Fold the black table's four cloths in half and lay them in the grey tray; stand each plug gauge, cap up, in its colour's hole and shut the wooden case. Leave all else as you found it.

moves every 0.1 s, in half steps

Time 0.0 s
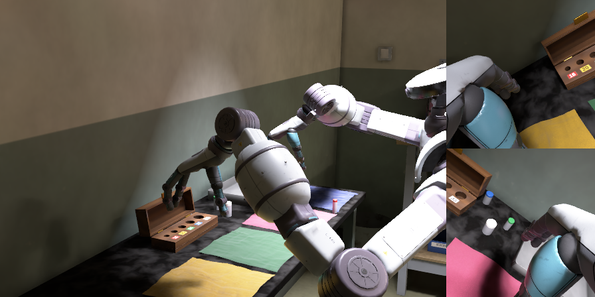C513 R550620712500600501407500538119t521486652i530630654m506630655e638594795 L485617592499600500592501462119t522514652i530370654m506370654e568635515

hold
R505490505 L504490499
R512476511499500496500 L511476499499500496500
R521452524498500493500 L521454497498500493500e485462500
R529434532496500491500 L530434495496500491500e487432488
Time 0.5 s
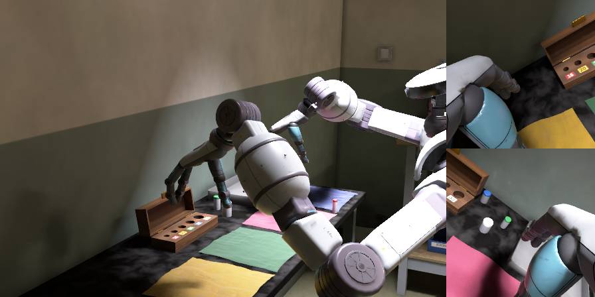C513 R553614715503600500407503538119t521486652i530630654m506630655e640592796 L488612591502600499592497462119t522514652i530370654m506370654e566632515

R533422540495500488500 L534422495495500488500e489412480
R535418540495500488500 L537420493495500486500e489412485
R533420540495500486500e530456510 L535422493495500486500e490418491
R533420540495500486500e539438508 L534424495497500487500e491422496
R533420540495500486500e544434507 L534424495497500487500e492424498
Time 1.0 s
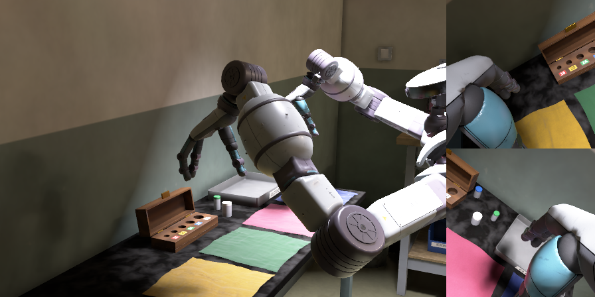C513 R562594725514599495408515537119t521486652i530630654m506630655e648582799 L497592589513599494592486463119t522514652i530370654m506370654e564611512

R536418538495500488500e546430506 L537422493497500489500e491426502
R535420540495500488500e539442502 L537420493495500488500e493428502
R533420540495500488500e529456499 L535422493495500488500e494428507
R530428537497500489500e513478499 L530428495495500488500e501424502
R525436531497500489500e511474497 L526438496497500489500e508424492
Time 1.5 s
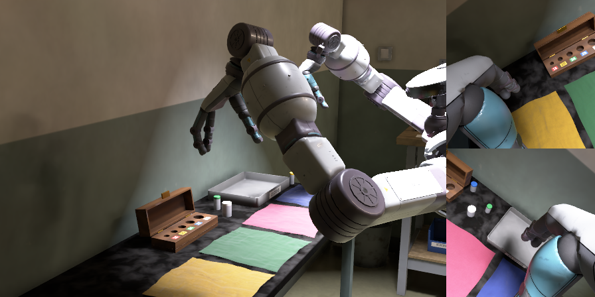C513 R571574734523597490410525536119t521486652i530630654m506630655e657569799 L506574588523597490590475463119t522514652i530370654m506370654e562592513

R523444529496500491500 L524446496498500491500e519424490
R524444527498500491500e519466497 L524448494498500491500e521426491
R524446527498500491500e522460495 L526446496498500491500e522426495
R522446526498500491500e520462493 L526446496498500491500e525426492
R520450526498500493500 L522450495498500493500e524434496
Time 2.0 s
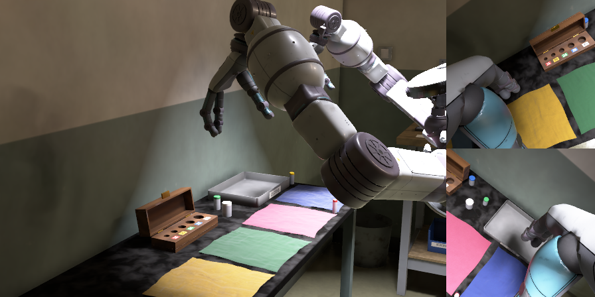C513 R577560741530595488412533536119t521486652i530630654m506630655e662561798 L513560586531594488587467464119t522514652i530370654m506370654e567574511

R517456521498500493500 L519456497497500495500e524442496
R511472513 L511474499e515462500
hold
R500500500
L498500499
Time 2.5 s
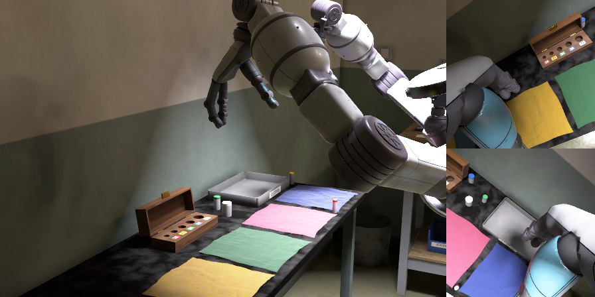C513 R579556743533594487413535535119t521486652i530630654m506630655e662559797 L515556586532594487587465464119t522514652i530370654m506370654e571566510

hold
R502502499t500502501i500498501m500497500 L505502505t500498501i500502501m500503500
R502510494t500506501i500494501m500494500 L511510520t500494501i500506501m500506500
R499520489499502502500t500509501i500491501m500491500 L519520538t500491501i500509501m500509500
R498532485501502502500t500510501i500490500m500490500 L526530558501502502500t500490501i500510500m500510500
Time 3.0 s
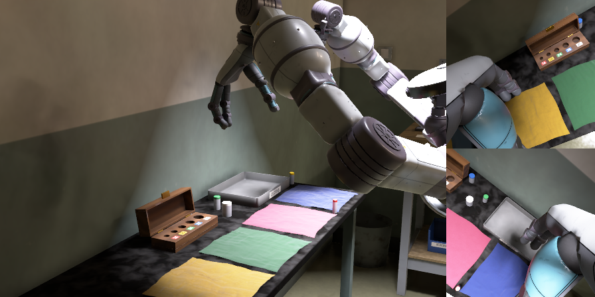C513 R579558741532594487413534536107t522494653i530621655m506622654e662559798 L518558590532594487587465464107t522506653i530379655m506378654e570566511

R498538483501502502500t500510500i500491500m500489500 L533536573t500490500i500509500m500511500
R499540481501502502500t500510500i500491500m500489500 L536538577501502502500t500490500i500509500m500511500e491498510
R499538481t500501500i500499500m500499500 L538538578t500499500i500501500m500501500e491494512
R499538481501502504500t500509501i500493500m500497500 L538538578503502503500t500491500i500507500m500503500e488496515
R499538479t500502500i500499500m500497500 L538538578t500498500i500501500m500503500e483500518
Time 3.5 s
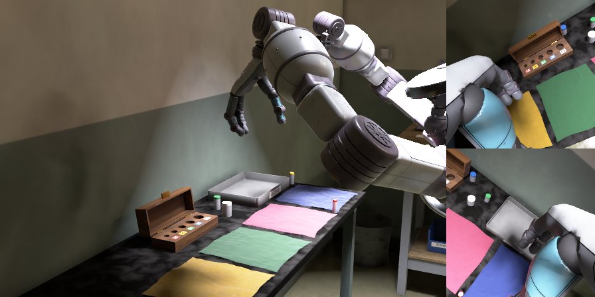C513 R579567737530595488413532537088t522504654i530612655m506614654e663563799 L526567608529595487587468463089t522496654i530388655m506387654e567566514

R499538481t500503500i500496500m500495500 L536540577503500503500t500496500i500504500m500505500e482496522
R497538479501502502500t500498500i500499500m500499500 L536540577501500502500t500494500i500504500e479496525
R497540481501502504500t500509500i500493500m500497500 L536540577501502502500t499501500i500499500m500501500e480490528
R499540479t500500499i500499500m500499500 L538538578501502502500t499500500i500501500m500501500
R499538481499502502500t500501500i500498500m500498500 L538536578503502503500t500502500i500499500
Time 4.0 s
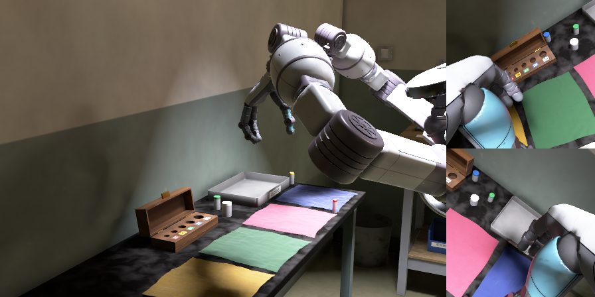C513 R578578731527596488413529539077t522510653i530606655m506608655e663566800 L536578629526596487587471461080t521492654i530392655m506391654e562564521

R499536481501502502500t500497500i500503500m499500500 L535534573
R498530485t500499500m500501500 L527530557
R499520489499500502500m500501500 L517522538502500501500
R500508494 L508510519
hold
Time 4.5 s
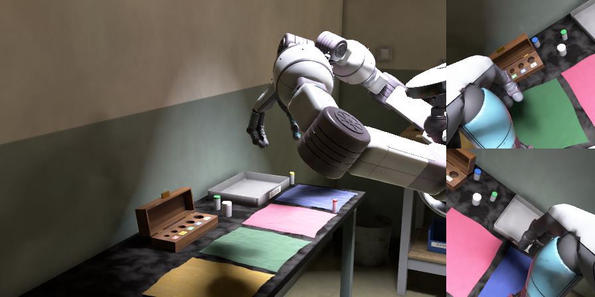C513 R578583729525596488413528540080t521508653i530608655m506609654e662568801 L541583640525596488587472460080t522492654i530392655m506392654e558563528

hold
L501500498
R500502500m500499500 Lm500501500
R498514499501500502500t500504500i500497500m500495500 L501510513501500502500t500497500i500503500m500505500
R493528496503502505500t500507500i500493500m500492500e505506503 L503522528t500493500i500507500
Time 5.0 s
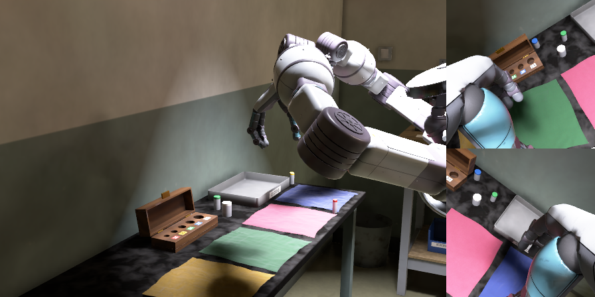C513 R578585728524596489412527540076t522510653i530606655m506606655e662569801 L542584641525596489588473460076t522491654i530393655m506395655e558564528

R488552491502502507500t500504500i500491500m500495500e503514505 L506540549503502505500t500491500i500510500m500505500e485498527
R483568487504502507500t500504500i500496500m500495500e500522506 L506552566502502507500t500497500i500504500m500505500e476500535
R482582489504502509500t500503500i500496500m500496500e498530508 L507562574504502509500t500497500i500503500m500505500e474502543
R482582489504502509500t500504500i500498500e500532508 L507568574504502509500t500500499m500501500e472506542
R485582488503502511500t499500500i500499500m500499500 L507572568506502510500t500493499i500506499m500501499
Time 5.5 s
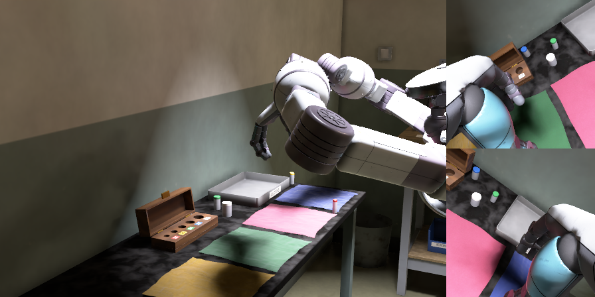C513 R573601726519598492412520542062t522516653i530599655m506599655e662574802 L543597656519598491588479458063t522484653i530401655m506401655e552564537

R487580486505502512500t500505500i500496500m500498500 L508574564506502510500t500499500i500501500m500501500
R488584489505502512500t500501500i500499500m500499500 L507578560506502510500t500497500i500502500m500502500
R488584491504502509500t500501500m500501500 L506580557506502510500t500501500i500498500m500501500
R491584494504502509500i500502500m500501500e503532505 L507586551506502510500e476528535
R493584494503502511500e505530505 L507588545505502512500e479526532
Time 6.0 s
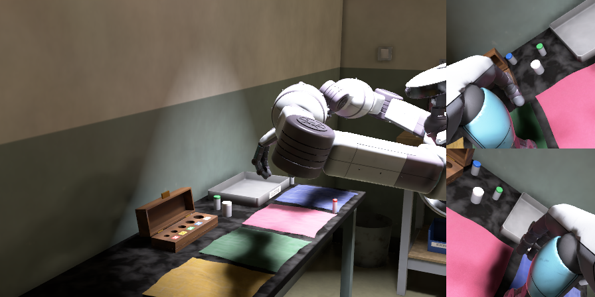C513 R570624724509600496411510544060t521518653i530598655m506598655e661583803 L545619672510599495589488456059t522482653i530402654m506402654e545570548

R496582493505502512500 L507590537505502512500
R498584493505502512500 L505592530507502512500
R497584495504502509500 L503596521507502512500e484550514
R499586498504502509500e502526501 L503600513506502510500e487550509
R500584500e503538503 L503600505504502507500e491552504
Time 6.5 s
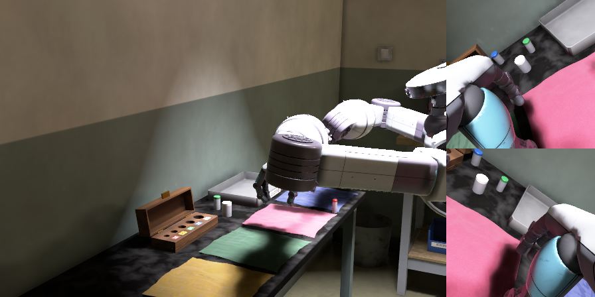C513 R568645723500600500411500546060t521517653i530598655m506598655e661592804 L545642679501600499589499454060t522482653i530402654m506402654e541580554

R502582501e503546503 L502598501e493552504
R502572501e501544502 L501584498e496546501
R500554500e502526501 L500562500e495534503
R500532500 L500536500
hold
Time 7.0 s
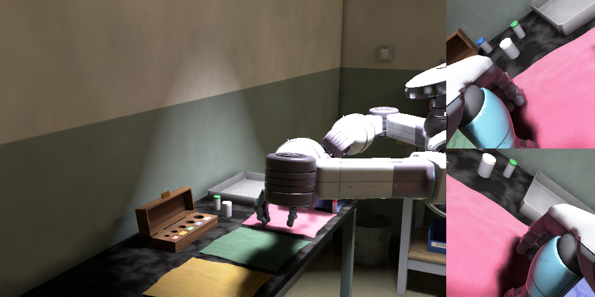C513 R569659723500600500411500546060t521517653i530598655m506598655e662600804 L545659679500600500589500453060t522482653i530402654m506402654e539590554

R500500500
L501500498
hold
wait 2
R500502500 L500502500
R500504500 L500504500
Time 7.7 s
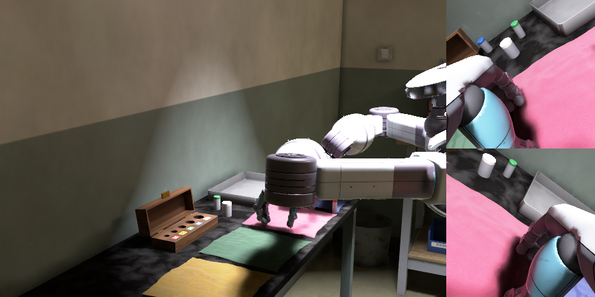C513 R569659723500600500411500546060t521517653i530598655m506598655e662601804 L545659678500600500589500453060t522482653i530402654m506402654e539591554

R500506500 L500506500
R500506500 L500508500
R500508500 L500508500
R500508500 L500506500
R500506500 L500506500
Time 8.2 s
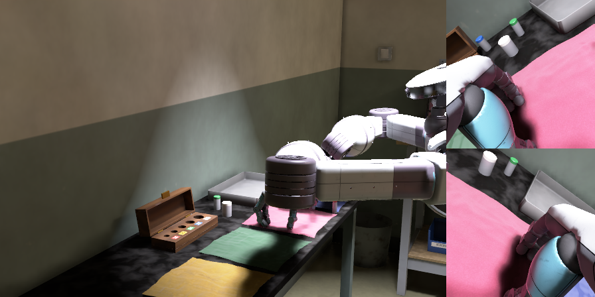C513 R569660723500600500411500546060t521517653i530598655m506598655e662602804 L545660678500600500589500454060t522482653i530402654m506402654e539592554

R500504500 L500506500
R500506500 L500506500
R500506500 L500506500
R500506500
R500508500 L500506500m500499501
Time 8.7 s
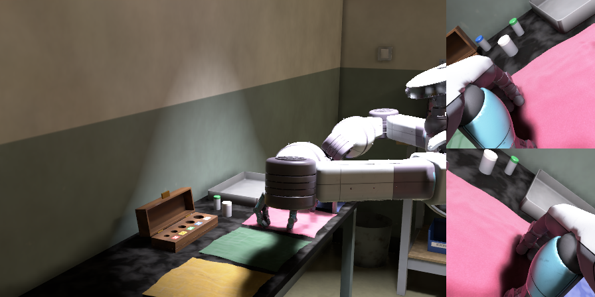C513 R569661723500600500411500546060t521517653i530598655m506598654e662602804 L545661678500600500589501454059t522482653i530402654m506402654e539592554

hold
hold
Rt500503500i500497500m500497500 Lt500498500i500503500m500502500
Rt500505500i500495500m500495500 L500508500500500500500t500495500i500505500m500504500
L500508500499498502500
Rt500505500i500494500m500495500 Lt500500501i500505500m500504500
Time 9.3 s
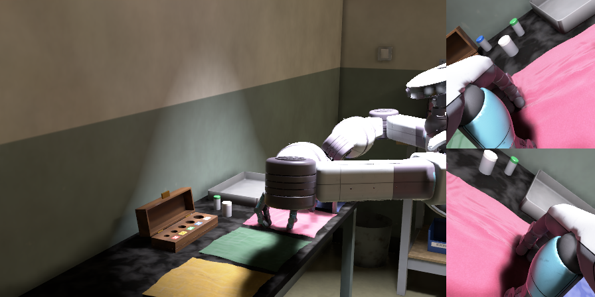C513 R569661723499600500411499546056t521519654i530597655m506594654e662602804 L546661678499600500589501454054t521481653i529406654m506405654e539592555

Rt500505500i500494500m500495500 Lt500501500i500504500m500504500
Rm500495500 Li500504500m500504500
Rt500505499i500493499m500495500 L500506500i500504500m500504500
Rt500505499i500493499m500495500 Li500504500m500504500
Rt500505500m500495500 L500508500i500505500m500504500
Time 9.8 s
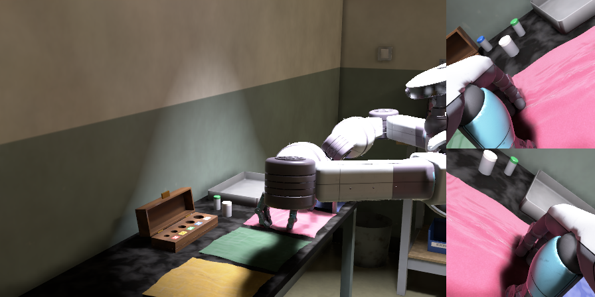C513 R568661723499600500411499546047t521524653i530594655m506588654e662602804 L545661678499600500589502454052t521482653i529409655m506411654e539592555

R502508501t500504500i500494500m500495500 Lm500504500
Rt500504500i500495500m500499500 Li500505500m500504500
Rt500505500i500495500m500501500 Li500506500m500504501
Rt500505500i500494500 Li500502499m500504500
Rt500506500i500499500 L502508499m500505500
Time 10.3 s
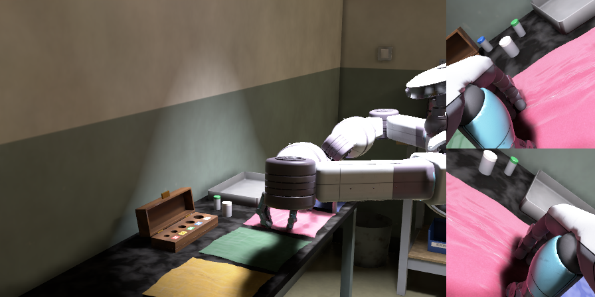C513 R568661723499600500411499546039t521528653i530588655m506587655e662602804 L545661678498600501589502454047t521482653i529412655m506418654e539593555

Rt500506500 Lm500505500
Rt500506500 Li500499500m500505500
R500508500t500506500 Lm500505500
R500508500500500500500t500504499i500496499m500499500 Li500498501m500505500
Rt501514497i500489498m500495499 L500508500m500505500
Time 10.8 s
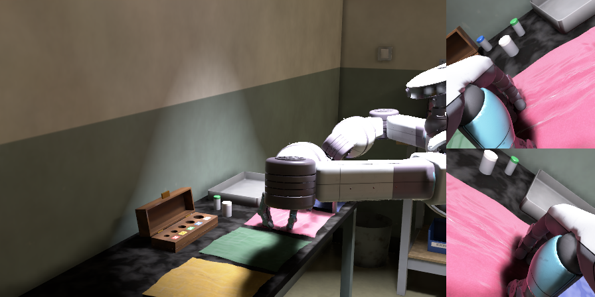C513 R569661723499600500411500546036t521531654i530587655m506587655e662602804 L545661678499600500589501454043t521481653i529412655m506424655e539592555

Rt502524493i500484496m500491497 Lm500502499
Rt503528491i500484495m500491497 Lt501488499i500505499m500504498
Ri500489497m500492498 Lt502478497i500512497m500506497
Rt501509497i500494498 Lt503469494i500518495m500508497
R500504500i500494499m500496500 Lt503471494i500514496m500507497
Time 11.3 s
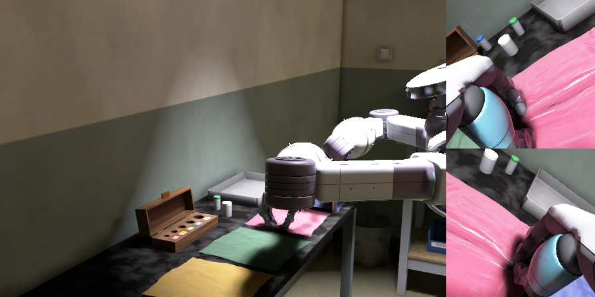C513 R569662723499600500411499546000t523557646i530571651m506576651e662603804 L546662678499600500589501454009t523459649i529426651m506432652e539593555

R498506501t500505499i500493499m500497500 Lt501482496i500510498m500507499
R499506502t501506499i500493499m500496500 Lt500491498i500507499m500506499
Rt501508498i500492498m500496500 L500504500t500494499i500506499m500507499
R500508500t502510497i500492497m500496499 Lt500494499i500507499m500507499
Rt502510496i499490497m500496499 Lt500494499i500508499m500506500
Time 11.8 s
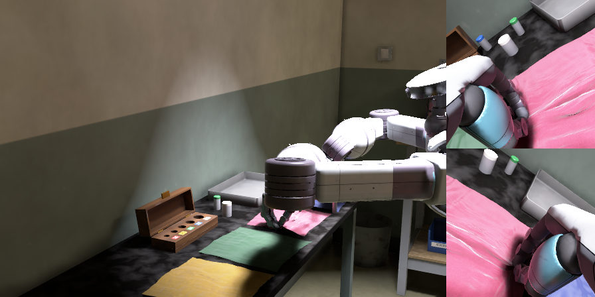C513 R569662723499600500411499546000t522557648i530569652m506571651e662603804 L546662678498600500589502454000t524447648i529433651m506441651e539593555

Rt502511496 Lt500492498i500509498m501506500
Rm500497500 Lt501490497i500510497m501506499
Rt503511496i500489496 Lt501489496i500511496
Rt503512496m500498500 Lt501488496
Li499511496
R500504500t503513495i500488496m501498499 L500500500i499512496
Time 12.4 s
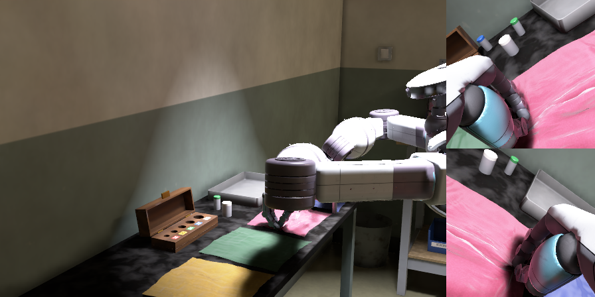C513 R569662723499600500411499546000t521558649i530569652m506568652e662603804 L545662678498600501589502454000t523447649i530434652m507444652e539593555

R498496499m501497499 L500494500t501487495
R498486499 L499484502501502498500
R498476499t503513495i499487495 L499472502t501486495i499512495
R500468500501500498500m500497499 L500466500m500504498
R500464500 L501466498t498509504i500495502m499495503
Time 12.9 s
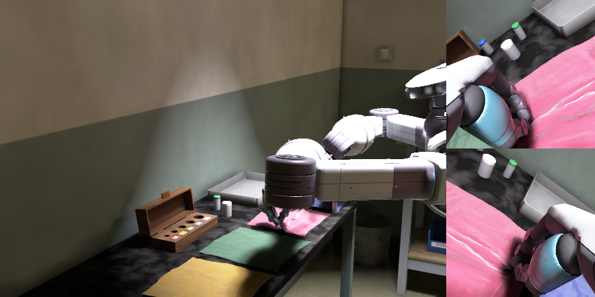C513 R569658723500600500411500546000t521558649i531569653m507567652e662601804 L545657678499600501589501454000t523447650i530434653m507444652e539591554

R500476500t500491504i499501501m499502502 L500478500t499506504i500499502
R500490500t500493504i499499501m499500502 Lt499503503i500501501
Rm500499502 Lt499497501i500504500m500495500
Rt501492501i500501500m500503501 L500500500m500495500
Rt501490500i500506500m500507500 Lt499508501i501490502m500486502
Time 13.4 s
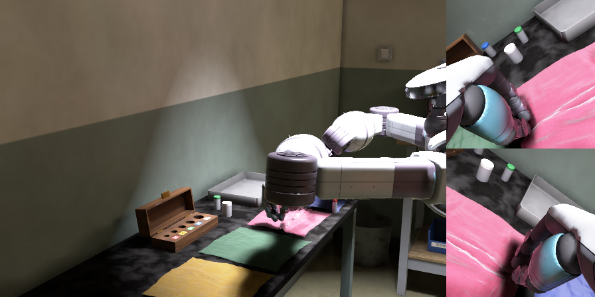C513 R569655723500600500411500546000t521550653i530569654m506568654e661600804 L545654678499600501589501454000t521451654i530434655m506437654e540590554

R500500500501500502500t500488500i500509500m500510500 Lt500531502i501468503m499466503
Rt500488500i500511500m500511500 Lt501540502i500456501m500455501
R502502501t500488500i500511500m500511500 Lt501541498i499467499
Rt500488500i500511500m500511500 Li499477497m501483498
Rt500489500i500511500m500511500 L500502500m500489498
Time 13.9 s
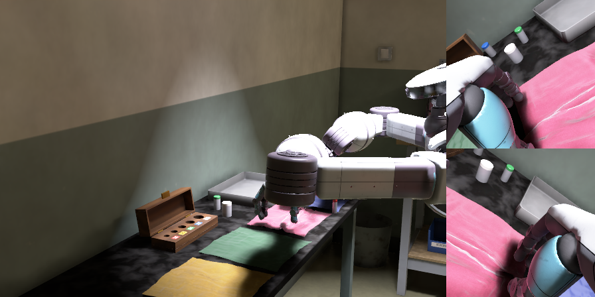C513 R569655723499600501411499546033t521531653i530585654m506585654e662600804 L546654678499600501589501454089t522498654i530388656m506389656e540590554

Rt500489500i500511500m500511500
R500502500t500489500i500511500m500511500 Lm500495499
Rt500489500i500511500m500511500 L500502500
R500502500t500488500i500511500m500510500
R500502500t500488500i500511500m500510500 L500502500
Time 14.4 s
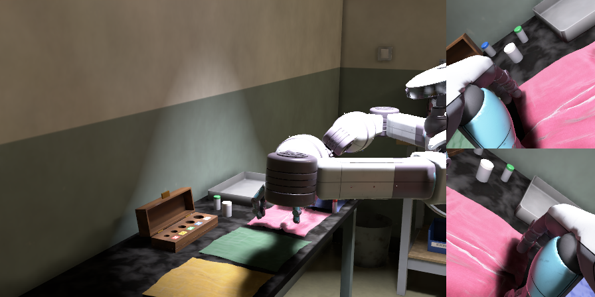C513 R569655723499600501411499546068t521514653i530603654m506603654e662600804 L546655678499600501589501454100t522503653i530382655m506382655e540590554

Rt500489500i500510500m500511500 L500502500
R500502500t500489500i500510500m500511500 L500504500
R498502499t500491500i500509500m500509500
R500504500 L500504500
R500504500i500502500
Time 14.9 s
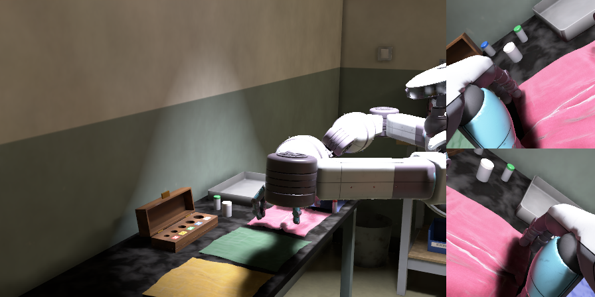C513 R569656723499600501411499546099t521498653i530618654m506618654e661600804 L546655678499600501589501454100t522503653i530382655m506382655e539590554

R500504500 L500504500
hold
R500504500 L500504500
R500504500 L500504500
R500504500 L500506500
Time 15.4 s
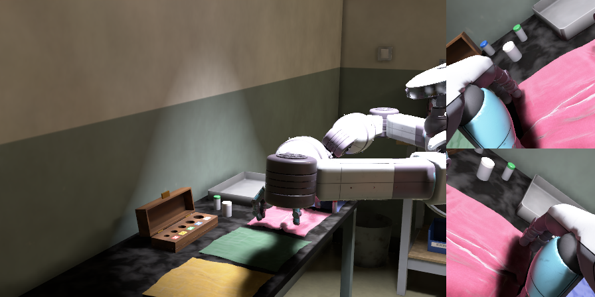C513 R569657723499600501411499546100t521498653i530618654m506618654e662601804 L546656678499600501589501454100t522503653i530382655m506382655e539591554

R500504500 L500504500
R500504500 L500506500
R500504500
R500504500 L500506500
R500506500 L500506500
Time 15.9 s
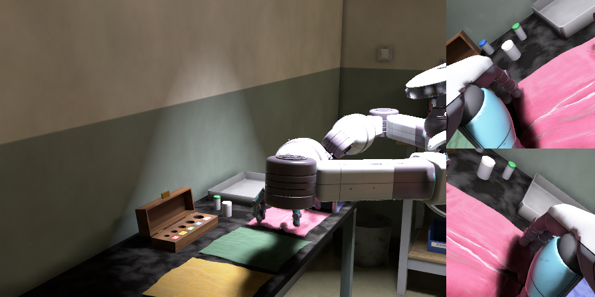C513 R569658723499600501411499546100t521498653i530618654m506618654e661602804 L546657678499600501589501454101t522503653i530382655m506382655e539592554

R500506500 L500506500
R500506500 L500506500
R500506500 L500506500
R500506500 L500508500
R500506500 L500506500
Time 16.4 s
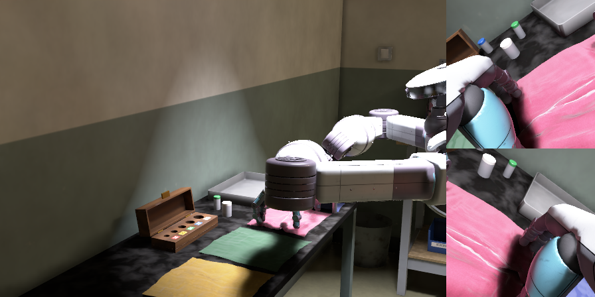C513 R569659723499600501411499546100t521498653i530618654m506618654e661602804 L546659678499600501589501454101t522503653i530382655m506382655e539593554

R500506500 L500508500
hold
hold
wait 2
R500504500 L500502500
R500506500 L500504500
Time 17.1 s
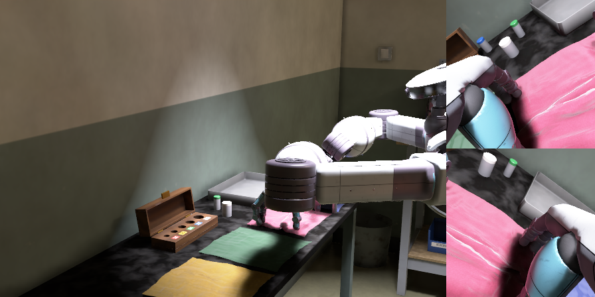C513 R569660723499600501411499546100t521498653i530618654m506618654e661603804 L546660678499600501589501454101t522503653i530382655m506382655e539594554

R500506500 L500506500
R500506500 L500508500
R500506500 L500508500
R500508500 L500506500
R500506500 L500508500
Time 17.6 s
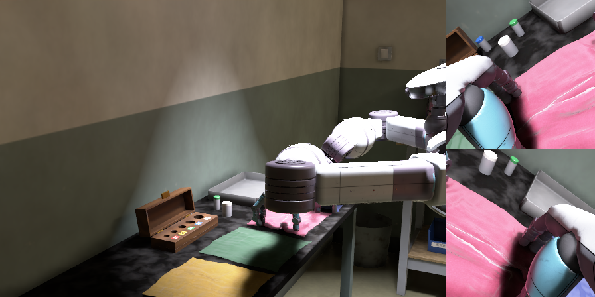C513 R569662723499600501411499546100t521498653i530618654m506618654e661604804 L546661678499600501589502454101t522503653i530382655m506382654e539594554

R500506500 L500506500500500500500
R499506502
Rm500500501
R499506502498500499500t501500500
Lt500499501
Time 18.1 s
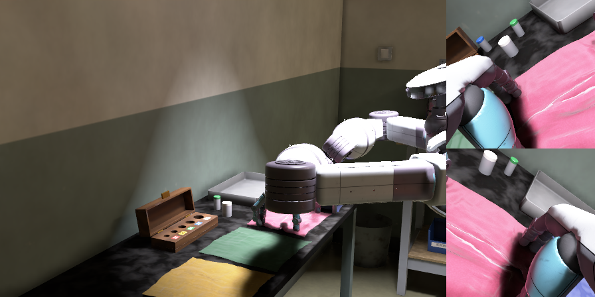C513 R569662723498600501411498546100t521497653i530618654m506618654e662604804 L546661678498600501589502454101t522503653i530382655m506382654e539595554

hold
Rt500505500i500496500m500496500 Lt500495500i500502499m500504500
Rt500508500i500492500m500493500 Lt500492500i500505500m500507501
Rt500511500i500490500m500490500 L498508499498500499500t500489500i500508500m500511501
R500506500499500498500t500513500i500490500m500499500 Lt500488500i500510500m500501500
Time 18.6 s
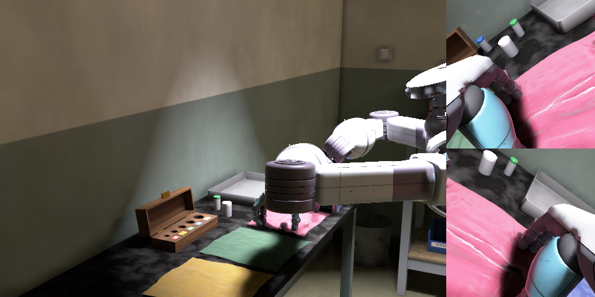C513 R569662723498600501411498546091t521502653i530610654m506616654e662604804 L546661678498600501589502454092t522498653i530387655m506383655e539595554

Rt500514500i500490500 L500506500t500488500i500510500
Rt500514500i500489500 Lt500488500i500510500
Rt500513500i500489500 Lt500488500i500511500
Rt500512500i500488500 Lt500489500i500512500
Rt500511500i500488500 Lt500489500i500512500
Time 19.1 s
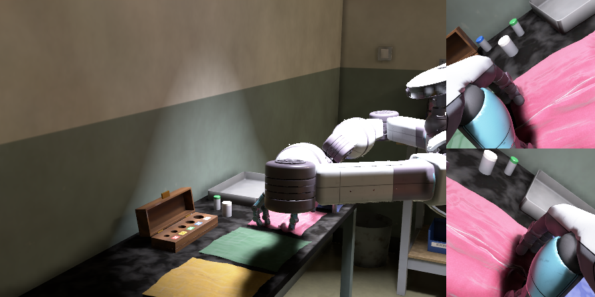C513 R569662723499600501411499546068t521517653i530595655m506616654e662604804 L546661678499600500589501454073t521486653i530402655m506383654e539594555

Rt501510500i500497500 Lt500490500i500512500
Rt501509501i500502500 Lt500490500i500501500
R500506500t501509500 Lt500491500
Rt501500500i500498500m500499501 Lt500491499
Rt501506499i500491499m500495501 Lt500491499
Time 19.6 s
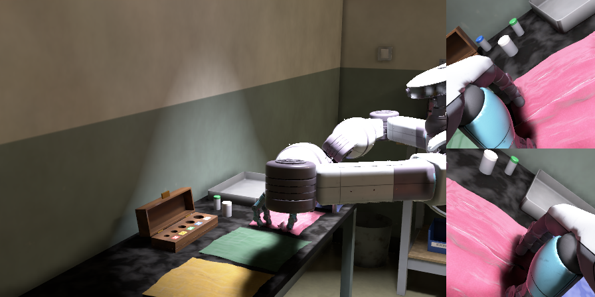C513 R569661723499600500411499546063t521522654i530595655m506616654e662604804 L546661678499600500589501454064t521477653i529404655m506383654e539594555

Rt502517497i500484498m500491500 L496508501500500500500t500499499i500504499m500502500
Rt502526494i499481496m500489499 Lt501490498i500511498m500506500
Rt502522494i499485496m500487499 L498506499t502480496i500517497m500510500
R500506500t501515496i500489497m500487499 Lt502475495i500517497m500511500
Rt500508498i500493499m500488499 Lt502481496i500513498m500512500
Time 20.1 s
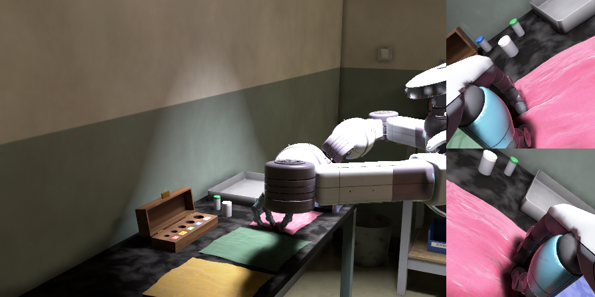C513 R568662723498600501411498546017t524550647i529571650m506604653e662604804 L545661679498600500589502454030t523456649i529423652m506389654e539594555

R502506499t500506499i500494499m500490499 L502506499t501488497i500509498m500512499
Ri500495500m500491500 Lt500492498i500507498m500512499
Rt500503500i500496500 Lt500493499i500507499m500511499
Rt500500501i500498500m500495500 Lt500496500m500509500
Rt499497502i500499501m500496501 Lt500498500i500504500
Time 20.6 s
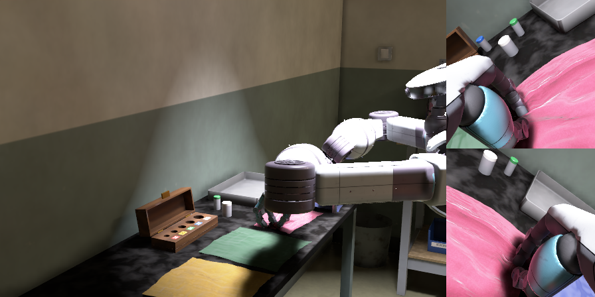C513 R568662723498600501411498546014t523550649i529570652m506598653e662604804 L545661678498600500589502454013t523449648i529430651m506401653e539595555

Rt499494502i500501501m500497500 Lt499500501i500503500m500505500
Rt499493503i500502502m500498501 Lt499504502i500500501m500503500
Rt499494502i500503501 Lt499506502i500499501
Rt500495502 Lt499507503i500498502m500501501
Rt500496501 Lt499506502i500497501
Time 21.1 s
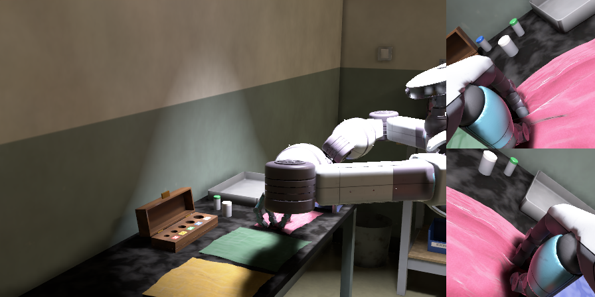C513 R568662723498600501411498546022t522543652i530573654m506598654e662604804 L545661678498600500589502454018t522455651i529430653m506402654e539595555

Rt500496501i500502501 Lt499515503i500485502m500514501
Rt500496501 L500506500t499518502i500481501m500515500
Rt500496501 Lt500518502i500486501m500516500
Rt500496501 Lt500515501i500496500m500511499
Lt500514501
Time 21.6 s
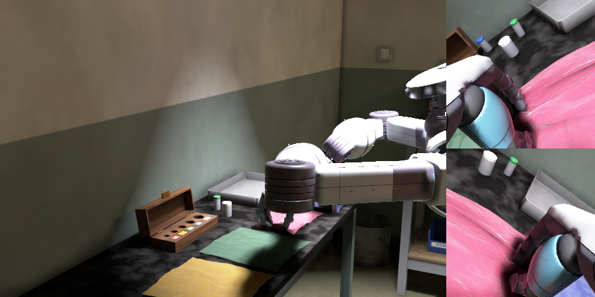C513 R568662723498600501411498546023t522542652i529573654m506598654e662604804 L545661679499600500589501454034t521470653i530413654m506418655e539594555

Rt500496501
Rm500499500 Lm500499500
Ri500502500 Li501500500m500495500
Lm500494500
Lt500506501i500501500
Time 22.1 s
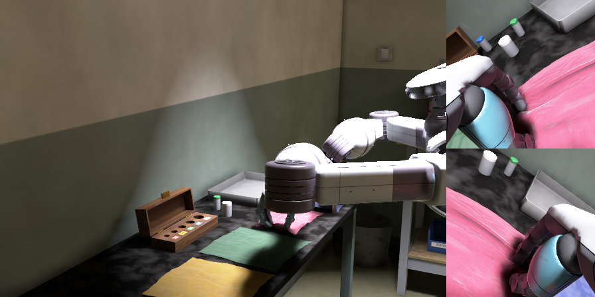C513 R568662723499600501411498546024t522542652i530574654m506599654e662604804 L545661678499600500589501454038t522473653i530413654m506415654e539594554

Lt500505501
Rt500498500i500499500m500498500 Li500501501
Rt500505499i500494499m500495500 Lt500504502
R500506500499500498500t501515495i500489496m500492499 L502506499501500498500i500502500
Rt502522492i500485494m500489498 Lt500502501
L502506501
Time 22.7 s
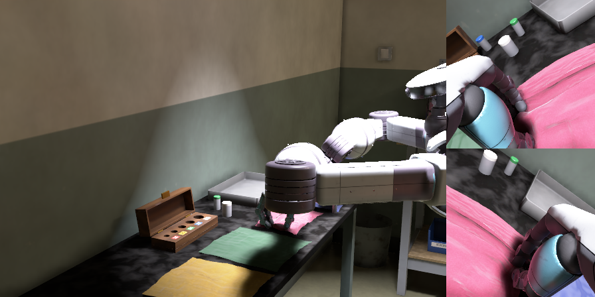C513 R568662723499600501411499546009t522550650i530568652m506592653e662604804 L545661678500600501589500454037t521472654i530415655m506414654e539594554

Lt500502500
Rt502514495i499489496m500496500 L502504501i500499500
hold
Rt502515495i499488496m500496500 Lt500501500
Ri500487495
R502506501t503516494i500486495m501496499
Rt503517493m501496499 Lt501500500
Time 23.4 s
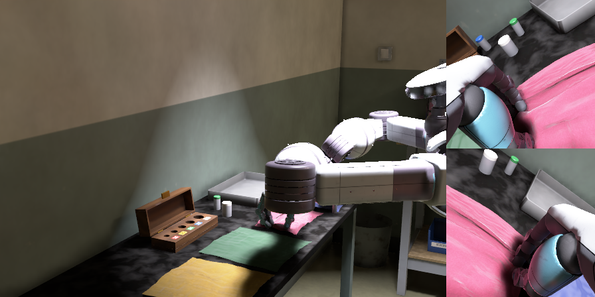C513 R568662723499600500411499546006t522551650i530568653m506587653e662604804 L546661679500600501589500454037t521472654i530415655m506414654e539594554

R501504498 L500506500
Ri499485495
Lt501499500
R500506500t503518493m500498500
Ri500484494
Rt503519493
Rm500498500 Lt501498500
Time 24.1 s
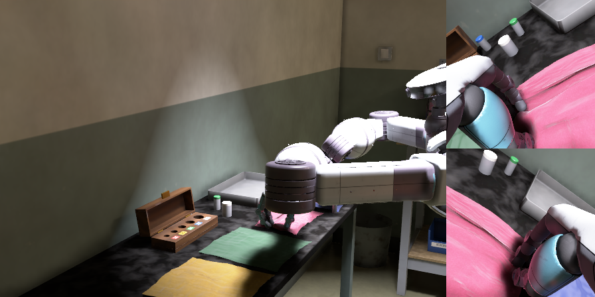C513 R569662723499600500411499546004t521551651i530568654m506583652e662604804 L546661678500600501589500454037t521471654i530414655m506414654e539595554

Rt503520493i499484494 L500504500499500502500
R500506500t503520492i499483493m500498500 Lm500500501
R500506500 Lt501498499
Rt503521492i500482493m500498500 L500504500499500502500t501498499
Lm500500499
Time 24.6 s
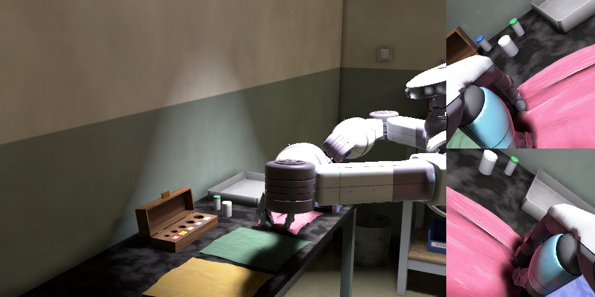C513 R569662723499600500411499546003t521551651i530568654m506582653e662604804 L546661678499600500589501454035t522470653i530414655m506414655e539595555

hold
Ri499481492m500498499
Rt503522491m500498499 L498502501
hold
hold
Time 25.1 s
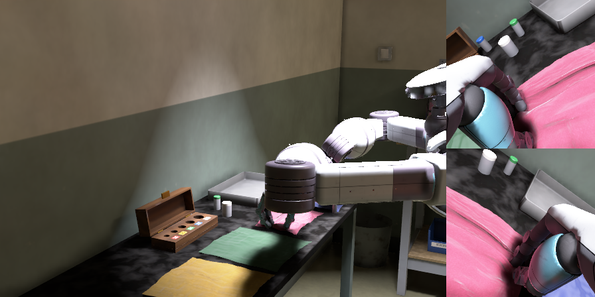C513 R569662723499600500411499546001t521552651i532567654m506580652e662604804 L546661678498600500589501454035t522469653i530414655m506414654e539595555

hold
Lt500499501
hold
Lt500500501
hold
Rm500499500
hold
Lt499500500
Ri497481493
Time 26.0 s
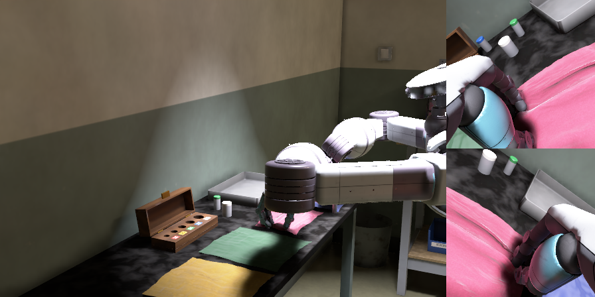C513 R569662723499600500411499546000t518554651i532567654m506579652e662604804 L546661679499600500589501454034t522469654i530414655m506414654e539594555

Lt499501499
Rt506520492
R500506500i499480492m500499500
Rt507521491
Rm500498500
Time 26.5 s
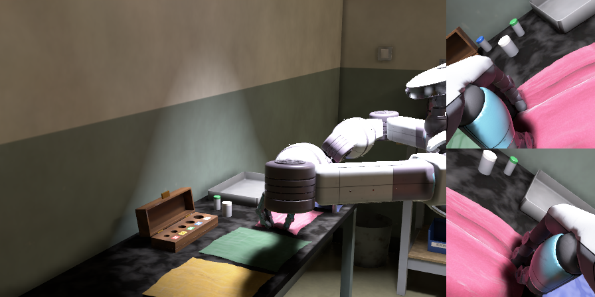C513 R569662723499600500411499546000t517556650i534564655m506578652e662604804 L546661679498600500589501454035t521470653i530414655m506414654e539595555

Rt507519492i495482492
hold
hold
hold
Lt499501501
hold
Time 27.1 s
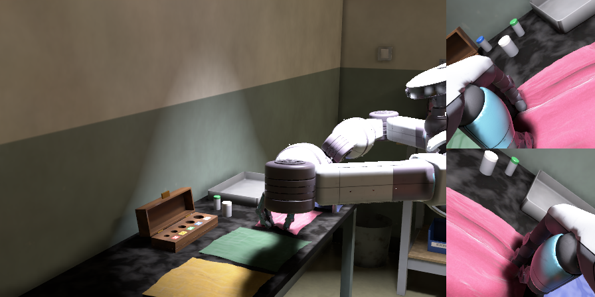C513 R568662722499600500411499546000t514557649i531564655m506578652e662604804 L546661678498600500589501454035t521470653i530414655m506414654e539595555

L500500500501500498500
L500500500499500498500
L498498499t500501500
L499498502
hold
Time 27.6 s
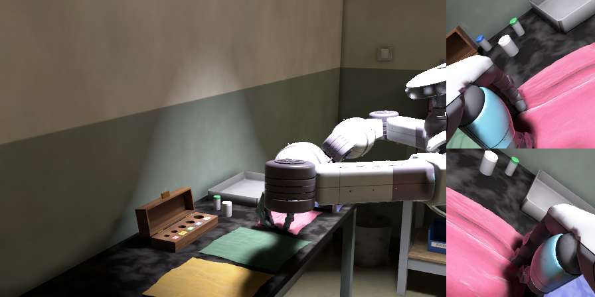C513 R568662722499600500411499546000t514557649i531564655m506578652e662604804 L546661678500600500589500454036t521470654i530414655m506414654e539594555

Lt501499500
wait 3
R500500500500500500500
hold
Ri498481492
hold
hold
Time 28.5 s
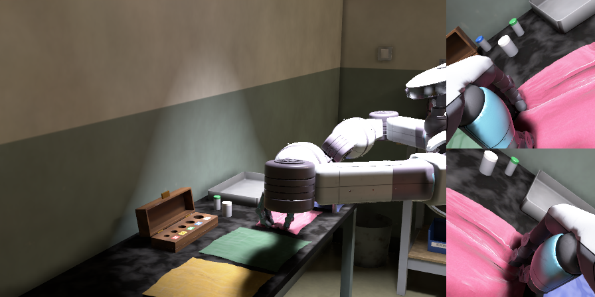C513 R569661722499600500411499546000t515559649i534561654m506579652e662604804 L546661679500600500589500454035t522470654i530414655m506414654e539594555

hold
Ri495485493m500497499
hold
Rt509516494i494487494
hold
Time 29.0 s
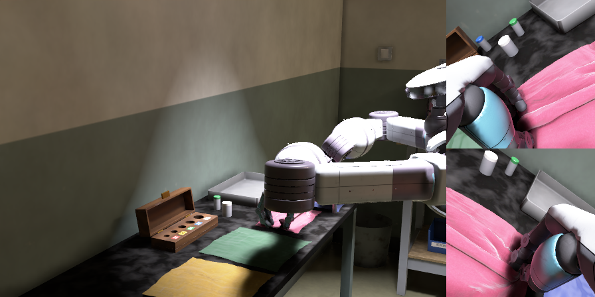C513 R568661722499600500411499546000t514560648i534558653m506579652e662604804 L546661678500600500589500454035t522470654i530414655m506414654e539594555

hold
Ri498485493
R499502502
hold
Ri495492496m500495499
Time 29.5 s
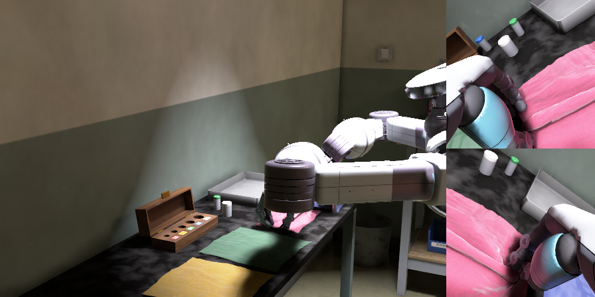C513 R568662723499600500411499546000t515563648i535555652m506580653e662604804 L546661679500600500589500454035t522470654i530414655m506414654e539594555

hold
Ri495491496
Rt510513495i496489495m500495498
hold
Rt511514495i497487494
Rm501494498
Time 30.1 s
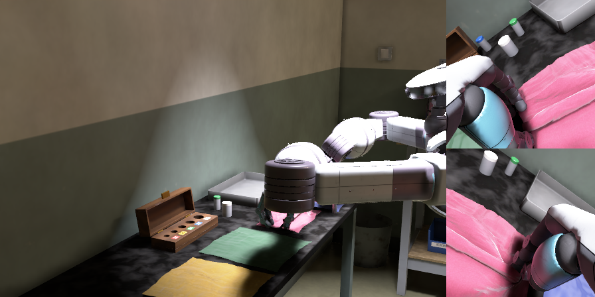C513 R568661723499600500411499546000t511563648i530558653m505580653e662604804 L546661678500600500589500454035t522470654i530414655m506414654e539594555

hold
Ri501484493
hold
Rt515515495
hold
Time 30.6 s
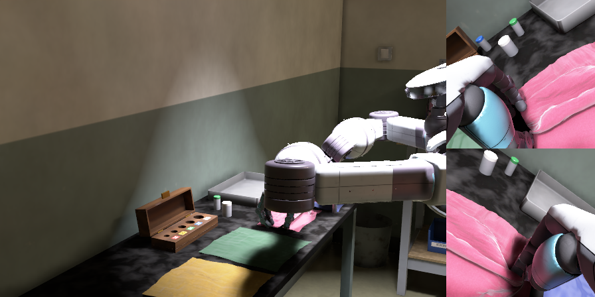C513 R568662723499600500411499546000t508563647i527554651m506581654e662604804 L546661678500600500589500454035t522470654i530414655m506414654e539594555

hold
Lt500501500
Lt500504500i500497500m500497501
hold
Li500497500m500497500
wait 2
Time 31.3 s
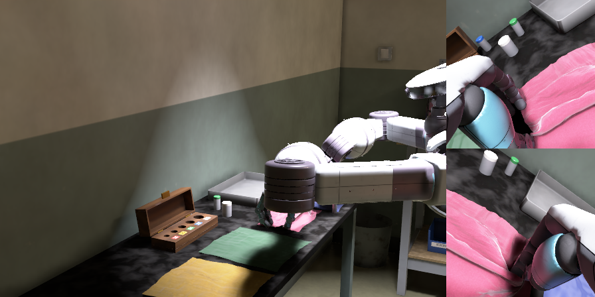C513 R568662723499600500411499546000t509563648i527552651m506581654e662604804 L546661678500600500589500454042t521473654i530411655m506411654e539594555

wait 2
Lt500495500i500503500m500503500
Lt500493500i500505500m500505500
Li500505500
Lt500495500i500505500m500505500
Lt500495500i500505500m500505500
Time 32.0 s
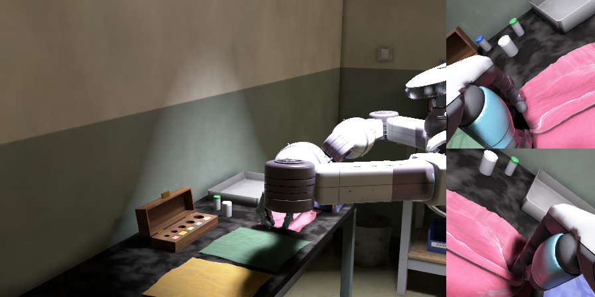C513 R568662723499600500411499546000t509563648i527552651m506581654e662604804 L546661678500600500589500454030t522466654i530417655m506416654e539594555

Li500505500m500505500
Lt500495500i500505500m500505500
Lt500495500i500506500m500505500
Lt500495500i500506500m500505500
Lt500495500i500506500m500505500
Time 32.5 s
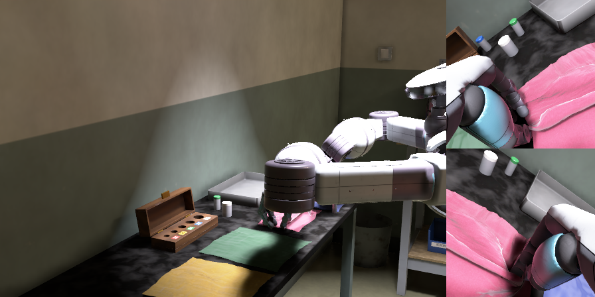C513 R568662723499600500411499546000t509563648i527552651m506581654e662604804 L546661678500600500589500454012t522458654i530426655m506425654e539594555

Lt500495500i500506500m500505500
Lt500495500i500506500m500505500
Lt499495500i500506500m500505500
Lt499494500i500506500m500505500
Lt500494499i500507499m500505500
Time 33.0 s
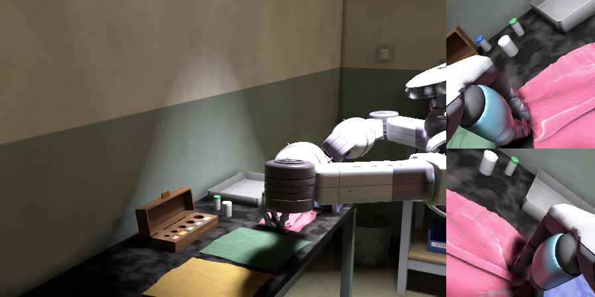C513 R568662723499600500411499546000t509563648i527552651m506581654e662604804 L546661678500600500589500454000t521451654i530434656m506433655e539594555

Lt500494500m500505500
Lt500494500m500505500
Lt501496499m500501500
Lt501499499i500500499
hold
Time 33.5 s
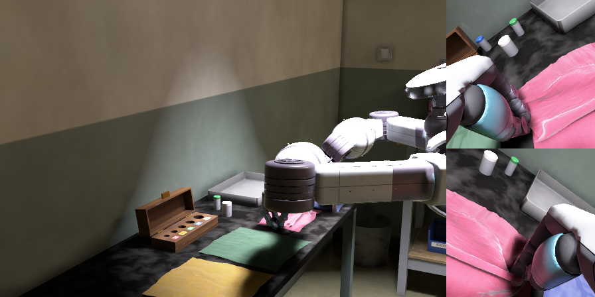C513 R568662723499600500411499546000t509563648i527552651m506581654e662604804 L546661678500600500589500454000t521450654i530435655m506436655e539594555

hold
Lt500498499i499502499
Lt500497499i499503499
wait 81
Rt513513495i501492496 Lt501499500i500502500m500499500
R500500500501500498500t508495502i501507502m500504500 Lt500513502i501488502m500485502
Rt503462507i501541508m500518502 Lt500536502i500471503m500466503
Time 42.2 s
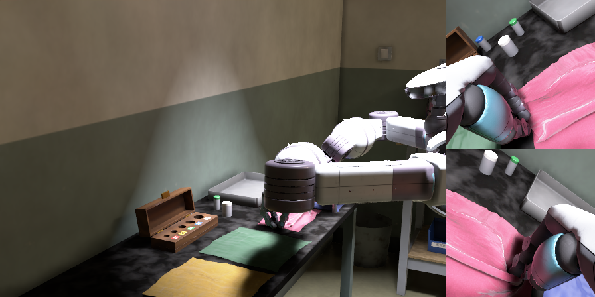C513 R569662723499600500411500546000t511564647i530549650m506582654e662604804 L546661678500600500589500454000t521452654i530432656m505432655e539594555

R498500499t504442506i503564506m499533500 Lt501542500i500458500m500455500
Rt511443506i500561502m500528500 Lt501531499i499464499m501465498
Rt509465499i499542496m500518499 L498504499501500498500t500520498i500472496m501480497
Ri498520495m500506500 L498502501t500511498i500488497m500492498
R500500500i499506498 L500498500i500496499
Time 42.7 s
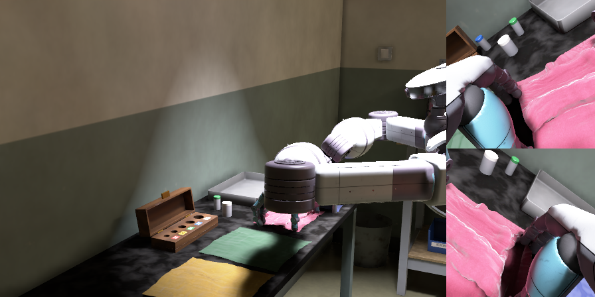C513 R568661723500600500411500546098t521499653i529622653m506614654e661604804 L546661679500600500589500454094t521498654i530383654m506384654e539594554

R502498501499500498500t501499500i500498501 L502496501m499500500
Rt500502500i501495502 L500496500
R500498500i501495502m500501500 L500498500
R500496500 L500498500499500498500
Rm500500499 L501496498m501500500
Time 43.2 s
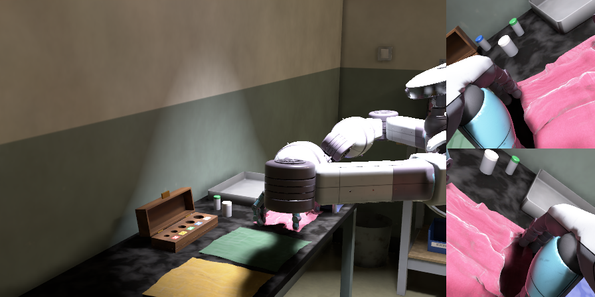C513 R569661723501600500411501546095t522500653i530616655m506616655e661604804 L546660678501600499589499454095t522500653i530384655m505384654e539594555

R500494500499500498500m500499500 L500494500
R502494499 L502494499
R502492499499500498500 L502494501499500498500
R502492499499500498500 L502492499
R500490500 L502490501499500496500
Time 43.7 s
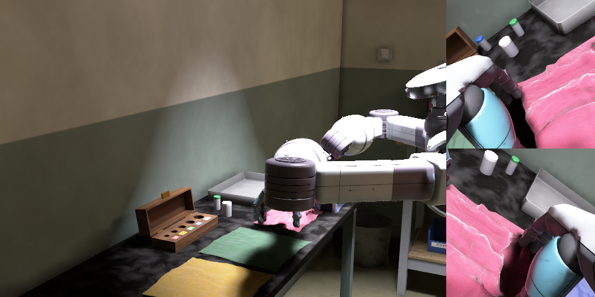C513 R569659722503600498411503546095t522501653i530616655m506616655e661603804 L546658678502600499589497454095t522500653i530384655m506384654e539593555

R502488499499500496500 L502488499497500495500
R504486499497500495500 L502486499497500495500
R504486499498500493500 L504484499497500495500
R502484499497500495500 L504484499497500495500
R503482497497500495500 L502482499497500495500
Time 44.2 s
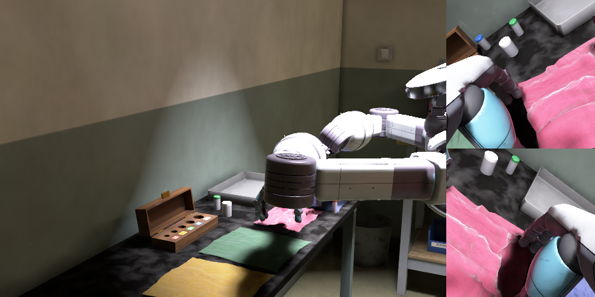C513 R570655722507600496411508546094t522501653i530616655m506615655e661601804 L547655678507600496588492454095t522500653i530384655m506384654e539591555

R502482499497500495500 L502482499498500493500
R504482499498500493500 L504482499498500493500e501480502
R504484499498500493500 L504482499498500493500e501480502
R502484499497500495500 L504484499497500495500e500486506
R502488501497500495500e500486500 L502486499497500495500
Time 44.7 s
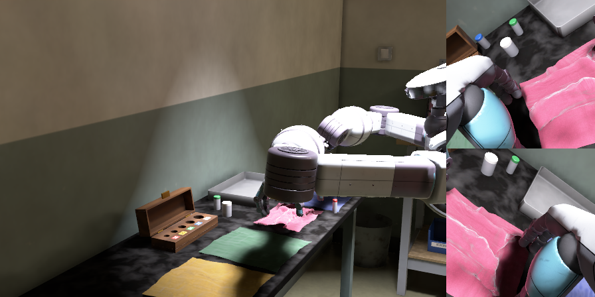C513 R571651721512599494412513546094t522501653i530616655m506615655e661599804 L549650677512599494588487454095t522500653i530384655m506384654e539587555

R502488501e499488498 L502490501
R502490501499500498500e499492498 L500492500499500498500
Re500502500
L500498500
hold
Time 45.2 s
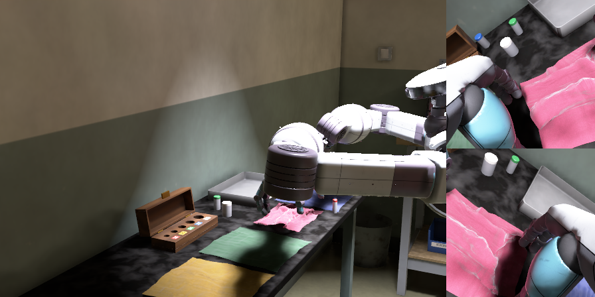C513 R572650721513599493412515545094t522501653i530616655m506615655e661598804 L549649677513599493588485454095t522500653i530384655m506384654e539586555

hold
hold
R491500504 L491502504500502500500
R483500508500496500500 L481502510498506501500
R472504513500494500500 L469504517498510501500
R466506520500492500500 L463506521495512503500
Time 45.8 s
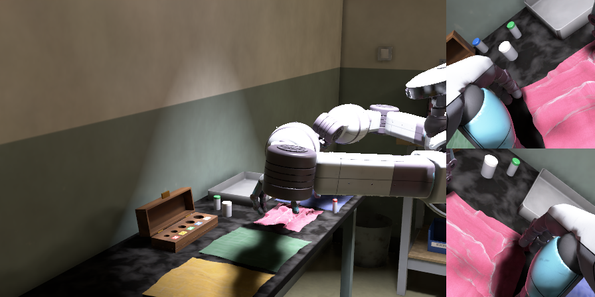C513 R569650723513599493411515544094t522501653i530616655m506615655e660598804 L546649679512599491586485451095t522500653i530384655m506384654e539587557

R461510521500490500500 L459512522495514503500
R464516520500488500500e500502500 L463518521495516505500
R474526512500488500500 L476528514495516503500
R486532507499490502500 L488534507497512503500
R498534501 L498534501
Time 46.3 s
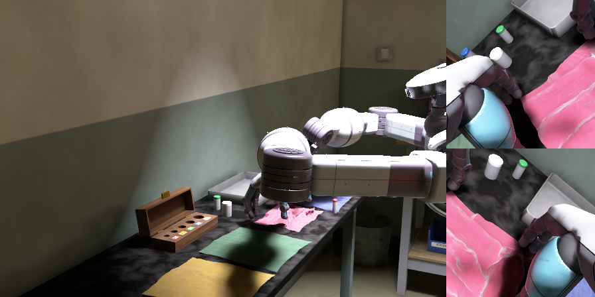C513 R561656727514599495407515535094t522501653i530616655m506615655e660600804 L538655683508599485580485441095t522500653i530384655m506384654e538589561

R500526500 L500526500e499506502
R500514500 L500514500
hold
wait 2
L500502500
R502504501 L500506500
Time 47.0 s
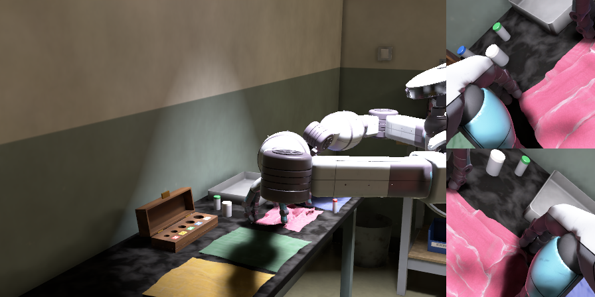C513 R561659727514599494407515535094t522501653i530616655m506615655e660602804 L538658683508599486580485441095t522500653i530384655m506384654e537590561

R502506501 L501506498
R500506500 L501504498
R500504500 L500502500
Rm500501500 L500504500
hold
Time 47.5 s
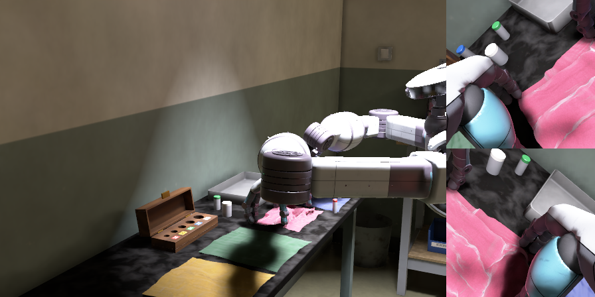C513 R562659727514599495407514535094t522501653i530616655m506615654e661602804 L538659683508599486580485441095t522500653i529384655m506384654e537591561

hold
R498502499 Li501501500
L496502499
R496504501 L492502498
R493504502 L486502496
R491502504m500502500 L485504494
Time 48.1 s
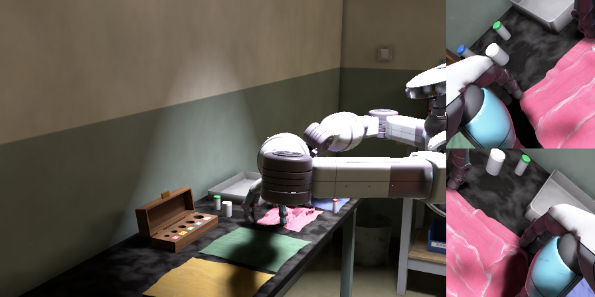C513 R561659727513599495407514535093t522501653i530616655m506614654e660603804 L537659683508599486580486441095t522500653i531385655m506384654e538591560

R491504504 L483504494i499499500
R489504503m500504501 L481504495498500499500
R489504503 L479504494
R486504505 L479504494i499498500
R488504505m500505500 L477504492i499497500
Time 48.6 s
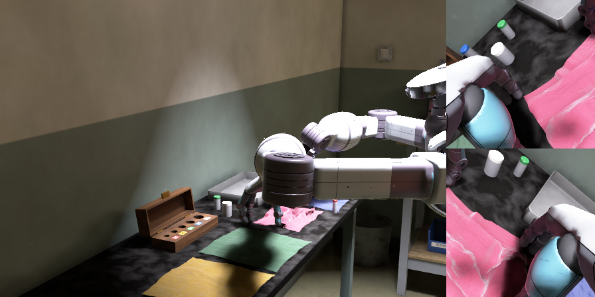C513 R559659728513599495407514535093t522501653i530615655m506613655e659603804 L533659681507599486579485441094t522500653i531386655m506384654e538592558

R488506505m500506500 L477504492
R488506505m500507500 L477504492i498497500
R486504505 L479504494
R486504505m500508500 L479504494
R489504503 L483504495i499498499
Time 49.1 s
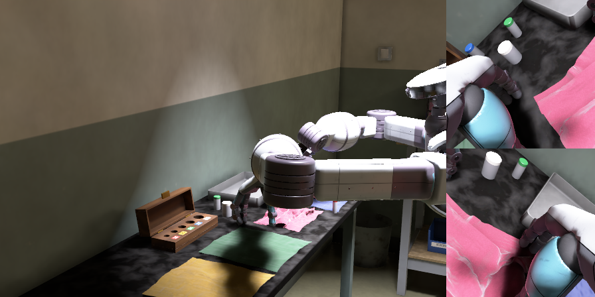C513 R556659729513599495407514535094t522501653i530615655m506615654e658603803 L528659680507599486579486441095t522500653i529385655m506384654e539592556

R491506504m500507500 L485504494
R493504504 L488504497i500498499
Ri499501499 L490502497
R495504503
hold
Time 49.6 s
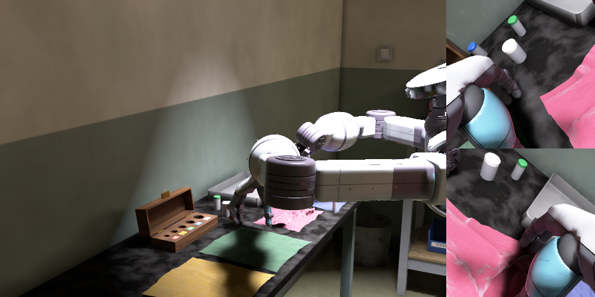C513 R555659729513599495407514535095t522501653i530616654m506616654e658603803 L525659679508599486579485441096t522500653i529384654m506384654e539592556

Li500499500
Ri501500501
Li500500501
hold
R498496501e499516498 L498494501500500500500e501520498
R498482501e502528494 L498482499i501500500e503538497
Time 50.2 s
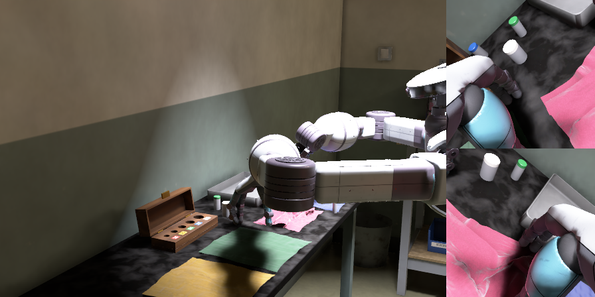C513 R555659729514599495407515535096t522501653i530616655m506619655e657604803 L525658679507599486580485441096t522500653i529383655m506384654e539593555

R498466501500500500500m499503501e502528492 L498468499e504540499
R500452500e501518490 L500452500e506530502
R502448499m500497500e499510489 L502450501e507520504
R500448500m501495499e499498487 L500448500e509506504
R498452501e499490489 L500452500e509496506
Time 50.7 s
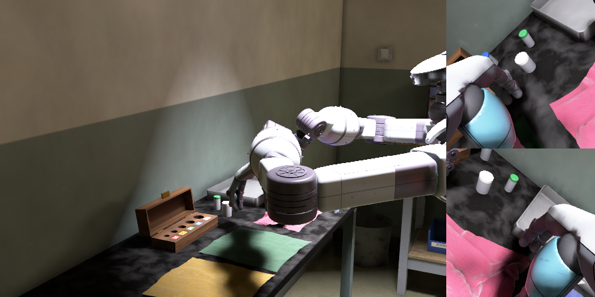C513 R555647730513599495407515535096t522501653i530616655m506618654e658608801 L525646679507599486580486441095t522500653i530384655m506384654e540600556

R498454501m500497500e499488489 L500454500e507492506
R500458500m500499500e501486490 L500460500e507490506
R501460498e501484490 L500458500e509488504
R501454498e501482490 L500454500e509486506
R500450500e499482489 L500450500e508488508
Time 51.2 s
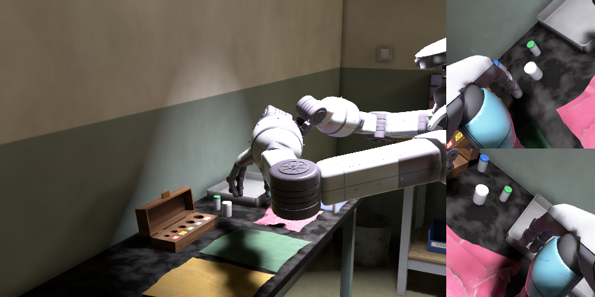C513 R555635730514599495407515535095t522501653i530616655m506616654e658604798 L525634679507599486580485441095t522500653i530384655m506384654e542597557

R500454500e501484490 L500456500e508490508
R500458500e499484487 L499458502e510490509
R500456500e500484485 L500458500e512490509
R500458500e500486484 L500458500e514492510
R500466500e503492482 L502466499e516498510
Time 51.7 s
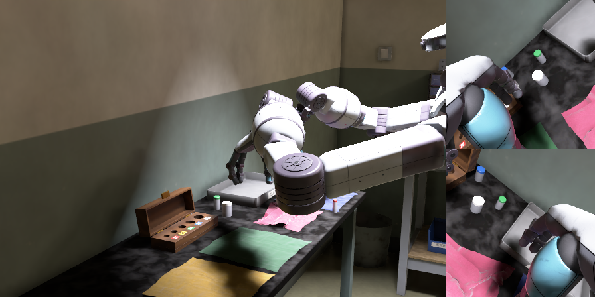C513 R555625730514599494407515535095t522501653i530616655m506616654e658600795 L525624679508599486580485441095t522500653i530384655m506384654e545594559

R500480500e503504482 L502480501e516510510
R500496500e500520484 L502498501e513524512
Re499520489 Le508524508
hold
hold
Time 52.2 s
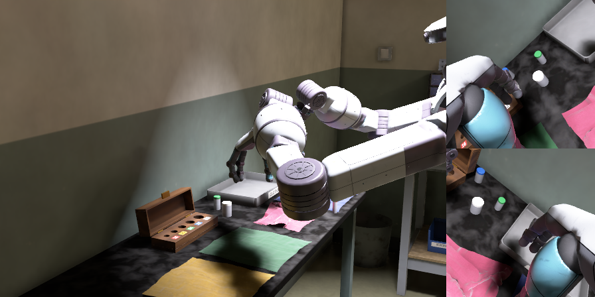C513 R555623730514599494408515535095t522501653i530616655m506616654e658602792 L525622679508599486580485441095t522500653i530384655m506384654e548598561

hold
hold
R506504491499500504500 L512504503504500501500
R513512483498500508500 L523510506508498502500
R524524471499500512500 L541520509514498504500
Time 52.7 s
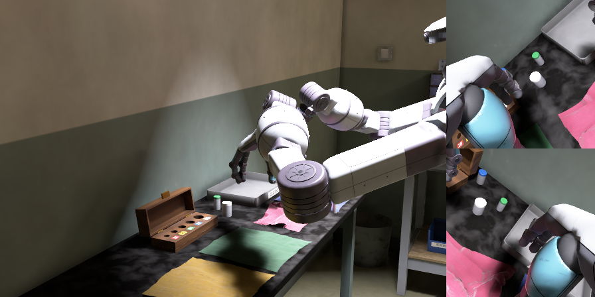C513 R556624727511599494407512535095t522501653i530616655m506616654e659603792 L528623680507599489580488441095t522500653i530384655m506384654e549599560

R530530464497500518500 L551524511517496505500
R533538461495500519500 L557534513521496506500
R530540462494502521500 L553536512521496507500
R528544466494502521500 L549544511523496508500
R525548469494502521500 L545550510523494506500
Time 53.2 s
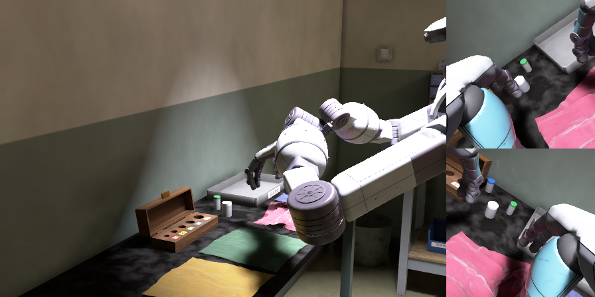C513 R563634718493599491407496536095t522501653i530616655m506616654e671611792 L541633684501600508582503443095t522500653i530384655m506384654e555610554

R521552476494500521500 L538556506523494506500e539548461
R518556480494500523500 L530556504523494506500e542546459
R514558487496502524500 L522560502525496508500e547546454
R511560490495502519500 L516562500523496508500
R505558497497500512500e542520497 L507564498515498504500
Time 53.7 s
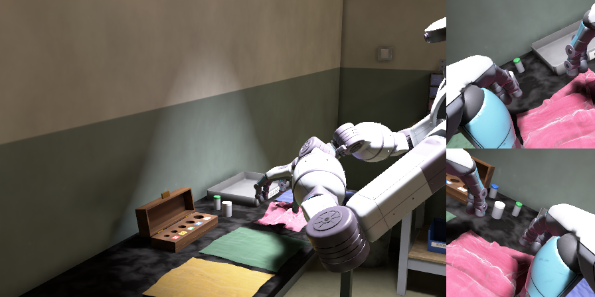C513 R566648714475596487409481537095t522501653i530616655m506616654e686620791 L547647685495596527584519449095t522500653i530384655m506384654e565622544

R502558501e528514497 L502564499
R499550502e516514494 L498556499
R498538499e510512494 L500542500
R500520500 L500522500
hold
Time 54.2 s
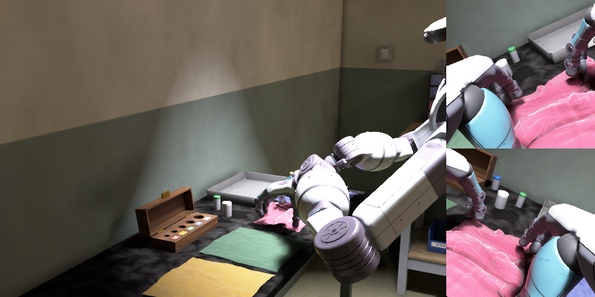C513 R565658714474596487409480537095t522501653i530616655m506616654e690623790 L547657685495596528584519449095t522500653i530384655m506384654e570627541

hold
hold
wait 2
R498502499 L500502500
hold
R498504499 L499504502
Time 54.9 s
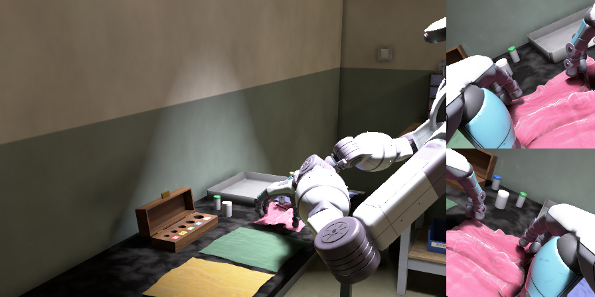C513 R565658714474596487409480537095t522501653i530616655m506616654e690623789 L547658685495596528584519449095t522500653i530384655m506384654e570628541

R500504500 L499504502
L499504502
R500504500 L499504502
hold
R498504499
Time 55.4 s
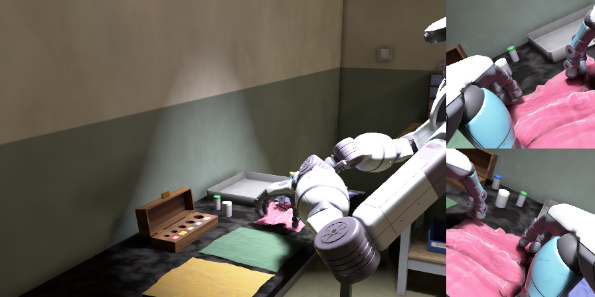C513 R565659714474596487409480537095t522501653i530616655m506616654e690623789 L547658685496596528584519449096t521500653i530384655m506384654e570628541

hold
Lt500499500
R500500500
hold
L500504500501498502500
R500502500499502502500 Lt500499501
L500504500503498503500
R498504499 L500504500
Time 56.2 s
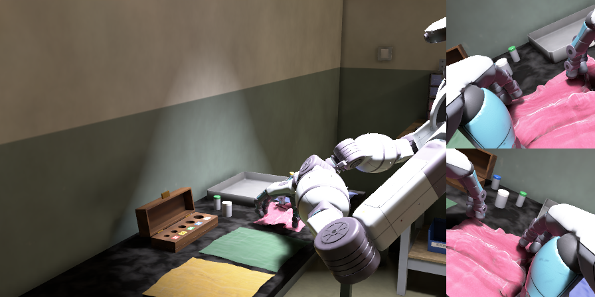C513 R565659714473596487409480537095t521501653i530616655m506616654e690624789 L547658685495596529584519450096t521500653i530384655m506384654e571628541

Rt500499500
hold
hold
Lt501499500
R500504500 L500504500
R501504498 L502504499
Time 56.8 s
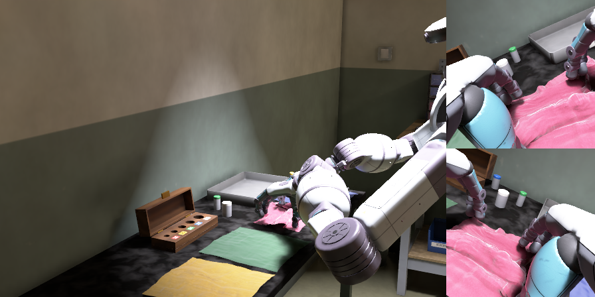C513 R565659714474596487409480537095t521500653i530616655m506616654e690624789 L547658685495596529584520450095t521500654i530384655m506384654e571628541

R502504499t501499500 L505504497
R505504497t501499500 L506506493t501499499
R509504496 L508506492
R510504492 L511506488t500502499
R513506491t501496500 L514506487499500502500
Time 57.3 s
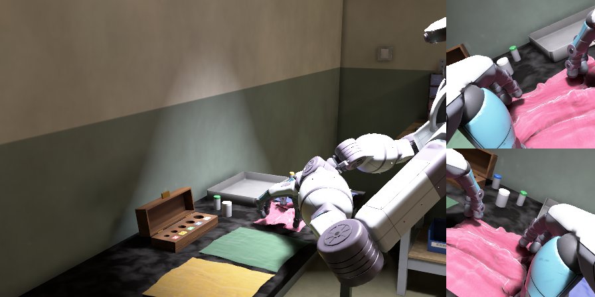C513 R567659713474596487409480537092t521503654i530616655m506616654e691624789 L549658684494595529584520450090t523495653i530384655m506384654e572628539

R513506491 L514506485t499506500
R515506491t501494499 L514508485t498507500
R515506491t501492499 L514510485t498509500
R515506491t501491499 L517510484t497510499
R515506491t501490499 L519510482t496513499
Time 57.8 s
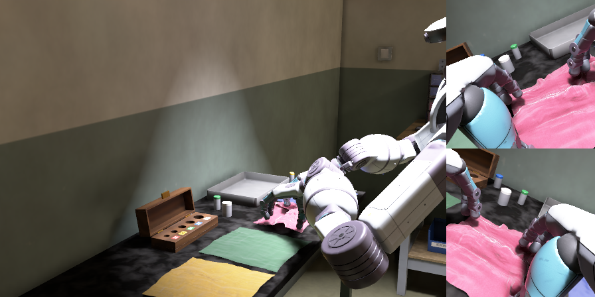C513 R570659711474596487409480537092t522504654i530616655m506616654e692625789 L552658680494595529584521450088t524493654i530384655m506384654e574628536

R515506489t500490499 L517512482t496514498
R515506489 L517512484t496515498
R515508491t500491498 L517512484t495515497
R515508491t499491498 L519512482t495516497
R515508489 L517512482t494516497
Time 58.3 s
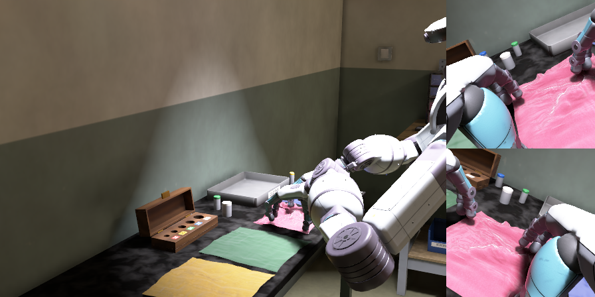C513 R573659709474596487409480537093t522502653i530616655m506616654e694625788 L555658677494596529585520451092t523497654i530384655m506384654e576628533

R515506489t499489499 L517512482t494516497
R515506489 L517512482
R515506491 L519512482t494515497
R515508491t499492498 L517514482
R515508491t498493498 L517512482t494514496
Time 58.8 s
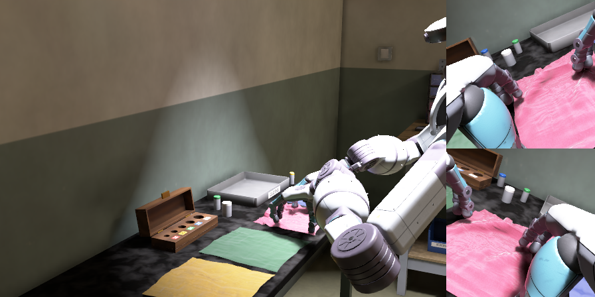C513 R576659708474596487409480537096t522500653i530616655m506616654e695626788 L558658673494596529585520451095t523500654i530384655m506384654e578627529

R515508491 L517512482
R513506491 L517512484t493513496
R512506493 L514512485t494510497
R510506492 L512512485t494509498
R510508494 L512510487t493508498
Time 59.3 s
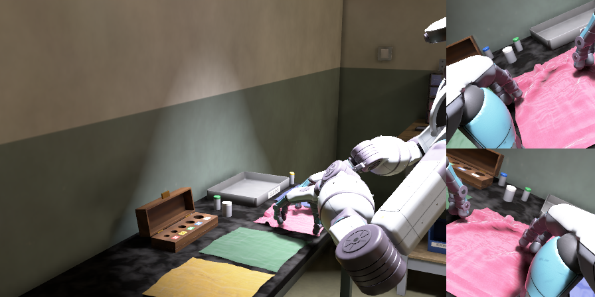C513 R579659706474596487410480538096t522499653i530616655m506616654e696626788 L561658670494596529585520451095t523500652i530384655m506384654e580627526

Rt497493499 Lt493508498
Lt493507497
Rt497493499 Lt494507497
Lt493507498
Lt493507498
hold
R502500499t497490498i500502499m500502500 L501502496t493509498i500498500m500497500
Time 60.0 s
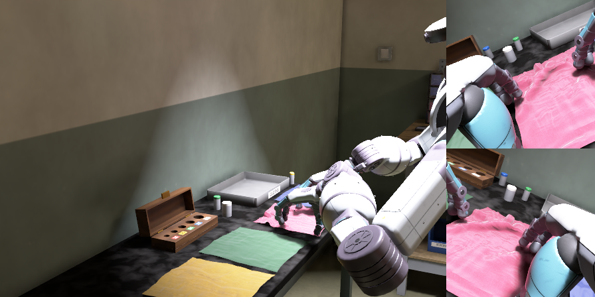C513 R579659706474596487409481538095t522501653i530616655m506616654e697627788 L562658669494596529585520451095t522500651i530384655m506384654e580627525

R502490499i500502500 L501492496
R500474500502500501500 L499476498499502502500t495508499
R499458502503500495500t501502501 L498460501496502499500t501499502
R495452505503500488500t502506502 L494454507489502495500t505494503
R491454512505500483500 L490456514483500494500t505493503
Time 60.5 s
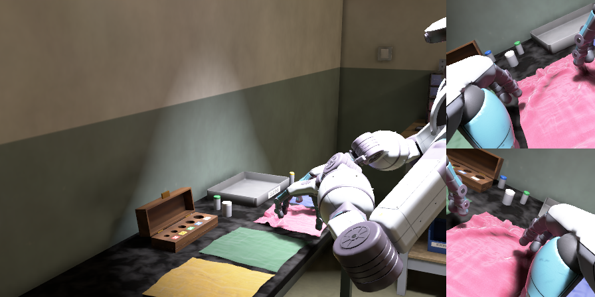C513 R579652706477597488409483538103t520494653i530618655m506618654e692625788 L562652669495596526584518449103t518506651i530382655m506382654e577624527

R486460523506500479500e440472509 L484462521479500493500t504497502e442482563
R483464533508500475500e441466512 L480468528478502490500
R479470540507500475500e450466510 L475472533478502490500
R478476546506500477500e459470508 L471478538478502490500
R480484544505502481500e469474508 L472484536480500491500
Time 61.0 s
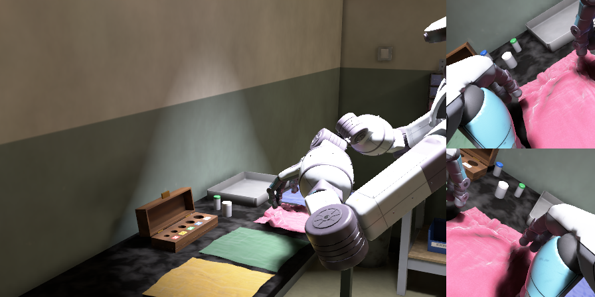C513 R576644714497600493407499537100t521497653i530618655m506618654e680618791 L557644675503600508585502447100t521503653i530382655m506382654e563620545

R484492537504502485500 L475492533483500494500
R490496524503500490500 L482494522490500497500
L492500508496502499500
hold
L501500498500500500500
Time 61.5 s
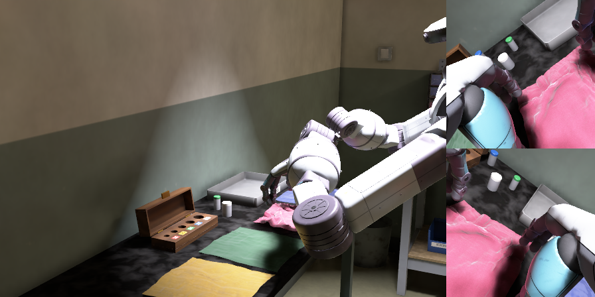C513 R574643720504600495408506538100t521497653i530618655m506618654e677615792 L553643679506600500584495446100t522503653i530382655m506382654e559619554

hold
hold
hold
hold
R498512499501500502500 L500512500
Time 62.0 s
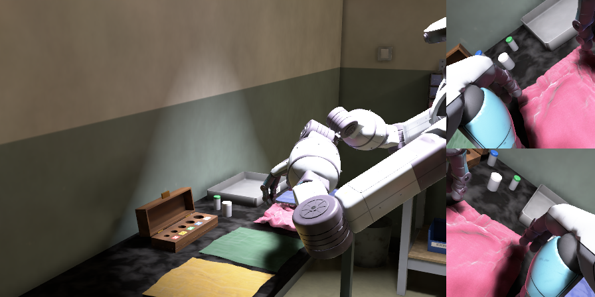C513 R574643720504600495408506538100t521497653i530618655m506618654e677615792 L553643679506600500584495447100t522503653i530382655m506382654e559619555

R494526500 L497524503501502502500
R489544501501502504500 L496542507503502505500
R485554500503502505500 L494550509503502505500
R485560500502502507500 L494558509503502505500
R486556498502502507500 L494556509505502505500e518518488
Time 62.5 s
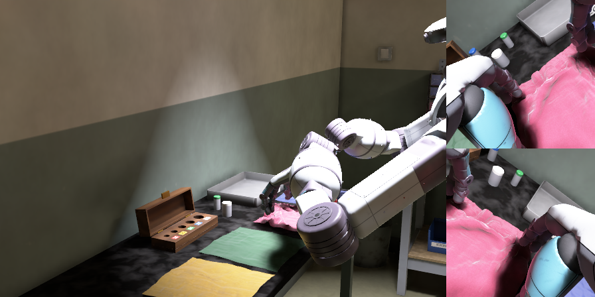C513 R571653720501600497408502539100t521497653i530618655m506618654e679620790 L552653681503600501584498445100t522503653i530382655m506382654e562624553

R490548499 L496546507503502505500
R492536500501500504500 L497534505503502503500
R496520501 L499518504
hold
hold
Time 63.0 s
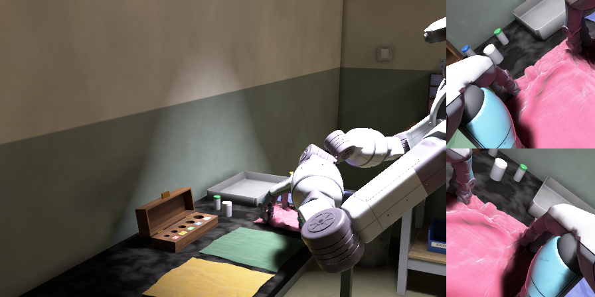C513 R569661720498600498408499539100t521498653i530618655m506618654e681623788 L551660683501600503583501444100t522502653i530382655m506382654e564626552

hold
hold
R500502500 L498502499
R500504500 L500504500
R500506500 L500506500
R498506499 L500508500
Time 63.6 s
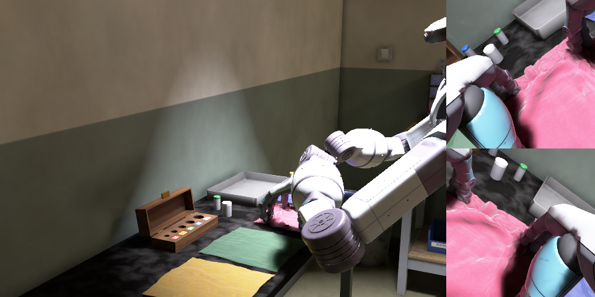C513 R570662720498600498408499539100t521497653i530618655m506618654e682623788 L551661683501600504583501444100t522502653i530382655m506382654e565626551

R498506499 L500508500
R500506500
R500506500
R500508500 Lm499500501
hold
R500506500m500501501 L500508500
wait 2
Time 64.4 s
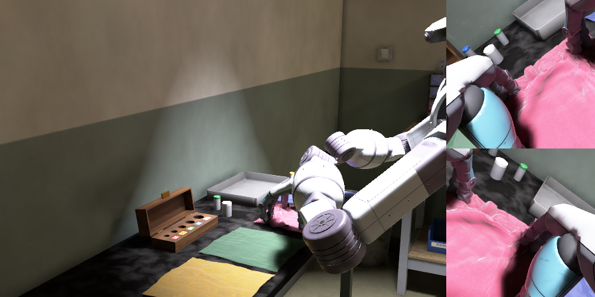C513 R569662720497600498408498539100t521498653i530618655m506618655e682624788 L551661683500600504583503444100t521502653i530382655m506382654e565626551

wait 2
L500508500498500499500
R500506500500500500500t500501499 L501506498501500502500
hold
Rm500502500
Lt500496500i499502500m501501499
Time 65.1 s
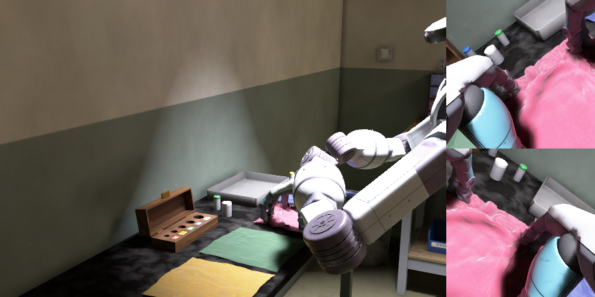C513 R570662720496600498408497539100t521497653i530618655m506618655e682624788 L551661682499600504583504444100t522502654i530382655m505382655e565627551

Lt500495501i499503501m501502500
R498506499t500501501 Lt500494501
Lt500496501i500501500m500502500
hold
Rm500501500 Lt500495501i500501500
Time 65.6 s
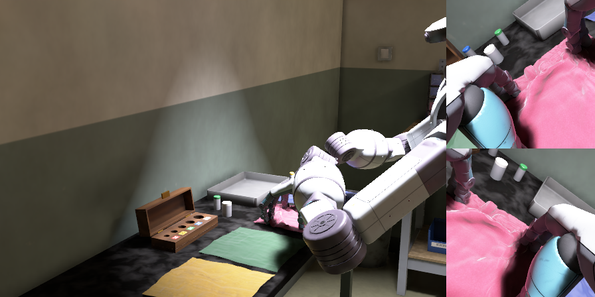C513 R570662720497600498408498539100t521498653i530618655m506618655e682624788 L551661682499600504583503444096t522501654i529385655m506384654e565627551

Lt500496500
Rt501502500m500499500 Lt500495500i500501500
Rt500505500i500496500m500495500 Lt500490501i500504500m500502500
R500508500 L498508501500500500500t500485501i500507500m500504500
Rt500507500m500495500 Lm500505500
Ri500496499m500495500 Lt500486500i500505500
R498508501t501508501i500496500 Lt501487500i500504500m500505500
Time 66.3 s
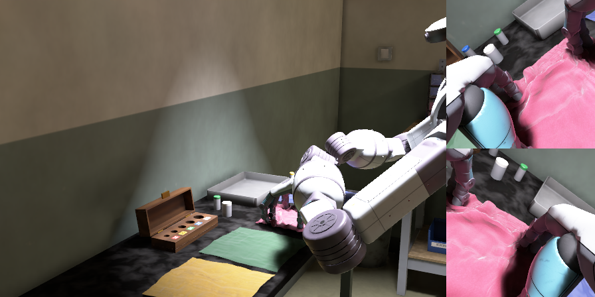C513 R570662720497600498408498539095t521499652i530613655m506616654e682624788 L551661682500600504583502444085t521495654i529392655m506387654e565626551

Rt501502501i500496500m500495500 Lt501487500i500504500m500505500
R498510501i500494500m500495500 Lt501487500i500504500m500506500
Rm500495500 L496508501t501487500i500505500m500506500
R500508500t500502500i500495500m500495500 Lt501486499i500505499m500505500
Rt500501500i500495500 L496506501t501486499i500505499m500505500
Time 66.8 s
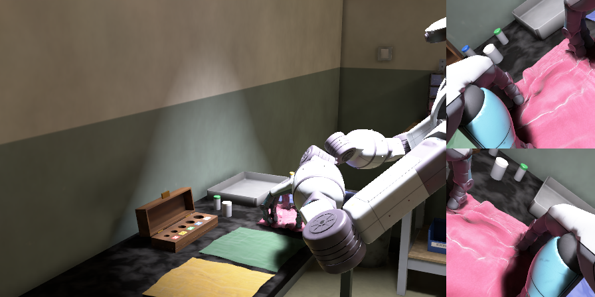C513 R569662720497600498408498539089t521499653i530605655m506612654e682624788 L551661682500600504583502444069t522487654i529400655m506395654e565626551

Ri500495500m500495500 Lt501485499i500505499m500506500
R500510500i500495500m500495500 L498508501t501486499i500506500m500508500
Ri500495500 Lt500486498i500507499m500507499
R500508500i500495500m500495500 Lt501486498i500507499m500507499
Ri500495500 Lt501487498i500506499m500507499
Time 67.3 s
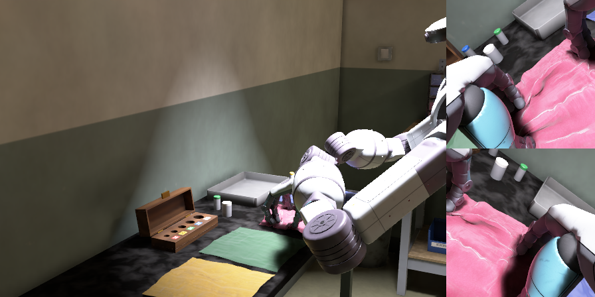C513 R569662720497600498408498539084t521498653i530597655m506609654e682624788 L551661682500600504583502444047t522475652i529410654m506406653e565627551

Ri500495500m500495500 Lt501488499i500505500m500506500
Ri500495500 Lt501490499i500505500m500505500
R502510501i500495500m500495501 Lt500490499i500505500m500504500
Ri500495500 L498508501t500491499i500505500m500505500
Ri500495500m500495500 Lt500491499i500505499m500505500
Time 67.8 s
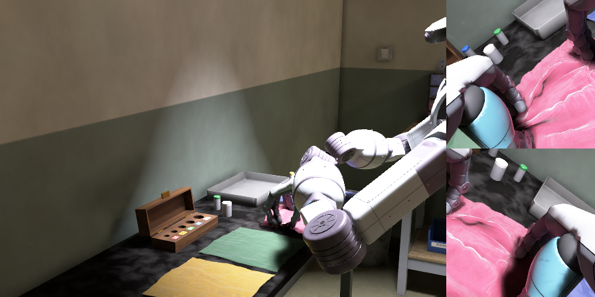C513 R569662720496600498408497539080t521498653i530590655m506607654e682624788 L551661682500600504583502444032t522467652i529416654m506413653e565627551

Ri500495500m500499500 Lt500491499i500504499m500504500
R500508500i500495500 Lt501490498i500504499m500504499
R500510500i500495500m500501500 Lt501491498i500504500m500504500
Ri500494500 Lt501492498
Lt500493499i500503500m500503500
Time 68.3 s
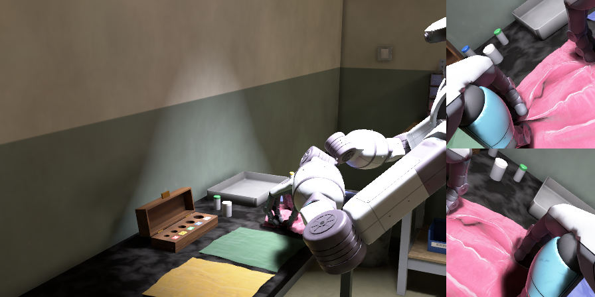C513 R569662720496600498408497539077t521498653i530585655m506607654e682624788 L551661683499600504583503444014t523456650i529423653m506420653e565627551

R502508501t501508501i500496499m500498500 Lt500496500i500503500m500503500
Rt501514501i500493498m500495500 L501508498t500497500
Rt501519501i500490497m500494500 Lt500497499i500503499m500504500
Lt500497499i500504499
Rt501517500i500494498m500494499
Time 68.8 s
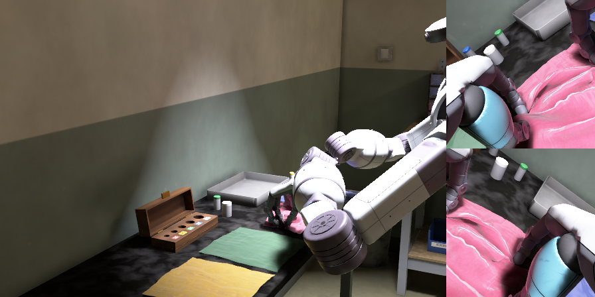C513 R570662720497600498408498539062t521506654i530575653m506602654e682624788 L551661683499600505583504444007t523452649i529428652m506421653e565627551

Rt501515500i500495499m500495499 L500510500m500504500
Rt501515500i500495500m500495500 Lt500499500
Rt501515499i500496500m500496500 Lt500498500m500504499
Rt501516499i500496500m500496500 Li500501500m500504499
Rt501516499i500494500m500494500
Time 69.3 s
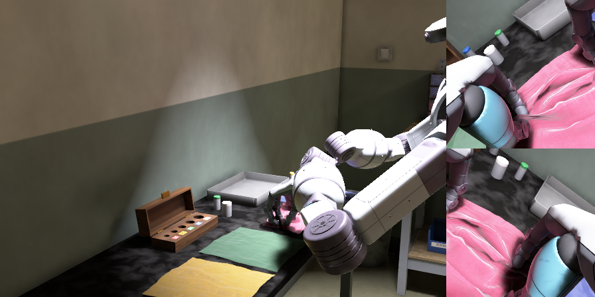C513 R570662720498600497408499539048t521514653i530569652m506595654e682624788 L551661683498600505583504444004t523450650i529429652m506422653e565627551

R496506501t501515499i499493500m500493500 Lm500504500
Rt501516499i499493499m500493500 L502510499t500499500i500501500m500505500
Rt501515499i500493499m500494500
Rt501514498i500494499m500494499 Lt500498500i500502500
R497508503t501513498i500494499m500494499
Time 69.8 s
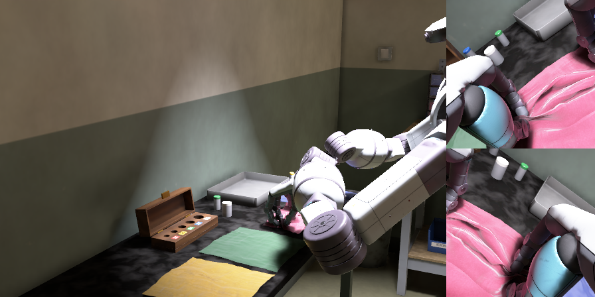C513 R570662720498600498408499539023t522528652i529558652m506584653e681624788 L551661683498600505583504444003t523450650i529429652m506423653e565627551

Rt501512498i500494499m500494499 L502510499m500505499
Ri500495500 Lt500497499i500503499m500506499
R498506501t500510499i500496499m500496500
Rt500509499m500496500
Rt500508499m500496500
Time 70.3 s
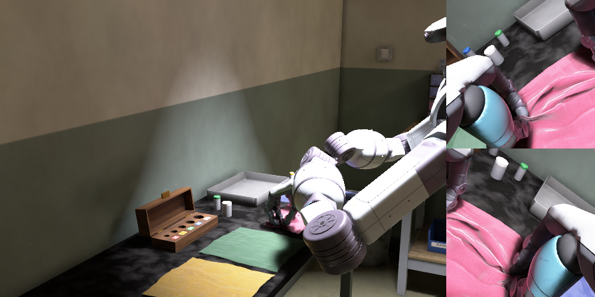C513 R570662720497600498408498539010t522534652i530554651m506577653e682624788 L551661683498600505583504444002t523450650i529430652m506424653e565627551

Rt501509498m500496500
Rt501510498m500497500
hold
Rm500498500
Rt501510498
hold
R498504501m500499500 L502508499
R498502501t501510498 L502506499
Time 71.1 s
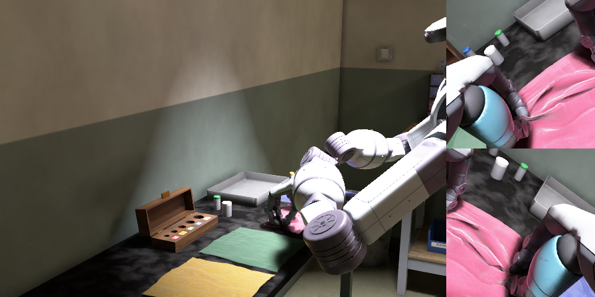C513 R570662720497600498408498539006t522537652i530555652m506572653e682624788 L551661683498600504583504444002t523450650i529430652m506425653e565627551

R498500501m500499500 L502504499
R498498501 L502502499
R500498500t501509498i499495498m500499500 L502500499t500496499
hold
R500498500t501509498m500499500 L500498500
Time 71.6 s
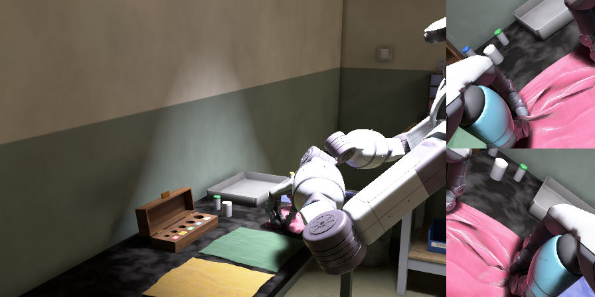C513 R569662720497600498408498539005t521538652i529557653m506571653e682624788 L551661682499600504583503444001t523449650i529430652m506427653e565627551

R500496500 L500498500i500504499m500503500
R500496500m500499500 L500496500
R500494500 L500496500t500496499
R500492500 L500492500t500495499i500505499
R500490500 L500490500
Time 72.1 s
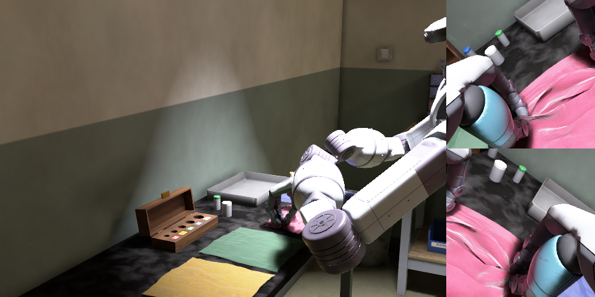C513 R569660720497600498408498539004t521539652i529557653m506570653e681624788 L551659682499600504583503444000t523449651i529430653m506429653e565626551

R500488500t501509498 L500486500t500494498m500502499
R500484500 L500486500i500506498
R500482500 L500482500m500502499
R500480500 L500480500
R501478498m500499500 L500476500
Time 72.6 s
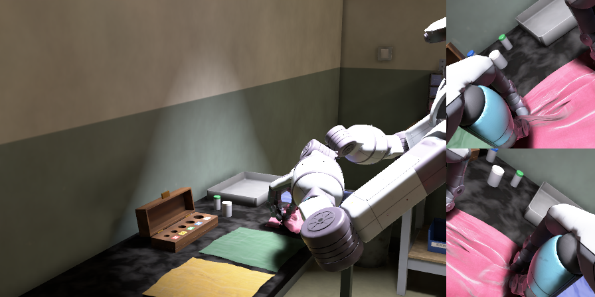C513 R569656720497600498408498539004t521539652i529557653m506570653e680623788 L551656682499600504583503444000t523449651i529430653m506430653e564625552

R501476498 L500476500
R500474500 L500472500
R499472502t501509498 L500472500
R500470500 L499470502e486484507
R500472500e488486505 L500472500e486482507
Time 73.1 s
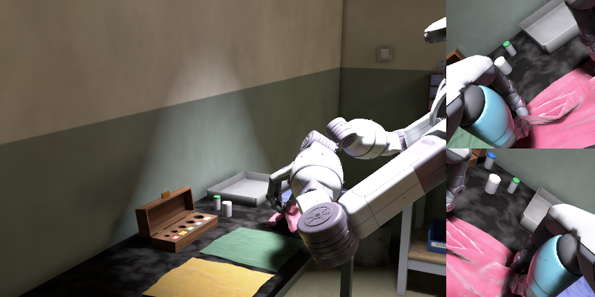C513 R569649720497600498408498539003t521539652i529557653m506569653e678621789 L551648683499600504583503444000t523449651i529430653m506430653e562623553

R500474500t501510497 L500472500
R500476500 L500478500
R501482498 L500484500
R500490500 L500490500
L500494500
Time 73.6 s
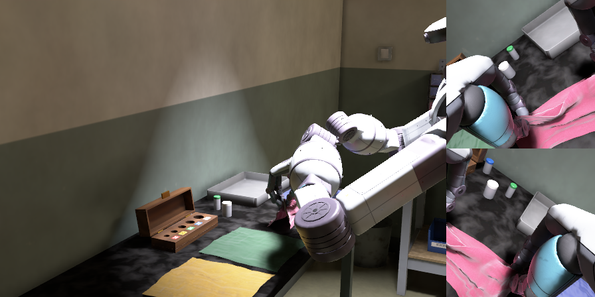C513 R569644720497600498408498539003t521539652i529558653m506569653e676619790 L551644682499600504583503444000t523449651i529430653m506430653e560620554

hold
hold
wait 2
R500488506 L498488506
R500472515 L496474514
R498454524501500502500 L493456525
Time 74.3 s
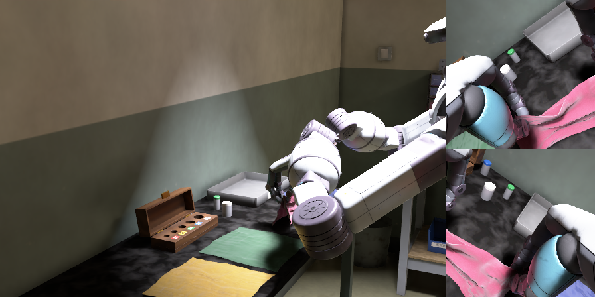C513 R569641722497600498408498539003t521539652i529558653m506569653e676617791 L551640684499600504583503444000t523449651i529430653m506430653e559620556

R496446532 L491446533499498502500
R494442540501500502500 L489442541501498502500
R492444546501500502500e513460522 L488448545501498502500e475478556
R488456553501500504500 L484460554501500502500e477480558
R484468560501500504500 L480472559501500504500e482486561
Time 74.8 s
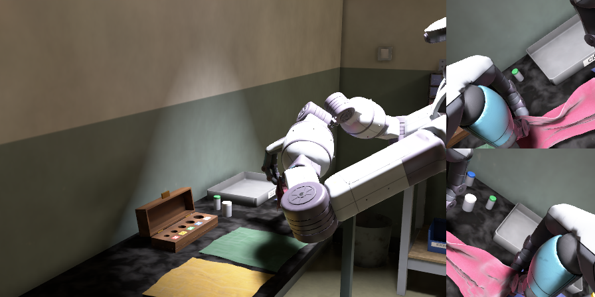C513 R567628733494600499408495539003t521539652i529558653m506569653e679609795 L547628695497600505583505445000t523449651i529430653m506430653e553615569

R483482566 L479484565503500505500e488494563
R480486569501500504500 L478488567e488494561
R480492567501500504500 L478492567503500503500e491494560
R478492569503500505500 L478494567503500505500
R477492566503500505500 L477494566
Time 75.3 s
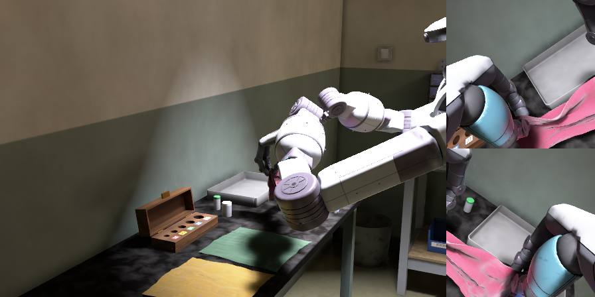C513 R562625750491600501408492539003t521539652i529558653m506569653e687603799 L542625712494600507583508445000t523449651i529430653m506430653e551613585

R476494568501500504500 L477494566503500505500
R475496566501500504500 L475496566
R472496567501500504500 L475496566503500505500
R471496565502500507500 L471496563505500505500e498488549
R469496564 L469498562e498488547
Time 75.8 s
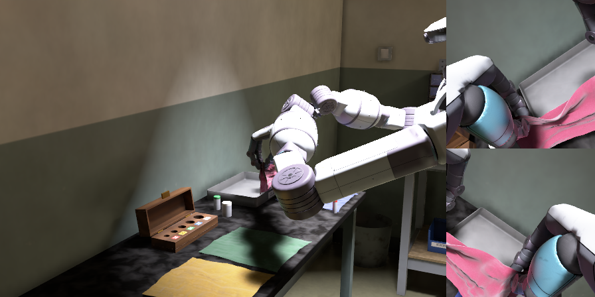C513 R556624767488599502408488538003t521539652i529558653m506569653e690601800 L536624729492599509583512446000t523449651i529430653m506430653e550611599

R465498561503500505500 L466498559503500503500e501488546
R462498560501500504500 L463500561503500505500e502490548
R460500560501500504500 L458500557505500505500e503488544
R458502557501502504500 L457504555e503490542
R454502556503502505500 L453504552503500503500e504490540
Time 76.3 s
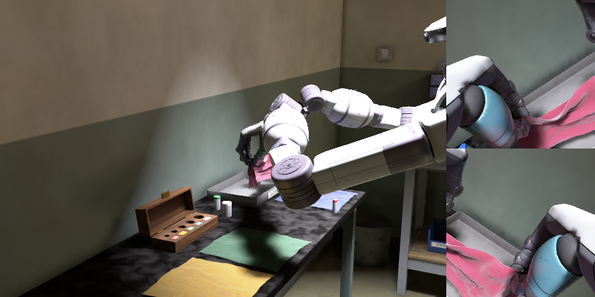C513 R547624781486599503409486538003t521539652i529558653m506569653e688600800 L527624742490599510583514446000t523449651i529430653m506430653e551608611

R451506551503500505500 L452508549503500505500e504490540
R450508551 L450508549
R448510548501500504500 L449510547503500505500
R447514546e465508491 L449514547503500503500
R447516544503500505500e463506490 L447516544503500503500
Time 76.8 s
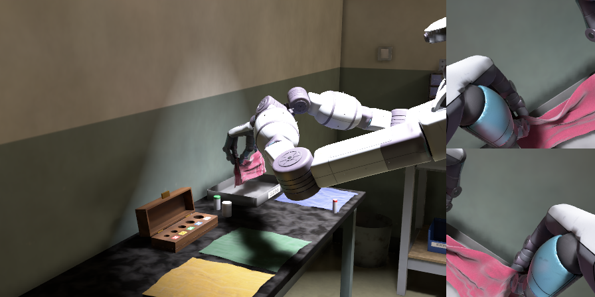C513 R533626795483599503409483538003t521539652i529558653m506569653e680602798 L513627756487599512582517446000t523449651i529430653m506431653e552605622

R445514544e461506490 L446516542503500503500
R446516540503500505500e460510487 L445516537
R453514531 L453516529503498503500
R465510522 L465510522
R480506511 L483506510503500503500
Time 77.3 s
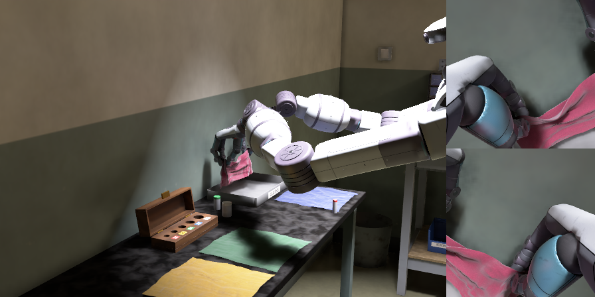C513 R522630803481598504409481538003t521539652i529558653m506569653e670604795 L502630764486598513582519447000t523449651i529430653m506431653e555603631

L493500502
hold
hold
hold
hold
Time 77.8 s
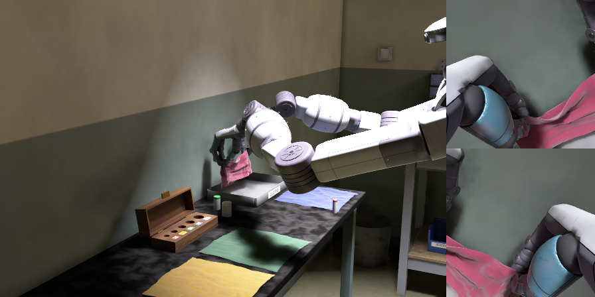C513 R522630803481598505410480538003t521539652i529558653m506569653e669604795 L502630764485598514582520446000t523449651i529430653m506431653e555603631

hold
hold
hold
hold
hold
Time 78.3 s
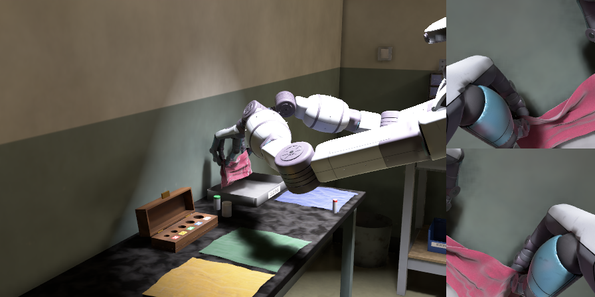C513 R522630803481598505410480538003t521539652i529558653m506569653e669604795 L502630764485598514582520447000t523449651i529430653m506431653e555603631

hold
hold
hold
hold
R498504501 L498506501
R495512505 L493512502
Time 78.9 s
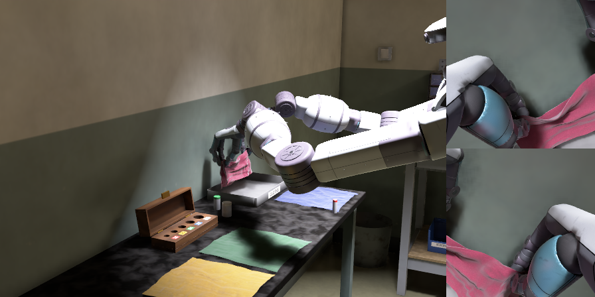C513 R521630803481598505410480538003t521539652i529558653m506569653e669604795 L501631765485598514582520447000t523449651i529430653m506431653e555603631

R492522506 L491522504
R493528504 L491526504
R498530499 L498530501
R507530496 L507528496e502510492
R515524491 L517524492e499512487
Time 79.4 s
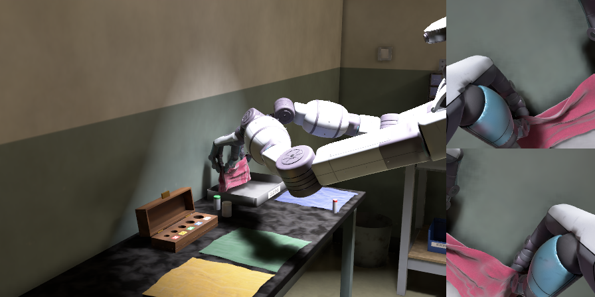C513 R521637804481598505410481538003t521539652i529558653m506569653e669607794 L501637765485598514582520446000t523449651i529430653m506431653e556606631

R520520489 L521520489
R524522488 L524524488
R523520491 L521522489
R523520491 L521522489498500499500
R521524489499500498500 L521522489497500497500
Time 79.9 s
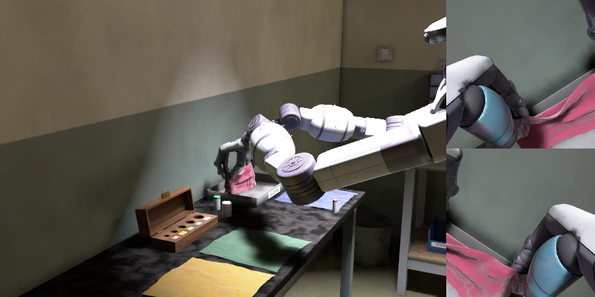C513 R527642801481598505410480538003t521539652i529558653m506569653e675609794 L507643762485598513582520446000t523449651i529430653m506431653e556610627

R522522487 L521522489
R521522489499500498500 L521520489499500498500
R521522489499500498500 L523522490499500498500
R521520489499500498500e517496505 L521520489499500498500
R522520487499500496500 L521520489499500498500
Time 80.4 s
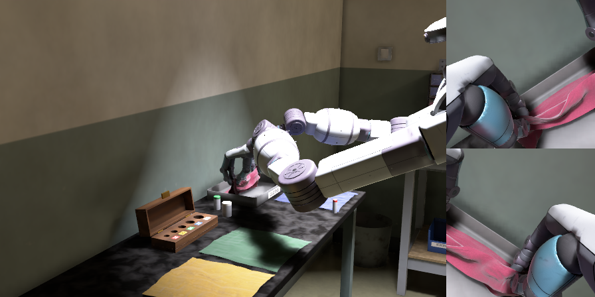C513 R532648798483598504409482538003t521539652i529558653m506569653e680610795 L512648759487598512582517446000t523449651i529430653m506431653e557615624

R523520490499500496500 L521520489499500498500
R523520490 L523520490497500495500e501510488
R523520490499500498500 L524520488e499508487
R523520490497500497500 L524518488
R524520488497500495500 L526520488499500498500
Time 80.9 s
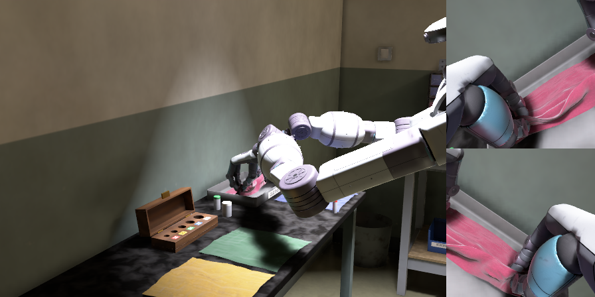C513 R538652795485599503409485538003t521539652i529558653m506569653e685610796 L518652756489599511583515446000t523449651i529430653m506431653e558617621

R524516488 L523518490497500495500
R524516488499500496500 L523518490497500495500
R524518488497500495500 L522516487497500495500
R524518488497500495500 L522518487497500497500
R519514490 L519512490497500497500
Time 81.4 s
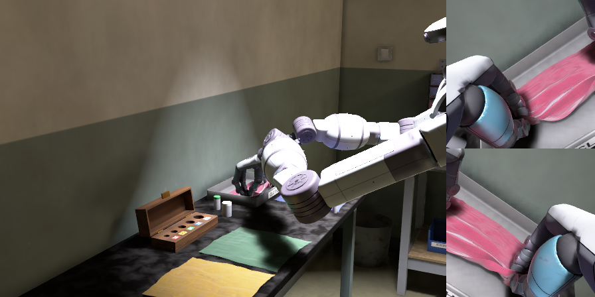C513 R544657792489599501408489539003t521539652i529558653m506569653e689610796 L524657753492599509583511446000t523449651i529430653m506431653e559621619

R514508493499500498500 L516510494
R507504496 L509504496
hold
hold
hold
R500502500t502507498i500496498m500501500 L500502500t500496499i500504499m499500500
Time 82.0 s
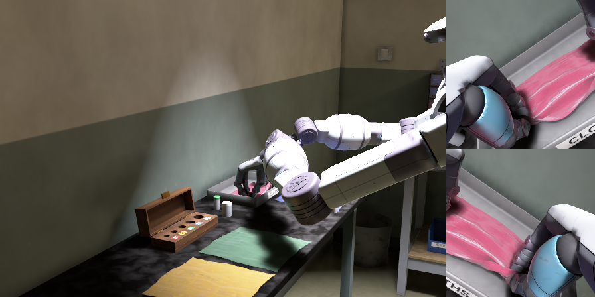C513 R546658791489599501408490539003t521539652i529558653m506569653e691610796 L526658752493599508583510446000t523449651i529430653m506431653e559622618

R500504500t501501500i501509502m500508501 L500504500t499506501i500496500m499493501
R500506500t501493501i500520503m500514502 L500506500t499516502i501488501m500486502
R500506500t500490502i500523502m500515502 Lt499520502i501485501m500486501
Rt500491501 L500504500m500491501
Ri500511499m500504500 L500502500
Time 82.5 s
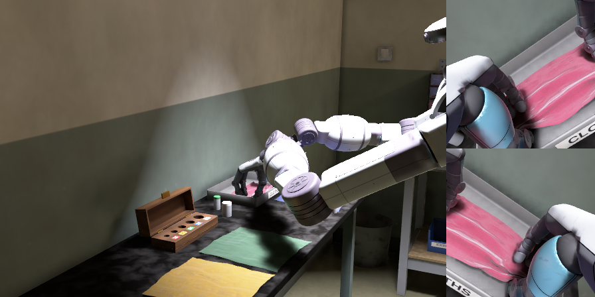C513 R546659791490599501408490539032t521531653i530581655m506585655e691611796 L526659752493599508583510446031t522467653i530415654m506415654e559622618

Lt500505500
R502500501 L502502499t500505501
R502498499i500501500 Lt499505501
R502494499 L502498499
R502490499 L502494499e495492497
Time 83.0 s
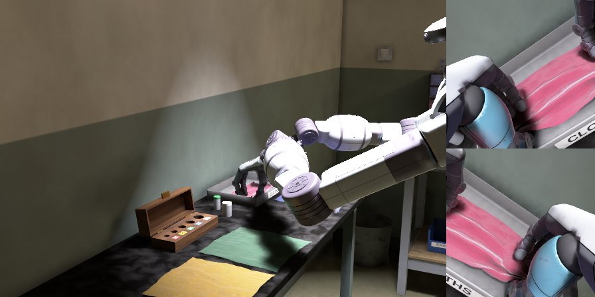C513 R546658791489599501408490539035t521530653i530586655m506586655e691610796 L526659752493599508583510446036t521471653i530415654m506415655e559622618

R504486499 L505488497
R504480499501500498500 L504478499501500498500t500501500
R505472497499500496500 L507472498499500496500t500498500
R505462497498500493500 L505462497496500493500
R507456496496500491500 L505456497494500492500
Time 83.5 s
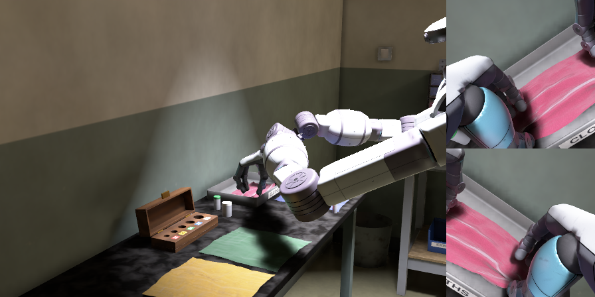C513 R548652790492600500408493539035t521530653i530586655m506586655e691608797 L527652751496600506584506446036t521471653i530415654m506415655e558620618

R510446494497500489500e487472509 L509446496494500490500t500499500
R515442491495500488500e487468511 L514442493492500490500
R521436489495500486500 L521436489493500488500
R528440487493500486500 L528438487491500487500e487466511
R533440484495500486500 L535438484493500488500e488466507
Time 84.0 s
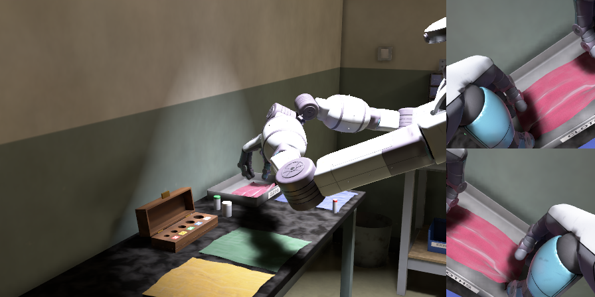C513 R553637787503600495408504539035t521530653i530586655m506586655e688601799 L533637748506600500584495446035t521470653i530415654m506415655e555613621

R538444481495500486500 L538444481493500488500
R538456481495500486500 L538456481492500490500
R533470484494498490500 L531468483494500492500
R519486490 L519484490495500495500
R507494498499500498500 L507496498
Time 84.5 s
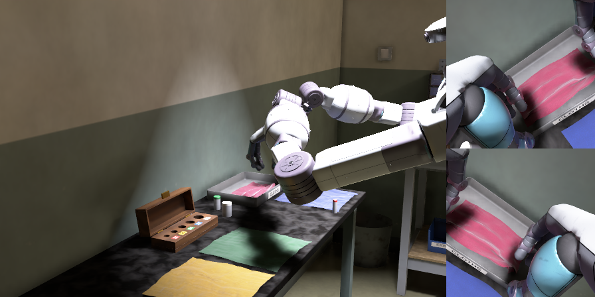C513 R561629783510599492408512538035t521530653i530586655m506586655e690596801 L541629744512599496583488446035t521470653i530415654m506415655e554608622

hold
hold
hold
R511500499t500497500i500503500m500504500 L511500499t500503500i500497500m500496500
R523502498t500493500i500507500m500507500 L523500500t500506500i500493500m500493500
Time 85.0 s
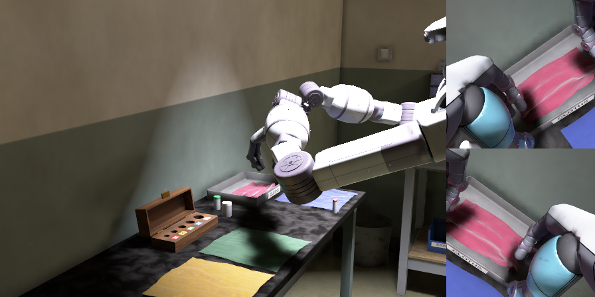C513 R561629783511599492409513539036t521530653i530587655m506587655e690596801 L541629744512599495583487446036t521471653i530414654m506414655e554608622

R540504498t500490500i500510500m500510500 L537502499t500509500i500490500m500490500
R550504499501500498500t500489500i500511500m500510500 L548502500501502498500t500511500i500489500m500489500e503506503
R554504498t500489500i500511500m500511500 L554504500499502498500t500511500i500489500m500489500e496492499
R554504498499502498500t500489500i500510500m500511500 L552502497t500512500i500489500m500489500e488478497
R554506498t500489500i500510500m500511500 L552504497t500511500i500489500m500490500e492484500
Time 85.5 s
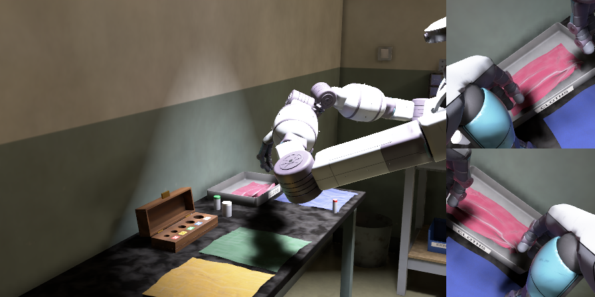C513 R574630782511599492409514539072t521512653i530605655m506605655e702592803 L554630743513599495583487446073t521488654i530395654m505395655e553608622

R554504498t500488500i500511500m500511500 L552504499t500511500i500490500m500489500e499496504
R554502498t500488500i500511500m500511500 L554504500499500498500t500511500i500490500m500489500e498490506
R554504498499500498500t500492500m500507500 L552502499e493478504
R554506498 L552502497e493480504
R554506498499502498500 L552504499e492478506
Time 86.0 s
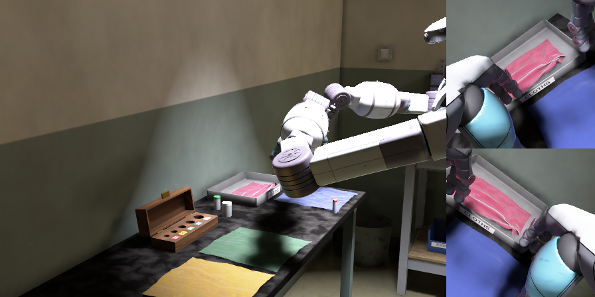C513 R588631782512599492409514540098t521499653i530617655m506617655e716584803 L567631743514599495583486446097t521501654i530384655m505383655e552604623

R554504498 L554504500499500498500e492472508
R555504496 L552502499e497480512
R554504498499500498500 L552502499499502498500e503492513
R552504499 L552504499e501488513
R542504498 L544502499e495478511
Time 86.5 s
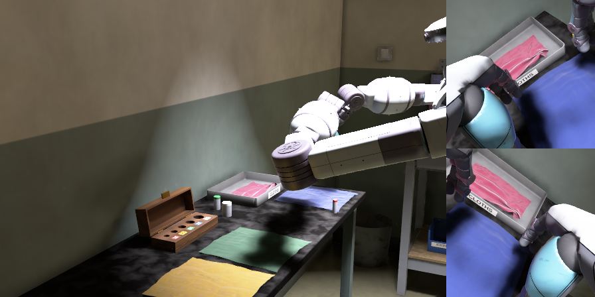C513 R601632781513599491410516540098t521498653i530617655m506617655e730571802 L580632742515599494582485445097t521501654i530384655m505383655e552600626

R532502498 L531502500e494476509
R517502498 L515502500e497486503
Le499494502
hold
hold
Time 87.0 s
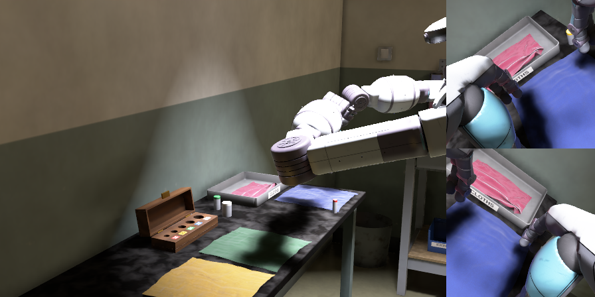C513 R604632781513599491410516540098t521498653i530617655m506617655e734566801 L583632742515599494582484445097t521501654i530384655m505383655e551597627

L500498500
hold
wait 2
R500500500 L502500501
hold
hold
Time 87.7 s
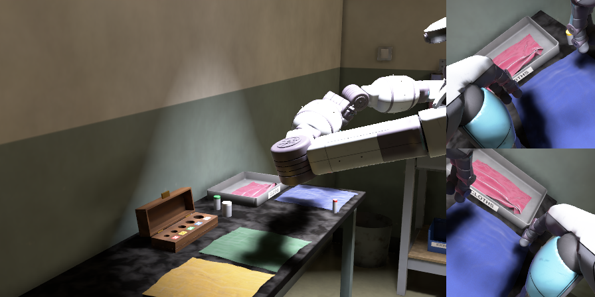C513 R604632781513599491410516540098t521498653i530617655m506617655e734566801 L583632742515599494582484445097t521501654i530384655m505383655e551597627

hold
R495512503501502502500 L494512500501500502500
R491528504502502507500 L489528503505500505500
R486550507503502511500 L484548504506500510500
R485562509507500514500 L484562506509500513500e503524482
R488572507508500517500 L484570504511502515500
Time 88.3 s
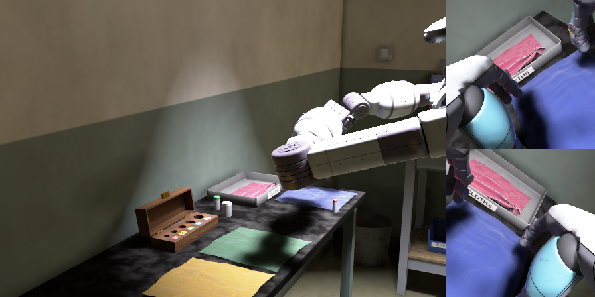C513 R602640782507600494409509541098t521498653i530617655m506617655e734568801 L580640743509600498583491445097t521501654i530384655m505383655e551600625

R491572504508500517500 L489572503511502515500
R498574501505502514500 L494572500507500512500
R500572500504502509500 L498570499506500508500e509532488
R500560500 L500560500e508524492
R498544499 L500544500
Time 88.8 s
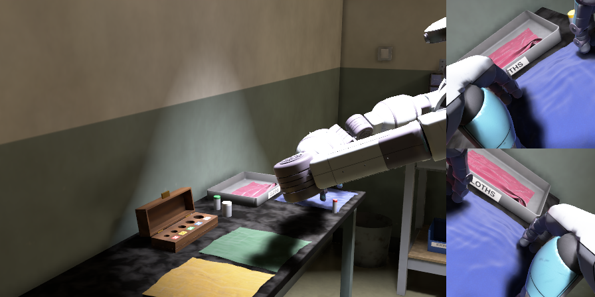C513 R600658783498600498409499542098t521498653i530617655m506617655e734572801 L578657744501600504583502444097t521501654i530384655m505383655e553608621

R500522500 L500522500500500500500
hold
hold
R500500500
hold
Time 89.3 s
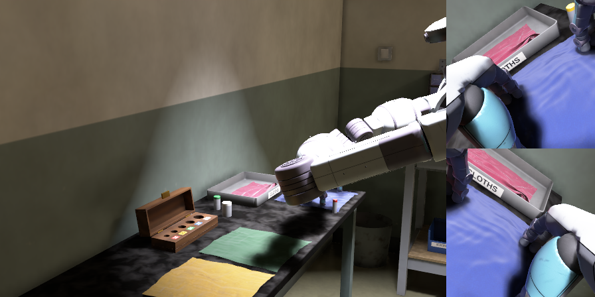C513 R600661783498600498409499542098t521498653i530617655m506617655e733573801 L578660744500600503583502444097t521501654i530384655m505383655e554610621

hold
hold
L498502501
hold
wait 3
R500504500 L500502500
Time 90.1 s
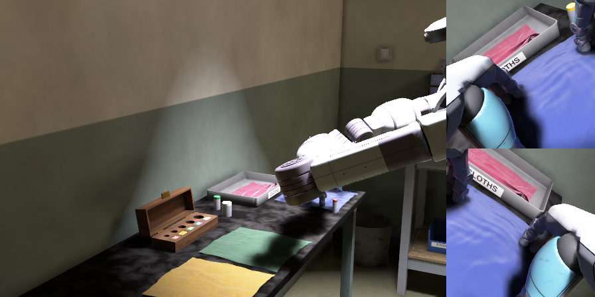C513 R600661783498600498409499542098t521498653i530617655m506617655e733573801 L578660744501600503583502444097t521501654i530384655m505383655e554610621

R500506500 L500506500
R500508500 L500508500
R500508500 L500510500
R500508500
R500510500
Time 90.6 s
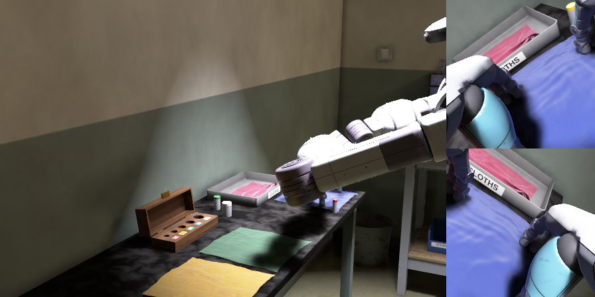C513 R600662783497600499409498542098t521498653i530617655m506617655e733574801 L578661744500600504583502444097t521501654i530384655m505383654e554610620

L500508500t501500500m501500500
hold
hold
Rt500504500i500497500m500496500 Lt500498499i499504500m500504500
Rt500505500i500496500m500495500 Lt500497499i499506500m500506500
R499508502499500502500i500496500 Lt500495500
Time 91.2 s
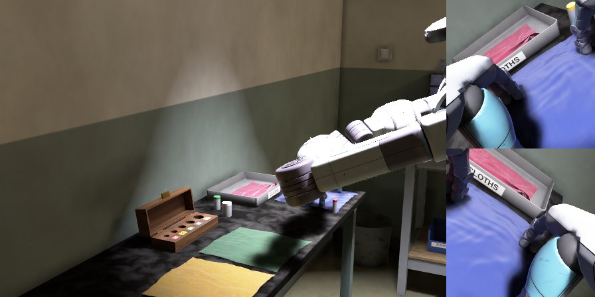C513 R600662783497600499409498542096t521498653i530614655m505617654e733574801 L578661744500600504583502444094t521500653i530388654m506383654e554611620

Rt500507500i500496500 Lt500493500i500505500m500501500
Rt501503501i500496500m500495501 L500508500t500492501i500505500m500501501
R499508502i500496500m500495500 Li500505500
Ri500496500 Lt501493501i500505500
Rt501501500i500496500m500495500 Li500505500m500501500
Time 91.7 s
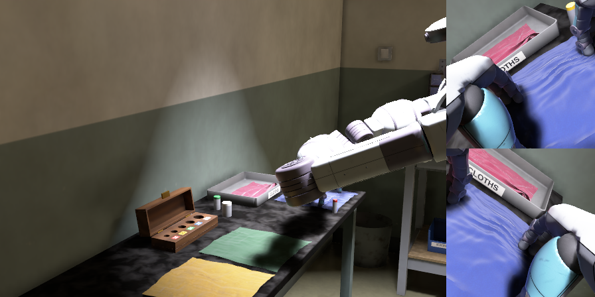C513 R600662783497600499409498542090t521499653i530608655m506610654e733574801 L578661744500600504583502444087t521497653i529396654m506382654e554611621

Ri500496500m500495500 Lt500499500i500505500
Ri500495500 Li500505500
Ri500496500m500495500 Li500505500
Ri500495500m500495500 Li500505500
Ri500495500m500495500 Li500505500
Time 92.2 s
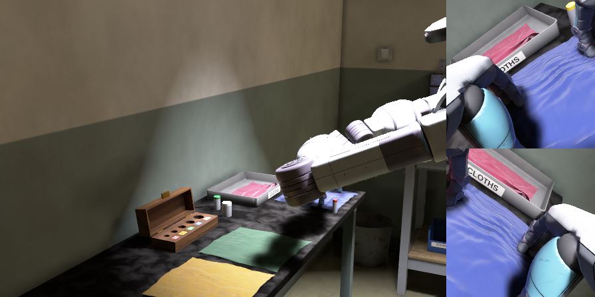C513 R600662783497600499409497542086t521498653i530601655m506608654e733574801 L578661744500600504583502444084t521497653i529403655m506383654e554610621

Ri500495500m500495500 Li500505500
Ri500495500m500495500 Li500505500
R502510501i500495500m500495500 Li500505500
Ri500495500m500495500 Li501505500
Ri500495500m500495500 L500508500i501505500
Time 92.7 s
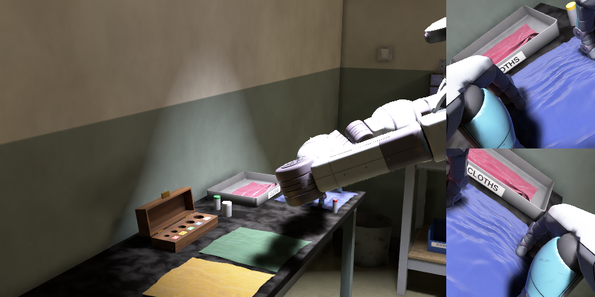C513 R600662783497600499409497542081t521498653i530593655m506606655e733574801 L578661744500600504583502444081t521498653i530410655m506383654e554611621

R502508501i500494500 Li500505500
R502508501498500499500i500494500m500495500 Li500505500
Ri500494500m500495500 Li500506500
R502510501i500494500 Li500507499
Ri500494500m500495500 Li500508499
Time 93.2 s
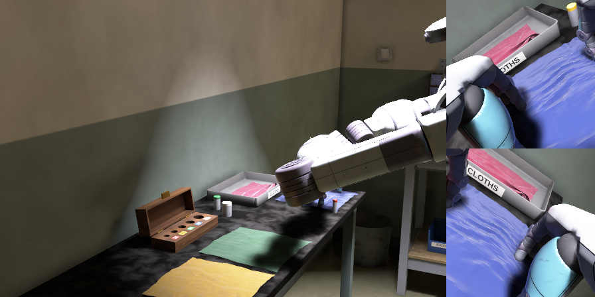C513 R600662783496600499409497542076t521498653i529584655m506605655e733574801 L578661744500600504583502444080t521498653i530412655m506383654e554611620

Ri500494500
R502508501i500494500 Li500506500
Ri500498500m500495500 Li500506500
R502510501i500498499m500495500
Rm500495500 Li500508499
Rm500495500 Li500509499
Rt500507501i500496499m500498500
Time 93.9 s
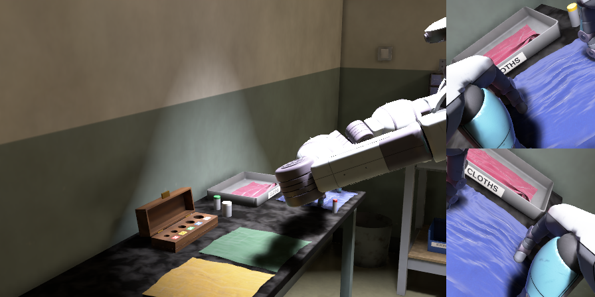C513 R600662783496600499409497542071t521498653i530580655m506599655e733573801 L578661744500600505583503444075t521496653i530418656m506384654e554611620

Rt500512501i500493498m500497499 Li500510498
Rt500518501i500491498m500495499 Li500511498
R502508501t500518501i500493498
Rt501517501i500495499m500495500 Li500508499
R497508503t501516500i500496499m500495499 Li500506499
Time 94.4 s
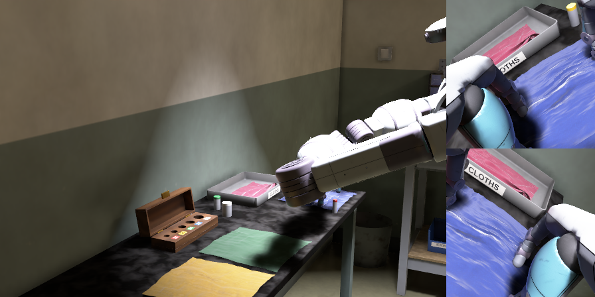C513 R601662782498600498409499542056t521506654i530570652m506595654e733573801 L578661744500600504583502444070t521495653i530426655m506384654e554611620

Rt501515500i500496500m500496500 Li500507499
Rt501515500i500496500m500495500 L502510501i499507499
R497506503t501515499i500496500m500495500 Li499508499
Rt501516499i500494500m500494500 Li500509499
R497508503t501516498i500493499m500492499 Li500509498
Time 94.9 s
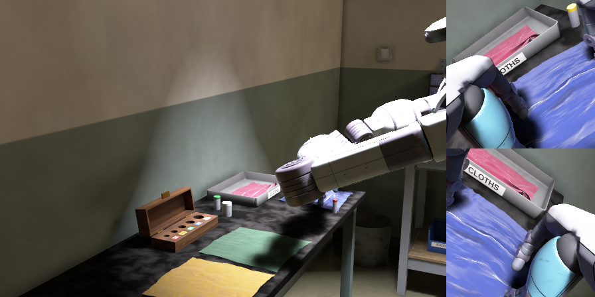C513 R600662782498600498409499542038t521517653i530564652m506587653e733574801 L578661744500600505583503444069t521496653i530430656m506384654e554611620

Rt501514498i500492499m500492499 Li500510498
Rt501514498i500493499m500493499 Lt501492500i499508497m500503500
Rt501512499i500494500m500494500 Lt501486500i499511495m500505500
Rt501511499i500495499m500495500 Lt501482500i499513495m500507500
Rt501510499m500495500 Lt502483500
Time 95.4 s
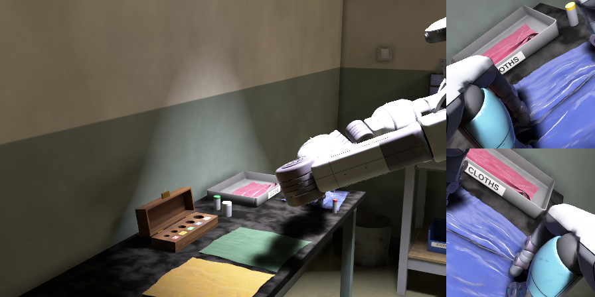C513 R600662782497600498409498542015t522530652i530554652m506577653e733574801 L579661744501600504583502444055t521490653i529442652m506387654e554611621

Rt500509499m500494500 Lt501484499i500506498m500507500
Rt500509499i500502501m500495500 L496510501t501486499i500504499m500507500
Rt501510498m500496500 Lt501487499m500508500
Rt501511498m500496500 Lt501489499m500508500
Rt501510498m500496500 Lt501489499m500508500
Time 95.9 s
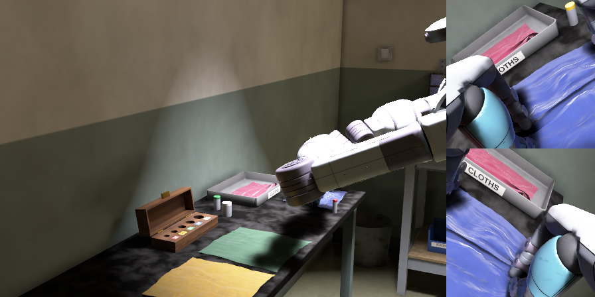C513 R600662782497600498409498542006t522534652i529552651m506570653e733574801 L579661744501600503582501443035t522476653i529448651m506394654e554611621

Lt501490499m500507500
Rt500510498m500497499 Lt500491499m500508500
hold
Lt500493499m500507500
Rm500499500
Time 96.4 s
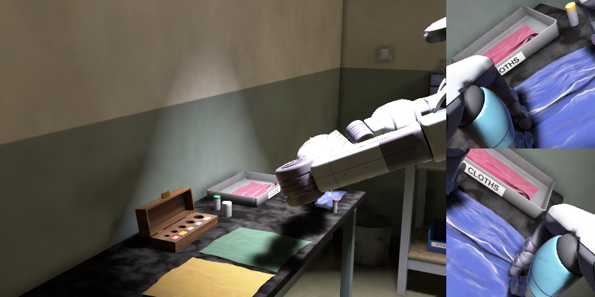C513 R600662782497600498409498542001t522538652i529554652m506566652e733574801 L578661744500600504582502443024t522468652i529449651m506399654e554610621

Lt500495499m500507499
Rm500499500
Lt500496499
Lt500496499m500503500
Rm500499500
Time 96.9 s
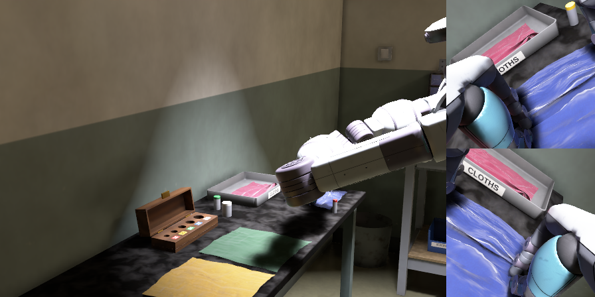C513 R600662782497600498409498542001t522538652i529554652m506565652e733574801 L578661744500600504582502444018t522465651i529448651m506404653e554611621

hold
Rt501508499
hold
Rt501508498m500499500
hold
Rt501508498m500498500
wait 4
R499506502502500499500 L498506499498500499500
R499504502503500497500 L500506500496500499500
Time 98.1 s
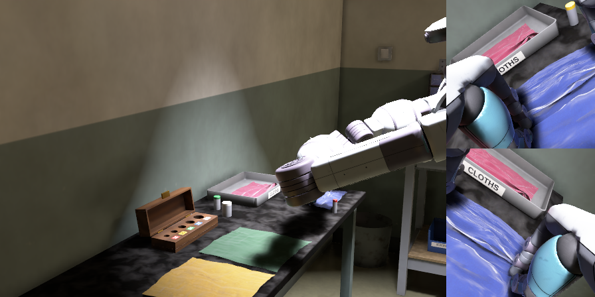C513 R600662783497600499409498542000t521540652i529554652m506564653e733574801 L578661744500600503582502443017t522464651i529448651m506405653e554611621

L500504500
L500504500498498499500
Lt501497500m500503500
hold
hold
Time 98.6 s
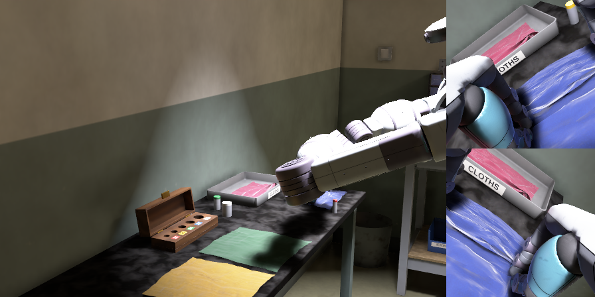C513 R600662783498600499409499542000t521541651i529554652m506564653e733574801 L578661744500600502583501444015t522463651i529448651m506407653e554610622

Lt501496499
L498504499m500502500
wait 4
R500502500
hold
hold
R501504502
hold
hold
hold
R500502500 L500502500
hold
R500500500 L500500500
hold
L500498500
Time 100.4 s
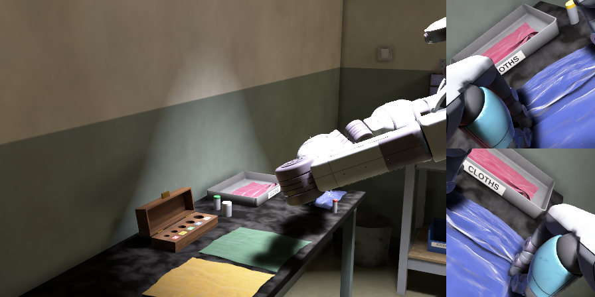C513 R600662783498600499409499542000t521541651i530554652m506564653e733574801 L578661744500600502583501444014t522462651i529447651m506408653e554610622

R499498502
hold
R500496500 L500498500
hold
R500498500 L500496500
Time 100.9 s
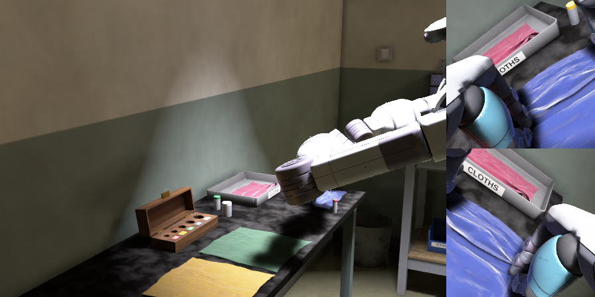C513 R600661783498600500409499542000t521541651i530555652m506563653e733574801 L578660744500600502583501444014t522462651i529447651m506409653e554610622

R500498500
R500496500 L500496500
R500494500 L500494500
R500492500 L500492500
R500492500t501500502i500506502m500500502 L500494500t499501502i501493503m500501501
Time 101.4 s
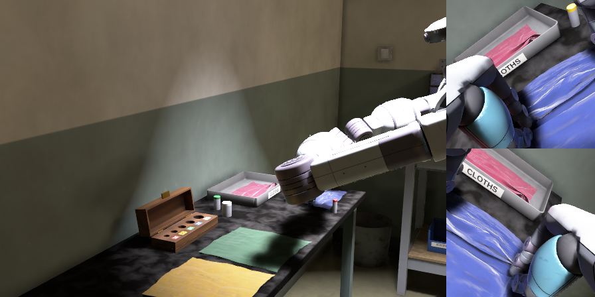C513 R600660783498600500409499542000t521541651i530555652m506563653e733573801 L578659744500600502583501444014t522462651i529446652m506409653e554610622

Rt501502502m500498502 Lt499500502m500503501
Rt501504501m500497501 Lt500499502m500504501
R500500500t501506500 L500500500t500496501i500494501m500505500
Rt501507500 Lt500495500m500505500
Rt501507500 Lt500494500i500498501m500505500
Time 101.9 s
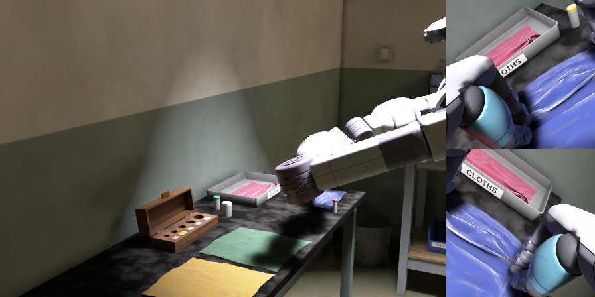C513 R600660783498600500409499542000t520545654i529559654m506561654e733573801 L578659744500600502583501444010t521459653i530440654m506415654e554609622

Rt501507500 Lt500494500i500499500m500505500
Rt501508499 Lt500495500m500505500
Rt501509499 Lt500495500m500505500
Rt501508498i500498500m500499500 Lt500494500m500505500
Rt502513496i500494498m500497499 Lt500494500m500505500
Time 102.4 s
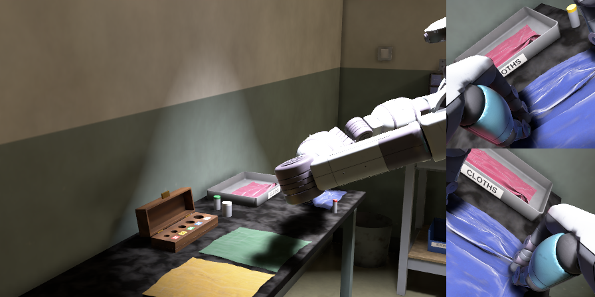C513 R600660783498600500409499542000t520548655i530562655m506561655e733573801 L578659744500600502583501444003t521453654i530438655m506422655e554609622

Rt503517494i499490496m500495498 Lt500493499m500505500
Rt503517494i499488495m501495497 Lt500492499m500505500
Lm500505500
Lm500505500
Ri499489496 Li500502500m500505500
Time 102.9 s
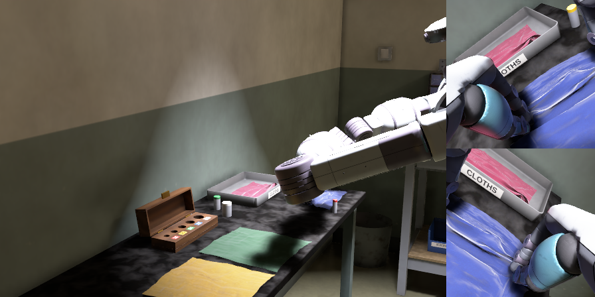C513 R600660783498600500409499542000t520551654i530562655m506560654e733573801 L578659744500600502583501444000t521449654i530435655m506431655e554609622

Lm500505500
Lm500505500
Lm500506500
Lt501494498i499507498m500501499
Lt501488496i499511496m500502498
Lt502483494i499514495m500503497
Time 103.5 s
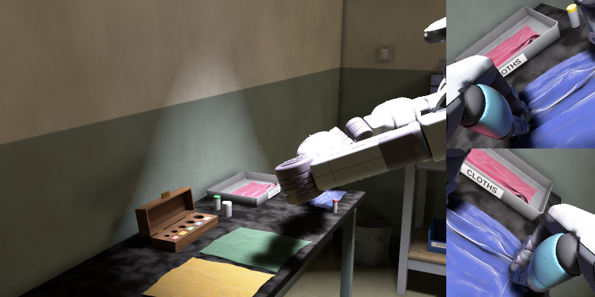C513 R600660783498600500409499542000t520550654i529562655m506560654e733573801 L578659744500600502583501444000t521448654i530435656m506437655e554609622

Lt502482494i499514495
hold
hold
R502492499499500498500 L502492499499500498500
R506482500497502495500 L507482498498498493500
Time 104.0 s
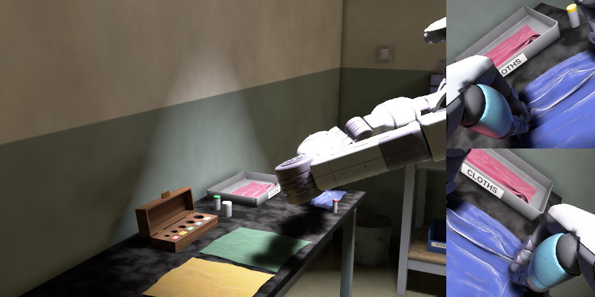C513 R600659783499600499409500542000t520550654i529562655m506560654e733573801 L578658744501600501583500444000t520447654i530436655m506437653e554609622

R511466499494504492500m500496498 L511468497497498489500
R514456495490504489500 L514460493497496487500
R516450494489504487500 L517454492495496486500
R518450494487504486500 L517452492494496484500e496482509
R516458496488504489500 L514458495495496486500t501501499i500500499m500498501e496482509
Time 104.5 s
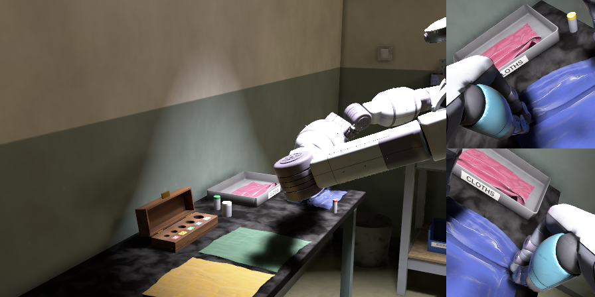C513 R605648781508599490411512545000t520550654i529562655m506560654e734568801 L583647742513599498584488447000t520447654i530436655m506437653e553607623

R511468497492502492500 L509468496497498489500i500500499
R507484498t501501500i500499500m500503501 L507484498m500499501
R502492501499500498500i501503500m500505500 L502492501499500498500
Rt501501499i501503500 Lt502496499i500498500
Ri501503500m500502500 Li500498500
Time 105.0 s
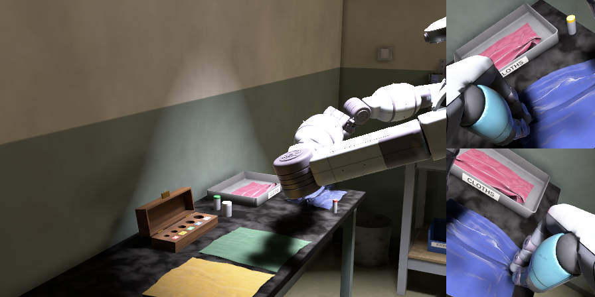C513 R606644781511599487412516545000t520548654i530562655m506564654e735567801 L584644742517599497584484448000t520452654i530438654m506436655e553605624

Rt501502499
Rt501504499i500503500 Li500497500
Ri500503500 Lt501496499
Ri500503500 Li501497500
Lt501497499i500499499
Rt501503499 Lt501500500i501491502m500501499
Lt501516503i500472505m501510487
Lt500530503i497448503m502516465
Rt501504499i501503500 Lt501550500i494443498m502510449
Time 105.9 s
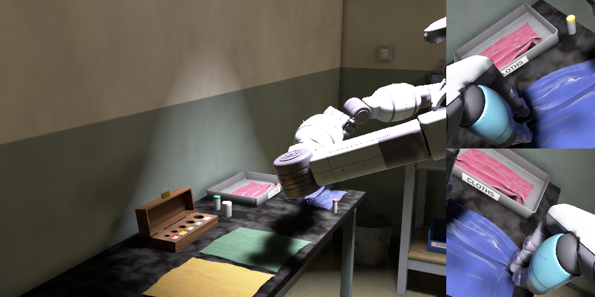C513 R606644781511599487412516545000t519548654i530561654m506564654e735567801 L584644742517599497584484448016t520467657i529413659m507448637e553605624

Ri501503500m500499500 Lt501544496i494463495m501500459
Lt501532495i495480495
Ri500504500 Li497490496
Rt501503499i500504500 Lm500498496
Ri500504500 Lm500498496
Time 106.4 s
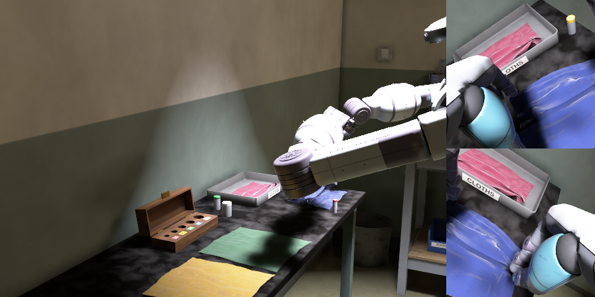C513 R606644781511599487412516545000t519548653i530561654m506563654e735567801 L584644742517599497584484448082t521514652i522375654m508447596e553605624

Ri501504500
Ri501504500
Ri501504500
Ri500502500
Rt500495501i500514503m500497496
Rt500477503i501537505m501487479
Rt500461503i497551503m502486457
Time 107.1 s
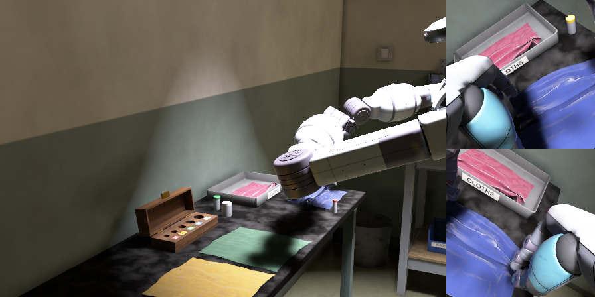C513 R606644781511599487412516545003t519541655i531573658m507557646e735567801 L584644742517599497584484448083t521514651i522376655m508446593e553605624

Rt502454500i494550498m502496449
Rt502463497i493536494m501503467
Rt501474495i494520495
Ri497510496m500502496
Rm500502496
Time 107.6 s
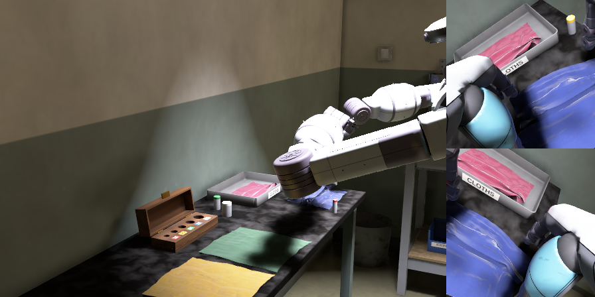C513 R606644781511599487412516545082t521487652i523627654m508553596e735567801 L584644742517599497584484448083t521514651i522376655m508446593e553605624

hold
Rt501500500i499504499
hold
Rt500501500
hold
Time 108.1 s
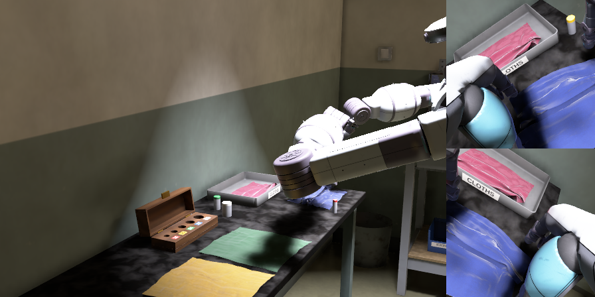C513 R606644781511599487412516545085t522486652i522629653m508554593e735567801 L584644742517599497584484448083t521514651i522376655m508446593e553605624

hold
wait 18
R500506500t500509502i500491502 L496508499t500491502i499503500
R499516502t500512502i500488502 L491516502500498500500t500488502i499506500
R500528506500502500500t500514501i500487501 L487526503t500486501i499508499
R500534508499502502500i500492500 L482532504502498501500t500488500i500505498
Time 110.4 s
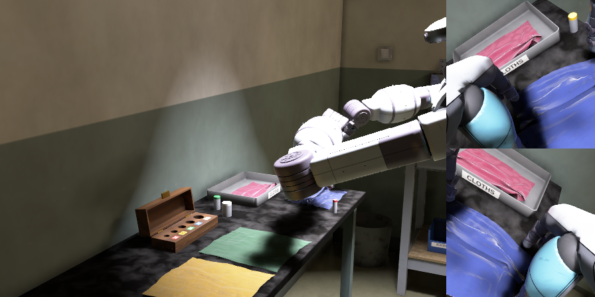C513 R606647781511599487412516545067t521498653i522617655m508554593e735567801 L583647742517599497584484449067t521502653i521385657m508446593e553607624

R500536506t500503500i500496500m500500499 L479536503t500496500
R501536504499502502500t500501500i500499500m501500500 L479536503504498501500t500497500i500498499
R502538507499502502500t500501500m501500500 L480534505t500498500i500501500e503510490
R502536509499502502500t500507500i500494500m500500499 L481534503502498501500t500496500i500505500m500500499e502510492
R500530506499502502500t500501500i500499500m499500500 L484528504502498501500t500499500i500502500m501500500e502508494
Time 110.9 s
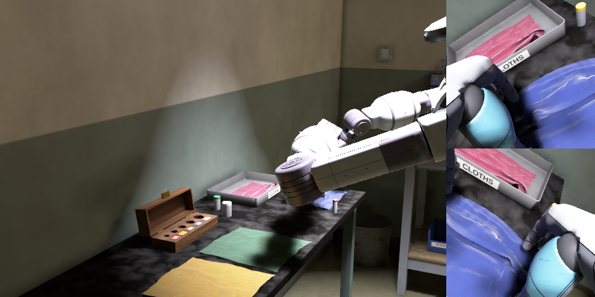C513 R606656783510599487413515546060t521503653i522613655m509554593e734569801 L578655743516599499585485449058t521495653i521388654m508446593e554610621

R501524502t500501500i500499500 L491524502502498501500
L495510503m500500501
hold
hold
R499500502 L500500500
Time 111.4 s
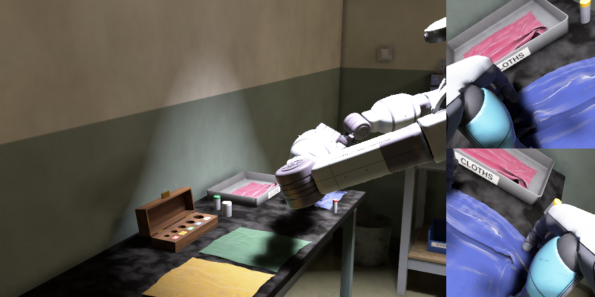C513 R606659783509599486413514547057t521505653i522611655m508554593e734570801 L576659744516599500585486450057t521495653i521389654m508446593e554612620

hold
hold
R501502498 L500502500
hold
R501504498 L500504500
R500504500 L500504500
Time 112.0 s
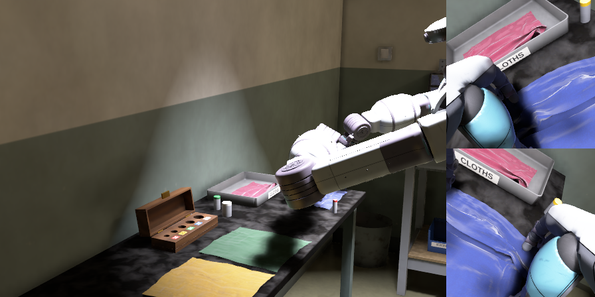C513 R606660783509599486413514547057t521505653i522611655m508554593e734570801 L576659744516599500585486450057t521495653i521389654m508446593e555612620

R500504500
R500502500
L500504500
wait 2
Ri499500500
R500504500 L500502500
hold
R499504502500500500500
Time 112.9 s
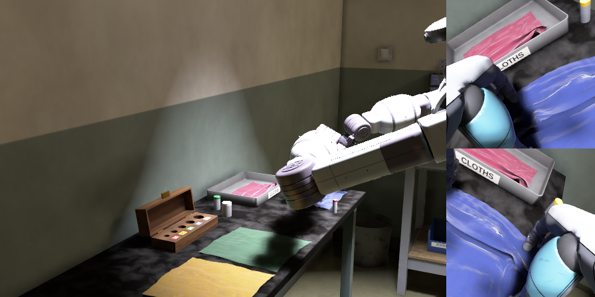C513 R606660783508599487413514547057t521505653i521610655m508554593e734570801 L576659744516599500585487450057t521495653i521389654m508446593e555612620

L500504500i500500501
hold
Ri500501500
L500504500
hold
Li501500499
hold
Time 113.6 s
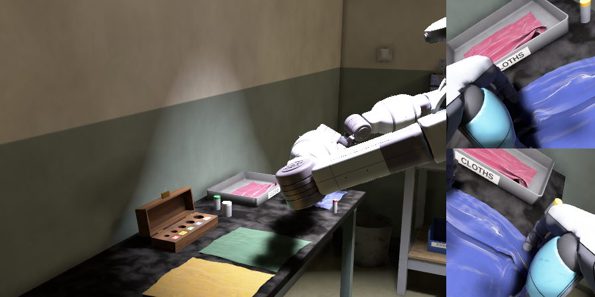C513 R606660783508599487413513547057t521505653i521610655m508554593e734570801 L576659744515599500586487450057t521495653i522389655m508446593e555612620

hold
R498502501 L499502502
R495504503i500502499 L497502503
R490504506 L495504503
R488504507 L491504504i499500500
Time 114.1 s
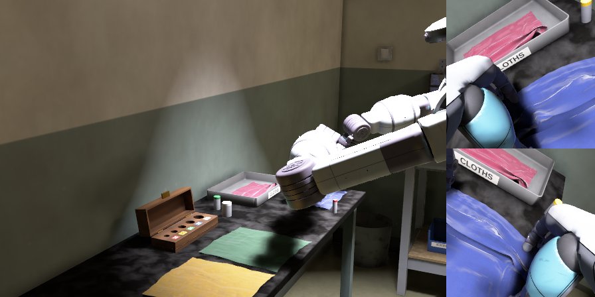C513 R605661784508599487413514547056t521505653i521610654m508554593e734571801 L576659744516599500586487450056t521495653i522391654m508446593e555612620

R483504508 L488504505
R481504510i500503500 L486504505
R479504509 L486504505i500496500
R479506509i500504501 L484504504i500495500
R477506509 L484506506i500494500
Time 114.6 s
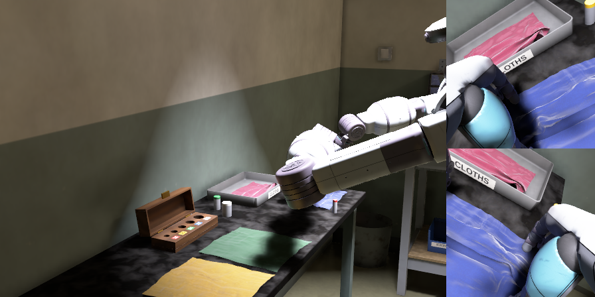C513 R601660786508599487413513547055t521505653i521607655m508554593e731576801 L573659745516599500585486450056t521495653i522392655m508446593e555612620

R477508510 L484506506i499494500
R477508510i500507499 L484506506i499494500
R478508513 L482506506i499493500
R477508510i500509499 L482506506i499493499
R477508510i500509499 L482506506
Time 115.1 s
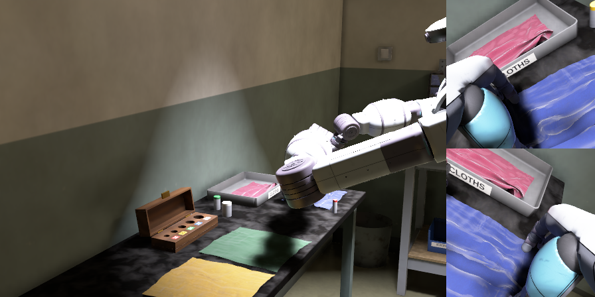C513 R596660788508599487413513547056t521505653i522608655m508554593e728580802 L570659746516599500585487450056t521495653i521390655m508446593e554611621

R477508510i500509499 L482506506i499493499
R476508512i499509499 L482506506
R479508511 L482506506
R481508510 L484506506
R483508508 L484506504
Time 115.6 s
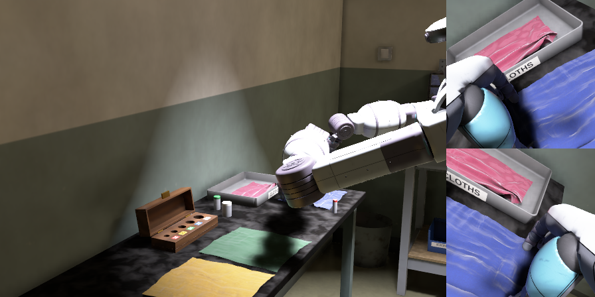C513 R591661790508599487413513547057t521505653i521611655m508554593e724585802 L567659747516599500585487450057t521495653i521389655m508446593e554611621

R483508508 L486506505
Li500494499
hold
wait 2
R499500502t500502500i500502500 L496498501t500499500i500499500
R500492500t500505500i500496500 L498490499t500495500i500504500
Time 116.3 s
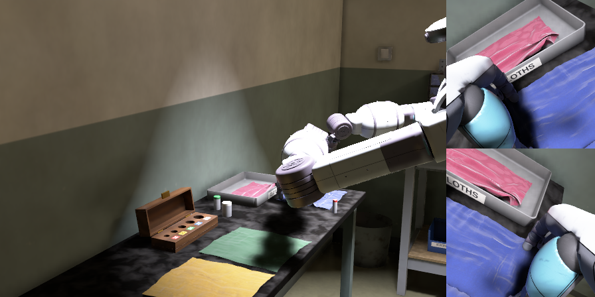C513 R590660791508599487413513547058t521505653i521613655m508554593e722586802 L566659747516599500585487450058t521495653i521387654m508446593e554611621

R505484497500500500500i500494500 L504480499499500502500i500506500
R515478491503500503500t500505500i500491500 L516476496501500504500t500496500
R525482484506502508500t500504500i500495500 L527482491504498509500t500496500i500505500
R529490475508502510500t500504500i500496500 L535492486505498512500t500496500i500505500
R530498471507502512500t500503500i500497500 L539500485505498514500t500499500i500502500e501504496
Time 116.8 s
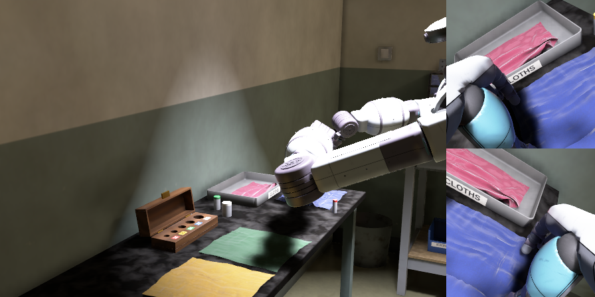C513 R594657788504599490413508548046t522512653i521604655m508554593e727580802 L570655746510599503587492450047t522488653i521396655m508446593e554610620

R528504472507502512500t499500500i500499500 L536504489504498516500t500494500i500506500m500500498e500502500
R519514482508502510500t500501500i500498500 L524516494503498511500t500501500i500501500m500500499
R509524490504500507500i500501500 L513526497502500507500t500496500i500505500m500500499
R501526496i500501500 L502526499t500501500i500499500m500500501
R500522500i500501500 L500522500
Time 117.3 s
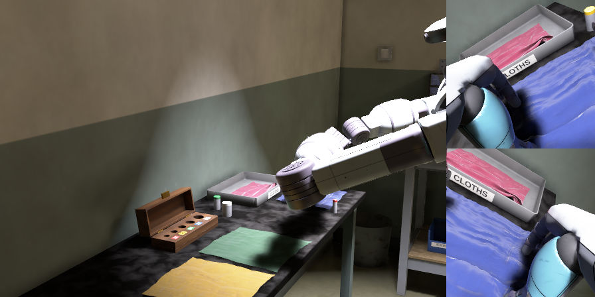C513 R597660784496600495413499549044t522514653i521602655m508554593e732576801 L575659744502600506587501451042t522485653i521400655m508446592e555613620

R500514500
L500506500
L500500500i500499500
hold
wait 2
L500502500
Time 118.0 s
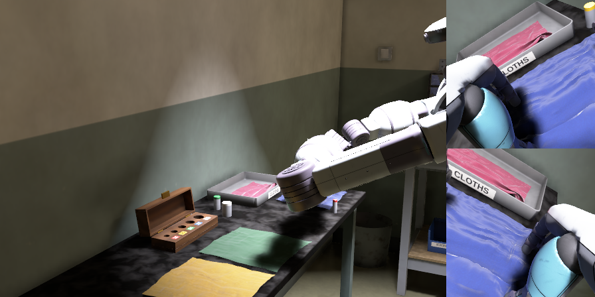C513 R597662784496600495413499549044t522514653i521603655m508554593e732577801 L574660744502600506587501451044t522486653i521398655m508446593e555614620

R500502500
R500504500 L500504500
R500506500 L500506500
R500506500
L500508500
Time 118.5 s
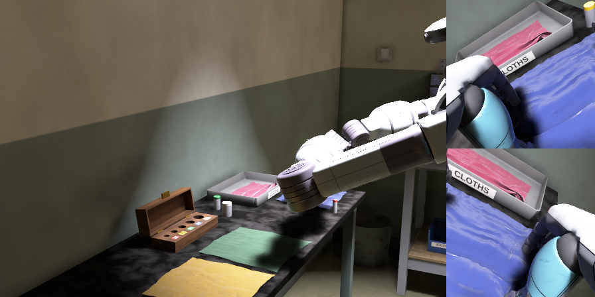C513 R597662784496600495413499549044t521514653i521603655m508554593e731577801 L575661744502600506587501451044t522486653i521398655m508446593e555614620

Rt500499500
L500506500
hold
Lt499501500
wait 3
R498506499501500498500
L500504500t499502500
R500504500
hold
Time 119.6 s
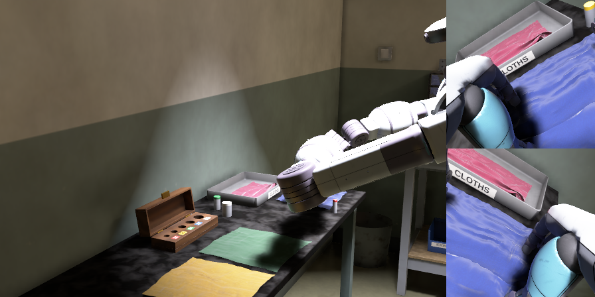C513 R597662784497600495413500549044t521514653i521602655m508554593e731578801 L575661744502600506587501451044t521486653i521398655m508446593e555614620

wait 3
R500506500499500502500 L500506500
L500506500500500500500
hold
hold
Rt500502500i500498500 Lt500499500i500502500
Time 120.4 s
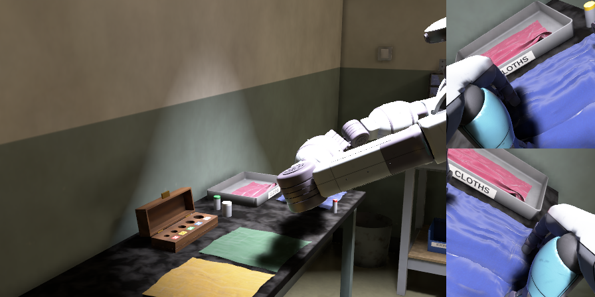C513 R597662784496600495413500549044t521514653i521602655m508554593e731577801 L575661744503600506587501451044t521486653i521398654m508446593e555614620

R499506502500500500500t500505500i500495500 Lt500495500i500505500
R499504502501500498500 L500504500
Ri500495500 Li500505500
R500506500t500504500i500495500 L498506501i500505500
Rt500504500i500495500 Lt500496500i500505500
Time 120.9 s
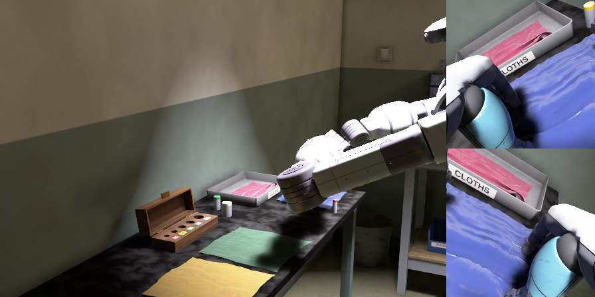C513 R597662784497600495413500549039t521518653i521600655m508554593e731578801 L575661744502600506587501451040t521484653i521401655m508446593e555614620

R502506501 Lt501500500i500505500
Ri501495500 L500504500i500505500
Rt501504500i501495500 Li500505500
L500506500i501505500
Rt500504500i500495500 Li501505500
Rt500504500i500495500 Li501506500
Rt500504500i500495500
Rt500505500i500494500
Ri501494500 L500504500i501506500
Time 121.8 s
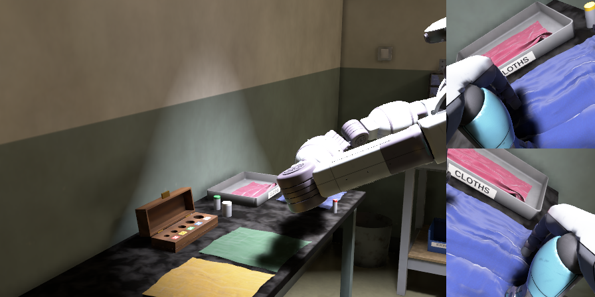C513 R597662784497600495413500549033t521522654i521597655m508554593e731578801 L574661744502600506587501451039t522485653i522405655m508446593e555614620

Ri501494500 Lt500499500
Rt501505500i501494500 L500506500i501506500
Ri501493500 Li500507500
R502504501t500505500 L502506501
Rt500506499i501492499 Li501509499
R500506500i501492499 Li501510499
R500506500t500504500i500493500
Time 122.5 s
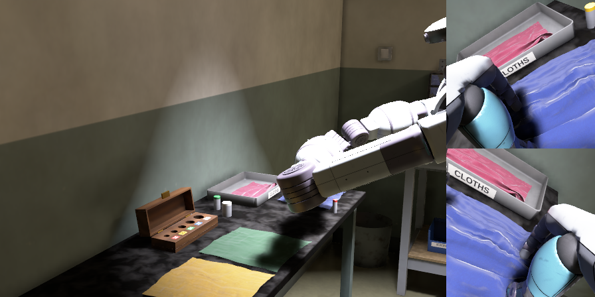C513 R597662784497600495413500549023t521529653i522590655m508554593e731578801 L574661745502600506587502451036t521484653i522411655m508446593e555614620

Rt500503500 L502504499i501508500
Rt500503500i501493500 Li501508500
R502506501499500498500t500504500i501491499 Li501509499
Ri501490499 L502506501i501510499
Rt500504500i501491499 Li501510499
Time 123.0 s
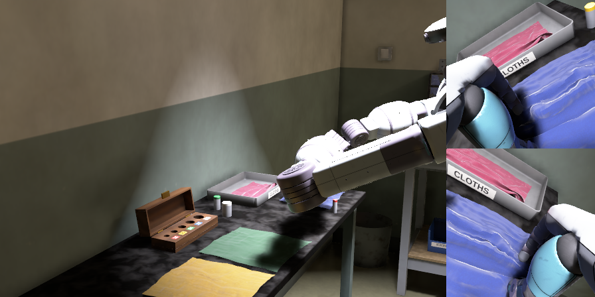C513 R597662784497600495413500549016t522533653i522586655m508554593e731578801 L574661744502600506587501451032t522484653i523417656m508446593e555614620

Rt500504500i501492499
Rt500504500i501492500 Li501509499
Rt500504500 Li501509499
Rt500504500i501492499 Li501509499
Rt500504500i502489499 Li501509499
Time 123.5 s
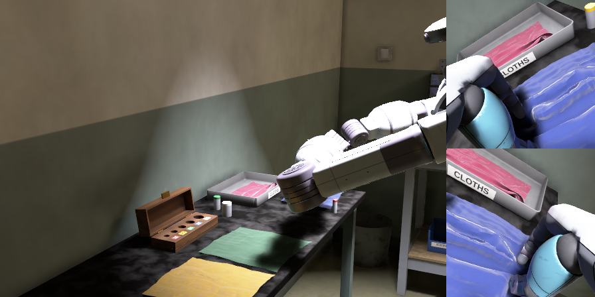C513 R597662784497600495413500549008t522539653i523580656m508554593e731578801 L574661744502600506587502451028t522484653i523424656m508446593e555614620

Rt499504500 Li501509499
Rt499504500i501491499 Li502510499
Rt500504500i501490499 L502506499i502510499
Rt500505500i501490499 Li502511498
Rt500505500i501489498 Lt500492500
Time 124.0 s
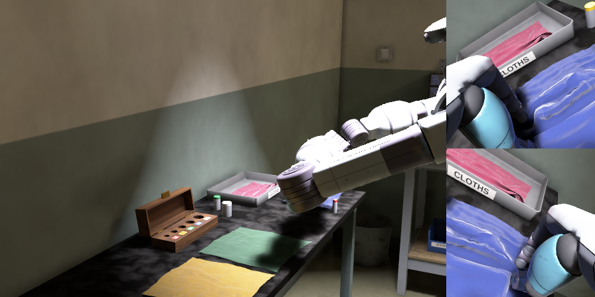C513 R597662784497600495413500549000t521544653i524574657m508554593e731578801 L574661744502600506587501451024t522484653i525433656m508446593e556614620

Rt500505500i502489498 Lt500486499i501509497m500500497
R502508501t500506500i501493498 Lt501482498i502511496m500501496
Rt500506499i500498499 Lt501482497i502512495m500500496
Rt500506498i501492498 Lt501486498i502509496m500500496
Rt501512496i502487496m500500497 Lt500490499m500500496
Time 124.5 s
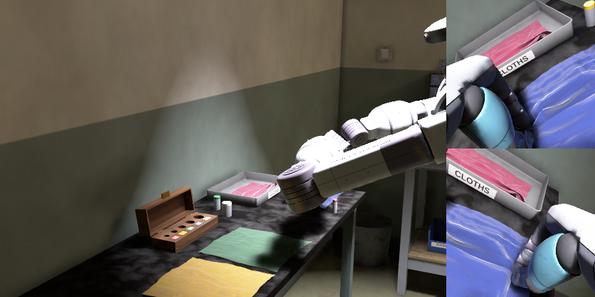C513 R597662784497600495413500549000t521547654i525567656m508554593e731578801 L575661744503600506587501451000t522468652i527447651m508446589e556614620

Rt501517494i503481493m501499496 Lm500500496
Rt502518494m501500496 Lt500491498m500500496
Rm500500496 Lm500500496
Rm500500496 Lm500500496
R501506502m500500496 L498500501
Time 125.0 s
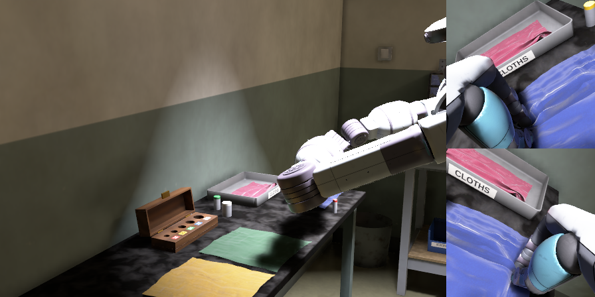C513 R597662784498600495413501549000t521548654i525566656m509554586e731578801 L575661744503600506587501451000t522466652i529447651m509446581e556614620

R501504502m500500496 L498498501m500499498
R499502502m500500496 L499496502t500491498m500498498
R499500502m500500496 L500496500
R500498500 L502496501
R502496501m500501498 L500496500
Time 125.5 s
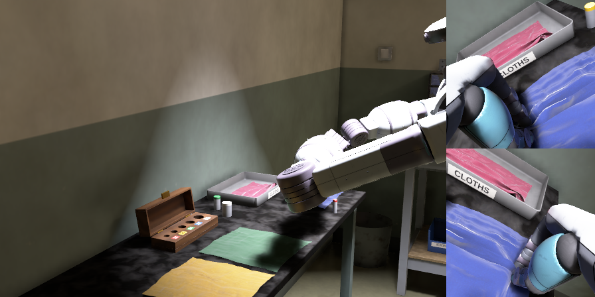C513 R597662784498600495413501549000t521548654i525566656m509554580e731578801 L574660744502600506587501451000t522466652i529446651m508444579e555614620

R502494501 L500494500
R500494500m500501499 L500492500
R500492500 L500492500
R500492500 L500492500
R500488500 L500490500
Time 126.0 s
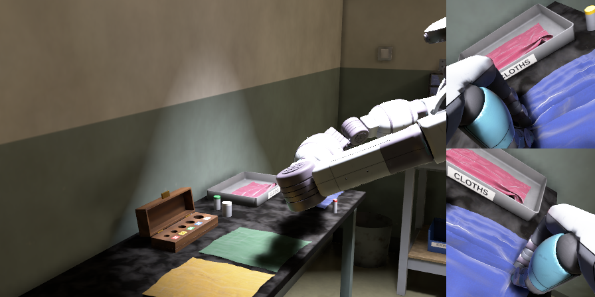C513 R597660784498600495413500549000t521548654i525566656m509556579e731577801 L574658744502600506587501451000t522466652i529446651m508444579e555613620

R500488500 L502486501
R500484500 L502484501
R500482500 L500482500
R501478498 L498480499
R500476500 L500476500e495484505
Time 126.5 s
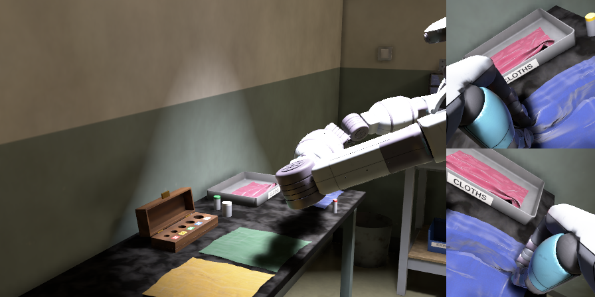C513 R597656784498600495413500549000t521548654i525566656m509556579e732575801 L574654744502600506587501451000t522466652i529446651m508444579e555612620

R500474500 L500474500e495482505
R499474502 L500472500e495482505
R500474500 L500474500
R500474500 L500472500
R500480500 L500480500
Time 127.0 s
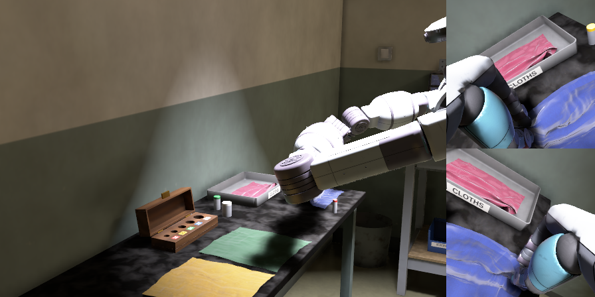C513 R597649784498600495413500549000t521548654i525566656m509556579e733572801 L574647744502600506587501451000t522466652i529446651m508444579e553608621

hold
hold
hold
hold
R499490498 L499490498
R497478495 L495480495500498500500
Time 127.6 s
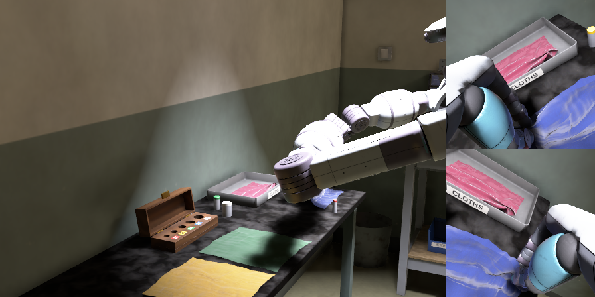C513 R597647784498600495413501549000t521548654i525566656m509556579e733571801 L574646744502600506587501451000t522466652i529446651m508444579e553608621

R492462492500498500500 L492466490
R488456491500496500500 L489460485498496499500e489478493
R482452489500496500500 L484454481e486472490
R476454488500496500500 L480458482499496498500e487474488
R469460486 L473464483
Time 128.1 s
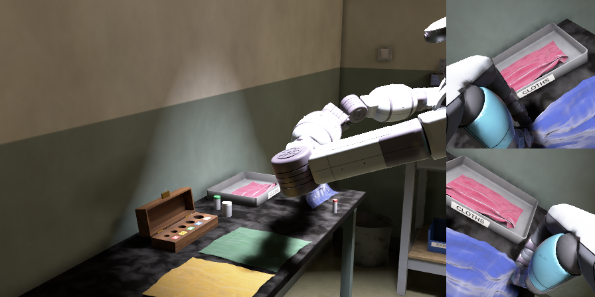C513 R594637782497600495412500547000t521548654i525566656m509556579e731573802 L571636741503600505588500453000t522466652i529446651m508444579e551603620

R462464486500498500500 L465468483500498500500
R458472487 L458474485
R453476490 L455480488
R451484489 L451484491
R451488491 L452490494
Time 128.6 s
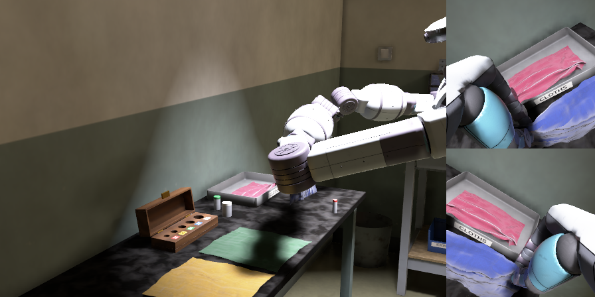C513 R583630779498600494411501546000t521548654i525566656m509556579e719584803 L561630737503600505589500454000t522466652i529446651m508444579e548599614

R458492493 L460492496e492488483
R468496496 L470496496e493490486
R484500498 L484498498
R494500498501500502500
hold
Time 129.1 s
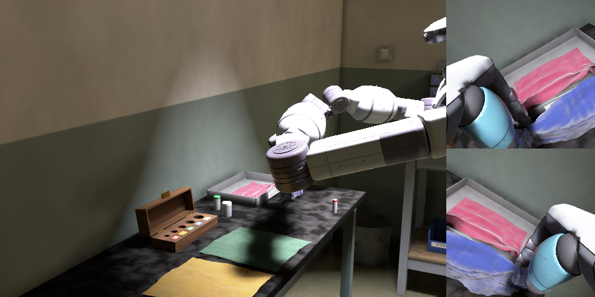C513 R576629778497600495411500546000t521548654i525566656m509556579e711591802 L555629737503600505589500454000t522466652i529446651m508444579e547597612

hold
hold
hold
hold
hold
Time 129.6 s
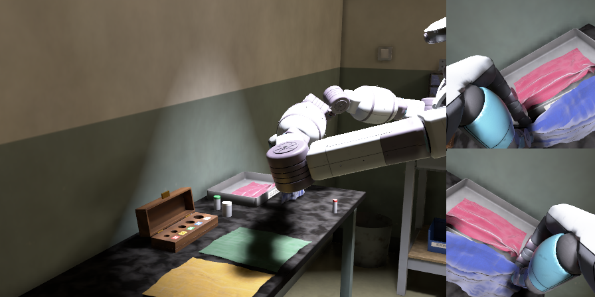C513 R576629778497600495411500546000t521548654i525566656m509556579e712591802 L555629737503600505589500454000t522466652i529446651m508444579e547597612

L500500500
hold
hold
hold
hold
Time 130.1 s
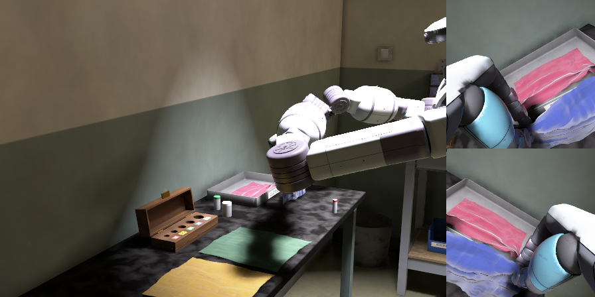C513 R576629778497600495411500546000t521548654i525566656m509556579e712591802 L555629737503600505589500454000t522466652i529446651m508444579e547597612

hold
hold
hold
hold
hold
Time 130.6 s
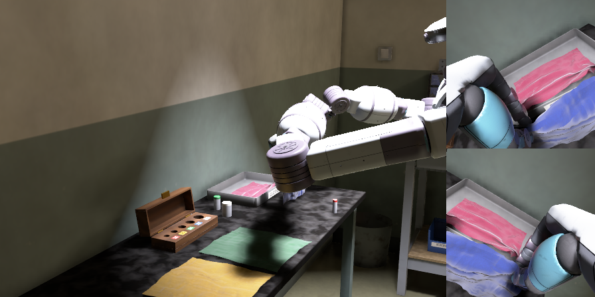C513 R576629778497600495411500546000t521548654i525566656m509556579e712591802 L555629737503600505589500454000t522466652i529446651m508444579e547597612

hold
hold
hold
hold
hold
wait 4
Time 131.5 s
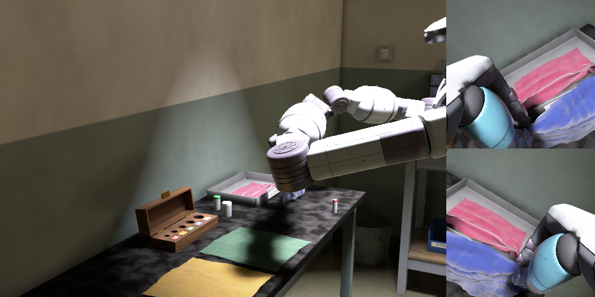C513 R576629778497600495411500546000t521548654i525566656m509556579e712591802 L555629737503600505589500454000t522466652i529446651m508444579e547597612

R493490502 L493490502
R484478506 L482478504
R472462511e467502502 L471462509
R462456517e456504501 L462458511
R453458521 L452458516
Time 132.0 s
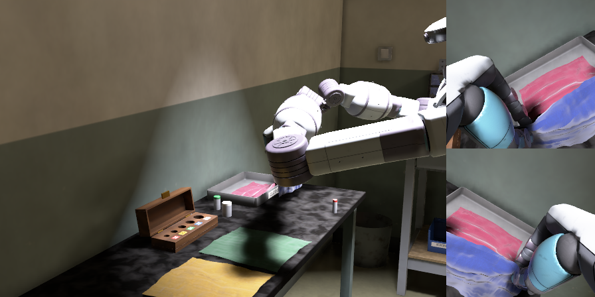C513 R570621781497600495411500546000t521548654i525566656m509556579e706591803 L549621739503600505589500454000t522466652i529446651m508444579e546593613

R448468524 L445466519502500501500
R444480525501500502500 L443480522501500502500e496480507
R441488528503500505500 L440488526503500505500e497482510
R441492528504500507500 L439492528504500507500e499486512
R441494530504500507500 L441496530504500507500e502494515
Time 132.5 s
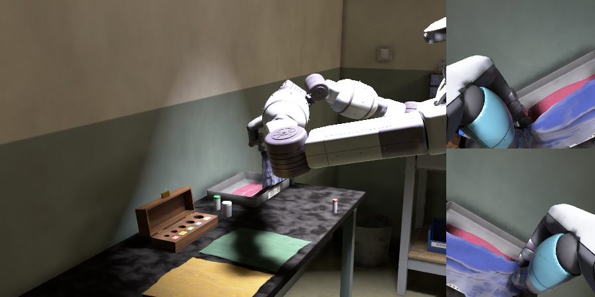C513 R556617787494600496411497546000t521548654i525566656m509556579e693596801 L534617745500600507589503454000t522466652i529446651m508444578e545588616

R441494530504500507500 L442496530e502492515
R441496530503500505500 L442498530503500505500e503490519
R441498530503500505500 L441498530504500507500e503490519
R441498530504500507500 L442500530504500507500e504494518
R442500530504500507500 L442500530504500507500e505494522
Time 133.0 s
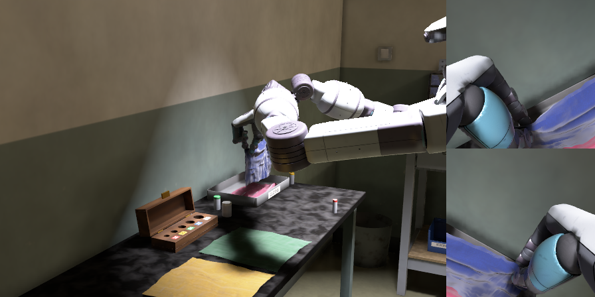C513 R541616795490599498411492546000t521548654i525566656m509556579e680599799 L519616753496600509588508454000t522466652i529446651m508444578e546586621

R442502530504500507500 L441504530504500507500e505496522
R442508530504500509500 L443510529504500507500
R443518527504502509500 L445520527504500507500
R445524527504502509500 L445526527506500510500
R448526526504500507500 L448528526506500510500
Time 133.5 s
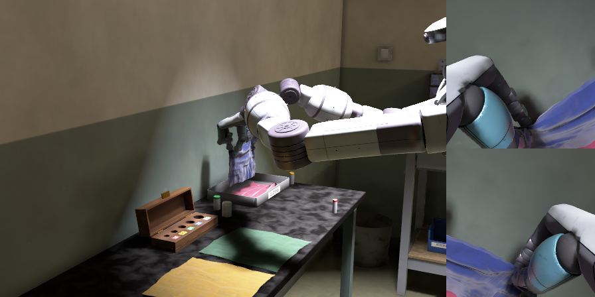C513 R527620803484599501412486546000t521548654i525566656m509556579e670602796 L505620761490599512588514454000t522466652i529446651m508444578e548586627

R457526522504500507500e478508490 L460528520504500507500
R469520515 L469520515503500505500
R486512507 L485512509
R496504501501500502500
hold
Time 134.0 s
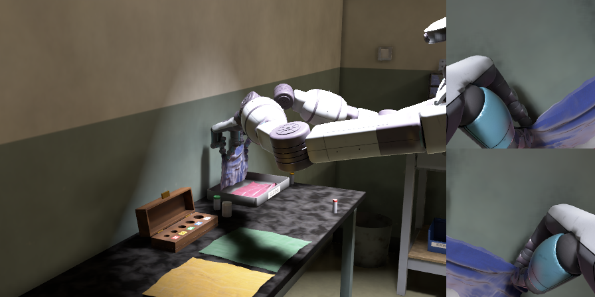C513 R521623806481598503413482545000t521548654i525566656m509556579e666603794 L499623764487598513587517454000t522466652i529446651m508444578e550588630

hold
hold
hold
hold
hold
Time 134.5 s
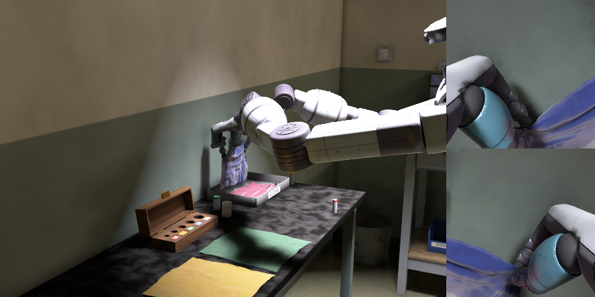C513 R521623806481598503413482545000t521548654i525566656m509556579e666604794 L499623764487598513587518455000t522466652i529446651m508444578e550588630

R499506502 L498506499
R498514501 L498514501
R498526501 L496526501e502506501
R498532501 L498532501e502508501
R499534502 L500534500
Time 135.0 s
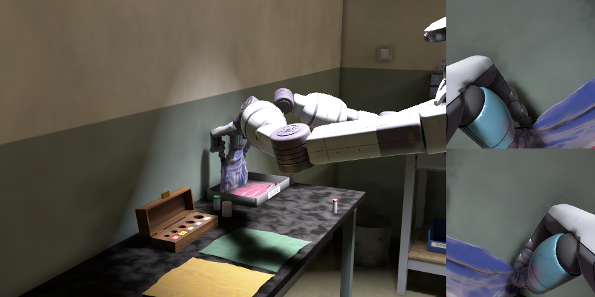C513 R521628806481598503413482545000t521548654i525566656m509556579e667605794 L499628764487598513587518455000t522466652i529446651m508444578e550589630

R502534499 L506534500
R512530495 L512530495
R519528490 L517528490
R523522490 L522524487
R524524486 L524522488
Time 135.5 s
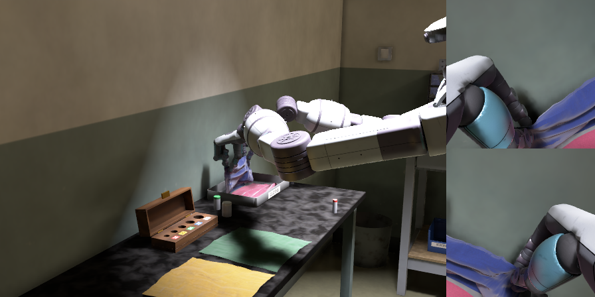C513 R524636804481598503413482545000t521548654i525566656m509556579e671608794 L503636762487598513587518454000t522466652i529446651m508444578e551594628

R522522487 L524524488
R522526487499500498500 L521524489
R523524491 L521526489499500498500e499510487
R523524490499500498500 L523524490e499508489
R523524490499500498500 L523524490499500498500
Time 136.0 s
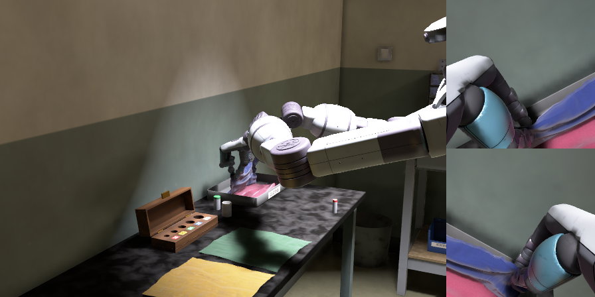C513 R530642801482598502413483545000t521548654i525566656m509556579e677610794 L508642759488598513587517455000t522466652i529446651m508444578e550598624

R522524487 L524524488499500498500
R521524489499500498500 L522524487499500498500
R523524490 L521522489499500498500
R523522490499500498500 L523522490499500498500
R524522486499500498500 L526522488499500498500
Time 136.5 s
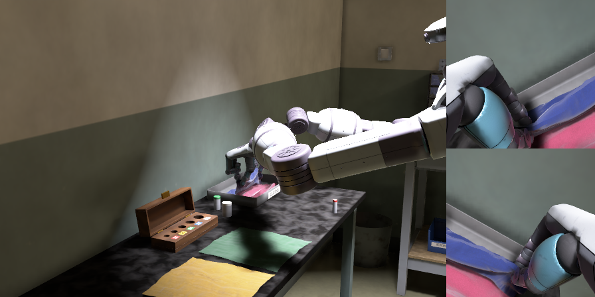C513 R536647798484599502412485546000t521548654i525566656m509556579e682611795 L514647756490599512588515454000t522466652i529446651m508444578e551602621

R524522488499500498500 L526522488499500498500
R526520488499500496500 L524520488499500496500e501508490
R526522488497500495500 L524520488497500495500e499506489
R526520486e521494506 L526520486e501508490
R526520486497500497500 L526522486497500497500e503512490
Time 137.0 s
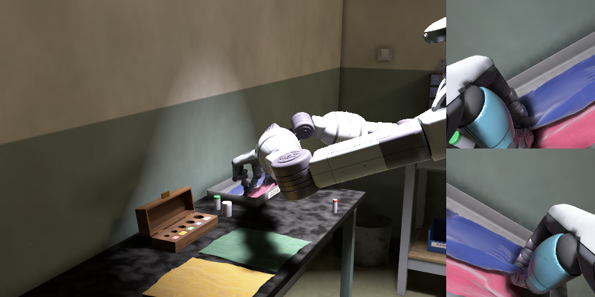C513 R542653795486599500412488546000t521548654i525566656m509556579e687612795 L521653752492599511588512454000t522466652i529446651m508444578e551605618

R524516488499500498500 L524518488499500498500e503510490
R521516489499498496500 L521516491499500496500
R515512491 L516512494
R507504496499500498500
L504502499
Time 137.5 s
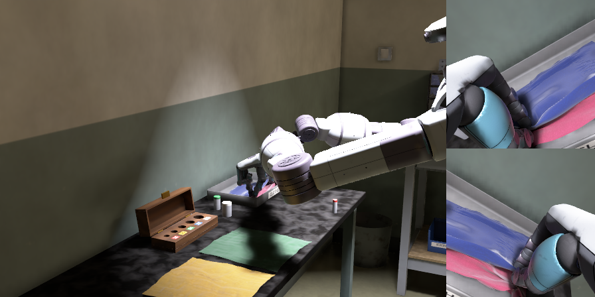C513 R546655793488599499412490546000t521548654i525566656m509556579e691611796 L524656751494599510588510454000t522466652i529446651m508444578e552607616

hold
hold
R500502500t501515495i503484494m500500501 Lt500492498i499504498m500501501
Rt500502498i500499499m500499506 L500502500t500497499i498491502m500501506
R500504500t500488499i498512499m500498510 Lt499502501i496476504m500503510
Rt500482500i497519501m500500508 Lt500505501i496474503m500500509
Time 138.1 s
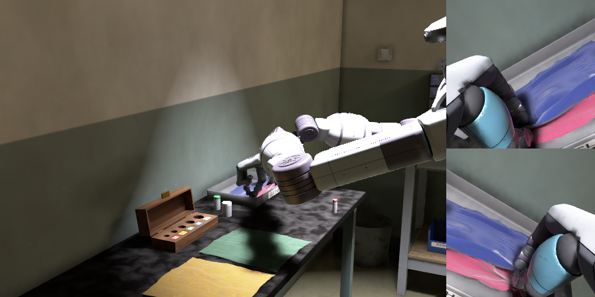C513 R546656792489599499412490546000t521543653i524572655m509554587e691611796 L525656751494599510588510454007t521466652i526431654m508446586e552607616

Rt500483500i498519499m500501508 L500502500i496478501m500499508
Rt500491500i499510499m500499504 Li497488500m500499505
Ri500503499m500500503 Li499494500
hold
R502498501 L500498500
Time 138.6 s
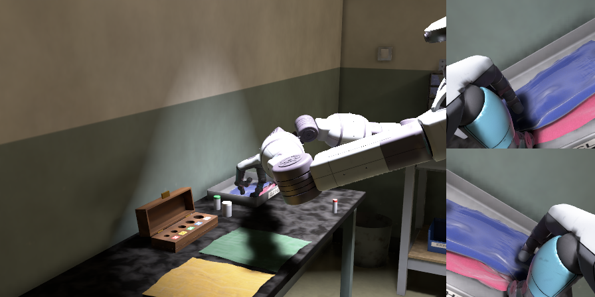C513 R546656792489599499412490546020t521530653i523587655m509554592e691611796 L525656751494599510588510454020t522470653i523414655m509445593e552607616

R502496501i500499500 L501494498
R504492499t500501500 L502490499
R505486497 L505486497
R505478497 L505480497499500498500
R505472497499500498500 L505472497497500495500
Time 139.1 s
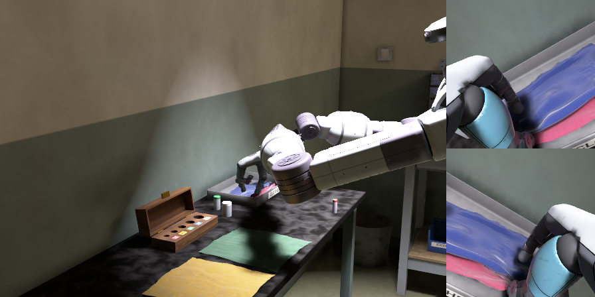C513 R547653792489599499412491546019t521530653i523586655m509555593e692610796 L525653750495599510588509454020t522470653i523414655m509445593e551607616

R507462498498500493500 L507462498497500495500
R509454496496500491500 L509454496496500493500e489472503
R512444495494500490500 L512446493494500490500e488466505
R517442492495500488500 L517440492493500488500e490464508
R521436489493500488500 L523436490493500488500e490466506
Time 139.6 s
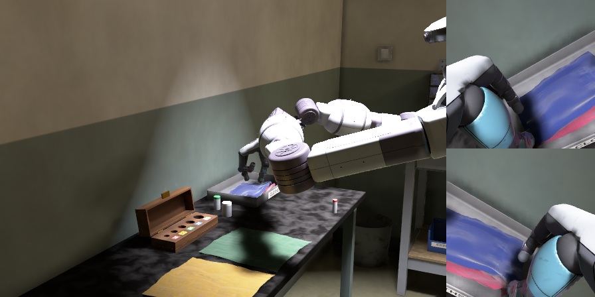C513 R551640791497600495411499546019t521530653i523586655m509555593e690605798 L529640748502600505589500454020t522470653i523414655m509445593e549600617

R529440483493500486500 L528438487493500486500e491470504
R536442482493500486500 L534442482493500486500e491472502
R538446481493498486500 L538446481493500486500
R536460482495498488500 L536458482495500488500
R531472485496500491500 L528470487494500492500
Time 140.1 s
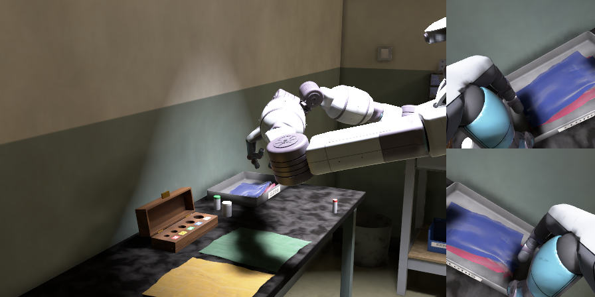C513 R559628786506599490411510546019t521530653i523586655m509555593e690599800 L537628744512599501588490454020t522470653i523414655m509445593e547594617

R517486492 L517486492495500495500
R505494497
R500500500499500498500
hold
hold
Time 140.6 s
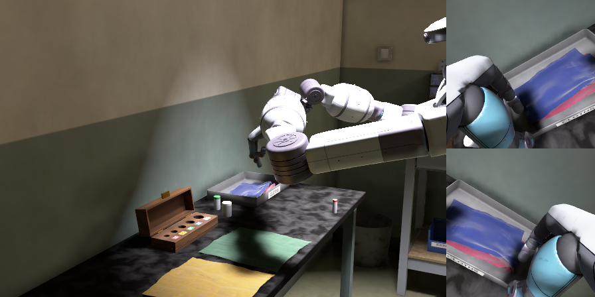C513 R561626785509599489412513546019t521530653i523586655m509555593e690598801 L539626743514599499588487454020t522470653i523414655m509445593e547593618

R490502506t500503500i500497500
R478506513t500506500i500494500
R461514521t500509500i501491500
R454520527t500501500i500498500
R449524530501500498500t501506499i501494499m500500498e457508491
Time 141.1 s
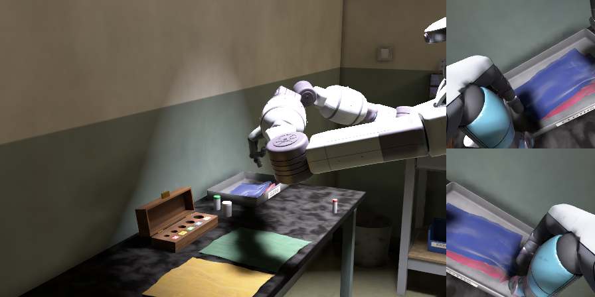C513 R554629789509599488412514546009t521537653i523579655m509555593e684600799 L539626743514599499588487454020t522470653i523414655m509445593e547593618

R451526531t500501500i500498500m500500501
R453528529t500503500i500497500m500500501
R456536526500500500500t499500500
R459540524501500498500t500506498i501494498m500500497
R461546523t500501500i500500501m499500500
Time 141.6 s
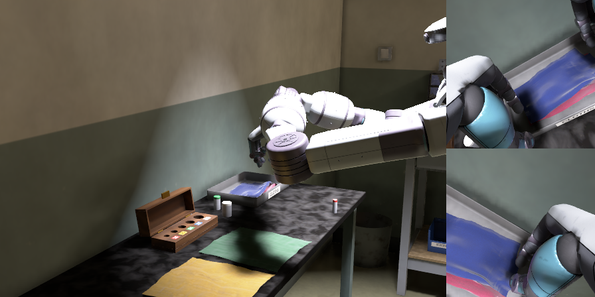C513 R543637796512599488412516545001t522542652i524573654m509555591e673603796 L539626743514599499588487454020t522470653i523414655m509445593e547593618

R468550519502500499500t500502500i500498500m500499500
R478556513t501505499i501494498m500500497
R488558507t500499501i500501500m500500501
R495558503
R500550500
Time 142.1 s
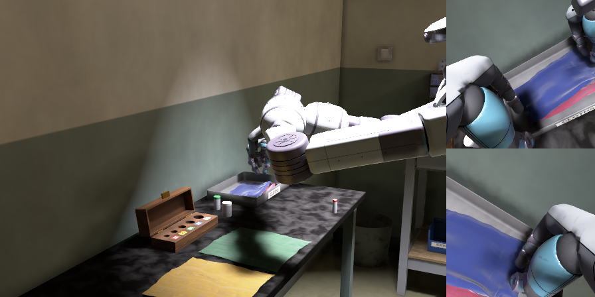C513 R539651799512599489412516545002t521541653i524574655m508554593e669608793 L539626743514599499588487454020t522470653i523414655m509445593e547593618

R500538500
R500520500500500500500
hold
hold
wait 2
R500502500
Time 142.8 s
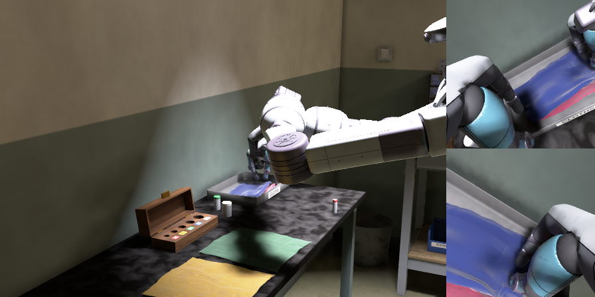C513 R539655799512599489412516545003t521541653i524575655m508554593e670610792 L539626743514599499588487454020t522470653i523414655m509445593e547593618

R500504500
R500506500
R500506500
R500506500
R500506500
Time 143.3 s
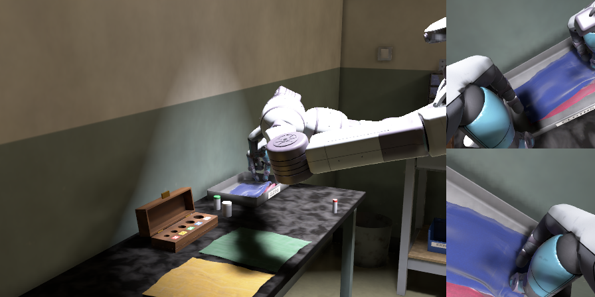C513 R539656799512599489412516545003t521541653i524575655m508554593e670611792 L539626743514599499588487454020t522470653i523414655m509445593e547593618

hold
R500504500
R500504500
R500506500e501494502
R500506500
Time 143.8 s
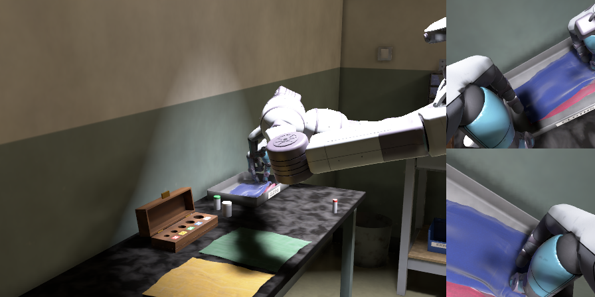C513 R539658799512599489412516545003t521541653i524575655m508554593e670611792 L539626743514599499588487454020t522470653i523414655m509445593e547593618

R499504502
R500506500
R500504500
R500504500
R500504500
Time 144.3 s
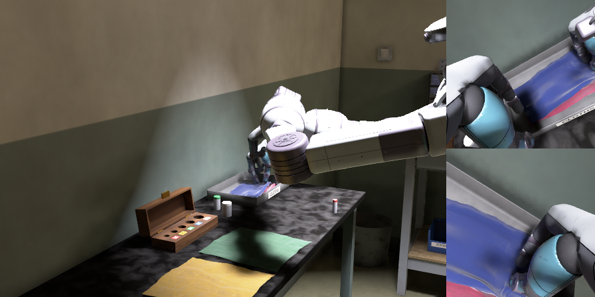C513 R539659799512599489412516545003t521541653i524575655m508554593e670611792 L539626743514599499588487454020t522470653i523414655m509445593e547593618

R500506500
hold
R500504500
R500504500
R500506500
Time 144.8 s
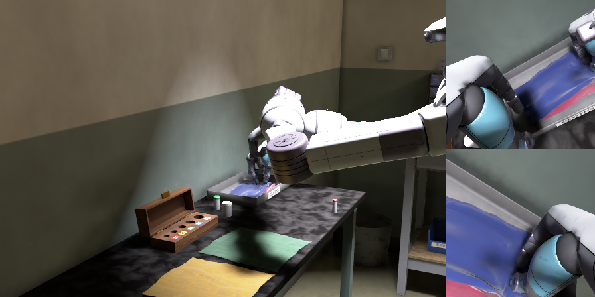C513 R539660799512599489412516545003t521541653i524575655m508554593e670611792 L539626743514599499588487454020t522470653i523414655m509445593e547593618

R500506500
hold
R500500500
Ri500501501
Ri500502501
Ri499502500
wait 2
R498500499
R496498501502500501500
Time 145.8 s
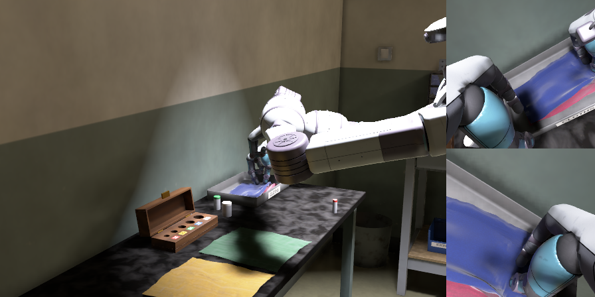C513 R539660799512599489412516545004t521541653i524576655m508554593e670611792 L539626743514599499588487454020t522470653i523414655m509445593e547593618

R493498502
R491498502i500499500
R489500503i500499500
R486500505
R484500504
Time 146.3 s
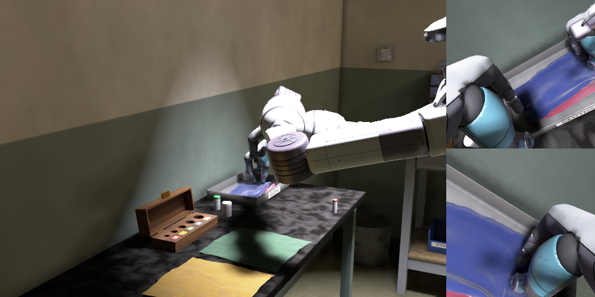C513 R536660800512599489412516545003t521541653i524575655m508554593e668611791 L539626743514599499588487454020t522470653i523414655m509445593e547593618

R484500504
R484500504
R486500505
hold
hold
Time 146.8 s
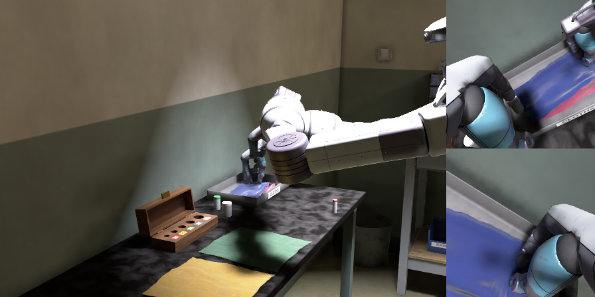C513 R533660801512599489412516545003t521541653i524575655m508554593e664611790 L539626743514599499588487454020t522470653i523414655m509445593e547593618

R500500500
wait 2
R500494500
R500490500
R506488500
R513492497
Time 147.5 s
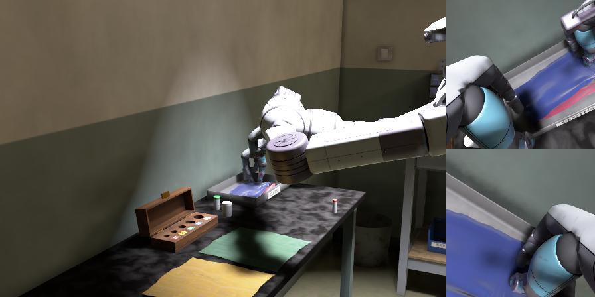C513 R534658800512599490412516545003t521541653i524575655m508554593e665611790 L539626743514599499588487454020t522470653i523414655m509445593e547593618

R520498493
R523504491
R516510494
R507512498
R501510498
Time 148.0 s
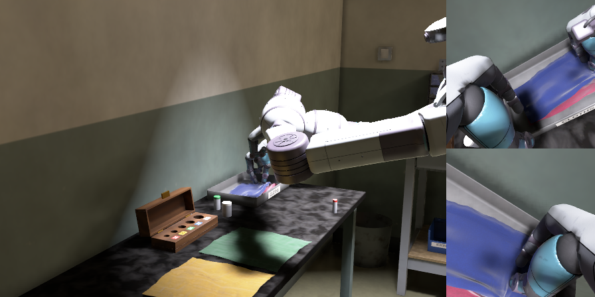C513 R537660799512599490412515546003t521541653i524575655m508554593e669611791 L539626743514599499588487454020t522470653i523414655m509445593e547593618

hold
hold
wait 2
R500502500
R500504500
R500504500
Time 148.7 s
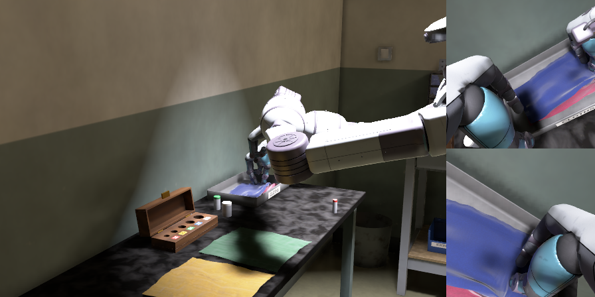C513 R537660799512599489412515545003t521541653i524575655m508554593e669612791 L539626743514599499588487454020t522470653i523414655m509445593e547593618

R500504500
hold
R500502500i500501500
R498502501
R496502501
R493502502
R491502504
R491502504
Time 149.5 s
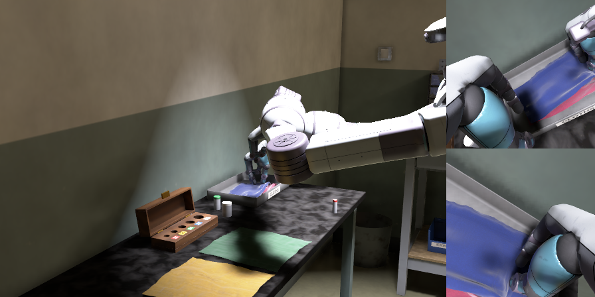C513 R536661799512599489412516545003t521541653i524575654m508554593e668612791 L539626743514599499588487454020t522470653i523414655m509445593e547593618

R489502503i500502501
R489502503
R489504503i499502501
R491504504
R491504504
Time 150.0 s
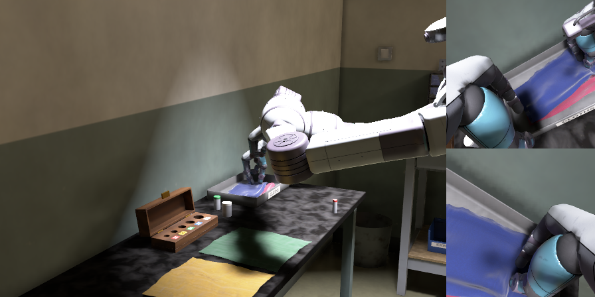C513 R534661800512599489412516545003t521541653i524574655m508554593e665612790 L539626743514599499588487454020t522470653i523414655m509445593e547593618

R488504505i499504501
R488504505
R489504503
R491504504i499505501
R493504502
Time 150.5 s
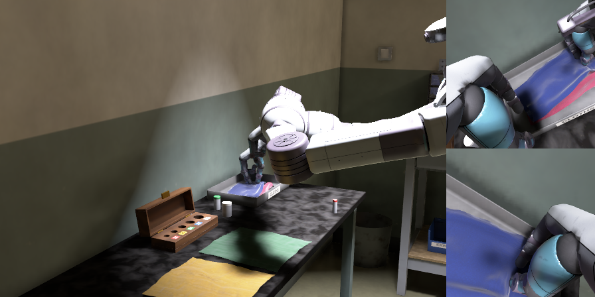C513 R531661801512599489412516545003t521541653i524574655m508554593e662612789 L540626743514599499588487454020t522470653i523414655m509445593e547593618

Ri499505501
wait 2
Ri499505501
R502498501t500497500i499507500
R502486501t500494500i498512500
R504468499501500498500t500491500i498515499
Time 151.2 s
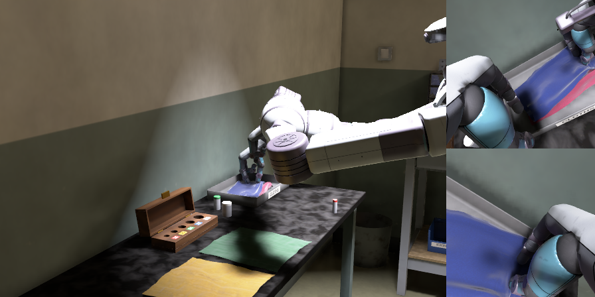C513 R531659801512599489412516545012t521537653i523584655m508554593e662612789 L539626743514599499588487454020t522470653i523414655m509445593e547593618

R507448498t500490500i499510499
R516440496t500489500i499506500
R522438495502500501500t500491500i499503500
R530444495
R534448496502500499500i500501500
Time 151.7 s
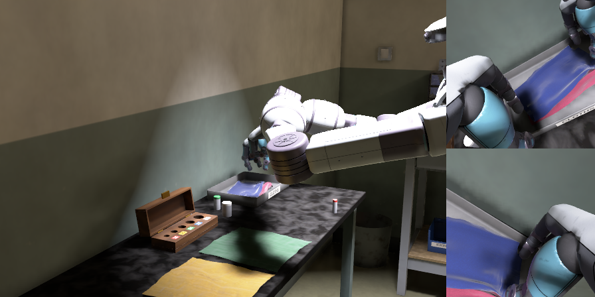C513 R536645800512599491412515546029t521524653i522593655m508554593e665607792 L539626743514599499588487454020t522470653i523414655m509445593e547593618

R542454497
R545456495502498499500
R550460499e546476522
R552464497
R556468498500500500500
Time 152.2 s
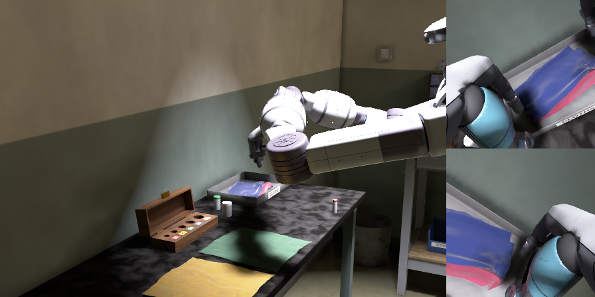C513 R548634799512599493412514545030t521523653i522593655m508554593e675602797 L539626743515599499588487454020t522470653i523414655m509445593e547593618

R556472498
R552476499501500498500
R542484498501500498500
R527492499
hold
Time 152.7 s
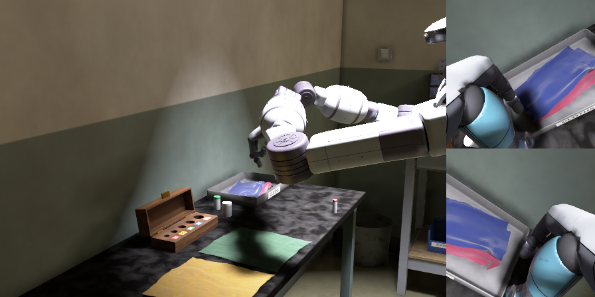C513 R558630799512599494412514546030t521523653i522593655m508554593e686599800 L539626743514599499588487454020t522470653i523414655m509445593e547593618

hold
hold
hold
R501496480t500499500i499501500 L499498481t500502500i499498500
R503492457t500495500i499504500 L498496460t500505500i499495500
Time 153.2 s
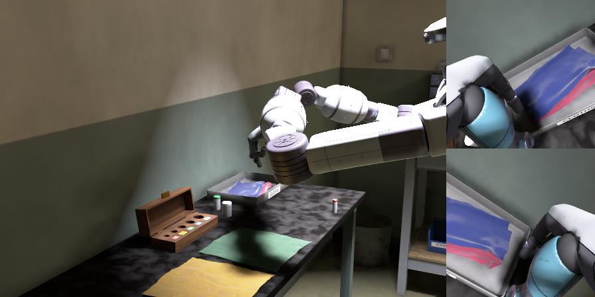C513 R558630798513599494412514546030t521523653i522593655m508554593e686599800 L539626742514599499588487454020t522470653i523414655m509445593e547593617

R505488427498500499500t500492500i500508500 L494494434t500509500i499492500
R506486406498502499500t500490500i500510500 L493492417501502498500t500511501i499490500e487502422
R504486396498502501500t500489500i500511500e481506495 L491492407t500511500i499489500e488498410
R504486396498502501500t500489500i500511500 L492492405t500511500i500489500
R504488398t500488500i500511500 L491492407t500511500i500489500
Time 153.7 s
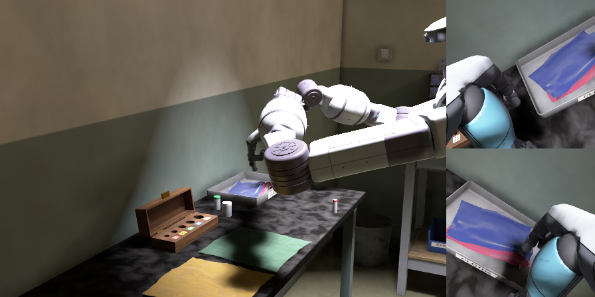C513 R559626773511599492413513547055t521507654i521610655m508554593e683600799 L537624720514599500588487454045t521487653i521397655m509445593e544594597

R502490397496502499500t500489500i500510500 L489496408499502498500t500511500i500489500
R498492396 L489498408t500511500i500489500
R498492396 L489498408t500510500i500490500e505494410
R496494396498500499500 L487496406498502499500t500507500e507490409
R496494398496502499500 L487496406e512490408
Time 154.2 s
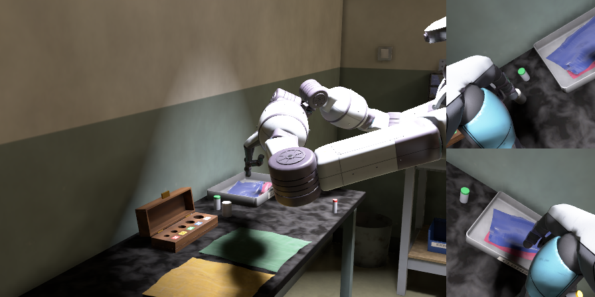C513 R558624747511599490413514547068t521498653i521618655m508554593e672605795 L534623696515599499587486452068t521502653i521382655m509445593e544594574

R494496397496502499500 L487500408e515496409
R492496397 L486498410e519494410
R490500396498500499500 L485500407499502498500e524494409
R489498398 L485500407e526490410
R489500398498502499500e428498467 L483502407e530488409
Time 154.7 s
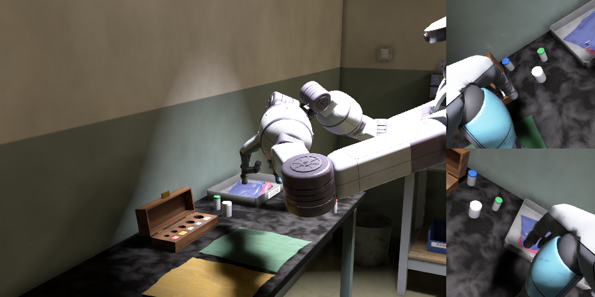C513 R556623721510599488414515548068t521498653i521618655m508554593e655611786 L531623673515599498586486451069t521502653i521381655m509445593e549593551

R488502396498502499500e428462481 L484504409499502498500
R486502397498502499500e426446483 L482502409
R486506397e424450476 L485508407
R483506398e421452469 L482506409
R483506398498502499500e421450463 L481506408
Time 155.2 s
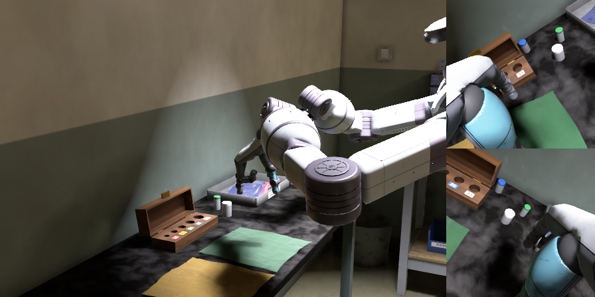C513 R551624695510599488414515549068t521498653i521618655m508554593e635601781 L526624650516599497586485451069t521502653i521381655m509445593e559589529

R483510398499502498500e420448458 L482510409501502498500
R481510400e422460449 L481510408
R479510399e423458445 L481512408
R479512399498502499500e426472435 L480510410498502499500
R479512399e429482430 L480514410
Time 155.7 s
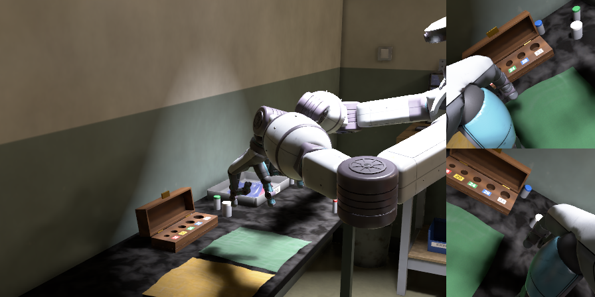C513 R547626672511599487415516550068t521498653i521618655m508554593e615590768 L522627630517599497585484450069t521502653i521381655m509445593e571584510

R478516403498502499500e433472431 L480514412
R479512420e447470443 L482510427
R484508442e462484455 L487506447
R494506469 L495504472
hold
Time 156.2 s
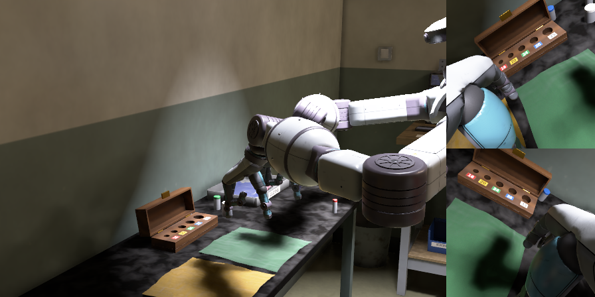C513 R542630654511598486416517551068t521498653i521618655m508554593e603586754 L518630614517598496584483449069t521502653i521381655m509445593e581579499

hold
hold
hold
R496510501501500502500 L495512503502500501500
R492524506503500505500 L490524506503500503500
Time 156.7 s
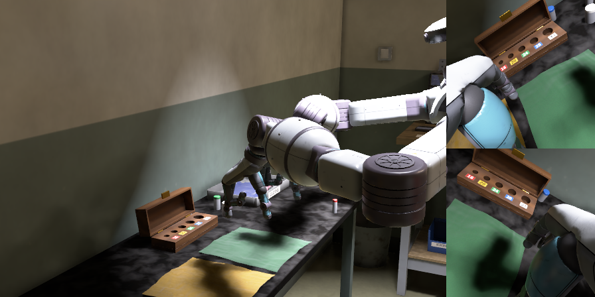C513 R542630655511598486415516551068t521498653i521618655m508554593e603586755 L517630614517599497585484449069t521502653i521381655m509445593e581580499

R487544511504500507500 L487542509504500507500
R484554512506500510500 L485552511505500512500
R485562511506500510500e508520502 L485562511507500512500
R487560509507500512500e506518500 L487562509507500512500
R490562506507500512500e507524498 L492564506507500512500
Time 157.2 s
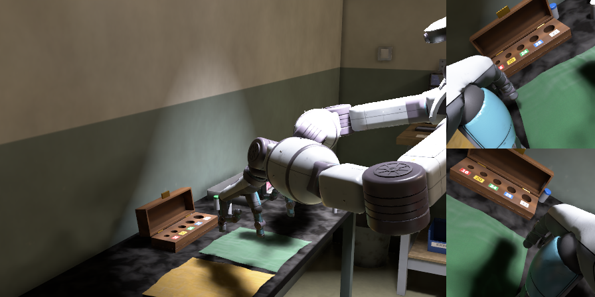C513 R538644658502600492414506552068t521498653i521618655m508554593e605591755 L513644617508600502586494449069t521502653i521381655m509445593e582584499

R495566503507500512500e507530496 L495564503507500512500
R498566501504500509500e507530496 L498564501506500510500
R499562502502500507500e507530496 L500562500504500507500
R499554502e507526496 L502552501
R500538500 L500538500
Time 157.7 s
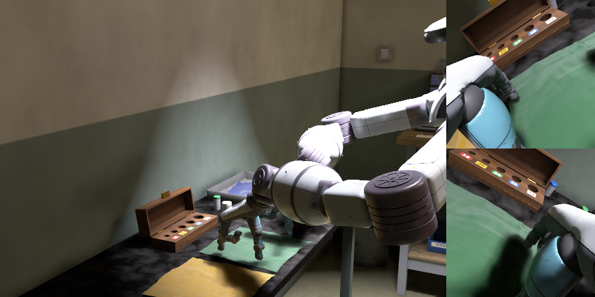C513 R537659658496600495414499552068t521498653i521618655m508554593e607599754 L512659618502600506586501448069t521502653i521381655m509445593e584588498

R500520500 L500518500
L501510498
R500500500
L500500500
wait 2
R500502500 L500504500
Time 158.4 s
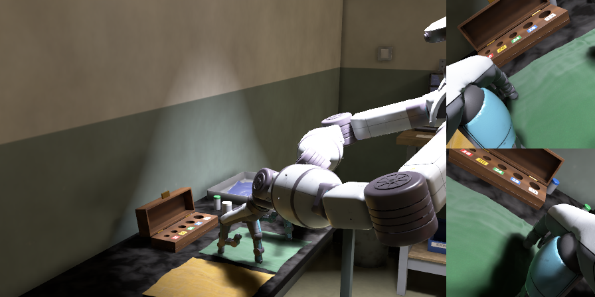C513 R537661658496600495414499552068t521498653i521618655m508554593e608600754 L512660618502600506586501448069t521502653i521381655m509445593e585589498

R500506500 L500506500
R500508500 L500506500
R500506500 L500506500
R498506499
Rt501504501i501496501m500500498
Rt501507501i501493501m500499496
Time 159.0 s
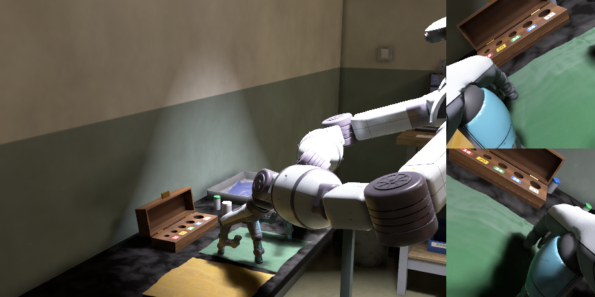C513 R537662658496600495414499552068t521498654i521618655m508554593e608600754 L512661617502600506586501448069t521502653i521381655m509445593e584589499

R500506500
Rt501508501i501492501m500500496 Li500501500
Rm500500496
Rt501506501i500495501m500500496
Rt501504500i500497500m500500496
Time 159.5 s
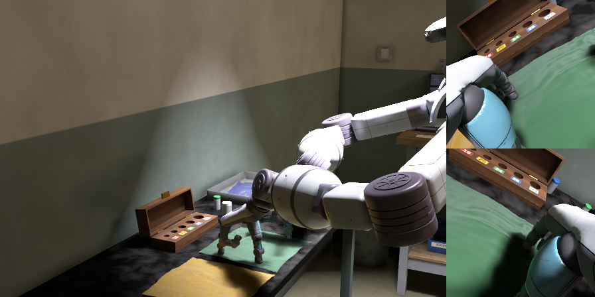C513 R537662658496600495414499552064t521500654i522615655m508554586e608600754 L512661617502600506586501448068t521502653i521381655m509445593e584589499

Ri500496500m500500496 L500506500t500498500i500502500
Rt501509501i501491501m500501497 Lt500495500i500505500
R498506499t501514501i501486501m500501497 L500506500500500500500
Rt501515501 Lt500494500i500505500
R500506500i501489500m500501497 Lt500493500i500505500
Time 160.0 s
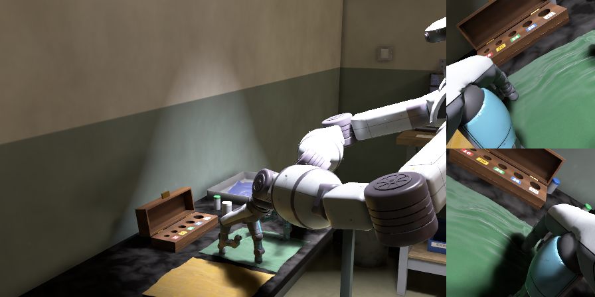C513 R537662658496600495414499552055t521506654i522608656m508555581e608600754 L513661617502600505586501448065t521501653i521385654m509445593e584589499

Rt501511500i501490500 Li500506500
Rt500511499i500490499 L499506502t500493500i500506500
R498506501t500512499i500490499 Lt500492500i500506500
Rt500513499i500489499 Lt500492501i500507501
Rt501515498i501487498 Lt501497501i501507501
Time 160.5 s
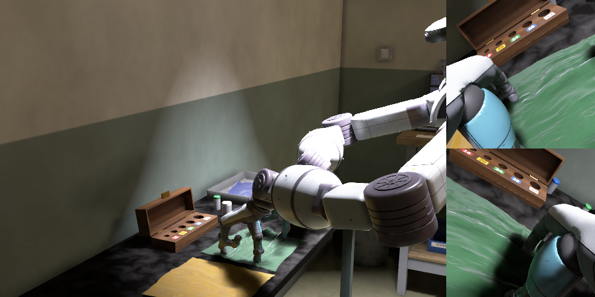C513 R537662658496600495414499552039t521517654i522597655m508556579e608600754 L513661618502600505586501448058t521496653i521390654m509445593e584589499

Rt501515498i501487498
Rt501515498i501488499
Rt500513498i500492499 Lt500499500
R498504501t500511498i500493499 Li500504500
R498506501t500510499i501493499
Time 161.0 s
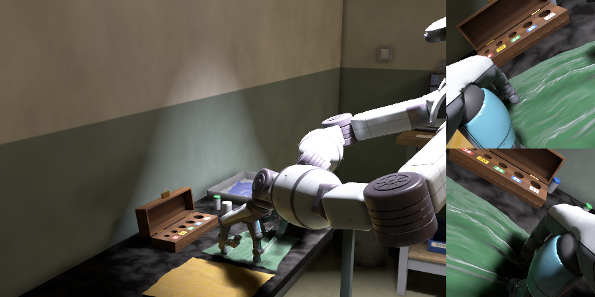C513 R537662658497600495414500552013t522534651i523580652m508556579e608601754 L512661618502600506586501448058t521497653i521392655m509445593e584589499

Rt500508499 Li500504500
Rt500508499i501495499 L501506498t501499500i501505500
Rt500508499i500495500
Rt500507499i500496500 Li500505500
Rt500508499i501496500 L500508500i500505500
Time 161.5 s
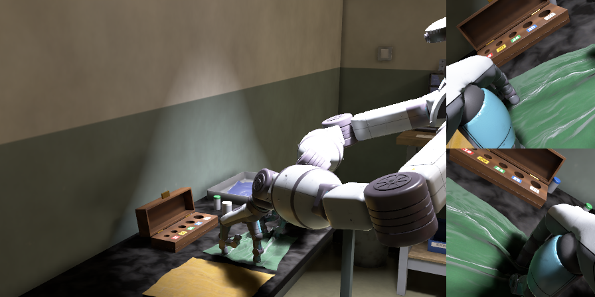C513 R537662658497600495414500552002t523541651i525572652m508556579e608601754 L512661618502600506586501448057t521497653i521394655m509445593e584589499

R498506501t500508498i501496499 Li500505500
Rt500508498i501496499 Li500505500
Ri500496500 Li500505500
Li500505500
Rt499506499i500496499 Li500505500
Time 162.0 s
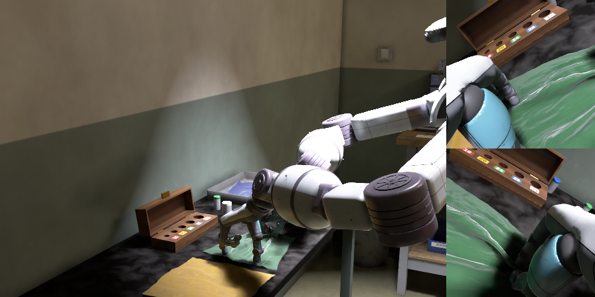C513 R537662658496600495414499552000t523546650i525568652m508556579e608601754 L512661618502600506586501448056t521497653i521396654m509445593e584589499

Rt500507499i501496499
L501506498i500505500
Ri501495499 Li501505500
Rt499507498 L500508500i501505500
Li501505500
Rt500508498i501494498
hold
L502506501
Rt500509498 Li500505500
Ri501493498 L500508500i500505500
Li500505500
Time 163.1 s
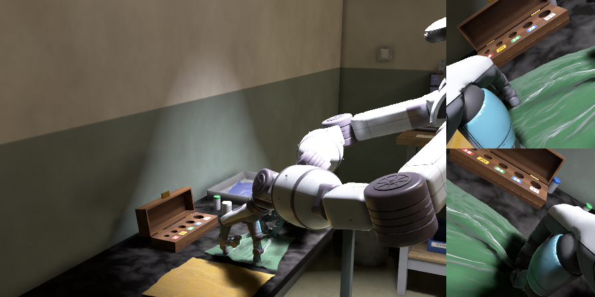C513 R537662658496600495414500552000t523547652i526568653m508556579e608601754 L512661618502600506586501448055t521497653i521399654m509445593e584589499

Ri501492497 Li500505500
R498506501t500509497i501491497
Li501505500
hold
Rt500510497
hold
R499504502 L502506499t500496500i500501500
L502508499t500491501i501506500m500500499
R499506502 Lt500486500i501512499m500501496
Lt500483501i502516499
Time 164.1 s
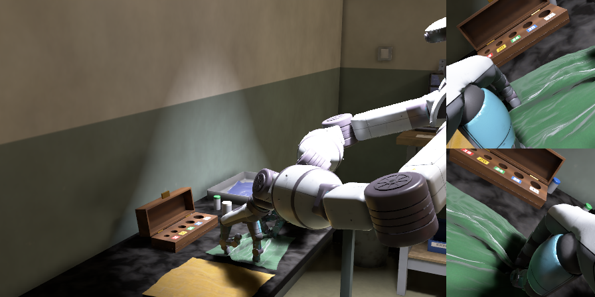C513 R537662658496600495414499552000t523547652i525568653m508556579e608601754 L513661618502600506586501448050t522494653i521402654m509445591e585589498

Lt500483500i501514499m500500496
R498506501 Lt500482499i501511498m500500496
L496508501t501482499i501508499m500500496
Lt501483499i501507499m500500496
Lt501484498i501507499m500500496
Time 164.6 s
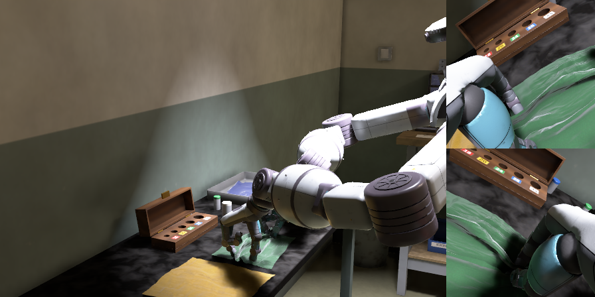C513 R537662658496600495414499552000t523547652i525568653m508556579e608601754 L513661617503600505586500448026t522480653i524422652m509446584e584589499

Lt501484498i501507499m500500496
Lt501486498i501506499m500500497
Lt501487499i501505500m500499497
Lt500489499i500505500
Lt500489499i500505500m500499499
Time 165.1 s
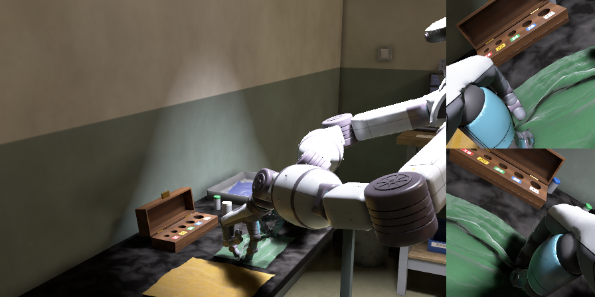C513 R537662658496600495414499552000t523547652i525568653m508556579e608601754 L513661617503600505586500448011t522469652i525430652m509445579e584589499

Lt500489498i500506499
Lt501489498i501506499m500499500
Lt501490498i501505499
Li500504499
Lt500493498i500505499
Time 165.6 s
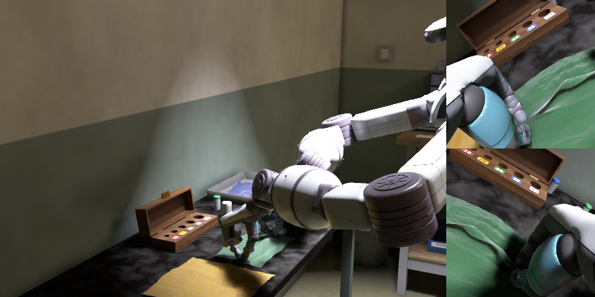C513 R537662658496600495414500552000t523547652i525568653m508556579e608601754 L512661618502600506586501448000t523458651i526436651m509444579e584589499

Lt500495499i501505499
Lt500495499
Lt500494499i501505499
Lt500493499i501506499
L500506500499500498500i501507498
L500504500t500492498i501508498
Lt500491498
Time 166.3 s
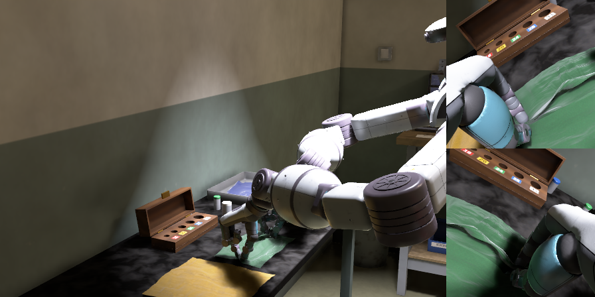C513 R537662658496600495414499552000t523547652i525568653m508556579e608601754 L512661618503600506586500448000t522458652i526437653m509444579e584589499

Li501509497
Lt500489497
Li502509497
L500504500
Lt501489497i502510497
hold
Li501510496
Lt501487496i501511496
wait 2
L500502500
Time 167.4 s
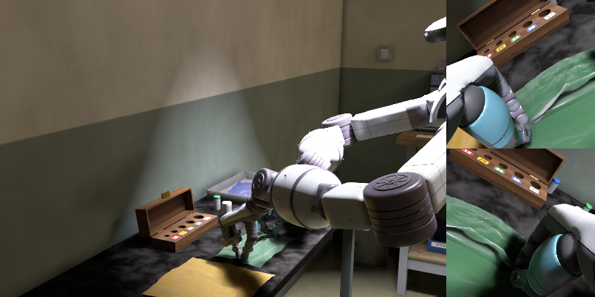C513 R537662658496600495414500552000t523547652i525568653m508556579e608601754 L512661618503600505586500448000t522458653i526438654m509444579e584589499

hold
L500504500
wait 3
R499504502 L500502500
R499502502 L500500500
R498500501 L500498500
R499496502 L500494500
R499492502 L500492500
R500490500 L500490500
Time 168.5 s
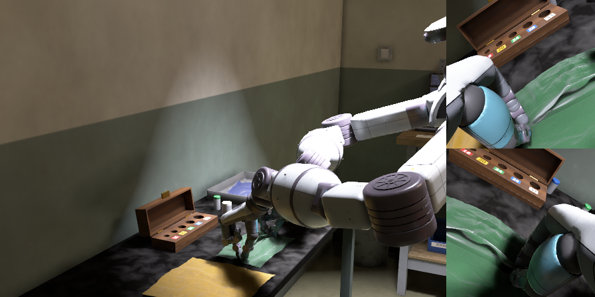C513 R537661658496600495414499552000t523548652i525568653m508556579e608600754 L512660618503600505586500448000t522458653i526438654m509444579e584589499

R500488500 L500488500
R500486500 L498486499
R500482500 L498482499
R500482500 L500480500
R500480500 L500478500
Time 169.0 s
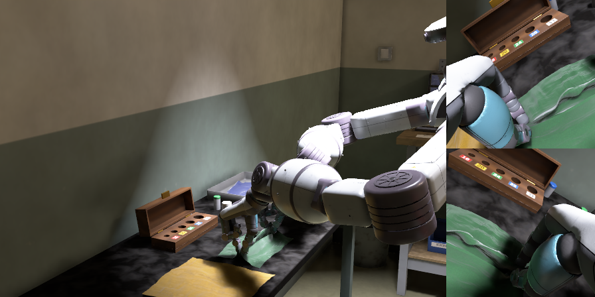C513 R537657658496600495414499552000t523548652i525568653m508556579e607599754 L512656618503600505586500448000t522458653i526438654m509444579e584588498

R500478500 L500478500
R500474500e494482500 L500476500
R500474500 L500474500
R500474500 L500474500
R501476498 L500474500
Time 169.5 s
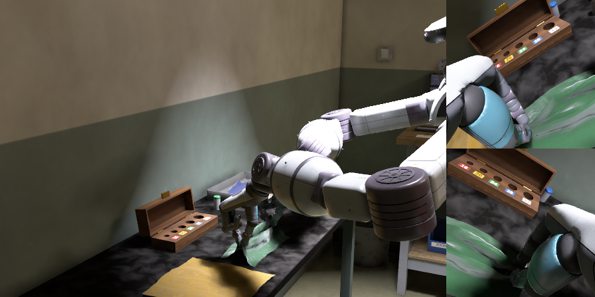C513 R537651658496600495414499552000t523548652i525568653m508556579e606596755 L512650618503600505586500448000t522458653i526438654m509444579e584586498

R500478500 L500478500
R500484500 L500484500
R500492500 L500492500
hold
hold
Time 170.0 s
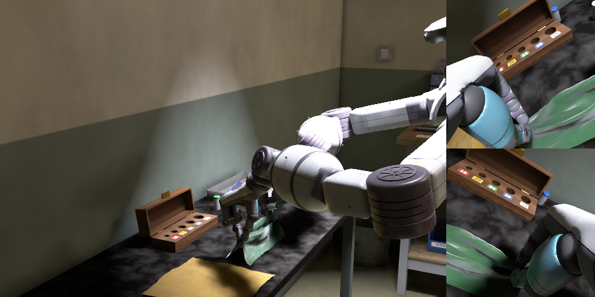C513 R537648658496600495414499552000t523548652i525568653m508556579e606594755 L512646618503600505586500448000t522458653i526438654m509444579e584585498

hold
R500484506 L500486506
R502466515e501476513 L502466515
R504442526e505462522 L504442526
R507430535502500501500e510458532 L507432535501500502500
R508428548e520460540 L508432550
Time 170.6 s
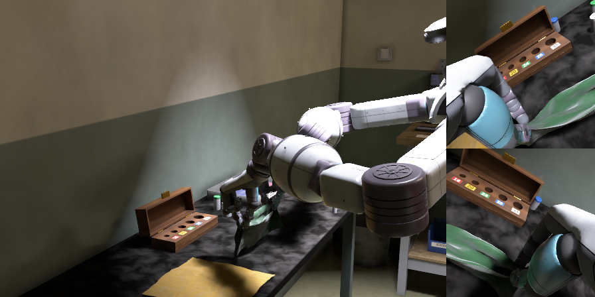C513 R538638663496600496414499552000t523548652i525568653m508556579e607588759 L513637622502600506586501448000t522458653i526438654m509444579e582584500

R510438558501498502500e531464549 L511444561501500502500
R510458571e543472559 L512460573501498502500
R512474580e553478566 L514476580
R515484585500498500500e561484566 L517484587
R517488587501498502500e566484565 L517488587499500502500
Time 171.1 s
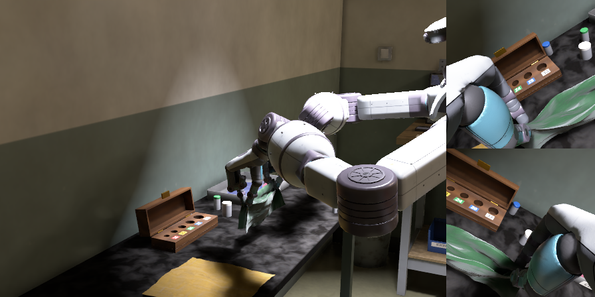C513 R541627680495600496414497551000t523548652i525568653m508556579e618581773 L517627640501600507586503449000t522458653i526438654m509444579e571589512

R517490587 L519490586e451522570
R517490587 L520492584501498502500e453520570
R517490587 L517490585e454518575
R517494587501498502500 L519494586501498502500
R515492586 L517494587
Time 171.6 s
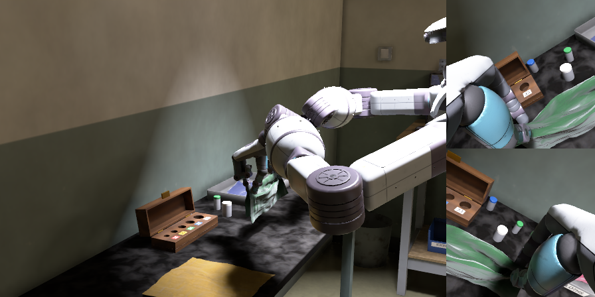C513 R545625702493600497413495549000t523548652i525568653m508556579e637578788 L521625661499600508587505451000t522458653i526438654m509444579e559595531

R515494586 L517496587
R513494586e578486543 L517496587499500502500
R512496588501500502500e579484539 L515496585501498502500
R510496587e577484537 L515496586501498502500
R512500588501498502500 L513498586
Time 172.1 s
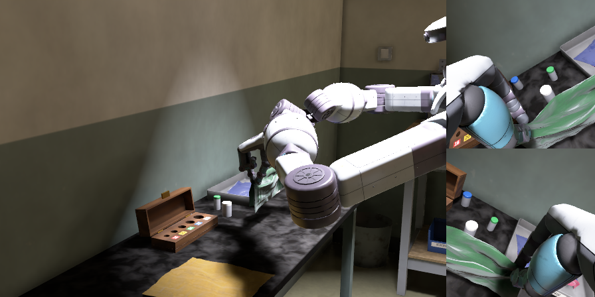C513 R549624724492600498413493549000t523548652i525568653m508556579e656576798 L525624683498600508587506452000t522458653i526438654m509444579e551599552

R508498587 L510498587501498502500e475506589
R506498588 L508500587501498504500
R502498587499500502500 L506500586
R500500587501498504500e564490517 L503500585501500502500
R498500588 L498500586501500502500
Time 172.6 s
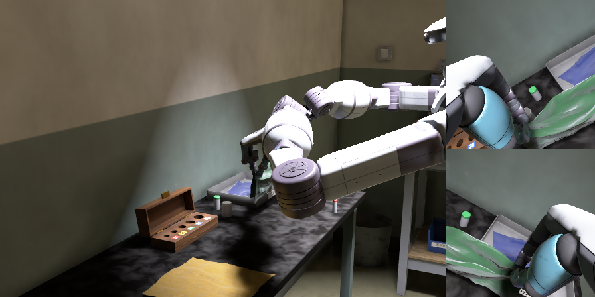C513 R550624746490600499412492548000t523548652i525568653m508556579e674574803 L527623704496600509588508452000t522458653i526438654m509444579e546601575

R494500587501500504500 L496502586503500505500
R489500588501500504500 L492500587e495498581
R486500585 L488500586503498505500e496492580
R484500587501500504500 L484498585
R482500586503500505500 L484502585
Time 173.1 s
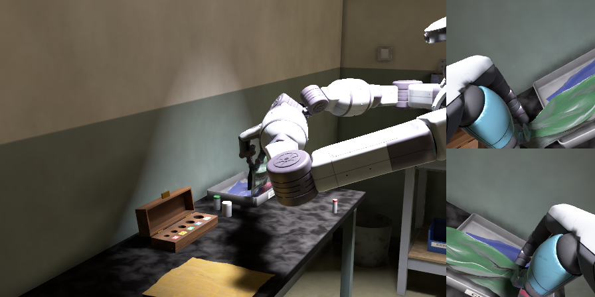C513 R548623766488599499412490547000t523548652i525568653m508556579e684573805 L526623724493599510588511453000t522458653i526438654m509444579e546600596

R478500585 L476500583503500505500
R470498583501498504500e506492502 L472500582
R465500580501498504500 L465502578503498505500e507486570
R459500578503500505500 L459502576503498505500e508482566
R453506570503500505500 L453508568
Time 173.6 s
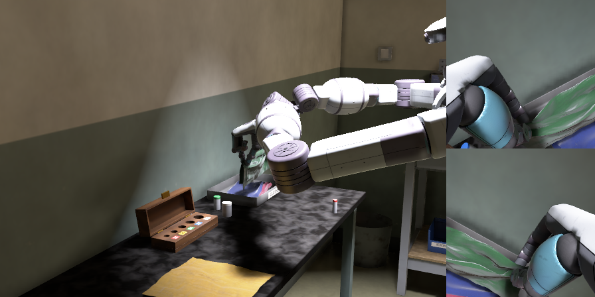C513 R541624789485599501412486546000t523548652i525568653m508556579e685572805 L518623747490599511588514454000t522458653i526438654m509444579e548598615

R446514564503500505500 L446516563503500505500
R440528555503500505500 L443528553505500505500
R440538546503500505500 L443538545505500505500
R450540534 L450540532e511506530
R463528523 L461530523503500503500e507502520
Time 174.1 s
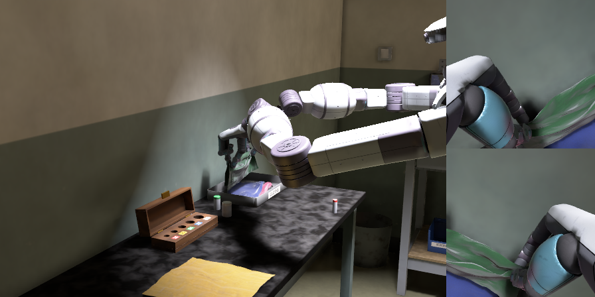C513 R528629802483598502412484545000t523548652i525568653m508556579e675576803 L506629759488599512588516454000t522458653i526438654m509444579e551598627

R480516511501502502500 L479514511
hold
R501500498501500502500 L501498498501500502500
hold
hold
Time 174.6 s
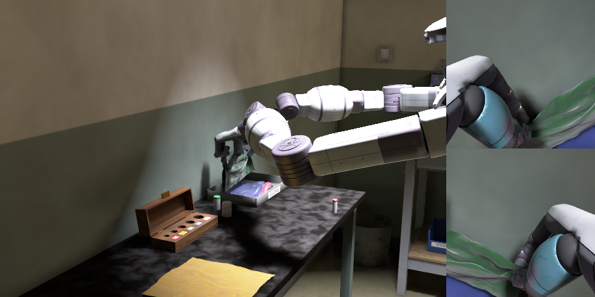C513 R525632804481598503413482545000t523548652i525568653m508556579e673577803 L503632762487598514587518455000t522458653i526438654m509444579e552598628

hold
hold
hold
R500506500 L498506499
R498514501 L498514499
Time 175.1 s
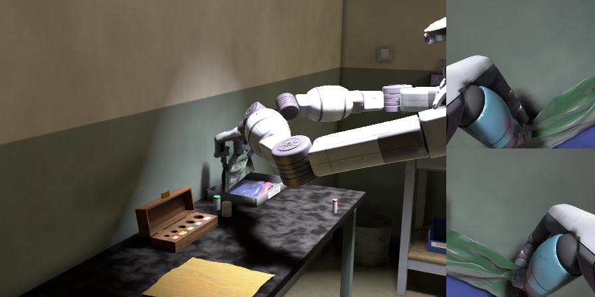C513 R524632804481598503413482545000t523548652i525568653m508556579e673577803 L502632762487598514587518455000t522458653i526438654m509444579e552598628

R498526501 L498526501
R498530501e496504499 L499532502
R507532498 L505534497
R514528495 L512530493
R521526491 L520524489
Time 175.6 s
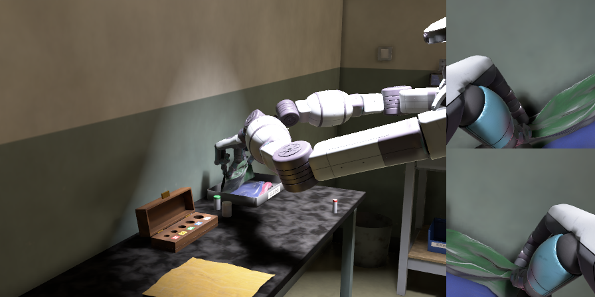C513 R525640804481598503413482545000t523548652i525568653m508556579e674579803 L503640761487598514587518455000t522458653i526438654m509444579e553602627

R522524487 L523522490
R524524488 L522522487
R521522489499500498500 L521524489499500498500e501510488
R523524490 L521524489e501508488
R523522490499500496500 L523522490499500496500
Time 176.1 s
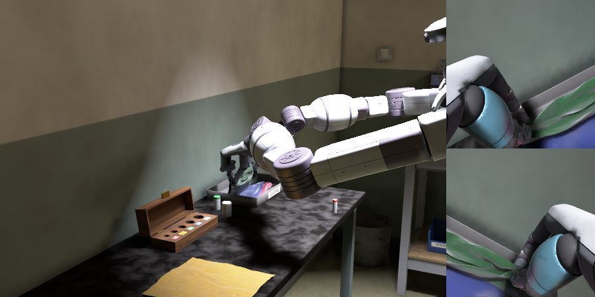C513 R531645801482598503413483545000t523548652i525568653m508556579e678580803 L509645758487598513587517455000t522458653i526438654m509444579e553606624

R526524488499500496500 L526524488
R522520487 L524520488497500497500
R524520488497500497500 L524520488497500497500
R524520488 L524520488
R526518488497500495500 L526520488499500496500
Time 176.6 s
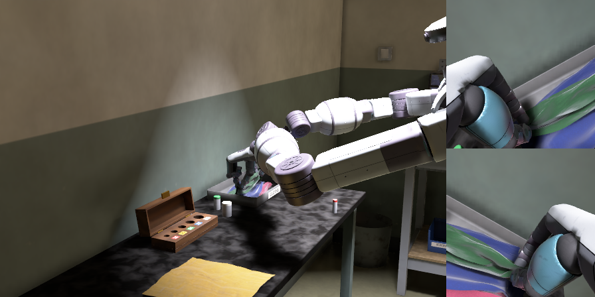C513 R536650798484599501412486546000t523548652i525568653m508556579e682582803 L514650756490599512588515454000t522458653i526438654m509444579e554610621

R526518486 L526518486497500495500
R526516486499500496500 L526516486497500495500e499506489
R526518486497500495500 L526516488497500495500
R521514489 L521512491
R516510494499500498500 L515510491499500498500
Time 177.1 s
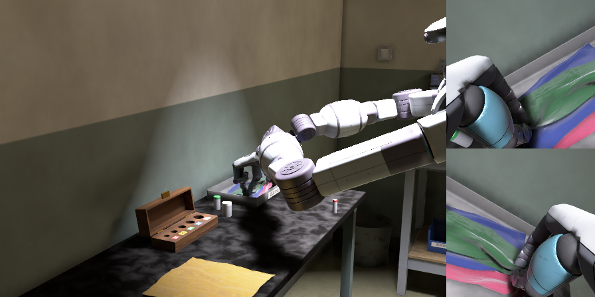C513 R543655794488599499412489546000t523548652i525568653m508556579e686582804 L521655752493599510588511454000t522458653i526438654m509444579e554612618

L507504496499500498500
R502500499 L502502499
hold
hold
hold
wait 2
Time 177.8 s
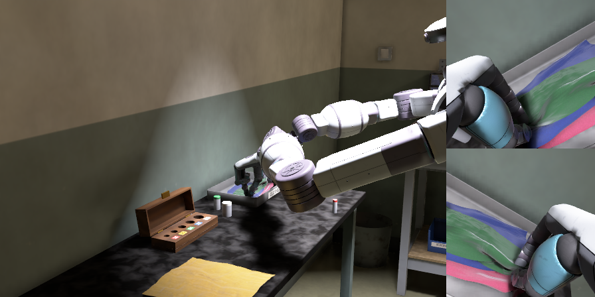C513 R544655794488599499412490546000t523548652i525568653m508556579e687582804 L522655751494599510588510454000t522458653i526438654m509444579e554613618

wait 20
R502502499t500509497i501492497 L501500498t501488497i502509497
Rt499501499i499500499m500500502e499490502 L503500497t501495498i500499499m500501505
R505504497t499490501i498510501m500499509 L505502497t500504500i498485501m500500507
R505500497t499485501i498515501 L505502497t500509501i497480502m500502510
R507502496 L507502498t499511502i497481501m500501510
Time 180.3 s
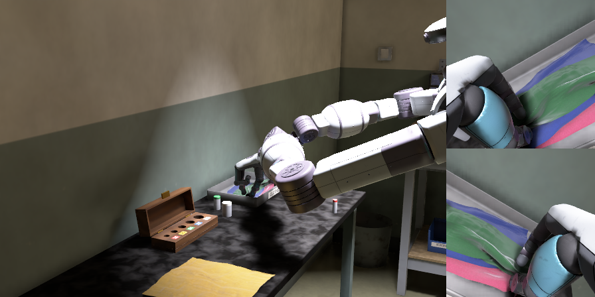C513 R545656793488599499412490546009t522537653i523579654m508555587e687581804 L523656751494599510588510454009t522463653i524422655m509446588e554613617

R507500498i499507501m500500503 L509500496t500506501i499490500m500502505
R509500496m500500503 L511500497i500497499m500500503
R512498495 L510498494
R512496495m500500503 L510496494
R512494495m500500503 L512494495
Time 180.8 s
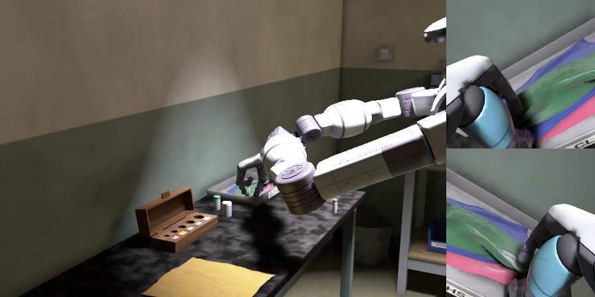C513 R548655792488599500412490546016t522533653i523584655m509554591e689581804 L526655749494599510588510454015t521467653i523417654m509446593e554614616

R512488495 L512488495
R512482493 L512482495
R510474494499500498500 L510474494e493484496
R510468494497500495500 L512468495499500496500
R510460494498500493500 L512458495498500493500
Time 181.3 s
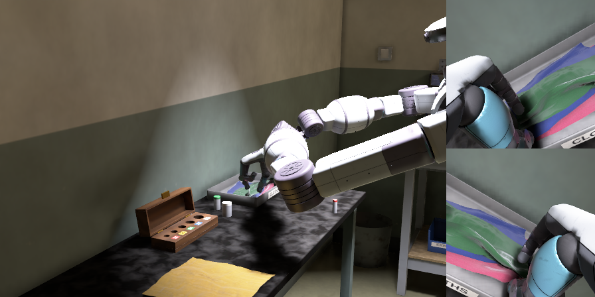C513 R550650791489599499412491546016t522533653i523584655m509554593e692579805 L528650748495599510588509454015t521467653i523417654m509446593e553612615

R512456493496500491500 L512456495496500491500
R514450493494500490500 L512450495494500490500
R514444493495500488500 L514446493493500488500
R519444490493500486500 L519442492493500488500e489464512
R521444489493498486500 L523444490493500488500
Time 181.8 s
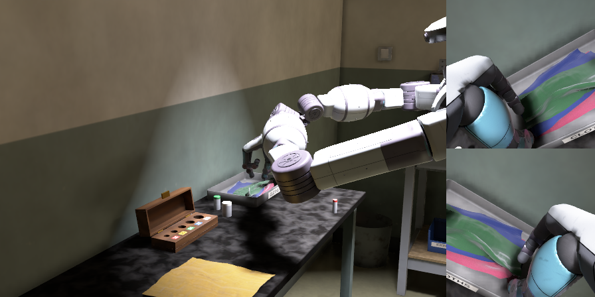C513 R554638789498600494411501546016t522533653i523584655m509554593e692574806 L532638746503600505589499454015t521467653i523417654m509446593e551606617

R526446488493498486500 L526446488493500486500
R526450486493500488500 L528450487493502486500
R524460488495500488500 L526458488493500488500
R521472491496500491500 L521470489494500492500
R512484493498500493500 L512484495497500495500
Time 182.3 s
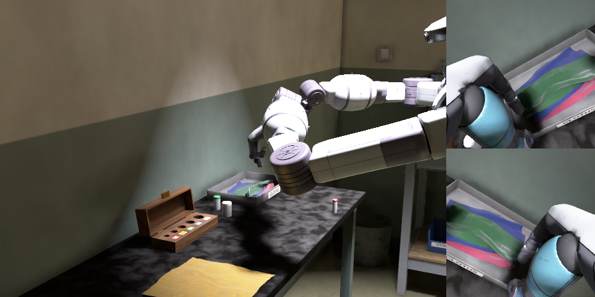C513 R561626785508599489412512546016t522533653i523584655m509554593e694570806 L539626743513599500588488454015t521467653i523417654m509446593e550601619

hold
hold
hold
hold
R491500496t500497501i500503500 L499498487
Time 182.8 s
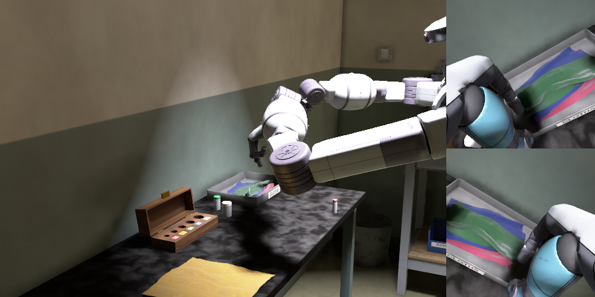C513 R561626785509599489412513546016t522532653i523584655m509554593e693570806 L539626743514599500588487454015t521467653i523417654m509446593e550601619

R480502491501500502500t500493500i499507499e482496499 L497494470
R465506485t500493500 L490490450499500498500e487496455
R456508480503500503500i499505500 L487488439e487494445
R450512477503500503500 L485486432e487494439
R450516477503500505500 L489490431
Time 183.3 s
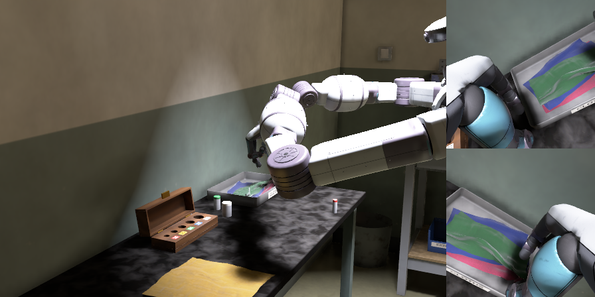C513 R551628781507599491412510546027t521525653i522592655m509554593e685570805 L537623729515599499588487454015t521467653i523417654m509446593e547600608

R454520478503500503500 L487490431
R455518482503500505500 L487488432499500498500
R454522480503500505500 L487490432
R456524480505500505500 L487494432
R454526480 L485496432e498496435
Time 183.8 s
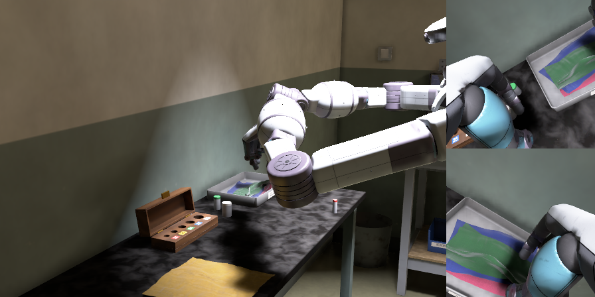C513 R541633777504600493411507546027t521525653i522592655m509554593e674574803 L534621714515599499588486454015t521467653i523417654m509446593e546601592

R455528482503500503500 L485500430499500498500e499494432
R457532483503500503500 L485498430
R461534484503500503500 L485498430
R465536485503500503500 L485498432
R466538487503500505500 L485500432
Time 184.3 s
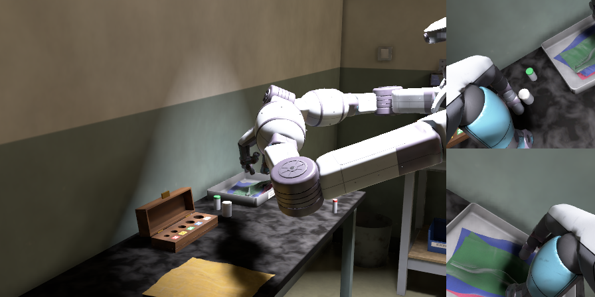C513 R529642772502600496411504546027t521525653i522592655m509554593e663578800 L530621694516599499588485455015t521467653i523417654m509446593e546601575

R474546489503500505500e478516490 L485502432
R483550494503500505500 L485500432
R491550496 L485500432e514490431
R497552497 L485500432
R500546500 L486500443
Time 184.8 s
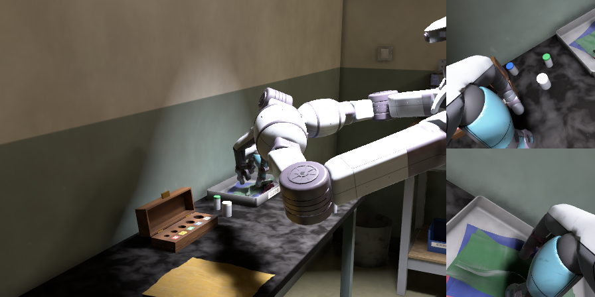C513 R526654771499600497411501546027t521525653i522592655m509554593e660583798 L525621677516599498588485455015t521467653i523417654m509446593e549600558

R502536501 L490502460
L495500480
R500506500
hold
hold
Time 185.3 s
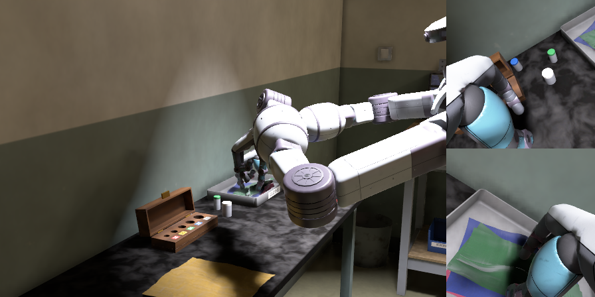C513 R526657771499600497411500546027t521525653i522592655m509554593e660585797 L525621674516599498588485455015t521467653i523417654m509446593e551600553

hold
R500502500
hold
R500504500
hold
R500504500
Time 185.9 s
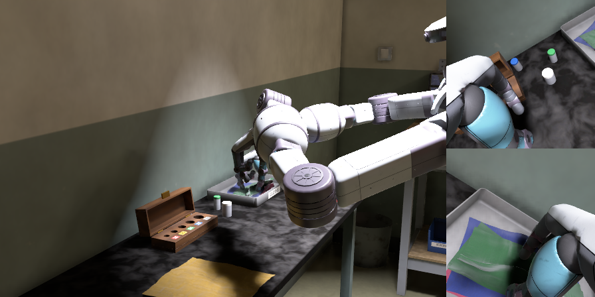C513 R526658771499600497411500546027t521525653i522592655m509554593e660586797 L525621674516599498588485455015t522467653i523417654m509446593e551600553

hold
R500504500
hold
R500504500
hold
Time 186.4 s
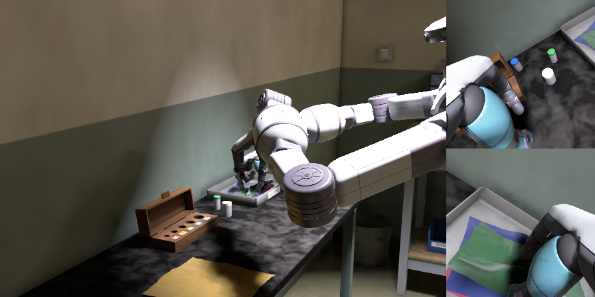C513 R526659771499600497411500546027t521525653i522592655m509554593e659586797 L524621674516599498588485455015t522467653i523417654m509446593e551600553

hold
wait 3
R500502500
hold
R500504500
R500504500
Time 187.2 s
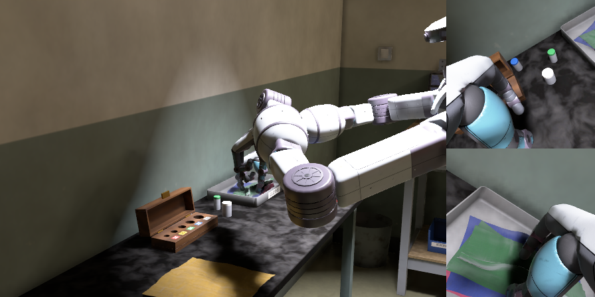C513 R526659771499600497411500546027t521525653i522592655m509554593e659586797 L525621674516599498588485455015t521467653i523417654m509446593e551600553

R500504500
R500504500
hold
R500504500
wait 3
Rt500497500i500502500
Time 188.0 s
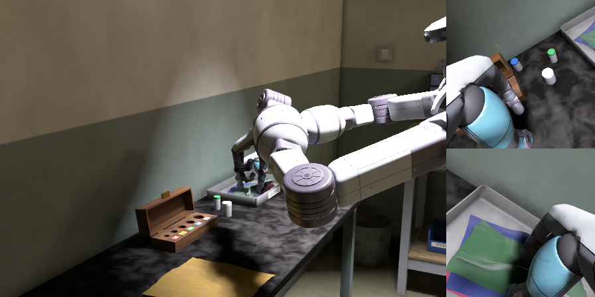C513 R526660771499600498411500546027t521525653i522592655m509554593e659587797 L525621674516599498588485455015t522467653i523417654m509446593e551600553

R498502501t500493500i499507500
Rt500490500i499512499
R498504501t500489500i499515499
R498504501t500493500i500513499
R495502503
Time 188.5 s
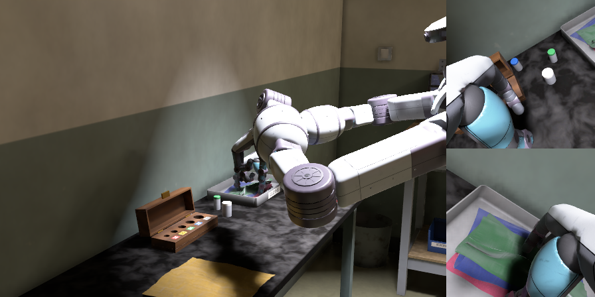C513 R526660771499600498411500546048t521512653i521608654m509554593e659587797 L525621674516599498588485455015t521467653i523417654m509446593e551600553

hold
R496502501
R496502501i500500501
Ri500498501
R498502501i501497501
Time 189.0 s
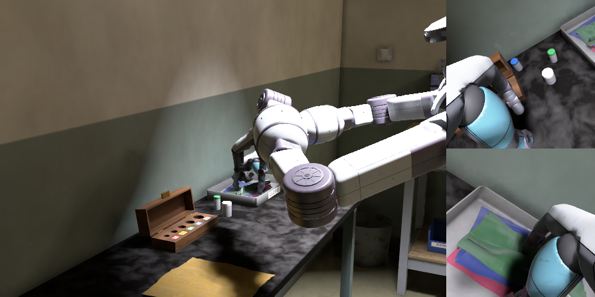C513 R525660772499600498411500546049t521512653i521609654m509554593e658587796 L525621674516599498588485455015t521467653i523417654m509446593e551600553

Ri500497500
Ri500496500
hold
Ri500496500
Ri501497501
Ri501497501
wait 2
R501496498501500498500t500502500i500499500
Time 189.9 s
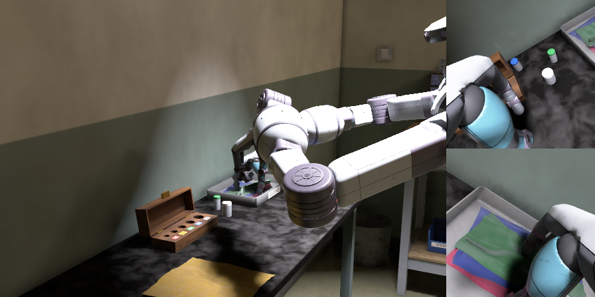C513 R524660772499600498411500546047t521512653i522605655m509554593e658587796 L525621674516599498588485455015t522467653i523417654m509446593e551600553

R501488498t500505500i500497499
R498478499t500508500i500494499
R495474503500500500500t500510500i500491500
R493474504501500502500t500504500i500495500
R490482506t500503500i500495500
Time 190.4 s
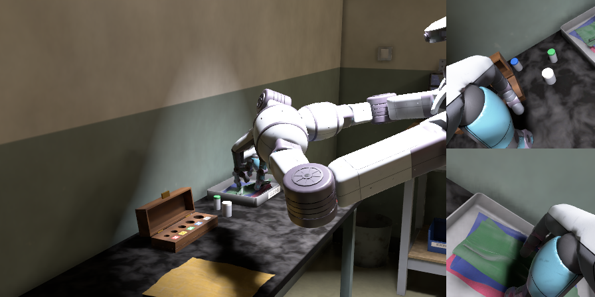C513 R524656772499600498411500546033t521521653i522596655m509554593e658586797 L525621674516599498588485455015t522467653i523417654m509446593e551599553

R488490513501500502500t500502500i500495500
R486496521t500503500
R487504519t500501500i500499500
R486508513t501506499i501494499m500500498
R493516504t500501500i500499500m500500501
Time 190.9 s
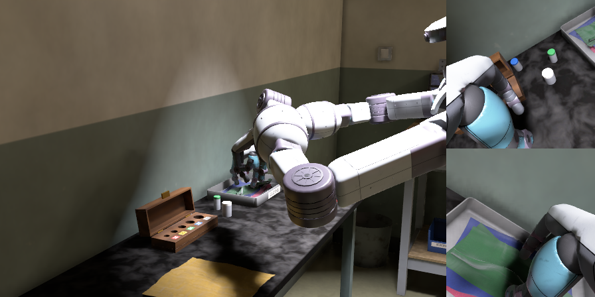C513 R521655776498600499411498546029t521523653i522592655m509554593e657586796 L525621674516599498588485455015t521467653i523417654m509446593e551600553

R498518501t500503500i500496500m500500499
R500520500t500499501i500502501m500500501
R500516500t500499500
R500512500i500502500
R500508500
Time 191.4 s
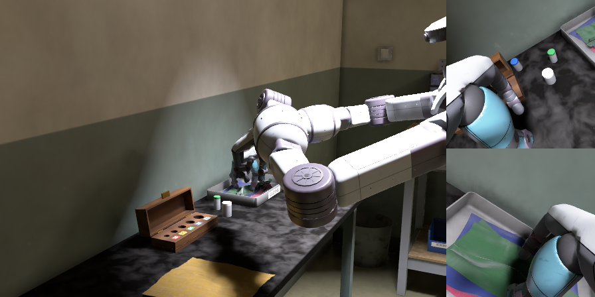C513 R520659776498600499411498546027t521525653i522591655m509554593e656588795 L525621674516599498588485455015t522467653i523417654m509446593e551600553

R500506500
hold
hold
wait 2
R500502500
R500504500
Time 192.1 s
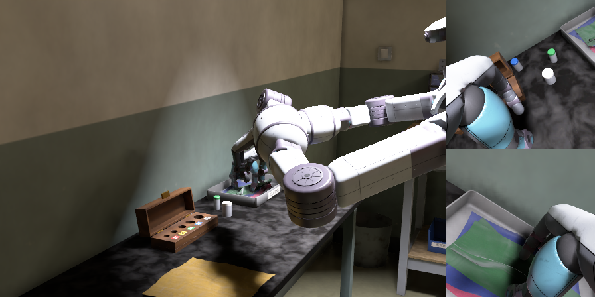C513 R520660776498600499411498546027t521525653i522591655m509554593e656588795 L525621674516599498588485455015t521467653i523417654m509446593e551600553

R500506500
R500506500
R500508500i499500500
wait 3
Rt501500501
Ri500501500
hold
Rt501499500
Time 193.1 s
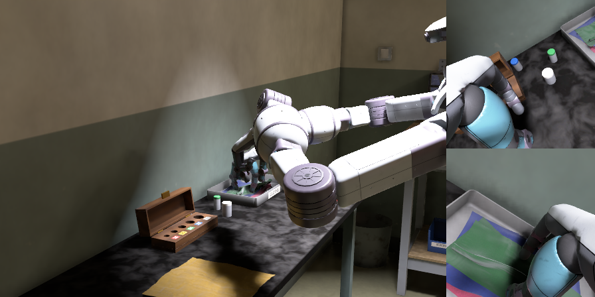C513 R520660776498600499411499546027t521525653i522591655m509554593e656588795 L525621674516599498588485455015t521467653i523417654m509446593e551600553

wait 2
R500506500500500500500
R500508500499500498500
hold
R499506502499500498500i499500500
hold
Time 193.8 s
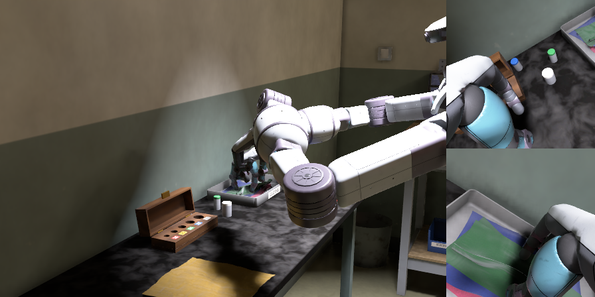C513 R520660776499600498411500546027t521525653i522591654m509554593e656588795 L525621674516599498588485455015t521467653i523417654m509446593e551600553

R500508500
R500508500
Ri499501501
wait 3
Ri499502500
R502508499t500495500i499506499
R507508498500500500500t500491500i499511499
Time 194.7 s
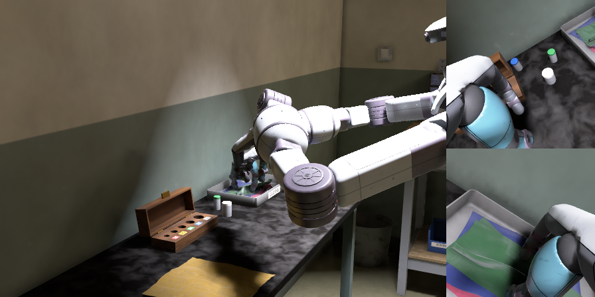C513 R520660776499600498411500546030t522523653i522593655m509554593e656588795 L525621674516599498588485455015t522467653i523417654m509446593e551600553

R509508496t500486500i499515499
R509506496t500483499i499518499
R509506496500500500500t500484499i500515499
R509504496t500488499
R511504497
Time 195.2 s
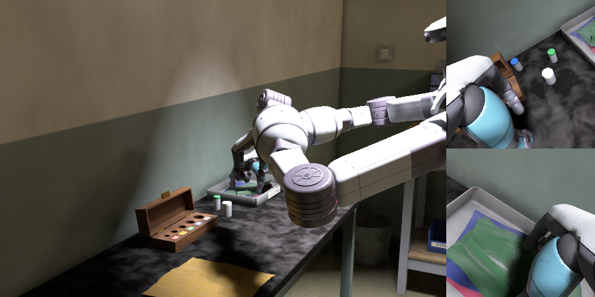C513 R522661775498600498411499546059t522504652i521613653m509554593e658589796 L524621674516599498588485455015t522467653i523417654m509446593e551600553

R512504495t500504501i501494501
R510504494t500513501i501486501m500500497
R507504496501500502500t500518501i501481501m500499496
R505506497t501517500i501485500m500500496
R504508499i501491500m500500496
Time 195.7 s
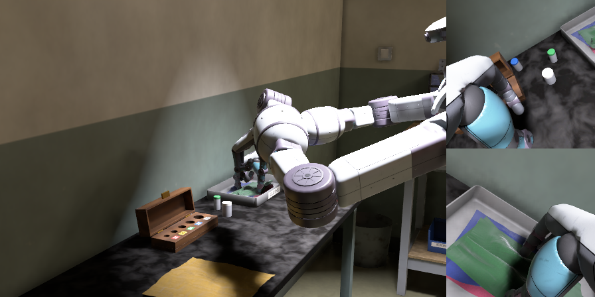C513 R525660774497600499411498546035t522519653i522595654m509554588e660589796 L525621674516599498588485455015t522467653i523417654m509446593e551600553

R502508499t500508499i500495499m500500496
Ri500497500m500500496
Rm500500496
Rm500501497
Rm500500501
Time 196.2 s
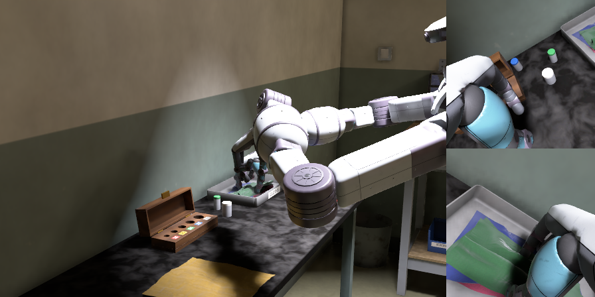C513 R525661773497600499411498546029t521524652i522592654m509555582e660589797 L525621674516599498588485455015t522467653i523417654m509446593e551600553

Rm500500503
Rm500500504
Rt500498501i499501501m500500503
R498506501t500493501i499507501m500500504
Rt500486501i499514500m500500506
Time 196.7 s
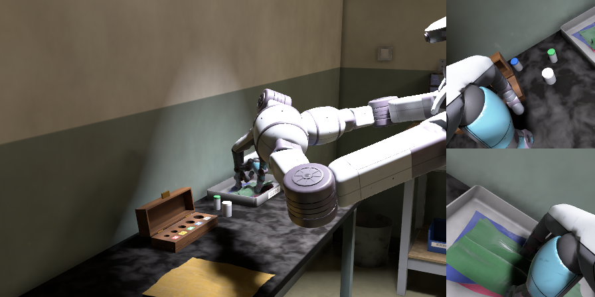C513 R525661774497600499411498546033t521521653i521596655m509554589e660589796 L525621674516599498588485455015t522467653i523417654m509446593e551600553

R495506503t500485500i500515499
R495506503t500486500i500512499m500500503
R493506502t500490500i500505500
R493506502t500493499i500501500
R493504502i500499500
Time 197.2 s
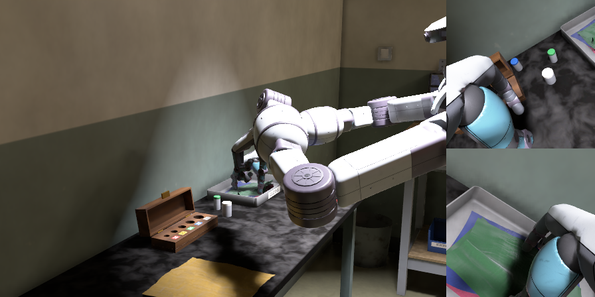C513 R523661774498600499411498546057t521504653i521609654m509554593e659589796 L525621674516599498588485455015t521467653i523417654m509446593e551600553

R493504502t500499500
R493504502t500507501i500495501m500500499
R495504503t501510501i501494501m500499496
hold
R499504502m500500496
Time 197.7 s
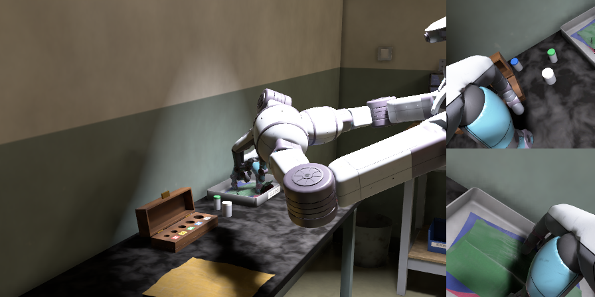C513 R522661775497600499411498546049t521509653i522604655m509553589e658589796 L525621674516599498588485455015t521467653i523417654m509446593e551599553

Rm500500496
Rt500502500i500499499
Rm500501498
Rt500502500m500501501
Rm500500502
Rm500500503
Rm500500503
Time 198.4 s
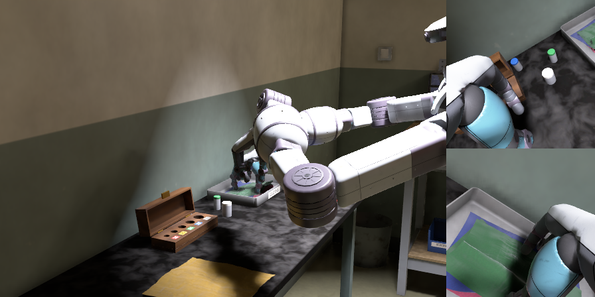C513 R522661775497600499411498546046t522511653i522602654m509554588e658589796 L525621674516599498588485455015t522467653i523417654m509446593e551600553

R498504501
Rm500500502
R495504503
R495504503m500500501
R495502503m500500501
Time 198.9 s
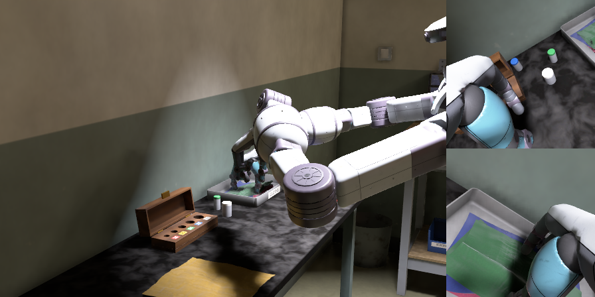C513 R522661775497600499411498546046t522511653i522602654m509554590e657589795 L525621674516599498588485455015t522467653i523417654m509446593e551600553

R495502503
hold
hold
hold
R500488500
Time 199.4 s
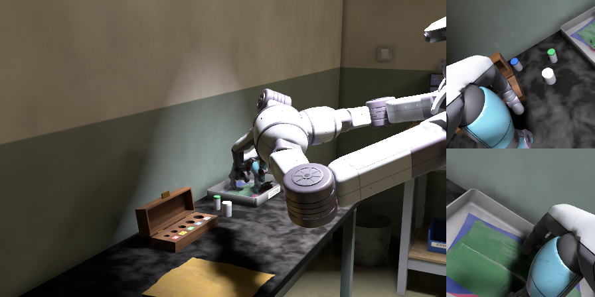C513 R521661775497600499411498546046t522512653i522602654m509554591e657589795 L525621674516599498588485455015t522467653i523417654m509446593e551600553

R500472500
R502448501500502500500
R508432502499504498500t499497500i499504500m500500502
R516426502497506495500t499495500i499506500
R526432503498508493500e513466512
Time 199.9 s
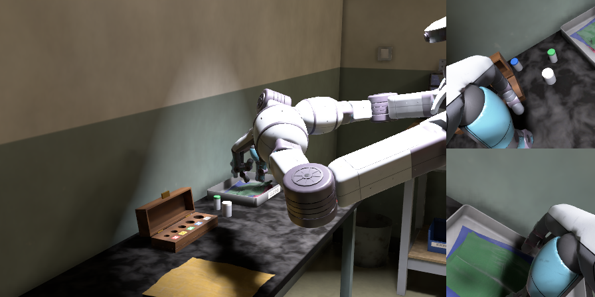C513 R523646776499600498413500549051t521509653i521607654m509554593e659585797 L525621674516599498588485455015t521467653i523417654m509446593e551599553

R535436507498510493500e519466513 L500500500
R543438511495512495500e527466515
R548442515495514495500
R551448517495514495500
R555452519497514495500
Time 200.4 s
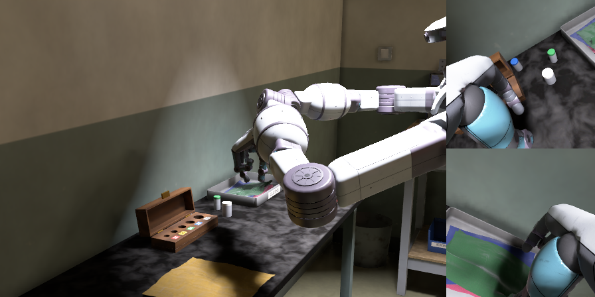C513 R535632779502600494419505558053t521508653i521608654m509554593e666577801 L525621674517599498588485455015t521467653i523417654m509446593e551599553

R558460521497512495500
R560464524497512495500
R559468526495512495500
R552476522497510495500
R537486516497506495500
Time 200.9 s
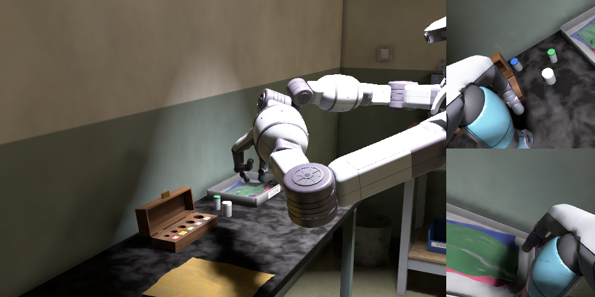C513 R548624784504600492425509565053t521508653i521608654m509554593e678573804 L525621674516599498588485455015t522467653i523417654m509446593e551599553

R521494507
hold
hold
hold
R497498481e492494500 L495500486t500504500i499497500
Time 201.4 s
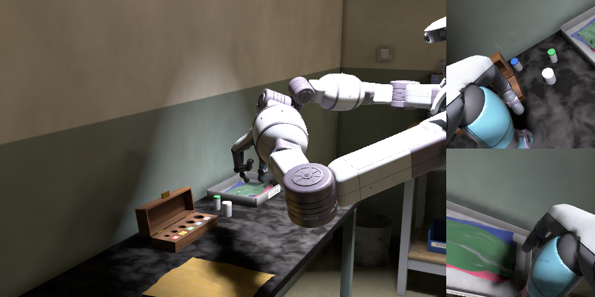C513 R551623784506599491425510566053t521508653i521608654m509554593e680573804 L524621674516599498588485455015t522467653i523417654m509446593e551599553

R493496455e480496497 L491500471t500507500i499493500
R489494423499496502500e469498494 L484500450501500502500t500510500i499490500
R485494401499494502500e461500492 L477498436t500511500i499489500
R485496393500494500500 L477502430t500511500i499489500
R483492392500494500500 L476500432501500502500t500511500i499490500
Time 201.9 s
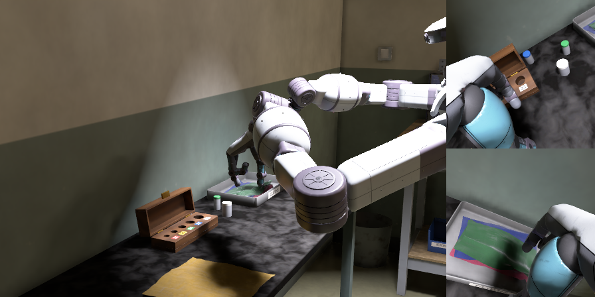C513 R547622763505599491423509563053t521508653i521608654m509554593e672573803 L520621660515599499588486454038t521482654i521401655m509446593e555598542

R482494394500494500500 L476500434t500511500i500490500
R482498394499494502500e435506479 L476500432t500509500i500492500e529482437
R480498394499494502500e434502477 L476500432e531480438
R481496392500494500500e430502474 L477500430501500502500e533480438
R481496392500494500500e426504468 L476500432
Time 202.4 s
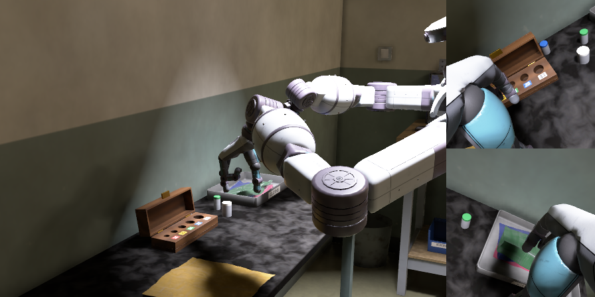C513 R543621739504600491420508560053t521508653i521608654m509554593e656574797 L514621645514599500588488454053t521492654i521392655m509446593e562594526

R480500394500494500500e426508466 L477502430501500502500
R478500395498494501500e427506462 L474498431
R478500395498494501500e426510458 L476500432501500502500
R476498394499494502500e423506453 L476498432
R476500393500494500500e419506446 L476500432
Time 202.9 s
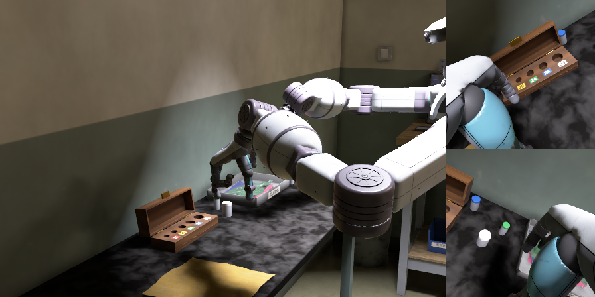C513 R536621710503600491417508555053t521508653i521608654m509554593e637576788 L507621626512599500588490454053t521492654i521392655m509446593e570590512

R476502393500494500500e420502442 L476500432501498502500
R474502394e423504439 L476502432
R473502396501496502500e424502435 L479500430501500502500
R473502396501496502500e427504431 L478500432
R474506394501496502500e428504427 L476502432501500502500
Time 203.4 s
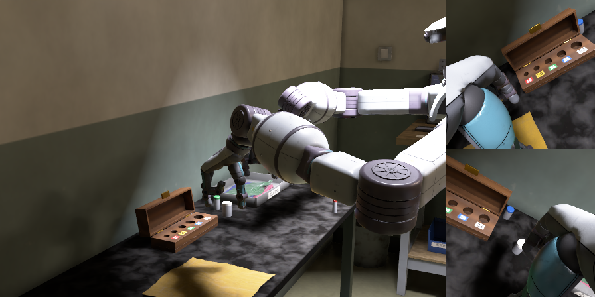C513 R530621686503600492415507552053t521508653i521608654m509554593e617577772 L502621611510599501588491454053t521492654i521392655m509446593e579584502

R473504396499496502500e433504425 L476504432
R473506396501496502500e435502423 L477508430501500502500
R471504395501496502500e440504420 L476510432501500502500
R472508393501496502500e442508415 L478512432501500502500
R471508395499494502500e447504416 L478512432501500504500
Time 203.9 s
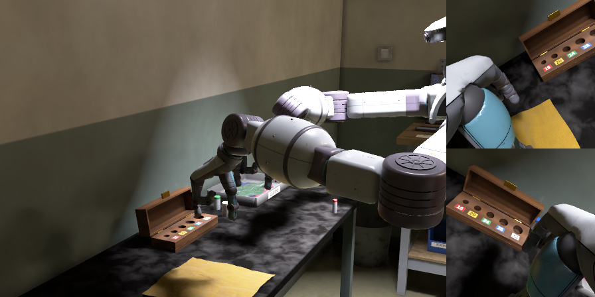C513 R522623657502600493413505549053t521508653i521608654m509554593e600577752 L495623592508600502589494454053t521492654i521392655m509446593e588578493

R471510395e450504413 L478516432
R471508397499496502500e455500412 L478516434501500502500
R471510397501496504500e458502408 L478518434501498502500
R469512397e461502405 L478520434
R470516395e466504402 L480520435501500502500
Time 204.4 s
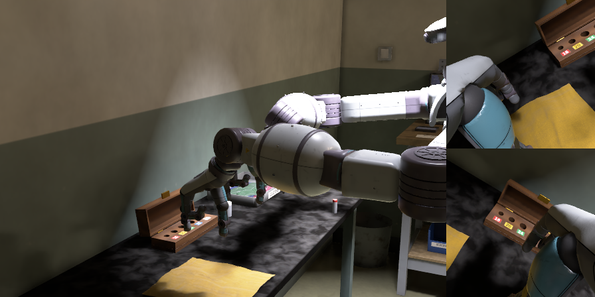C513 R514625631501600493412504546053t521508653i521608654m509554593e588578730 L489627576506600503589496454053t521492654i521392655m509446593e595574488

R469518397501500504500e468490401 L478522434501500502500
R470526399e472492400 L478522434501500504500
R470528399501500504500e478498401 L480524435
R470532401501500504500e483508398 L478522434501500502500
R469532405e489512400 L479522439501500502500
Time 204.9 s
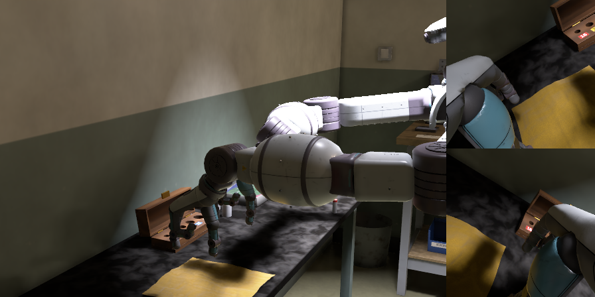C513 R506632606499600495411501546053t521508653i521608654m509554593e581577704 L483633560504600505589498454053t521492654i521392655m509446593e599570485

R475530421e495512416 L483520448501500502500
R482522442499500504500 L489514462
R489510470 L495508480
hold
hold
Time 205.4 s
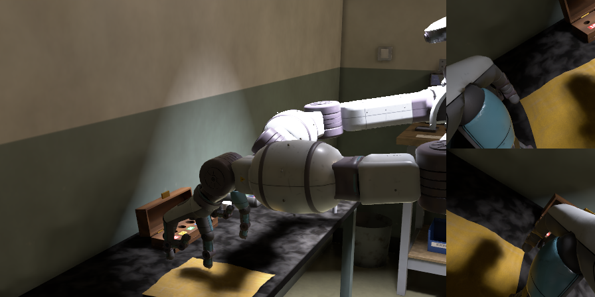C513 R503635596497600495411500547053t521508653i521608654m509554593e581579690 L481636553504600505589499454053t521492654i521392655m509446593e601569484

hold
hold
R501514502 L501512502
R503526505 L502526507
R506546510 L506544510
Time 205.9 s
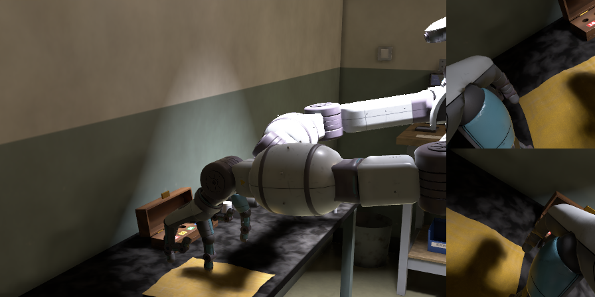C513 R503639596497600495411500546053t521508653i521608654m509554593e581581691 L481639554503600505589499454053t521492654i521392655m509446593e601569484

R505554512e504524509 L506554510501500502500
R504564509 L504560507
R503562505e510546503 L502560507
R503564503e515566498 L503562503
R501560502 L501560502
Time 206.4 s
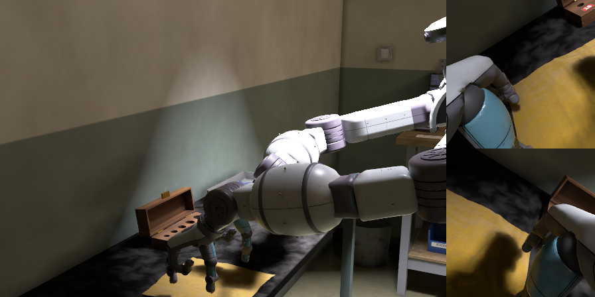C513 R504654598497600495411500546053t521508653i521608654m509554593e583591692 L482654556503600506589500454053t521492654i521392655m509446593e600573485

R500550500501500502500 L500548500
R500538500 L500536500
R501520498 L501518498
hold
hold
hold
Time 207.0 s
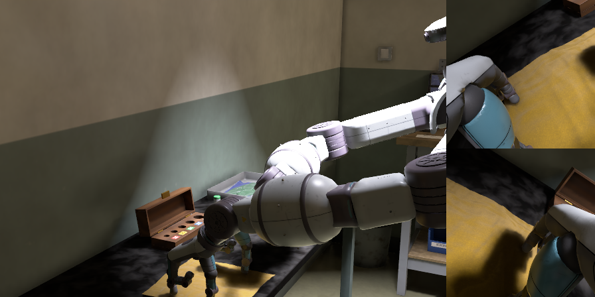C513 R504661598496600495411499546053t521508653i521608654m509554593e584597691 L482660556502600506589500454053t521492654i521392655m509446593e599575486

L500502500
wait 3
L500500500
hold
hold
R500502500 L500502500
R500504500 L500504500
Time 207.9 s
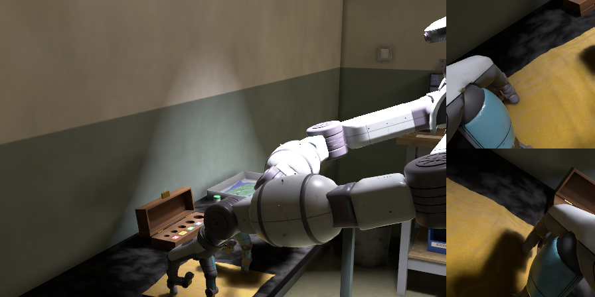C513 R504661598496600495411499546053t521508653i521608654m509554593e584597691 L482660556503600506589500454053t521492654i521392655m509446593e599576486

R500506500 L500506500
R500506500 L500508500
R500506500 L500508500
R500508500
L500508500
Rt500500499
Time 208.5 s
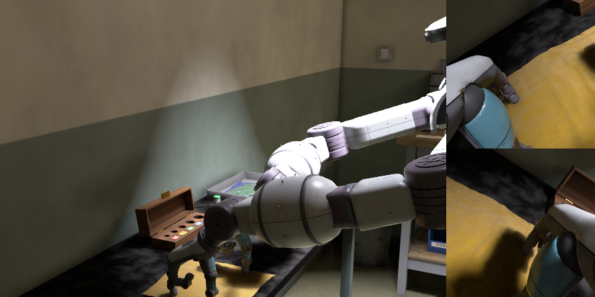C513 R504662598497600495411499546052t521508653i521608654m509554593e585597691 L482661556503600505589500454053t521492653i521392655m509446593e598576486

R500506500500500500500
Lt500500499
R498506499
Rt500499501
Lt500499500
Rt501499501i501500501 Li500501500
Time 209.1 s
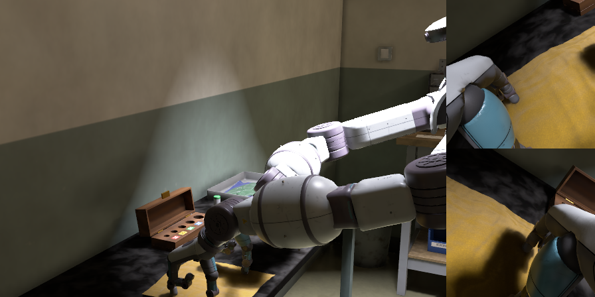C513 R504662598497600495411499546053t521508653i521608654m509554593e585597691 L482661556502600506589501454054t521493653i521392655m509446593e599576486

hold
Rt500501500i500498500 Lt500495501i500502500
Rt500504500i500497500 L500506500t500493501i500505500
R498506499501500498500
Ri500496500 Lt500495500i500506500
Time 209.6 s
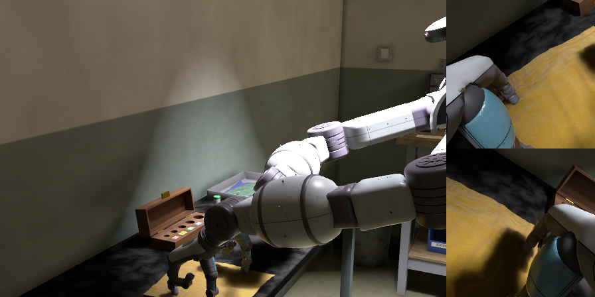C513 R504662598497600495411500546050t521510653i521607655m509554593e585597691 L483661556503600505589500454051t521491653i521394654m509446593e599576486

Rt500504500 Lt501500500i500506500
R500508500t500504500
Ri500496500 Li500506500
R500506500
Lt500499500i501506500
Rt500504500i500495500
Rt500504500 Li501505500
Lt500499500i500505500
Rt500504500i501495500
Li500505500
Rt500504500i501495500 Li501505500
Ri500495500
Rt500504500i500495500 Li501505500
Rt500505500i500495500
R500508500i500495500
Li500505500
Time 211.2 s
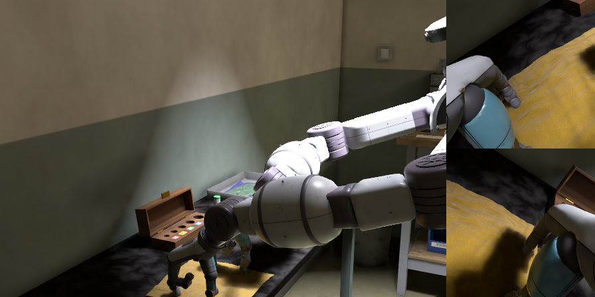C513 R504662598497600495411500546044t521513653i521602654m509554593e585597691 L482661556502600506589501454048t521492653i521402655m509446593e599576486

Ri501495500
R498506499t500505500i501495500
Li501505500
Ri500495500
Rt500505500i500495500
hold
Ri501495500 Li500505500
Ri501495500
Rt501504500 Lt501495500
Rt500505500i500495500 Lt501489500i502510499m500500497
Lt501484500i502515498m500501496
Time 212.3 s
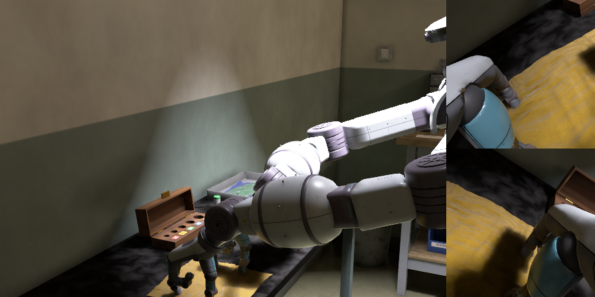C513 R504661598497600495411500546038t521517654i521597655m509554593e585597690 L482661556502600506589501454040t522488653i522407655m509446591e599576486

Ri500495500 Lt500484499i502516497m500500496
Rt501505500i501495500 Lt500484499i501512498m500500496
Ri501495500 Lt500485498i501508499m500500496
Rt501505500i501494500 Lt501487498i501507499m500500496
Lt501488498i501507499m500500496
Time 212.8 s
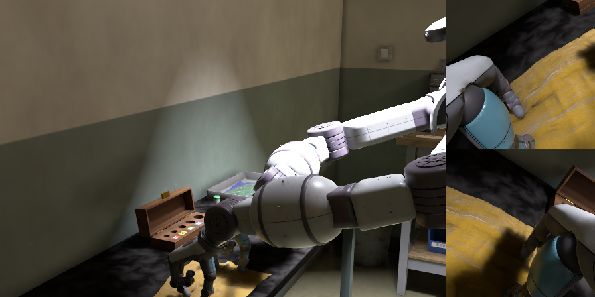C513 R504661598497600495411500546034t521520654i522594655m509554593e585597690 L483661556503600505589500454016t522472652i524425652m509446584e599576486

Rt500506500i501494500 Lt501489499i501506499m500500496
R500508500i501494500 Lt500491499i500505500m500500496
Ri501493500 Lt500491499i500505500m500499497
Rt500506499i500493499 Lt500492499i501505500
Rt500507499i501492499 Lt500492499i501505499m500498499
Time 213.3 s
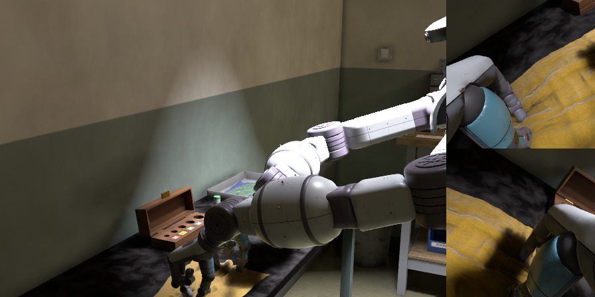C513 R504661598497600495411499546028t521524654i522590655m509554593e585597690 L483661556503600505589500454002t522462651i525434652m509445579e599576486

Lt500493499i501505499
Rt500501500 Lt500493499i500505499
Ri500495500
Lt500495499i500503500
Ri501495500 Lt500495499i500503500
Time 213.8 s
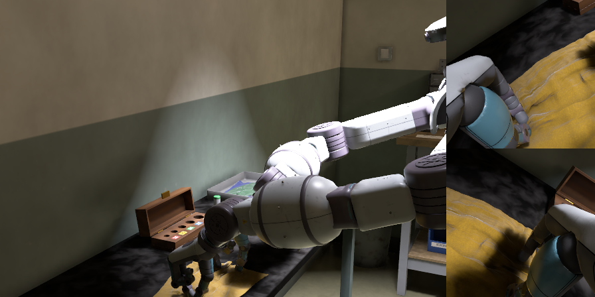C513 R504661598497600495411499546024t521525654i522587655m509554593e585597690 L483661556503600505589500454000t522456651i526439651m509444579e599576486

Ri501494500 Lt500494499i500504500
Ri501493500 Lt500494499
Ri501492500 Lt501493499i501505499
R502506499i501491499 Li501506498
Ri501489499 Lt500492498i501507498
Ri501489499 Lt500491498
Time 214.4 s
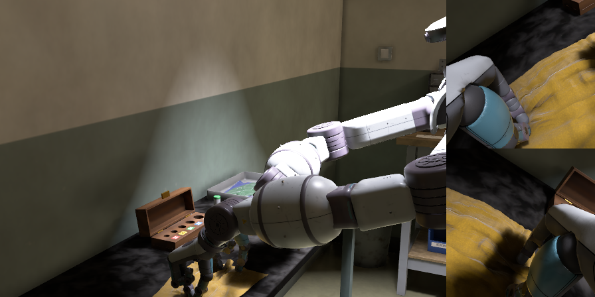C513 R504661598496600495411499546022t521525654i523582656m509554593e585597691 L483661556503600505589500454000t522455651i526440652m509444579e599576486

Ri501491499
R501506498i501490499 Li502508497
Ri501491499 Lt501490497
Ri501491499
Ri501491499 Li501508497
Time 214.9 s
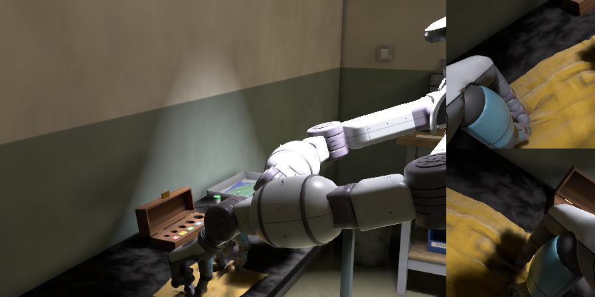C513 R504661598497600495411499547017t521525654i524572656m509554593e585597691 L483661556503600506589500454000t522455652i527440653m509444579e599576486

Ri501492499
Ri502491498
Rt500506499i501495498
Rt500511498i501492497m500500498
Rt501516497i501490496m500499496 Li500509497
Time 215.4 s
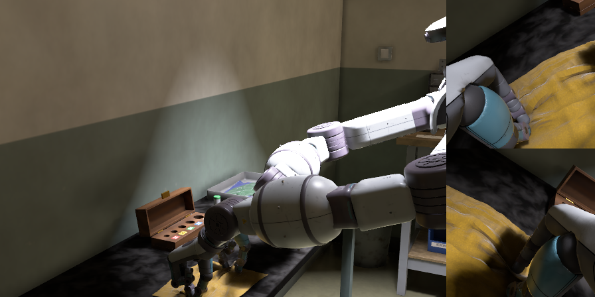C513 R504662598497600495411500546007t521530653i526561654m509554593e585597690 L483661556503600506589500454000t522455652i527440653m509444579e599576486

Rt501515497i502489496
R498504499m500500496 Lt501489497
Rt501509498i501493497m500500496 Lt501488497i502510496
R500506500m500500496 Lt501486497i502511496
Rt501509498i502492497m500500496
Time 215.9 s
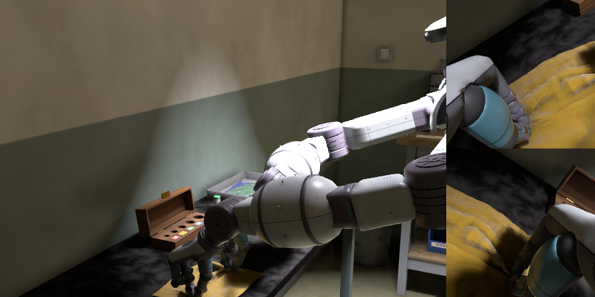C513 R504662598497600495411500546000t522537652i526557652m509554586e585597690 L482661556503600506589500454000t522455652i526441653m509444579e599576486

Rt501509498m500500496 Lt501486496i502512495
Rm500500496 Lt501485496i502512495
R498506499t501511498i501491496m500500497
R498502499t500512498i500491496m500501497 L498502499
hold
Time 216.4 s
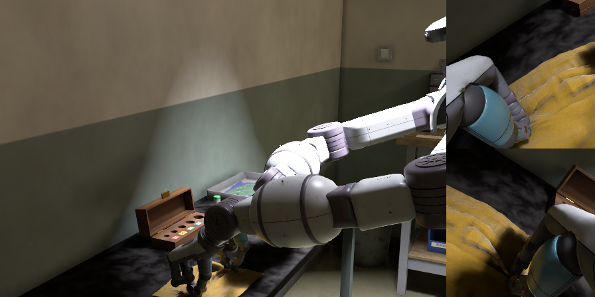C513 R504662598497600495411500546000t522538652i528556653m509554581e585598690 L482661556503600506589500454000t521455653i526442653m509444579e598576486

Rt501512497m500502499
Rm500501499 Lt502484495
Rt502512497
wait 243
L500496500
L500486500t501492497i500501499m500501502
L498476499t501512500i497478503m500501507
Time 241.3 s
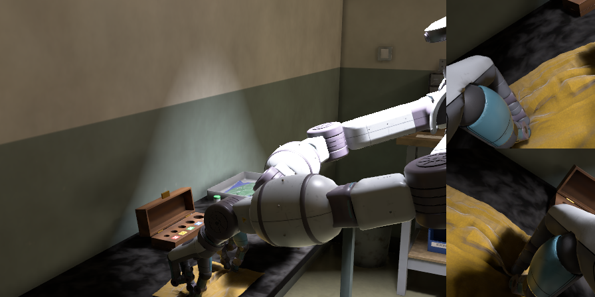C513 R504662598498600495411500546000t521539652i526557653m509556578e585597690 L482660556503600505589500454000t521456654i526442653m509444579e599576486

L498472499t501525501i495457503m500501513
L496472501t500531501i496460501
L495474503t500523499i498475498m500500503
L496482501i499490498m500500502
L498490499t500504499
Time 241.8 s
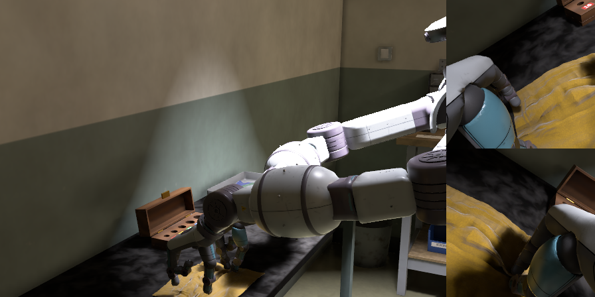C513 R504662598498600495411500546000t521539652i526557653m509556578e585597690 L482653556502600506589500454045t522487653i522398655m509446591e599574485

L496496499
L494498500
L493500502
L493502502
L495502503
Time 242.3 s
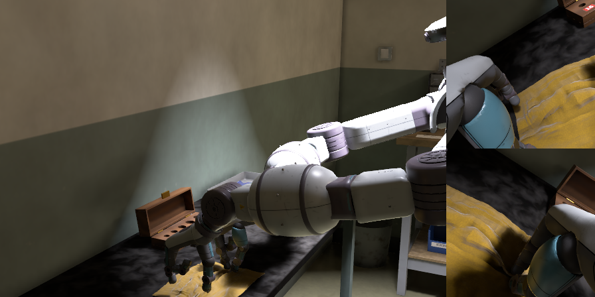C513 R504662598498600495411500546000t521539652i526557653m509556578e585597690 L481653557502600506589500454048t522489653i521396654m509446593e598575486

L493500502
L493500502
L493500502
L495502503
L493502502
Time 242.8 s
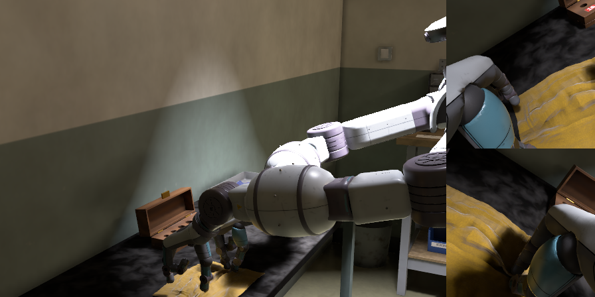C513 R504662598498600495411500546000t521539652i526557653m509556578e585597690 L480653557503600506589500454048t522489653i521396654m509446593e598576486

L493502502
L493500502
L493500502
L493500502
L493500502
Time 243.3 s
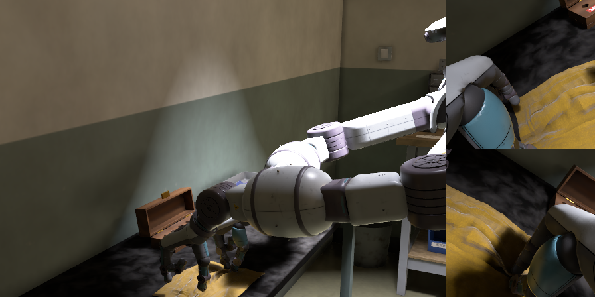C513 R504662598497600495411500546000t521539652i526557653m509556578e585597690 L478653558502600506589500454048t522489653i521396654m509446593e596577487

L495502503
L496508501
L498516499
L500524500
L500528500
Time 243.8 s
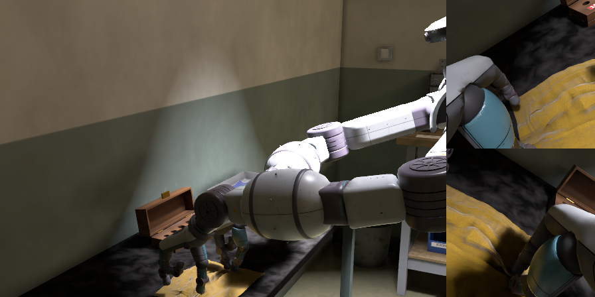C513 R504662598497600495411500546000t521539652i526557653m509556578e585597690 L477655558503600505589500454048t522489653i521396654m509446593e596578488

L500528500
L498524499
L500518500
L500512500
hold
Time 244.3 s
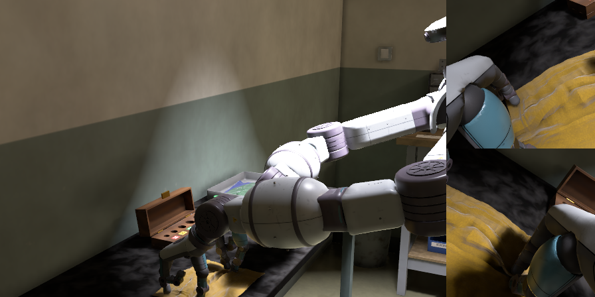C513 R504662598498600495411500546000t521539652i526557653m509556578e585597690 L477660558503600506589500454048t522489653i521396654m509446593e595580489

hold
hold
L498502499
L498506499
L500508500
L499508502
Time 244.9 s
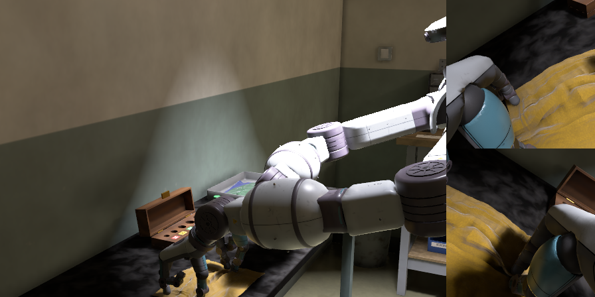C513 R504662598497600495411500546000t521539652i526557653m509556578e585597690 L477661558502600506589501454047t521489653i521396654m509446593e595581489

hold
L500508500500500500500
L500506500
hold
Lt500499501
hold
Li501500501
Lt500501500i500498500
Lt500505500i500495500
L500506500t500510500i500490500
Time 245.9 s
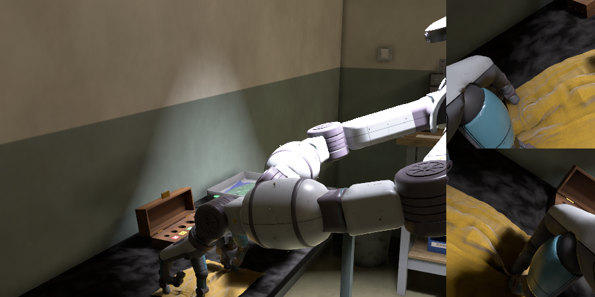C513 R504662598497600495411500546000t521539652i526557653m509556578e585598690 L477661558502600505589500454050t521489654i521392655m509446593e595581489

Lt500515499i500489500
L500504500t500520498i500490500
Lt500520497i500490499
Lt501518496i501490499
L500504500t500505499i501488497
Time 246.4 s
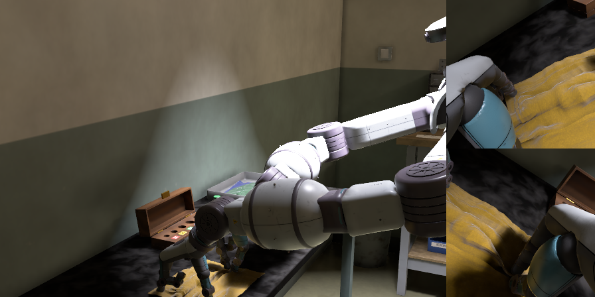C513 R504662598497600495411500546000t521539652i526557653m509556578e585597690 L477661558502600506589501454086t522517650i522374654m509446593e595581489

Lt500498501i501491497
L500504500i500498499
Li499502501
L498504499t500498501
Lt500498501
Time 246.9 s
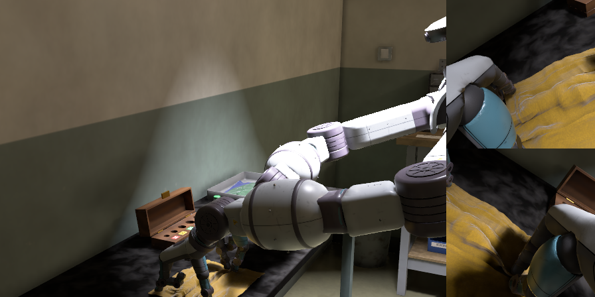C513 R504662598497600495411500546000t521539652i526557653m509556578e585597690 L477662558502600506589501454085t521514652i522371653m509446593e595581489

Lt500497501i500502501
L500506500
Li500503501
L499504502t500494502i500507502m500500498
Lt500490503i500510503m500501496
Lt500493502i500507502
L498506499t500494501m500500496
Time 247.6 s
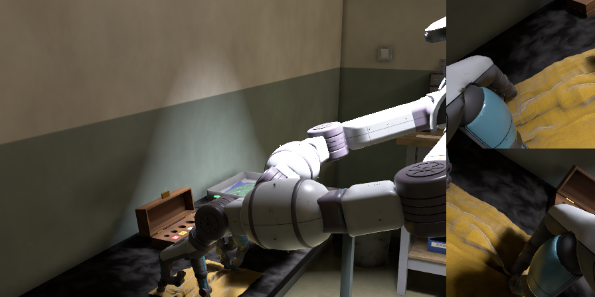C513 R504662598497600495411500546000t521539652i526557653m509556578e585597690 L477661558502600506589501454078t521510653i521377655m509447589e595581489

L498506499t500496501i500502501m500500496
L498504499t500498501m500499497
Lm500499500
Li500501500m500500502
Li499500500m500500503
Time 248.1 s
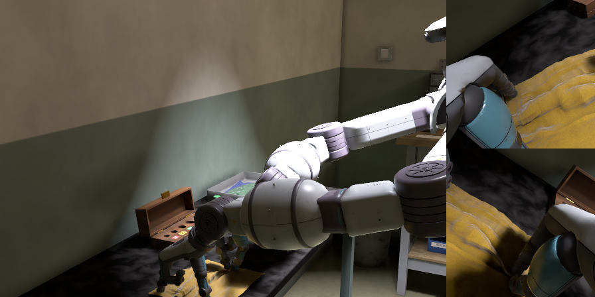C513 R504662598497600495411500546000t521539652i526557653m509556578e585597690 L477661558502600506589501454077t522509653i522377655m509446587e595581489

Lt500499500m500500503
hold
Lm500500502
Li500499500
hold
Lm500500501
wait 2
L498496501t500495501i500503500
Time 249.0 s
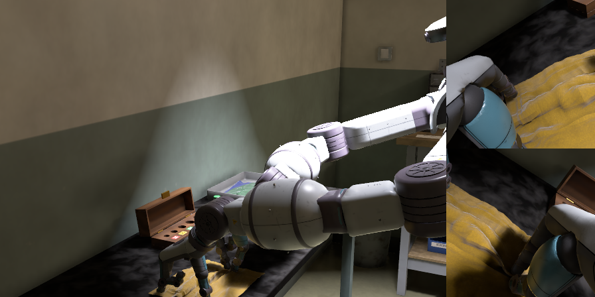C513 R504662598497600495411500546000t521539652i526557653m509556578e585597690 L477661558502600506589501454077t522509653i521378655m509446591e595581489

L498486501t500490502i500508502m500500498
L500476500t500486502i501512502m500500496
L502472499t500488502i501508501
L509476498t500506498i500490497m500500504
Lt499506498i499490497
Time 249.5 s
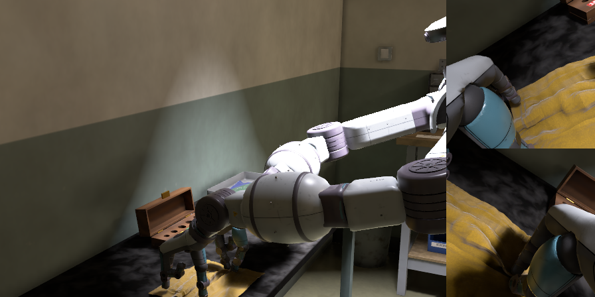C513 R504662598498600495411500546000t521539652i526557653m509556578e585597690 L478656558502600506589501454059t522496655i522388657m509446589e596579488

L504496501t499502498i499496498
Lt500498499i500506499
Lt500496500i500504500
R500500500 Lt500496500i500504500
Lt500495500i500504500m500500499
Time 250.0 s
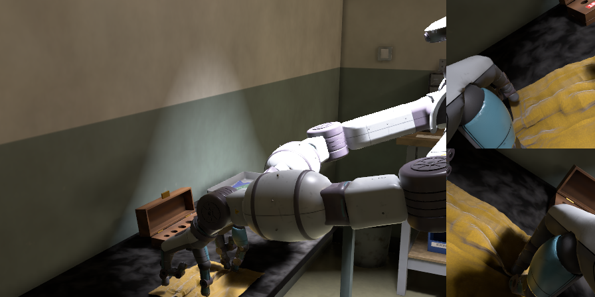C513 R504662598497600495411500546000t521539652i526557653m509556578e585597690 L478656558502600506589501454059t521497653i522388655m509446593e596578487

Lt500490501i500509501m500500496
Lt501485500i501515500
Lt501486500i501514500m500500496
Lt500505499i500495499m500500503
L500502500t499512500i499487500
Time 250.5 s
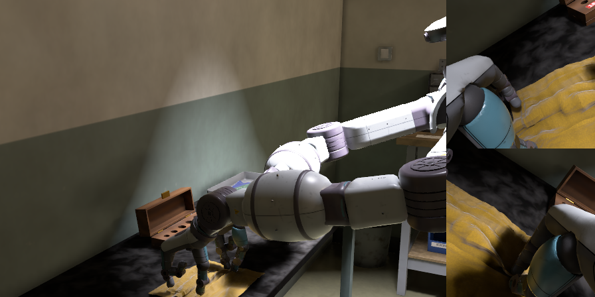C513 R504662598497600495411500546000t521539652i526557653m509556578e585597690 L478656558502600506589501454045t522487653i522397655m509446590e596578487

L500506500
L500508500
L500508500
L500506500
L502508501
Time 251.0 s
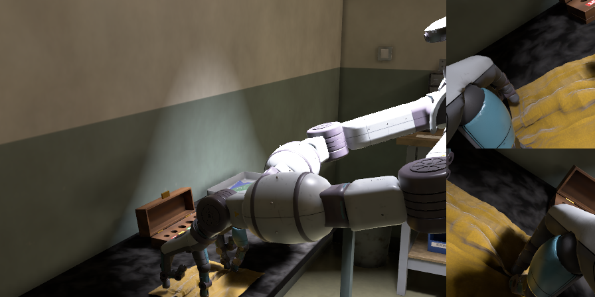C513 R504662598497600495411500546000t521539652i526557653m509556578e585597690 L478657558502600506589501454057t521495654i521390655m509446592e596579488

hold
hold
hold
L504500499
L511500497
L514502495
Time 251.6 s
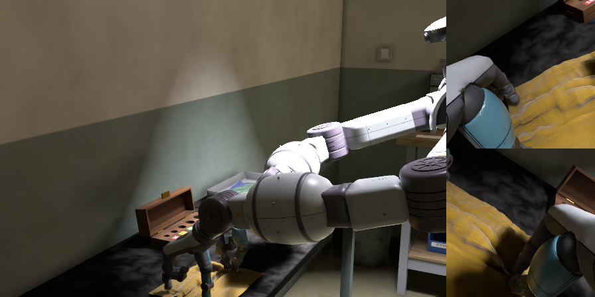C513 R504662598497600495411500546000t521539652i526557653m509556578e585597690 L479658558502600506589501454057t521495654i521390655m509446592e597578487

L512506495
L507510496
L503514497
L500514500
L500512500
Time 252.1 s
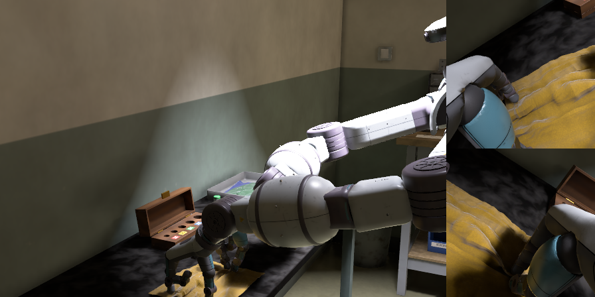C513 R504662598497600495411500546000t521539652i526557653m509556578e585597690 L481660557502600506589501454057t521495654i521390655m509446592e598577486

hold
hold
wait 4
L500498500
hold
hold
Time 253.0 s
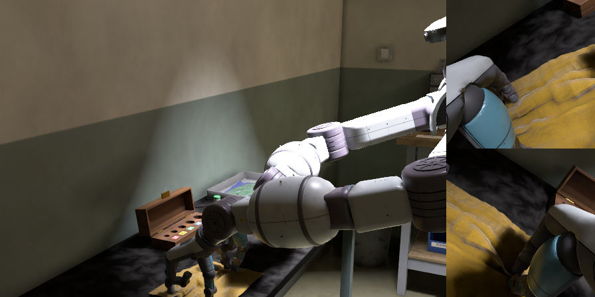C513 R504662598497600495411500546000t521539652i526557653m509556578e585597690 L481661557502600506589501454057t521495654i521390655m509446592e598578487

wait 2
L500504500
L500506500
L500508500
L500508500
hold
R498502499 Li500500499
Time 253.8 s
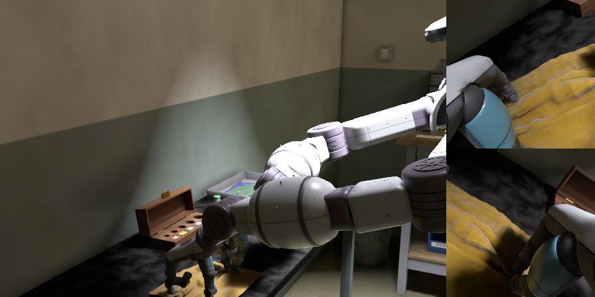C513 R504661598497600495411500546000t521539652i526557653m509556578e585597690 L481661557502600506589501454057t521495654i521389655m509446592e598578487

Lt501500499
hold
L500508500
Lt501499500
hold
Lt500493501i500506501
L500506500499500498500t500490501i500510501
Lt500487501i500513501
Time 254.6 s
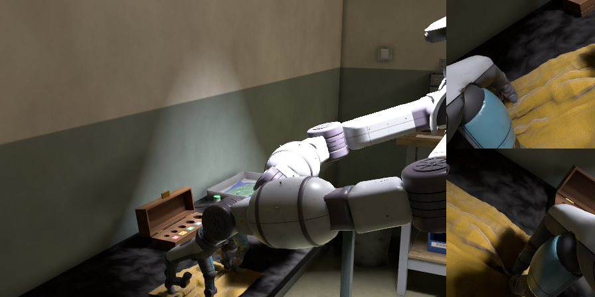C513 R504662598497600495411500546000t521539652i526557653m509556578e585597690 L481661557502600505589500454054t521492653i521391654m509446592e598578487

L500508500t500488500i500512500
Lt501490500i501499500
Lt501491500
Lt501491500
L500508500t500490500
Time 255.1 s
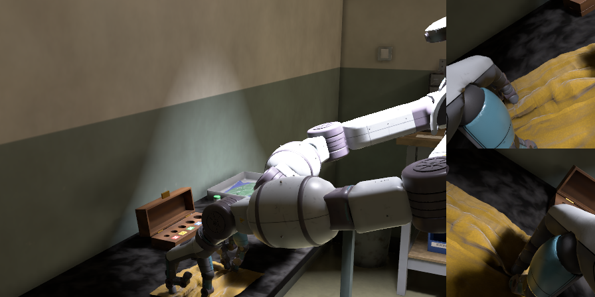C513 R504662598497600495411500546000t521539652i526557653m509556578e585597690 L481661557503600505589500454042t522482654i521393655m509446592e598578487

Lt500490500
Lt500489499
L498506501501500498500t500489499
Lt500489499
Lt500499499i500506500
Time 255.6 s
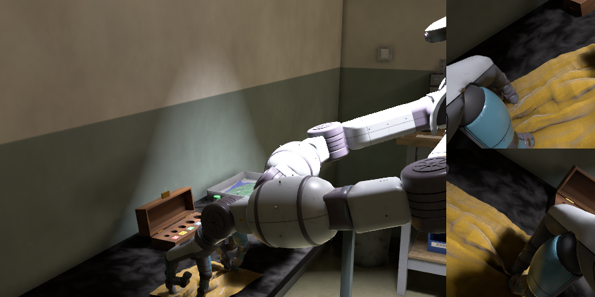C513 R504662598497600495411500546000t521539652i526557653m509556578e585597690 L481661557503600505589499454030t522470653i521393655m509446592e597578487

Lt501495499i501512500m500500496
Lt501491498i502517499
L502508501m500500496
Lt500491498i501514499m500500496
Lt500493499i501512499m500500496
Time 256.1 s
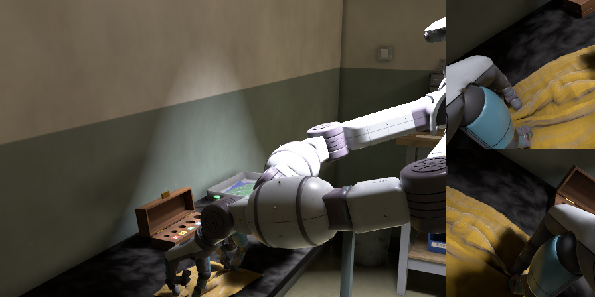C513 R504662598497600495411500546000t521539652i526557653m509556578e585597690 L481661558503600506589500454013t522459651i522407654m509446587e597578487

Lt500494499m500500496
Lt500494499i501510498m500500496
Lt500494499i501509498m500500496
L502506499499500498500i501508499m500500496
Lt500496500m500499497
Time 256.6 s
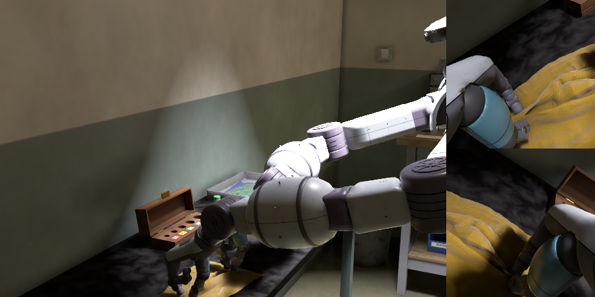C513 R504662598497600495411500546000t521539652i526557653m509556578e585597690 L481661557503600505589500454000t523451650i523417653m509445581e597578487

Li501505500
Li500503500
Lt499501501i500501500
Lt499503501i500499500
Lt499504502i500498501m500500501
Lt499504502i499498501m500501503
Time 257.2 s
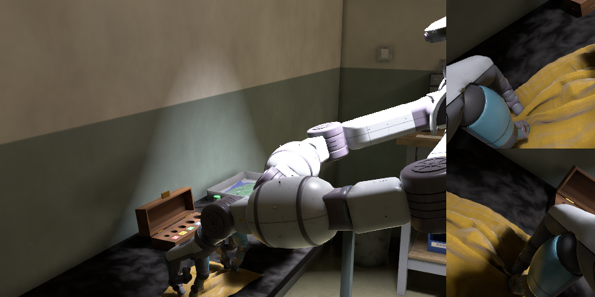C513 R504662598497600495411500546000t521539652i526557653m509556578e585597690 L481661557503600505589499454000t522452652i523419654m509445580e597578487

Li499497501m500501505
Lm500501505
Lm500500505
Lt500497499i500501500m500500504
L500506500500500500500t501493498i501505499m500500501
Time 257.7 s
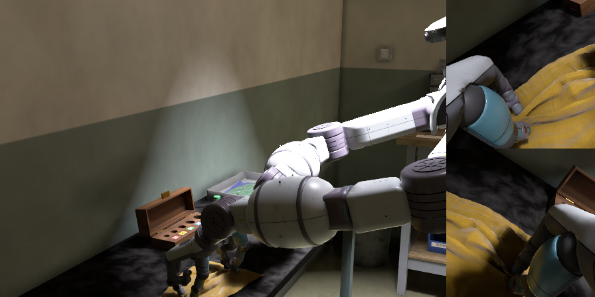C513 R504662598497600495411500546000t521539652i526557653m509556578e585597690 L481661557503600505589499454000t521452652i523419654m509446587e597578487

Lt501488496i501510498m500500497
L501506498500500500500m500500496
Li501508498m500500496
Lm500500496
Lt500495499
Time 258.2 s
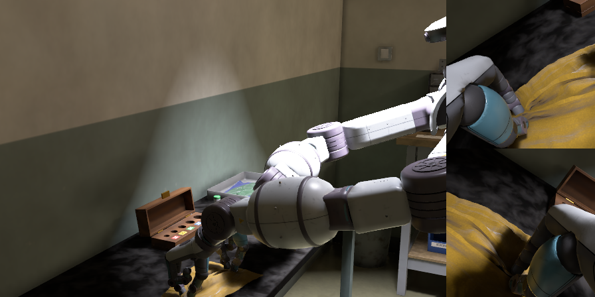C513 R504662598497600495411500546000t521539652i526557653m509556578e585597690 L481661557503600506589500454000t523445650i524424653m509446581e597578487

Lm500499498
Li501506499m500499498
L500506500t500495498i501507498
Lm500499499
Lt500494498
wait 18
R500500500 L500502500
R498496501 L500498500
R498494501 L500496500
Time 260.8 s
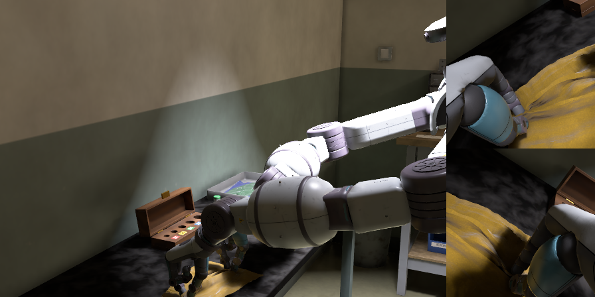C513 R504661598497600495411500546000t521539652i526557653m509556578e585597690 L481661557503600505589500454000t522445651i524423653m509444578e597578487

R498492499 L500494500
R500492500 L502492501
R500490500 L500488500
R499488502 L500486500
R500486500 L500486500
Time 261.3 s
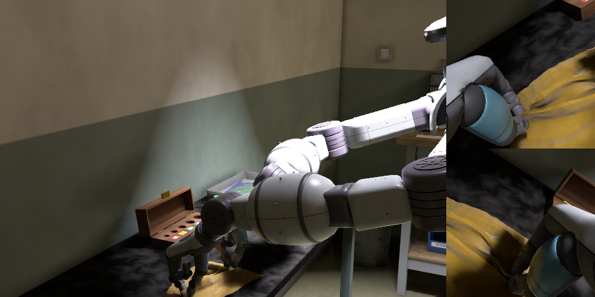C513 R504659598497600495411500546000t521539652i526557653m509556578e584596691 L481658557503600505589500454000t522445651i524423653m509444578e598577487

R498482499 L502484501
R498480499 L502480501
R498476501 L500474500
R499474502 L500472500
R498470501e495480503 L502470501
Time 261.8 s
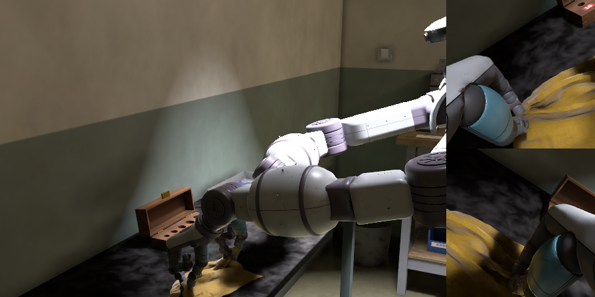C513 R503653598497600495411500546000t521539652i526557653m509556578e584594691 L481653557503600505589500454000t522445651i524423653m509444578e598575486

R498468499e495478503 L502470501
R498466501e495480503 L501468498
R498470499e496484501 L501470498
R498480501 L501478498
hold
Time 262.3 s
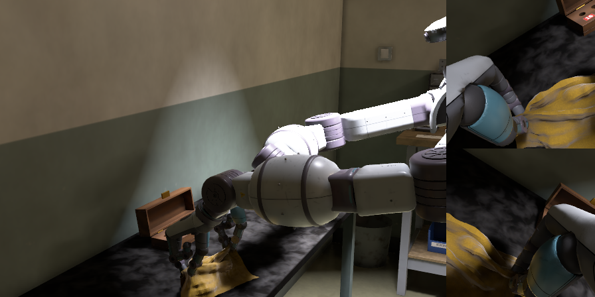C513 R503646599497600495411500546000t521539652i526557653m509556578e583590692 L482646557503600505589500454000t522445651i524423653m509444578e600573485

hold
hold
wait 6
R498482501 L502484499500502500500
R495464505500502500500 L502464499
R491438510500504500500 L502436499500504500500
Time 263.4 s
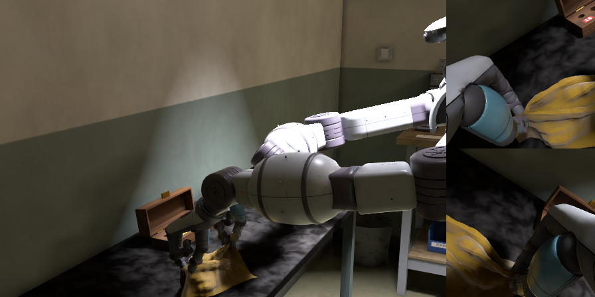C513 R502644599497600495411500547000t521539652i526557653m509556578e582588692 L482644557503600505589500453000t522445651i524423653m509444578e600572484

R494426515e493456513 L505424505
R499420529e489430532 L507420520
R507428543500498500500e493428552 L512430540500498500500
R513446561e501452568 L517446560
R518462573e507476576 L523462572500498500500
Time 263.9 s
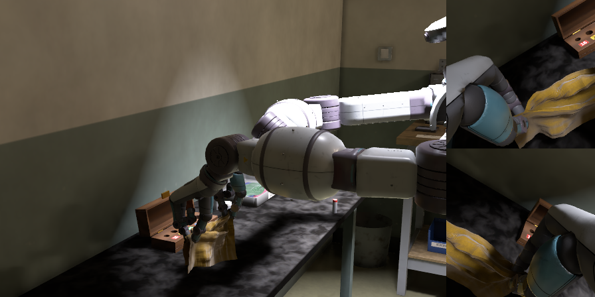C513 R503626607497600495412499547000t521539652i526557653m509556578e581575701 L484625564503600505588500453000t522445651i524423653m509444578e600569484

R521476580e512492582 L525478579
R522484576501498498500e514480582 L523486576
R516492550e510478556 L514492549
Re505484522 L505498520
hold
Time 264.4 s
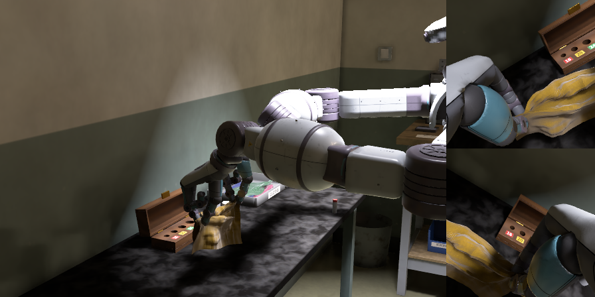C513 R507622622497600495411500546000t521539652i526557653m509556578e584571717 L489622578503600505589500453000t522445651i524423653m509444578e596573487

hold
L501502498
R499500502
hold
R499498504 L501498502
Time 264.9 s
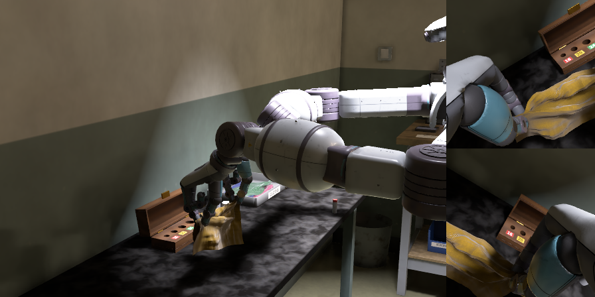C513 R507622622498600495411500546000t521539652i526557653m509556578e584571716 L489622578503600505588500453000t522445651i524423653m509444578e596572487

hold
hold
hold
hold
hold
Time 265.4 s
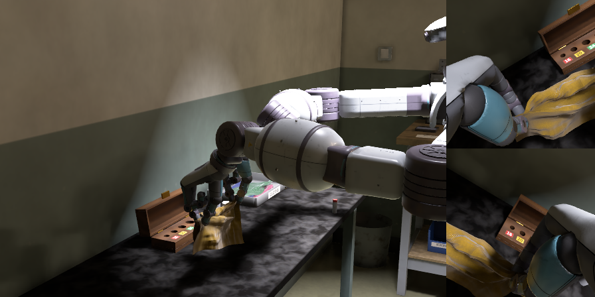C513 R507622622498600495411500546000t521539652i526557653m509556578e584571717 L489622578503600505588500453000t522445651i524423653m509444578e596572487

hold
hold
hold
R501500502 L501500504
R506500516 L504498518
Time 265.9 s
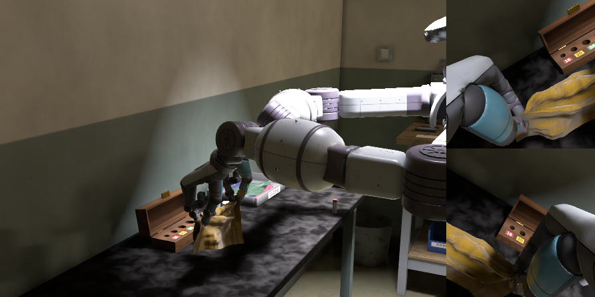C513 R507622622498600495411500546000t521539652i526557653m509556578e584571717 L489622578503600505588500453000t522445651i524423653m509444578e596572487

R510498534 L510498534
R516496558 L518496556
R522494574e523496576 L524494574
R526494583e528494582 L525492585
R525494585e531494580 L523492585
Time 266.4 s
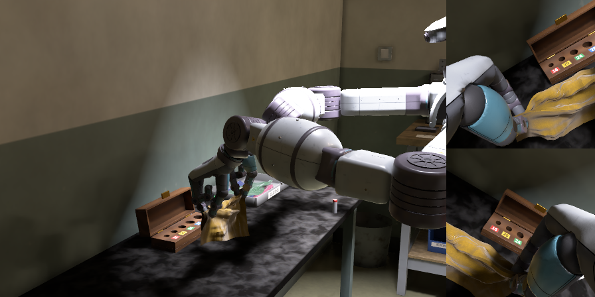C513 R512621636497600495411500546000t521539652i526557653m509556578e588571731 L494621592503600505589500453000t522445651i524423653m509444578e591578491

R524494583e534500577 L524494583
R524498581e536502576 L526500583
R524496581e539498574 L524498583
R524498583e542496575 L525500585
R523500585500500500500e545498574 L524500583
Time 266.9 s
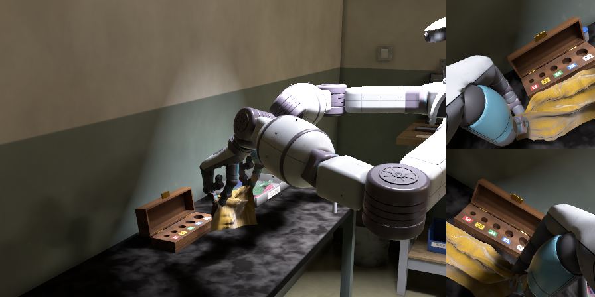C513 R518620656497600495411500546000t521539652i526557653m509556578e598570750 L500620613503600506589500454000t522445651i524423653m509444578e581586501

R524500583e548500570 L523500585e454526550
R524500583e550500569 L524502583e455528552
R524500581e551498565 L526498583e456528557
R524500581e554500564 L526502583e457532561
R524500583e556500562 L523500585e456528565
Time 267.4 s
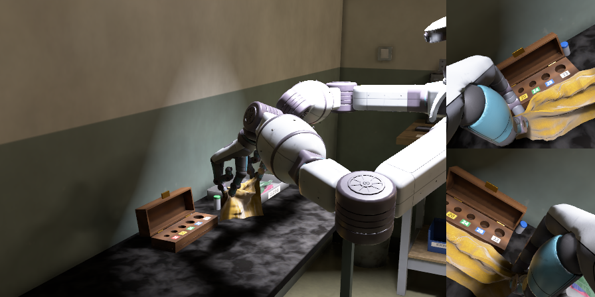C513 R524620677497600495411500546000t521539652i526557653m509556578e611570767 L507620634503600506589500453000t522445651i524423653m509444578e571594514

R524500583e559498561 L523500585
R524500583e561498559 L523500585
R524500583e562498555 L524500583
R522500582e564498554 L524502583
R522500582e564496550 L524500583
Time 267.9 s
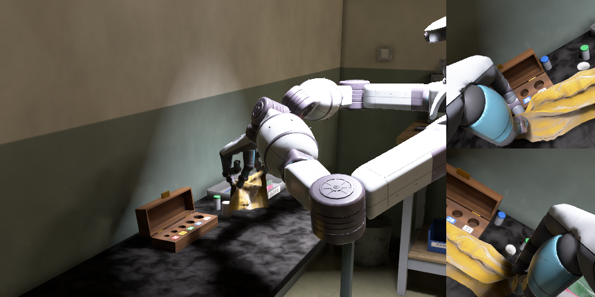C513 R531620698497600495411500546000t521539652i526557653m509556578e627570781 L513620655503600506589500454000t522445651i524423653m509444578e561600531

R522500582e566498548 L521500584
R522500582e568502547 L521502584
R520498584e567498542 L519500586
R520500584e568496540 L519498586
R518500583e570496539 L519500586
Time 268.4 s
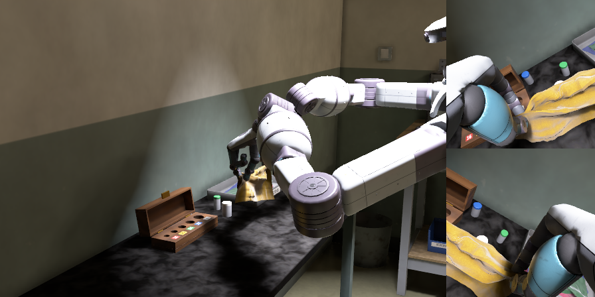C513 R536620719497600495411500546000t521539652i526557653m509556578e644570792 L519620676503600505589500453000t522445651i524423653m509444578e553604552

R518500583e568498534 L517498585
R516500583e568498532 L515500585499498502500
R515502585500500500500e563498527 L515504585
R511498585501500502500e564496525 L513498586501500502500
R511500585e562498522 L511500585
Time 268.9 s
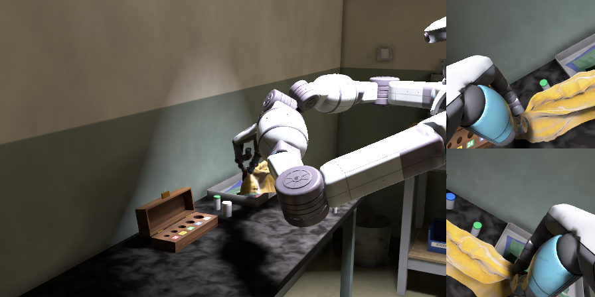C513 R540620740497600495411499546000t521539652i526557653m509556578e660569799 L523620697502600505589501454000t522445651i524423653m509444578e549606573

R511502585e559498520 L509500585501500502500
R509500585499500502500e554498516 L508502587
R505500584e552496516 L504500586501500502500
R503500585501500502500 L503500585
R501498585501500502500 L499500584501500502500
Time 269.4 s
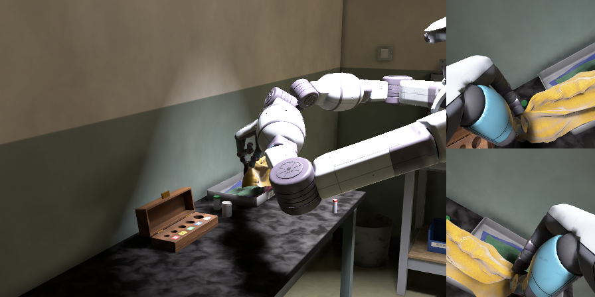C513 R542620759496600495411498546000t521539652i526557653m509556578e673568803 L524620716501600506589502454000t522445651i524423653m509444578e547605594

R496498586 L496500586
R492500585 L492500587503500505500e505486576
R488500584501500504500 L486502585e506484572
R485500583502500507500 L481506582503500505500e507486568
R478502583504502507500 L474512578504500507500
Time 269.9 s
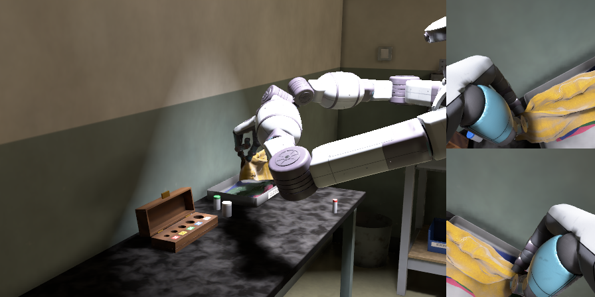C513 R541620783493600496411496546000t521539652i526557653m509556578e680568805 L522620740499600507589504454000t522445651i524423653m509444578e549602613

R471502579 L468514576504500507500
R462502575502500507500e488500497 L459518572504500507500
R453504568504500507500e476496496 L450524564504500507500
R444510558506500510500 L446532550508500510500
R437518542507500512500 L445544537509500513500
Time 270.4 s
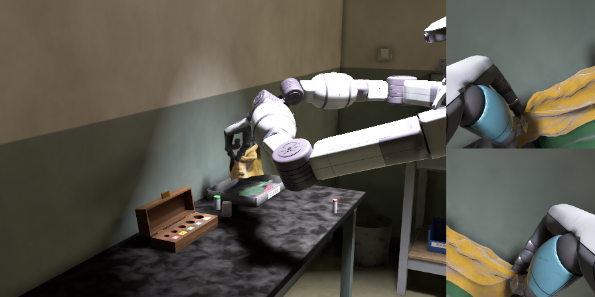C513 R531621801489599499412490546000t521539652i526557653m509556578e676569804 L512626758494599510588510454000t522445651i524423653m509444578e553601628

R443518529507500514500 L450540524507500514500
R458518518505500512500 L463532515506500510500e505506503
R477512509504500507500 L480518505
L492506500503500503500
L501502498501500502500
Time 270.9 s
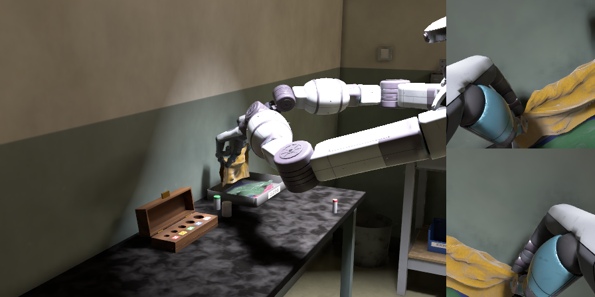C513 R521624806482598503412482545000t521539652i526557653m509556578e670572802 L504632762488598513587517455000t522445651i524423653m509444578e554602629

L501500498
hold
hold
R501500498
R501500496 L499502498
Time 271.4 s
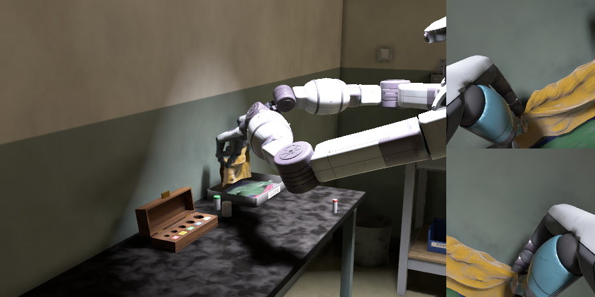C513 R521624806481598503413482545000t521539652i526557653m509556578e671572802 L504632762487598514587518455000t522445651i524423653m509444578e554603629

hold
hold
L500500500
hold
hold
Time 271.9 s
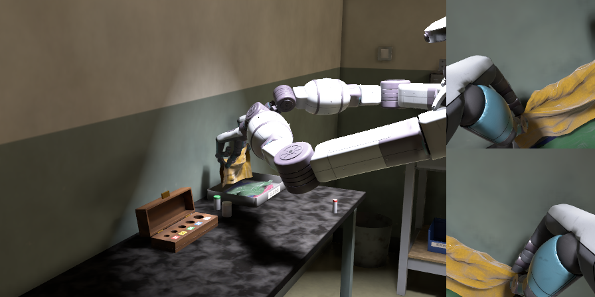C513 R522624806481598503413482545000t521539652i526557653m509556578e671572802 L504632761487598514587518455000t522445651i524423653m509444578e554603629

hold
hold
hold
hold
R496512501 L498514501
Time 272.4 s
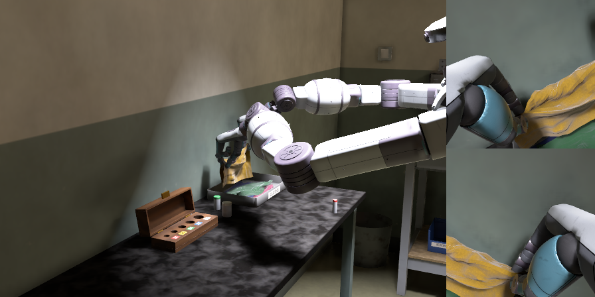C513 R522624806481598503413482545000t521539652i526557653m509556578e671572802 L504632761487598514587518455000t522445651i524423653m509444578e554603629

R493522502 L495530505
R491532502 L492540506
R495530503 L493538504
R505528497 L501530498
R517526492 L510526494
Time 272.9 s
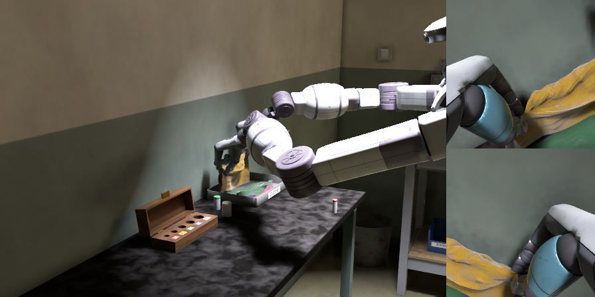C513 R520631806481598503413482545000t521539652i526557653m509556578e670575802 L502640762487598514587518455000t522445651i524423653m509444578e556607630

R526528486 L517520492
R531530485 L517520490
R533532484e523500506 L519520490
R533534484499500498500e526504505 L519520492499500498500
R533532484497500495500e522504504 L521520491
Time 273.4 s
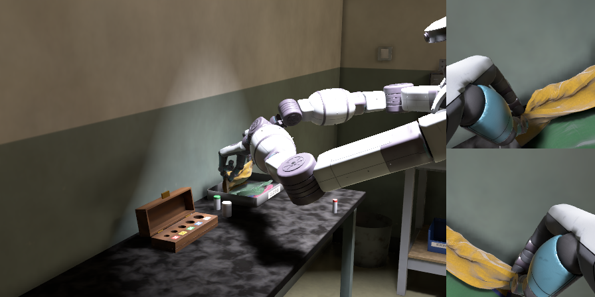C513 R527638803481598503413482545000t521539652i526557653m509556578e676576803 L506645760487598514587518455000t522445651i524423653m509444578e556611627

R533534484 L519516490499500496500
R533532486499500498500 L520518489
R534534482499500498500 L519516490497500497500
R533532484499500498500 L521518491497500497500e498506491
R533532484497500495500 L521518491
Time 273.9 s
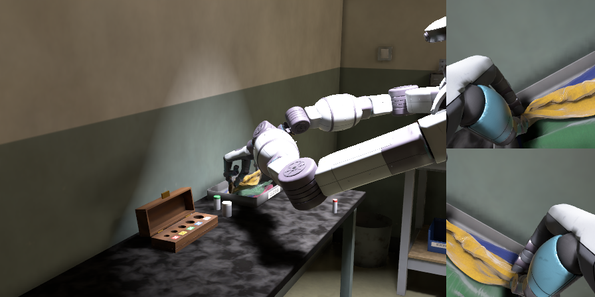C513 R536647798484599502412485545000t521539652i526557653m509556578e682579804 L512650758490599512588515454000t522445651i524423653m509444578e557613624

R531530485497500495500 L520516489499500496500
R527524484497500495500 L521514491497500495500
R524520488 L517512490497500495500
R521516489499500496500e508492502 L516512494497500495500
R516512494499500496500e506494502 L512508495
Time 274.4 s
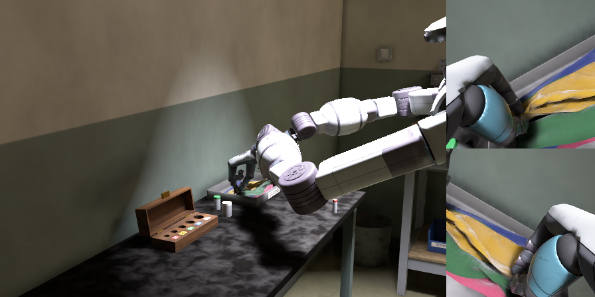C513 R542652794487599500412488546000t521539652i526557653m509556578e686580804 L516653755492599511588512454000t522445651i524423653m509444578e557616622

R509506496e502496501 L509504498499500498500
R505504497499500498500 L503504497
hold
R498500499
hold
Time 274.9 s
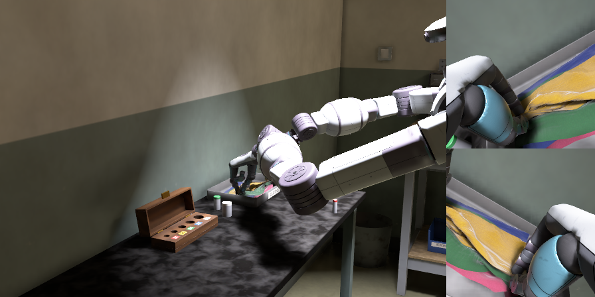C513 R544654794489599499412490546000t521539652i526557653m509556578e686579804 L518654754494599510588510454000t522445651i524423653m509444578e557616622

hold
hold
hold
R502502501499500502500 L507502496
R504504501501500502500 L512504493501500502500
R506504500503500505500 L520506489503500505500
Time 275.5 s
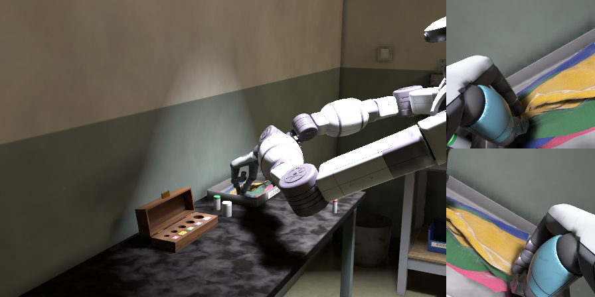C513 R545654794488599500412489546000t521539652i526557653m509556578e686580804 L519655754493599510588511454000t522445651i524423653m509444578e558617621

R505502497503500505500 L522504487503500505500
R505502497501500504500 L522504487503500505500
R505504497503500505500 L521504489
R504504499 L519506490501500504500e500506485
R504504499501500504500 L519504492
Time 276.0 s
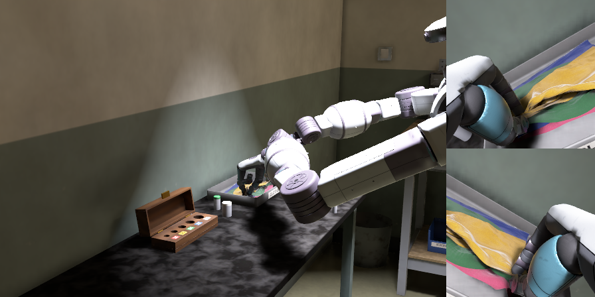C513 R546655793484599502412485546000t521539652i526557653m509556578e689580804 L524656751489599512588515455000t522445651i524423653m509444578e558620616

L512502495
L507502496
hold
hold
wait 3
Rt501510497i501493497m500500501 Lt500497499i501506499m500500501
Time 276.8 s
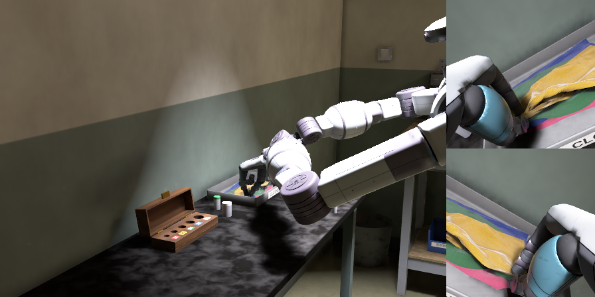C513 R546655793483599502412484546000t521539652i526557653m509556578e689581804 L526656750489599512588516455000t522445651i524423653m509444578e558621615

Rt501503499i499507501m500499506 Lt500508501i500500501m500501506
Rt500495501i497521503m500498510 Lt499521502i499493501m499502512
Rt501491501i497524502m500500508 Lt499523502i499490501m500501507
Rt500491501i497521501m500501508 Li499492501m500500503
Rm500500503 Lt500508501m500500503
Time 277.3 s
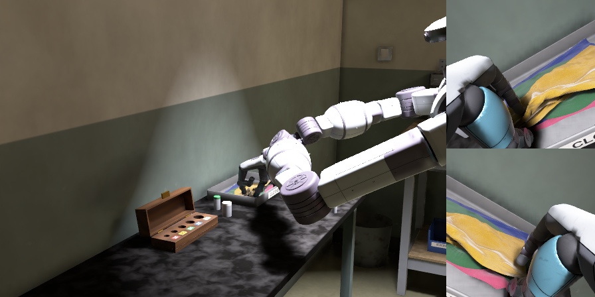C513 R546655793483599502412484546015t522532653i523581655m509555589e689581804 L526656750489599512588516455016t521467653i523415655m509446588e558620615

Rm500500503 Lm500500503
Rm500500502 Lm500500503
Lm500500503
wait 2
R500502500
L500502500
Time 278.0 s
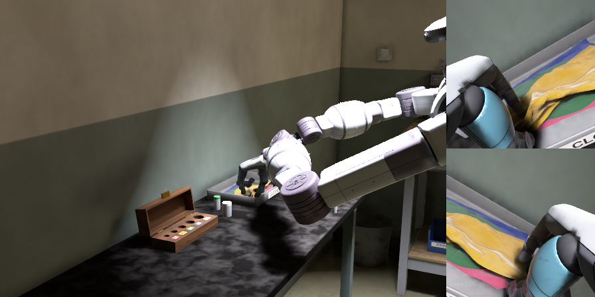C513 R546655793483599502412484546019t521530653i522586655m509555593e689581804 L526656750489599512588516455019t521470653i523414655m509446593e558620615

hold
hold
hold
L502498501
R502498499 L502496499
R505494497501500498500 L504494499
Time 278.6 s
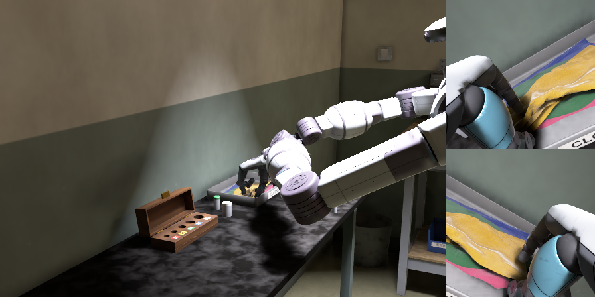C513 R546655793483599502412484545019t521530653i522586655m509555593e690581804 L526656750489599512588516455019t521470653i523414655m509446593e558621615

R507490498 L505490497
R507484498499500498500 L507484498499500498500
R507480498497500495500 L507480496498500493500
R505472495496500493500 L507472498496500491500
R505466495496500491500 L507466498494500490500
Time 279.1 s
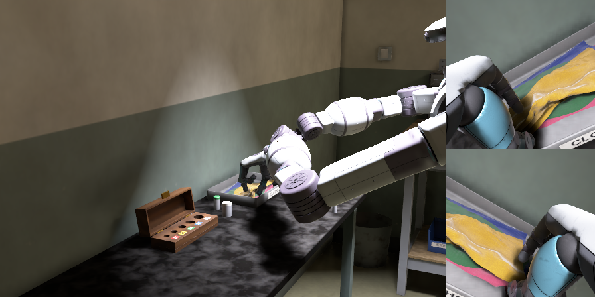C513 R548651792486599500412488546019t521530653i522586655m509555593e690579805 L528652749492599511588512454019t521470653i523414655m509446593e557619616

R503458497495500488500 L504458499494500490500e487472511
R500452500495500488500 L500454500494500490500e486468513
R498450501495500488500 L496450499495500488500e488466515
R498450501494500490500 L498450501495500488500
R498456501494500490500 L498454501496500491500
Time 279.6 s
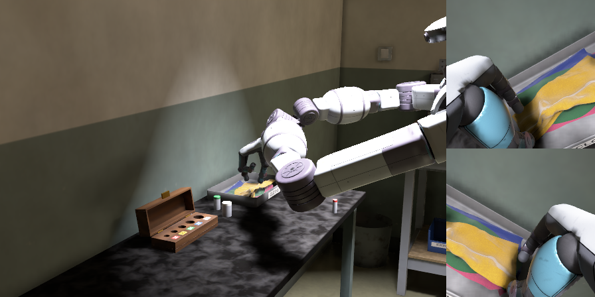C513 R548640792495600496411498546019t521530653i522586655m509555593e688574805 L528641748501600506589502454019t521470653i523414655m509446593e555612619

R498462501496500493500 L499460502496500493500
R500472500 L498472501
R500484500499500498500 L500486500
hold
hold
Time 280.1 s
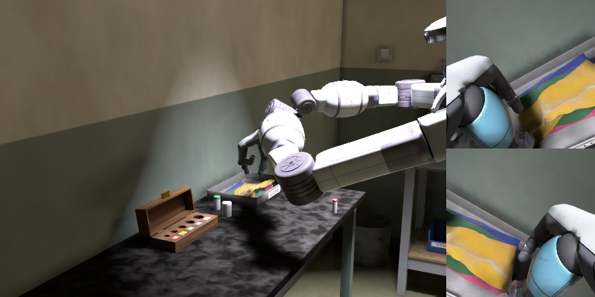C513 R548634792499600493411502546019t521530653i522586655m509555593e687572805 L528635749504600504589498454019t521470653i523414655m509446593e554609621

hold
L495508505t500501500i500499500
L489518512499500502500t500503500i499497500
L483530516501500504500
L480538520500500506500
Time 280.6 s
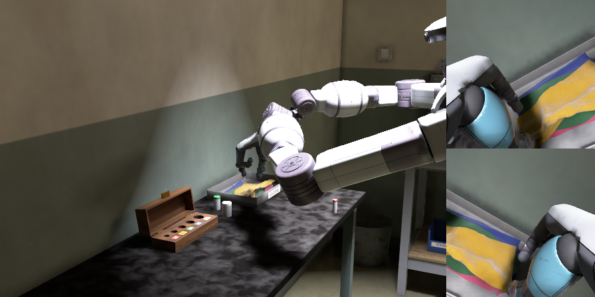C513 R548634792499600493411502546019t521530653i522586655m509555593e687572805 L526638750503600504589499454023t521472653i522412655m509446593e555609623

L480544520500500506500e508510510
Re500492500 L483548518502500507500e506510508
L486550513502500509500
L489550510
L492550506501500504500
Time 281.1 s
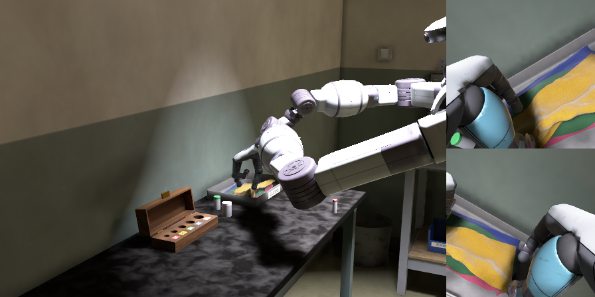C513 R548634792499600493411502546019t521530653i522586655m509555593e686571805 L522651755497600505589504454024t521473653i522411655m509446593e557613625

L493552504
L498546501
L498532499
L498516499
hold
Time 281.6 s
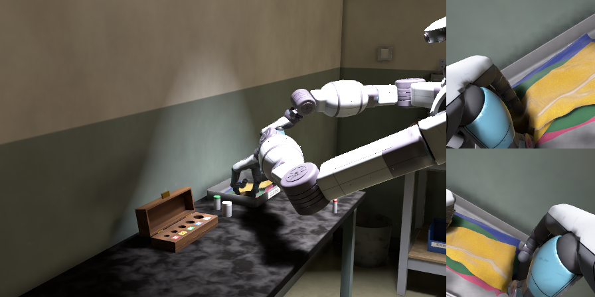C513 R548634792499600493411502546019t521530653i522586655m509555593e686571805 L521659755497600505589505454024t521473653i522411655m509446593e559617625

hold
hold
L500502500
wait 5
L500504500
Lt500500499i500499499
L500502500
hold
Li500499500
Lt500496500i500503500m500500498
L500502500t501491499i501508499m500501496
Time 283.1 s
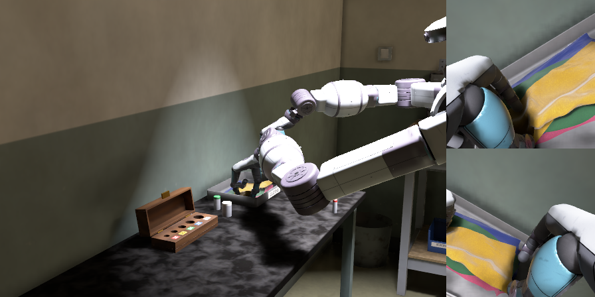C513 R548634792499600493411502546019t521530653i522586655m509555593e686571805 L521659755497600505589505454024t521473652i522411654m509446593e559617625

Lt501487498i501512498
Lt501491499i501509499m500500496
Lt500497500i500503500m500500496
Lt500501501i500499501m500500496
Lt499502501m500500496
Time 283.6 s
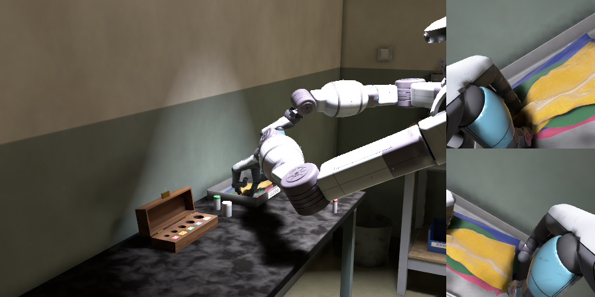C513 R548634792499600493411502546019t521530653i522586655m509555593e686571805 L521659755497600505589505454008t522462652i523420653m509447586e559617625

Li499498501
Lm500499499
Lt500501501m500499502
Lm500500502
Lt500505501i500495501m500500503
Lt500516501i499485501m500500503
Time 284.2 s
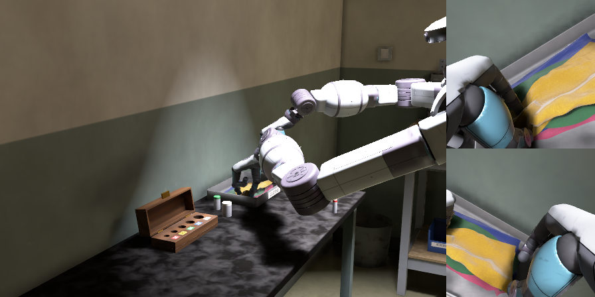C513 R548634792499600493411502546019t521530653i522586655m509555593e686571805 L521659755497600505589505454014t522466653i523417655m509446586e559617625

Lt500526500i499476500m500499505
L498502501t500523500i499478500m499500506
Lt500515499i499483499
L495500503t500509499i499489499
L495500503t499506499m500500501
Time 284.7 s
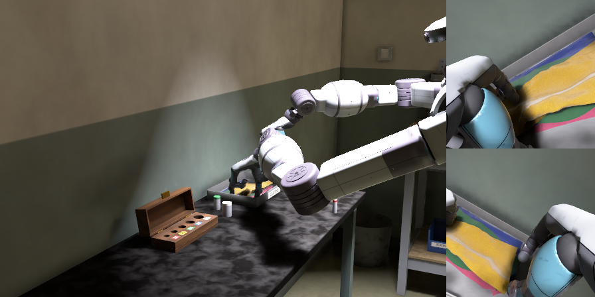C513 R548634792499600493411502546019t521530653i522586655m509555593e686571805 L520659755497600505589505454056t522493653i521388654m508446593e559617625

L495500503t500503500i500501500
L495500503t500499500i500504500
L493500502i500505501
L493502504499500498500t500497500
L495504505
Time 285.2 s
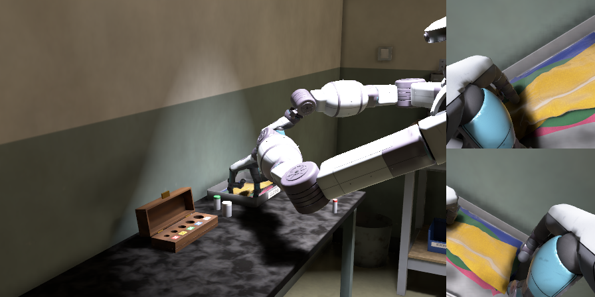C513 R548634792499600493411502546019t521530653i522586655m509555593e686571805 L519659756498600505589504454054t521493653i521392655m508446593e559617626

L495502505
L493504502
L493502502
L493502502
L493502502
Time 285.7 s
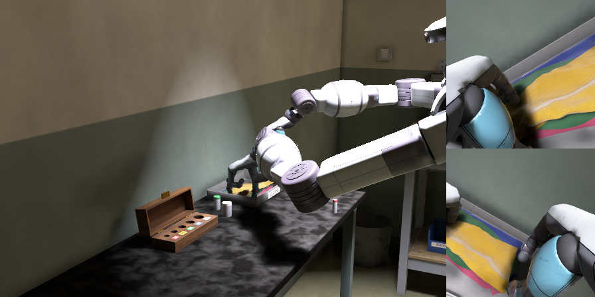C513 R548634792499600493411502546019t521530653i522586655m509555593e686571805 L518659757498600505589504454053t521492653i521393655m508446593e560616628

L493502502i501499499
hold
hold
Li500498500
hold
Lt500500501
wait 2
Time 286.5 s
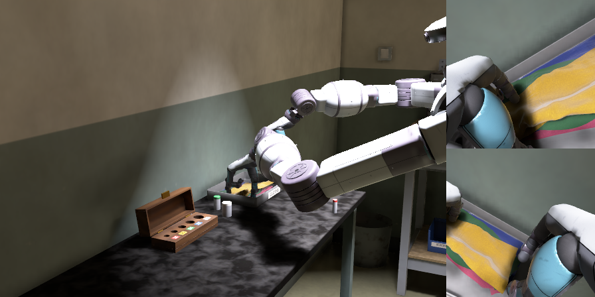C513 R548634792499600493411502546019t521530653i522586655m509555593e686571805 L517659757498600505589504454053t522492654i522391654m508446593e560616628

hold
L500494500i499500501
L500486500
L496476501
R500500500 L493472504i500501500
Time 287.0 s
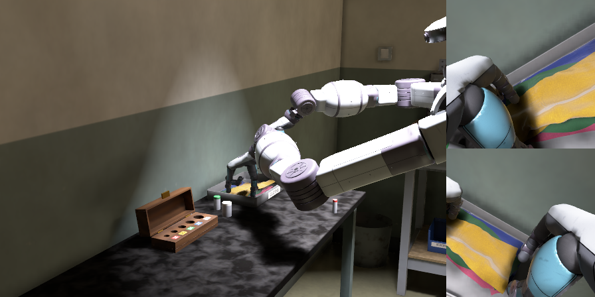C513 R548634792499600493411502546019t521530653i522586655m509555593e686571805 L516656757498600505589504454053t521492654i521391655m508446593e559615628

L489472512
L485476517
L486486515
L489494510
hold
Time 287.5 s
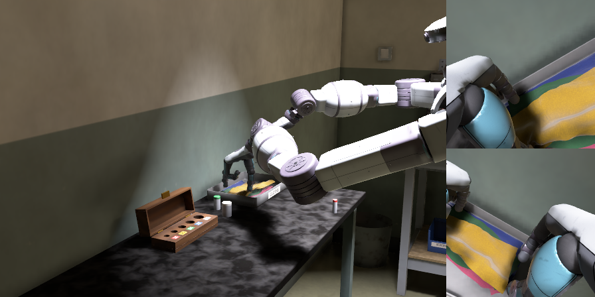C513 R548634792499600493411502546019t521530653i522586655m509555593e686571805 L514652760498600504589504454053t521492654i521392655m508446593e559612632

hold
L500498500
hold
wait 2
Lt501493499i504503500
Lt501490500i504508501
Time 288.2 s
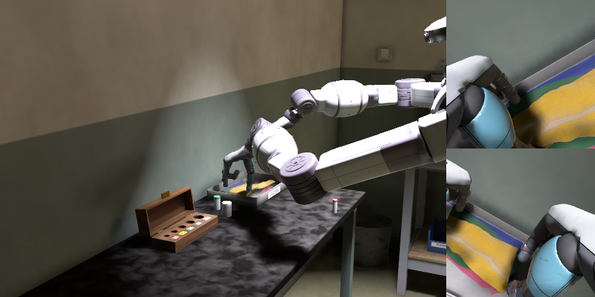C513 R548634792499600493411502546019t521530653i522586655m509555593e686571805 L513652760498600504589504454048t522488653i523394655m508446593e559611632

Lt502490500i504508500
Lt501493500i503508500
Li503508500
Li503508500
Lt500499500i503507499
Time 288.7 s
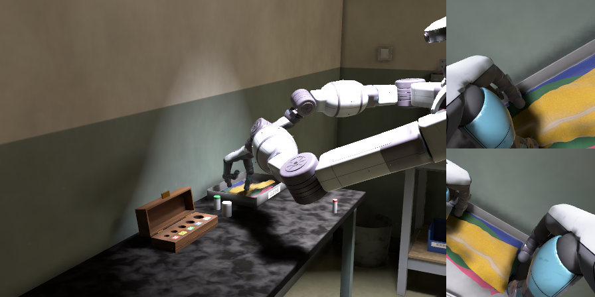C513 R548634792499600493411502546019t521530653i522586655m509555593e686571805 L513652760498600504589504454033t523480653i529407655m508446593e559611632

hold
hold
L496508501
L491518502
L493524502
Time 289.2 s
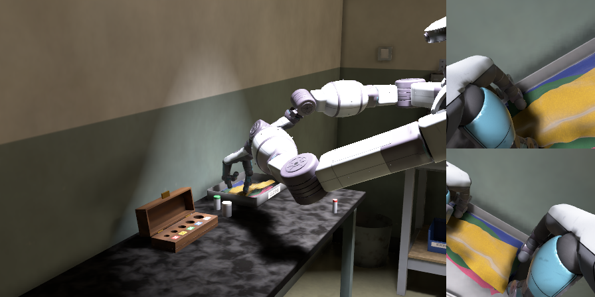C513 R548634792499600493411502546019t521530653i522586655m509555593e686571805 L512654761498600504589504454031t523479653i530410654m508446593e559612632

L496524501
L500520500
L500518500
L502512501e499500498
L500508500
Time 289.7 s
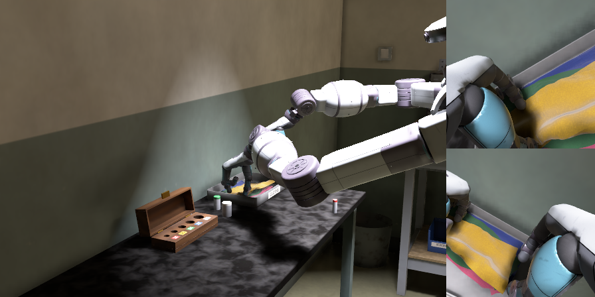C513 R548634792499600493411502546019t521530653i522586655m509555593e686571805 L512658761498600504589504454031t523479653i530410654m508446593e560614632

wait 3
L500502500
L500504500
L500504500
L500506500
hold
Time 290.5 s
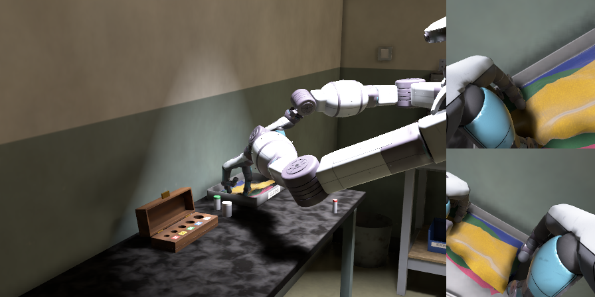C513 R548634792499600493411502546019t521530653i522586655m509555593e686571805 L512659761498600504589504454031t523479653i530410654m508446593e560613632

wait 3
L500504500
L504504499
L509504496
L512506493
L515506491
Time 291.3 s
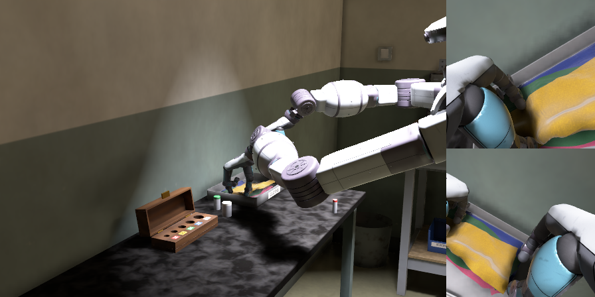C513 R548634792499600493411502546019t521530653i522586655m509555593e686571805 L514659760498600505589504454029t523478653i530410654m508446593e560614631

L517506490
L517506490
L517506492
L516506494
L514506493
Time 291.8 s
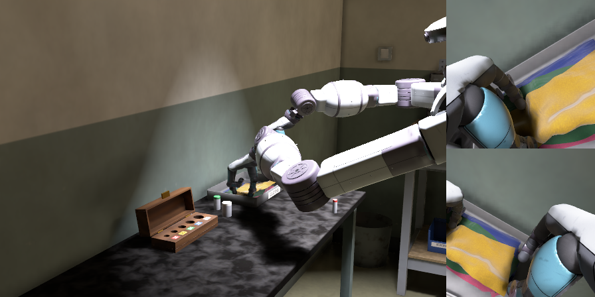C513 R548634792499600493411502546019t521530653i522586655m509555593e686571805 L518659758498600505589504454029t524477653i530410654m508446593e560616629

L510506494
L507506496
hold
hold
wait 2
Li500492501
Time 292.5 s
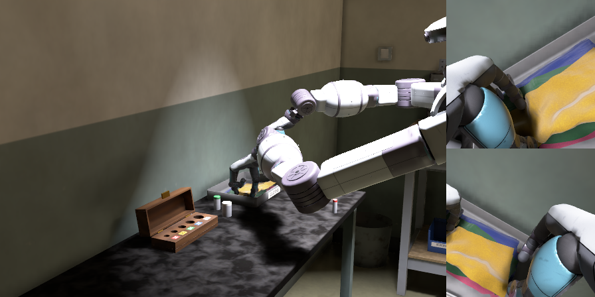C513 R548634792499600493411502546019t521530653i522586655m509555593e686571805 L519659757498600505589504454029t524477653i530410654m508446593e560617628

hold
Li500492500
Li500494500
Li500494500
Li500494500
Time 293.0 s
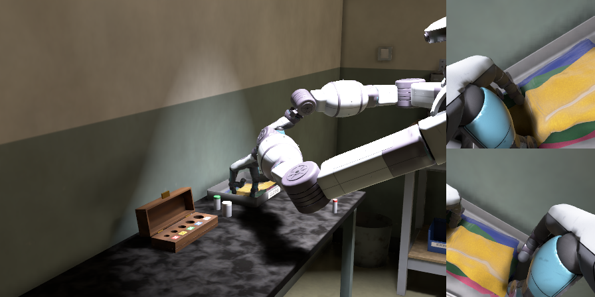C513 R548634792499600493411502546019t521530653i522586655m509555593e686571805 L519659757498600505589504454034t523477653i530398655m508446593e560617628

hold
hold
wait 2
R511498507504500501500t500497500i500503500 L500498500
R525496517508500500500t500494500i499506500 L500488500500500500500
R544490530t500493500i499507500 L500474500
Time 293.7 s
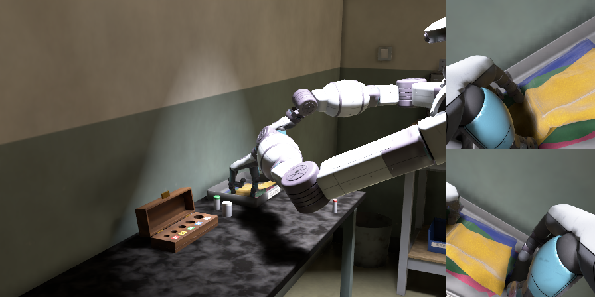C513 R550633793499600496411501546023t521528653i522589655m509555593e689571806 L519658757498600504589504454037t523478653i530395655m508446593e560617628

R556486539 L501464502
R568484549 L509462513
R571486552 L518468527
R557488544500500500500 L521480530
R529494522
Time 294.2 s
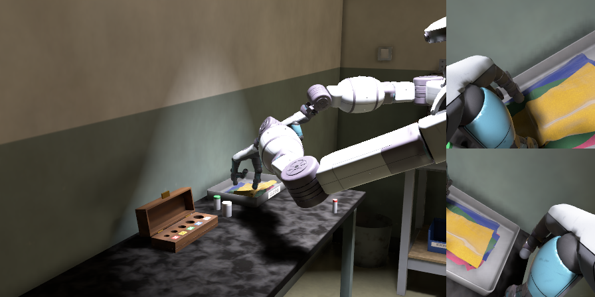C513 R565630803499600497411500546030t521523653i522593655m509555593e706569806 L521651760498600505589504454038t523479653i530395655m508446593e560614632

hold
hold
hold
hold
hold
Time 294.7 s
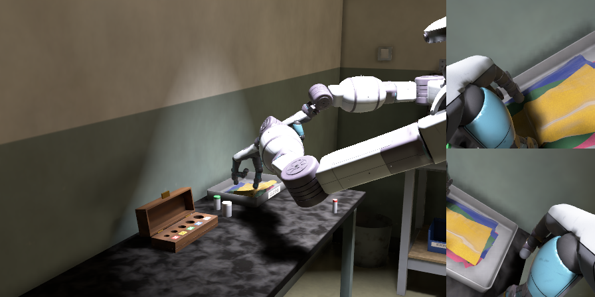C513 R567630804499600497411500546030t521523653i522593655m509555593e706569806 L522650761498600505589504454038t523479653i530395655m508446593e560614632

Li500508500
hold
Li500508500
Li500507500
Li500507500
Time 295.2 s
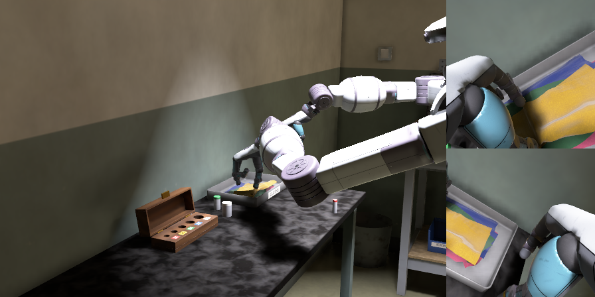C513 R567630805499600497411500546030t521523653i522593655m509555593e706569806 L522650761498600505589504454033t523479653i530405655m508446593e560614632

hold
hold
hold
hold
L507500512
L515500522
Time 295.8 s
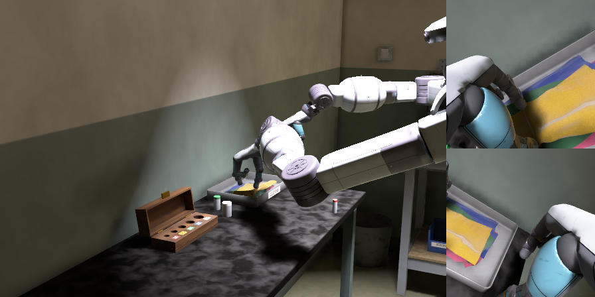C513 R567630804499600497411500546030t521523653i522593655m509555593e706569806 L523650763498600505589504454031t523479653i530410655m508446593e560614633

L521504532
L521512530498500499500
L516518525
L510522517
L504524507
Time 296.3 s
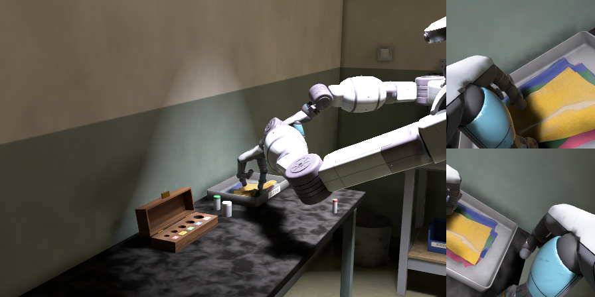C513 R567630805499600497411500546030t521523653i522593655m509555593e706569806 L527654769499600504589503454031t523479653i530410655m508446593e564614639

L501524502
L500520500
L500516500
hold
hold
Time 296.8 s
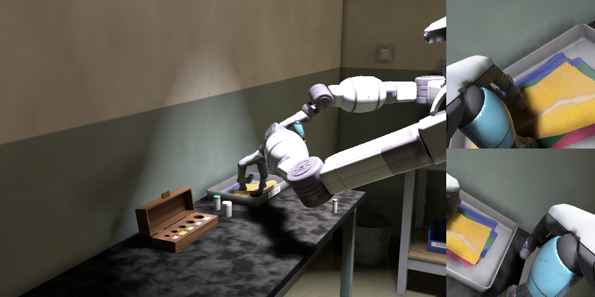C513 R567630805499600497411500546030t521523653i522593655m509555593e706569806 L527658769498600504589503454031t523479653i530410655m508446593e565616640

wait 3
L500502500
L500504500
L500506500
L500506500
L500506500
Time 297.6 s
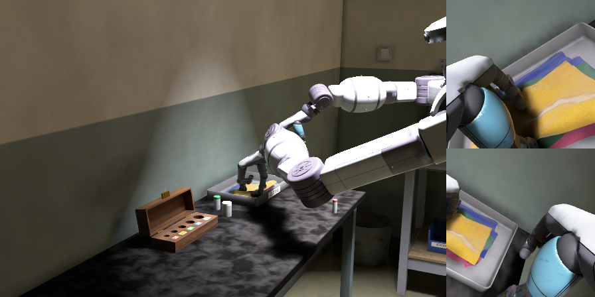C513 R567630805499600497411500546030t521523653i522593655m509555593e706569806 L527659769498600504589503454031t523479653i530410655m508446593e565617640

hold
L500504500
hold
hold
L500506500
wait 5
Li499493500
hold
Li500493500
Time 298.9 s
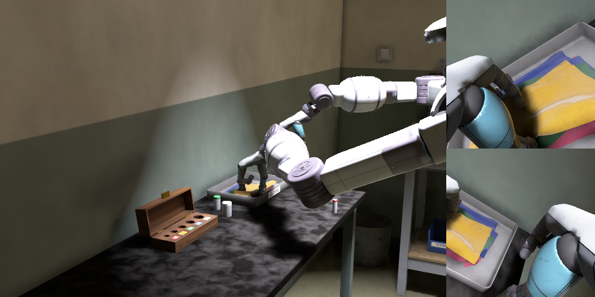C513 R567630805499600497411500546030t521523653i522593655m509555593e706569806 L527659769498600504589503454033t523479653i529405655m508446593e565617639

L499506502502500501500i500492500
Li500492500
L498506499i500493500
Li501494500
hold
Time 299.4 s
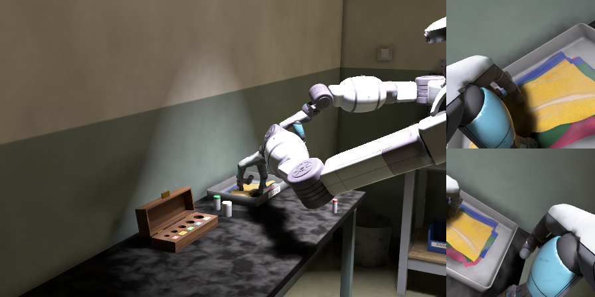C513 R567630804499600497411500546030t521523653i522593655m509555593e706569806 L527659769499600505589503454038t523479653i530395655m508446593e565617639

Li500497500
L500506500
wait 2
L500498500
L500490500
L500478500499500502500
L500470500
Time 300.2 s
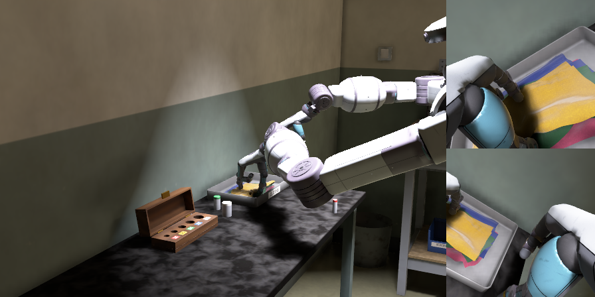C513 R567630805499600497411500546030t521523653i522593655m509555593e706569806 L527656769498600505589504454039t523479653i530393655m508446593e565617639

L500478500
hold
hold
R490502499t500502500i500497499 L499494498t498499500i492503500
R478504498498500501500 L498488493t498497500i492507500
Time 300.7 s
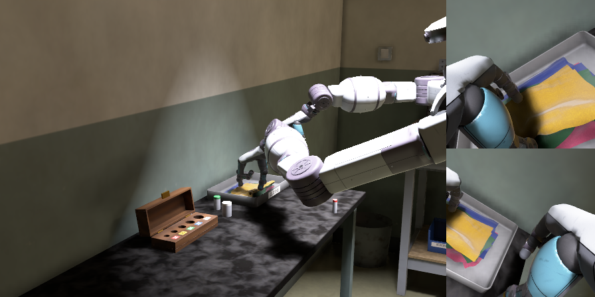C513 R566630805499600497411500546029t521524653i522592654m509555593e706569806 L527654769498600504589504454038t522479653i525395655m508446593e565616639

R462506494495500503500i500498500 L495480488i494510500
R454510494495500503500 L491476485t500497500i499511500
R449514491495500503500 L488474482t500497500i500511500
R449516491495500503500 L487478478i500505500
R450518487495500503500 L488484476501500498500t500497500i500505500
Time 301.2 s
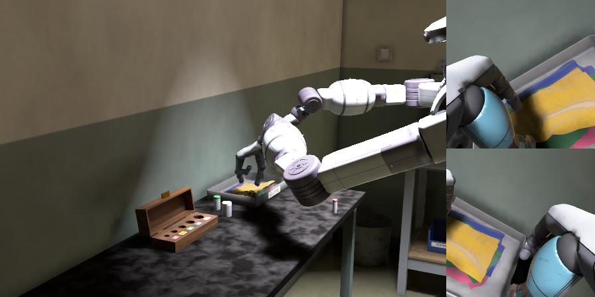C513 R555633803497600493411501546027t521525653i522591655m509555593e696571806 L525649765498600505589504454027t521475653i522409655m508446593e562614636

R452518485497500503500 L486486476t500499500m500500499
R455522484 L480492472503500497500t501494499i501508499m500500497
R455524482499500502500e456508495 L480494472503500495500t500500499i500501500m500499500
R455528482 L480496472504500493500t499500500m500500501
R458528481 L478496474503500495500t500502500m500500502e487496472
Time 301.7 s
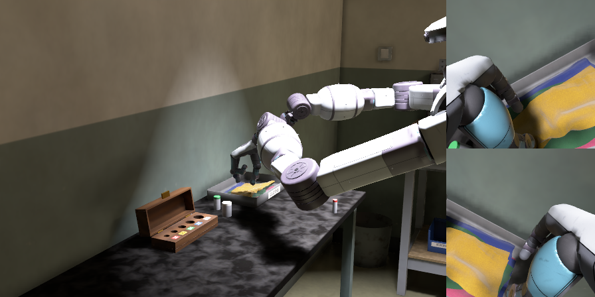C513 R542639798496599491411500546027t521525653i522591655m509555593e684574805 L520646758502600507589502454023t521472653i522412655m508446592e560615630

R462534478 L478498474503500495500
R464532478 L477498476
R472528480 L483500479501500496500
R479518486 L487498486
R489510493
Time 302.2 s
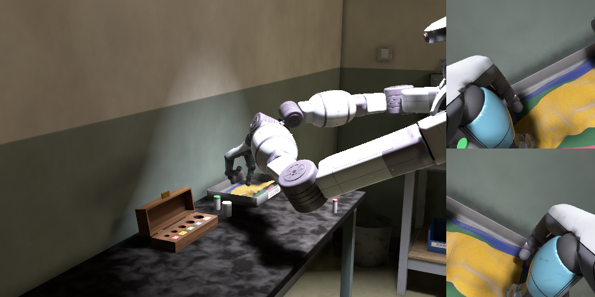C513 R535645794496600491411500546027t521525653i522591655m509555593e676578803 L516646753505600508589500454023t522472653i522411655m508446593e557615624

L497500497
hold
hold
hold
R501512498 L502512501501500502500
R502524499 L501524502503500505500
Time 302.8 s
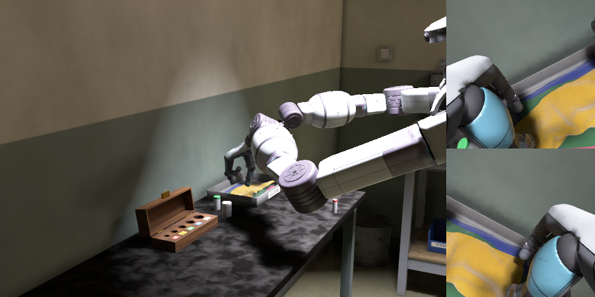C513 R535647793495600491411500546027t521525653i522591655m509555593e675579803 L516647753503600509589501454023t522472653i522411655m508446593e557615624

R502538501499500502500 L501536502
R499540502 L500538500
R500540500 L500536500
R501534498e492504498 L500532500
R500526500e496502499 L500524500
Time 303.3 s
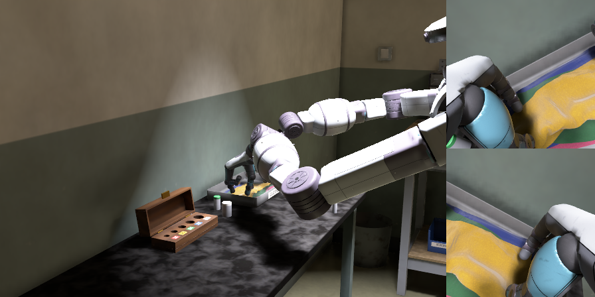C513 R535656794495599491411499546027t521525653i522591655m509555593e675582802 L516656753502600509589502454023t522472653i522411655m508446593e560620623

R500518500 L501518498
R500514500 L500510500
R500506500 L500506500
hold
R500502500
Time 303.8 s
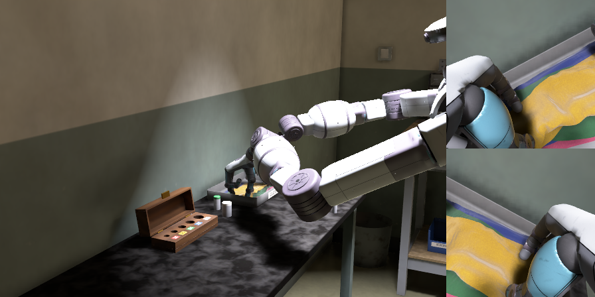C513 R535659794494599491411499546027t521525653i522591655m509555593e675583802 L516658753502600510589502454023t522472653i522411655m508446593e560621622

L500500500
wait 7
R500502500 L500502500
L500504500
R500504500
R500504500 L500504500t500500501
R500504500
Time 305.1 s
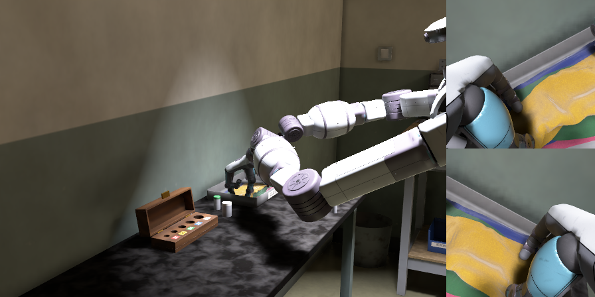C513 R535659793494599491411499546027t521525653i522591655m509555593e674583802 L516658753502600510589502454023t522472653i522411655m508446593e560621623

R500504500 L500504500
hold
R500504500 Li500501500
R500504500
hold
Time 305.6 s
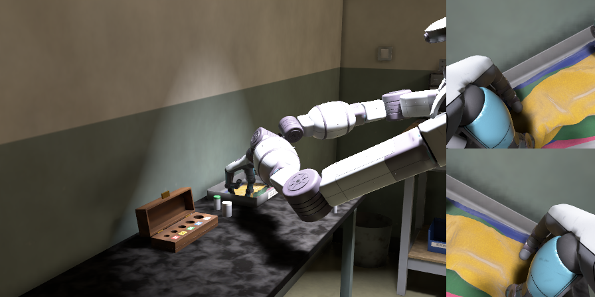C513 R535660793494599491411499546027t521525653i522591655m509555593e674583802 L516658753502600510589502454023t521472653i522411655m508446593e560621623

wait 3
Li499501499
R498504499501500498500 L499504502499500498500
Lt500501500
hold
L500502500
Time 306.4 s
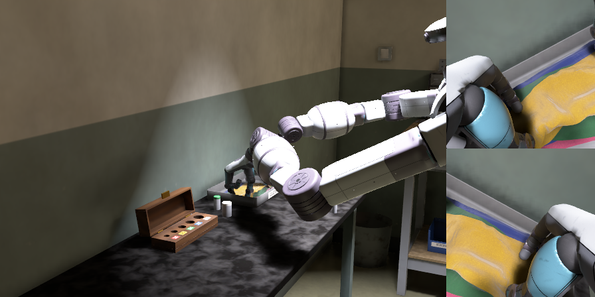C513 R535660793495600491411500546027t521525653i522591655m509555593e674583802 L516658753504600509589501454023t521472653i522412654m508446593e560621623

Rt500501501 L500502500i499500500
Li499499500
L500504500t499501499
R499504502
hold
Lt500497500i500501500m500500499
Rt500500499 Lt501493500i501505500m500500497
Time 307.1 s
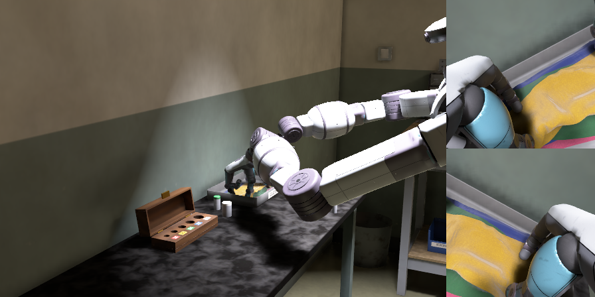C513 R535660793495600491411500546026t521526654i522591655m509555593e674583802 L516658753503600509589501454023t521472652i522412654m508446593e560621623

Rt500505499i501497500 Lt501489499i501509499m500501496
Rt500507499i501494500 Lt501487498i501512498m500500496
Rt500505500 Lt501488498i502511498m500500496
R500502500499500498500t500504500i500495500 Lt500491498i501509498m500500496
R500504500t500503500i501495500 Lt500494499i501506499m500500496
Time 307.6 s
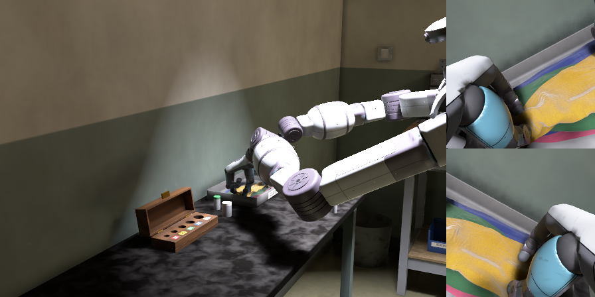C513 R535660793495600491411500546019t522531653i523586655m509555593e674583802 L516658753504600509589501454002t522458651i524424653m508446587e560621623

R498504499500500500500t500504500i501494500 L500504500t500495499i500505499m500500496
Rt500504500i501494500 Lt500494499i500505499m500500496
R500504500t499504500i500494500 Li501506499m500500496
Rt499505500i500494500 Lt500494499m500499497
Rt500505500i501494500 L498504501t500493499i501506499
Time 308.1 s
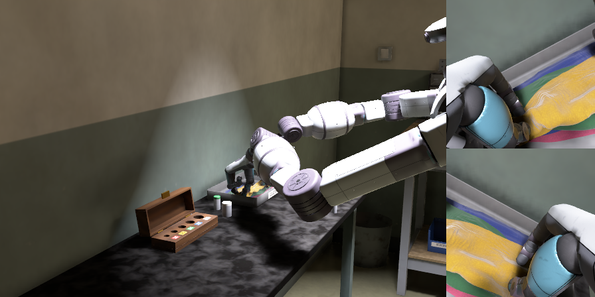C513 R535660793496599491411500546010t521536654i523578655m509555593e674583802 L516659753503600509589501454000t522454651i524428653m509446580e560621623

Rt500505500i501493500 Li501507498m500498499
Rt500506500i501493500 Lt500493498i501507498
Rt500506499i501492499 Lt500492498i501508498
Rt500506499i501491499
R500504500t500506500i501491499
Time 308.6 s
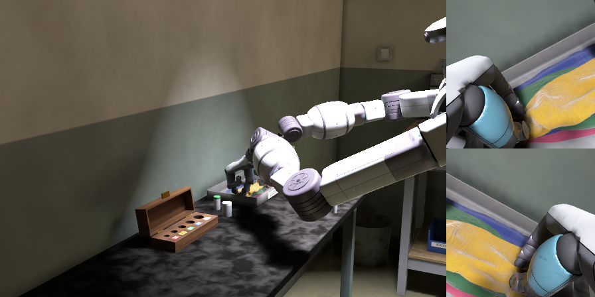C513 R535660793496599491411500546001t522542653i524571656m509555593e674583802 L516658753503600509589501454000t522453652i524429653m509444579e561621623

Ri500497499 Lt500491497i501509497
hold
Rt500508497i502489497m500500499 L500502500
Rt501513495i503483495m500499496
Rt501516494i504479493 L498504499
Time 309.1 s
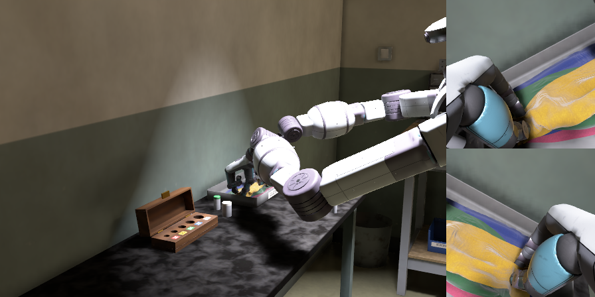C513 R535660793496599491411500546000t522545653i525568656m509554591e674583802 L516658753503600509589501454000t522453652i524429653m509444579e560621623

Ri503482494m500500496
Rm500500496
Rm500500496
Rm500500496
Rt501516495i502483494m500500496
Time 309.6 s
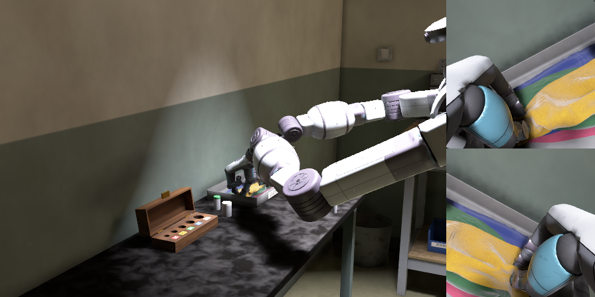C513 R535660793496599491411500546000t522544653i526566656m509554585e674583802 L516658753503600509589501454000t522453652i524429653m509444579e560621623

Rm500500496
Rm500500496
Rm500501497
R499502502 L499502502
R501500502m500501499 L500500500
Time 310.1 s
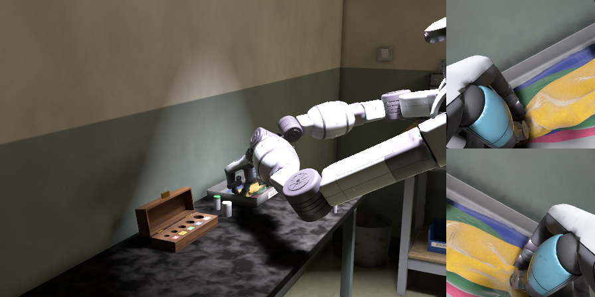C513 R535660793496599491411500546000t522544653i525565655m509555579e674583802 L516658753503600509589501454000t522453652i524429653m509444579e560621623

R501496502 L500496500
R502494501t501517495 L498494499
R500490500 L499492502
R500490500 L500492500
R500488500i503483494 L500488500
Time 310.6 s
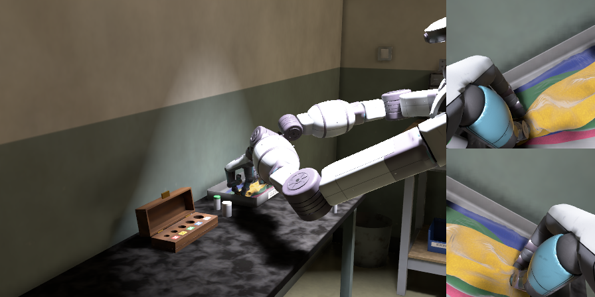C513 R535658794496599491411500546000t522544654i525565655m509556579e674583802 L516657753503600509589501454000t522453651i525430653m509444579e560621623

R500486500 L498486499
R500482500 L500484500
R500480500 L502486501
R500480500 L500484500
R500482500 L500484500
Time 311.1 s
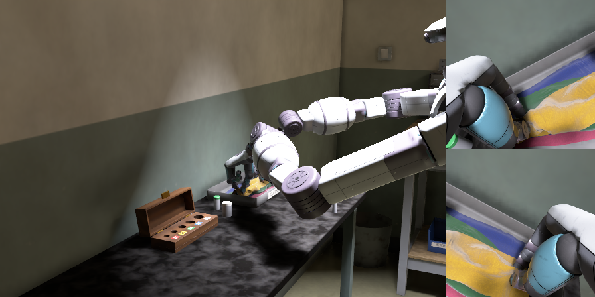C513 R535654794496599491411500546000t522544654i525565655m509556579e675581802 L516654753503600509589501454000t522453651i525430653m509444579e560619623

R500488500 L500488500
hold
hold
hold
R500504500 L500504500
R500508500 L500508500
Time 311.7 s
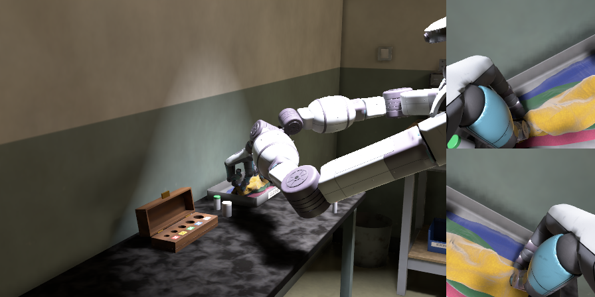C513 R535653794496599491411501546000t522544654i525565655m509556579e675581802 L516652753503600509589501454000t522453651i525430653m509444579e559619624

R501514498 L500514500
R500518500 L500516500
R500520500 L500518500
R500518500 L500518500
R500516500 L500516500
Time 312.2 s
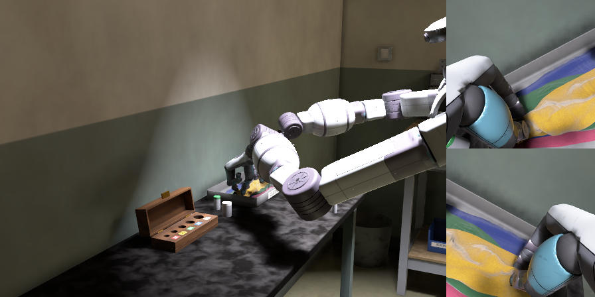C513 R535657794496599491411501546000t522544654i525565655m509556579e675583802 L516656753504600509589501454000t522453651i525430653m509444579e560620623

R500516500 L500514500
R500512500 L500510500
R500508500e498496499 L500508500
R499504502
hold
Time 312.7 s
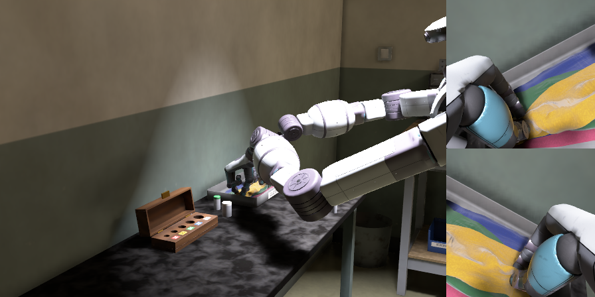C513 R535659794496599491411500546000t522544654i525565655m509556579e674583802 L516658753503600509589501454000t522453651i525430653m509444579e561621623

hold
R500502500
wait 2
L500500500t501495498i501505498m500500501
L500498500t500507501i499493501m500499504
Lt499522502i497480502m500504508
L500498500t499526502i497477502m500502512
L500498500i498483501
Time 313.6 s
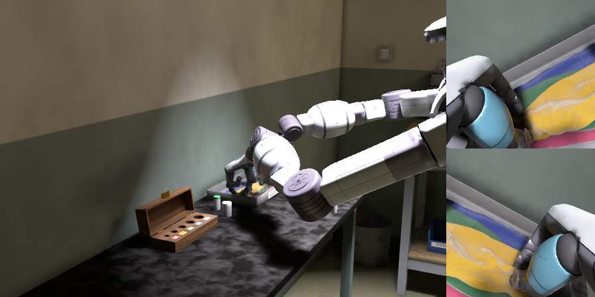C513 R535659794496599491411501546000t522544654i525565655m509556579e674583802 L516658753503600509589501454021t521471653i522412655m509447587e561621623

Li499492500m500499505
L500496500m500499502
L500494500
L499490502
L500488500e492490500
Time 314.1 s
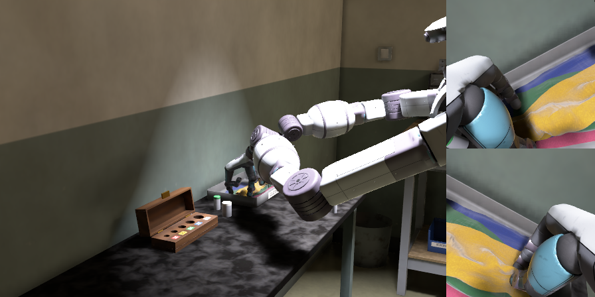C513 R535659794496599491411501546000t522544654i525565655m509556579e674583802 L516656753503600509589501454035t521480653i521404655m509445593e561621623

L500482500497500503500
L500478500494500507500
L501476502
L501478502
L500482500
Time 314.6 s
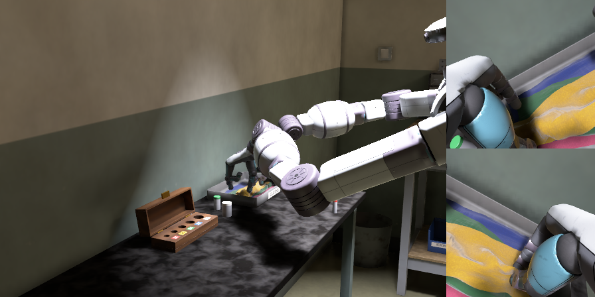C513 R535659794496599491411500546000t522544654i525565655m509556579e674583802 L516651753500600507589503454035t521480653i521404655m509445593e559618624

L498486499
L498490499
L500494500
hold
hold
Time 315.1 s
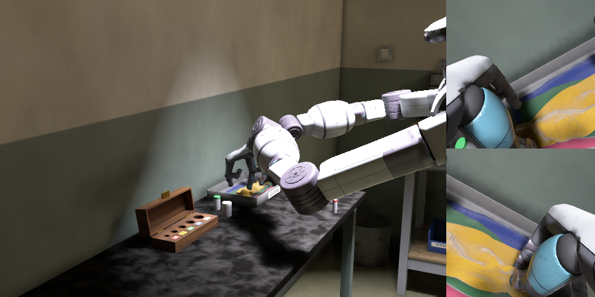C513 R535659794496599491411501546000t522544654i525565655m509556579e674583802 L516649753500600507589503454035t521480653i521404655m509445593e558617625

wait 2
Lt500499500i503507500
hold
Li503505500
Li503502500
hold
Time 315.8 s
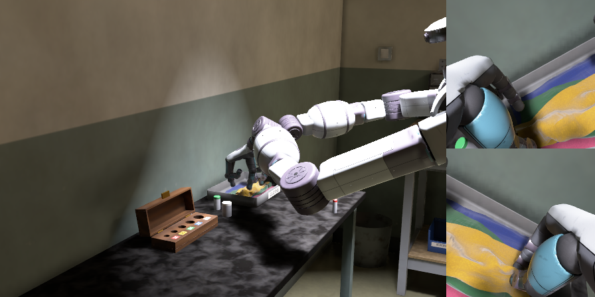C513 R535659794496599491411501546000t522544654i525565655m509556579e674583802 L516649753500600507589503454031t521479653i525410655m509445593e559617624

Li502501500
Li502501500
Li502501500
Li502500500
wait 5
L491508510497500495500
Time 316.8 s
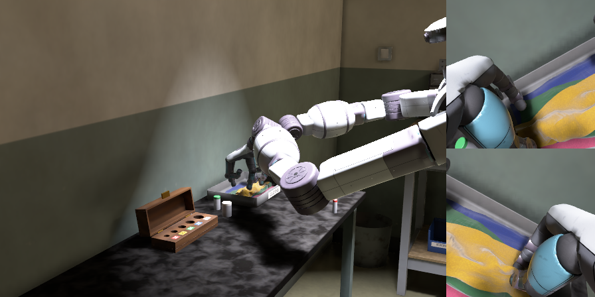C513 R535659794496599491411501546000t522544654i525565655m509556579e674583802 L516649753500600507589503454030t521479653i529411655m509445593e559617624

L481518518496500491500
L480526520
L485530511499500498500
L493528502
L498524499
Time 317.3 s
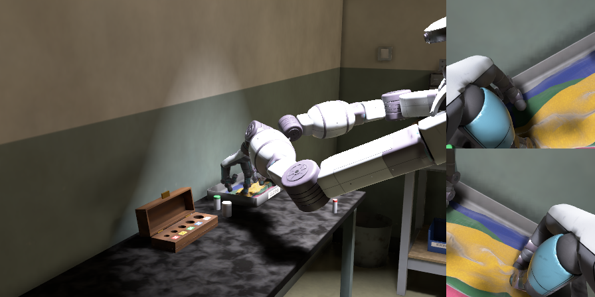C513 R535659794496600491411501546000t522544654i525565655m509556579e674583802 L512655756505600504589498454030t521479653i529411655m509445593e560616630

L500522500
L500518500
Le499498498
hold
hold
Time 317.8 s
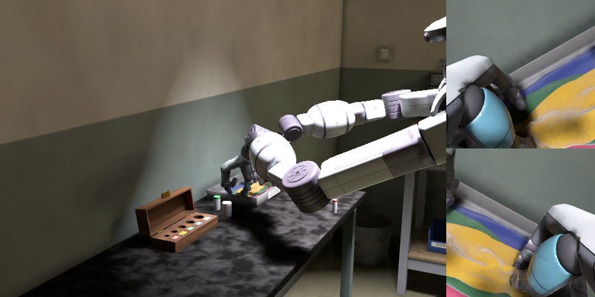C513 R535659794496599491411500546000t522544654i525565655m509556579e674583802 L512658756505600504589498454030t521479653i529411655m509445593e561617629

hold
hold
L499502502
hold
L500504500
L500506500
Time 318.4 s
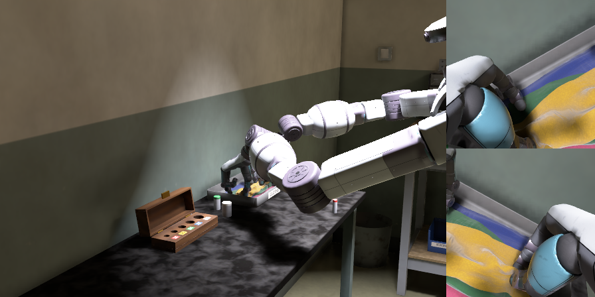C513 R535659794496599491411500546000t522544654i525565655m509556579e674583802 L512658756505600504589498454030t521479653i529411655m509445593e561617629

hold
L502506501
hold
L500506500
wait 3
L500506500500500500500i501500500
L500508500501500502500
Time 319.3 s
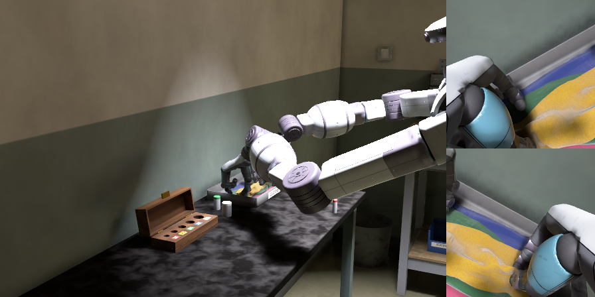C513 R535659793496600491411500546000t522544654i525565655m509556579e674583802 L512659756504600505589499454030t521479653i529412655m509445593e561618629

L502508501501500504500
L502506501
hold
Lt501500500
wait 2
Li500493501
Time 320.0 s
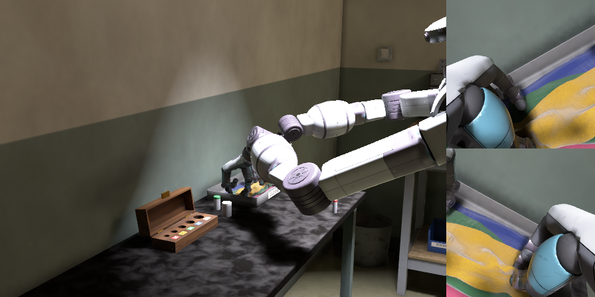C513 R535659793496600491411500546000t522544654i525565655m509556579e674583802 L513659756502600506589501454030t521479653i530412655m509445593e561618628

Li499493501
Li499493500
Li500494500
Li500494500
Li500493500
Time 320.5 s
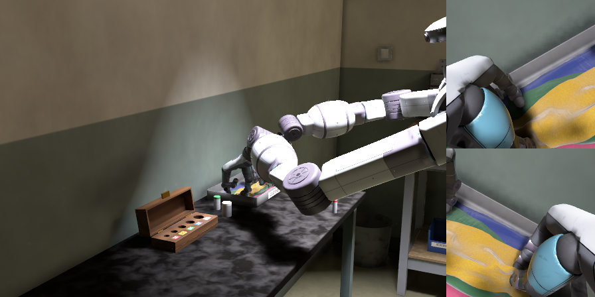C513 R535659793496600491411500546000t522544654i525565655m509556579e674583802 L513659756502600506589501454034t521479653i529404655m509445593e561618628

Li500494500
Li500494500
Li500494499
Li500494499
Li500495499
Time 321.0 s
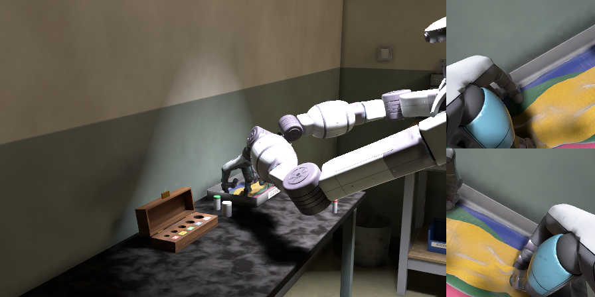C513 R535659793496600491411500546000t522544654i525565655m509556579e674583802 L513659756502600506589501454038t521479653i529396655m509445593e561618628

Li500497500
hold
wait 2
L500496500
L500486500
L498472499
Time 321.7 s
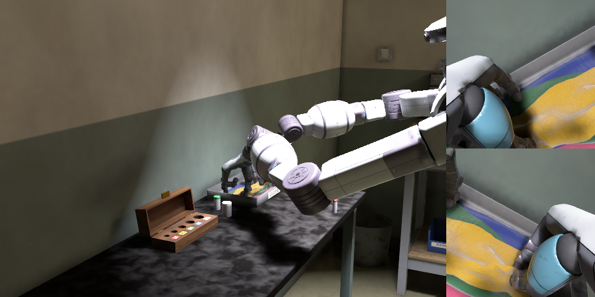C513 R535659794496599491411501546000t522544654i525565655m509556579e674583802 L513658756502600505589500454040t521479653i530392655m509445593e561618628

L498466499
L500474500
hold
hold
hold
hold
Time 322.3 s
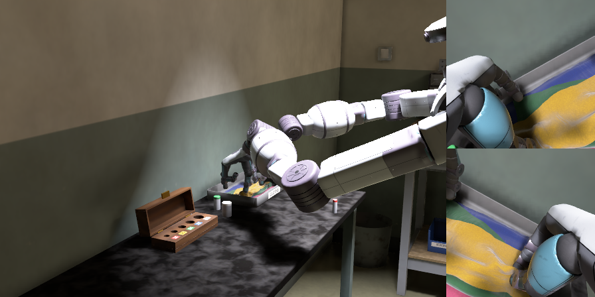C513 R535659794496599491411501546000t522544654i525565655m509556579e674583802 L513653756502600506589501454040t521479653i530392655m509445593e560616629

L500494494t500498500i492505500
L499488489t500495500i492509500
L498484485501500502500t500492500i494511500
L498486483t500492500i499511500
L499488481500500500500t500498500i500511500
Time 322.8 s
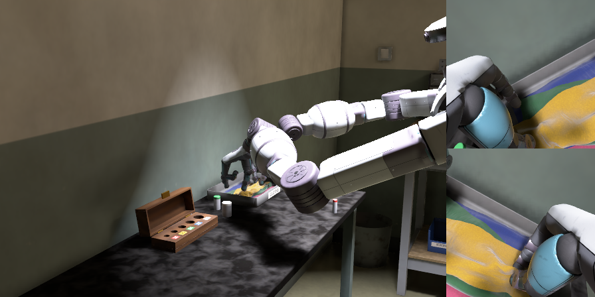C513 R535659794496599491411500546000t522544654i525565655m509556579e674583802 L512650753501600506589502454027t522472653i522404655m509445593e559616626

L500490484t500499500i501511500
L500492485t500498500i500505500
L499494487i501505500
L497496489
L500498492t500499500i500501500
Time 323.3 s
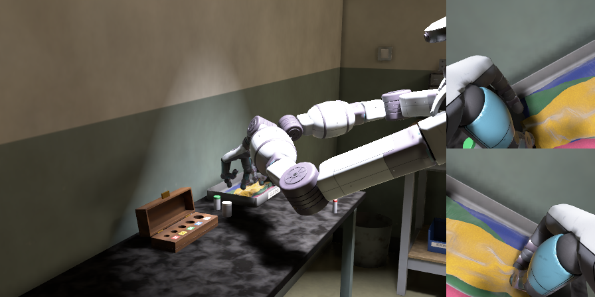C513 R535659794496599491411500546000t522544654i525565655m509556579e674583802 L512648750501600506589501454019t522469653i523414655m509445593e558616622

L499500496t500498500i500502500
L501500498t500499500i499500500
hold
Lt500501500
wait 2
L502514507e501498504
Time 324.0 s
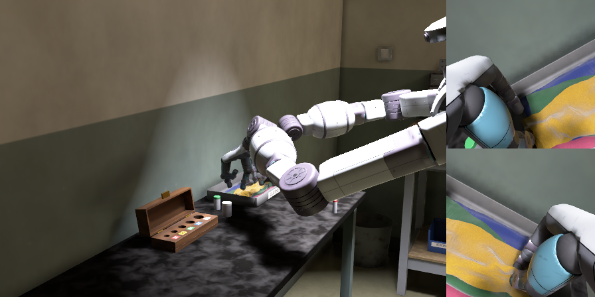C513 R535659794496600491411501546000t522544654i525565655m509556579e674583802 L512648749502600506589501454018t522469653i522415655m509445593e558617622

L505528514
L507536514
L506536510
L501530504
L499524502
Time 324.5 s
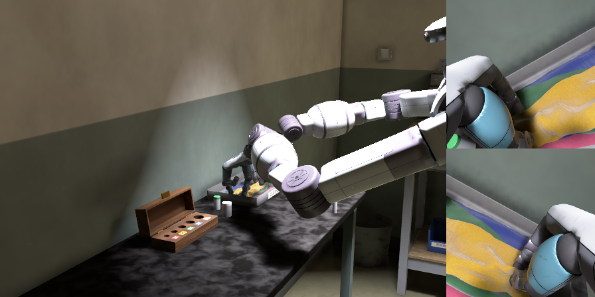C513 R535659794496599491411501546000t522544654i525565655m509556579e674583802 L513656752502600506589501454018t522469653i522415655m509445593e560619624

L500518500
L500512500
L500506500
hold
hold
hold
L500502500i500501500
hold
hold
L500502500
hold
Lt499500500
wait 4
L498504499
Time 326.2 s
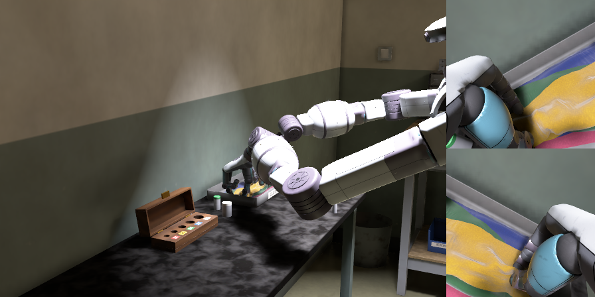C513 R535659794496599491411500546000t522544654i525565655m509556579e674583802 L513658752501600506589501454018t521469653i523415655m509445593e560620623

L497504497
L498502493
L496502491
L494504490t500500499
L494504490
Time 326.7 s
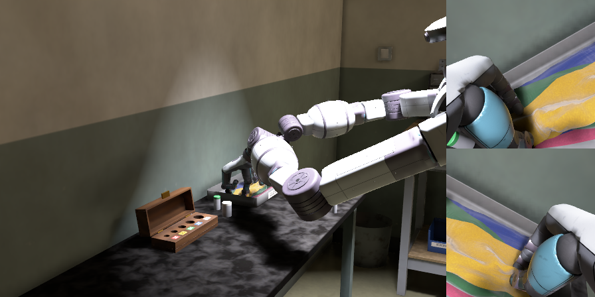C513 R535659793496599491411500546000t522544654i525565655m509556579e674583802 L512658750501600506589501454017t521469653i523416655m509445593e560620622

L494502490i500499500
L496502493
L497502495t501500501
Lt501501501i500501500
Lt500497500i500504499m500500498
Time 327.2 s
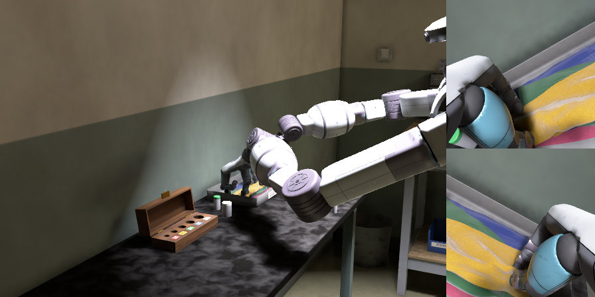C513 R535659793496599491411500546000t522544654i525565655m509556579e674583802 L512658748502600506589501454018t522469653i523416655m509445593e560621621

Lt500495499i501506499m500501496
Lt500497499
Lt500499500i500501500m500500496
Lt499501500m500500497
Lt499500500
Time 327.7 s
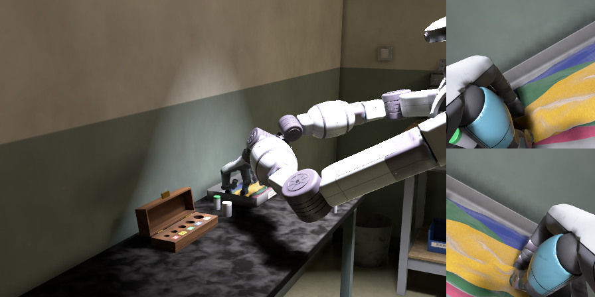C513 R535659794496599491411500546000t522544654i525565655m509556579e674583802 L512658748502600506589501454013t522466652i523420654m509446587e560621621

L498502499t500495499i501505499m500500499
Lt500490498i501510498m500499497
L499502498t501489498i502511498m500500496
L499500498t500491498i501508498m500500496
Lt501493499i501505499m500500496
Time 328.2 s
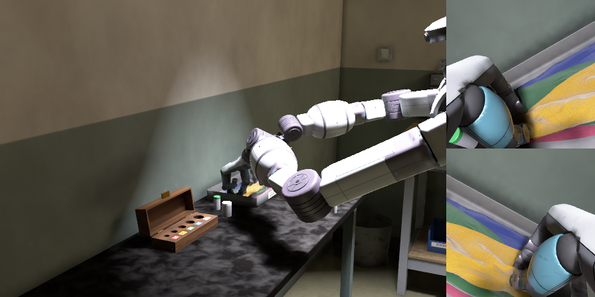C513 R535659794496599491411500546000t522544654i525565655m509556579e674583802 L512659748502600506589501454000t522456651i525430652m509446583e560621620

Lt500494499i500505499
L500502500m500499498
Lt500494499i501506499m500499498
Lt500493498
Li501507498
Lt500492498i501508498
hold
hold
Lt501491498i502509497
hold
Lt501490497
Li501510497
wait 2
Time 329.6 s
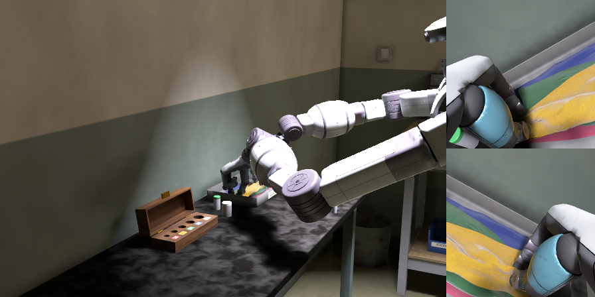C513 R535659793496599491411500546000t522544654i525565655m509556579e674583802 L512658748502600506589501454000t522454652i525432654m509444579e560621620

Lt501489497
L499502502
L499498502
L499494502i502511496
L500492500
L501490502
L501488502
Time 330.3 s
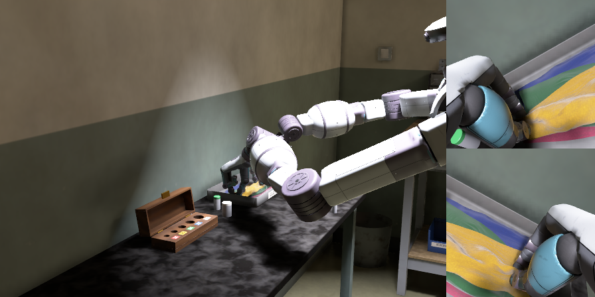C513 R535659794496599491411501546000t522544654i525565655m509556579e674583802 L512657748502600506589501454000t522454652i525432654m509444579e559620621

L501484502
L501482502
L501480502
L501480502
L501482502
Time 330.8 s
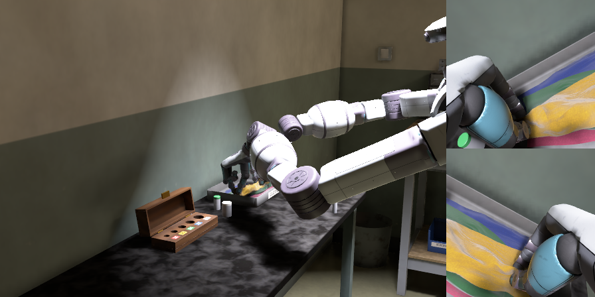C513 R535659794496599491411500546000t522544654i525565655m509556579e674583802 L512652749501600506589501454000t522454652i525432654m509444579e559619621

hold
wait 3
Lt500490497i501510497
Lt500492498i501508498
Lt500493498i501506498
L498500499
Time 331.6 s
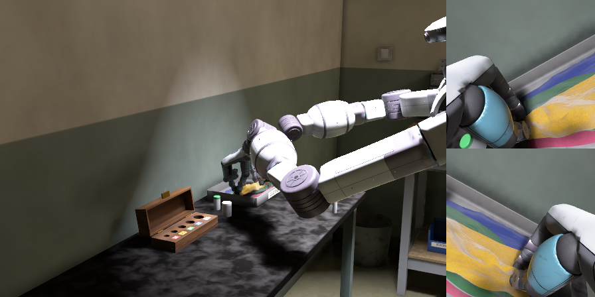C513 R535659794496599491411501546000t522544654i525565655m509556579e674583802 L512651749501600506589501454000t522455653i525432654m509444579e559618622

L497500497t500494498i501505498
L497498495
L497498495t500495499i501505499
L499498496
L497500495i500504499m500500501
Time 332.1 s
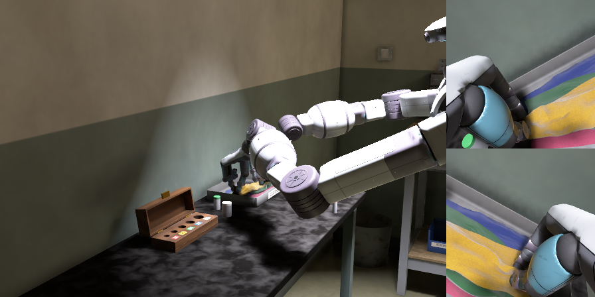C513 R535659793496599491411500546000t522544654i525565655m509556579e674583802 L511651748501600506589501454000t522454653i525432654m509444579e558618621

L497500495
L497500495
L497500495i501504499
L497500495m500500501
hold
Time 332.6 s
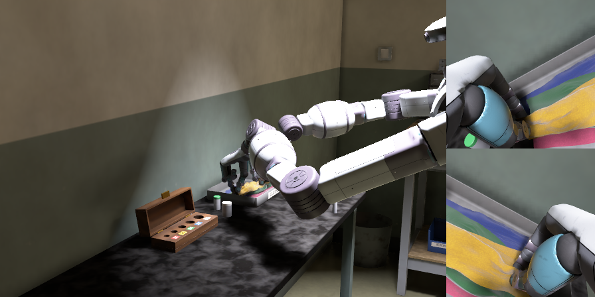C513 R535659794496599491411501546000t522544654i525565655m509556579e674583802 L511651747501600506589501454000t522454653i525432655m509444580e558618620

hold
hold
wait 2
L503494503t501492498i501508498
L505488505t501490497i501510497
L509480506t501489497m500500499
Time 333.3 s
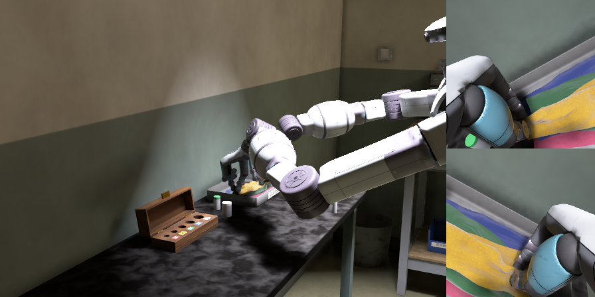C513 R535659793496599491411501546000t522544654i525565655m509556579e674583802 L511650747502600506589501454000t522454653i525433655m509444580e558618620

L509474504t501488496i502511496
L511466505e490482506
L513460507m500500499
L516458508499500498500
L518456511
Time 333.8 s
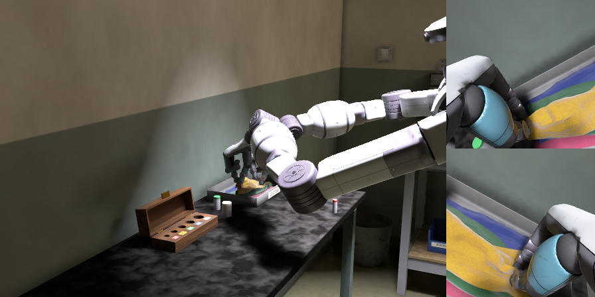C513 R535659793496599491411501546000t522544654i525565655m509556579e674583802 L514641749502600506589501454000t522454653i525433655m509444579e557614622

L517458513
L517460515
Rt501518495 L515466514
L512472511
L506482508
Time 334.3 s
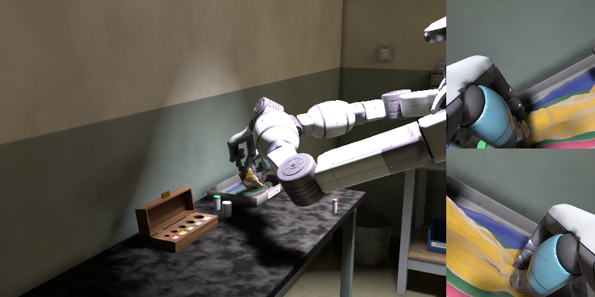C513 R535659794496599491411501546000t521544654i525565655m509556579e674583802 L519632752502600505589500454000t522454653i525433655m509444579e556611626

L503490505
hold
hold
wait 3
L510504494
L521510489
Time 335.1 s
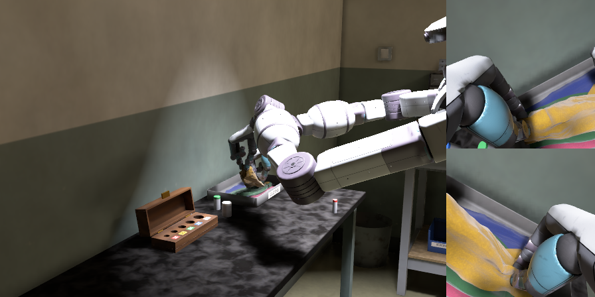C513 R535659794496599491411501546000t521544654i525565655m509556579e674583802 L519631752502600505589500454000t522454653i525433655m509444579e556610627

L529518483499500496500e501514482
L530522479496500493500
L524528477496500493500
L518532480496500493500
L506532485496500491500
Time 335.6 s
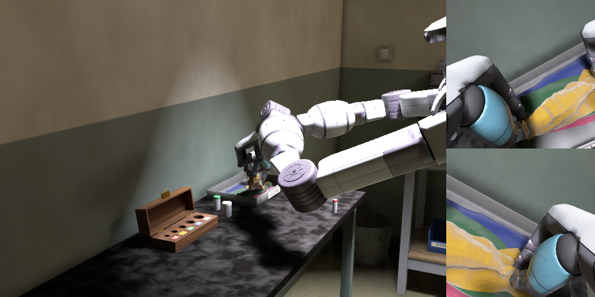C513 R535659794496599491411501546000t521544654i525565655m509556579e674583802 L526636748506600504589496454000t522454653i525433655m509444579e557615622

L497530489496500491500
L486530492496500491500
L476528496496500493500
L469528498496500493500
L467530502496500493500
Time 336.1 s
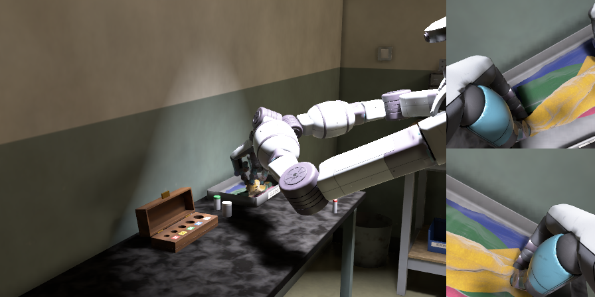C513 R535659794496600491411500546000t521544654i525565655m509556579e674583802 L522644745514599500588487455000t522454653i525433655m509444579e558616623

L464530503
L466530504
L468530504e499496504
L469528506
L471524509
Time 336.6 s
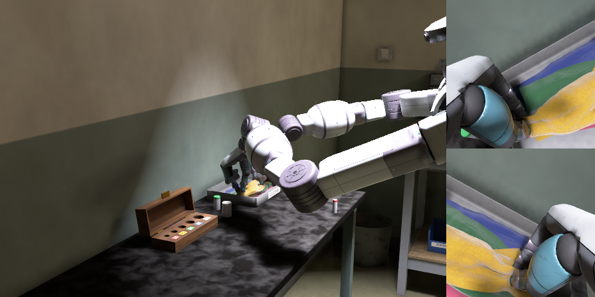C513 R535659793496600491411500546000t521544654i525565655m509556579e674583802 L514652746516599498588485455000t522454653i525433655m509444579e558615625

L475524510
L476520512
L479516509
L483510508
L488506505
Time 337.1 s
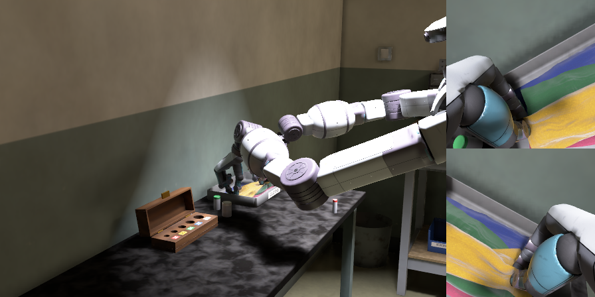C513 R535659794496600491411501546000t521544654i525565655m509556579e674583802 L508656749516599498588485455000t522454653i525433655m509444579e559615629

hold
L498502501
hold
hold
hold
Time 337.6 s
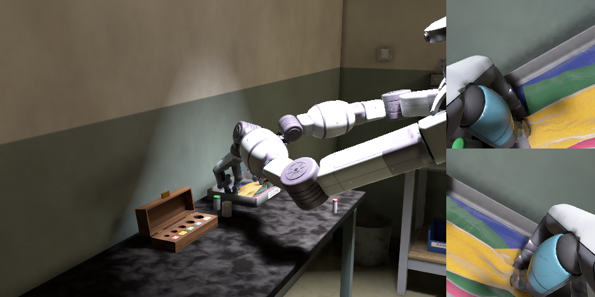C513 R535659793496599491411501546000t521544654i525565655m509556579e674583802 L508657749516599498588485455000t522454653i525433655m509444579e559614629

hold
hold
L502492499502500507500
L507482496507500514500
L512474493512500524500
L514470493515500529500
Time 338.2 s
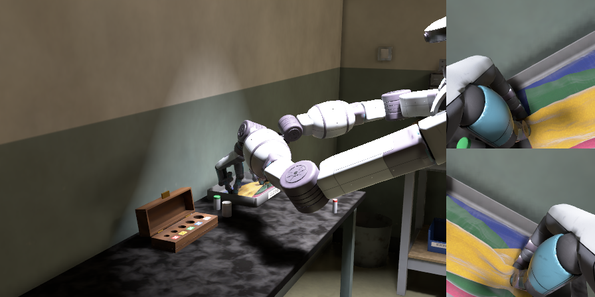C513 R535659794496599491411501546000t521544654i525565655m509556579e674583802 L508653749507600503589495454000t522454653i525433655m509444579e559617624

L516472496516500533500
L512472501518500536500e499522454
L510482503518500536500e501524457
L505488503518500536500e505526464
L499496502518500536500
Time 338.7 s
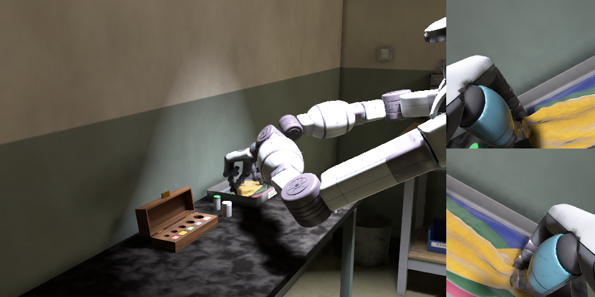C513 R535659794496599491411501546000t521544654i525565655m509556579e674583802 L510647749478596518585528456000t522454653i525433655m509444579e559623614

L497500503516500533500
L496506501515500531500
L496510501512500526500
hold
L499504502502500507500
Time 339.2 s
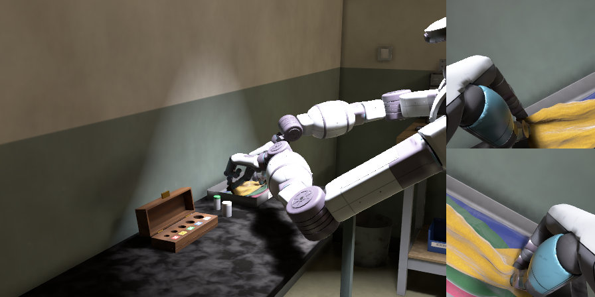C513 R535659794496599491411501546000t521544654i525565655m509556579e674583802 L509647750457586529576551461000t522454653i525433655m509444579e562630609

L500500500501500502500
hold
hold
hold
hold
L501508498
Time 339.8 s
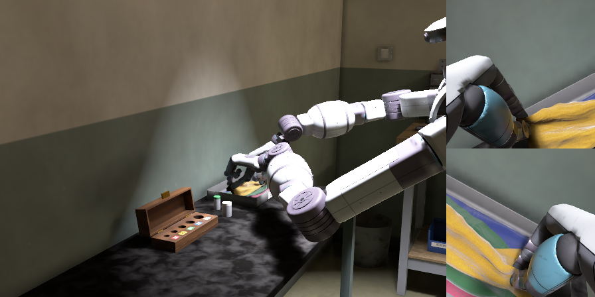C513 R535659794496599491411501546000t521544654i525565655m509556579e674583802 L509647750456585529576553461000t522454653i525433655m509444579e562630608

L503514495
L509520490e503506488
L514518487
L516518488499500496500
L516520488496500493500
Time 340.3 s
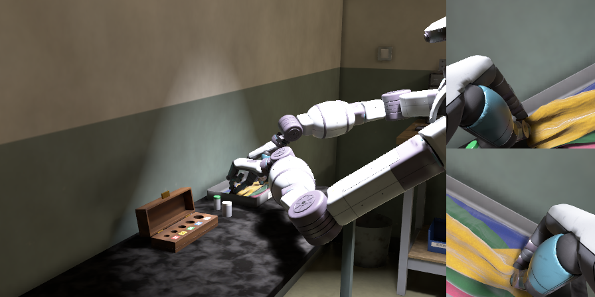C513 R535659793496599491411501546000t521544654i525565655m509556579e674583802 L511652748457585529576552461000t522454653i525433655m509444579e563632606

L513516491491500485500
L510514492489500479500
L505508497485500469500e485474517
L500508500482500464500e481466526
L493504502482500464500e481462534
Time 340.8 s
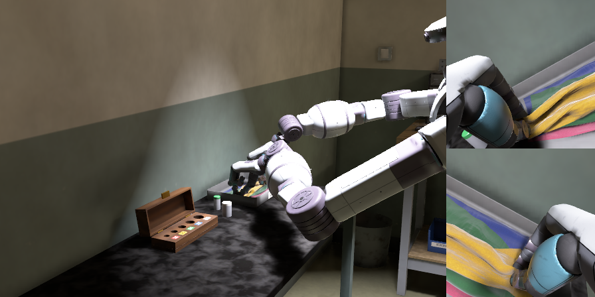C513 R535659793496600491411500546000t521544654i525565655m509556579e674583802 L514655746472594521583535457000t522454653i525433655m509444579e561628609

L493506504482500464500
L491502504484500467500
L493502504485500469500
L495500503490500481500
hold
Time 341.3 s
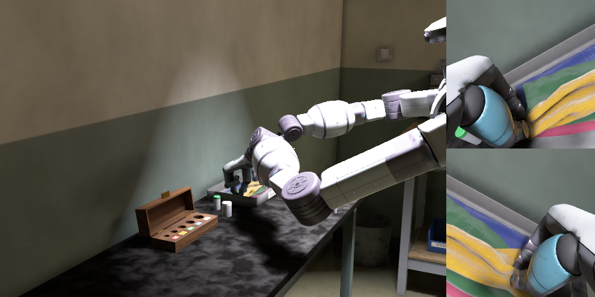C513 R535659794496600491411500546000t521544654i525565655m509556579e674583802 L513656746499600508589504454000t522454653i525433655m509444579e559622618

hold
hold
hold
hold
R500504500 L500506500499500498500
R500504500 L501510502
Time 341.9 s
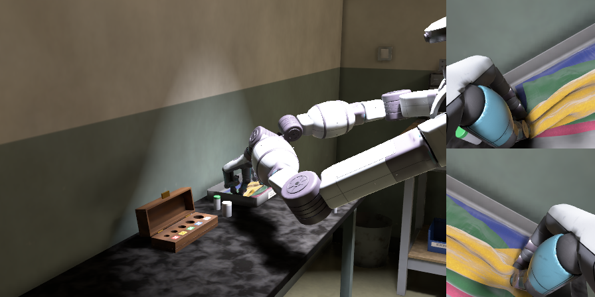C513 R535659794496599491411500546000t521544654i525565655m509556579e674583802 L513657746501600506589502454000t522454653i525433655m509444579e559621618

R500506500 L501514502499500498500
L499514502
hold
R500504500
hold
hold
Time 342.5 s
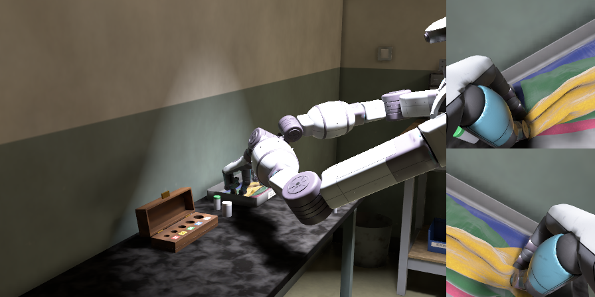C513 R535660793496599491411500546000t521544654i525565655m509556579e674583802 L513658746502600506589501454000t522454653i525433655m509444579e560622619

hold
L500504500
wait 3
Rt501515495i502487495m500500501 L498504499t501492497i501507497m500500501
Rt500500498i499504500m500499506 Lt500506500i499492500m500501506
Rt500483499i497521501m500499511 L496504501t500523501i497475501m500501511
Rt500478500i497524500m500501509 L496504501t499528501i496470500m499499509
Rt500478500i497527498m500500508 L495502503t500526500i498480500m500500503
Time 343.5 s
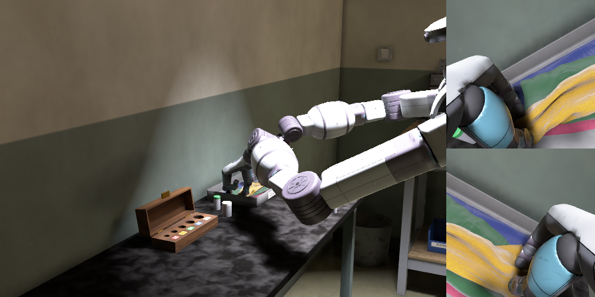C513 R535660793496599491411501546015t521531653i523579656m509555589e674583802 L513659746502600506589501454024t521472654i523411655m509445588e560622619

Rt500484499i498522497m500500503 L496500501t500512499i499490499m500500503
Rt500490499i498516497m500500502 L496498501t500503500m500501504
Ri499506499m500500501 L496500501t500499500
Rt500499500i500497501
R500502500t500503500i500494502 L498500501
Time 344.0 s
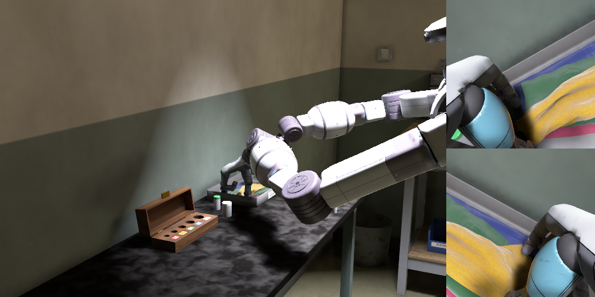C513 R535660793496599491411501546041t521515652i521599653m509555593e674583802 L512659747502600506589501454039t521483653i522401654m508446593e560622619

R500504500t500506501 L498500501
Rt500502501i500499501 L495502503
R500504500t501507500i501494500m500500498
Rt501512499i502488499m500499496 L495504503
Rt501515498i502486498
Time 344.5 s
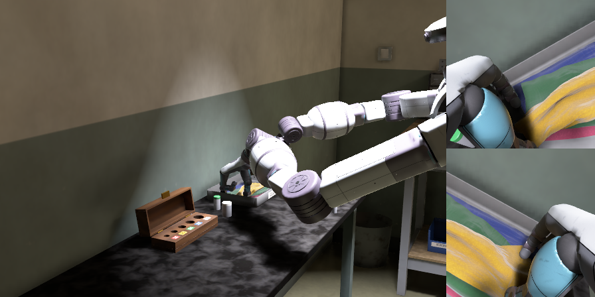C513 R535660793496599491411500546028t522524653i522590654m509554591e674584802 L511659747502600506589501454039t521483653i522401654m508446593e560621620

Rm500500496 L497504503
Rt500505500i500497500m500500496
R498502499t500500501m500500496 L499504502
Rt499499501i499501501m500500496
R500504500m500501497
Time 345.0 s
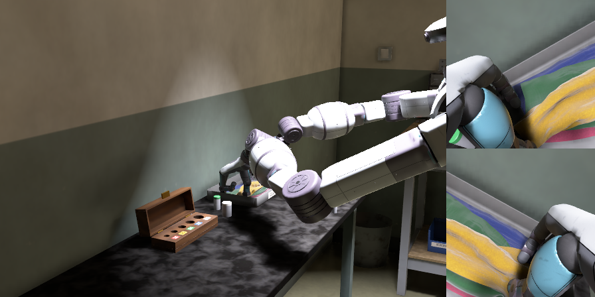C513 R535661793496599491411501546015t522533653i523583654m509554584e674584802 L511659748502600506589501454039t521483653i522402654m508446593e560621620

Rm500501500
Rm500500503
Rm500500504 Lt500499500
Rm500500504 Li499501500
Rt500498500i500501500m500500503
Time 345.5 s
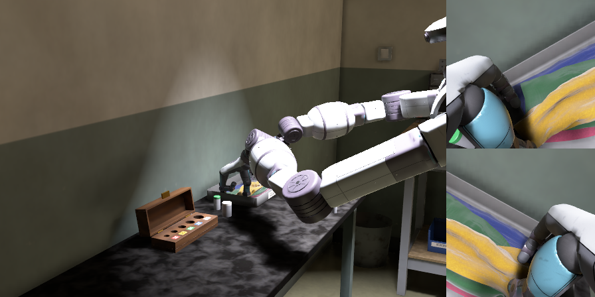C513 R535661793496599491411501546015t522533653i523583654m509554587e674584802 L511659748502600506589501454038t521482653i521402654m508446593e560621620

Rt498488501i502504500m500500503
Ri502505500
Rt498488500i502506500
Rt499491500i502506501 Lt500499501i500500501
Ri502507501
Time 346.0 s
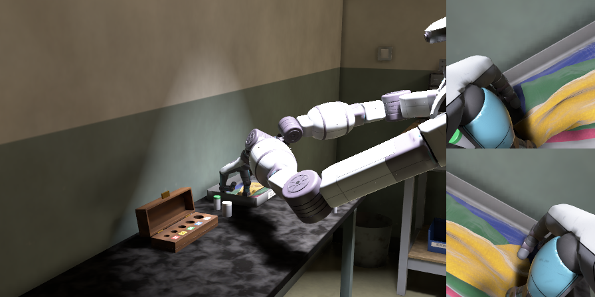C513 R535661793496599491411501546032t520520653i526590655m509554590e674584802 L511659748502600506589501454038t521482653i521402655m508446593e560621620

Ri502507500
Ri503506500
Ri503506500 Li501500500
Ri502507500 Lt501500499i501500499
Ri501507500 Lt501501499
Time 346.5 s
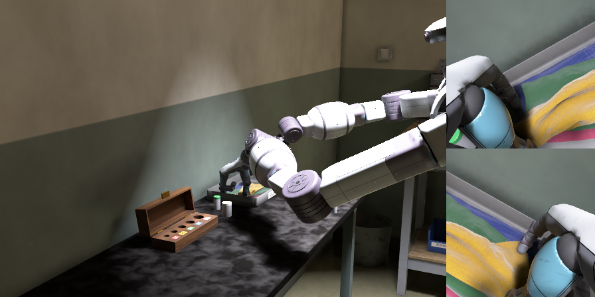C513 R535661793496599491411501546038t520518653i530600655m509554590e674584802 L511659748502600506589501454038t521482653i522402655m508446593e560621620

hold
hold
hold
L500498500i499500500
L500492500
L500480500
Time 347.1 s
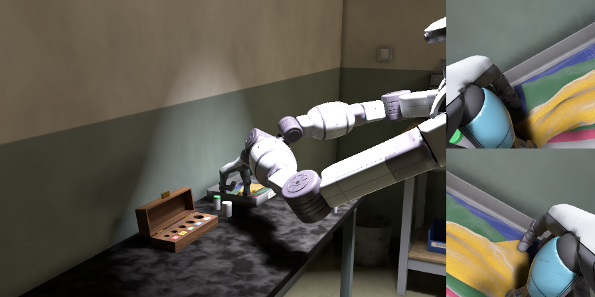C513 R535661793496599491411501546040t520518653i530603655m509554590e674584802 L511659748502600506589501454038t522482653i521402654m508446593e560621620

L499474502
L501472504t499500500
L502474507
L507478514
L510482519500502500500
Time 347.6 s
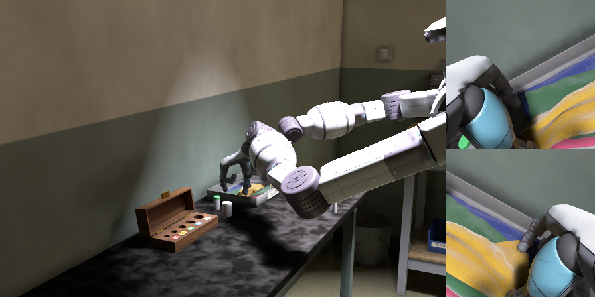C513 R535661793496599491411501546040t520518653i530604655m509554590e674584802 L512652750502600506589501454038t521482653i521402654m508446593e559619622

L510488519
L505492514
L502496507
hold
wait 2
Lt501492501i502499500
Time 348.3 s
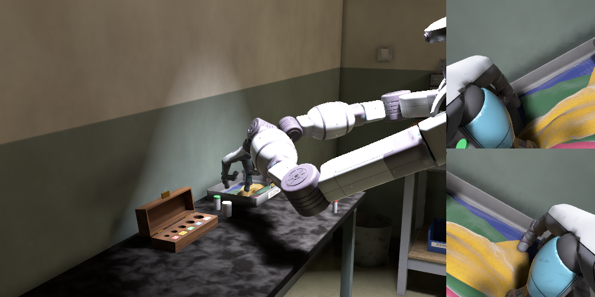C513 R535661793496599491411501546040t520518653i530604655m509554590e674584802 L513650752502600506589501454038t521482653i521402654m508446593e559618625

hold
Lt501491500i502499500
Lt501490500i502500500
Lt501490500i502500500
Lt501492500i502500500
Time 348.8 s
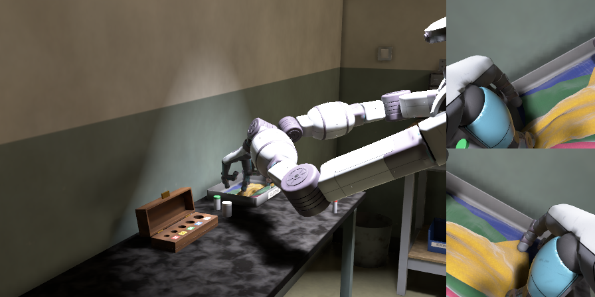C513 R535661793496599491411501546040t520518653i530604655m509554590e674584802 L513650752502600506589501454024t523468654i524401654m508446593e559618625

Lt501497500i503500500
hold
Li502500500
Li502500500
Li502500500
Li502500500
hold
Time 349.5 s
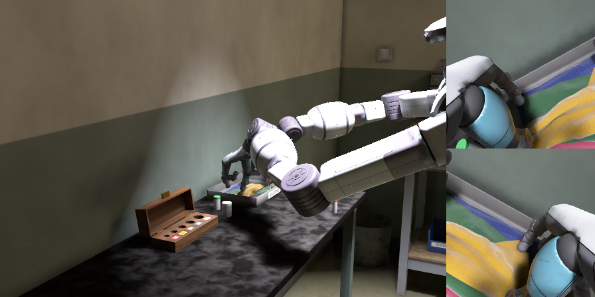C513 R535661793496599491411501546040t520518653i530604655m509554590e674584802 L513650752502600506589501454021t524465654i530401654m508446593e559618625

L501502502
L504502507
L507504512502500499500
L511506515
L511512515503500497500
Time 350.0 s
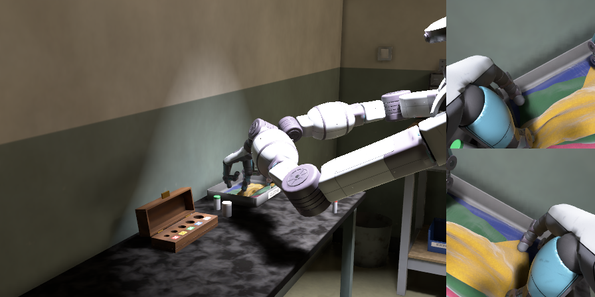C513 R535661793496599491411501546040t520518653i530604655m509554590e674584802 L514651754502600507589501454021t524465654i530401654m508446593e560618626

L511516515505500497500
L506520510e504506499
L503524505
L500522500
R500504500 L500520500
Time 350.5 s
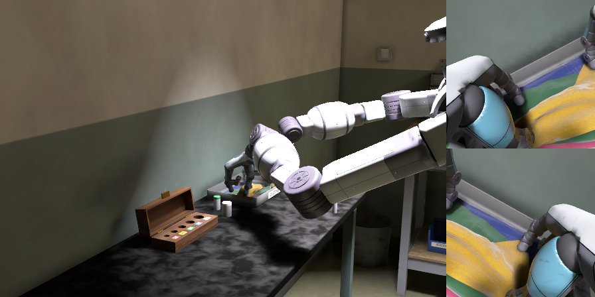C513 R535661793496599491411501546040t520518653i530604655m509554590e674584802 L516656756504600509589501454021t524465654i530401654m508446593e561620626

L500512500
hold
hold
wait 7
L499504502
L499506502
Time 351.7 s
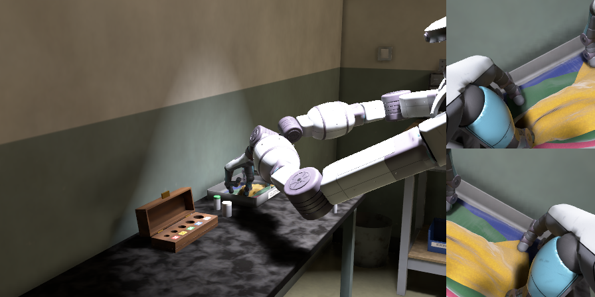C513 R535661793496599491411501546040t520518653i530604655m509554590e674584802 L516657756504600509589501454021t524465654i530401654m508446593e562621626

L500508500
L500506500
L500508500
hold
hold
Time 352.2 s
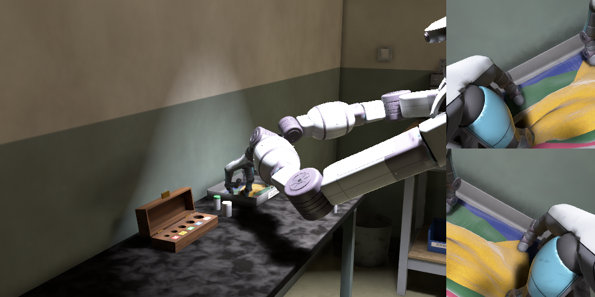C513 R535661793496599491411501546040t520518653i530604655m509554590e674584802 L516658756504600509589501454021t524465654i530401654m508446593e562621626

hold
hold
L499506502
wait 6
L498506499499500498500
L498508499497500495500
hold
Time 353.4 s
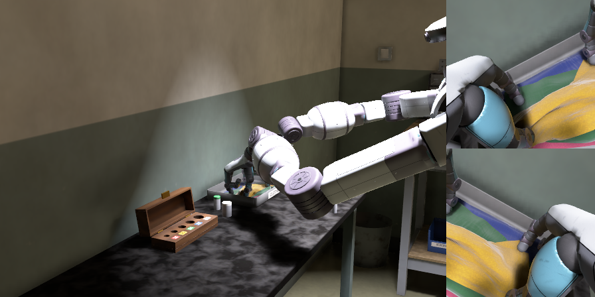C513 R535661793496599491411501546040t520518653i530604655m509554590e674584802 L516659756506600508589498454021t524465653i530401654m508446593e562621627

L499506502
hold
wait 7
L500506500499500498500
hold
L499506502499500498500
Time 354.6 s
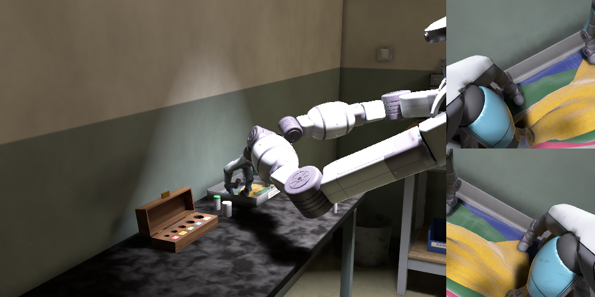C513 R535661793496599491411501546040t520518653i530604655m509554590e674584802 L516659756507599507589497454021t524465653i530401654m508446593e562620628

hold
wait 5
Lt499509500
hold
Lt499509500
Lt499510500
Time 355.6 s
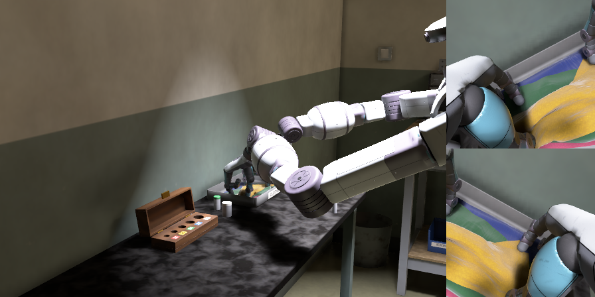C513 R535661793496599491411501546040t520518653i530604655m509554590e674584802 L516659756508599507589496454029t523473653i530401654m508446593e562620628

Lt499510500
Lt499510500
Lt499506500
hold
hold
hold
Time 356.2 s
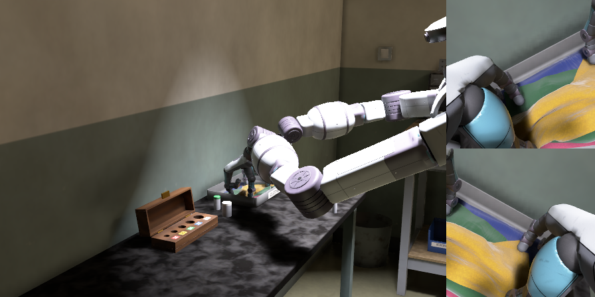C513 R535661793496599491411501546040t520518653i530604655m509554590e674584802 L516659756507599507589497454041t521485654i530401654m508446593e562621628

L500500500500500500500
L500494500
L499488502502500501500
L499482502501500502500
L499482496
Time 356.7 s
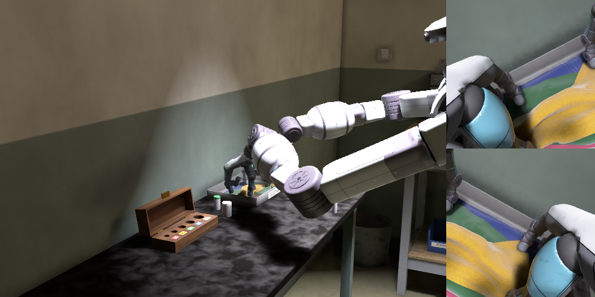C513 R535661793496599491411501546040t520518653i530604655m509554590e674584802 L516656756506599508589498454041t521485654i530401654m508446593e562620628

L500482492
L499488489
L498492491
hold
hold
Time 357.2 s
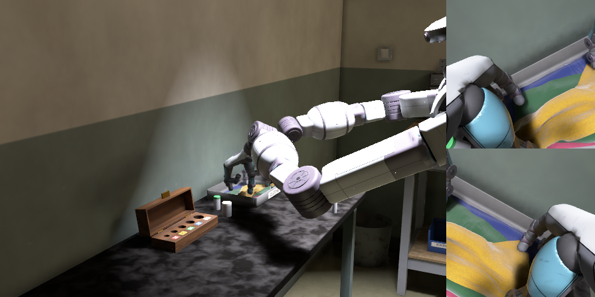C513 R535661793496599491411501546040t520518653i530604655m509554590e674584802 L515654754506600508589498454041t521485654i530401654m508446593e561620626

hold
Lt501491500i500504501
Lt501489500i501503501
Lt501490500i501503501
Lt501490500i500503501
Lt501490499i499504500
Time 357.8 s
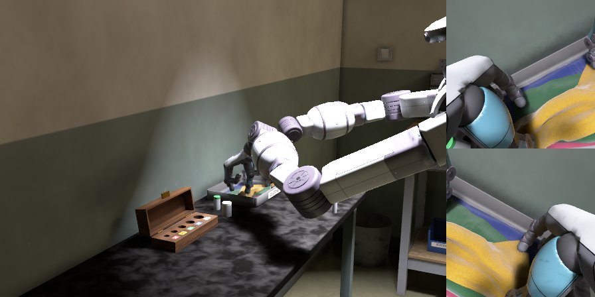C513 R535661793496599491411501546040t520518653i530604655m509554590e674584802 L515654754506600508589498454025t522471654i531406656m508446593e561620626

Lt501491499i499505500
Lt501493500i500505500
Li500505500
Lt500499500i500505499
Li500506499
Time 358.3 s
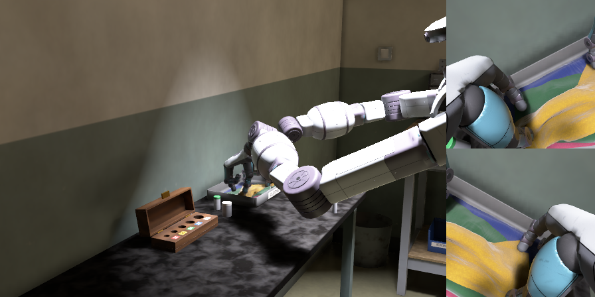C513 R535661793496599491411501546040t520518653i530604655m509554590e674584802 L515654754506600508589498454013t523463653i530414655m508446593e561620626

Lt500501500
Li500504500
Li500504500
L501500498500498500500i500504500
L502502494500496500500
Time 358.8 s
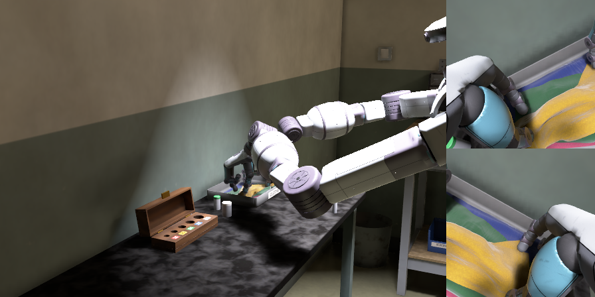C513 R535661793496599491411501546040t520518653i530604655m509554590e674584802 L516654754506600508589498454010t523464653i530420655m508446593e561620626

L502506492500494500500
L504510491500492500500
L506512491500492500500
L506516493499492502500
L505516497500494500500
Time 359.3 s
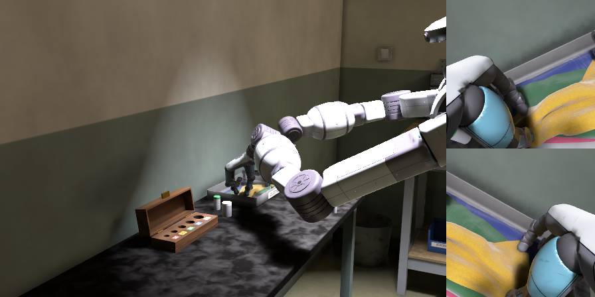C513 R535661793496599491411501546040t520518653i530604655m509554590e674584802 L516656752505600509592499460010t523464653i530421655m508446593e562622624

L504514499
L502508499
hold
hold
L499500502
hold
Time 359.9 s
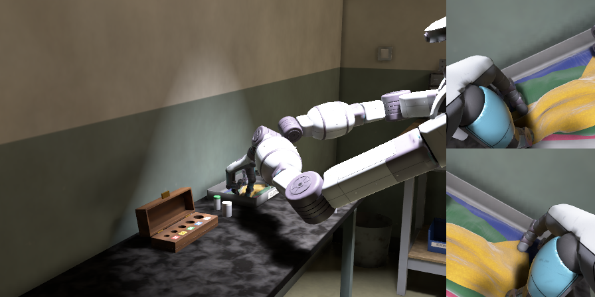C513 R535661793496599491411501546040t520518653i530604655m509554590e674584802 L517658752505599509592499461010t523464653i530421655m508446593e562623624

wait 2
L500502500
L500504500
L500506500
L500506500
L499506502
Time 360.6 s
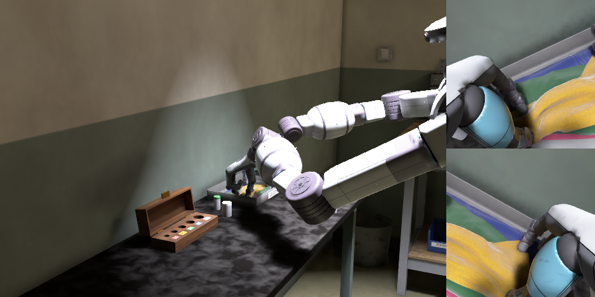C513 R535661793496599491411501546040t520518653i530604655m509554590e674584802 L517658752505599509592499461010t523464653i530421655m508446593e563624624

L499508502
hold
hold
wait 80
L500506500500500500500
L502508501501500504500
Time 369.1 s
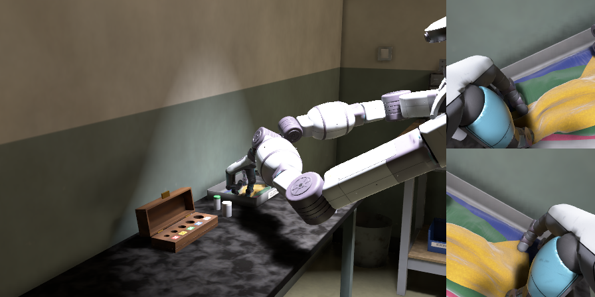C513 R535661793496599491411501546040t520518653i530604655m509554590e674584802 L517659752504599509592500461010t523464653i530422655m508446593e563624624

L502508499503500511500
L502508499
L502508501501500504500
hold
hold
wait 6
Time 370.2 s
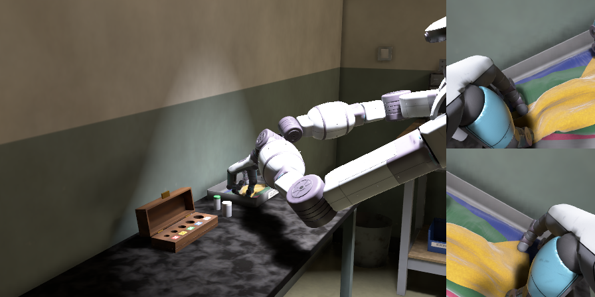C513 R535661793496599491411501546040t520518653i530604655m509554590e674584802 L517659752499599511592505461010t523463653i529421655m508446593e563625623

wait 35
Li499497500
hold
hold
Li500497500
L498508499
Li500497500
Li500496500
Li500496500
Li500495500
Li500495500
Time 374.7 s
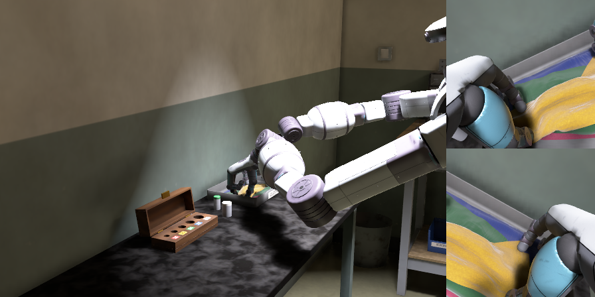C513 R535661793496599491411501546040t520518653i530604655m509554590e674584802 L517659752499599511592505461013t523463653i529415654m508446593e563625623

Li500495500
Li500494500
Li500494501
Li500494500
Li500494500
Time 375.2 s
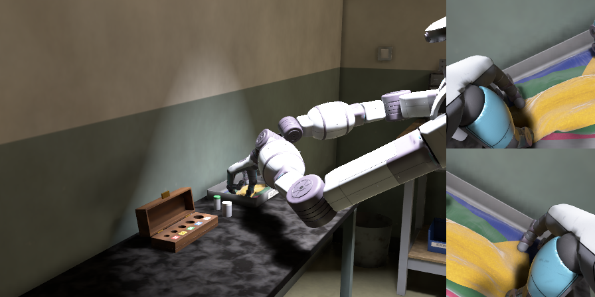C513 R535661793496599491411501546040t520518653i530604655m509554590e674584802 L517659752499599511592505461017t523463653i529407655m508446593e563625623

hold
hold
hold
hold
L498508499499500498500
L498508501498500493500
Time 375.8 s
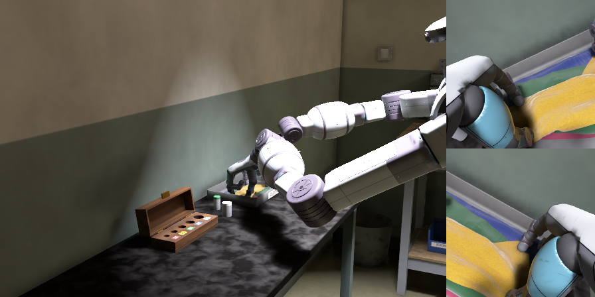C513 R535661793496599491411501546040t520518653i530604655m509554590e674584802 L517659752501599511592504461019t523463653i529403654m508446593e563625623

L498508501498500493500
hold
hold
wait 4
Li500493500
hold
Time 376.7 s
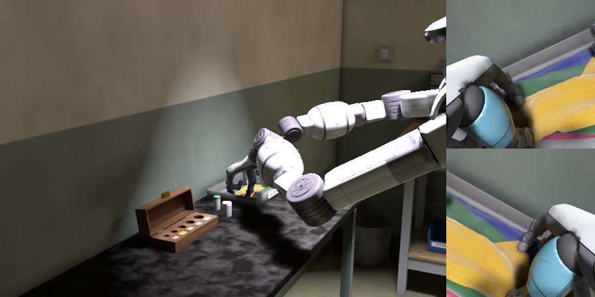C513 R535661793496599491411501546040t520518653i530604655m509554590e674584802 L517659752502599510592502461020t523463653i529401654m508446593e563625624

Li500493500
Li500493500
L498506499i500493500
Li500493500
hold
Li500495500
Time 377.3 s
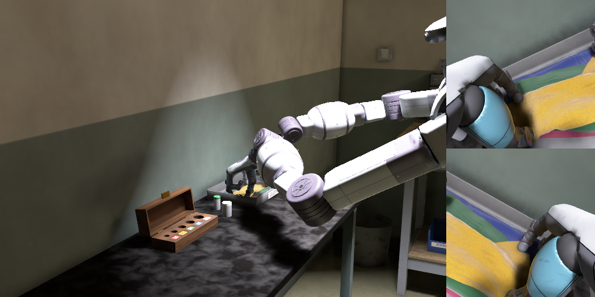C513 R535661793496599491411501546040t520518653i530604655m509554590e674584802 L517659752503599510592502461022t524462653i529394654m508446593e563625623

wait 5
L500506500
L502506499
L505506497i500496500
L505506495i500496500
L505506495
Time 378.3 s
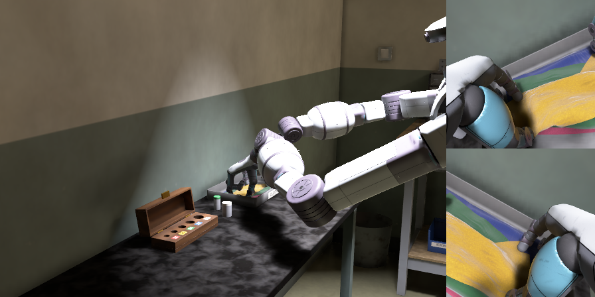C513 R535661793496599491411501546040t520518653i530604655m509554590e674584802 L518659751502599510592502461023t524463653i529392654m508446593e563625623

L505506497i500497500
L505506497
L507506496
L507506496i500499500
L507506496
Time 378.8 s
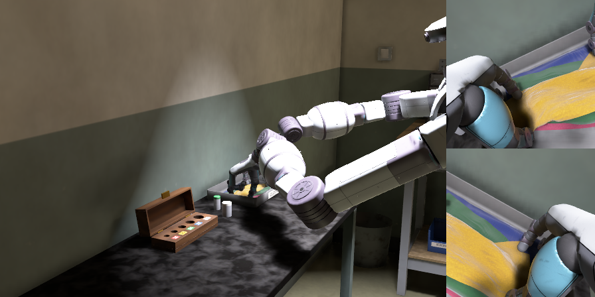C513 R535661793496599491411501546040t520518653i530604655m509554590e674584802 L520659751502599510592502461027t523463653i530387654m508446593e564626622

Li500500501
Lt500499500
Lt500498499i500500501
Li500498500
hold
Li500498500
R499500502 L498492499
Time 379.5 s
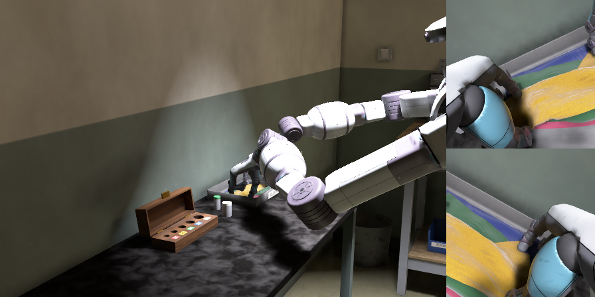C513 R535661793496599491411501546040t520518653i530604655m509554590e674584802 L520659750502599510592502461026t524461652i530384655m508446593e564627622

R499496502 L498476499i500498500
R500490500 L498452499i500498500
R500484500 L501434498i500498500
R500480500 L502428494496502501500
L500452492i500498500e483472502
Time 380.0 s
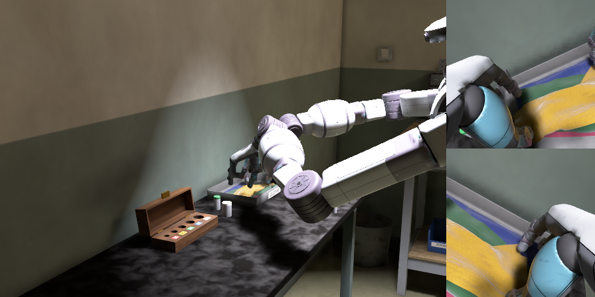C513 R535658794496599491411500546041t520517653i530604655m509554590e674583802 L520647750502600509592501461027t524461652i530382655m508446593e561622623

hold
Li500498500
hold
hold
L501498498
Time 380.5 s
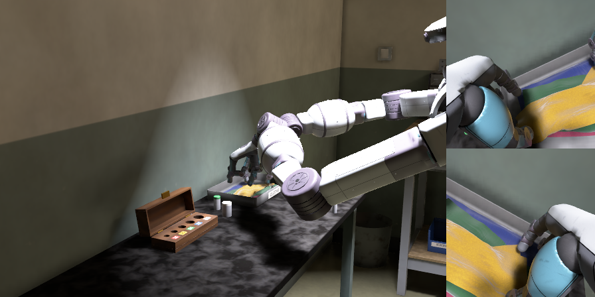C513 R535657794496599491411501546041t520517653i530604655m509554590e674583802 L520645749502600508592501460029t524461652i530379655m508446593e560620623

R501496498 L500488492498502499500
R499494498 L498474483498502501500
R498488493 L497458472495504503500
R496488491 L497450462493506502500
R495486486 L498446454491508502500
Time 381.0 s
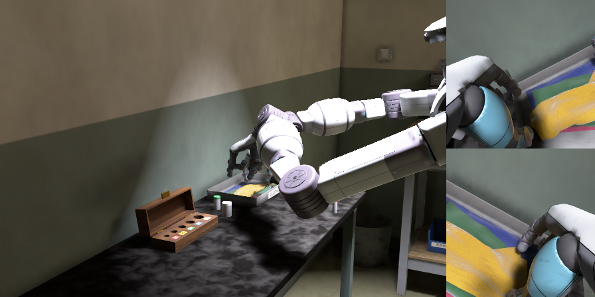C513 R535655792496599491411501546041t520517653i530604655m509554590e674582802 L520636743501600504590501457029t524461652i530379655m508446593e557617619

R494490484502500499500 L495450447491506502500
R494494482505500497500 L495458441494506500500e478478457
R494496484505500497500 L492466436e481484447
R494498482504500499500 L491472432498502499500
R494498482504500499500 L493474432498500499500
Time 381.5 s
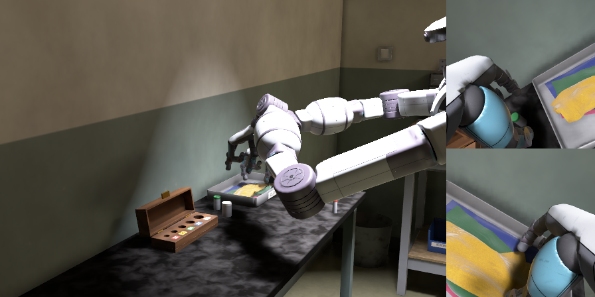C513 R533654788497600494411500546041t520517653i530604655m509554590e672582801 L518627727499600501589501454029t524461652i530379655m508446593e552614608

R495500480505500497500 L493480430
R494498482 L493486430
R496500484502500499500 L493492440
R499500489502500499500 L493496457
L497498479
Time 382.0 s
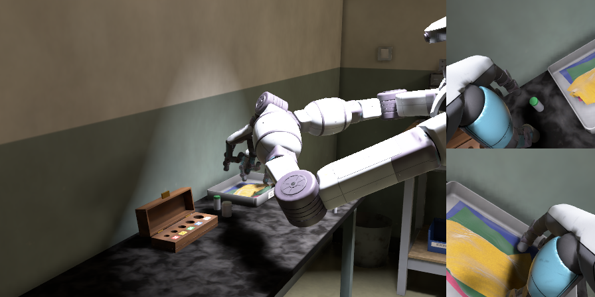C513 R532653784499600497411500546041t520517653i530604655m509554590e669582801 L516624712500600500589501454029t524461652i530379655m508446593e551614594

hold
hold
hold
hold
Rt500504500i500493500
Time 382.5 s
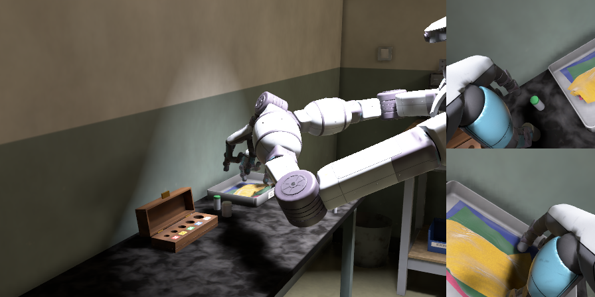C513 R532653785499600497411500546041t520517653i530604655m509554590e669582801 L516624712500600500589500454029t524461652i530379655m508446593e551614594

hold
Ri500493500
Ri500494500
Ri500494500
Ri500494500
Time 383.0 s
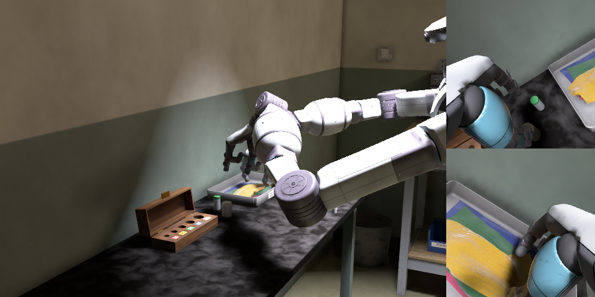C513 R532653785499600497411500546031t520521653i530592655m509554590e669582801 L516624712500600500589500454029t524461652i530379655m508446593e551614594

Ri500495500
hold
Ri500499500
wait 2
R500506500
R499512502
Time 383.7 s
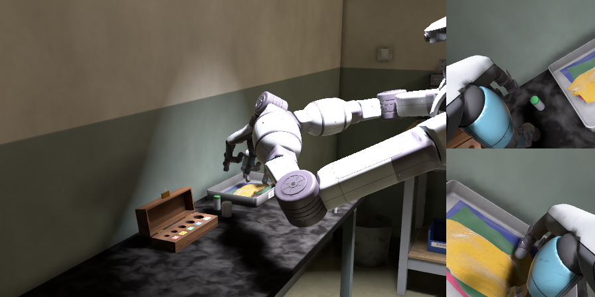C513 R532654785499600497411500546029t520522653i530588655m509554590e669583801 L516624712500600500589500454029t524461652i530379655m508446593e551614594

R499520502
R499522504
R499520502
R499514502
R500508500
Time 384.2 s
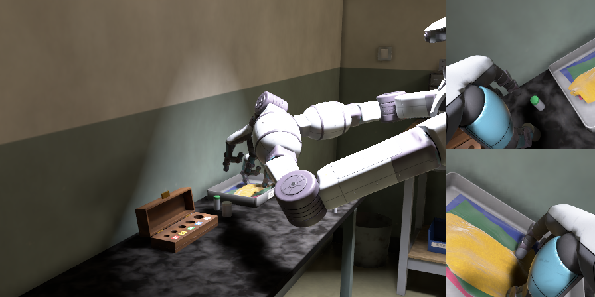C513 R532659785499600497411500546029t520522653i530588655m509554590e668585800 L516624712500600500589500454029t524461652i530379655m508446593e551614594

hold
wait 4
R500502500
R500504500
R500506500
R500506500
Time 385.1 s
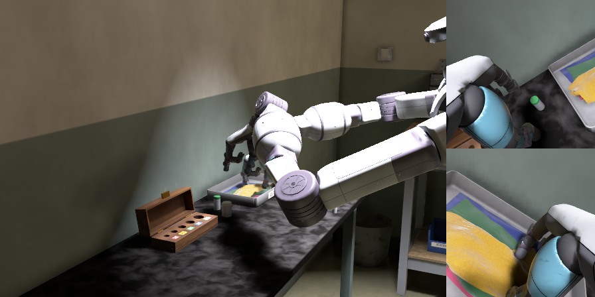C513 R532659785499600497411500546029t520522653i530588655m509554590e668585800 L516624712500600500589500454029t524461652i530379655m508446593e551614594

R500506500
R500506500
R500506500
hold
R500506500
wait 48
R500506500502500501500
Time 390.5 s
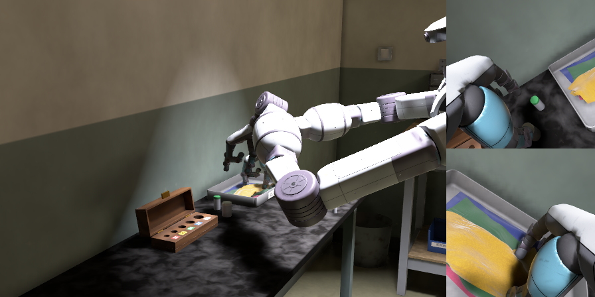C513 R532660785498600497411500546029t520522653i530588655m509554590e668585800 L516624712500600500589500454029t524461652i530379655m508446593e551614594

R500506500501500502500
R500506500501500502500
R500506500501500502500
L498502499
hold
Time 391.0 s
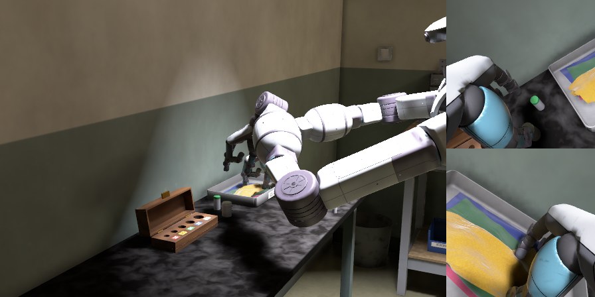C513 R532660785497600498411498546029t520522653i530588655m509554590e669586800 L516624712500600500589500454029t524461652i530379655m508446593e551614594

hold
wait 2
Ri500506500
Ri500508501
Ri500508501
Ri500508500
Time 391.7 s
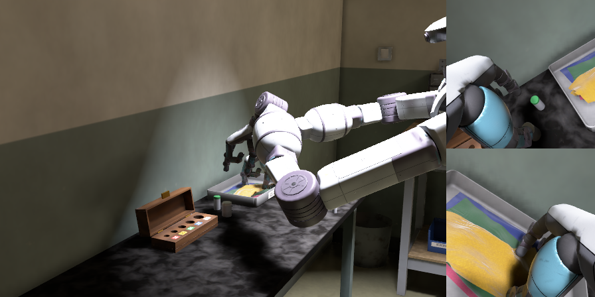C513 R532660785497600498411498546031t520522653i530593655m509554590e669586800 L516624712500600500589500454029t524461652i530379655m508446593e551614594

Ri500508500
Ri500508500
Ri500508500
Ri500508500
R500504500i500508499
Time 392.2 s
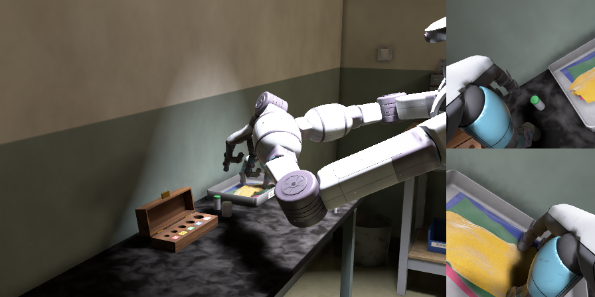C513 R532660785497600498411498546038t520522653i530606655m509554590e669586800 L516624712500600500589500454029t524461652i530379655m508446593e551614594

Ri500508499
hold
Ri500503500
hold
R498500499i500501500
R498494499
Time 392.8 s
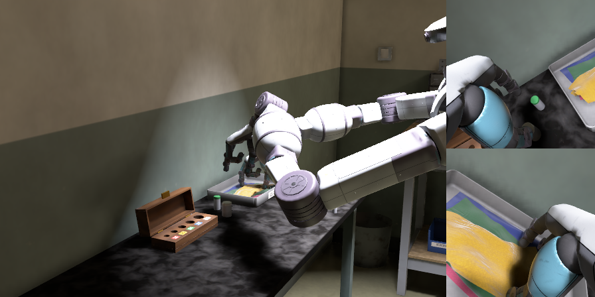C513 R532660785497600498411498546042t520522653i530614654m509554590e669586800 L516624712500600500589500454029t524461652i530379655m508446593e551614594

R498482499500500500500
R500468500499500498500
R498464493
R490474481
R485488469
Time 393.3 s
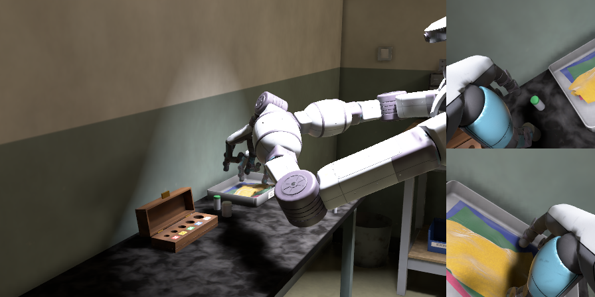C513 R531654784498600498411499546042t520521653i530615654m509554590e668584800 L516624712500600500589500454029t524461652i530379655m508446593e551614594

R482494466
R482496466
R482498464e475500492
R486498467e477500492
R488498474e483496495
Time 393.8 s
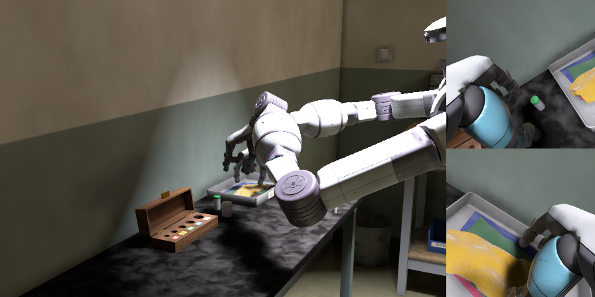C513 R527653776498600498411499546043t520521653i530615654m509554590e662584798 L516624712500600500589500454029t524461652i530379655m508446593e551614594

R492500483e488500497 Le497496497
hold
hold
hold
hold
Ri500492501
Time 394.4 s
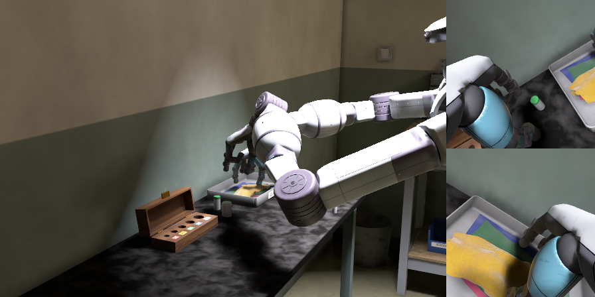C513 R526653773498600498411499546043t520521653i530615654m509554590e661584798 L516624712500600500589500454029t524461652i530379655m508446593e551614593

Ri501492501
Ri501492500
Ri500492500
Ri500492500
Ri500494500
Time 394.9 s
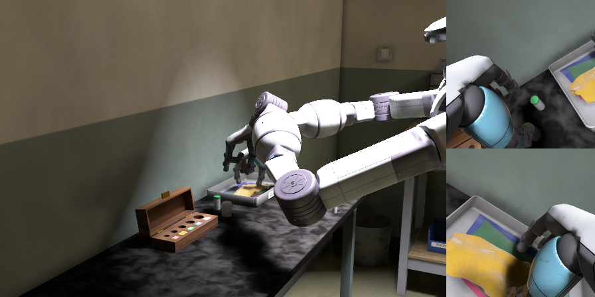C513 R526653773498600498411499546036t520521653i530601655m509554590e661584798 L516624712500600500589500454029t524461652i530379655m508446593e551614593

Ri500494500
Ri500494500
hold
Ri499495500
Ri499495500
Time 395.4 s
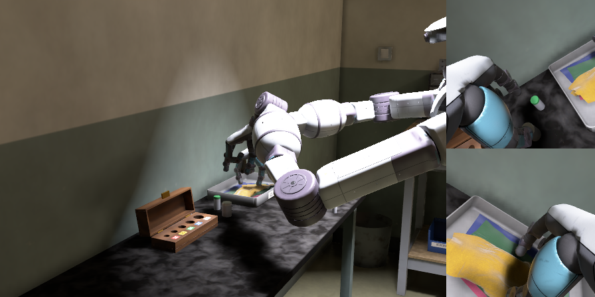C513 R526653773498600498411499546031t520522653i530593655m509554590e661584798 L516624712500600500589500454029t524461652i530379655m508446593e551614593

Ri500495500
Ri500494500
R500502500i500494500
R500506500
R500512500
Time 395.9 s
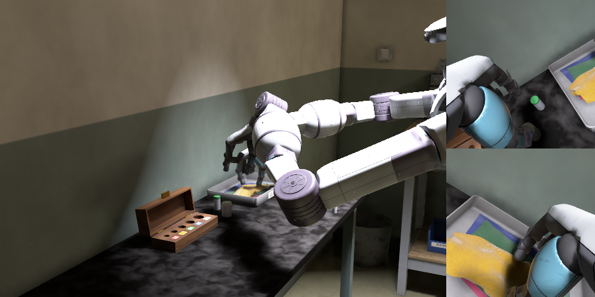C513 R526653773498600498411499546027t520522653i530584655m509554590e661585798 L516624712500600500589500454029t524461652i530379655m508446593e551614593

R500516500
R500520500
R500520500
R500518500
R500514500
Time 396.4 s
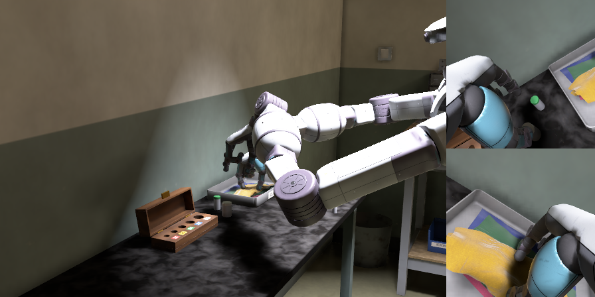C513 R526657773498600498411499546027t520522653i530584655m509554590e661587797 L516624712500600500589500454029t524461652i530379655m508446593e551614593

hold
R502504501
hold
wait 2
R500502500
R498504499
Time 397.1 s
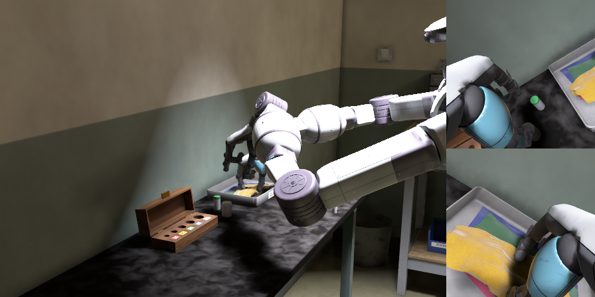C513 R526659773498600498411499546027t520522653i530584655m509554590e661587797 L516624712500600500589500454029t524461652i530379655m508446593e551614593

R498506499
R500506500
R500506500
R500504500
R500506500
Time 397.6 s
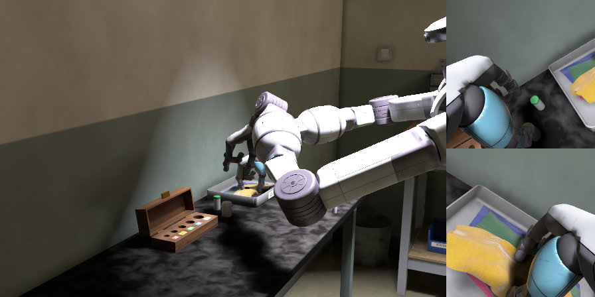C513 R526660773498600498411499546027t520522653i530583655m509554590e661588797 L516624712500600500589500454029t524461652i530379655m508446593e551614593

hold
hold
hold
R500506500
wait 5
R500506500500500500500
R500506500501500502500
R502506501
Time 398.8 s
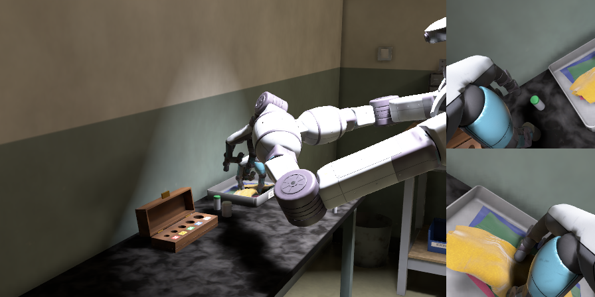C513 R526660773497600498411498546027t520521653i530583655m509554590e661588797 L516624712500600500589500454029t524461652i530379655m508446593e551614593

R502506501501500502500
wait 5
R500508500
hold
hold
hold
R500508500501498498500
hold
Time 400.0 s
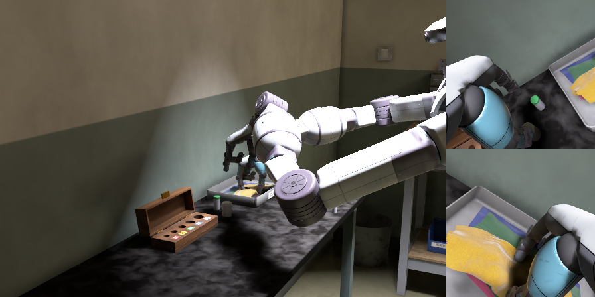C513 R526660773496600498411497546027t520522653i530583655m509554590e661588797 L516624712500600500589500454029t524461652i530379655m508446593e551614593

hold
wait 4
Ri500504500
hold
Ri500505500
Ri500506500
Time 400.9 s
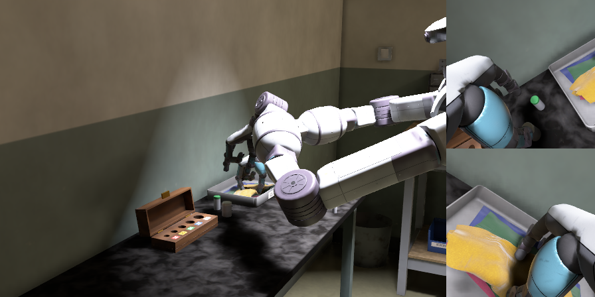C513 R526660773497600498411498546028t520522653i530586654m509554590e661588797 L516624712500600500589500454029t524461652i530379655m508446593e551614593

Ri500506500
Ri500507500
Ri500507500
Ri500507500
Ri500508500
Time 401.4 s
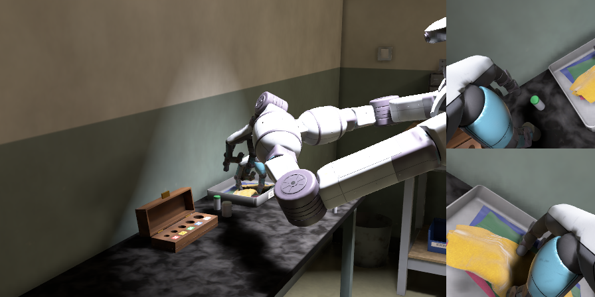C513 R526660773497600498411498546032t520522653i530595654m509554590e661588797 L516624712500600500589500454029t524461652i530379655m508446593e551614593

Ri500508500
hold
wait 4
R499506502500500500500
hold
R498508501499500498500
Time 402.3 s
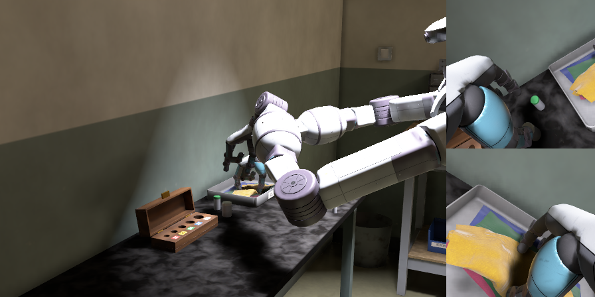C513 R526660773497600498411498546034t520522653i530600654m509554590e661588797 L516624712500600500589500454029t524461652i530379655m508446593e551614593

hold
hold
R500506500
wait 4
R500506500501500502500
R500508500
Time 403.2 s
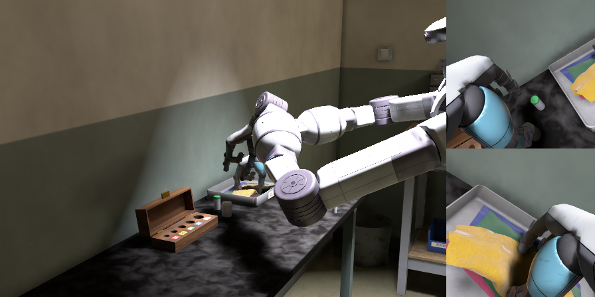C513 R526660773497600498411499546034t520522653i530600654m509554590e661588797 L516624712500600500589500454029t524461652i530379655m508446593e551614593

hold
R499508502
hold
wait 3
R500506500500500500500i500508500
hold
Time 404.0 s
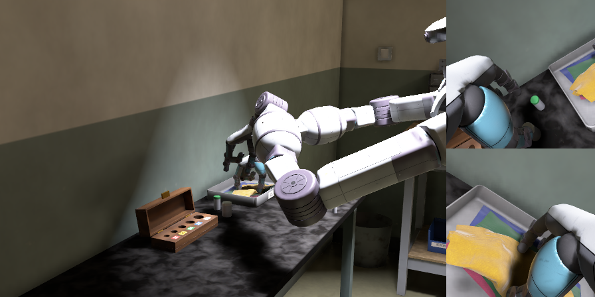C513 R526660773497600498411499546036t520523653i530603654m509554590e661588797 L516624712500600500589500454029t524461652i530379655m508446593e551614593

Ri500508500
Ri500506500
Ri500505500
Ri500504500
Ri500504500
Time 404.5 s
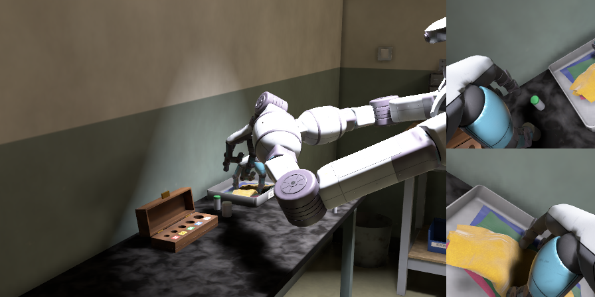C513 R526660773497600498411499546041t520522653i530612654m509554590e661588797 L516624712500600500589500454029t524461652i530379655m508446593e551614593

Ri500503500
hold
Ri500502500
Ri500502500
hold
Ri500502500
R499502502 L500502508t498505501i492507500
R499496502i500502500 L499506520t498503501i492510500
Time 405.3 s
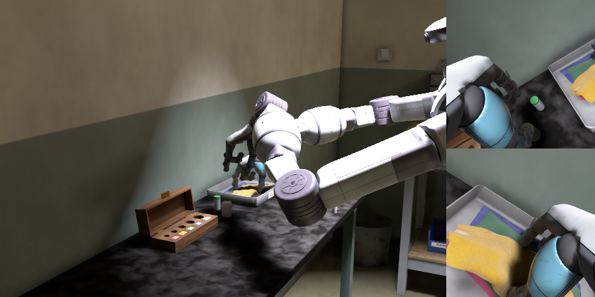C513 R526660773497600498411499546043t520522653i530617654m509554590e661588797 L516624713500600500589500454029t523464653i525383655m508446593e551614594

R499484502 L497514536502500499500i494512500
R501470502 L495522550504500499500i498511500
R506466510 L495526559506500500500i499511500
R509478515498500501500 L495524550504500499500i500511500
R507492512 Lt500499500i500510500
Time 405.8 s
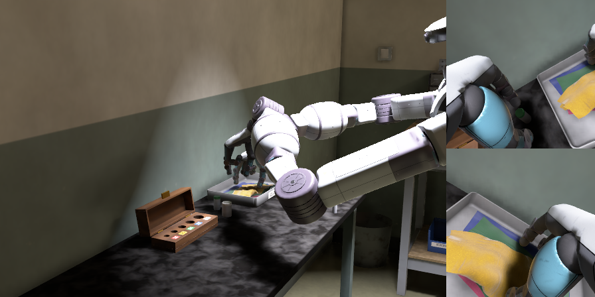C513 R527655775496600497411498546044t520521653i530618654m509554590e663586798 L515630725501600503589500454020t521464653i521401655m508446593e553616603

Li501510500
Li501511500
L501500498500500500500i501511500
L500500500i501511500
Lt500497499i500502499m500500499
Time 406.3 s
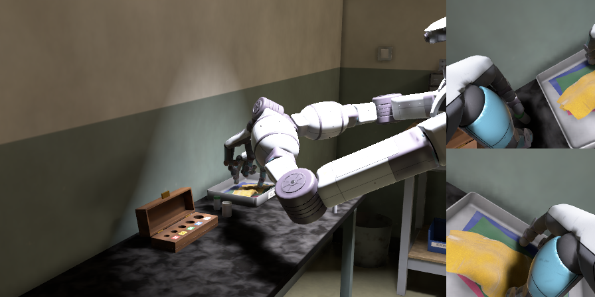C513 R527655775496600497411498546044t520521653i530618654m509554590e664586798 L515630725501600503589500454011t521464653i523418655m508446593e553616604

Lt500501500i500501500m500500501
R503498505 L498504506t500501500i500502500m500500501
R506496510498500499500 L496510515t500499500i500504500m500500499
R511494520496500501500 L494520530502500501500t500501500i499500500m500500499
R518494527495500503500 L493528542504500499500i500499500
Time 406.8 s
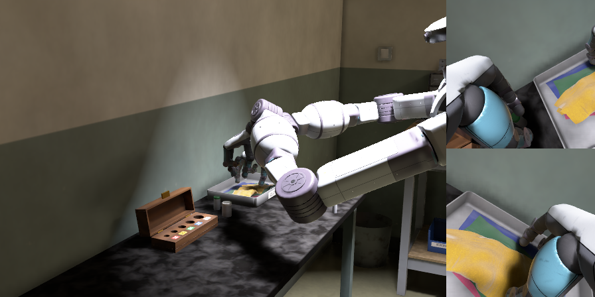C513 R529654778496600495411499546044t520521653i530618654m509554590e665586799 L514632729501600504589500454011t521463653i523419655m509446592e553616606

R521496532495500503500 L492534547t500497499i500503499
R521496532494500500500 L492534547504500501500t500500501i500502500m500500501
R521498532 L490534545t500498500i500502500m499500500
R521500530498500501500 L493536544502500501500t501495499i501505499m500500497
R523504531 L493538544t500501500i500499500m500500501
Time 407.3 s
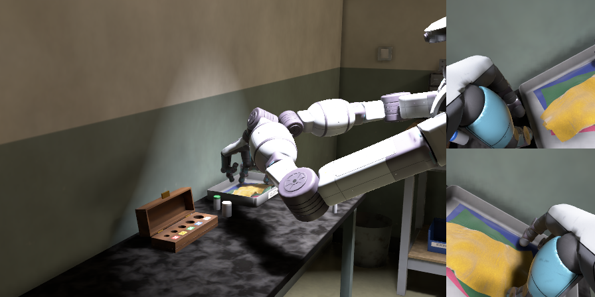C513 R534653785495600492411499546044t520521653i530618654m509554590e673585801 L512641741502600505589501454005t522460652i524423654m508446591e556618615

R523508529 L493540544m500500501
R520514526e519494505 L492544537i499497501m500500502e509504527
R514522518 L492548529
R506524510 L494546517
R503524503 L497538510
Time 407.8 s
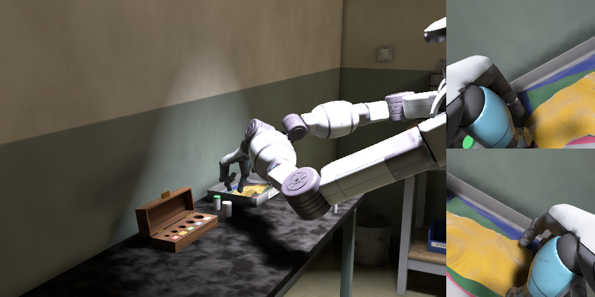C513 R538658790495600492411499546044t520521653i530618654m509554590e678585802 L511652748502600505589501454010t521463653i523420655m508446593e559620622

R500514500 L499522504
hold
R500500500
hold
hold
L500504500500496500500
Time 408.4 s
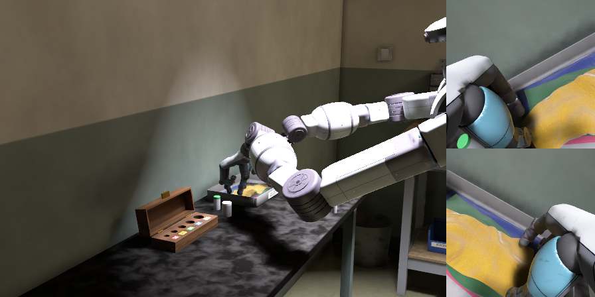C513 R538659790495600492411499546044t520521653i530618654m509554590e678586802 L511654749502600506589501454010t521463653i523420655m508446593e560621622

R500502500 L500506500500492500500
L500510500500488500500
R500502500 L500512500500484500500
R500502500 L502514501500482500500
R500504500 L504514501500482500500
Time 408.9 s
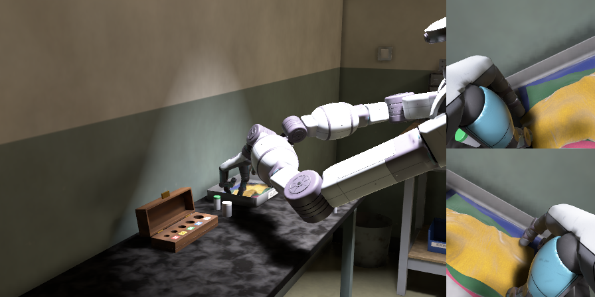C513 R538659790495600492411499546044t520521653i530618654m509554590e678586802 L510656749501600506593501464010t521463653i523420655m508446593e562623624

L502512499500486500500
L501510498499490502500
hold
L500502500500498500500
hold
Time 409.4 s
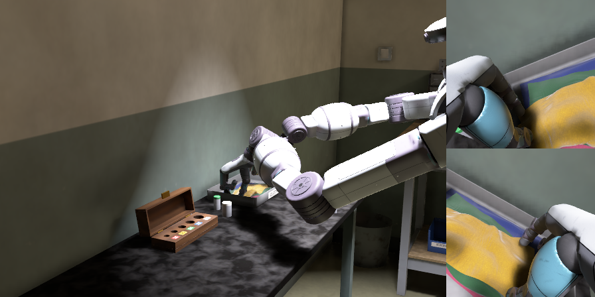C513 R538659790495600492411499546044t520521653i530618654m509554590e678586802 L511658748500600507596501471010t521463653i523420655m508446593e563624626

hold
R500502500
R500504500 L500502500
L500504500
R500504500 L500506500
R500506500 Lt500501500
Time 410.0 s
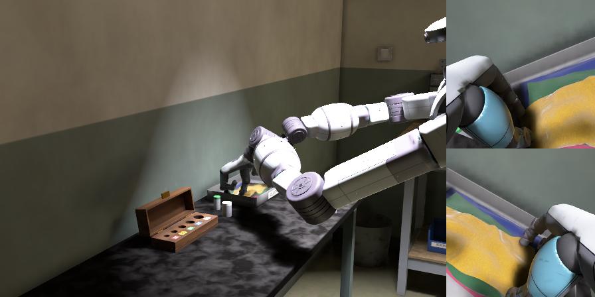C513 R538660790495600492411499546044t520522653i530618654m509554590e677586802 L511658748501600507596501471010t521463653i523420655m508446593e563624626

L499504502
R498506499
hold
L500504500
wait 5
R500504500500500500500 L498506501497500495500
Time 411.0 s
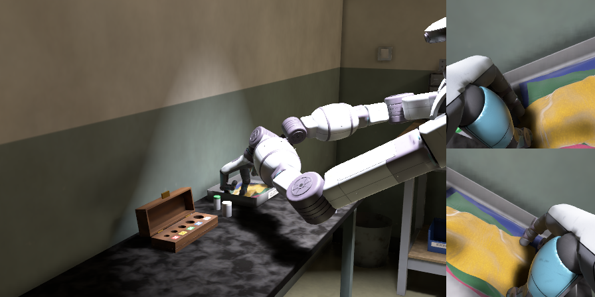C513 R538660790495600492411499546044t519522653i530618654m509554590e677586802 L511658749501600507596501471010t521463653i523420655m508446593e564624626

R500506500498500499500 L496508501496500484500
L495506503494500482500t500502501
hold
hold
Lt501500500
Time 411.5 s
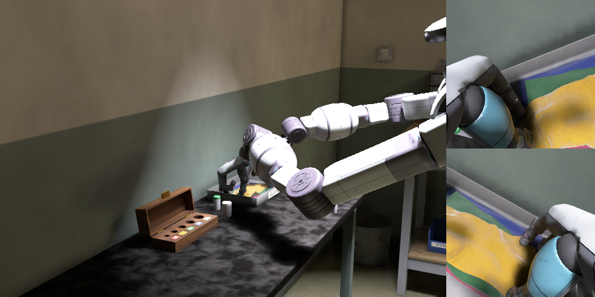C513 R538660790495599491411500546044t519522653i530618654m509554590e677586802 L511659749510599504595492471011t521465654i523420655m508446593e563622629

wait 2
R500504500500500500500
hold
R499504498
hold
Lt500499500
R500504500 Li500499500
hold
Lt500497500i500501500
Lt500494500i500504500
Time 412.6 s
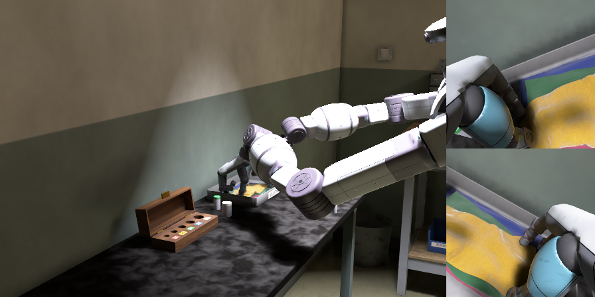C513 R538660790496599491411500546044t519522653i530618654m509554590e677586802 L511659749510599504596492471010t521463654i523420655m508446593e563622629

L501504498
Lt500494499i501505500
Lt500494499i501504500
L500504500i501505500
Lt500496500i500505500
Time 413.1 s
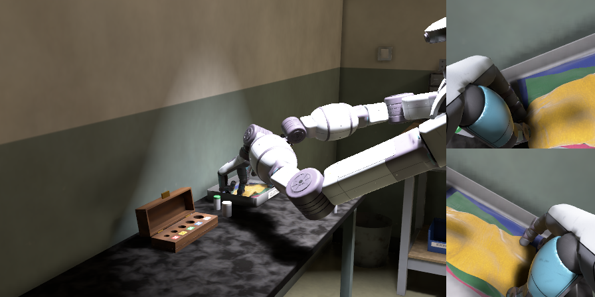C513 R538660790496599491411500546044t519522653i530618654m509554590e677586802 L511659748510599504595492471000t521456653i524427655m508446593e563622629

Lt500497500i500505500
Lt500496500i500505500
L500504500t500496500i501505500
Lt500495500i501506499
Lt500495500i501506499
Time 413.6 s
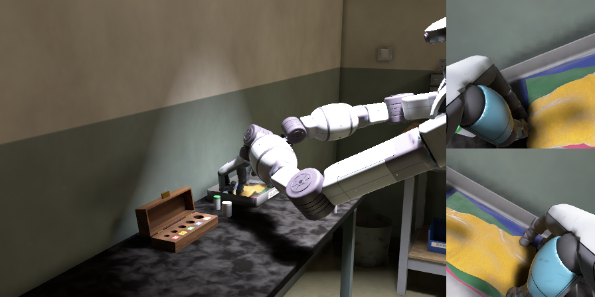C513 R538660790496599491411500546044t519522653i530618654m509554590e677586802 L511659748510599504596492472000t521452654i525433655m508446593e564622629

Lt500495500
L499504502i500502499
Lt501491498i501507498m500500499
Lt502485495i502513496m500501496
Lt503480493i503516494
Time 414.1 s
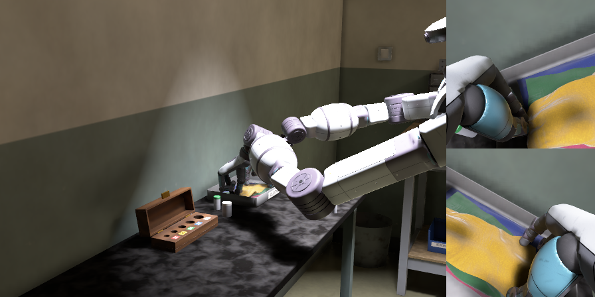C513 R538660790496599491411500546044t519522653i530618654m509554590e677586802 L511659749510599504595492471000t520450654i525436655m508446592e564622629

L500504500m500500496
Lm500500496
L502504499t503482494m500500496
Lm500500496
Lm500500496
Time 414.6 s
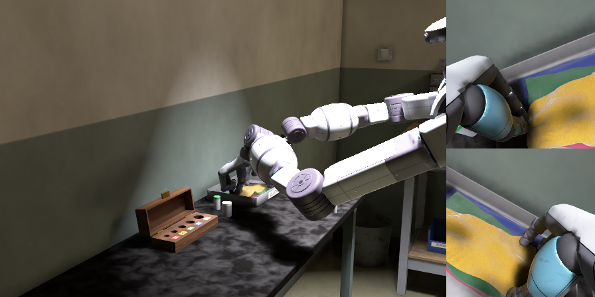C513 R538660790496599491411500546044t519522653i530618654m509554590e677586802 L511659748510599504596492472000t520449654i526436655m508446585e564623629

Lm500500496
Lm500500496
Lm500499497
L502504501
Lm500498499
hold
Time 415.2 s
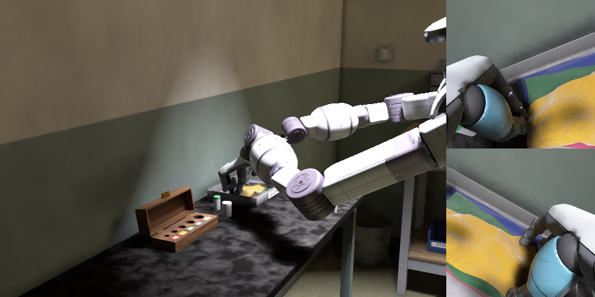C513 R538660790496599491411500546044t519522653i530618654m509554590e677586802 L511659748510599504596492472000t520449654i526436655m508445579e564623629

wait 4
L500502500
L500498500
L499492502
L499486502
L499484502
L501484502
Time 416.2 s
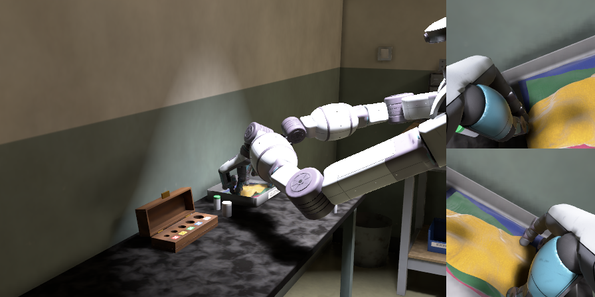C513 R538660790496599491411501546044t519522653i530618654m509554590e677586802 L511657749510599504596492472000t520449654i526436655m508444579e563622629

L501484502
L501484504
L499488502
L499490502
Lt502499499i499500500m500501502
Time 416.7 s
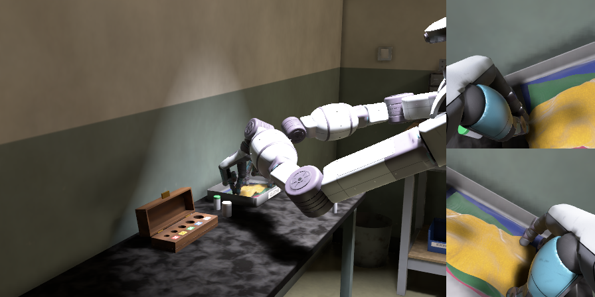C513 R538660790496599491411500546044t519522653i530618654m509554590e677586802 L512653749510599503596492472000t520449654i526436655m508444579e563621630

Lm500501507
Lm500501509
Lt501496499i500503499m500501508
Li500502499m500500505
Li500503499m500500503
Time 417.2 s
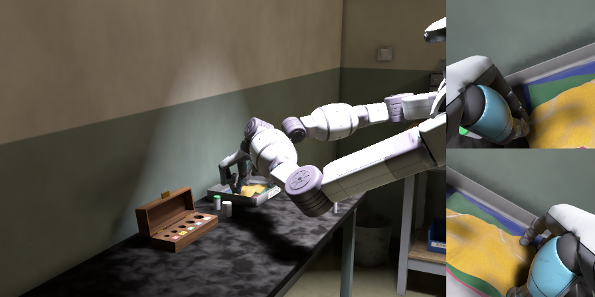C513 R538660790496599491411501546044t519522653i530618654m509554590e677586802 L512653749510599504596492472000t520451654i525434655m508446589e563620630

Lt502495499m500500501
Li501504499m500500499
Lt502496499i501503499
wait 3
Lm500500499
Lt501497498
Lm500500499
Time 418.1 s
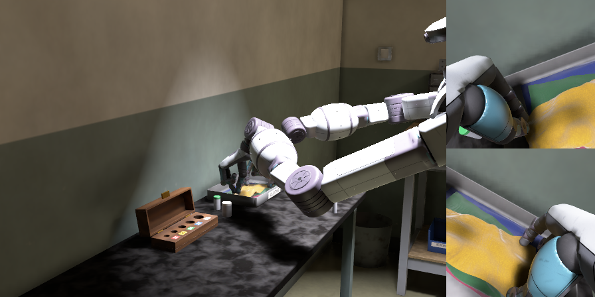C513 R538660790496599491411501546044t519522653i530618654m509554590e677586802 L512653749510599504596492472000t520450653i525434655m508446588e563620630

Lm500500499
Lt501496499m500500498
L501500498499500498500t501499500i500501500m500500499
L503498497499502498500t501513501i498486502m500500502
L508496494497504495500t501528501i497474501m500500505
L513494491496506493500t501527500i497472499m500500505
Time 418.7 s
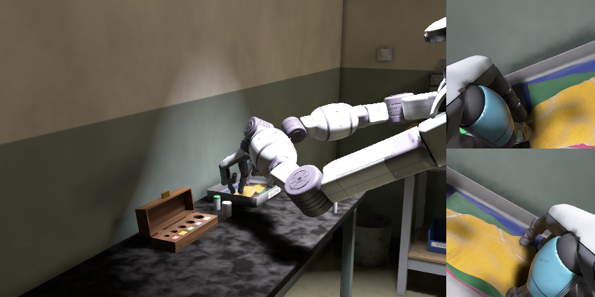C513 R538660790496599491411501546044t519522653i530618654m509554590e677586802 L512653749511599503595491471000t521457654i524427657m508446588e563620630

L514492487496508491500t500521499i498479498
L514492487496508491500t500510499
L514492485494508492500
L516492488494508492500
L513492489496506493500
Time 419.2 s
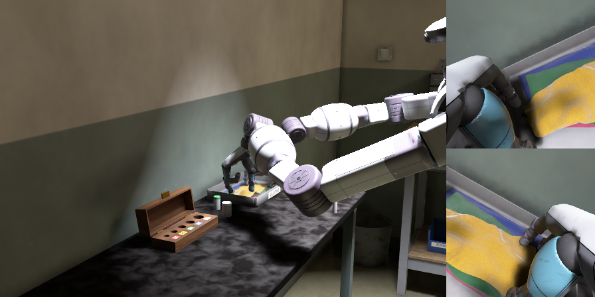C513 R538660790496599491411501546044t519522653i530618654m509554590e677586802 L517650745518598497592482465039t521483653i522401655m508446592e561619628

L510496492496504493500t500499500i499501500
L507498496497502495500i500501500
L504500499499502498500
hold
hold
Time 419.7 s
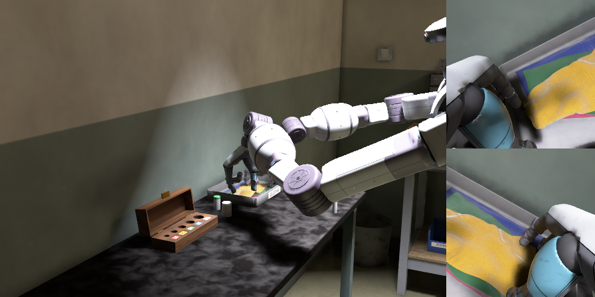C513 R538660790496599491411501546044t519522653i530618654m509554590e677586802 L518650743521598495590479463038t521482653i522402655m508446592e561619628

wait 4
L501502502
L503504503
L507510504
L509514504
L509516506
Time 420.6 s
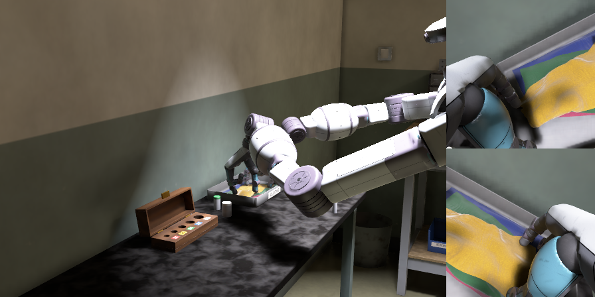C513 R538660790496599491411501546044t519522653i530618654m509554590e677586802 L520652744521598495590478463038t521482653i522402655m508446592e562620628

L507516506e500502500
L503518503
L500518500
L498516499
L500512500
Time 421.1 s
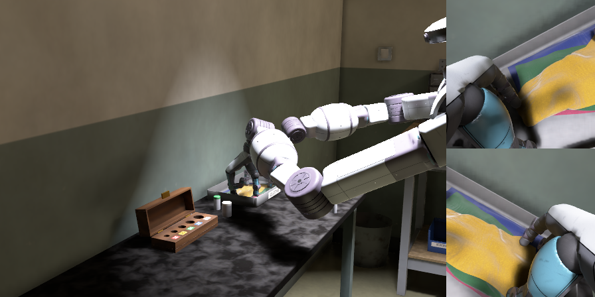C513 R538660790496599491411501546044t519522653i530618654m509554590e677586802 L520656745521598495590478463038t521482653i522402655m508446592e562621628

hold
L500502500
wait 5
L500502500
hold
hold
L500502500
hold
hold
hold
L499502502
hold
L500502500i499501499
L500502500
hold
hold
L500502500i500499500
hold
hold
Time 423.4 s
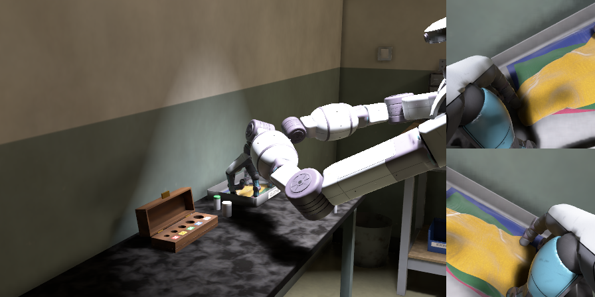C513 R538660790496599491411500546044t519522653i530618654m509554590e677586802 L521657744521598495590479463038t521482653i521402655m508446592e563622628

Li500499501
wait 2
L500504500
hold
L498504501
L493504504i501500500
L488504505
L486504505
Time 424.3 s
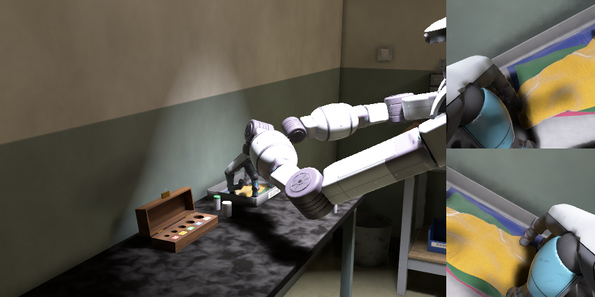C513 R538660790496599491411500546044t519522653i530618654m509554590e677586802 L519657745521598495590479463037t521482653i522403655m508446592e563622629

L486504505
L486504505i500498500
L486504505i499497500
L484504504
L484504504
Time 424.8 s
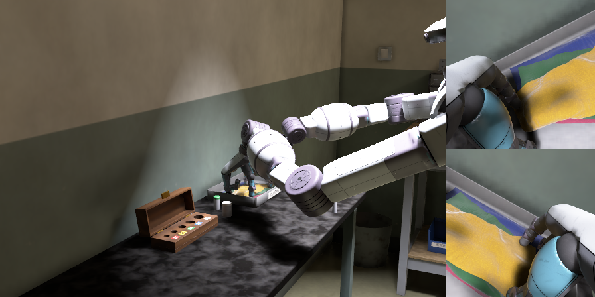C513 R538660790496599491411500546044t519522653i530618654m509554590e677586802 L516657746521598495590479463037t521482653i521403655m508446592e563620630

L486506505
L486506505i500497500
L486506505i500496500
L489506503
hold
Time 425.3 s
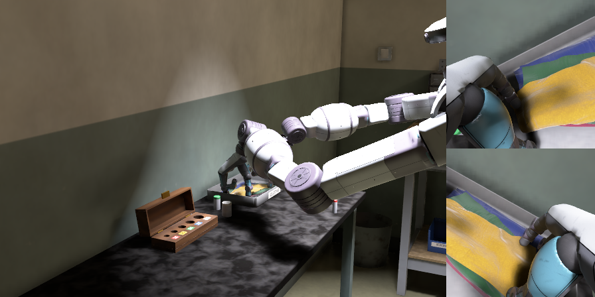C513 R538660790496599491411500546043t519522653i530618654m509554590e677586802 L513657747521598495590479463037t521482653i522403654m508446592e563619632

Li499496500
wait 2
L501504498i500496500
L505504497
L510504494
L512504495i500498500
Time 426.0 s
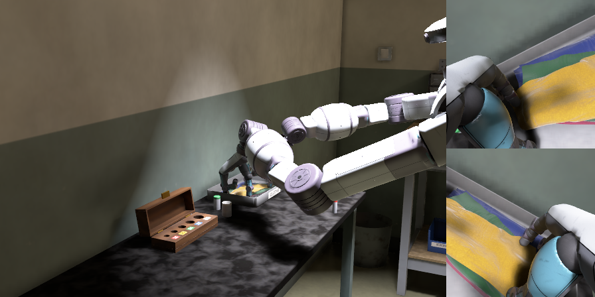C513 R538660790496599491411500546043t519522653i530618654m509554590e677586802 L515657747520598495590479463040t521482653i521399654m508446592e563619631

L512504495
L512504495i500501500
L512502495i500502500
L512502495i500503500
L512502495i500503501
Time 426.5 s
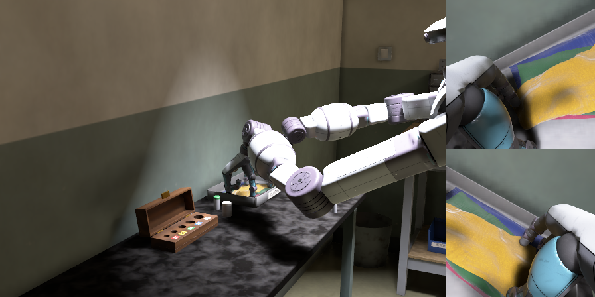C513 R538660790496599491411501546044t519522653i530618654m509554590e677586802 L518657745521598495590479463039t521482653i521400654m508446592e563621630

L510502494
L510502494
L512502495i500501500
L512502495i500501500
L511502497
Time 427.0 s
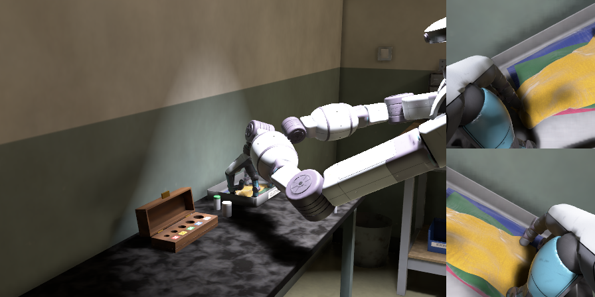C513 R538660790496599491411501546044t519522653i530618654m509554590e677586802 L520657744521598495590479463038t521482653i521402655m508446592e563623628

L509502498
hold
Li501501499
L500500500
hold
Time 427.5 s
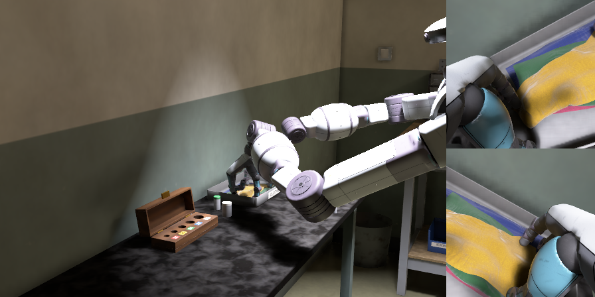C513 R538660790496599491411501546044t519522653i530618654m509554590e677586802 L521657744521598495590479463037t521482653i522403654m508446592e563623627

L500500500i500499500
hold
R500502500 L500500500
R500492500 L500490500
R501480498 L500478500
R499466498502496501500 L498460501
R497462495502490499500 L500450500
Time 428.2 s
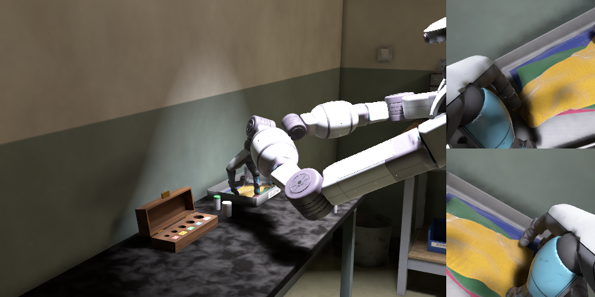C513 R538657790496599491411500545044t520522653i530618654m509554590e677585802 L521653744521598495590478463038t521482653i522402654m508446592e563622628

R495470488504484499500 L500446500501502502500
R495486486502488501500 L501464498
R498498491500494500500 L500486500
hold
hold
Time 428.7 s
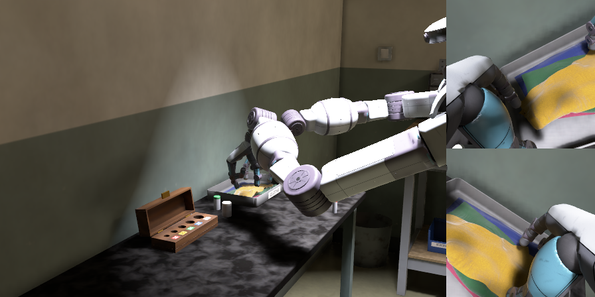C513 R537653788497600492408500538044t520522653i530618654m509554590e677584802 L521646744520598495590480462038t521482653i522402654m508446592e561619628

hold
R498498493500496500500 L498494493501500502500
R496494484502490501500 L496486484503502505500
R489492472504482499500 L491476473502504507500
R485492463504478499500 L489472464504504509500
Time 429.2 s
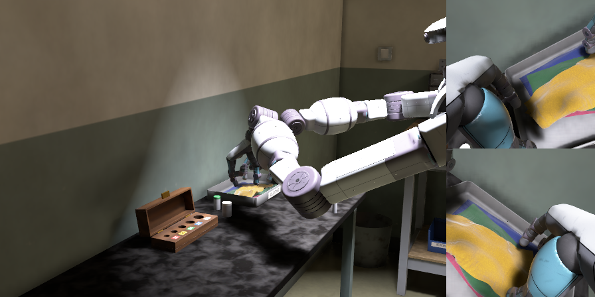C513 R536652784498600494405500530044t520522653i530618654m509554590e676584802 L520642740516599496590484460038t521482653i522402654m508446592e560620625

R481496454504476499500 L487468462506504510500
R480498449504476499500 L487470462506504510500
R479500445504476499500 L487466462503504511500
R478502443504478499500e465500491 L489468462503504511500
R478506443504482499500e463498490 L489468462504506509500
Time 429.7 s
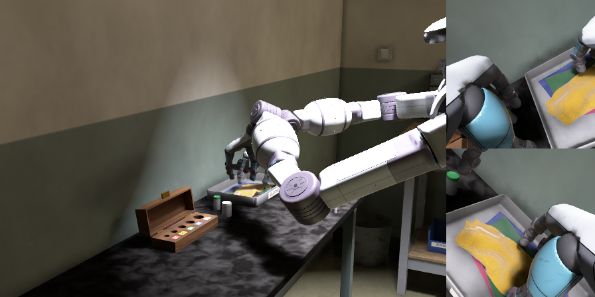C513 R530652772500600498401500511044t520522653i530618654m509554590e669585800 L517634731506600500590494457038t521482653i522402654m508446592e557620614

R478506443504484499500 L489470464504506509500
R482508452504488499500 L490474468504504507500
R486506465502492501500 L493482478503502505500
R494504484500496500500 L497490489
L499496498e496492493
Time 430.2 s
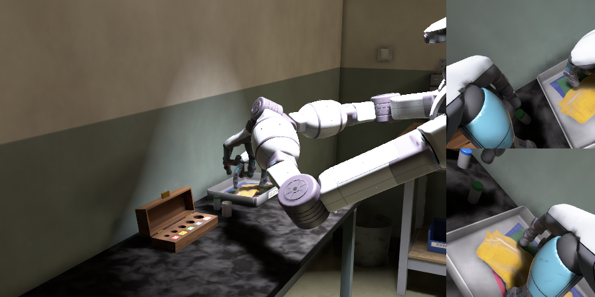C513 R527653763500600500400500503044t520522653i530618654m509554590e662586798 L514629725502600503589500454038t521482653i522402654m508446592e555620606

hold
hold
hold
Rt498486500i500492501
Ri501492501
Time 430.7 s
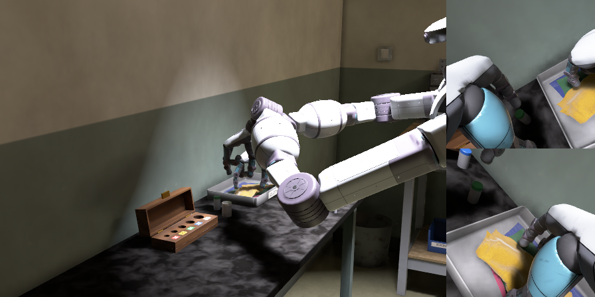C513 R527653763500600500400500503049t519515653i530613655m509554590e662586798 L514629725502600503589500454038t521482653i522402654m508446592e555619606

Rt498487500i501492501
Rt499491500i500492500
Rt499493500i500492500
Rt499494500i499492500
Rt499494500i500492500
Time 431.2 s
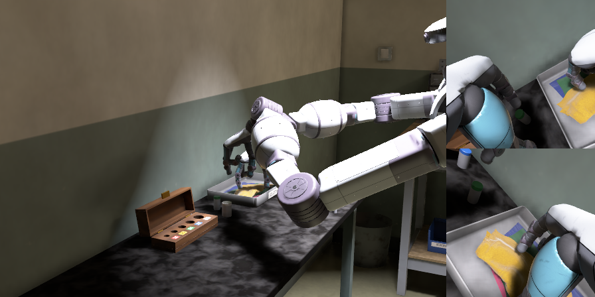C513 R527653763500600500400500503056t516501653i530601655m509554590e662586798 L514629725502600503589500454038t521482653i522402654m508446592e555619606

Ri500492500
hold
Ri500496499
Ri500498499
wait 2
R494500498
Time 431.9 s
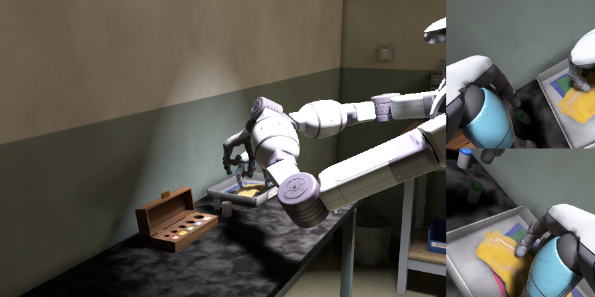C513 R527653763500600500400500503056t516497653i530593654m509554590e662586798 L514629725502600503589500454038t521482653i522402654m508446592e555619606

R490502497501498502500
R482504497
R480506499501498504500
R476508498499498504500
R480514499498498506500
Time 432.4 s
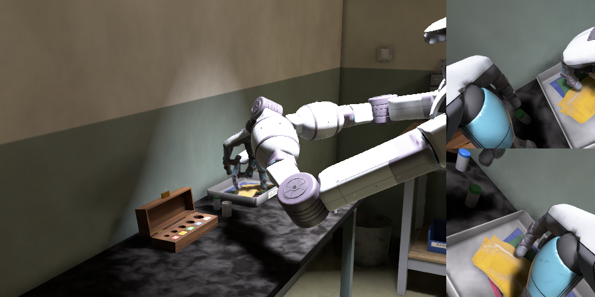C513 R522655762498600500400498501056t516497653i530593654m509554590e659587797 L514629725502600503589500454038t521482653i522402654m508446592e555619606

R486518498
R496522499501500504500
R500520500
R501516498
hold
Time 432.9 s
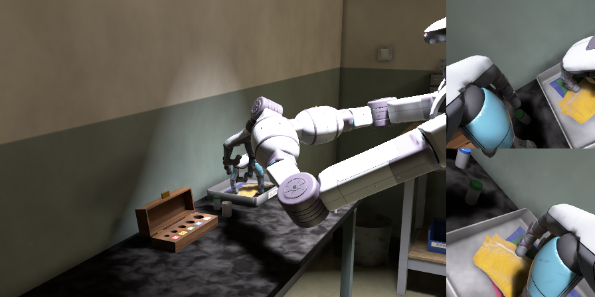C513 R521659762495600500400495501056t516497653i530593654m509554590e659590796 L515629725502600503589500454038t521482653i522402654m508446592e555619606

hold
hold
R500502500
R499506502499500498500
R499510502499500496500
R498510499
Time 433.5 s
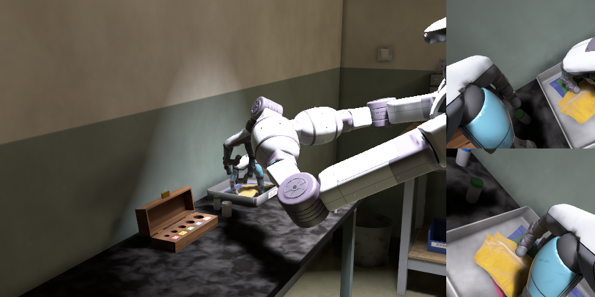C513 R521660762497600500400497501056t516497653i530593654m509554590e658590796 L515629725502600503589500454038t521482653i522402654m508446592e555619606

R498508499501500498500
R500508500
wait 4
R502508501
hold
hold
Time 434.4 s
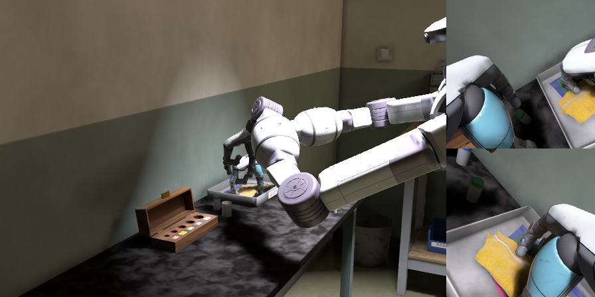C513 R521661762497600500400497501055t516497653i530592654m509554590e658590795 L515629725502600503589500454038t521482653i522402654m508446592e555619606

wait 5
R499508502500500500500
hold
hold
R502508501
hold
hold
hold
hold
R501508502502498501500
hold
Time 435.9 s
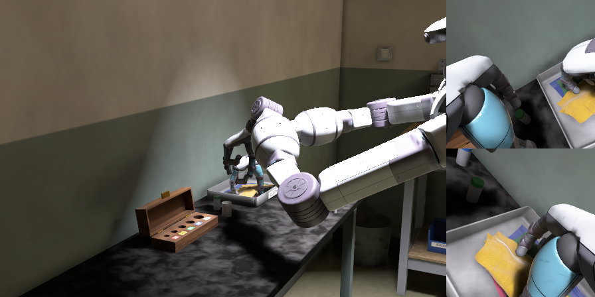C513 R521661762496600500400496500055t516497653i530592654m509554590e658590796 L515629725502600503589500454038t521482653i522402654m508446592e555619606

R502508501500500500500
hold
hold
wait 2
Ri499508501
hold
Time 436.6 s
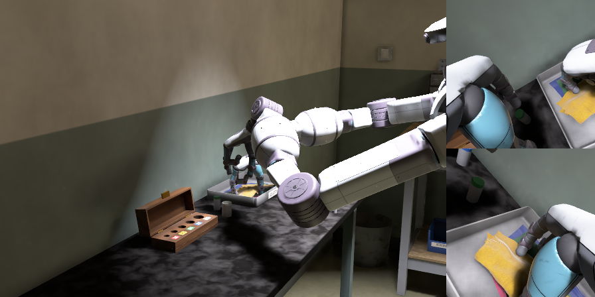C513 R521661762496600500400496500057t516497653i529596655m509554590e658591796 L515629725502600503589500454038t521482653i522402654m508446592e555619606

Ri500508501
R499508502i500508500
Ri500508500
Ri500508500
Ri500508500
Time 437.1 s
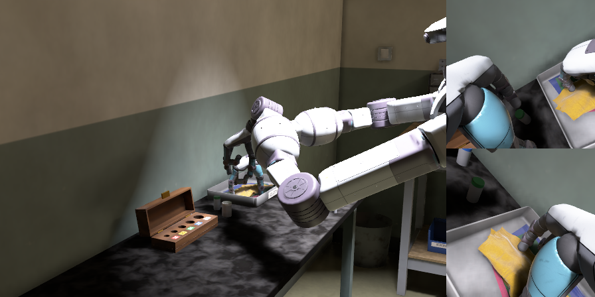C513 R521661762496600500400496500062t516497653i529606655m509554590e658591796 L515629725502600503589500454038t521482653i522402654m508446592e555619606

Ri500508500
hold
hold
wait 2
R501502502
R501496502
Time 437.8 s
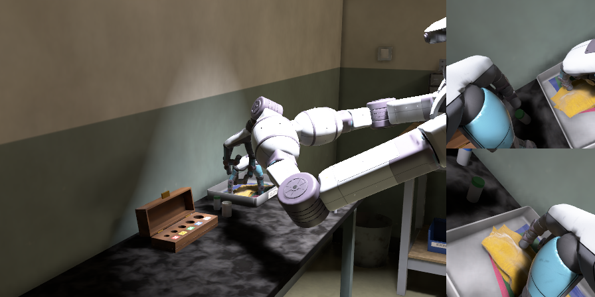C513 R521661762497600500400497500065t516498653i529612655m509554590e658590796 L515629725502600503589500454038t521482653i522402654m508446592e555619606

R499486502
R500478500
R499480498500508500500
R499488498500518500500
R497492495501524498500
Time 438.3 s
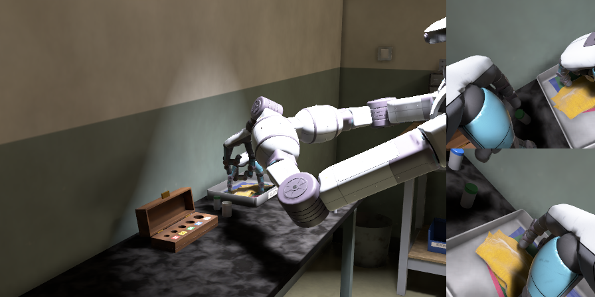C513 R521657762496600500400496508066t516497653i529613655m509554590e658590796 L515629725502600503589500454038t521482653i522402654m508446592e555619606

R497494495501526498500 L500502500
R496494491501524498500
R494496490501524498500
R493498488501524498500
R493500486501524498500e476500490
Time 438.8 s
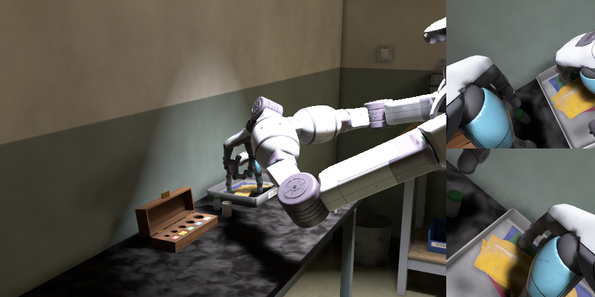C513 R519656759498600500404498529066t516497653i529613655m509554590e655591794 L515629725502600503589500454038t521482653i522402654m508446592e555619606

R495500488501520498500
R494498492501514498500
R497500495501508498500
R499500498
hold
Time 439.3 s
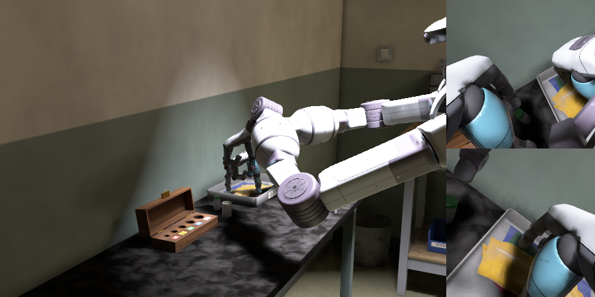C513 R519655758499600501407499538066t516497653i529613655m509554590e651591792 L515629725502600503589500454038t521482653i522402654m508446592e555619606

hold
Rt502507500i501496500
Rt502515502
Rt502514502i500496500
Rt502514501i500497500
Rt502511500
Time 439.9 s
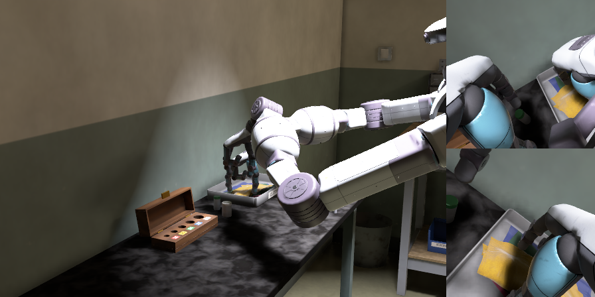C513 R519655758499600501407499538045t519515655i530608655m509554590e651591792 L515629725502600503589500454038t521482653i522402654m508446592e555619606

Rt501509500i500498500
Rt501507500
Rt501506499i500498499
hold
Rt501504499
Rt501504499
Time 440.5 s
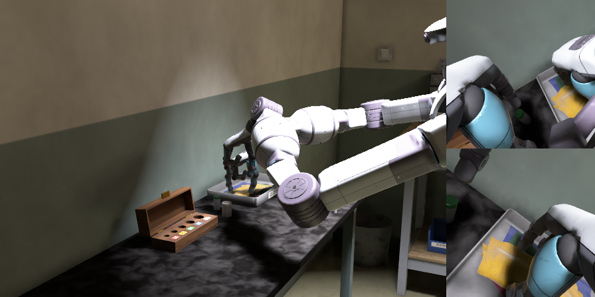C513 R519655758499600501407499538032t521527654i530605654m509554590e651591792 L515629725502600503589500454038t521482653i522402654m508446592e555619606

Rt501505499
hold
R500502500t500502500
R502504501
R502508501
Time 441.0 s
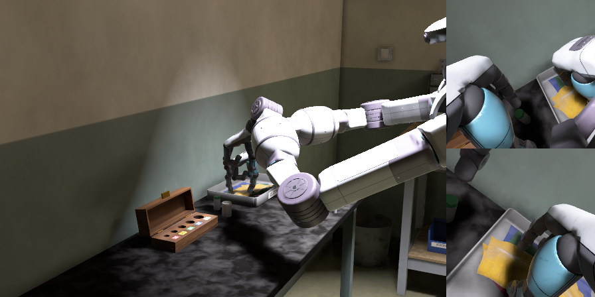C513 R519656758499600501407499538028t521531653i530605654m509554590e651591792 L515629725502600503589500454038t521482653i522402654m508446592e555619606

R504510501
R504514501
R503514503499500502500
R501514502
R498512501
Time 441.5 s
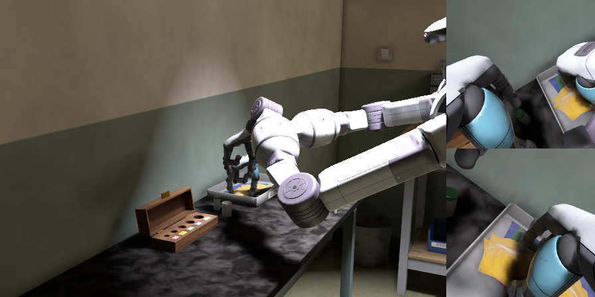C513 R519659759498600501407498538028t521531653i530605654m509554590e652593793 L515629725502600503589500454038t521482653i522402654m508446592e555619606

R496508501
R493506502
R495504503
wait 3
R500502500
R500504500
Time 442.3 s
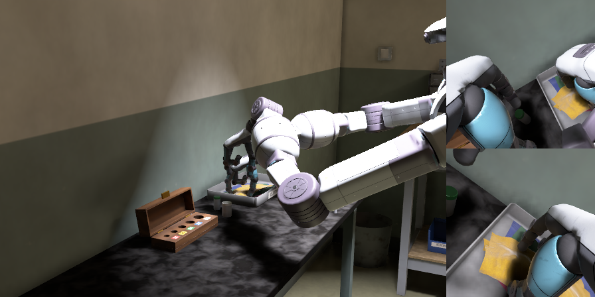C513 R518660759498600501407498538028t521531653i530605654m509554590e652594792 L515629725502600503589500454038t521482653i522402654m508446592e555619606

R500506500
R500506500
hold
R500508500
hold
hold
R499506502
hold
hold
R500506500
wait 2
R500508500
R500508500501500502500
hold
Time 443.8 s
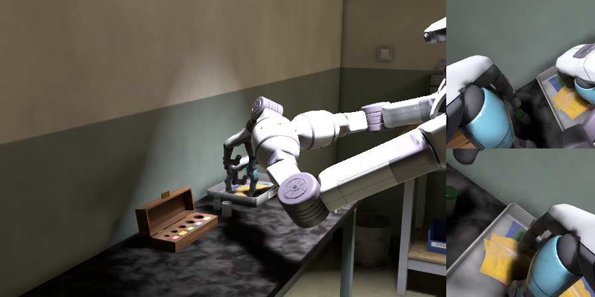C513 R518661759498600501407498538028t521531653i530605654m509554590e652594792 L515629725502600503589500454038t521482653i522402654m508446592e555619606

hold
hold
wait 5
Rt499487500
hold
Rt498487500
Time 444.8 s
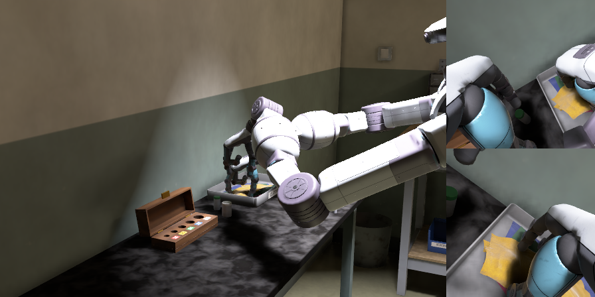C513 R518661759497600501407497538035t520524653i530605654m509554590e652594792 L515629725502600503589500454038t521482653i522402654m508446592e555619606

Rt498487500
hold
hold
hold
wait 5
R502502501 L497500503499506502500t500498500i499501500
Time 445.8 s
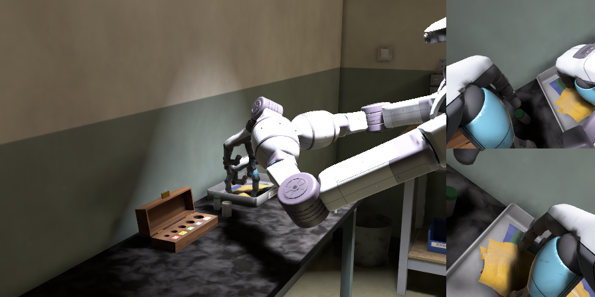C513 R518661759497600501407497538044t518515653i530605654m509554590e652594792 L515629725502600503589500454038t521482653i522402654m508446592e555619606

R502494501 L494500507499514502500t501499500i500501500
R502484501 L493502511499522502500t500495500i500505500m500500499
R500474500 L493502513500528500500t500499500i500501500m500500501
R500470500498500499500 L492502514500532500500t500499500i500501500m500500501
R500474500496500499500 L490502514502532501500t501494500i501505500m500500499
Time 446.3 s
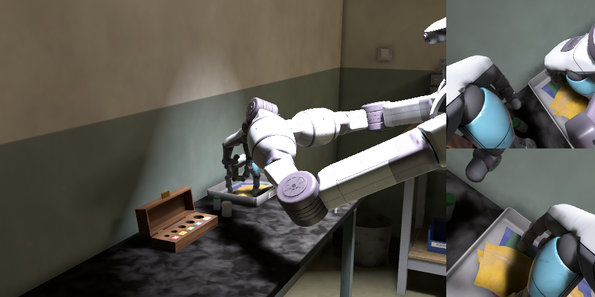C513 R518656759497600501407497538047t518512653i530605654m509554590e652593793 L513629728501600501578500438034t521479653i522405654m509446593e554618605

R501484504494500500500 L493504513502526501500t500499500i500501500m500499500
L496504507500514500500t500501500m500500501
Lt500502500m500500501
hold
hold
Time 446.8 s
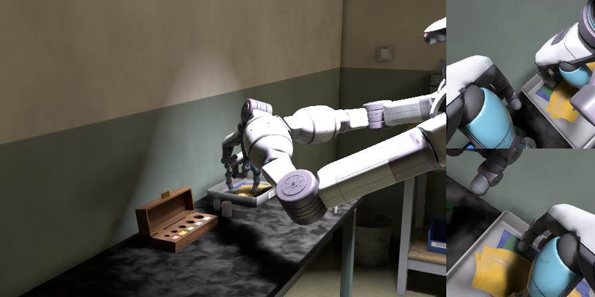C513 R519654759497600498408498538047t518512653i530605654m509554590e653592793 L512630729501600501570500429032t521478653i522406654m509446593e554617605

R501498504498500499500 L497500503500506500500
R503496513494500500500 L496500507500514500500
R505492522490502499500 L492502514500522500500
R506492526486502498500 L491504518500528500500
R507492529486502498500 L491504520499532502500
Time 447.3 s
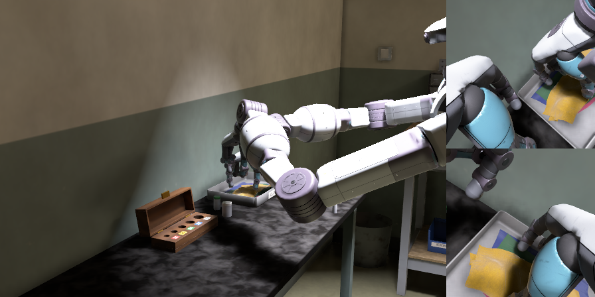C513 R519653762497600493408500539047t518512653i530605654m509554590e656592794 L511630731501600501562500422032t522478653i522406654m509446593e553616606

R507496529485502500500 L493506521499534502500
R506496524485502500500 L492508523500534500500
R506498524485502500500 L492510523502532501500
R506498524484502500500 L492510523502532501500
R506500524484502500500 L494510523500532500500
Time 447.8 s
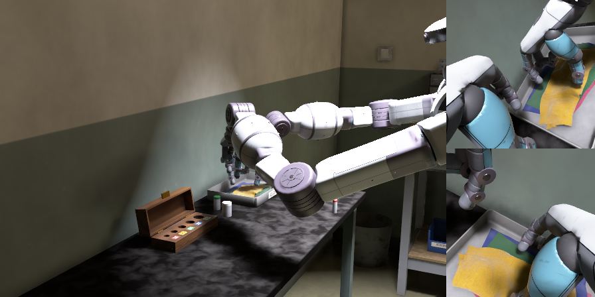C513 R521652768497598479408505540047t518512653i530605654m509554590e660592796 L509632737500600500535500406032t522478653i522406654m509446593e553613610

R505500522485502500500 L493510527500532500500
R507502520486502498500 L493512527502532501500
R507502522486502498500 L493518527502532501500
R505500522485504500500e513496505 L495518528502532499500
R505506520485504500500 L496520530500532500500
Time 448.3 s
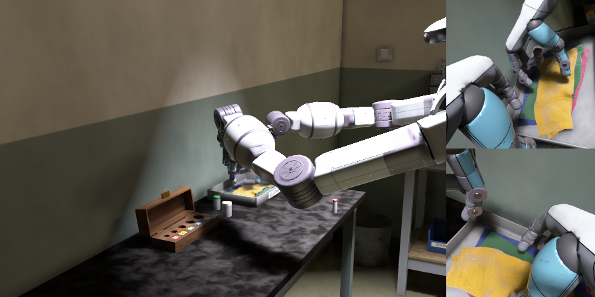C513 R522652773497594467409511540047t518512653i530605654m509554590e663592797 L507636744500600501507501400032t522478653i522406654m509446593e553610619

R508510519485504500500 L496522532500532500500
R506514516485504500500 L496524532502532501500
R506516516487504501500 L496526532502532501500
R505516514489502501500 L497520528502526501500
R502510509491502502500 L498514522500518500500
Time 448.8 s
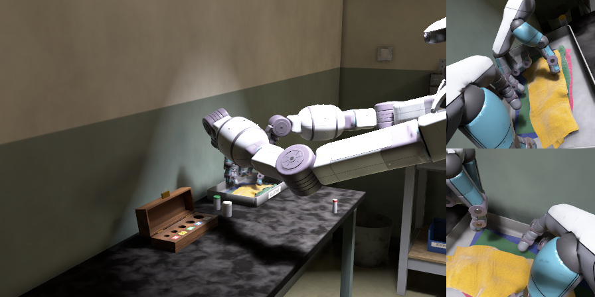C513 R524655777495590457410515542047t518512653i530605654m509554590e666594797 L507641752500600501480501402032t522478653i522406654m509446593e556605633

R503506505 L499510510500510500500
hold
hold
hold
hold
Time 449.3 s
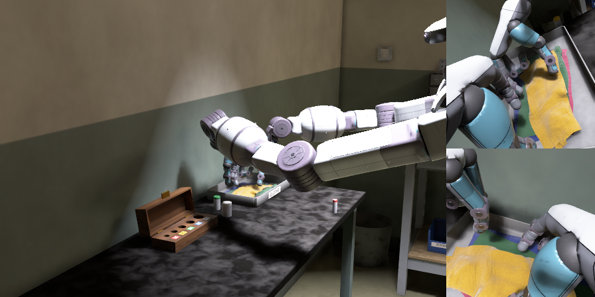C513 R524656777494589455411516542047t518512653i530605654m509554590e667594797 L506643753500600501475502403032t522478653i522406654m509446593e557604636

L501502502
R500502500 L503504505500502500500
L504506507
R500502500 L504508509500502500500
L504508509500502500500
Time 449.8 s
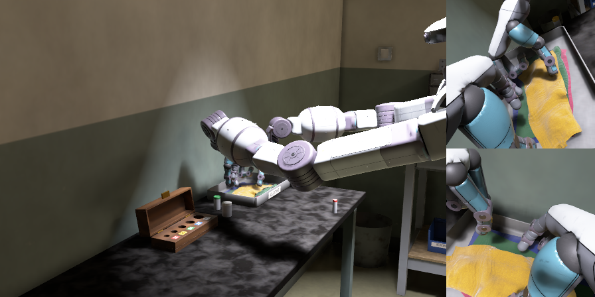C513 R524656777494589455411516542047t518512653i530605654m509554590e667595797 L507644755500600501474502403032t522478653i522406654m509446593e558604637

R500502500 L504508509500504500500
R500502500 L504508507
R500502500 L504508507500502500500
R500502500 L502510507500502500500
L502510507500504500500
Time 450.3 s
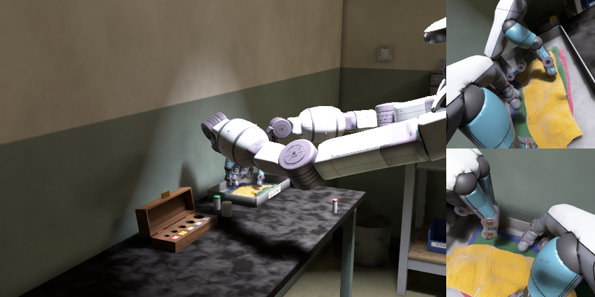C513 R524657777494589455411516542047t518512653i530605654m509554590e666595797 L508646757501600501472502404032t522478653i522406654m509446593e559603640

R500502500 L504510507e500492506
L504510509500502500500e498490506
R500502500 L502508507500502500500e498490506
L503512505e499494504
R498502499 L502510507e499494502
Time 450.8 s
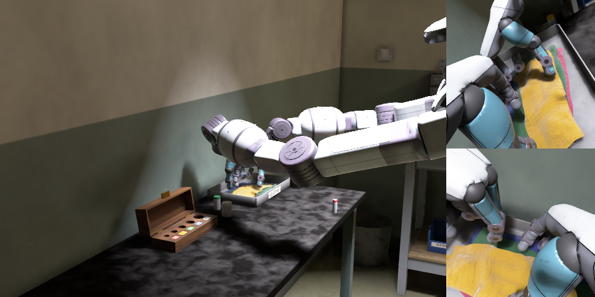C513 R524657777494589455411516542047t518512653i530605654m509554590e666595797 L509648758501600501470501405032t522478653i522406654m509446593e559601642

R500502500 L503512505e499494502
R500502500 L502510507e499496502
L503510505e499494502
R500504500 L503512505e499496502
L501508504e499494502
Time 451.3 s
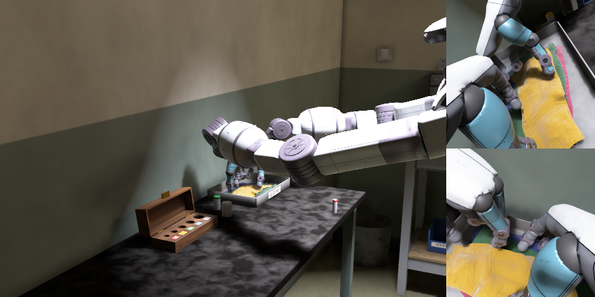C513 R524657777494589455411516542047t518512653i530605654m509554590e666595797 L510651760501600501470501405032t522478653i522406654m509446593e559600642

L501512504e499498502
R500502500 L501512504e499498502
L501512504e499496502
L501512502e499496502
R500500500 L501512502e500496500
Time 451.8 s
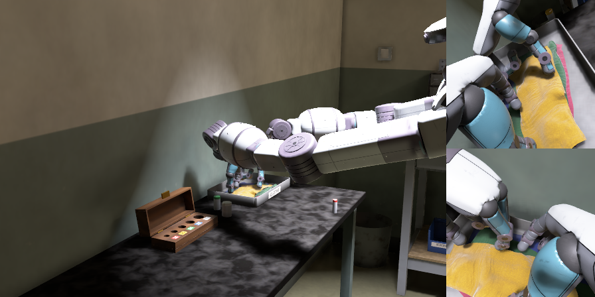C513 R524658777494589455411516542047t518512653i530605654m509554590e666595797 L510654761501600501470501405032t522478653i522406654m509446593e559599643

R500502500 L501510502
hold
hold
hold
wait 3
R499502498
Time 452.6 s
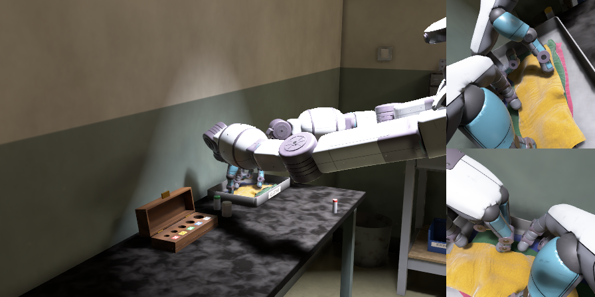C513 R524658777494589455411516542047t518512653i530605654m509554590e666595797 L510655761501600501470501405032t522478653i522406654m509446593e559599643

R499504498
hold
R501504498
hold
R501504498
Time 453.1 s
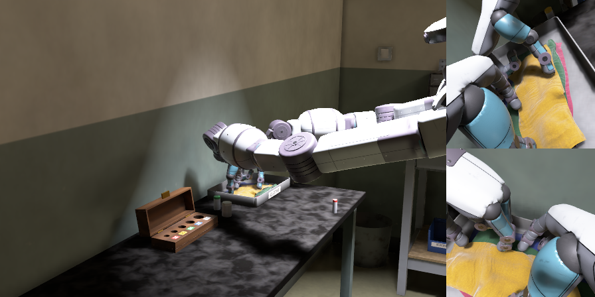C513 R524659777494589455411516542047t518512653i530605654m509554590e666596797 L510655761501600501470501405032t522478653i522406654m509446593e559599643

hold
R501504498
R501504498
R499504498
hold
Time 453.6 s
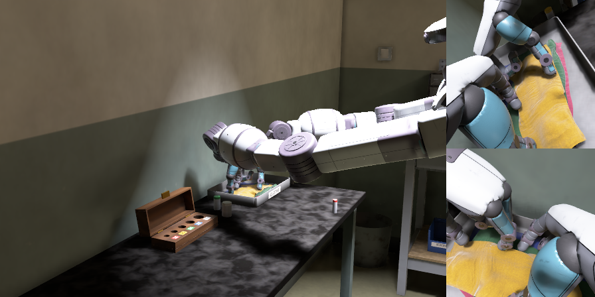C513 R524660776494589455411516542047t518512653i530605654m509554590e666596797 L510655761501600501470501405032t522478653i522406654m509446593e559599643

R500502500
hold
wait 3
L500502500
L502506501e495492497
L502508501e493490494
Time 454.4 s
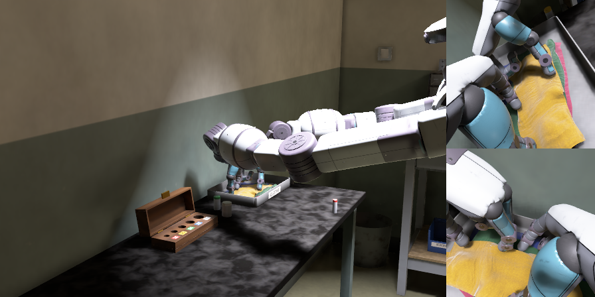C513 R524660776494589455411516542047t518512653i530605654m509554590e666596797 L510656761501600501470501405032t522478653i522406654m509446593e558598643

L502506501e495492497
L504506501
L504506501
L502508501
hold
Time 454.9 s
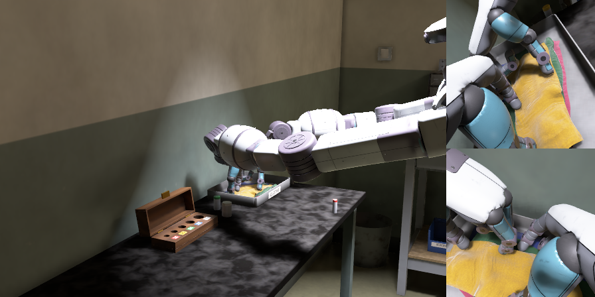C513 R524660776494589455411516542047t518512653i530605654m509554590e666596797 L511658761501600501470501405032t522478653i522406654m509446593e558598643

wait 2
L500502500
R499502498
R499504498 L500504500
R499506498 L499504502
R501506498
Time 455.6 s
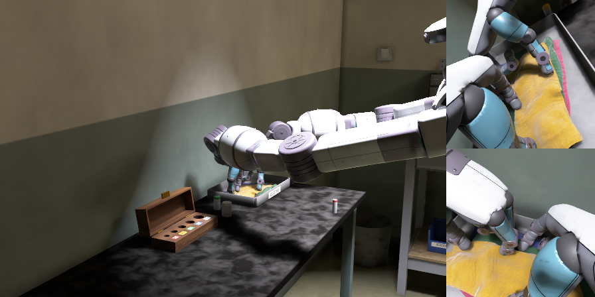C513 R524660776494589455411515542047t518512653i530605654m509554590e666597797 L511658761501600501470501405032t522478653i522406654m509446593e558598643

L500504500
L498506499
L498506499
L500506500
hold
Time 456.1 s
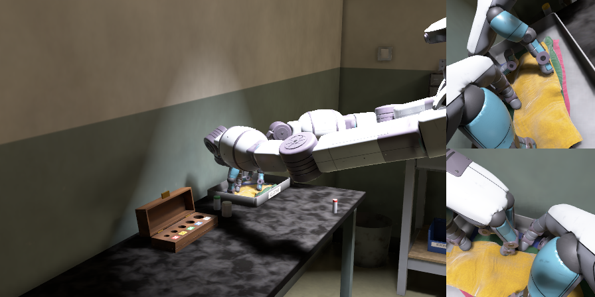C513 R524660776494589455411515542047t518512653i530605654m509554590e666597797 L511659761501600501470502405032t522478653i522406654m509446593e559599643

R501506498 L498504499
L498504499i500500501
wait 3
Lt500501500
Lt500499500i500503500
L499506498t500495500i501507500
L497504495t500491500i501510500
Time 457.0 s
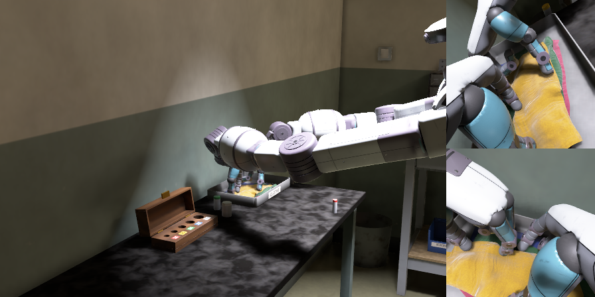C513 R524660776493589455411515542047t518512653i530605654m509554590e666597797 L511659761501600502470502405028t521476653i522409655m509446593e558599643

L496504493t500489500
L496504493t500490500i501507499
L498506493t500497500i501506500
L498504493t500497500
L498504493t500496499i500506499m500500499
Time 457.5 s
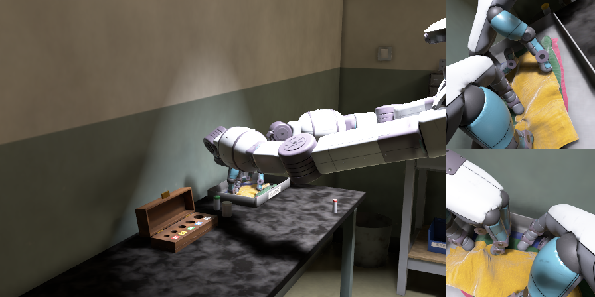C513 R524660776493589455411515542047t518512653i530605654m509554590e666597797 L510659760501600502470502405014t522466653i523417655m509446593e558599641

L496506491t501488497i502513496m500501496
Lt501487497i502515496
L498504493t500492498i501509498m500500496
L499502496t500497500i500503500m500500496
Lt500501501i500500501m500500496
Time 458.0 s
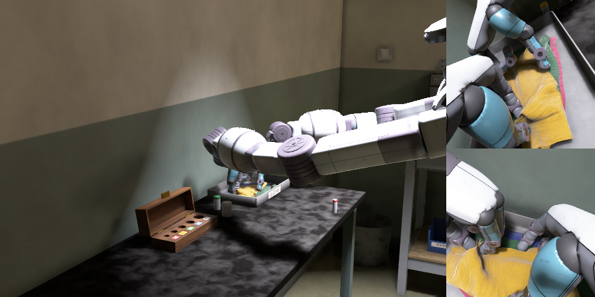C513 R524660776493589455410515542047t518512653i530605654m509554590e666597797 L510659758501600501470502405000t522455651i524428653m509446587e557600639

Lt500502501i500499501m500500496
Lm500500496
Lt500502501m500499498
Lt500502501i500499500m500499501
Lt500503501m500500503
Lm500500504
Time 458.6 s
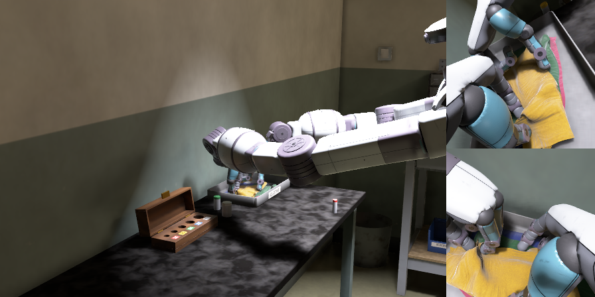C513 R524660776493589455410515542047t518512653i530605654m509554590e666597797 L510659758501600501470501405001t522458652i524426654m509445584e557600639

L500502500t500498500i500502500m500500504
L501502498t501492498i501508498m500500501
L499502496t501487496i502513496m500500497
L500502494t501488496i502512496
Lm500500496
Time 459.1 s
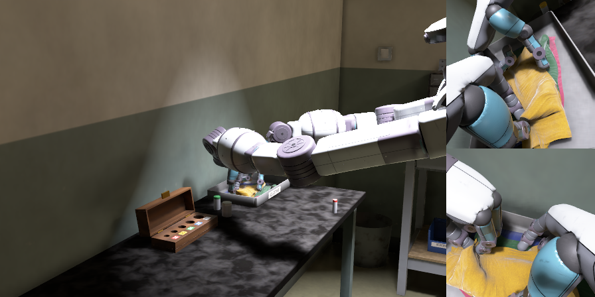C513 R524660776493589455410515542047t518512653i530605654m509554590e666597797 L510659757501600501470501405000t522453651i525432653m509445585e557600638

L499502498m500500496
Li501509497
Li501510497m500499497
Lt501491497
Lt501490497m500499498
Li502510496
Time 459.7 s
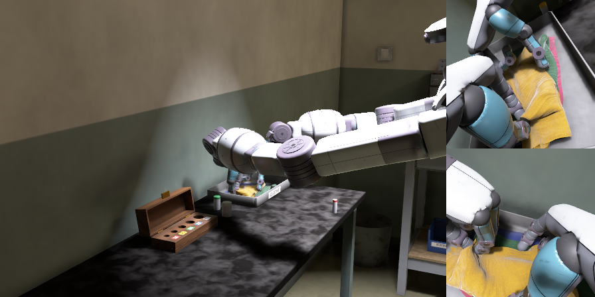C513 R524660776493589455410515542047t518512653i530605654m509554590e666597797 L510659757501600501470502405000t522453651i525432653m509444579e556600638

hold
Lt501489497
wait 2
L500498500i502512496
L499496502
L499490502
L499488502t501489496
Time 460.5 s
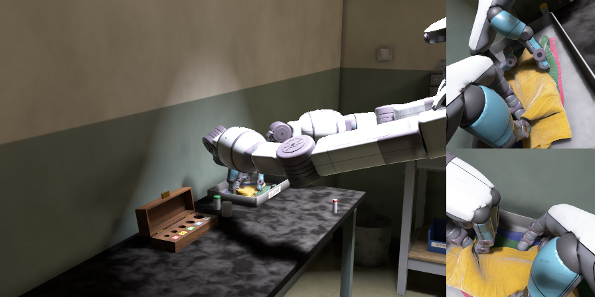C513 R524660776493589455410515542047t518512653i530605654m509554590e666597797 L510658757501600501470501405000t522452652i525432653m509444579e556600638

L499484502
L501486502
L501484504
L501486504
L499486504
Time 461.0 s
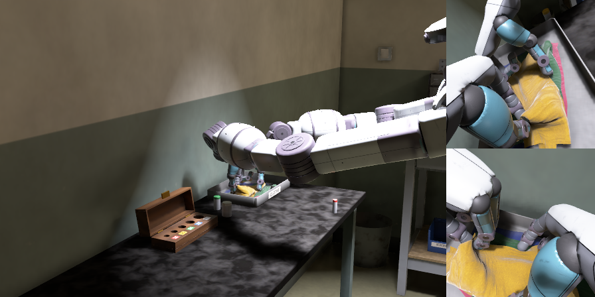C513 R524660776493589455410515542047t518512653i530605654m509554590e666597797 L510654758501600501470501405000t522452652i525432653m509444579e556598638

L499492502
hold
L500500500
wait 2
R502496501 L500496500
R501486502 L500490500
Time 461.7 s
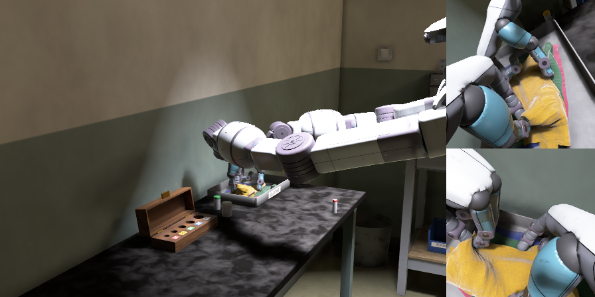C513 R524660776494589455411515542047t518512653i530605654m509554590e666597797 L510653758501600501470501405000t522452652i525432653m509444579e555598638

R504474509 L502480501
R505464514 L502476501
R510462519504500501500 L504474501
R510466523508500502500 L505474503
R511474528511502505500 L505474503
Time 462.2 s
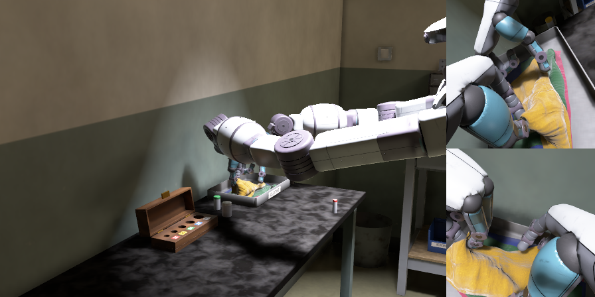C513 R526653780493590457411514543047t518512653i530605654m509554590e669593798 L511647758501600501470501405000t522452652i525432653m509444579e554596637

R508484519
R504494507504500501500 L500494500
L500500500
hold
R501500502
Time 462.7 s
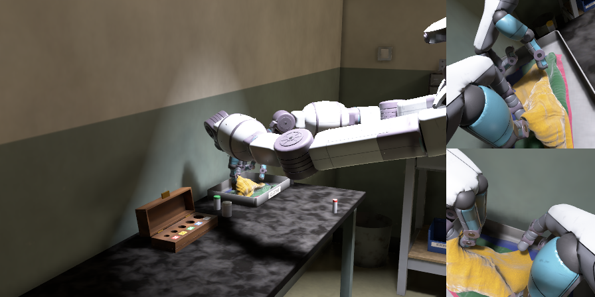C513 R527650782492592461411511543047t518512653i530605654m509554590e670592799 L511645758501600501470501405000t522452652i525432653m509444579e554595637

R506498510504500501500 L502494501
R510494519505502503500 L504488501
R512490526509502504500 L503480503
R514490533511502505500 L505476503
R518488536514502504500 L507472506
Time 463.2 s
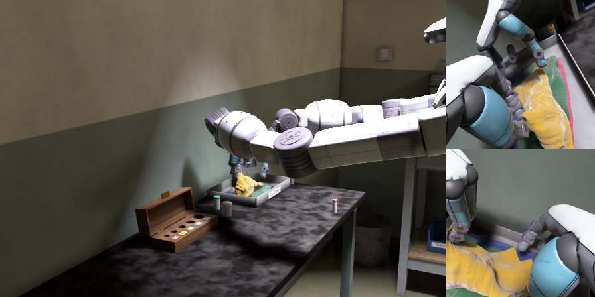C513 R529649787489593466411506545047t518512653i530605654m509554590e674591800 L512641759501600501470501405000t522452652i525432653m509444579e554594637

R518490536514502504500 L505476503
R513490528511500505500 L503480503
R510496519507500504500 L504488501
R504498509 L502494501
hold
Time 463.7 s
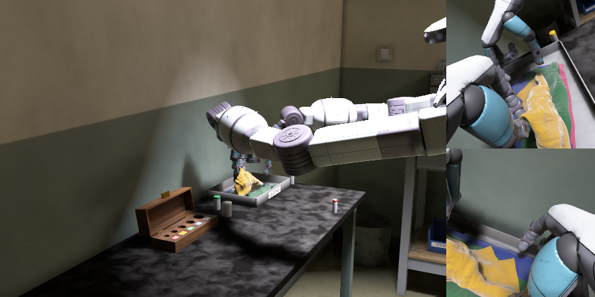C513 R532647794486595474411500546047t518512653i530605654m509554590e679590801 L513637759501600501470501405000t522452652i525432653m509444579e553592637

hold
hold
R500496500496500501500 L502492501
R502494501491500504500 L504482501
R501490502486498507500 L505468503
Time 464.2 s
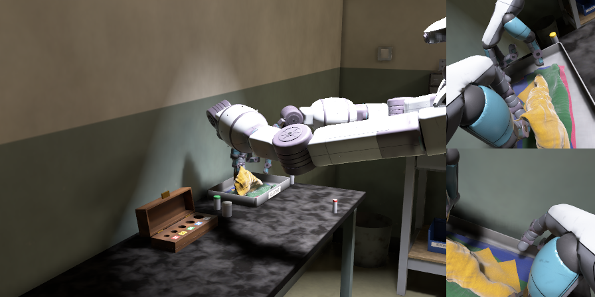C513 R532646794485595471411500546047t518512653i530605654m509554590e679590802 L513635759501600501470501405000t522452652i525432653m509444579e553591637

R502488501481496510500 L507460504
R502484501479496511500 L509456504
R504484501477496509500 L510458503
R502486501477496509500e512502501 L510458503e493476496
R500484500477496510500 L507456504
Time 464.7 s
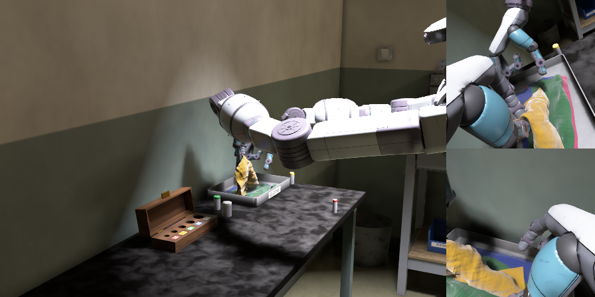C513 R532642793479586453409501542047t518512653i530605654m509554590e682591802 L516624760500600501470501405000t522452652i525432653m509444579e552587636

R502486499479496511500 L507456504
R502486499479496511500 L510456503
R501486498479496511500 L510456503
R500488500477496509500 L508456502
R500490500481496508500 L507466504
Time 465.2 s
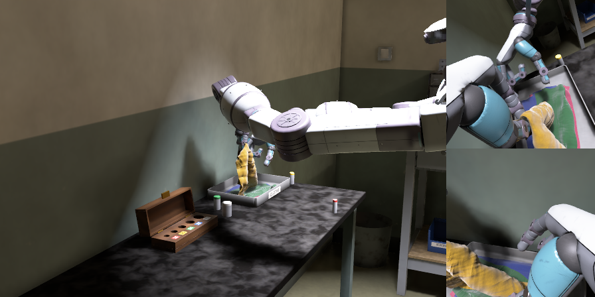C513 R532638792474573437408500539047t518512653i530605654m509554590e684595801 L518613761501600501470501405000t522452652i525432653m509444579e551581636

R501494498486496507500 L505476503
R500496500 L503488503
L500494500
hold
hold
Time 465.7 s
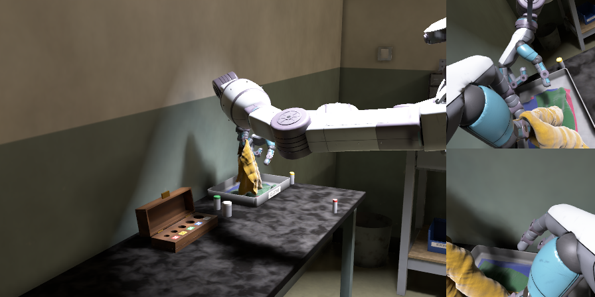C513 R532637792473570434407500538047t518512653i530605654m509554590e684597801 L518611761501600501470501405000t522452652i525432653m509444579e551580637

hold
hold
hold
hold
hold
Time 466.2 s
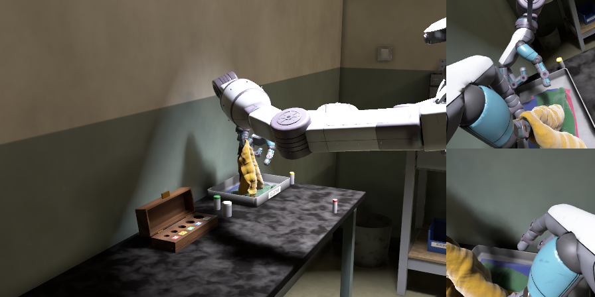C513 R532637792473570434407500538047t518512653i530605654m509554590e684597801 L518611761501600501470501405000t522452652i525432653m509444579e551580637

hold
hold
hold
hold
hold
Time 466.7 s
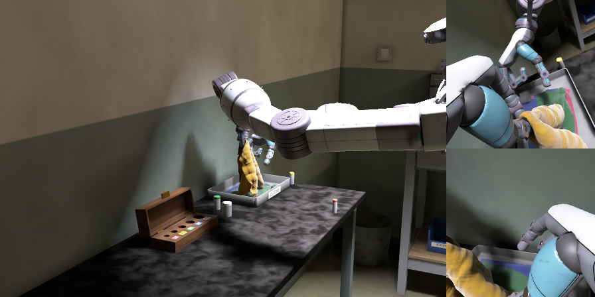C513 R532637792473570434407500538047t518512653i530605654m509554590e684597801 L518611761501600501470501405000t522452652i525432653m509444579e551580637

hold
hold
hold
hold
hold
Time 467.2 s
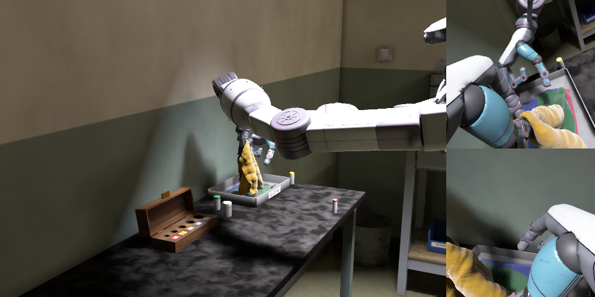C513 R532637792473570434407500538047t518512653i530605654m509554590e684597801 L518611761501600501470501405000t522452652i525432653m509444579e551580637

hold
hold
hold
hold
hold
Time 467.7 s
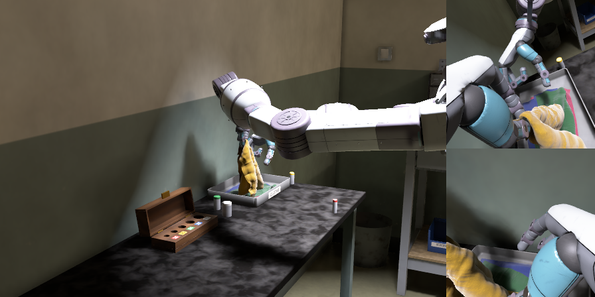C513 R532637792473570434407500538047t518512653i530605654m509554590e684597801 L518611761501600501470501405000t522452652i525432653m509444579e551580637

R502500501 L500498500
R506498500498500499500 L500488500
R512494501496500501500 L500476500
R520490503493500502500 L502462501
R528486503493500504500 L504452499e496466501
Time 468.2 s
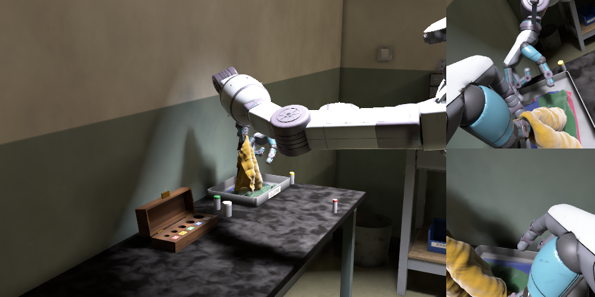C513 R535636792472568432407500538047t518512653i530605654m509554590e687597801 L518605761501600501470501405000t522452652i525432653m509444579e551578637

R532486502491500504500 L504446499e496462501
R533488500491500504500 L502444499e498464501
R532488498489500503500 L504448499e500474506
R530492495489500503500 L504446499
R531494494489500503500 L505446497
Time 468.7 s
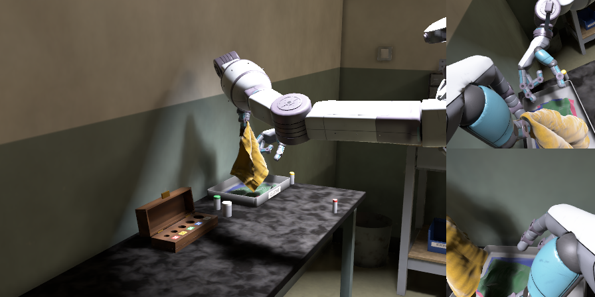C513 R543633791470561427408500538047t518512653i530605654m509554590e695596802 L519592761501600501470501405000t522452652i525432653m509444579e550570638

R532498490491500504500 L505446495
R532500488491500504500 L508446492
R531500485491498504500 L511446488
R528502480491498502500 L512450485
R526502480493500502500e528490503 L513452483
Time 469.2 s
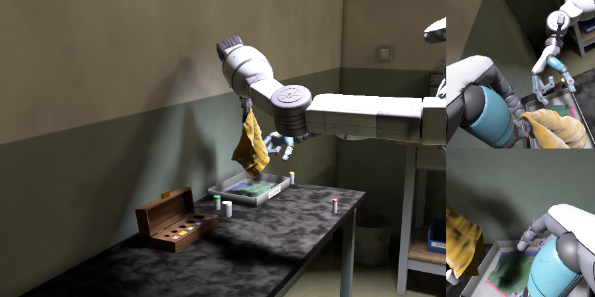C513 R550632787468554422407500538047t518512653i530605654m509554590e704596801 L522579758501600501470501405000t522452652i525432653m509444579e549564637

R524502479493500502500 L518454480e491476477
R524502477493500502500 L521458475
R523500475493500502500 L527464468
R524502473493500502500 L530476464
R519502474493498502500 L531482461
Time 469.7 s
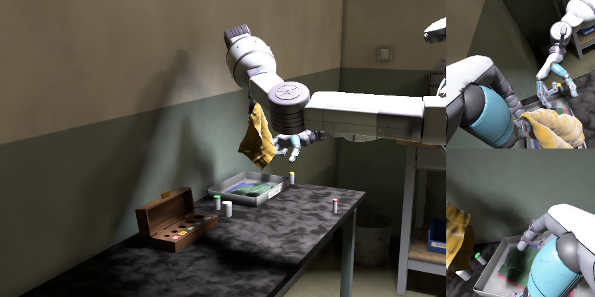C513 R556632781467549420408500538047t518512653i530605654m509554590e710594802 L528570751500600501470501405000t522452652i525432653m509444579e546561629

R519502474493498502500 L531486461
R516502471493500502500 L533488459
R516502469 L533490459
R512502468 L534490457
R510502470 L534494457e489504456
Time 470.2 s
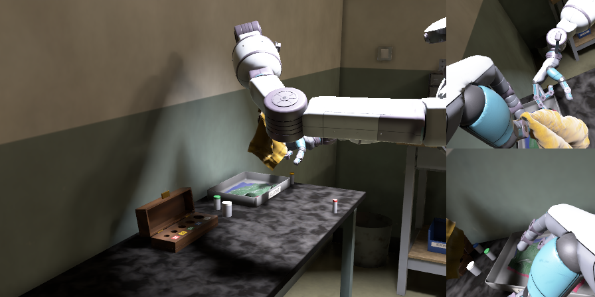C513 R560633773466546418408500538047t518512653i530605654m509554590e715593801 L537567740500600502470501405000t522452652i525432653m509444579e543564618

R507504467 L534496457
R504506468 L531498459
R503506466 L533498459
R500506467 L533500459
R500506467 L534502457
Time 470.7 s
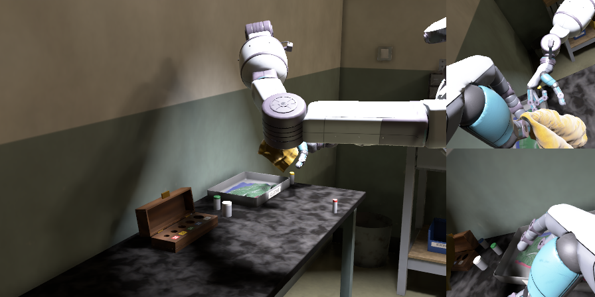C513 R560634765466546418407500538047t518512653i530605654m509554590e716593801 L545567729500600501470501405000t522452652i525432653m509444579e541566607

R498506468 L531500459
R496504474 L526500465
R497504481 L519498474
R498502491 L512500487
hold
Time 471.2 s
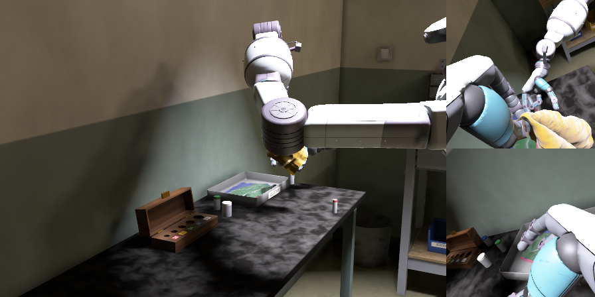C513 R560635760466546418407500538047t518512653i530605654m509554590e715593801 L550567722500600502470502405000t522452652i525432653m509444579e540568600

hold
hold
hold
hold
hold
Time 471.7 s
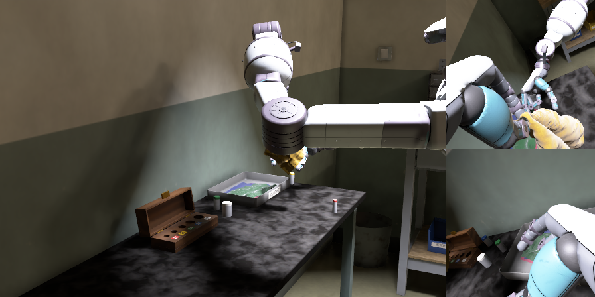C513 R560635760466546418407500538047t518512653i530605654m509554590e715593801 L550567723501600501470501405000t522452652i525432653m509444579e540568600

hold
hold
hold
hold
hold
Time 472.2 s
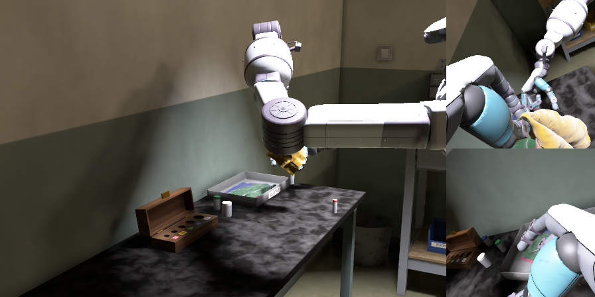C513 R560635760466546418407500538047t518512653i530605654m509554590e715593801 L550567723501600501470501405000t522452652i525432653m509444579e540568600

hold
hold
hold
hold
hold
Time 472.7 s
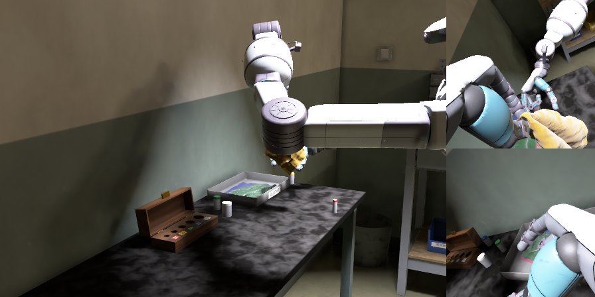C513 R560635760466546418407500538047t518512653i530605654m509554590e715593801 L550567723501600501470501405000t522452652i525432653m509444579e540568600

hold
hold
hold
hold
hold
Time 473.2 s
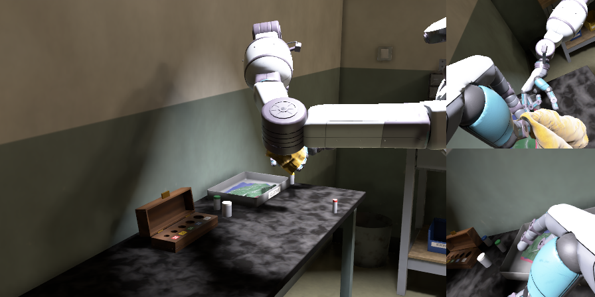C513 R560635760466546418407500538047t518512653i530605654m509554590e715593801 L550567723501600501470501405000t522452652i525432653m509444579e540568600

hold
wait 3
R508496494498500501500
R515490489493500502500
R525484482491500504500
R531480477491500504500e529486499
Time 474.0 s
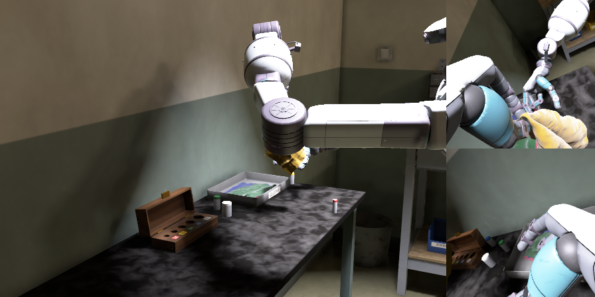C513 R562633758466543416408500538047t518512653i530605654m509554590e718593801 L550567723501600501470501405000t522452652i525432653m509444579e540568600

R534478474491500504500e531482500
R534476474489500503500e532484498 Le499492496
R534478472489498503500e533496494
R536478474488498505500e535500493
R536480472488498505500e536508491
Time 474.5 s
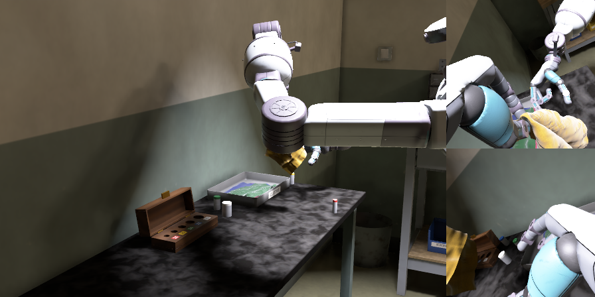C513 R571627751464534413407500538047t518512653i530605654m509554590e726590800 L550567723501600501470501405000t522452652i525432653m509444579e540567600

R534480474489500503500e536510489
R526480478491500504500e530512489
R519486484493500502500e521512491
R511494490e510510494
Re501502498
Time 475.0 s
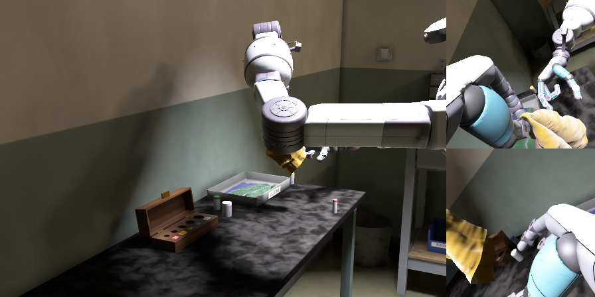C513 R577623746463528411408500538047t518512653i530605654m509554590e733591798 L550567723501600501470501405000t522452652i525432653m509444579e540567600

hold
hold
hold
hold
R498502499t503505500i491496500m500500503 L500500500500494500500
Rt503506500i491492500 L500500500500488500500
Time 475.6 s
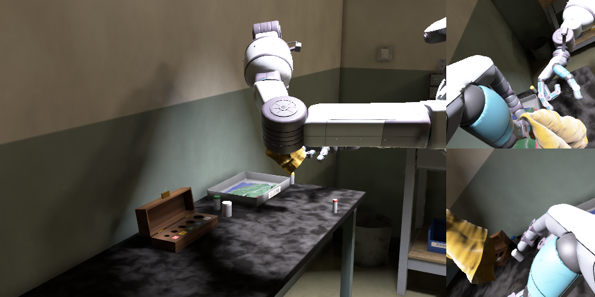C513 R577623746463527411407500538046t519512653i527604654m509554591e733591798 L550567723501600501471501404000t522452652i525432653m509444579e540567600

R494504500t503506500i494489500e497522495 L500500500499480502500
R492506500t501504500i499495500e496530493 L500500500500474500500
R492508500t500504500i500496500e496530493 L500500500500472500500
R491506502e495518497 L500500500500470500500
R491508502t500504500 L500500500500470500500
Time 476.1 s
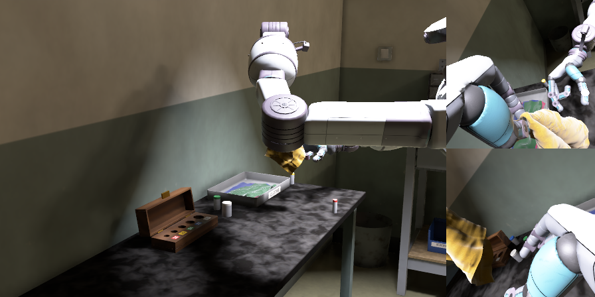C513 R575624746463527411407500538034t521520653i521594654m509554593e732597797 L550567723500600501492501400000t522452652i525432653m509444579e539565596

R491506502i500497500 L500500500500470500500
R491504502t501500500i500499500 L500500500500472500500
R492506500t501500500 L501500498499472502500
R494508500 L501500498499470502500
R491508502t500501500 L500498500500470500500
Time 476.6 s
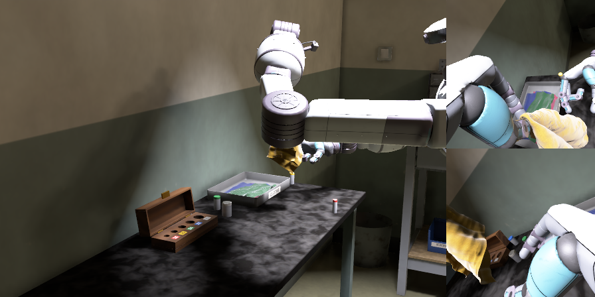C513 R573626747464527411407500538031t522522653i522593654m509554593e730599797 L550567722500600501518501402000t522452652i525432653m509444579e539562594

R491506502 L502500501500470500500
R491506502 L499500502500472500500
R493506502 L500500500499472502500
R492508500 L500500500499470502500
R492506500 L502500501500470500500e501480504
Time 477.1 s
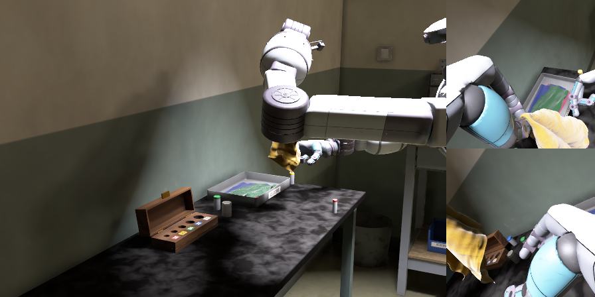C513 R571628747464527411407500538030t522523653i522593654m509554593e728602796 L550567723499600501542501409000t522452652i525432653m509444579e539559595

R491506502 L502500501500470500500
R491506502 L500498500500472500500
R491508502 L500500500499470502500
R491508502 L500502500500470500500
R491506502 L500500500500470500500
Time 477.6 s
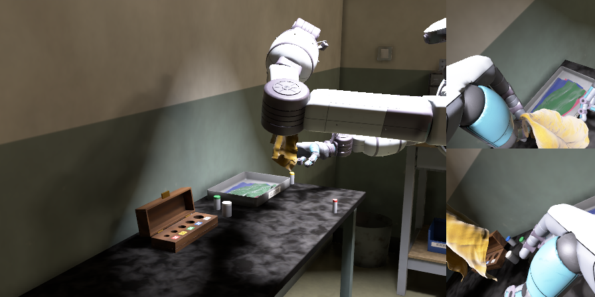C513 R569629748464527411407500538030t522523653i522593654m509554593e726604796 L550567723499600501564502424000t522452652i525432653m509444579e540555597

R492506500 L500500500498472499500
R492506500499500502500 L502498501498472501500
R494506500 L502500501498476501500
R495506503 L500500500499482502500e503486513
hold
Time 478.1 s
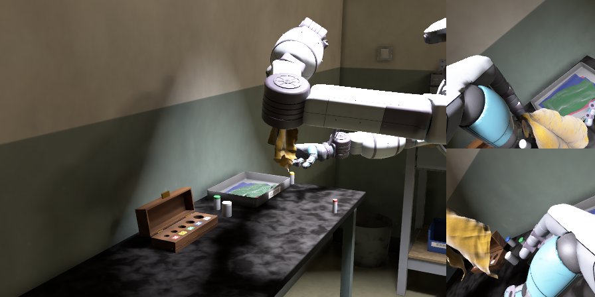C513 R567631748463527411407499538030t522523653i522593654m509554593e724607795 L550567723499600501580501439000t522452652i525432653m509444579e540552601

hold
L500500500500500500500
hold
hold
hold
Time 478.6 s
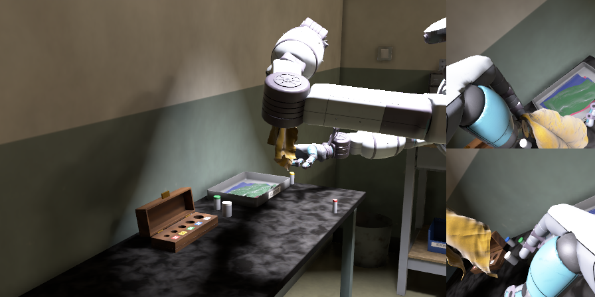C513 R567631748463527411407499538030t522523653i522593654m509554593e724607795 L550567723499600501580502440000t522452652i526432653m509444579e540551602

hold
hold
hold
hold
R496498491
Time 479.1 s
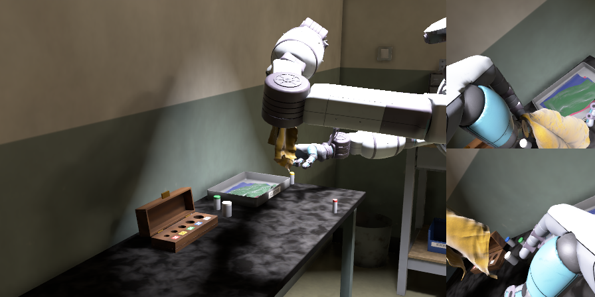C513 R567631748463527411407499538030t522523653i522593654m509554593e724607795 L550567723499600501580502440000t522452652i525432653m509444579e540551602

R492496481
R487494470
R483494462
R482494458
R482494458
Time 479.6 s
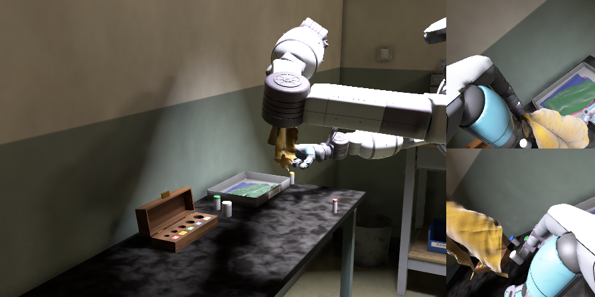C513 R563630740464527411407499538030t522523653i522593654m509554593e720607796 L550567723499600501580502440000t522452652i525432653m509444579e540551602

R482494458
R481494460
R484494467
R490496475
R495498488
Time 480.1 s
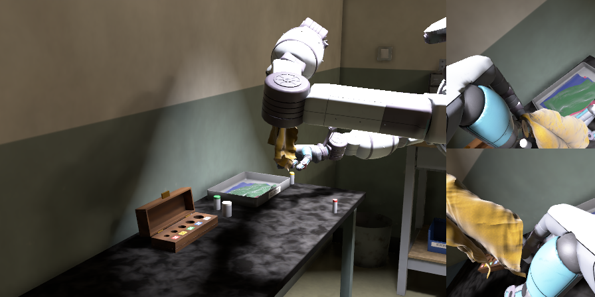C513 R559628732463527411407499538030t522523653i522593654m509554593e714606798 L550567723499600501580502440000t522452652i525432653m509444579e540551602

hold
R500500500
hold
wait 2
Rt499503500i500498500
Rt499505500i500496500
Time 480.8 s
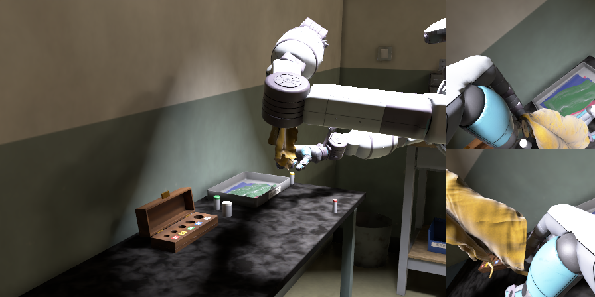C513 R559628731463527411407499538028t521524653i522592654m509554593e713605798 L550567723499600501580502440000t522452652i525432653m509444579e540551602

hold
Rt500504500i500496500
Rt500504500i500496500
Rt500504500
Rt500504500i500496500
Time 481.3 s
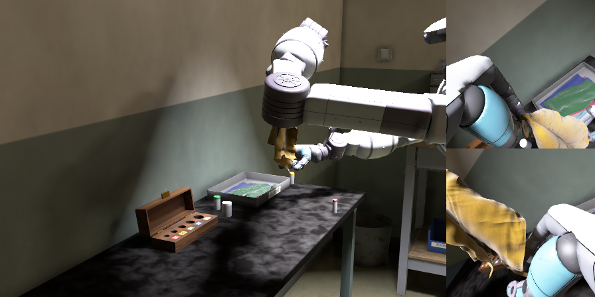C513 R559628731463527411407499538019t521530653i522586654m509554593e713605798 L550567723499600501580502440000t522452652i525432653m509444579e540551602

Rt500504500i500496500
Rt500504500i500496500
Rt500504500i500496500
Rt500504500i500496500
Rt500504500i500496500
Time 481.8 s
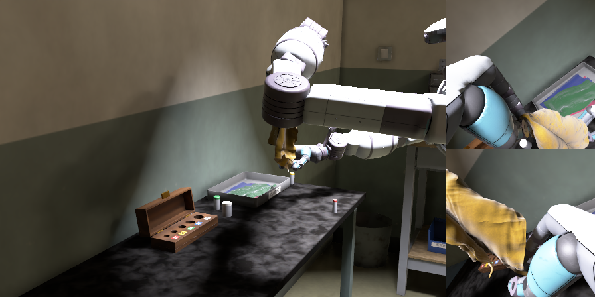C513 R559628731463527411407499538010t521536653i523580655m509554593e713605798 L550567723499600501580502440000t522452652i525432653m509444579e540551602

Rt500504500i501496500
Rt500504500i501496500
Rt500505500i501496500
Rt500505500i500496500
Rt500505500i500496500
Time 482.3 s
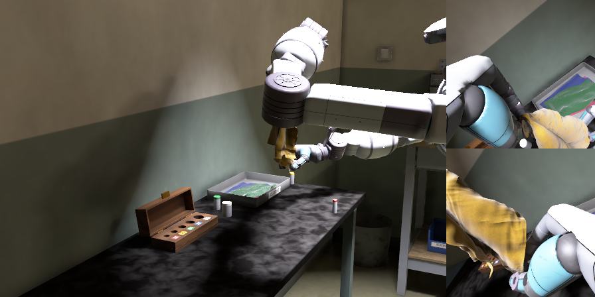C513 R559628731463527411407499538000t522543653i524574655m509554593e713605798 L550567723499600501580502440000t522452652i525432653m509444579e540551602

Rt500505500i500496500
Rt500505500i501496500
Rt500505500i501496500
Rt499505500i500496500
Rt499505500i500496500
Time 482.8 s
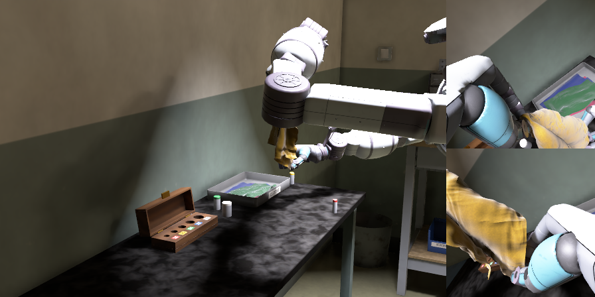C513 R559628731463527411407499538000t521549654i524569655m509554593e713605798 L550567723499600501580502440000t522452652i525432653m509444579e540551602

Rt500506500i501495500
Rt500506499i501494499
Rt500505499
Rt501510497i501490497m500500499
Rt501517494i502484495m500500496
Rt502522492i503479492
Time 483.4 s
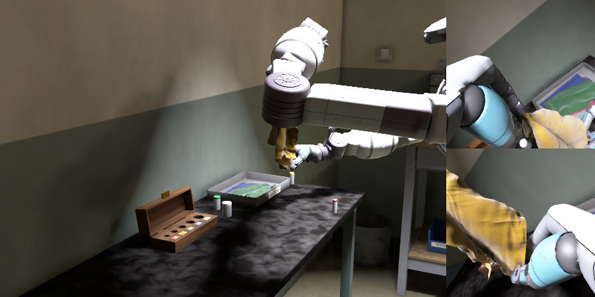C513 R559628731463527411407499538000t521550655i524568656m509555590e713605798 L550567723499600501580502440000t522452652i525432653m509444579e540551602

Rm500500496
R502502501m500500496
Rm500500496
R502502499m500500496
Rm500500496
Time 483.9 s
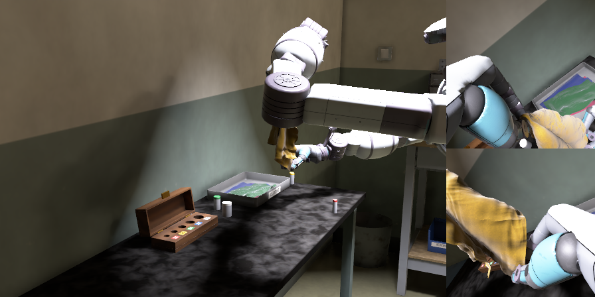C513 R559628731463527411407499538000t520551654i524568656m509555584e714605798 L550567723499600501580502440000t522452652i525432653m509444579e540551602

Rm500500496
R502502501m500500496
Rm500501497
hold
hold
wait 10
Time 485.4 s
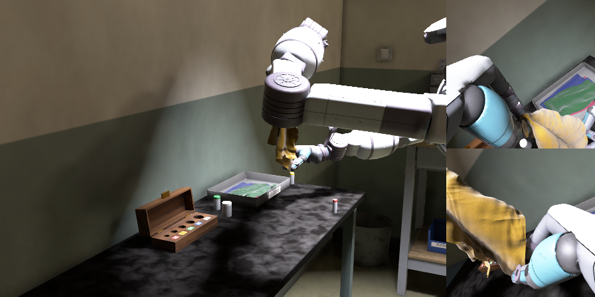C513 R560629731463527411407499538000t520551654i524568656m509556579e714605798 L550567723499600501580502440000t522452652i525432653m509444579e540551602

R503492505502500499500 L498500491503498497500
R507484514505500495500 L497500481508498494500
R510474525512500495500 L495502466515496489500
R513468530514500493500 L495506455518496486500
R512464532516500494500 L494508453521494485500e497540431
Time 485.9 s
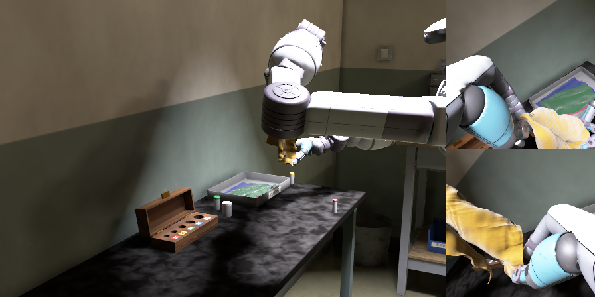C513 R562624736464535413407500538000t520551654i524568656m509556579e715596801 L549568716506599511582501443000t522452652i525432653m509444579e539557593

R512462534516500494500 L495510455520494487500e500536428
R512462534516500494500 L496510462520494487500e503540435
R514460533519500492500 L498512467521496485500e505546435
R513460530519498492500 L498514468521496485500e507548442
R511458530519498492500 L499514471520494487500
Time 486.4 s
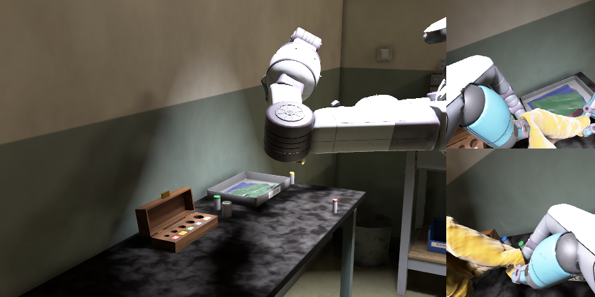C513 R565616744467548419408500538000t520551654i524568656m509556579e719583803 L549570709516595527584501446000t522452652i525432653m509444579e540567576

R508456525519498492500 L504516478520494487500
R507452520520500493500 L505516487520494487500
R508452519521500491500 L509518490522496487500
R506452518521500491500 L508520492522496487500
R506450516521500491500 L508524492521496489500
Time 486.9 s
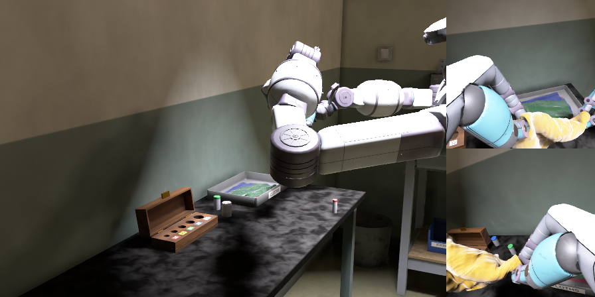C513 R567603750471565430407500538000t520551654i524568656m509556579e720577804 L551574705526585546587500450000t522452652i525432653m509444579e542579565

R505448514523500491500e491482504 L508526492521494489500
R505450514523500491500e484482504 L510528492523494490500
R505450514523498491500 L512528495523496490500
R505450512521498491500 L512536495521496489500
R503448511521500491500 L511534497521496489500
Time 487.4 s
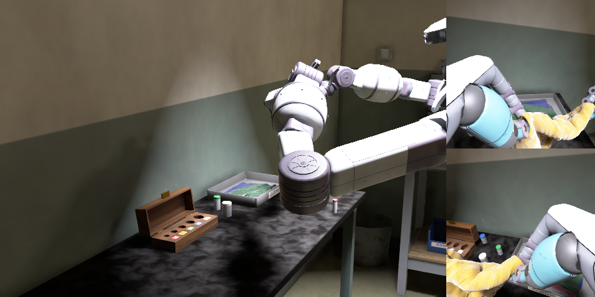C513 R569592754476578442407500538000t520551654i524568656m509556579e716573805 L554580705530574560589502454000t522452652i525432653m509444579e547593556

R501450511523500491500 L511538497524494488500e530556462
R502450509523500491500 L511538499524496488500
R502448507523498491500 L511540499523496490500
R502448507521500491500 L512544501521496489500
R500448506521500491500 L514546502521494489500
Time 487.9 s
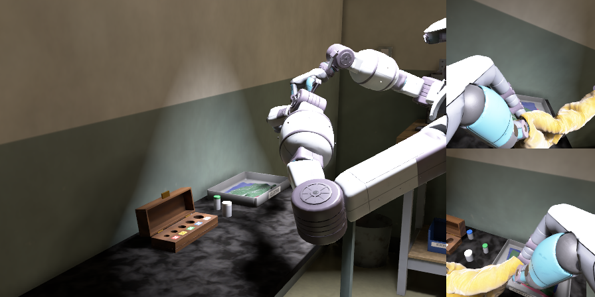C513 R570579757483590459408500538000t520551654i524568656m509556579e707572806 L557590705535556575591501458000t522452652i525432653m509444579e555607548

R499448504523500491500 L515548504523494490500
R498448501523498490500 L517548506523494490500
R498450499523500491500 L516548508523494490500e547570487
R498458499519500492500 L512540509519496490500e541556492
R501470498514500495500 L511532507514498493500
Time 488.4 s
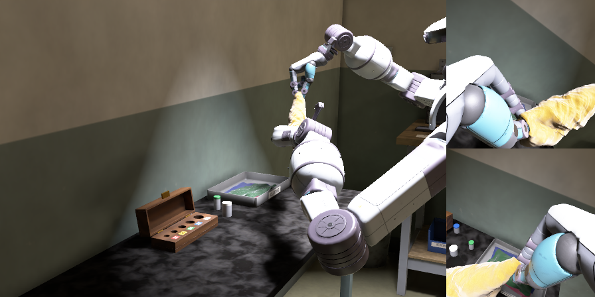C513 R570567758489596475408500538000t520551654i524568656m509556579e694569806 L561600707535538585592500462000t522452652i525432653m509444579e566624544

R500484500507500496500 L507516504
R500496500
hold
R500500500
hold
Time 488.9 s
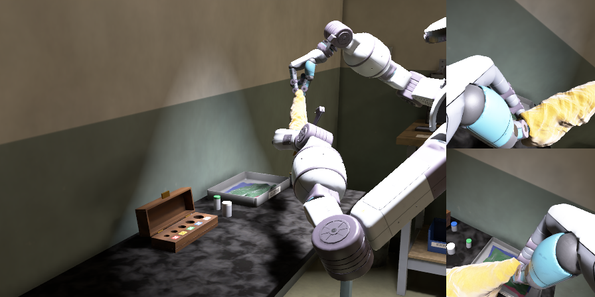C513 R570566758491597477408500538000t520551654i524568656m509556579e691567806 L561601707536536586592500462000t522452652i525432653m509444579e569627544

hold
hold
hold
hold
hold
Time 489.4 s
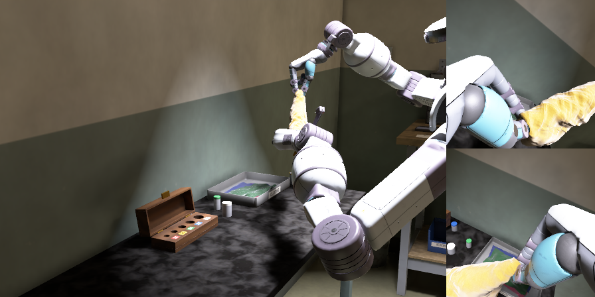C513 R570566758491597477408500538000t520551654i524568656m509556579e691567806 L561601707536536586592500462000t522452652i525432653m509444579e569627544

hold
hold
Lt501490497i501511496
Lt500501499i499500499m500501504
Lt500516501i498484501m500502509
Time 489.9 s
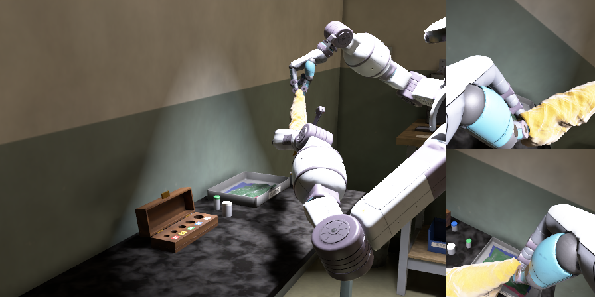C513 R570566758491597477408500538000t520551654i524568656m509556579e691567806 L561601707536536586592500462000t522453651i525431653m509445581e569627544

Lt500524501i497480501m500501509
Lt500522502i497478502
Lm500500503
Lm500500503
hold
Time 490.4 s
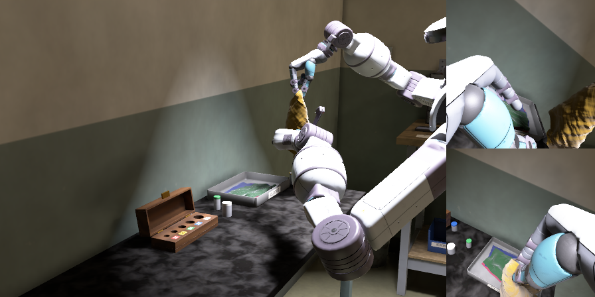C513 R570566758491597477408500538000t520551654i524568656m509556579e691567806 L561601707536536586592500462031t521477653i521407655m509446590e568627544

Lm500500503
hold
hold
hold
hold
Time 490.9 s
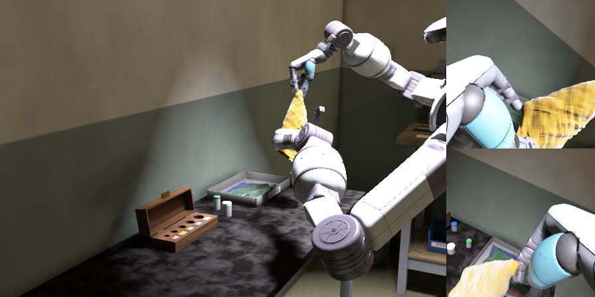C513 R570566758491597477408500538000t520551654i524568656m509556579e691567806 L561601707536536586592500462031t521478653i521407655m509446592e568627544

hold
hold
hold
hold
hold
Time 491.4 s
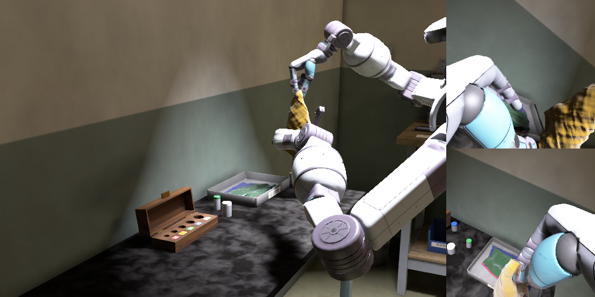C513 R570566758491597477408500538000t520551654i524568656m509556579e691567806 L561601707536536586592500462031t521478653i521407655m509446592e568627544

hold
L498504499
L497506497
L497510495
L498512493
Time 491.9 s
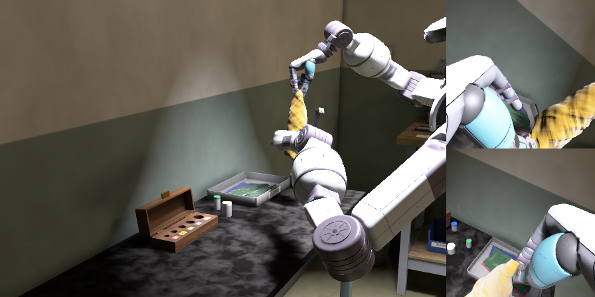C513 R570566758491597477408500538000t520551654i524568656m509556579e691567806 L561603707536536586592500462031t522478653i521407655m509446592e569627543

L498514493
L498512493
L498512493
L498512493
L498512493
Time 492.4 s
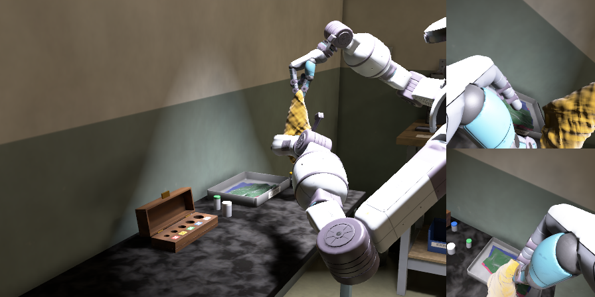C513 R570566758491597477408500538000t520551654i524568656m509556579e691567806 L560606705536536586592500462031t522478653i521407655m509446592e571628541

L498512493
L497510495
L497508495
hold
hold
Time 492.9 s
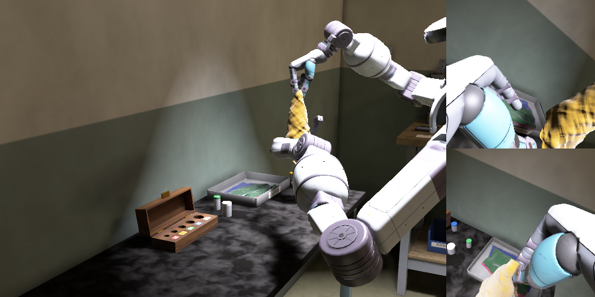C513 R570566758491597477408500538000t520551654i524568656m509556579e691567806 L560608704536536586592500462031t522478653i521407655m509446592e572628539

hold
hold
hold
hold
hold
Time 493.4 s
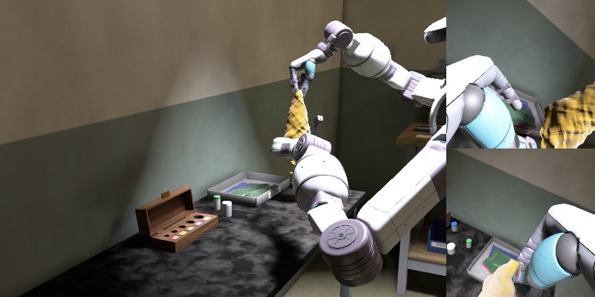C513 R570566758491597477408500538000t520551654i524568656m509556579e691567806 L560608704536536586592500462031t522478653i521407655m509446592e572628539

hold
hold
hold
hold
hold
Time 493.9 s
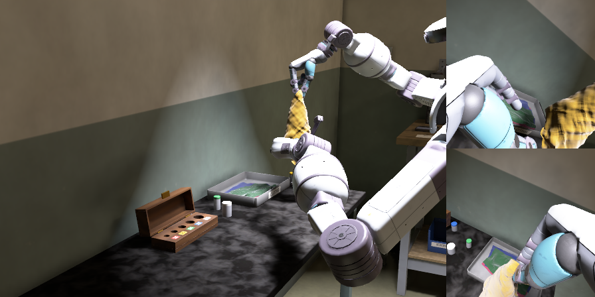C513 R570566758491597477408500538000t520551654i524568656m509556579e691567806 L560608704536536586592500462031t522478653i521407655m509446592e572628539

hold
hold
hold
hold
hold
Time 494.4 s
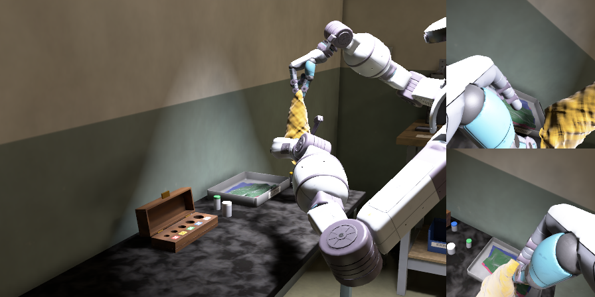C513 R570566758491597477408500538000t520551654i524568656m509556579e691567806 L560608704536536586592500462031t522478653i521407655m509446592e572628539

hold
hold
hold
hold
hold
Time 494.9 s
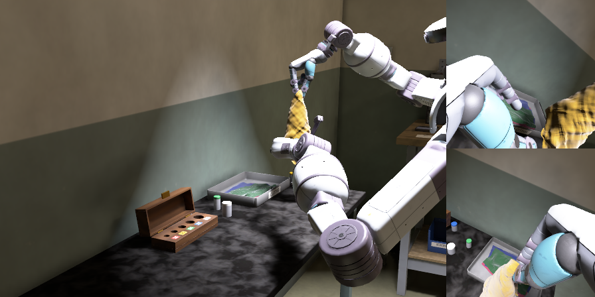C513 R570566758491597477408500538000t520551654i524568656m509556579e691567806 L560608704536536586592500462031t522478653i521407655m509446592e572628539

hold
hold
hold
hold
hold
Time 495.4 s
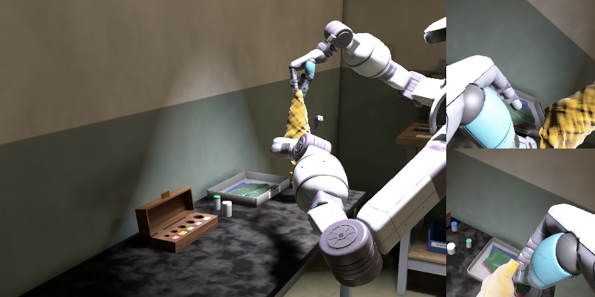C513 R570566758491597477408500538000t520551654i524568656m509556579e691567806 L560608704536536586592500462031t522478653i521407655m509446592e572628539

hold
hold
hold
hold
hold
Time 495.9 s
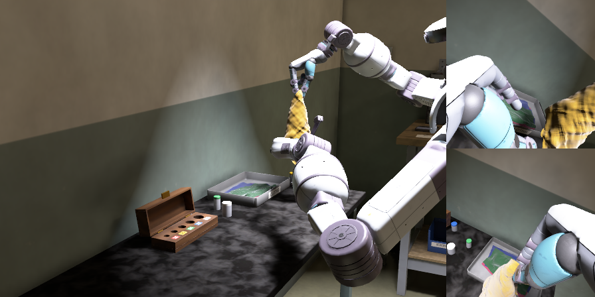C513 R570566758491597477408500538000t520551654i524568656m509556579e691567806 L560608704536536586592500462031t522478653i521407655m509446592e572628539

hold
hold
hold
hold
hold
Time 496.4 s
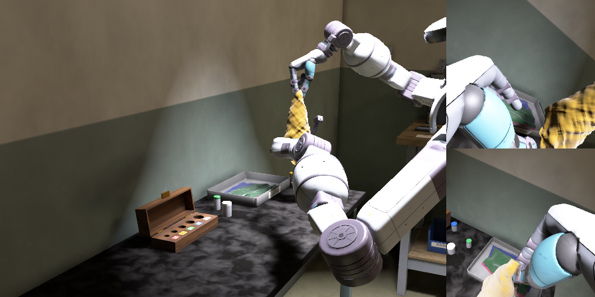C513 R570566758491597477408500538000t520551654i524568656m509556579e691567806 L560608704536536586592500462031t522478653i521407655m509446592e572628539

hold
hold
hold
hold
hold
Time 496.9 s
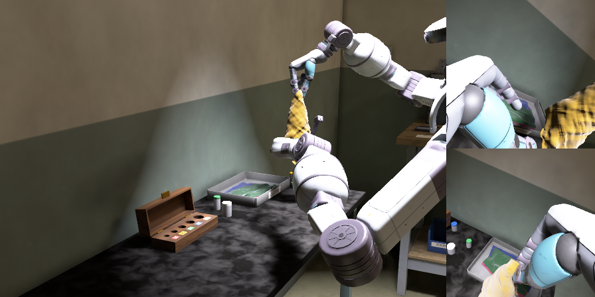C513 R570566758491597477408500538000t520551654i524568656m509556579e691567806 L560608704536536586592500462031t522478653i521407655m509446592e572628539

hold
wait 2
R500500500502494501500
R500500500503488503500
R501500498505480503500
R502498499507476504500
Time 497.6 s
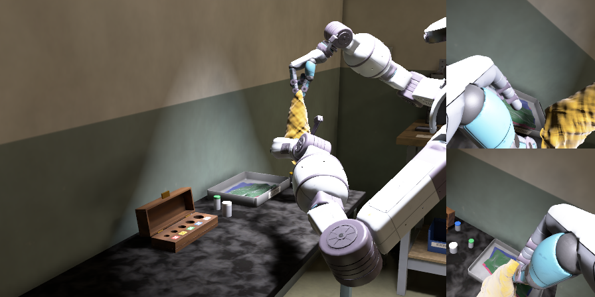C513 R570566758491597478406498533000t520551654i524568656m509556579e692568806 L560608704536536586592500462031t522478653i521407655m509446592e572628539

R501498498509472504500
R501498498509472504500
R501498498509472504500e510500503
R502498499509472506500
R502498499509472506500
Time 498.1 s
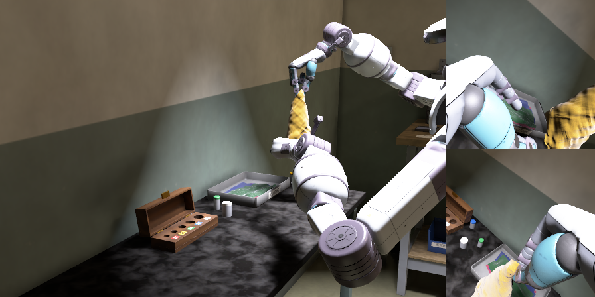C513 R570565758492599485401493507000t520551654i524568656m509556579e694568806 L560608704536536586592500462031t522478653i521407655m509446592e572629539

R502496499509472504500
R501498498509472504500
R501500498507472504500
R501500498507472504500
R502498499509474504500
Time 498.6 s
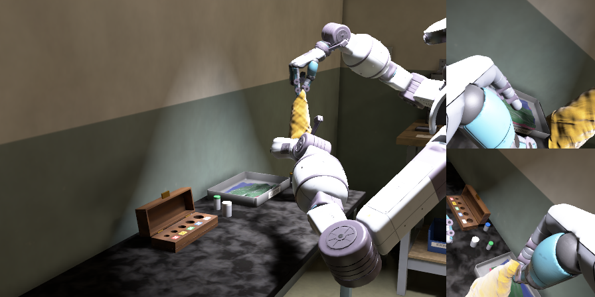C513 R570565758491599491402489482000t519551654i524568656m509556579e693569806 L560608704536536586592500462031t522478653i521407655m509446592e572629539

R503498497509472504500
R502498499509472504500
R501498498509472504500
R502498501509474504500e496498499
R502500499509472504500
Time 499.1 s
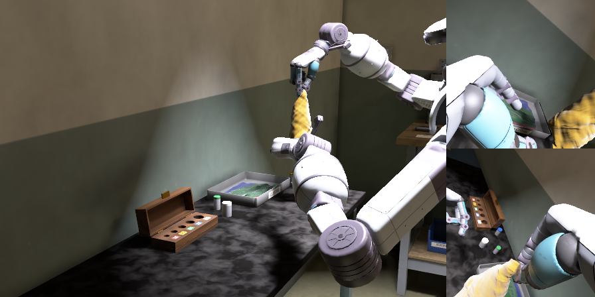C513 R571564757488599497410488458000t519551654i524568656m509556579e692570806 L560608704536536586592500462031t522478653i521407655m509446592e572629539

R502498499509472504500
R502500499507472504500
R502498499507474504500
R502498499509472504500
R501498498509472504500
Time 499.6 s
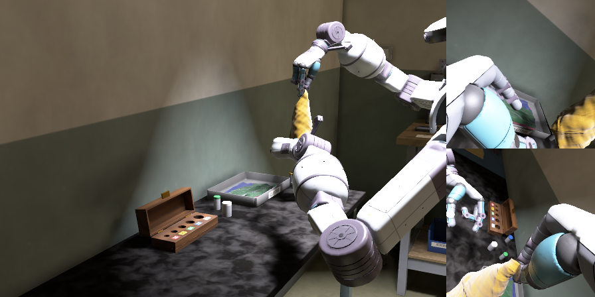C513 R571564757484599501423488437000t519551654i524568656m509556579e689571806 L560608704536536586592500462031t522478653i521407655m509446592e572628539

R502498499509472504500
R502500499509472504500
R502498499509472504500
R502498499509472504500
R502498501509474504500e486498498
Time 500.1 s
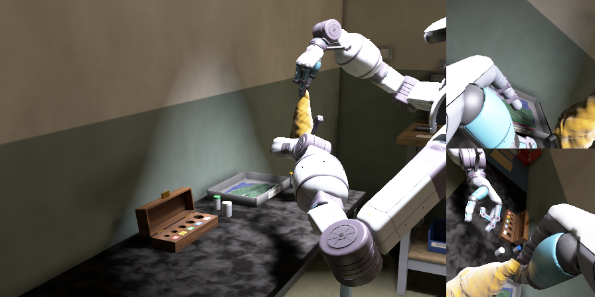C513 R572564757480598504440491421000t519552654i524567656m509556579e685572805 L560608704536536586592500462031t522478653i521407655m509446592e572628539

R502500501509474504500
R502498499509472504500
R502498499509472504500
R502498499509472504500
R502500499510474503500
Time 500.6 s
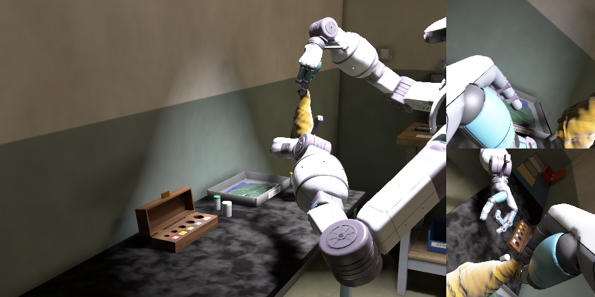C513 R572563757474596507463496407000t518552654i525567656m509556579e681573805 L560608704536536586592500462031t522478653i521407655m509446592e572628539

R502500499508478502500
R500500500506484502500
R500500500504490501500
hold
R500500500500500500500
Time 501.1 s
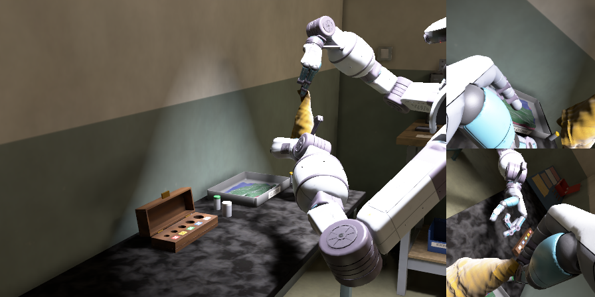C513 R572563757471595508475500403000t518552654i525567656m509556579e678573804 L560608704536536586592500462031t522478653i521407655m509446592e572628539

hold
hold
hold
hold
hold
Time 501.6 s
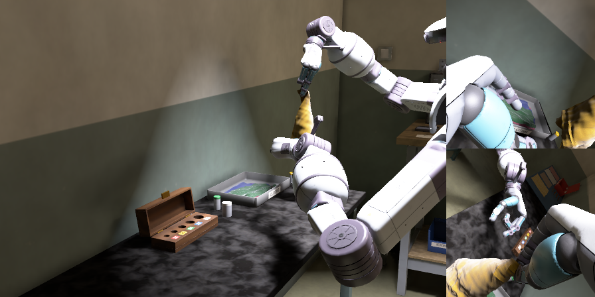C513 R572563757471596508475500403000t518552654i525567656m509556579e678573804 L560608704536536586592500462031t522478653i521407655m509446592e572628539

hold
hold
hold
hold
hold
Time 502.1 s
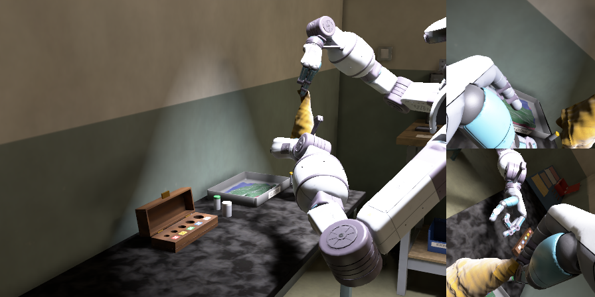C513 R572563757471596508475500403000t518552654i525567656m509556579e678573804 L560608704536536586592500462031t522478653i521407655m509446592e572628539

hold
hold
hold
hold
R502500501500494500500
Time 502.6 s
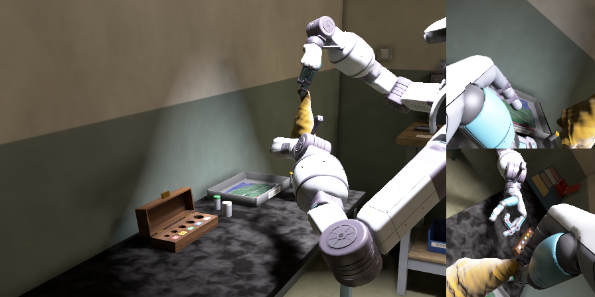C513 R572563757471596508475500403000t518552654i525567656m509556579e678573804 L560608704536536586592500462031t522478653i521407655m509446592e572628539

R502500501500488500500
R502500501500482500500e490500497
R500502500500476500500
R502502501500474500500
R502504501500472500500
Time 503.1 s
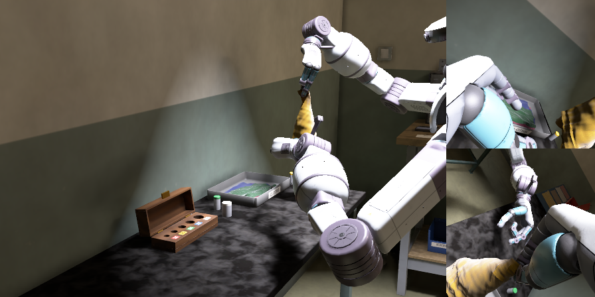C513 R573564757470595503491500400000t518552654i525567656m509556579e675574803 L560608704536536586592500462031t522478653i521407655m509446592e572628539

R502502501500472500500
R501502502501472498500
R502502501501472498500
R500502500502474501500e474494495
R500502500502474501500
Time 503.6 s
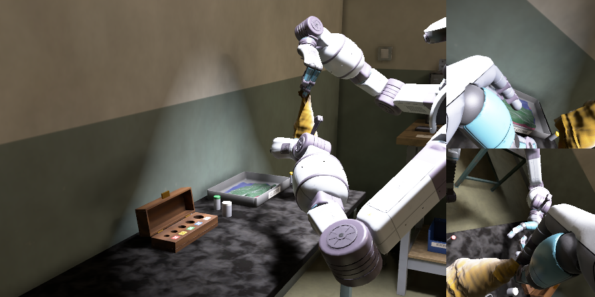C513 R573564756470595495517500401000t517552654i525567655m509556579e669575802 L560608704536536586592500462031t522478653i521407655m509446592e572628539

R501500502501474498500
R502500501501472498500
R501502502500472500500e481486495
R500504500500472500500e490478497
R502500501500474500500e494468500
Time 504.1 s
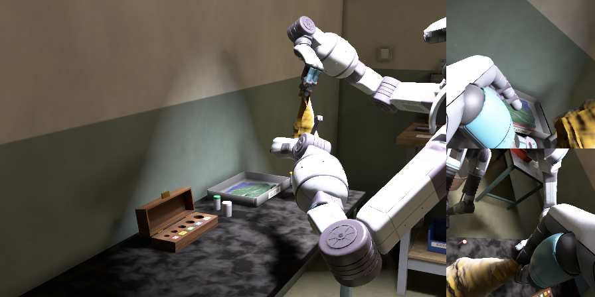C513 R573565756472595488540500408000t517552654i525566655m509556579e664573801 L560607704536536586592500462031t522478653i521407655m509446592e572628539

R502504499500474500500e492468500
R502502501502474499500e492466500
R499500502502472499500e490466497
R500502500500472500500e490470497
R500502500500472500500e490468497
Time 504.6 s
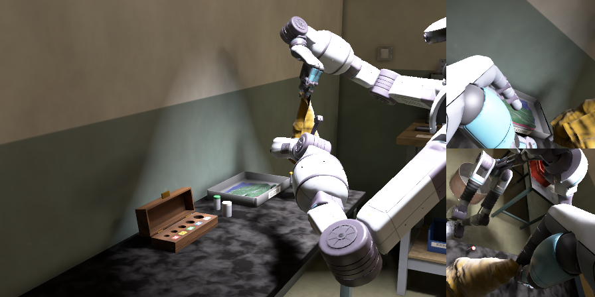C513 R574565756476595482561500421000t517552654i525566655m509556579e662565800 L560608704536536586592500462031t522478653i521407655m509446592e572628539

R502504501500474500500e488468497
R502502501500474500500e497456497
R500502500500474500500e501444498
R502500501500478500500e505440497 Le498500499
R502504501501484498500e503456497
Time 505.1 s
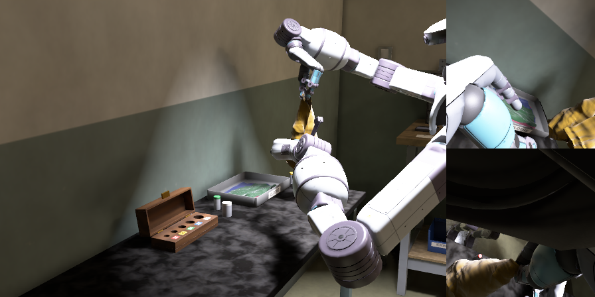C513 R574566756481595477576500435000t517552654i525566655m509556579e662554800 L560608704536536586592500462031t522478653i521407655m509446592e572629539

Le500492500
Re498490499
R499510502 Le497512503
R498494501501500502500
hold
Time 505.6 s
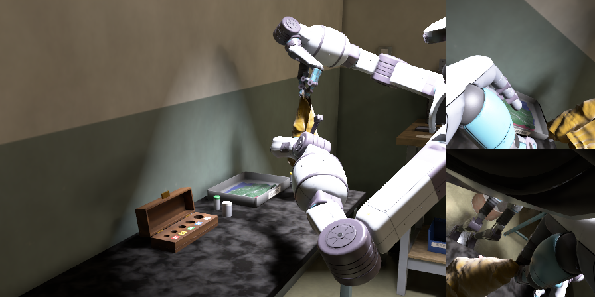C513 R574565756481596477578501437000t516552654i525566655m509556579e662549800 L560607704536536586592500462031t522478653i521407655m509446592e572628539

R502506499
hold
hold
hold
hold
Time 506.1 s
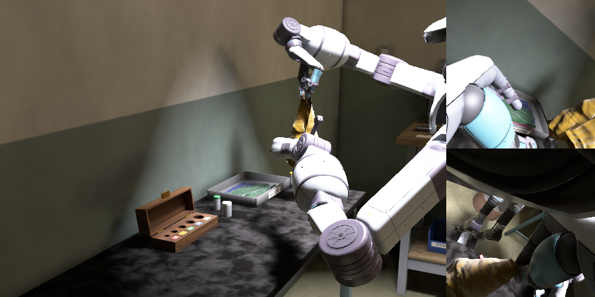C513 R574566756481596477578501437000t516552654i525566655m509556579e662549800 L560608704536536586592500462031t522478653i521407655m509446592e572628539

hold
hold
hold
hold
hold
L493498511500506500500t500496500i501506500
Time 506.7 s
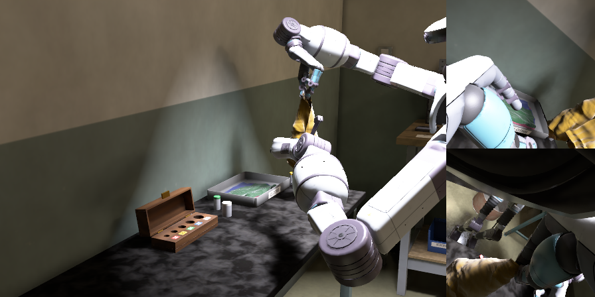C513 R574566756481596477578501437000t516552654i525566655m509556579e662549800 L560608704536536586592500462031t522478653i521407655m509446592e572628539

L482496520500512500500t500494500
L474492535500522500500
L471492546500528500500t500496499i501505499e439428528
L475490556500532500500t500499500i500501500e434422541
L480490561500532500500e439430552
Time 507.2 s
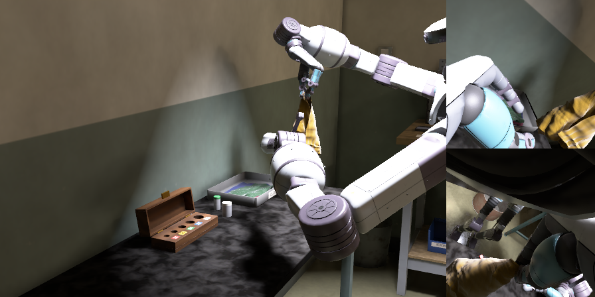C513 R574566756481596478578501437000t516552654i525566655m509556579e662549800 L555606714554536576582500443021t522471653i523414655m509446593e561616545

L492490564500532500500
L501494566500532500500
R500500500498500499500 L511498567500532500500
L517498569500530500500
L524498568500528500500
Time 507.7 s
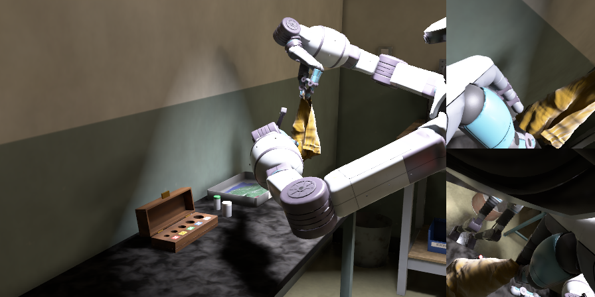C513 R574566756481595477578500437000t516552654i525566655m509556579e662549800 L558605730572536559563500423022t522472653i523413655m509446593e552611564

L528498565502524501500
L526500552502518501500e495510567
L520500536500512500500e496502547
L510498517
L504500507
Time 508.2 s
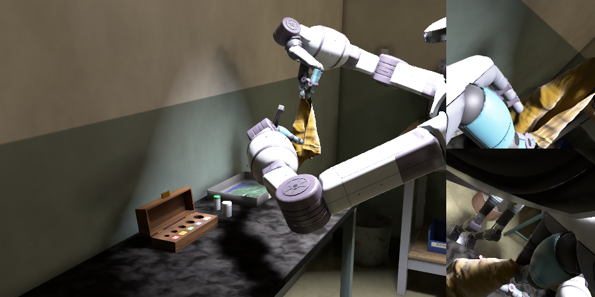C513 R574566756481595477578500437000t516552654i525566655m509556579e662549800 L563605740579536550553500415022t522472653i523413655m509446593e551613580

L500500500
hold
hold
hold
hold
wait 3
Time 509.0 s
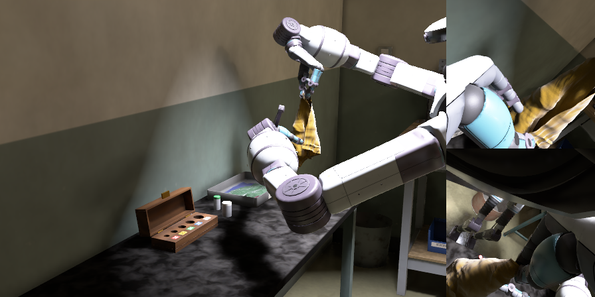C513 R574566756481595477578500437000t517552654i525566655m509556579e662549800 L563605740579536550554500416022t522472653i523413655m509446593e551613580

hold
L506502500
L513504499
L521506499
L525506500
L529508501
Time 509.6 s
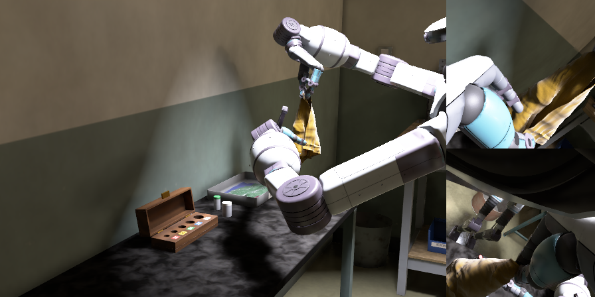C513 R574566756481595477578500437000t517552654i525566655m509556579e662549800 L567606740579536550554500416022t522472653i523413655m509446593e551614579

L530510504
L529512508
L528512511
L525512515
L523512516
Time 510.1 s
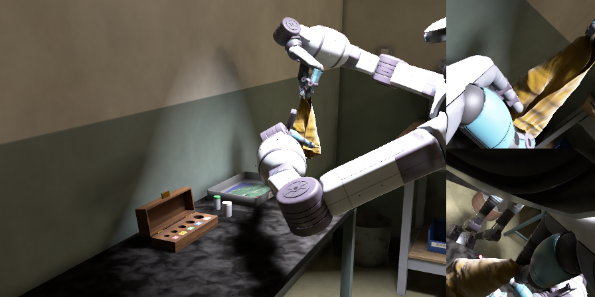C513 R574566756481595477578500437000t517552654i525566655m509556579e662549800 L573608741579536550554500416022t522472653i523413655m509446593e552615580

L519508515
L513506512
hold
hold
hold
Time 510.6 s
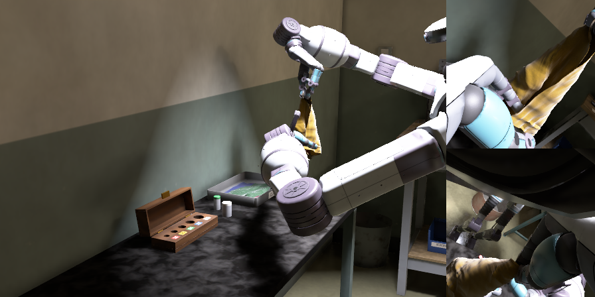C513 R574566756481595477578500437000t517552654i525566655m509556579e662549800 L577610744579536550554500416022t522472653i523413655m509446593e552616582

L500500500
hold
hold
hold
hold
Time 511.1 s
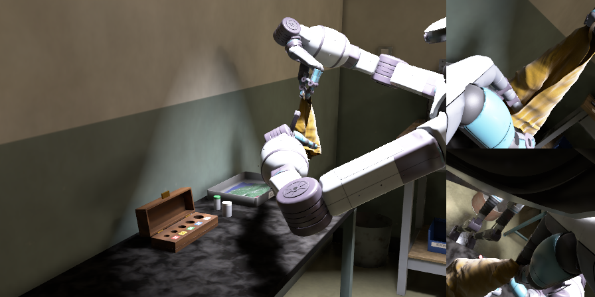C513 R574566756481595477578500437000t517552654i525566655m509556579e662549800 L577610744579536550554500416022t522472653i523413655m509446593e552616582

hold
Lt500499500i500502500
Lt500496500i501506500
Lt500495500i501507500
L499500502t500495500i501507500
Lt499495500i500507500e496494501
Lt499495500i500507500
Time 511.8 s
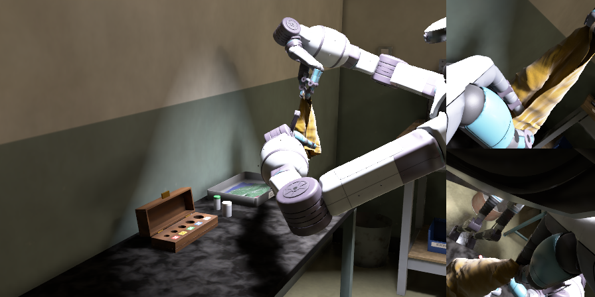C513 R574566756481595477578500437000t517552654i525566655m509556579e662549800 L577610744579536550554500416011t522466653i524422655m509446593e552616582

Lt500495500i501507500
Lt500495500i501507500
Lt500495500i501507500
Lt500495500i501507500
Lt500495500
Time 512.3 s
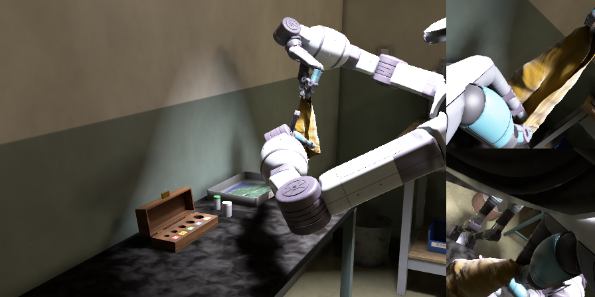C513 R574566756481595477578500437000t517552654i525566655m509556579e662549800 L577610744579536550554500416000t521459654i525431656m509446593e551615582

Lt500494500
Lt500494500i500502500
Lt500493499i500503499
L499500502t500493499
Lt500497499i500502499
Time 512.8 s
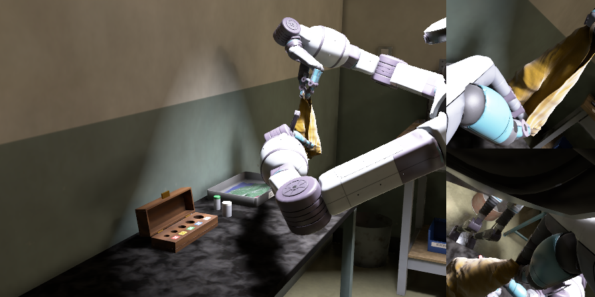C513 R574566756481595477578500437000t517552654i525566655m509556579e662549800 L577610744579536550554500416000t521453654i525433656m509446593e551615582

L499500504t501491497i502509497m500500499
L497500503t502485495i503516495m500501496
L497500503t502481494i503520493
Lm500500496
L499502502i503519493m500500496
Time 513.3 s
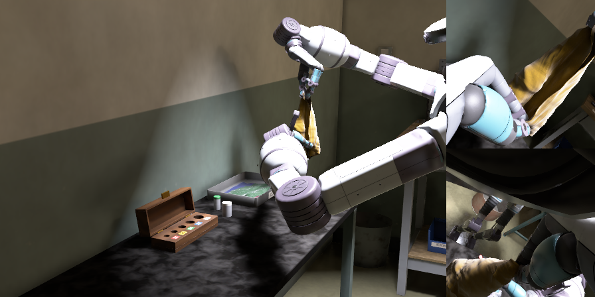C513 R574566756481595477578500437000t517552654i525566655m509556579e662549800 L576610745579536550554500416000t520452654i525435655m509447588e551615583

Lt503479493i504520492m500500496
Lm500500496
Lm500500496
Li497513494m500500496
hold
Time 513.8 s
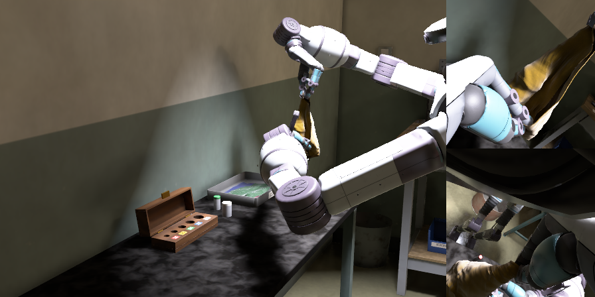C513 R574566756481595477578500437000t516552654i525566655m509556579e662549800 L576610745579536550554500416000t513447652i530446652m509446582e551615583

Lm500499498
Li501511495m500499498
Lm500499498
Lm500499498
hold
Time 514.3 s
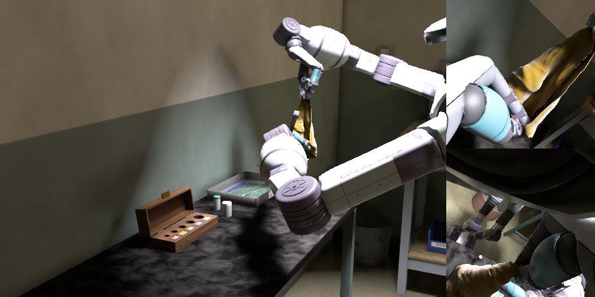C513 R574566756481595477578500437000t516552654i525566655m509556579e662550800 L576610745579536550554500416000t510446651i527444653m509445579e551615583

hold
hold
hold
hold
hold
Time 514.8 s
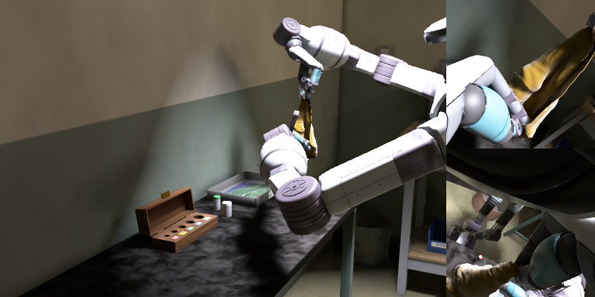C513 R574566756481595477578500437000t516552654i525566655m509556579e662550800 L576610745579536550554500416000t510446651i527444653m509444578e551615583

hold
hold
hold
hold
hold
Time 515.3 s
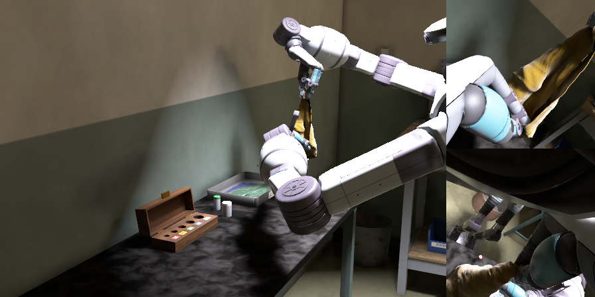C513 R574566756481595477578500437000t516552654i525566655m509556579e662549800 L576610745579536550554500416000t510446651i527444653m509444578e551615583

hold
hold
hold
hold
hold
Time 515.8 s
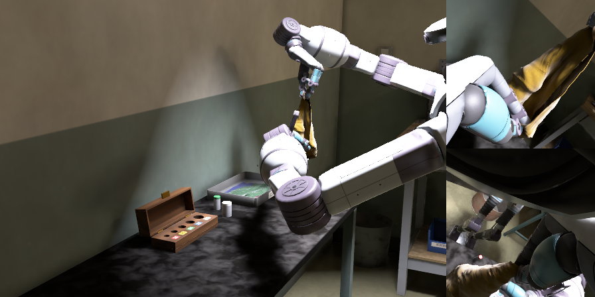C513 R574566756481595477578500437000t516552654i525566655m509556579e662549800 L576610745579536550554500416000t510446651i527444653m509444578e551615583

hold
hold
hold
hold
hold
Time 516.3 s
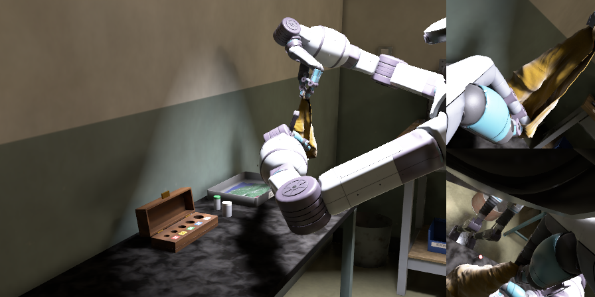C513 R574566756481595477578500437000t516552654i525566655m509556579e662549800 L576610745579536550554500416000t510446651i527444653m509444578e551615583

hold
hold
hold
hold
hold
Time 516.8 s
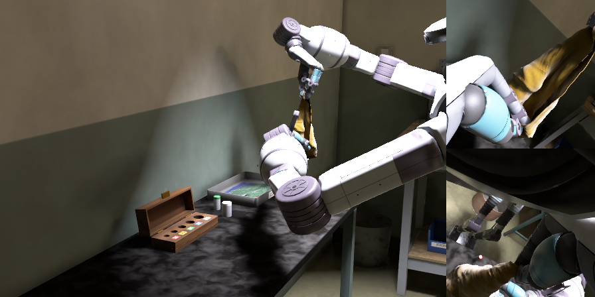C513 R574566756481595477578500437000t516552654i525566655m509556579e662549800 L576610745579536550554500416000t510446651i527444653m509444578e551615583

hold
hold
hold
R500500500500506500500
R500500500500512500500
R502500501500516500500
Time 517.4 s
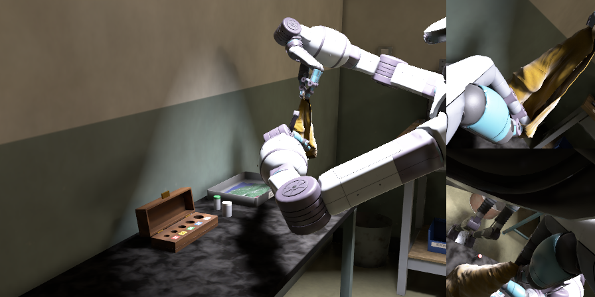C513 R574566756480595478575500434000t517552654i525566655m509556579e663550800 L576610745579536550554500416000t510446651i527444653m509444578e551615583

R502498499500518500500
R502498499500520500500
R500500500500522500500
R500500500500524500500
R501500498500524500500
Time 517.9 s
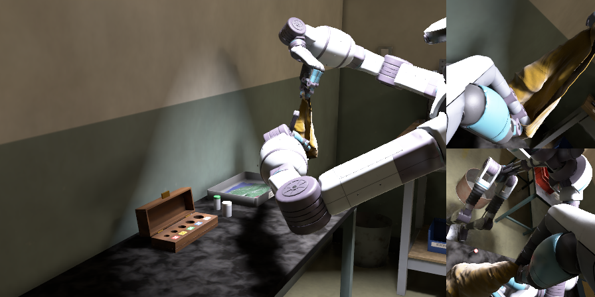C513 R574566756477596482562500422000t517552654i525566655m509556579e668550802 L576610745579536550554500416000t510446651i527444652m509444578e551615583

R502500499500526500500
R502500501500526500500
R502500501499526502500
R501498498498528501500 L499498498
R501500498498530499500e537494508 L497498495
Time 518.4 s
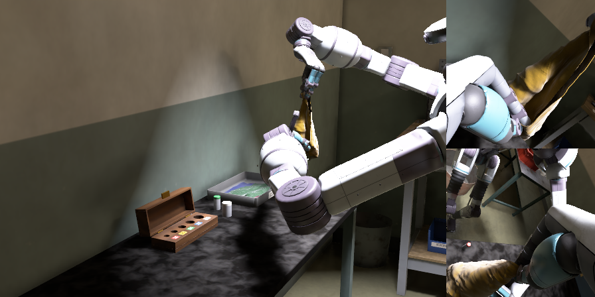C513 R575566756473596488543500410000t517552654i525566655m509556579e675551803 L576610745579536550554500416000t510446651i527444652m509444578e551615583

R501500498500530500500 L496498493500498500500
R501500498500530500500 L496498491500496500500
R501500496500532500500 L497500489
R501498498499532502500 L495496488500496500500
R502498499499534502500 L493496488
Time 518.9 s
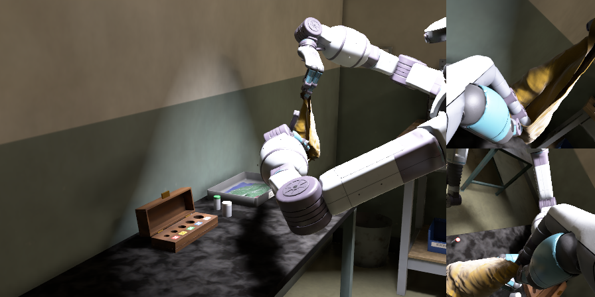C513 R574566756471596496517501401000t517552654i525566655m509556579e683550805 L575610743578536552556500417000t510446651i527445652m509444578e551614580

R502500499498534499500 L493496486499496502500
R500500500498534499500 L491496485499496502500
R500502500500534500500 L489494485499494502500
R499502504501536498500 L489494485497494503500
R499502504499536498500e531494502 L489492485495494505500e495488488
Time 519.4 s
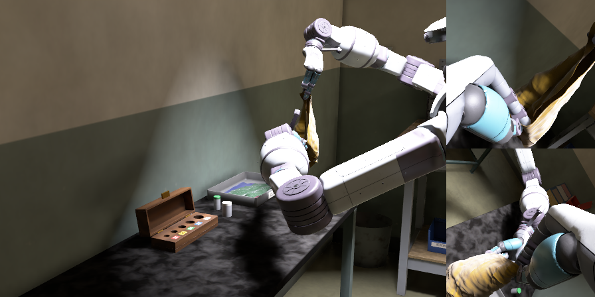C513 R575566756472596503490501401000t517552654i525566655m509556579e690551805 L573609740575537555559500419000t510446651i527445652m509444578e551612576

R498502506499536498500 L489492487494494507500e488472482
R500504506499536498500 L487492486494494507500
R498504508497536495500 L487488486494494509500
R497506510497536495500 L486490484491494510500
R497506512497536495500 L485486486491494510500
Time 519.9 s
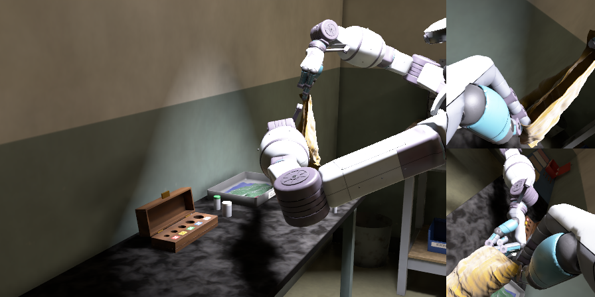C513 R574567758478597510459500409000t517552654i525566655m509556579e696550806 L570607736570545556563500422000t510445651i527445652m509444578e548606572

R499506512497536495500 L485484486491494512500
R499506512496536493500 L487484486489492512500
R498506514495536495500 L485480488488492513500
R498506516495536495500e515496500 L482478489488492513500
R498508516493536494500e515496500 L482476489488494513500
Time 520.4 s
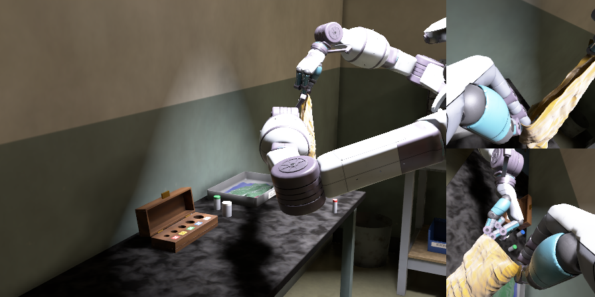C513 R574569762487598512430500428000t517552654i525566655m509556579e700550806 L565603733560557556568500427000t510445651i527445652m509444578e546597570

R497508518493536494500e513496499 L484476492486492513500
R497510518493536494500e515498500 L483476494484492512500
R497508518493536496500 L485472496486492515500
R499506518491534496500 L485468496486494515500
R499508518491534496500 L488470499484492514500e487446517
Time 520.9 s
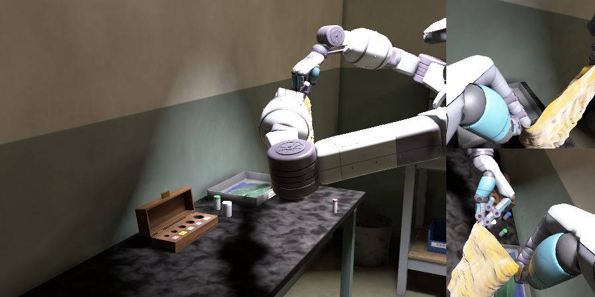C513 R574571766495600508412500453000t517552654i525566655m509556579e703550806 L560597731548570553573501432000t511444651i527445652m509444578e543587572

R499508520491534496500 L487472501484492514500e488444522
R499508520492534498500 L489472503484492514500
R499510520492532498500 L489472503484494512500
R499510518490532497500 L490470508484494512500
R499510520490530497500 L490472508482492514500
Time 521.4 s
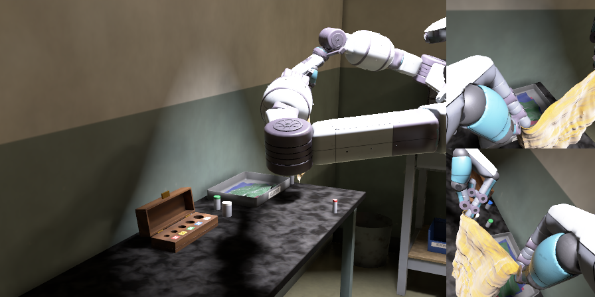C513 R574573771500600500402500480000t517552654i525566655m509556579e705550806 L556590731537581545577501436000t511444650i527445652m509444578e540575578

R499508520490530499500 L489476510482492514500
R499508518492530500500 L493476511484494512500
R501508519492530500500 L495478511485494511500
R500508516492528500500 L495478513485494511500
R500508516491526502500 L493480513485494511500
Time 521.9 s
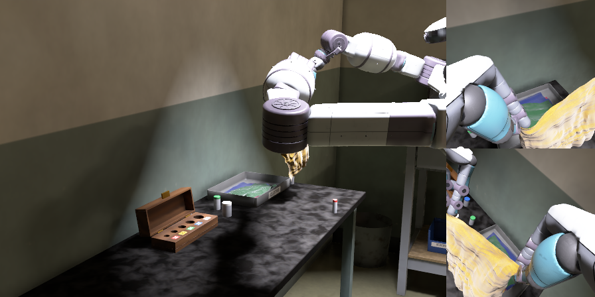C513 R574575775499600493400500504000t517552654i525566655m509556579e708552806 L554585733526589537580501441000t511444650i527445652m509444578e539564587

R500508516493524502500 L495482513485494511500
R500508516493524502500 L497484512487494511500e502452533
R500506515493524502500 L499484512487494509500e503454536
R501506513493522502500 L497484512487496509500
R501504511494520500500 L497488512488496507500
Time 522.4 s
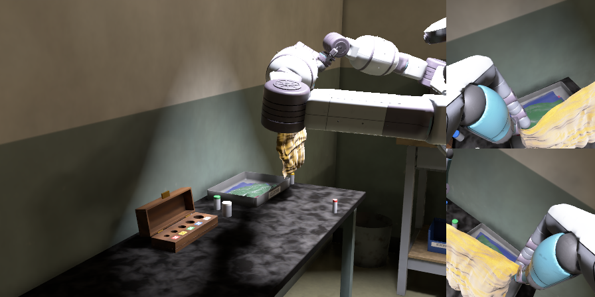C513 R574577779495599486404499526000t517552654i525566655m509556579e711553805 L553581736516595526583501445000t511443650i527445652m509444578e540553596

R501504513496520501500 L497490510490496508500
R499506510496518501500 L498492508492496506500
R500506508497514503500 L498492508493496504500
R500504506498508501500 L498494506493498504500
R500502506498504501500 L498496506
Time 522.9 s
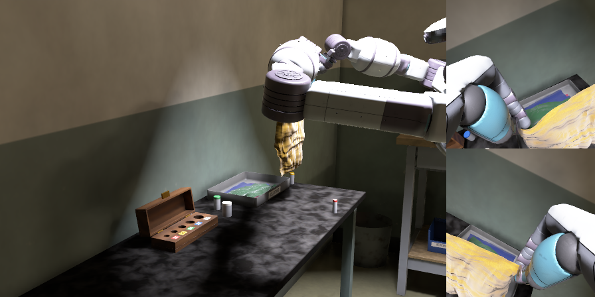C513 R574578781492598483408499539000t517552654i525566655m509556579e713554805 L552579738511597519585501447000t511443650i527445652m509444578e541548602

R501502504 L499498504495498503500
hold
L499498502
hold
hold
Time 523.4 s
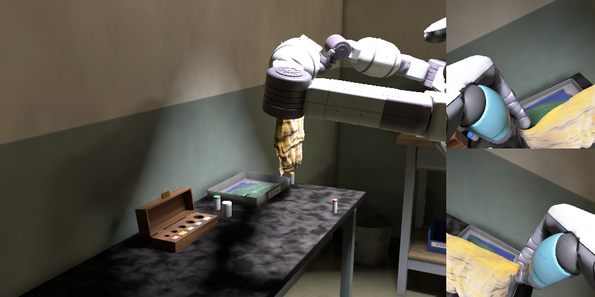C513 R574578782491598483408499540000t517552654i525566655m509556579e713554805 L551578738509598517585501448000t511443650i527445652m509444578e541547604

hold
hold
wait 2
R493500504e494492498 L491500502
R481502508 L482502504
R470502511 L469504506
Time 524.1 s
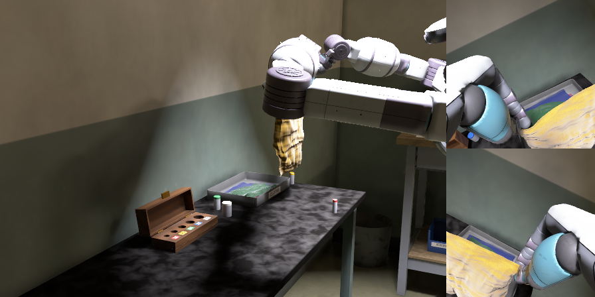C513 R573578782491598483408499540000t517552654i525566655m509556579e712553805 L550578739509598517585501448000t511443650i527445652m509444578e541547604

R463506513 L463506509
R459506516 L458506512
R458508518 L457506514e500502506
R461508517 L459508514e500504506
R461508517 L460508512e500504506
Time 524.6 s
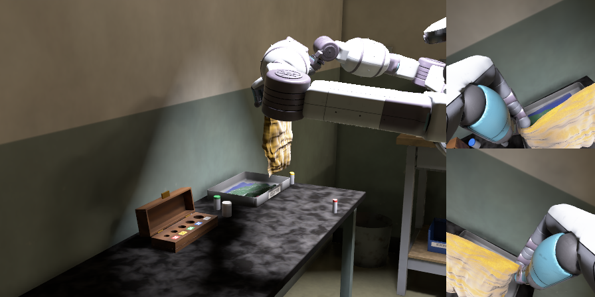C513 R563580786492598482408499539000t517552654i525566655m509556579e704552806 L540580742510598517585501448000t511443650i527445652m509444578e541549605

R461506515 L460508512e500510508
R461508517 L458508512e500504506
R461508517 L459510514
R461508517 L461510515
R461510517 L461512515
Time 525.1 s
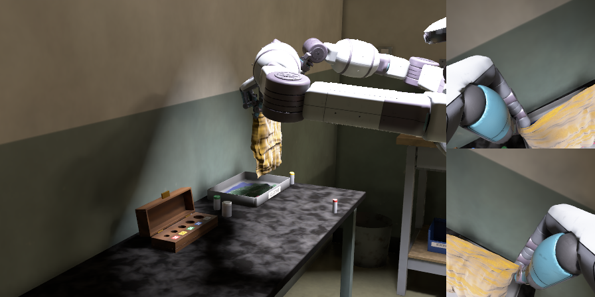C513 R553582790492598482408499539000t517552654i525566655m509556579e695552806 L530582745510598517585500448000t511443650i527445652m509444578e541550608

R461510517e467496500 L459510514
R461510517e468494498 L459510514
R461510517e468496498 L461512515
R462512517e468498496 L462512517
R462512517 L462512519
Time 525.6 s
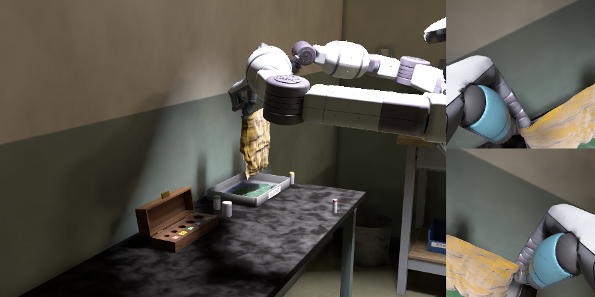C513 R543585795492598482408499539000t517552654i525566655m509556579e686551805 L520585749510598517585500448000t511443650i527445652m509444578e542553612

R462510519 L462510519
R462514519 L462514517
R463512521 L462514517
R464514520 L464516518
R466516520 L466516520e505504520
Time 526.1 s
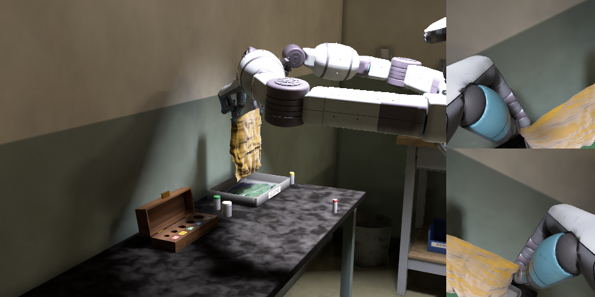C513 R534588800492598482408499539000t517552654i525566655m509556579e677552804 L511588754510598517585500448000t511443650i527445652m509444578e543555618

R466516520e469502494 L464516520
R466518520e473500493 L464516518
R464518518e469498492 L466520518
R465520516 L467520516
R469526517 L467528514
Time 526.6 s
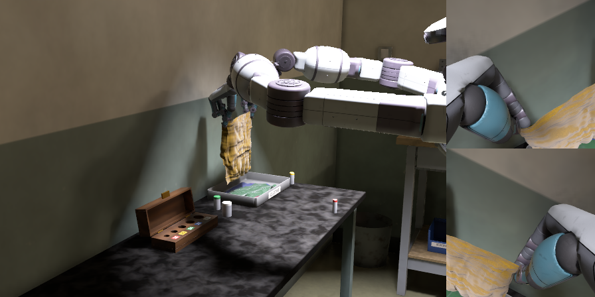C513 R525592804492598482408499539000t517552654i525566655m509556579e669552802 L502593759510598517585500448000t511443650i527445652m509444578e545557624

R471530515 L469528515
R473530516 L474528514
R479524511 L479526511
R483518508 L485518509
L491508504
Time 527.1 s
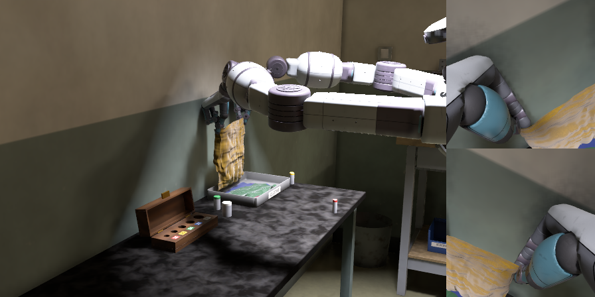C513 R519599807492598482408499539000t517552654i525566655m509556579e663555801 L496599763510598517585500448000t511443650i527445652m509444578e546560629

hold
hold
hold
hold
hold
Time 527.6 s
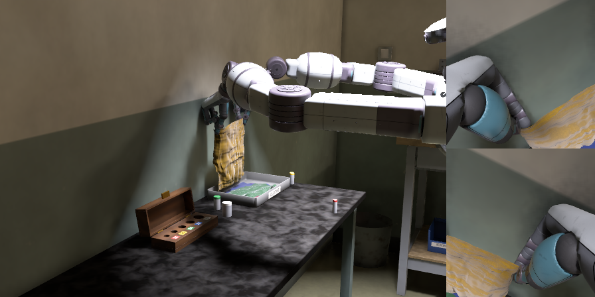C513 R519599808491598483408499539000t517552654i525566655m509556579e663555800 L496599763509598517585501448000t511443650i527445652m509444578e546561629

hold
hold
L501500498
hold
hold
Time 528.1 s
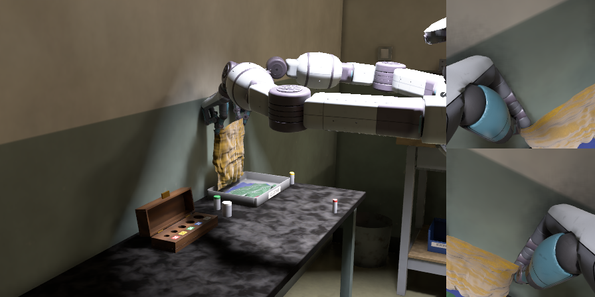C513 R519599808491598483408499539000t517552654i525566655m509556579e663555800 L496599762509598517585501448000t511443650i527445652m509444578e546561629

hold
hold
hold
hold
hold
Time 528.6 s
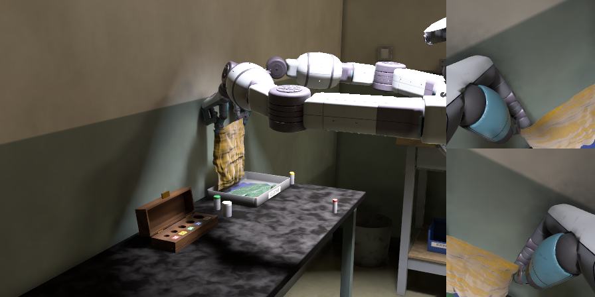C513 R519599808491598483408499539000t517552654i525566655m509556579e663555800 L496599762510598517585501448000t511443650i527445652m509444578e546561629

hold
hold
hold
hold
hold
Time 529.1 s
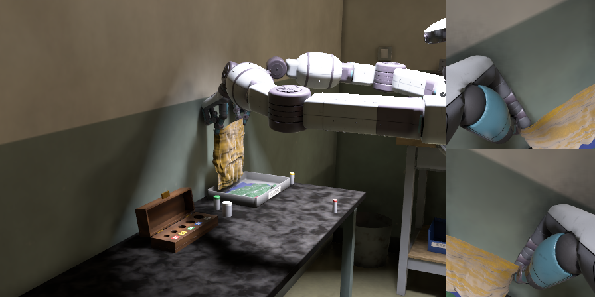C513 R519599808491598483408499539000t517552654i525566655m509556579e663555800 L496599762510598517585501448000t511443650i527445652m509444578e546561629

hold
hold
R502506501 L500506500
R502512499 L502512499
R505520497 L505520497
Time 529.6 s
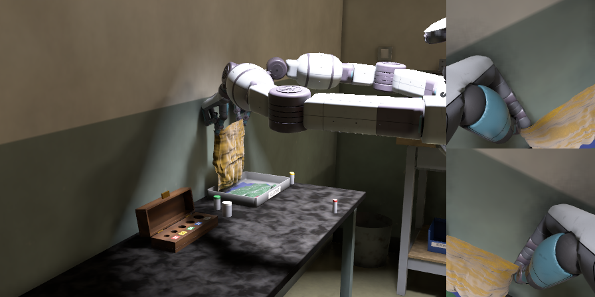C513 R519600807491598483408499539000t517552654i525566655m509556579e663555801 L496600762509598517585501448000t511443650i527445652m509444578e546561629

R507524498 L507524496
R511526497 L512526495
R514524495 L514524493e496508484
R517522492 L517520492e495504486
R519520490 L517518490e495504480
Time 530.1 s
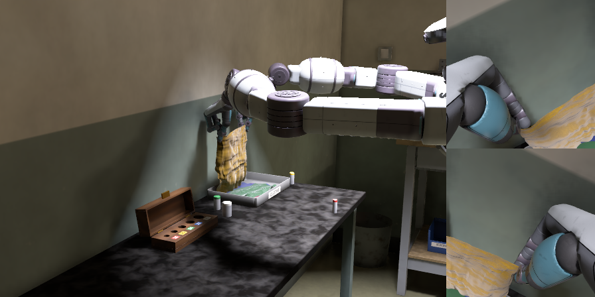C513 R521606806491598483408499539000t517552654i525566655m509556579e666558802 L498606761509598517585501448000t511443650i527445652m509444578e545564626

R519518490 L517518490
R521520491e523500506 L519520490
R519516490 L521516491
R521516491 L521516489
R521516489 L522516487
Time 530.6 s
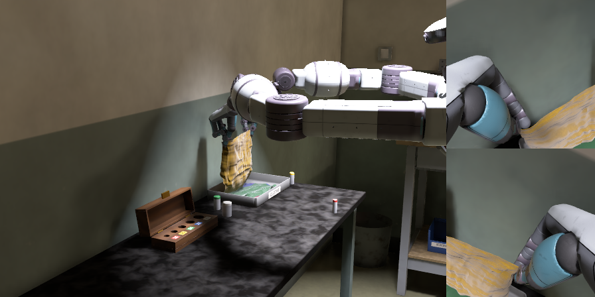C513 R526610804491598483408499539000t517552654i525566655m509556579e671558803 L503610759509598518585501448000t511443650i527445652m509444578e544566621

R523514490 L521516489
R521514489 L521516489
R521516491 L521516489
R521516489 L520514489
R521516489 L520516489
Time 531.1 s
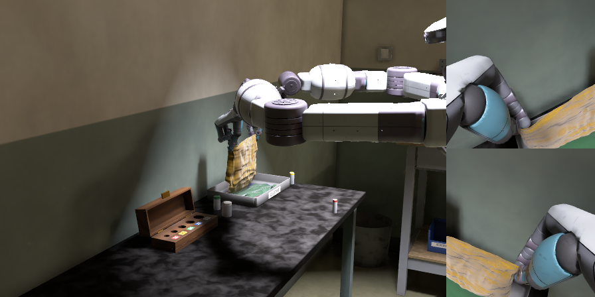C513 R532615801491598483408499540000t517552654i525566655m509556579e677560804 L509615756509598518586501448000t511443650i527445652m509444578e543569617

R521516489 L521516491
R521518491 L521518491
R521518491 L519518490
R519518490 L520518489e498504485
R519518490 L520518489e497502487
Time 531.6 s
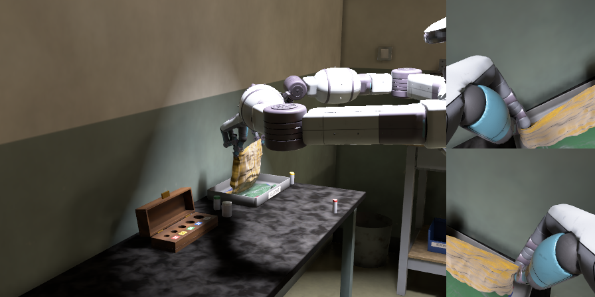C513 R537619798491598483408499539000t517552654i525566655m509556579e682561805 L514619753509598518585501448000t511443650i527445652m509444578e542571614

R519518490 L519516490
R521520491498500499500 L519520490
R519518490 L519518490
R519518492 L519520490
R519518490 L519520490
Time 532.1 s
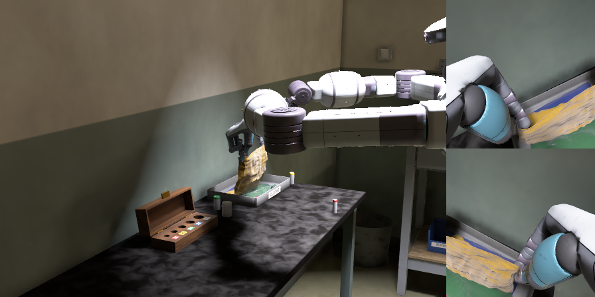C513 R542624796491598482408499539000t517552654i525566655m509556579e686563806 L519624751509598518585501448000t511443650i527445652m509444578e542573611

R519518490e514498502 L517520490
R519520490 L519518490
R519518490 L519518490
R519520492 L519520490
R519520492 L517520492
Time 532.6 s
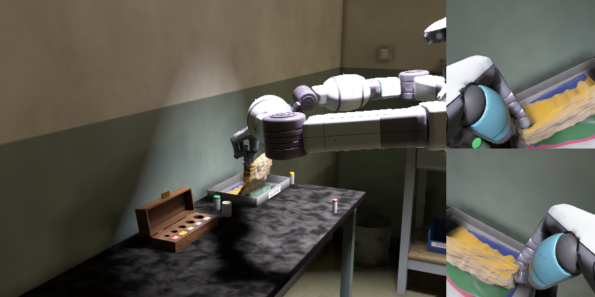C513 R547628793491598482408499539000t517552654i525566655m509556579e690564806 L523629748509598518585501448000t511443650i527445652m509444578e542576608

R519520492 L517520492
R519520490 L519520490e499504489
R517520490 L517520490
R517520490 L517520490
R516520494 L517520490
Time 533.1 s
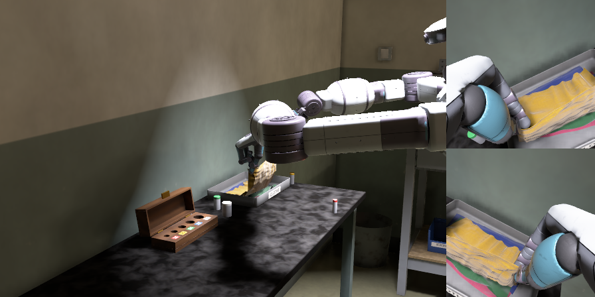C513 R551634791491598482408499539000t517552654i525566655m509556579e694565806 L528633746509598518585501448000t511443650i527445652m509444578e541578606

R514516493 L514518493
R512512495 L511512497
R507506498
L502502499
hold
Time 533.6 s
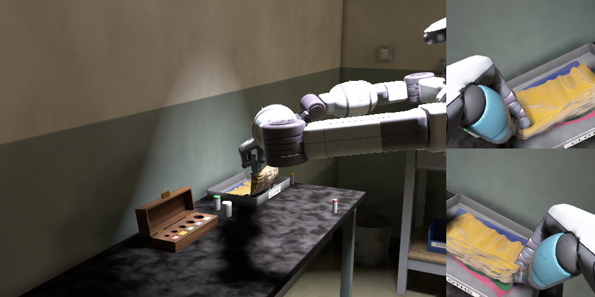C513 R554636790491598482408499539000t517552654i525566655m509556579e696566806 L530636745510598518585501448000t511443650i527445652m509444578e542580605

hold
hold
R495500503 L493500502
R488500505 L488500505
R481502510 L483502510
R478504513 L480504511
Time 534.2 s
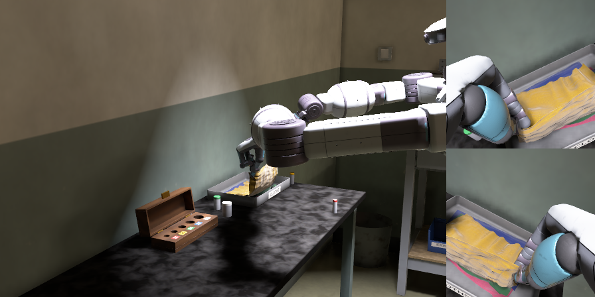C513 R551636791491598482408499539000t517552654i525566655m509556579e694566806 L528636746510598517585501448000t511443650i527445652m509444578e542580606

R476506512e478496498 L476504512
R478506513 L476504512
R476506512 L476506514
R478510513 L478510513
R478510513 L476508514e502498517
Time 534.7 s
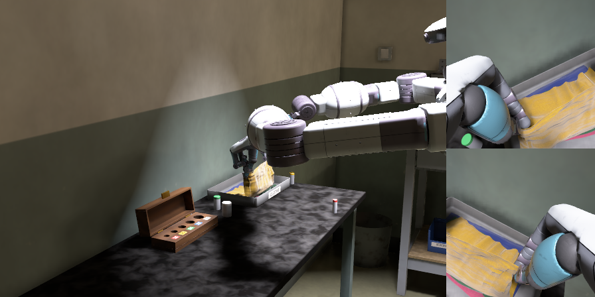C513 R545638794492598482408499539000t517552654i525566655m509556579e688566806 L522638750510598517585501448000t511443650i527445652m509444578e543581610

R478510513 L478508513e501496513
R479510511 L476508512
R478512513 L479510511
R479512511 L478510513
R480516511 L480516513
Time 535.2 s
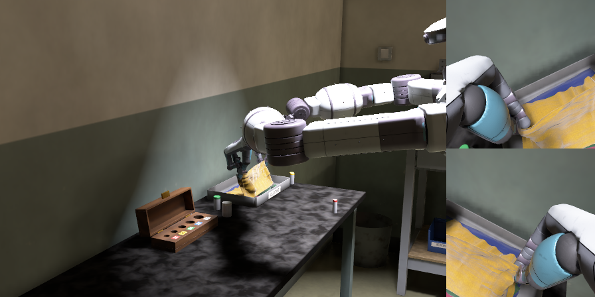C513 R540641797491598482408499539000t517552654i525566655m509556579e683568805 L516640753510598517585501448000t511443650i527445652m509444578e543581613

R481518510 L480518511
R482520512e478500496 L481518510
R483518510 L483516510
R483516510 L482518512
R485520509 L482520512
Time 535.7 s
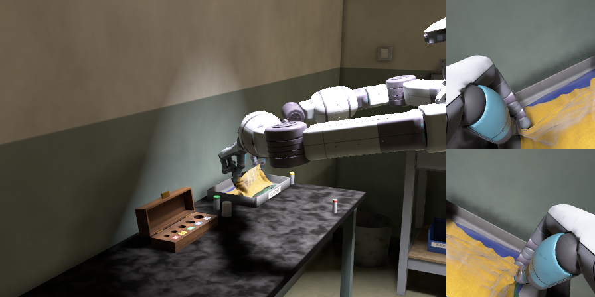C513 R535646800492598482408499539000t517552654i525566655m509556579e678569804 L512645756510598517585501448000t511443650i527445652m509444578e545584617

R483520510 L483520510
R483520510 L483518510
R483520508 L483520510e505504514
R485520509 L483520510
R487522509 L485520509
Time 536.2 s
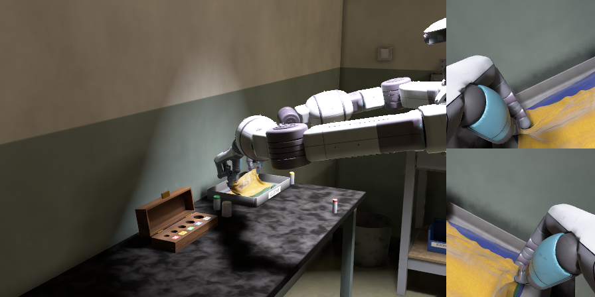C513 R531651802492598482408499539000t517552654i525566655m509556579e673571803 L507650759510598517585501448000t511443650i527445652m509444578e546586621

R485522509 L485520509
R485522509 L483522508
R485522509 L483522508
R487522509 L485522509
R490520506 L490518508
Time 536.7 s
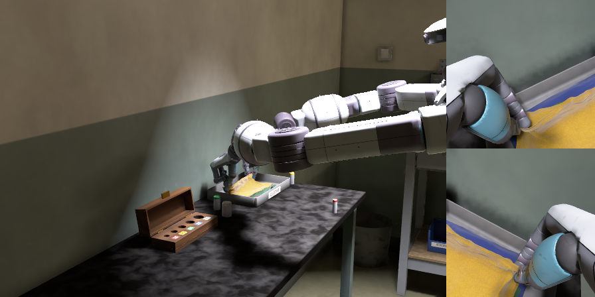C513 R528656804492598482408499539000t517552654i525566655m509556579e669574802 L504655761510598517585501448000t511443650i527445652m509444578e548589625

R493514504 L493512504
L495506503
hold
L500500500
hold
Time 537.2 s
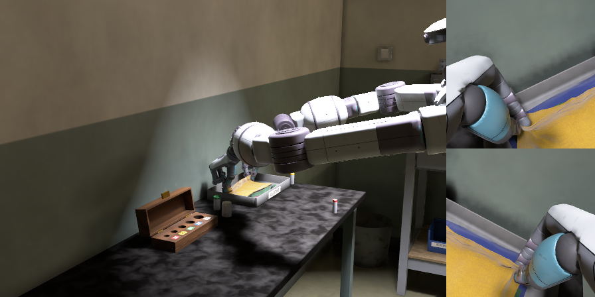C513 R527658804491598482408499539000t517552654i525566655m509556579e668575802 L503656761510598517585501448000t511443650i527445652m509444578e548590626

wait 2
L498500499
R499500502 L496500501
R499502502 L491502502
L491502502
R499504502 L492504500
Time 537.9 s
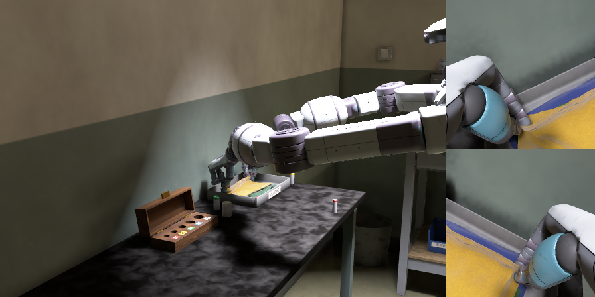C513 R527658805491598482408499539000t517552654i525566655m509556579e668575802 L501657761510598517585501448000t511443650i527445652m509444578e549590627

L494502500
hold
R499500502
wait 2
R500500500
Rt506517494i503484494m500500501 Lt511490498i501507497m500500501
Rt505505497i501495497m500499506 Lt510501501i499495501m500502504
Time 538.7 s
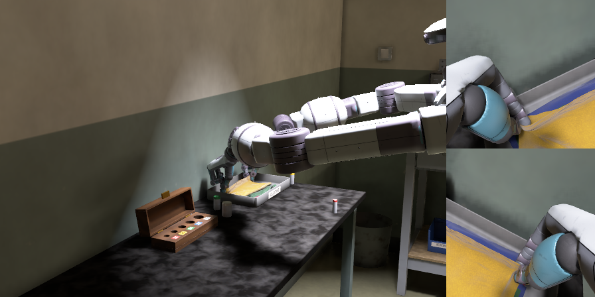C513 R527659805491598482408499539000t517551654i525566655m509556580e668576801 L501657762510598517585501448000t511443650i528445652m509444579e549590627

Rt504492499i499508500m500499511 Lt507513502i497484502m500502508
Rt504488500i498512500m499501509 Lt507515502m500501513
Rt504487500i498512500m499500507 Lt507520503i495474504
Rt501492500i499506500m500500504 Lt513516503i496479503m500499506
Rt500498500i500501500 Lt506506501i499492501
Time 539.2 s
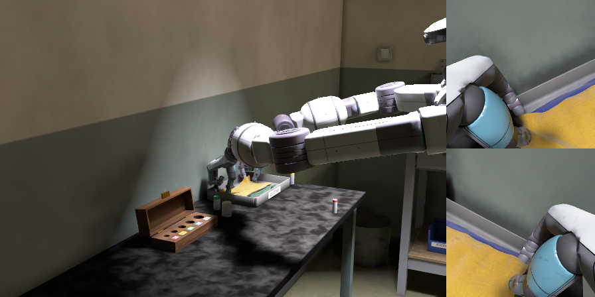C513 R527659805491598482408499539008t522538653i523578655m509555592e668576801 L501657762510598517585501448011t522464653i523420655m509445592e549590627

Lt502499500i500501500
Lt499496500i500502500
Lt499493499i500505499m500500499
Lt500491498i501507498m500501496
Lt500494499
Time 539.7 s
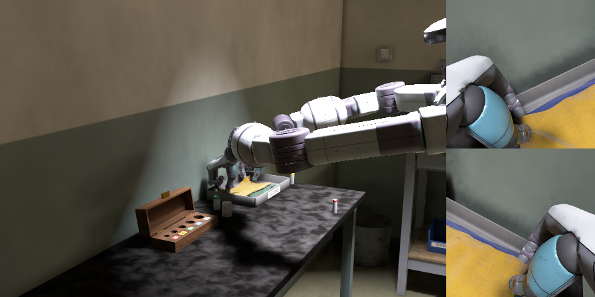C513 R527659805491598482408499539007t521539653i524577655m509555592e668576801 L501657762510598517585501448000t522456652i524426654m509446590e549590627

Lt500504501i500498501m500500502
Lm500500503
hold
hold
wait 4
R495492503 L498490499
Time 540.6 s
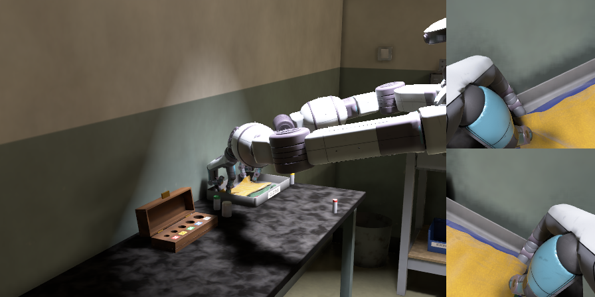C513 R527659805491598482408499539007t521539653i524577655m509555592e668576801 L501657762510598517585501448006t522461653i524423655m509446592e549590627

R492482506e494488498 L496480499e496484499
R494466507e498482501 L494466498e495476497
R498458506e503480503 L497460495e492476492
R506454502 L502456492e491478485
R511454499 L505454489e490476481
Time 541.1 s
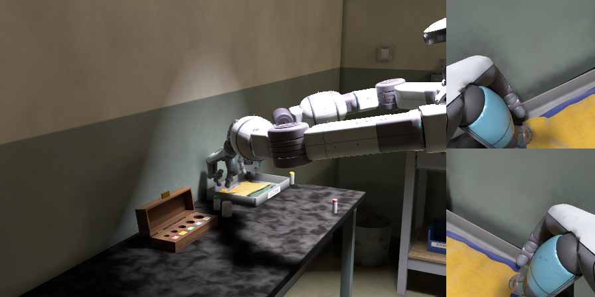C513 R527651806491598482408499539007t521539653i524577655m509555592e668572802 L500649761509598518585501448006t522461653i524423655m509446592e547585626

R515452498 L510456486
R520458495 L511458482
R524460494 L515460481
R528460495502500499500 L518462480498502501500
R533464494503500497500 L521466476496502501500
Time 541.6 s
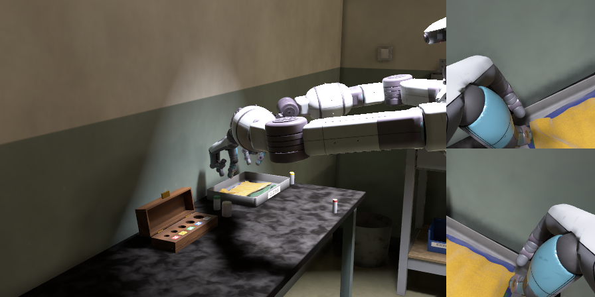C513 R532640805491598483408499539007t521539653i524577655m509555592e675568804 L503639756509598517585501448006t522461653i524423655m509446592e545580619

R535468493505498497500 L524468477496502501500
R537470493 L523468475496502501500e490474475
R539474492502498499500 L525472476496502501500e491474477
R542476490503500497500 L527474474496502501500e493478473
R542478490 L530476473496502501500e493484473
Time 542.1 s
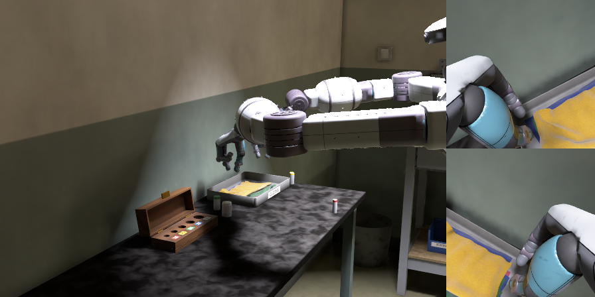C513 R541633803493599486408499539007t521539653i524577655m509555592e684565805 L509631750507599514585501447006t522461653i524423655m509446592e542575613

R542480490503500497500 L530478473e493484473
R543484493 L530480471496502501500
R546484491502498499500 L532482473
R548488490e543490503 L534484472496502501500
R546490489502498499500 L532486471
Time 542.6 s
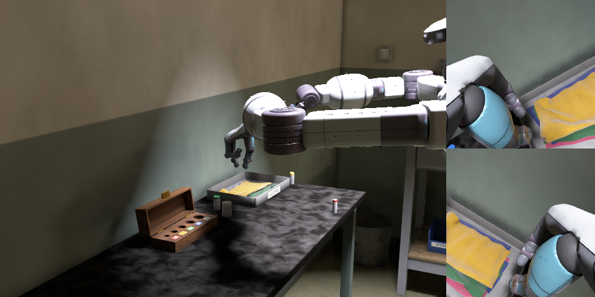C513 R553629801494599489408499538007t521539653i524577655m509555592e695563806 L517627742506599511584501445006t522461653i524423655m509446592e541572606

R546492491 L532488471
R546496491501500496500 L533492469496502499500
R546496491501500496500 L534494472e498488477
R537498491 L529496477496502501500
R529498493 L521498483
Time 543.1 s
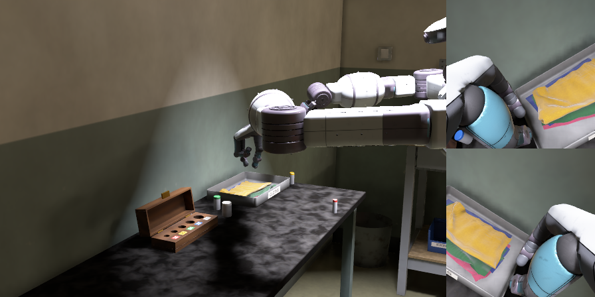C513 R564627799496599490408500538007t521539653i524577655m509555592e705562806 L525624735505599509583501444006t522461653i524423655m509446592e540570599

L511502490
R504500499
hold
hold
hold
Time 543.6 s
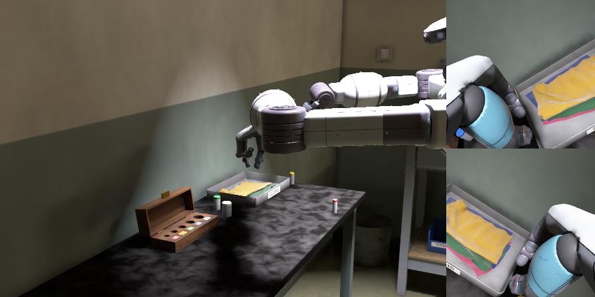C513 R566627798496599490407500538007t521539653i524577655m509555592e707562806 L526625734506600508583500444006t522461653i524423655m509446592e540570598

R500500500
R500500500502500501500
L502498501
hold
hold
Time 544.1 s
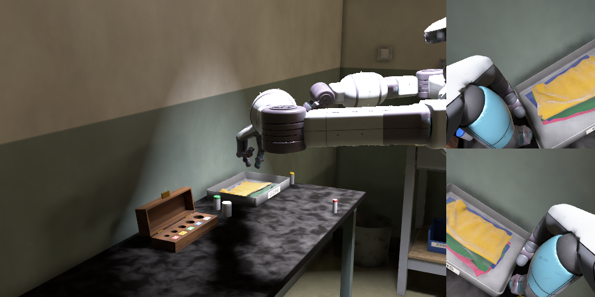C513 R566627798496600491407500538007t521539653i524577655m509555592e707562806 L527624734506600508583500444006t522461653i524423655m509446592e540569598

hold
L496504509t500501500i500499500
L491508518500498500500t500505500i499495500
L486512529498498501500t500508500i499492500
L482516537498498501500t500510500i499490500
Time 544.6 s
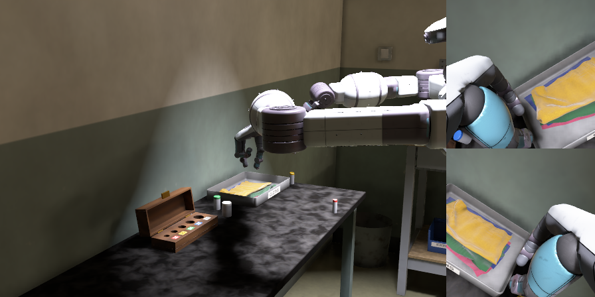C513 R566627798496600491407500538007t521539653i524577655m509555592e707562806 L525626738505600507584500445015t521467653i523417655m509446592e540570602

L481520542498498501500t500511500i499489500
L481524541499496502500t500511500i499489500
L482524539499496504500t500509500e507504543
R500500500 L480526536t500505500
L480526536499498504500
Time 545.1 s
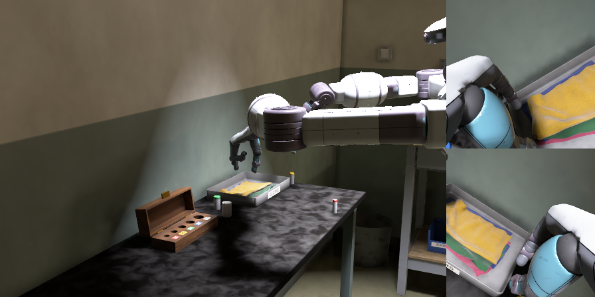C513 R566627798496600491407500538007t521539653i524577655m509555592e707562806 L520632748504600506585500447034t521480653i522405655m509446592e542572613

L480530536
L479530534499498504500
L479532532
L478532529499498502500
L478534529499498502500
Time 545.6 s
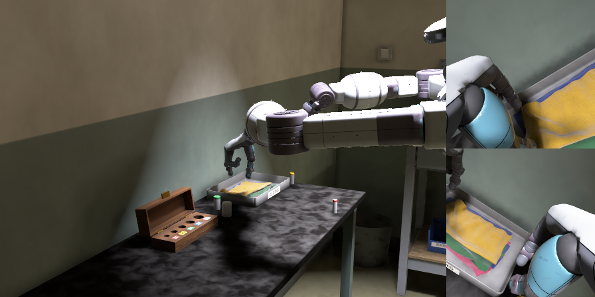C513 R566627798496600491407500538007t521539653i524577655m509555592e707562806 L515640756502600505586501448034t521480653i522404655m509446592e545577623

L476534527e511512536
L479538525e512512532
L482540520
L488542515
L492538506
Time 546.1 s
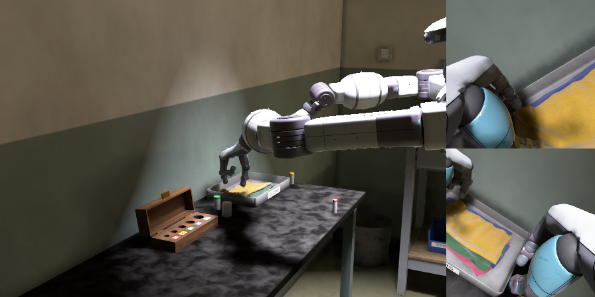C513 R566627798496600491407500538007t521539653i524577655m509555592e707562806 L510650762502600504586501449034t521480653i522404655m509446592e548581631

L496528501
L501514498
hold
hold
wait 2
L498502499
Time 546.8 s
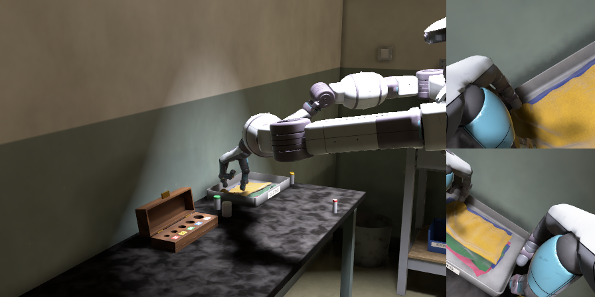C513 R566627798496600491407500538007t521539653i524577655m509555592e707562806 L510652761501600505586501449034t521480653i522404655m509446592e549583631

L497504497
L497506495
L498506493
L498508493
L496510493
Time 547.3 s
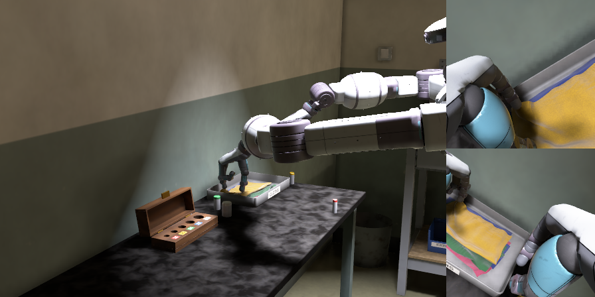C513 R566627798496600491407500538007t521539653i524577655m509555592e707562806 L509654760501600505586501449034t521480653i522404655m509446592e549584630

L496510493
L496510493
L498510493
L498512493
L497512495
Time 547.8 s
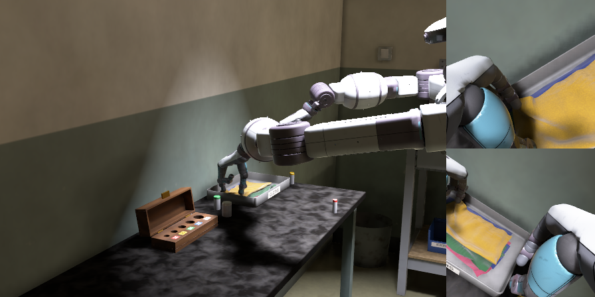C513 R566627798496600491407500538007t521539653i524577655m509555592e707562806 L509656759501600505586501448034t521480653i522404655m509446592e548585629

L497512495
L499512496e499498498
L499510496
L499508498
hold
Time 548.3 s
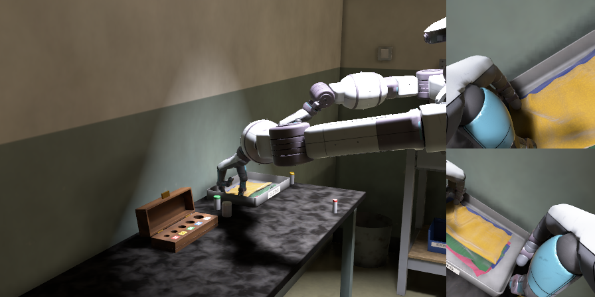C513 R566627798496600491407500538007t521539653i524577655m509555592e707562806 L508658758501600505586501449034t522480653i522404655m509446592e548586628

hold
hold
L500490500
L500476500t499501500i499499499
L500454500500504500500
L503440497498510501500
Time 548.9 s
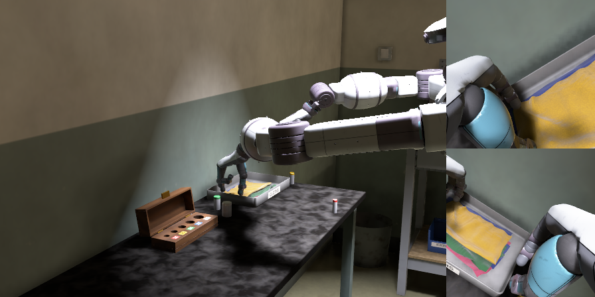C513 R565627798496600491407500538007t521539653i524577655m509555592e707563806 L508654758502600505585501448035t521480653i521404654m509446592e548584627

L502432484497518503500e484458473
L503438474495524503500e482458464
L500446461495526503500e480462449
L499452454496528501500
L498460446493528502500
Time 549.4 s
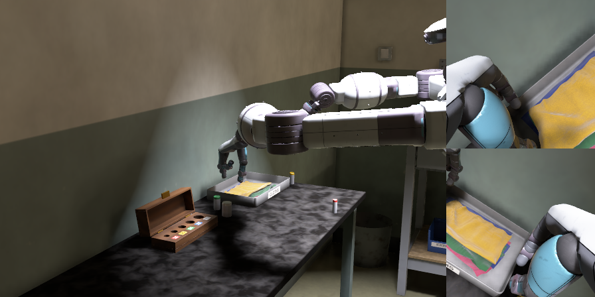C513 R566627798496600491407500538007t521539653i524577655m509555592e707563806 L509640750499600501574501432036t521481653i521403654m509446592e543575617

L498468444493530502500
L500482444495532503500
L498492446497534503500e490492435
L497496448499534504500e493496440
L495498449499534504500e495496441
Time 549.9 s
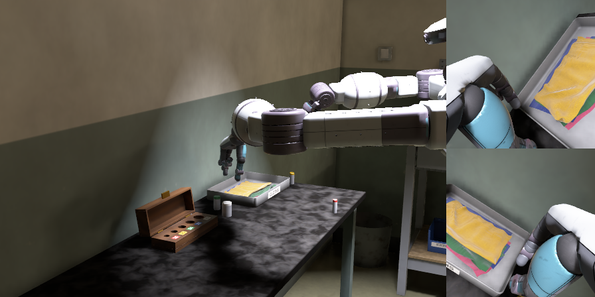C513 R566627798496600491407500538007t521539653i524577655m509555592e707563806 L508635738495600498555501416036t521481653i521403654m509446592e540572602

L495498447499532504500e496498443
L496500445497532503500
L495498447497534503500
L495500447497534503500
L495500447499534504500
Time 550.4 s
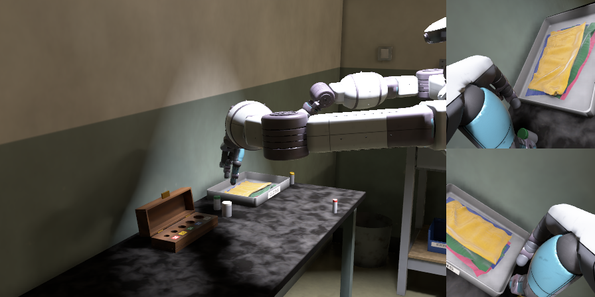C513 R566627798496600491407500538007t521539653i524577655m509555592e707562806 L507635724489599498525501403036t521481653i521403654m509446592e540572588

L494498445499532504500
L494500445499532504500e502500453
L495500447497532503500e502500459
L495500457498528501500
L495500470498520501500
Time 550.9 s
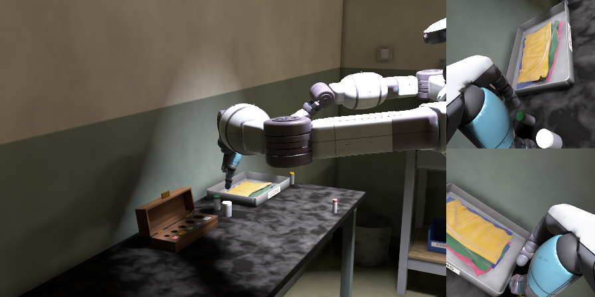C513 R566627798496600491407500538007t521539653i524577655m509555592e707563806 L505634711485599501498501400036t521481653i521403654m509446592e540573576

L496502482500510500500
L500500494500504500500
hold
hold
hold
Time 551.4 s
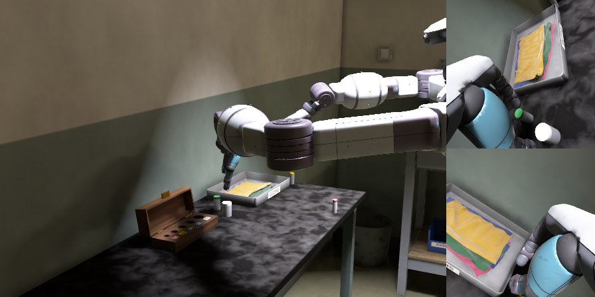C513 R566627798496600491407500538007t521539653i524577655m509555592e707563806 L505634708485599501493500400036t521481653i521403654m509446592e540574574

hold
hold
L498502499
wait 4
Lt500503501i501495502m499500506
Lt500513501i503485502m498494526
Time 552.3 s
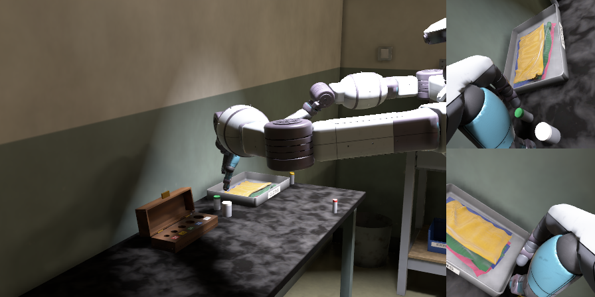C513 R566627798496600491407500538007t521539653i524577655m509555592e707563806 L504635708485599501493500400040t521483654i522400656m508446597e540574574

Lt500523500i505475500m497467551
Lt501526498i505475498m498437552
Lt501520497i504487498m499439531
Li504493498m499457509
Lt500505499m500480500
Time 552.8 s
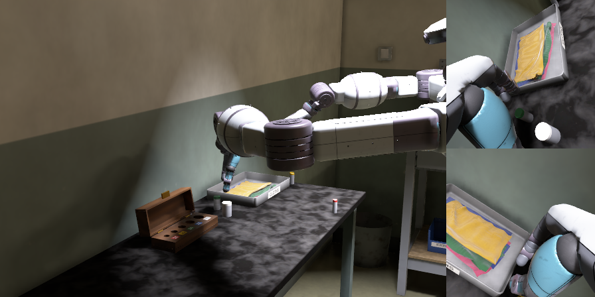C513 R566627798496600491407500538007t521539653i524577655m509555592e707563806 L504635708485599501493500400118t522513652i529372654m506375655e540574574

Lm500491500
hold
Li500499500
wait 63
L500504500t500494502i500504502
L500506500t500490502i500509502m500504500
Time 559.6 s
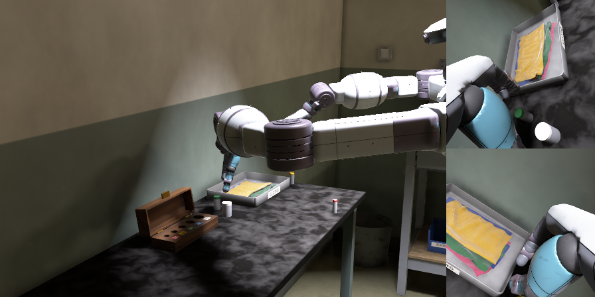C513 R566627798496600491407500538007t521539653i524577655m509555592e707563806 L504635708485599501493500400119t522513652i530371654m506370655e540574574

L500512500t500488501i500511501m500508500
L500514500t500489500i500511500m500510500
L501516502t500490500i500510500m500510500
L501514502t500490500i500510500m500510500
L501516502t500490500i500510500m500511500
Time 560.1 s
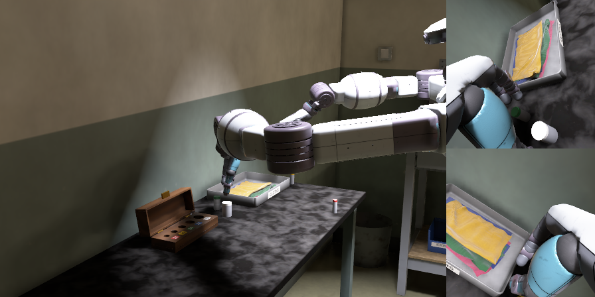C513 R566627798496600491407500538007t521539653i524577655m509555592e707563806 L504638709485599501493500400085t522493654i530391655m506386655e541576575

L500516500t500489500i500510500m500511500
L500516500t500490500i500510500m500511500
L500514500t500491500i500510500m500511500
L500514500t500493500i500504500m500511500
L499514502t500499500i500504500m500505500
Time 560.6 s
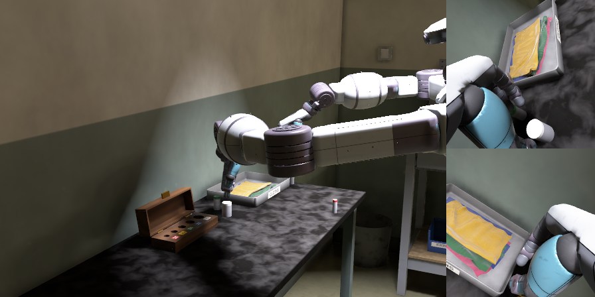C513 R566627798496600491407500538007t521539653i524577655m509555592e707563806 L504642709485599501493500400056t522480654i530404655m506403655e541578575

L499516502t500498500m500504500e501502504
L500516500t500498499i500504499e499496504
L500514500t499500500i500501500e499500502
L501518498t500499500
L500514500i500499500
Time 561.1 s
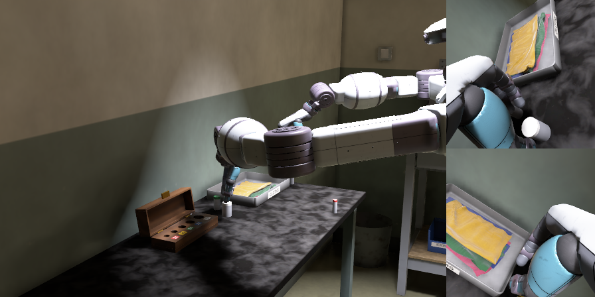C513 R566627798496600491407500538007t521539653i524577655m509555592e707563806 L504646709485599501493500400052t521479653i529406655m506406655e541579576

L500514500t500499500
L502516501
L500516500
L500516500
L500514500
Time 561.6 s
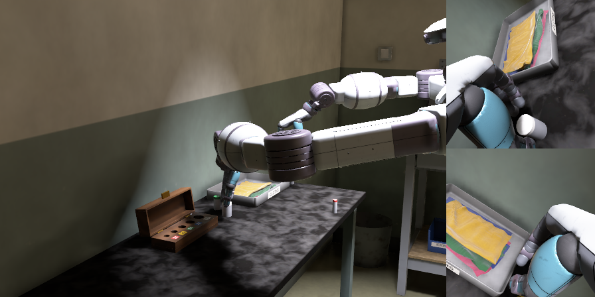C513 R566627798496600491407500538007t521539653i524577655m509555592e707563806 L504650709485599501493500400052t521478653i530406654m506406655e541581576

L500516500
L500516500
L500516500
L500514500
L500512500
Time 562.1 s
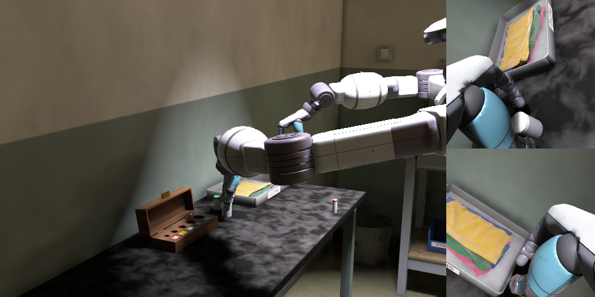C513 R566627798496600491407500538007t521539653i524577655m509555592e707563806 L504654709485599501493500400052t521478653i530406654m506406655e542584576

L500510500
hold
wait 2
Lt500498500i500501500m500502500
Lt500495500i500505500m500505500
Lm500505500
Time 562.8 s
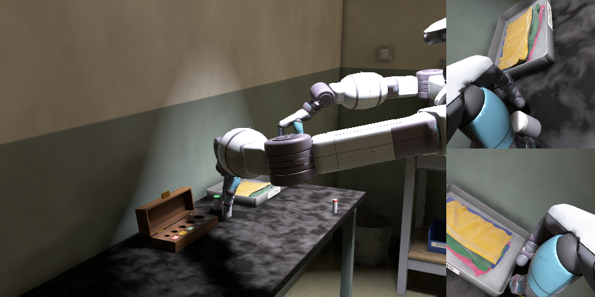C513 R566627798496600491407500538007t521539653i524577655m509555592e707563806 L504655709485599501493500400048t522476653i529408654m506408655e542584576

Lt500495500i500505500m500505500
Lt500496500i500504500m500505500
Lt500496500i500504500m500505500
Lt500496500i500504500m500505500
Lt500495500i500504500m500505500
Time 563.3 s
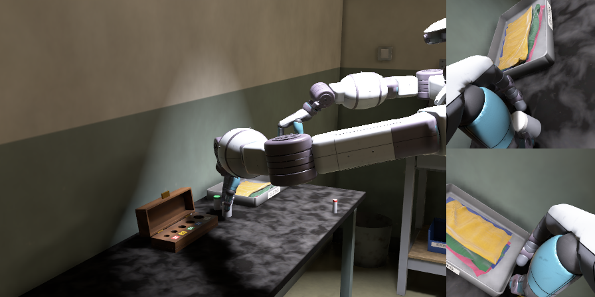C513 R566627798496600491407500538007t521539653i524577655m509555592e707563806 L504655709485599501493500400034t522470653i529415654m506416655e542584576

Lt500495500i500504500m500505500
Lt499500500i500504500m500505500
Li500505500m500505500
Lt500495498i500502499m500502499
Lt502483496i500507498m500503498
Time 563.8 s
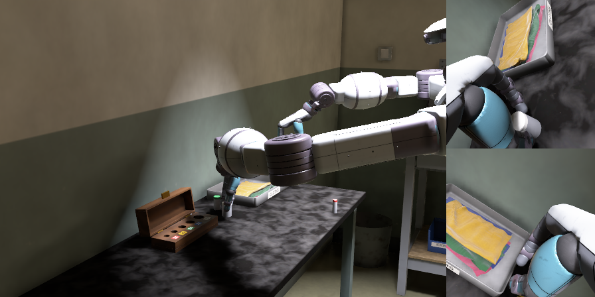C513 R566627798496600491407500538007t521539653i524577655m509555592e707563806 L504655709485599501493500400027t521469653i529420655m506422655e542584576

Lt503473492i500512496m500506497
Lt503472492i500515495m500508497
Li500516495
Lt502474492m501509497
hold
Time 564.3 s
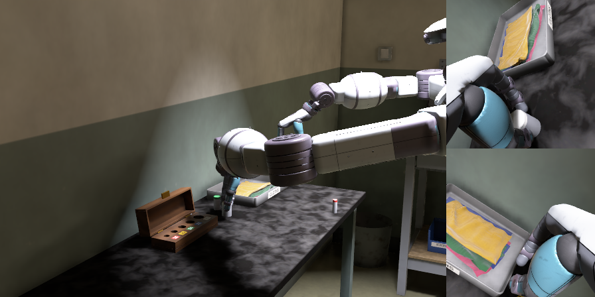C513 R566627798496600491407500538007t521539653i524577655m509555592e707563806 L504655709485599501493500400023t522464653i530420654m505422654e542584576

hold
hold
hold
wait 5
R507498504500498500500 L500492500
R517494506 L500484500
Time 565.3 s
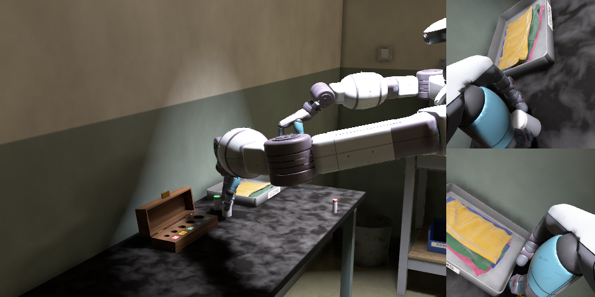C513 R566627799496600491407500537007t521539653i524577655m509555592e707563806 L504654709485599501493500400023t522464653i531420654m506421655e542584576

R530490512500498500500 L501472498
R540488513500496500500 L501466498
R544486514 L501460496e497474497
R544486515500496500500 L499462496
R541488517498494499500 L494464492
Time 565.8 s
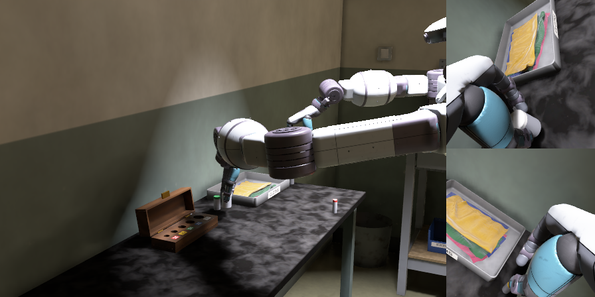C513 R576624802496600491406499535007t521539653i524577655m509555592e717562805 L504646708485599501493500400023t522464653i531420654m506421655e541580575

R544490515498494499500 L489472485
R542488515500496500500 L482474481
R542486515500496500500 L479478478
R544486515500496500500 L479482476
R544488515500496500500 L479484476
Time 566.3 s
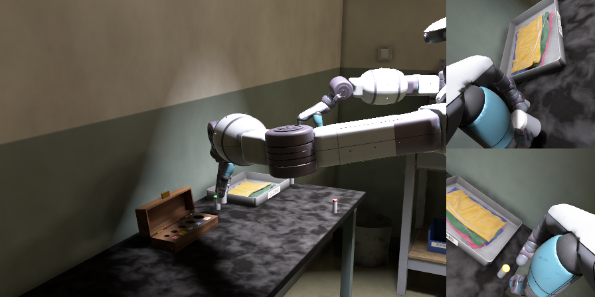C513 R587621806496600491405499531007t521539653i524577655m509555592e728563803 L499641703485599501493500400023t522464653i531420654m506421655e541578572

R544488515500496500500 L477486476
R542488515499494498500 L477488476
R542488515 L476492473e502494486
R542488515500496500500 L476494473t504475492i499517495m500509496e502494486
R542486515500496500500 L476496473e501494488
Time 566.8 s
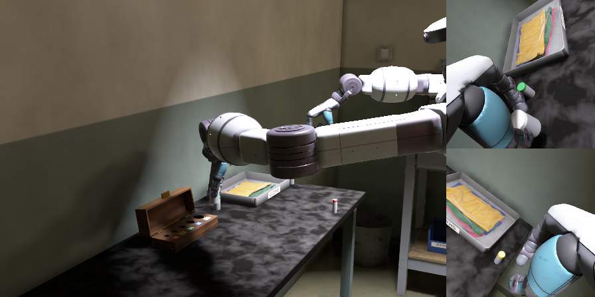C513 R597618809497600491404500527007t521539653i524577655m509555592e738563800 L493639697485599501493500400023t522464653i531420654m506422654e542577568

R544486515500496500500 L478496474
R541486517500496500500 L478498474
R543490517500496500500 L478500474
R542488515500494500500 L478500472
R544488515 L478500472
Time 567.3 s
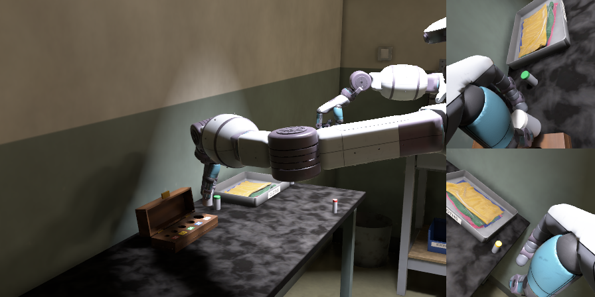C513 R608615813497600491403499523007t521539653i524577655m509555592e748563796 L488639690485599501493500400023t522464653i531420655m505422654e543578565

R542486515498496499500e530508487 L478500472
R544488515498496499500e531512485 L478502474e503500488
R542488515500494500500 L478504472e503500488
R541486517 L480500474e503496490
R534492513501496498500 L486504476
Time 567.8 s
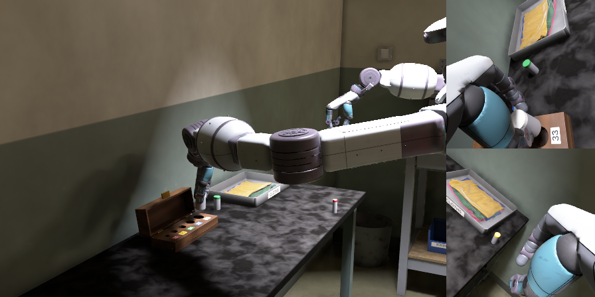C513 R619612817498600491402499520007t521539653i524577655m509555592e756565792 L482640683485599501493500400023t522464653i531420655m505422654e543578562

R525492508 L488502482
R512496503 L492500492
hold
hold
hold
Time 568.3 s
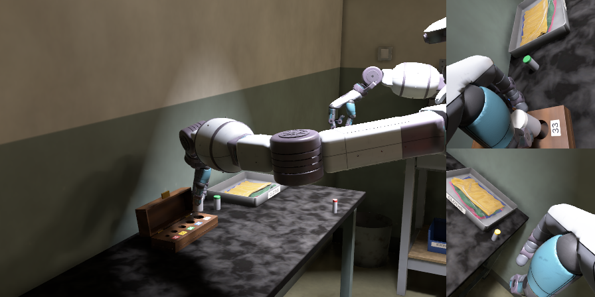C513 R621611818498600490402500519007t521539653i524577655m509555592e758565791 L481640682485599501493500400023t522464653i531420655m505422654e544579561

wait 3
R502500501
L502502501t502475492i498518494
L502506501
L502510501
L500510500
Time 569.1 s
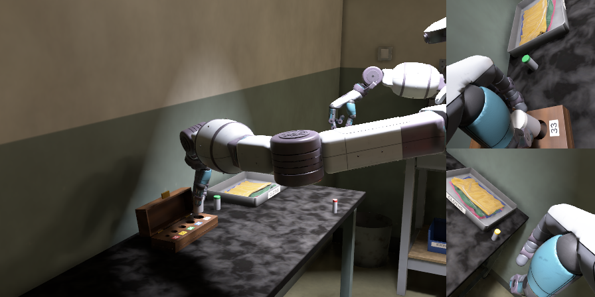C513 R621611818498600490402500519007t521539653i524577655m509555592e758565791 L481642682485599501493500400023t522464653i529420654m505422654e544580561

L502510501
L501510502
L501510502
L502510501
L501510498
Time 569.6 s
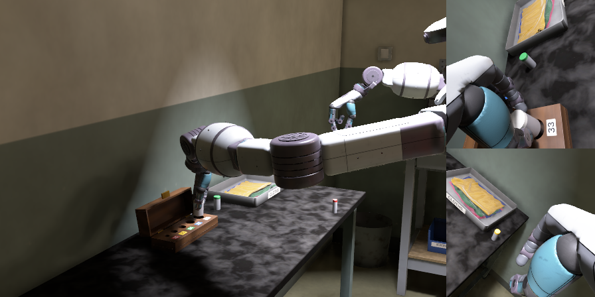C513 R621611818498600490402500519007t521539653i524577655m509555592e758565791 L481645682485599501493500400023t522464653i529420654m505422654e544581561

L501510498
L500508500
L502508501
L500508500
L500510500
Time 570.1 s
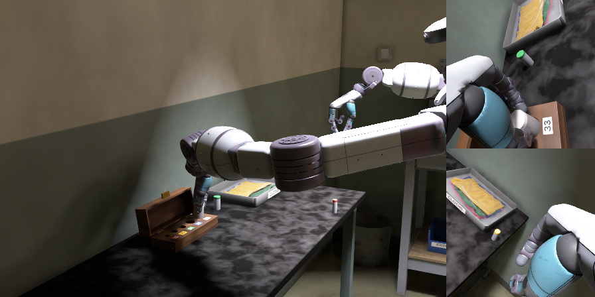C513 R621611818498600490402500519007t521539653i524577655m509555592e758565791 L481648682485599501493500400023t522464653i529420654m505422654e544583561

L500510500
L500510500
L500510500t501475492m502508497
L500510500e499498502
L501510498
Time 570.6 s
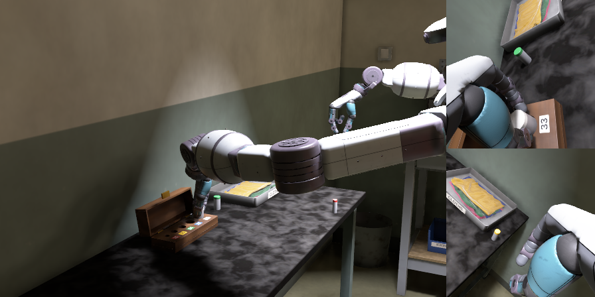C513 R621611818498600490402500519007t521539653i524577655m509555592e758565791 L481651682485599501493500400023t522464653i529420654m506422654e544584562

L501508498
L502510499
L500498500
L500498500
hold
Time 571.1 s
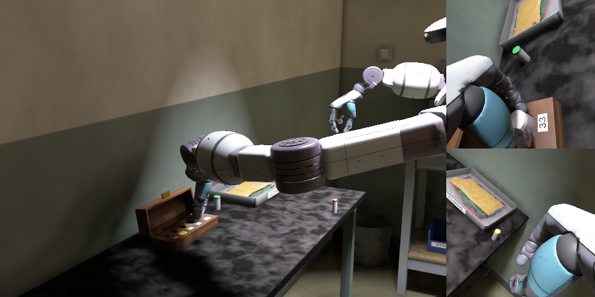C513 R621611818498600490402500519007t521539653i524577655m509555592e758565791 L481652682485599501493500400023t521465653i529420654m506422654e544584562

hold
hold
hold
Lt502476493i500517495
L502500501t501488498i500508498m500504499
Lt500500499i499500500m499500500
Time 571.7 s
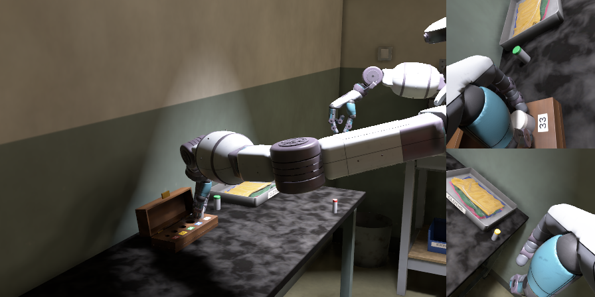C513 R621611818498600490402500519007t521539653i524577655m509555592e758565791 L481651682485599501493500400024t521466653i530420654m506422654e544584562

Lt500500499i499499500m500499500
Lt500500499
Lt500499500i500499500m501499500
Lt501500500i500498500m500498500
Lt500504500i500494500m500494500
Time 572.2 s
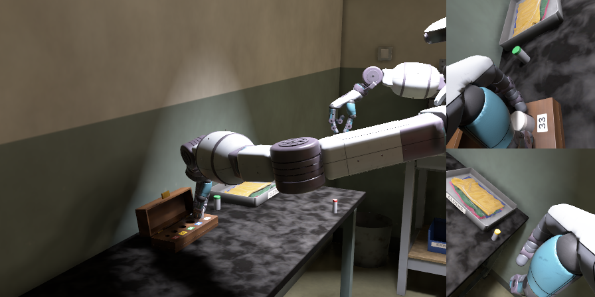C513 R621611818498600490402500519007t521539653i524577655m509555592e758565791 L481652682485599501493500400030t522468653i529417655m506419655e544584562

Lt500508500i500491500m500490500
Li500494500
Lt500503500
Li501500500
hold
Lm499498500
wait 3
L498500501
hold
hold
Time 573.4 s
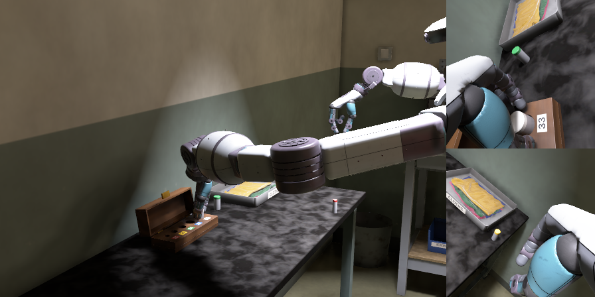C513 R621611818498600490402500519007t521539653i524577655m509555592e758565791 L482652682485599501493500400044t521475653i530410655m506410654e544584562

L498490501m499497500
L498480501
L498464501
L499456502498498499500
L500452506498492499500m500499501
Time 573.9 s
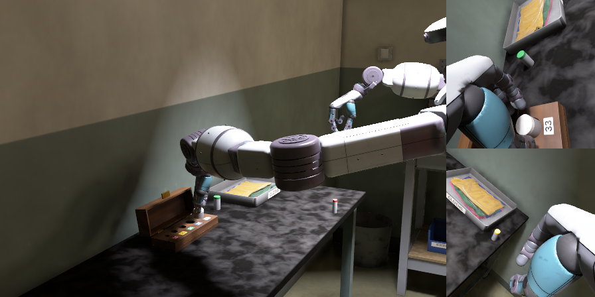C513 R621611818498600490402500519007t521539653i524577655m509555592e758565791 L481646682485599501493500400045t521475653i530410655m505408654e544582562

L503454513500486500500m501501500e497468497
L506462524500482500500m501502500e495468505
L507468535500480500500
L509478544500476500500
L505482545499472502500
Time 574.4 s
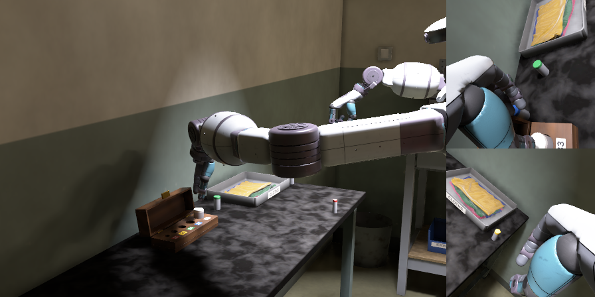C513 R621611818498600490402500519007t521539653i524577655m509555592e758565791 L483637689485599498509500400045t521475653i530410655m506409654e542575564

L503488542500470500500
L502494540500468500500
L498496539500466500500e494480530
L498496539499466502500e493480535
L495496536499466502500e492484537
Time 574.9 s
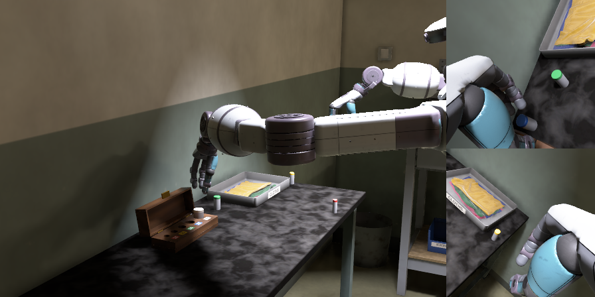C513 R621611818498600491402500519007t521539653i524577655m509555592e758565791 L483635698487599494537499407044t521475653i530410655m506409654e541570572

L492498531499466502500e495490536
L486500523500466500500e494492538
L480498520500468500500
L478508513500468500500
L474508514499466502500
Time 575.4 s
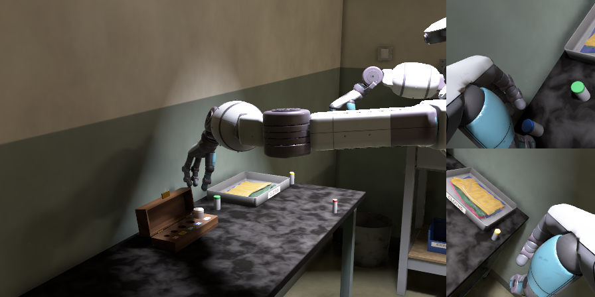C513 R621611818498600491402500519007t521539653i524577655m509555592e758565791 L480635704489599491562499421044t521475653i530410655m506409654e540569581

L468516510499466502500
L466522512499468502500
L471522509499474502500
L478516507499480502500
L487508501
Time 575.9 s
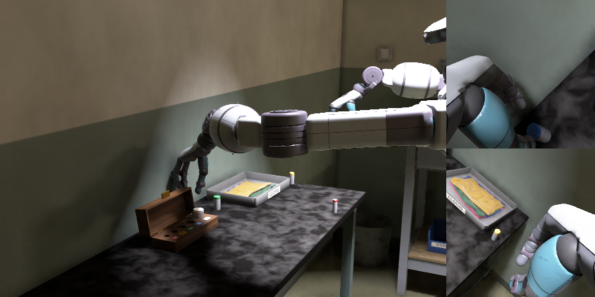C513 R621611818498600490402500519007t521539653i524577655m509555592e758565791 L472639707491599488580500439044t521475653i530410655m506409654e539571590

L496504499
L498502499500500500500
hold
hold
L498502499500500500500t500497500i500504500m500503500
L498502499502500501500t500499500i500501500m499500500
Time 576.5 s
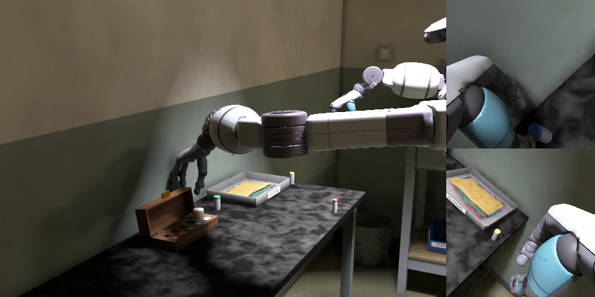C513 R621611818498600490402500519007t521539653i524577655m509555592e758565791 L472639707491599488580500441044t521475653i530410655m506411654e539571590

L499504498506500502500t501491499i500506499m500503499e502498486
L501504496507500504500t501484497i499510498m500505499
L500506494507500504500t501482496i499511497m500506498
L501510496507502504500t501489497i500507498m500505499
L499512496507500504500t499511503i500492502m500497501
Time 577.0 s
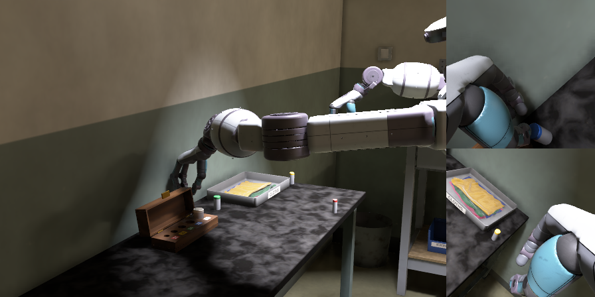C513 R621611818498600490402500519007t521539653i524577655m509555592e758565791 L472641706488599494580506441015t523456649i529423652m506418652e540572587

L499512498509500506500
L499514496509500506500
L501514496509500506500
L499516496507500504500
L501518498507502504500
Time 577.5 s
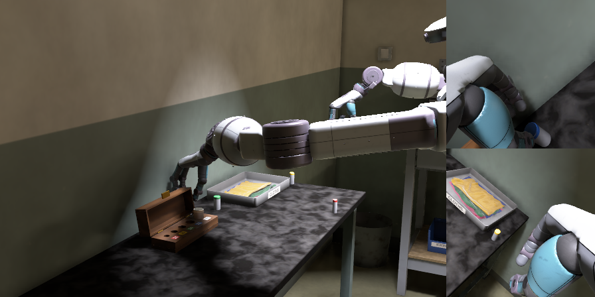C513 R621611818498600490402500519007t521539653i524577655m509555592e758565791 L471644705483599501580514441036t521470653i529414655m506414654e540576582

L499520498505500503500
L501522498505500503500
L499522498
L499526498
L498528499e501508504
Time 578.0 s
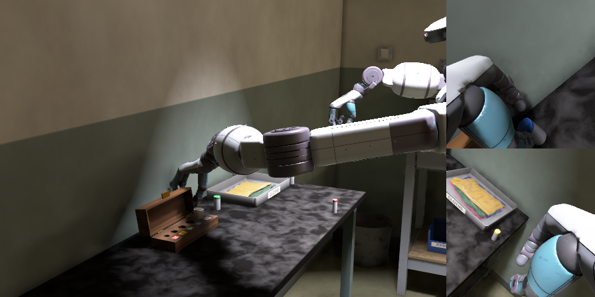C513 R621611818498600490402500519007t521539653i524577655m509555592e758565791 L471649705481598504579518442036t521470653i529414655m506414654e541581580

L500528500
L500520500
L500514500
L498506499
hold
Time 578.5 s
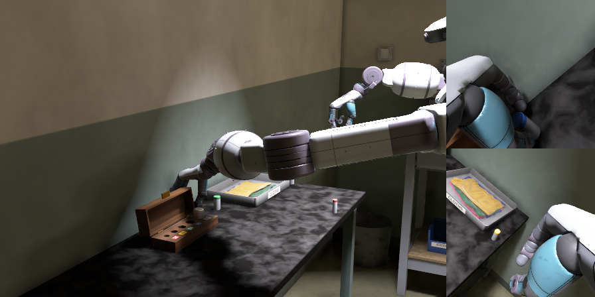C513 R621611818498600490402500519007t521539653i524577655m509555592e758565791 L471654705481598504579518441036t521470653i529414655m506414654e541583581

L500502500
hold
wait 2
Lt500497500i500502500m500501501
Lt500494500i500505500m500504501
Lt500494500m500505500
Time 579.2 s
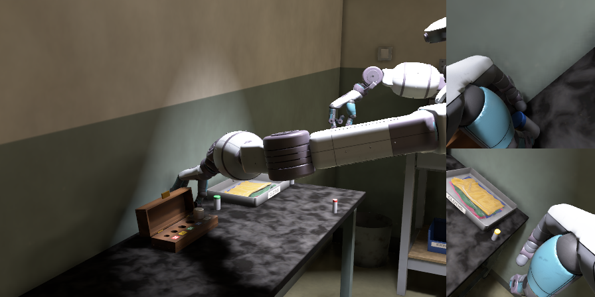C513 R621611818498600490402500519007t521539653i524577655m509555592e758565791 L471655705481598504579518441032t521468653i529416655m506415655e541583581

Lt500495500i500505500m500506500
Lt500501500i500505500m500506500
Li500505500m500505500
Li501500500m500506500
Lm500506500
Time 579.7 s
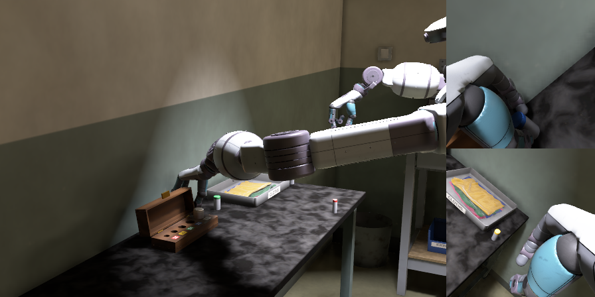C513 R621611818498600490402500519007t521539653i524577655m509555592e758565791 L471654705481598504579518441024t521467654i530422655m506424655e541583581

Lt500498500i500501500m500501500
Lt501490498i500507498m500502498
L500500500t501485496i499510497m500503497
Lt501485496i500509497m500504497
Lt501484496i500510497m500505498
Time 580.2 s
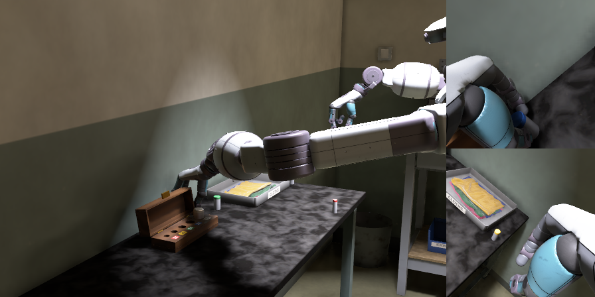C513 R621611818498600490402500519007t521539653i524577655m509555592e758565791 L471655705481598504579518441019t521464653i530423654m506426654e541583581

Lt502482495i500512496m501506498
hold
Lt502482495i499512497
hold
hold
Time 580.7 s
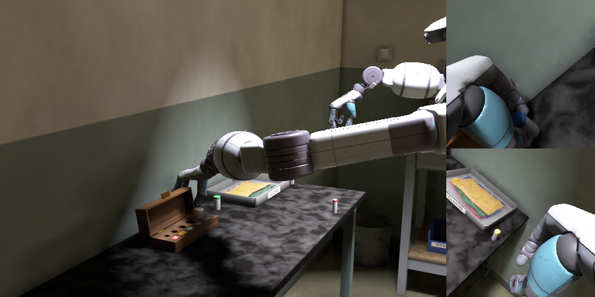C513 R621611818498600490402500519007t521539653i524577655m509555592e758565791 L471655705481598504579518441019t521464653i530424655m506426654e541583581

hold
hold
L501490502
L503478503
L504464507t502480494i499513495
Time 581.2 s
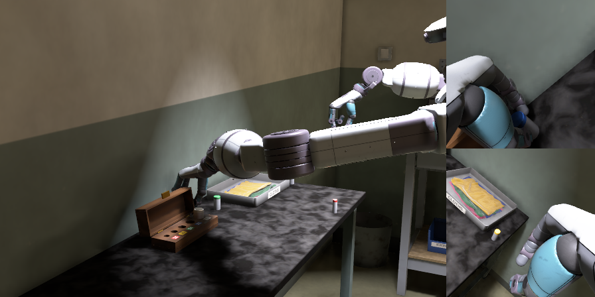C513 R621611818498600490402500519007t521539653i524577655m509555592e758565791 L471652706481598504579518442019t521464653i530424655m506426654e541582581

L506456508500502500500t501481495i499512496m500506498
L512452509500512500500t502479493i499514495m500507497e496470493
L517456505500522500500t502476492i499515495e496466482
L520462501500528500500t503473491i499517494m500508497
L525466498500530500500
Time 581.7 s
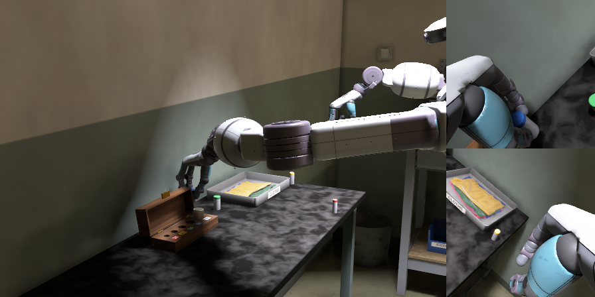C513 R621611818498600490402500519007t521539653i524577655m509555592e758565791 L475642707482598507570518430018t521463653i530424654m505426654e540576578

L530472497500532500500m501508497
L530476495501532498500
L528480495501532498500
L525486492501530498500e502480476
L523488490501532498500e502482478
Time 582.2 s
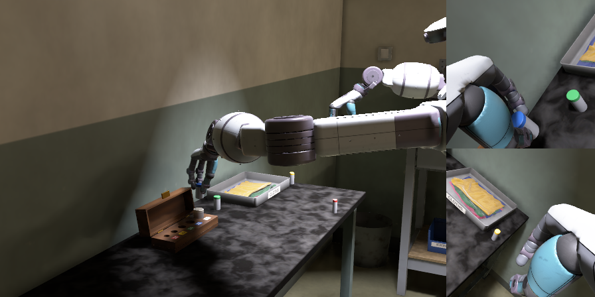C513 R621611818498600490402500519007t521539653i524577655m509555592e758565791 L482637706484598511548517414018t521464653i530424654m506426654e541571571

L521490489501532498500e504488478
L519490484500532500500e504498478
L517490482500530500500e504504478
L516492477501530498500e507510475
L515492475501532498500e506516477
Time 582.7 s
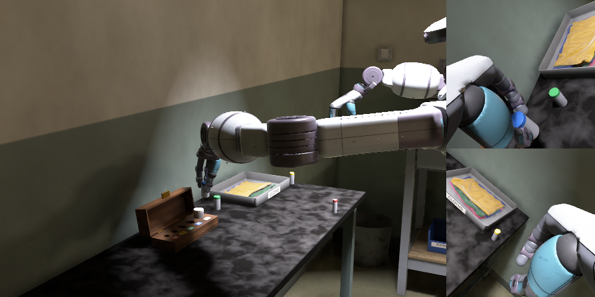C513 R621611818498600490402500519007t521539653i524577655m509555592e758565791 L487635702488598515524517404018t521464653i530424654m506426654e542571566

L512492470501532498500e505520481
L510496470501532498500e507528481
L506494469501532498500e508528484
L504496468501532498500e507526489
L500498467501530498500
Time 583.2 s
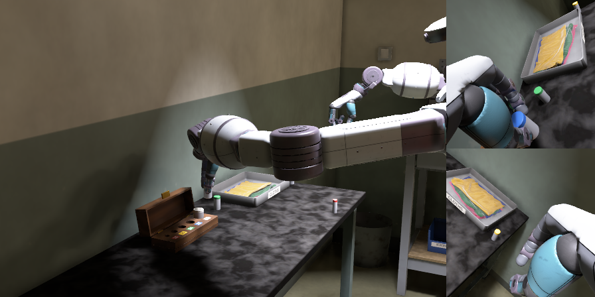C513 R621611818498600490402500519007t521539653i524577655m509555592e758565791 L489634694492598518497518402018t521464653i530424654m506426654e543576561

L495498466500530500500
L487500462500530500500
L483500461501530498500
L480502460499526498500
L476502459498522499500e497504512
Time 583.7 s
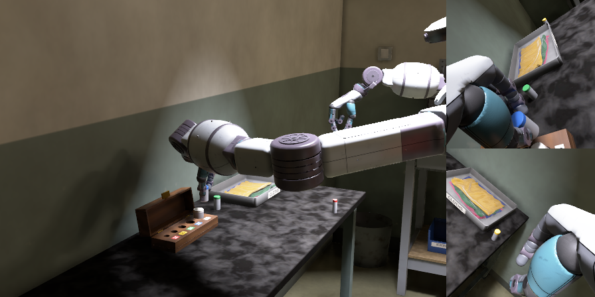C513 R621611818498600490402500519007t521539653i524577655m509555592e758565791 L486634686497598520474518405018t521464653i530424654m506426654e544582562

L474504458498518499500e497500510
L474504458498518499500e499502510
L476504459500518500500e496502514
L476508459500516500500
L477516463498510499500t502474491
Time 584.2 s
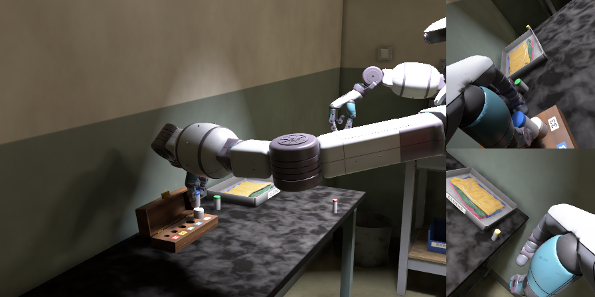C513 R621611818498600490402500519007t521539653i524577655m509555592e758565791 L479635675500598520460518410018t521464653i530424654m506426654e543583564

L477524469
L481524477
L486518482
L494508490
L499502496
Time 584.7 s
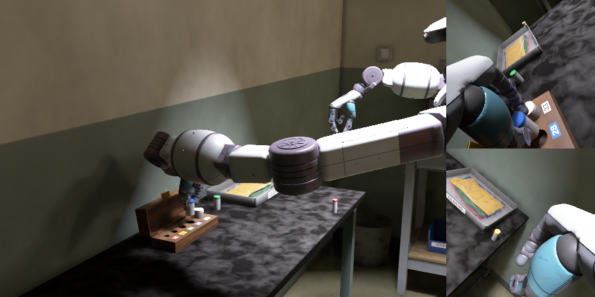C513 R621611818498600490402500519007t521539653i524577655m509555592e758565791 L475640670500598519458518411018t521463653i530424654m506426654e544585566

hold
hold
L500502500
L500506500
L500510500
L500510500
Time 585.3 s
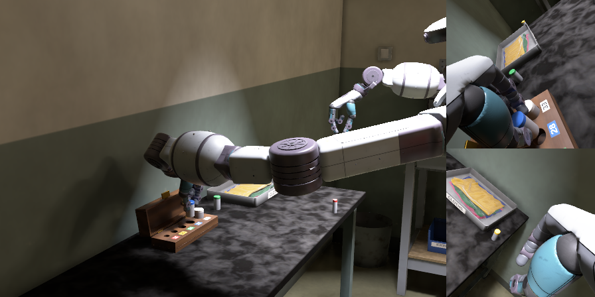C513 R621611818498600490402500519007t521539653i524577655m509555592e758565791 L475642670500598519458517411018t521463653i530424654m506426654e544586566

L502510501
L502510501
L502510499
L501510498
L500510500
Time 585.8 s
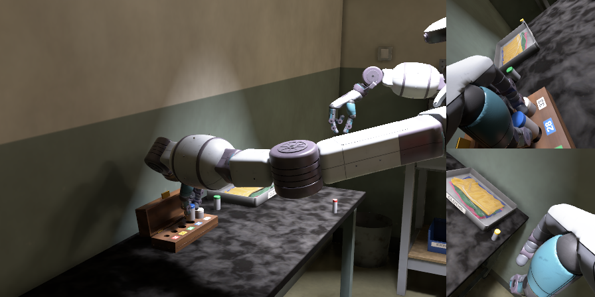C513 R621611818498600490402500519007t521539653i524577655m509555592e758565791 L475645669500598519458517411018t521463653i530424654m506426654e544587566

L500510500
L500510500e500498500
L500510500
L500508500
L500508500
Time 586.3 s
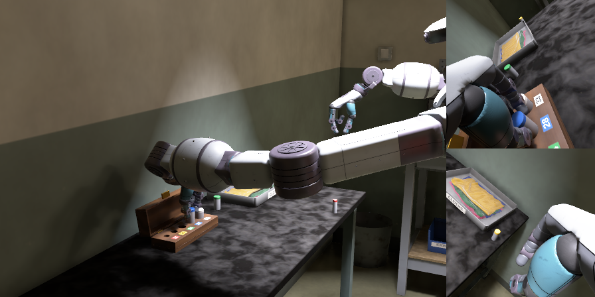C513 R621611818498600490402500519007t521539653i524577655m509555592e758565791 L475647669500598519458517411018t521463653i530424654m506426654e544588566

L500510500
L502510501
L502510501
L500510500
L500512500
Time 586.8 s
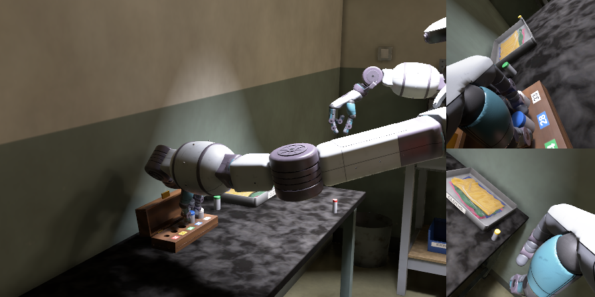C513 R621611818498600490402500519007t521539653i524577655m509555592e758565791 L475650669500598519458517411018t521463653i530424654m506426654e544589567

L500512500
L500508500t501474491m500507497
L500498500
hold
L500498500
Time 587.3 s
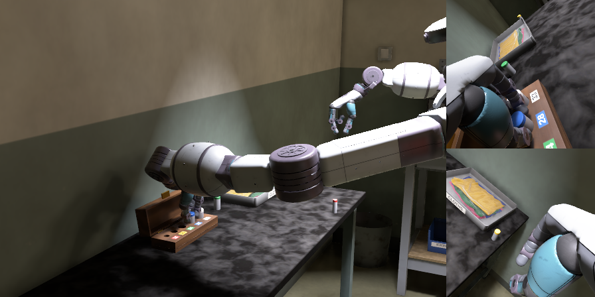C513 R621611818498600490402500519007t521539653i524577655m509555592e758565791 L475651670500598519458517411018t521463653i530424654m505426654e544590567

hold
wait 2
L500498500502500501500t501479494i500515495m501506498
L500500500t500492498i500506498m500502499
L501500498t500501500i499500500m500499500
L501498498i499499500
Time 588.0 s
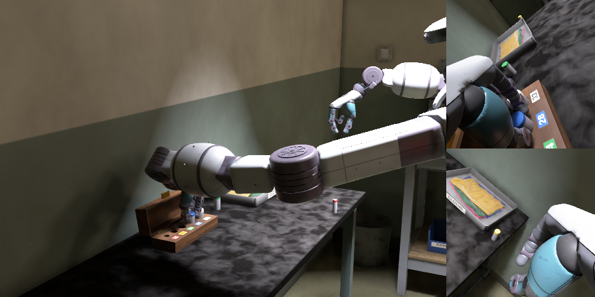C513 R621611818498600490402500519007t521539653i524577655m509555592e758565791 L475651670500598520458518411020t520464653i530423655m505425655e544590567

L499496498i500499500
L499494498t500501500m500499500
L499488498t500502500i500498500m500498500
L501480498i500497499m500497499
L502470501i500498500
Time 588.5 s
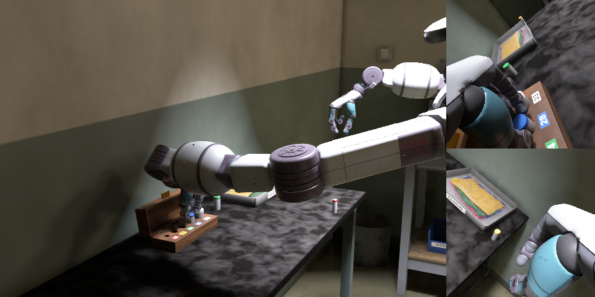C513 R621611818498600490402500519007t521539653i524577655m509555592e758565791 L475649669500598520458518411025t520467653i530421655m505423655e544589566

L504466501t500500499i500499500m500499500
L502476501t500499500m500498500
Lt501499500
Lm501498500
Lt501499500
hold
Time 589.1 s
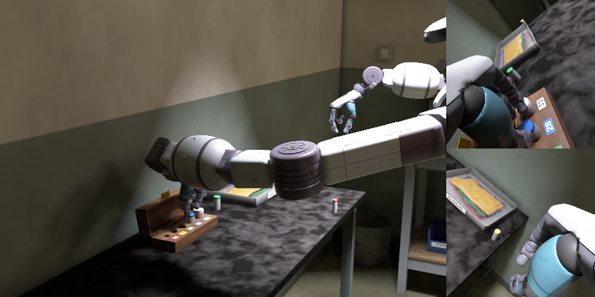C513 R621611818498600490402500519007t521539653i524577655m509555592e758565791 L475644669500598520458518411027t521466653i530419655m506419654e544588565

L503496505t500503500i500495500m500495500
L508490510t500504500
L514482518
L520474528e496486501
L524474535e495482503
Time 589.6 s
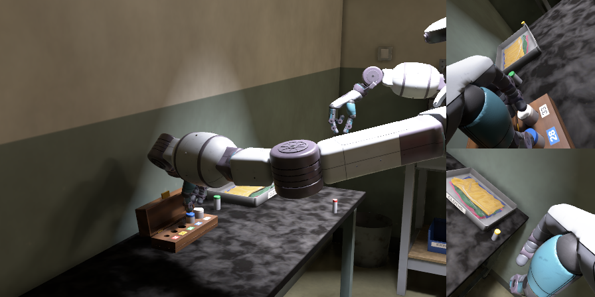C513 R621611818498600490402500519007t521539653i524577655m509555592e758565791 L478641672500598520458518411035t521470653i530414655m506414654e544586565

L524480541
L521492545500498500500
L520496549500496500500
L520498549500494500500
L520498551502494501500
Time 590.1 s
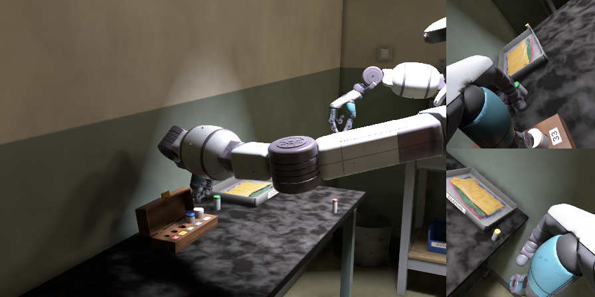C513 R621611818498600490402500519007t521539653i524577655m509555592e758565791 L483638684499598519461518410035t521470653i530414655m506414654e543585568

L520500551502494501500e495498517
L518500550500494500500
L518500548500494500500
L518500550500494500500
L518500548500494500500
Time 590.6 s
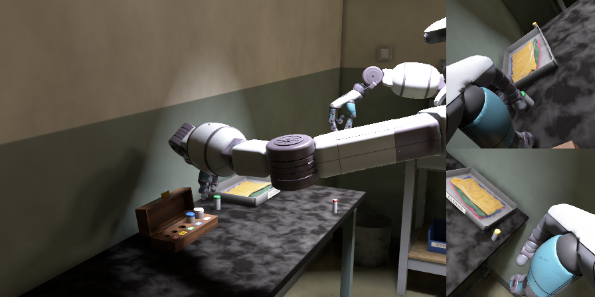C513 R621611818498600490402500519007t521539653i524577655m509555592e758565791 L488638696498598519465518408035t521470653i530414655m506414654e542585573

L518498548502494501500e496496522
L518500550502494501500e496494524
L518500550
L516504550500498500500
L512504551
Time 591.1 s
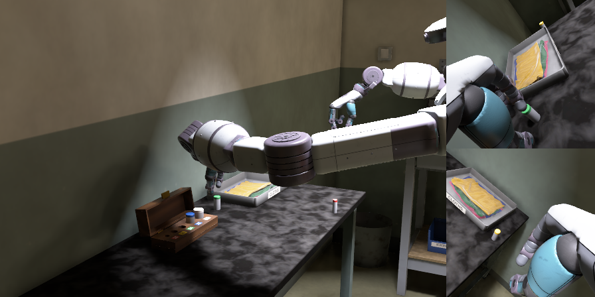C513 R621611818498600490402500519007t521539653i524577655m509555592e758565791 L493638708498598520469518407035t521470653i530414655m506414654e541584580

L509508552
L509512552e499502543
L508514550e499500543
L508514550
L505522543
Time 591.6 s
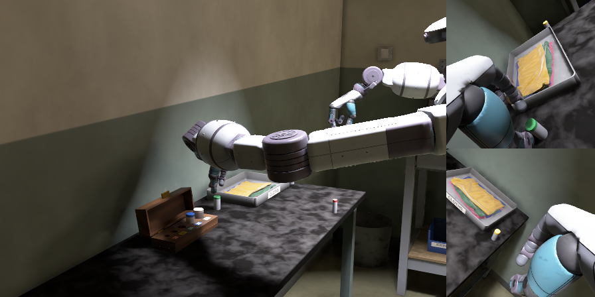C513 R621611818498600491402500519007t521539653i524577655m509555592e758565791 L495641721498598520469518407035t521470653i530414655m506414654e541585592

L505534534
L503544519
L502550509
L499546502
L500538500e503514505
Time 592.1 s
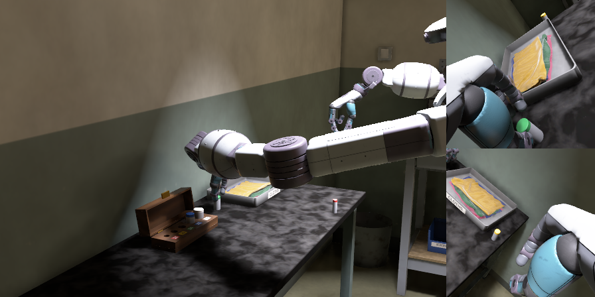C513 R621611818498600490402500519007t521539653i524577655m509555592e758565791 L496652726498598520469518407035t521470653i530414655m506414654e543592597

L500522500
hold
hold
hold
hold
Lt500498500i500502500m500501500
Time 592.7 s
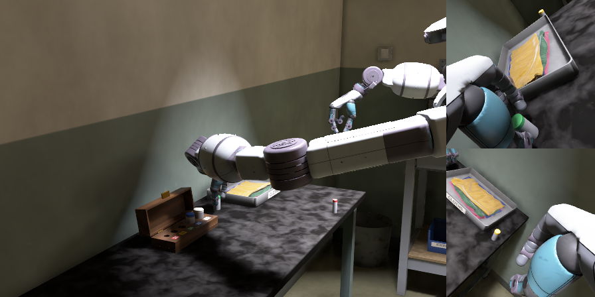C513 R621611818498600490402500519007t521539653i524577655m509555592e758565791 L496654726498598520469518407035t521470653i530414655m506414654e543592598

Lt500495500i500505500m500505500
Li500505500
Lt500496500i500505500m500505500
Lt500497500i500505500m500505500
Lt500497500i500505500m500505500
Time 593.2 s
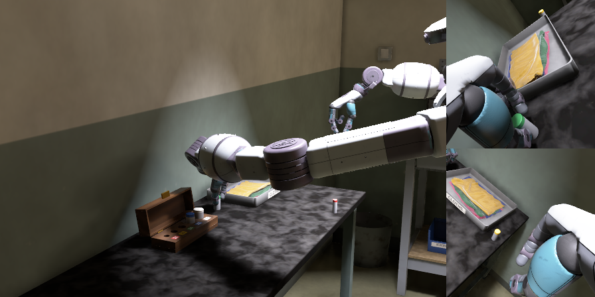C513 R621611818498600490402500519007t521539653i524577655m509555592e758565791 L496654726498598520469518407022t521464653i530422655m506422654e543592597

Lt500502500i500505500m500505500
Li500505500m500505500
Li500506500m500505500
Li500506500m500505500
Li500500499m500502500
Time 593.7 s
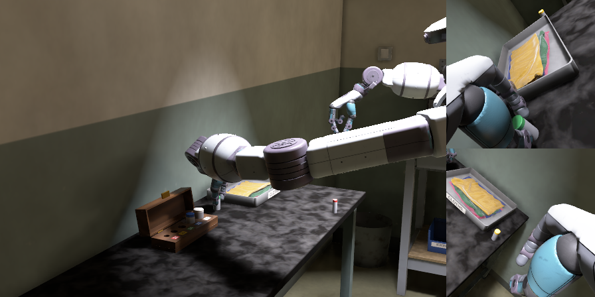C513 R621611818498600490402500519007t521539653i524577655m509555592e758565791 L496654726498598520469518407018t521467653i530429655m506429655e543592598

Lt501489498i500505498m500502499
Lt502478494i499511495m500504497
Lt503472491i499517493m501507496
Lt503475492m501508496
Lt503475492i499518493m501509496
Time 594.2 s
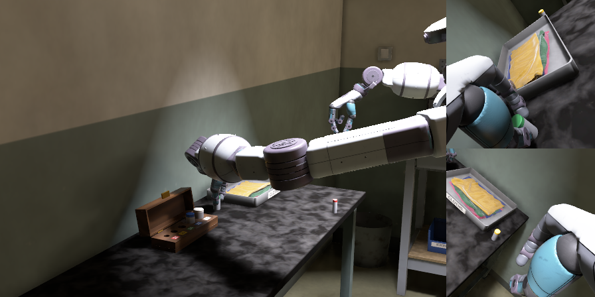C513 R621611818498600490402500519007t521539653i524577655m509555592e758565791 L496654726498598520469518407014t521463652i530429654m506428654e543592598

L500500500
Li500517494
hold
hold
hold
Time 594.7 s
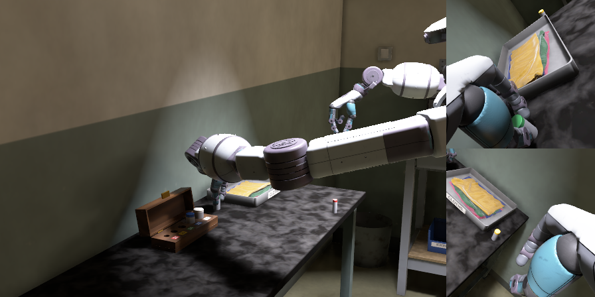C513 R621611818498600490402500519007t521539653i524577655m509555592e758565791 L496654726498598520469518407013t521463653i531431654m506429654e543592598

hold
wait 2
L500488500
L501474498
L499454496
L499446489
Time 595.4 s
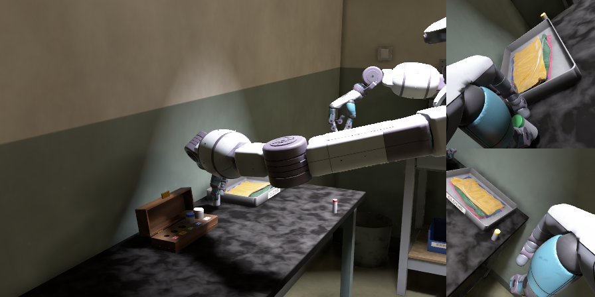C513 R621611818498600490402500519007t521539653i524577655m509555592e758565791 L496649725498598520469518407013t521463653i531431654m506429654e543590596

L498446477
L494454461e494474461
L490462452e495476455
L487470447e498482454
L487478445e499490454
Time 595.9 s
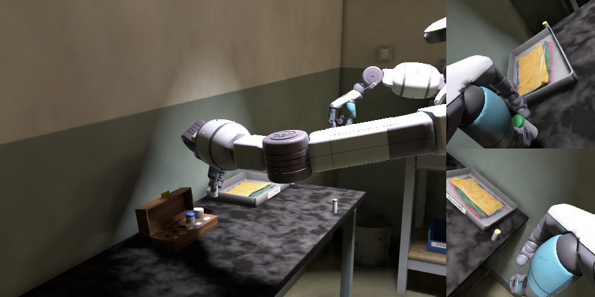C513 R621611818498600490402500519007t521539653i524577655m509555592e758565791 L494639715497598520469518407013t521463653i531431654m506429654e541585587

L486480443e502492453
L486482443e501492455
L484486442e503494457
L482490442501504498500e503498464
L482488444501506498500
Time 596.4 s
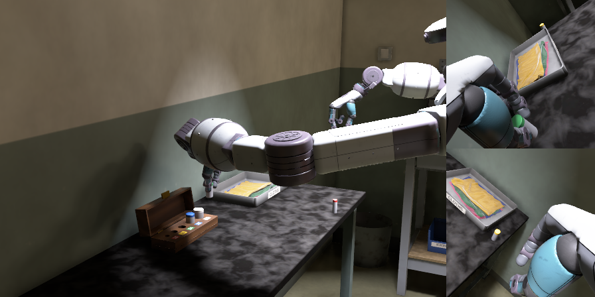C513 R621611818498600490402500519007t521539653i524577655m509555592e758565791 L489635701498598520468519407013t521463653i531431654m506429654e542583576

L480494441498508499500
L482494444498508499500
L480494441500508500500t504474492
L478496441500508500500e504496476
L478496441500508500500e504492476
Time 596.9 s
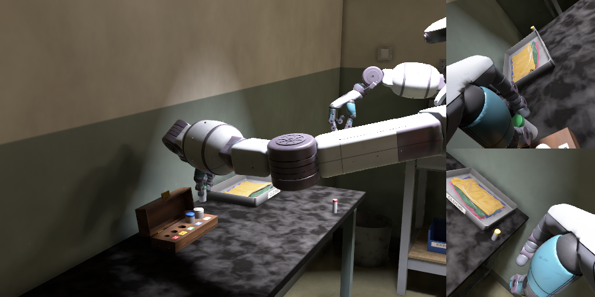C513 R621611818498600490402500519007t521539653i524577655m509555592e758565791 L485634688499598520462519409013t521463653i531431654m506429654e543584569

L478496443498506499500
L478500443498506499500
L477500444
L475500444
L475502444e503496480
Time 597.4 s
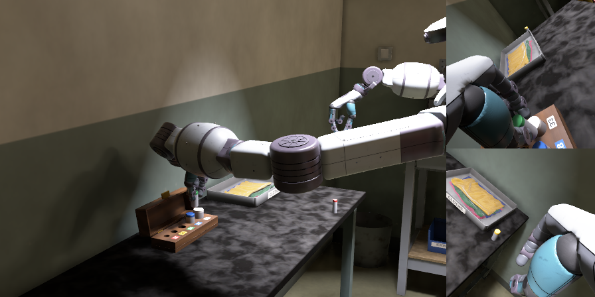C513 R621611818498600490402500519007t521539653i524577655m509555592e758565791 L478634672500598520459518411013t522463653i531431654m506429654e544583564

L473502445e502494484
L470504447e501496490
L469512451e502502494
L474520458e501506498
L480526472e501508502
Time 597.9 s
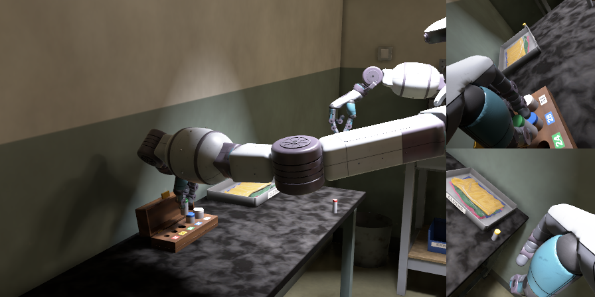C513 R621611818498600490402500519007t521539653i524577655m509555592e758565791 L471637660500598520459518411013t522463653i531431654m506429654e544584561

L488526484e501508504
L495516495
hold
hold
L502500501
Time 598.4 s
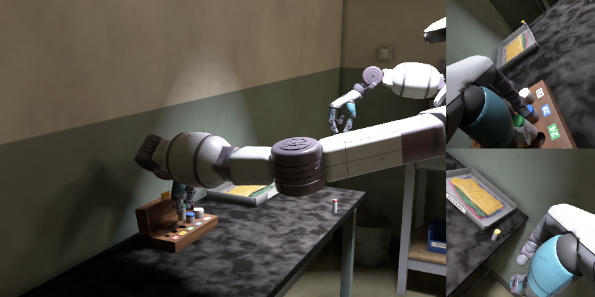C513 R621611818498600490402500519007t521539653i524577655m509555592e758565791 L470640659500598520458518411013t522463653i531431654m506429654e544585562

hold
L500500500
hold
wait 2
L501498502
hold
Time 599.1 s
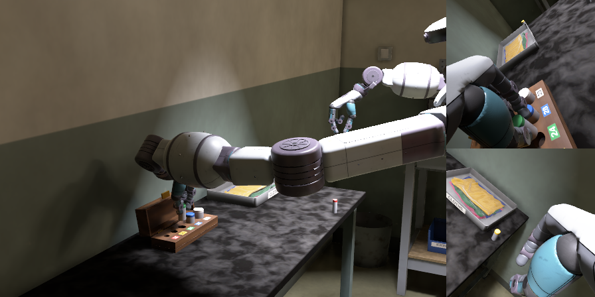C513 R621611818498600490402500519007t521539653i524577655m509555592e758565791 L470640659500598520459518411013t522463653i531431654m506429654e544585562

hold
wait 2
L500502500
L500508500
L500512500
L498512499
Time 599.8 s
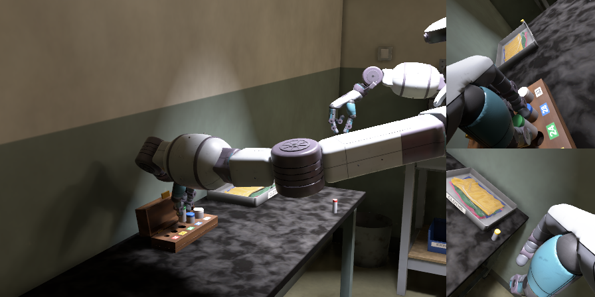C513 R621611818498600490402500519007t521539653i524577655m509555592e758565791 L470642659500598520459518411013t522463653i531431654m506429654e544586562

L498510499
L500510500
L500510500
L500510500
L500510500
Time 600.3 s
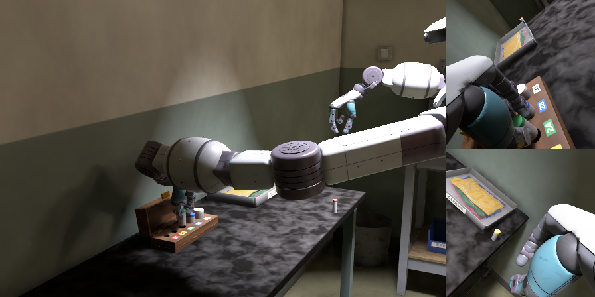C513 R621611818498600490402500519007t521539653i524577655m509555592e758565791 L470645659500598520459518411013t522463653i531431654m506429654e545587563

L500510500
L500510500
L500510500
L502512501
L502512501
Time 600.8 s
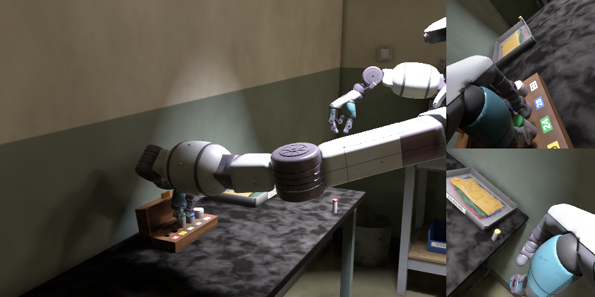C513 R621611818498600490402500519007t521539653i524577655m509555592e758565791 L470648659500598520459518411013t522463653i531431654m506429654e545588563

L500512500
L500510500t504474491m500508497
L500510500
L500510500
L500510500
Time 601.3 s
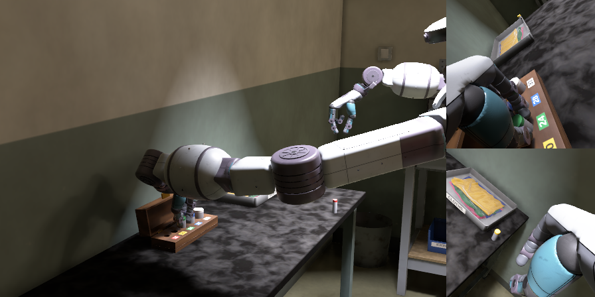C513 R621611818498600490402500519007t521539653i524577655m509555592e758565791 L470650659500598520459518411012t522463653i531431654m505429654e545590564

L500508500
L501506498
L500500500
hold
hold
hold
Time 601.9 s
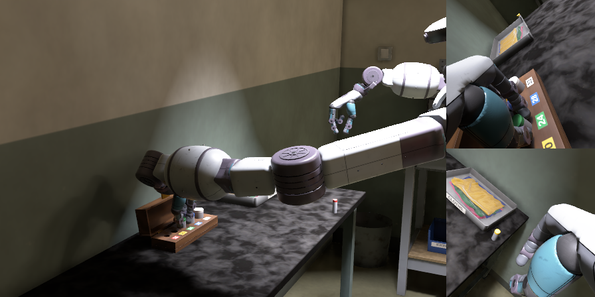C513 R621611818498600490402500519007t521539653i524577655m509555592e758565791 L470651659500598519459518411012t522462652i531431654m505428654e545591564

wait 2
Lt503480494i498513495m501507497
Lt501492498i499505498m500503499
Lt500501500i501500500m500499500
L501500498i501500500
Lt500501500i500500499m500499500
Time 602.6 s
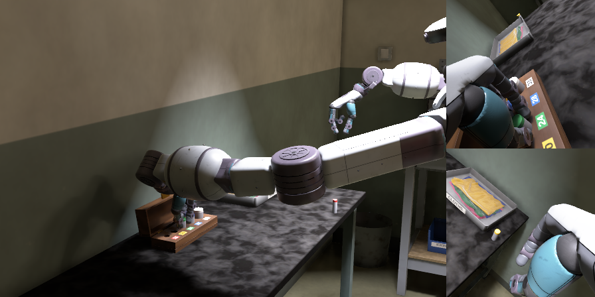C513 R621611818498600490402500519007t521539653i524577655m509555592e758565791 L470651659500598519458518411016t522464653i532429655m505427655e545591564

Li499499500
Lt500503500i499498500m500498500
Lt500504500i500497500m500497499
Li500497500m500497499
Lt500503500i500498500
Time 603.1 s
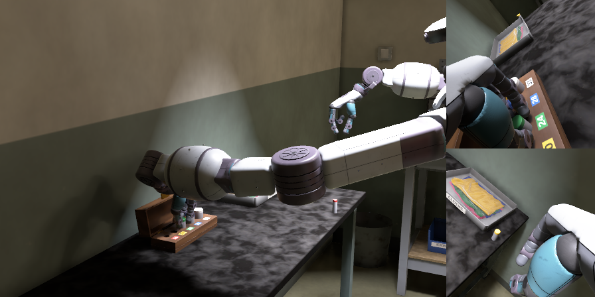C513 R621611818498600490402500519007t521539653i524577655m509555592e758565791 L470651659500598520459518411021t522467652i531426655m505424654e545591564

Lm500498500
Lt501502500i500501500
L500500500
L501498498
L499496498m501499501
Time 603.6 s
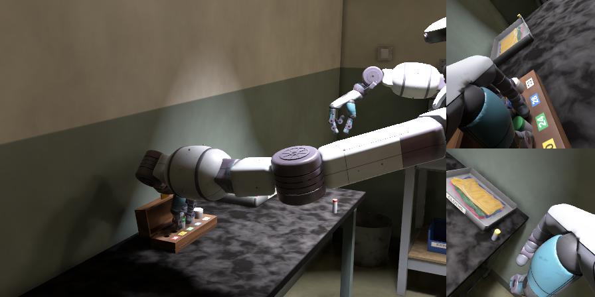C513 R621611818498600490402500519007t521539653i524577655m509555592e758565791 L470651659500598520459518411024t522469652i531426655m505423654e545591564

L498488499t500498500
L500480500t500497500
L502470501t499496500i500498500m500499500
L502466501i499495500m500499500
L501474502
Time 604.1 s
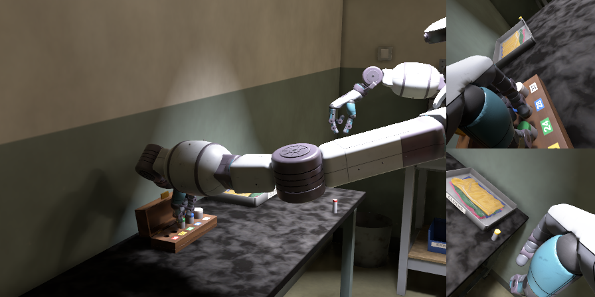C513 R621611818498600490402500519007t521539653i524577655m509555592e758565791 L470645658500598520459518411022t522465652i531424655m506421654e545588563

Lt500498501
L500500500
hold
hold
L512488511t500503500i499497500m500496500
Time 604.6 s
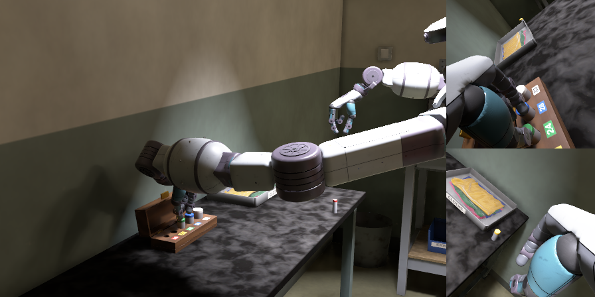C513 R621611818498600490402500519007t521539653i524577655m509555592e758565791 L470644659500598520459518411022t522463653i530421655m506421655e545588562

L524472525t500506500i499494500m500494500
L540458544i500494500e499482487
L549454558m500497500e499480489
L557460573501494498500t500501500e501484490
L562474580501486498500e504492486
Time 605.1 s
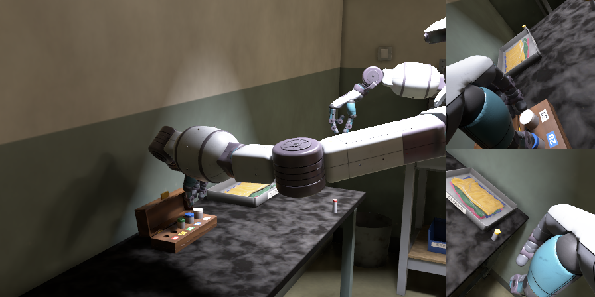C513 R621611818498600490402500519007t521539653i524577655m509555592e758565791 L480635670500598519460518410034t522469653i530415655m506415655e545584560

L561484582502482501500e500494492
L559488584502482501500e498494501
L558488585502482501500e496492509
L558488587502482501500e494490517
L558492587502482501500e492488523
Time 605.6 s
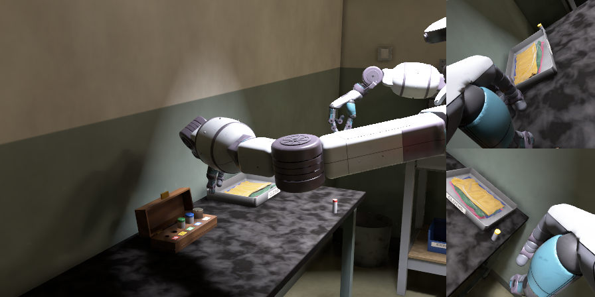C513 R621611818498600490402500519007t521539653i524577655m509555592e758565791 L495632691497598519474518405034t522469653i530415655m506415655e544582561

L555494589502482499500e490486530
L555494589502482501500e489482534
L555494589500484500500e489480541
L558498587500484500500e488478546
L556498587502484501500e489476551
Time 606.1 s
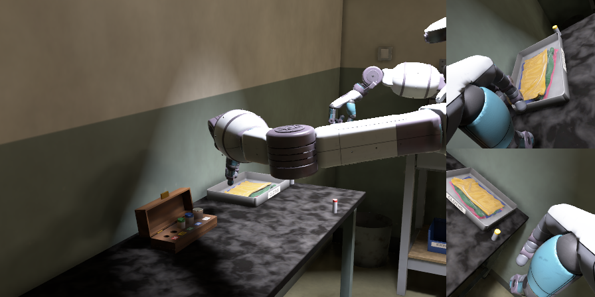C513 R621611818498600491402500519007t521539653i524577655m509555592e758565791 L509630713494598518489518402034t522469653i530415655m506415655e541577571

L558502587502484501500e490476555
L556498587502484501500
L558502587500486500500
L558500587499486502500
L558502587499486502500e497484576
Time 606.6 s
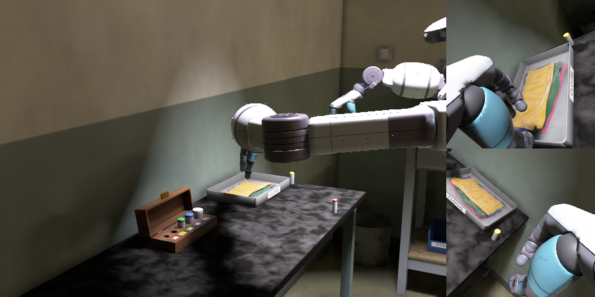C513 R621611818498600491402500519007t521539653i524577655m509555592e758565791 L524631734492598518502518402034t522469653i530415655m506415655e540572587

L558500587502486501500e500490579
L556500587502486501500e504498582
L556502587500486500500e507504584
L556506587500486500500e510508587
L558504587500486500500e514510588
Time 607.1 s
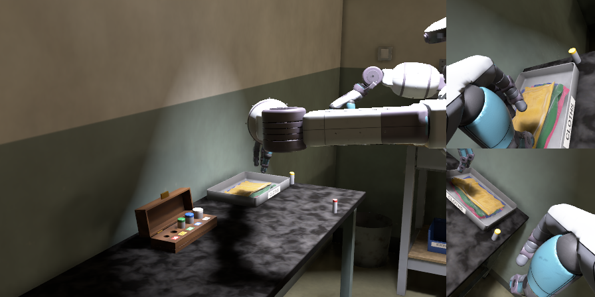C513 R621611818498600491402500519007t521539653i524577655m509555592e758565791 L538631756490598516514518403034t522469653i530415655m506415655e541571608

L558502587501486502500e519512588
L556504587501486502500e522512589
L556504587501486502500e527512594
L555506589500486500500e533512595
L555506589500486500500e538514599
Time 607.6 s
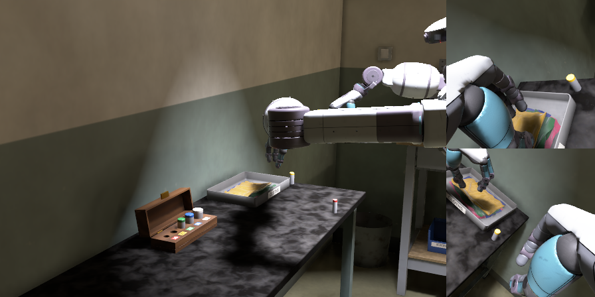C513 R621611818498600491402500519007t521539653i524577655m509555592e758565791 L553632777488598515526518405034t522469653i530415655m506415655e547574631

L553508588499486502500e543512598
L554516586499486502500e548514595
L554520586501486502500e552516594
L551530583501488502500e560542588
L547538581499490502500e566560581
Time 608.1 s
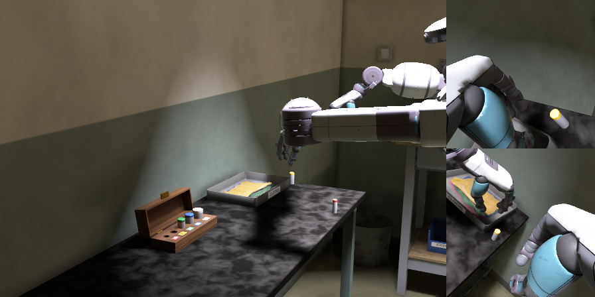C513 R621611818498600490402500519007t521539653i524577655m509555592e758565791 L566636799486598514537518409034t522469653i530415655m506415655e560579654

L537538565500492500500
L527530548502494501500
L512514524501496502500
hold
hold
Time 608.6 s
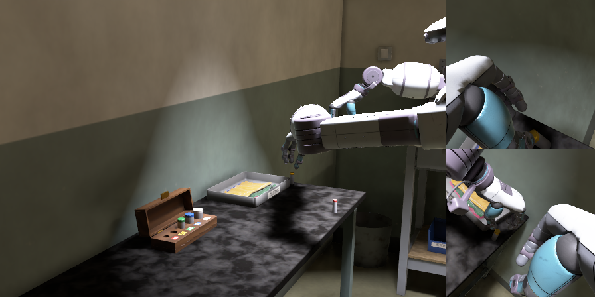C513 R621611818498600490402500519007t521539653i524577655m509555592e758565791 L572642810485598513541518411034t522469653i530415655m506415655e570586665

hold
hold
hold
hold
L501506498
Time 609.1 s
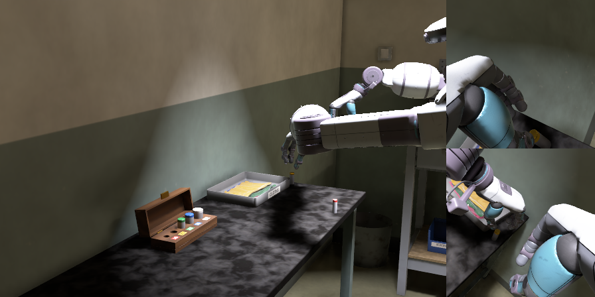C513 R621611818498600490402500519007t521539653i524577655m509555592e758565791 L572642810485598513541518411034t522469653i530415655m506415655e570586665

L499512498499500498500
L497522497497500497500
L497528497495500497500
L501532498
L501532498496500499500
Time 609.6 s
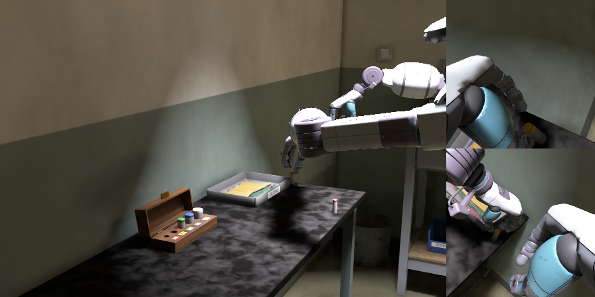C513 R621611818498600490402500519007t521539653i524577655m509555592e758565791 L572647809487599511541515410034t522469653i530415655m506415655e571588665

L500530500e505508503
L500528500e505508503
L500524500e504508501
L500518500
L500510500
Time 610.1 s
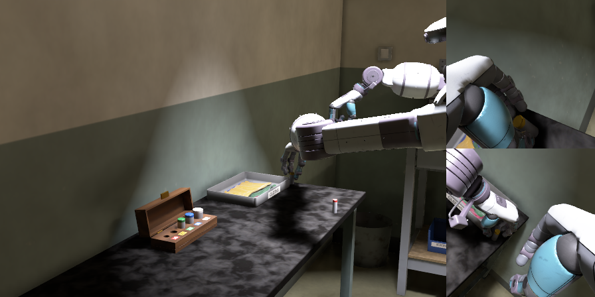C513 R621611818498600490402500519007t521539653i524577655m509555592e758565791 L572654809487599510541514410034t522469653i530415655m506415655e572591666

hold
hold
Lt500497500i500502500m500502500
Lt500494500i500505500m500505500
Li500505500m500505500
Lt500495500i500506500m500505500
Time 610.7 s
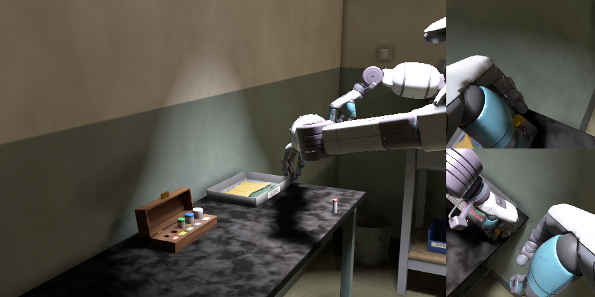C513 R621611818498600490402500519007t521539653i524577655m509555592e758565791 L572654809487599510541514410024t522464653i530419655m506420655e572591666

Lt500496500i500506500m500505500
Lt500496500i500506500m500505500
Lt500496500i500506500m500505500
Lt500495500i500506500m500505500
Lt499500500i500501500m500505500
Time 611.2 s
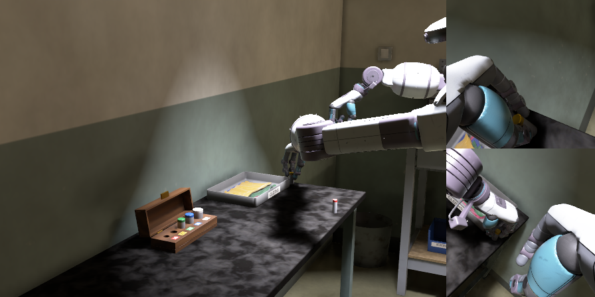C513 R621611818498600490402500519007t521539653i524577655m509555592e758565791 L572654809487599510541514410012t522460654i530427655m506427655e572591666

Lm500502500
Lt501489496i499508497m500503498
Lt502480493i499514495m501504497
Lt502479493i499514495m501505497
L500500500t502481494
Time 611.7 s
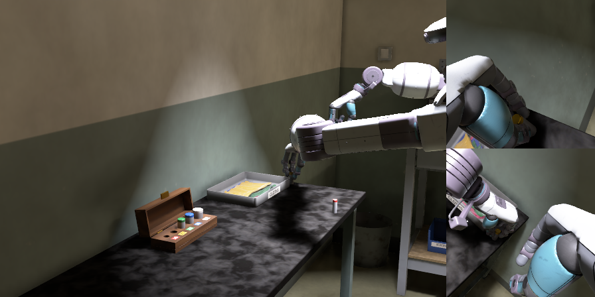C513 R621611818498600490402500519007t521539653i524577655m509555592e758565791 L572654809487599510541514410009t521458653i530428655m506428654e572591666

Lt502481494m500506497
Lt502480494i500514495
hold
Li499515495
Lt503479493m501507497
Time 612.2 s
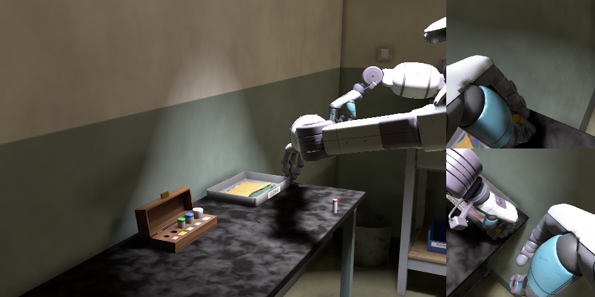C513 R621611818498600490402500519007t521539653i524577655m509555592e758565791 L572654809487599510541514410009t521457653i530429655m505428654e572591666

hold
Lt503478492i500515494
hold
hold
L500482500
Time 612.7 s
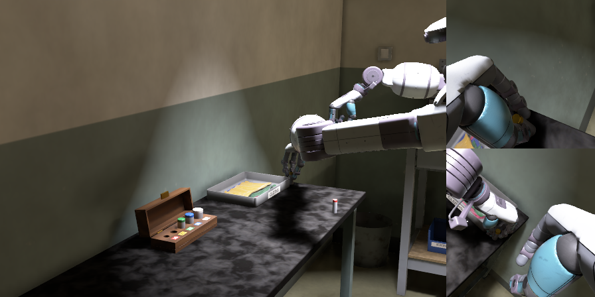C513 R621611818498600490402500519007t521539653i524577655m509555592e758565791 L572654809487599509541514410008t521457653i531430654m506428654e572591666

L501462498
L498434493500502500500t504477492m500508497
L493422486500504500500e474458481
L479426468500508500500t504474490i498516493m501509496e460456463
L464442447500508500500e449466441
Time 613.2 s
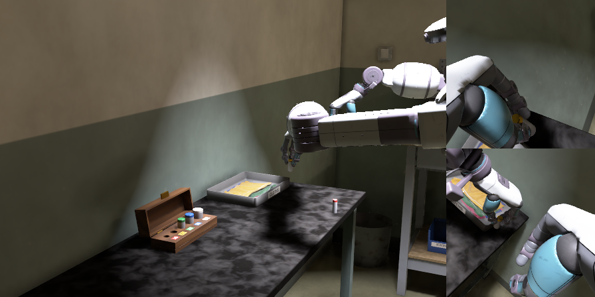C513 R621611818498600490402500519007t521539653i524577655m509555592e758565791 L570639804487599510538515409007t521456653i531430654m506427654e567584662

L454460432501510498500e444480428
L451468427501510498500e446486422
L452480423499510498500e451490419
L452486423498512499500e455492418
L452490423500514500500e458494417
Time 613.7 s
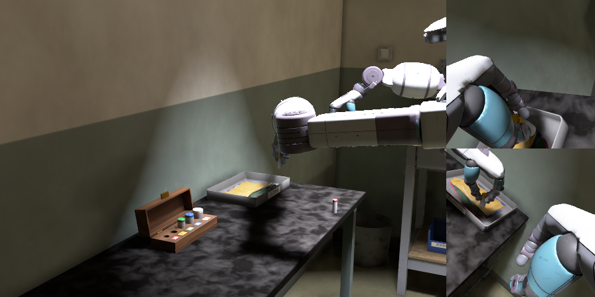C513 R621611818498600490402500519007t521539653i524577655m509555592e758565791 L558632786488599511529515405007t521456653i531430654m506427654e554580643

L450494421500514500500e460494415
L450494421498512499500e466494417
L450492421499512498500e470492416
L452494421501514498500e474494417
L450496421501514498500e477494415
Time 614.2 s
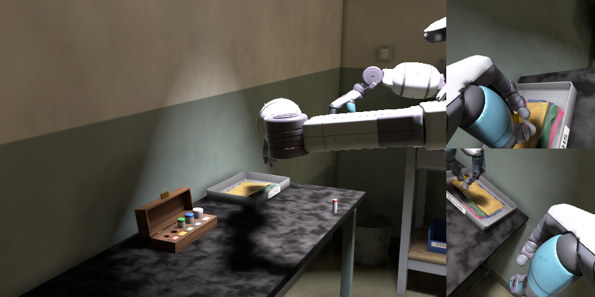C513 R621611818498600490402500519007t521539653i524577655m509555592e758565791 L547631769489599513519515403007t521456653i531430654m506427654e545578622

L450496421498512499500e480492418
L450496421498512499500e483494421
L452496421500512500500t505475491m500510496e487496422
L452496423501514498500e491500425
L452498421499514498500e493498426
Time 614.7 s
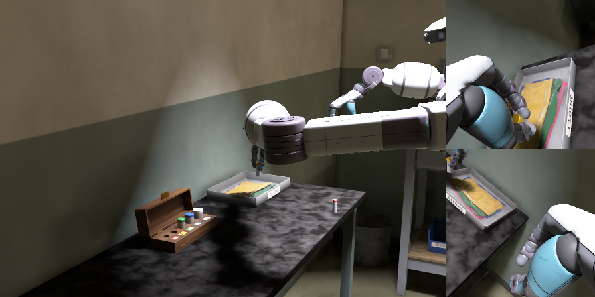C513 R621611818498600490402500519007t521539653i524577655m509555592e758565791 L533630747491599514507515401007t522456653i531430654m505428654e541577602

L450500421499512498500e495502431
L450496423500512500500e498500429
L452496423500512500500e501502432
L452498421500512500500e502506436
L452498421498512499500e504506439
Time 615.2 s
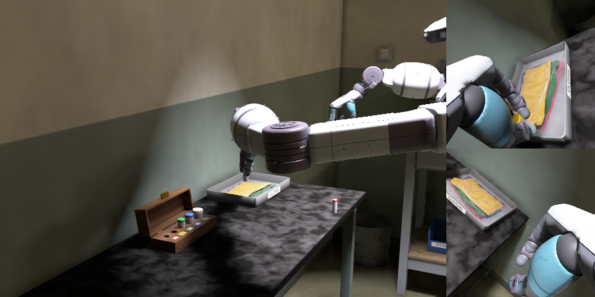C513 R621611818498600490402500519007t521539653i524577655m509555592e758565791 L521629728492598515496515401007t522456653i531430654m505428654e540578584

L450500421498514499500e506512444
L450500423501514498500e507512448
L449500425501512498500
L450502423498512499500
L449500425498514499500
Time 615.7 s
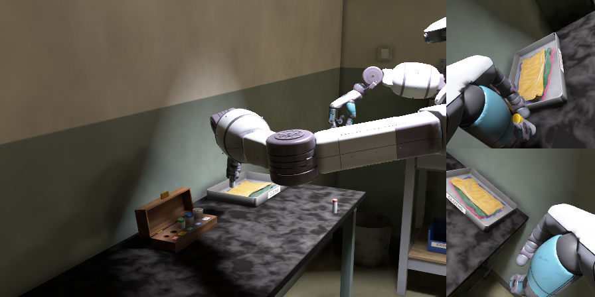C513 R621611818498600490402500519007t521539653i524577655m509555592e758565791 L508629709494599516485515402007t522456653i531430654m505428654e542581571

L449500425500514500500e508508463
L449500425500512500500e507504467
L449502425500512500500e508506469
L447504424498514499500e508510477
L447504424498514499500e505504483
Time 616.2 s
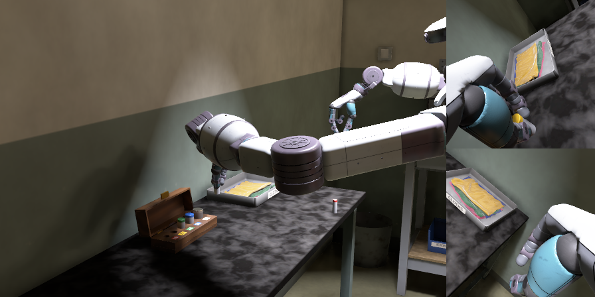C513 R621611818498600490402500519007t521539653i524577655m509555592e758565791 L496630692496599517475515404007t522456653i531430654m505428654e544584562

L447504424498514499500e504502485
L447504424500512500500e504500486
L449506427500514500500e502502492
L449504427500514500500e501500498
L449508427498514499500e499500502
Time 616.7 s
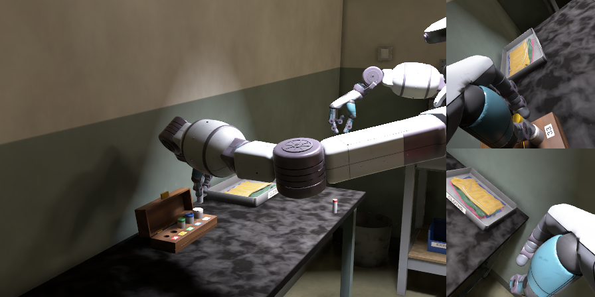C513 R621611818498600490402500519007t521539653i524577655m509555592e758565791 L482631671498598517462515409007t522456653i531430654m505428654e545585559

L447506426498512499500e498496506
L449508427e499496502
L451510427e501496498
L451518425
L454526432498500501500
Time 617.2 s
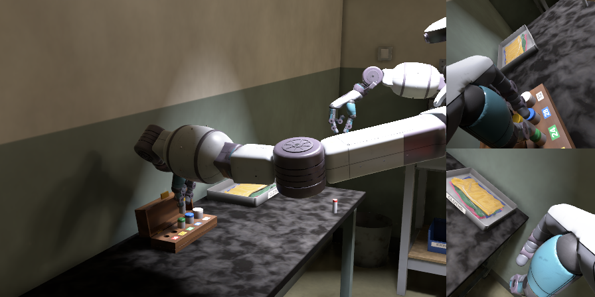C513 R621611818498600490402500519007t521539653i524577655m509555592e758565791 L469634653499599517458515410007t522456653i531430654m505428654e545585559

L465534454t503475490m502510495
L479536476
L491524494
L496508499
hold
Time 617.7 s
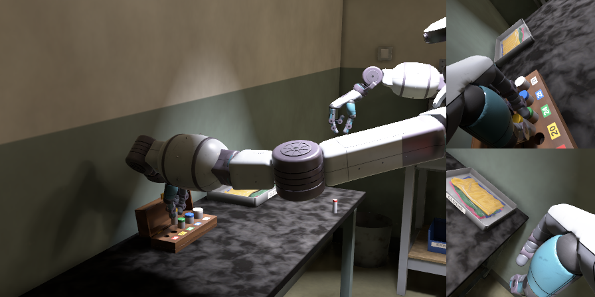C513 R621611818498600490402500519007t521539653i524577655m509555592e758565791 L464640648499599517458515410007t522456653i531430654m506428654e545587561

hold
hold
hold
L501502498
L501506498
L501510498
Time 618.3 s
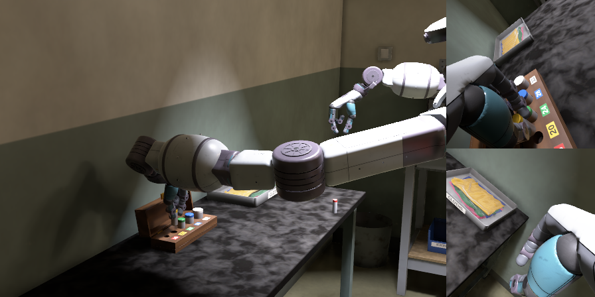C513 R621611818498600490402500519007t521539653i524577655m509555592e758565791 L465641648499599516458514410007t522456653i531430654m506428654e545587561

L499510498
L499510498
L499510498
L499512498
L499512498
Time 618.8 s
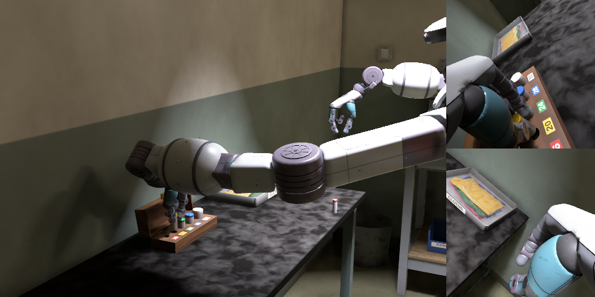C513 R621611818498600490402500519007t521539653i524577655m509555592e758565791 L464644647499599516458514410007t522456653i531430654m506428654e545588562

L500510500e500498500
L500510500
L500510500
L500512500
L500510500
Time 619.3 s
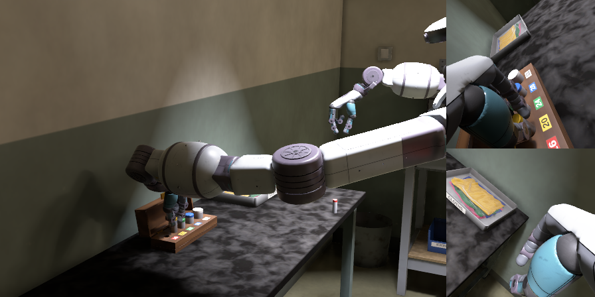C513 R621611818498600490402500519007t521539653i524577655m509555592e758565791 L464647647499599516458514410007t522456653i531430654m506428654e545589562

L500510500
L500512500
L500512500
L500510500
L502510501
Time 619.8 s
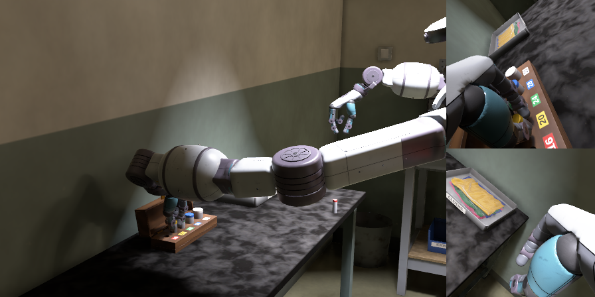C513 R621611818498600490402500519007t521539653i524577655m509555592e758565791 L464649647499599516458514410007t522456653i531430654m506428654e545590563

L502512501
L500512500
L500510500
hold
L500500500
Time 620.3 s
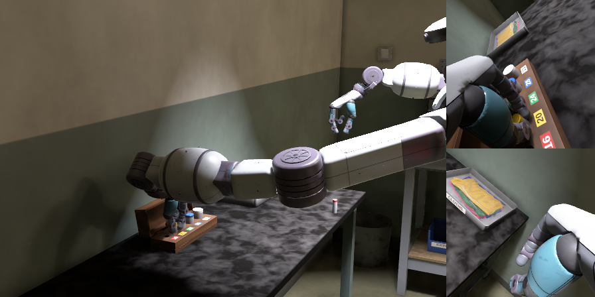C513 R621611818498600490402500519007t521539653i524577655m509555592e758565791 L464651647498599516458514410007t522456653i531430654m506428654e546592563

hold
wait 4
Lt502485495i499510497m501507497
Lt500497499i500502499m500501499
Lt500501500i500499500m500499500
hold
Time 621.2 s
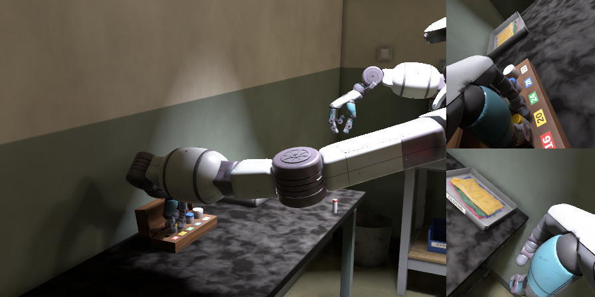C513 R621611818498600490402500519007t521539653i524577655m509555592e758565791 L464651647499599516458514410011t522458653i531428654m505426654e546591563

Li500499500m500499500
Lt500501500
Lt500503500i500497500m500497500
Lt500504500i500497500
Li499497499m500497499
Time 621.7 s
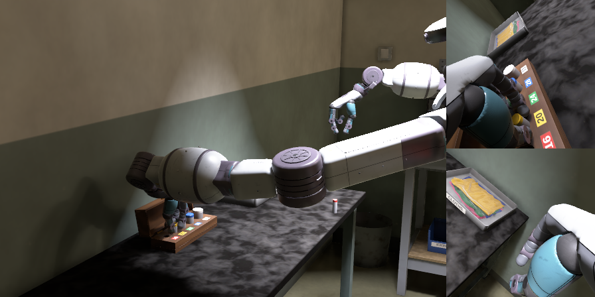C513 R621611818498600490402500519007t521539653i524577655m509555592e758565791 L464651647499599516458514410016t522461653i531425655m505424654e546591563

Li500499500
hold
L501500498m501499500
L501498498m501499501
L499496498
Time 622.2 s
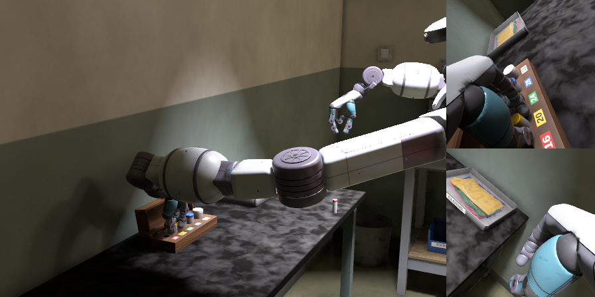C513 R621611818498600490402500519007t521539653i524577655m509555592e758565791 L464651647499599516458514410019t522462653i531424655m506422654e546591563

L499492498t500499500
L501486498m500501500
L502478501
L501468502t500499500m499502500
L502468501
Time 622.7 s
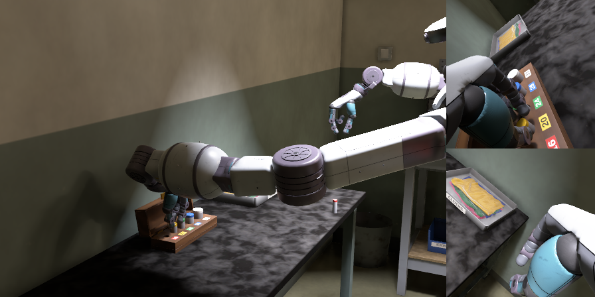C513 R621611818498600490402500519007t521539653i524577655m509555592e758565791 L464646647498599516458514410017t522461653i531424655m506423654e545590562

L502480501i499499500m499500500
Lm500499500
Lt500501500
Li499499500
Lt499502500i499498500m500499500
L509488504t499505500i500495500m500495500
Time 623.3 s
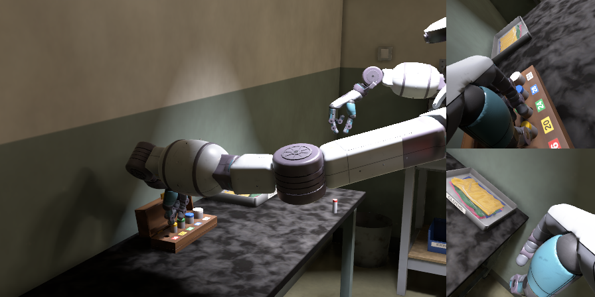C513 R621611818498600490402500519007t521539653i524577655m509555592e758565791 L464644647499599516458514410020t522463653i530422655m505422654e545589561

L522474512t500505500i500494500m500495500
L543456524
L561446535e510482455
L578454543e513484450
L585472547501496498500e517494451
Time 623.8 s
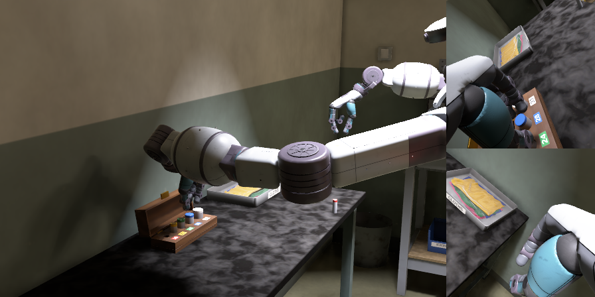C513 R621611818498600490402500519007t521539653i524577655m509555592e758565791 L478634654498599516458513410029t522467653i530417655m505417654e547586552

L590492550501494498500e518504455
L590494550502492499500e516504461
L592494553502492499500e512500468
L592494553501492498500
L592496553501494498500
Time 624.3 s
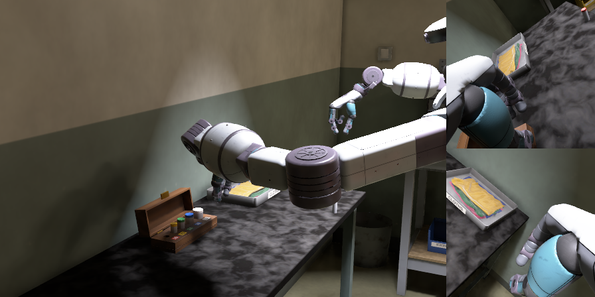C513 R621611818498600490402500519007t521539653i524577655m509555592e758565791 L501632667497599515465513407030t522467653i530417655m505417654e550586543

L590496552502494501500
L590498552502494501500
L592498553501492498500e501496496
L592498553501492498500e498492501
L590498550502494499500e497494505
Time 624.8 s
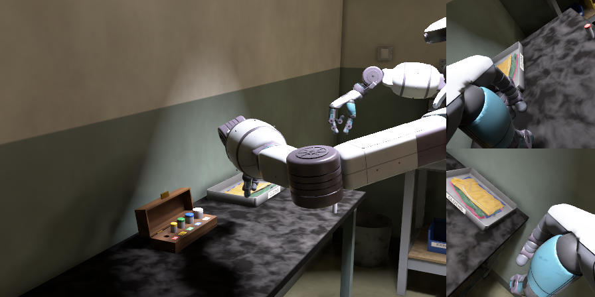C513 R621611818498600490402500519007t521539653i524577655m509555592e758565791 L524632680496599515471513405030t522467653i530417655m505417654e551585541

L592500551502494501500e496498509
L593500549500494500500e494500515
L593500549501494498500e491498520
L591500548501494498500
L593504547500494500500
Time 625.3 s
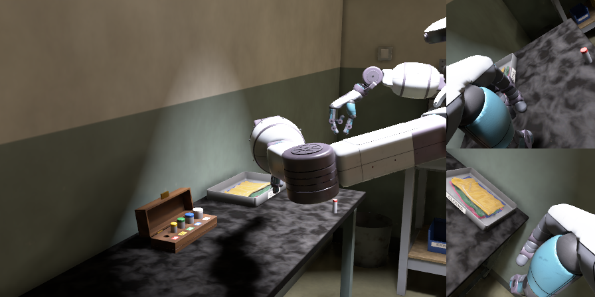C513 R621611818498600490402500519007t521539653i524577655m509555592e758565791 L547632692496599515476514404030t522467653i530417655m505417654e549584546

L595502548502494501500
L594506545502494501500
L594508545501494498500
L594508545500494500500e486516552
L594510545500492500500e488520561
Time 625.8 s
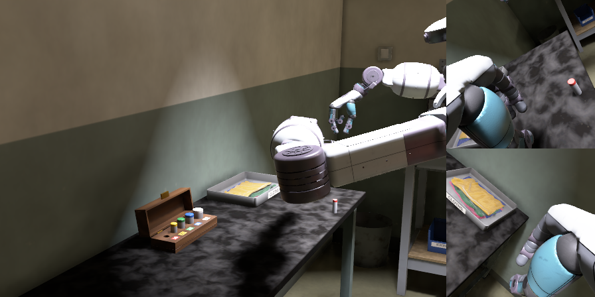C513 R621611818498600490402500519007t521539653i524577655m509555592e758565791 L571634703494599515482514403030t522467653i530417655m505417654e546588557

L593512547500492500500e490528563
L593514547500494500500e493538573
L593518547500494500500e495542575
L589522548502494501500e500544579
L572528541
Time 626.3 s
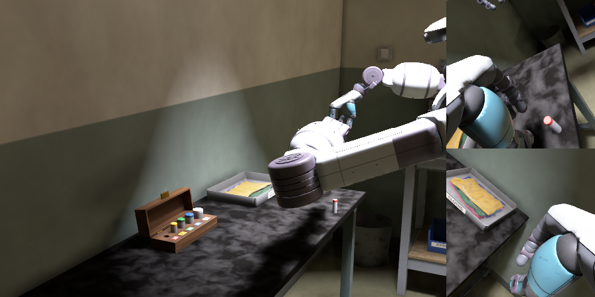C513 R621611818498600491402500519007t521539653i524577655m509555592e758565791 L594638714494599515488514402030t522467653i530417655m505417654e545596575

L548530529
L525524515
hold
hold
hold
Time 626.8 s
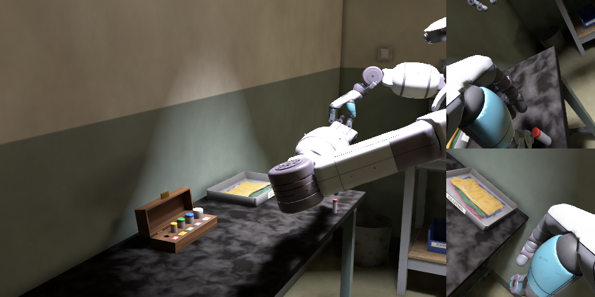C513 R621611818498600491402500519007t521539653i524577655m509555592e758565791 L599642717493599515488514402030t522467653i530417655m505417654e546602581

hold
L502506501
L502514499
L505522497
L505528497
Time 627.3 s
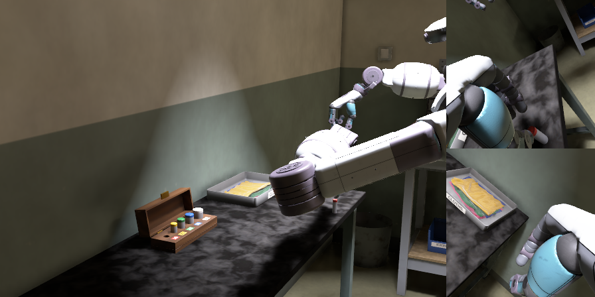C513 R621611818498600490402500519007t521539653i524577655m509555592e758565791 L599645717494599515488514402030t522467653i530417655m505417654e547603581

L504530499
L502532499
L500532500
L500532500
L500526500
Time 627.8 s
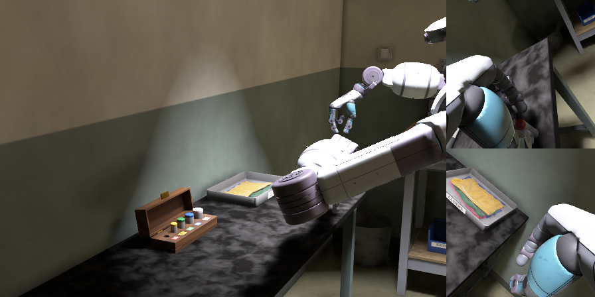C513 R621611818498600490402500519007t521539653i524577655m509555592e758565791 L600652717493599515488514402030t522467653i530417655m505417654e549609580

L501518498
L500510500
hold
L500500500
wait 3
Lt500497500i500503500m500503500
Lt500496500i500505500m500505500
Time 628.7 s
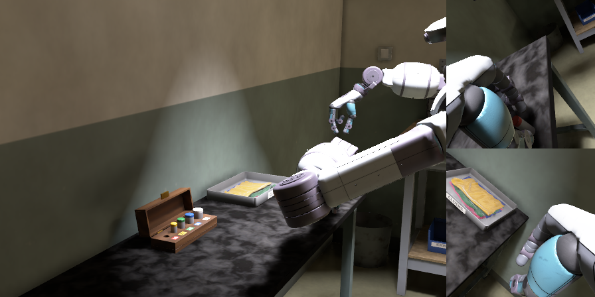C513 R621611818498600490402500519007t521539653i524577655m509555592e758565791 L600655716493599515488515402028t522466653i530417655m505418654e550610579

Li500505500
Lt500497500i500505500m500505500
Lt500497500i500505500m500505500
Li500505500m500505500
Lt499497500i500505500m500505500
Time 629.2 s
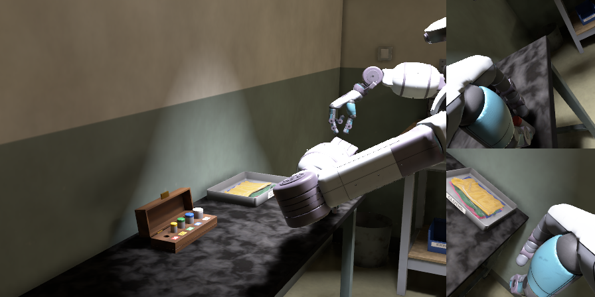C513 R621611818498600490402500519007t521539653i524577655m509555592e758565791 L600654716493599515488515402015t522461653i530426655m505426654e550610579

Lt499497500i500505500m500505500
Lt500497500i500506500m500505500
Lt500496501i500506500m500505500
Lt500501500m500501500
Lt501491497i500506497m501503498
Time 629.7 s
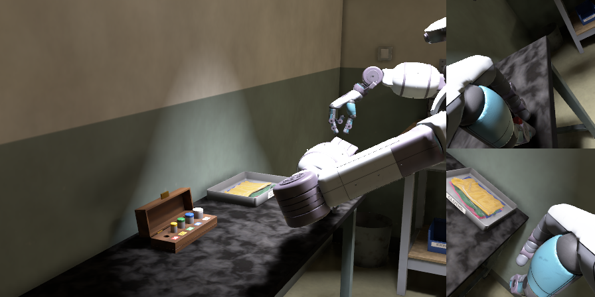C513 R621611818498600490402500519007t521539653i524577655m509555592e758565791 L600654716493599515488515402007t521459654i530432655m505431655e549610579

Lt502480493i499511495m501506497
Lt502479493m501506497
Lt502482494
Lt502483494i500509496
hold
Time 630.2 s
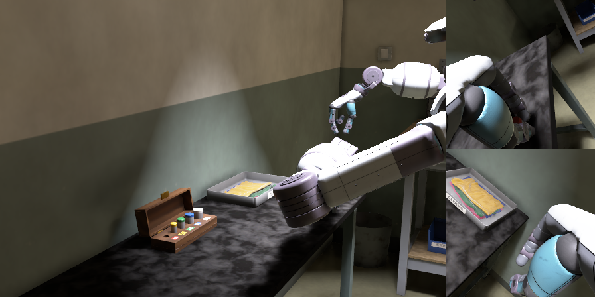C513 R621611818498600490402500519007t521539653i524577655m509555592e758565791 L600655716494599515488514402004t522457653i529434654m506431655e550610579

hold
hold
hold
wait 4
L500482500e493482504
L496462499
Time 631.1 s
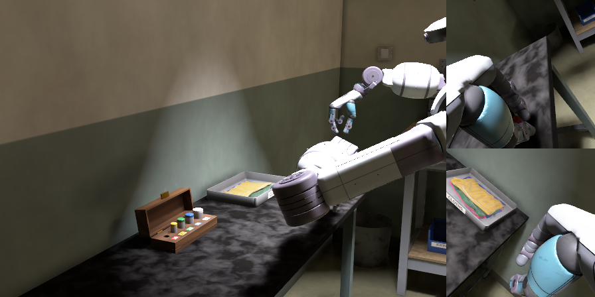C513 R621611818498600490402500519007t521539653i524577655m509555592e758565791 L599652716493599515488515402004t522456652i530434654m506431655e549609579

L485438494t501483494m500508496
L472432489498502499500
L449436481500504500500t501480493i499511495
L431454472501504498500t502478492i499513495m501509496
L420468465501504498500t502477491m501509495
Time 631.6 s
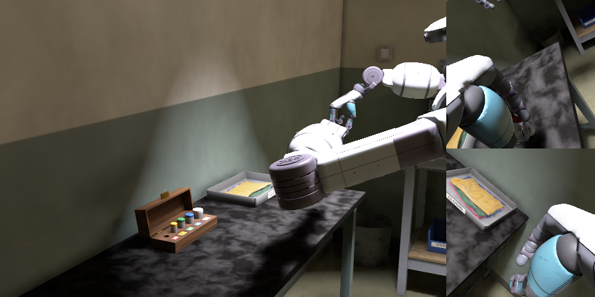C513 R621611818498600490402500519007t521539653i524577655m509555592e758565791 L589639712494599516486515402003t522456652i530434654m505431654e545597574

L417476462500504500500t502476491i499514495m501511495e497450439
L419482462500506500500
L417488460
L418492458498506499500
L418494456498506499500
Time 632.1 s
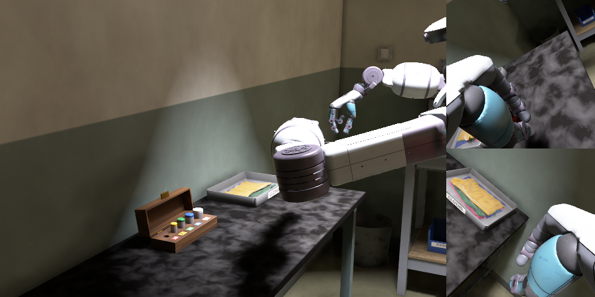C513 R621611818498600490402500519007t521539653i524577655m509555592e758565791 L568635702495599515481514403001t521455652i530436654m505431655e546588558

L421494455500506500500
L421494455500506500500e512482454
L421494453500506500500e512482455
L421494453500506500500e513486460
L422496451500506500500e513494464
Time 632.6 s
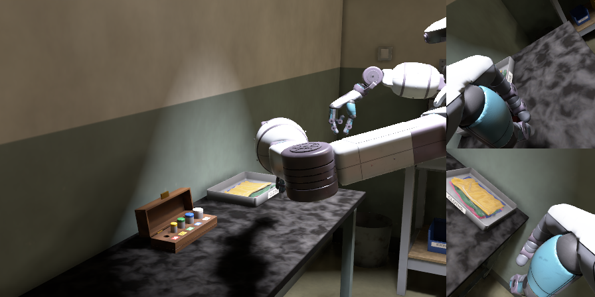C513 R621611818498600490402500519007t521539653i524577655m509555592e758565791 L548633691496599516476515404001t521455652i530436654m505431655e549584546

L422496451500506500500e512494468
L424498451498506499500
L424496451
L424496451500506500500
L422498449499506502500
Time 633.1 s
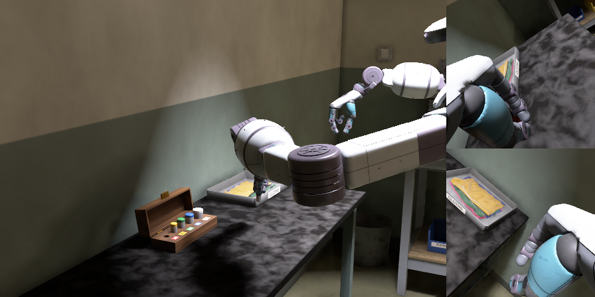C513 R621611818498600490402500519007t521539653i524577655m509555592e758565791 L529632679497599517471515406001t521455652i530436654m505431655e552584540

L422498449499506502500i499511495m502512494
L424498449500506500500e504496491
L424498449500506500500
L422496451498506499500
L424500451498504499500
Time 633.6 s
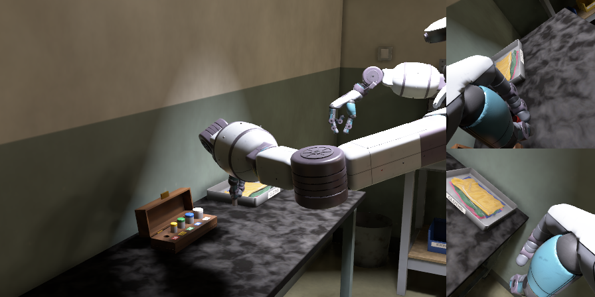C513 R621611818498600490402500519007t521539653i524577655m509555592e758565791 L509632666498599516466515407001t521455652i530436654m506431655e553584537

L424500451498504501500
L424500451499506502500e493496511
L423498453499506502500e489492518
L421500455500506500500e488494522
L421500455
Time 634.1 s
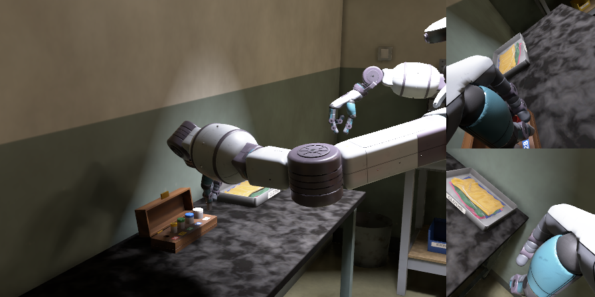C513 R621611818498600491402500519007t521539653i524577655m509555592e758565791 L489632655499599517461515409001t521455652i530436654m506431655e551584541

L421506453498504499500
L423504453
L423506453498502501500
L423510455499502502500e483492543
L420516458499502502500
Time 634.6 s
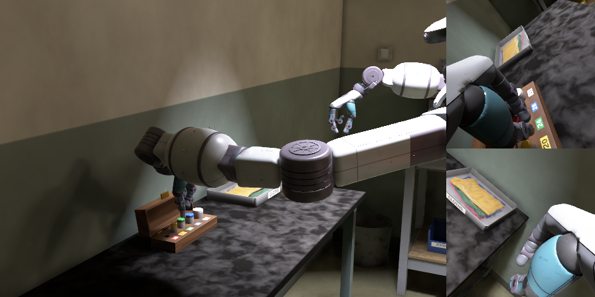C513 R621611818498600491402500519007t521539653i524577655m509555592e758565791 L472633644499599517459515410001t521455652i530436654m506431655e548584550

L425522464498502501500
L444534477498502501500
L468536489t503476491m501513493
L486526496
hold
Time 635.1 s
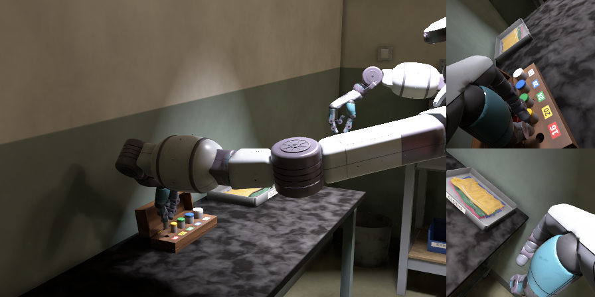C513 R621611818498600490402500519007t521539653i524577655m509555592e758565791 L459640639499599517458515411001t521455652i530436654m506431654e544585562

Lt503479492i499509496m501512494
L502500501t502484495i500505498m501511495
hold
hold
hold
L500500500
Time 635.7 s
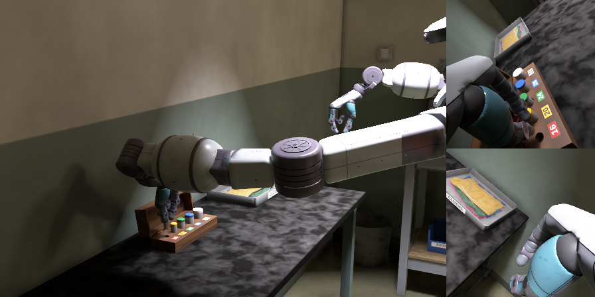C513 R621611818498600490402500519007t521539653i524577655m509555592e758565791 L459640639499599516458514411002t522455652i531435654m506431655e544585562

L500504500498500501500
L500510500
L501512498498500501500
L501512498498500501500
L502510499t501482494i499507497
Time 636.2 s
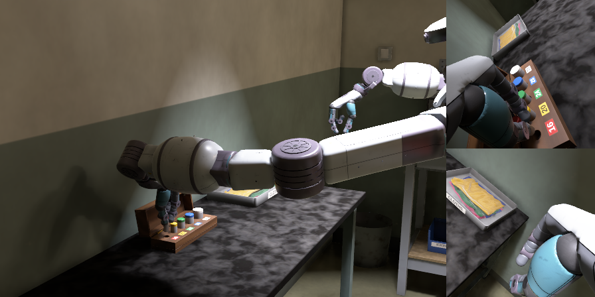C513 R621611818498600490402500519007t521539653i524577655m509555592e758565791 L459643639498599515458512410002t522455653i531435654m506431655e545586562

L502510499498500501500t501480493i499508497m501512494
L502512499t502477491i499510496m501513493
L500512500498500499500t502476491i498511496m501514493
L500512500i498512495m501515493
L500510500
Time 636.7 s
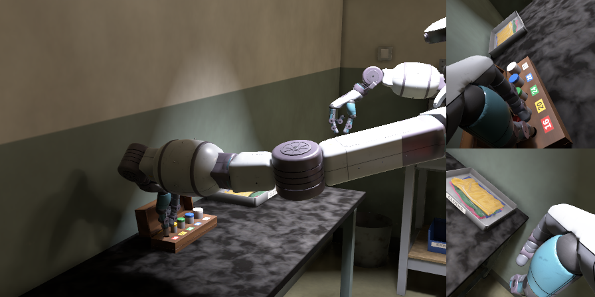C513 R621611818498600490402500519007t521539653i524577655m509555592e758565791 L460645639497599513458511410001t522455652i530435654m505431654e545587562

L502512501
L502512501
L500512500
L500510500
L500510500e500498500
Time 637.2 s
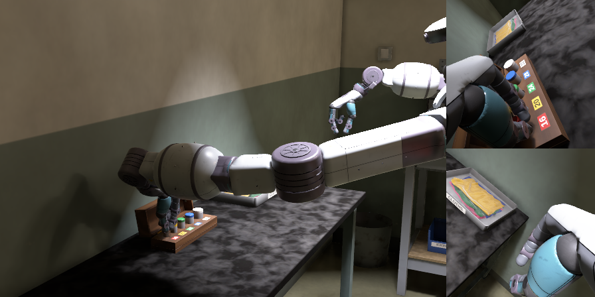C513 R621611818498600490402500519007t521539653i524577655m509555592e758565791 L460648639498599513458511410001t522455653i529435654m504432654e545588563

L500510500
L500510500
L500512500t501476491
L500512500
L500508500
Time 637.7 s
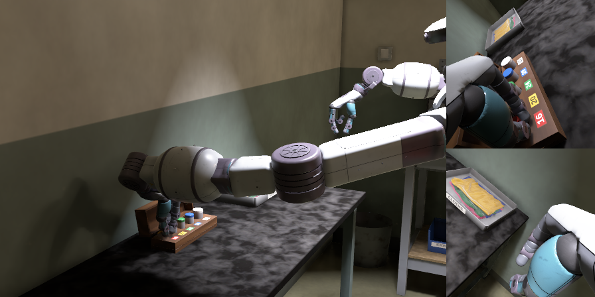C513 R621611818498600490402500519007t521539653i524577655m509555592e758565791 L460651639498599513458511410001t522455653i529435654m504432654e545589563

hold
L500500500
hold
hold
hold
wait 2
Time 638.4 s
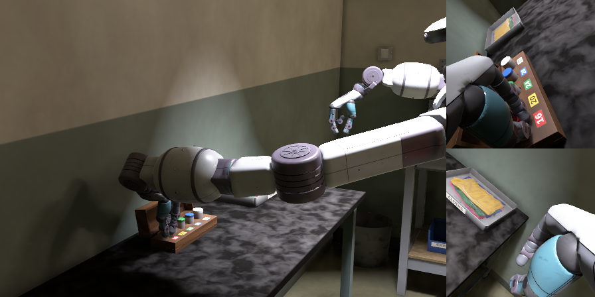C513 R621611818498600490402500519007t521539653i524577655m509555592e758565791 L460651639498599513458511410001t522455653i529435654m504432654e545589563

Lt500485495i500507497m502509496
Lt500497499i500501499m500502499
Lt500501500i500499500m500499500
hold
Lt500501500i500499500
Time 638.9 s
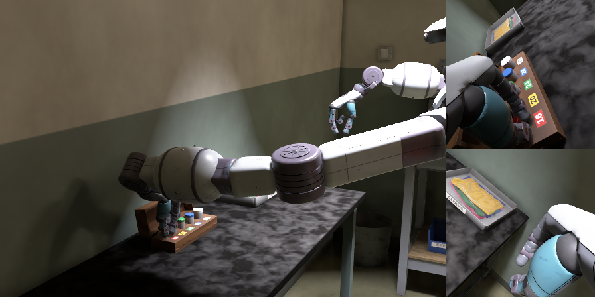C513 R621611818498600490402500519007t521539653i524577655m509555592e758565791 L460651639498599513458511410005t522457653i530434654m504430655e545589563

Lm500500499
Lt500504500i499496500m500497499
Lt500506500i499489500m500492499
Lt500506500i500488500m502492499
Lt500502500i501493500m502493500
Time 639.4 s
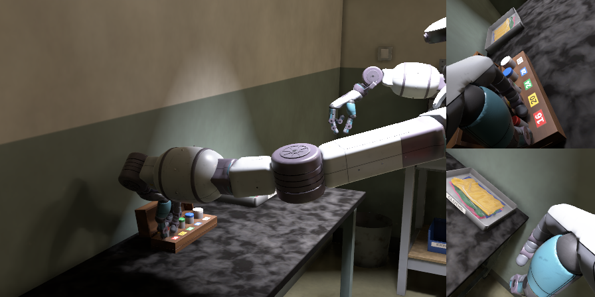C513 R621611818498600490402500519007t521539653i524577655m509555592e758565791 L460651639498599513458511410020t522463653i529423654m505423653e545589563

Li501499501
Lm502497501
L500498500
L501496498t499499501m501498502
L502492499m501499502
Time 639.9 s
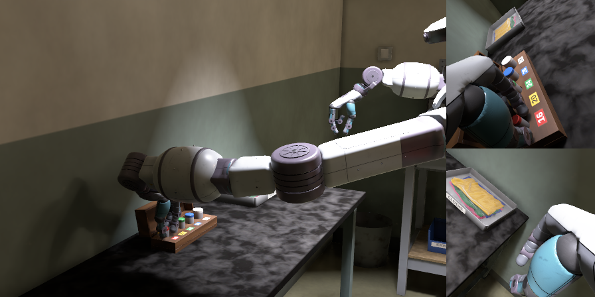C513 R621611818498600490402500519007t521539653i524577655m509555592e758565791 L459651638498599513458511410020t521462653i530423655m506421655e545589563

L502486499
L502476499t500499500m500501500
L502468499
L502460499m499502499
L502454499
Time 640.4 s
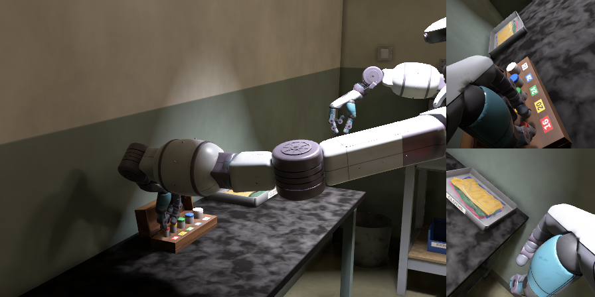C513 R621611818498600490402500519007t521539653i524577655m509555592e758565791 L460645638497599513458511410019t521462654i530423655m506422655e545587561

L502448501500498500500
L501446502500490500500
L501450504500480500500e508478461
L501452504502472501500e509478451
L499460504502472499500
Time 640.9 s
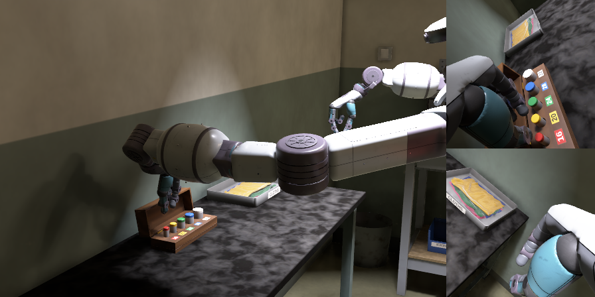C513 R621611818498600490402500519007t521539653i524577655m509555592e758565791 L460631639495599513471511405018t521462654i530423655m506423654e546581554

L499478502
L499494502
L498502499502500501500
hold
L500500500
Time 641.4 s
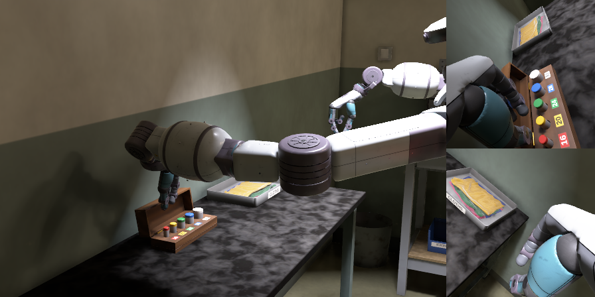C513 R621611818498600490402500519007t521539653i524577655m509555592e758565791 L460629639495599514475512404018t521462654i530423655m506423654e547581551

L501496502500494500500
L502492507498488499500
L501488513496480499500
L499484518497474497500
L501482521497470497500
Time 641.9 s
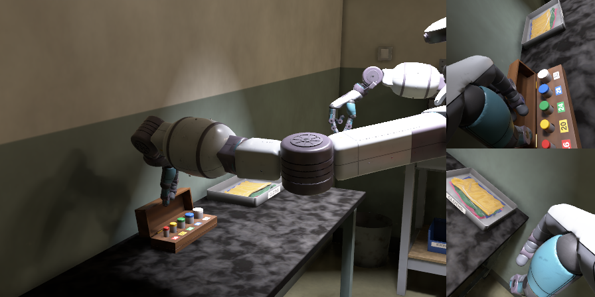C513 R621611818498600490402500519007t521539653i524577655m509555592e758565791 L460627642495599511491510401018t521462654i530423655m506423654e547579548

L499482520496468499500
L498484522496468499500
L498486522496468499500e501478488
L498488524497468497500e503474488
L498490524499468498500
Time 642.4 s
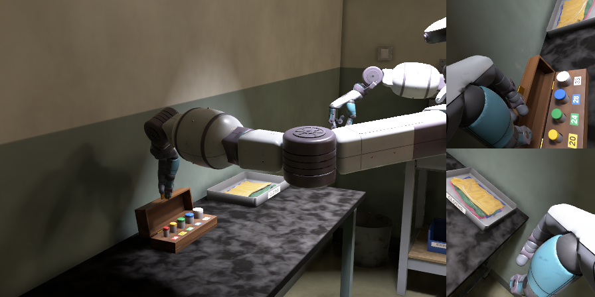C513 R621611818498600490402500519007t521539653i524577655m509555592e758565791 L460623647495600505519506402018t521462654i530423655m506423654e548575545

L498494524499468498500
L498496524496468499500
L496498524497468497500
L497500528497470497500
L495502528497470495500
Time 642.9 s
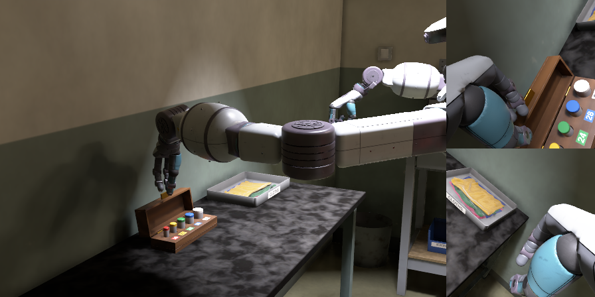C513 R621611818498600490402500519007t521539653i524577655m509555592e758565791 L459623653497600501545503411018t521462654i530423655m506423654e547571546

L494500530497468497500
L492500529497468495500
L492502529497468495500e489480528
L490502529497468495500
L492502531497468497500
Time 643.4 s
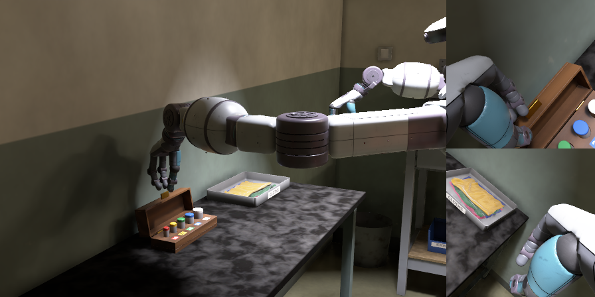C513 R621611818498600491402500519007t521539653i524577655m509555592e758565791 L458623661501600499568498427018t521462654i530423655m506423654e545567552

L492504531495468497500
L489506532495470497500
L489508534497470495500
L489510534497470495500
L490508529497472497500
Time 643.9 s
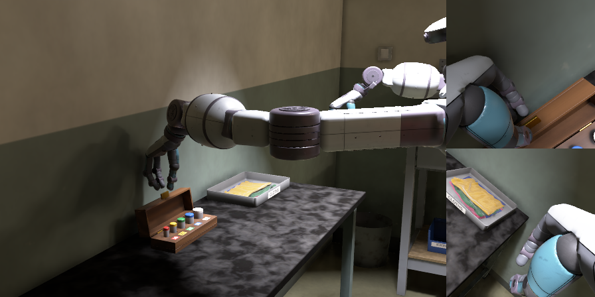C513 R621611818498600491402500519007t521539653i524577655m509555592e758565791 L455625669507600497585493447018t521462654i530423655m506423654e542565563

L493506521496480499500e494488531
L497502512498488499500
hold
L500500500
hold
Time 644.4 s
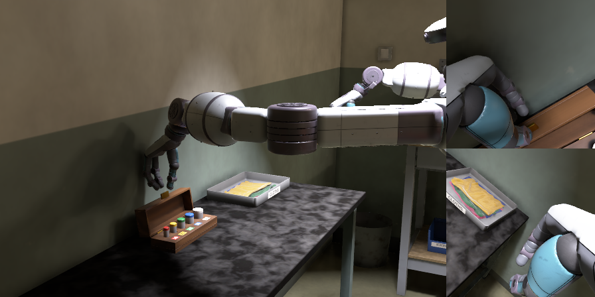C513 R621611818498600490402500519007t521539653i524577655m509555592e758565791 L455625671507600496588492454018t521462654i530423655m506423654e541564567

hold
hold
L500502500
L499504498
L499508498
L499510498
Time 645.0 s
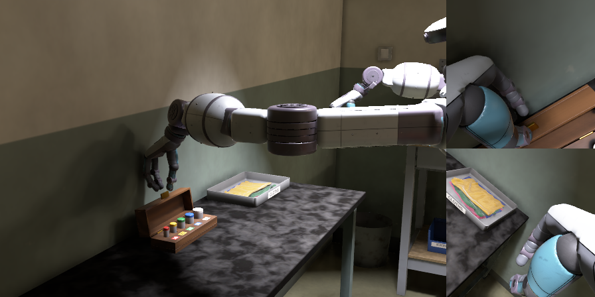C513 R621611818498600490402500519007t521539653i524577655m509555592e758565791 L454626671507600496588492454018t521462654i530423655m506423654e541564567

L499512498
L499512498
L499512498
L501512498
L501512498
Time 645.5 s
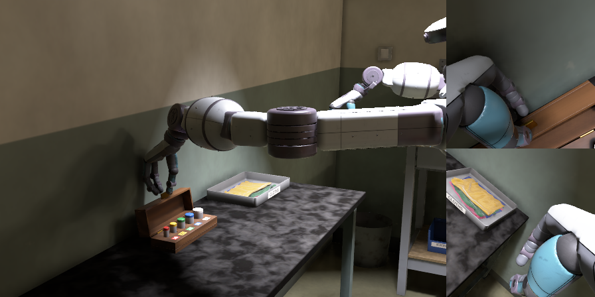C513 R621611818498600490402500519007t521539653i524577655m509555592e758565791 L454629670507600496588492454018t521462654i530423655m506423654e541566567

L502514501
L502514499
L502512499
L502508499
hold
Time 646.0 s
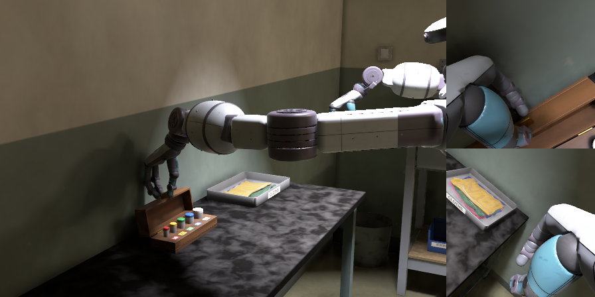C513 R621611818498600490402500519007t521539653i524577655m509555592e758565791 L455632670507600496588492454018t521461654i530423655m506423654e541567567

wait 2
Lt501499500
hold
L503502497
L507502496t501500499
L512500495501500502500
L512500493502500507500i500501499
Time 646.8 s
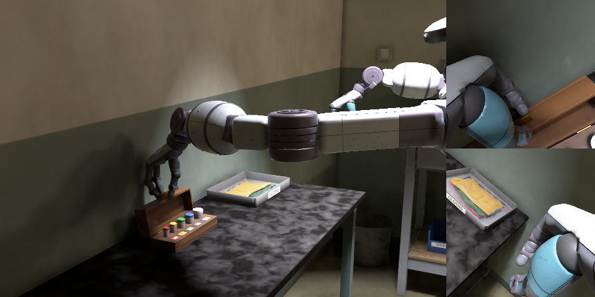C513 R621611818498600490402500519007t521539653i524577655m509555592e758565791 L456632669507600496588493454018t522460653i530422655m506423654e542567565

L514500493504500509500
L515500491505500512500t500500501
L515500491506500510500e509498465
L514502493506500510500i499503499e511498466
L512502493506500510500e511500468
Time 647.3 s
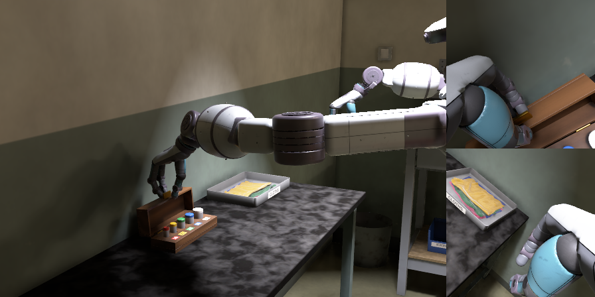C513 R621611818498600490402500519007t521539653i524577655m509555592e758565791 L459631668497600501589503454018t522461654i530423654m506422654e543567557

L512500493505500512500i500502500m500501500
L512500493505500512500
L514500493505500512500
L514502493505500512500
L514502493506500510500
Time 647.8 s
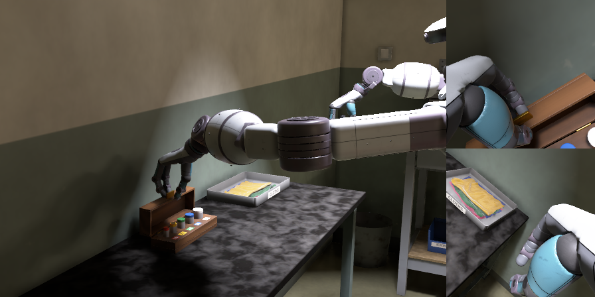C513 R621611818498600490402500519007t521539653i524577655m509555592e758565791 L462631666486599507588515455017t522461654i530424654m506423654e546569549

L514502493506500510500
L514504493506502510500i500500501
L514504493505502512500
L512504493505500512500
L512506493505500512500
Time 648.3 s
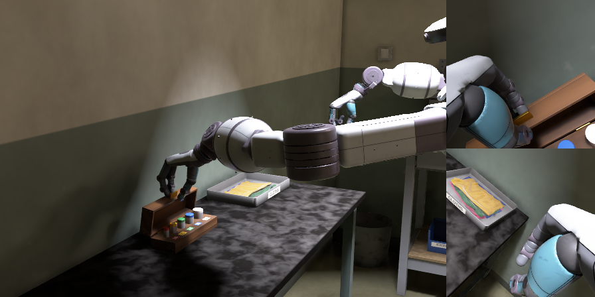C513 R621611818498600490402500519007t521539653i524577655m509555592e758565791 L465631664477596512586526455017t522461654i530424655m506423655e549572543

L512506493506500510500
L512508493506500510500i500500499
L512508493505500512500
L512508493505500512500e511512480
L512508493505500512500
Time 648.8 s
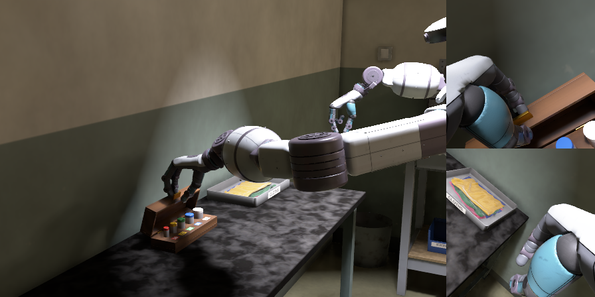C513 R621611818498600490402500519007t521539653i524577655m509555592e758565791 L468632663467593517582537457017t522461654i530423654m506423655e552576537

L512508493506500510500
L514508495506500510500
L512510495505500512500
L512510495505500512500i500501500
L510510492505500512500
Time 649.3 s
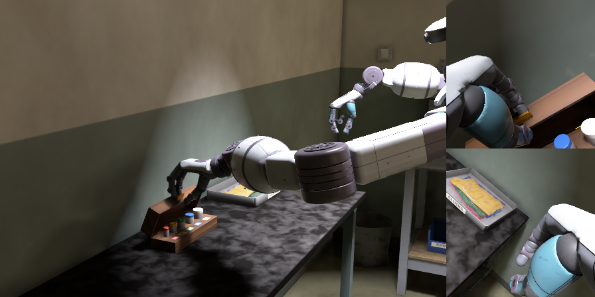C513 R621611818498600490402500519007t521539653i524577655m509555592e758565791 L470632662458588522578547459017t522461654i530423654m506423654e555580532

L510510494506500510500m499500500
L510512494506500510500
L510512494505500512500
L512512493503500511500
L510512494503498511500
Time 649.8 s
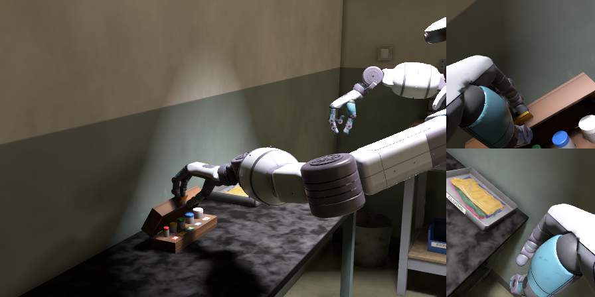C513 R621611818498600490402500519007t521539653i524577655m509555592e758565791 L473634660450582526573557461017t522461654i530423655m505423654e558586528

L510514494506498510500m501500500
L510514494506500510500e511518490
L510514494506500510500e511516490
L507514496504500509500
L505512495504500509500
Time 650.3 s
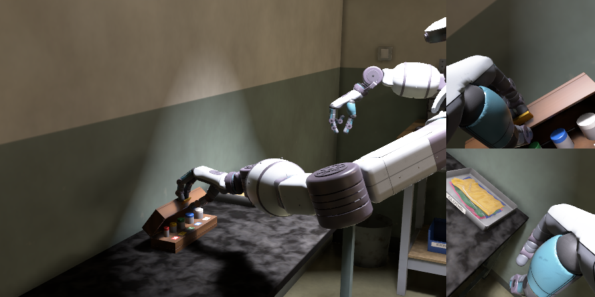C513 R621611818498600490402500519007t521539653i524577655m509555592e758565791 L475635659443577530568564465017t522461654i530424655m506423654e561591526

L505512497502500507500
hold
hold
hold
L496504501501500502500
L496504501502500507500
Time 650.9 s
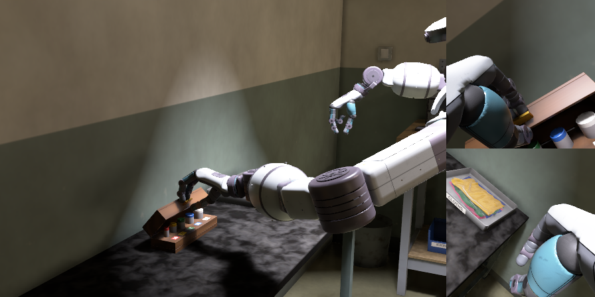C513 R621611818498600490402500519007t521539653i524577655m509555592e758565791 L476636659440574532565568466017t522461654i530424654m506423654e562593525

L496502501503500511500
L496498501505498514500
L496496499507498512500
L498496501506500510500i500499500
hold
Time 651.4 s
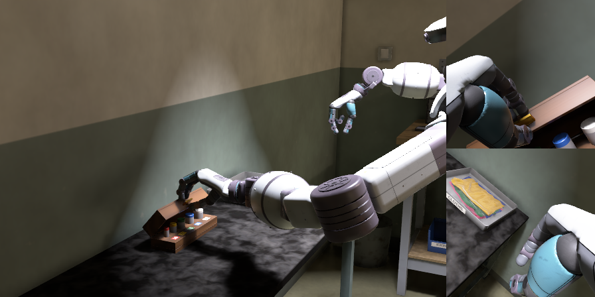C513 R621611818498600490402500519007t521539653i524577655m509555592e758565791 L475635659433566535559575470017t522461654i530424654m506423654e564598524

hold
Lt499500499
hold
hold
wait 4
L499502498
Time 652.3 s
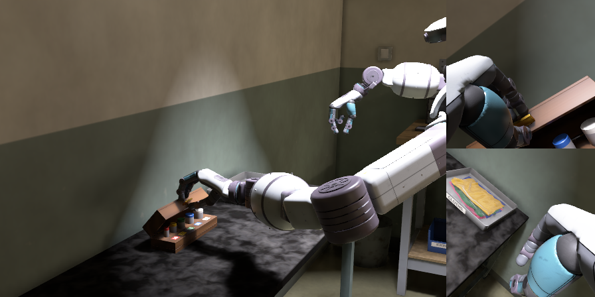C513 R621611818498600490402500519007t521539653i524577655m509555592e758565791 L475635659433566535558575470017t521461653i530423654m506423654e564598525

Lt500500501
hold
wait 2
Lt501500500
L502502501
L505504497501500502500
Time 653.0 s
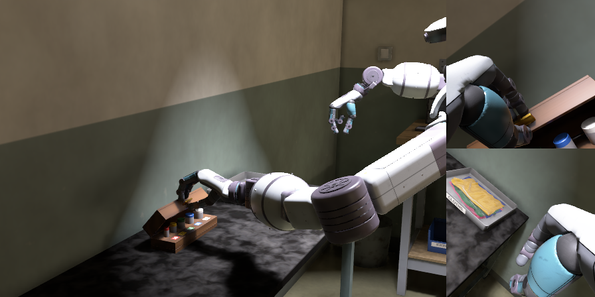C513 R621611818498600490402500519007t521539653i524577655m509555592e758565791 L475635659433566535558575470017t521460653i530423654m506423654e564598524

L507506496t500501500
L509508496503500505500
L509506496504500507500
L509510496504500509500
L507510496504500509500e507514498
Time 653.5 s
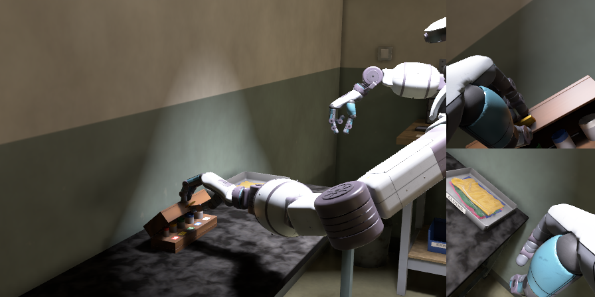C513 R621611818498600490402500519007t521539653i524577655m509555592e758565791 L477636658430561536554579471018t522461654i530423654m506423654e566601523

L507512496504500509500e504512499
L509514496504500509500
L509514496504500507500i500501500
L507512496504500507500
L505512497504500507500
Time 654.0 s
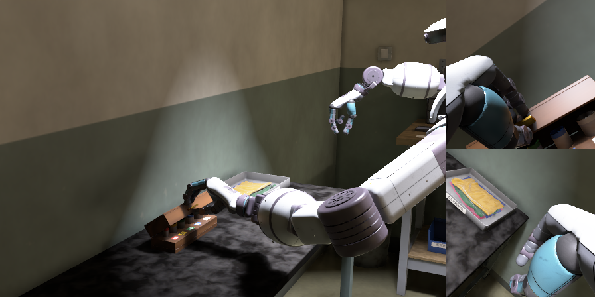C513 R621611818498600490402500519007t521539653i524577655m509555592e758565791 L480638657426555539548584475018t522461653i530423655m506423654e568605522

L505514497502500507500
L502512499503500505500
L502510499
hold
Li500501500
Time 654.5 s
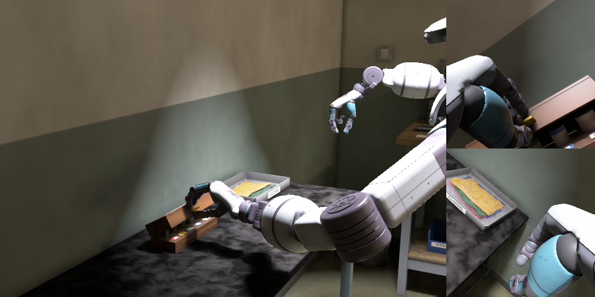C513 R621611818498600490402500519007t521539653i524577655m509555592e758565791 L481640656424551540545586477018t522461653i530423655m506423654e570607522

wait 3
L500508500
L505510497
L505512495
L505510497
L505510497499498498500
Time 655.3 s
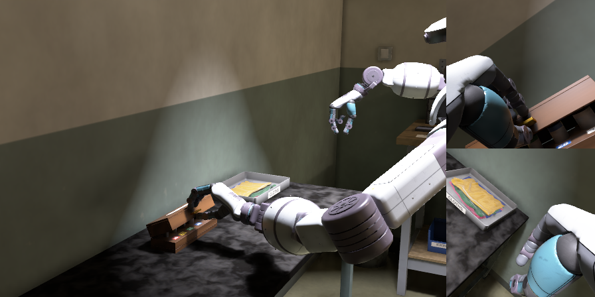C513 R621611818498600490402500519007t521539653i524577655m509555592e758565791 L482641655424551540545586477017t522461653i530424654m506423654e570607521

L505512497
L505512495497500497500
L505512495
L505512497499500498500i500499501
L505512497
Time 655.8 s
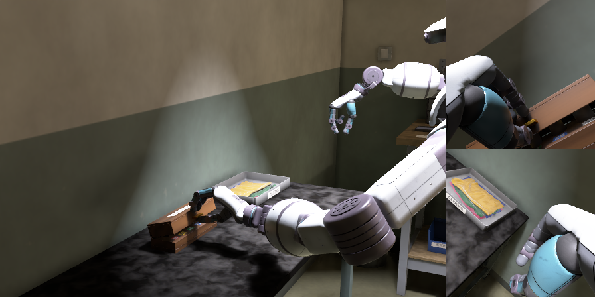C513 R621611818498600490402500519007t521539653i524577655m509555592e758565791 L484644654424552539546585476017t521461654i530425655m506423654e571608520

L505510497499500498500
L504510499i500498500
L504510499499500498500e498494499
L505512497499500498500
L503510497499498498500i500498500
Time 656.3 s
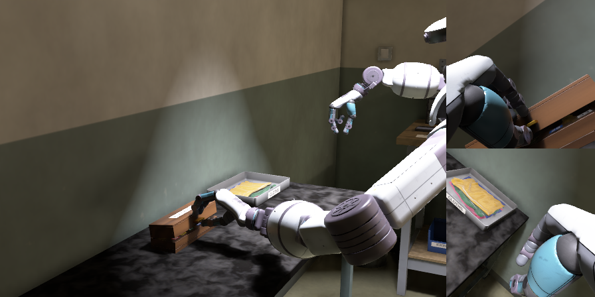C513 R621611818498600490402500519007t521539653i524577655m509555592e758565791 L486646653425554539548584475017t522461654i530424655m506423654e572607520

L505512497497498495500i500498500
L505510497
L504508499
L504508499
L502508499i500498501
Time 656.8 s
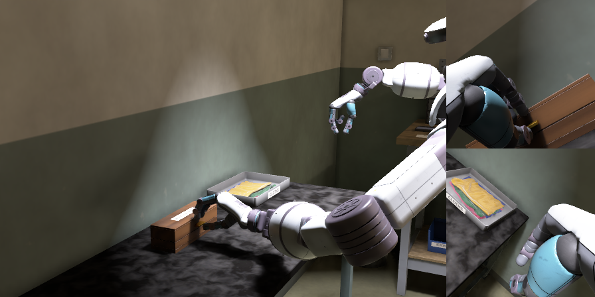C513 R621611818498600490402500519007t521539653i524577655m509555592e758565791 L487649653426556538550583474018t522461654i530423654m506423654e572608519

L502508499499500498500
L502508499
L502508499
L502510499
L502508499i500501500
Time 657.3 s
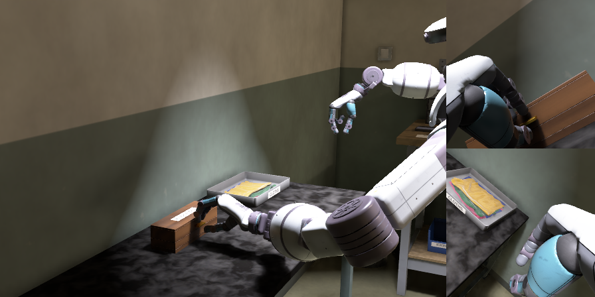C513 R621611818498600490402500519007t521539653i524577655m509555592e758565791 L488651652427557537550582474019t522461654i530422655m506423654e572608519

L502508499
L502508499
hold
hold
L500500500i500501500
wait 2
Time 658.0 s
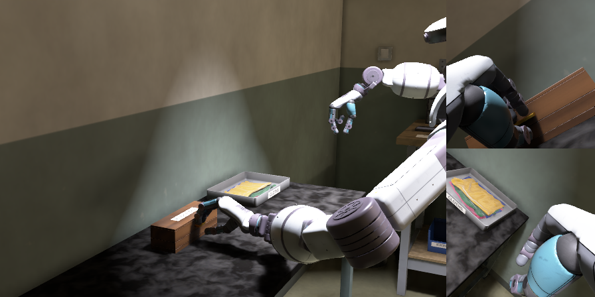C513 R621611818498600490402500519007t521539653i524577655m509555592e758565791 L488652652427557537550582474018t522461653i530423655m506423654e573609519

Rt500497500i500503500 L510496494t500501500i500498500m500498500
Rt500494500i499506500 L521490491t500505500i500495500m500495500
Rt500491500i499509500 L533480484499502498500t500508500i500491500m500491500e511478474
Rt500489500i498510500 L540472481497502495500t500510500i500490500m500490500e511466468
Rt500489500i498511500 L542462482495504488500t500511500i500489500m500489500
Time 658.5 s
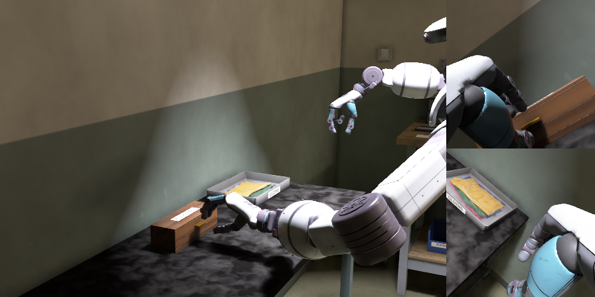C513 R621611818498600490402500519023t521528653i522588655m509555593e758565791 L495648649428559537552581472037t521470654i530413655m506413654e575605515

Rt500489500i499511500 L540462488490506483500t500511500i500489500m500489500
Rt500489500i499511500 L537454491489508480500t500512500i500489500m500489500
Rt500489500i500511500 L536454495487508478500t500512500i500489500m500489500
Rt500488500i500511500 L534452495488508476500t500511500i500489500m500489500
Rt500488500i500511500 L534452496488508476500t500511500i500489500m500489500
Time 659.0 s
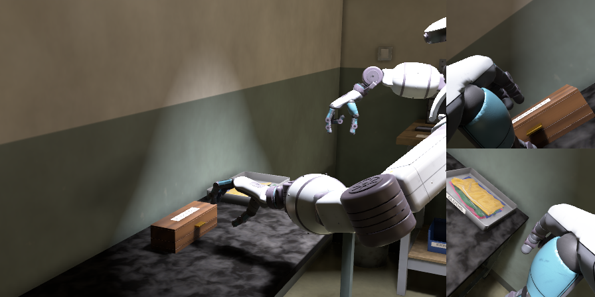C513 R621611818498600490402500519049t521510653i521606655m509555593e758565791 L505638646443574534563567461073t521488654i530395655m506395654e576593507

Rt500489500i500510500 L532452496487508478500t500511500i500489500m500489500
Rt500489500i500510500 L533454494487508478500t500511500i500490500m500490500e500444485
Rt500489500i500510500 L533456494487508478500t500511499i500490499m500490500
Rt500489500i500507500 L531458492485508478500t500511499i500490499m500489500
Rt500490499i500510498 L529460493485508478500t500511499i500491500m500489500
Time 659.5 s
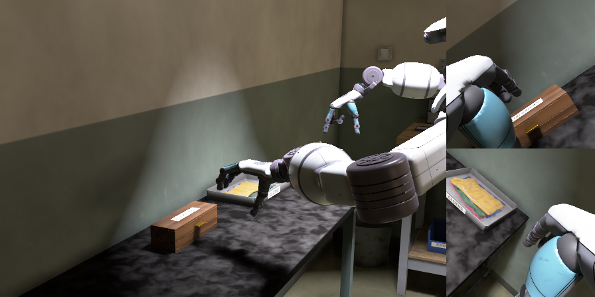C513 R621611818498600490402500519076t521492653i521622655m509555593e758565791 L514627644459587528571549449108t521506653i530378655m506378655e577580503

Rt501493499i501508498 L529462493485508478500t500510499i500494500m500490500
L529464493485508478500i500495499
L528466495483508477500
Rt500499500 L526466494483508477500
L524468494483508479500
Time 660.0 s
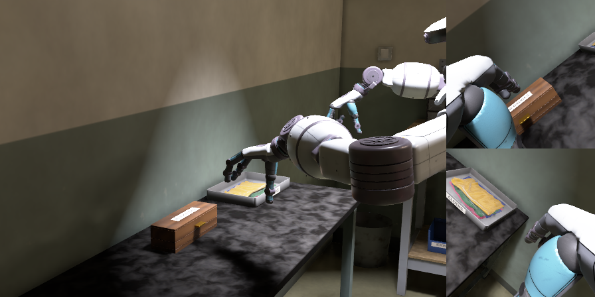C513 R621611818498600490402500519085t522486652i522629653m509555593e758565791 L522619642478596517574528439119t521514652i530371654m506370655e576571503

L524468494485508479500
L522472495485506479500e484470512
L518476496488506482500
L511484497491504485500
L507490498
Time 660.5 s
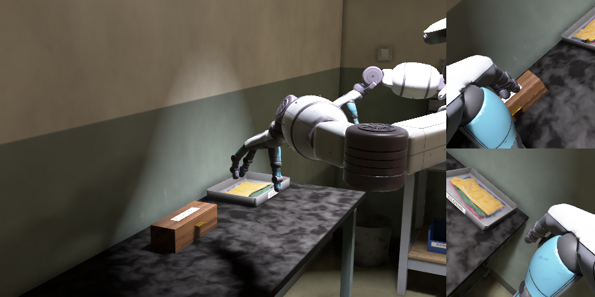C513 R621611818498600490402500519085t522486652i522629653m509555593e758566791 L527614640492599507574511433119t521514652i530371654m506370655e573565505

L502496499497500497500
hold
hold
hold
hold
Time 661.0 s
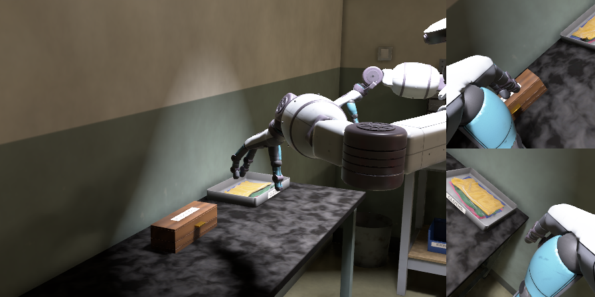C513 R621611818498600490402500519085t522486652i522629653m509555593e758566791 L527613640493600506574510433119t521514652i530371654m506370655e572565505

hold
hold
hold
hold
hold
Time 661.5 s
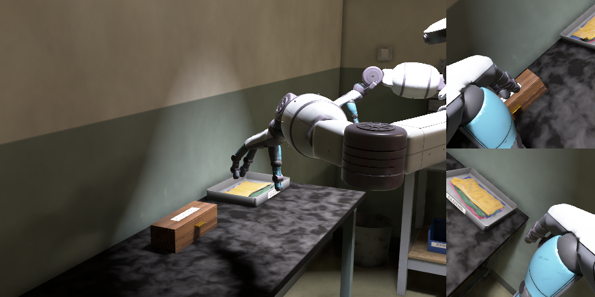C513 R621611818498600490402500519085t522486652i522629653m509555593e758566791 L527613640492600506574510433119t521514652i530371654m506370655e572565505

done
